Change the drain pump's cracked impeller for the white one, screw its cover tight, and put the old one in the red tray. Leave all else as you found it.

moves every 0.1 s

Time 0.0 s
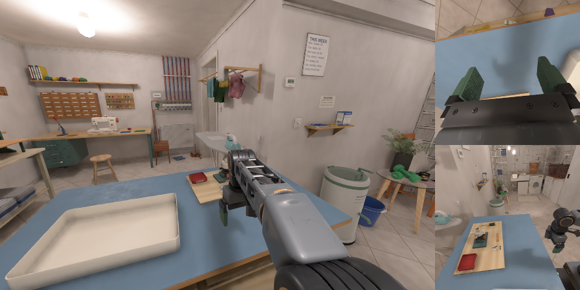C517 R516596350500600500406500467094e527552266 E480516

hold
E501510
E503535
E506568
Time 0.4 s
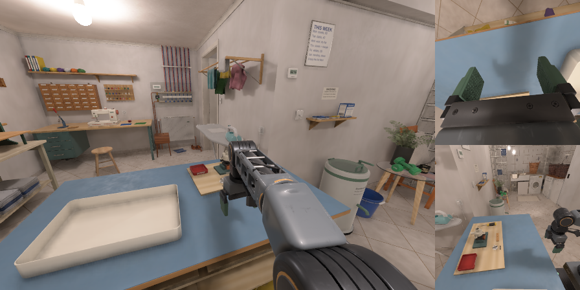C521 R517593350500600500405500467094e527549265 E480521

E508594
E509603
E508591
E505562
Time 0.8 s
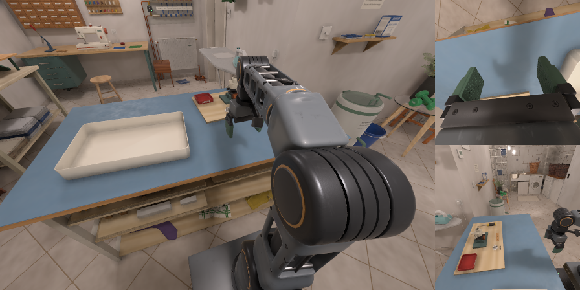C545 R522582351500600500404500471094e529537267 E483545

hold
hold
hold
hold
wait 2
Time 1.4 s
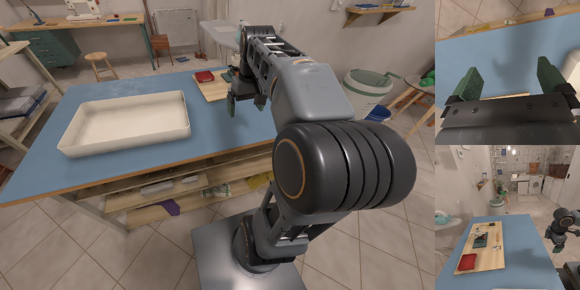C549 R522580352500600500404500471094e529536267 E483549

hold
R500498500
R500495500e500495500
R500491500e500490500
R500487500e500485500
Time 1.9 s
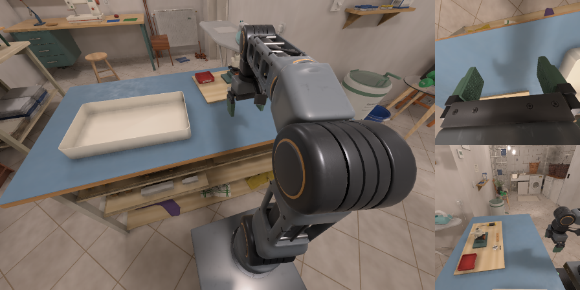C549 R522579352500600500404500471094e529536267 E483549

R500483500e500482500
R500479500e500480500
R500476500e500480500
R500476500e500480501
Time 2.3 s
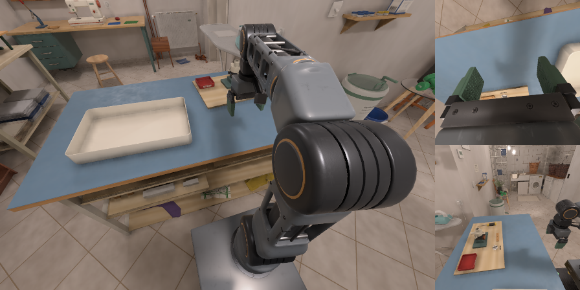C549 R522579352500600500404500471094e529534267 E483549

R500478500e500480501
R500479500e500480500
R500480500e500480500
R500480500e500480500
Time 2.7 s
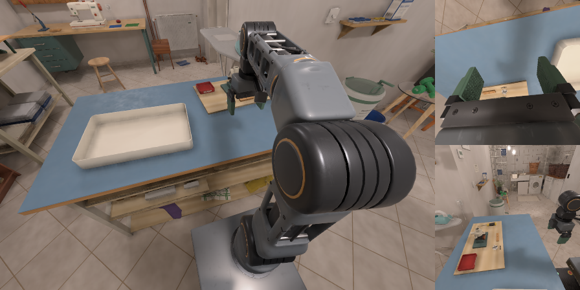C549 R522578352500600500404500471094e529534268 E483549

R500481500e500480500
R500480500e500480500
R500480500e500480500
R500480500e500480500
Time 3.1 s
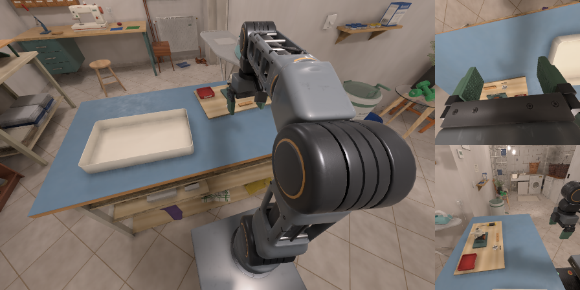C549 R522578352500600500404500471094e529536268 E483549

R500480500e500480500
R500481500e500480500
R500482500e500480500
R500480500e500480500
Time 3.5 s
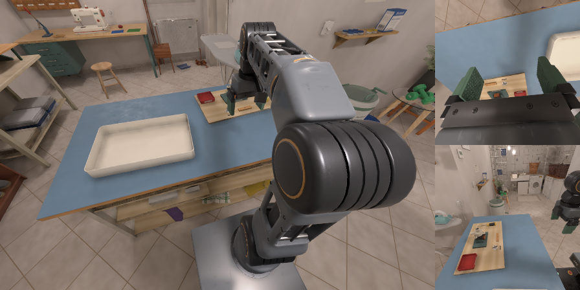C549 R522578352500600500404500471094e529536268 E483549

R500480500e500480500
R500480500e500480500
R500481501e500480500
R500480500e500480500
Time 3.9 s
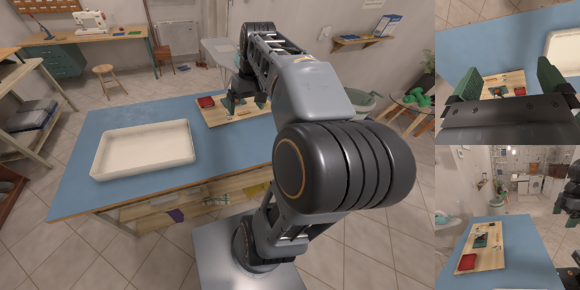C549 R522578352500600500404500471094e529536268 E483549

R500480500e500480500
R500480500e500480500
R500479500e500480500
R501481500e500480500
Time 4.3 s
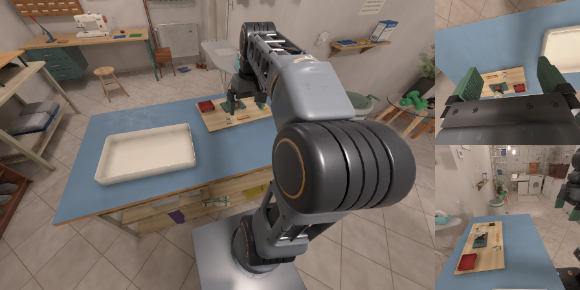C549 R522578352500600500404500471094e529536268 E483549

R501480500e500480500
R500480500e500480500
R499480500e500480500
R500481500e500480500
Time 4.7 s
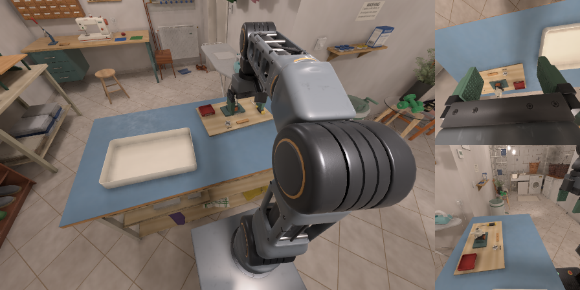C549 R522578352500600500404500471094e529536268 E483549

R500483500e500480500
R500487500e500481500
R500491500e500487500
Re500495500
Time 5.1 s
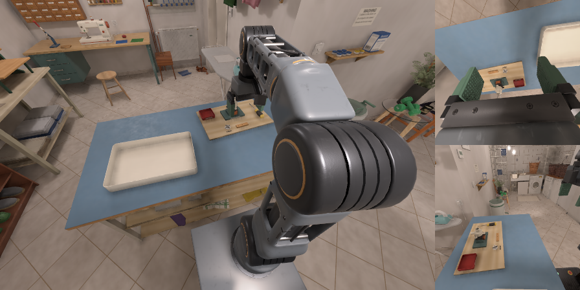C549 R522580352500600500404500471094e529536267 E483549

hold
hold
hold
hold
B500500495
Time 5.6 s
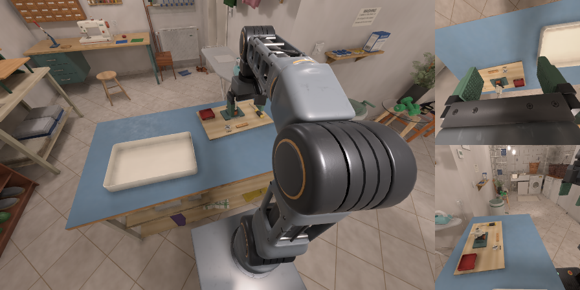C549 R522580352500600500404500471094e529536267 E483549

B500500488
B500500478
B500500470
B500500462
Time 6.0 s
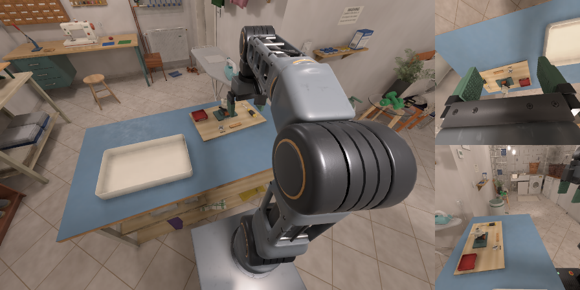C549 R522580352500600500404500471094e529536267 E483549

R501499500 B500500456
B500500450
B500500443
B500500438
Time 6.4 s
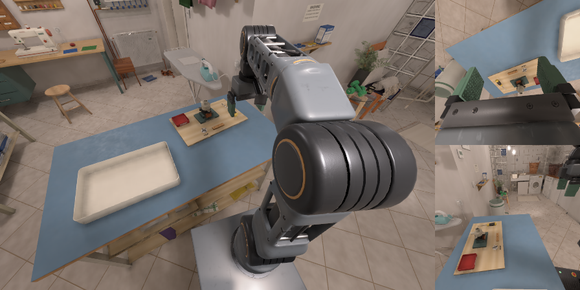C549 R522579352500600500404500471094e528536267 E483549

B500500433
R501500501 B500500428
B500500424
B500500422
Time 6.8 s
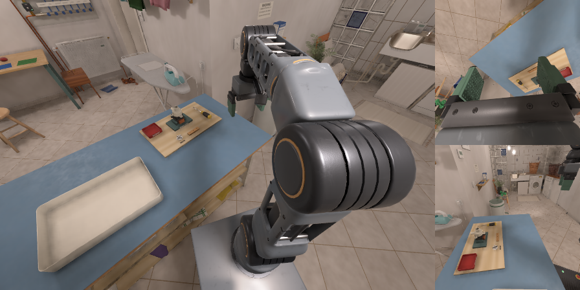C549 R523579352500600500404500471094e529536268 E483549

B500500420
B500500419
B500500418
B500500419
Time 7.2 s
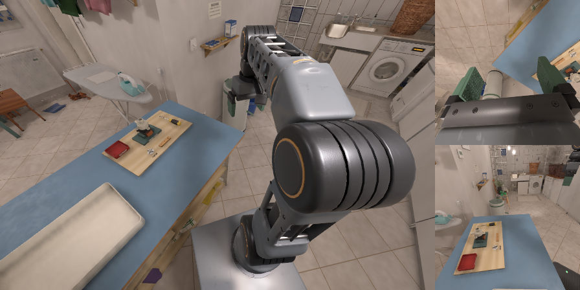C549 R523579352500600500404500471094e528536267 E483549

B500500421
B500500423
B500500426
B500500429
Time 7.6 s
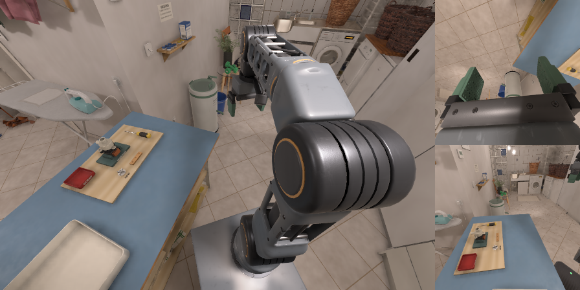C549 R523579352500600500404500471094e528536267 E483549

B500500434
B500500439
B500500446
R499500499 B500500452
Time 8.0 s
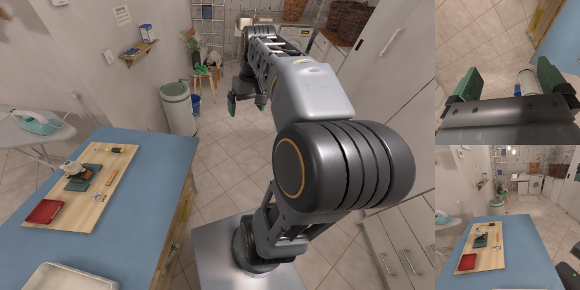C549 R523579352500600500404500471094e529536267 E483549

B500500459
B500500466
B500500474
B500500483
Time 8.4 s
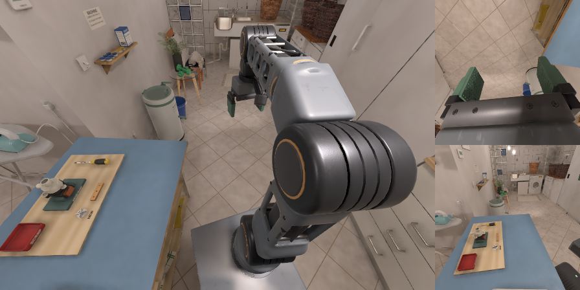C549 R522579352500600500404500471094e529536267 E483549

R499500500 B500500491
B503500497
B513500500
B528500501
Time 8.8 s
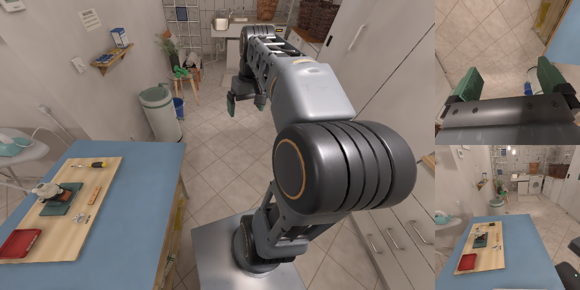C549 R522579352500600501404500471094e529536267 E483549

B542500501
B551500501
B555500501
B553500501
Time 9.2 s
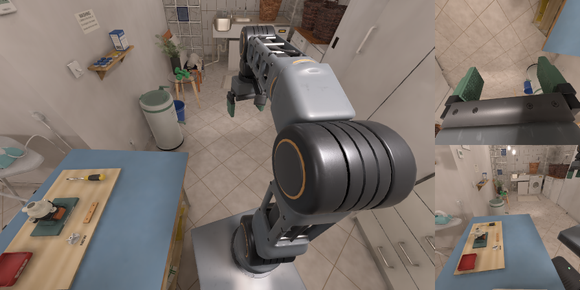C549 R522580352500600500404500471094e530536264 E483549

B547500501
B536500501
B521500500
B507500501
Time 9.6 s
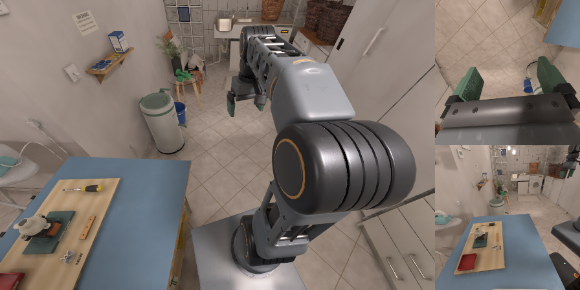C549 R522580352500600500404500471094e529535266 E483549

B501500506
B502500514
B504500523
B506500531
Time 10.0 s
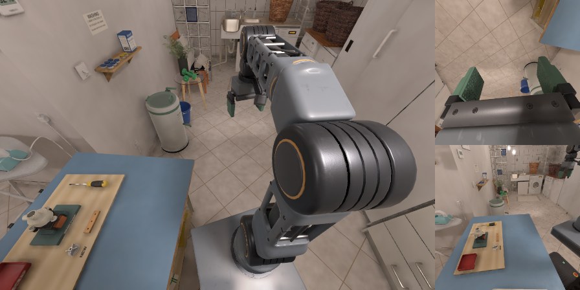C549 R522580352500600500404500471094e529536267 E483549

B507500539
R499500500 B508500545
B510501552
B511501558
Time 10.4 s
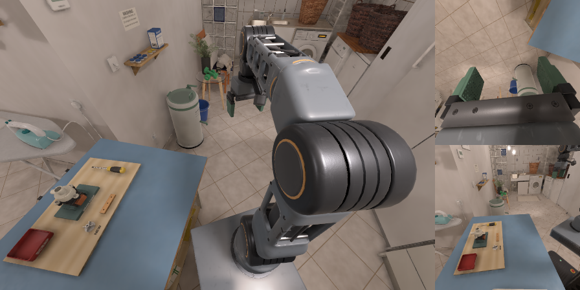C549 R522580352500600500404500471094e529536267 E483549

B512501563
B513501567
B514501571
B514501576
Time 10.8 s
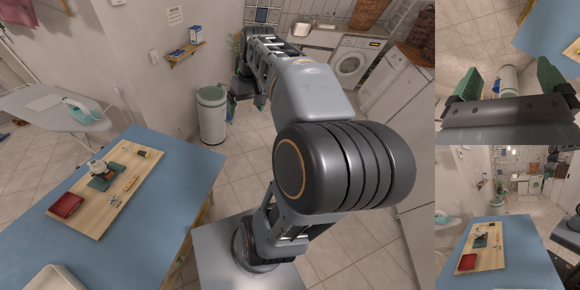C549 R522580352500600500404500471094e530536267 E483549

B515501578
B515501580
B515501581
R499500500 B515502582
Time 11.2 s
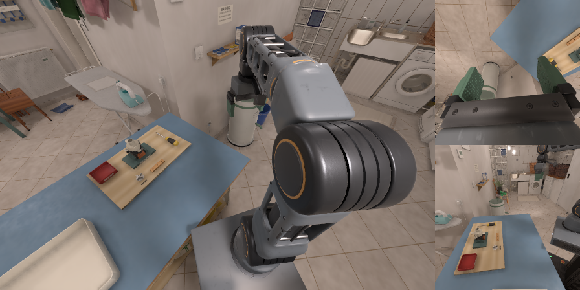C549 R522580352500600500404500471094e530536267 E483549

B516501581
B515501579
B514501576
B514501573
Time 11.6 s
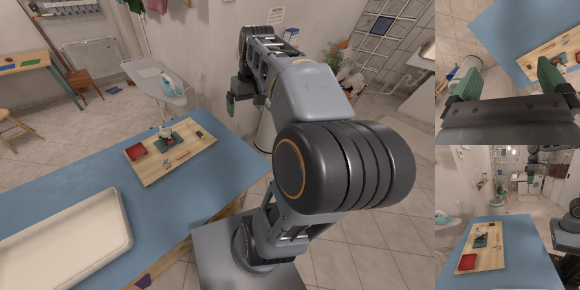C549 R522580352500600500404500471094e530536267 E483549

B514501570
B512501565
B511501560
R501499499 B510501554
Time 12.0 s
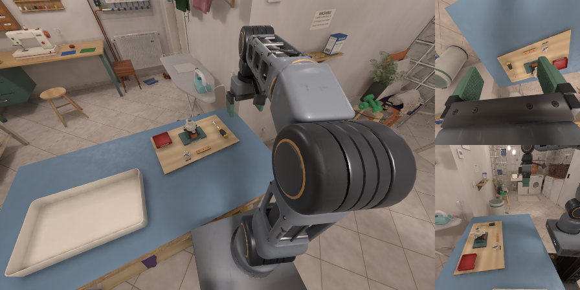C549 R522579352500600500404500471094e529536267 E483549

B509501547
B508501540
B507501533
B505501525
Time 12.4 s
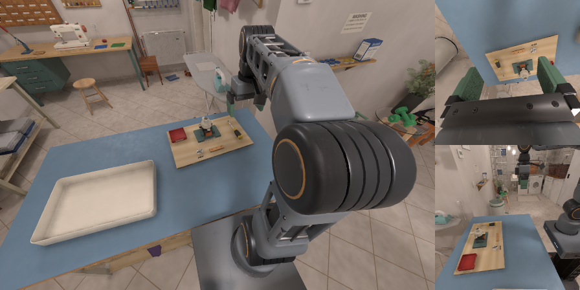C549 R522579352500600500404500471094e529536267 E483549

R501500500 B503501517
B501501509
R501500500 B504501503
B513501501
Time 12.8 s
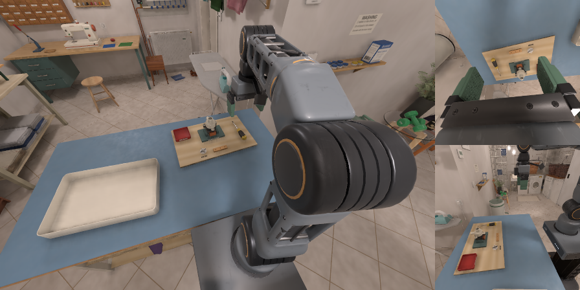C549 R522579352500600500404500471094e529536267 E483549

B524501499
B526500496
B516500494
hold
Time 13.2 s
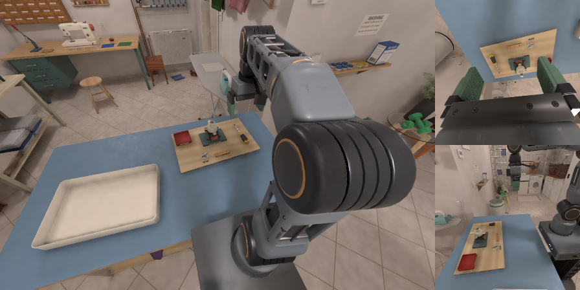C549 R522580352500600500404500471094e529536266 E483549

hold
hold
hold
hold
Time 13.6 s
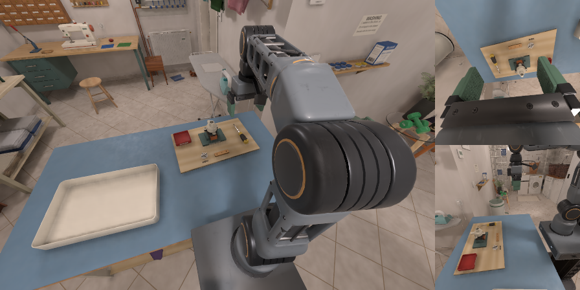C549 R522580352500600500404500471094e529536267 E483549

hold
hold
hold
hold
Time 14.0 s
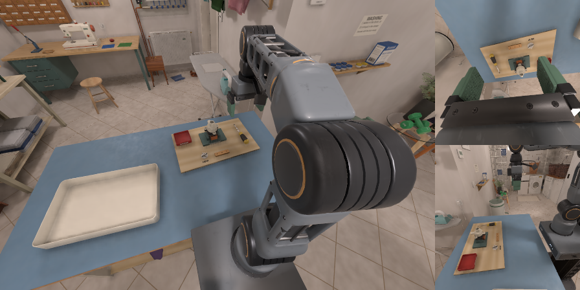C549 R522579352500600500404500471094e529536267 E483549

R494511512501500500460
R488523526502500501460
R484531537503500501460
R482535541504500501500
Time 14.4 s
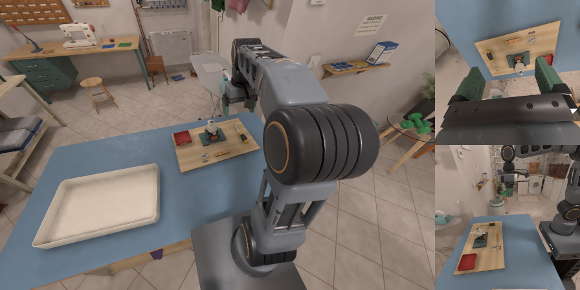C549 R517590364499600503404500471082e528536276 E483549

R480537542505500501460
R480537543505500502468
R480537543505500502500
R480537543505500501500
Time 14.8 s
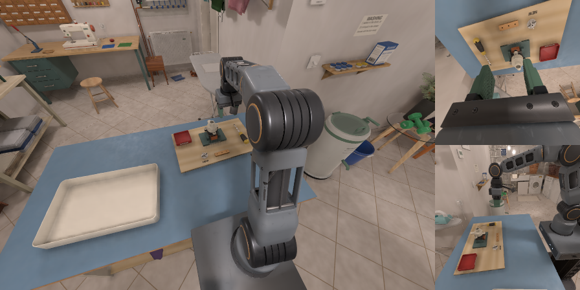C549 R508607383497600510404500471047e524541293 E483549

R480536543505500501500
R481537543505499502500
R481537544505499502500
R480537544505500501500
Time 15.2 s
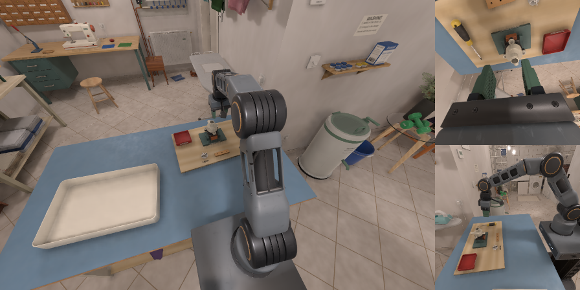C549 R500623402495599516404500470046e520552311 E483549

R480537543505500501500
R482537540504500501500
R486534533503500501500
R489530525503500501500
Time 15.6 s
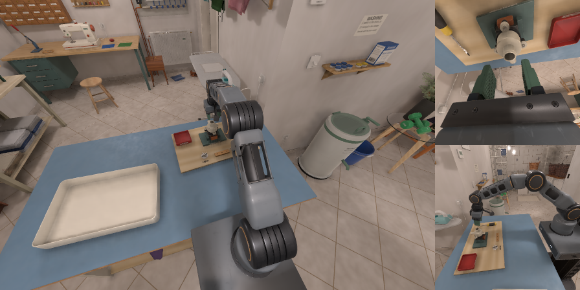C549 R493639418494598520404500471046e515568326 E483549

R492528519
R495524515
R498515509
hold
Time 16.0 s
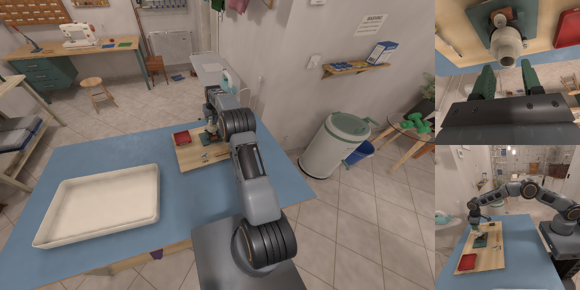C549 R491648423494598521404500471046e513578332 E483549

hold
hold
hold
R499509500
R499517500
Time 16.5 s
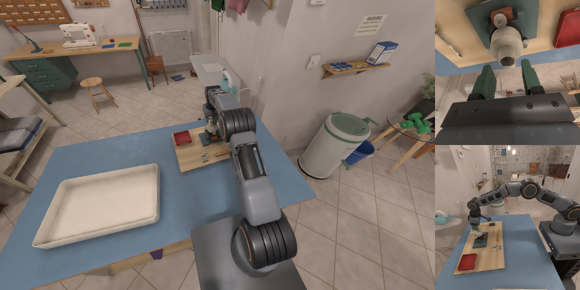C549 R491649423494597522404500471046e513578333 E483549

R499520500
R500517500
R500510500
hold
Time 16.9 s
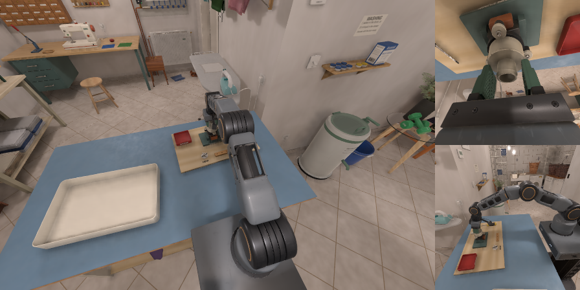C549 R490656423494597522404500471046e513581334 E483549

hold
hold
R500500500500500500460
R500500500500500500460
R500500500500500500460
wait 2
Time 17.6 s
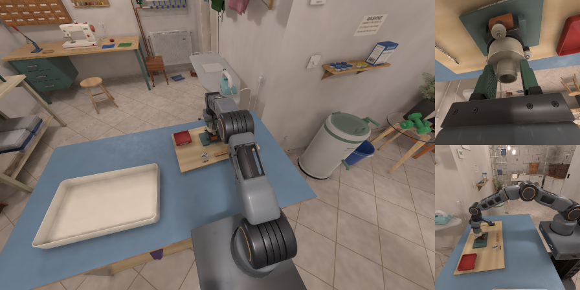C549 R490656423494597522404500471037e513581334 E483549

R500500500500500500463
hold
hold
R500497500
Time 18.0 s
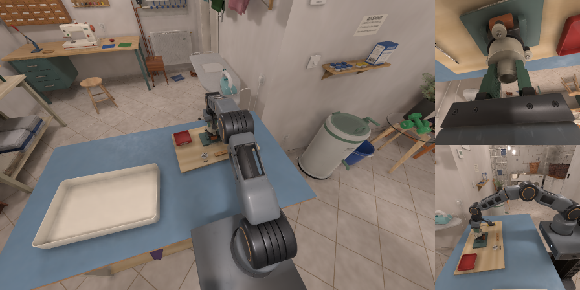C549 R490656423494597522404500471029e513581334 E483549

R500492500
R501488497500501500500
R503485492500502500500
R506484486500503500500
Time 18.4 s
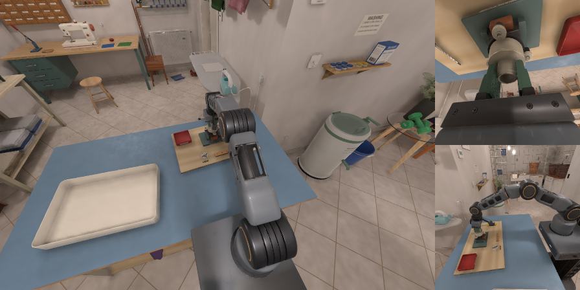C549 R491655421494598521404500472029e514578332 E483549

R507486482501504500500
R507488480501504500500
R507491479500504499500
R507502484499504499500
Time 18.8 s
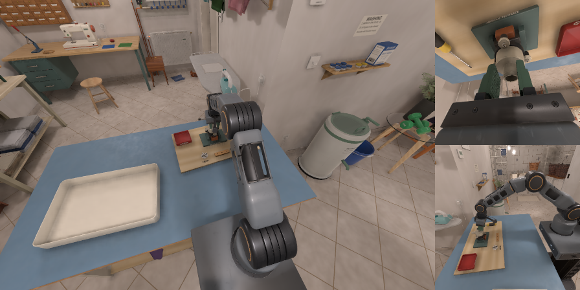C549 R494651414495597523402500479031e515569327 E483549

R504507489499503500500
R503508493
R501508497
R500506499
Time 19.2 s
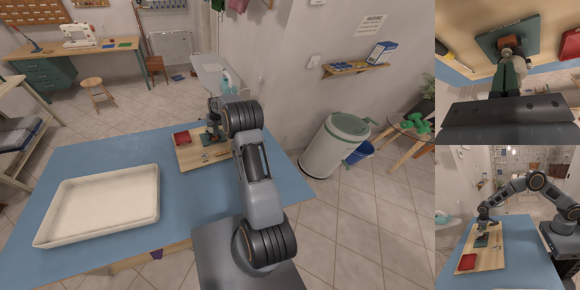C549 R495655411496597522402500481000e515567326 E483549

R500502500
hold
R500500500500500500540
R500500500500500500540
R500500500500500500540
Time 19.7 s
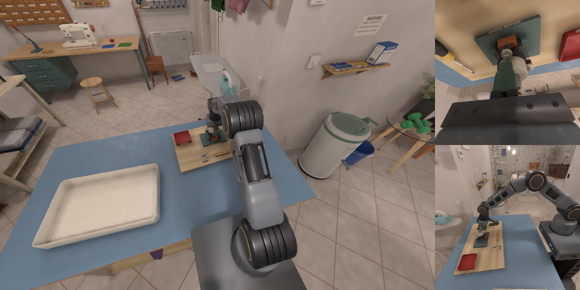C549 R495655411496597522402500481000e515567326 E483549

R500500500500500500540
R500500500500500500540
R500500500500500500540
R500499500500500500540
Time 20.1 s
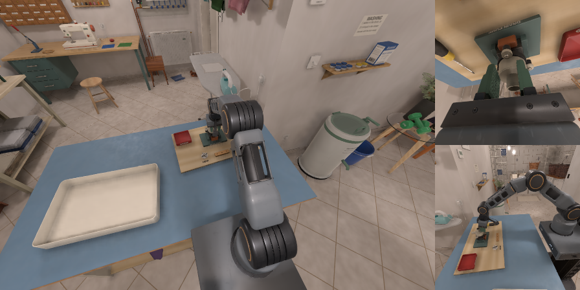C549 R495655411496597522402500481036e515567326 E483549

R500499500500500500540
R500500500500500500535
hold
hold
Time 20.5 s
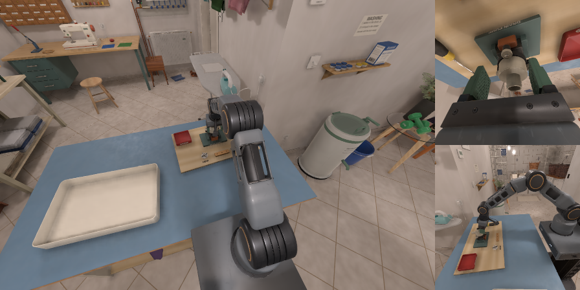C549 R495655411496597522402500481072e515567326 E483549

hold
hold
hold
R498499505500498500500
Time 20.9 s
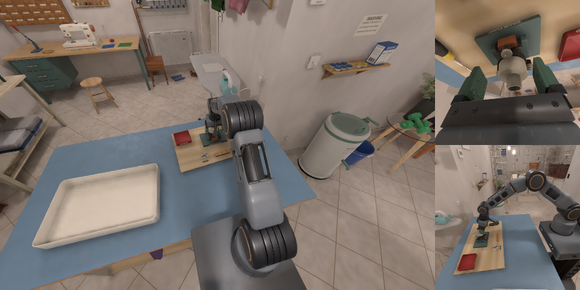C549 R495655411496597522402500481080e515567326 E483549

R494499517500494500500
R492502524500491500500
R492509522500492500500
R495515514500495500500
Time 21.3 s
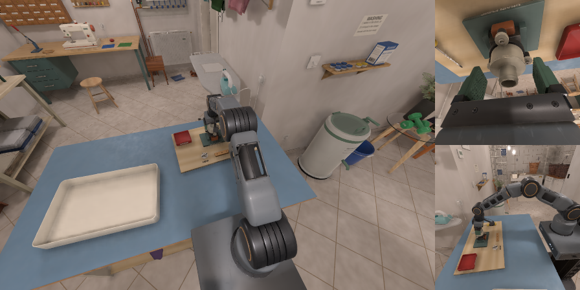C549 R492658420493597521405500470080e514576331 E483549

R498518506
R500516502
R500508500
hold
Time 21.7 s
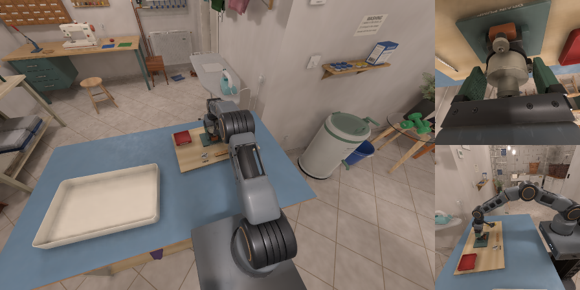C549 R492663421493597521405500469080e513581334 E483549

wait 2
R500500500500500500460
R500500500500500500460
R500500500500500500460
hold
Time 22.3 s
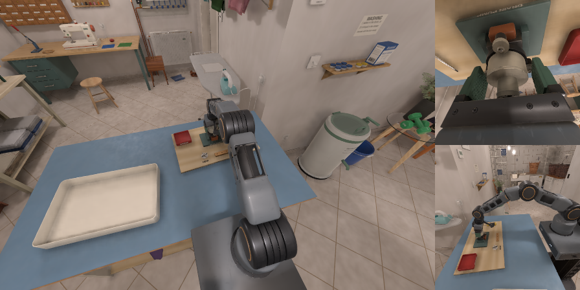C549 R492663421493597521405500469072e513581334 E483549

R500500500500500500460
R500500500500500500460
R500500500500500500490
R500500500500500500490
R500500500500500500490
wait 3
R500499500
R500497500
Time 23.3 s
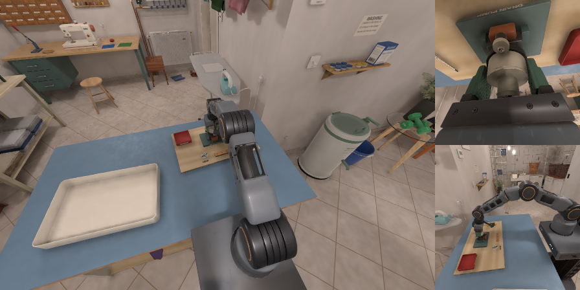C549 R492663421493597522405500469061e513581334 E483549

R500495500
R500492500
R500490500
R500488500
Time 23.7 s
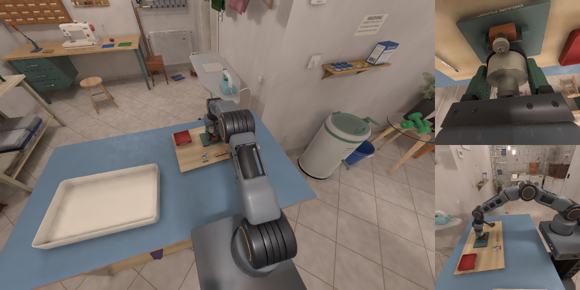C549 R492663420493598521405500469061e514580333 E483549

R500487500
hold
R500487500
hold
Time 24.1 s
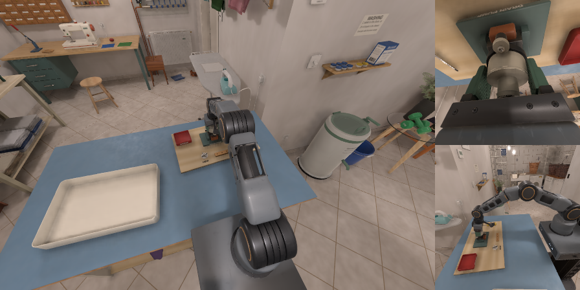C549 R492662420493598521405500469061e514580333 E483549

hold
hold
R502489493501501500500
R504489488501502500500
R505489485500502500500
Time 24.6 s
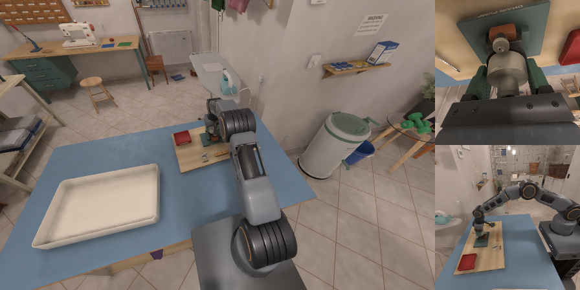C549 R493662418494597521404500471061e514578332 E483549

R505481485500502501500
R505481485501503501500
R505485486501503500500
R505491486500502500500
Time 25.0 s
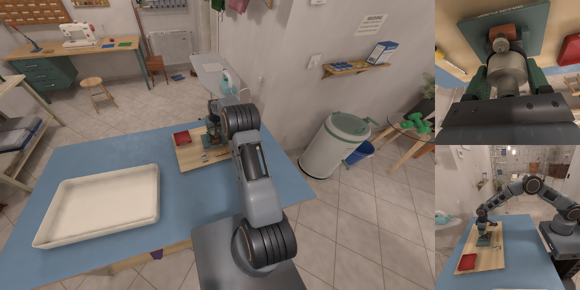C549 R494660413494597522403500474061e515571328 E483549

R504491488501502500500
R503492492501502500500
R501495495
R500497499
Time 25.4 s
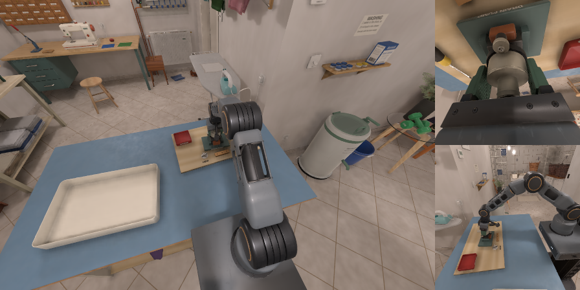C549 R496661409495598521403500477061e515569327 E483549

R500497499
hold
hold
R501494496
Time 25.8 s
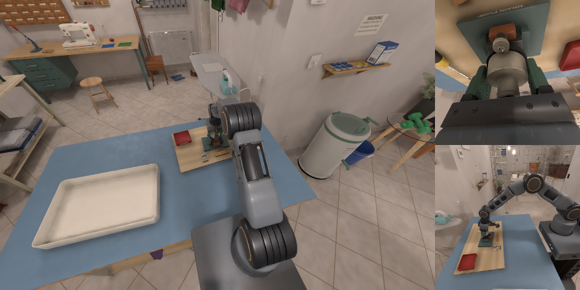C549 R495663410495598521403500477061e515570327 E483549

R501495496
R501497496
R501498496500500500500
R501499496
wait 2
R501491498500500500500
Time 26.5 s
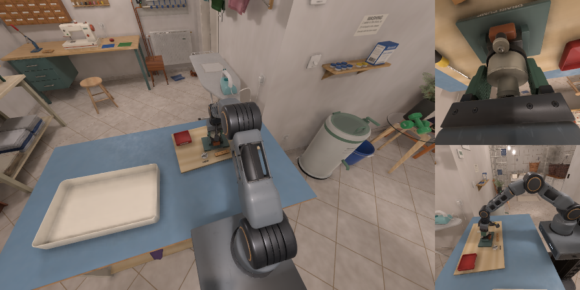C549 R495663410495597522403500477061e515570327 E483549

hold
hold
hold
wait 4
R500499498500500500513
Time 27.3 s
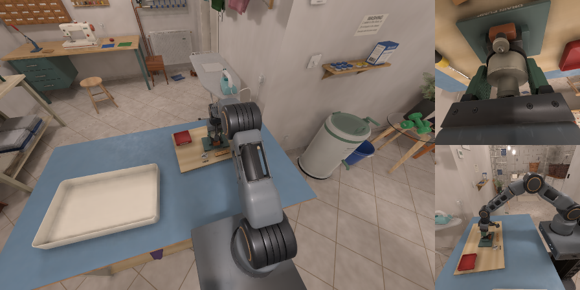C549 R496663410495597522403500477061e515570327 E483549

hold
hold
hold
hold
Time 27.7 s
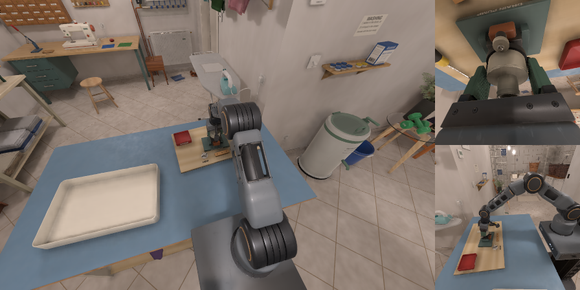C549 R495662410495597522403500477071e515570328 E483549

R501502498
R501501499499500500500
R501496497495500499500
R501490496490500497500
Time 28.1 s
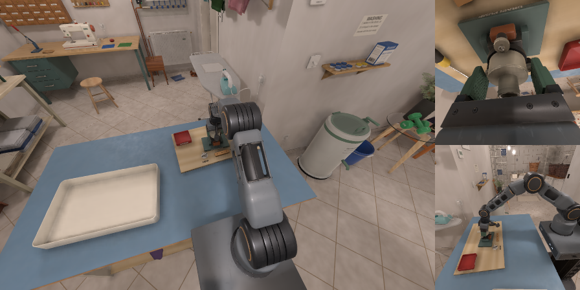C549 R496661410495598519403500477074e515570328 E483549

R501485496488500497500
R501481497489500498500
R501478498491500498500
R505478499493500498500
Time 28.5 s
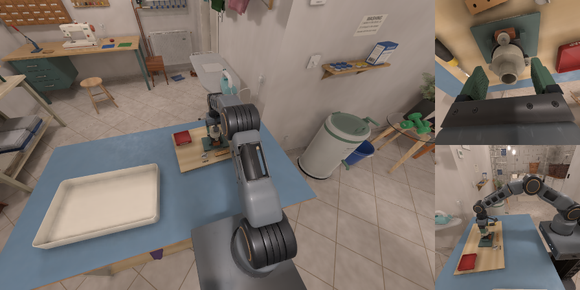C549 R496653408499600503403500477074e515572330 E483549

R523484501497498499500
R542490504499497500500
R553495505500497500500
R556498506500496500500
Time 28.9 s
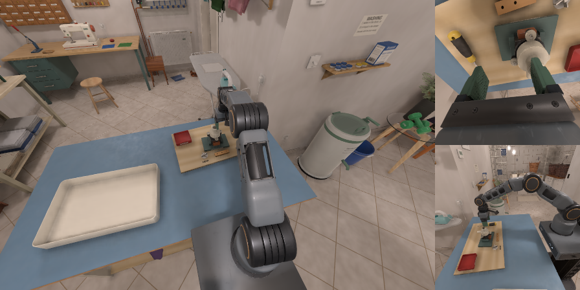C549 R512648409500600500404500473074e522571329 E483549

R557500506500495500500
R556504506500496500500
R552514505500497500500
R544527504500497499500
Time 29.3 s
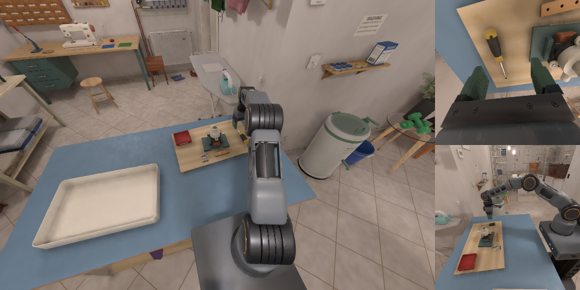C549 R536651412499600500405499467074e533573332 E483549

R527542503
R512550502500499500500
R503544501
R501532500
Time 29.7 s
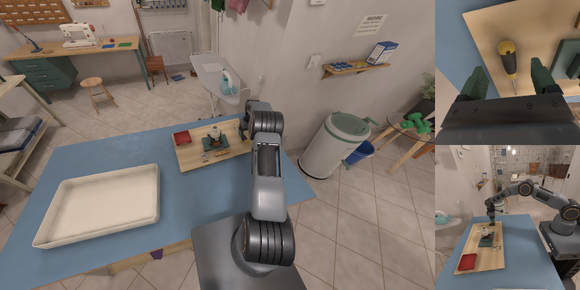C549 R544670412499600499406499465074e537584336 E483549

R500515500
R500504500
hold
hold
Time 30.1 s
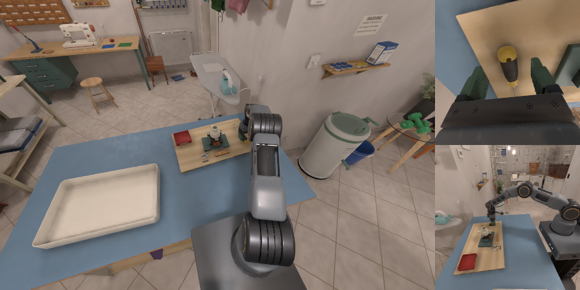C549 R544674413500600500406500465074e537586337 E483549

R500510498
R499521497
R500525498
R500522499
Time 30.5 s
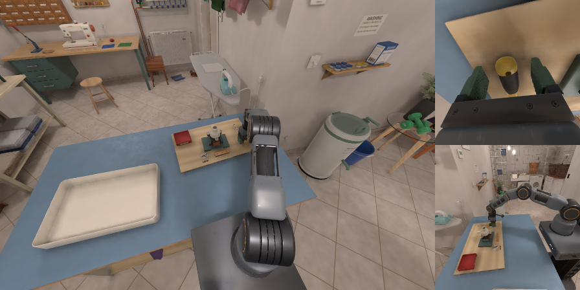C549 R544683411500600500406499465074e537589338 E483549

R500513500
hold
R500499500
hold
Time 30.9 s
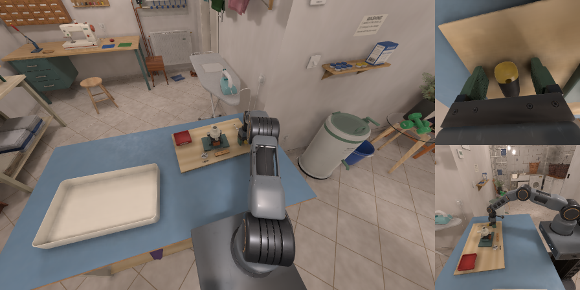C549 R544685412500600500406500465074e537591339 E483549

R500500500500500500460
R500500500500500500460
R500500500500500500460
hold
R500499500500500500460
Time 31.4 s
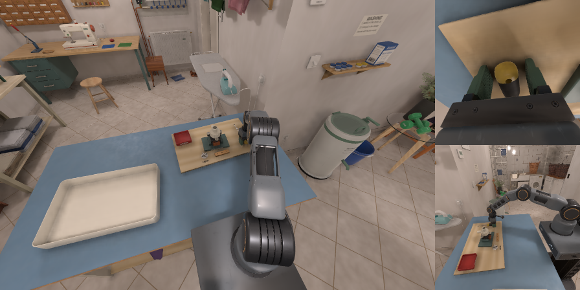C549 R544685412500600500406500465053e537591339 E483549

R500499500500500500460
R500500500500500500460
R500500500500500500461
hold
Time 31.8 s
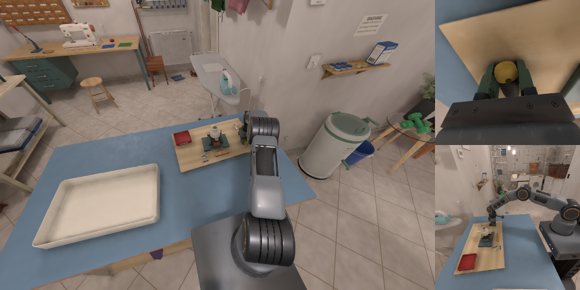C549 R544685412500600500406500465032e537591339 E483549

hold
R500498500
R500484499496497498500
R501467498492492496500
R501459497487487493500
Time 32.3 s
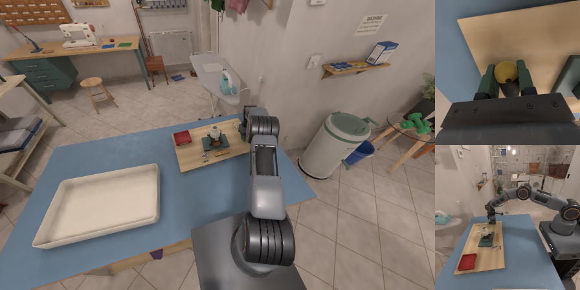C549 R544678411503600494408500460032e536589339 E483549

R502458497484483491500
R502460498483480489500
R503462498484479488500
R503465498485479487500
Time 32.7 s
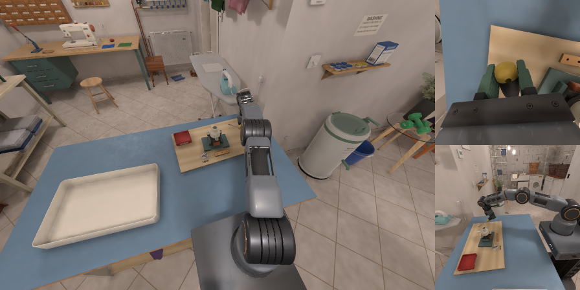C549 R546658410526592472426500432032e532594340 E483549

R504469499487479486500
R504471500488478486500
R503472500489478485500
R503476500491477484500
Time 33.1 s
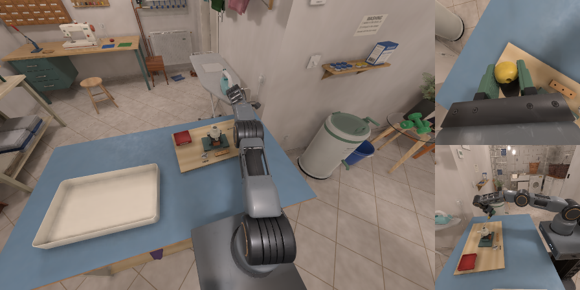C549 R547645410556578470453500412032e526597341 E483549

R503481501493477484500
R504484502495478484500
R503486503496477483500
R502488504498477483500
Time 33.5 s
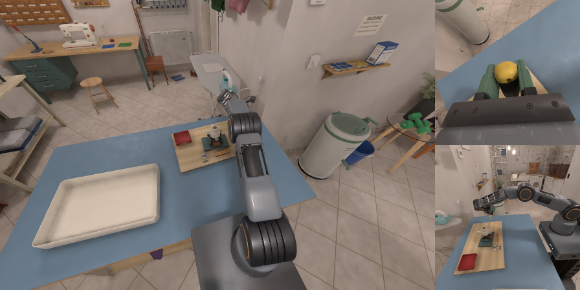C549 R549639411581558489487500401032e520585337 E483549

R502490504499477484500
R502493504500477484500
R501497504502477484500
R500500504504477484500
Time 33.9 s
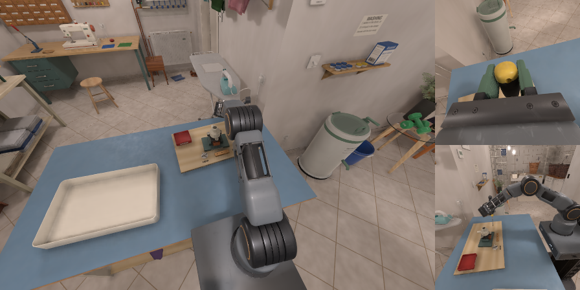C549 R549636413591536521522500403032e518575331 E483549

R500503504504477485500
R499508504504480487500
R499511503504484490500
R499508502503491495500
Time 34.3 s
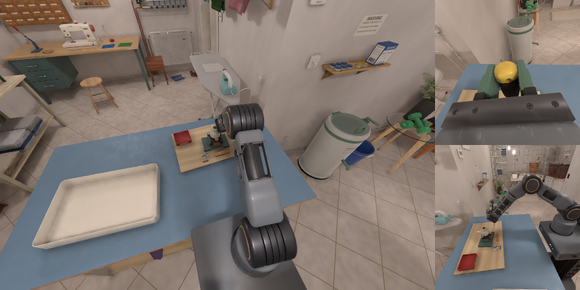C549 R549640414586518547548500412032e518572330 E483549

hold
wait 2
R500501500500500500507
R500503500
R501505500
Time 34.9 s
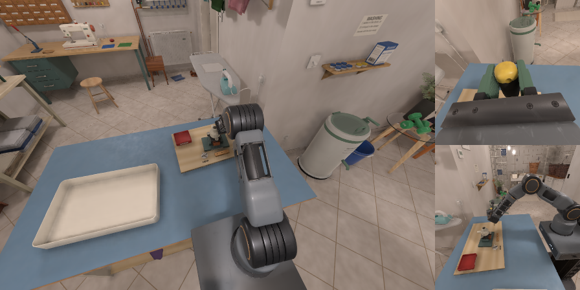C549 R549641414586518548549500413032e517573330 E483549

R501506500
R500500500
hold
hold
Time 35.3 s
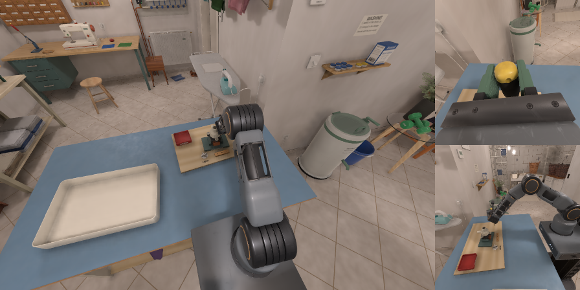C549 R549641414586518548549500413033e518573330 E483549

hold
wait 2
R500501500
R500504500498500502500
R499507499496500506500
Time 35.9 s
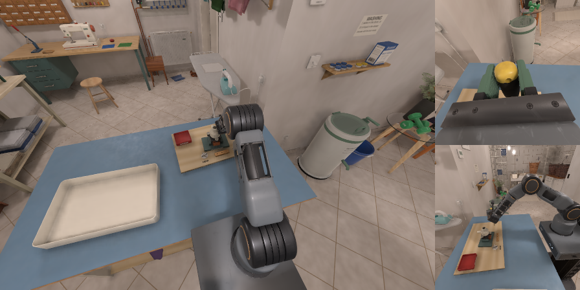C549 R549641415586519548549500413033e518573330 E483549

R498508498494500511507
R498509498491500515500
R497509498489500517507
R496509497489500517500
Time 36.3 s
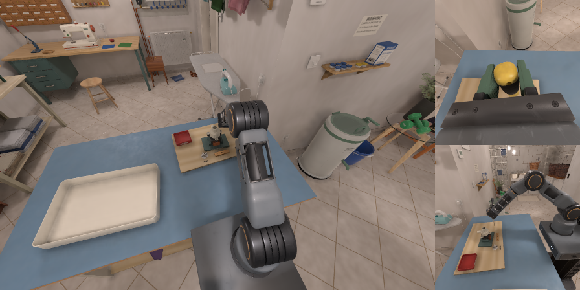C549 R548642414579542544549501413033e519568328 E483549

R496509497489500517500
R496509497489500518500
R496509497489500518500
R496508497489500517500
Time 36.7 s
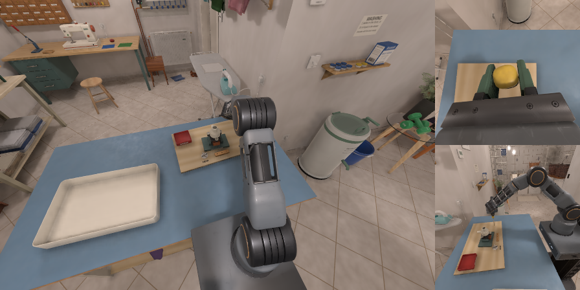C549 R546644413565567537548501413033e522564325 E483549

R496508497489499517500
R496507497489499518500
R495507496489500518500
R495506496489500517500
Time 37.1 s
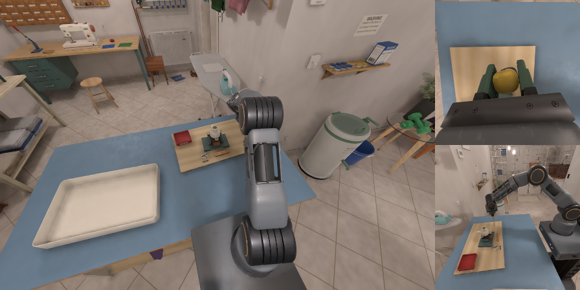C549 R544645412545586526549501413033e526562324 E483549

R495506496489500517500
R495506497489500517500
R495505497489499517500
R496505497489499517500
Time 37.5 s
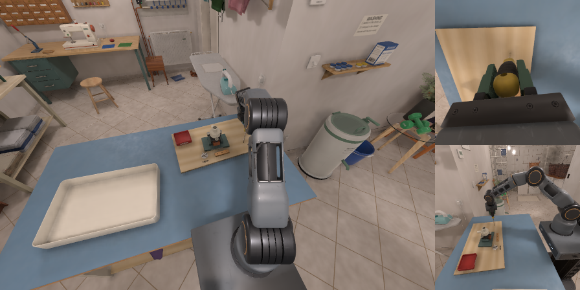C549 R542646411525596515549501413032e530564325 E483549

R497504497490500516500
R497504498491500515507
R498503498492500512500
R498503498494500509500
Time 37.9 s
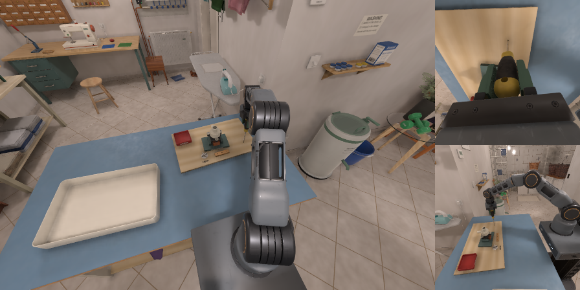C549 R541646410503600502549501413032e534569328 E483549

hold
hold
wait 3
R500503499499500500490
R500501499499502500500
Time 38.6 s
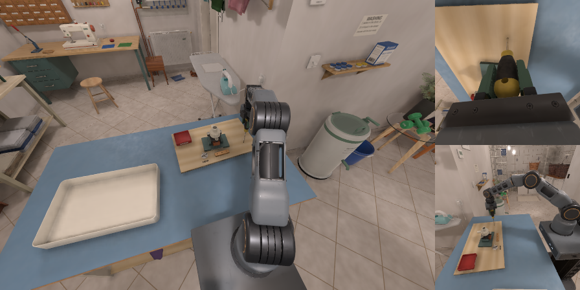C549 R541646410500600501548501412032e535570329 E483549

R500491499499515500500
R500479499499531501500
R499466499499543500500
R499461499500550500500
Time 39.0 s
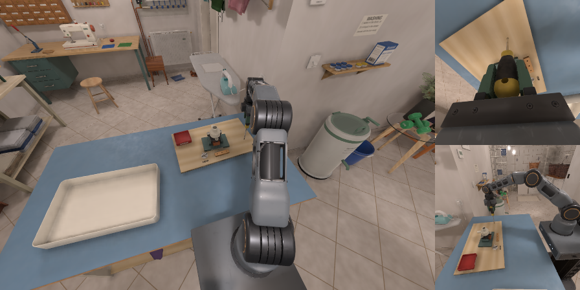C549 R541638410500600500508500400031e535567327 E483549

R499461500500553500500
R499461500500554500500
R496467500500554500500
R492473501500554500500
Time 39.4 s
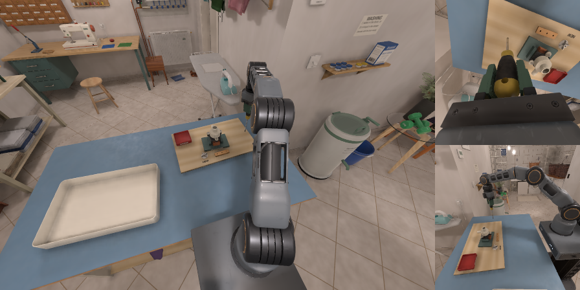C549 R540620410500600500425500433031e534564325 E483549

R488483502500554500500
R484491503500554500500
R481496503500554500500
R480498504500554500500
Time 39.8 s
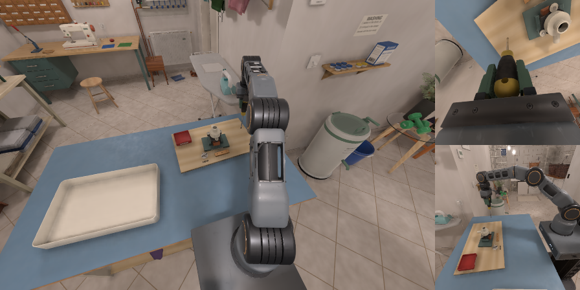C549 R532616411500600500400500510031e531565326 E483549

R480499504500554500500
R479499504500554500500
R479499504500554500500
R479500504500554500500
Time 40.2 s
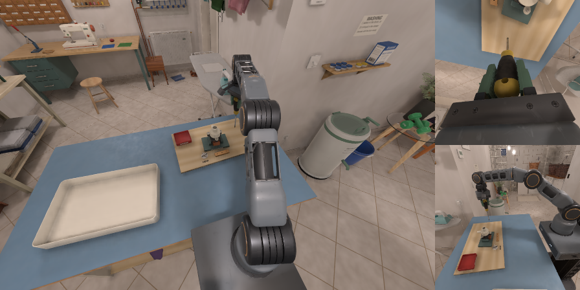C549 R523616413500600500440500580031e527568328 E483549

R480500503500554500500
R480499503501554500500
R480499504501554500500
R479499504500554500500
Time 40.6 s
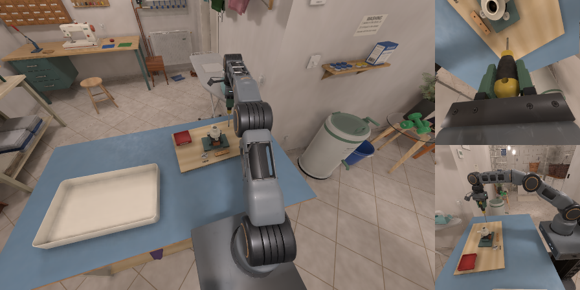C549 R514616415500600500518500598031e523571330 E483549

R479499504500555500500
R480500504500553500500
R482501503500547500500
R485504503500539500500
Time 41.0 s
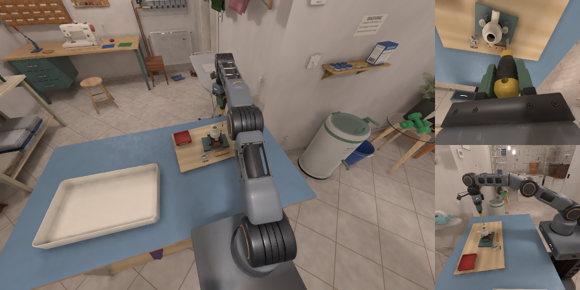C549 R505616416500600500581500559031e519577333 E483549

R491509502501525500500
R496513501501512500500
R499509500500504500500
hold
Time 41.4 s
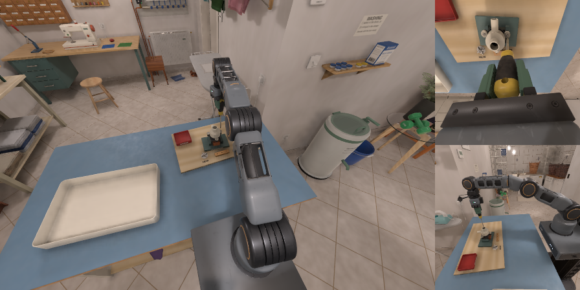C549 R504620417500600500590500544031e518578333 E483549

hold
hold
R500506500
R500512501
R500512501
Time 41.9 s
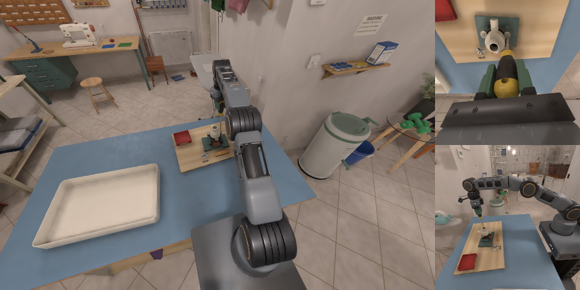C549 R504623417500600500590500545031e518578333 E483549

R500510500
R500506500
hold
hold
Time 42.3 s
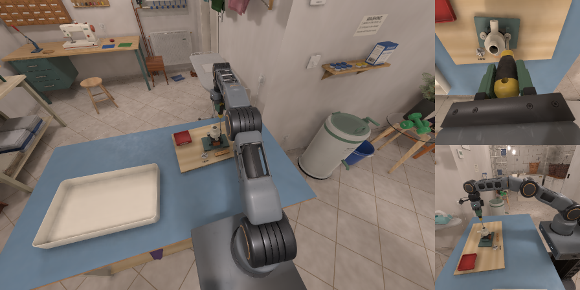C549 R504625417500600500590500545031e518577333 E483549

R500503501500476500500
R500503501500452500500
R500503501500443500500
R500503500500442500500
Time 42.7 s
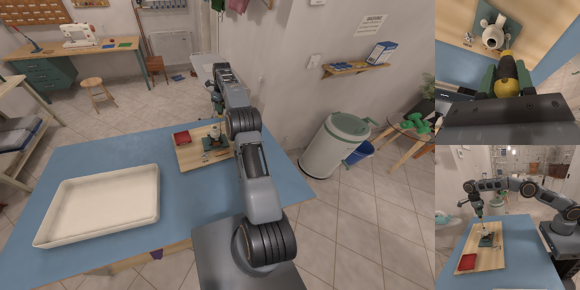C549 R503625417500600500551501586031e518578333 E483549

R500503500501442500500
R500503500501442500500
R500503501500442499500
R500503501500441499500
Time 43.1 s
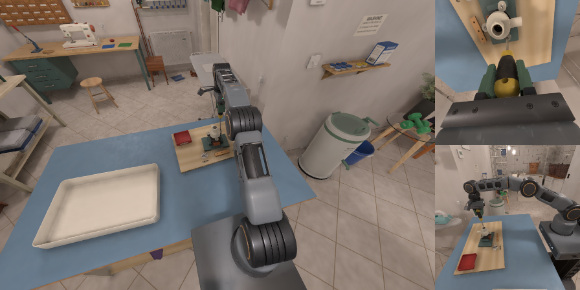C549 R503625416500600500466500594031e518577333 E483549

R500502501501442500500
R500502501501442500500
R500502501500442500500
R500502501501442500500
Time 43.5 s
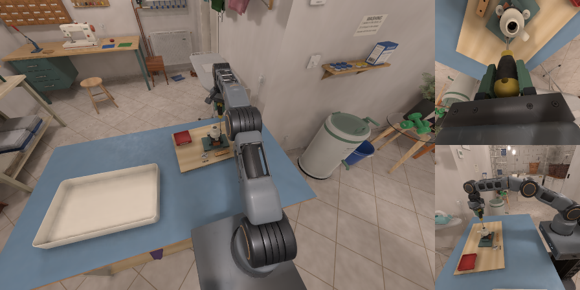C549 R503625416500600499406500533031e518577333 E483549

R500502501501442500500
R500502501501441500500
R500502502500442500500
R500502502500442501500
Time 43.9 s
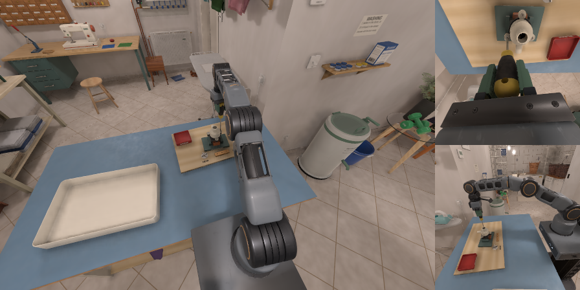C549 R503625416500600500409500458031e518577333 E483549

R500502501500442501500
R500502501501442501500
R500502501501442501500
R500502501500442500500
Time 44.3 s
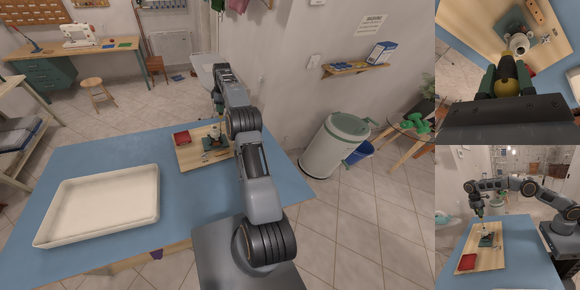C549 R504625416500600500486500401031e518577333 E483549

R499502501500442500500
R499502501500442500500
R500502501500442501500
R500502501500447501500
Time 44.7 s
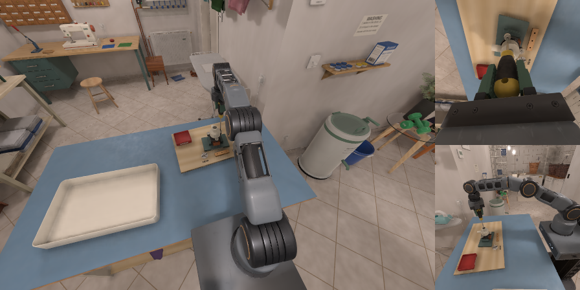C549 R504625417500600500568500426031e518577333 E483549

R500499500
R499497500500502500500
R499496500500529500500
R500497500500549500500
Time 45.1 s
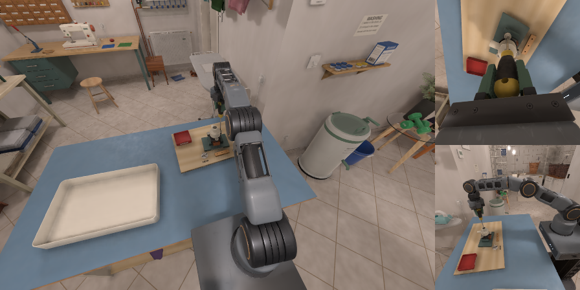C549 R504624417500600500571500429031e518577333 E483549

R500498499500557500500
R500499499500558500500
R500500499500558500500
R500500499500559500500
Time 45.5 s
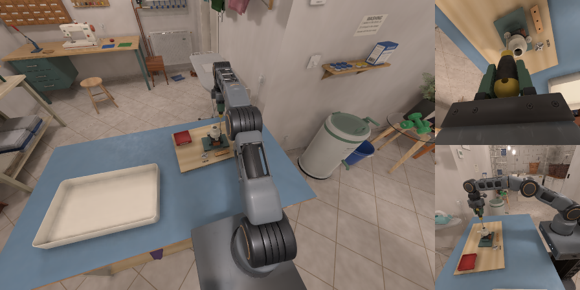C549 R504624416500600500501500400031e518577333 E483549

R499500500500558500500
R499500500500558500500
R499500500499558500500
R500499499500558500500
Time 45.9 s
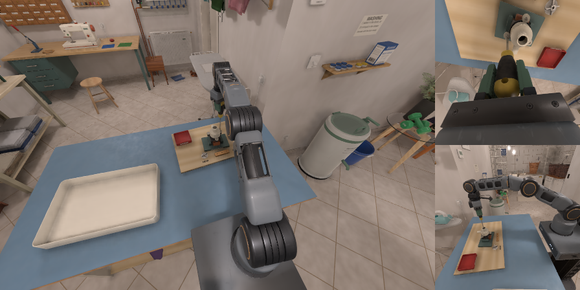C549 R503624416500600500416500445031e518577333 E483549

R500500499500558500500
R499499500500558500500
R499500501500559500500
R500500500500559500500
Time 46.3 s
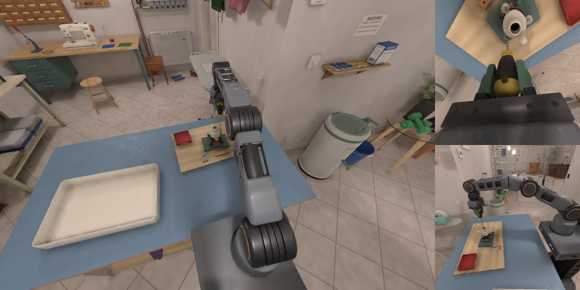C549 R503624416500600500405500531031e518577332 E483549

R500500500500558500500
R500499500500558500500
R500500501500559500500
R501500500500559500500
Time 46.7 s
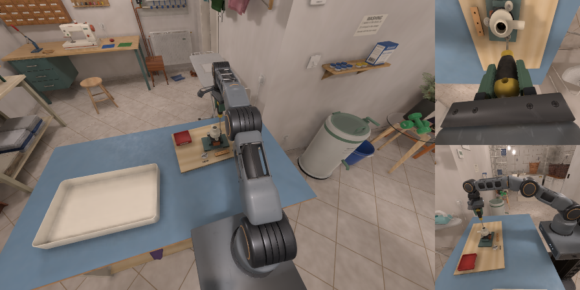C549 R503624416500600500464500593031e518577333 E483549

R501500500500558500500
R500500500500556500500
R500503500500547500500
R500505500500534500500
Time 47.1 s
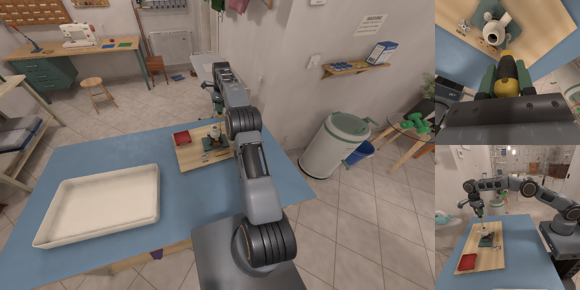C549 R503625416500600500544500590031e518577333 E483549

R500504500500518500500
R500502500500506500500
hold
hold
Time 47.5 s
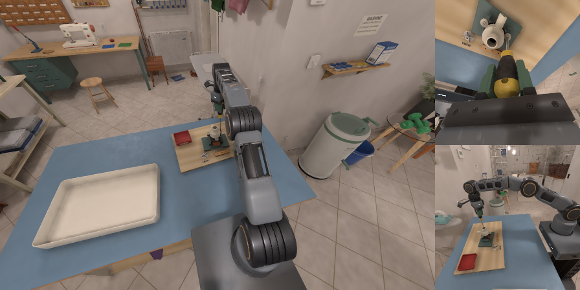C549 R503625416500600500558500581031e518577333 E483549

R500503500500475500500
R499503500500451500500
R499503500500443500500
R500503501499441500500
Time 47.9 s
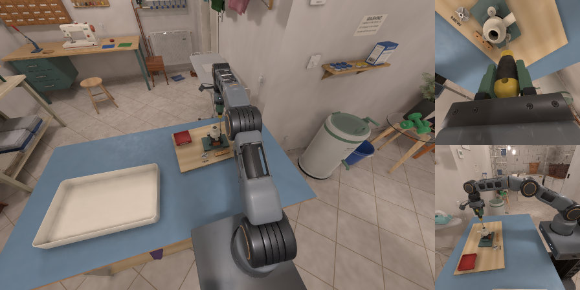C549 R503625416500600500515500599031e518576333 E483549

R500503501500442500500
R500503500500442500500
R500503500500441500500
R500503501500442500500
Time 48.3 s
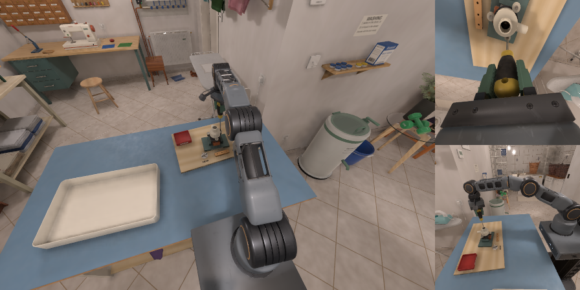C549 R503625416500600500434500575031e518576333 E483549

R500503501500442500500
R500503501500441501500
R500503501500441501500
R500503501500441501500
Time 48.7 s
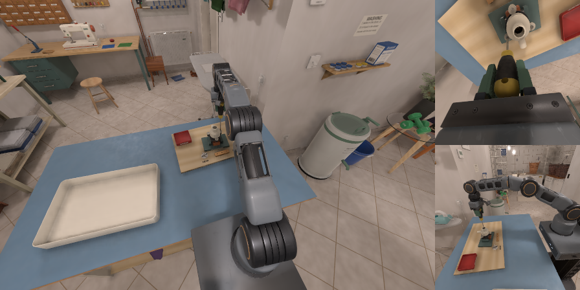C549 R503625416500600500401500487031e518577333 E483549

R499503501500441500500
R499503501500442500500
R500503501500442501500
R500503501500441501500
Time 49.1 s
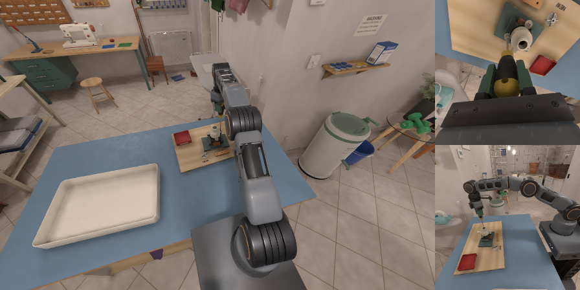C549 R504625416501600500446500416031e518577333 E483549

R499503500500441501500
R499503500500441501500
R499503501499442501500
R499503501499442501500
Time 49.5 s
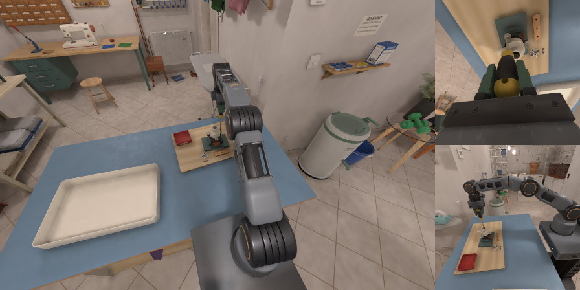C549 R504625416501600500531500405031e518577333 E483549

R499503500500442501500
R499502500500447501500
R499500500
R499497500499501501500
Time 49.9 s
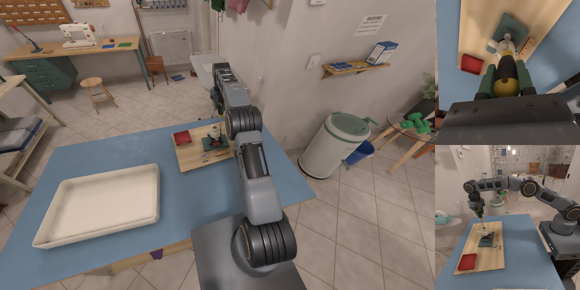C549 R504625416501600500583500445031e518577332 E483549

R499497500500528501500
R500498499500548501500
R500499499500557500500
R500499500500558500500
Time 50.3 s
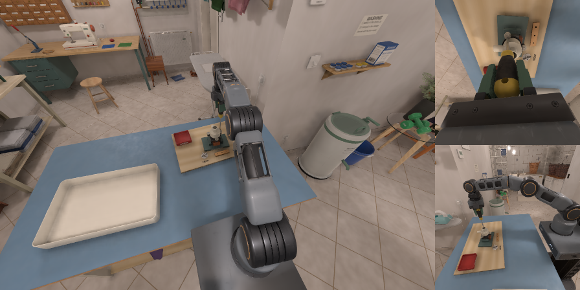C549 R503624416500600500535500406031e518576332 E483549

R500499500500558500500
R500500499499559500500
R500500499500559500500
R500500500500558500500
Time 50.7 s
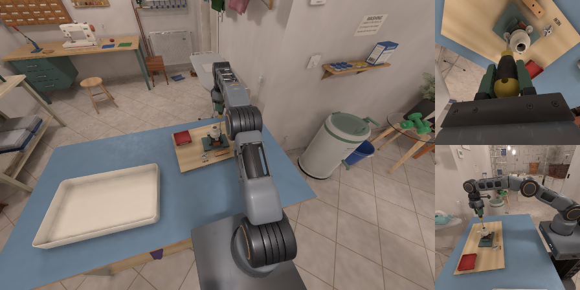C549 R503624416500600500449500414031e518576332 E483549

R500499500500558500500
R500500500500558500500
R499500500500558500500
R499499500500558500500
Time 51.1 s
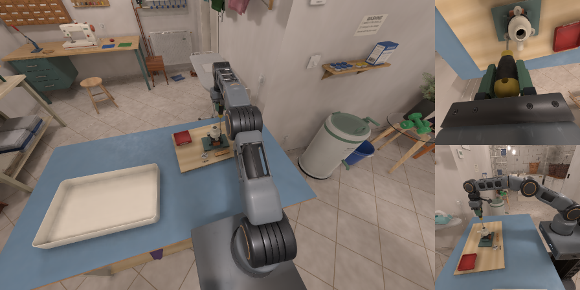C549 R503624416500600500403500475031e518576332 E483549

R500500500500559500500
R500500500500559500500
R500499500500558500500
R500500500500558500500
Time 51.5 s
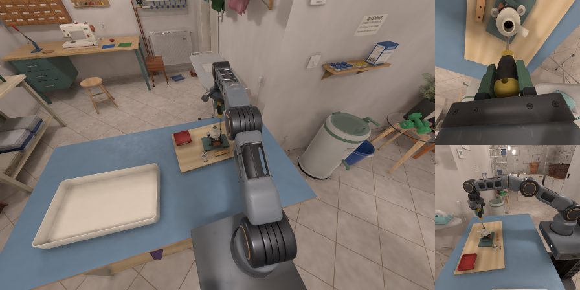C549 R503624416500600500427500568031e518577333 E483549

R500500501500558500500
R500500501500558500500
R500500500500558500500
R500501500500557500500
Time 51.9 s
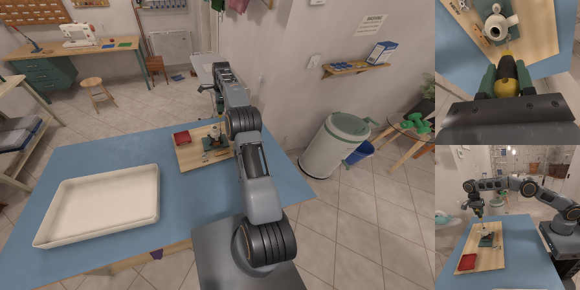C549 R503624416500600500507500600031e518577333 E483549

R500503500500547500500
R501505500500533500500
R500504500500518500500
hold
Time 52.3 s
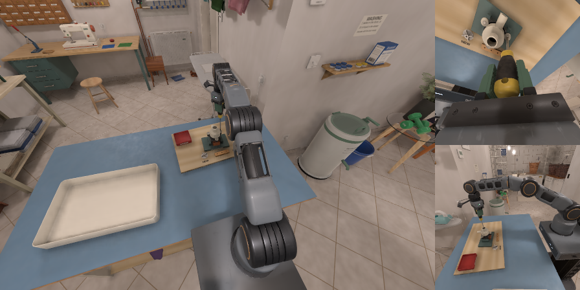C549 R503625417500600500557500582031e518577333 E483549

hold
hold
R500503500500475500500
R500503500500451500500
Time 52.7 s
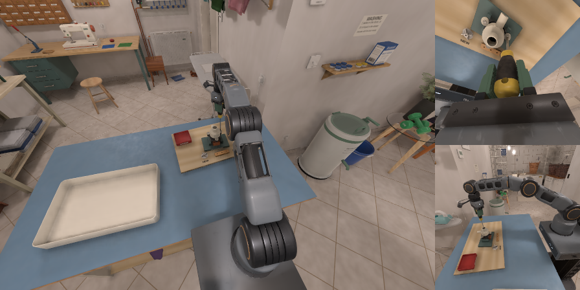C549 R503625417500600500553500585031e518577333 E483549

R500503500500443500500
R500503500500442500500
R499503500500441500500
R499503500500441500500
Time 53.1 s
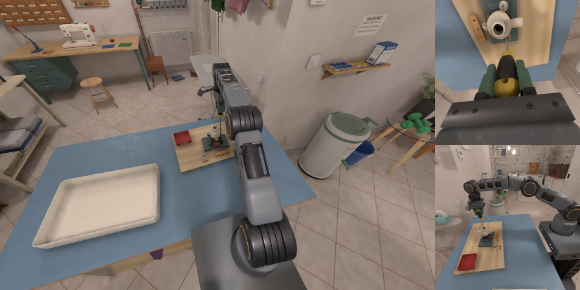C549 R503625416500600500461500592031e518576333 E483549

R500503501500442500500
R500503501500442500500
R500503501500441500500
R500503501500442500500
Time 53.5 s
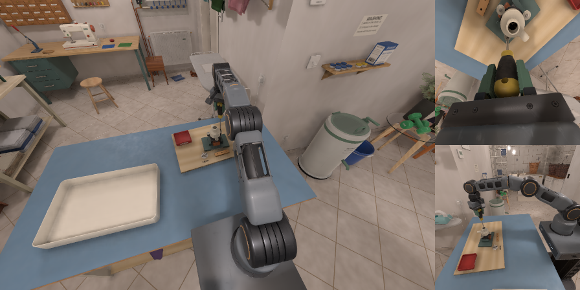C549 R503625416500600500404500529031e518576333 E483549

R500503501500442500500
R500503501500442501500
R500503500500441501500
R499503500500441500500
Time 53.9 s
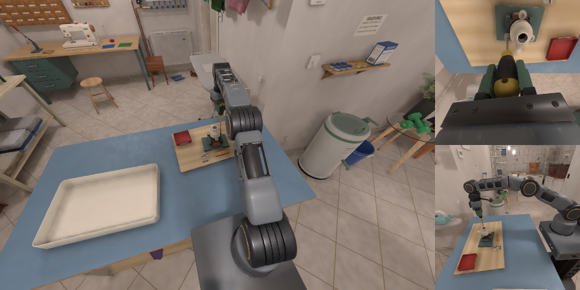C549 R504625416500600500410500456031e518576332 E483549

R499503501500442500500
R499503501499442501500
R500503501499442501500
R499503500500442501500
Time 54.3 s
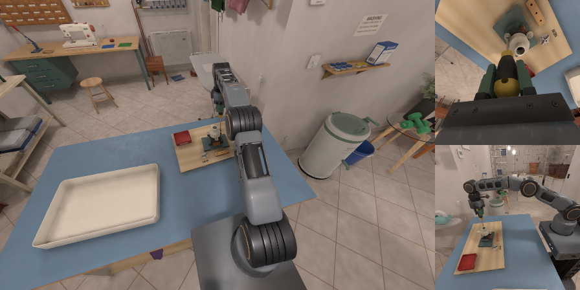C549 R504625416501600500487500401031e518577333 E483549

R499503500500442501500
R499503501499441501500
R499503501499441501500
R499503500500447501500
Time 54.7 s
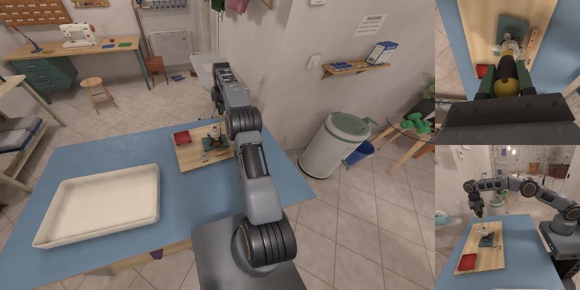C549 R504625416501600500560500420031e518577333 E483549

R499500499500472501500
R499498500499501500500
R499497500499529501500
R500497499500548501500
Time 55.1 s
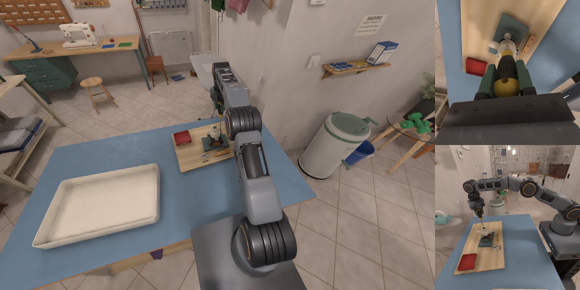C549 R504624416501600500571499430031e518577333 E483549

R500497499500556501500
R500499499500559500500
R500500500500559500500
R500500500500558500500
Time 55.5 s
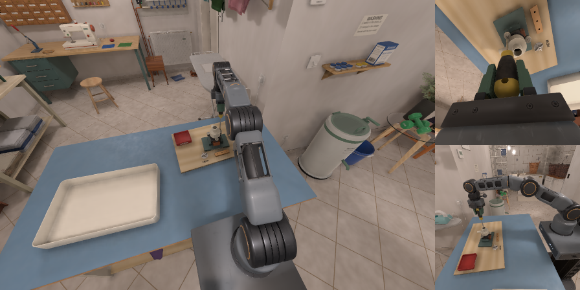C549 R503624416500600500491500400031e518576332 E483549

R500500500500558500500
R500500499500558500500
R499499499500558500500
R499499500500559500500
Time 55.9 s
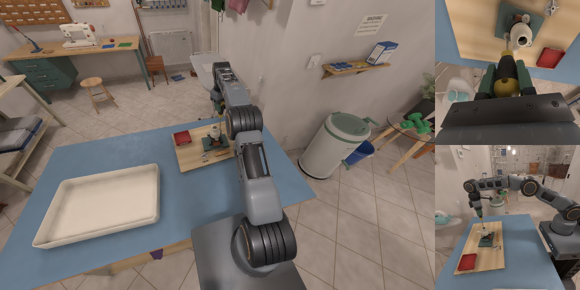C549 R503624416500600500417500445031e518576332 E483549

R500500501499558500500
R500500500499558500500
R500500500500559500500
R500500500501558500500
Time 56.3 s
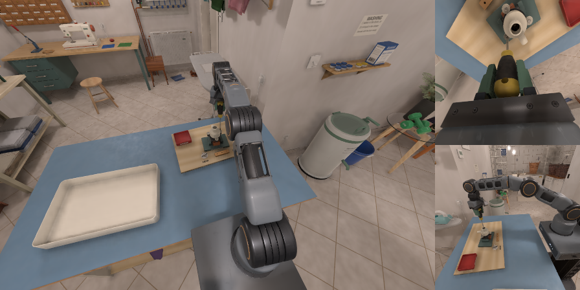C549 R503624416500600500405500530031e518577333 E483549

R500500500500558500500
R500500500500559500500
R500500501500558500500
R500499500500559500500
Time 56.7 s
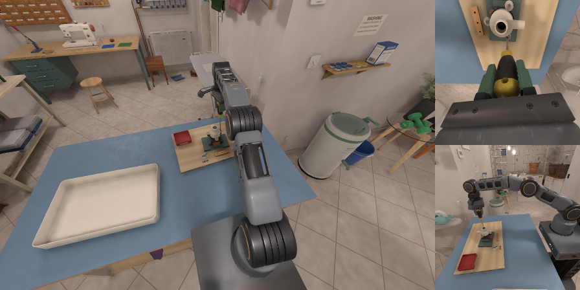C549 R503624416500600500464500593031e518577333 E483549

R500500500500558500500
R500501500500557500500
R500503500500547500500
R501505500500533500500
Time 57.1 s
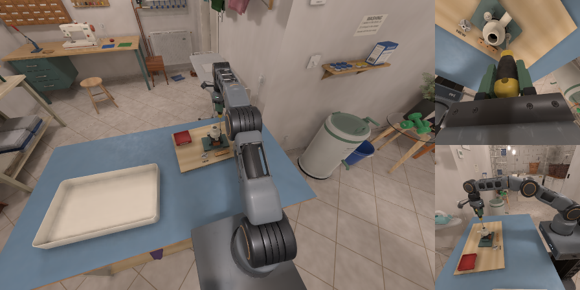C549 R503624416500600500543500590031e518577333 E483549

R500504500500518500500
hold
hold
hold
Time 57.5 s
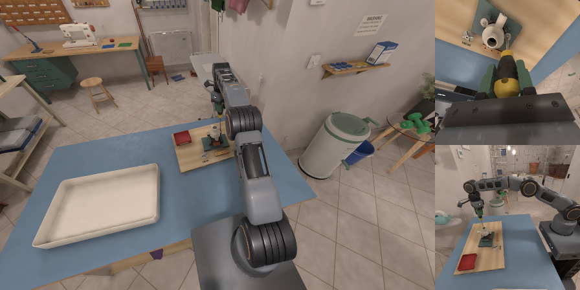C549 R503625416500600501557500582031e518576333 E483549

R500503500499475500500
R500503500499451500500
R500503500500443500500
R500503500500442500500
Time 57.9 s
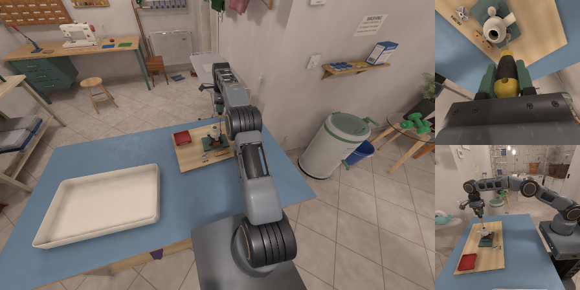C549 R503625416500600500504500600031e518576333 E483549

R500503500500442500500
R500503500500441500500
R500503500500442500500
R500503501500442500500
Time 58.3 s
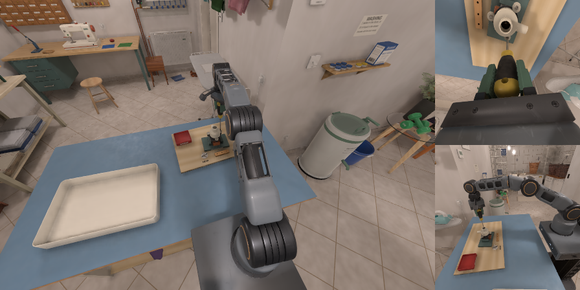C549 R503625416500600500426500567031e518576332 E483549

R500503501500442500500
R500503501500442500500
R499503501500442500500
R499503501500441500500
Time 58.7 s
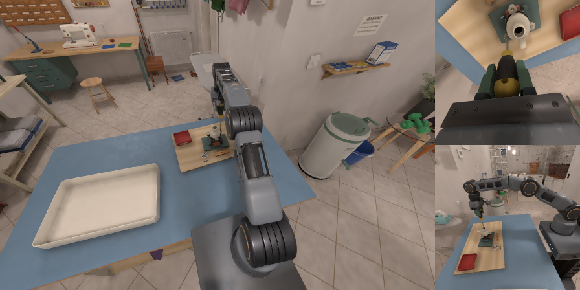C549 R503625416500600500401500487031e518576333 E483549

R500503500500441501500
R500503500500442501500
R500503501500442501500
R499503501499441500500
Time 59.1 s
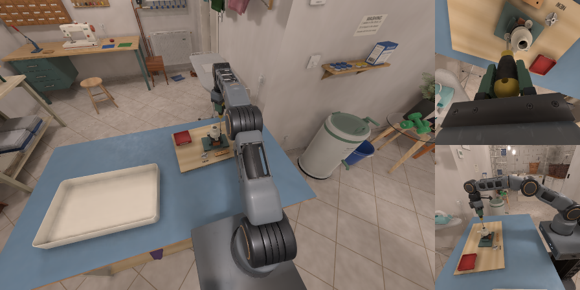C549 R504625416500600500437501422031e518576332 E483549

R499503501500441500500
R499503500500442501500
R500503501499442501500
R499503501499441501500
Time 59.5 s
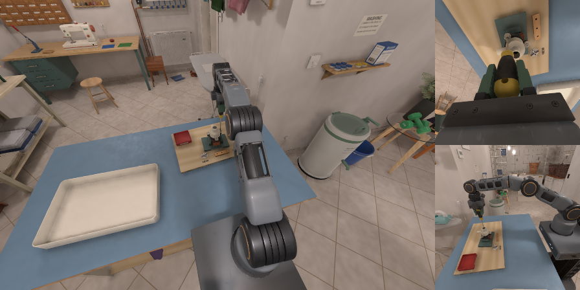C549 R504625416500600500531500405031e518577333 E483549

R499503500499442501500
R499502500500447501500
R499500500
R499497500499501500500
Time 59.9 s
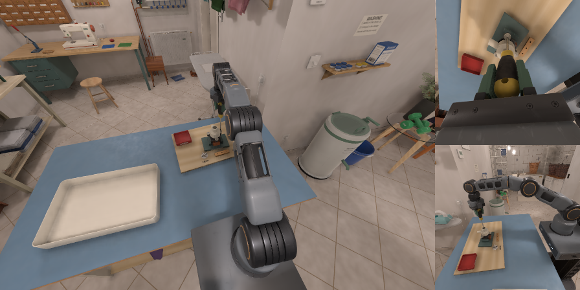C549 R504625416500600500583500445031e518577333 E483549

R499497499500529500500
R500497499500548501500
R500498499500556501500
R500500500500558500500
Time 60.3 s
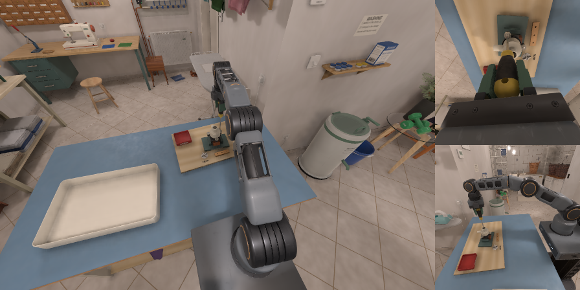C549 R503624416500600500535500406031e518576333 E483549

R500500500500559499500
R500499499500559500500
R500500500500558500500
R500500500500558500500
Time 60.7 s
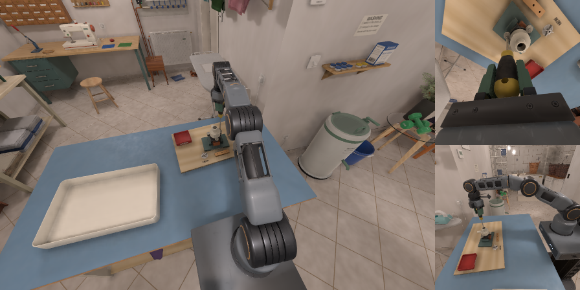C549 R503624416500600500449500414031e518576332 E483549

R499500500500558500500
R500499500500558500500
R500500500500558500500
R500500500500558500500
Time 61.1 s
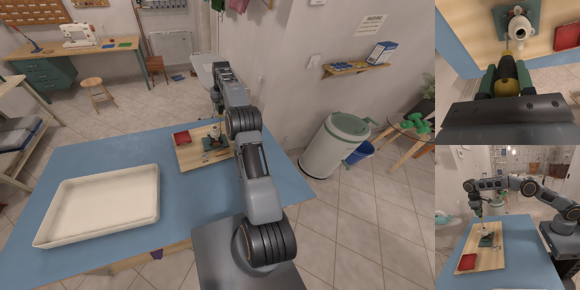C549 R503624416500600500401500486031e518577332 E483549

R500500500500558500500
R500500500500558500500
R500500500500559500500
R500499500500559500500
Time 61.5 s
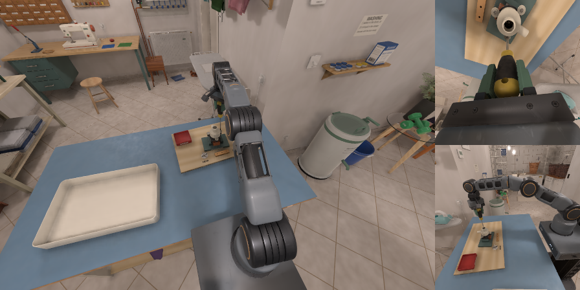C549 R503624416500600500427500569031e518577333 E483549

R500499500500558500500
R500500501500558500500
R500501501500558500500
R500501500501557500500
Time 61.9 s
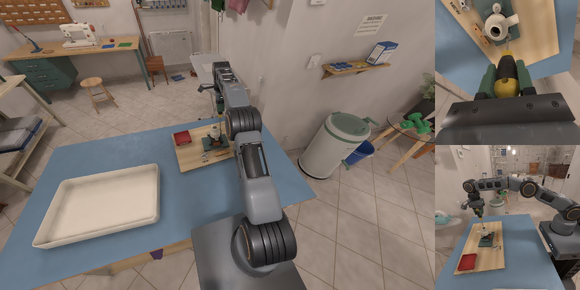C549 R503624416500600500507500600031e518578333 E483549

R500502500501547500500
R500504500500533500500
R500504500499518500500
R500503500500506500500
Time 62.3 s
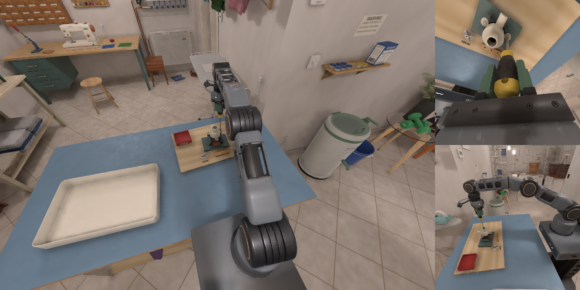C549 R503625417500600500555500583031e518577333 E483549

hold
hold
R500503500499475500500
R500503500499451500500
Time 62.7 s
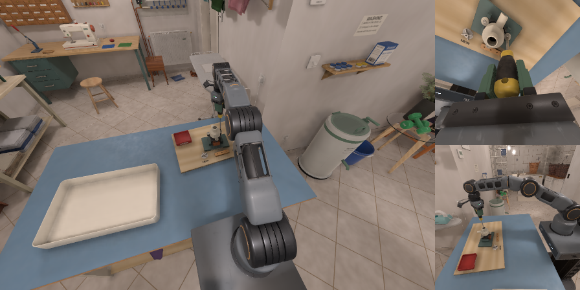C549 R503625416500600500545500589031e518577333 E483549

R500503500500443500500
R500503500500442500500
R500503500500442500500
R500503500500441500500
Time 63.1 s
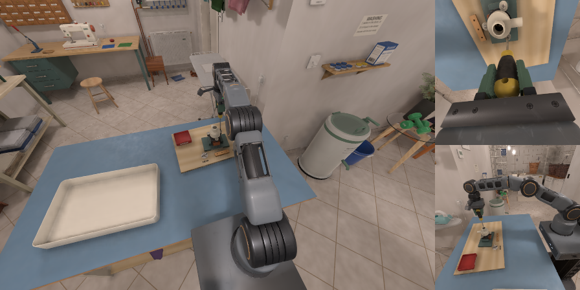C549 R503625416500600500472500596031e518576333 E483549

R500503500500441500500
R500503501500441500500
R500503501500442500500
R500503501500442500500
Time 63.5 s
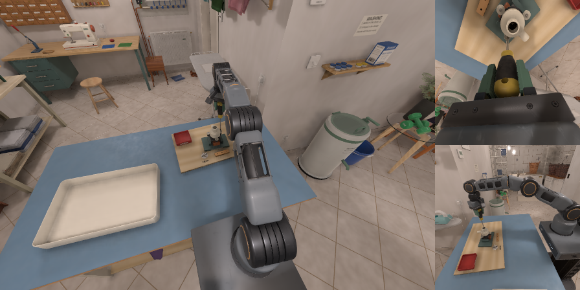C549 R503625416500600500405500530031e518576333 E483549

R499503500500441500500
R499503500500441500500
R500503501500442501500
R500503501500442501500
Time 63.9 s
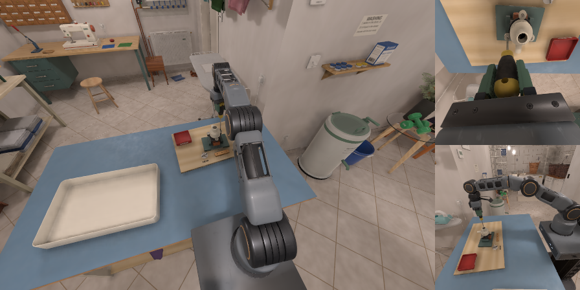C549 R503624416500600500416500446031e518576333 E483549

R500503501500442501500
R499503501500441500500
R499503501500441500500
R499503500500442501500
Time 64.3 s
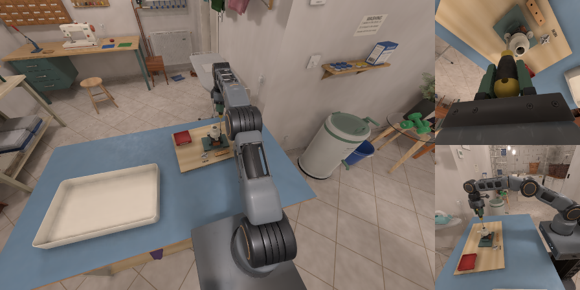C549 R504624416501600500488500401031e518576333 E483549

R500503500499442501500
R499503501499442501500
R499503501499441501500
R499503500500446501500
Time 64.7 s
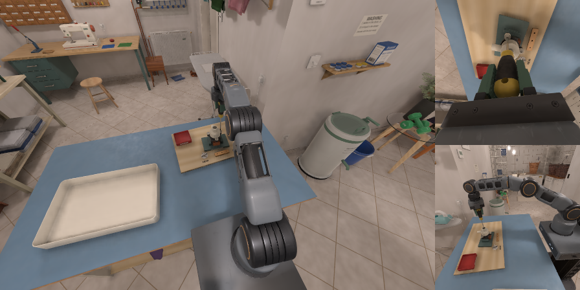C549 R504624416501600500559500420031e518577333 E483549

R499500500
R499498500499501500500
R500497500499529500500
R500497499500549501500
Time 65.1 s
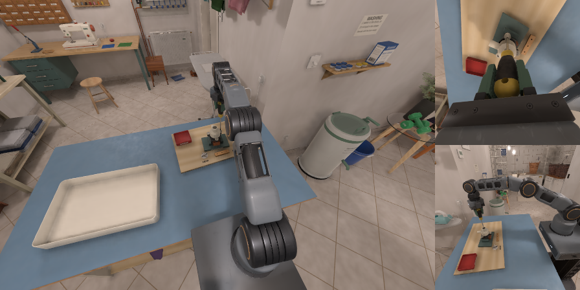C549 R503624416501600500577499436031e518577333 E483549

R500498499500557501500
R500499499500558500500
R500500499500558499500
R500499499500558499500
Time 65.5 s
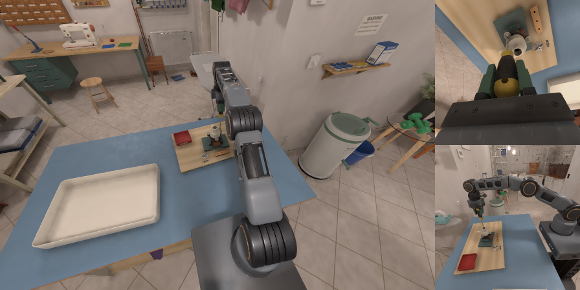C549 R504624416500600500491500400031e518576332 E483549

R500500500500558500500
R500500500500558500500
R500500500500558500500
R499499500500558500500
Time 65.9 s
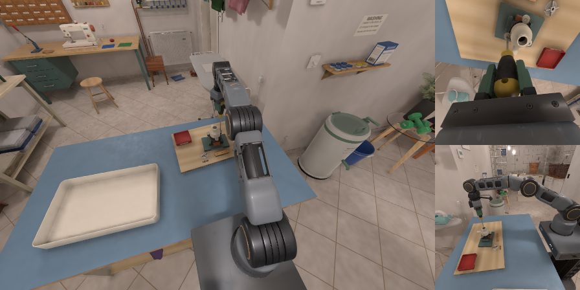C549 R503624416500600500417500444031e518576332 E483549

R499500500500558500500
R500500500500558500500
R500500500500558500500
R500499500500558500500
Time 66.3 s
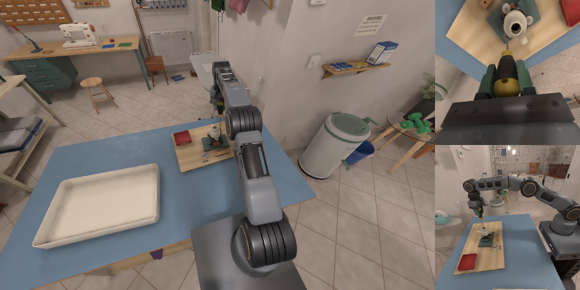C549 R503624416500600500402500519031e518577333 E483549

R500500500500559500500
R500500501500559500500
R500500501500559500500
R500500500500558500500
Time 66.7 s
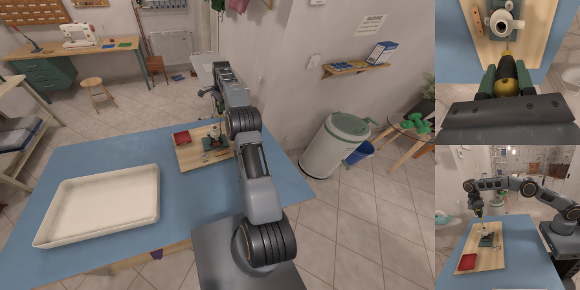C549 R503624416500600500464500593031e518577333 E483549

R500500500500558500500
R500500500500556500500
R501503500500546499500
R501505500500534499500
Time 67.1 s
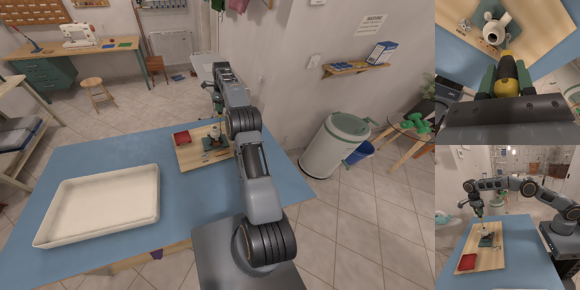C549 R503624416500600500543500590031e518577333 E483549

R500504500500518500500
R500503500500506500500
hold
hold
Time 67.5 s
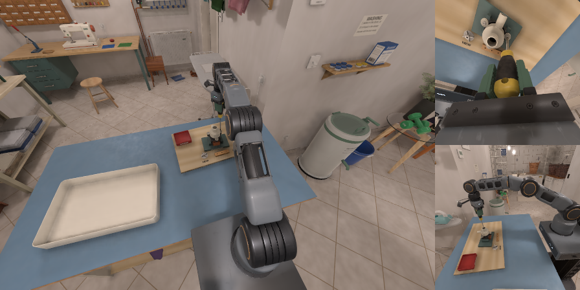C549 R503624416500600501557500582031e518577333 E483549

R500503500500475500500
R500503500499451500500
R499503500499443500500
R499503500500442500500
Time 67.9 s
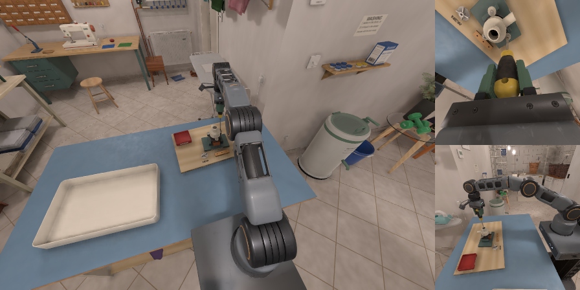C549 R503624416500600500504500600031e518577333 E483549

R500503500500441500500
R500503500500442500500
R500503500500442500500
R500503500500442500500
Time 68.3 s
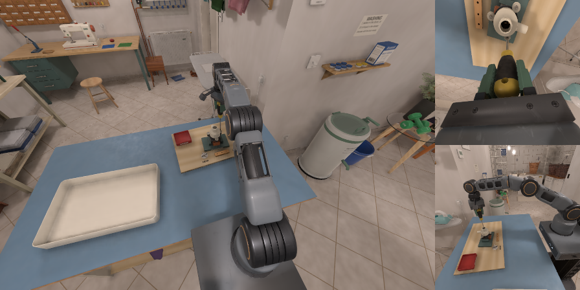C549 R503624416500600500426500567031e518576332 E483549

R500503501500441500500
R500503501500441500500
R500503501500442500500
R500503501500442500500
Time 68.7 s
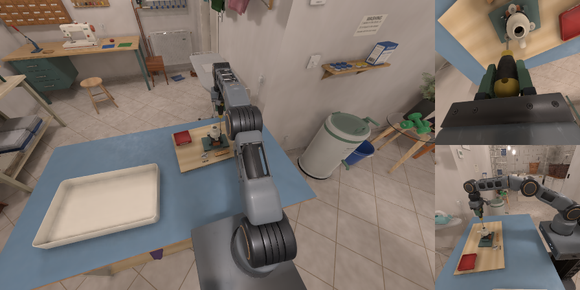C549 R503624416500600500401500487031e518576333 E483549

R500503501500441500500
R500503501500442500500
R499503501500442501500
R499503501500442501500
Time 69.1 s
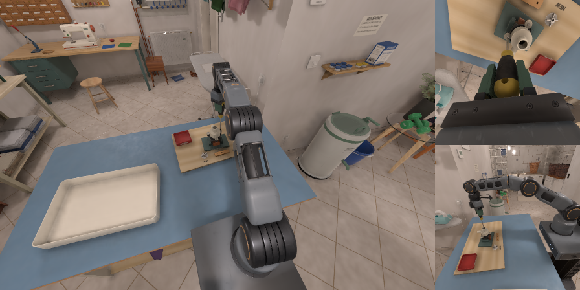C549 R504624416500600500447500415031e518576333 E483549

R499503500500442501500
R499503500500442500500
R499503501499441500500
R500503501499441501500
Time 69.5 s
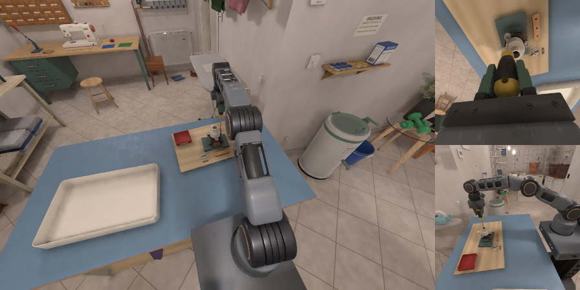C549 R504624416501600500531500405031e518577333 E483549

R500503500499442501500
R499503500500447501500
R499500500
R499498500499501500500
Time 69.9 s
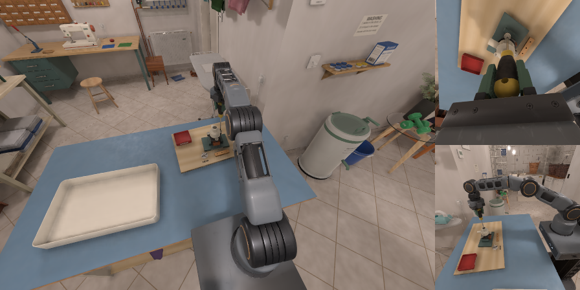C549 R504624416500600500584500445031e518577333 E483549

R499497499500529500500
R500497499500548500500
R500498499500556501500
R500500500500558500500
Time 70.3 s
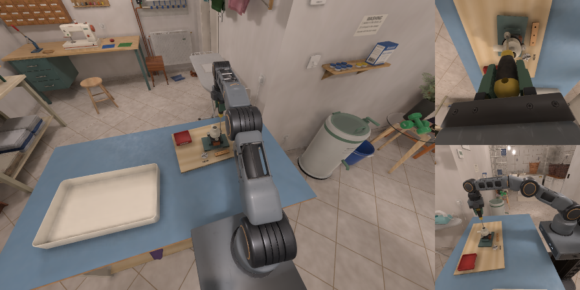C549 R503623416500600500535500406031e518576332 E483549

R500499500500558500500
R500499500500559500500
R500500500500558500500
R500500500500558500500
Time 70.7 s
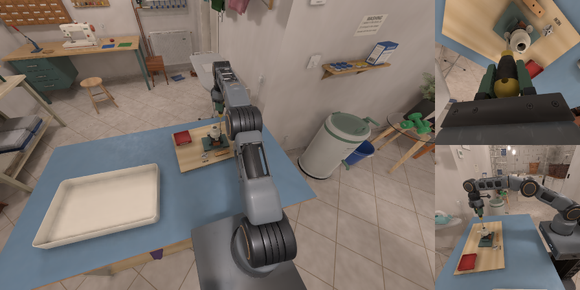C549 R503623416500600500449500414031e518576332 E483549

R499500499500558500500
R500500499500559500500
R500499500500559500500
R500499501500558500500
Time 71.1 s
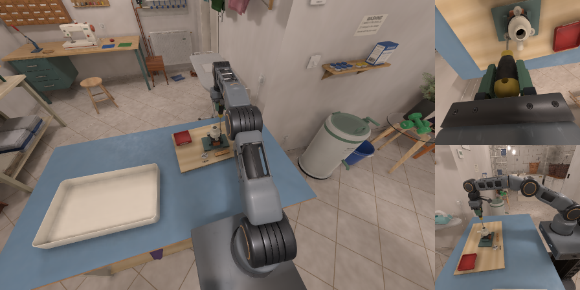C549 R503623416500600500401500486031e518576332 E483549

R500500500500558500500
R500500500500559500500
R500500500500559500500
R500500500500558500500
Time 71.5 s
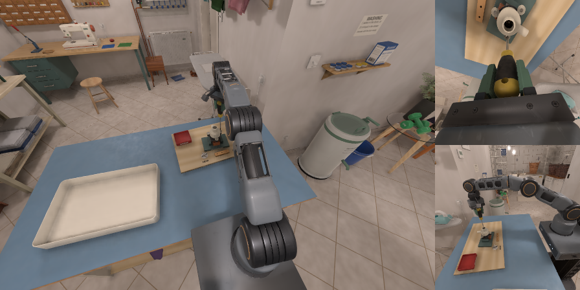C549 R503623416500600500427500569031e518577333 E483549

R500500500500558500500
R500499501500559500500
R500500501500558500500
R500501500500556500500
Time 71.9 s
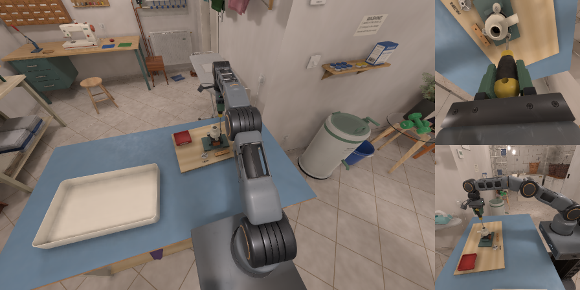C549 R503624416500600500507500600031e518577333 E483549

R500503500500546500500
R500505500500534500500
R500504500500519500500
hold
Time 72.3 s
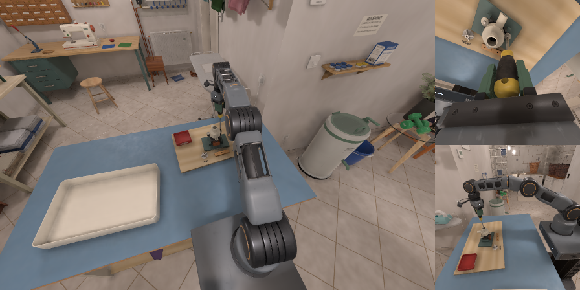C549 R503624417500600500557500582031e518577333 E483549

R500503500
hold
R500503500500496500500
R500503500500475500500
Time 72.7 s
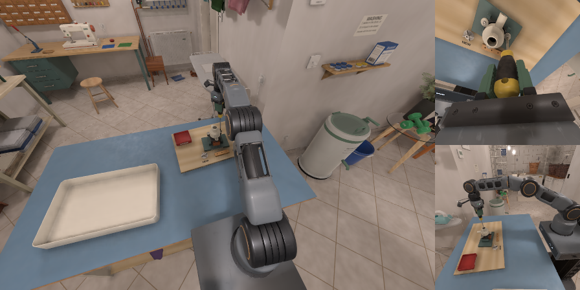C549 R503624416500600501556500583031e518577333 E483549

R500503500500453500500
R500503500499444500500
R499503500500442500500
R499503500500441500500
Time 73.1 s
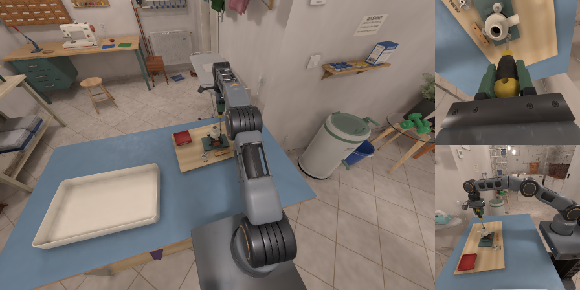C549 R503624416500600500482500598031e518576333 E483549

R500503500500442500500
R500503500500442500500
R500503500500441500500
R500503501500441500500
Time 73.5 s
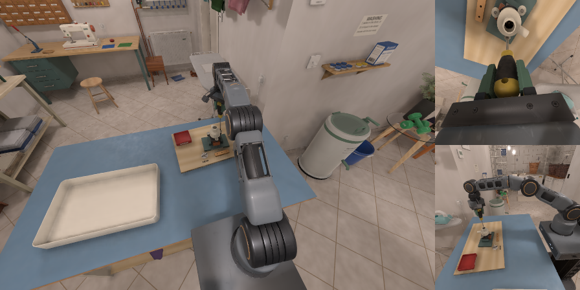C549 R503624416500600500413500549031e518576332 E483549

R500503501500441500500
R500503501500441500500
R500503500500442500500
R499503500500442500500
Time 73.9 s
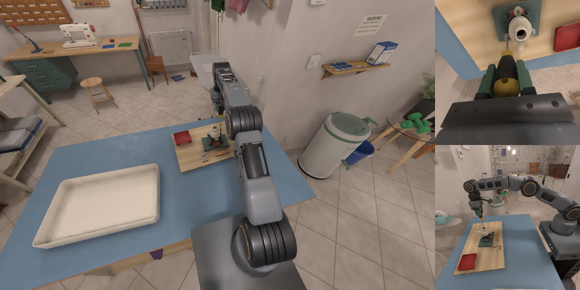C549 R503624416500600500406500465031e518576332 E483549

R500503501500442500500
R500503501499441501500
R500503501499441501500
R499503500500441501500
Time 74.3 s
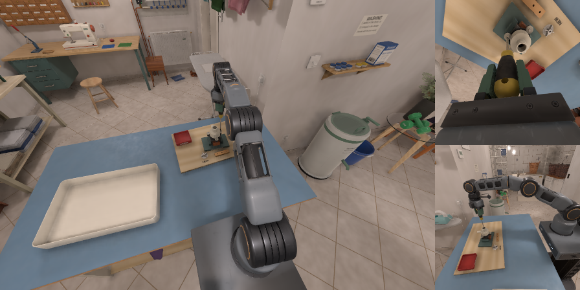C549 R504624416500600500467500406031e518577333 E483549

R499503500500442500500
R499503500500442500500
R499503500499441501500
R500503500499441501500
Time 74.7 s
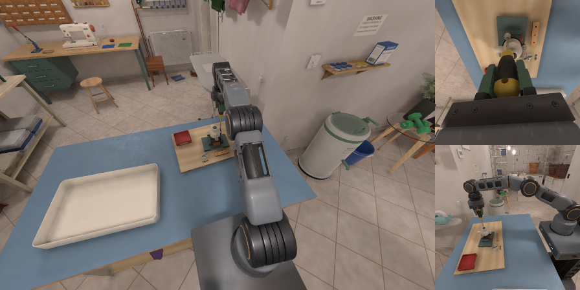C549 R504624416500600500552500414031e518576333 E483549

R500503500499442500500
R499503500499442500500
R499503500499446500500
R500503500499466501500
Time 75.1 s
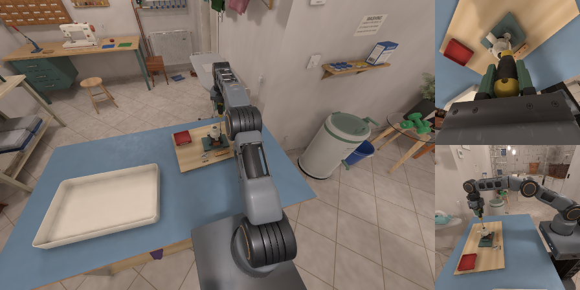C549 R503624416501600500598500482031e518577333 E483549

R500503500500487501500
hold
hold
R499495500499503500500
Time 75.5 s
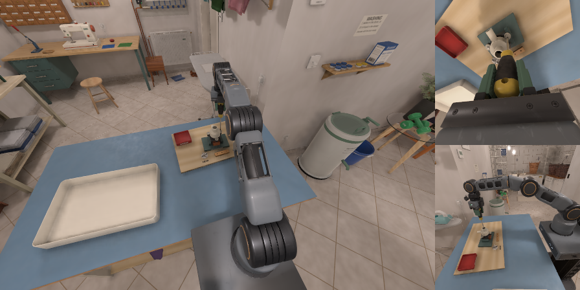C549 R504624416500600501600500493031e518576333 E483549

R500488500499509500500
R500484499500523500500
R501485499500537500500
R501489498500546500500
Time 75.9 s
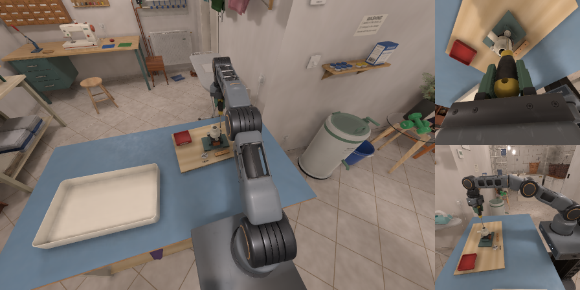C549 R504618416500600500591500459031e518577333 E483549

R502493495500552500500
R503495493500554500500
R505498491500554500500
R505500491500554500500
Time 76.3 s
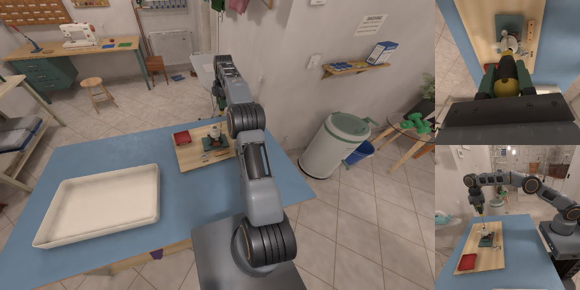C549 R505617413500600500533500406031e519571330 E483549

R504500491500553500500
R504500491499553500500
R505500491499554500500
R505499491500554500500
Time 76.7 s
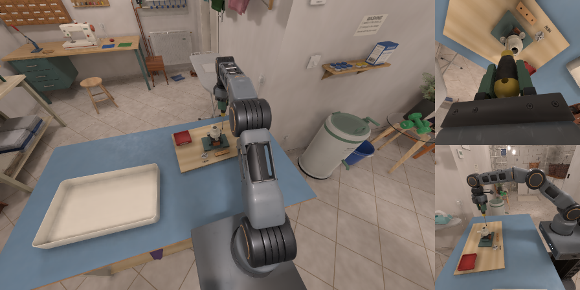C549 R507617409500600500454500411031e520565325 E483549

R504499491500554499500
R503500492500554500500
R502500493500554500500
R500499494499553500500
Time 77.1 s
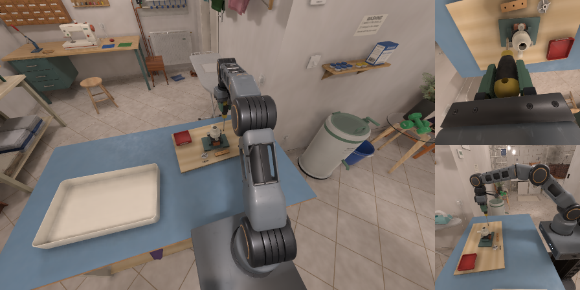C549 R508617406500600500406500465031e521561322 E483549

R496499495500553500500
R493500496500554500500
R492499497500554500500
R493498497500554500500
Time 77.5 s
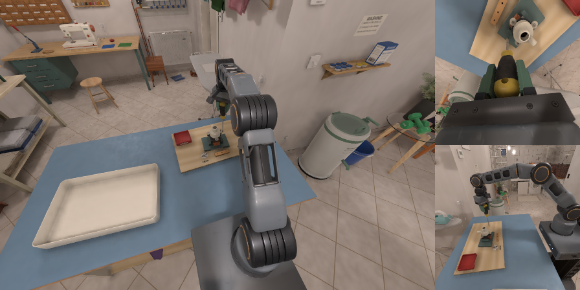C549 R506616404500600500415500553031e520560321 E483549

R493499497500554500500
R493499497500554500500
R493499497500554500500
R493499497500554500500
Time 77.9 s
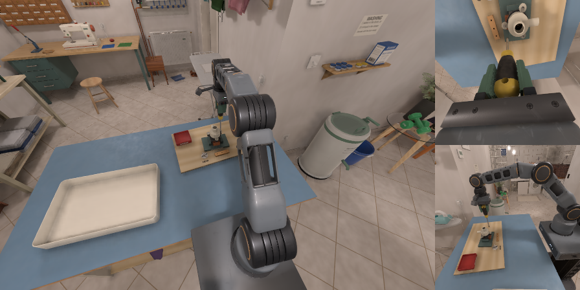C549 R503616403500600500482500598031e519559319 E483549

R493499496500554500500
R493499496500553500500
R493499497500553500500
R494501498500548500500
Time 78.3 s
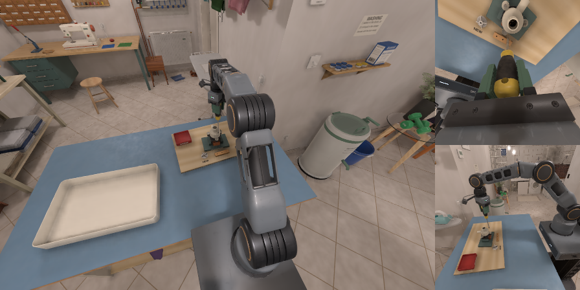C549 R499616401500600500559500581031e518558319 E483549

R495504498500539500500
R497509498500524500500
R499513499500511500500
R500509500500504500500
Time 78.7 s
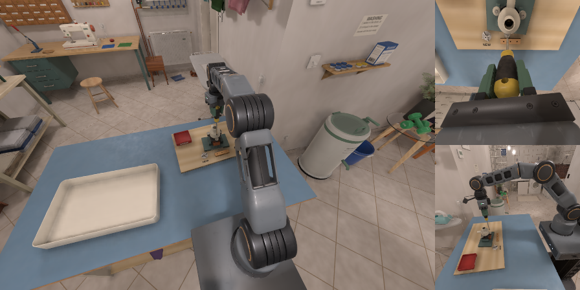C549 R498619401500600500586500551031e517558318 E483549

hold
R500500500
hold
R500501500
R500505500
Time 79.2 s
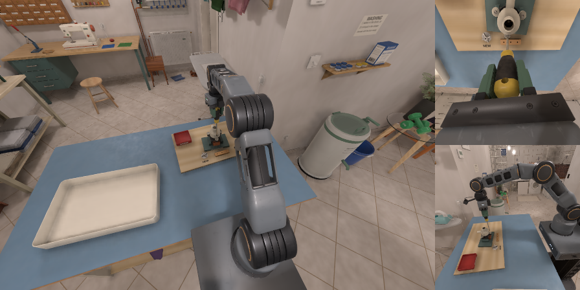C549 R498620401500600500587500550031e517558318 E483549

R500510500
R500512500500501500500
R500510500
R500506499
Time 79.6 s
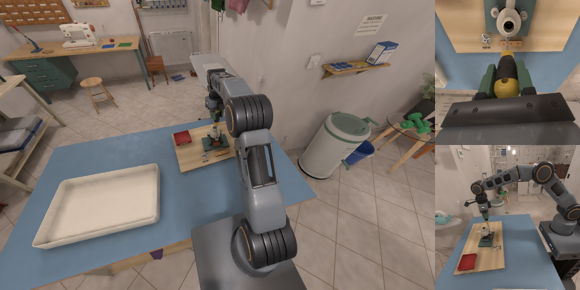C549 R498625401499600500587501549031e517559319 E483549

hold
hold
hold
R500503501500475499500
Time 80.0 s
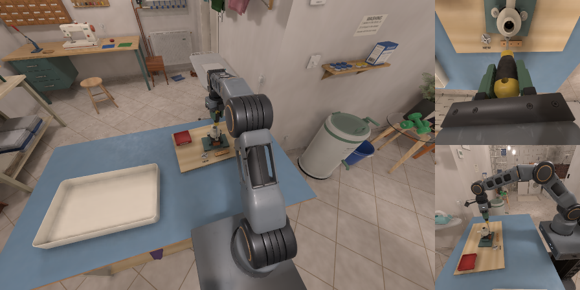C549 R498625401499600500584500554031e517559319 E483549

R500503501500451499500
R500503500500443499500
R500503500500442500500
R501503500500441500500
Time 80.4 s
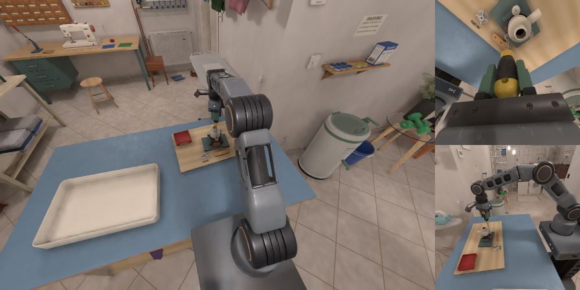C549 R498625401500600500514500599031e517559319 E483549

R501503501500442500500
R500503501500442499500
R500502500501442499500
R501502500501442500500
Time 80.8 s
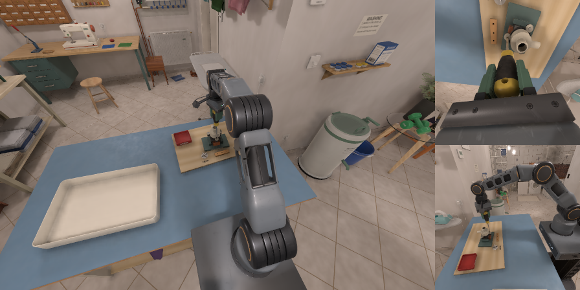C549 R498625400500600500432500573031e517559319 E483549

R501502501501442500500
R500502501501442500500
R500502501501442500500
R500502501501442500500
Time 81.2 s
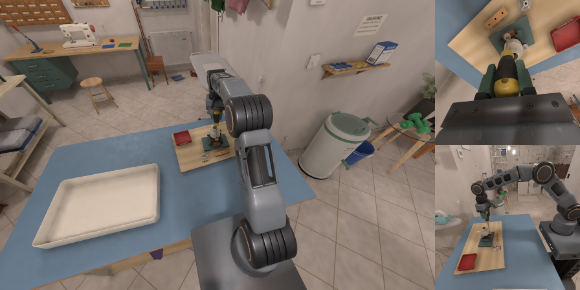C549 R498625400500600499400500495031e517559319 E483549

R500502501501441500500
R500502501501442500500
R500502501501442500500
R500502501501442500500
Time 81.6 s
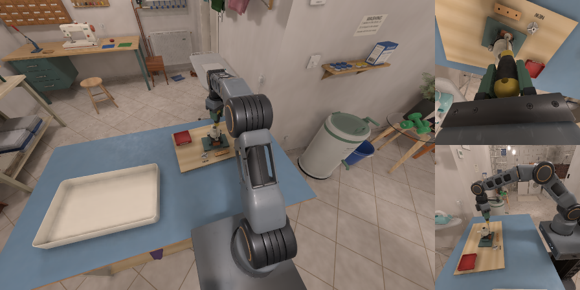C549 R498625400500600500441500419031e517559319 E483549

R500502501501442500500
R500502501500442500500
R500502501500442500500
R500502501500442501500
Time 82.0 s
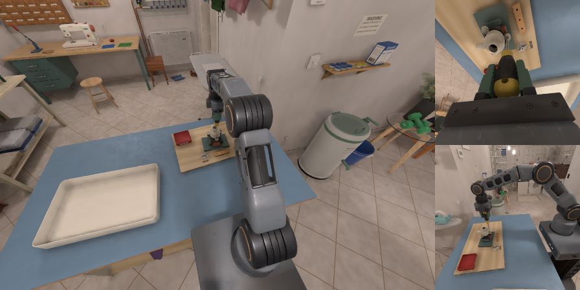C549 R498625400500600500514500401031e517559319 E483549

R500502500500442501500
R500502500500442500500
R500501500500447500500
R500499500500472500500
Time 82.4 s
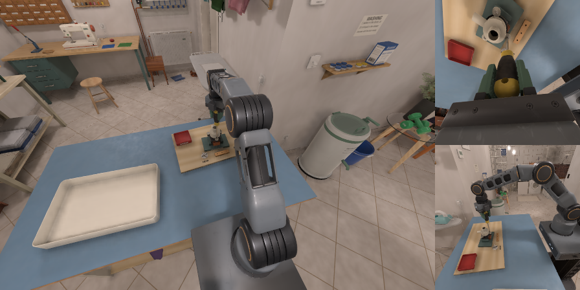C549 R498625400500600500586500449031e517559319 E483549

R500496500500502500500
R500496500500530500500
R500497500500549500500
R500499500500556500500
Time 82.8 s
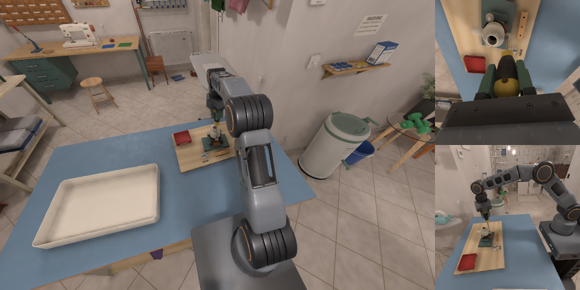C549 R498624400500600500550500413031e517559319 E483549

R499499499500558500500
R499500499500558500500
R500500500500558500500
R500500500500559500500
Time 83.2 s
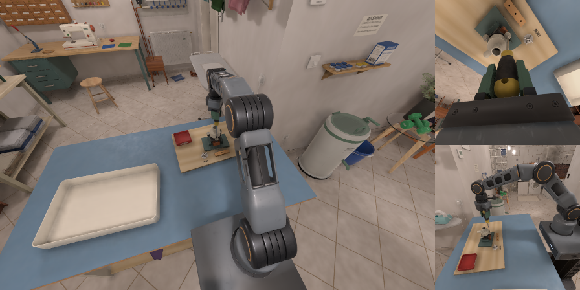C549 R498624400500600500464500407031e517558319 E483549

R499499500500558500500
R499499500500558500500
R500500500500558500500
R500500500500559500500
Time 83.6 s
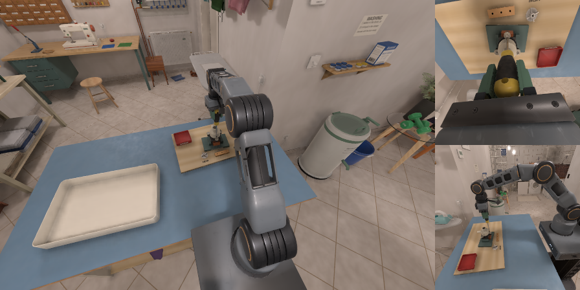C549 R498624400500600500405500469031e517558319 E483549

R500500500500558500500
R499500500500558500500
R500500500500558500500
R500499500500559500500
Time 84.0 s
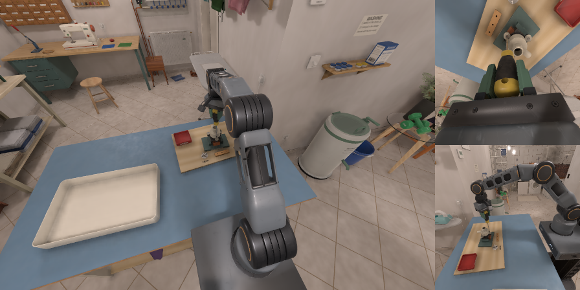C549 R497624400500600500417500555031e517559319 E483549

R500499500500558500500
R500500500500558500500
R500500500500559500500
R500500500500558500500
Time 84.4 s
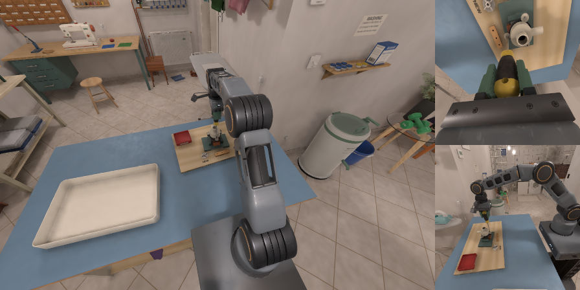C549 R497624400500600500491500600031e517559319 E483549

R501501500500556500500
R501504500500546500500
R500505500500533500500
R500503500500518500500
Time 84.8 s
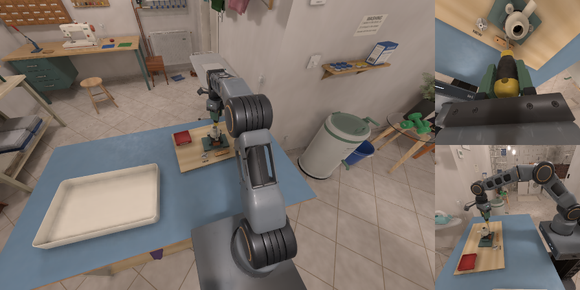C549 R498625400500600500550500586031e517559319 E483549

R500502500500506500500
hold
hold
R500503500500475500500
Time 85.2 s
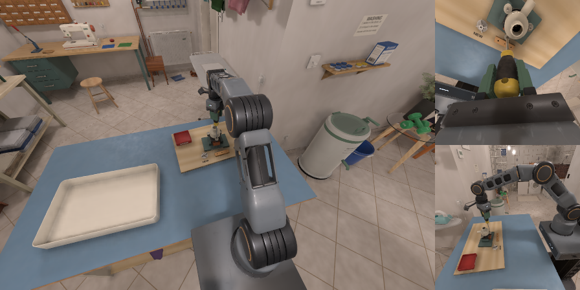C549 R498625400500600500548500587031e517559319 E483549

R500503500500451500500
R500503500500443500500
R500503501500442500500
R499503501500442500500
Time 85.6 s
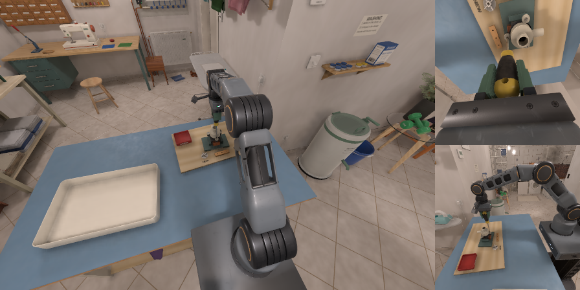C549 R498625400500600500466500594031e517559319 E483549

R499503500500442500500
R500503500501441500500
R500503500500441500500
R500503501500441500500
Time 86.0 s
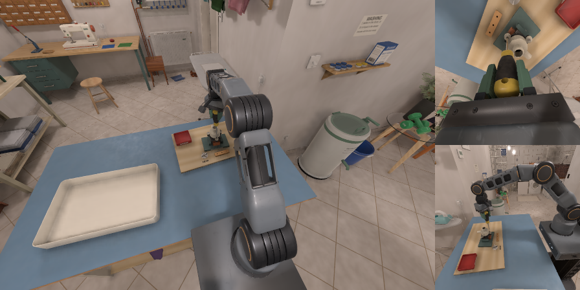C549 R497625400500600500406500534031e517559319 E483549

R500503501500442500500
R500503501500442501500
R500503501500442501500
R499503500501442501500
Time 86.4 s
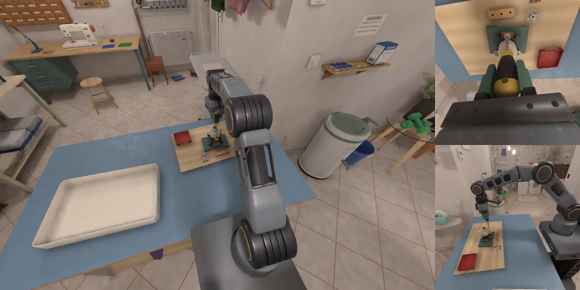C549 R498625400500600499413500450031e517559319 E483549

R499503500501442501500
R499503501500442501500
R499503501500442501500
R499503501500441501500
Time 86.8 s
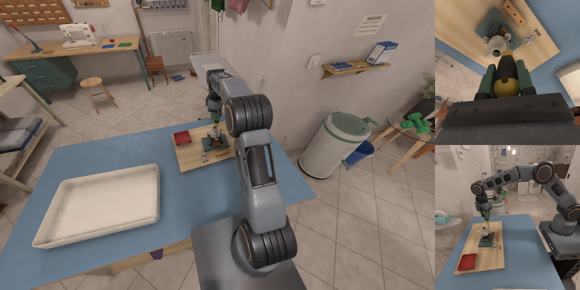C549 R498625400500600500471500404031e517559319 E483549

R499503500500441501500
R499503500500442501500
R499503500500442501500
R499503501500442501500
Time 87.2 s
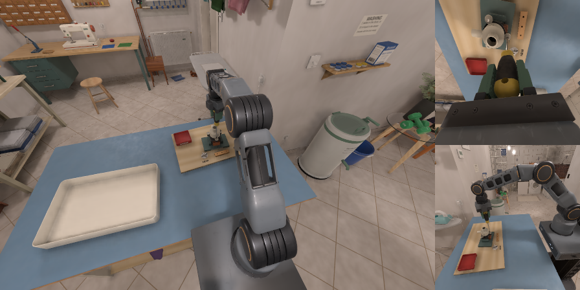C549 R498625400501600500555500416031e517559319 E483549

R499503501499446501500
R499500500
R500498499500501501500
R500497499500529501500
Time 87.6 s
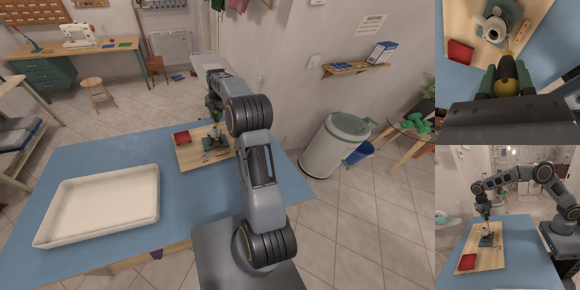C549 R498624400500600500580500441031e517559319 E483549

R500497500500548500500
R500498500500556500500
R499499500500558500500
R500500499500559500500
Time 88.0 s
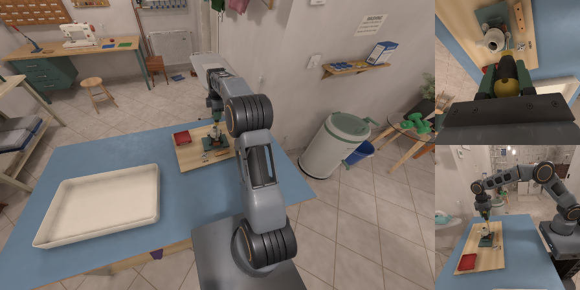C549 R498624400500600500508500400031e517559319 E483549

R500500500500559500500
R500499500500559500500
R500500500500558500500
R499500500500558500500
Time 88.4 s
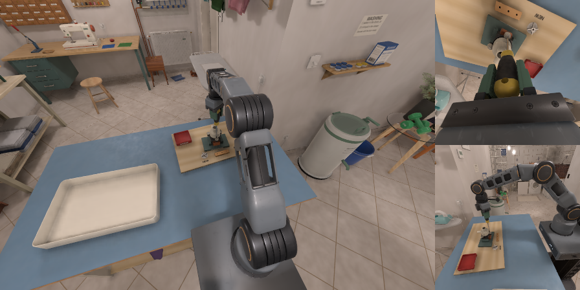C549 R498624400500600500427500431031e517558319 E483549

R499500500500558500500
R500500500500558500500
R500500500500559500500
R500499500500558500500
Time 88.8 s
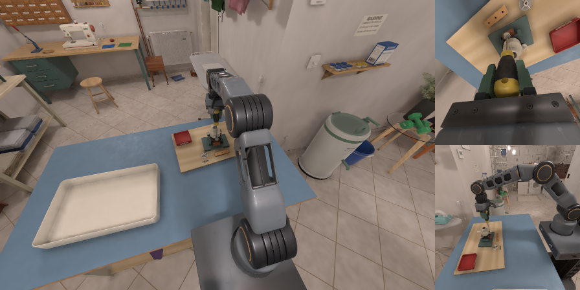C549 R497624400500600500401500514031e517559319 E483549

R500499500500559500500
R500500500500559500500
R500500500500559500500
R500500500500558500500
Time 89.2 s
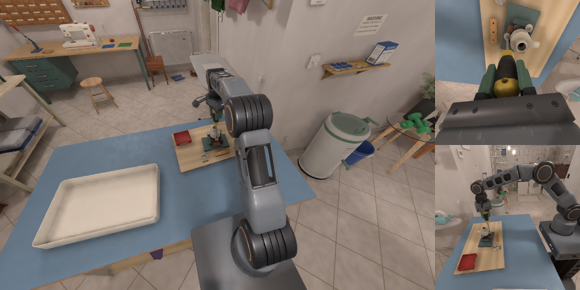C549 R497624400500600500449500586031e517559319 E483549

R500500500500558500500
R501500500500558500500
R501501500500556500500
R500503500500546500500
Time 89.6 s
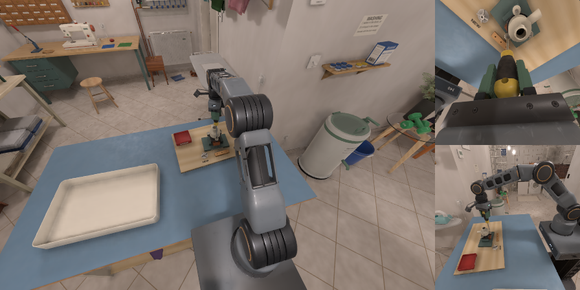C549 R498624400500600500531500595031e517559319 E483549

R500505500500533500500
R500504500500518500500
hold
hold
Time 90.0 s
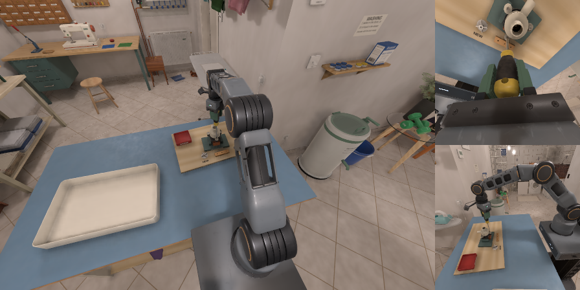C549 R498625400500600500552500585031e517559319 E483549

R500503500500476500500
R500503500500451500500
R500503500500443500500
R500503500500442500500
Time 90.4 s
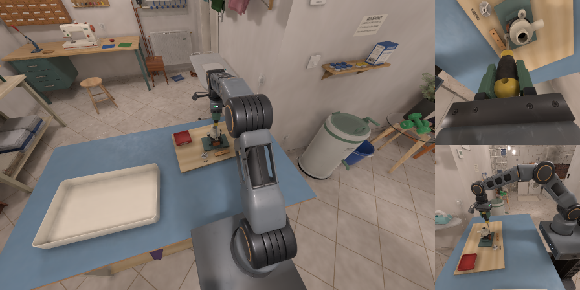C549 R498625400500600500487500599031e517559319 E483549

R500503500500441500500
R499503501500442500500
R499503501500442500500
R500503500500441500500
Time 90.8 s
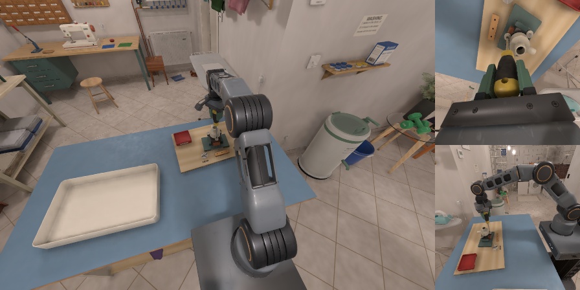C549 R497625400500600500416500554031e517559319 E483549

R500503500500442500500
R500503500500442500500
R500503501500441500500
R500503501500441501500
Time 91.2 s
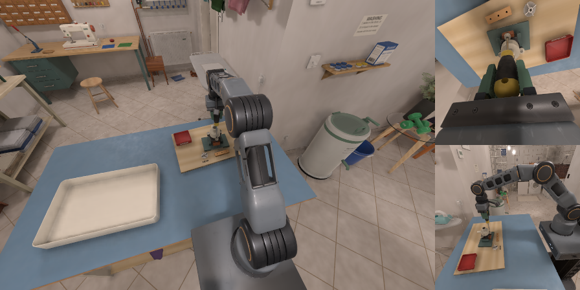C549 R498625400500600500402500481031e517559319 E483549

R500503500500442501500
R499503500500442501500
R499503500500442500500
R499503500500442500500
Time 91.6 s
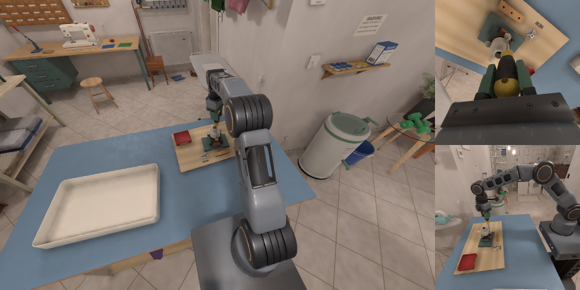C549 R498625400501600500461500408031e517559319 E483549

R500503500500441501500
R500503500500441501500
R499503501500441501500
R499503501499442500500
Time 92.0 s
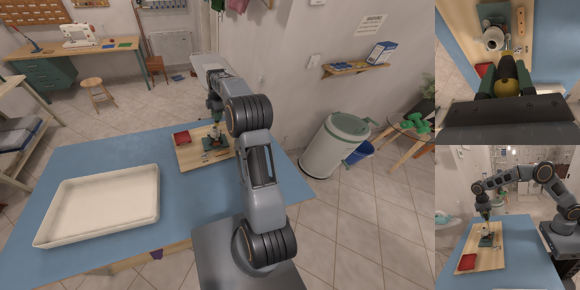C549 R498625400501600500546500411031e517559319 E483549

R499503500500442500500
R500503500500447501500
R500500500
R499498500499501501500
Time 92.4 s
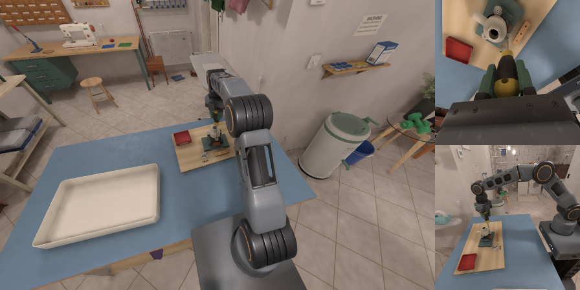C549 R498625400500600500586500448031e517559319 E483549

R499497500500529500500
R499497499500548500500
R500498499500556501500
R501499500500558500500
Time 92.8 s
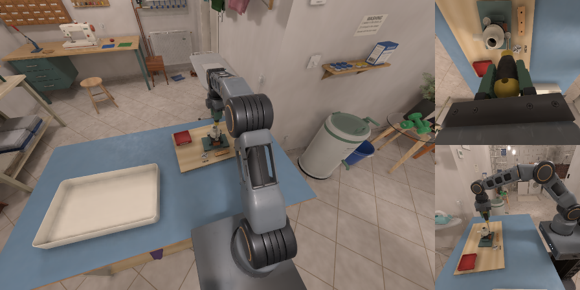C549 R498624400500600500540500408031e517558318 E483549

R500500500500558500500
R499500500500558500500
R500500500500559500500
R500499500500559500500
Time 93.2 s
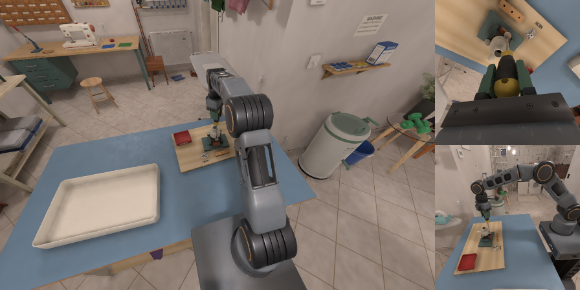C549 R498624400500600500444500417031e517558318 E483549

R500500500500559500500
R500500500500558500500
R500500500500558500500
R500499500500558500500
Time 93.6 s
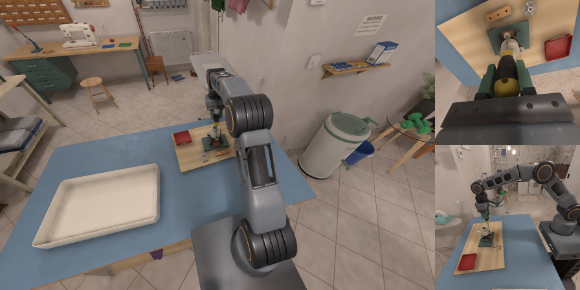C549 R498624400500600500400500491031e517558318 E483549

R500499500500558500500
R500500500500558500500
R500500500500559500500
R500500500500559500500
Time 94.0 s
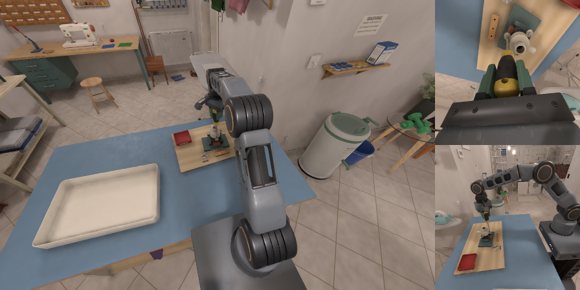C549 R497624400500600500431500573031e517558319 E483549

R500500500500558500500
R500500501500558500500
R500500501500559500500
R500501500500556500500
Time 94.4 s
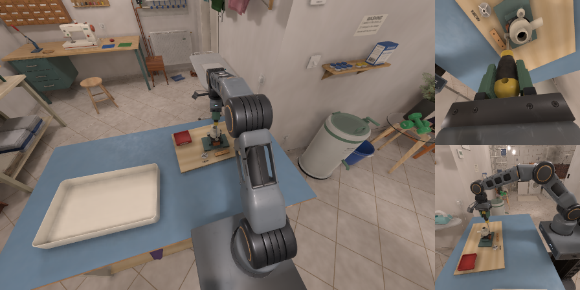C549 R497624400500600500513500599031e517559319 E483549

R500503499500546500500
R500505500500534500500
R500504500500518500500
hold
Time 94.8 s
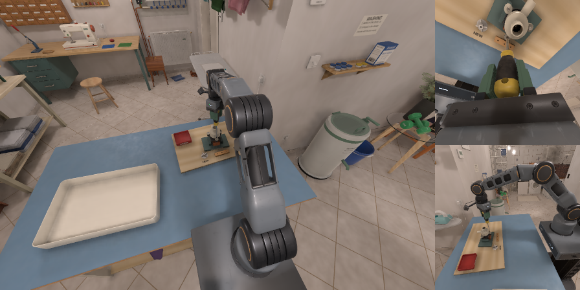C549 R498625400500600500552500585031e517559319 E483549

hold
R500503500500476500500
R500503500500452500500
R500503500500443500500
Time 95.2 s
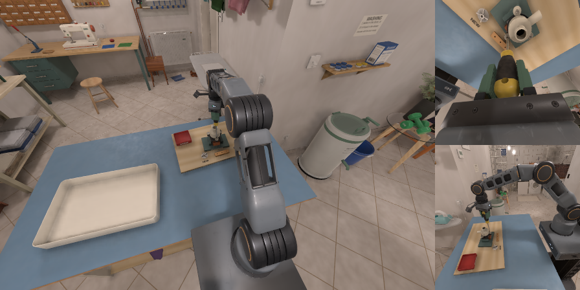C549 R497625400500600500509500600031e517559319 E483549

R500503500500442500500
R500503500500441500500
R500503500500442500500
R500503501500442500500
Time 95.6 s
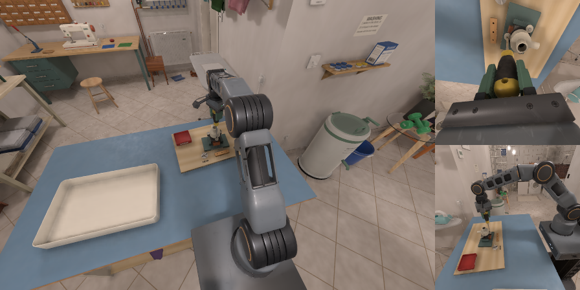C549 R498625400500600500430500571031e517559319 E483549

R499503501500441500500
R499503500500441500500
R500503500500442500500
R500503500500442501500
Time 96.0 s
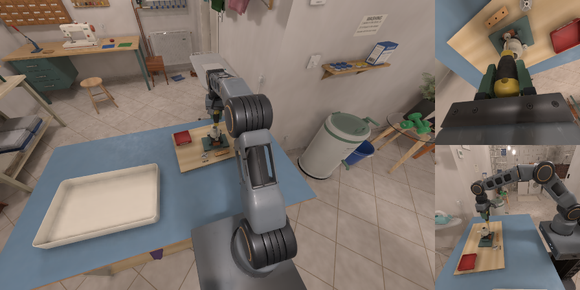C549 R497625400500600500400500503031e517559319 E483549

R500503501500442501500
R499503501500441500500
R499503500500441500500
R500503500500441501500
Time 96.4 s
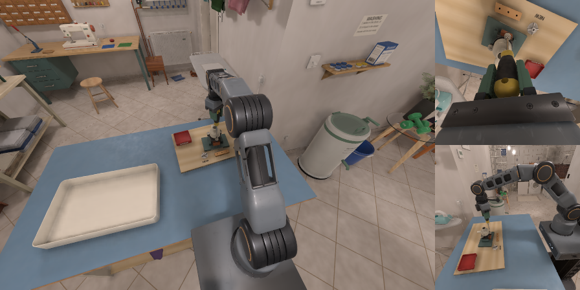C549 R498625400501600500434501425031e517559319 E483549

R500503500500442501500
R499503501500442501500
R499503501500442501500
R499503500500442501500
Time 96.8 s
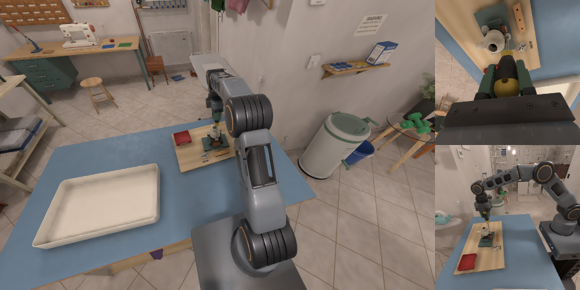C549 R498625400501600500515500401031e517559319 E483549

R499503500500442501500
R499503500499441501500
R499503500499446501500
R499500500
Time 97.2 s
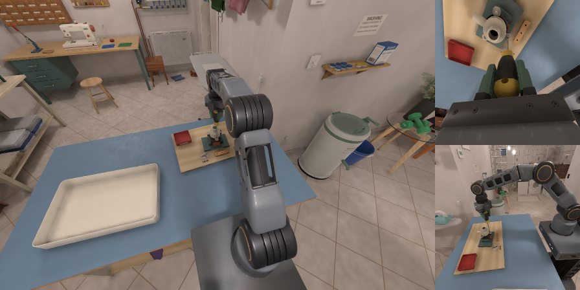C549 R498624400501600500584500445031e517559319 E483549

R499498500500501501500
R499497499500529501500
R500497499500549501500
R500498500500557501500
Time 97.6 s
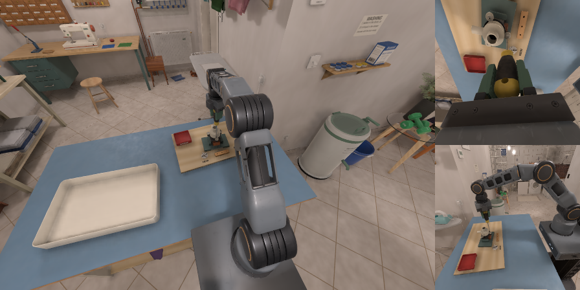C549 R498624400500600500550500413031e517558319 E483549

R500499500500558500500
R500499500500558500500
R500500500500558500500
R500500500499559500500
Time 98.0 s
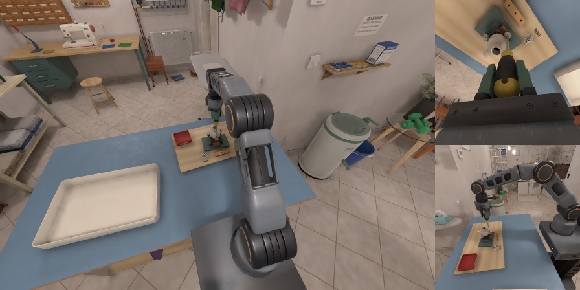C549 R498624400500600500475500403031e517558318 E483549

R500500500499558500500
R500500500500558500500
R500500500500559500500
R499499500500559500500
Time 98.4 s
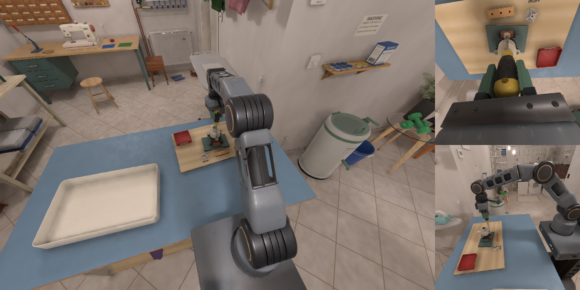C549 R498624400500600500405500470031e517558319 E483549

R499499500500558499500
R500500500500558500500
R500500500500558500500
R501500500500559500500
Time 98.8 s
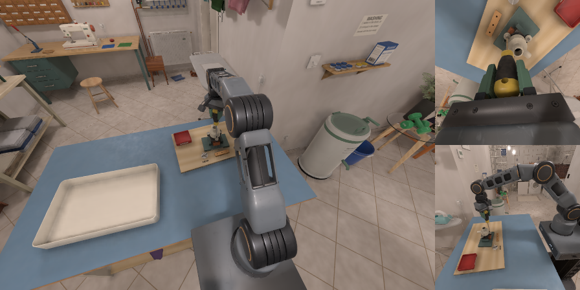C549 R497624400500600500416500555031e517558319 E483549

R500500500500559500500
R500500500500559500500
R500499501500558500500
R500500501500558500500
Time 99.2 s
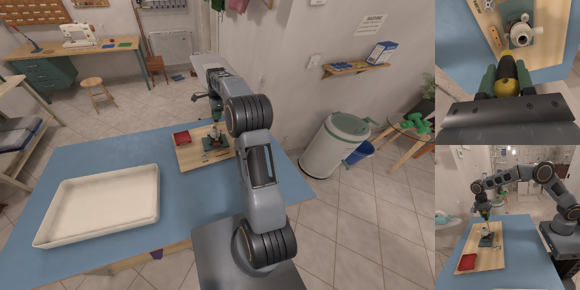C549 R497624400500600500480500598031e517559319 E483549

R500501500500556500500
R501504499500547500500
R501505500500534500500
R500504500500518500500
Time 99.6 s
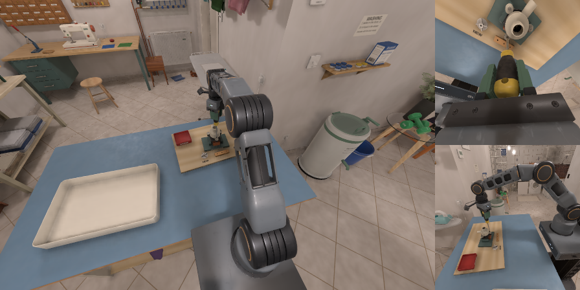C549 R498625400500600500551500586031e517559319 E483549

hold
hold
hold
R500503500500475500500
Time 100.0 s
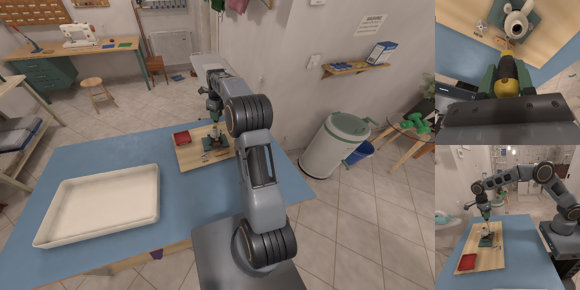C549 R498624400500600500549500587031e517559319 E483549

R499503500500451500500
R499503500500443500500
R500503500500442500500
R500503500500441500500
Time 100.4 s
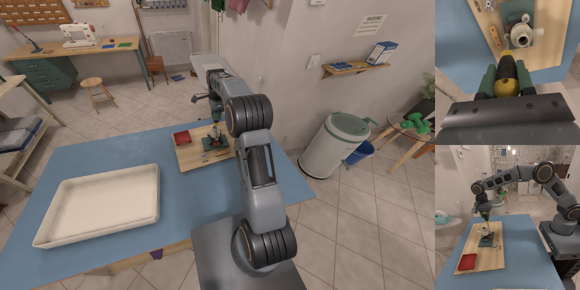C549 R497624400500600500466500594031e517559319 E483549

R500503501500442500500
R500503501500441500500
R500503500500441500500
R500503500500442500500
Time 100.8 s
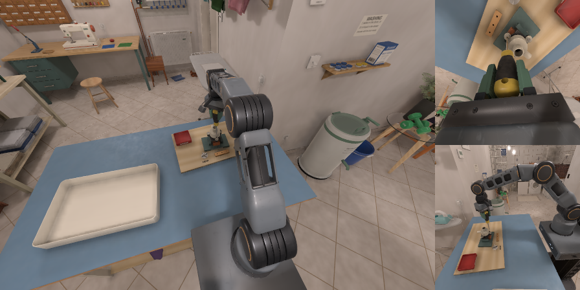C549 R498624400500600500406500534031e517559319 E483549

R499503500500442500500
R499503501500441500500
R500503501500442501500
R500503500500442501500
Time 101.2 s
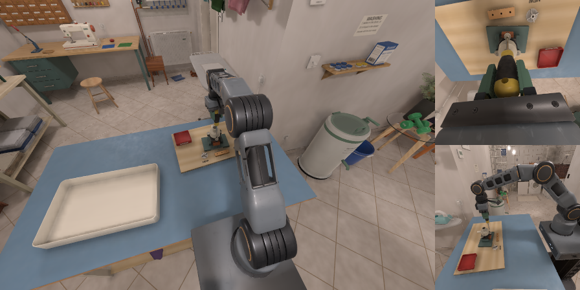C549 R498624400500600500413500451031e517559319 E483549

R499503500500442501500
R499503500500441500500
R499503500500441501500
R500503500500441501500
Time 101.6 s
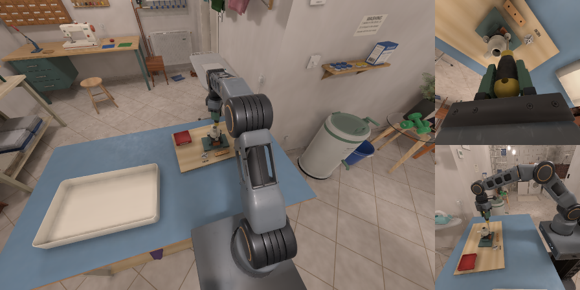C549 R498624400500600500482500402031e517559319 E483549

R499503500500442501500
R499503500500441500500
R499503500499441500500
R500503501499442501500
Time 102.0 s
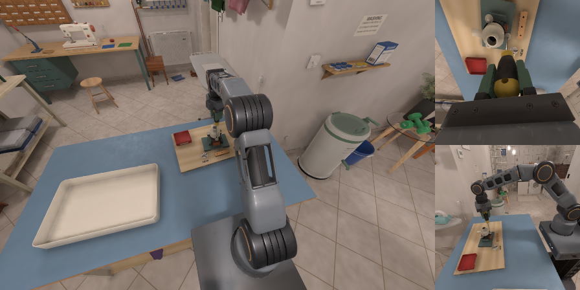C549 R498624400501600500564500424031e517559319 E483549

R500503500499447501500
R499500500
R499498499500501500500
R499497499500529501500
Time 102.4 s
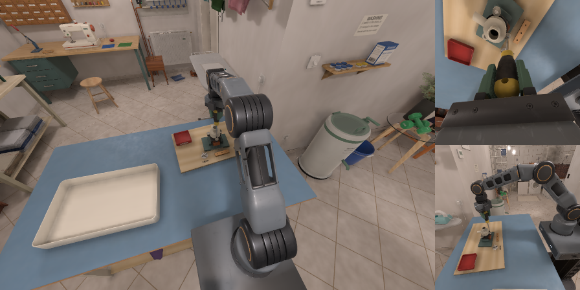C549 R498624400501600500581500441031e517558318 E483549

R500497499500549501500
R500498500500557501500
R500499500500558500500
R500499500499558500500
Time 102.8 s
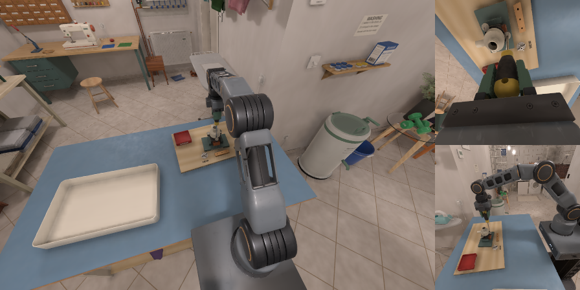C549 R498623400500600500508500400031e517558318 E483549

R500500500500558500500
R500500500500559500500
R499500500500558500500
R499500500500558500500
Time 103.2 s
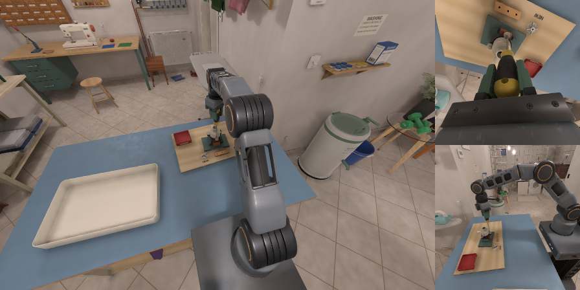C549 R497624400500600500428500431031e517558318 E483549

R500500500500558500500
R500499500500559500500
R500499500500558500500
R500500500500558500500
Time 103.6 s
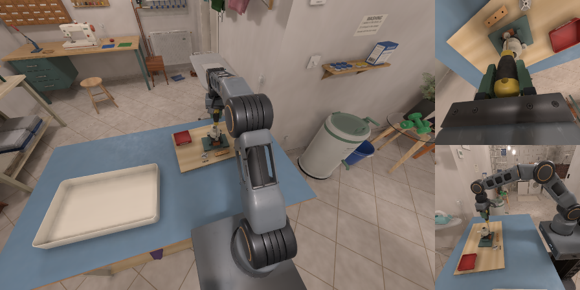C549 R497623400500600500400500502031e517558318 E483549

R500500500500558500500
R500500500500559500500
R500500501500559500500
R500500501500558500500
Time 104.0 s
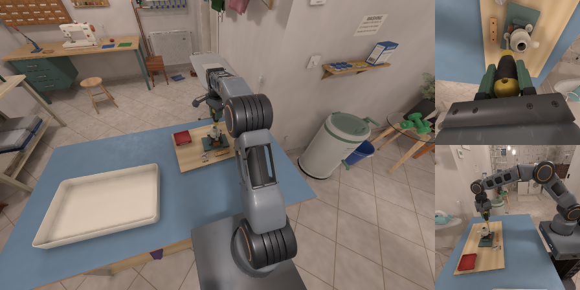C549 R497623400500600500439500579031e517558319 E483549

R501500500500559500500
R501500500500558500500
R500501500500556500500
R500503500500546500500
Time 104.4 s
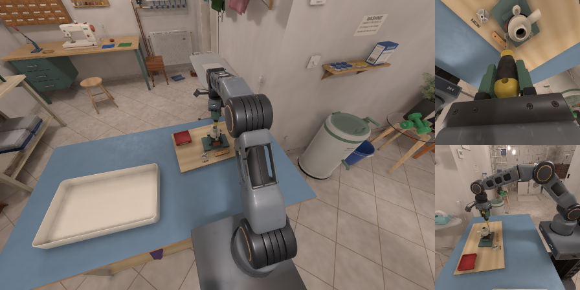C549 R497624400500600500531500595031e517559319 E483549

R500505500500534500500
R500504500500518500500
R500504500500506500500
hold
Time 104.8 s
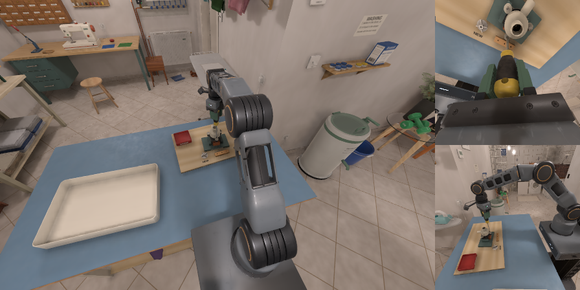C549 R498624400500600500553500585031e517559319 E483549

hold
hold
R500503500500475500500
R499503500500451500500
R499503500500443500500
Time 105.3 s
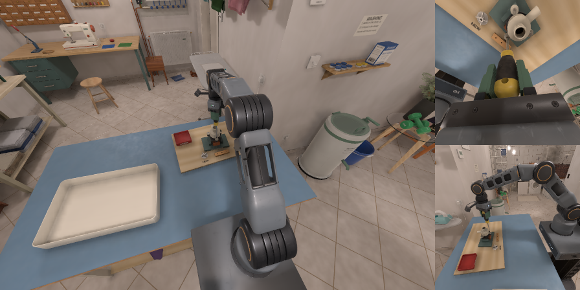C549 R498624400500600500530500595031e517559319 E483549

R500503500500441500500
R500503500500442500500
R500503501500442500500
R500503501500442500500
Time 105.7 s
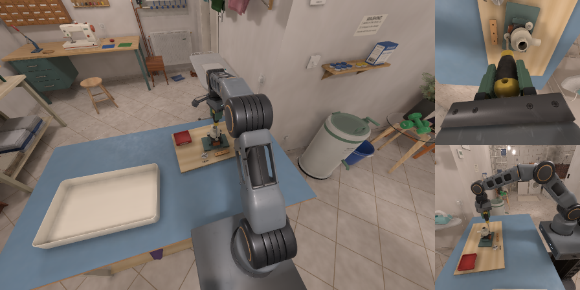C549 R497624400500600500447500585031e517559319 E483549

R500503501500441500500
R499503500500441500500
R499503500500442500500
R500503500500442501500
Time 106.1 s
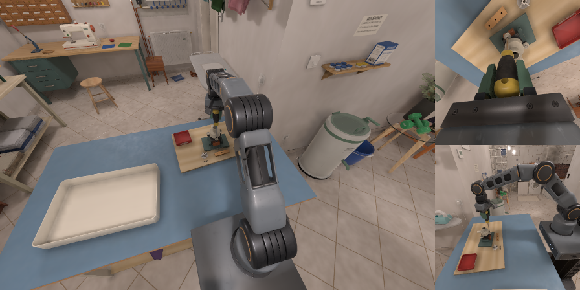C549 R497624400501600500400501502031e517559319 E483549

R500503501500442501500
R499503501500441501500
R499503500500441500500
R499503500500441501500
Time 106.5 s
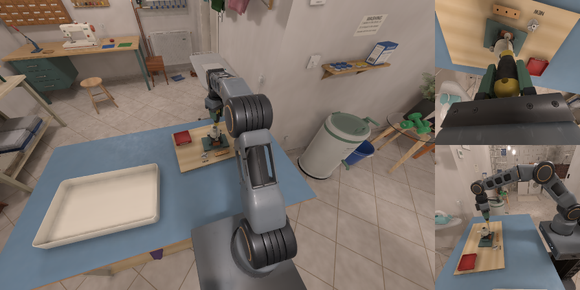C549 R498624400501600500434500425031e517559319 E483549

R500503500500441501500
R499503500500442501500
R499503500500442501500
R499503500499441501500
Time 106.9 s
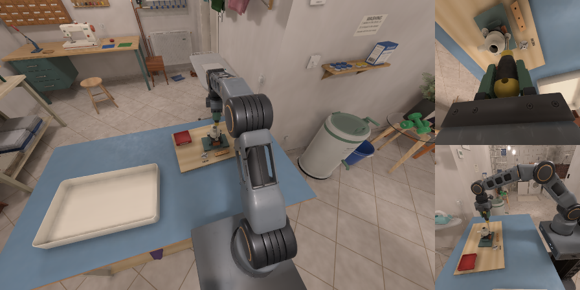C549 R498624400501600500515500401031e517558319 E483549

R499503500499442501500
R499503500499442501500
R499503500500446501500
R499500500
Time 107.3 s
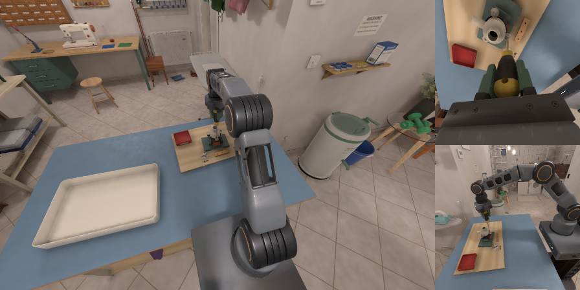C549 R498624400501600500584500446031e517559319 E483549

R499498500499501501500
R499497500500529501500
R500497499500548501500
R500498499500556501500
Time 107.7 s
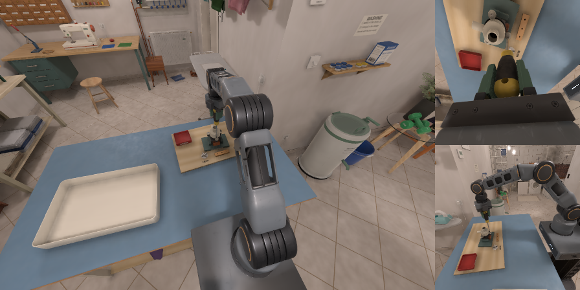C549 R498623400500600500560500420031e517558319 E483549

R500500500500559500500
R500500500500559499500
R500499500500558500500
R500499500500558500500
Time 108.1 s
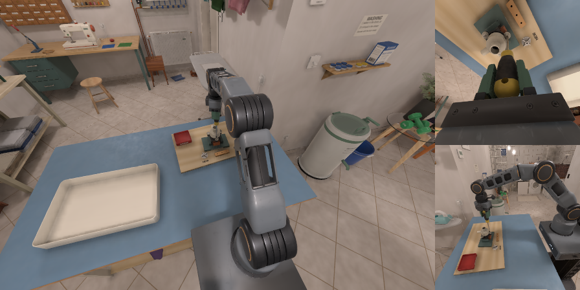C549 R498623400500600500475500403031e517558318 E483549

R500500500500558500500
R499500500500558500500
R500500500500559500500
R500500500500559500500
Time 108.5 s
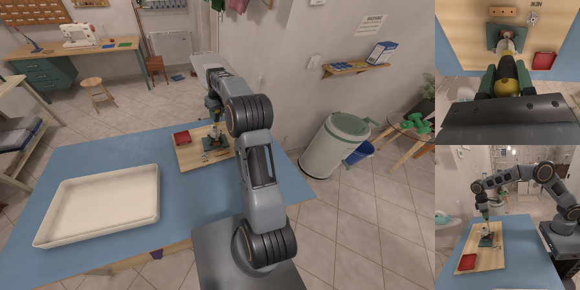C549 R497623400500600500409500459031e517558318 E483549

R500500500500558500500
R500499500500558500500
R500499500500558500500
R500500500500558500500
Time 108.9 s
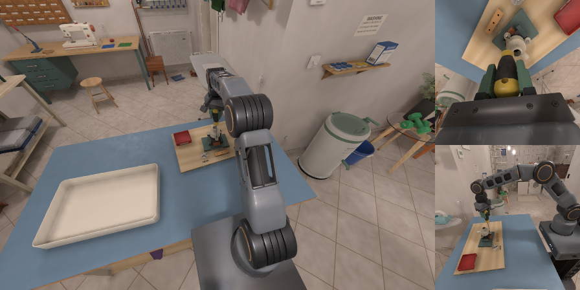C549 R497623400500600500411500545031e517558318 E483549

R500500500500558500500
R500500501500559500500
R500500501500559500500
R501500500500558500500
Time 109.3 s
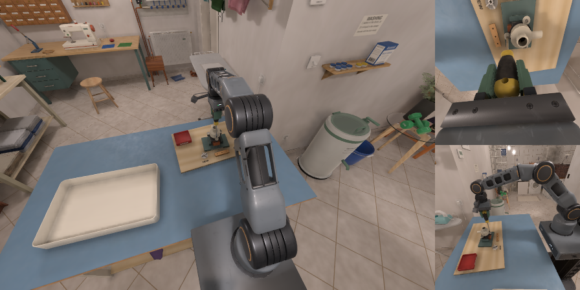C549 R497623400500600500479500598031e517559319 E483549

R501501499500556500500
R500503500500547500500
R500505500500534500500
R500504500500518500500
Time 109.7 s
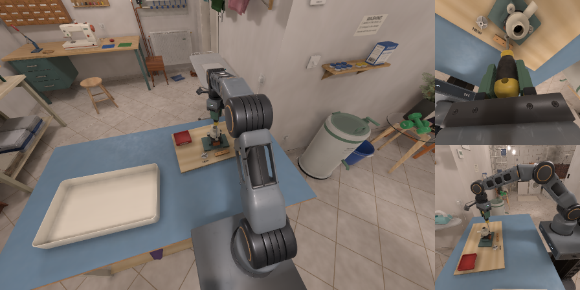C549 R498624400500600500547500588031e517559319 E483549

hold
hold
R500503500500475500500
R499503500500451500500
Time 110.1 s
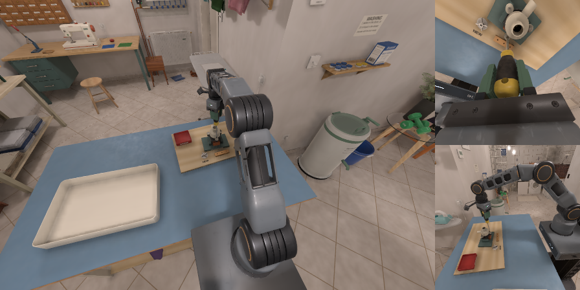C549 R498624400500600500539500592031e517559319 E483549

R499503500500443500500
R500503500500442500500
R500503500500442500500
R500503500500441500500
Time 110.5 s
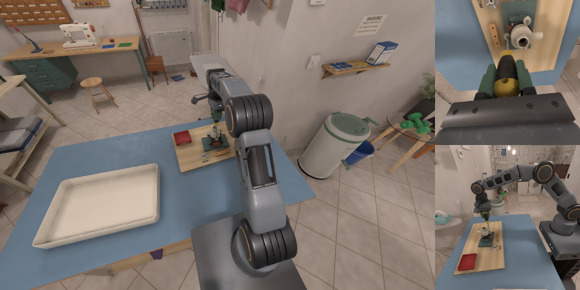C549 R498624400500600500455500590031e517559319 E483549

R500503500500442500500
R500503500500441500500
R499503501500441500500
R499503501500441500500
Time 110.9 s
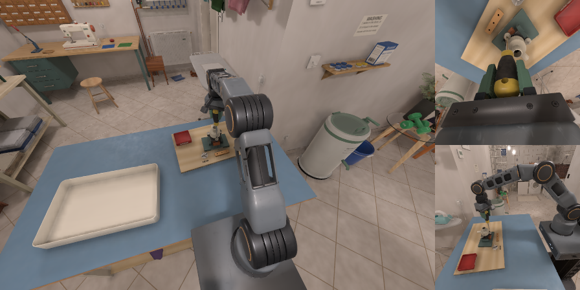C549 R497624400500600500403500523031e517559319 E483549

R500503500500442500500
R500503500500442501500
R500503500500442501500
R499503501500441500500
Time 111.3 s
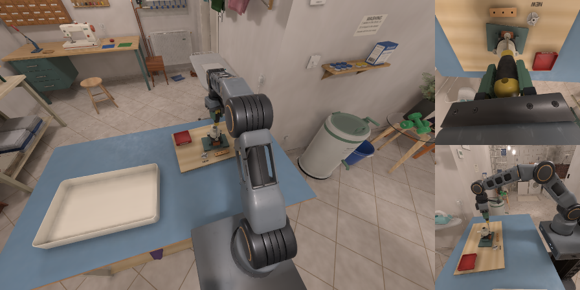C549 R498624400500600500420500440031e517558319 E483549

R499503500500442500500
R499503500500442501500
R500503500500441501500
R499503500500441501500
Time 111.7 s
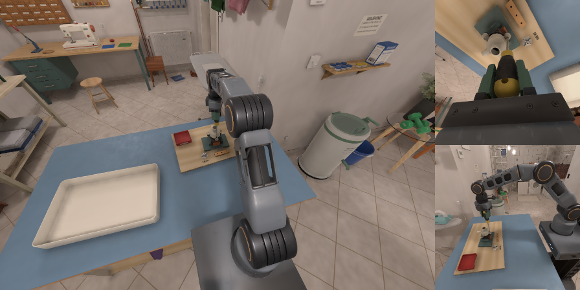C549 R498624400500600500494500400031e517558319 E483549

R499503500499441500500
R499503500499441500500
R500503500499442501500
R500503500499442501500
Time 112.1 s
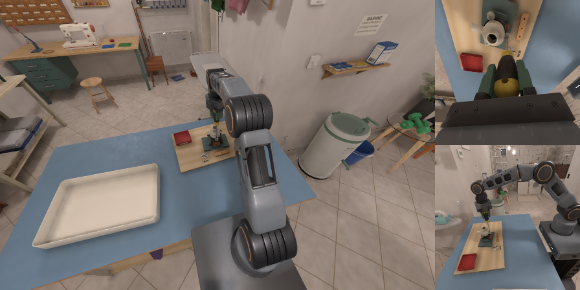C549 R498624400500600500573500431031e517559319 E483549

R500503500499441500500
R499503500500445500500
R500503500500466501500
R500503500499488501500
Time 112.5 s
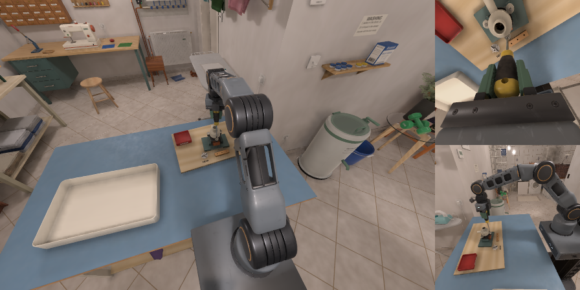C549 R498624400500600501600500496031e517558319 E483549

R500503500499497500500
hold
R499502499500500500500
R500496500500503500500
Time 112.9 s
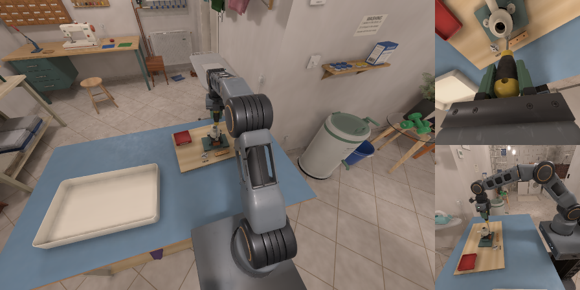C549 R498624400500600500600500498031e517558319 E483549

R500488500499509500500
R500484500500523500500
R500486499500537500500
R497489500500546500500
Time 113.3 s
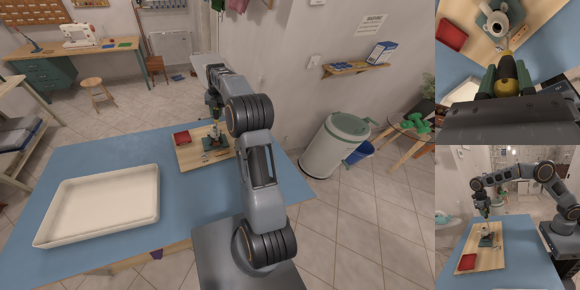C549 R498619400500600500593500464031e517558318 E483549

R495493500500552500500
R492497500500553500500
R491498500500553500500
R490499500500554500500
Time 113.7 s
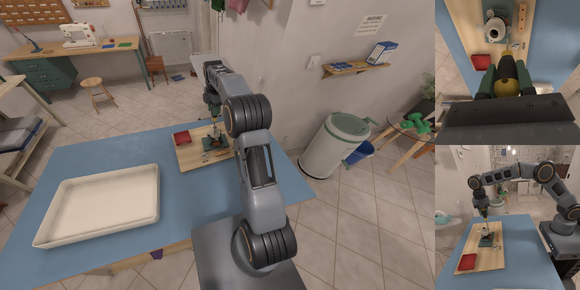C549 R494617400500600500539500408031e516558318 E483549

R490500500500554500500
R490500500500554500500
R490500500500554500500
R490500500500553500500
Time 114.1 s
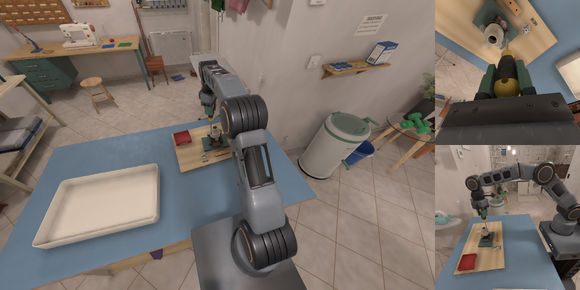C549 R490617400500600500459500409031e514559319 E483549

R491500500500553500500
R491500501500554500500
R492500501500554500500
R495500504500554500500
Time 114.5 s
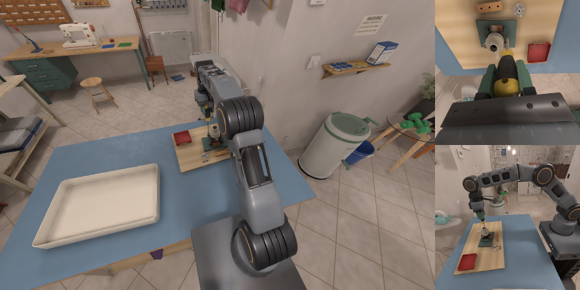C549 R486617400500600500405500468031e512561320 E483549

R498499506500554500500
R500499507500554500500
R500499508500554500500
R500499508500554500500
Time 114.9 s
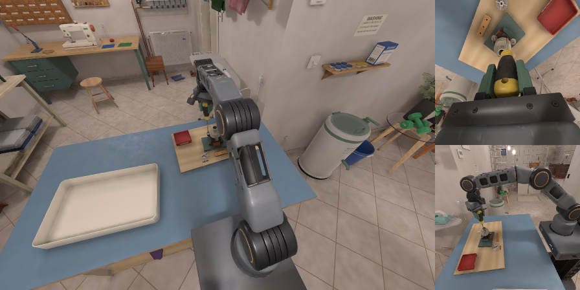C549 R485616404500600500412500548031e511565323 E483549

R500499508501554500500
R500499508501554500500
R500499508500553500500
R500499509500554500500
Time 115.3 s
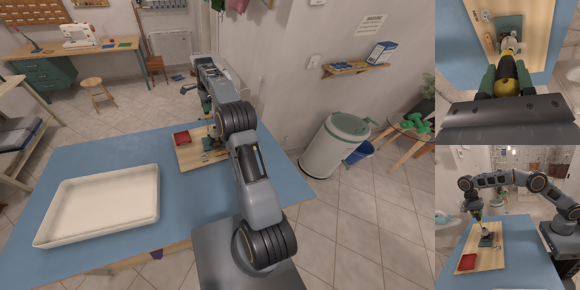C549 R485616407500600500475500597031e511569326 E483549

R500499508500554500500
R500499508500554500500
R500499508500553500500
R500502507500547500500
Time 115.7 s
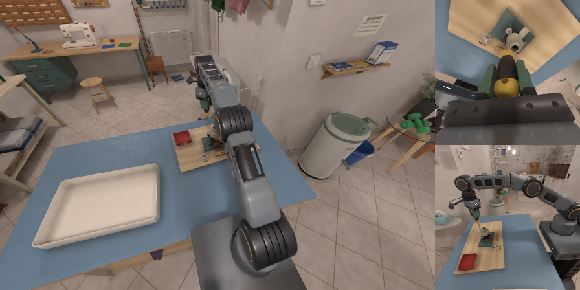C549 R485616411500600500554500584031e510576330 E483549

R500504505500539500500
R500509503500524500500
R500513502500511500500
R500510500500504500500
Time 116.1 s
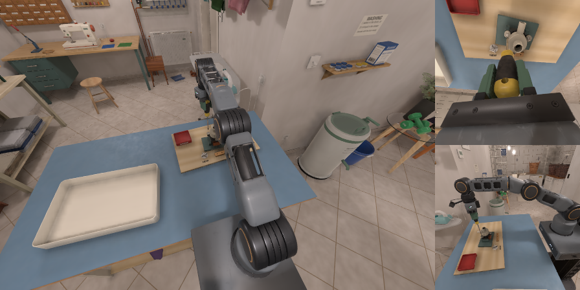C549 R485620412500600500583500556031e510578332 E483549

hold
hold
hold
R500505500
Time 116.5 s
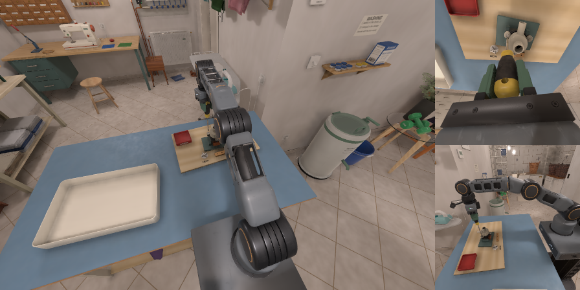C549 R485621412500600500583500556031e510578331 E483549

R500511500
R500512500500501500500
R500510500
R500506500
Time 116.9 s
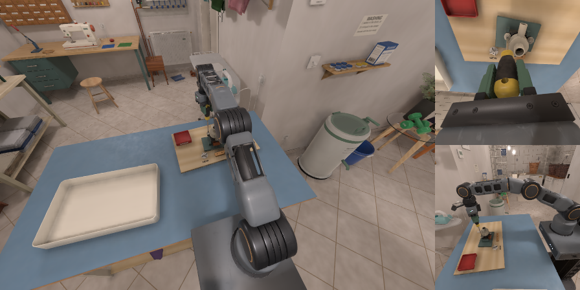C549 R485625412500600500584500555031e510577331 E483549

hold
hold
R500504501500475500500
R500504501500451500500
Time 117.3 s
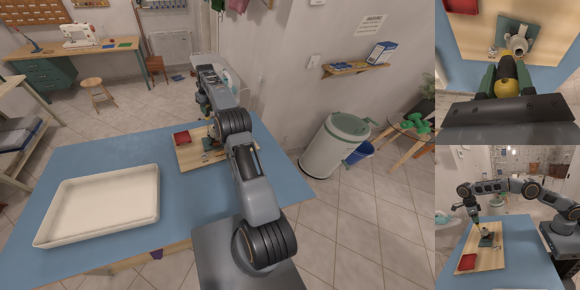C549 R485625412500600500581500559031e510577331 E483549

R500503501500443500500
R500503501500442500500
R500503500501442500500
R500503501501441500500
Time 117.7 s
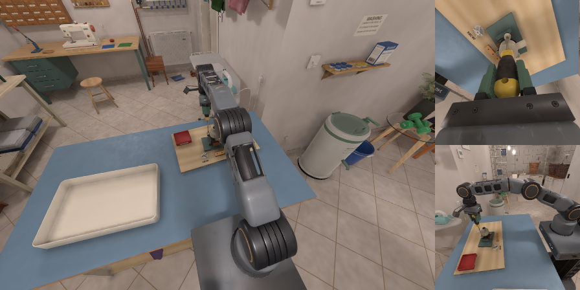C549 R485625412499600500497500600031e510577331 E483549

R500503501500442500500
R500502501500442500500
R500502501501442500500
R500502501501442500500
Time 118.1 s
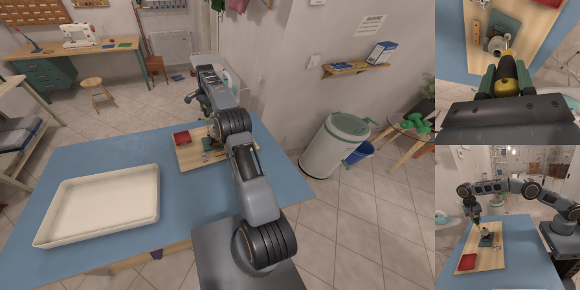C549 R485625412500600500421500561031e510577331 E483549

R500502501501442500500
R500502501501442500500
R500502501501442500500
R500502501501442500500
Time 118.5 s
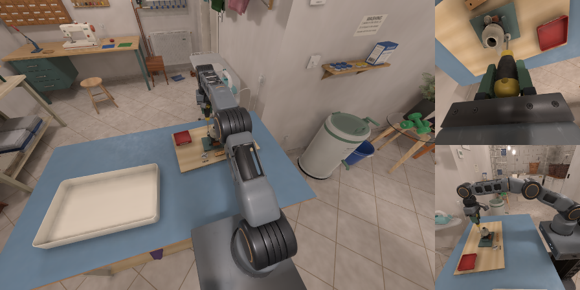C549 R485625412500600500403500477031e510577331 E483549

R500502501501442500500
R500502501500442500500
R500502502500442500500
R500502501500442500500
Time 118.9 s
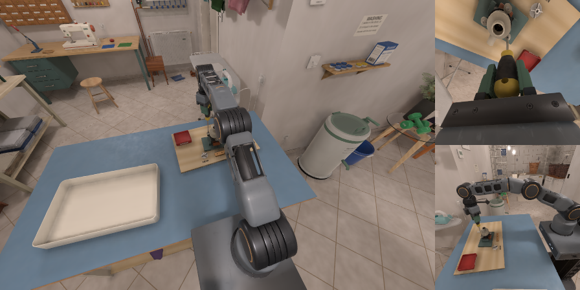C549 R485625412500600499456499410031e510577331 E483549

R500502501501442500500
R500502500501442500500
R500502501500442500500
R500502501500442500500
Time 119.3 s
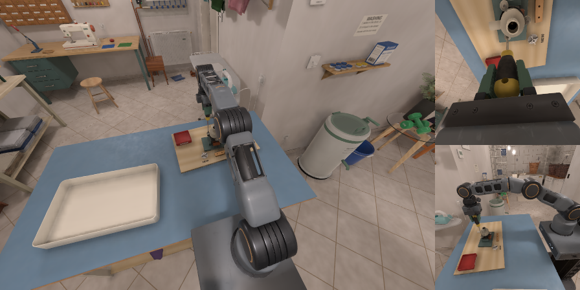C549 R485625412500600500541500409031e510577331 E483549

R500502501500442500500
R500502500500447500500
R500499500500472500500
R500497500500502500500
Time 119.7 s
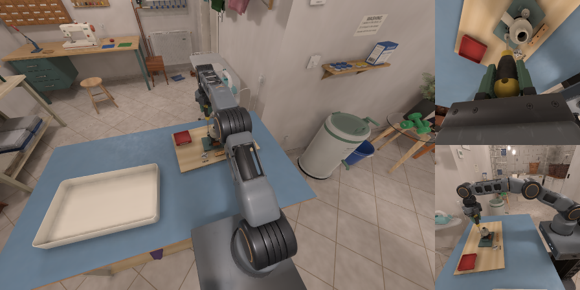C549 R485625412500600500590500456031e510577331 E483549

R500496500500529500500
R500497500500549500500
R500499500500557500500
R499500500500558500500
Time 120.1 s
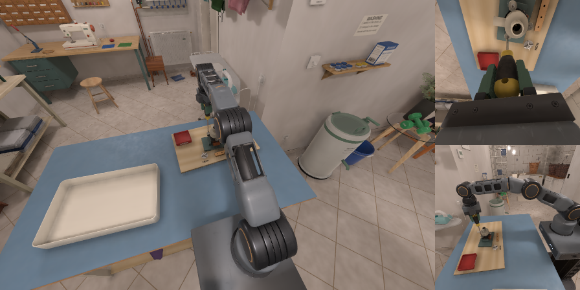C549 R485624412500600500555500417031e510577331 E483549

R499499500500558500500
R499499499500558500500
R500500499500558500500
R500500500500558500500
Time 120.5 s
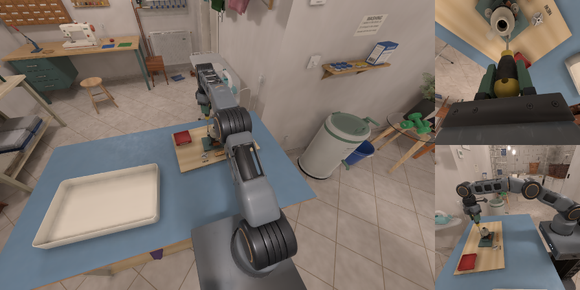C549 R485624412500600500460500408031e510576331 E483549

R500500500500559500500
R500500500500559500500
R500499500500558500500
R499499500500558500500
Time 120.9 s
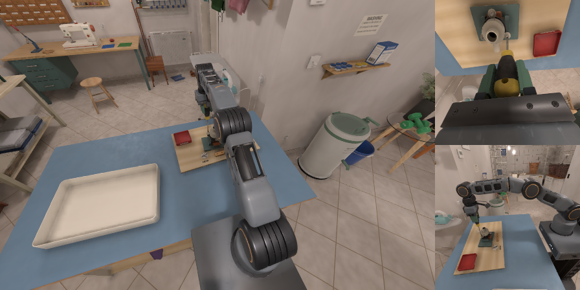C549 R485624412500600500403500474031e510577331 E483549

R500500500500558500500
R500500500500559500500
R500500500500558500500
R500500500500558500500
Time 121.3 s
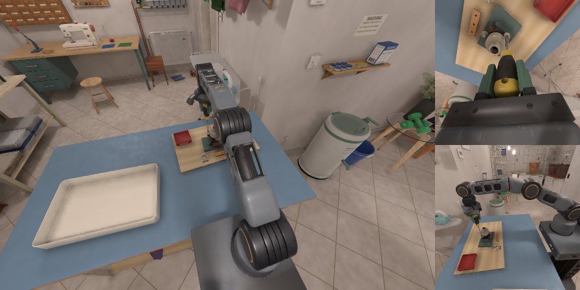C549 R485624412500600500419500559031e510577331 E483549

R500500500500559500500
R501499500500559500500
R501500500500559500500
R500501500500556500500
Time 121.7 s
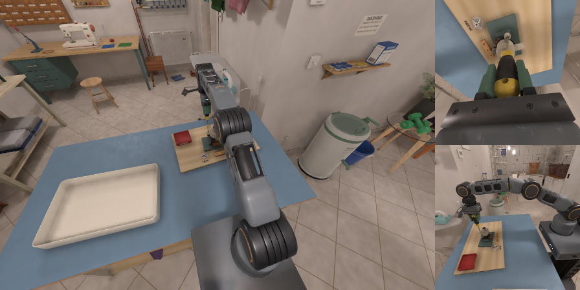C549 R485624412500600500496500600031e510577331 E483549

R500503500500546500500
R500505500500534500500
R500503500500518500500
hold
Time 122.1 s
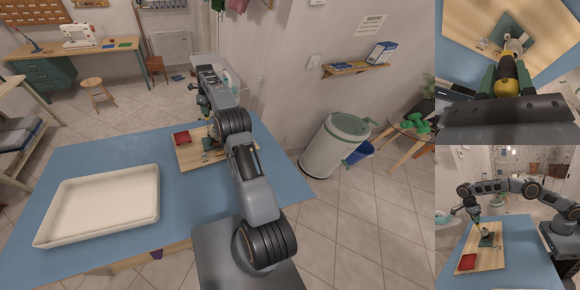C549 R485625412500600500546500589031e510577331 E483549

hold
R500503500500476500500
R499503500500451500500
R499503500500443500500
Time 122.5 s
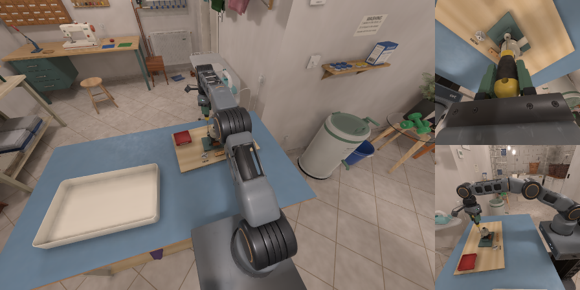C549 R485625412500600500514500599031e510577331 E483549

R500503501500442500500
R500503501500442501500
R500503501500442500500
R499503501500441500500
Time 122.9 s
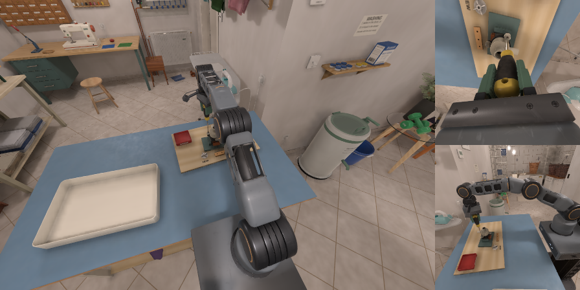C549 R485625412500600500433500575031e510577331 E483549

R499503501500441500500
R499503501500442501500
R499503501500442501500
R499503500500441501500
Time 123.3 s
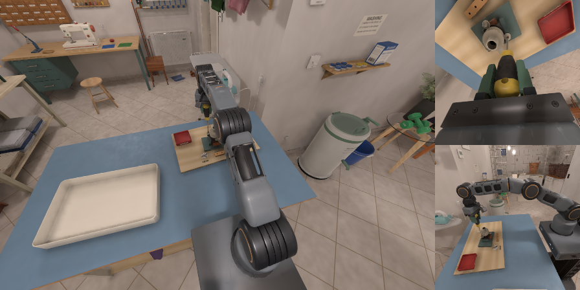C549 R485625412500600500400500497031e509577331 E483549

R499503500500441501500
R499503501500442501500
R499503501500442501500
R499503500500442501500
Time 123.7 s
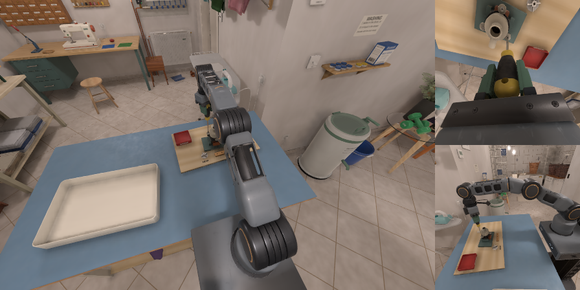C549 R485625412501600500438500421031e510577331 E483549

R499503500500442501500
R499503501500441501500
R499503501500441501500
R499503500500441501500
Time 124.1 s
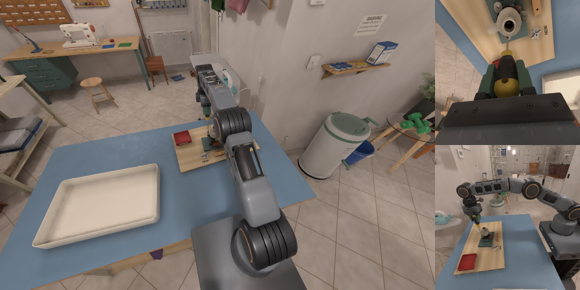C549 R485625412501600500521500402031e510577331 E483549

R499503500500442501500
R499503501499442501500
R499502501499447501500
R499500500
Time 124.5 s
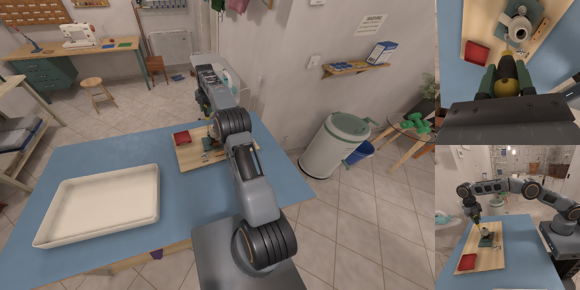C549 R485625412501600500587499450031e510577331 E483549

R499497499500501501500
R499496500500529501500
R499497500500548501500
R501499500500556500500
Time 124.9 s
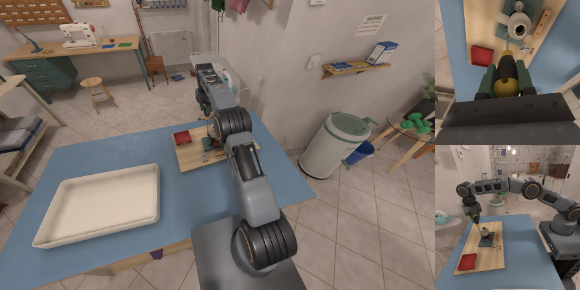C549 R485624412500600500572500431031e510577331 E483549

R501500500500558500500
R500500500500558500500
R500500500500558500500
R499500500500558500500
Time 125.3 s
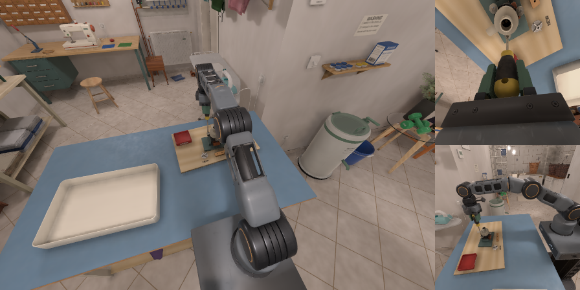C549 R485624412500600500481500402031e510576331 E483549

R499499500500558500500
R500499500499559500500
R501500500499559500500
R501500500500559500500
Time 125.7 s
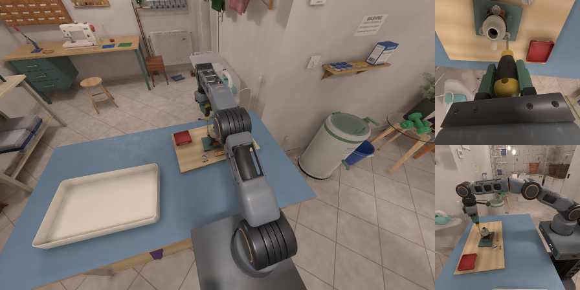C549 R485624412500600500411500454031e510577331 E483549

R500500500501558500500
R500499500500558500500
R500500500500558500500
R500500500500558500500
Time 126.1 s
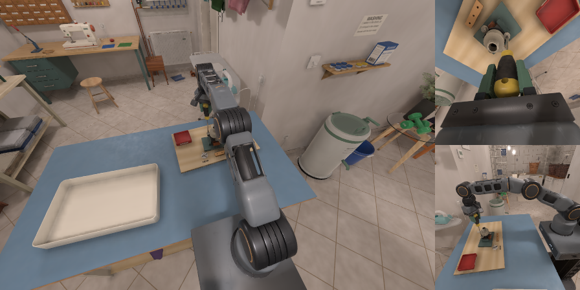C549 R485624412500600500408500540031e510577331 E483549

R500499500500558500500
R500499500500559500500
R500500500500559500500
R500500500500559500500
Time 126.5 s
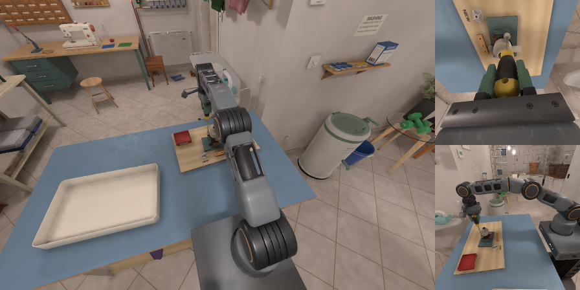C549 R485624412500600500474500597031e510577331 E483549

R500501500500556500500
R501504500500546500500
R501505500500534500500
R500504500500518500500
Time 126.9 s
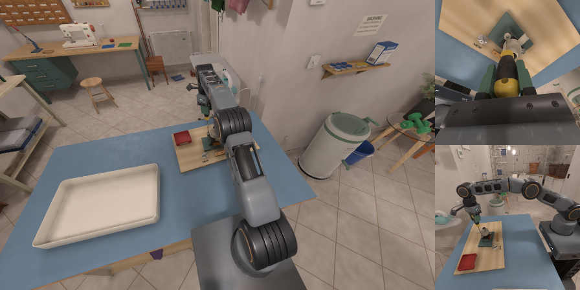C549 R485625412500600500543500590031e510577331 E483549

R499503500500505500500
hold
hold
R500503500500476500500
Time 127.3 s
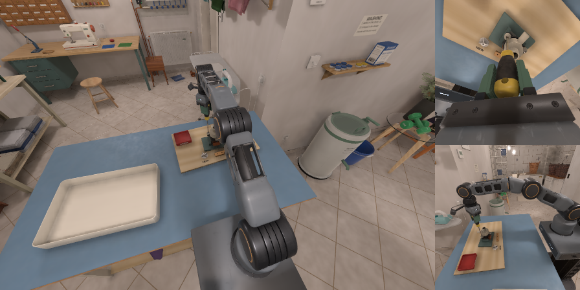C549 R485625412500600500547500588031e510577331 E483549

R500503500500451500500
R500503501500442500500
R500503501499442500500
R499503501500442500500
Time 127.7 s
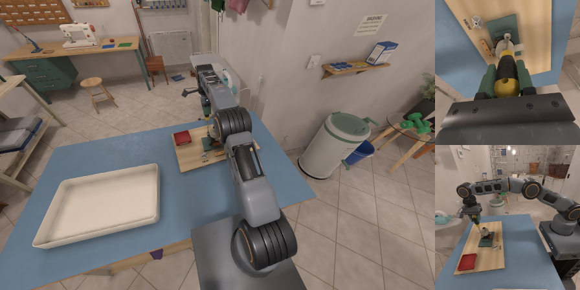C549 R485625412500600500471500596031e510577331 E483549

R499503500500441500500
R499503501500441500500
R500503501500442500500
R500503501500442501500
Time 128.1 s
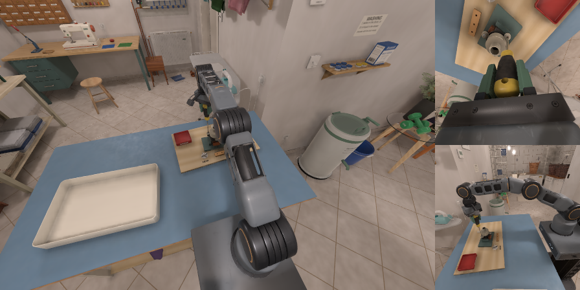C549 R485625412500600500408500539031e510577331 E483549

R500503501500442501500
R499503501500442500500
R499503500500442500500
R499503500500442501500
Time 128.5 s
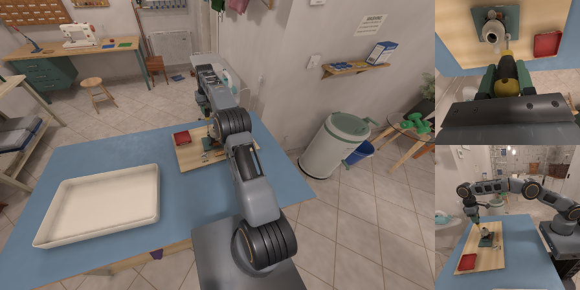C549 R485625412501600500411500455031e510577331 E483549

R499503500500442501500
R499503501500441501500
R499503501500441501500
R499503500500441501500
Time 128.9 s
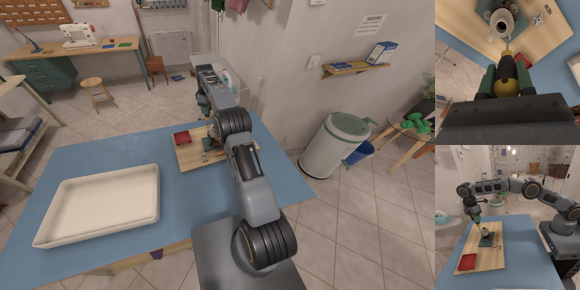C549 R485625412501600500478500403031e510577331 E483549

R499503500500442501500
R499503500500442501500
R499503501499441501500
R499503501499441501500
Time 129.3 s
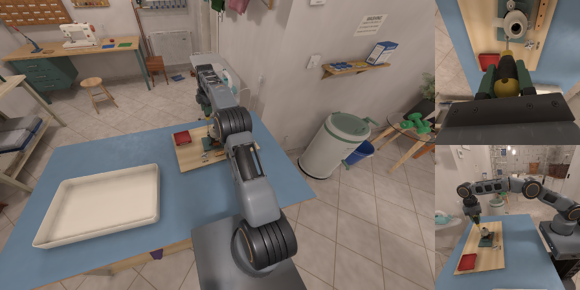C549 R485625412500600501551500414031e510576331 E483549

R499502500499447501500
R499500500500471501500
R499497500500500501500
R499496499500529501500
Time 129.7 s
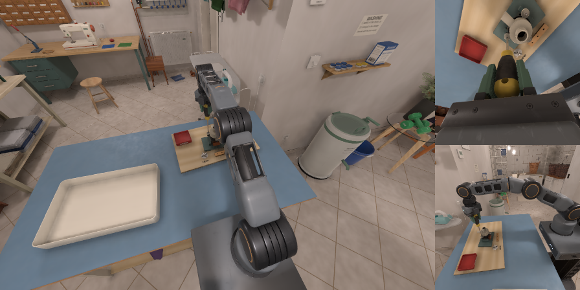C549 R485624412500600500588500452031e510577331 E483549

R499497499500549500500
R500499500500557500500
R500500501500558500500
R501500500500558500500
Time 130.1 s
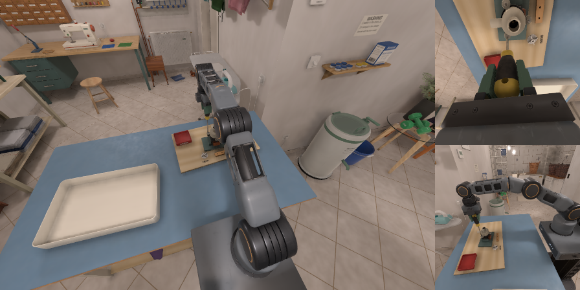C549 R485624412500600500525500403031e510576331 E483549

R500500500500559500500
R500499500500559500500
R500500500500558500500
R500500500500558500500
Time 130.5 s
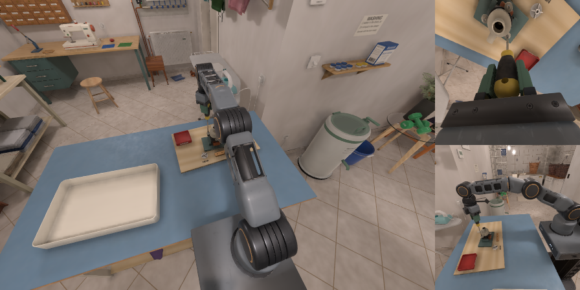C549 R485624412500600500441500420031e510576331 E483549

R500500500500558500500
R500500500500558500500
R500499500500559500500
R500499500500558500500
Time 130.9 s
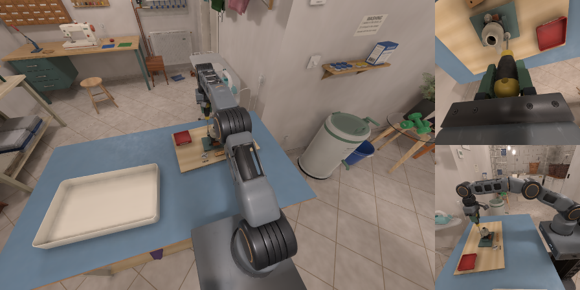C549 R485624412500600500400500497031e510577331 E483549

R500500500500558500500
R500500500500559500500
R500500500500558500500
R500500500500558500500
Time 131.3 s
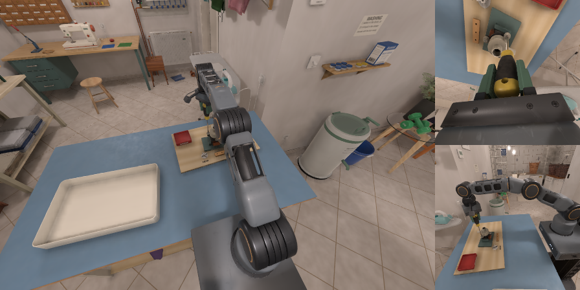C549 R485624412500600500434500575031e510577331 E483549

R501500500500559500500
R501500500500559500500
R500500500500556500500
R500503500500546500500
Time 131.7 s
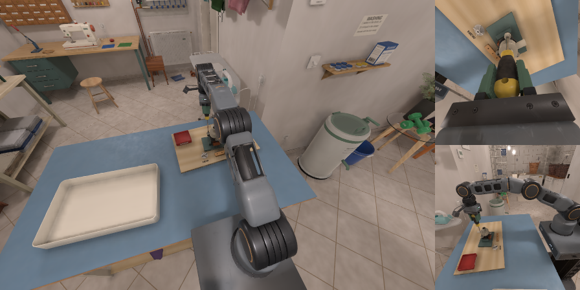C549 R485624412500600500517500599031e510577331 E483549

R500505500501534500500
R500504500500518500500
hold
hold
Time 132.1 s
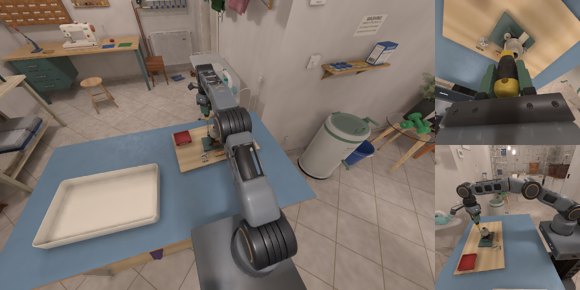C549 R485625412500600500547500588031e510577331 E483549

R500503500500500500500
hold
hold
R500503500500475500500
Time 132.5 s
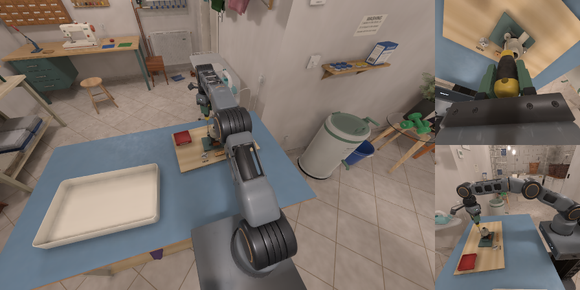C549 R485625412500600500547500588031e510577331 E483549

R500503500500451500500
R499503501500443500500
R499503501500442500500
R499503501500441500500
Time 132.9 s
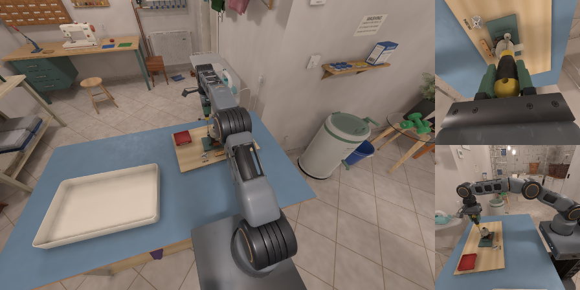C549 R485625412500600500470500596031e510577331 E483549

R500503501500442500500
R500503501500442500500
R500503500500441500500
R499503500500441500500
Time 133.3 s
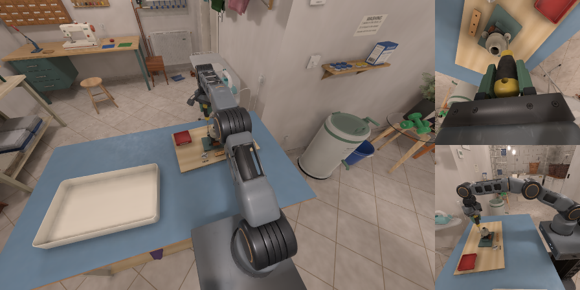C549 R485625412500600500408500539031e510577331 E483549

R499503501500442500500
R500503501500442501500
R500503501500441501500
R499503500500441501500
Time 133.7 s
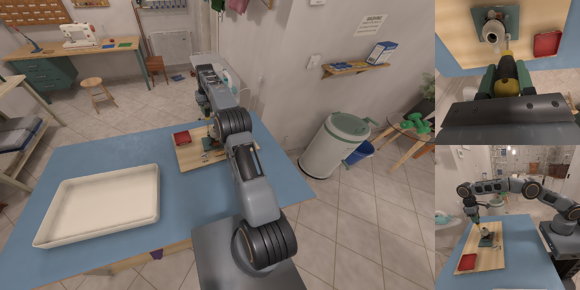C549 R485625412500600500411500455031e510577331 E483549

R499503500500441500500
R499503500500441500500
R499503501500442501500
R499503501500442501500
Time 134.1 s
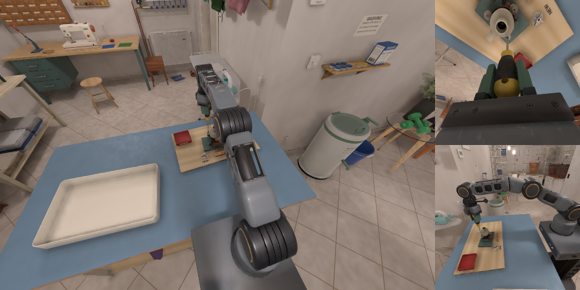C549 R485625412501600500478500403031e510576331 E483549

R499503500500441501500
R499503500500441501500
R499503500499442501500
R499503501499442500500
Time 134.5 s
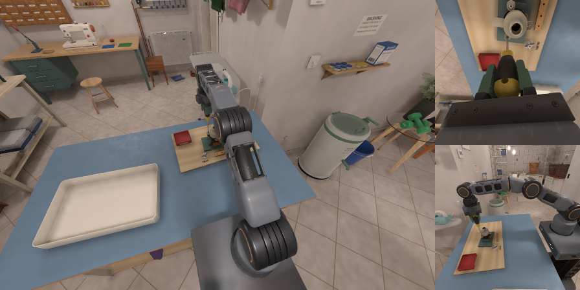C549 R485625412500600500561500420031e510576331 E483549

R500502500499447501500
R500500500500471501500
R500497500500500501500
R499496500500529500500
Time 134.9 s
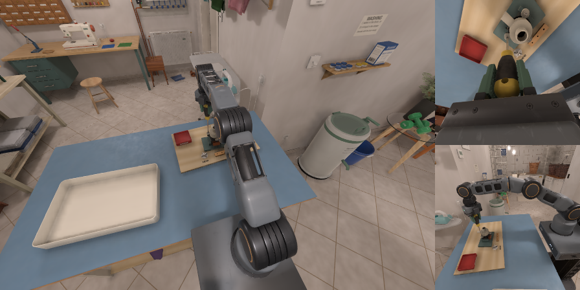C549 R485624412500600500588500452031e510576330 E483549

R499497499500549500500
R500499499500556500500
R500499500500558500500
R500500500500558500500
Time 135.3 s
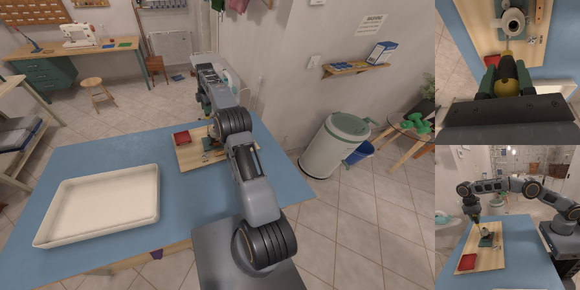C549 R485623412500600500526500403031e510576330 E483549

R500500500500559500500
R500499500500559500500
R500500500500558500500
R500500500500558500500
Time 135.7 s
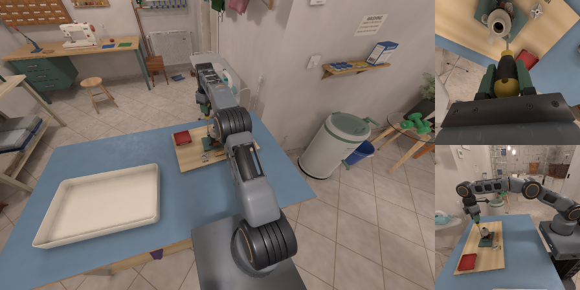C549 R485624412500600500441500420031e510576331 E483549

R500500500500558500500
R500500500500559500500
R500500501500559500500
R500499501500559500500
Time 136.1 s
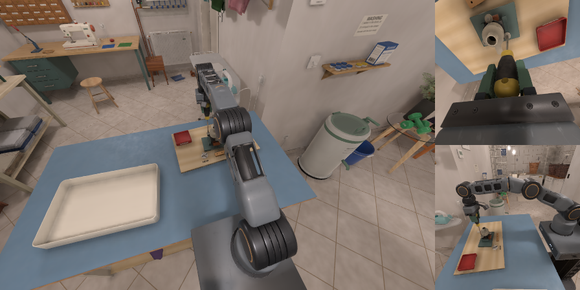C549 R485624412500600500400500496031e510577331 E483549

R500500500500558500500
R500500500500558500500
R500499500500559500500
R500499500501559500500
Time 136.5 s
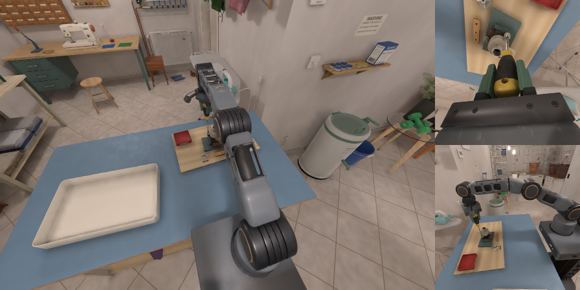C549 R485624412500600500434500575031e510577331 E483549

R500499500501559500500
R500500500500558500500
R500502500500556500500
R501504500500546500500
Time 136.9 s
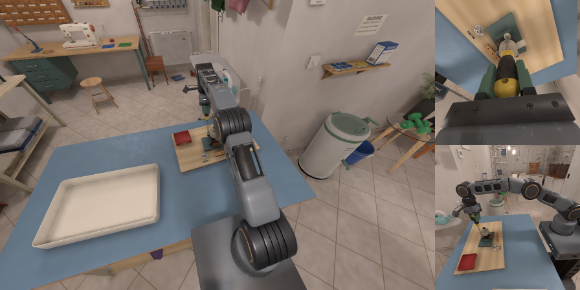C549 R485624412500600500517500599031e510577331 E483549

R501504499500533500500
R500504500500518500500
R500503500500506500500
hold
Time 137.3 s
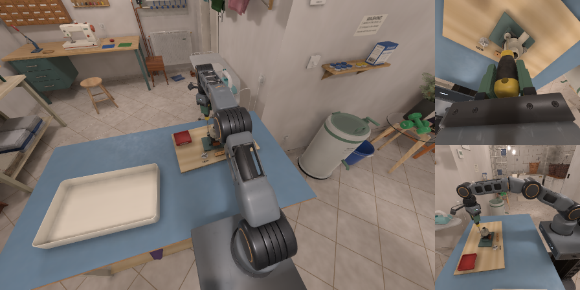C549 R485625412500600500547500588031e510576331 E483549

hold
R499503501500475500500
R499503501500451500500
R499503501500443500500
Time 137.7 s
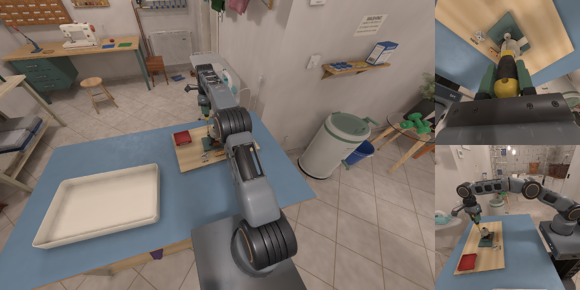C549 R485625412500600500513500599031e510576331 E483549

R500503501500442500500
R500503501500441500500
R499503501500441500500
R499503501500442500500
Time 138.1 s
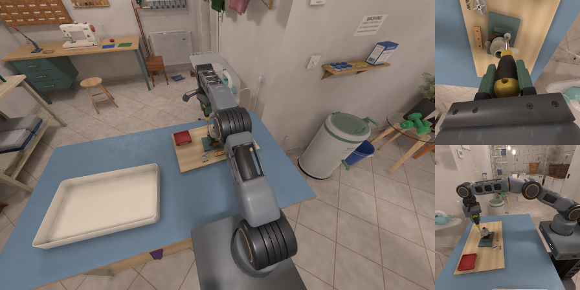C549 R485625412500600500441500581031e510577331 E483549

R499503501500442500500
R500503500500442501500
R500503500500442501500
R499503501500441500500
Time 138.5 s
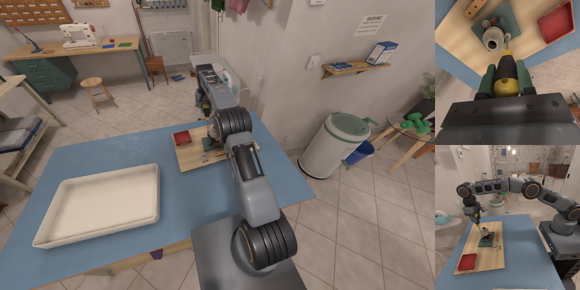C549 R485625412500600500400500497031e510576331 E483549

R499503501500441500500
R499503500500442501500
R499503500500442501500
R499503501500441501500
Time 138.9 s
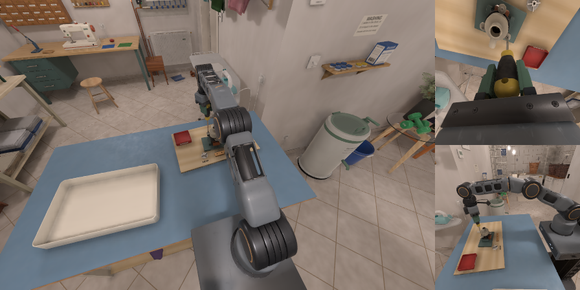C549 R485624412500600500438500421031e510576331 E483549

R499503501500441501500
R499503500500442501500
R499503500500441501500
R499503500499441501500
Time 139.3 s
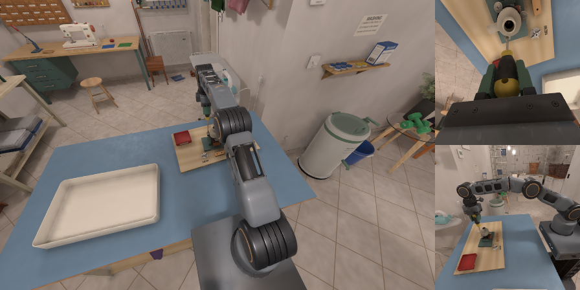C549 R485624412501600501522500402031e510576331 E483549

R499503501499442501500
R499503500499442501500
R499502500500447501500
R499500500
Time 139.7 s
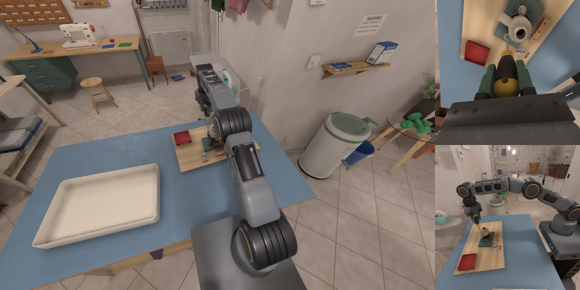C549 R485624412500600500587500451031e510576331 E483549

R499497500500501501500
R499496500500529501500
R499497499500549501500
R500499500500557500500
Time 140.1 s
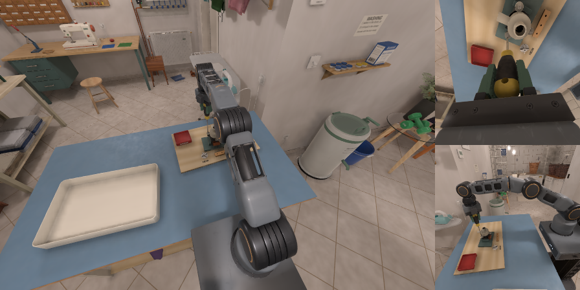C549 R485623412500600500564500424031e510576330 E483549

R501499500500558500500
R500500500499558500500
R500500500499558500500
R500500500500559500500
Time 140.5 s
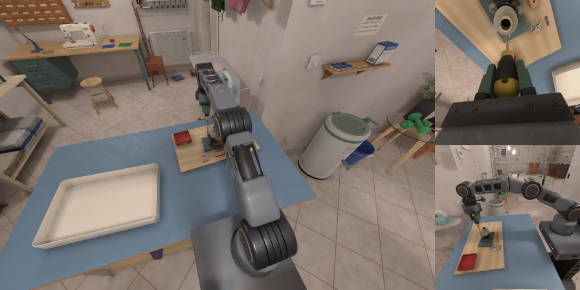C549 R485623412500600500481500402031e510577331 E483549

R500499500500559500500
R500499500500558500500
R500500500500558500500
R500500500500558500500
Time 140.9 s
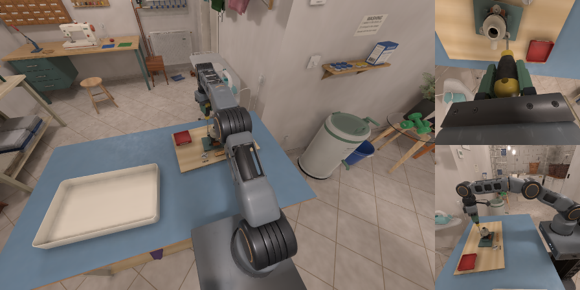C549 R485623412500600500412500453031e510576330 E483549

R500500500500558500500
R500500500500559500500
R500500500500559500500
R500499500500558500500
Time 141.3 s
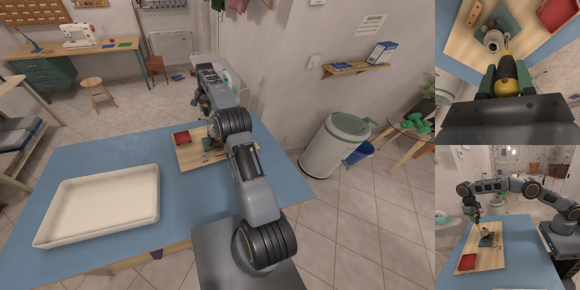C549 R485623412500600500408500540031e510576331 E483549

R500500500500558500500
R500500500500558500500
R500499500500558500500
R500500500500559500500
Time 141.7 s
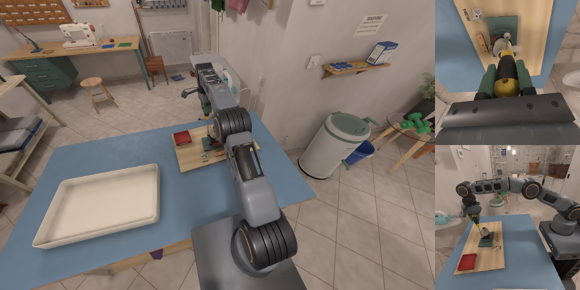C549 R485623412500600500473500596031e510577331 E483549

R501501500500557500500
R501504500500546500500
R500505500500533500500
R500504500500518500500
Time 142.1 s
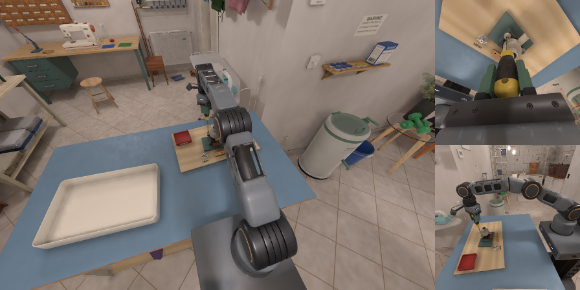C549 R485624412500600500538500593031e510577331 E483549

hold
hold
R500503500500475500500
R500503500500451500500
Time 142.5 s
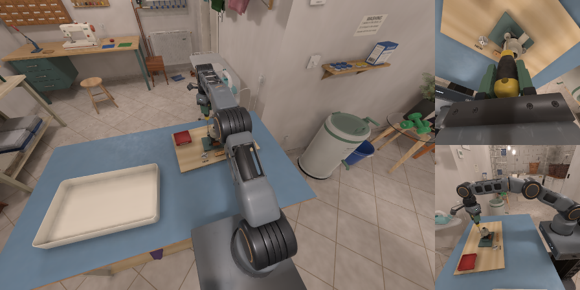C549 R485624412500600500533500594031e510576331 E483549

R499503501500443500500
R499503501499442500500
R499503501500442500500
R500503500500442500500
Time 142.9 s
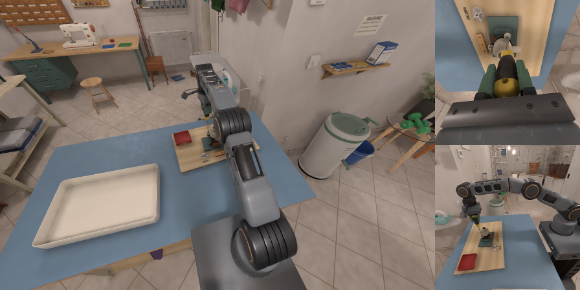C549 R485624412500600500450500587031e510577331 E483549

R500503500500442500500
R500503501500442500500
R499503501500442500500
R499503501500441500500
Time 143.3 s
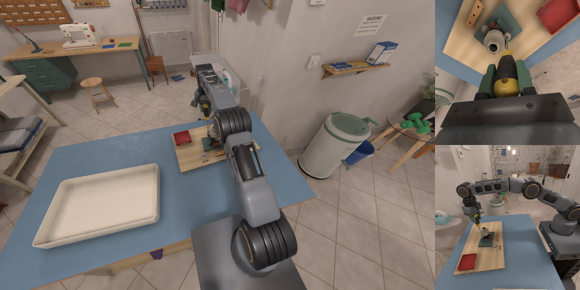C549 R485624412500600500402500518031e510577331 E483549

R499503501500442501500
R500503501500442501500
R499503500500441501500
R499503500500442501500
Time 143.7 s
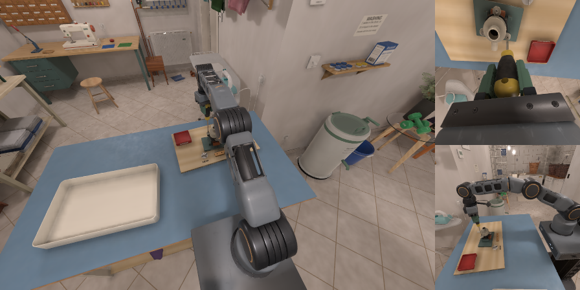C549 R485624412500600500423500436031e510576331 E483549

R499503500500442501500
R499503501500442501500
R499503501499442501500
R499503500499441500500
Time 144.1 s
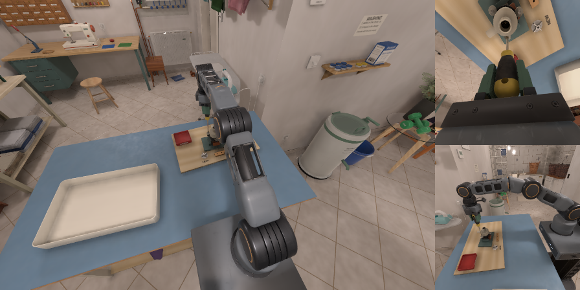C549 R485624412500600500499500400031e510577331 E483549

R499503500500441501500
R499503500500442501500
R499503500499442501500
R499502500499447501500
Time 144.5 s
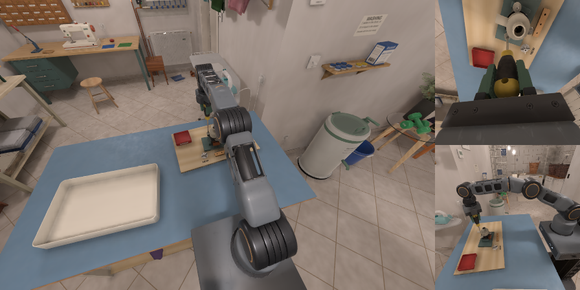C549 R485624412501600500576500435031e510576331 E483549

R499500500
R500497500500501501500
R499496499500529501500
R499497499500548501500
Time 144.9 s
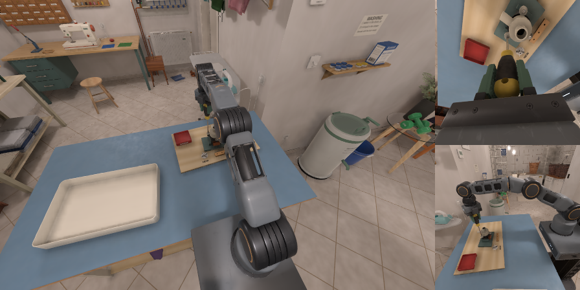C549 R485623412500600500579500438031e510576330 E483549

R500499500500556500500
R500499500500559500500
R500499500500558500500
R500500500500558500500
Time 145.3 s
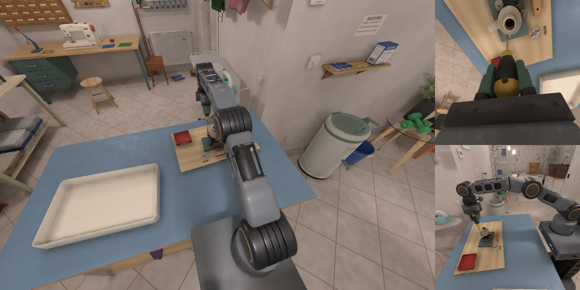C549 R485623412500600500503500400031e510576330 E483549

R500500500499558500500
R500500500499559500500
R500500500500558500500
R500500500500558500500
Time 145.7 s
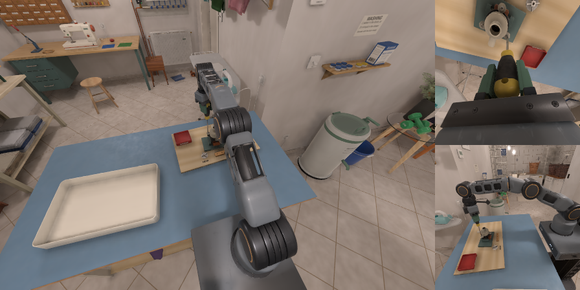C549 R485623412500600500432500427031e510576331 E483549

R500499500500559500500
R500500501500559500500
R500500501500558500500
R500500500500558500500
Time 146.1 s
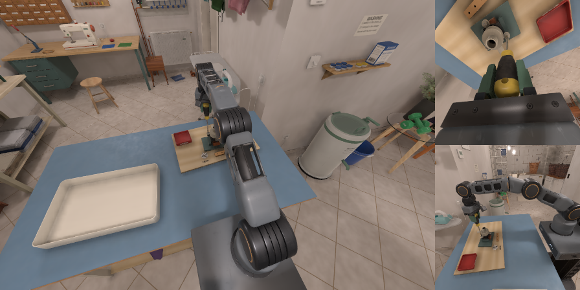C549 R485623412500600500402500519031e510577331 E483549

R501500500500558500500
R501499500500558500500
R500499500500558500500
R500500500500558500500
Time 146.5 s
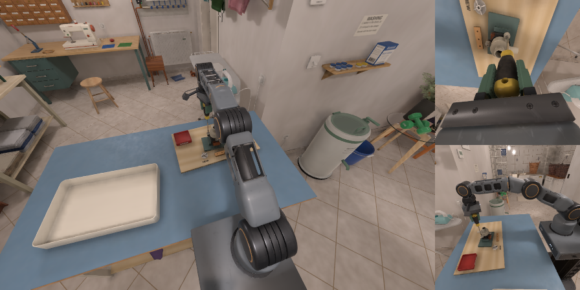C549 R485623412500600500452500588031e510577331 E483549

R500501500500559500500
R501501500500557500500
R500503500500547500500
R500505499500533500500
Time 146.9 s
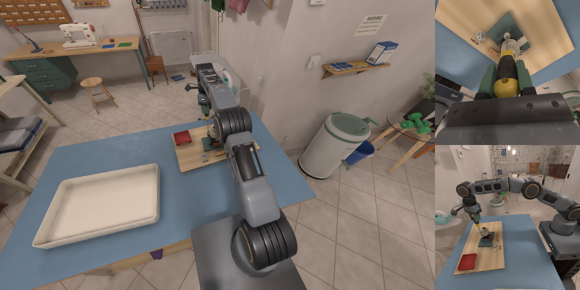C549 R485624412500600500532500595031e510577331 E483549

R500504500500518500500
hold
hold
hold
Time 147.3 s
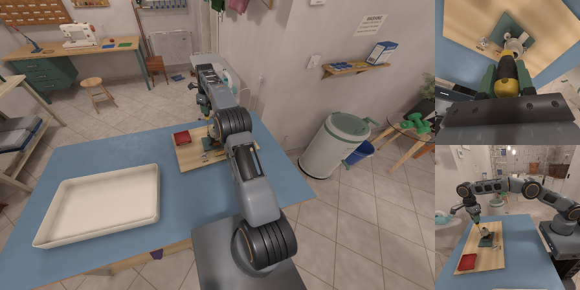C549 R485624412500600500547500588031e510576331 E483549

R500503500500475500500
R500503500500451500500
R499503500500443500500
R499503501500442500500
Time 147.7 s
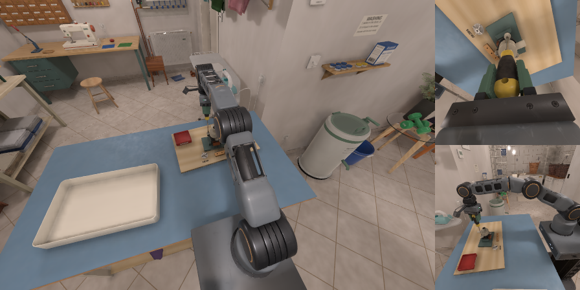C549 R485624412500600501492499600031e510576331 E483549

R499503501500442500500
R500503501500442500500
R500503501500441500500
R499503501500441500500
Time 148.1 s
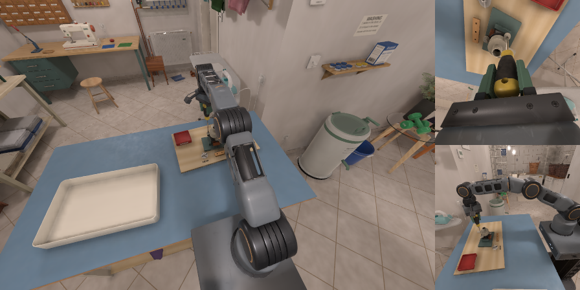C549 R485624412500600500418500557031e510577331 E483549

R499503501500442500500
R499503500500441500500
R500503500500442501500
R500503501500442501500
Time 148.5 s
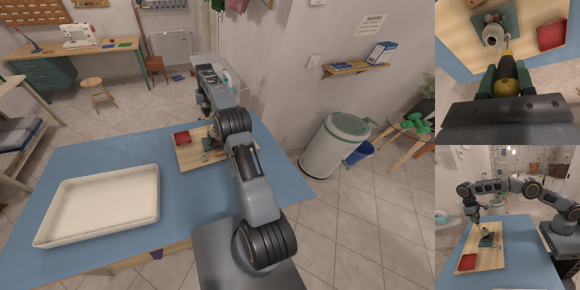C549 R485624412500600500403500474031e510576331 E483549

R499503501500442500500
R499503500500441500500
R499503500500441501500
R500503501500441501500
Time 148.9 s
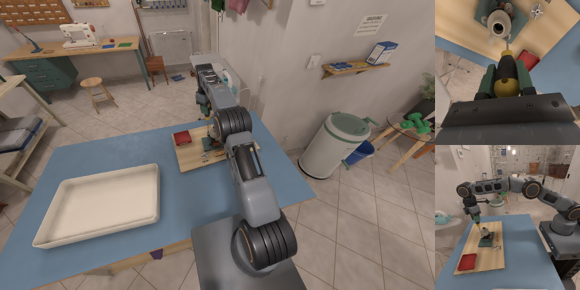C549 R485624412500600500458501409031e510576331 E483549

R499503501499442501500
R499503500500442500500
R499503500500441501500
R500503500499442501500
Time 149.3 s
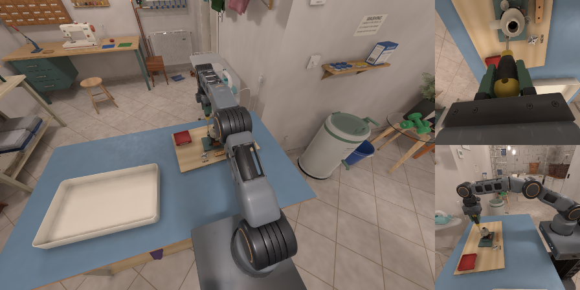C549 R485624412500600501543500410031e510576331 E483549

R499503500499442500500
R499503500500442500500
R500503500500441500500
R500503501499445501500
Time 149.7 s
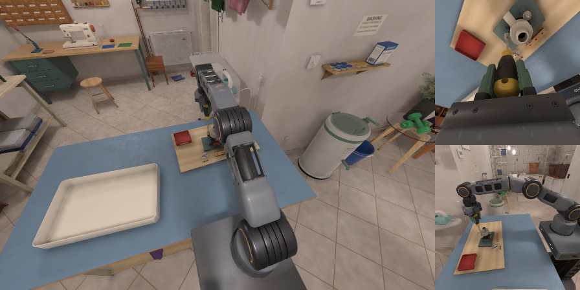C549 R485624412501600501593500464031e510576330 E483549

R500503501499466500500
R500503500499488500500
R500503500500497500500
hold
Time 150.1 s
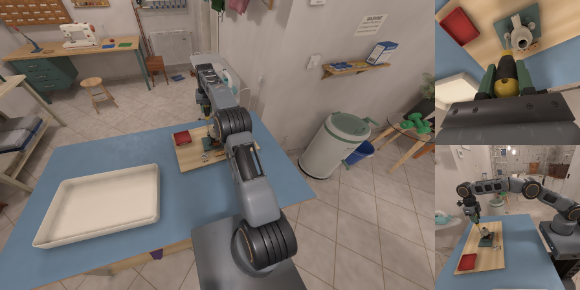C549 R485624412500600501600500504031e510576331 E483549

hold
R500495500499501500500
R500487500499506500500
R504481500499518500500
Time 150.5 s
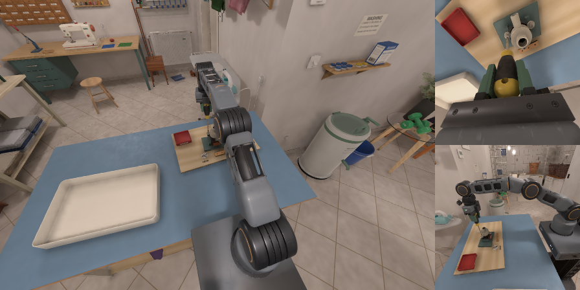C549 R485622412500600500600500500031e510577331 E483549

R510481499498531501500
R520489499495540502500
R528498500493545503500
R530506504492546505500
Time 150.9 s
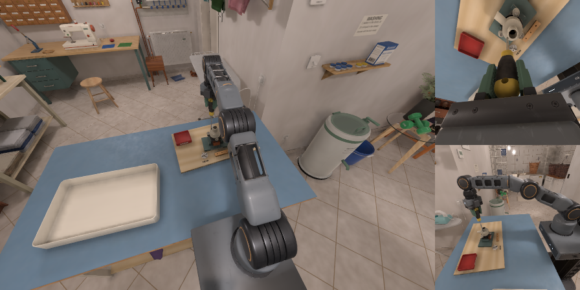C549 R493617412495600494584501446031e514578333 E483549

R529510508493547507500
R528516514494547508500
R531523520495547507500
R533528528497547505500
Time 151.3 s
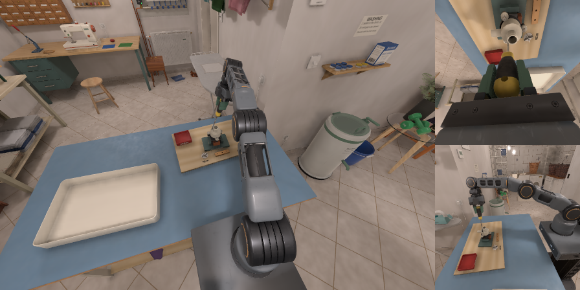C549 R505622417474596494527501404032e525582336 E483549

R530525530499546507500
R529522525502546510500
R533522519503547509500
R534520514506547509500
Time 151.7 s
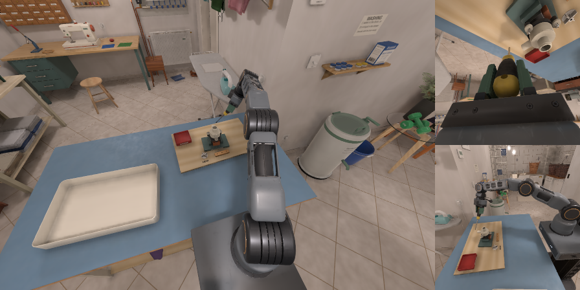C549 R519633428464592517457500410031e533579335 E483549

R533522512508546508500
R533527510508544507500
R531532508508539505500
R520533505506526503500
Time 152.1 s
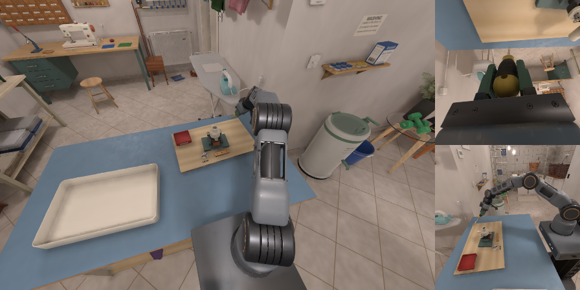C549 R534645432476584548410500455031e537571330 E483549

R508528502503511501500
R502517500
hold
hold
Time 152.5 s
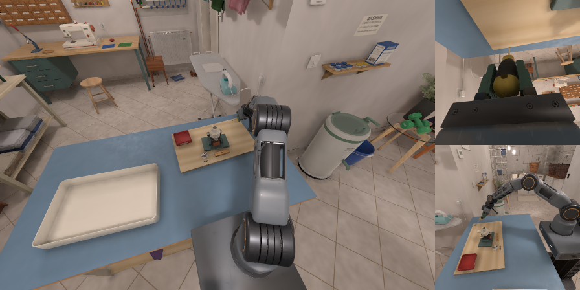C549 R536653433480583553407500465031e537573331 E483549

hold
R499500500500501500500
hold
R501502497498500499507
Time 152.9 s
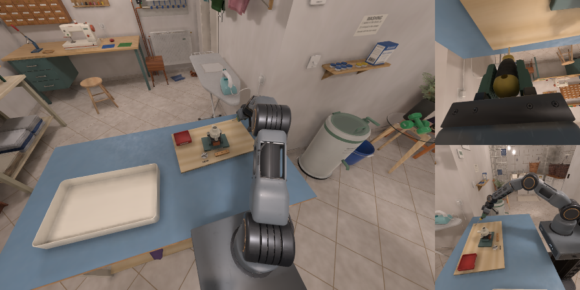C549 R536653433481583553406500465031e537573331 E483549

R504507492496500498500
R507512486493500497500
R508516482490500496500
R508520480488500496500
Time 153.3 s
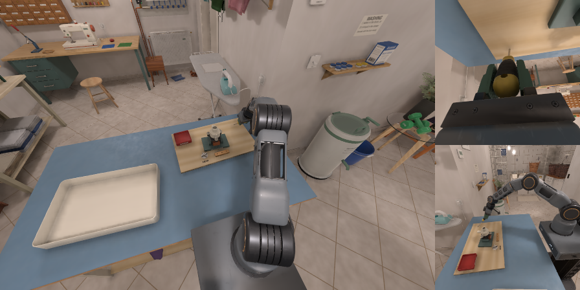C549 R538657427484588544406500465032e538573331 E483549

R507524479487500495507
R507526481486500495500
R506528483486500495500
R506528485487500495500
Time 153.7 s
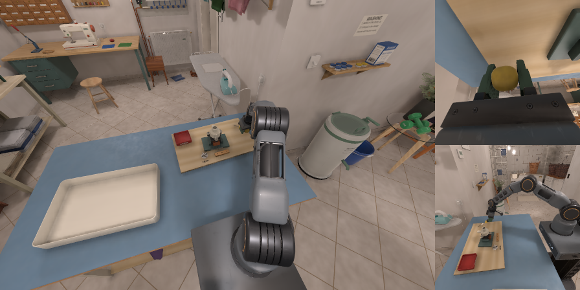C549 R541669419490596526406500465032e538577333 E483549

R504527488487500495500
R503525490488500495500
R503524493490500496500
R502521494491500497500
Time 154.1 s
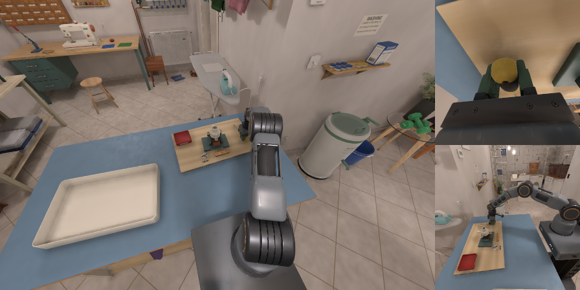C549 R543680414497600509406500465032e537586337 E483549

R502517496492500497500
R501511498494500498500
R500505499
hold
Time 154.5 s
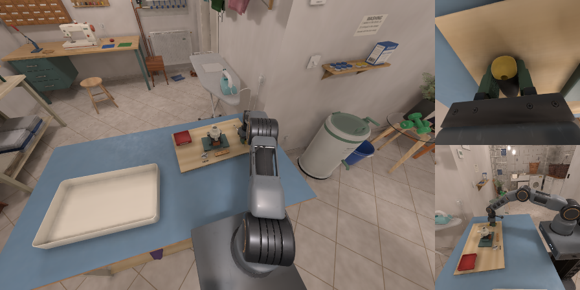C549 R543685413499600500406500465032e537593339 E483549

hold
R500500500500500499514
hold
hold
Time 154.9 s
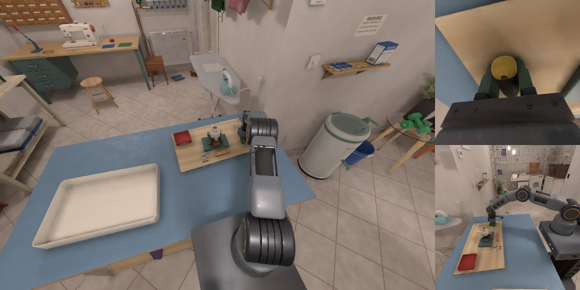C549 R543685413500600501406500465032e537592340 E483549

hold
hold
hold
hold
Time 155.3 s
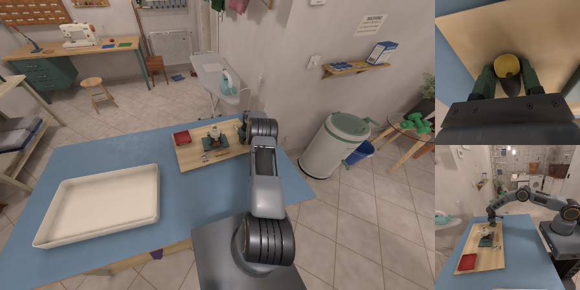C549 R543685413500600500406500465046e537592340 E483549

hold
R500495500
R500487500
R500478500
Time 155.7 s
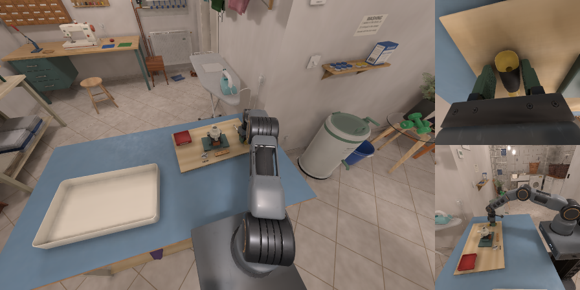C549 R543681413500600500406500465046e537591339 E483549

R500473500
R500478500
R500490500
R500498500
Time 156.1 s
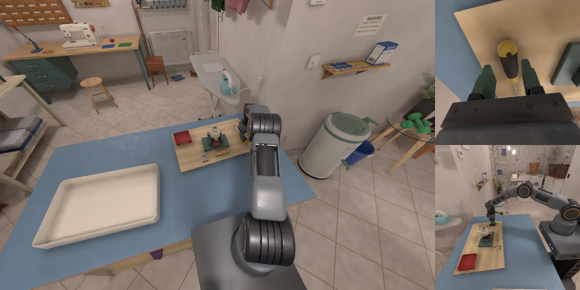C549 R543674413500600501406500465046e537586337 E483549

hold
hold
R499484500500501500472
R497468498
R487460493500502500500
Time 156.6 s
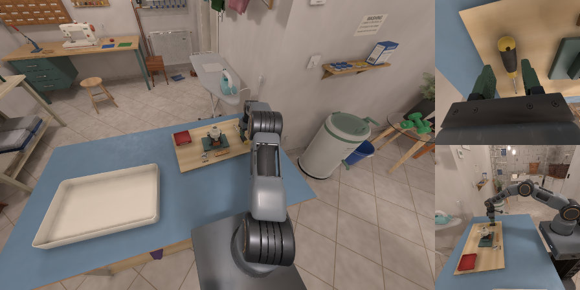C549 R543667413500600501406501466046e536581335 E483549

R475461487499504500500
R463473481499504500500
R455487476500503500500
R452496476500503500500
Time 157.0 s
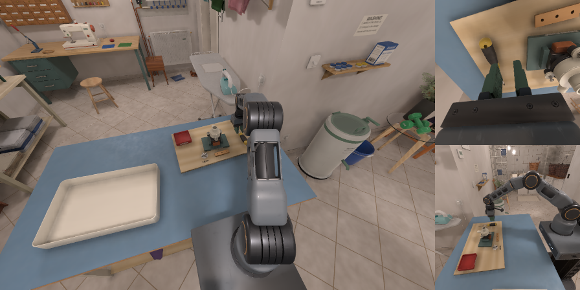C549 R528655405500600500404501471018e529568328 E483549

R450498478500503501500
R448499483499502501500
R450501489499502500500
R462507494
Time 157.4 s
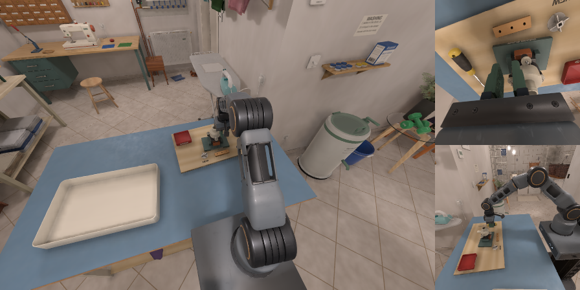C549 R505655398500600500403500475018e519564324 E483549

R477512497500501500500
R490509499
hold
hold
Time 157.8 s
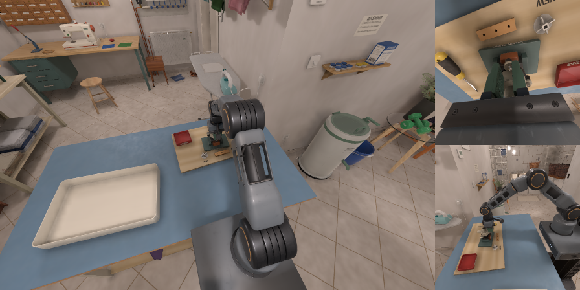C549 R499658397501600500403500476018e516566325 E483549

hold
hold
R498506500
R496512499
R497514499
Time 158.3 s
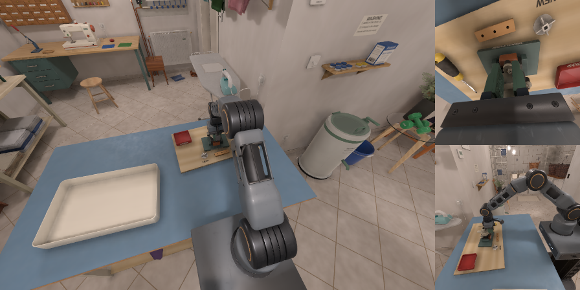C549 R498661397500600500403500476018e515567326 E483549

R499512499
R500507500
hold
hold
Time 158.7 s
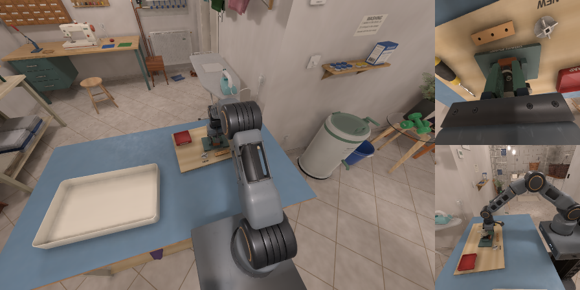C549 R497664397500600500403500476018e515568327 E483549

hold
R500500500
R499500500
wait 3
R500500500500500500482
hold
hold
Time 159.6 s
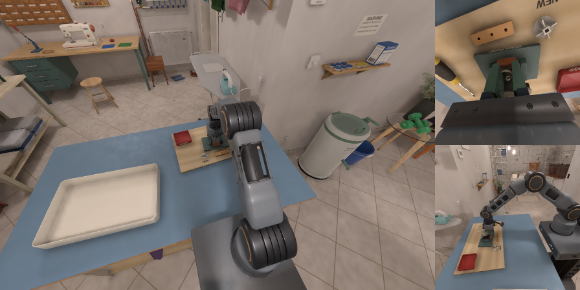C549 R497664396500600500403500476018e514568327 E483549

hold
hold
hold
hold
hold
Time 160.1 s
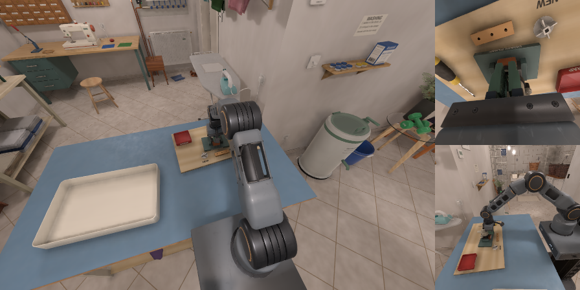C549 R497664396500600500403500476008e514568327 E483549

R500499500
R500497500
R500495500
R500494500
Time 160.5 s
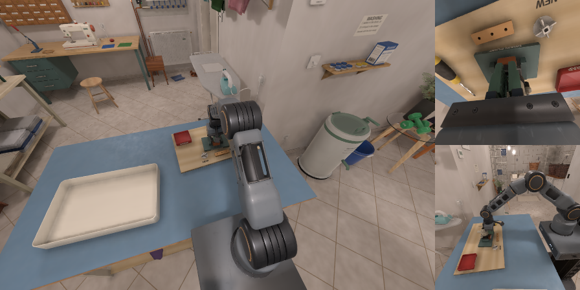C549 R497663396500600500403500476008e515568326 E483549

R500496500
R500498500
hold
hold
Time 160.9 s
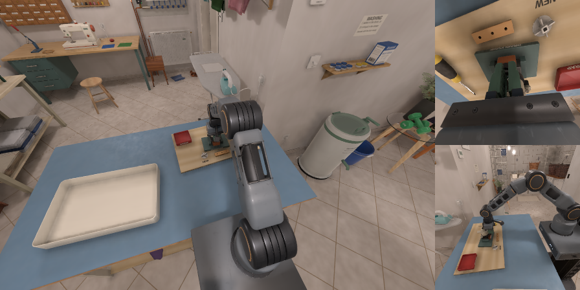C549 R497662396500600500403500476008e515567326 E483549

R503494494
R508490486500498501500
R520496476500494500500
R531508469499491499500
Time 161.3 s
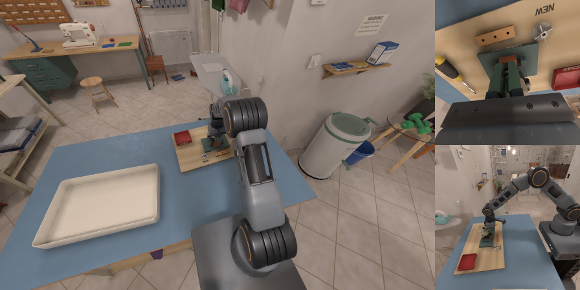C549 R499660393499600501404499473008e517562322 E483549

R526526476498493499500
R517542487
R511547493
R501502503500500500500 B500500500
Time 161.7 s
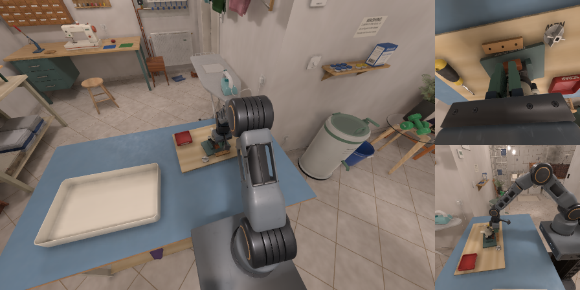C549 R505665391495600509407499464008e520561324 E483549

R502502502498500499500 B500500500
hold
hold
hold
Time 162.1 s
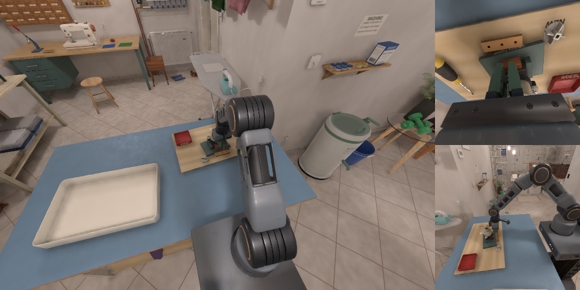C549 R504664390495600508407498464008e519561321 E483549

R504502499
R502502499
R501501499
R501501499499500499508
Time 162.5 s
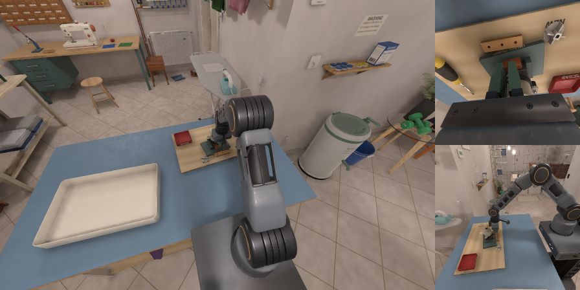C549 R504664390496600507407499464008e519561321 E483549

hold
hold
R500501500500501499500
R499501501500501498500
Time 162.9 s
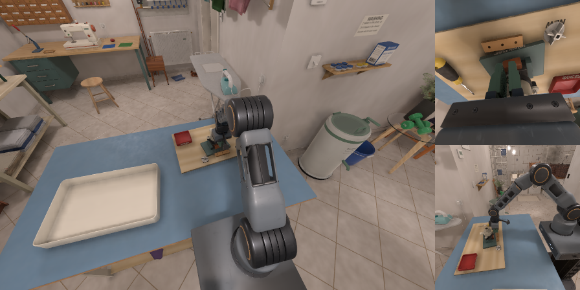C549 R504664390497600507406500465008e518561321 E483549

R498501503
R497500503
R500500500
hold
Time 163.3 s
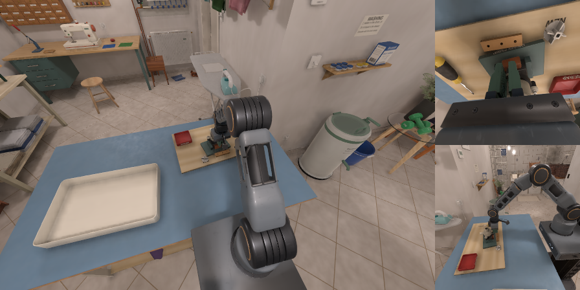C549 R503664390498600507406501465008e518561322 E483549

hold
hold
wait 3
R499500501499499499500
R498500501497497499500
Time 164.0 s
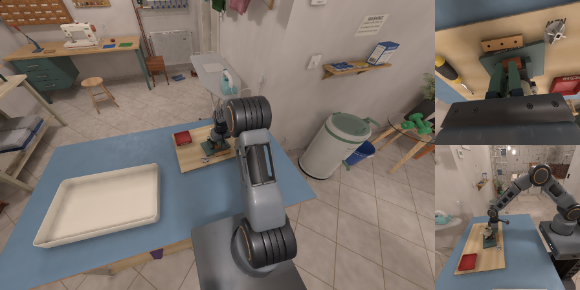C549 R503664390499600506407501463008e518562322 E483549

R497500502495497498500
R497500502495497498500
R498500502496498498500
hold
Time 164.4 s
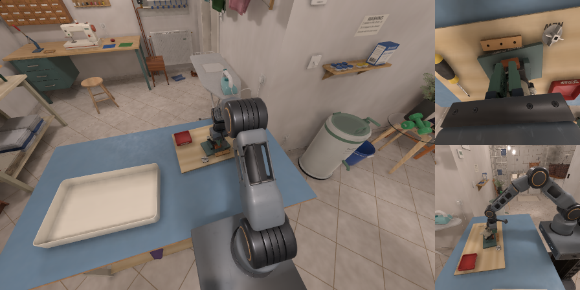C549 R502664391501600499408501460008e517564324 E483549

hold
R500501500500500500510
hold
hold
hold
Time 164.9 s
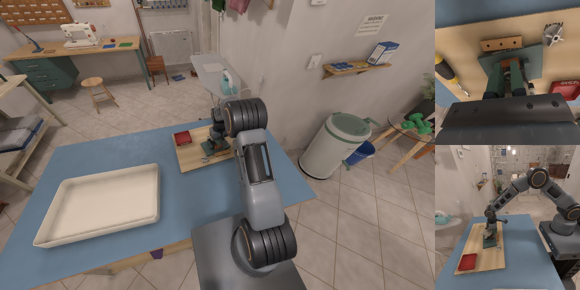C549 R502664391501600499408501460018e517564324 E483549

hold
hold
R504500493504500502500
R507501486507501503500
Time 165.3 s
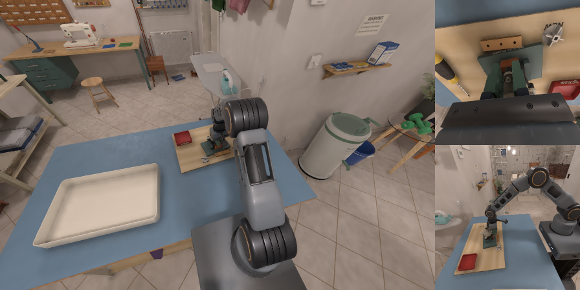C549 R503664390500600502408501460018e517563322 E483549

R505504487512504505500
R500508494516506507500
R498509498517507507500
R498509499516507505500
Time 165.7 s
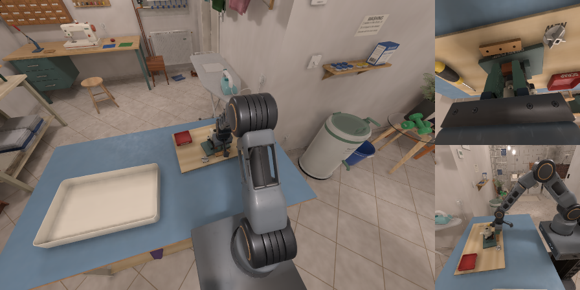C549 R503667386493597523405501468018e519557317 E483549

R498510502511505503500
R497510504505502502500
R498507503
hold
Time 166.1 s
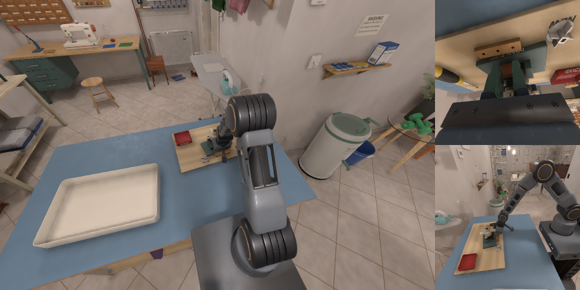C549 R503671387491594534404501472018e518558318 E483549

R500500500
hold
R501500501500500500490
hold
R500500500
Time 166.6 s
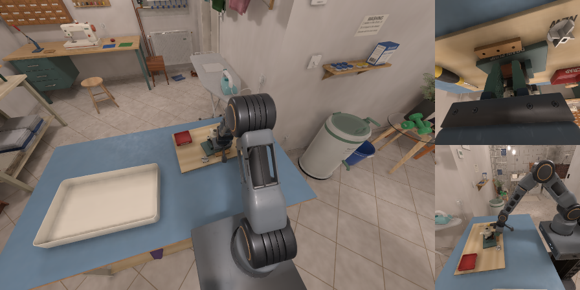C549 R503671387491594534404501472014e518558318 E483549

hold
hold
R499499502
R499498504
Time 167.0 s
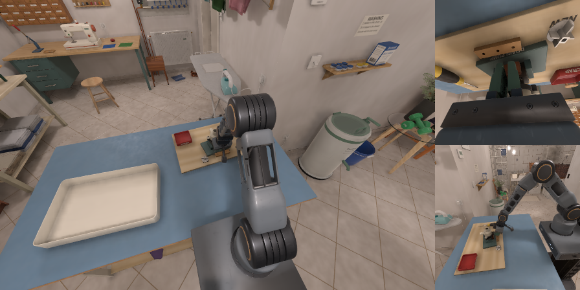C549 R503671387491594534404501472006e518558318 E483549

R498499505
R498499505
R497500506
R496500508
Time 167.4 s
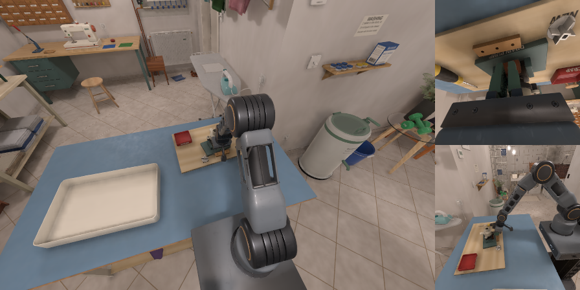C549 R502671389491594533404500472007e518559319 E483549

R495500510
R494500512
R493500514
R492500515
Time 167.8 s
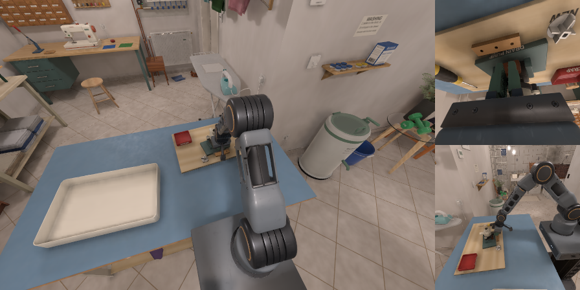C549 R501671391491594532404501473007e517560320 E483549

R493499513
R493499512
hold
hold
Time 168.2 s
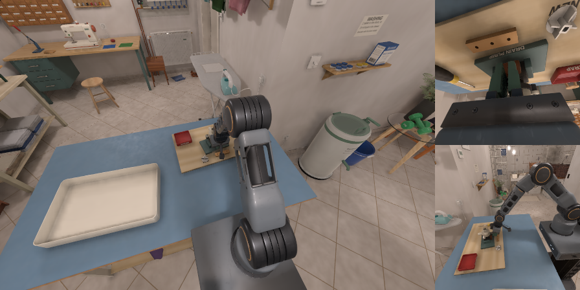C549 R500671392491594532404501472007e517560321 E483549

R497499508
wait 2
R496499509
R495499510
R494499511
R494499512
hold
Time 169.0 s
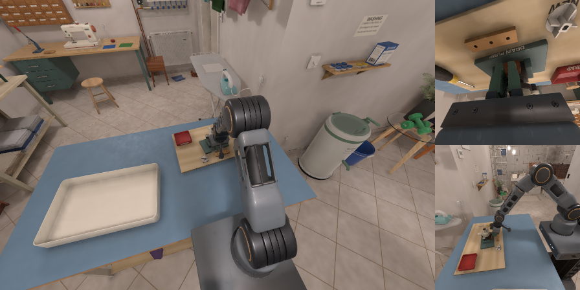C549 R499671393491594532404501473007e516561322 E483549

hold
R498499503
R499499499
R500498494
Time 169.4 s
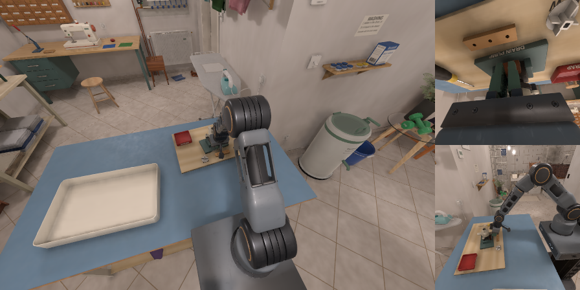C549 R499671393491594533404501473006e517560320 E483549

R501496490
R502497493
hold
hold
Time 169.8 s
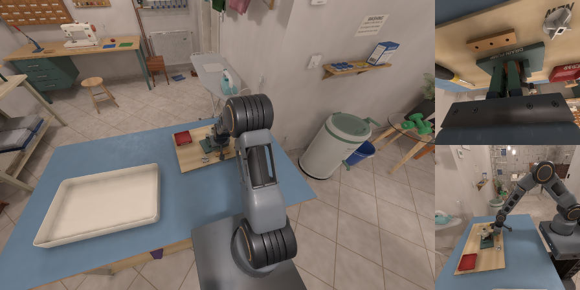C549 R500670390491594534404501472006e517559319 E483549

hold
R501494498493497498512
R501489496486494495500
R501485495482492493500
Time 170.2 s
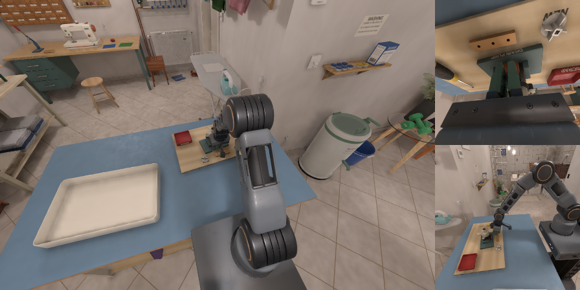C549 R500667389493597524405501468006e517559319 E483549

R501483496480491492500
R501483504484493494500
R500485512491496496500
R498490517496499498500
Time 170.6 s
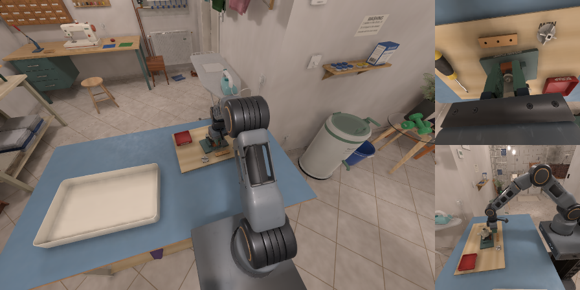C549 R500661390500600502409501459018e516562322 E483549

R495494519
R496498513
hold
hold
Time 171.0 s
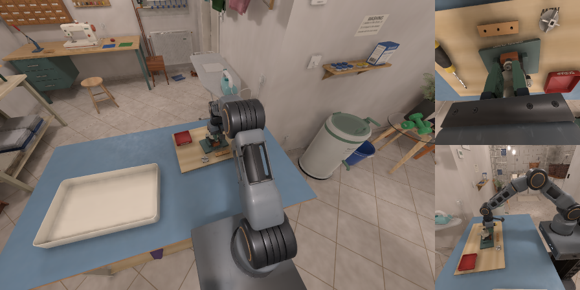C549 R499659396501600499409501458018e516566325 E483549

hold
R501504497
R502509495
R502512496
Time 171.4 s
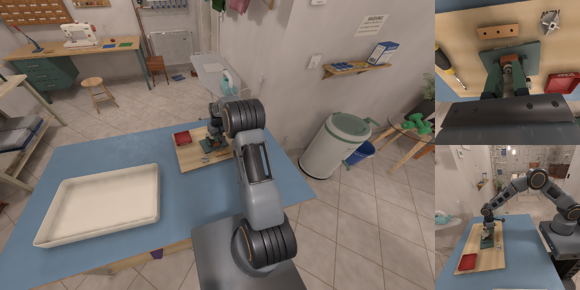C549 R499660395501600500409501458018e516566325 E483549

R501513499
hold
R500503500
R500500500
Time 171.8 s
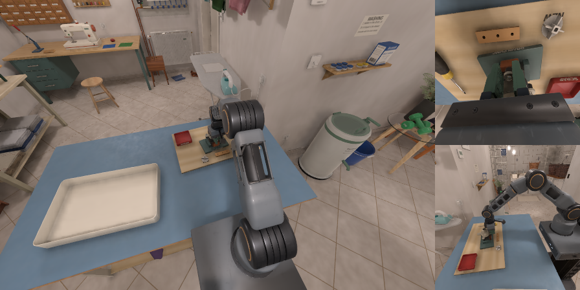C549 R500664395501600500409501458018e515567326 E483549

hold
R500500500500499500497
hold
hold
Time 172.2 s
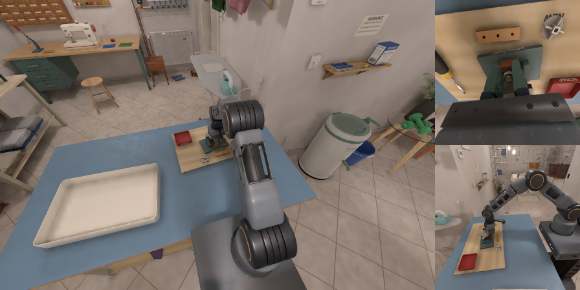C549 R500664395501600500409501458018e515567326 E483549

hold
hold
R500500500500500500497
hold
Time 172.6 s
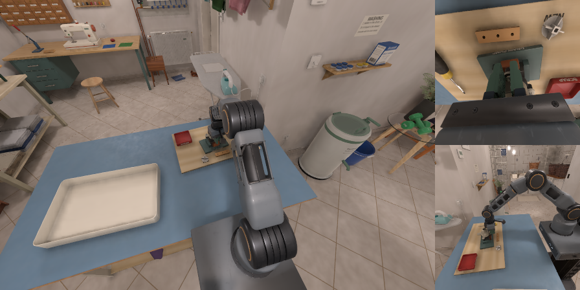C549 R500664395501600500409501458012e515567326 E483549

R500499500500500500497
hold
R500500500500500500497
hold
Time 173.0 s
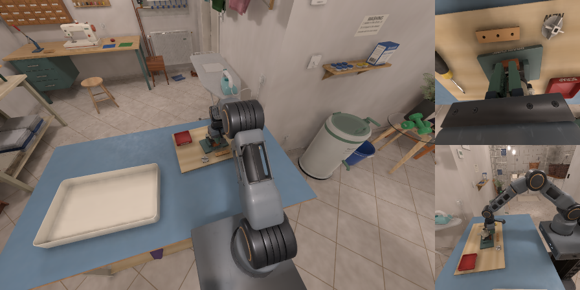C549 R500664395501600500409501458008e515567326 E483549

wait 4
R500500501
R499499502
R499499503
R498500504
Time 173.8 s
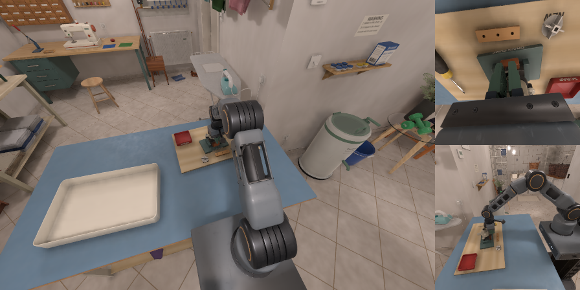C549 R499664395501600499409501458008e515567326 E483549

hold
R500501501
R500501500
R500502500
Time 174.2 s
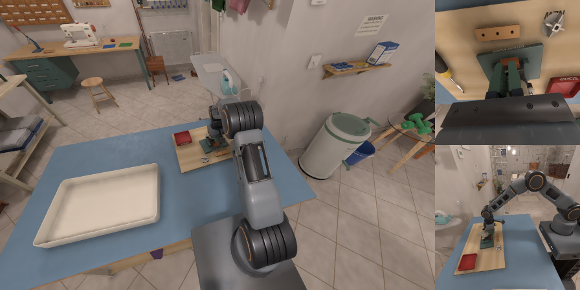C549 R499664396501600500409501458008e515568327 E483549

hold
hold
R500501500
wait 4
R500499500
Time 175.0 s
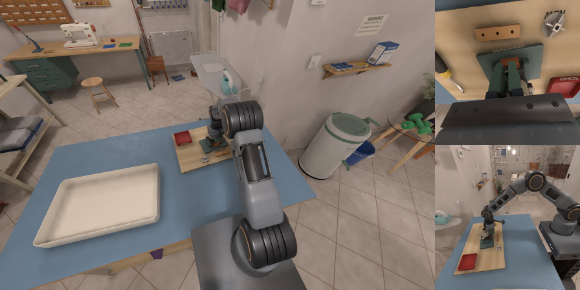C549 R499664396501600500409501458008e515568326 E483549

R500497500
R500495500
R500492500
R500491500
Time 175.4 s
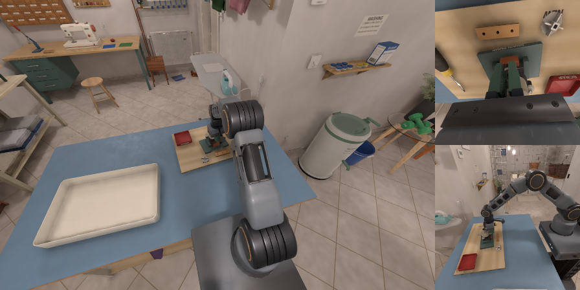C549 R499662396501600500409501458008e515567326 E483549

R500494500
R500496500
hold
hold
hold
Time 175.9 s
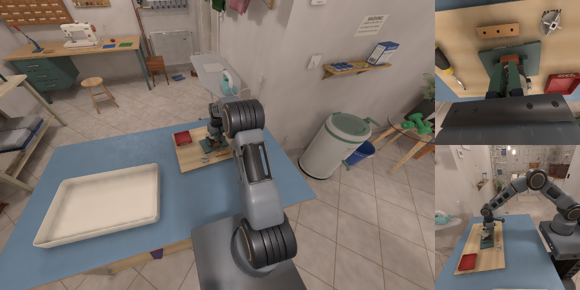C549 R499661396501600500409501458008e515566325 E483549

R508500489500503500500
R517501478500505500500
R521506474500506500500
R519515477500506500500
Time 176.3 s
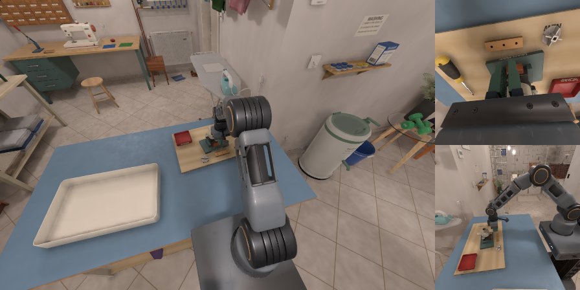C549 R505662388501600500407501463008e518561322 E483549

R510527488
R503535497
R500534502
R500527502
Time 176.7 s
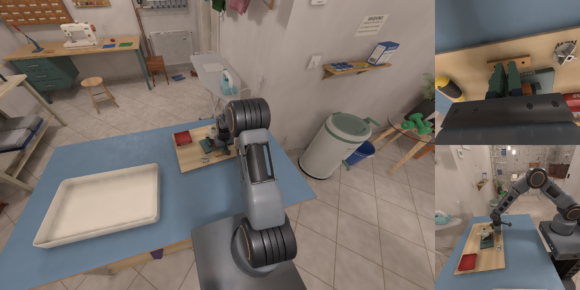C549 R508675385501600499406501466008e519566325 E483549

R500514501500501500500
hold
R500500500
hold
hold
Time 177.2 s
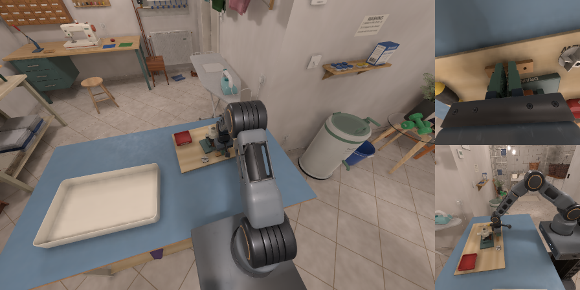C549 R508679385501600499406501467008e518568327 E483549

hold
R500501500
R500503500
R500504500
R500503500
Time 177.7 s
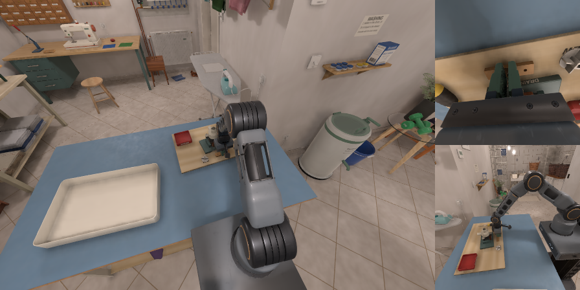C549 R508680385501600499406501467008e518569328 E483549

R500502500
R500502500
hold
R500501500
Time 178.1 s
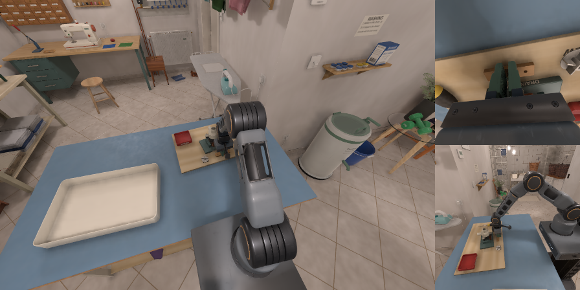C549 R508681385501600499406501467008e518569328 E483549

R500502500
R500504500
R500504500
R500504500
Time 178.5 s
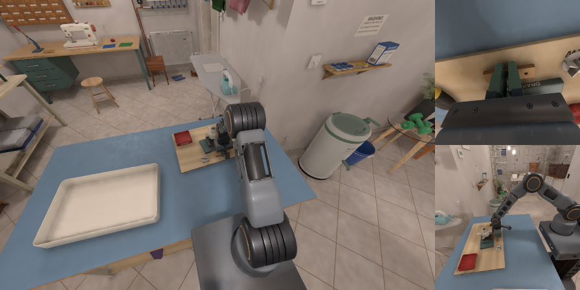C549 R508683385501600499406501467008e518570329 E483549

R500504500
R500500500
hold
hold
hold
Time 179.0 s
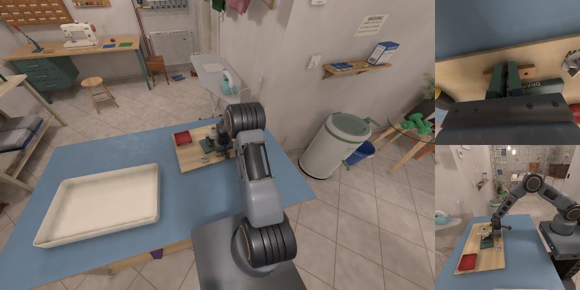C549 R508683385501600500406501467008e518570329 E483549

hold
hold
R500500500500500500510
hold
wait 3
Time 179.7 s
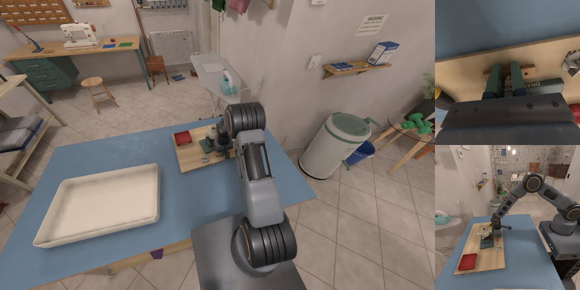C549 R508683385501600500406501467018e518570329 E483549

hold
R500499500
R500492500500498500500
R500482499500495500500
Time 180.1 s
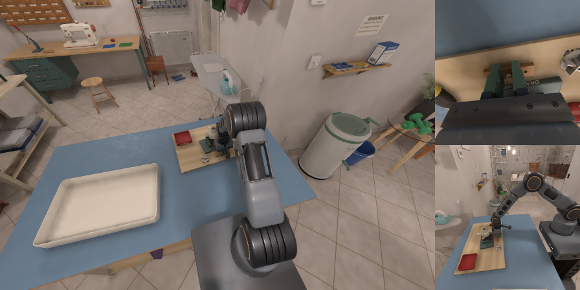C549 R508680385501600499406501465018e518569328 E483549

R501468498500485500500
R502458498500473500500
R502453502500463500500
R503455509500456500500
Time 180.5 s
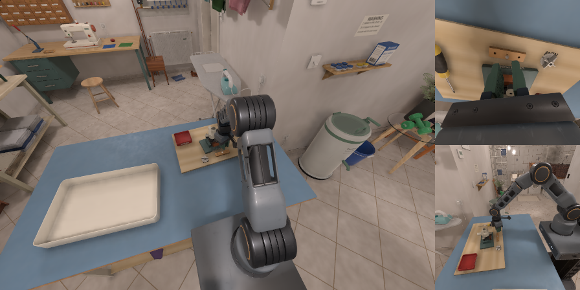C549 R508662386501600500432501427018e520560321 E483549

R504468522500452500500
R504483534499451500500
R504494542499450499500
R503499544500451500500
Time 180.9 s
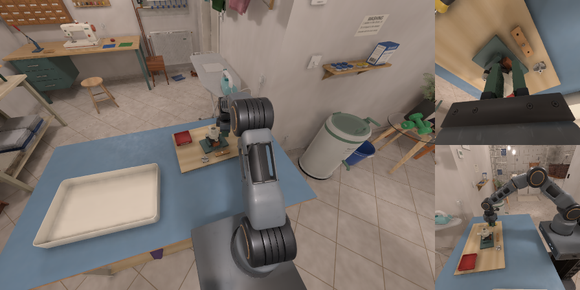C549 R510655401501600500500500400018e521564324 E483549

R495500544501451500500
R485501542501453500500
R480507531500463500500
R483513519500476500500
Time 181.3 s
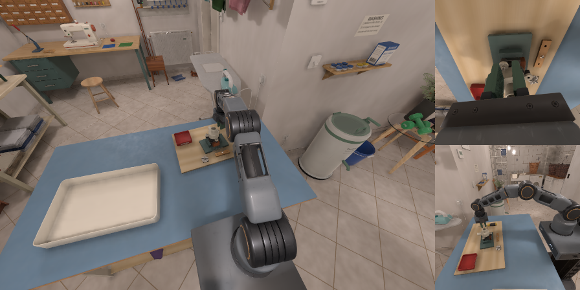C549 R505656415501600500554500416018e518581335 E483549

R490510509501488501500
hold
hold
hold
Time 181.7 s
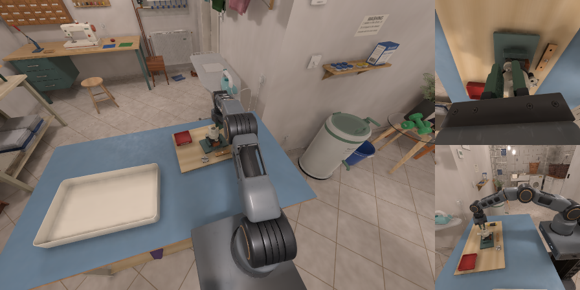C549 R503658418500600501563501422018e517586337 E483549

R500506500
R501511501
R501514501
R500512501
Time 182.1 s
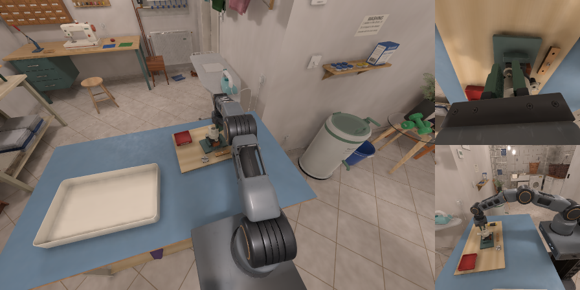C549 R503663418500600501563501422018e517588337 E483549

R500507500
hold
hold
hold
R500500500500500500482
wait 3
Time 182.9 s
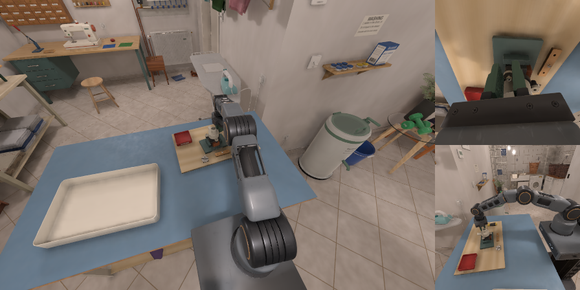C549 R503664418500600501563501422017e517588338 E483549

hold
hold
hold
hold
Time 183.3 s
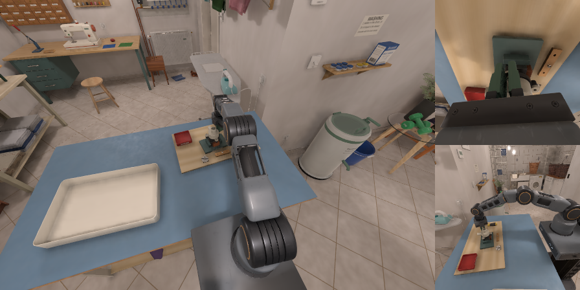C549 R503664418500600501563501422008e517588338 E483549

R500499499
R500497500
R500495500
R500492500
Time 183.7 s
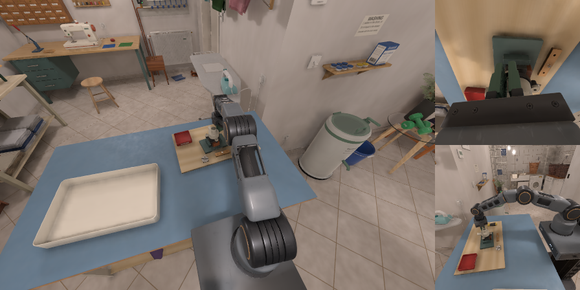C549 R503664418500600501563501422008e517588337 E483549

R500490500
R500490499500500500500
R500497499
hold
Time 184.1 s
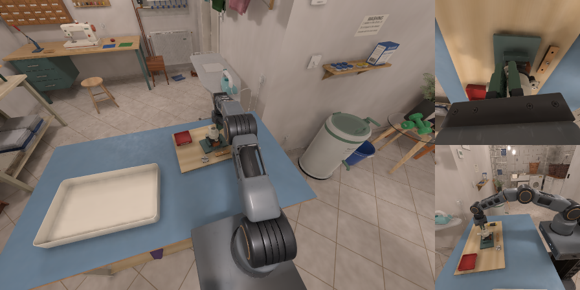C549 R503661418500600501563501422008e517587337 E483549

R500499500
hold
hold
R508493499500508500500
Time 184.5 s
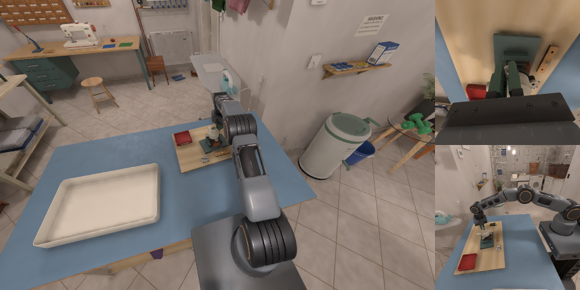C549 R503660418500600501563501422008e517587337 E483549

R516486496500518500500
R521489487500530500500
R520497478500539500500
R515499473500544500500
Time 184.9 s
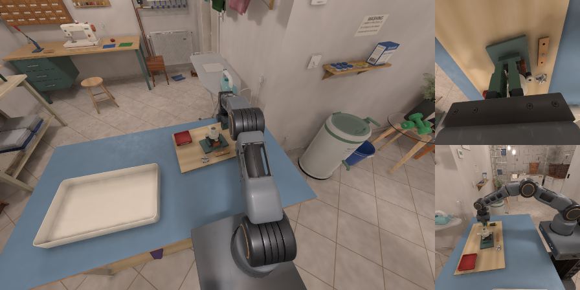C549 R510657414500600501532501405008e521577333 E483549

R509499471499545500500
R506500470499545500500
R504500470499545500500
R504500469500546500500
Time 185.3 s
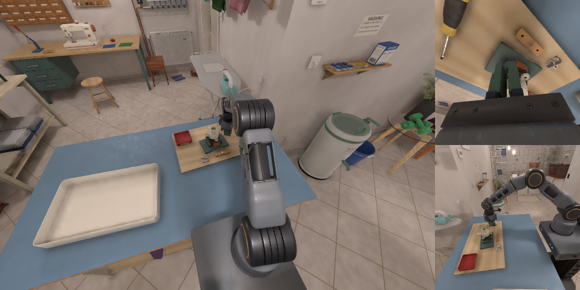C549 R514656401501600501465501406008e523565325 E483549

R504501470500546500500
R503508472499544500500
R502517477499540500500
R500532489499527500500
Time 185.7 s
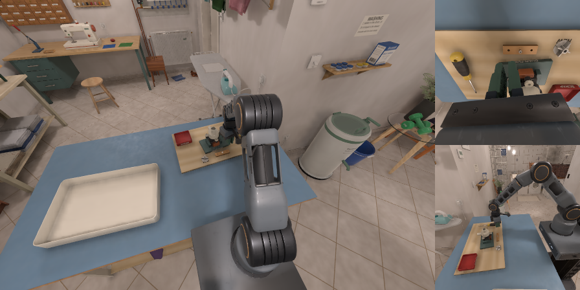C549 R515660387501600500410501456008e523559320 E483549

R499544500500513500500
R499542503
R499530501500501500500
R500514500
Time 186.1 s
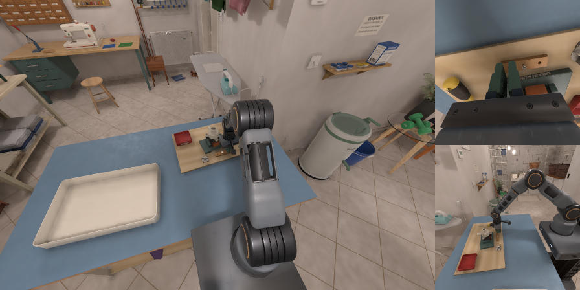C549 R515676387501600499406500466008e522567327 E483549

R500504501
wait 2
R500500500
R500501500
hold
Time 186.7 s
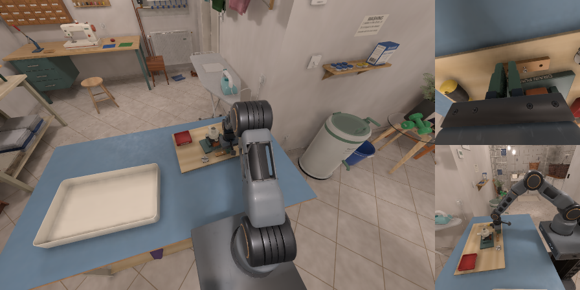C549 R515678387501600499406500467008e522568328 E483549

R500503500
R500504500
R500503500
R500502500
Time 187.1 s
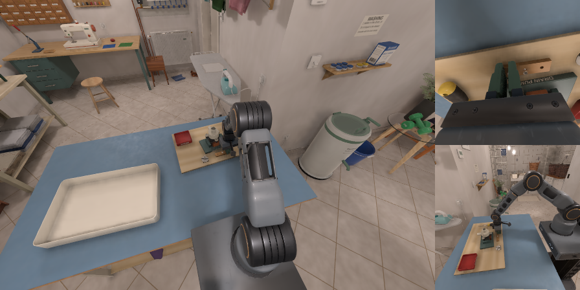C549 R515680387501600499406500467008e522569328 E483549

R500502500
R500502500
hold
R500502500
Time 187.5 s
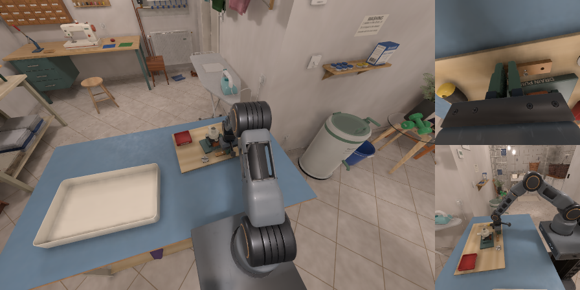C549 R515680387501600499406500467008e522569329 E483549

R500503500
R500504500
R500504500
R500504500
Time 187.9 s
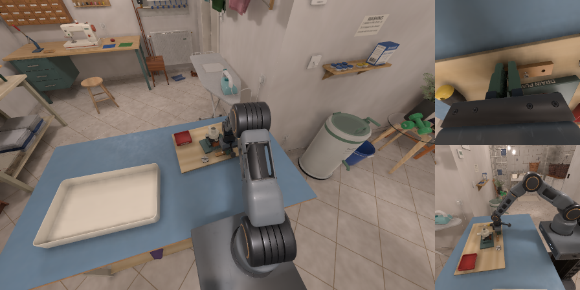C549 R515682387501600499406500467008e522570329 E483549

R500503500
R500500500
hold
hold
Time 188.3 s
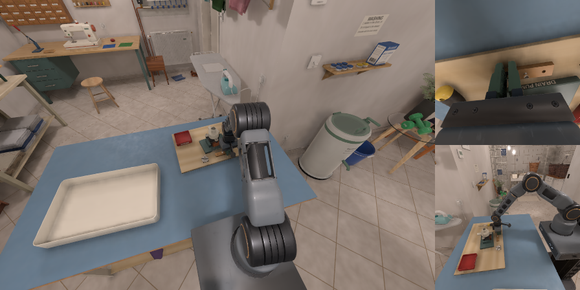C549 R515682387501600499406500467008e522571330 E483549

hold
hold
hold
R500500500500500500510
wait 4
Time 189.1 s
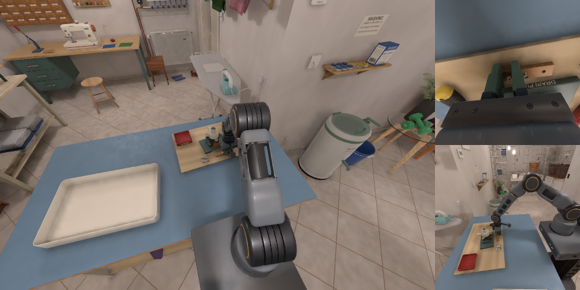C549 R515682387501600499406500467018e522571330 E483549

hold
R500499500
R500493500500501500500
R501484499500504500500
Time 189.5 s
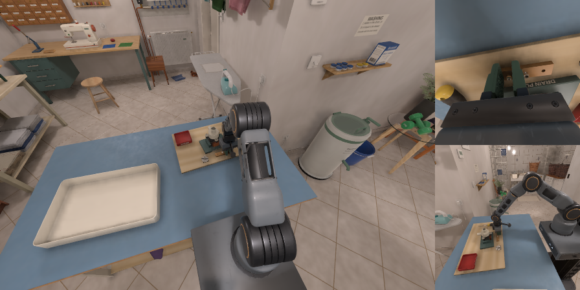C549 R515681387501600499406500467018e522570329 E483549

R501471498500513500500
R500459497500523500500
R495454498500532500500
R486454499500540500500
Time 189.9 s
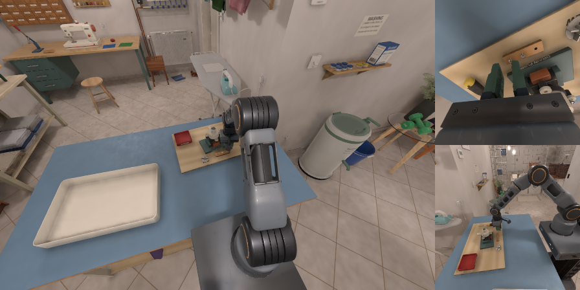C549 R514665387500600499400500499018e522561322 E483549

R471466504500545500500
R456482509499547500500
R448494512499547500500
R446498515500546500500
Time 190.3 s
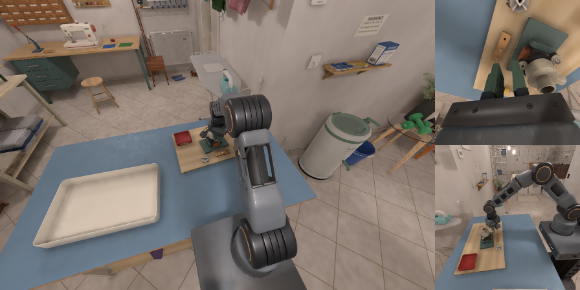C549 R497655390500600499423501564018e515560320 E483549

R454499526500544500500
R466500538500541500500
R479506536500532500500
R489512525501519500500
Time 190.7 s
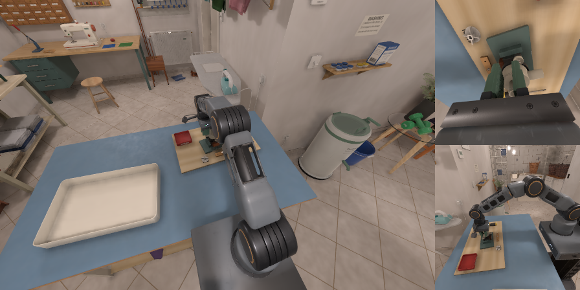C549 R482655402500600498468501595018e507575329 E483549

R496510514501509501500
R500505506
hold
hold
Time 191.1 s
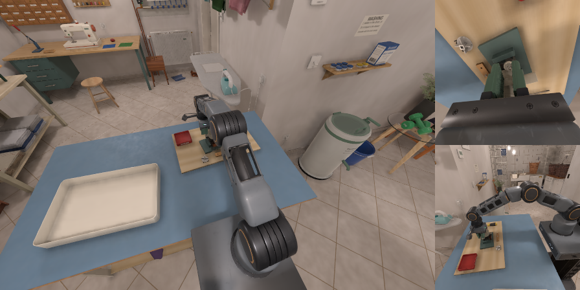C549 R480658407499600499480501598018e507580332 E483549

R500506501
R499512501
R499514500
R500512500
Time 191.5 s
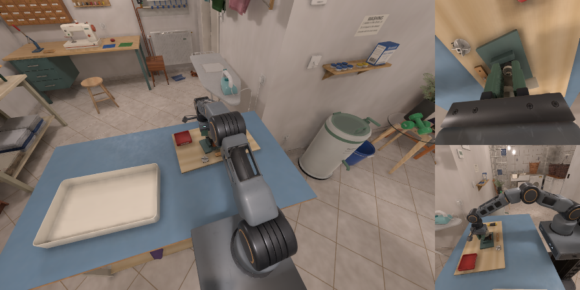C549 R480662407499600499480501598018e506582332 E483549

R500507500
hold
hold
hold
R501500500500500500482
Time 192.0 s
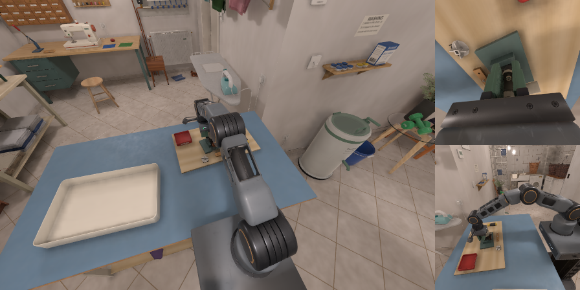C549 R480664407499600499480501598018e506583333 E483549

hold
R500500500
hold
hold
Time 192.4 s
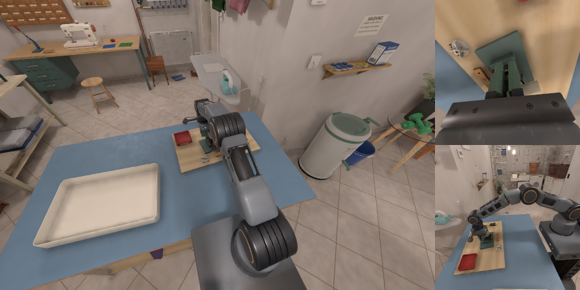C549 R480664407499600499480501598008e506583333 E483549

hold
R500499500
R500497500
R500495500
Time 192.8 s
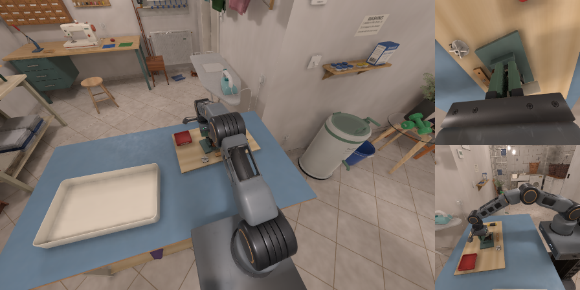C549 R480664407499600499480501598008e506583333 E483549

R500493500
R500490500
R500488500
R500487500
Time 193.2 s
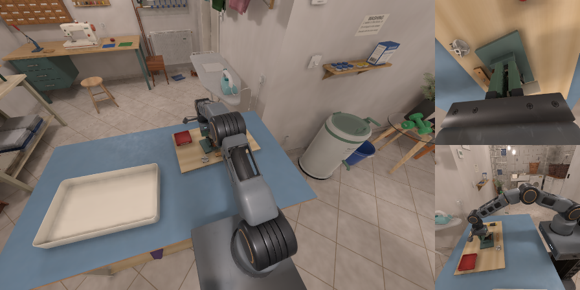C549 R480663406498600498480501598008e507582332 E483549

R499488500
R498489500501500499500
hold
hold
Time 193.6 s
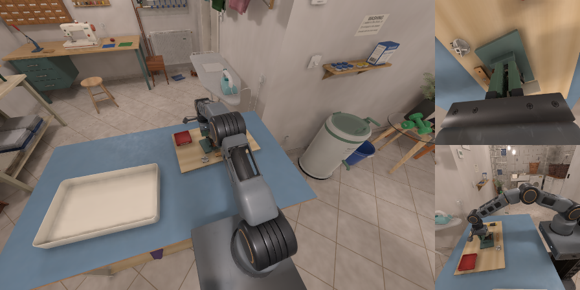C549 R480663406499600498480502598008e507582332 E483549

R498493501
R498496501
R499499501
R500500501
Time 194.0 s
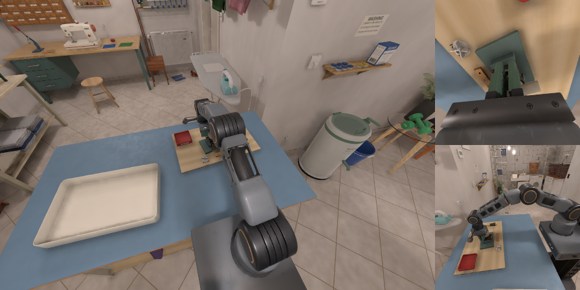C549 R480664407499600499480501598008e506583333 E483549

hold
hold
R500500500500492500500
R500499499500484500500
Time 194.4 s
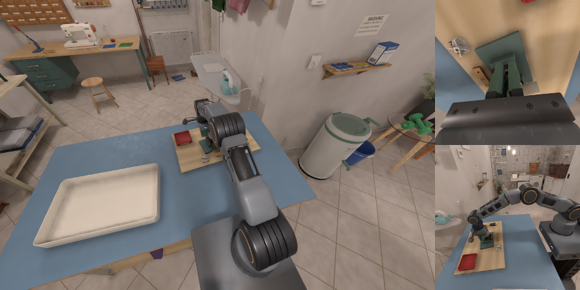C549 R480664407499600499472501596008e506583333 E483549

R501498498501480500500
R501498498501481500500
R501498499500488500500
hold
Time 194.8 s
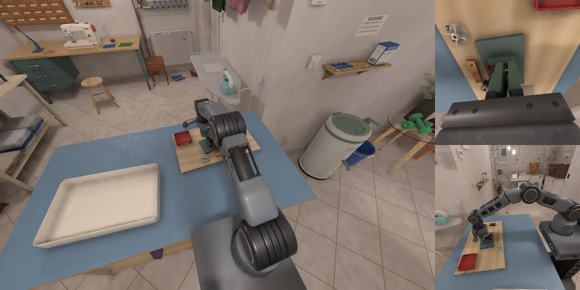C549 R480663406499600499452500588008e506581332 E483549

R500500500
hold
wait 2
R501499500
R500497500
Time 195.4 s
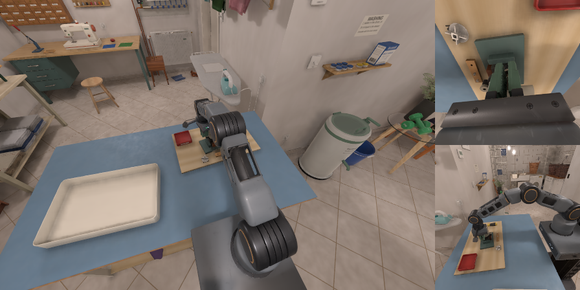C549 R480663406499600499452501588008e507581332 E483549

R500496500
R500495500
R500495500
R500495500
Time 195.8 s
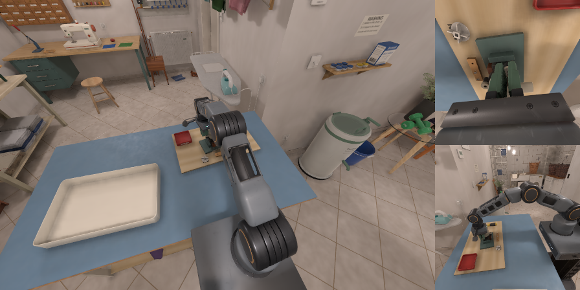C549 R480661406499600499452501588008e507580332 E483549

hold
hold
hold
R499492488500491500500
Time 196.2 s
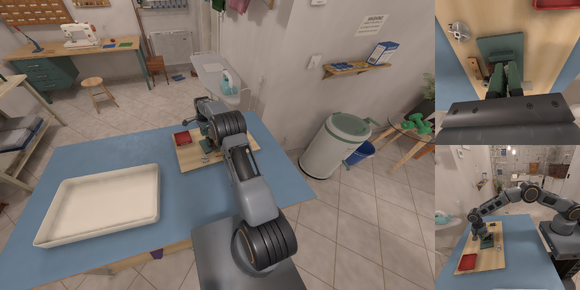C549 R480660406499600499452501588008e507580332 E483549

R499485476500479500500
R508488469500466500500
R520497467500455500500
R530500470500450500500
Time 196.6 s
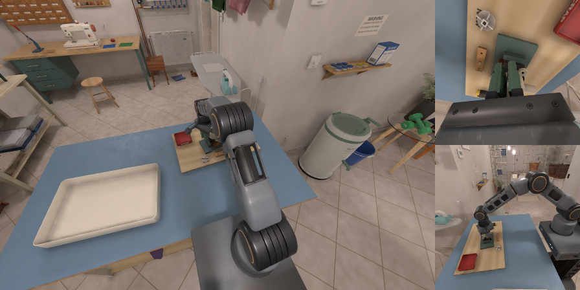C549 R484656394500600499416500555008e509566323 E483549

R535500473500450499500
R536503476499450499500
R533510479499452500500
R521529489499466500500
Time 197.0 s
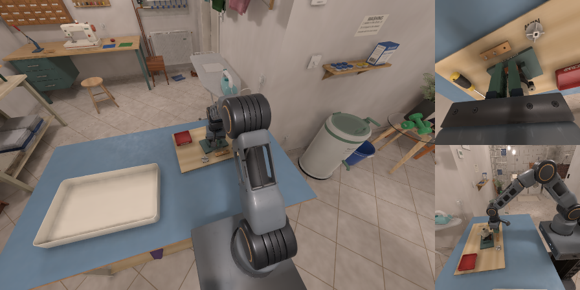C549 R499658383500600499402500483008e516557317 E483549

R508547499500483500500
R501547503500493500500
R500534502
R500518500
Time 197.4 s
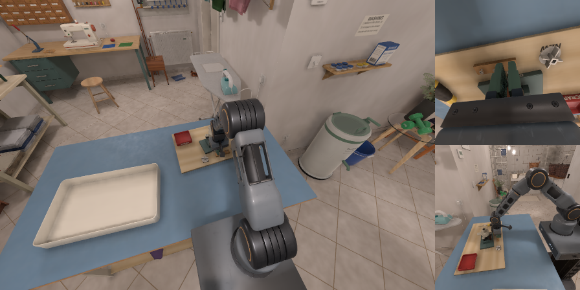C549 R501675382501600499406500467008e515566325 E483549

hold
hold
hold
hold
hold
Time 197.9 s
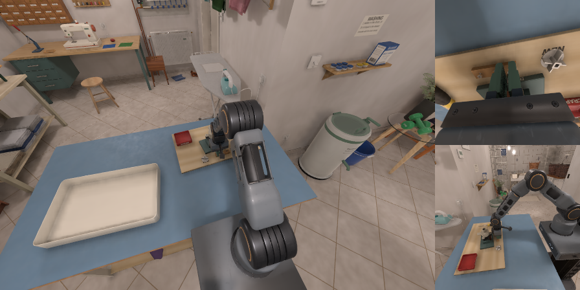C549 R501678383501600499406500467008e515567326 E483549

R500501500
hold
R499502500
R499503500
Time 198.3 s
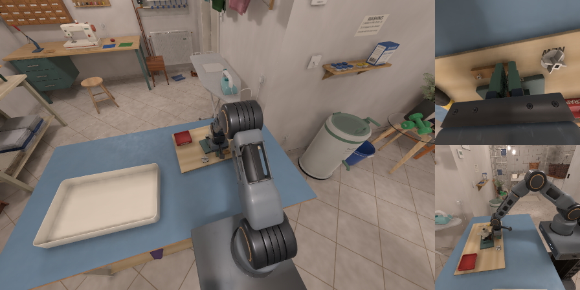C549 R501679383501600499406500467008e515567326 E483549

R500503500
R501502500
R500502500
R500502500
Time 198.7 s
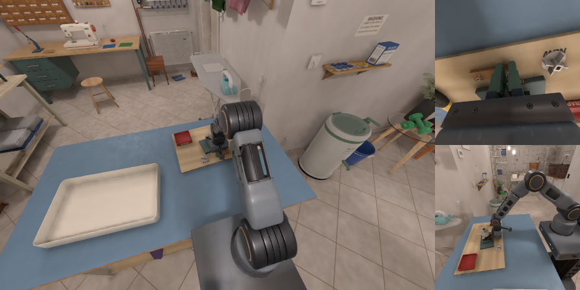C549 R501680383501600499406500467008e515568326 E483549

R500502500
R500502500
R500503500
R500504500
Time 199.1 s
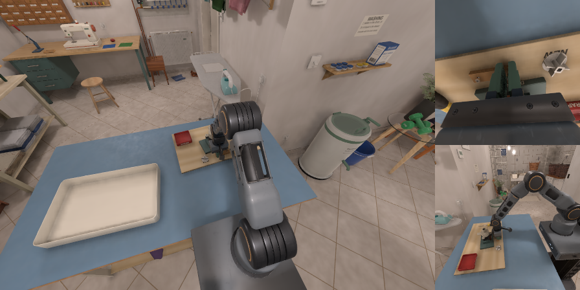C549 R501681383501600499406500467008e514569327 E483549

R500504500
R500504500
hold
R500500500
hold
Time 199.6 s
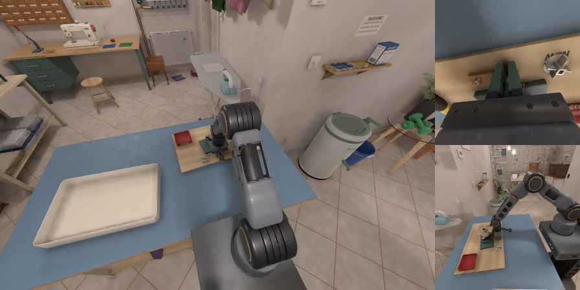C549 R501682383501600499406500467008e514569327 E483549

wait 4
R500500500500500500510
hold
hold
hold
R500499500
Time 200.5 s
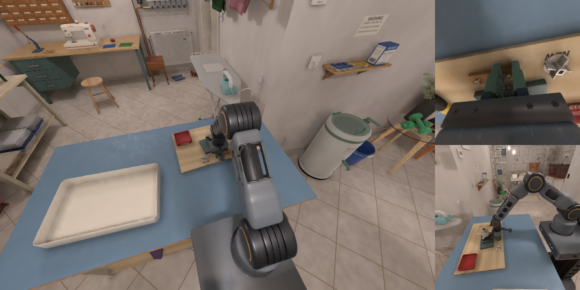C549 R501682383501600499406500467018e514569327 E483549

R500491500
R500482500
R500485500
R500494500
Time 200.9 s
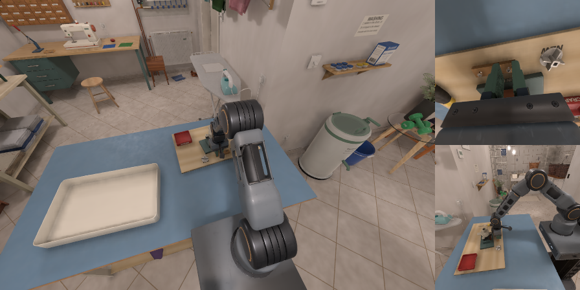C549 R501677383501600499406500467018e515566325 E483549

hold
hold
R501485500500499500528
R500468500
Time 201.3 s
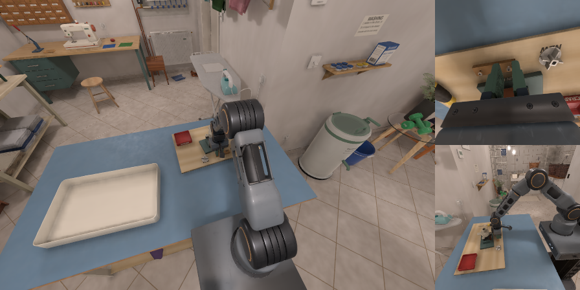C549 R501674383501600499406500466018e515565324 E483549

R500455501500499500500
R498451505500498499500
R495456519500497500500
R491465533500496500500
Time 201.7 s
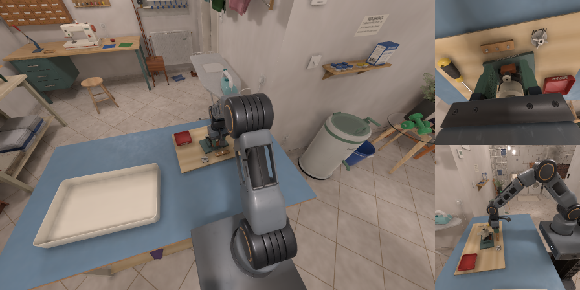C549 R499654387501600500407501463045e516558318 E483549

R488480544500496500500
R486492547500496500500
R488501539500496500500
R492505527
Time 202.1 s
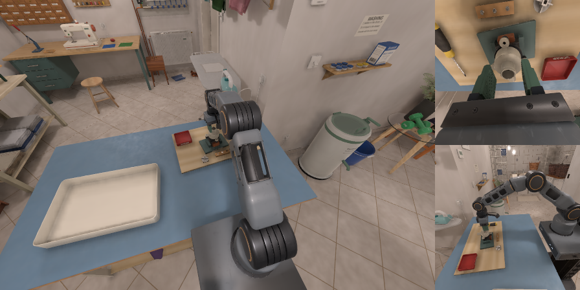C549 R494649405501600499409501458046e514570327 E483549

R496504513500499500500
hold
hold
hold
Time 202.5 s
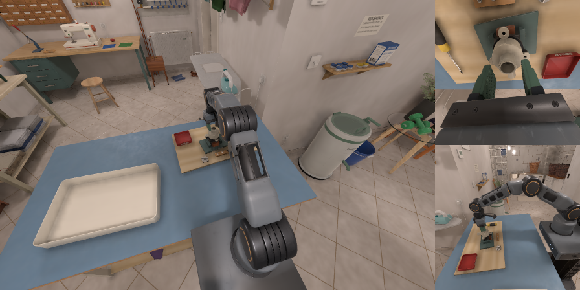C549 R493650408501600499410501457046e513574330 E483549

R500507501
R500514500
R501516500
R501513500
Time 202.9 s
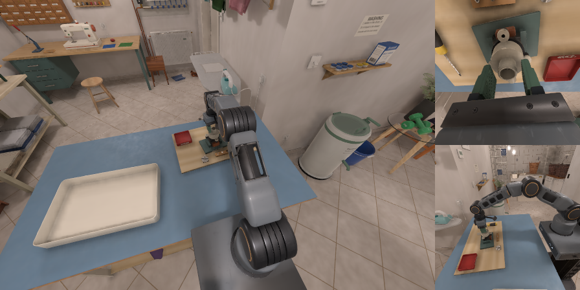C549 R493654408501600499410501457046e513576331 E483549

R500507500
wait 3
R500500500500500500460
R500500500500500500460
R500500500500500500460
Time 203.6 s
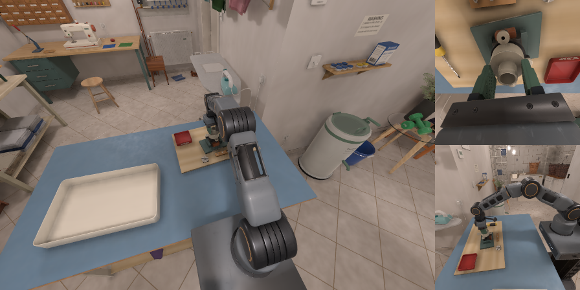C549 R493656408501600499410501457046e513576331 E483549

hold
R500500500500500500460
R500500500500500500465
hold
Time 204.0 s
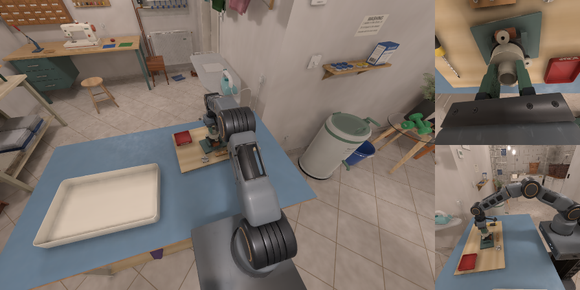C549 R493656408501600499410501457029e513576331 E483549

hold
R501496500
R501488500
R499479499
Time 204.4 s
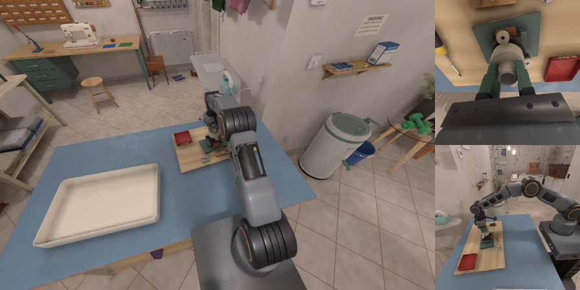C549 R494653408501600499410501457029e513575331 E483549

R497474499
R486478493
R468488484
R455496478
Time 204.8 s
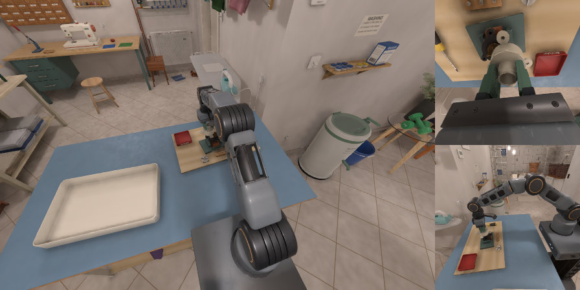C549 R484645403501600499410501457029e510571327 E483549

R452499477
R453503477
R454508477
R460520480
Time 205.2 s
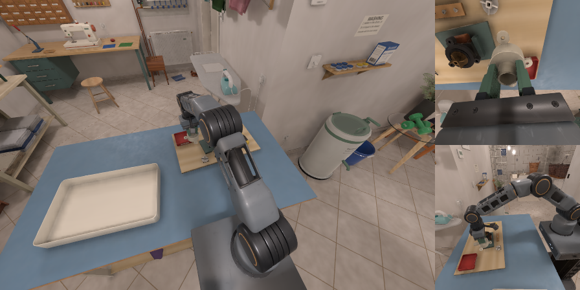C549 R463648393501600499410501457029e501570323 E483549

R472535486
R484546493
R493551498
R499546500
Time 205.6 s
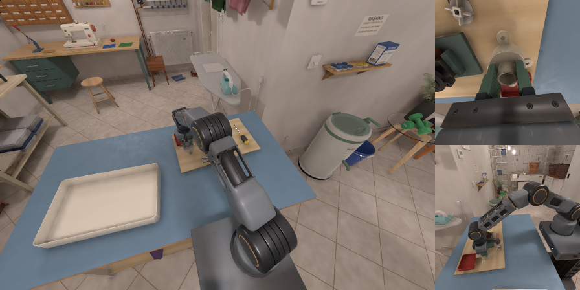C549 R457668390501600499410501457029e495578325 E483549

R501536500
R501522500
R500509500
hold
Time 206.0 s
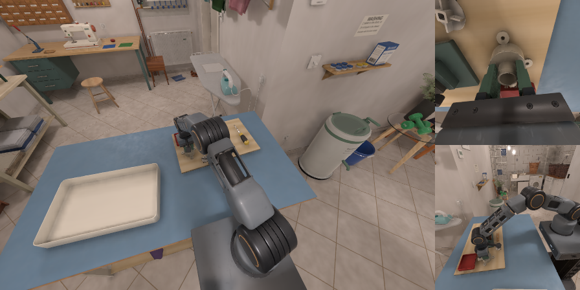C549 R456676391501600499410501457029e493583328 E483549

hold
R500500501
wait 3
R500500500500500500517
hold
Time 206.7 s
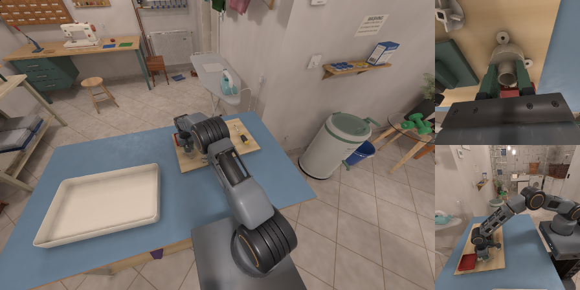C549 R457676391501600499410501457029e493583327 E483549

hold
hold
hold
hold
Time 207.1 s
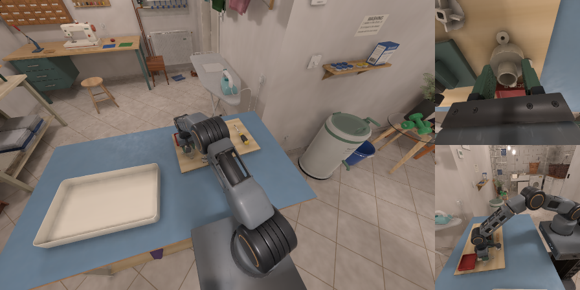C549 R457676390501600499410501457046e493583327 E483549

hold
R500496500
R501489499500499500500
R501483499500497500500
R500478500500494500500
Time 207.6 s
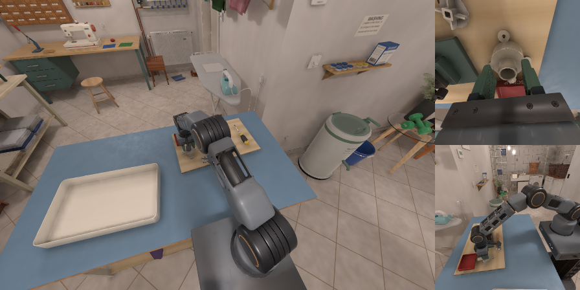C549 R457671390501600499411501455046e494581326 E483549

R503470502500488500500
R509462504500480500500
R522469510500477500500
R536484518500478500500
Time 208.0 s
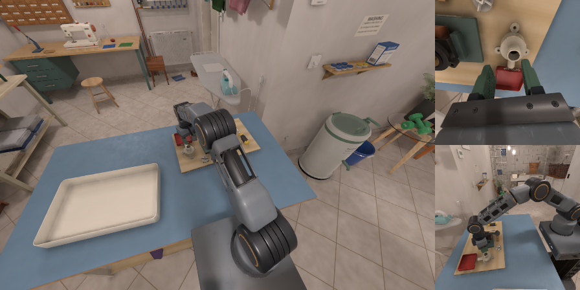C549 R461657393501600500426501433046e498573324 E483549

R545495523500479500500
R546498523500480500500
R545498522500480500500
R544499522500481500500
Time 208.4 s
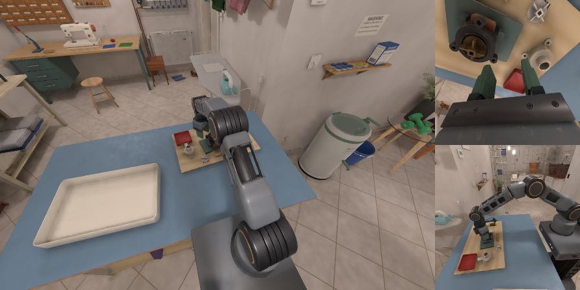C549 R482656402501600500450500413046e508574328 E483549

R536502518500485499500
R525506512500489499500
R512506506500494500500
R504503502
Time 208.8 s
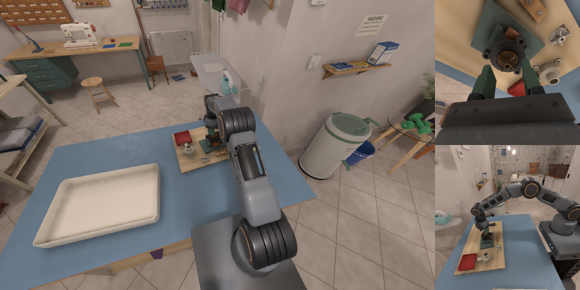C549 R493658408501600500466500406046e513576331 E483549

hold
hold
R500507500
R499513500
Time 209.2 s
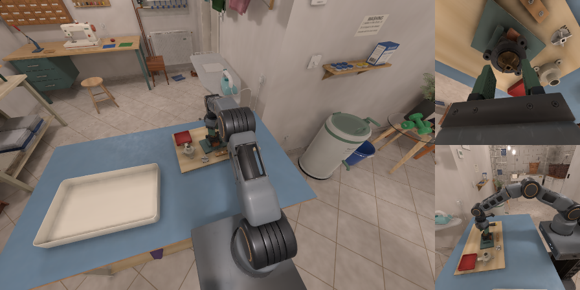C549 R493659408501600500466500406046e513577332 E483549

R499516500
R500513500
R500508499
R500502500
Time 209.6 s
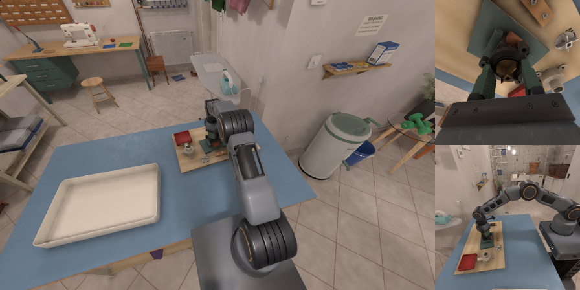C549 R493664408501600500466500406046e512579333 E483549

hold
hold
R500500500500500500460
R500500500500500500460
R500500500500500500460
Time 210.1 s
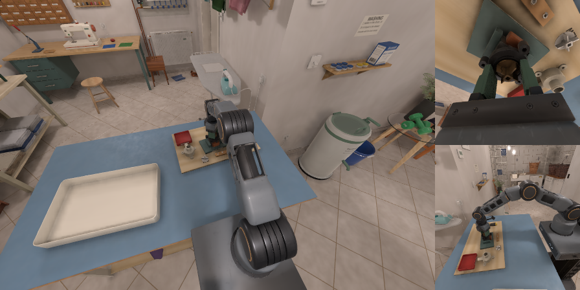C549 R493664408501600500466500406038e512580333 E483549

R500500500500500500460
R500500500500500500466
hold
hold
R500497500
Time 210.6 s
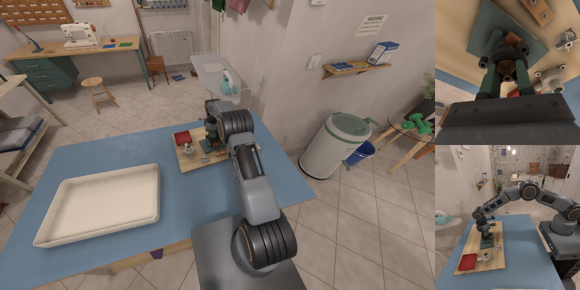C549 R493664408501600500466500406029e512580333 E483549

R500494500
R500490500
R500486500
R500481500501500500500
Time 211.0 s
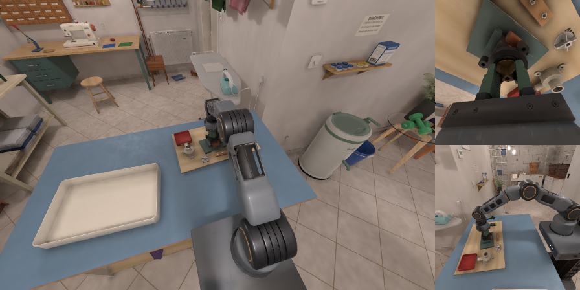C549 R493663407501600499466500406029e513579332 E483549

R500481500
R500487500
hold
hold
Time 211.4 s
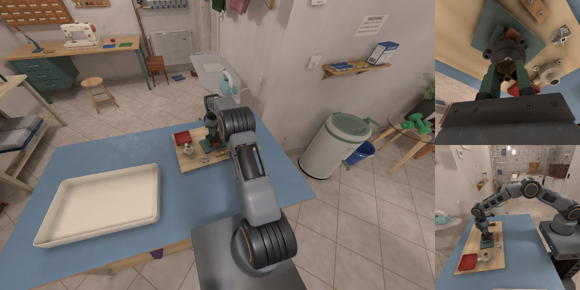C549 R493658408501600501466501406029e513576331 E483549

hold
hold
R501502499
hold
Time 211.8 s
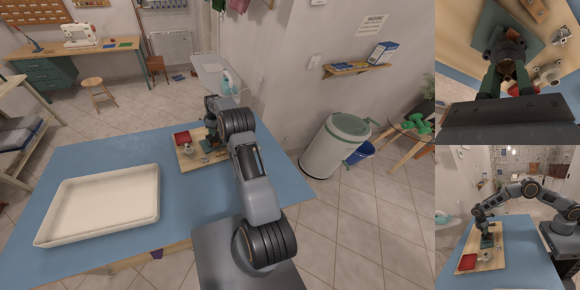C549 R493659408501600500466501406029e513577331 E483549

hold
hold
R494493501500491499500
R488487502500481498500
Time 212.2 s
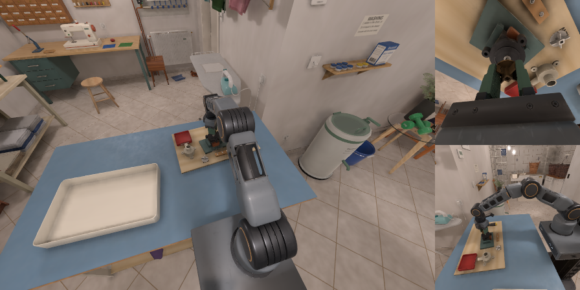C549 R492657408502600500475501403029e512576331 E483549

R481491503500471496500
R476498503499463495500
R473500505500460495500
R473500505502459496500
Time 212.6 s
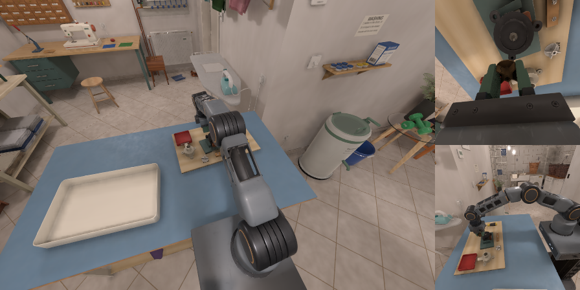C549 R483655410508600502523500403029e506581332 E483549

R474500505503459496500
R473500505503459496500
R472499506503459496500
R472501505504459497500
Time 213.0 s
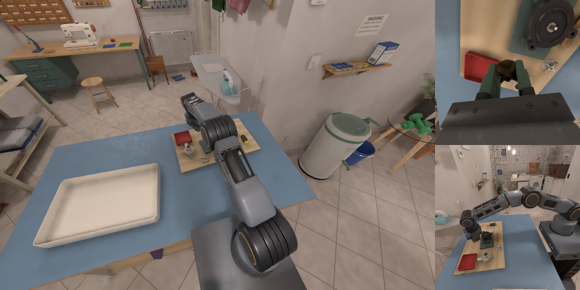C549 R470655412510599512576500436029e500584331 E483549

R468507506506459498500
R465516507507460498500
R461527507508465498500
R461533507509470499500
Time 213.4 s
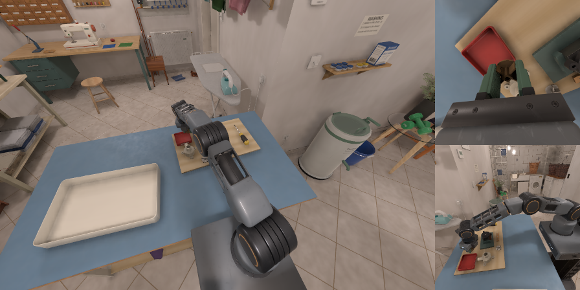C549 R455662415502597526599501489029e494591330 E483549

R467531506508477500500
R475524505506483501500
R487513503503491501500
R496504501
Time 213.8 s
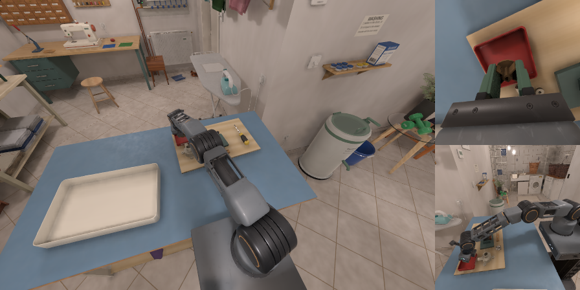C549 R444672417494594534599500516029e490600331 E483549

hold
hold
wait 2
R501498501
hold
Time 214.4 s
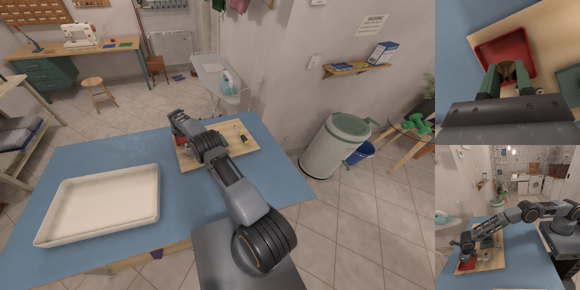C549 R444672417494594534599501516029e490601331 E483549

hold
hold
R500509500
R500518499499500500500
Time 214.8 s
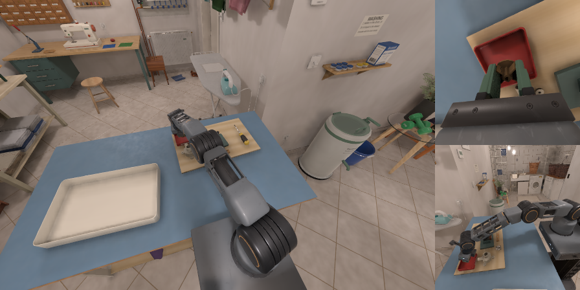C549 R444673417494594534599501516029e489602331 E483549

R500522499
R500519499499500500500
R500511499
hold
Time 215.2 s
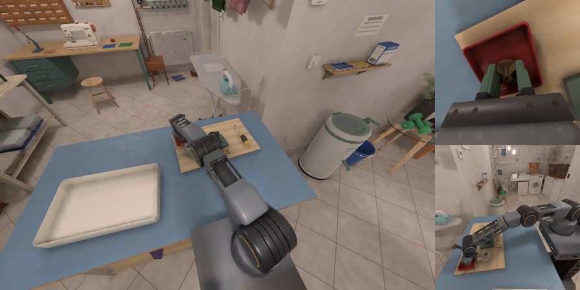C549 R444681417494594532599501516029e489607332 E483549

R500500500
hold
hold
R500502500
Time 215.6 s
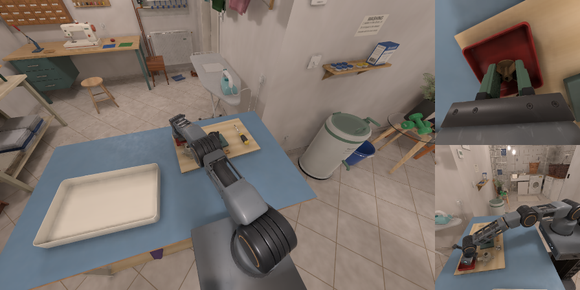C549 R444681417494594532599501516029e489608332 E483549

R500504500
R500505500
R500500500
hold
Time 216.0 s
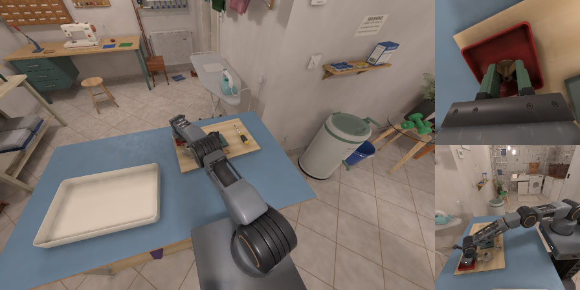C549 R444682417494594532599501516029e489609332 E483549

hold
hold
hold
hold
R500500500500500500518
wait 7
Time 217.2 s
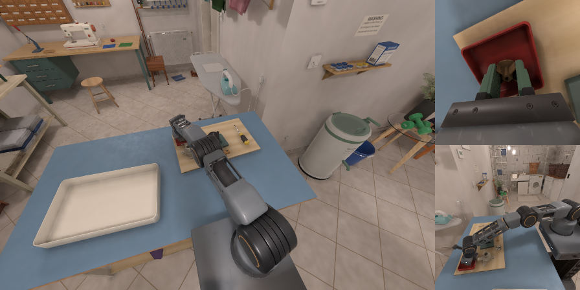C549 R444682417494594532599501516029e489608332 E483549

hold
hold
hold
R502491497499501500500
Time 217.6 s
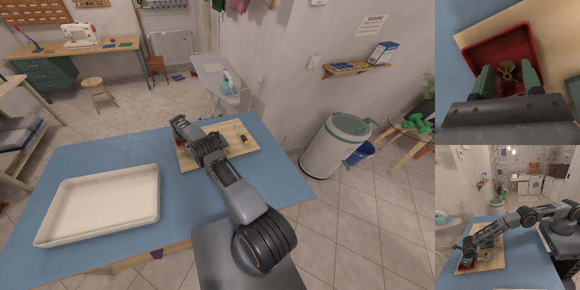C549 R444682416494595532599501516047e489608332 E483549

R505479493499503500500
R507473489497513500500
R508474486494526500500
R509478486492535500500
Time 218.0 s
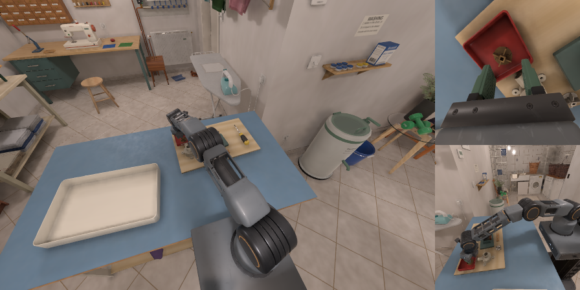C549 R447671412502596527599501488047e489597330 E483549

R509482486490541502500
R509485486491544504500
R509487485492545504500
R510489485494545504500
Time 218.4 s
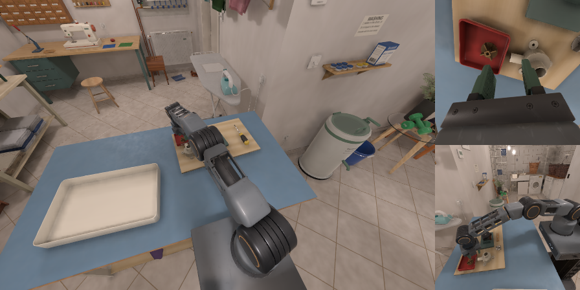C549 R451664405508599510570501429047e490595330 E483549

R512493486496545504500
R514497486498546503500
R515500487499545502500
R515501487499545501500
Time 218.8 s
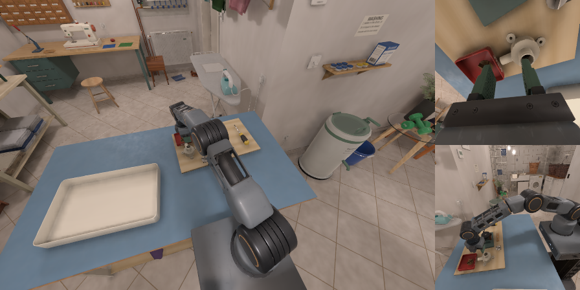C549 R457663399508600502508501400047e493587329 E483549

R515501487500546501500
R515500486500546501500
R515500486500545501500
R515501487501545501500
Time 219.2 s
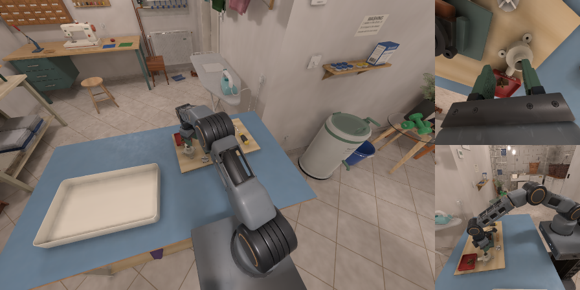C549 R463663394506600497449501414047e497579327 E483549

R515501488501545501500
R515500487501546501500
R515500487501545500500
R515500488501545500500
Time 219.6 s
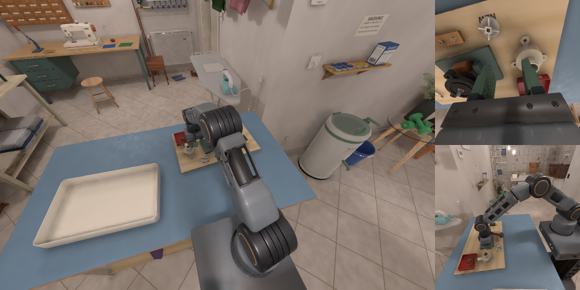C549 R470664387502600497403501475047e501571324 E483549

R515500488501546500500
R515501487501546500500
R515501487501545500500
R514509488501543500500
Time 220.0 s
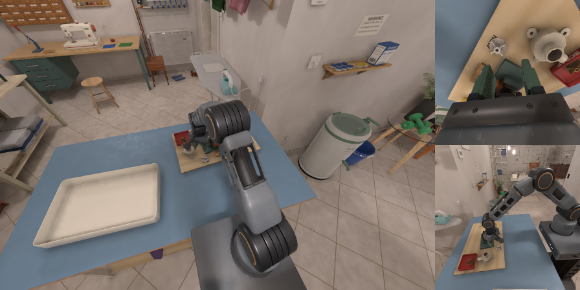C549 R477664382500600498410500543047e505564320 E483549

R513519489501541499500
R509527493500529499500
R504529497500512500500
R502521499500503500500
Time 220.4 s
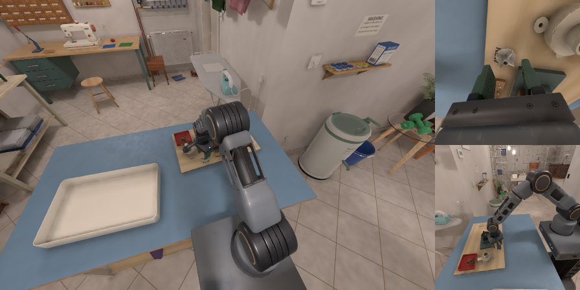C549 R480676379500600498430501571047e505567322 E483549

hold
R500500500
hold
hold
hold
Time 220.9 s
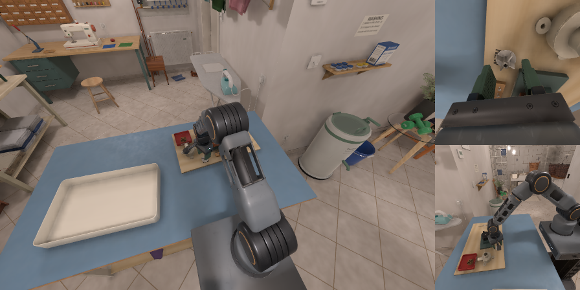C549 R480677379500600499430501571047e505568323 E483549

R501508499500499500500
R501515498
R501517498500499500500
R500515500
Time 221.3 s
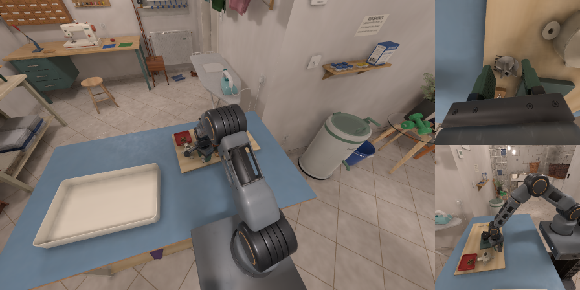C549 R481683378500600499429501570047e504570325 E483549

R500509500
hold
hold
R500500500500500500460
R500500500500500500460
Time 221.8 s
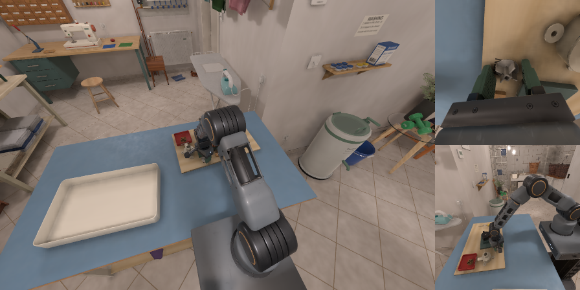C549 R480684378500600499429501570047e504572326 E483549

R500500500500500500460
hold
R500500500500500500461
hold
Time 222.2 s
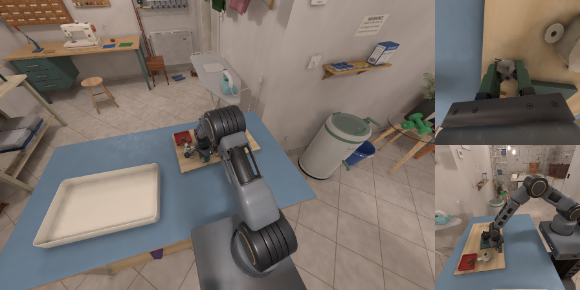C549 R480684378500600499429501570029e504572326 E483549

R501499500
R501491500500499500500
R500480500500498500500
R500466500500496500500
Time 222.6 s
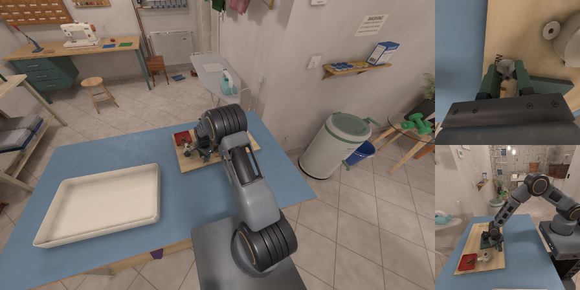C549 R481680378500600499428501569029e504569324 E483549

R501456501500493500500
R504454509500490500500
R508458519500488500500
R513472532500487500500
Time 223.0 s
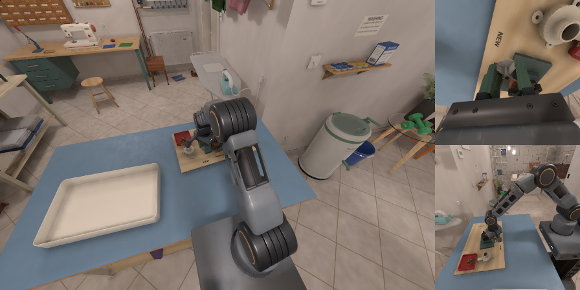C549 R482661383500600499419500558029e508561319 E483549

R518486543500486500500
R520496547500486500500
R519501545500487500500
R514505535500490499500
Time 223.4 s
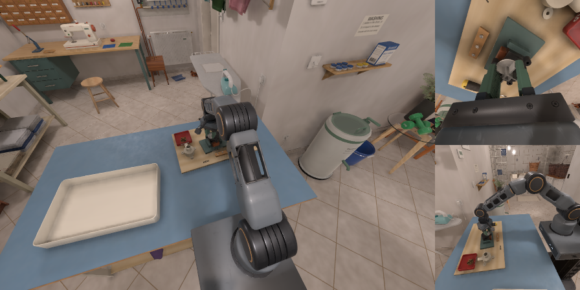C549 R491657402500600498408500540029e512571328 E483549

R509507523501493499500
R504505511
hold
R500500500500500500500
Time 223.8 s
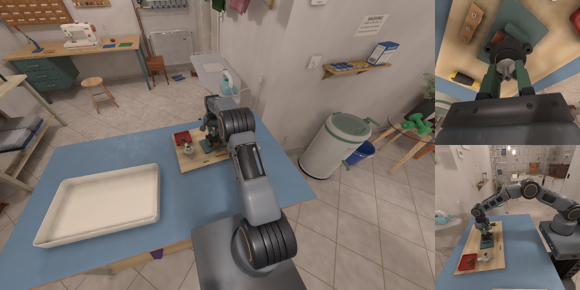C549 R493659408501600499406501534029e513577332 E483549

R500500500
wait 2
R500502500
R499505500
R499506500
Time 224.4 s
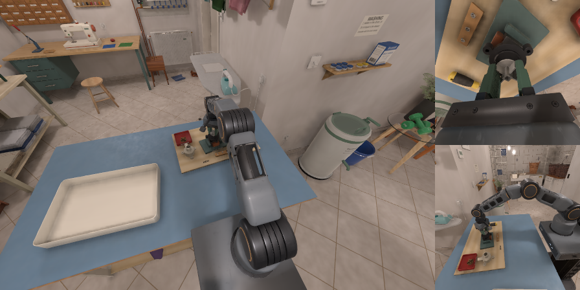C549 R493660408501600499406501534029e513578332 E483549

R500505500
R500505500
R500506500
hold
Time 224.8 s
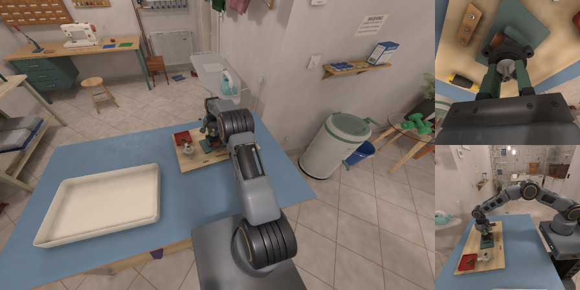C549 R493662408501600499406501534029e512579333 E483549

hold
hold
R500508500
R500514500
R500518500
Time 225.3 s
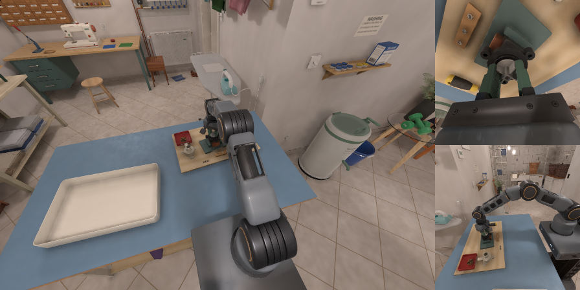C549 R493664408501600499406501534029e512580333 E483549

R500519500
R500517500
hold
hold
R500513500
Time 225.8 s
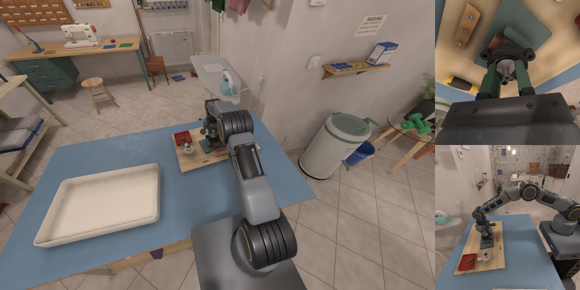C549 R493664409500600500406501534029e512580334 E483549

R500508500
R500504500
R500500500
R500499500
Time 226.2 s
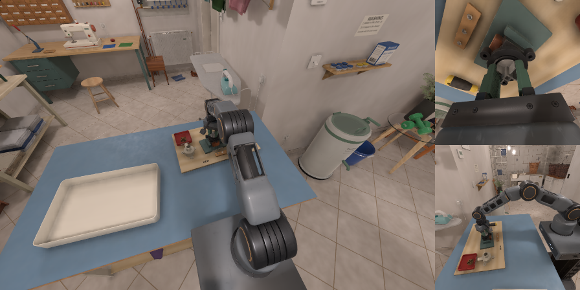C549 R493664408501600499406501534029e512580333 E483549

hold
hold
R500505500
R500511500
R500518501
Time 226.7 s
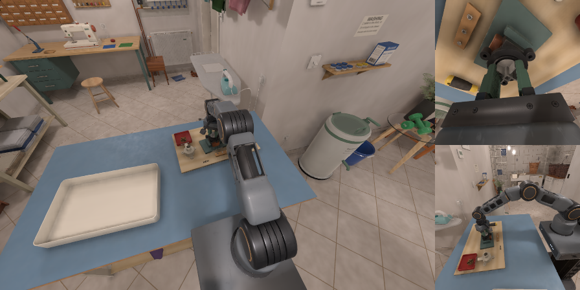C549 R493664409500600499406501534029e512580334 E483549

R500524501
R500525500
hold
hold
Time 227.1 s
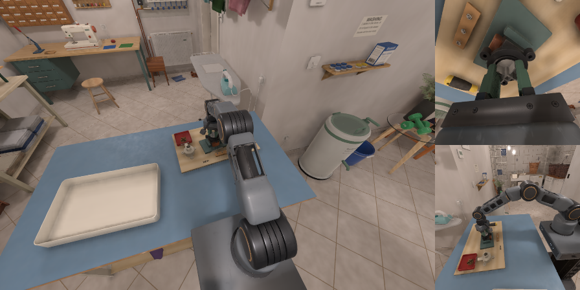C549 R493664409500600500406500534029e512581335 E483549

R500518500
R500512500
R500505500
R500500500
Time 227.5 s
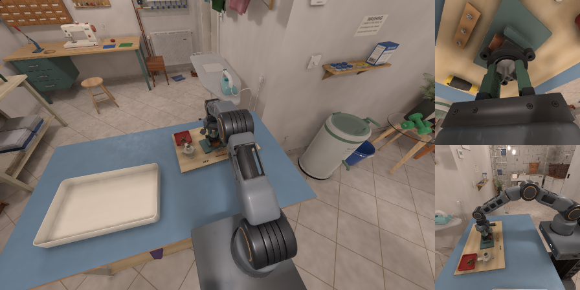C549 R493664408500600500406500534029e512580333 E483549

R500499500
hold
hold
R500499500500500500517
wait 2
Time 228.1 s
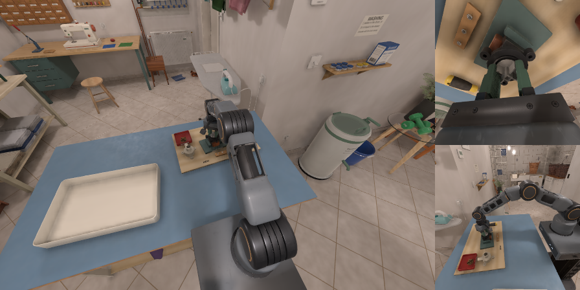C549 R493664408501600499406501534029e512580333 E483549

hold
hold
R500500500
hold
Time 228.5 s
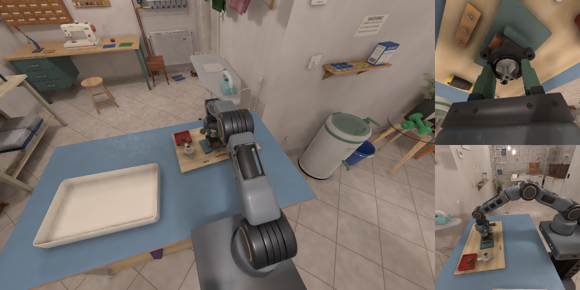C549 R493664408501600499406501534046e512579333 E483549

hold
R500496500
R500488500
R496483498500498500500
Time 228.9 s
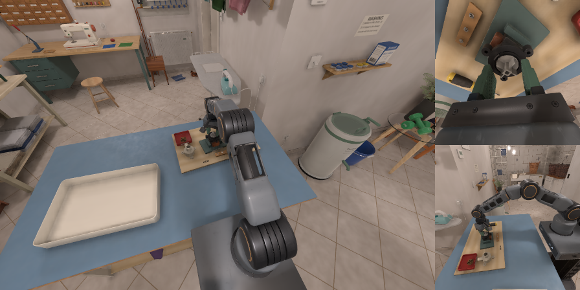C549 R493660408501600499406501533046e512578332 E483549

R490484494500493500500
R477489488500485500500
R461495481499476500500
R451499476499471500500
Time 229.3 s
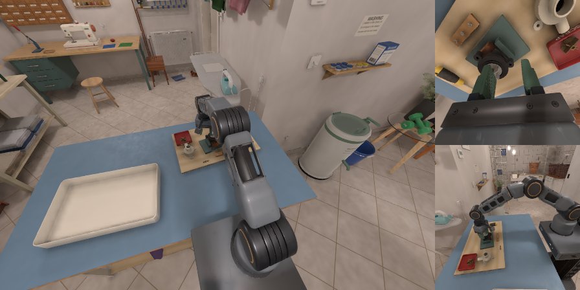C549 R480656402501600499400501506046e508574329 E483549

R449501475500469500500
R452506476500469500500
R455515478500472500500
R466524484500479500500
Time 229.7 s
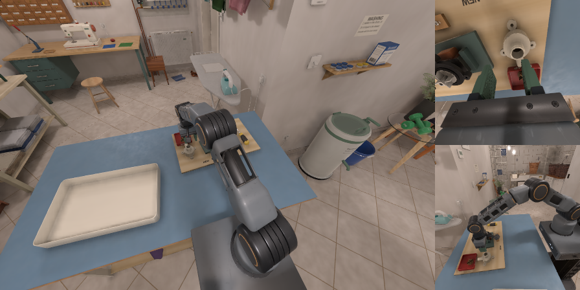C549 R459661392502600500407501463046e498575325 E483549

R483528492500489501500
R495522498500497501500
R500511499
hold
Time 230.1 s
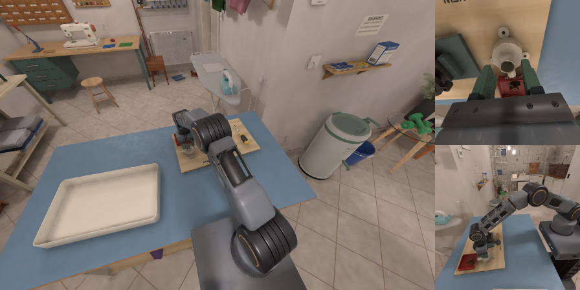C549 R457668390501600500410501457046e494579325 E483549

hold
hold
R501508501
R501515501
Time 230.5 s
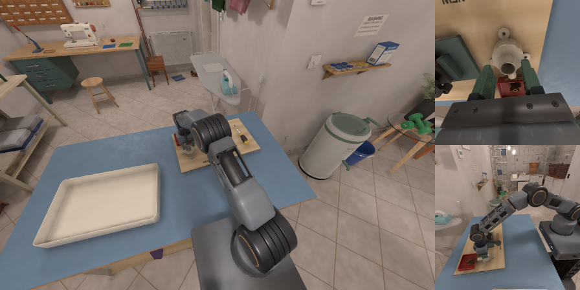C549 R457671390501600500409501457046e494579326 E483549

R500517501
R500514500
R500508500
R500502500
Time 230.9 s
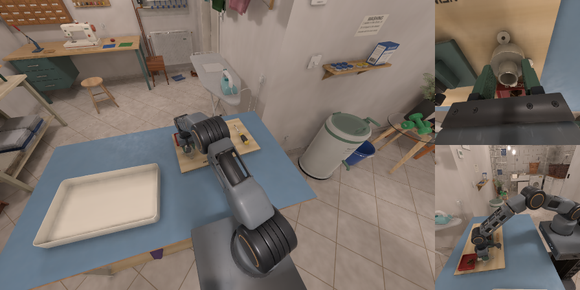C549 R457675391501600500409501458046e494583327 E483549

R500500500
hold
R500500500500500500460
R500500500500500500460
R500500500500500500460
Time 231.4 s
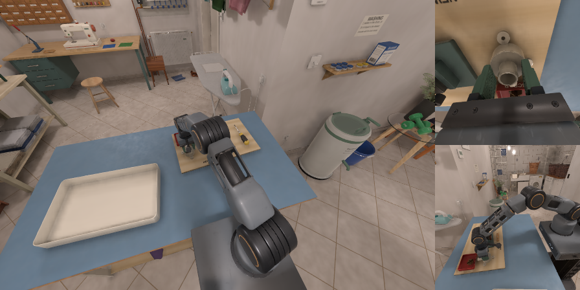C549 R457676390501600500409501458046e494583327 E483549

hold
R500500500500500500463
hold
R500498500
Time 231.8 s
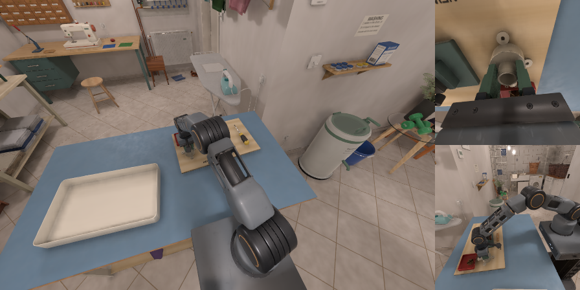C549 R457676390501600500409501458029e494583327 E483549

R500490500
R500478500
R500464500
R502454500
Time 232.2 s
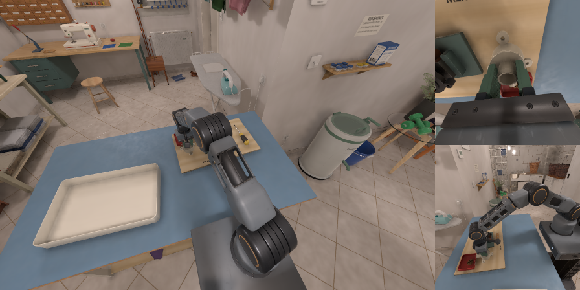C549 R457666391501600500409501458029e495578325 E483549

R508451503
R517454508
R530467515
R541482520
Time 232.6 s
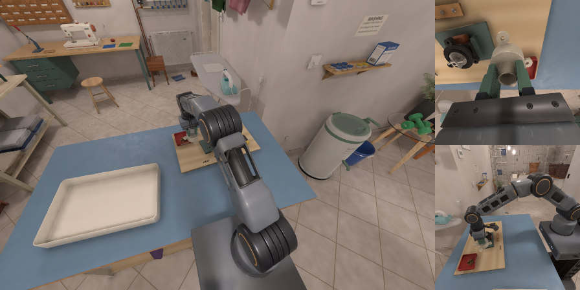C549 R467646395501600500409501457029e501570323 E483549

R547493523
R549499523
R548504522
R543509521
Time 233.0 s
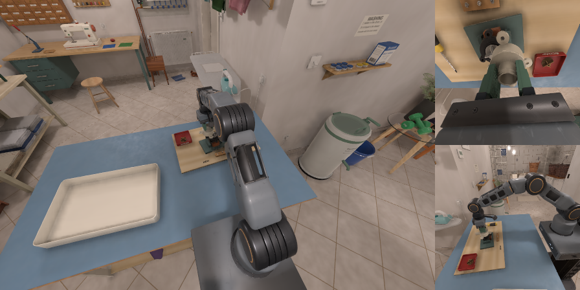C549 R488647405501600500409500458029e510570327 E483549

R528517514
R512522506
R503515501
hold
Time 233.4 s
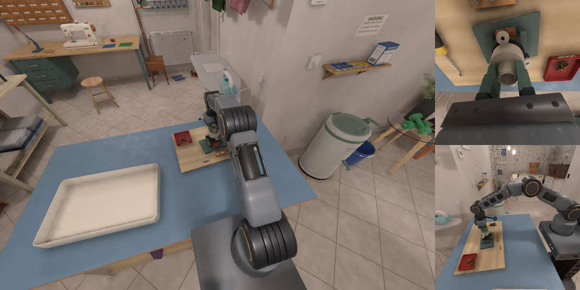C549 R494654408501600500410501457029e513575330 E483549

hold
R500500500
hold
hold
R499500500
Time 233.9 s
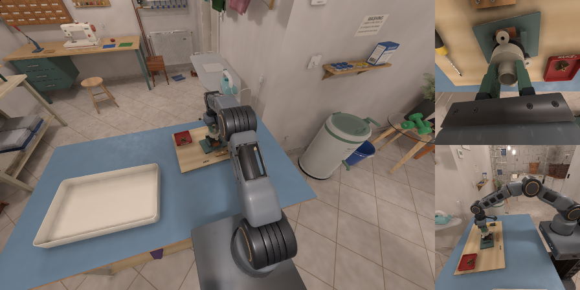C549 R494654408501600500409501458029e513575330 E483549

R499502501
R499505501
R499505501
R499505500
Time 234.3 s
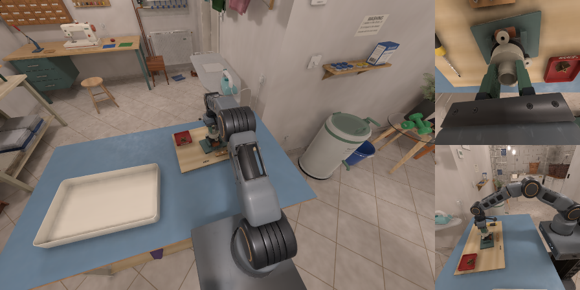C549 R493656408501600500409501458029e513576331 E483549

R500505500
R500504500
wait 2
R500500500500500500500
hold
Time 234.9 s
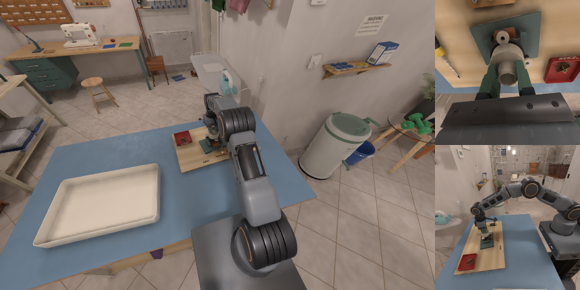C549 R493656408501600499410500457029e513576331 E483549

hold
hold
R500500500500500500517
hold
hold
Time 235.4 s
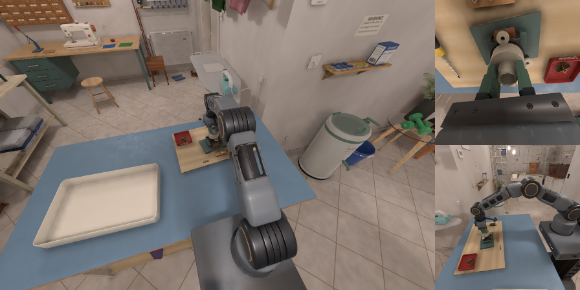C549 R493656408501600499410501457033e513576331 E483549

hold
hold
hold
R500496500
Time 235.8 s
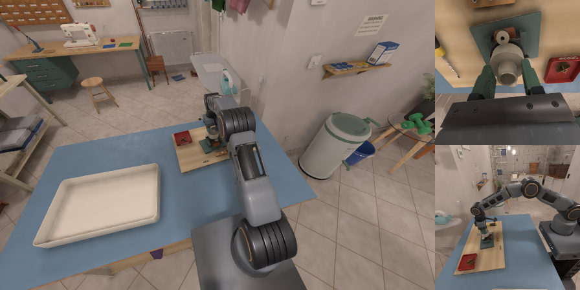C549 R493656408501600499410501457046e513576331 E483549

R500487500
R501483500
R501489500
R500497500
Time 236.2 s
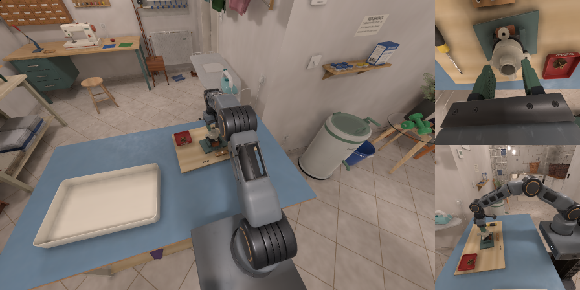C549 R493651408501600500410501457046e513574330 E483549

hold
hold
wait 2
R500501500
hold
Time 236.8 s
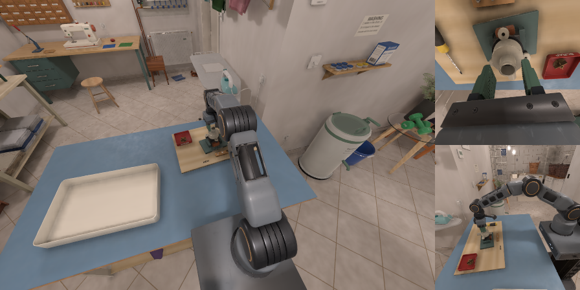C549 R493651408501600499410501457046e513574330 E483549

hold
hold
R505494485500501500472
R510489469500503500500
R514491456500504500500
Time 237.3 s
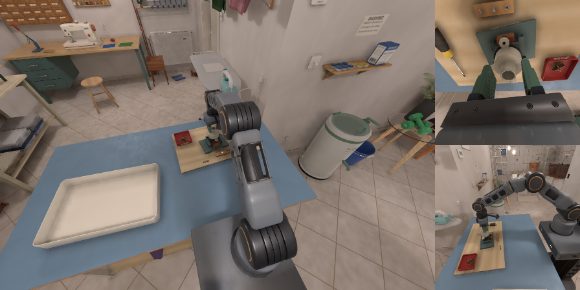C549 R495649401501600500409501459046e514567325 E483549

R515501450500505500500
R513519457500505500500
R509536469499504500500
R504549487
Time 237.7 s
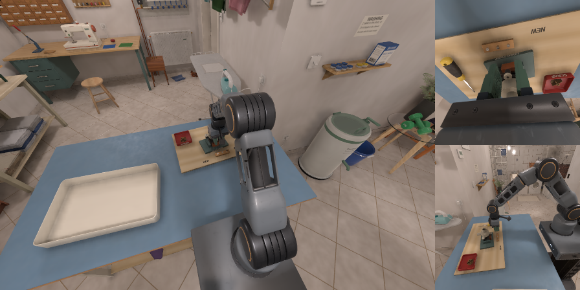C549 R500656384501600500406500466021e517557317 E483549

R500554498500501499500
R500547501
R500534501500500500500
R500517500
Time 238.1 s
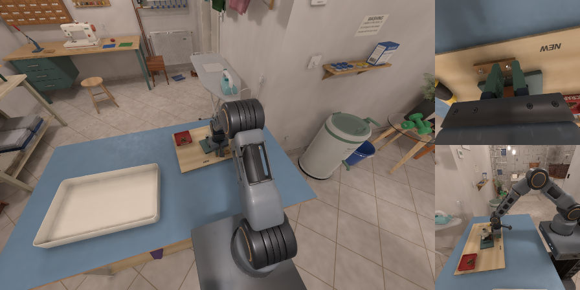C549 R501677383501600499406501467018e515566325 E483549

R500505500
hold
hold
hold
hold
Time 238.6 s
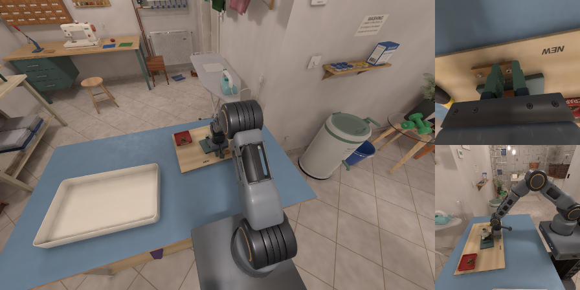C549 R501678383501600499406501466018e515567325 E483549

R500509500
R500517500
R500513501
hold
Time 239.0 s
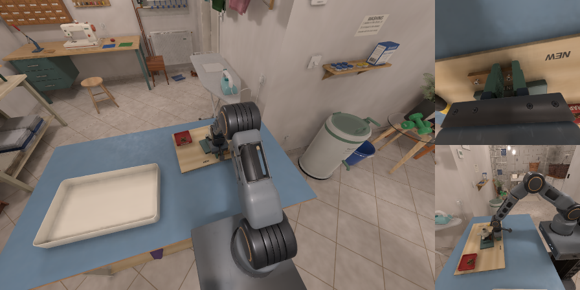C549 R501683383501600499406501466018e514570327 E483549

hold
hold
R500500500500500500482
hold
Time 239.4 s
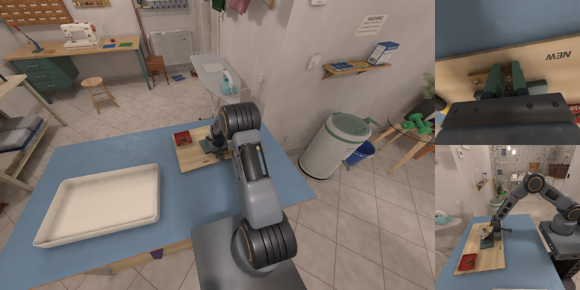C549 R501683383501600499406501466018e514570328 E483549

hold
hold
hold
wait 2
R500497500
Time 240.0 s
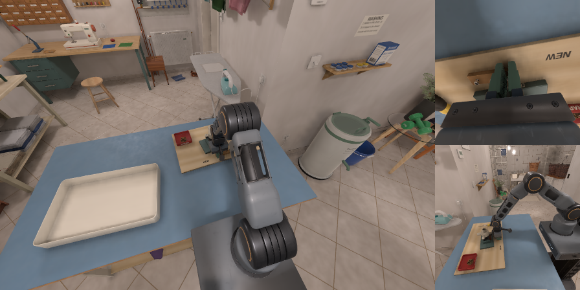C549 R501683383501600499406501466007e514570328 E483549

R500495500
R500493500
R500491500500501500500
R501484499500506500500
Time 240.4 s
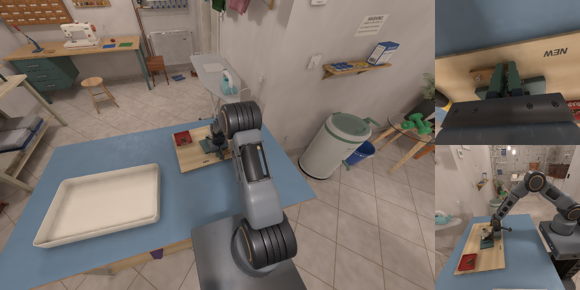C549 R501680383501600500406501467007e514568326 E483549

R501474498500513500500
R499461499500526500500
R496453500500538500500
R485460507500545500500
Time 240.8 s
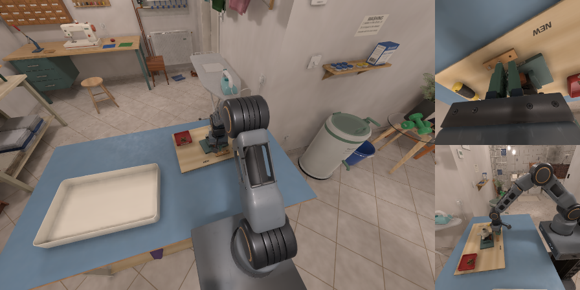C549 R500666383501600500400501496007e516559319 E483549

R474475516499549500500
R464489524499550500500
R460497529500550500500
R464500536501550500500
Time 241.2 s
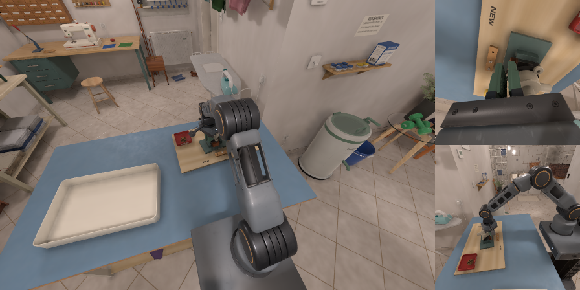C549 R486656392500600498430502572007e510565323 E483549

R472502542501547500500
R488509534501535501500
R500514521501522501500
R504510510500511500500
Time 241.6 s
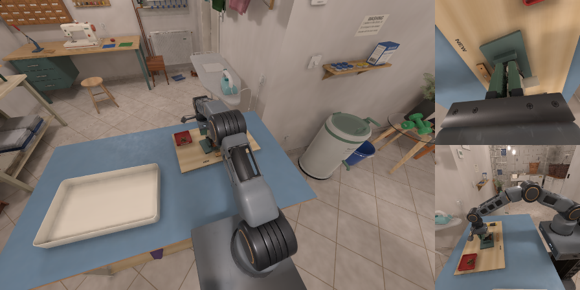C549 R479660406499600499478501597007e506580332 E483549

R502504503500503500500
hold
hold
hold
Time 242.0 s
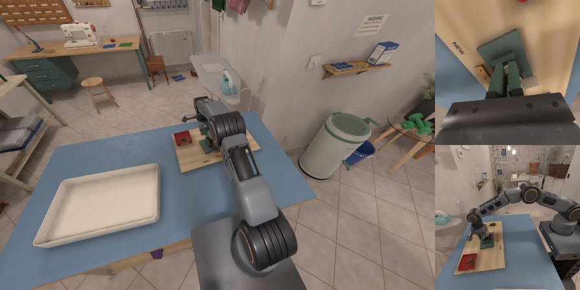C549 R479661407499600499480501598007e506581332 E483549

R501501501
R501502501
R501503500
R501503500
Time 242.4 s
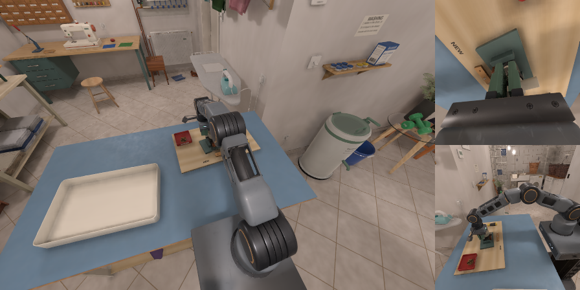C549 R480662407499600499480501598007e506582332 E483549

R500503500
hold
R500502500
R500502500
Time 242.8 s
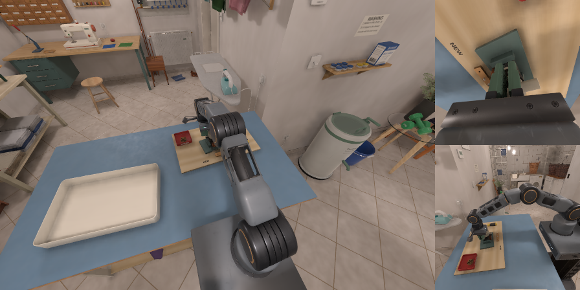C549 R480663407499600499480501598007e506582333 E483549

R500502500
R500502500
R500503500
R500504500
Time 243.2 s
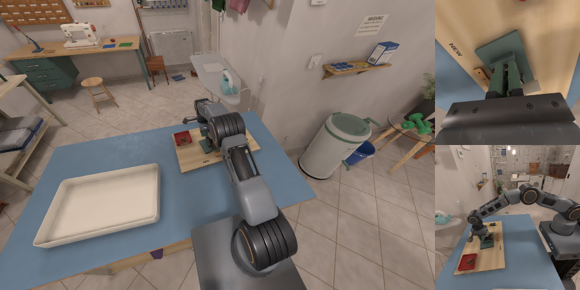C549 R480664407499600499480501598007e506583333 E483549

R500504500
R500499501
hold
hold
hold
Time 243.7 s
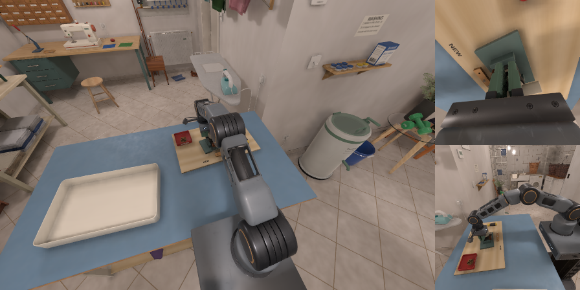C549 R480664407499600499480501598008e506583333 E483549

hold
R500498500
R500500500
R500503500
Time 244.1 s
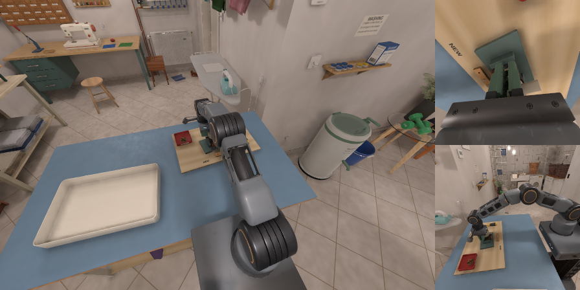C549 R480664407499600499480501598008e506583333 E483549

R500503500
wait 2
R500502500
R500503500
R500500500
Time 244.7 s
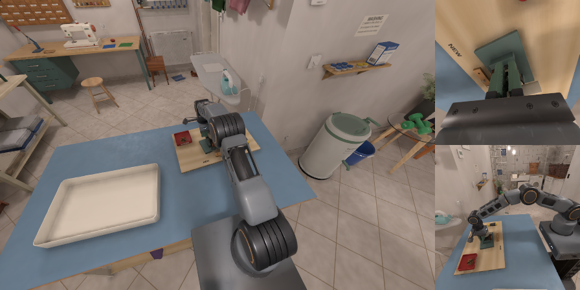C549 R480664407499600499480501598008e506583333 E483549

hold
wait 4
R500500500500500500510
hold
hold
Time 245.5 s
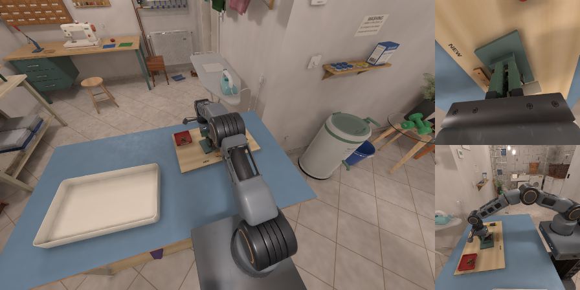C549 R480664407499600499480501598008e506583333 E483549

hold
hold
hold
R500498500
R499490500
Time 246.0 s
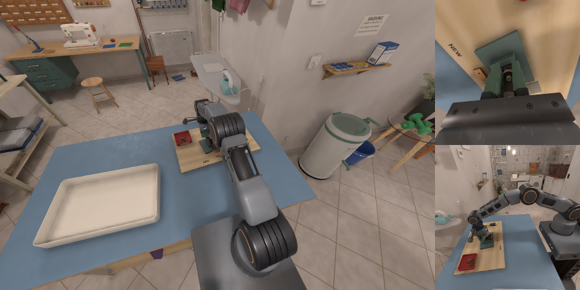C549 R480664407499600499480501598018e506583333 E483549

R498481497500498500500
R501477487500487500500
R507479476500475500500
R517487469500464500500
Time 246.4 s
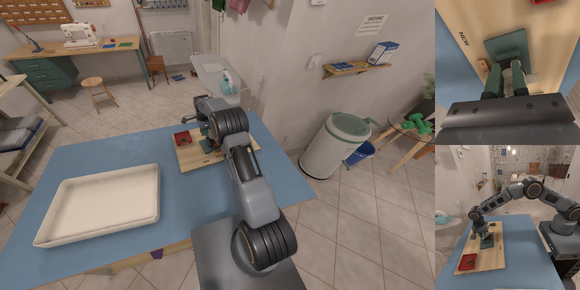C549 R481655402499600499461501592018e507573328 E483549

R526496467500456500500
R535500475500452500500
R541501484499452500500
R544501490499452500500
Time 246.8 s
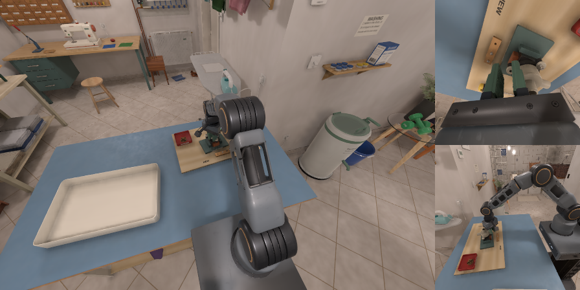C549 R495654390500600499411500545018e515561320 E483549

R544502492500452500500
R542508493500453500500
R536519495500458499500
R521536500500473499500
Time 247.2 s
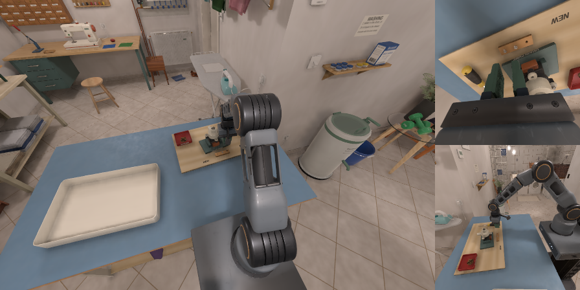C549 R513659387501600500403500478018e522558319 E483549

R506547503499488500500
R500543503500496500500
R500532501
R500515499
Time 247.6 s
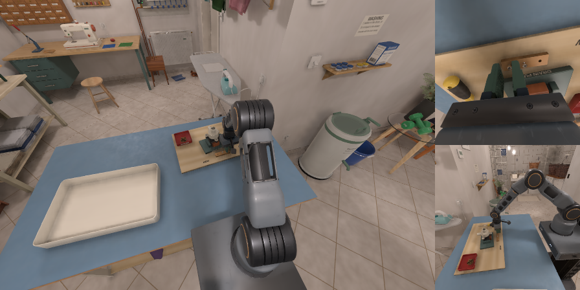C549 R515677388501600499406500467018e522568327 E483549

R499504500500500500500
hold
hold
R500509500
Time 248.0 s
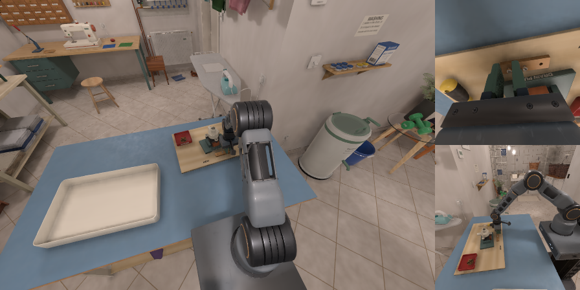C549 R515678388501600499406500467018e522568328 E483549

R499517500
R499513501
R500504500
hold
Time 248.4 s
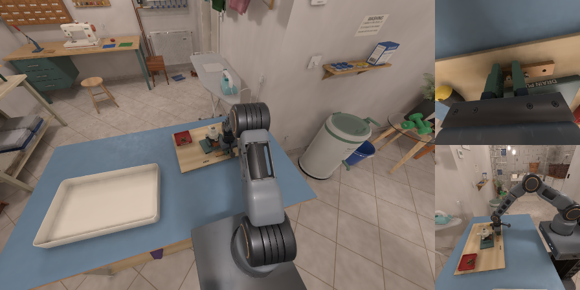C549 R514683388501600499406500467018e522571330 E483549

hold
R500500500500500500482
hold
hold
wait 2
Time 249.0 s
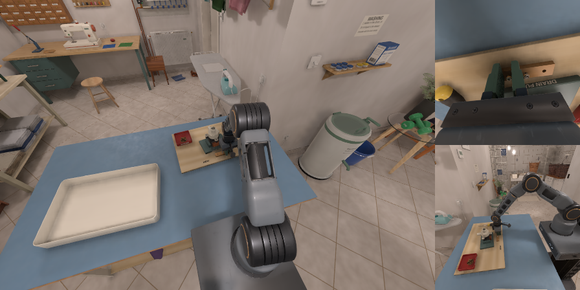C549 R515683388501600499406500467011e522571330 E483549

hold
hold
hold
hold
R500498500
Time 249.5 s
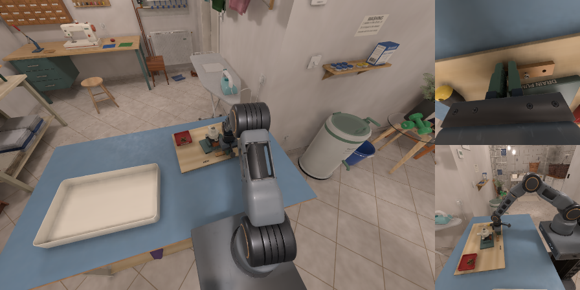C549 R515682388501600499406500467008e522571330 E483549

R500495500
R500493500
R500491500500499500500
R500485500500495500500
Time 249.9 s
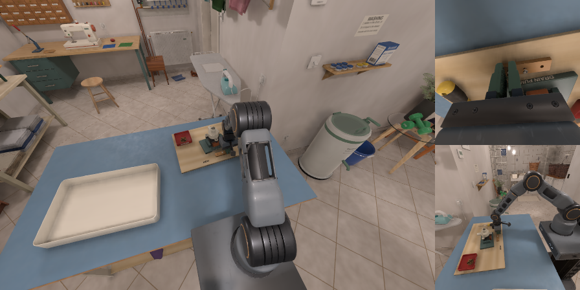C549 R515679388501600500406500465008e522569328 E483549

R500477499500488500500
R501465498500476500500
R501457500500465500500
R500461507499458499500
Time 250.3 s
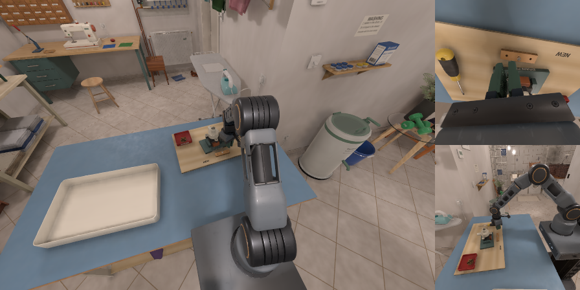C549 R515663388501600500429501430008e523561322 E483549

R498470517499455499500
R496483528500454500500
R496494536500454501500
R495499540500454500500
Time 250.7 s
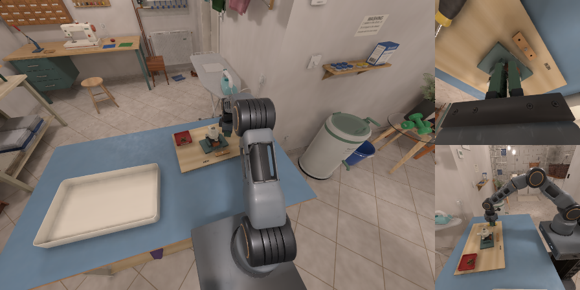C549 R513656401501600500491500400008e522565325 E483549

R493500540501454500500
R484500539501454500500
R476502537500458500500
R477509523500469500500
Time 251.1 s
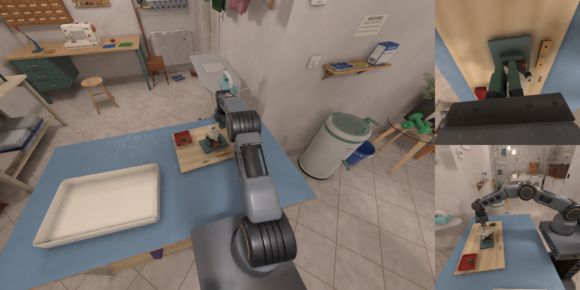C549 R506657417501600500553500415008e519582335 E483549

R484514508501480501500
R492509500501491501500
hold
hold
hold
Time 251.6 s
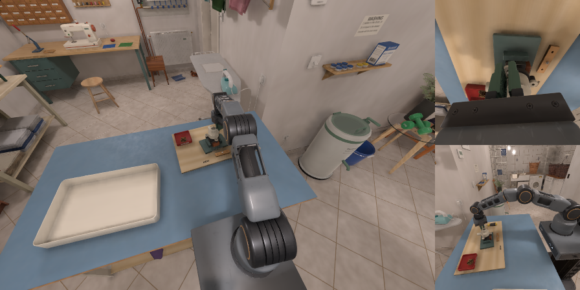C549 R503661418500600501563501423008e517587337 E483549

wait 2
R499501500
hold
R499502500
R500502500
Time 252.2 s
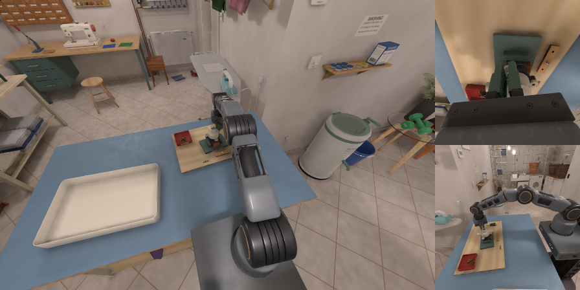C549 R502661418500600501563501422008e517587337 E483549

R500502500
R500502500
R500503500
hold
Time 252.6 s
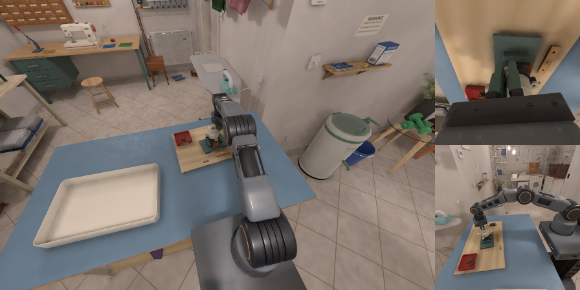C549 R502662418500600501563501422008e517588337 E483549

R500502500
R500502500
R500503500
R500504500
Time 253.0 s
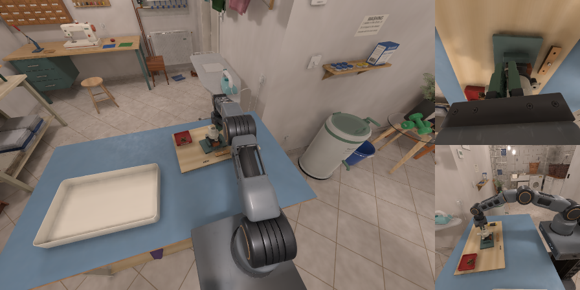C549 R502663418500600501563501422008e517588338 E483549

R500504500
R500503500
R500500500
hold
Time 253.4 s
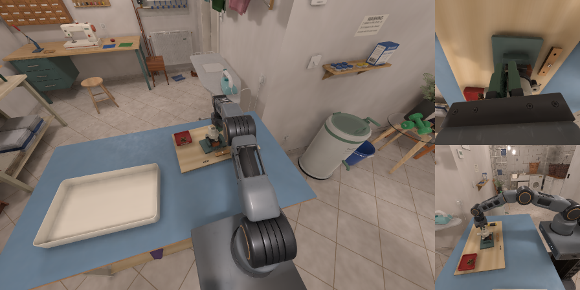C549 R502664418500600501563500422008e517589338 E483549

hold
hold
hold
hold
R500500500500500500510
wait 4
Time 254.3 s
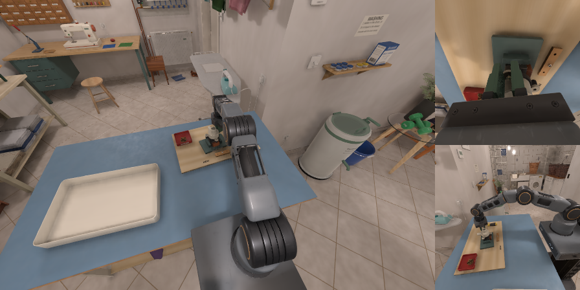C549 R502664418500600501563500422018e517589338 E483549

hold
hold
R501494501
R502485503
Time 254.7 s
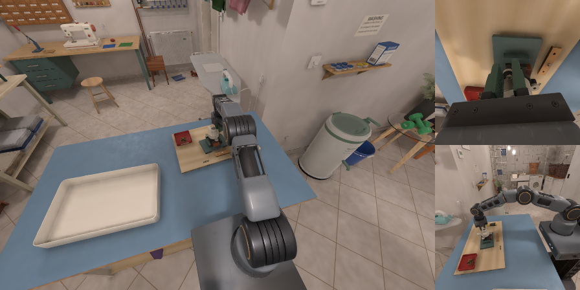C549 R503662418500600501563500422018e517588338 E483549

R508482498500510500500
R516487488500525500500
R518492479500537500500
R515497473500545500500
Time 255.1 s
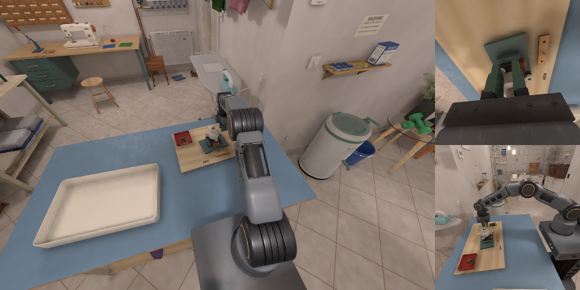C549 R509657412500600501525501403018e520578334 E483549

R509499469500548500500
R502500467500549499500
R498500466499549499500
R496500466499549500500
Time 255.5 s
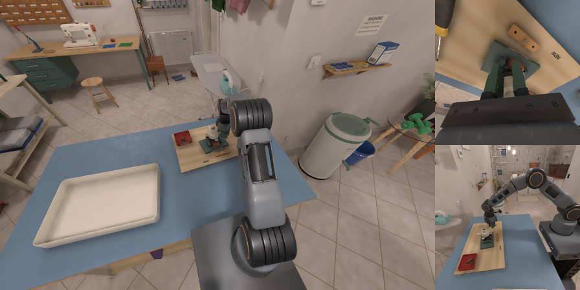C549 R510657399501600500460501408018e520565326 E483549

R496501467500549500500
R496503467500549500500
R497518476500540500500
R497539490500526500500
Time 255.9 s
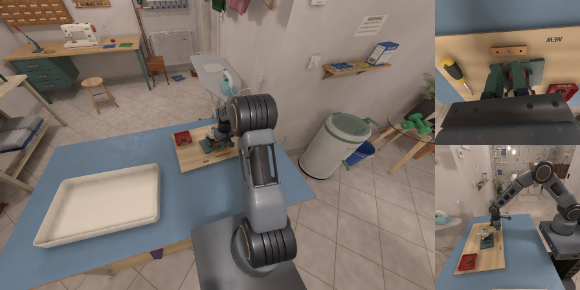C549 R508661386501600500411501455018e520559320 E483549

R498547499499514500500
R499539501
R500524500500501500500
hold
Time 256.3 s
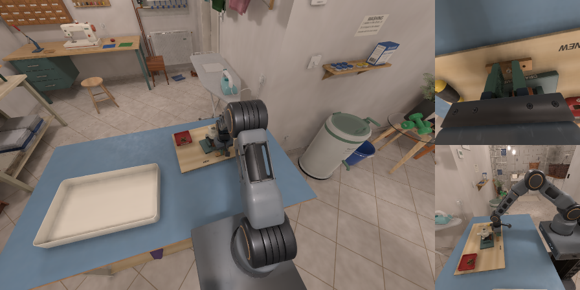C549 R507678385501600499406501467018e518567326 E483549

R500501500
hold
hold
R500506501
R500515501
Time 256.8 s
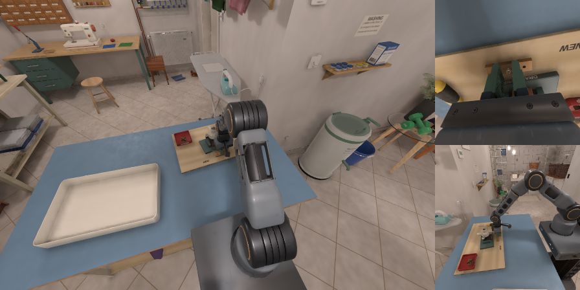C549 R507679385501600499406501467018e518568327 E483549

R500515501
R500507500
hold
hold
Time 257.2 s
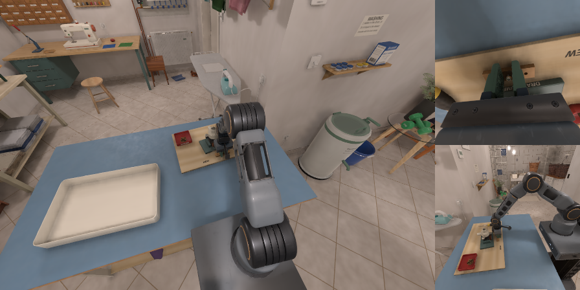C549 R507683385501600499406501467018e518570329 E483549

R500500500500500500482
hold
hold
hold
hold
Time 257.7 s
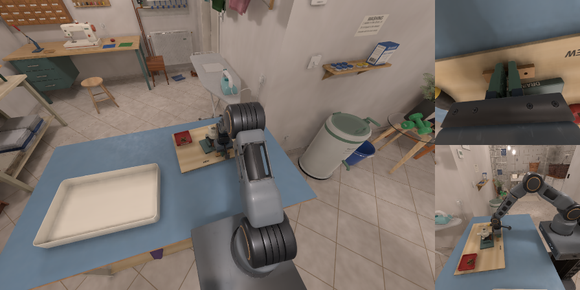C549 R507683385501600499406501467008e518570329 E483549

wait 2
R501499500
R501496500
R500494500
R500493500
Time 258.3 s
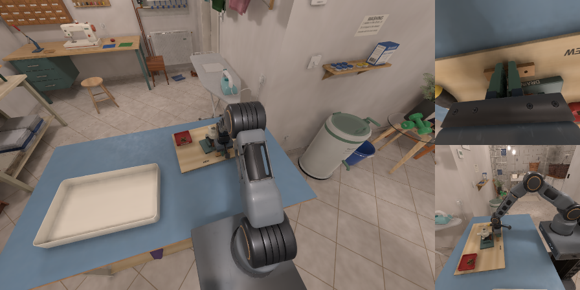C549 R508681385501600499406501467008e518569328 E483549

R500487500
R500479500
R501467498500499500500
R501454497500498500500
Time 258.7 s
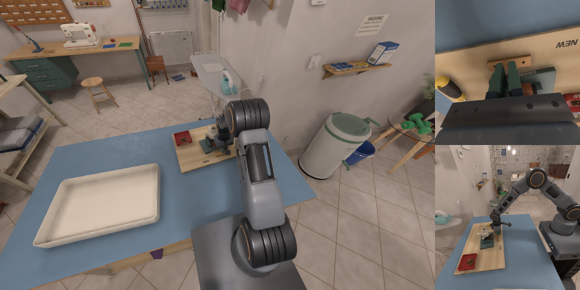C549 R508672385501600500406501466008e519564324 E483549

R493456506500496500500
R481468521499493500500
R477487527499493500500
R482506522500496500500
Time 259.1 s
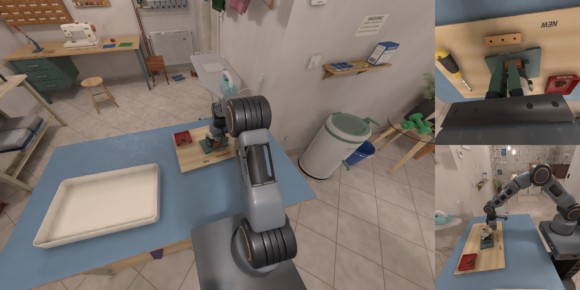C549 R502657392501600499409501458008e517562322 E483549

R491511513
R497507506
hold
hold
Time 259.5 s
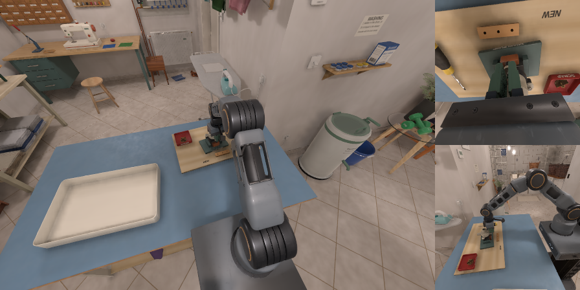C549 R499661396501600499410501457008e515566325 E483549

hold
R499500500
R499501501
R499502501
R500502500
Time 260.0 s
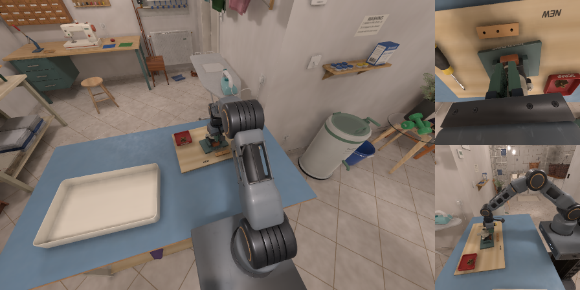C549 R499661396501600499410501457008e515567325 E483549

R500502500
R500502500
R500502500
R500502500
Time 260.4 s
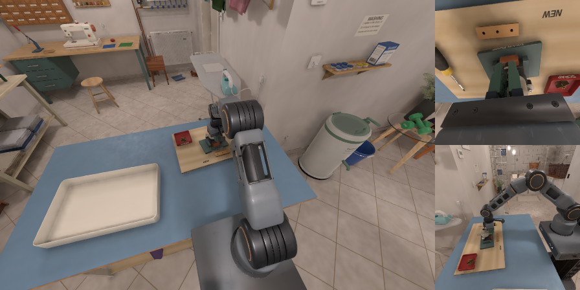C549 R499662396501600499410501457008e515567326 E483549

R500502500
hold
R500502500
R500504500
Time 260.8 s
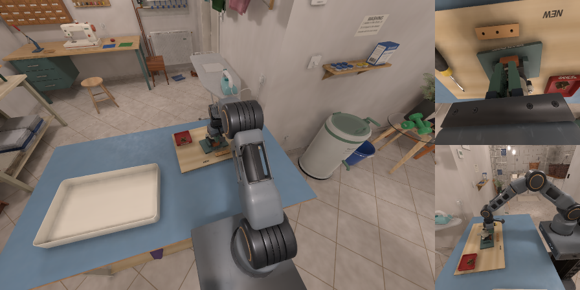C549 R499663396501600499410501457008e515567326 E483549

R500505500
R500504500
R500499500
hold
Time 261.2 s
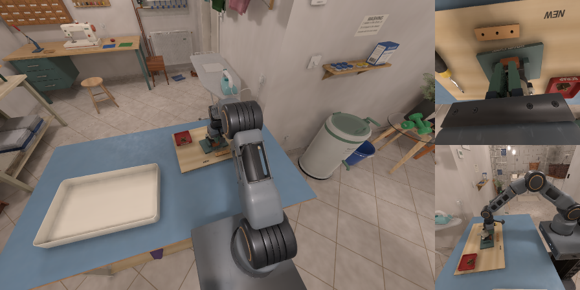C549 R499664396501600499410501457008e515568326 E483549

hold
hold
hold
hold
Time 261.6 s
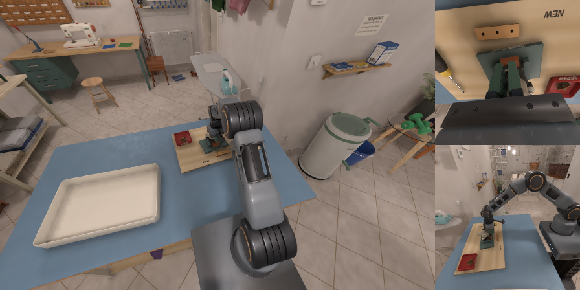C549 R499664396501600499410501457008e515568326 E483549

R500501500
R500502500
R500503500
R500503500
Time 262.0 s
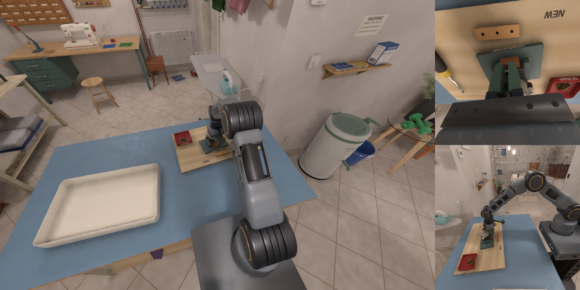C549 R499664396501600499410501457008e515568327 E483549

hold
hold
R500500500
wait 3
R500500500500500500540
R500500500500500500540
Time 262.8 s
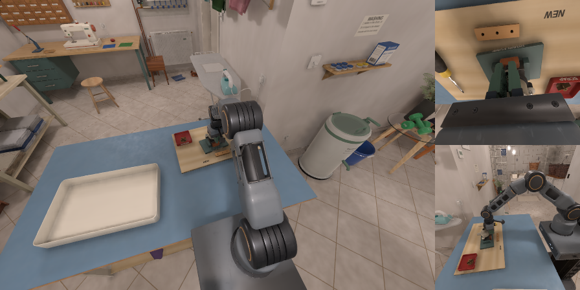C549 R499664396501600499410501457008e515568327 E483549

R500500500500500500540
R500500500500500500540
R500500500500500500540
R500500500500500500533
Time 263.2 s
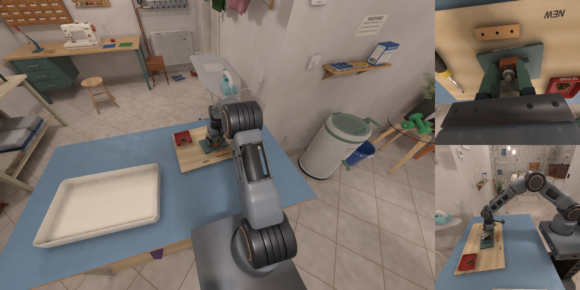C549 R499664396501600499410501457034e515568327 E483549

hold
hold
hold
hold
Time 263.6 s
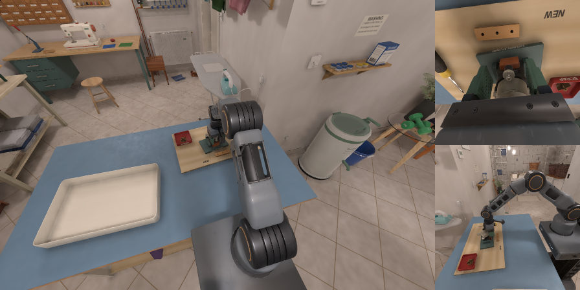C549 R499664396501600499410501457058e515568327 E483549

R500499500
R501493498
R503487496
R515484497
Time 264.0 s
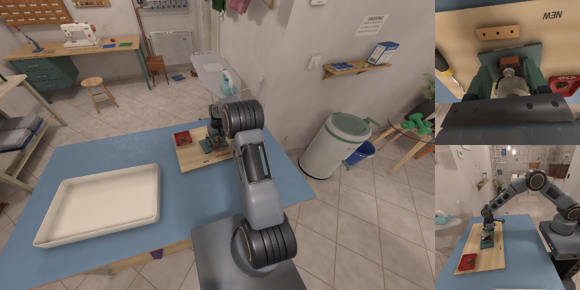C549 R499661395501600499410501457058e516566325 E483549

R528485501500501500500
R539491510500502500500
R545497518500503500500
R549500521500504500500
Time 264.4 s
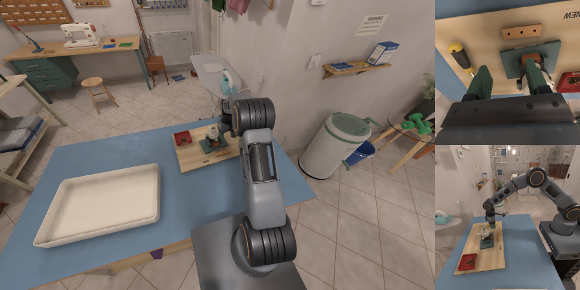C549 R513657398501600499409501459058e523565326 E483549

R549501521500503500500
R548504521500503500500
R546509521500503500500
R538522517500503500500
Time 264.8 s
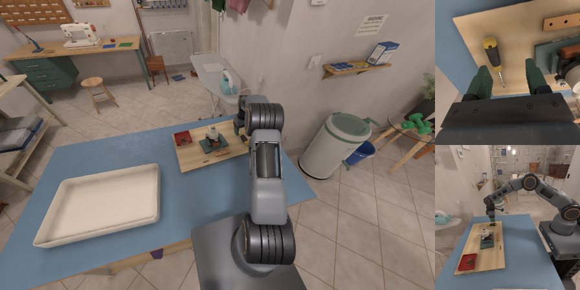C549 R534658407501600499407500464058e533573331 E483549

R528534512
R515536507501501499500
R505530503
R500517501
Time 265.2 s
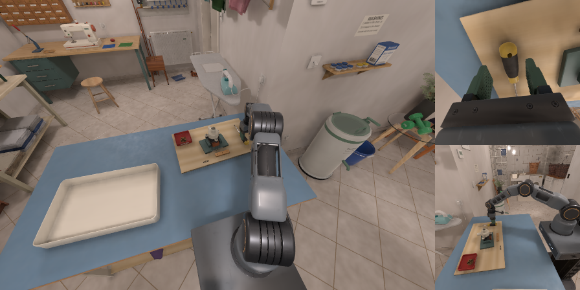C549 R545673411501600499406501466058e537584337 E483549

hold
R500500500500500500500
hold
R500501499
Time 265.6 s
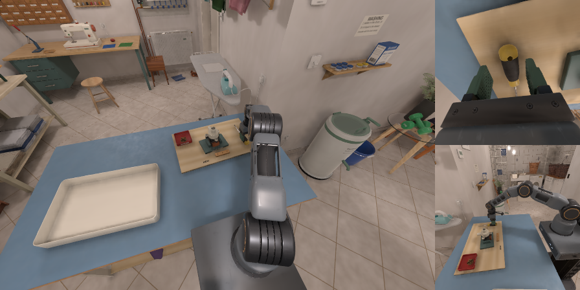C549 R545675411501600499406501466058e537585337 E483549

R499508497
R498517494
R499523495
R500524498
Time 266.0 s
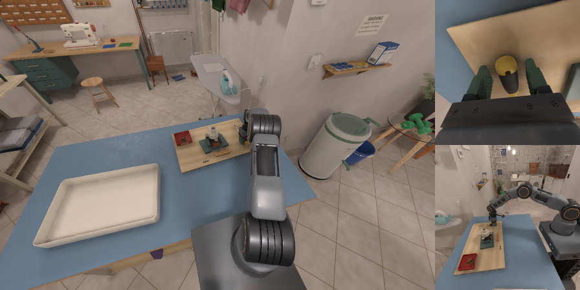C549 R544681410501600499406501466058e537587338 E483549

R500515500
hold
hold
hold
R500500500500501500460
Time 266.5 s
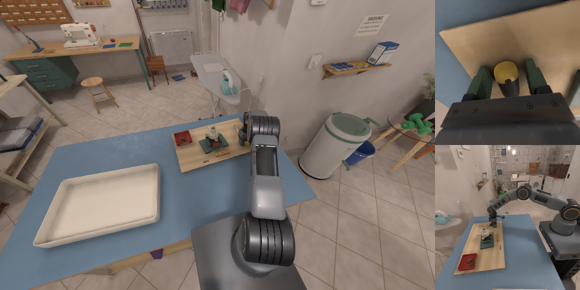C549 R544685410501600499406501466058e537589338 E483549

R500500500500501500460
R500500500500500500460
hold
R500500500500500500460
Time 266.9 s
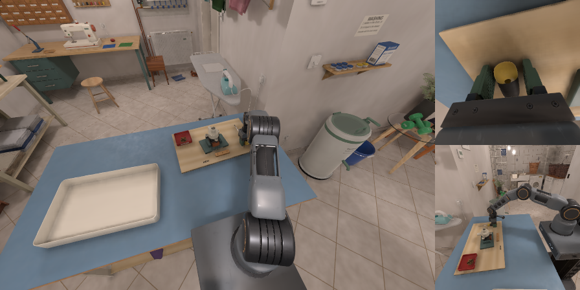C549 R544685410501600499406501467050e537589339 E483549

R500500500500500500460
R500500500500500500464
hold
R500493500498496499500
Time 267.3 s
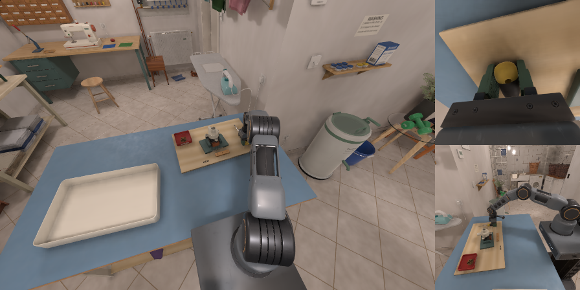C549 R544685410501600499406501467032e537589339 E483549

R501479499495488498500
R501467499492481496500
R501464498490478493500
R502466498488477491500
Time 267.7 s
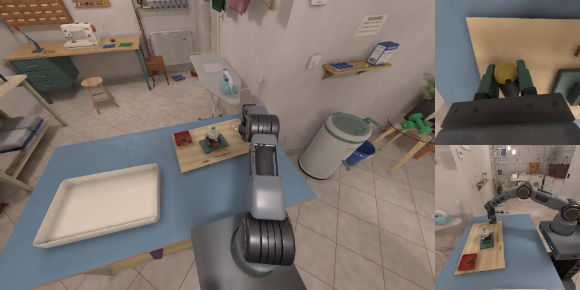C549 R545673409509599489417501444032e535587338 E483549

R503466499487477490500
R503467499488477488500
R503468499489478486500
R504467500490479484500
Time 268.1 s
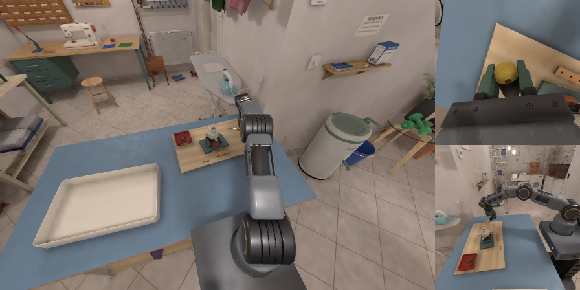C549 R546659408532592478442501418032e530587338 E483549

R504468500490480483500
R503469500491480482500
R504472501493480480500
R504476501494481480500
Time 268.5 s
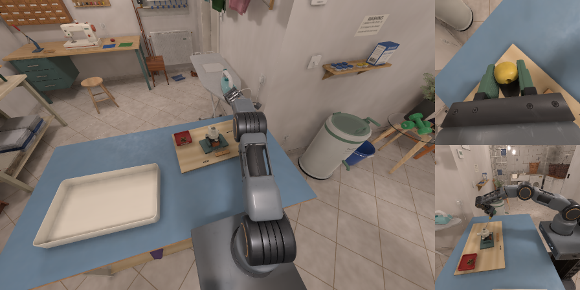C549 R548645409563576481471501404032e524584337 E483549

R503480502496481479500
R503484503498481479500
R502487503499481478500
R502491503500482478500
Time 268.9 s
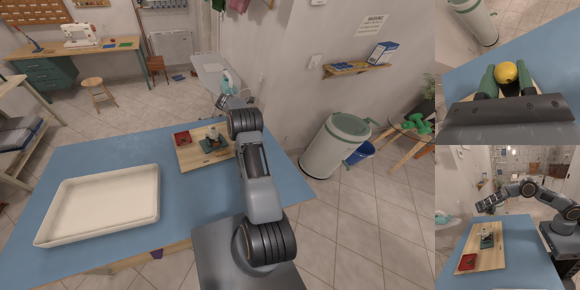C549 R549638410584554497496501400032e519577333 E483549

R502496503501483478500
R501502504503484479500
R500510503504486483500
R500513502503490488500
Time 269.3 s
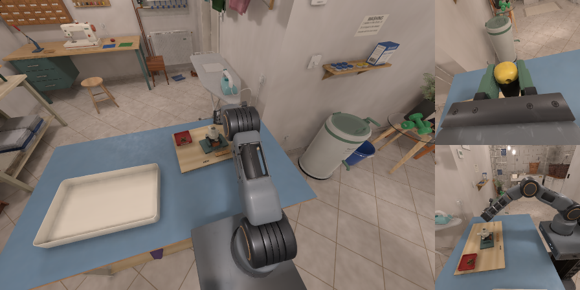C549 R550639411595521524524501403032e516577332 E483549

R500507501501495494500
hold
hold
R500500500
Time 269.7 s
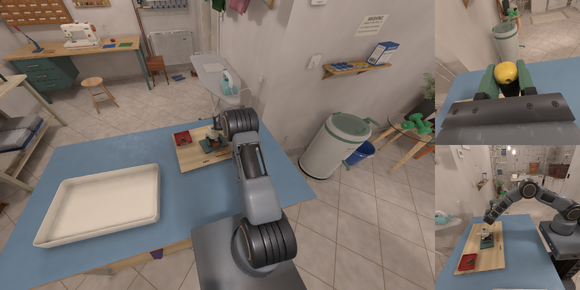C549 R550640411595516528529500404032e516578333 E483549

R500501500500500501507
R500503500
R500505500
R500506500
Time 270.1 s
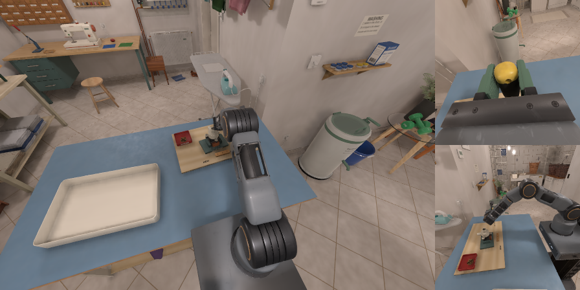C549 R550641412594517528529501404033e516578333 E483549

R500500500
hold
hold
hold
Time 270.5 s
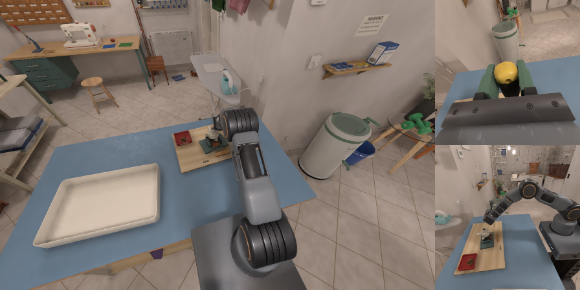C549 R550641411594517528529501404033e516578333 E483549

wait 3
R500503500499500502500
R499506500498500505500
R498509499496500511507
R497509498495500516500
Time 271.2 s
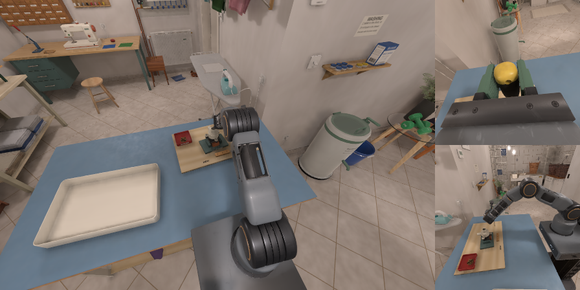C549 R549642412593524528528501404033e516577333 E483549

R497509498494500518507
R497509499493500519500
R496509499493500519500
R496507498493500519507
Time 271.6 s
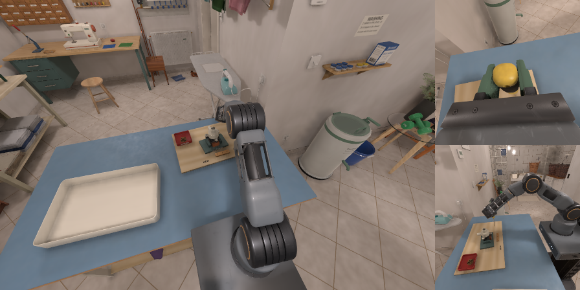C549 R548644411583550525528501404032e519571329 E483549

R496506498493500520500
R496506498494500519500
R496505498494500519500
R495506498494500519500
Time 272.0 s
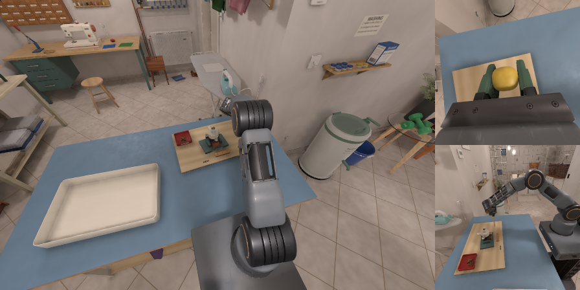C549 R546645411568571521528501404032e522567327 E483549

R495506498494500519500
R494506498493500519500
R494506498493500519500
R494506498494500519500
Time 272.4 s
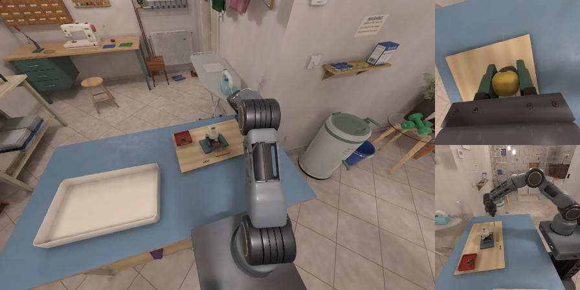C549 R544646410545588514528501404032e527566326 E483549

R496505498494500519500
R496505498494500519500
R496504498494500518500
R497504498494500517500
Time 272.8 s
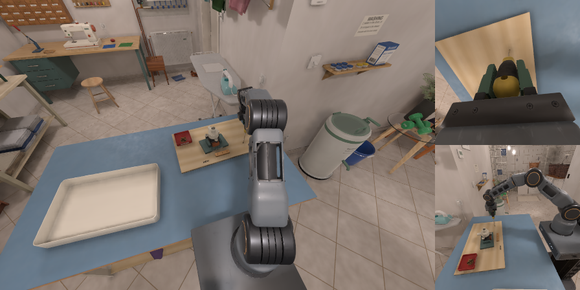C549 R542647409516598506527501404032e532567327 E483549

R497504499495500514500
R498504499496500510500
R499504499498500506500
hold
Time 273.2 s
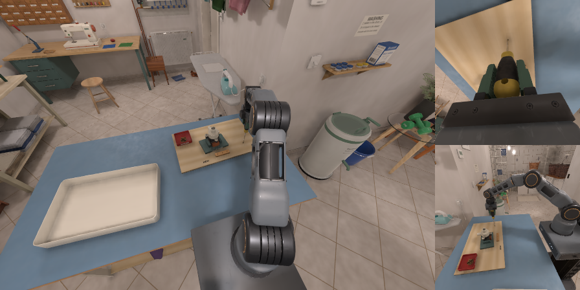C549 R541647409501600502527501404032e535569328 E483549

hold
hold
R497503499
R495503498
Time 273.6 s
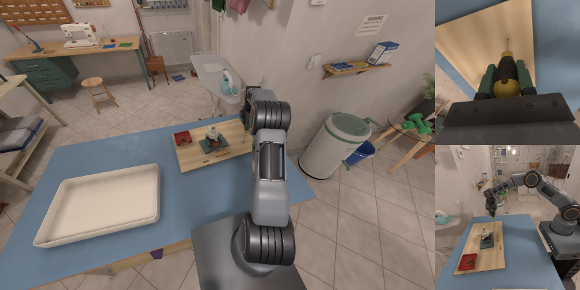C549 R540647409501600502527501404032e534568328 E483549

R495503498
hold
hold
hold
R500503500499500500490
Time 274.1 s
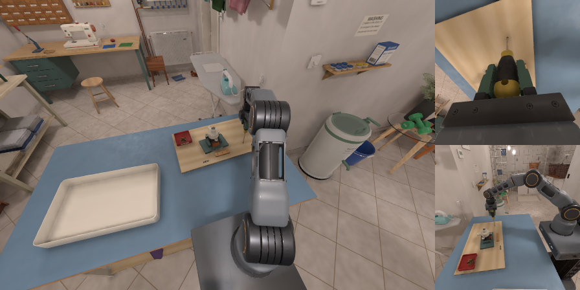C549 R540647409501600502527501404032e534568328 E483549

R500501500499499500500
R500488499499495500500
R500472499499490500500
R500456500500486500500
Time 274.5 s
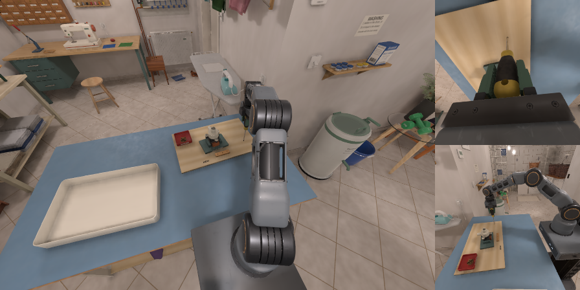C549 R540639408501600501537500407031e534566327 E483549

R498449500500482500500
R488449502500476500500
R475456504500471500500
R461471507500468500500
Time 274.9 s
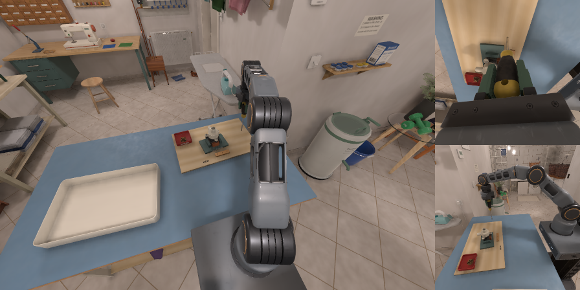C549 R532618410501600501570501429031e531563324 E483549

R452486508500467500500
R448495509500467500500
R448498509500469501500
R453500509500472501500
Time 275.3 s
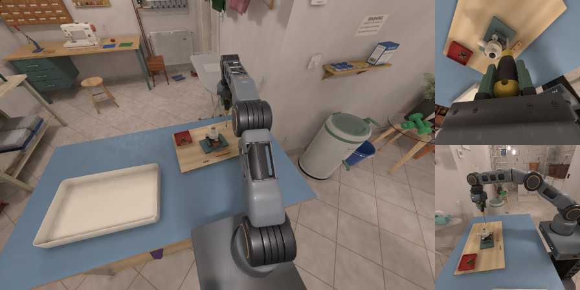C549 R509616414500600501596501470031e522569328 E483549

R461502507500477500500
R476507505500485500500
R489511502500493500500
R497508501500498501500
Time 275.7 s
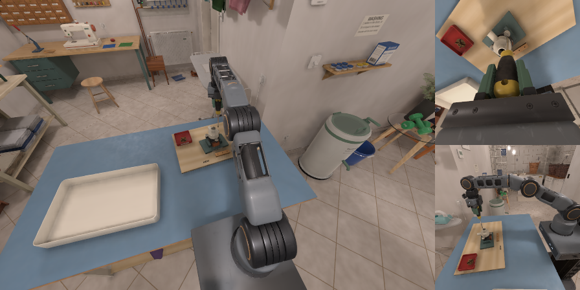C549 R500619416500600501599500490031e517576332 E483549

hold
hold
hold
R501506499
R502512499
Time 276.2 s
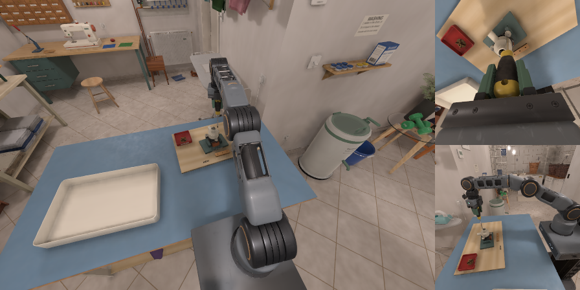C549 R500621416499600501599501490031e517576332 E483549

R502513500
R501510500
R500505500
hold
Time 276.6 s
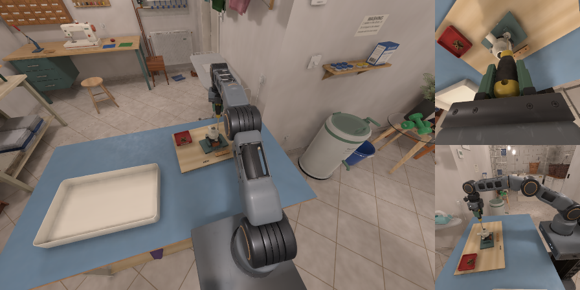C549 R500625415499600501599501490031e517575332 E483549

hold
R500502500501524499500
R500503500501549499500
R500503501500557499500
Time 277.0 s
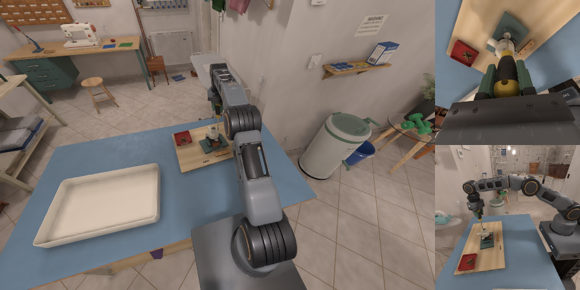C549 R500625415499600501589501455031e517575332 E483549

R500503502500558499500
R501503501500558499500
R501503501500558499500
R501503501500558499500
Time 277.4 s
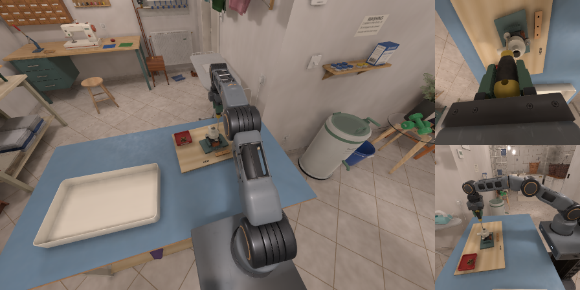C549 R500625416499600501522501403031e517576332 E483549

R501503501500558498500
R501503501500557498500
R502503500500558498500
R502503500499559499500
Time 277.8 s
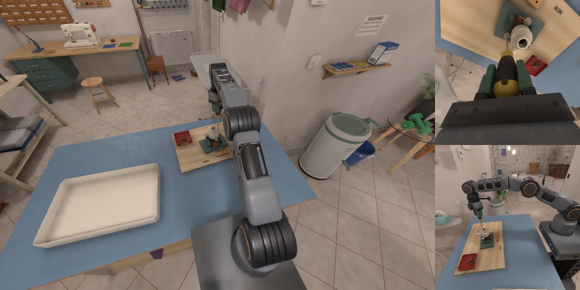C549 R500625416500600501439500420031e517576332 E483549

R502503500499558499500
R501503500499557498500
R501503499499558498500
R502503499499558499500
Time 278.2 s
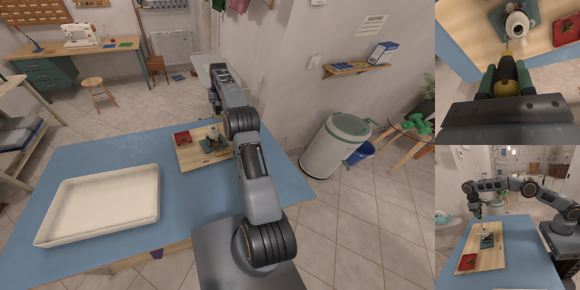C549 R500625416500600500400500496031e517577333 E483549

R502503499499558499500
R501503499498558499500
R501503499498558499500
R501503499499558500500
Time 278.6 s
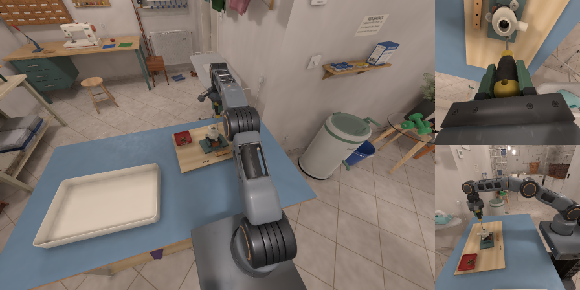C549 R500625416499600500433500574031e517577333 E483549

R501503499499558500500
R500503499499558500500
R500503499499553500500
R500500500
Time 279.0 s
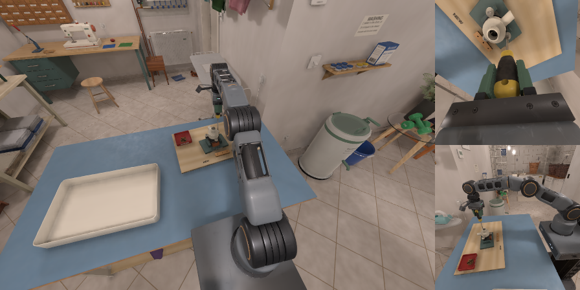C549 R500625416499600500511500599031e517576332 E483549

R500497500499498500500
R500497500499471500500
R500497499500451500500
R499499500500443500500
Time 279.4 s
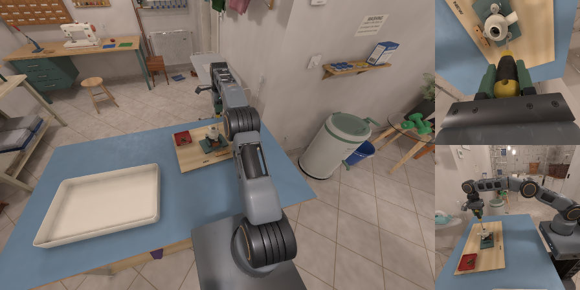C549 R500624416499600499486501599031e517577333 E483549

R499499500500442500500
R500500500500442500500
R500499500500442500500
R499500500500442500500
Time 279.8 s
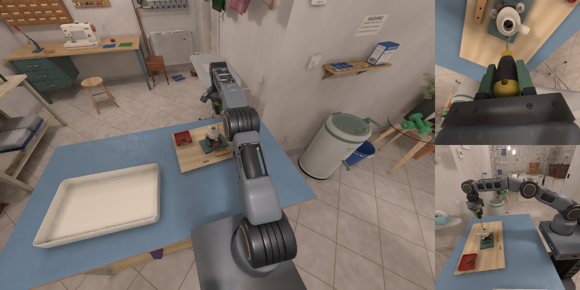C549 R500624416500600499409501542031e516578333 E483549

R499500500500442500500
R500499500500441500500
R500499500500442500500
R499500500500442500500
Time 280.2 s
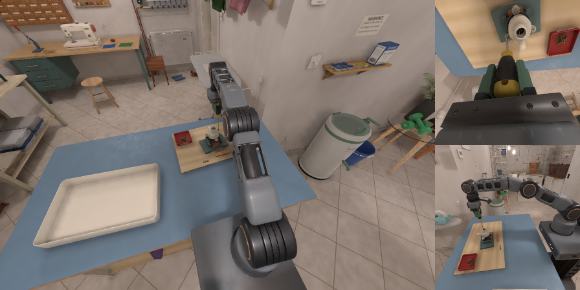C549 R500624416501600500410501456031e516578333 E483549

R499500500500441500500
R500500499500441500500
R500500499500442500500
R500499500500442500500
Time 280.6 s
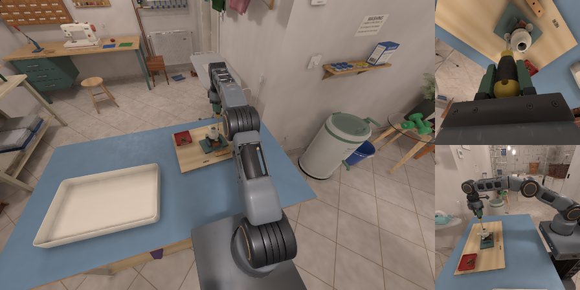C549 R500624416501600501479501402031e516576332 E483549

R500500500500442500500
R501500500500442500500
R501500500500442500500
R500500500500442500500
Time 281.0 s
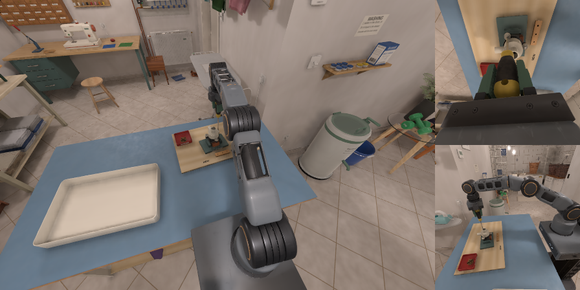C549 R500624416500600501562501422031e516576332 E483549

R500501500500443500500
R500503500500454500500
R500505500500466500500
R500505500500482500500
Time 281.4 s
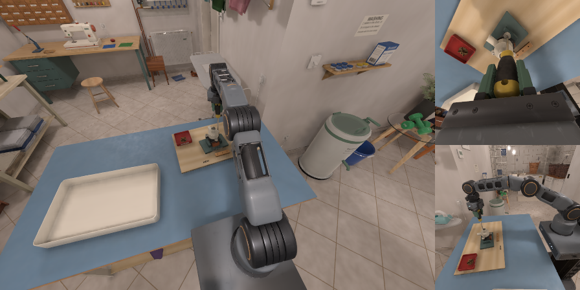C549 R500625416500600501597500476031e516576332 E483549

hold
R500503501500499500500
hold
hold
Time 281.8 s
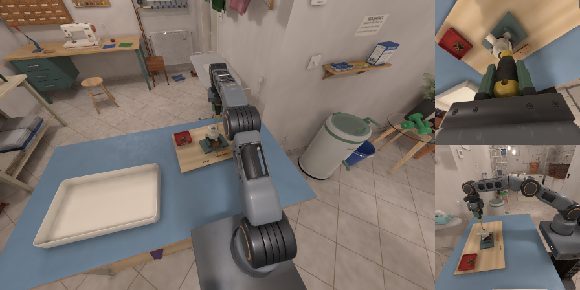C549 R500625416500600501599500487031e517576332 E483549

R500503501501525500500
R500503501501549500500
R500503501500557500500
R500503501500558500500
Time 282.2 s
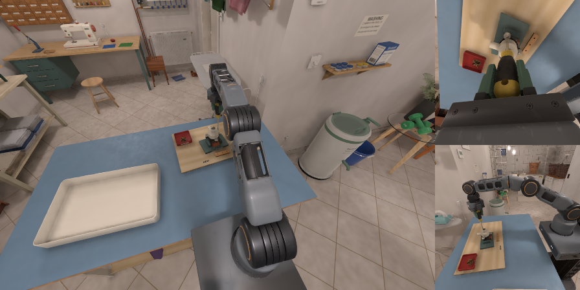C549 R500625416500600501583501444031e517576332 E483549

R500503501500559499500
R500503501500558499500
R500503501500558499500
R501503500500558499500
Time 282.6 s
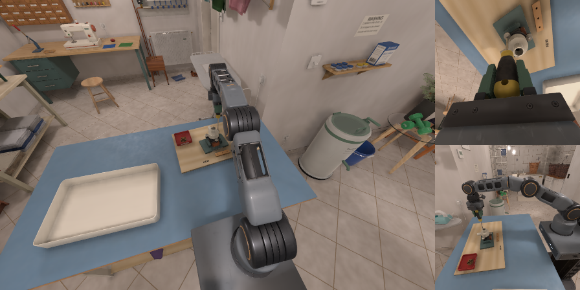C549 R499625416500600501499501400031e516576332 E483549

R501503500500559499500
R501503500500558499500
R501503500499558499500
R501503500499559499500
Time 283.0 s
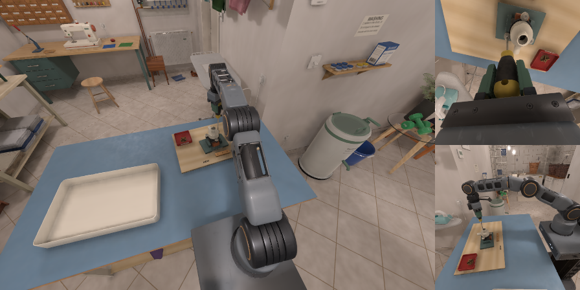C549 R499625416500600501423501436031e516577332 E483549

R501503500499559499500
R501503499499558499500
R501503499499558500500
R501503499499559500500
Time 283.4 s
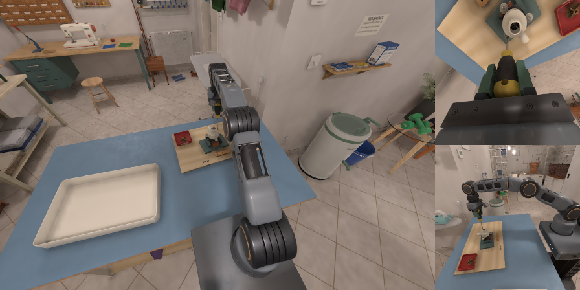C549 R500625416500600500402500518031e516577333 E483549

R501503499499558500500
R500503499498558500500
R500503499498558500500
R500503499499559500500
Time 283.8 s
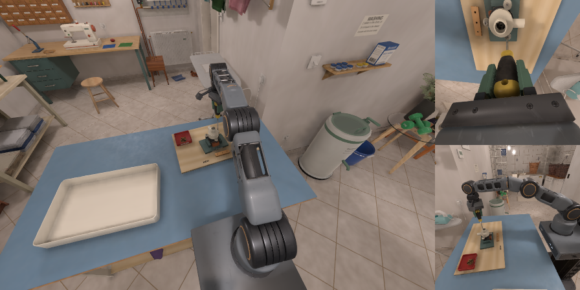C549 R500625416500600500450500587031e516578333 E483549

R500503499499559500500
R500503499499553501500
R499500499
R499497499499499500500
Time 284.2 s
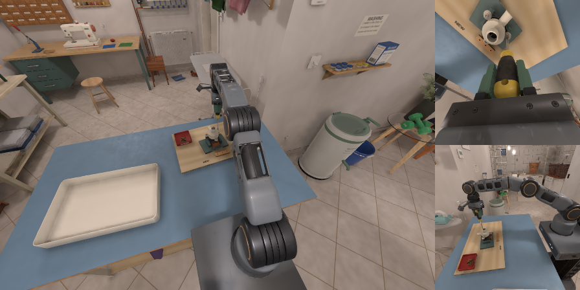C549 R500625416499600500516500599031e517577332 E483549

R499496500499471500500
R500498499499452501500
R500499500500444501500
R500499500500442500500
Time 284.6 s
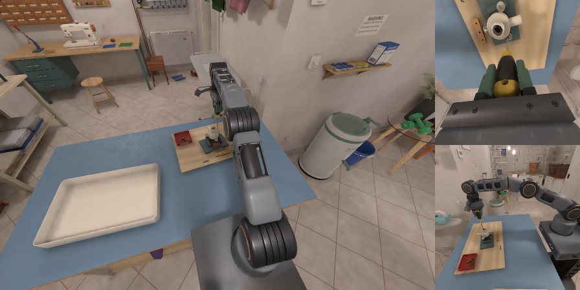C549 R500624416499600499455501589031e516578333 E483549

R500500500500441500500
R500500500500441500500
R500499500500442500500
R500499500500442500500
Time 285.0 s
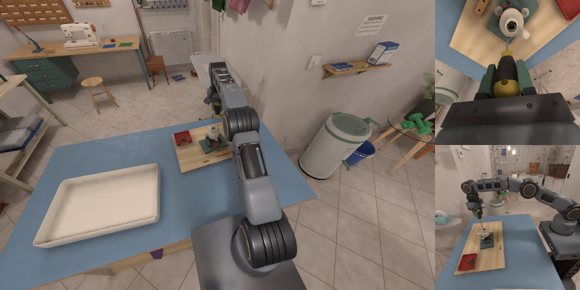C549 R500624416500600499405501531031e516578333 E483549

R500500500500442500500
R500500500500441500500
R499499500500441500500
R499499500500442500500
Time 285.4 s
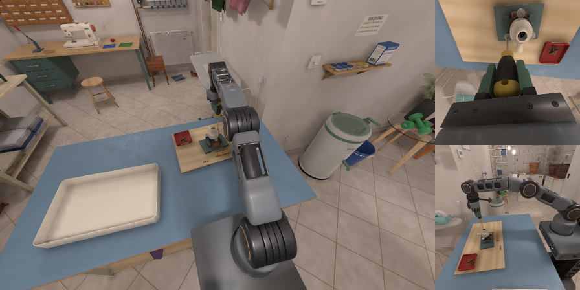C549 R500624416501600500416501445031e516577333 E483549

R500500500500442500500
R501500499500442500500
R501500499500442500500
R500500500500442500500
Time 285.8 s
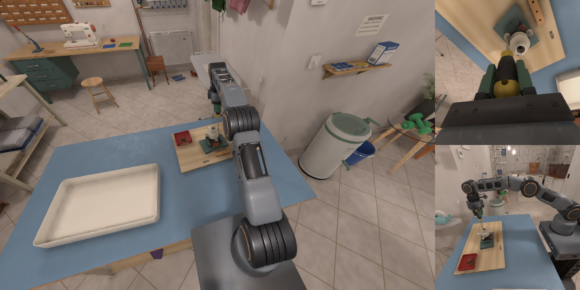C549 R500624416501600501501501400031e516576332 E483549

R500500500500442500500
R500500500500442500500
R500500500500442500500
R500501500500444500500
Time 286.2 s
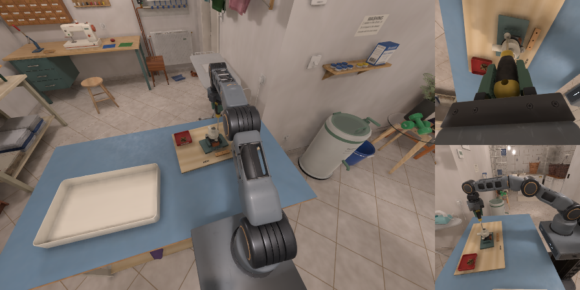C549 R500624416500600501578501438031e516576332 E483549

R500503500500453500500
R500504500500466500500
R500505501500482501500
R500503501
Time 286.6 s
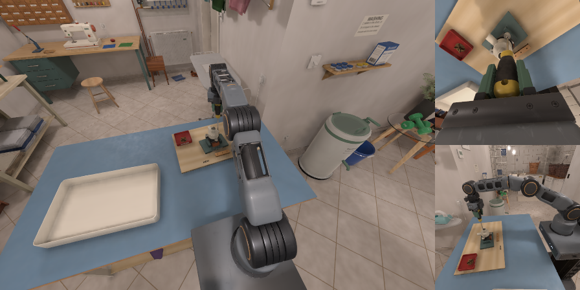C549 R500625416500600501599500486031e517576332 E483549

hold
hold
R499503501500524500500
R499503501500549500500
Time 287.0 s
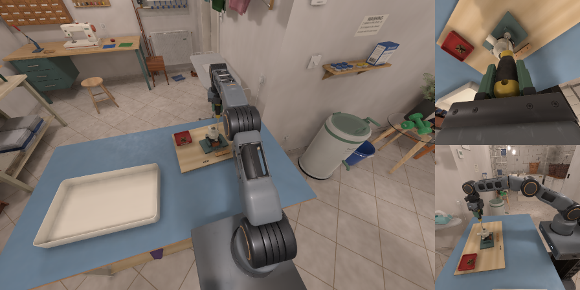C549 R500625416500600501596500473031e516576332 E483549

R500503501501557500500
R500503501501558500500
R500503501500558500500
R500503501500558499500
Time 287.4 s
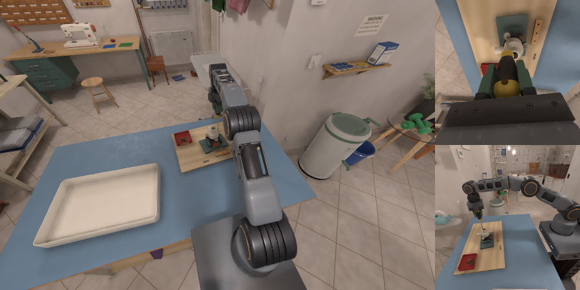C549 R500625416500600501541501409031e516576332 E483549

R500503501500558499500
R501503501500558499500
R501503501500558499500
R501503500500559499500
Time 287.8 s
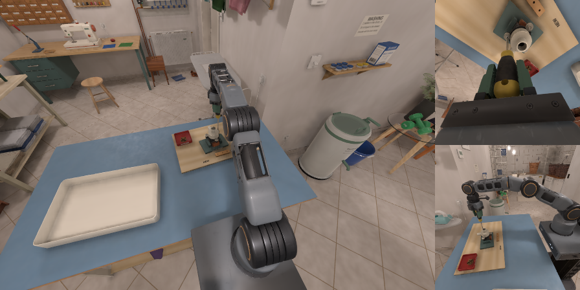C549 R499625416500600501467501405031e516577332 E483549

R501503500500558499500
R501503500499558499500
R501503500499559500500
R501503499499558500500
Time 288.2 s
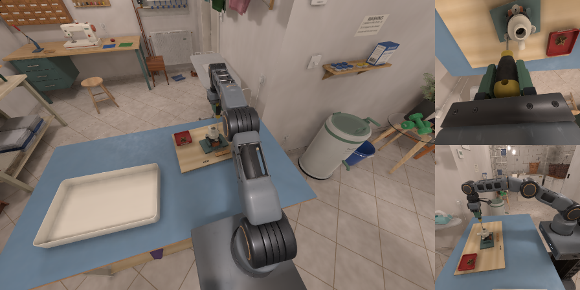C549 R500625416500600500403500475031e516577333 E483549

R500503499499558500500
R500503499499559500500
R500503499499558500500
R500503499499558500500
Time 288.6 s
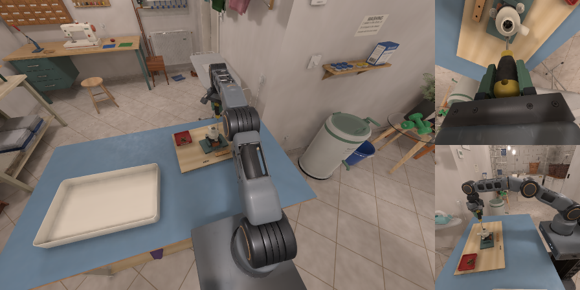C549 R500625416500600500418500558031e516577333 E483549

R500503499499559500500
R500503499499558501500
R500503499499558501500
R499502500499554501500
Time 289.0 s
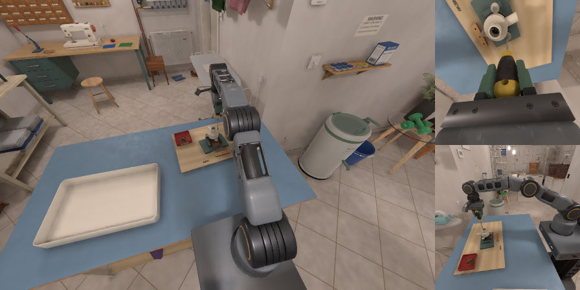C549 R500625416500600500491500600031e516576332 E483549

R499500500
R499497500499499501500
R499496499499471501500
R499497499500451501500
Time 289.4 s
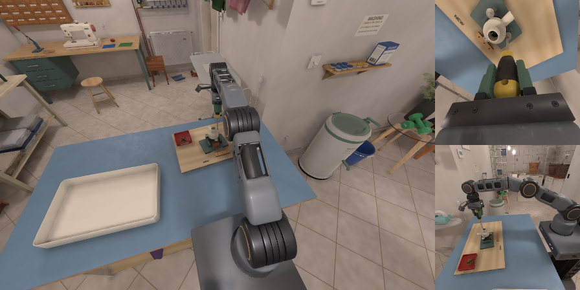C549 R500624416499600499496501600031e516577333 E483549

R500499500500443500500
R501500500500442500500
R500500500500441500500
R500499500500442500500
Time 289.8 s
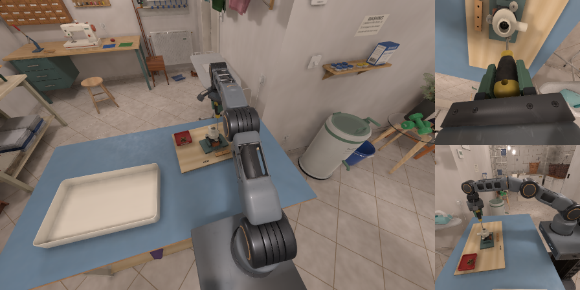C549 R500624416500600499421500561031e516578333 E483549

R500500500500442500500
R500500500500441500500
R500499500500441500500
R500499500500442500500
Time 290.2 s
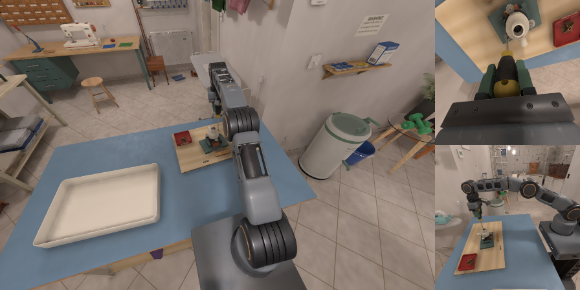C549 R500624416501600499403501475031e516578333 E483549

R500500500500442500500
R500500500500442500500
R500500500500442500500
R500500500500442500500
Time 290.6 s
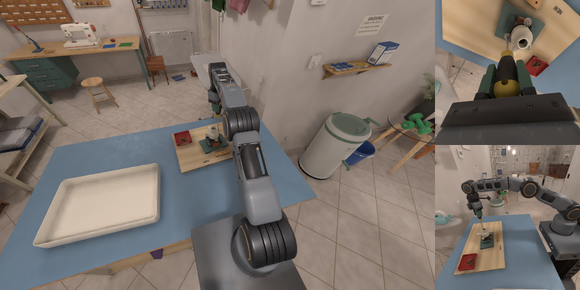C549 R500624416501600500458501409031e516577332 E483549

R500500500500442500500
R500499500500442500500
R500500500500441500500
R500500499500441500500
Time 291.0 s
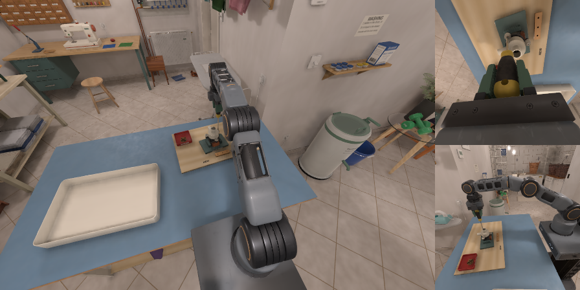C549 R500624416501600501544501410031e516576332 E483549

R500500499500442500500
R500501500500444500500
R500503501500454500500
R500505500500466500500
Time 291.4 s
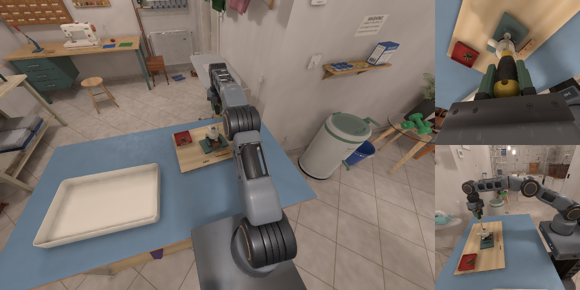C549 R500625416500600501593500464031e516576332 E483549

R500504500500482501500
R500503501500494501500
hold
hold
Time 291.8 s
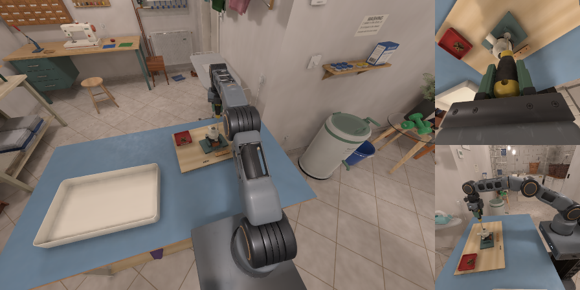C549 R500625416500600501599500487031e516576332 E483549

R499503501501525500500
R499503501501549500500
R500503501500557500500
R500503501500558500500
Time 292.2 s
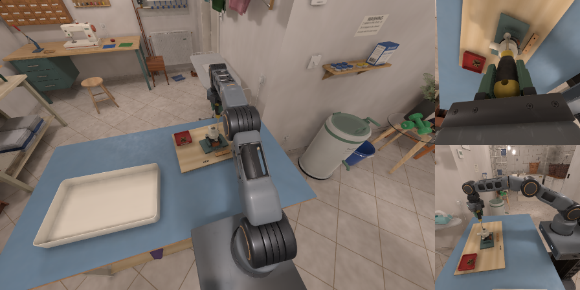C549 R500625416500600501576500435031e516576332 E483549

R500503501501558500500
R500503501500558499500
R500503501500558499500
R500503501500558499500
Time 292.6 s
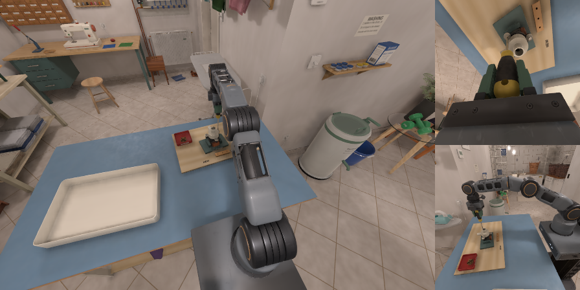C549 R499625416500600500510500401031e516576332 E483549

R501503500500558499500
R501503500500559500500
R501503500500559500500
R501503500499558499500
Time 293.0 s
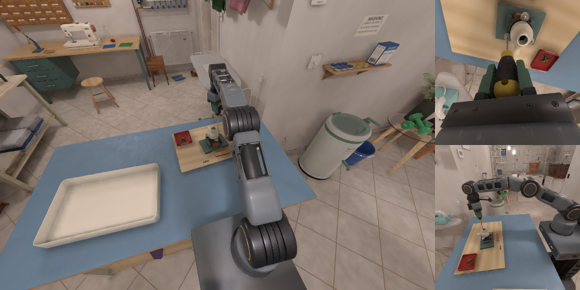C549 R499625416500600501423501436031e516577332 E483549

R500503500499558499500
R501503499499559500500
R501503499499558500500
R500503499499558500500
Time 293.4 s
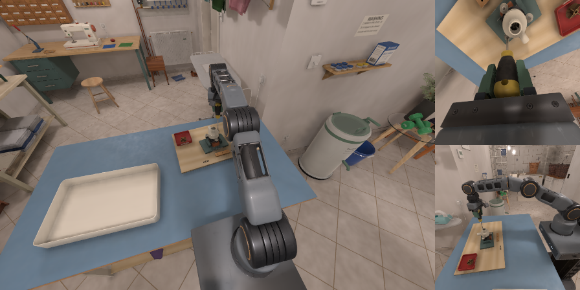C549 R500625416500600500402500517031e516577333 E483549

R500503499499559500500
R500503499499559500500
R500503499499558500500
R500503499499558501500
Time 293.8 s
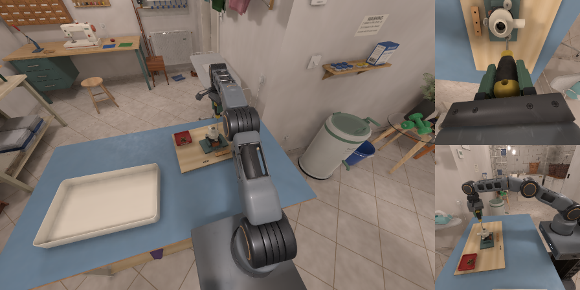C549 R500625416500600500441500581031e516577333 E483549

R499503499499559501500
R499503500499553501500
R499500500
R499497500499499501500
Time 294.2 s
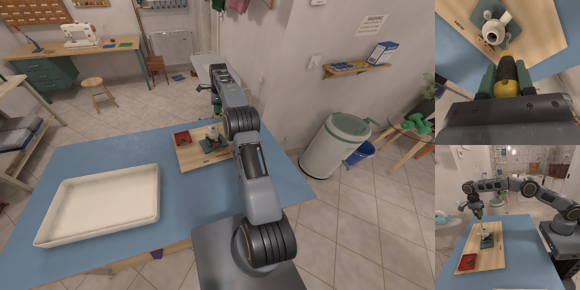C549 R500625416500600500515500599031e516577333 E483549

R499496500499472501500
R499497499500452501500
R500499500500443500500
R500500500500442500500
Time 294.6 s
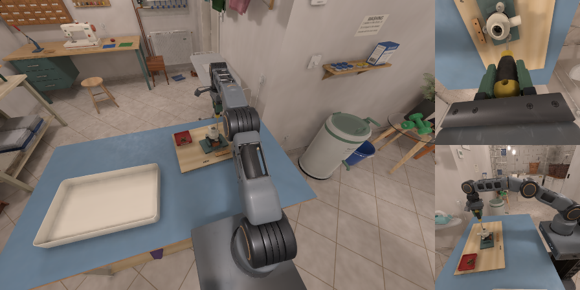C549 R500624416499600499455500589031e516578333 E483549

R500501500500442500500
R500499500500441500500
R500499500500442500500
R500500500500442500500
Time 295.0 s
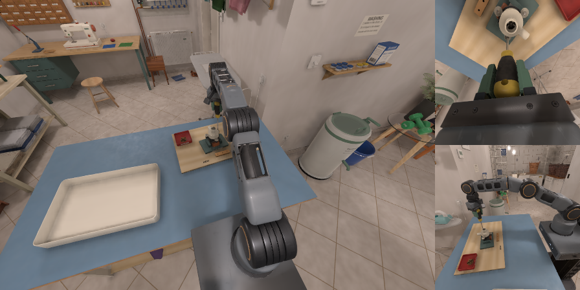C549 R500624416500600499402501520031e516578333 E483549

R500500500500442500500
R500499500500441500500
R500500500500441500500
R500500500500442500500
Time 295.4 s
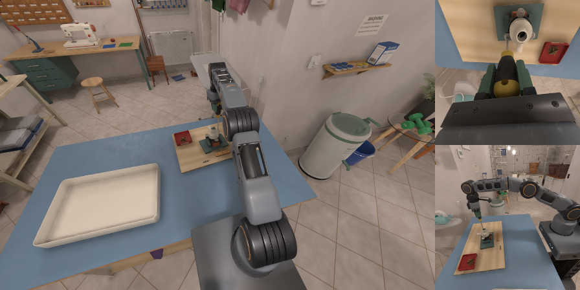C549 R500624416501600500416501445031e516578333 E483549

R500499499500442500500
R500499499500442500500
R500500500500442500500
R500500500500441500500
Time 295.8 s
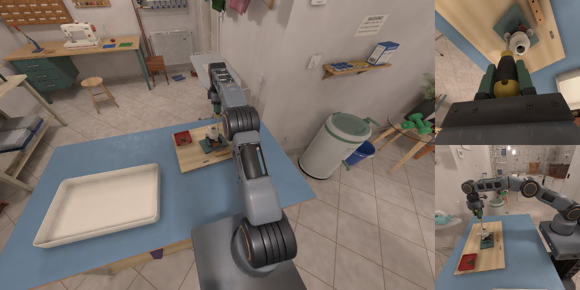C549 R499624416501600501490501401031e516576332 E483549

R501500500500442500500
R501500500500442500500
R500500500500442500500
R500501500500443500500
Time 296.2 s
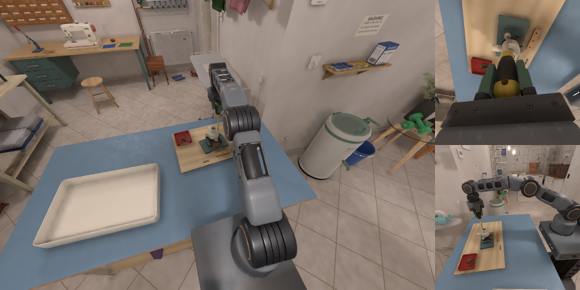C549 R500625416500600501571500430031e516576332 E483549

R500503500500453500500
R500505500500466500500
R500505501500482501500
R500503501
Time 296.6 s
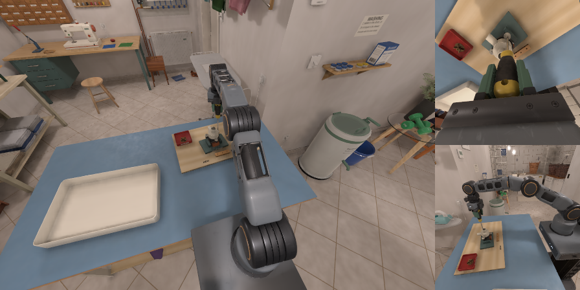C549 R500625416500600501599500486031e517576332 E483549

hold
hold
R499503501501524500500
R499503501501549500500
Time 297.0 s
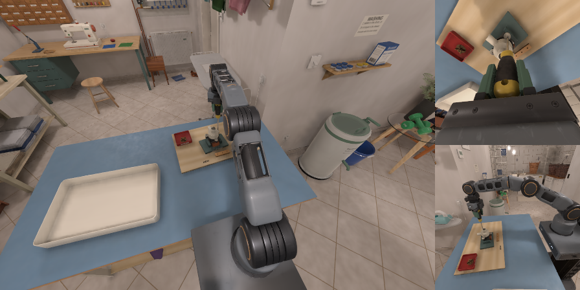C549 R500625416500600501596500473031e516576332 E483549

R499503501500557500500
R500503501500558500500
R500503501500558500500
R500503501500558500500
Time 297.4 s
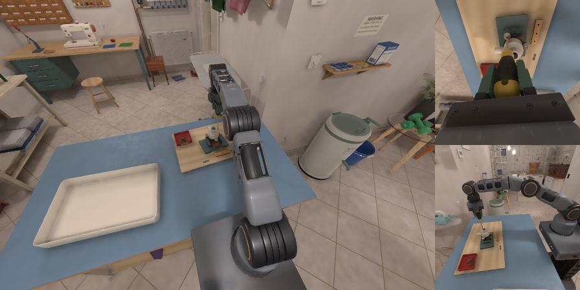C549 R500625416500600501542501409031e516576332 E483549

R500503501500558499500
R500503500500559499500
R501503500500559499500
R501503500500558500500
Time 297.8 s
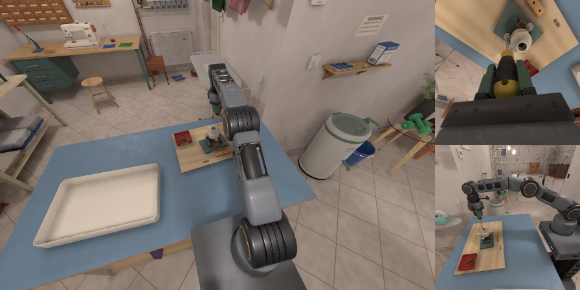C549 R499625416501600501457501410031e516577332 E483549

R501503500500558499500
R500503500499559499500
R500503500499559500500
R501503500499558500500
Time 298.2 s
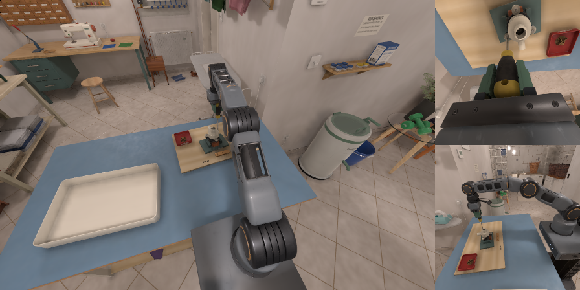C549 R499626416501600500403501475031e516577333 E483549

R501503499499558500500
R500503499499558500500
R500503499499558500500
R500503499499559500500
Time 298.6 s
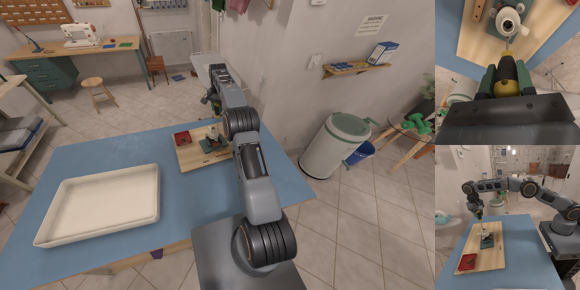C549 R500626416500600500418500557031e516577333 E483549

R500503499499559500500
R500503499499558501500
R499503500499558501500
R499503500499553501500
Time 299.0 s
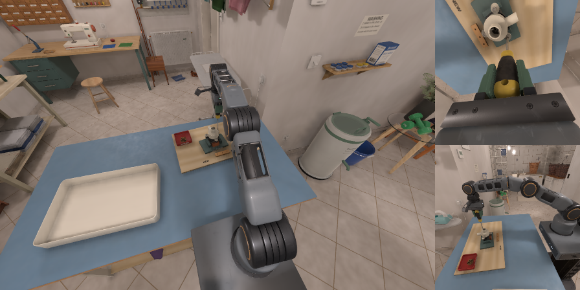C549 R500626416500600500492500600031e516577333 E483549

R499500500
R499497500499499501500
R499497500499471501500
R499497499500452501500
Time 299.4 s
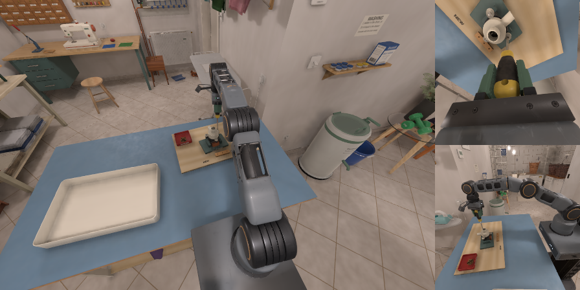C549 R500625416499600499495501600031e516578333 E483549

R500499499500444500500
R500499500500442500500
R500500500500442500500
R500500500500441500500
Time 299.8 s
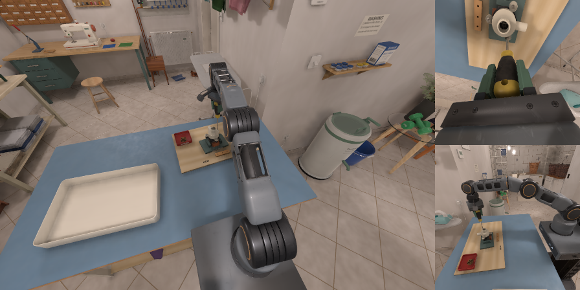C549 R500625416500600499420501561031e516578333 E483549

R500499500500442500500
R500500500500442500500
R500500500500441500500
R500499500500441500500
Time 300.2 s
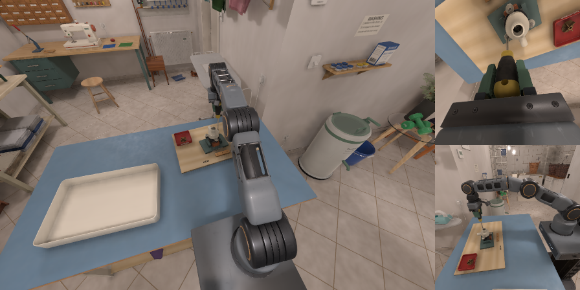C549 R500625416501600500403501476031e516578333 E483549

R500499500500442500500
R500500500500442500500
R500500499500442500500
R500500499500441500500
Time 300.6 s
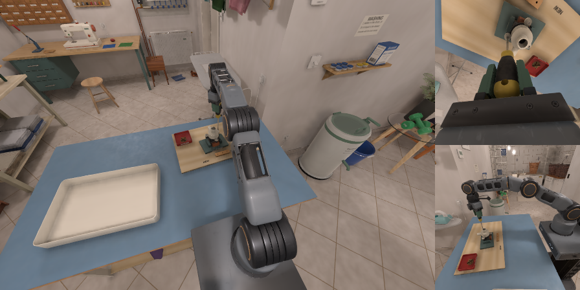C549 R500625416501600500458501409031e516577332 E483549

R500500500500442500500
R500500501500441500500
R500500500500442500500
R501500500500442500500
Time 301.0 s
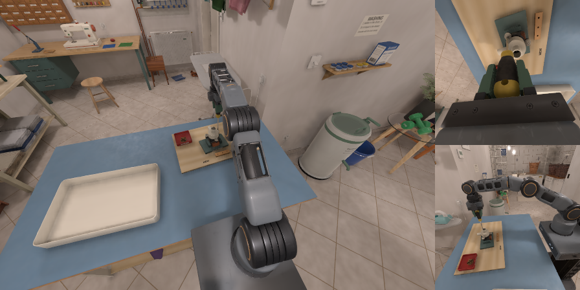C549 R499625416500600501534501406031e516576332 E483549

R501500500500442500500
R500501500500443500500
R500503500500454500500
R500505500500466500500
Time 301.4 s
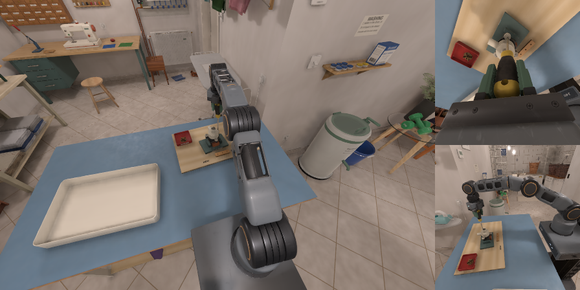C549 R500625416500600501596500471031e516576332 E483549

R500504500500482501500
R500503501
R499503501501499500500
hold
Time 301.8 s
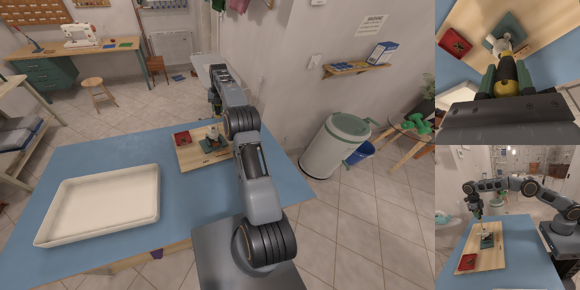C549 R500626416499600501599501487031e516576332 E483549

hold
R500503501500525501500
R500503501500549501500
R499503501500557500500
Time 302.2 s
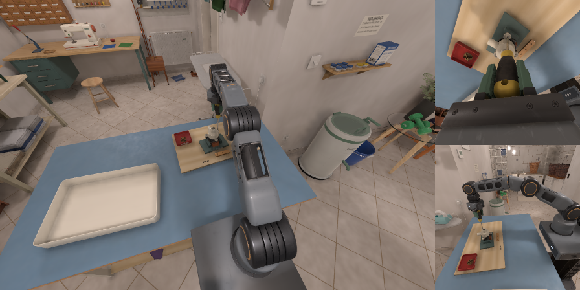C549 R500626416500600501593501463031e516576332 E483549

R499503501500559500500
R500503501500558500500
R500503501500558500500
R500503501500558499500
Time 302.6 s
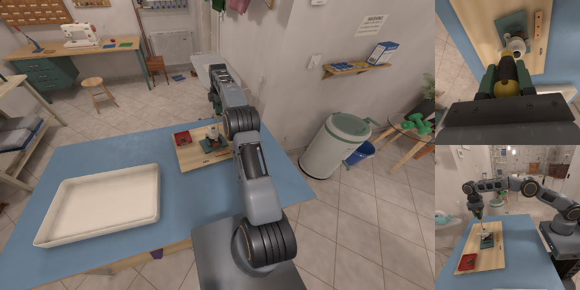C549 R500626416500600501522501402031e516576332 E483549

R500503500500559499500
R501503500500559499500
R501503500500559500500
R501503500500558500500
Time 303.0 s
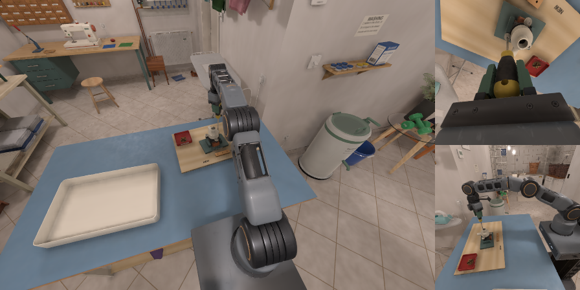C549 R500626416500600500438501421031e516577332 E483549

R500503500499558499500
R500503500499559499500
R500503500499558500500
R501503499499558500500
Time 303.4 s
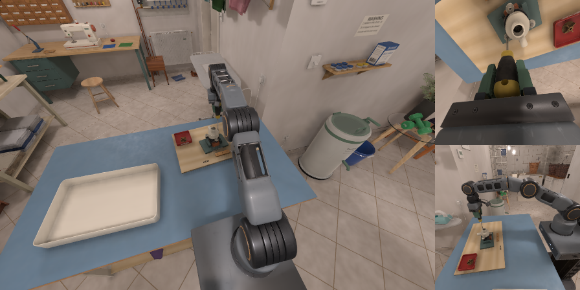C549 R500626416501600500400501496031e516578333 E483549

R500503499499558500500
R500503499499558500500
R500503499499558500500
R500503499499558501500
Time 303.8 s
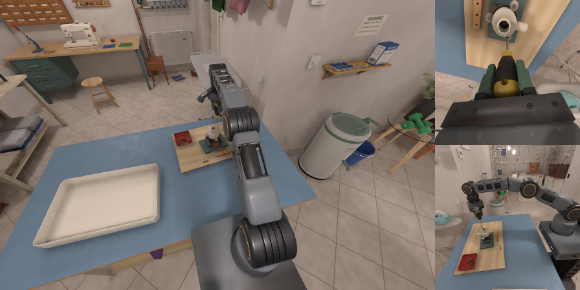C549 R500626416500600500433500574031e516578333 E483549

R500503499499558501500
R499503500499558501500
R499503500499554501500
R499500500
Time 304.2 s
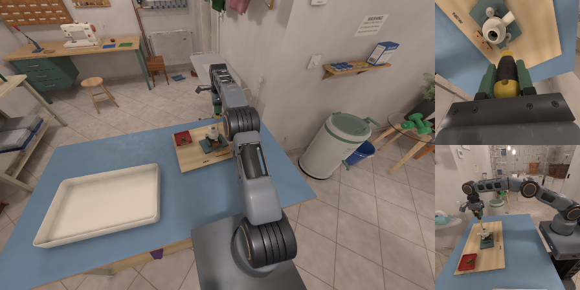C549 R500626416500600500511500599031e516577333 E483549

R499497500499499501500
R499496500499471501500
R499497499500452501500
R500499499500444500500
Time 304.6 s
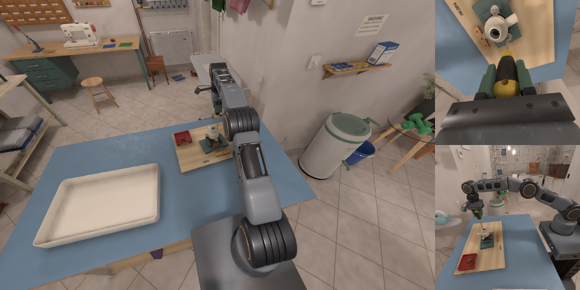C549 R500625416499600499476501597031e517578333 E483549

R500499500500442500500
R500500500500442500500
R500500500500441500500
R500500500500442500500
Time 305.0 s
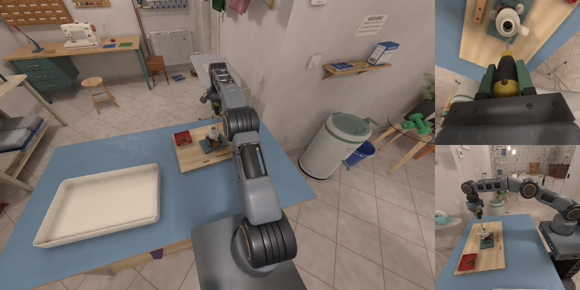C549 R500625416500600499409501541031e516578333 E483549

R500500500500442500500
R500499500500441500500
R500499500500442500500
R500500500500442500500
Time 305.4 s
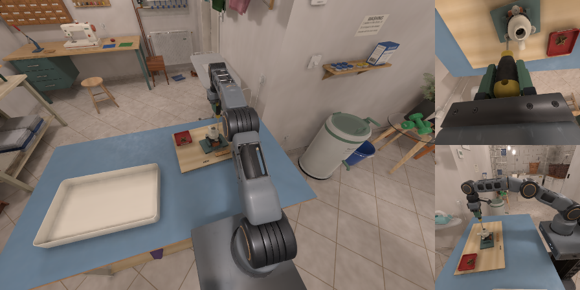C549 R500625416501600500411501455031e516578333 E483549

R500500500500442500500
R500500500500442500500
R500500500500442500500
R501499500500441500500
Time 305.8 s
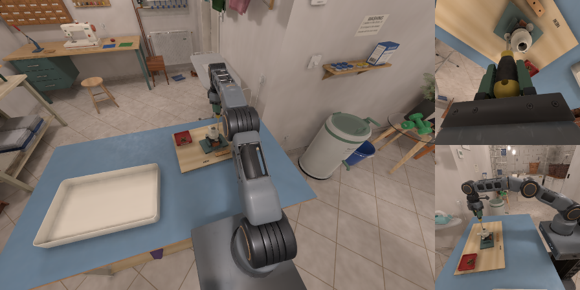C549 R499625416501600501478501402031e516577332 E483549

R501499500500441500500
R500500500500442500500
R500500500500442500500
R500500500500441500500
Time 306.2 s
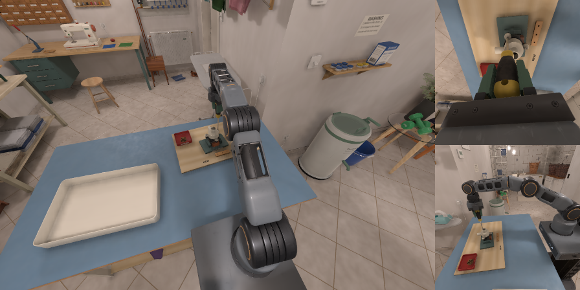C549 R500625416500600501563501422031e516576332 E483549

R500501500500444500500
R500504500500454500500
R500505500500466500500
R500505500500481500500
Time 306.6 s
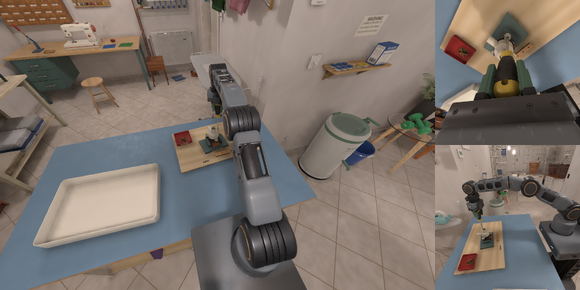C549 R500625416500600501598500481031e516576332 E483549

hold
hold
R500505501499525500500
R499505501500549500500
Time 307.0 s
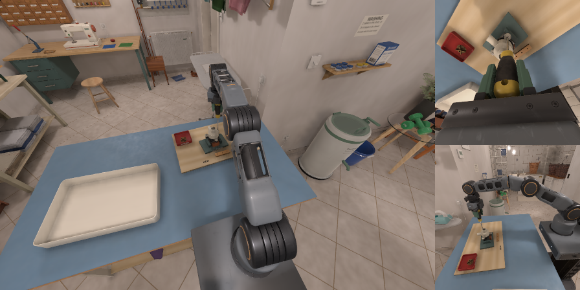C549 R500625416500600501596501473031e516576332 E483549

R500505500500557500500
R500503501501558500500
R500503501500559500500
R500503501500558500500
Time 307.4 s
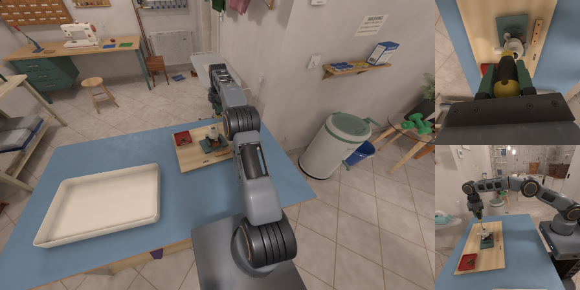C549 R500625416500600501541501409031e516576332 E483549

R500503501500558500500
R500503501500559499500
R500502501500558499500
R500502500500558499500
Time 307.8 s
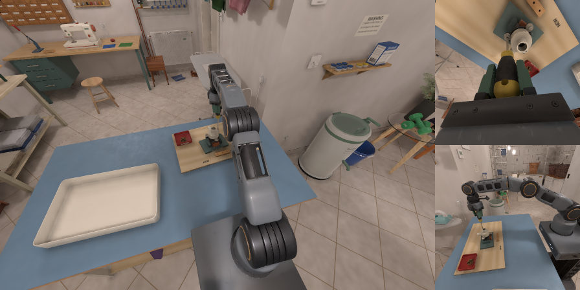C549 R499626416501600500457501410031e516577333 E483549

R501502500500558500500
R501502500500558500500
R500502500500558500500
R500502500499558500500
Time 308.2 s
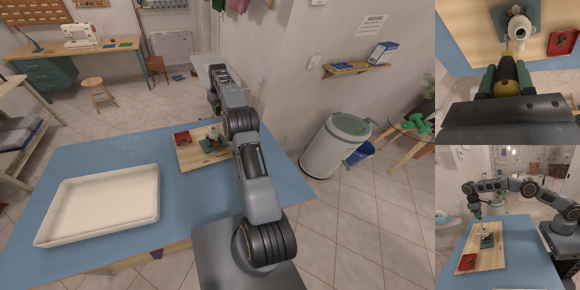C549 R500626416501600500403501475031e516577333 E483549

R500502500499558500500
R500502499499558500500
R500502499499558500500
R500502499499558500500
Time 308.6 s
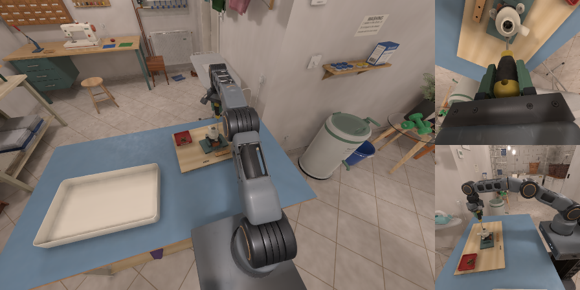C549 R500626416500600500413500549031e516578333 E483549

R500502499499558500500
R500502499500558500500
R500502499500558501500
R499502500499553501500
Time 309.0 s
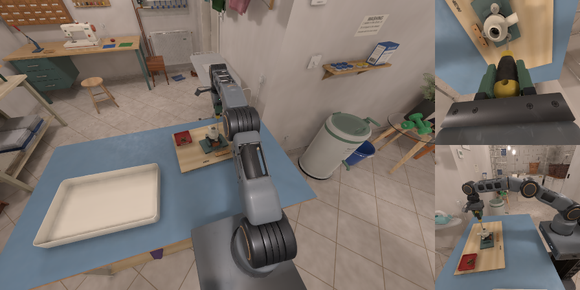C549 R500626416500600500481500598031e516577333 E483549

R499499500
R499497500500499501500
R499496499500471501500
R499497500500451501500
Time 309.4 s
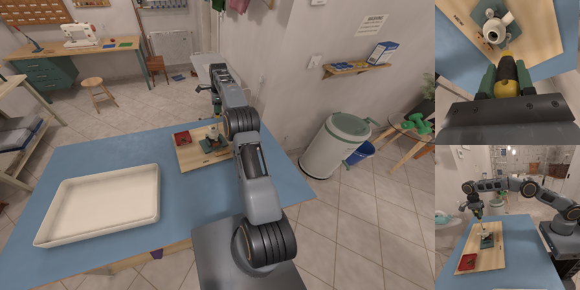C549 R500625416499600500496500600031e516577333 E483549

R500499500500443500500
R501499500500442500500
R500499500500442500500
R500500500500441500500
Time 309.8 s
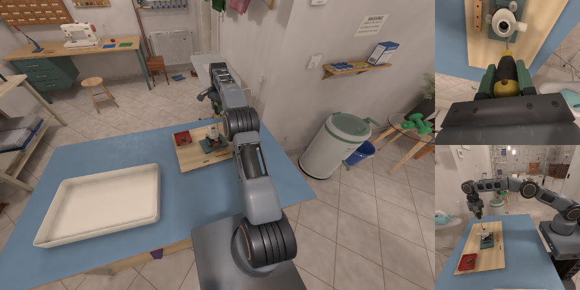C549 R500625416500600499420500561031e516578333 E483549

R500500500500442500500
R500499500500442500500
R500500500500442500500
R500500500500441500500
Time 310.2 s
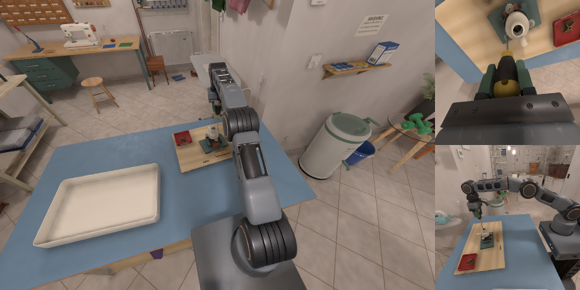C549 R500625416500600499401500487031e516578333 E483549

R500499500500442500500
R500500500500442500500
R500500500500442500500
R500500500500442500500
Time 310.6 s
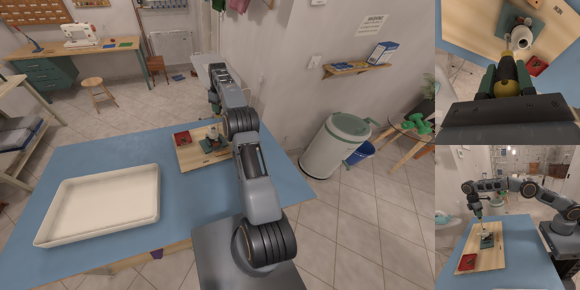C549 R500625416501600500458500409031e516577333 E483549

R500499499500442500500
R500499499500442500500
R500500500500441500500
R500501500500441500500
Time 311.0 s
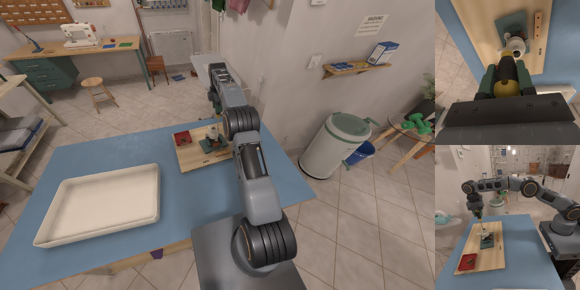C549 R500625416501600501544500410031e516576332 E483549

R500501500500441500500
R500500500500444501500
R500503500500454501500
R501505500500467500500
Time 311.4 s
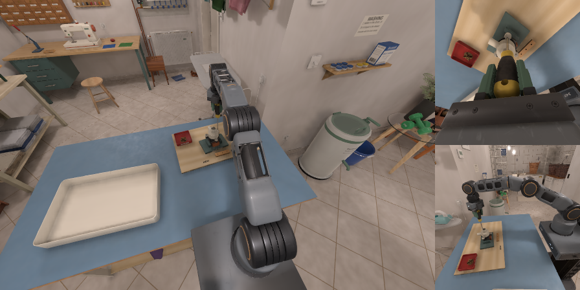C549 R499625416499600501596501471031e516576332 E483549

R500505500500482500500
hold
hold
R500500501
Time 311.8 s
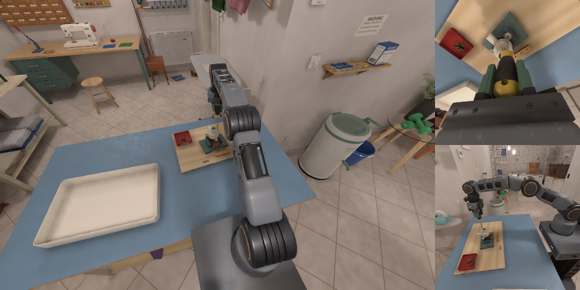C549 R500625416499600501599501487031e516576332 E483549

R500494501
R501490500
R501490499
R501494500
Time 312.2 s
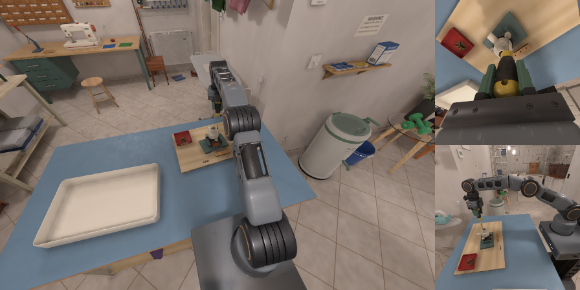C549 R500622416499600501599501487031e517576332 E483549

hold
hold
hold
R500504500500499500500
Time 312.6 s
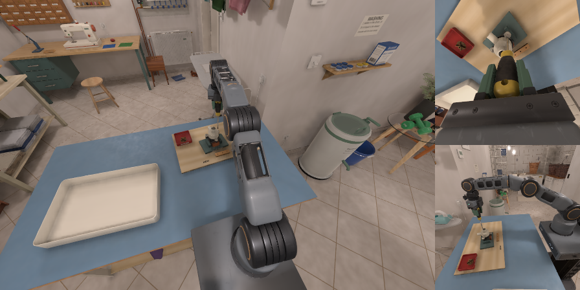C549 R500622416499600501599501486031e517576332 E483549

R500509499
R500510499
R500508500
R500504500
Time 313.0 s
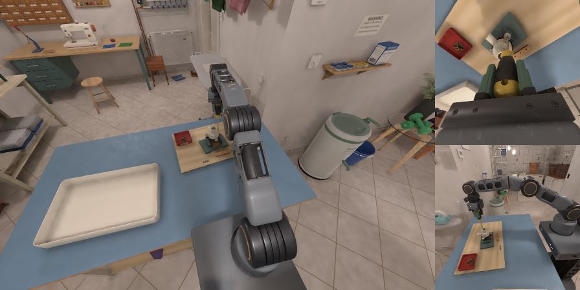C549 R500626416499600501599501487031e517576332 E483549

hold
R500501500
hold
R500501500500504500500
R500502500500525500500
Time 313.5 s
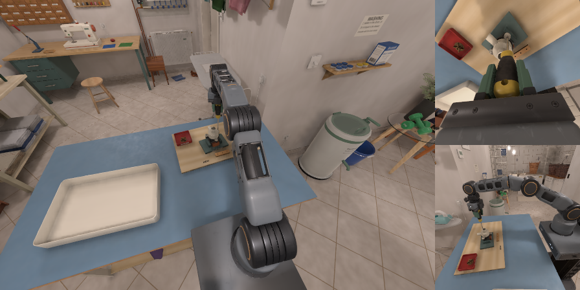C549 R500626416499600501599501485031e517575332 E483549

R500503500500546500500
R500503501500556500500
R500503501500557500500
R501503501500558499500
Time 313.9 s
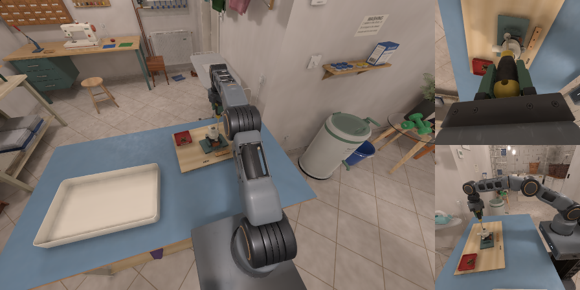C549 R500626416500600501560501420031e517575332 E483549

R501503501500558499500
R501503501500557499500
R501503500500557499500
R501503500500558499500
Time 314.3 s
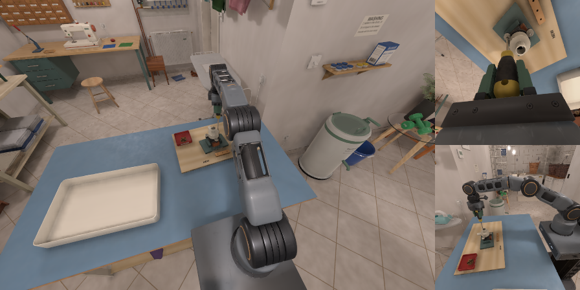C549 R500626416500600501478501403031e517576332 E483549

R501502500499558499500
R501502500499558499500
R501502500499556499500
R500500500500498500500
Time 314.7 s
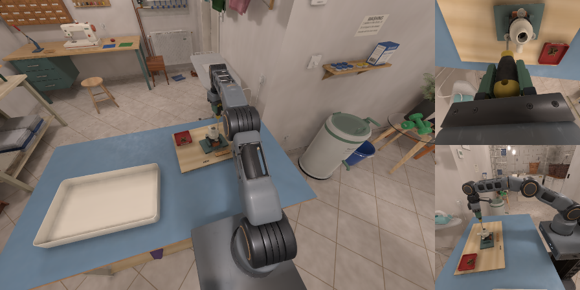C549 R500626416500600500412500452031e516577332 E483549

R500500500500475500500
hold
hold
hold
R500501500500511500500
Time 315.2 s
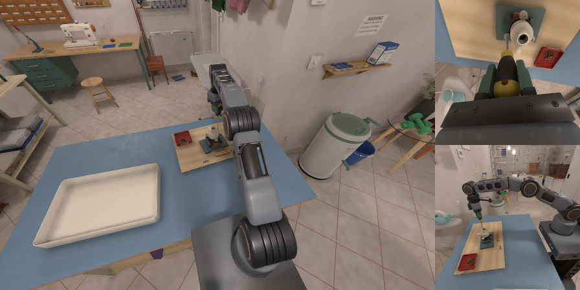C549 R500626416500600500424500435031e516576332 E483549

R500502500500523500500
R500503500500528500500
R500503500500529500500
R500503500500528500500
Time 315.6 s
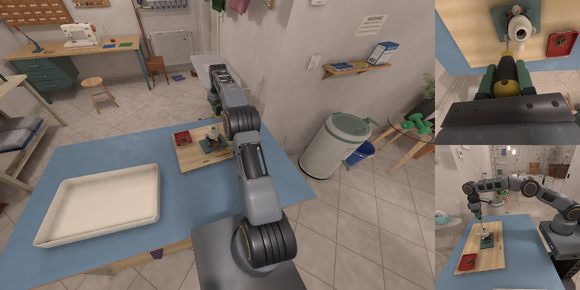C549 R500626416500600501406500467031e516576332 E483549

R500503501500525500500
R500503501500517500500
hold
hold
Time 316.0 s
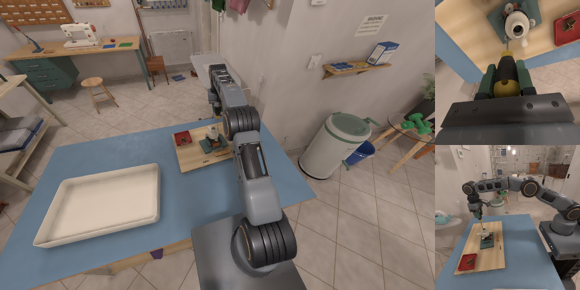C549 R500626416500600501401500488031e516576332 E483549

R500501500500498500500
R500499500500494500500
R500491500500492500500
R501482500499489500500
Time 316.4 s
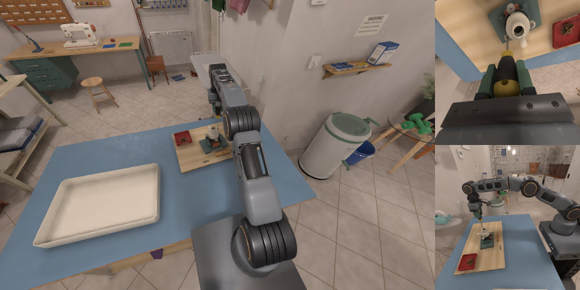C549 R500625415500600501402500483031e516576332 E483549

R503479498499475500500
R505482495500460500500
R508488490500452500500
R511495486500448500500
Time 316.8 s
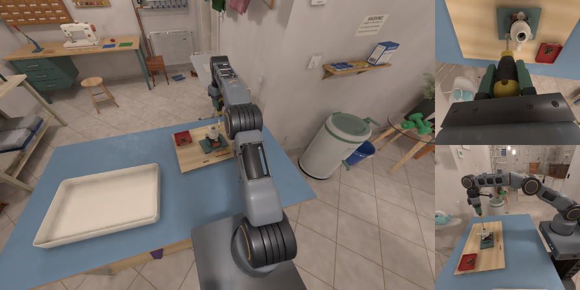C549 R502617413500600500426500433031e518572330 E483549

R512500485500446500500
R511500485500445500500
R506499487500446500500
R499499488500446500500
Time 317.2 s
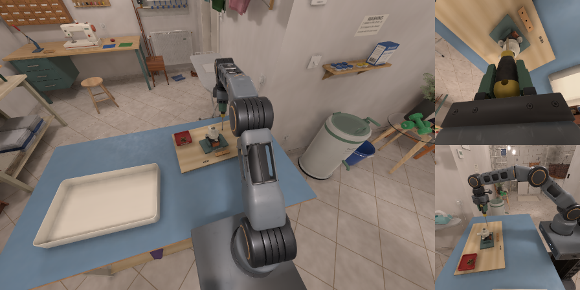C549 R506617407500600500499500400031e520562323 E483549

R493499490500446500500
R490498490500446500500
R489498491499446500500
R489498491500446500500
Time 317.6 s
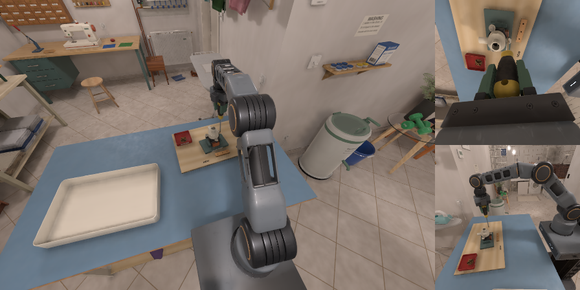C549 R502616403500600500573500431031e519559320 E483549

R489499491500449500500
R490500492500456500500
R494506496500471500500
R497512498500485500500
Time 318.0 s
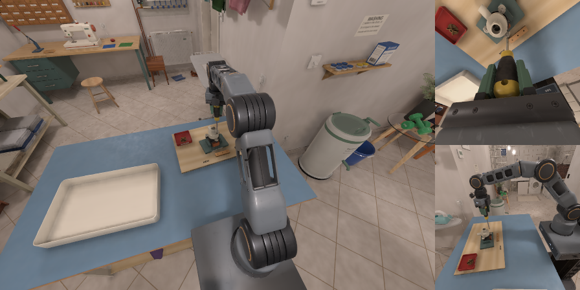C549 R498617400500600500599500485031e517557317 E483549

R499509499
R500503499500498500500
hold
hold
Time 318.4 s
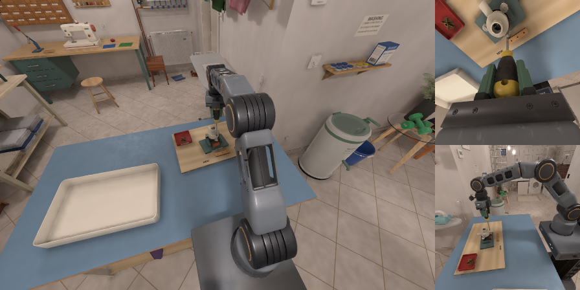C549 R498620399500600500600500495031e517557317 E483549

R499505500
R499511500
R499513500
R500511500
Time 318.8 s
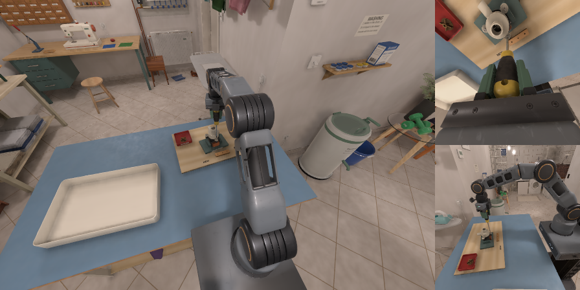C549 R498623399500600500600500495031e517558318 E483549

hold
R500502500
hold
hold
R500502500500524500500
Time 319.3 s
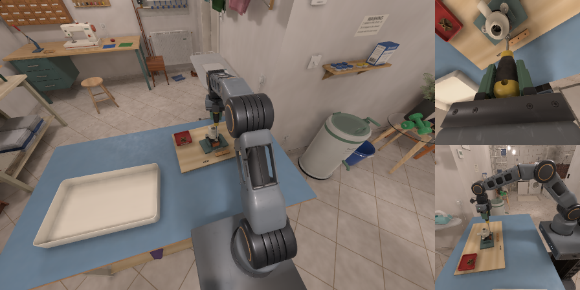C549 R497625399500600500600500495031e517558318 E483549

R500503500500549500500
R500503500500558500500
R500503501500558500500
R500503501500558500500
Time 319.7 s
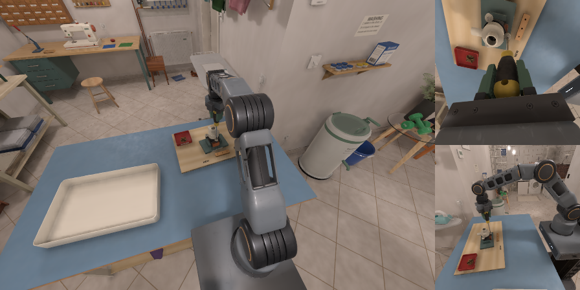C549 R497625399500600500565500424031e517558318 E483549

R500503501500558500500
R500503501500558500500
R500503501500558500500
R500503500500557500500
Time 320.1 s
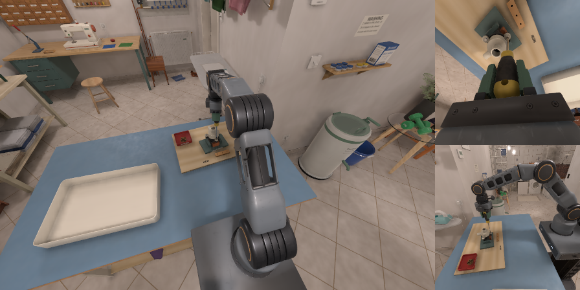C549 R497625399500600500484500401031e517558318 E483549

R500503500501558500500
R500503501500558500500
R500503501500558500500
R500503501500558500500
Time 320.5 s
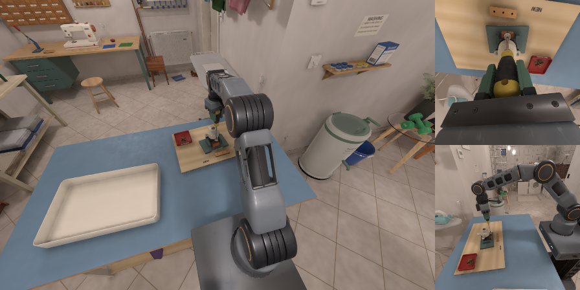C549 R498625399500600500414500449031e517558318 E483549

R500503501500558500500
R500503501500558500500
R500503501501559500500
R500503500501559499500
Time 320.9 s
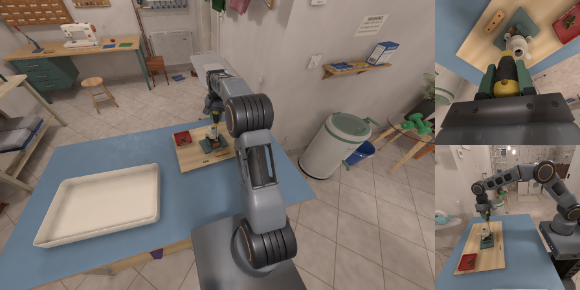C549 R497625399500600499403500523031e517558318 E483549

R500503501500558499500
R500503501500558500500
R501503501501558500500
R500503500501558500500
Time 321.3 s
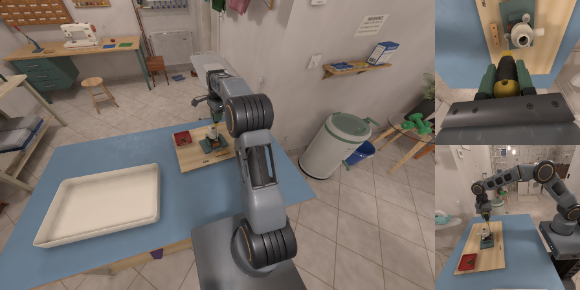C549 R497625399500600500456500590031e517558318 E483549

R500502501500553500500
R500500501500528500500
R500497500500499500500
R500496500501471500500
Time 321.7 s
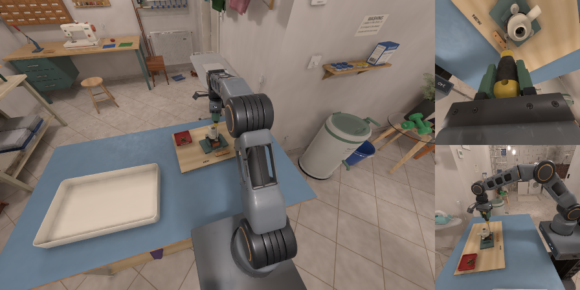C549 R498625399500600499508501600031e517558318 E483549

R500497500501451500500
R500499500500443500500
R500499500499442500500
R500500500500442500500
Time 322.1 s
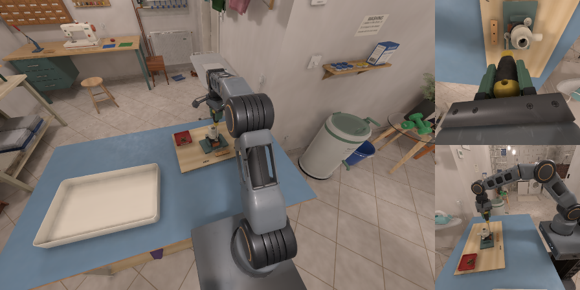C549 R497624399500600500442500581031e517558318 E483549

R500500500500442500500
R500499500500442500500
R500500500500442500500
R500500500500441500500
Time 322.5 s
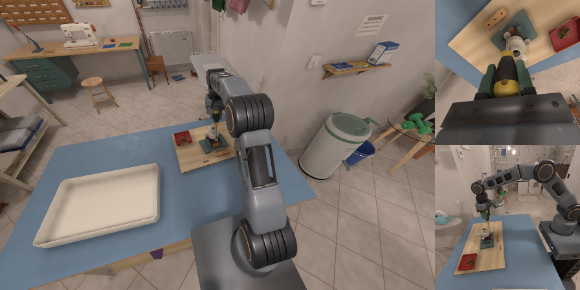C549 R497624399500600500400500494031e517558318 E483549

R500499500500442500500
R499500500500442500500
R500500500500441500500
R500500500500441500500
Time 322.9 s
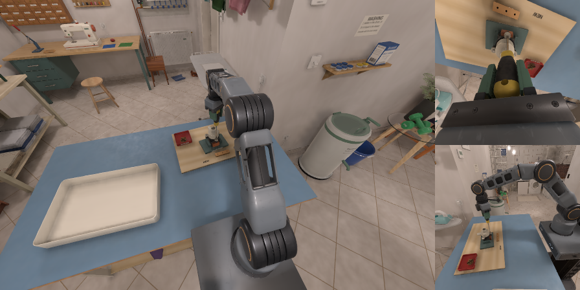C549 R497624399500600500442500419031e517558318 E483549

R500499500500442500500
R500500500500442500500
R500500500500442500500
R500500500500441500500
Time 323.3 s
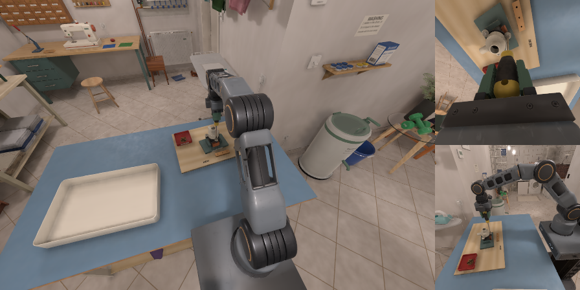C549 R497624399500600500527500404031e517558318 E483549

R500499500500441500500
R500500500500442500500
R500501500500444500500
R501504500500454500500
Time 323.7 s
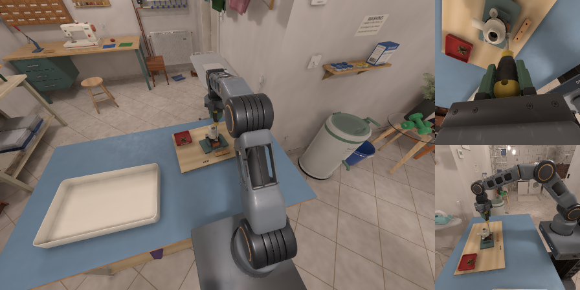C549 R497624399500600500592500460031e517558318 E483549

R500505500500467500500
R500504500500482501500
hold
hold
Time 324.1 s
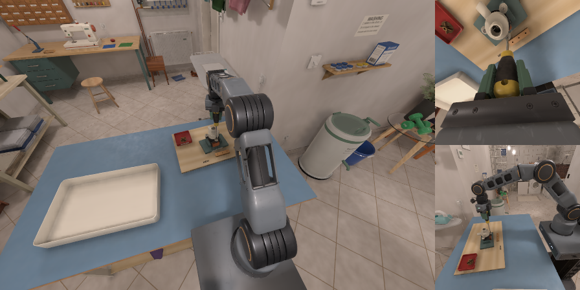C549 R497625399500600500600500490031e517558318 E483549

R499503500500500500500
R499503500500504500500
R500503501500525500500
R500503501500546500500
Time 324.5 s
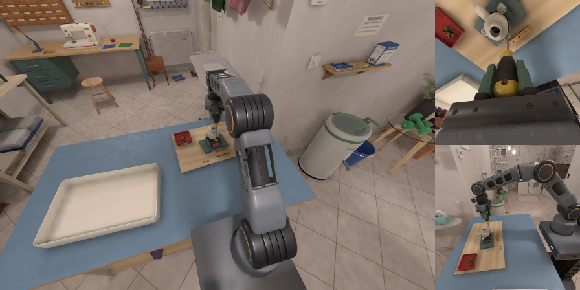C549 R497625399500600500599500484031e517558318 E483549

R500503500500556500500
R500503500500558500500
R500503500500559500500
R499503501500558500500
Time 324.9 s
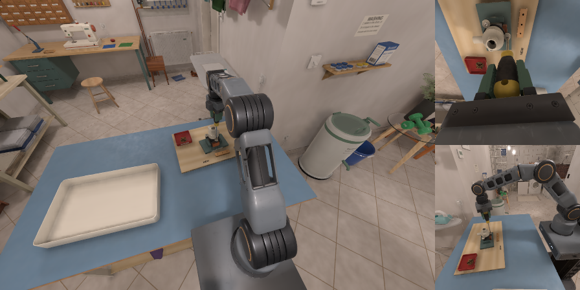C549 R497625399500600500555500416031e517558318 E483549

R499503501500558500500
R499503500500558500500
R500503500501558500500
R500503500501558500500
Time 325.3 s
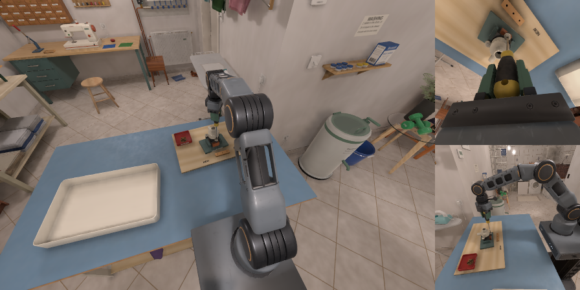C549 R497625399501600500471500404031e517558318 E483549

R500503501500558501500
R500503501500558501500
R500503501500559500500
R499503501500559500500
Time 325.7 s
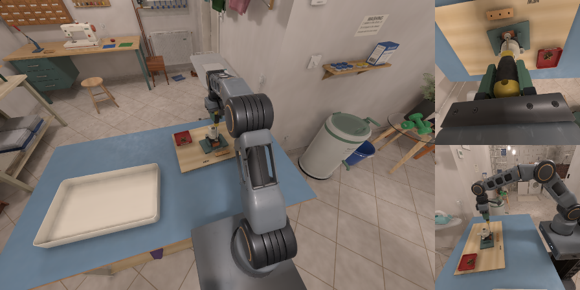C549 R497625399500600500408500460031e517558318 E483549

R499503501500558500500
R500503500501558500500
R500503500501558500500
R500503501501558500500
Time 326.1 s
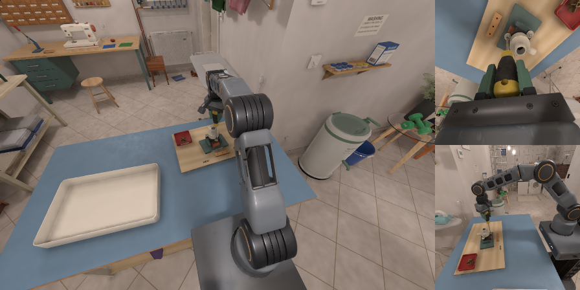C549 R497625399500600500416500554031e517558318 E483549

R500503501500558500500
R500503501500558500500
R500503501501559500500
R500502501501554500500
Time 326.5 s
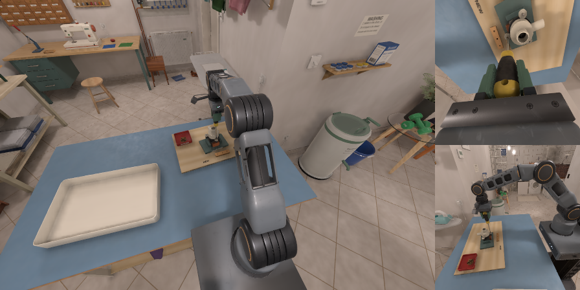C549 R497625399500600500488500599031e517558318 E483549

R500500501
R500497501500499500500
R500496500500471500500
R500498500501451500500
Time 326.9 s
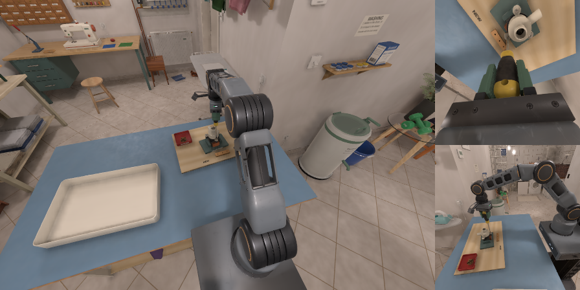C549 R497624399500600499492501600031e517558318 E483549

R500499500500443501500
R500499500500442500500
R500500500500442500500
R500500499500441500500
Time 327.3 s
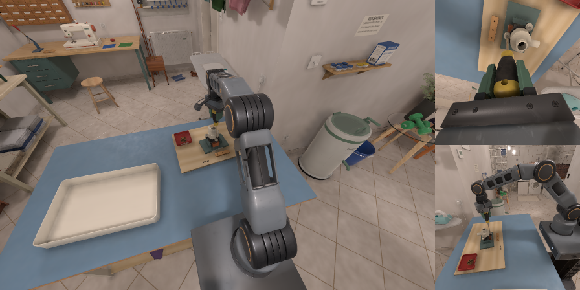C549 R497624399500600500418500557031e517558318 E483549

R500500500500442500500
R500499500500442500500
R500499500500442500500
R500500500500441500500
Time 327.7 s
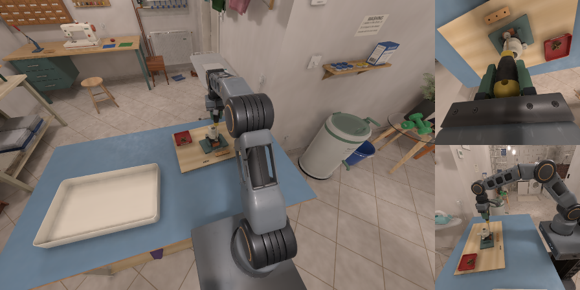C549 R497624399500600500404500472031e517558318 E483549

R500500500500442500500
R500500500500442500500
R500499500500442500500
R500499500500441500500
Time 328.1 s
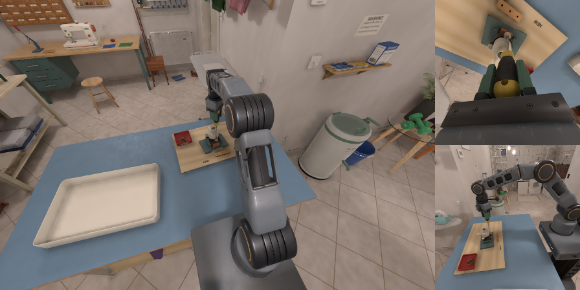C549 R497624399500600500461500408031e517558318 E483549

R500500500500441500500
R500500500500441500500
R500500500500442500500
R501500500500442500500
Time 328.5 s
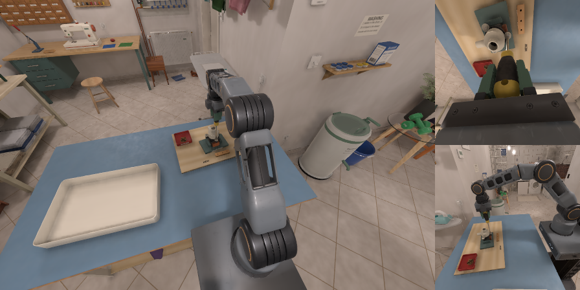C549 R497624399500600500548500412031e517558318 E483549

R501500500500442500500
R500501499500443500500
R500503499500453500500
R500505500500466500500
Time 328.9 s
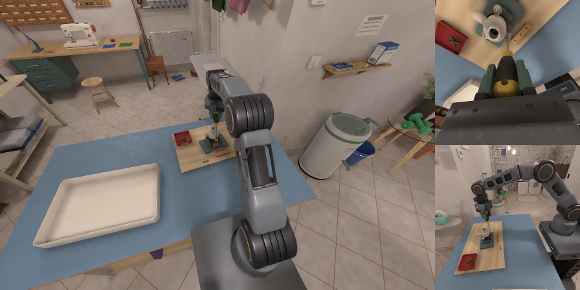C549 R497625399500600500597500475031e517558318 E483549

R500504500500482500500
R500503500500494500500
hold
hold
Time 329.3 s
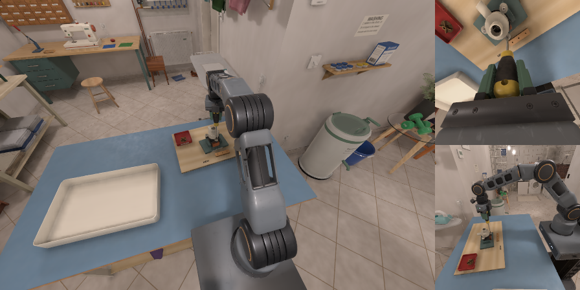C549 R497625399500600500600500492031e517558318 E483549

R500503501500525500500
R500503501500549500500
R500503500500558500500
R500503500500558500500
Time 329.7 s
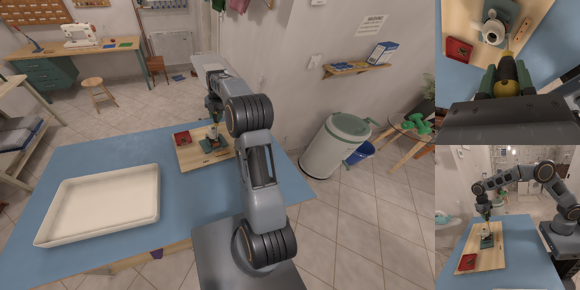C549 R497625399500600500579500439031e517558318 E483549

R500503500500558500500
R499503501500558500500
R499503501500559500500
R500503500500559500500
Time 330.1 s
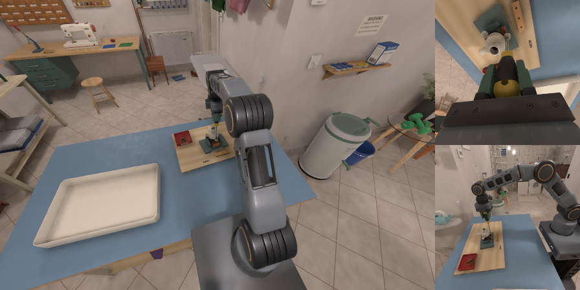C549 R497625399501600500504500400031e517558318 E483549

R500503500500558501500
R500503500500558501500
R499503501500558500500
R499503501500559500500
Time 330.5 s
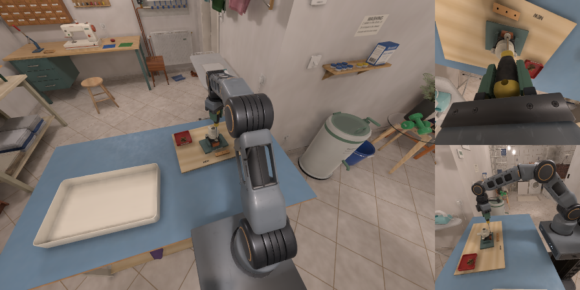C549 R497625399500600500426500433031e517558318 E483549

R500503501500558500500
R500503500501558501500
R500503500501559500500
R500503501500558500500
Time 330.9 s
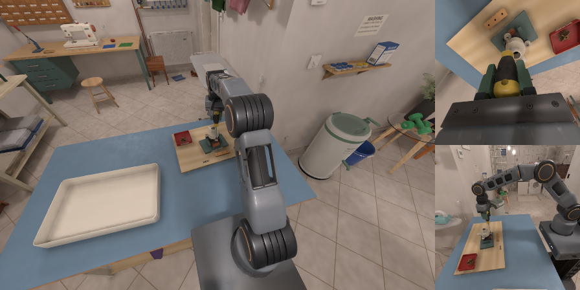C549 R497625399501600500401500514031e517558318 E483549

R500503501500558500500
R500503501500558500500
R500503500500558500500
R500503500500559500500
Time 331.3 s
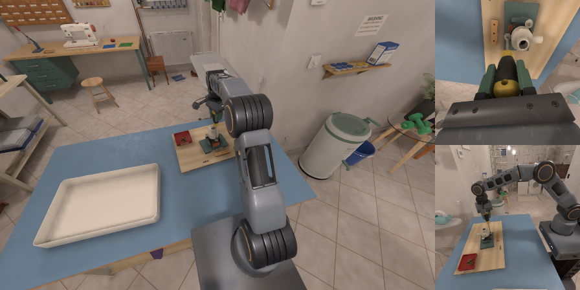C549 R497625399500600499446501584031e517558318 E483549

R500503500501559500500
R500502500500553500500
R500500501
R500497501500499500500
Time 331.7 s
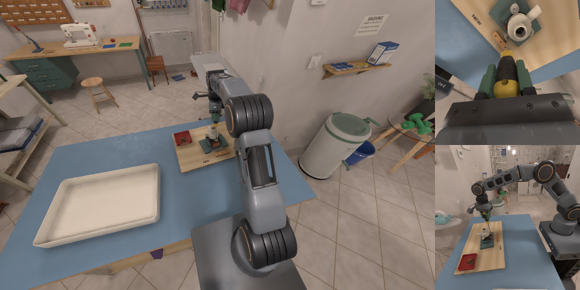C549 R497625399500600499512501599031e517558318 E483549

R500496500500471500500
R500497500501451501500
R500499500500443501500
R500500500500443500500
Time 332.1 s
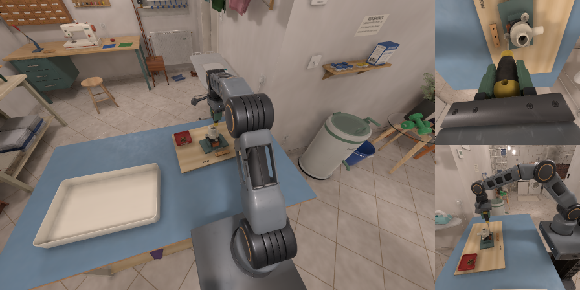C549 R497624399500600500451500587031e517558318 E483549

R500500500500442500500
R500500499500442500500
R500499500500442500500
R500499500500441500500
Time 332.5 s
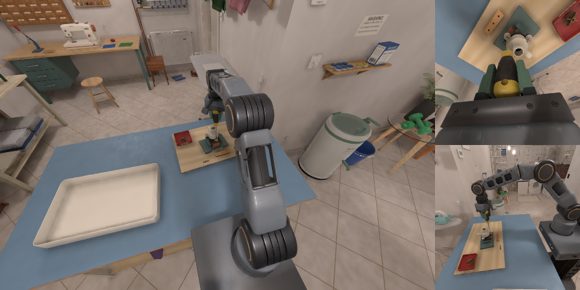C549 R497624399500600500404500528031e517558318 E483549

R500500500500442500500
R500500500500442500500
R500500500500441500500
R500500500500441500500
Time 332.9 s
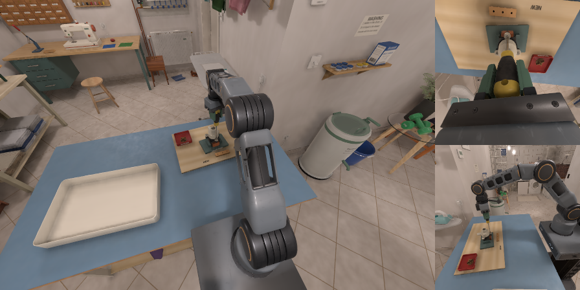C549 R497624399500600500425500433031e517558318 E483549

R500500500500442500500
R500499500500442500500
R500499500500442500500
R500500500500441500500
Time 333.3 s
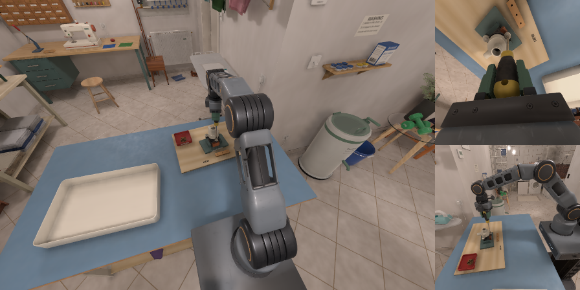C549 R497624399500600500505500400031e517558318 E483549

R500500500500442500500
R500500499500442500500
R500500499500441500500
R500501500500443500500
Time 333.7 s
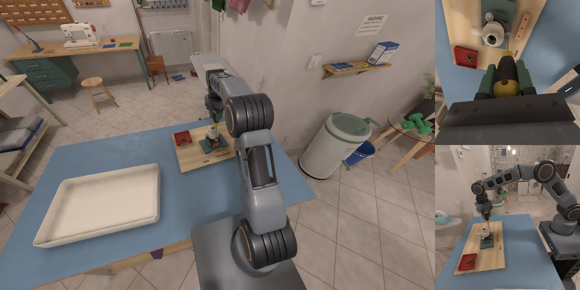C549 R497624399500600500574500433031e517558318 E483549

R501503501500454501500
R501505501500466501500
R500504500500482500500
hold
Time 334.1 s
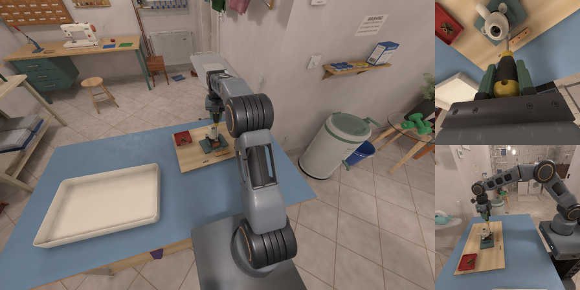C549 R497625399500600500599500490031e517558318 E483549

hold
hold
R500503500500524500500
R500503500500549500500
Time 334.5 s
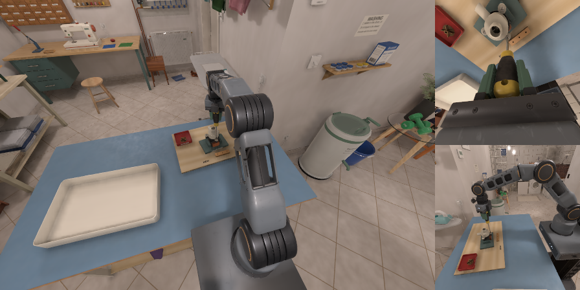C549 R497625399500600500597500476031e517558318 E483549

R500503500500557500500
R500503500500558500500
R499503500500558500500
R499503500500558500500
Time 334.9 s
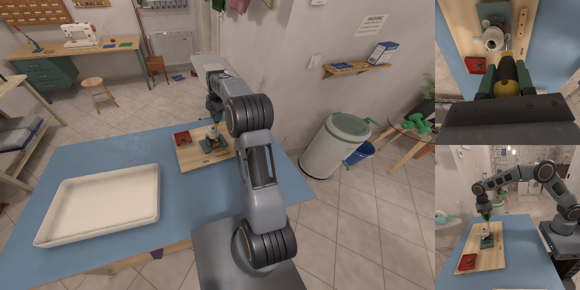C549 R497625399500600500546500411031e517558318 E483549

R500503500500558500500
R500503500500558501500
R500503501500558501500
R499503501500558500500
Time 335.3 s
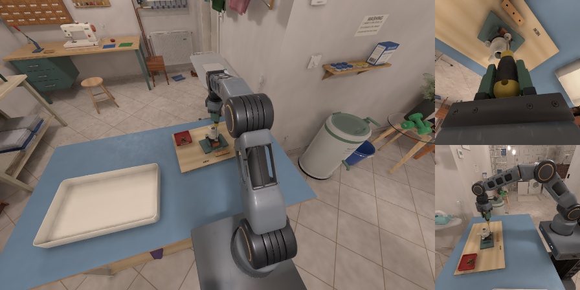C549 R497625399500600500461500408031e517558318 E483549

R499503500500559500500
R500503500500559500500
R500503500500558501500
R500503501500558500500
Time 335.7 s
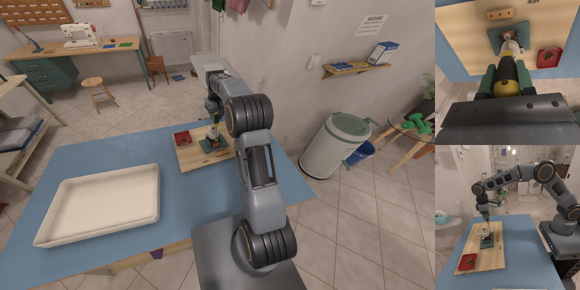C549 R497625399500600500404500471031e517558318 E483549

R499503501500558500500
R500503500500558500500
R500503500501558500500
R500503500501558500500
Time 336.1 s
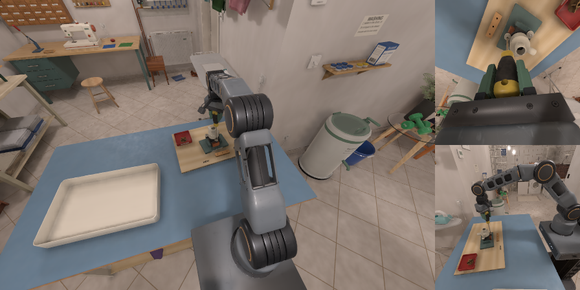C549 R497625399500600500416500554031e517558318 E483549

R500503501500558500500
R500503501500558500500
R500503500500558500500
R500502500501554500500
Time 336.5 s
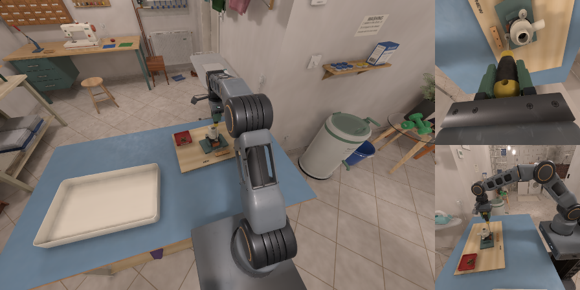C549 R497625399500600500487500599031e517558318 E483549

R500500500
R500497501500499500500
R500496501500471500500
R500497500500451500500
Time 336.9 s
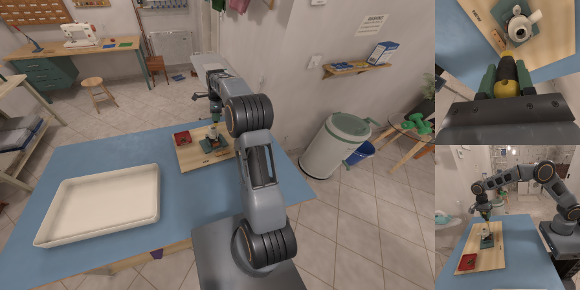C549 R497625399500600500492500600031e517558318 E483549

R500499499500443500500
R500500500500442500500
R500500500500442500500
R500499500500442500500
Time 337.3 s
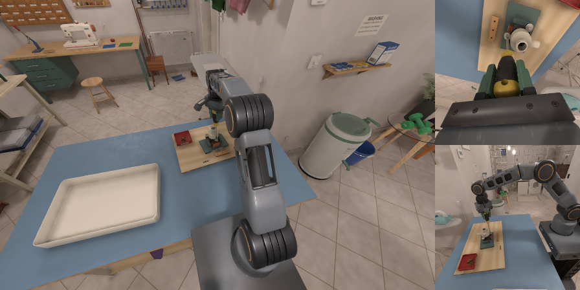C549 R497625399500600500418500557031e517558318 E483549

R500499500499442500500
R500500500499442500500
R500500500500441500500
R500500499500442500500
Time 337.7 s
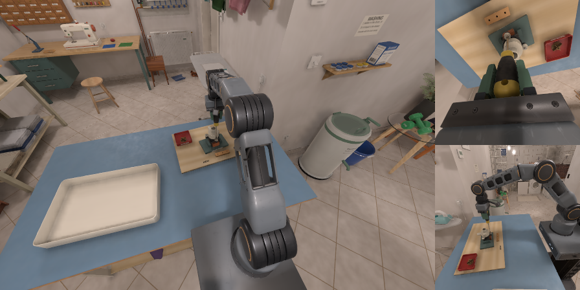C549 R497624399500600500404500471031e517558318 E483549

R500499500500442500500
R500500500500442500500
R500500500500441500500
R500499500500441500500
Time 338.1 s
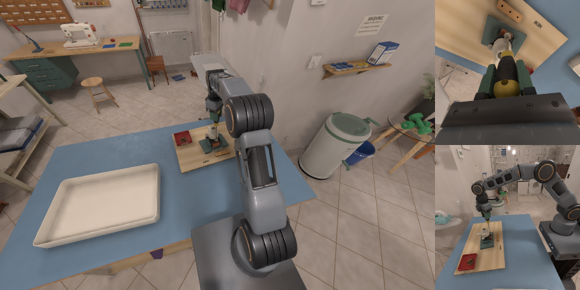C549 R497624399500600500462500408031e517558318 E483549

R500500500500441500500
R501500500500442500500
R501500500500442500500
R500500500500442500500
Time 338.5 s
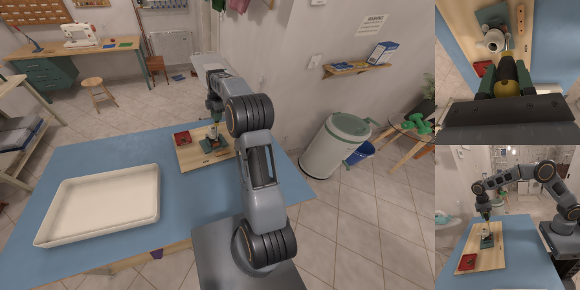C549 R497624399500600500538500408031e517558318 E483549

R500500500500441500500
R500501500500443500500
R500503500500454500500
R500505500500467500500
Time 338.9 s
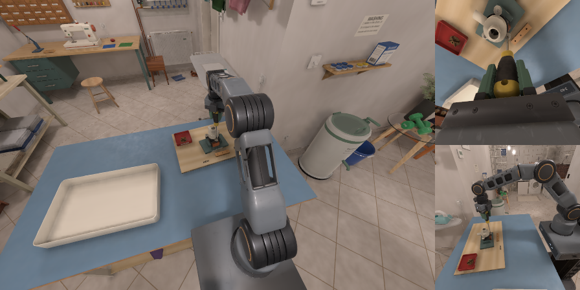C549 R497625399500600500597500476031e517558318 E483549

R500504500500482500500
hold
hold
R500503500500525500500
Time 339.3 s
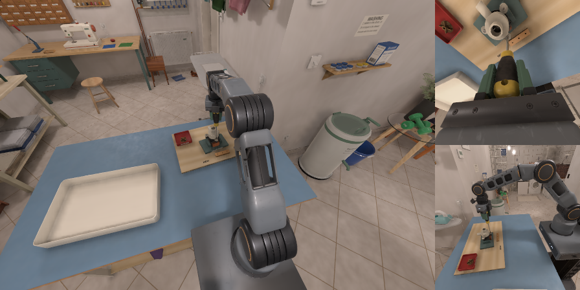C549 R497625399500600500600500492031e517558318 E483549

R500503500500549500500
R500503500500557500500
R500503501500558500500
R499503500500558500500
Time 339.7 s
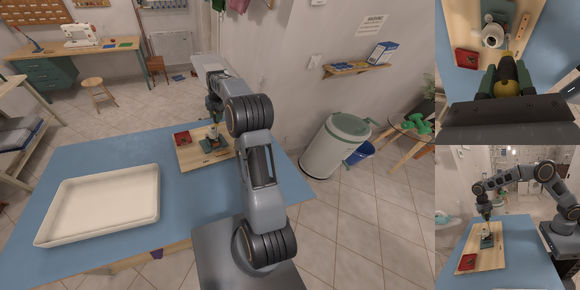C549 R497625399500600500564500423031e517558318 E483549

R499503500500559500500
R500503500500558500500
R500503501500558501500
R500503500500559501500
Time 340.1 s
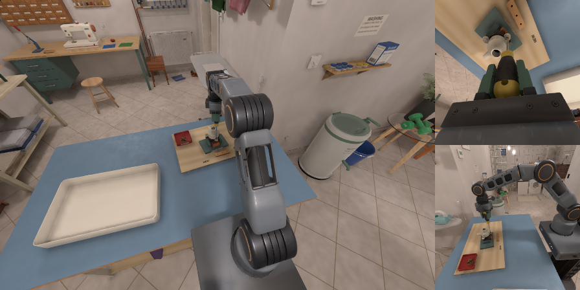C549 R497625399500600500482500402031e517558318 E483549

R499503500500558500500
R499503500500558500500
R500503501500558501500
R500503501500559501500
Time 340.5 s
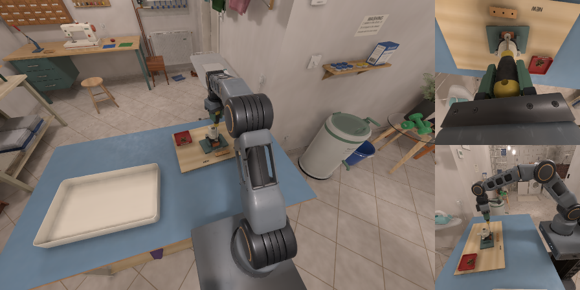C549 R497625399501600500419501441031e517558318 E483549

R500503501500559500500
R499503500501558500500
R500503500501558500500
R500503501500559500500
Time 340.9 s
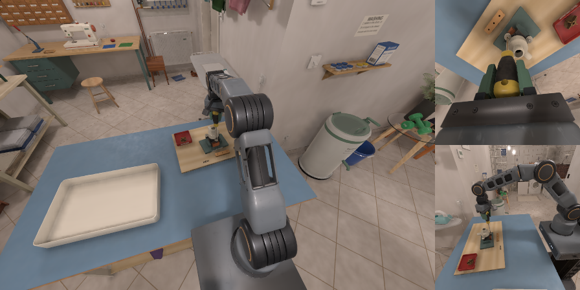C549 R497626399501600500406500534031e517558318 E483549

R500503501500559500500
R500503500501558500500
R500503500501558500500
R500503501500558500500
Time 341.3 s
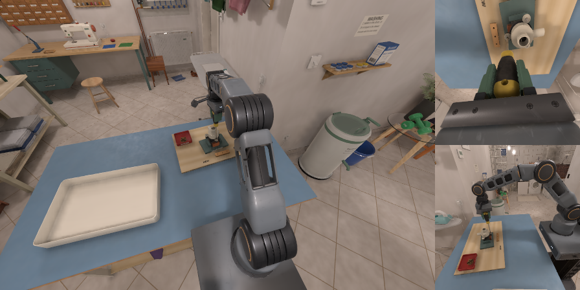C549 R497626399500600500466500594031e517558318 E483549

R500502501500553500500
R500500500
R500497500500499500500
R500496500500472500500
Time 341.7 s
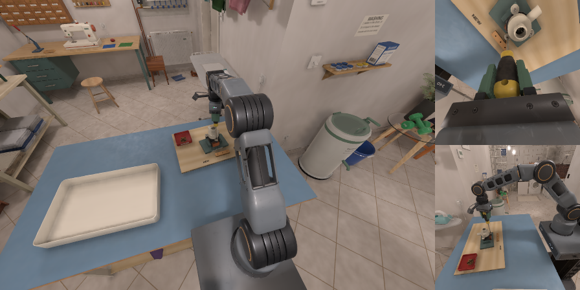C549 R497625399500600500507500600031e517558318 E483549

R500497500500452500500
R500499500500443500500
R500500500500441501500
R500500500500442501500
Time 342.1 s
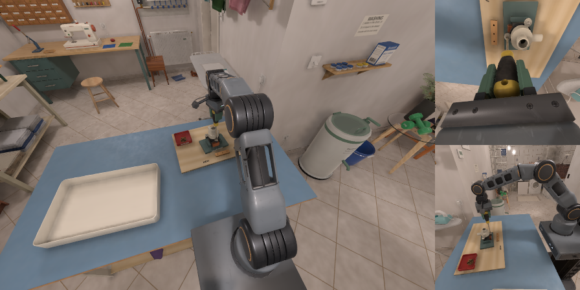C549 R497625399500600500433500574031e517558318 E483549

R500499500500442500500
R500499500500442500500
R500500500500442500500
R500500500500441500500
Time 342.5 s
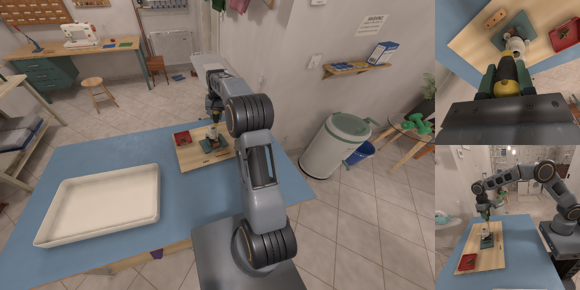C549 R497625399500600500400500495031e517558318 E483549

R500500500500441500500
R500500500500442500500
R500500500500442500500
R500500500500442500500
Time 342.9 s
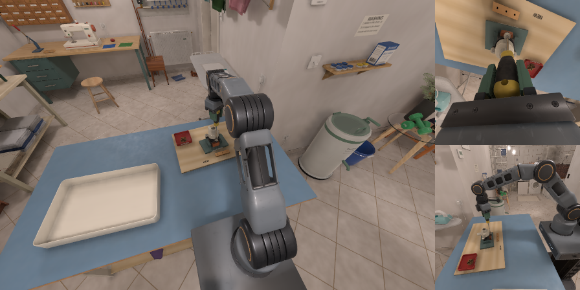C549 R497625399500600500434500425031e517558318 E483549

R500499500500442500500
R501499500500441500500
R501500500500441500500
R500500500500442500500
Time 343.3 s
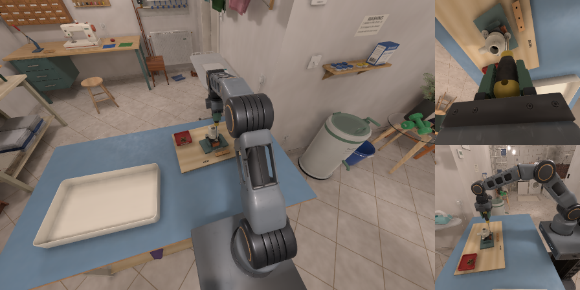C549 R497625399500600500527500404031e517558318 E483549

R500500500500442500500
R500500500500441500500
R500501500500443501500
R500503500500454501500
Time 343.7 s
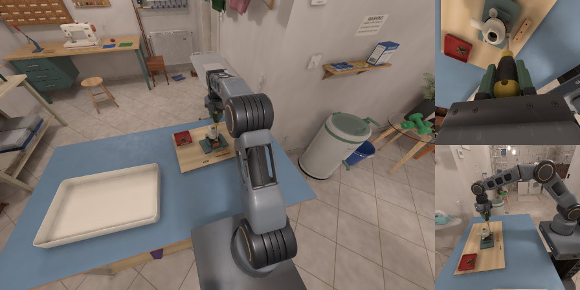C549 R497625399500600500592500460031e517558318 E483549

R500505500500467500500
R499504500500482500500
R500503500500494500500
hold
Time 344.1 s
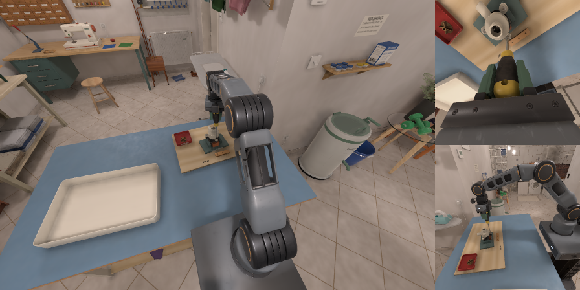C549 R497626399500600500600500491031e517558318 E483549

hold
R500503500500525500500
R500503500500549500500
R500503500500557500500
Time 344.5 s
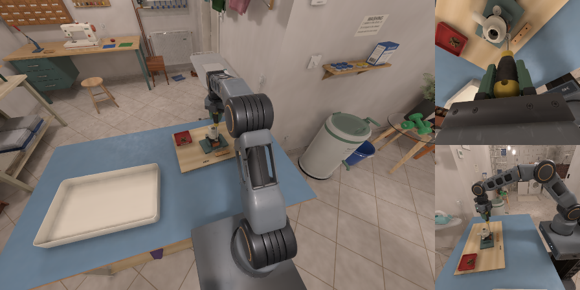C549 R497626399500600500590500457031e517558318 E483549

R500503500500558500500
R499503500500558500500
R499503500500558500500
R500503501500559500500
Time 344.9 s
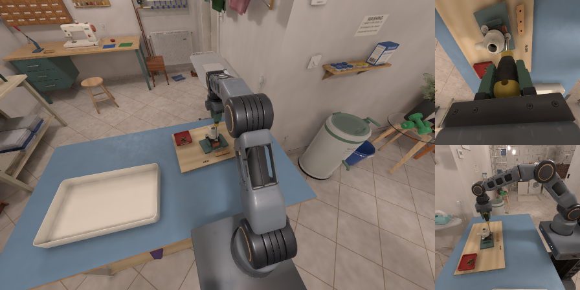C549 R497626399501600500526500403031e517558318 E483549

R500503501500559501500
R500503500500559501500
R499503500500558500500
R499503500500558500500
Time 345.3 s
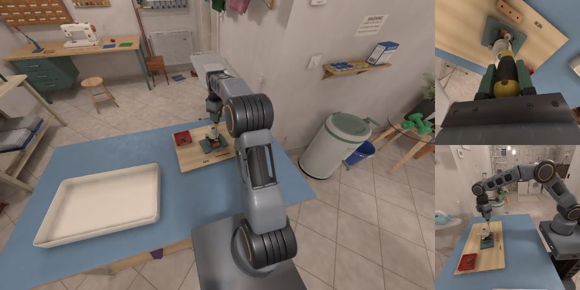C549 R497626399500600500451500413031e517558318 E483549

R500503501500558500500
R500503501500558501500
R500503500500559501500
R499503500501559500500
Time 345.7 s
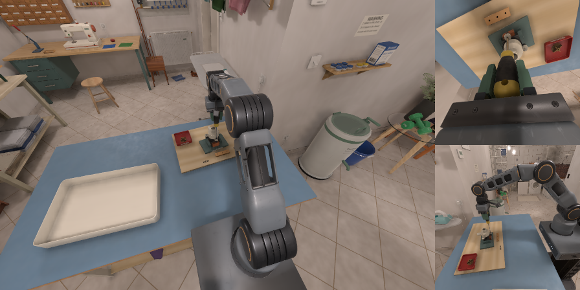C549 R497626399500600500400500492031e517558318 E483549

R499503500500558500500
R500503501500558500500
R500503501500558501500
R500503501501559501500
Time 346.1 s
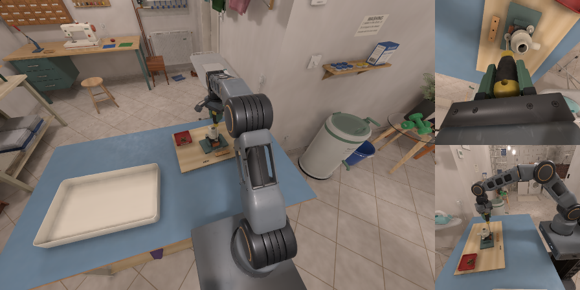C549 R497626399500600500429500571031e517558318 E483549

R500503500500559500500
R500503501500558500500
R500502501500553500500
R500500500
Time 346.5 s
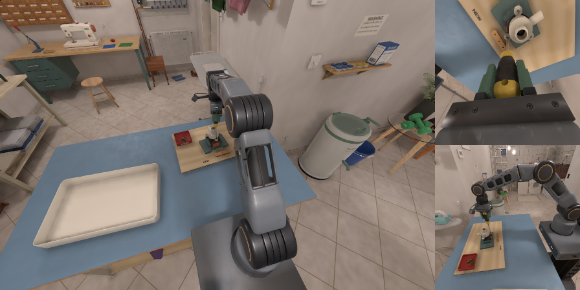C549 R497626399500600499507501600031e517558319 E483549

R500497500501499500500
R500496500501471500500
R500497500500451500500
R499499500500443500500
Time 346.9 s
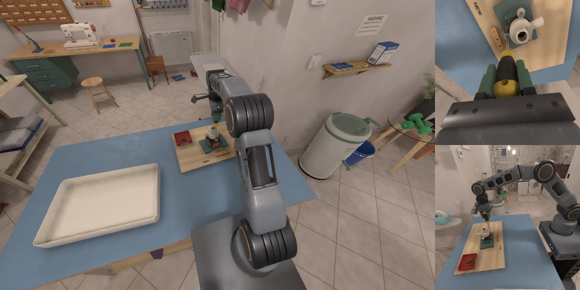C549 R497625399500600500471500596031e517558318 E483549

R500500500500442500500
R500499500500442500500
R500499500499442500500
R500500500499442500500
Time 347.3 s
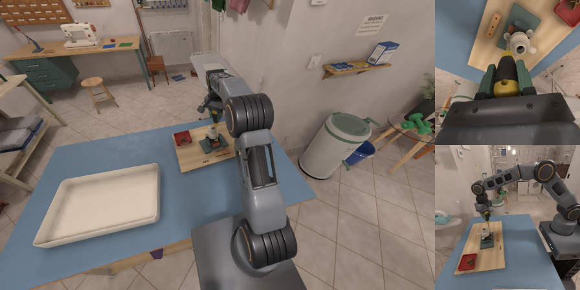C549 R497625399500600500407500538031e517558318 E483549

R500500500500442500500
R501500500500442500500
R500500500500441500500
R500500500500441500500
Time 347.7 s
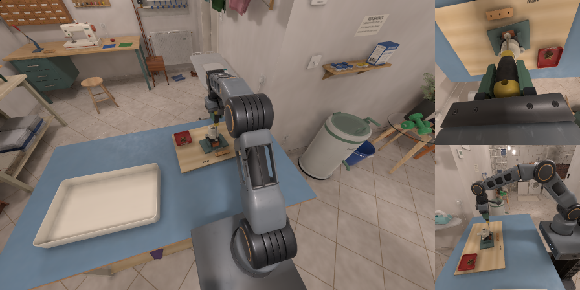C549 R497625399500600500413500451031e517558318 E483549

R500500500500442500500
R500499500500442500500
R500499500500441500500
R500500500500441500500
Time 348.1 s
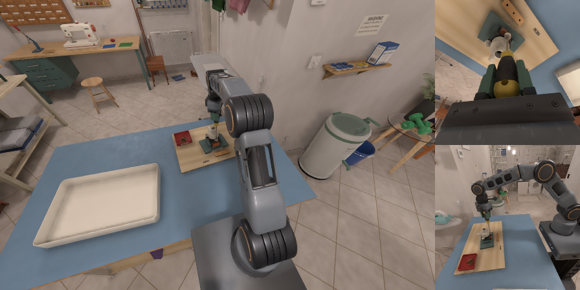C549 R497625399500600500483500401031e517558318 E483549

R501500500500442500500
R501500500500442500500
R500500500500441500500
R499500500500442500500
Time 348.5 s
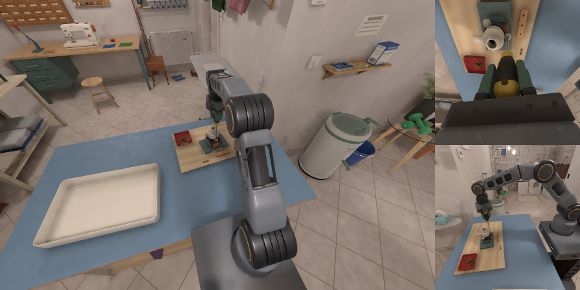C549 R497625399500600500566500425031e517558318 E483549

R500501500500444500500
R500503500500454500500
R500505500500467500500
R500504500500482500500
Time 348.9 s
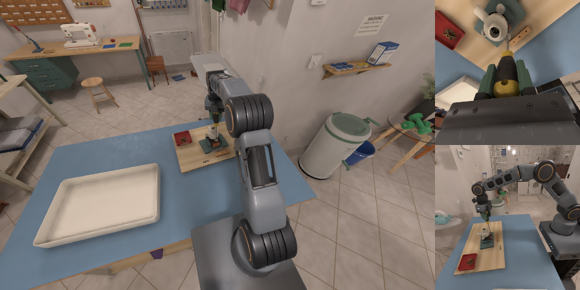C549 R497626399500600500598500480031e517558318 E483549

R500503500500494500500
hold
hold
R500503500500525500500
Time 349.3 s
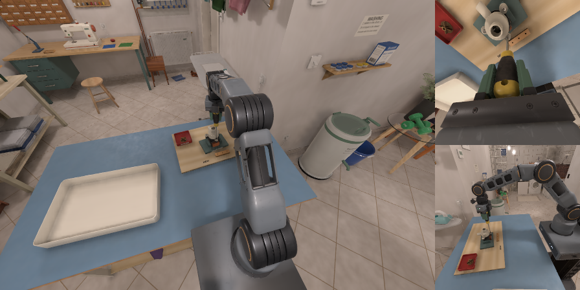C549 R497626399500600500600500491031e517558318 E483549

R500503500500549500500
R500503500500557500500
R500503500500557500500
R500503500500558500500
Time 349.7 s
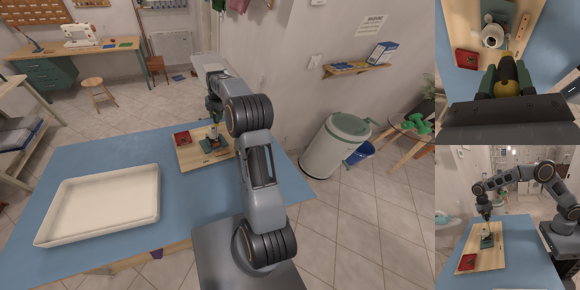C549 R497626399500600500572500430031e517558318 E483549

R500503500500558501500
R500503500500558501500
R499503500500558500500
R499503501500558500500
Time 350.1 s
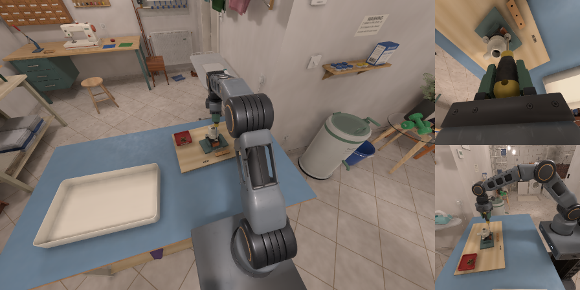C549 R497626399500600500482500402031e517558318 E483549

R500503501500558500500
R500503500500559501500
R500503500501559501500
R499503500500558500500
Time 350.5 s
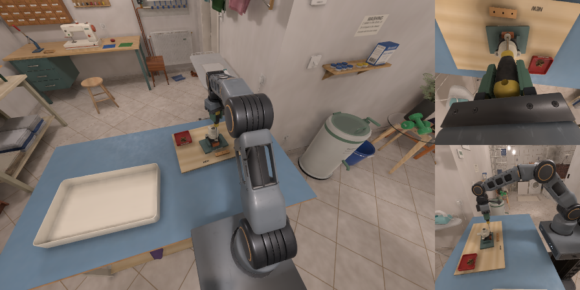C549 R497626399500600500413500451031e517558318 E483549

R499503501500558500500
R500503501500558500500
R500503500501559501500
R500503500501559500500
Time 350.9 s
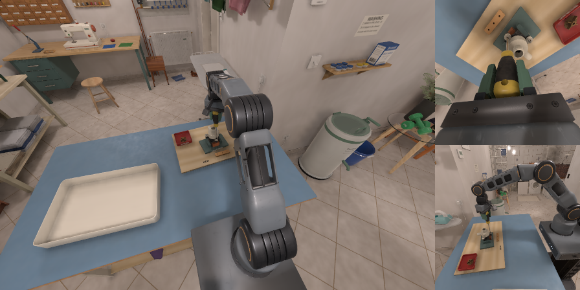C549 R497626399500600500406500534031e517558318 E483549

R500503501500559500500
R500503501500558500500
R500503501500556500500
R500500500500496500500
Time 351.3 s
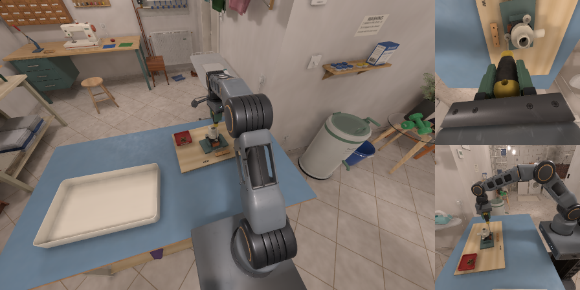C549 R497626399500600500463501593031e517558319 E483549

hold
hold
hold
hold
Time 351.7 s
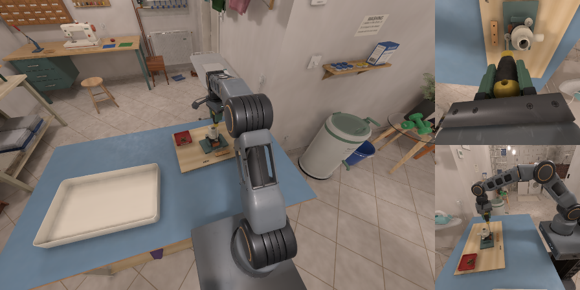C549 R497626399500600500443501582031e517558318 E483549

R500501500500511500500
R500503501500523500500
R500503501500528500500
R500503501500528500500
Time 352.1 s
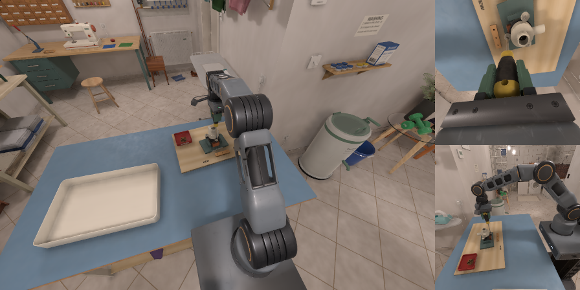C549 R497626399500600499470501595031e517558319 E483549

R501503500500530500500
R501503500500528500500
R500503500500518500500
hold
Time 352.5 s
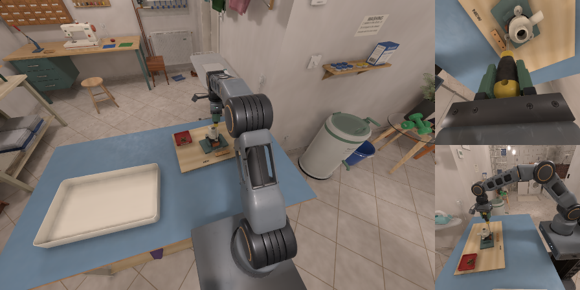C549 R497626399500600499498501600031e517558319 E483549

hold
R500501500500499500500
R500499500500494500500
R500492500500490500500
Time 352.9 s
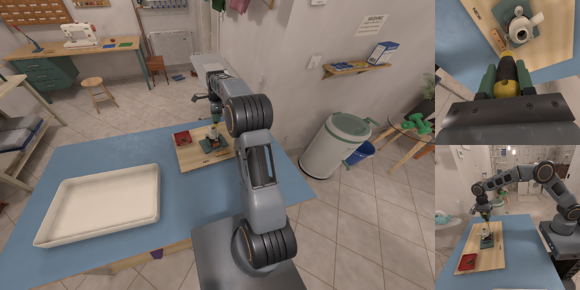C549 R497625399500600499492501600031e517558318 E483549

R500484500501486500500
R500480499500473500500
R498482498500458500500
R494489499500450500500
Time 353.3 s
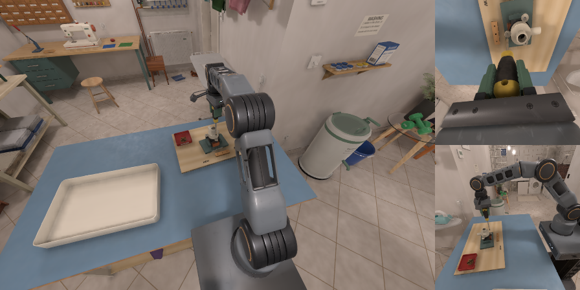C549 R497618399500600500446500584031e517557317 E483549

R490495498500447500500
R489499498499446500500
R489500498499445500500
R488500498500445500500
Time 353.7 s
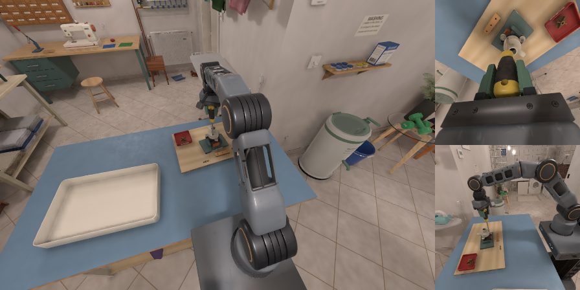C549 R492617398500600500404500527031e515557317 E483549

R488500498500445501500
R488500498500445500500
R489500498500446500500
R491500501500445500500
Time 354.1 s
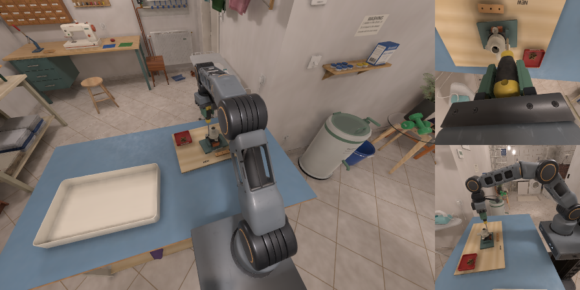C549 R487617397500600500422500438031e513558317 E483549

R494499504500445500500
R496499507500445500500
R497499508500445500500
R498499509500445500500
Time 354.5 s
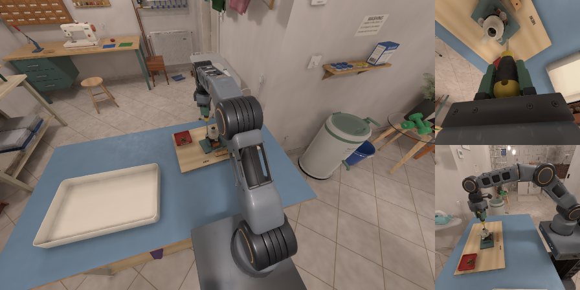C549 R485617400500600500495500400031e512561319 E483549

R498499510500445500500
R498499510500445500500
R498499509500445500500
R498499509500446500500
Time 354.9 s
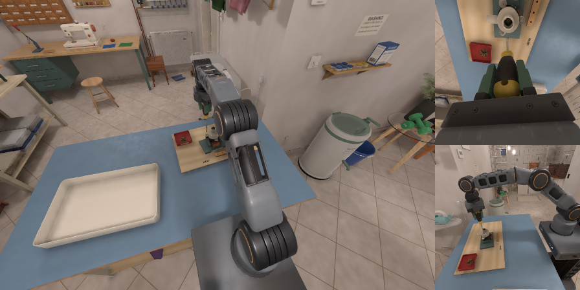C549 R484617404500600500571500429031e510565323 E483549

R498499509500446500500
R499499508500449500500
R499500508500455501500
R499507505500469501500
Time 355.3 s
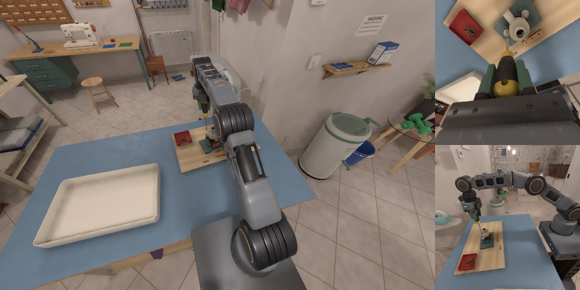C549 R483617408500600500600500493031e510571327 E483549

R499513503500484500500
R500508501500494500500
hold
R500500500500500500500
R500500500
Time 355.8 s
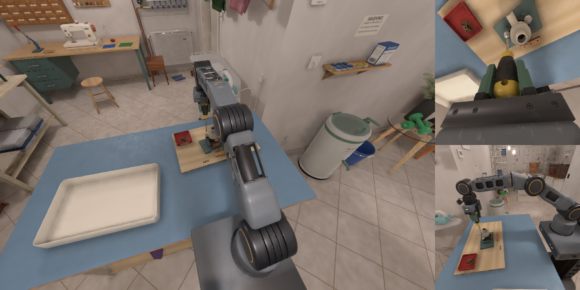C549 R483620408500600500600500502031e509572328 E483549

R500501500
R500506499
R500511499
R500512500
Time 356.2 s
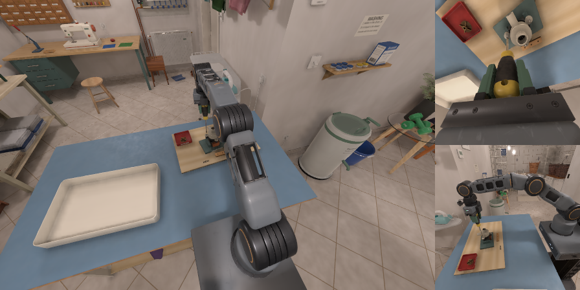C549 R483623408500600500600500502031e509572328 E483549

R500510500
R500506500
hold
hold
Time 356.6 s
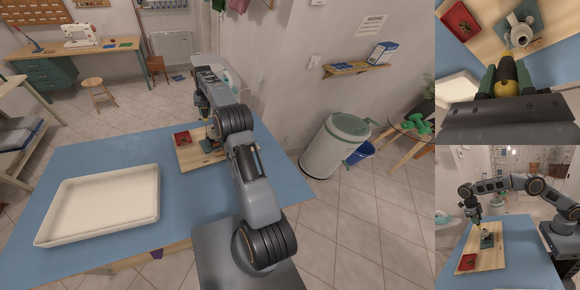C549 R483625408500600500600500502031e509572328 E483549

R500504501500524500500
R500503501500548499500
R500503501500557499500
R500502500501558500500
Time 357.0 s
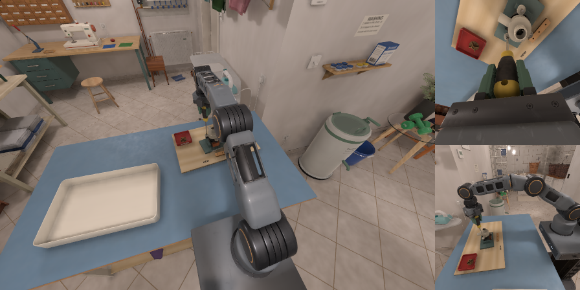C549 R483625408500600500590500457031e509572328 E483549

R500502500501557500500
R500502501500558500500
R499502501500558500500
R500502501501557500500
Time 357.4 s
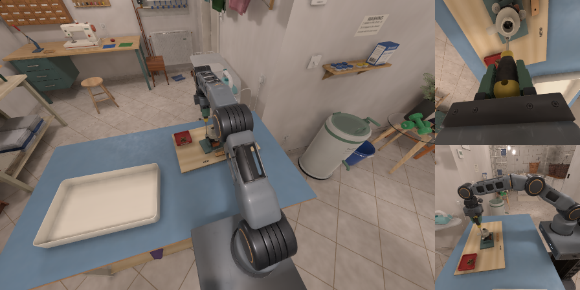C549 R483625408500600500514500401031e509572328 E483549

R500502501501558500500
R500502501500558500500
R499502502500558500500
R499502501501558500500
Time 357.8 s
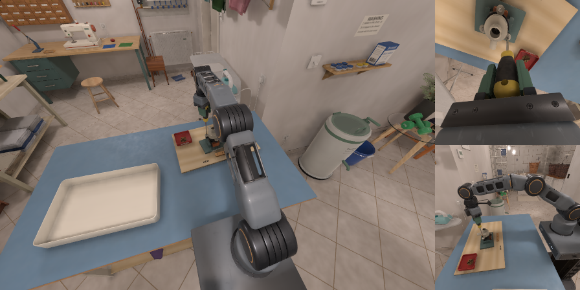C549 R483625408500600499433499426031e509572328 E483549

R500502501501558500500
R500502502501558500500
R500502502501558500500
R500502502501557499500
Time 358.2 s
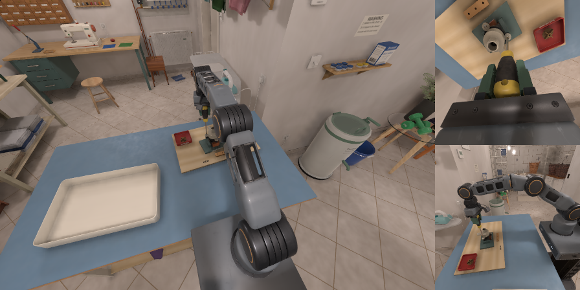C549 R483625408500600499400500494031e509572328 E483549

R500502502501557499500
R500502502501558500500
R501502501501558500500
R500502501501557499500
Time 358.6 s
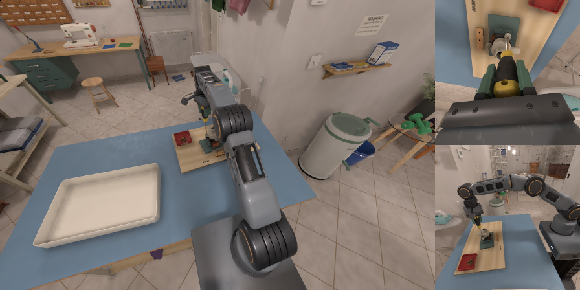C549 R483625408499600499440500580031e509572328 E483549

R500502501501558499500
R501502501501553499500
R501499501501528500500
R501497502501499500500
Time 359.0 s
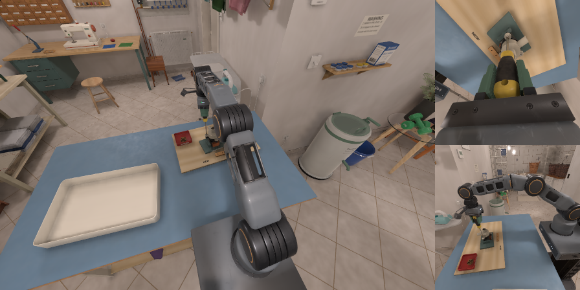C549 R483625408499600499504501600031e509572328 E483549

R500496501501470500500
R500497501501450500500
R500498500500443500500
R499499500500442500500
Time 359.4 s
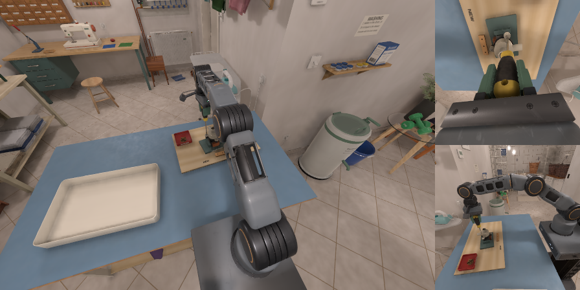C549 R483624408500600500443500582031e509572328 E483549

R499500499500442500500
R500500499500442500500
R500500500500442500500
R500500500500442500500
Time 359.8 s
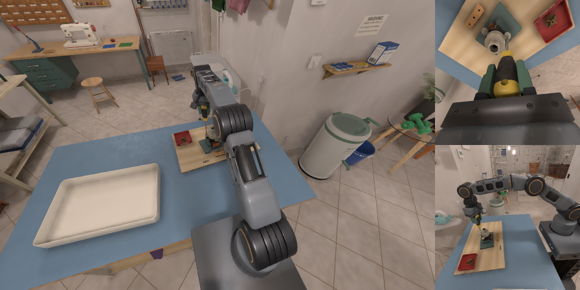C549 R483624408500600500400500508031e509572328 E483549

R500499499500442500500
R500499499500441500500
R500500500500441500500
R500500500500441500500
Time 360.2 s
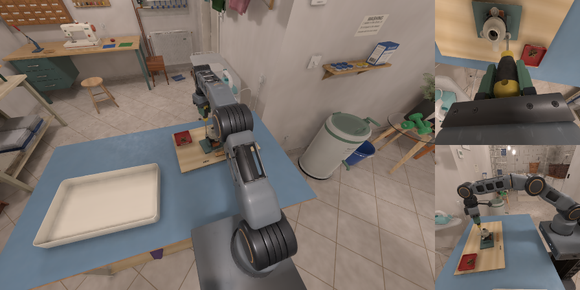C549 R483624408500600500431500428031e509571327 E483549

R500500500500442500500
R500499499500442500500
R500500500500441500500
R500500500500442500500
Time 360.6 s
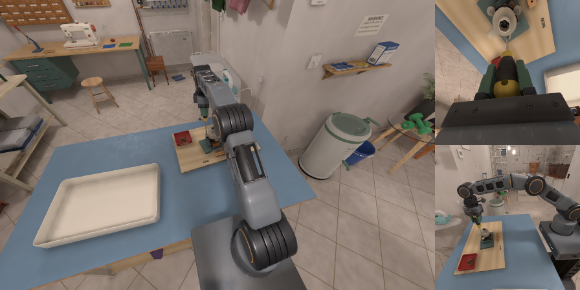C549 R483624408500600500502500400031e509571327 E483549

R500500500500442500500
R500499500500442500500
R500500500500442500500
R500501500500443500500
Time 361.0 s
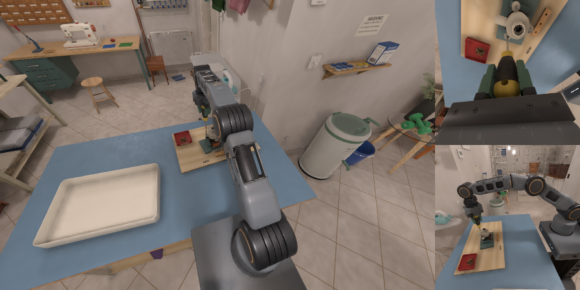C549 R483624408500600500585500448031e509571327 E483549

R500503500500453500500
R500505500500466500500
R500504500500482501500
hold
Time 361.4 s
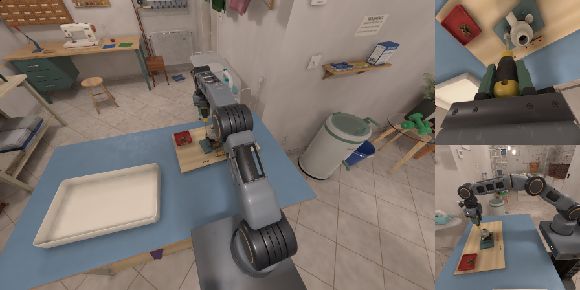C549 R483625408500600500600500499031e509571327 E483549

hold
hold
R500503501500525500500
R500503501500549500500
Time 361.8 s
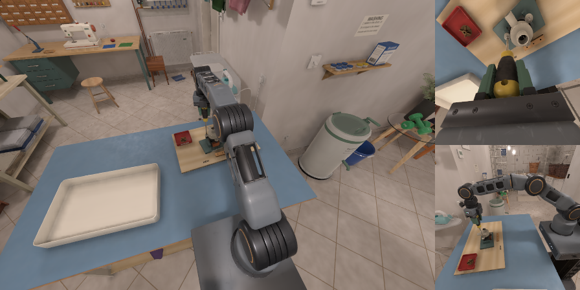C549 R483625408500600500599500485031e509571327 E483549

R500503501500557500500
R500503500500558500500
R499503500500559500500
R499503500500559500500
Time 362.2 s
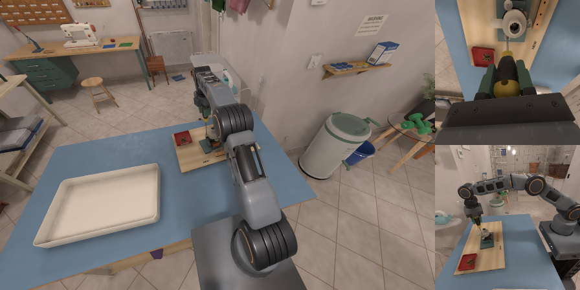C549 R483625408500600500552500415031e509571327 E483549

R499503501500558500500
R500503501500558500500
R500503501500559501500
R500503501501558501500
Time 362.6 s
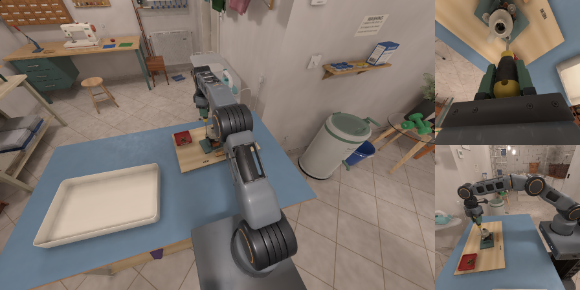C549 R483625408500600500469500405031e509572328 E483549

R499503501501558500500
R499503501500559500500
R499503501500559500500
R500503501501558500500
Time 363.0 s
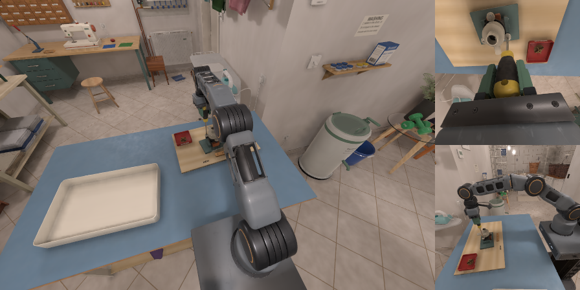C549 R483625408501600499407500463031e509572328 E483549

R500503501501558500500
R500503501501558500500
R500503501501559500500
R500503501501558500500
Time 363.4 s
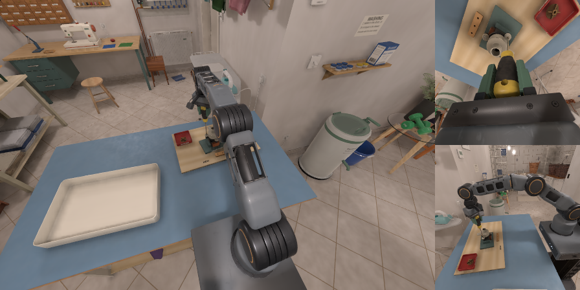C549 R483625408500600500412500548031e509572328 E483549

R500503501500558500500
R500503502500558500500
R500503501501559500500
R500503501501554500500
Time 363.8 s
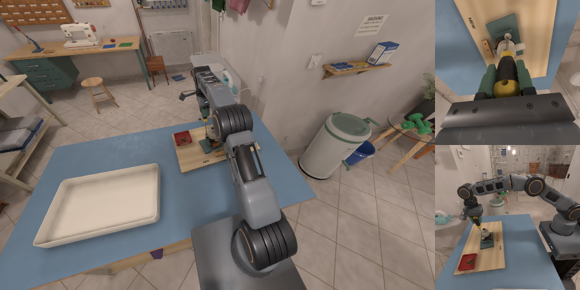C549 R483625408500600500480500598031e509572328 E483549

R500500501
R500498501500499500500
R500497501501471500500
R500497500501451500500
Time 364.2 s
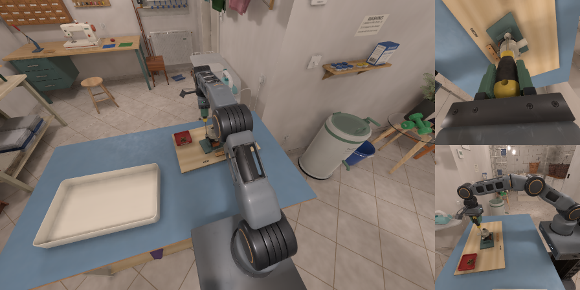C549 R483625408500600500484500599031e509572327 E483549

R500499500500444500500
R500500500499442500500
R500500500500441500500
R500499500500442500500
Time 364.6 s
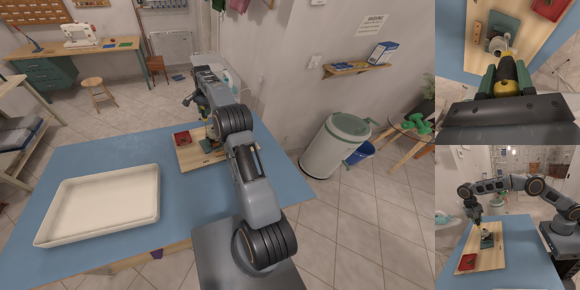C549 R483625408500600500414500550031e509572327 E483549

R500499500500442500500
R500500500500442500500
R500500499500442500500
R500499499499442500500
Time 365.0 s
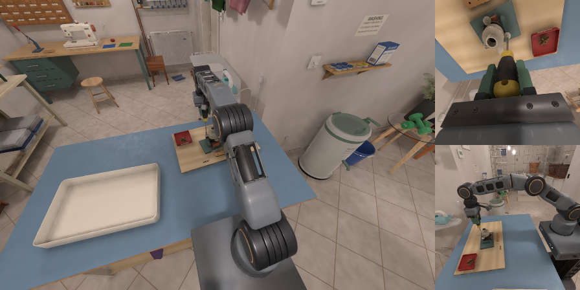C549 R483624408500600500406500465031e509571327 E483549

R500499500500442500500
R501500500500442500500
R501500500500441500500
R500500500500442500500
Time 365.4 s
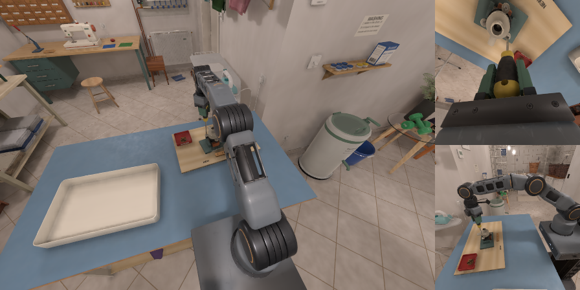C549 R483624408500600500469500405031e509571327 E483549

R500500500500441500500
R500499500500441500500
R500499500500442500500
R500500500500442500500
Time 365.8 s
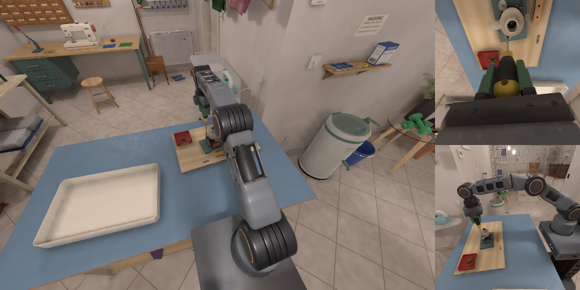C549 R483624408500600500555500416031e509571327 E483549

R500501500500442500500
R500501500500444500500
R500503500500453500500
R500505500500466500500
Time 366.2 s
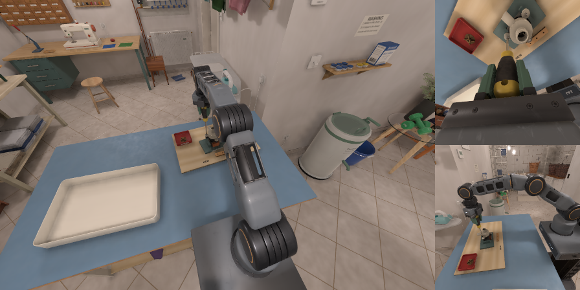C549 R483625408500600500598500482031e509571327 E483549

R500504500500482501500
hold
R500503501500499500500
R499503501500500500500
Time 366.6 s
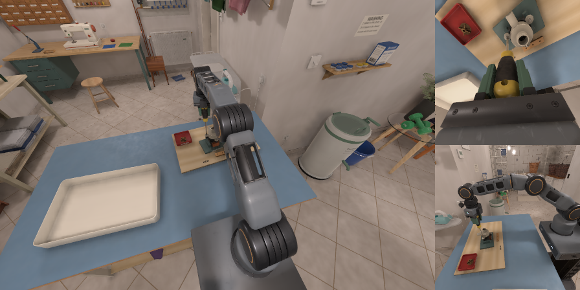C549 R483625408500600500600500499031e509571327 E483549

hold
R500503501500505500500
R500503500500525500500
R500503500500546500500
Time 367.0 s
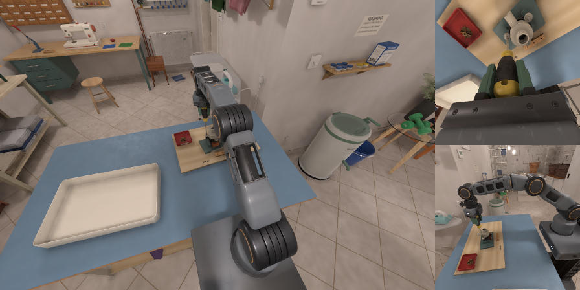C549 R483625408500600500599500483031e509571327 E483549

R500503500500556500500
R500503501500558500500
R500503501500559500500
R500503500500559500500
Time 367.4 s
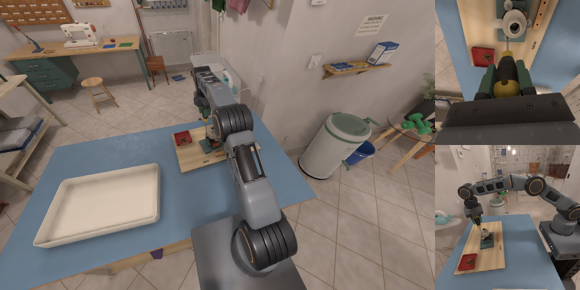C549 R483625408500600500553500415031e509572328 E483549

R499503500500559500500
R499503501500558500500
R499503501500558500500
R500503501501558501500
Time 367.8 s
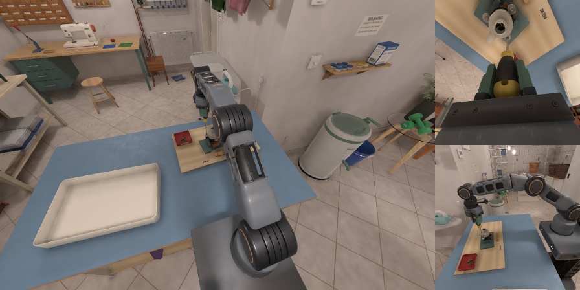C549 R483625408501600500469500405031e509572328 E483549

R500503500501559501500
R499503501500558500500
R499503502500558500500
R499503501500558500500
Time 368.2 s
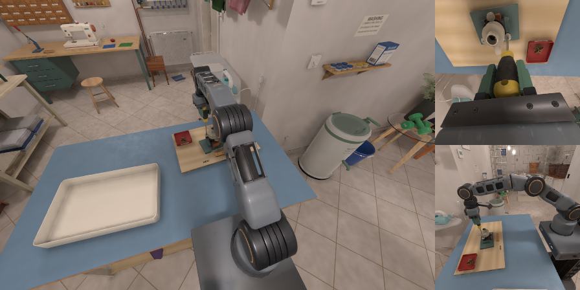C549 R483625408501600499407500463031e509572328 E483549

R500503501501559500500
R500503501501559500500
R500503501501558500500
R500503501501558500500
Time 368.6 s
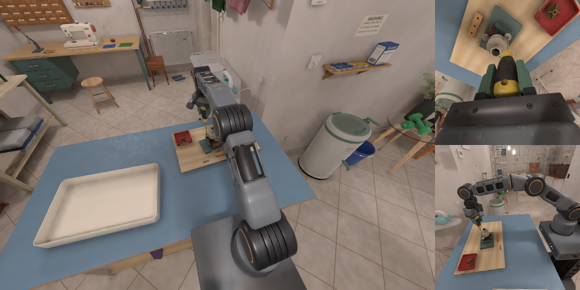C549 R483625408500600499407501538031e509572328 E483549

R500503501501559500500
R500503501501559500500
R500503501500558500500
R500503501500553500500
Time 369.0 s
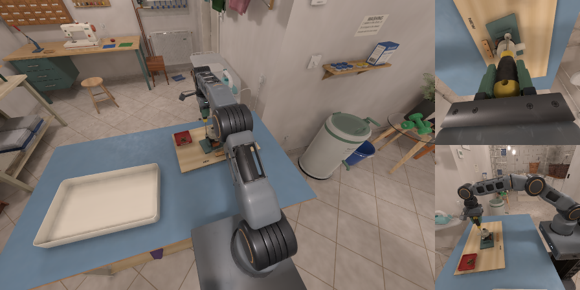C549 R483625408500600500469500595031e509572328 E483549

R500500501
R500498501501499500500
R500497500501472500500
R500497500501452501500
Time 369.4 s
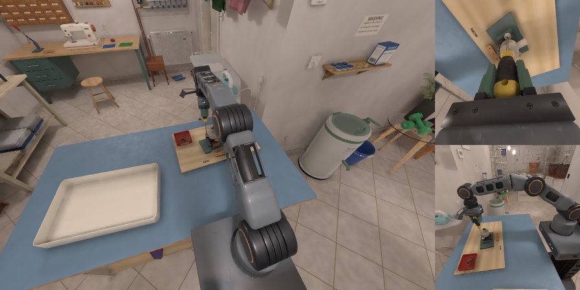C549 R483625408500600500485500599031e509572327 E483549

R500498500500443500500
R500499500500442500500
R500500500500442500500
R500500500500442500500
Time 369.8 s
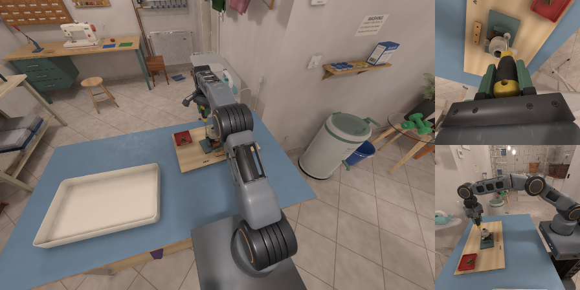C549 R482625408500600500420500560031e509571327 E483549

R500500500500441500500
R500500500500441500500
R501499500500442500500
R501499500500442500500
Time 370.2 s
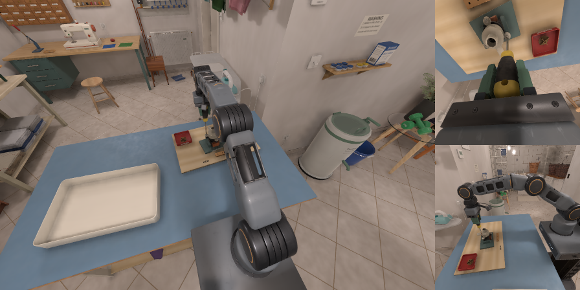C549 R483624408500600500406500465031e509571327 E483549

R500500500500442500500
R500500500500441500500
R500500500500442500500
R500500500500442500500
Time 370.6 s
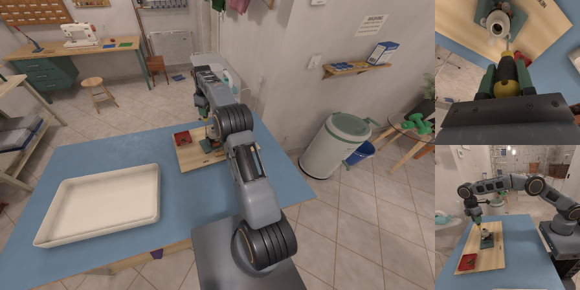C549 R483624408500600500459500409031e509571327 E483549

R500500499500441500500
R500499499500442500500
R500499500500442500500
R500500501500441500500
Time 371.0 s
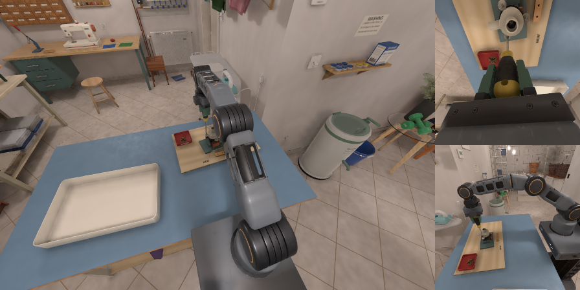C549 R483624408500600500545500411031e509571327 E483549

R500501500500441500500
R501501500500443500500
R500503500500454500500
R500505500500467500500
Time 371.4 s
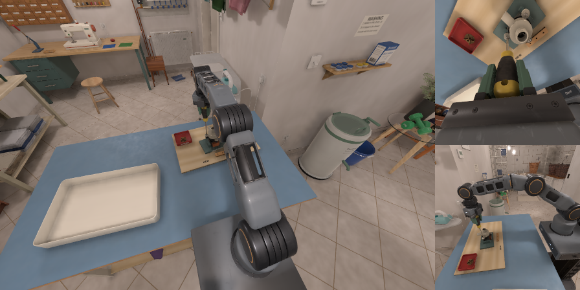C549 R483625408500600500598500482031e509572328 E483549

R500504500500482500500
hold
hold
R500503500500524500500
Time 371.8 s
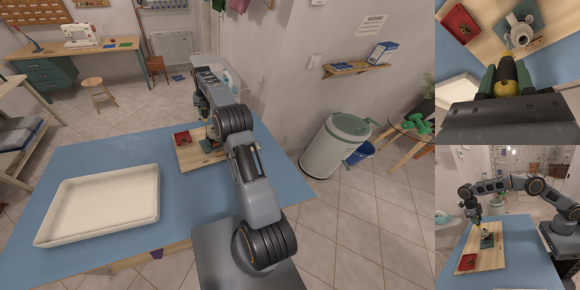C549 R483625408500600500600500499031e509572328 E483549

R500503500500548500500
R500503501500557500500
R500503501500558500500
R500503500500558500500
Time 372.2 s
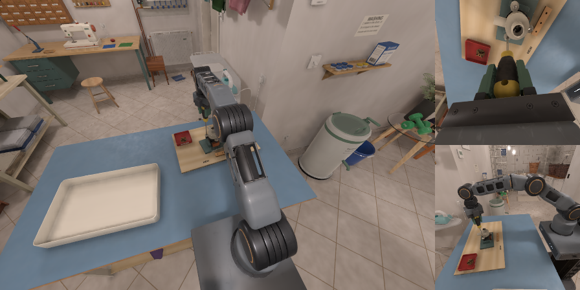C549 R483625408500600500570500428031e509572328 E483549

R500503500500558500500
R499503501500558500500
R499503501500558500500
R499503501500559500500
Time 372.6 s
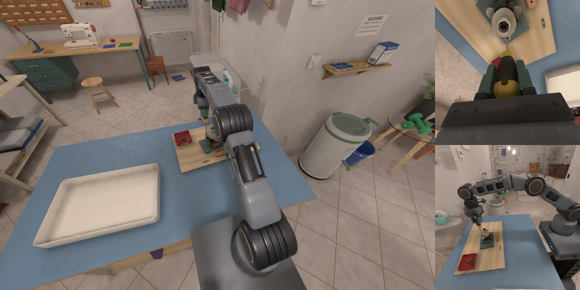C549 R483625408500600500501500400031e509572328 E483549

R499503500501558500500
R500503501501558500500
R500503501500558501500
R500503501500558501500
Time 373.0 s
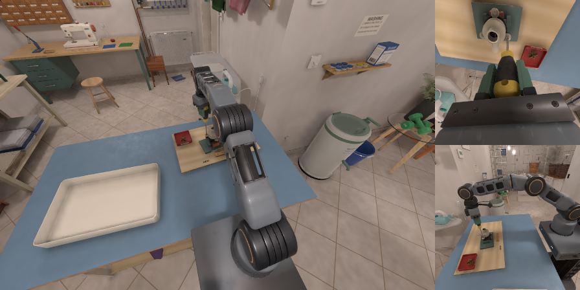C549 R483625408500600500424500435031e509572328 E483549

R499503501501558500500
R499503501500558500500
R500503501500558500500
R500503501501558500500
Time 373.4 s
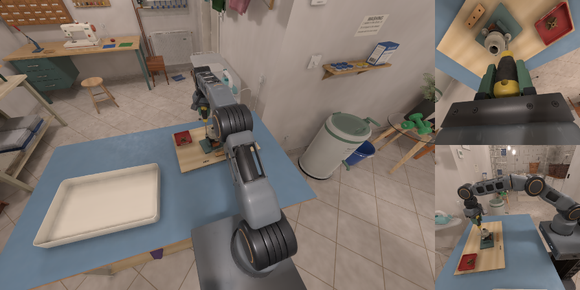C549 R483625408500600499401500516031e509572328 E483549

R500503501501558500500
R500503501500558500500
R500503502500558500500
R500503501500559500500
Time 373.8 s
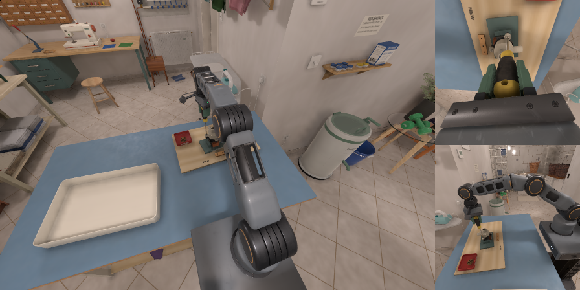C549 R483626408500600499449500586031e509572328 E483549

R500503501501554500500
R500500501
R500498501500499500500
R500497501500471500500
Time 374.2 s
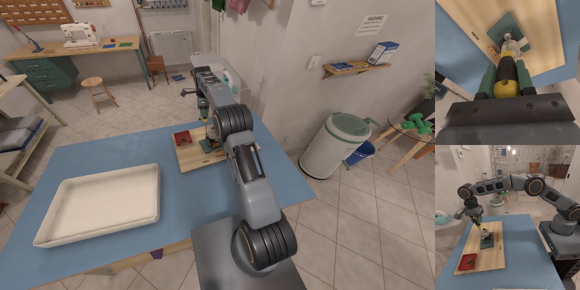C549 R483625408500600499502501600031e509572328 E483549

R500497500501451500500
R500498500501443500500
R500499500500442500500
R500500500499442500500
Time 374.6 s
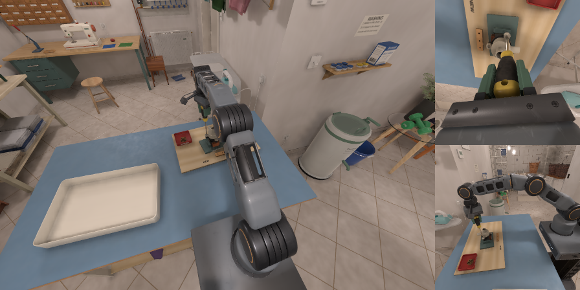C549 R483625408500600500435500576031e509571327 E483549

R500500499499441500500
R500500499500441500500
R500500500500442500500
R500499500500442500500
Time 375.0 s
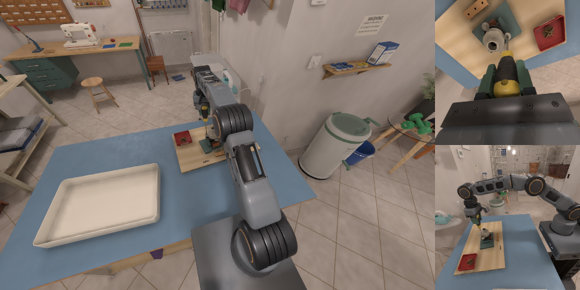C549 R483625408500600500401500486031e509572328 E483549

R500500500500441500500
R500500499500442500500
R500499500500442500500
R500499500500442500500
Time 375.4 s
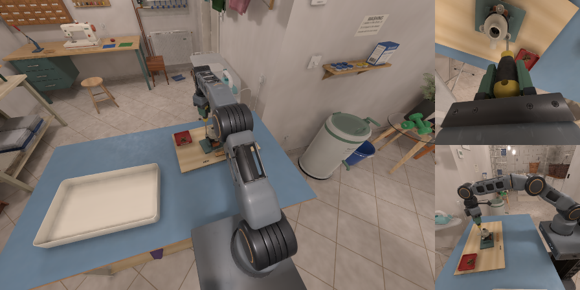C549 R483625408500600500450500414031e509571327 E483549

R500500500500442500500
R500500500500442500500
R500500500500442500500
R501500500500441500500
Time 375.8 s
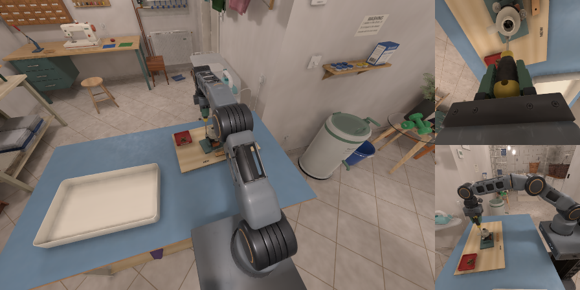C549 R483625408500600500536500407031e509571327 E483549

R501499500500442500500
R500499500500442500500
R500501500500443500500
R500504500500454500500
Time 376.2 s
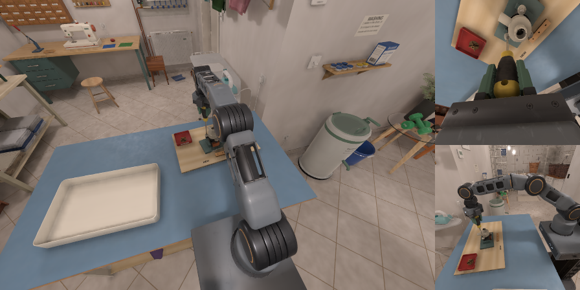C549 R483625408500600500595500468031e509571327 E483549

R500505501500467500500
R500504501500482500500
R500503501500494500500
hold
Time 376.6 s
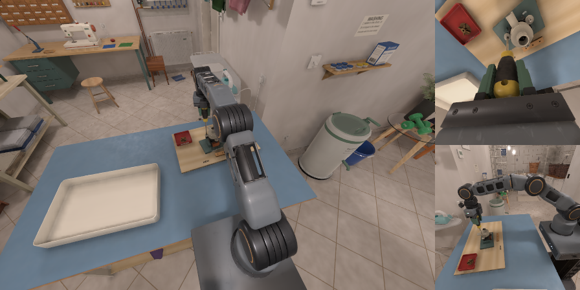C549 R483626408500600500600500499031e509571328 E483549

hold
R500503500500525500500
R500503500500549500500
R500503500500557500500
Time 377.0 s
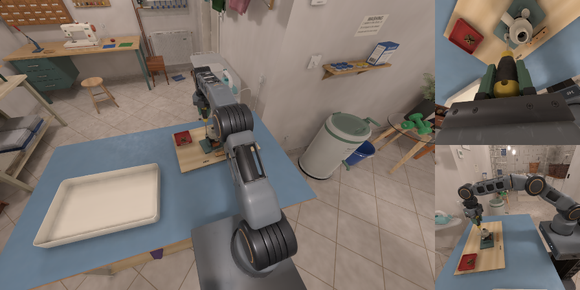C549 R483626408500600500594500465031e509571327 E483549

R500503500500558500500
R500503500500558500500
R499503501500558500500
R499503501500558500500
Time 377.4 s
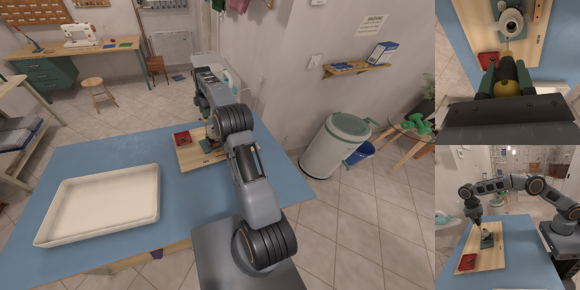C549 R483626408500600500533500406031e509571328 E483549

R499503500500559500500
R500503500500559500500
R500503501500558501500
R500503501500558500500
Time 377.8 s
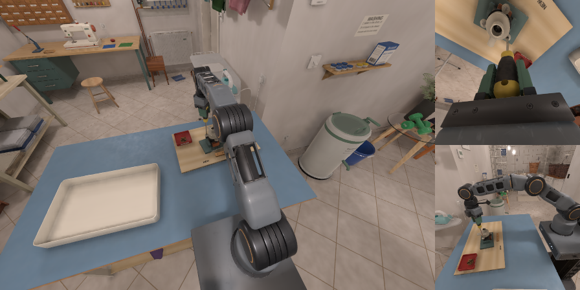C549 R483626408500600500449500414031e509572328 E483549

R499503501500559500500
R499503501501559500500
R499503500501558500500
R500503501501558500500
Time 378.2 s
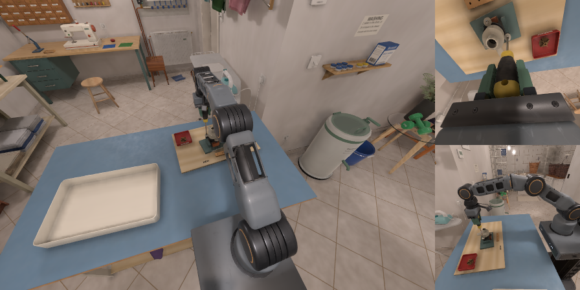C549 R483626408501600500401500484031e509572328 E483549

R500503501500558500500
R500503501500559500500
R500503501501559500500
R500503501501558500500
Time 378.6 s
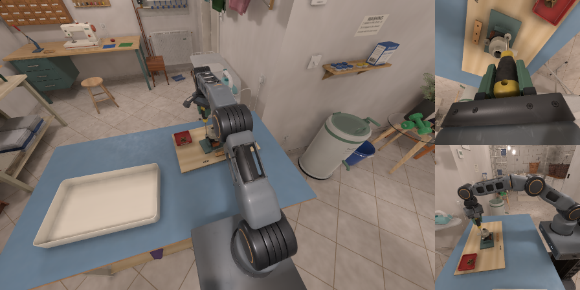C549 R483626408500600500424500566031e509572328 E483549

R500503501501558500500
R500503501500559500500
R500503501500554500500
R500500501
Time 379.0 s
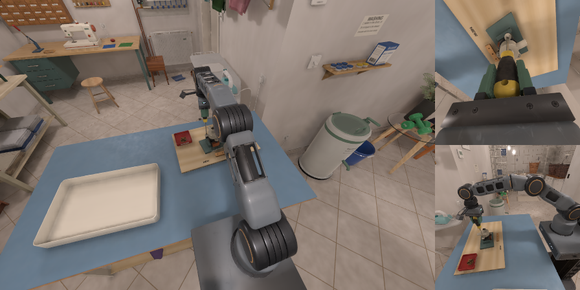C549 R483626408500600499499500600031e509572328 E483549

R500497501501499500500
R500497500501471500500
R500497500501451500500
R500499500500443500500
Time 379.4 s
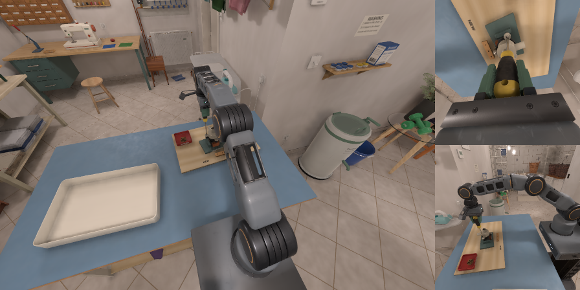C549 R483625408500600500463500593031e509571327 E483549

R500499500500442500500
R500500500499442500500
R500499500499442500500
R500500500500442500500
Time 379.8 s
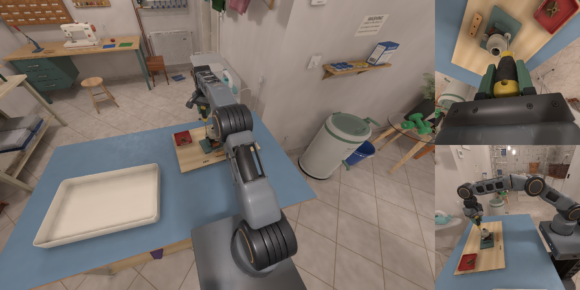C549 R483625408500600500409500540031e509572328 E483549

R500500499500442500500
R500500499500442500500
R500500500500442500500
R501500500500442500500
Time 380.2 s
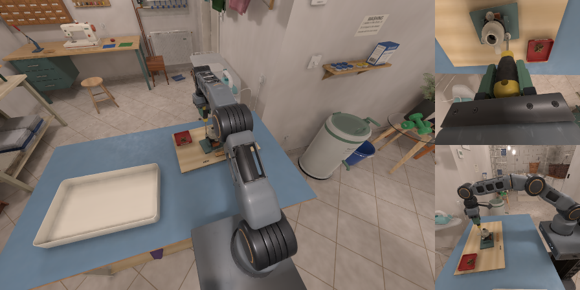C549 R483625408500600500417500445031e509571327 E483549

R501499500500441500500
R500499500500442500500
R500499500500442500500
R500500500500441500500
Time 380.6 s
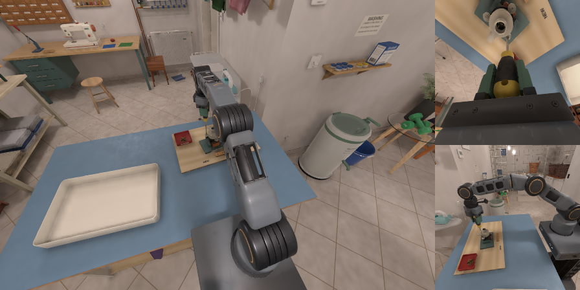C549 R483625408500600500491500400031e509571327 E483549

R500500500500441500500
R500500500500442500500
R500500500500442500500
R500500500500442500500
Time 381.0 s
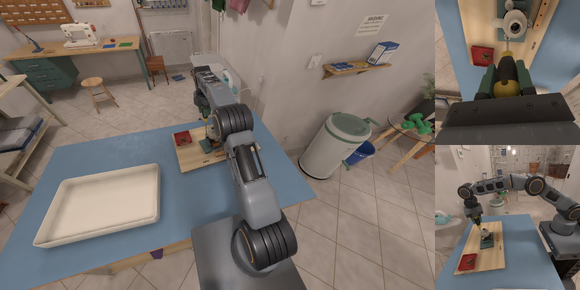C549 R483625408500600500572500430031e509571327 E483549

R500501500500443500500
R500503500500453500500
R500505500500467500500
R500504501500482501500
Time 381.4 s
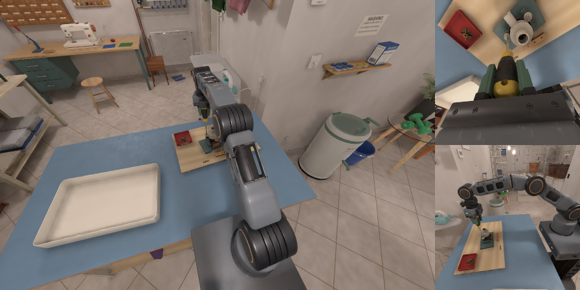C549 R483626408500600500600500494031e509571327 E483549

R500503501
R500503501500499500500
hold
hold
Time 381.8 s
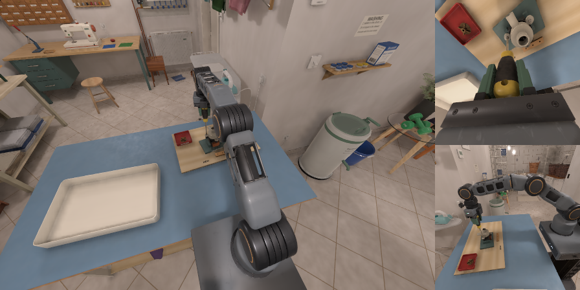C549 R483626408500600500600500500031e509572328 E483549

R500503500500525500500
R500503500500550500500
R500503500500558500500
R500503500500558500500
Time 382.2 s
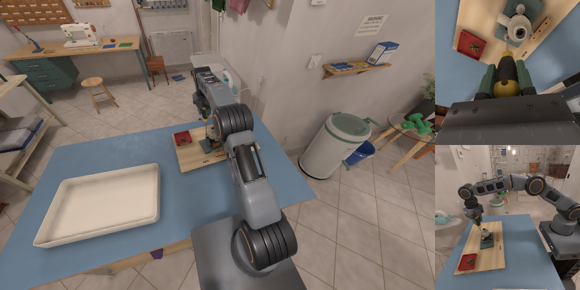C549 R483626408500600500583500445031e509571327 E483549

R500503500500558500500
R499503501500558500500
R499503501500558500500
R499503500500558500500
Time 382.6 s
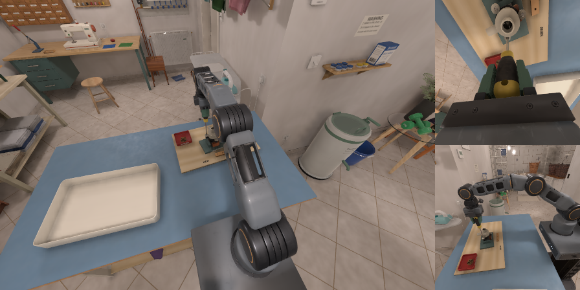C549 R483626408501600500522500402031e509572328 E483549

R500503500500558500500
R500503501500558501500
R500503501500559501500
R499503501500559500500
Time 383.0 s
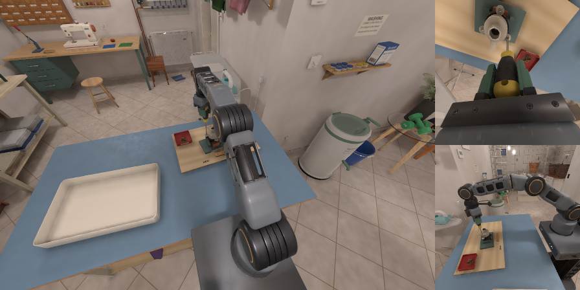C549 R483626408500600500431500427031e509572328 E483549

R499503501501559500500
R499503501501558500500
R500503501501558500500
R500503501500558500500
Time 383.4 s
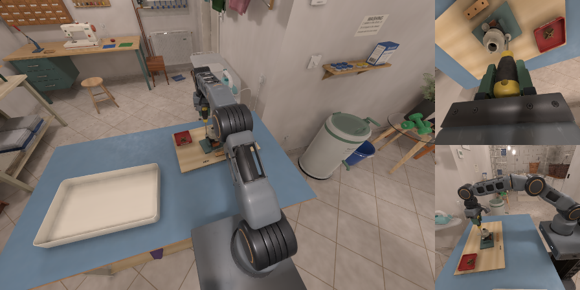C549 R483626408500600500400500506031e509572328 E483549

R500503501501558500500
R500503501501559500500
R500503501500559500500
R500503502500559500500
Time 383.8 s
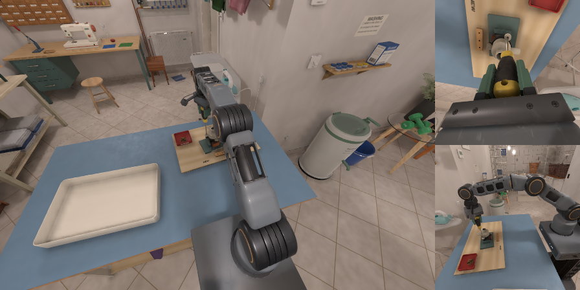C549 R483626408500600500441500581031e509572328 E483549

R500503501501558500500
R500503501501553500500
R500500501
R500497501500499500500
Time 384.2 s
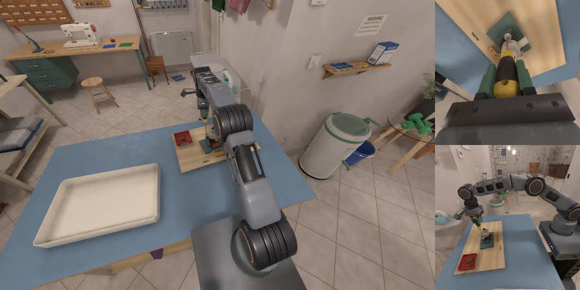C549 R483626408500600500503500600031e509572328 E483549

R500496500501472500500
R500498500501452500500
R500499500500443500500
R500499500500442500500
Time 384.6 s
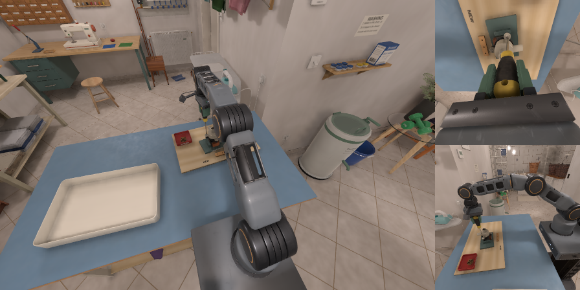C549 R483625408500600500445500583031e509571327 E483549

R500499500500442500500
R500500500500441500500
R500500500499441500500
R500500499499442500500
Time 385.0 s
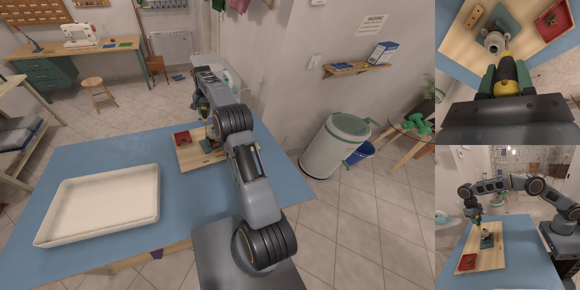C549 R483625408500600500400500509031e509572327 E483549

R501500499500442500500
R500500500500442500500
R500499500500441500500
R500500500500441500500
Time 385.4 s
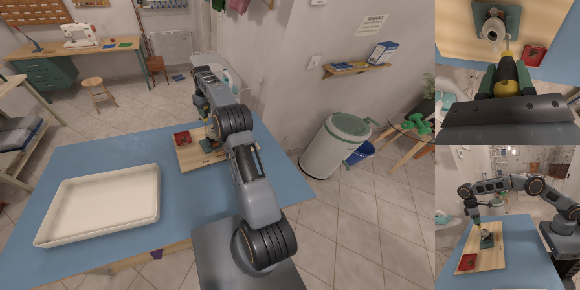C549 R483625408500600500430500428031e509572327 E483549

R501500500500441500500
R500500500500442500500
R500500500500442500500
R500499500500442500500
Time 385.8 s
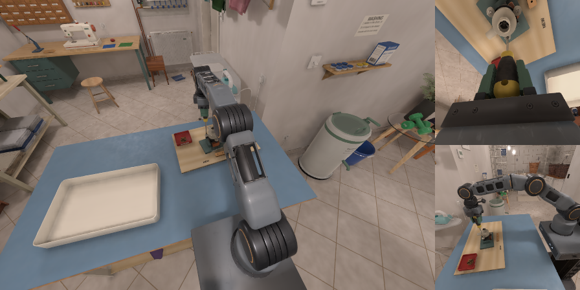C549 R483625408500600500502500400031e509571327 E483549

R500499500500441500500
R500500500500441500500
R500500500500442501500
R500501500500444501500
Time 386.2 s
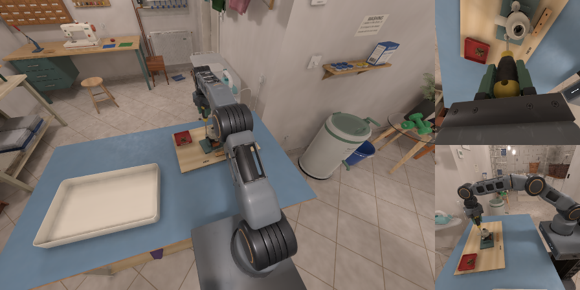C549 R483625408500600500585500448031e509571327 E483549

R501503500500454500500
R500505500500466500500
R500504500500482500500
hold
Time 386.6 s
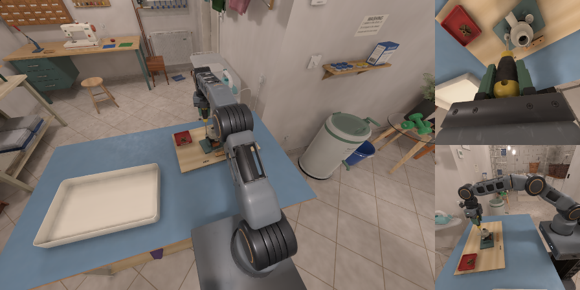C549 R483626408500600500600500496031e509571327 E483549

hold
R500503501500524500500
R500503501500549500500
R500503500500557500500
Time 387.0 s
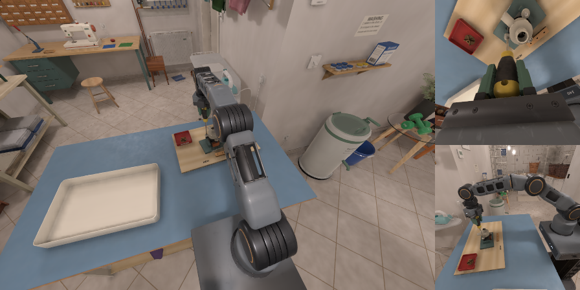C549 R483626408500600500593500464031e509572328 E483549

R500503500500558500500
R500503500500558500500
R499503500500558500500
R499503500500558500500
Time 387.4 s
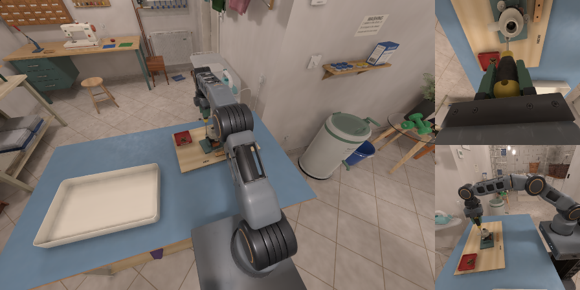C549 R483626408500600500533500406031e509571327 E483549

R499503501500558500500
R500503501500559500500
R500503501500558501500
R500503501500558501500
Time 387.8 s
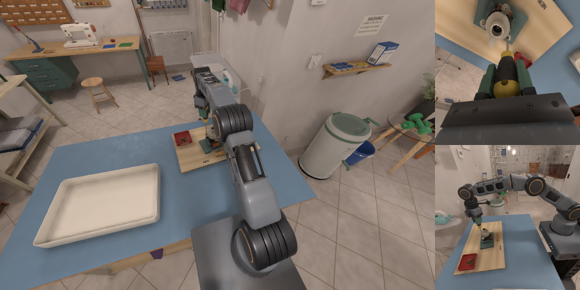C549 R483626408501600500458500409031e509572328 E483549

R499503501500559500500
R499503501500558500500
R499503500501558500500
R500503501501558500500
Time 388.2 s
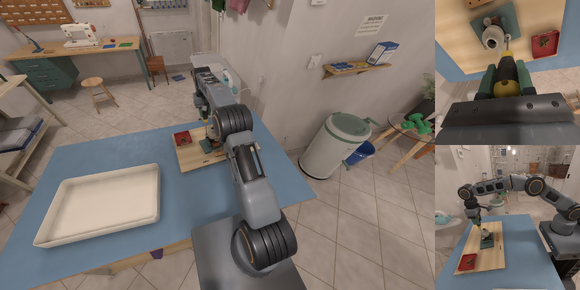C549 R483626408500600500401500484031e509572328 E483549

R500503501500559500500
R500503501500559500500
R500503501501558500500
R500503501501558500500
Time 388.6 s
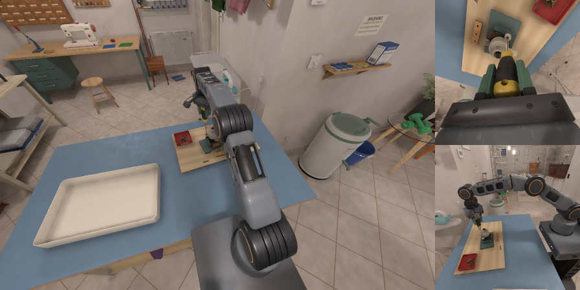C549 R483626408500600500424500565031e509572328 E483549

R500503501500558500500
R500503501500558500500
R500503501500555500500
R500500500500491500500
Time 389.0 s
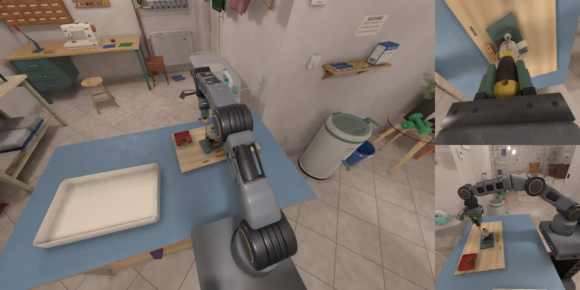C549 R483626408500600500497500600031e509572328 E483549

hold
hold
hold
hold
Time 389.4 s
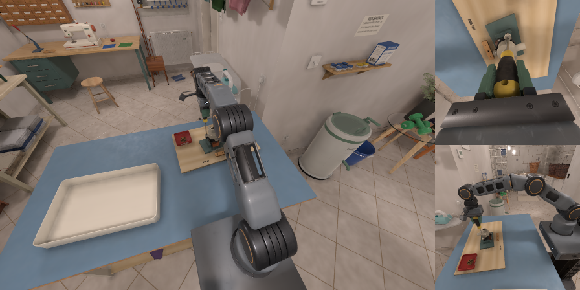C549 R483626408500600500471500596031e509572327 E483549

R500501500500511500500
R500503500500523500500
R500503500500528500500
R500503500500528500500
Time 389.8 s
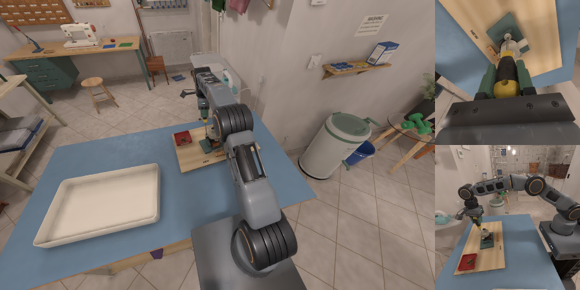C549 R483626408500600500502500600031e509571328 E483549

R500503500500528500500
R500503500500526500500
R500503500500517500500
hold
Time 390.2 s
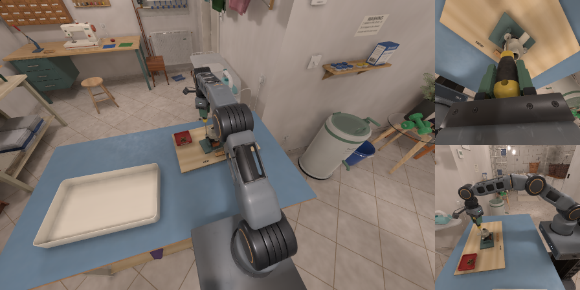C549 R483626408500600500528500596031e509571327 E483549

hold
R500501501499499500500
R500499501499494500500
R500492500500493500500
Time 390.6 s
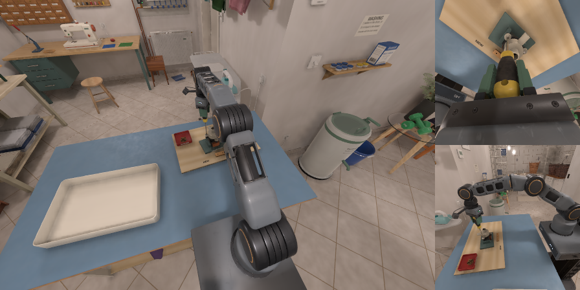C549 R483626408500600499523501597031e509572327 E483549

R502484498501492500500
R507479494500482500500
R514479490500469500500
R524486483500461500500
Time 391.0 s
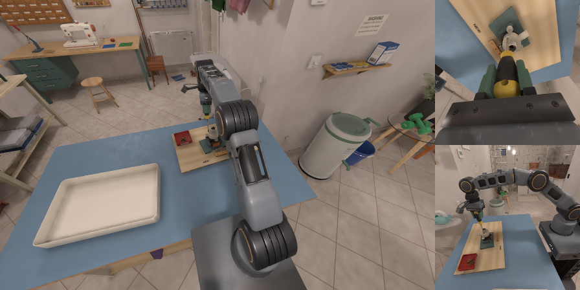C549 R487617405500600500488500599031e511566324 E483549

R534494477500457499500
R538499482501455497500
R540501492503455495500
R540506506507456492500
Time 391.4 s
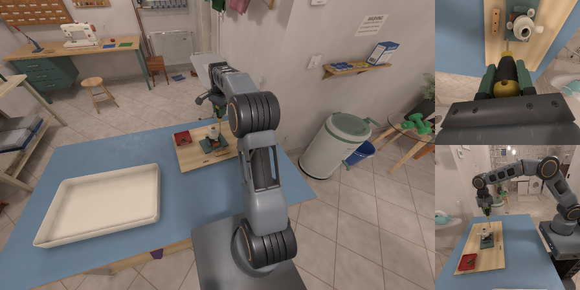C549 R504617399504600505429499570031e519555315 E483549

R540511519511457491500
R537519529513462492500
R533525535513468494500
R530528537514471495500
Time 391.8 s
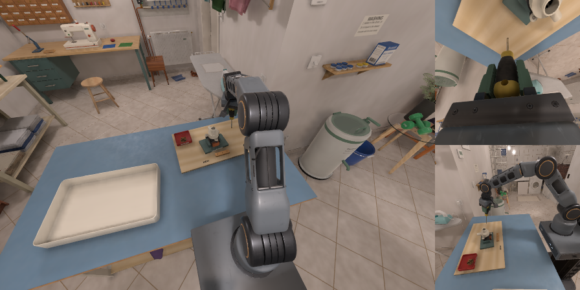C549 R518625410507597525404500527031e524555316 E483549

R529529538515472497500
R528529537515472500500
R527530537515472501500
R524533533513476502500
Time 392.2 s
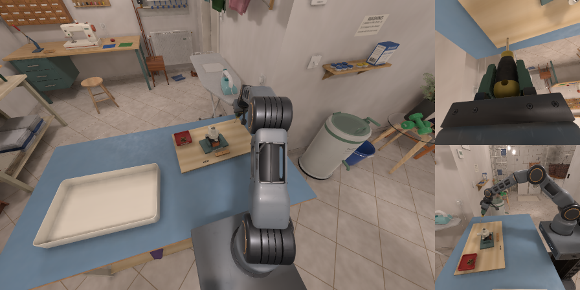C549 R532640427491588547402501480031e532562323 E483549

R519536527511480503500
R511534517507487502500
R505528507504495501500
R500515502
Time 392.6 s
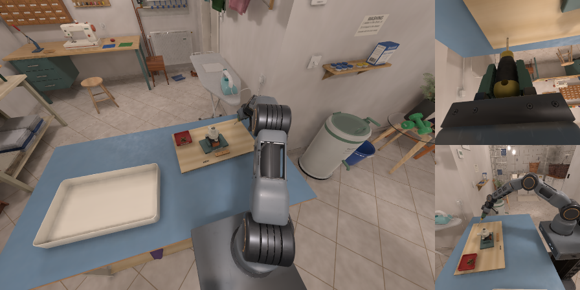C549 R537652433481583553406501465031e537573331 E483549

R499505500
hold
hold
hold
hold
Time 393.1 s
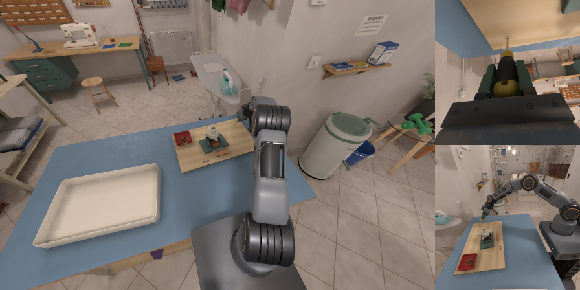C549 R537654433481583553406501465031e538574331 E483549

R503504495497500499507
R505509488493500498500
R507517481489500496500
R508522479487500495507
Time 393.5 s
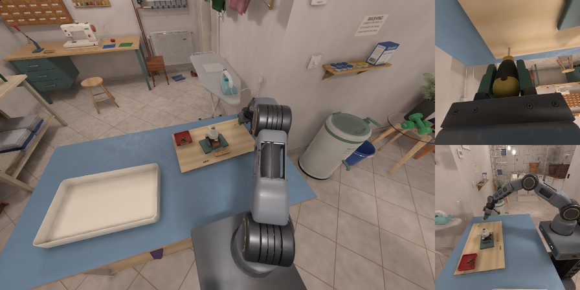C549 R539658428484588544406501465032e538573331 E483549

R507524480487500495500
R507527480486500495500
R507528481486500495500
R506528483486500495500
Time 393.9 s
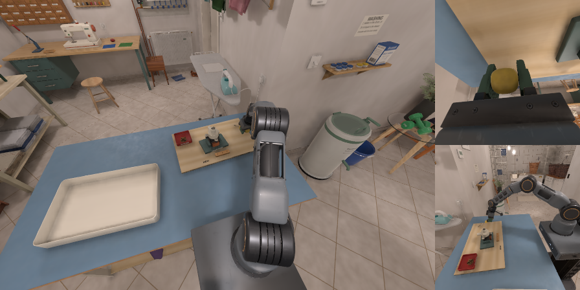C549 R542668420490595528406500465032e538577333 E483549

R505527486487500495500
R504527489487500495500
R503525492489500496500
R502522493490500496500
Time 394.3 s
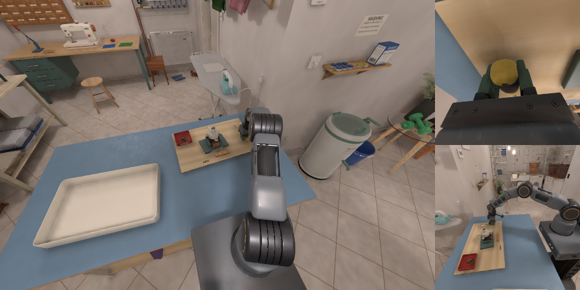C549 R543680415496599510406500465032e538586337 E483549

R502517494491500497500
R502512496493500497500
R501506498
hold
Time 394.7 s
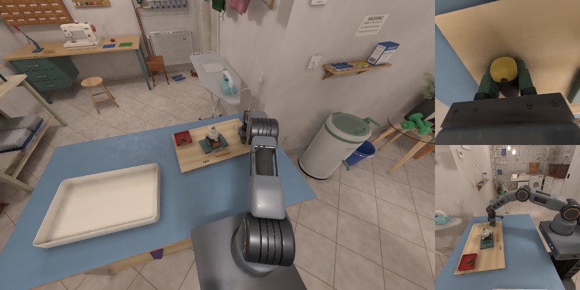C549 R544685413500600501406500465032e537592339 E483549

R500500500
hold
R500500500499500500514
hold
hold
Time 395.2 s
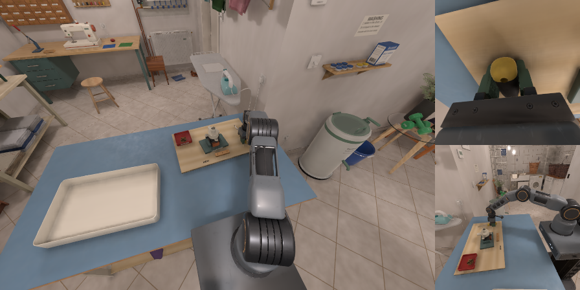C549 R544685413500600500406500465032e537593340 E483549

R500501500500500500500
hold
hold
R500498500
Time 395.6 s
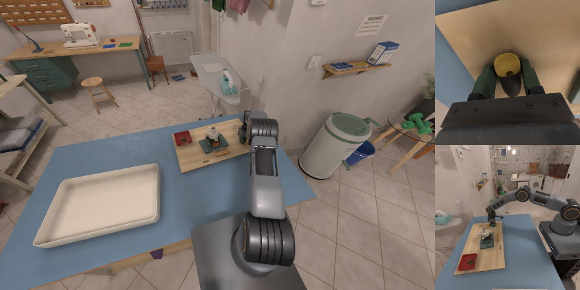C549 R544685413500600500406500465046e537593340 E483549

R500491500
R500482500
R500475500
R500473500
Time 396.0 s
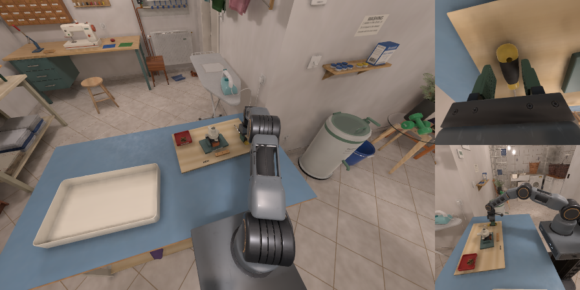C549 R544678413500600500406500465046e537588338 E483549

R500483500
hold
hold
R496484500501500501534
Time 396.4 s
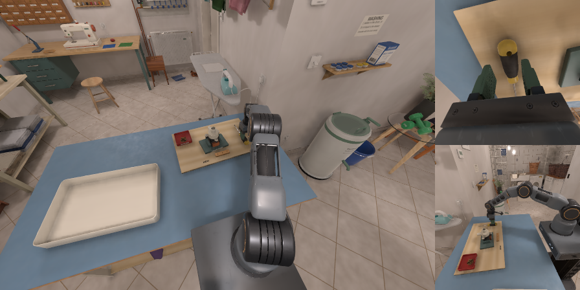C549 R544674413500600500406500465046e537586337 E483549

R490466499503500501500
R480456498505499502500
R470457497506498502500
R458465497506497502500
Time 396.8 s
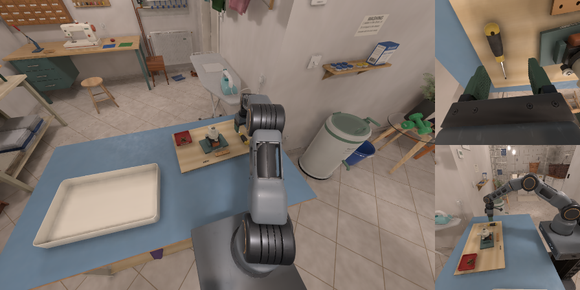C549 R536657413498600507407500463066e533573331 E483549

R448476495506496503500
R444484495505495503500
R444487495505495502500
R443491495505496502500
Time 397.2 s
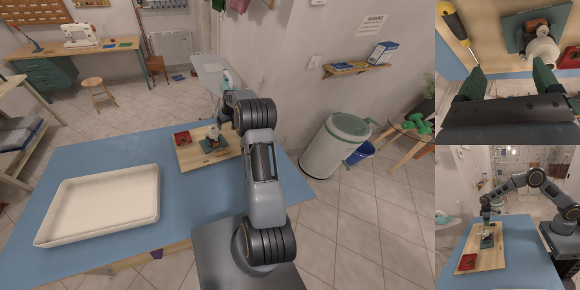C549 R511648411493599516410501457080e523565325 E483549

R445498495504498503500
R459511496503499502500
R478520498502500501500
R491515499
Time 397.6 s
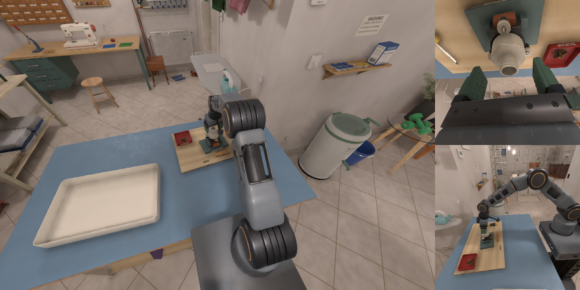C549 R493653409491597520410501456080e516565325 E483549

R498505500
hold
hold
R500510499
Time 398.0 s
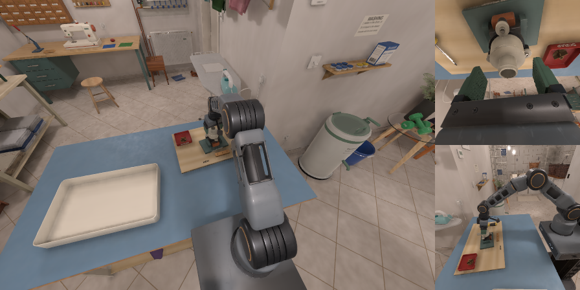C549 R493653409490597520410501456080e515566325 E483549

R500520498
R500523499
R500519500
R500511500
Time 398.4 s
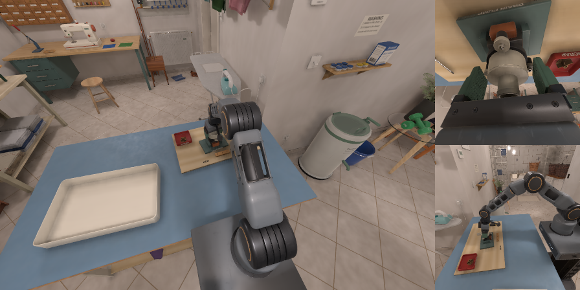C549 R493663408490597520410500456080e515569327 E483549

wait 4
R500500500500500500460
R500500500500500500460
R500500500500500500460
hold
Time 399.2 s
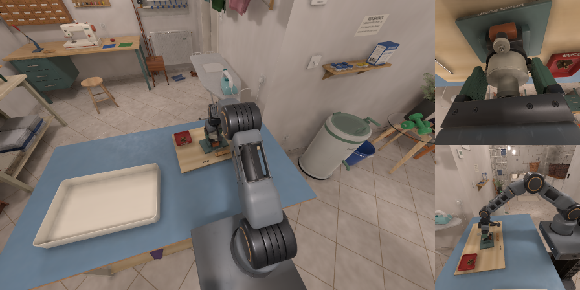C549 R493663409490597520410501456072e515570328 E483549

R500500500500500500460
R500500500500500500460
R500500500500500500490
R500500500500500500490
R500500500500500500490
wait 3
R500498500
R500497500
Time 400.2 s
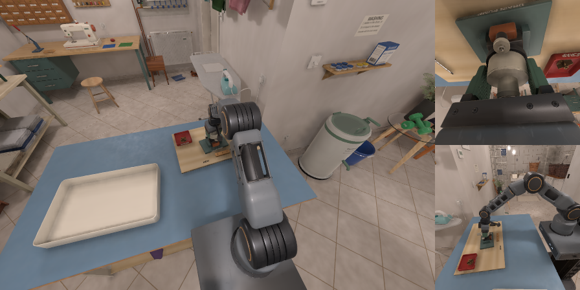C549 R493663408490597520410501456061e515570328 E483549

R500494500
R500492500
R500490500
R500488500
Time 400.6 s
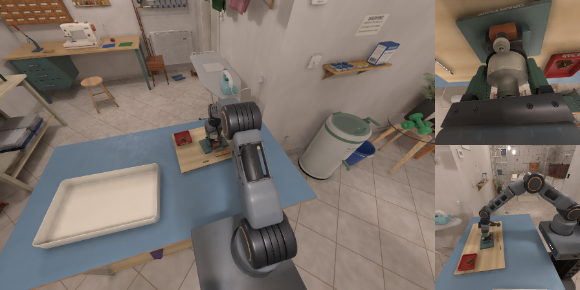C549 R493663408491598520410500456061e515570327 E483549

R500486500
hold
hold
hold
hold
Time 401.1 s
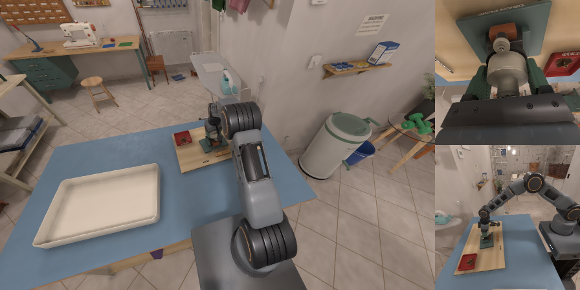C549 R493662408491598520410500456061e515569327 E483549

R500489504501501500500
R500489510501502500500
R500482512501503501500
R500482511501503501500
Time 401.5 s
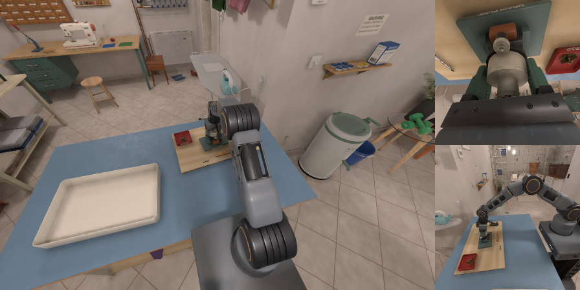C549 R493661412491598520409500458061e515572328 E483549

R499485511501503500500
R499491512
R498491513501502500500
R499489512502503501500
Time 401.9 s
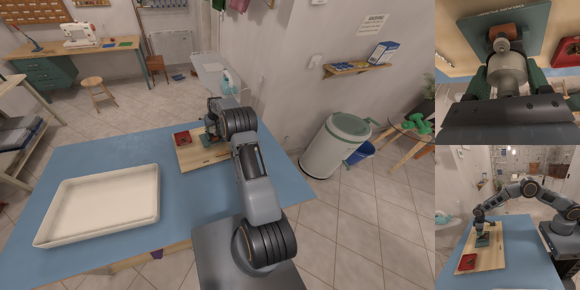C549 R492660417492598520408500461061e514577331 E483549

R499489510501503501500
R499492509501502500500
R500495506501501500500
R500496501
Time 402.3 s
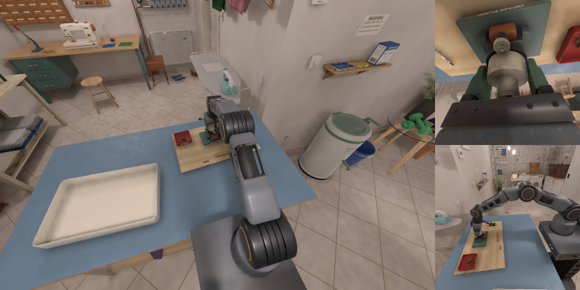C549 R492661422493598521406500465061e514582334 E483549

R501496498
R501496498
R501497499
R501499498
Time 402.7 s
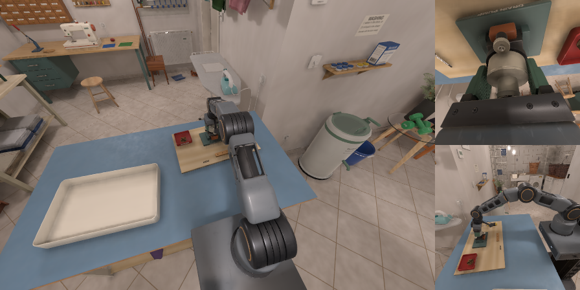C549 R492663422492597521406500465061e514583334 E483549

R501499498
hold
hold
R501491498
hold
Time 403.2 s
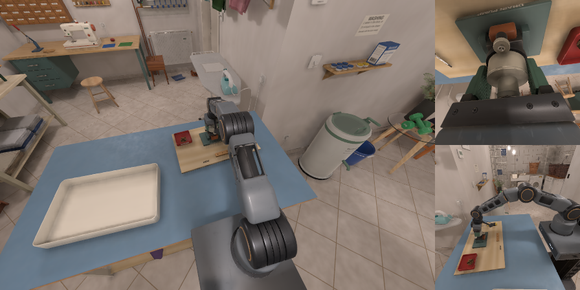C549 R492663422492597521406500465061e514583334 E483549

hold
hold
R501490498
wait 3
R501499498500500500529
hold
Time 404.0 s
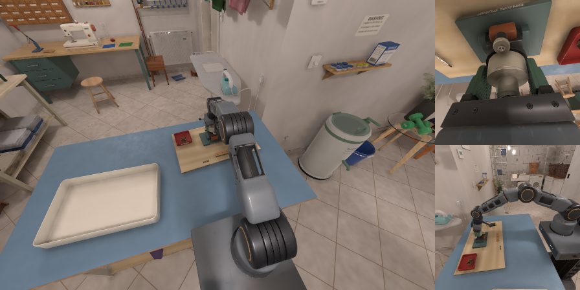C549 R491663423492597522406500465061e514583335 E483549

hold
hold
R500502498
hold
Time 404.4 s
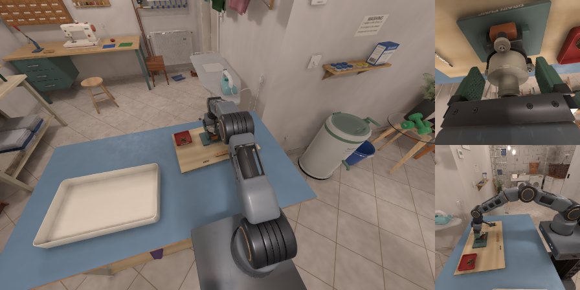C549 R491662423492597521406500465090e514583335 E483549

hold
hold
R500498499
R501487497
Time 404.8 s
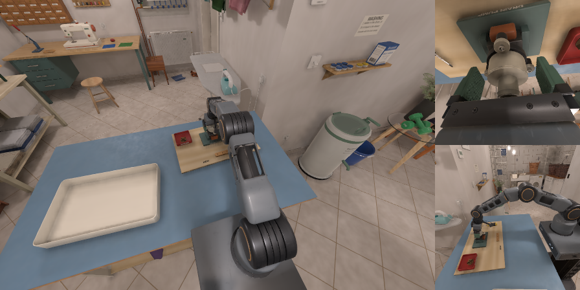C549 R492662422492597521406500465090e514583335 E483549

R502474491
R505462480
R508458469
R511464458
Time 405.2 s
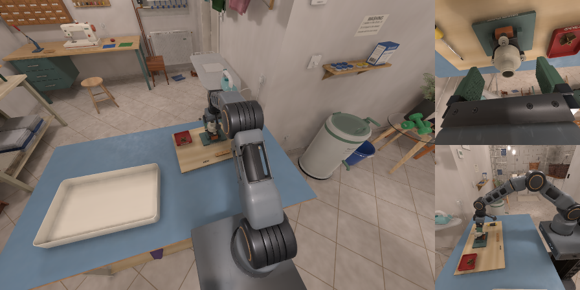C549 R493648414492597522406500465090e515568326 E483549

R512473451
R513476448
R512478449
R511481457
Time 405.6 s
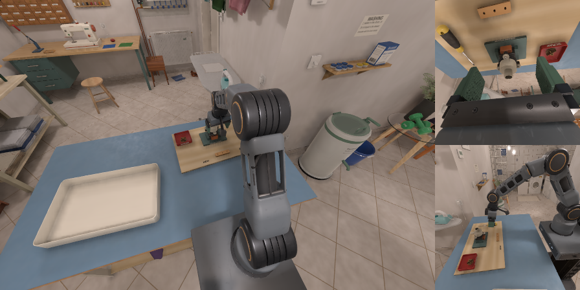C549 R499636392492597522406500465090e520549308 E483549

R508486468
R504493483
hold
R500501500
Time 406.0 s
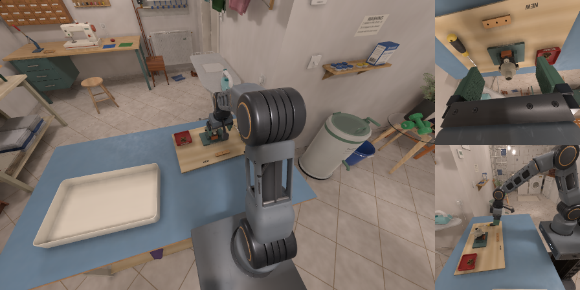C549 R501632384492597521406500465090e521544300 E483549

hold
hold
hold
hold
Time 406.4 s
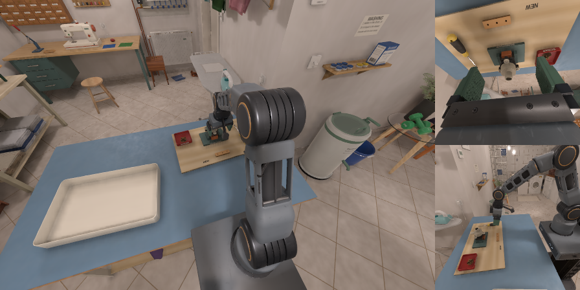C549 R501632384492597521406500465090e521544300 E483549

hold
hold
hold
hold
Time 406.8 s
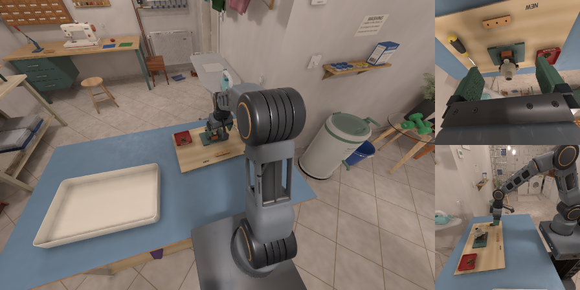C549 R501632384492597521406500465090e521544300 E483549

done
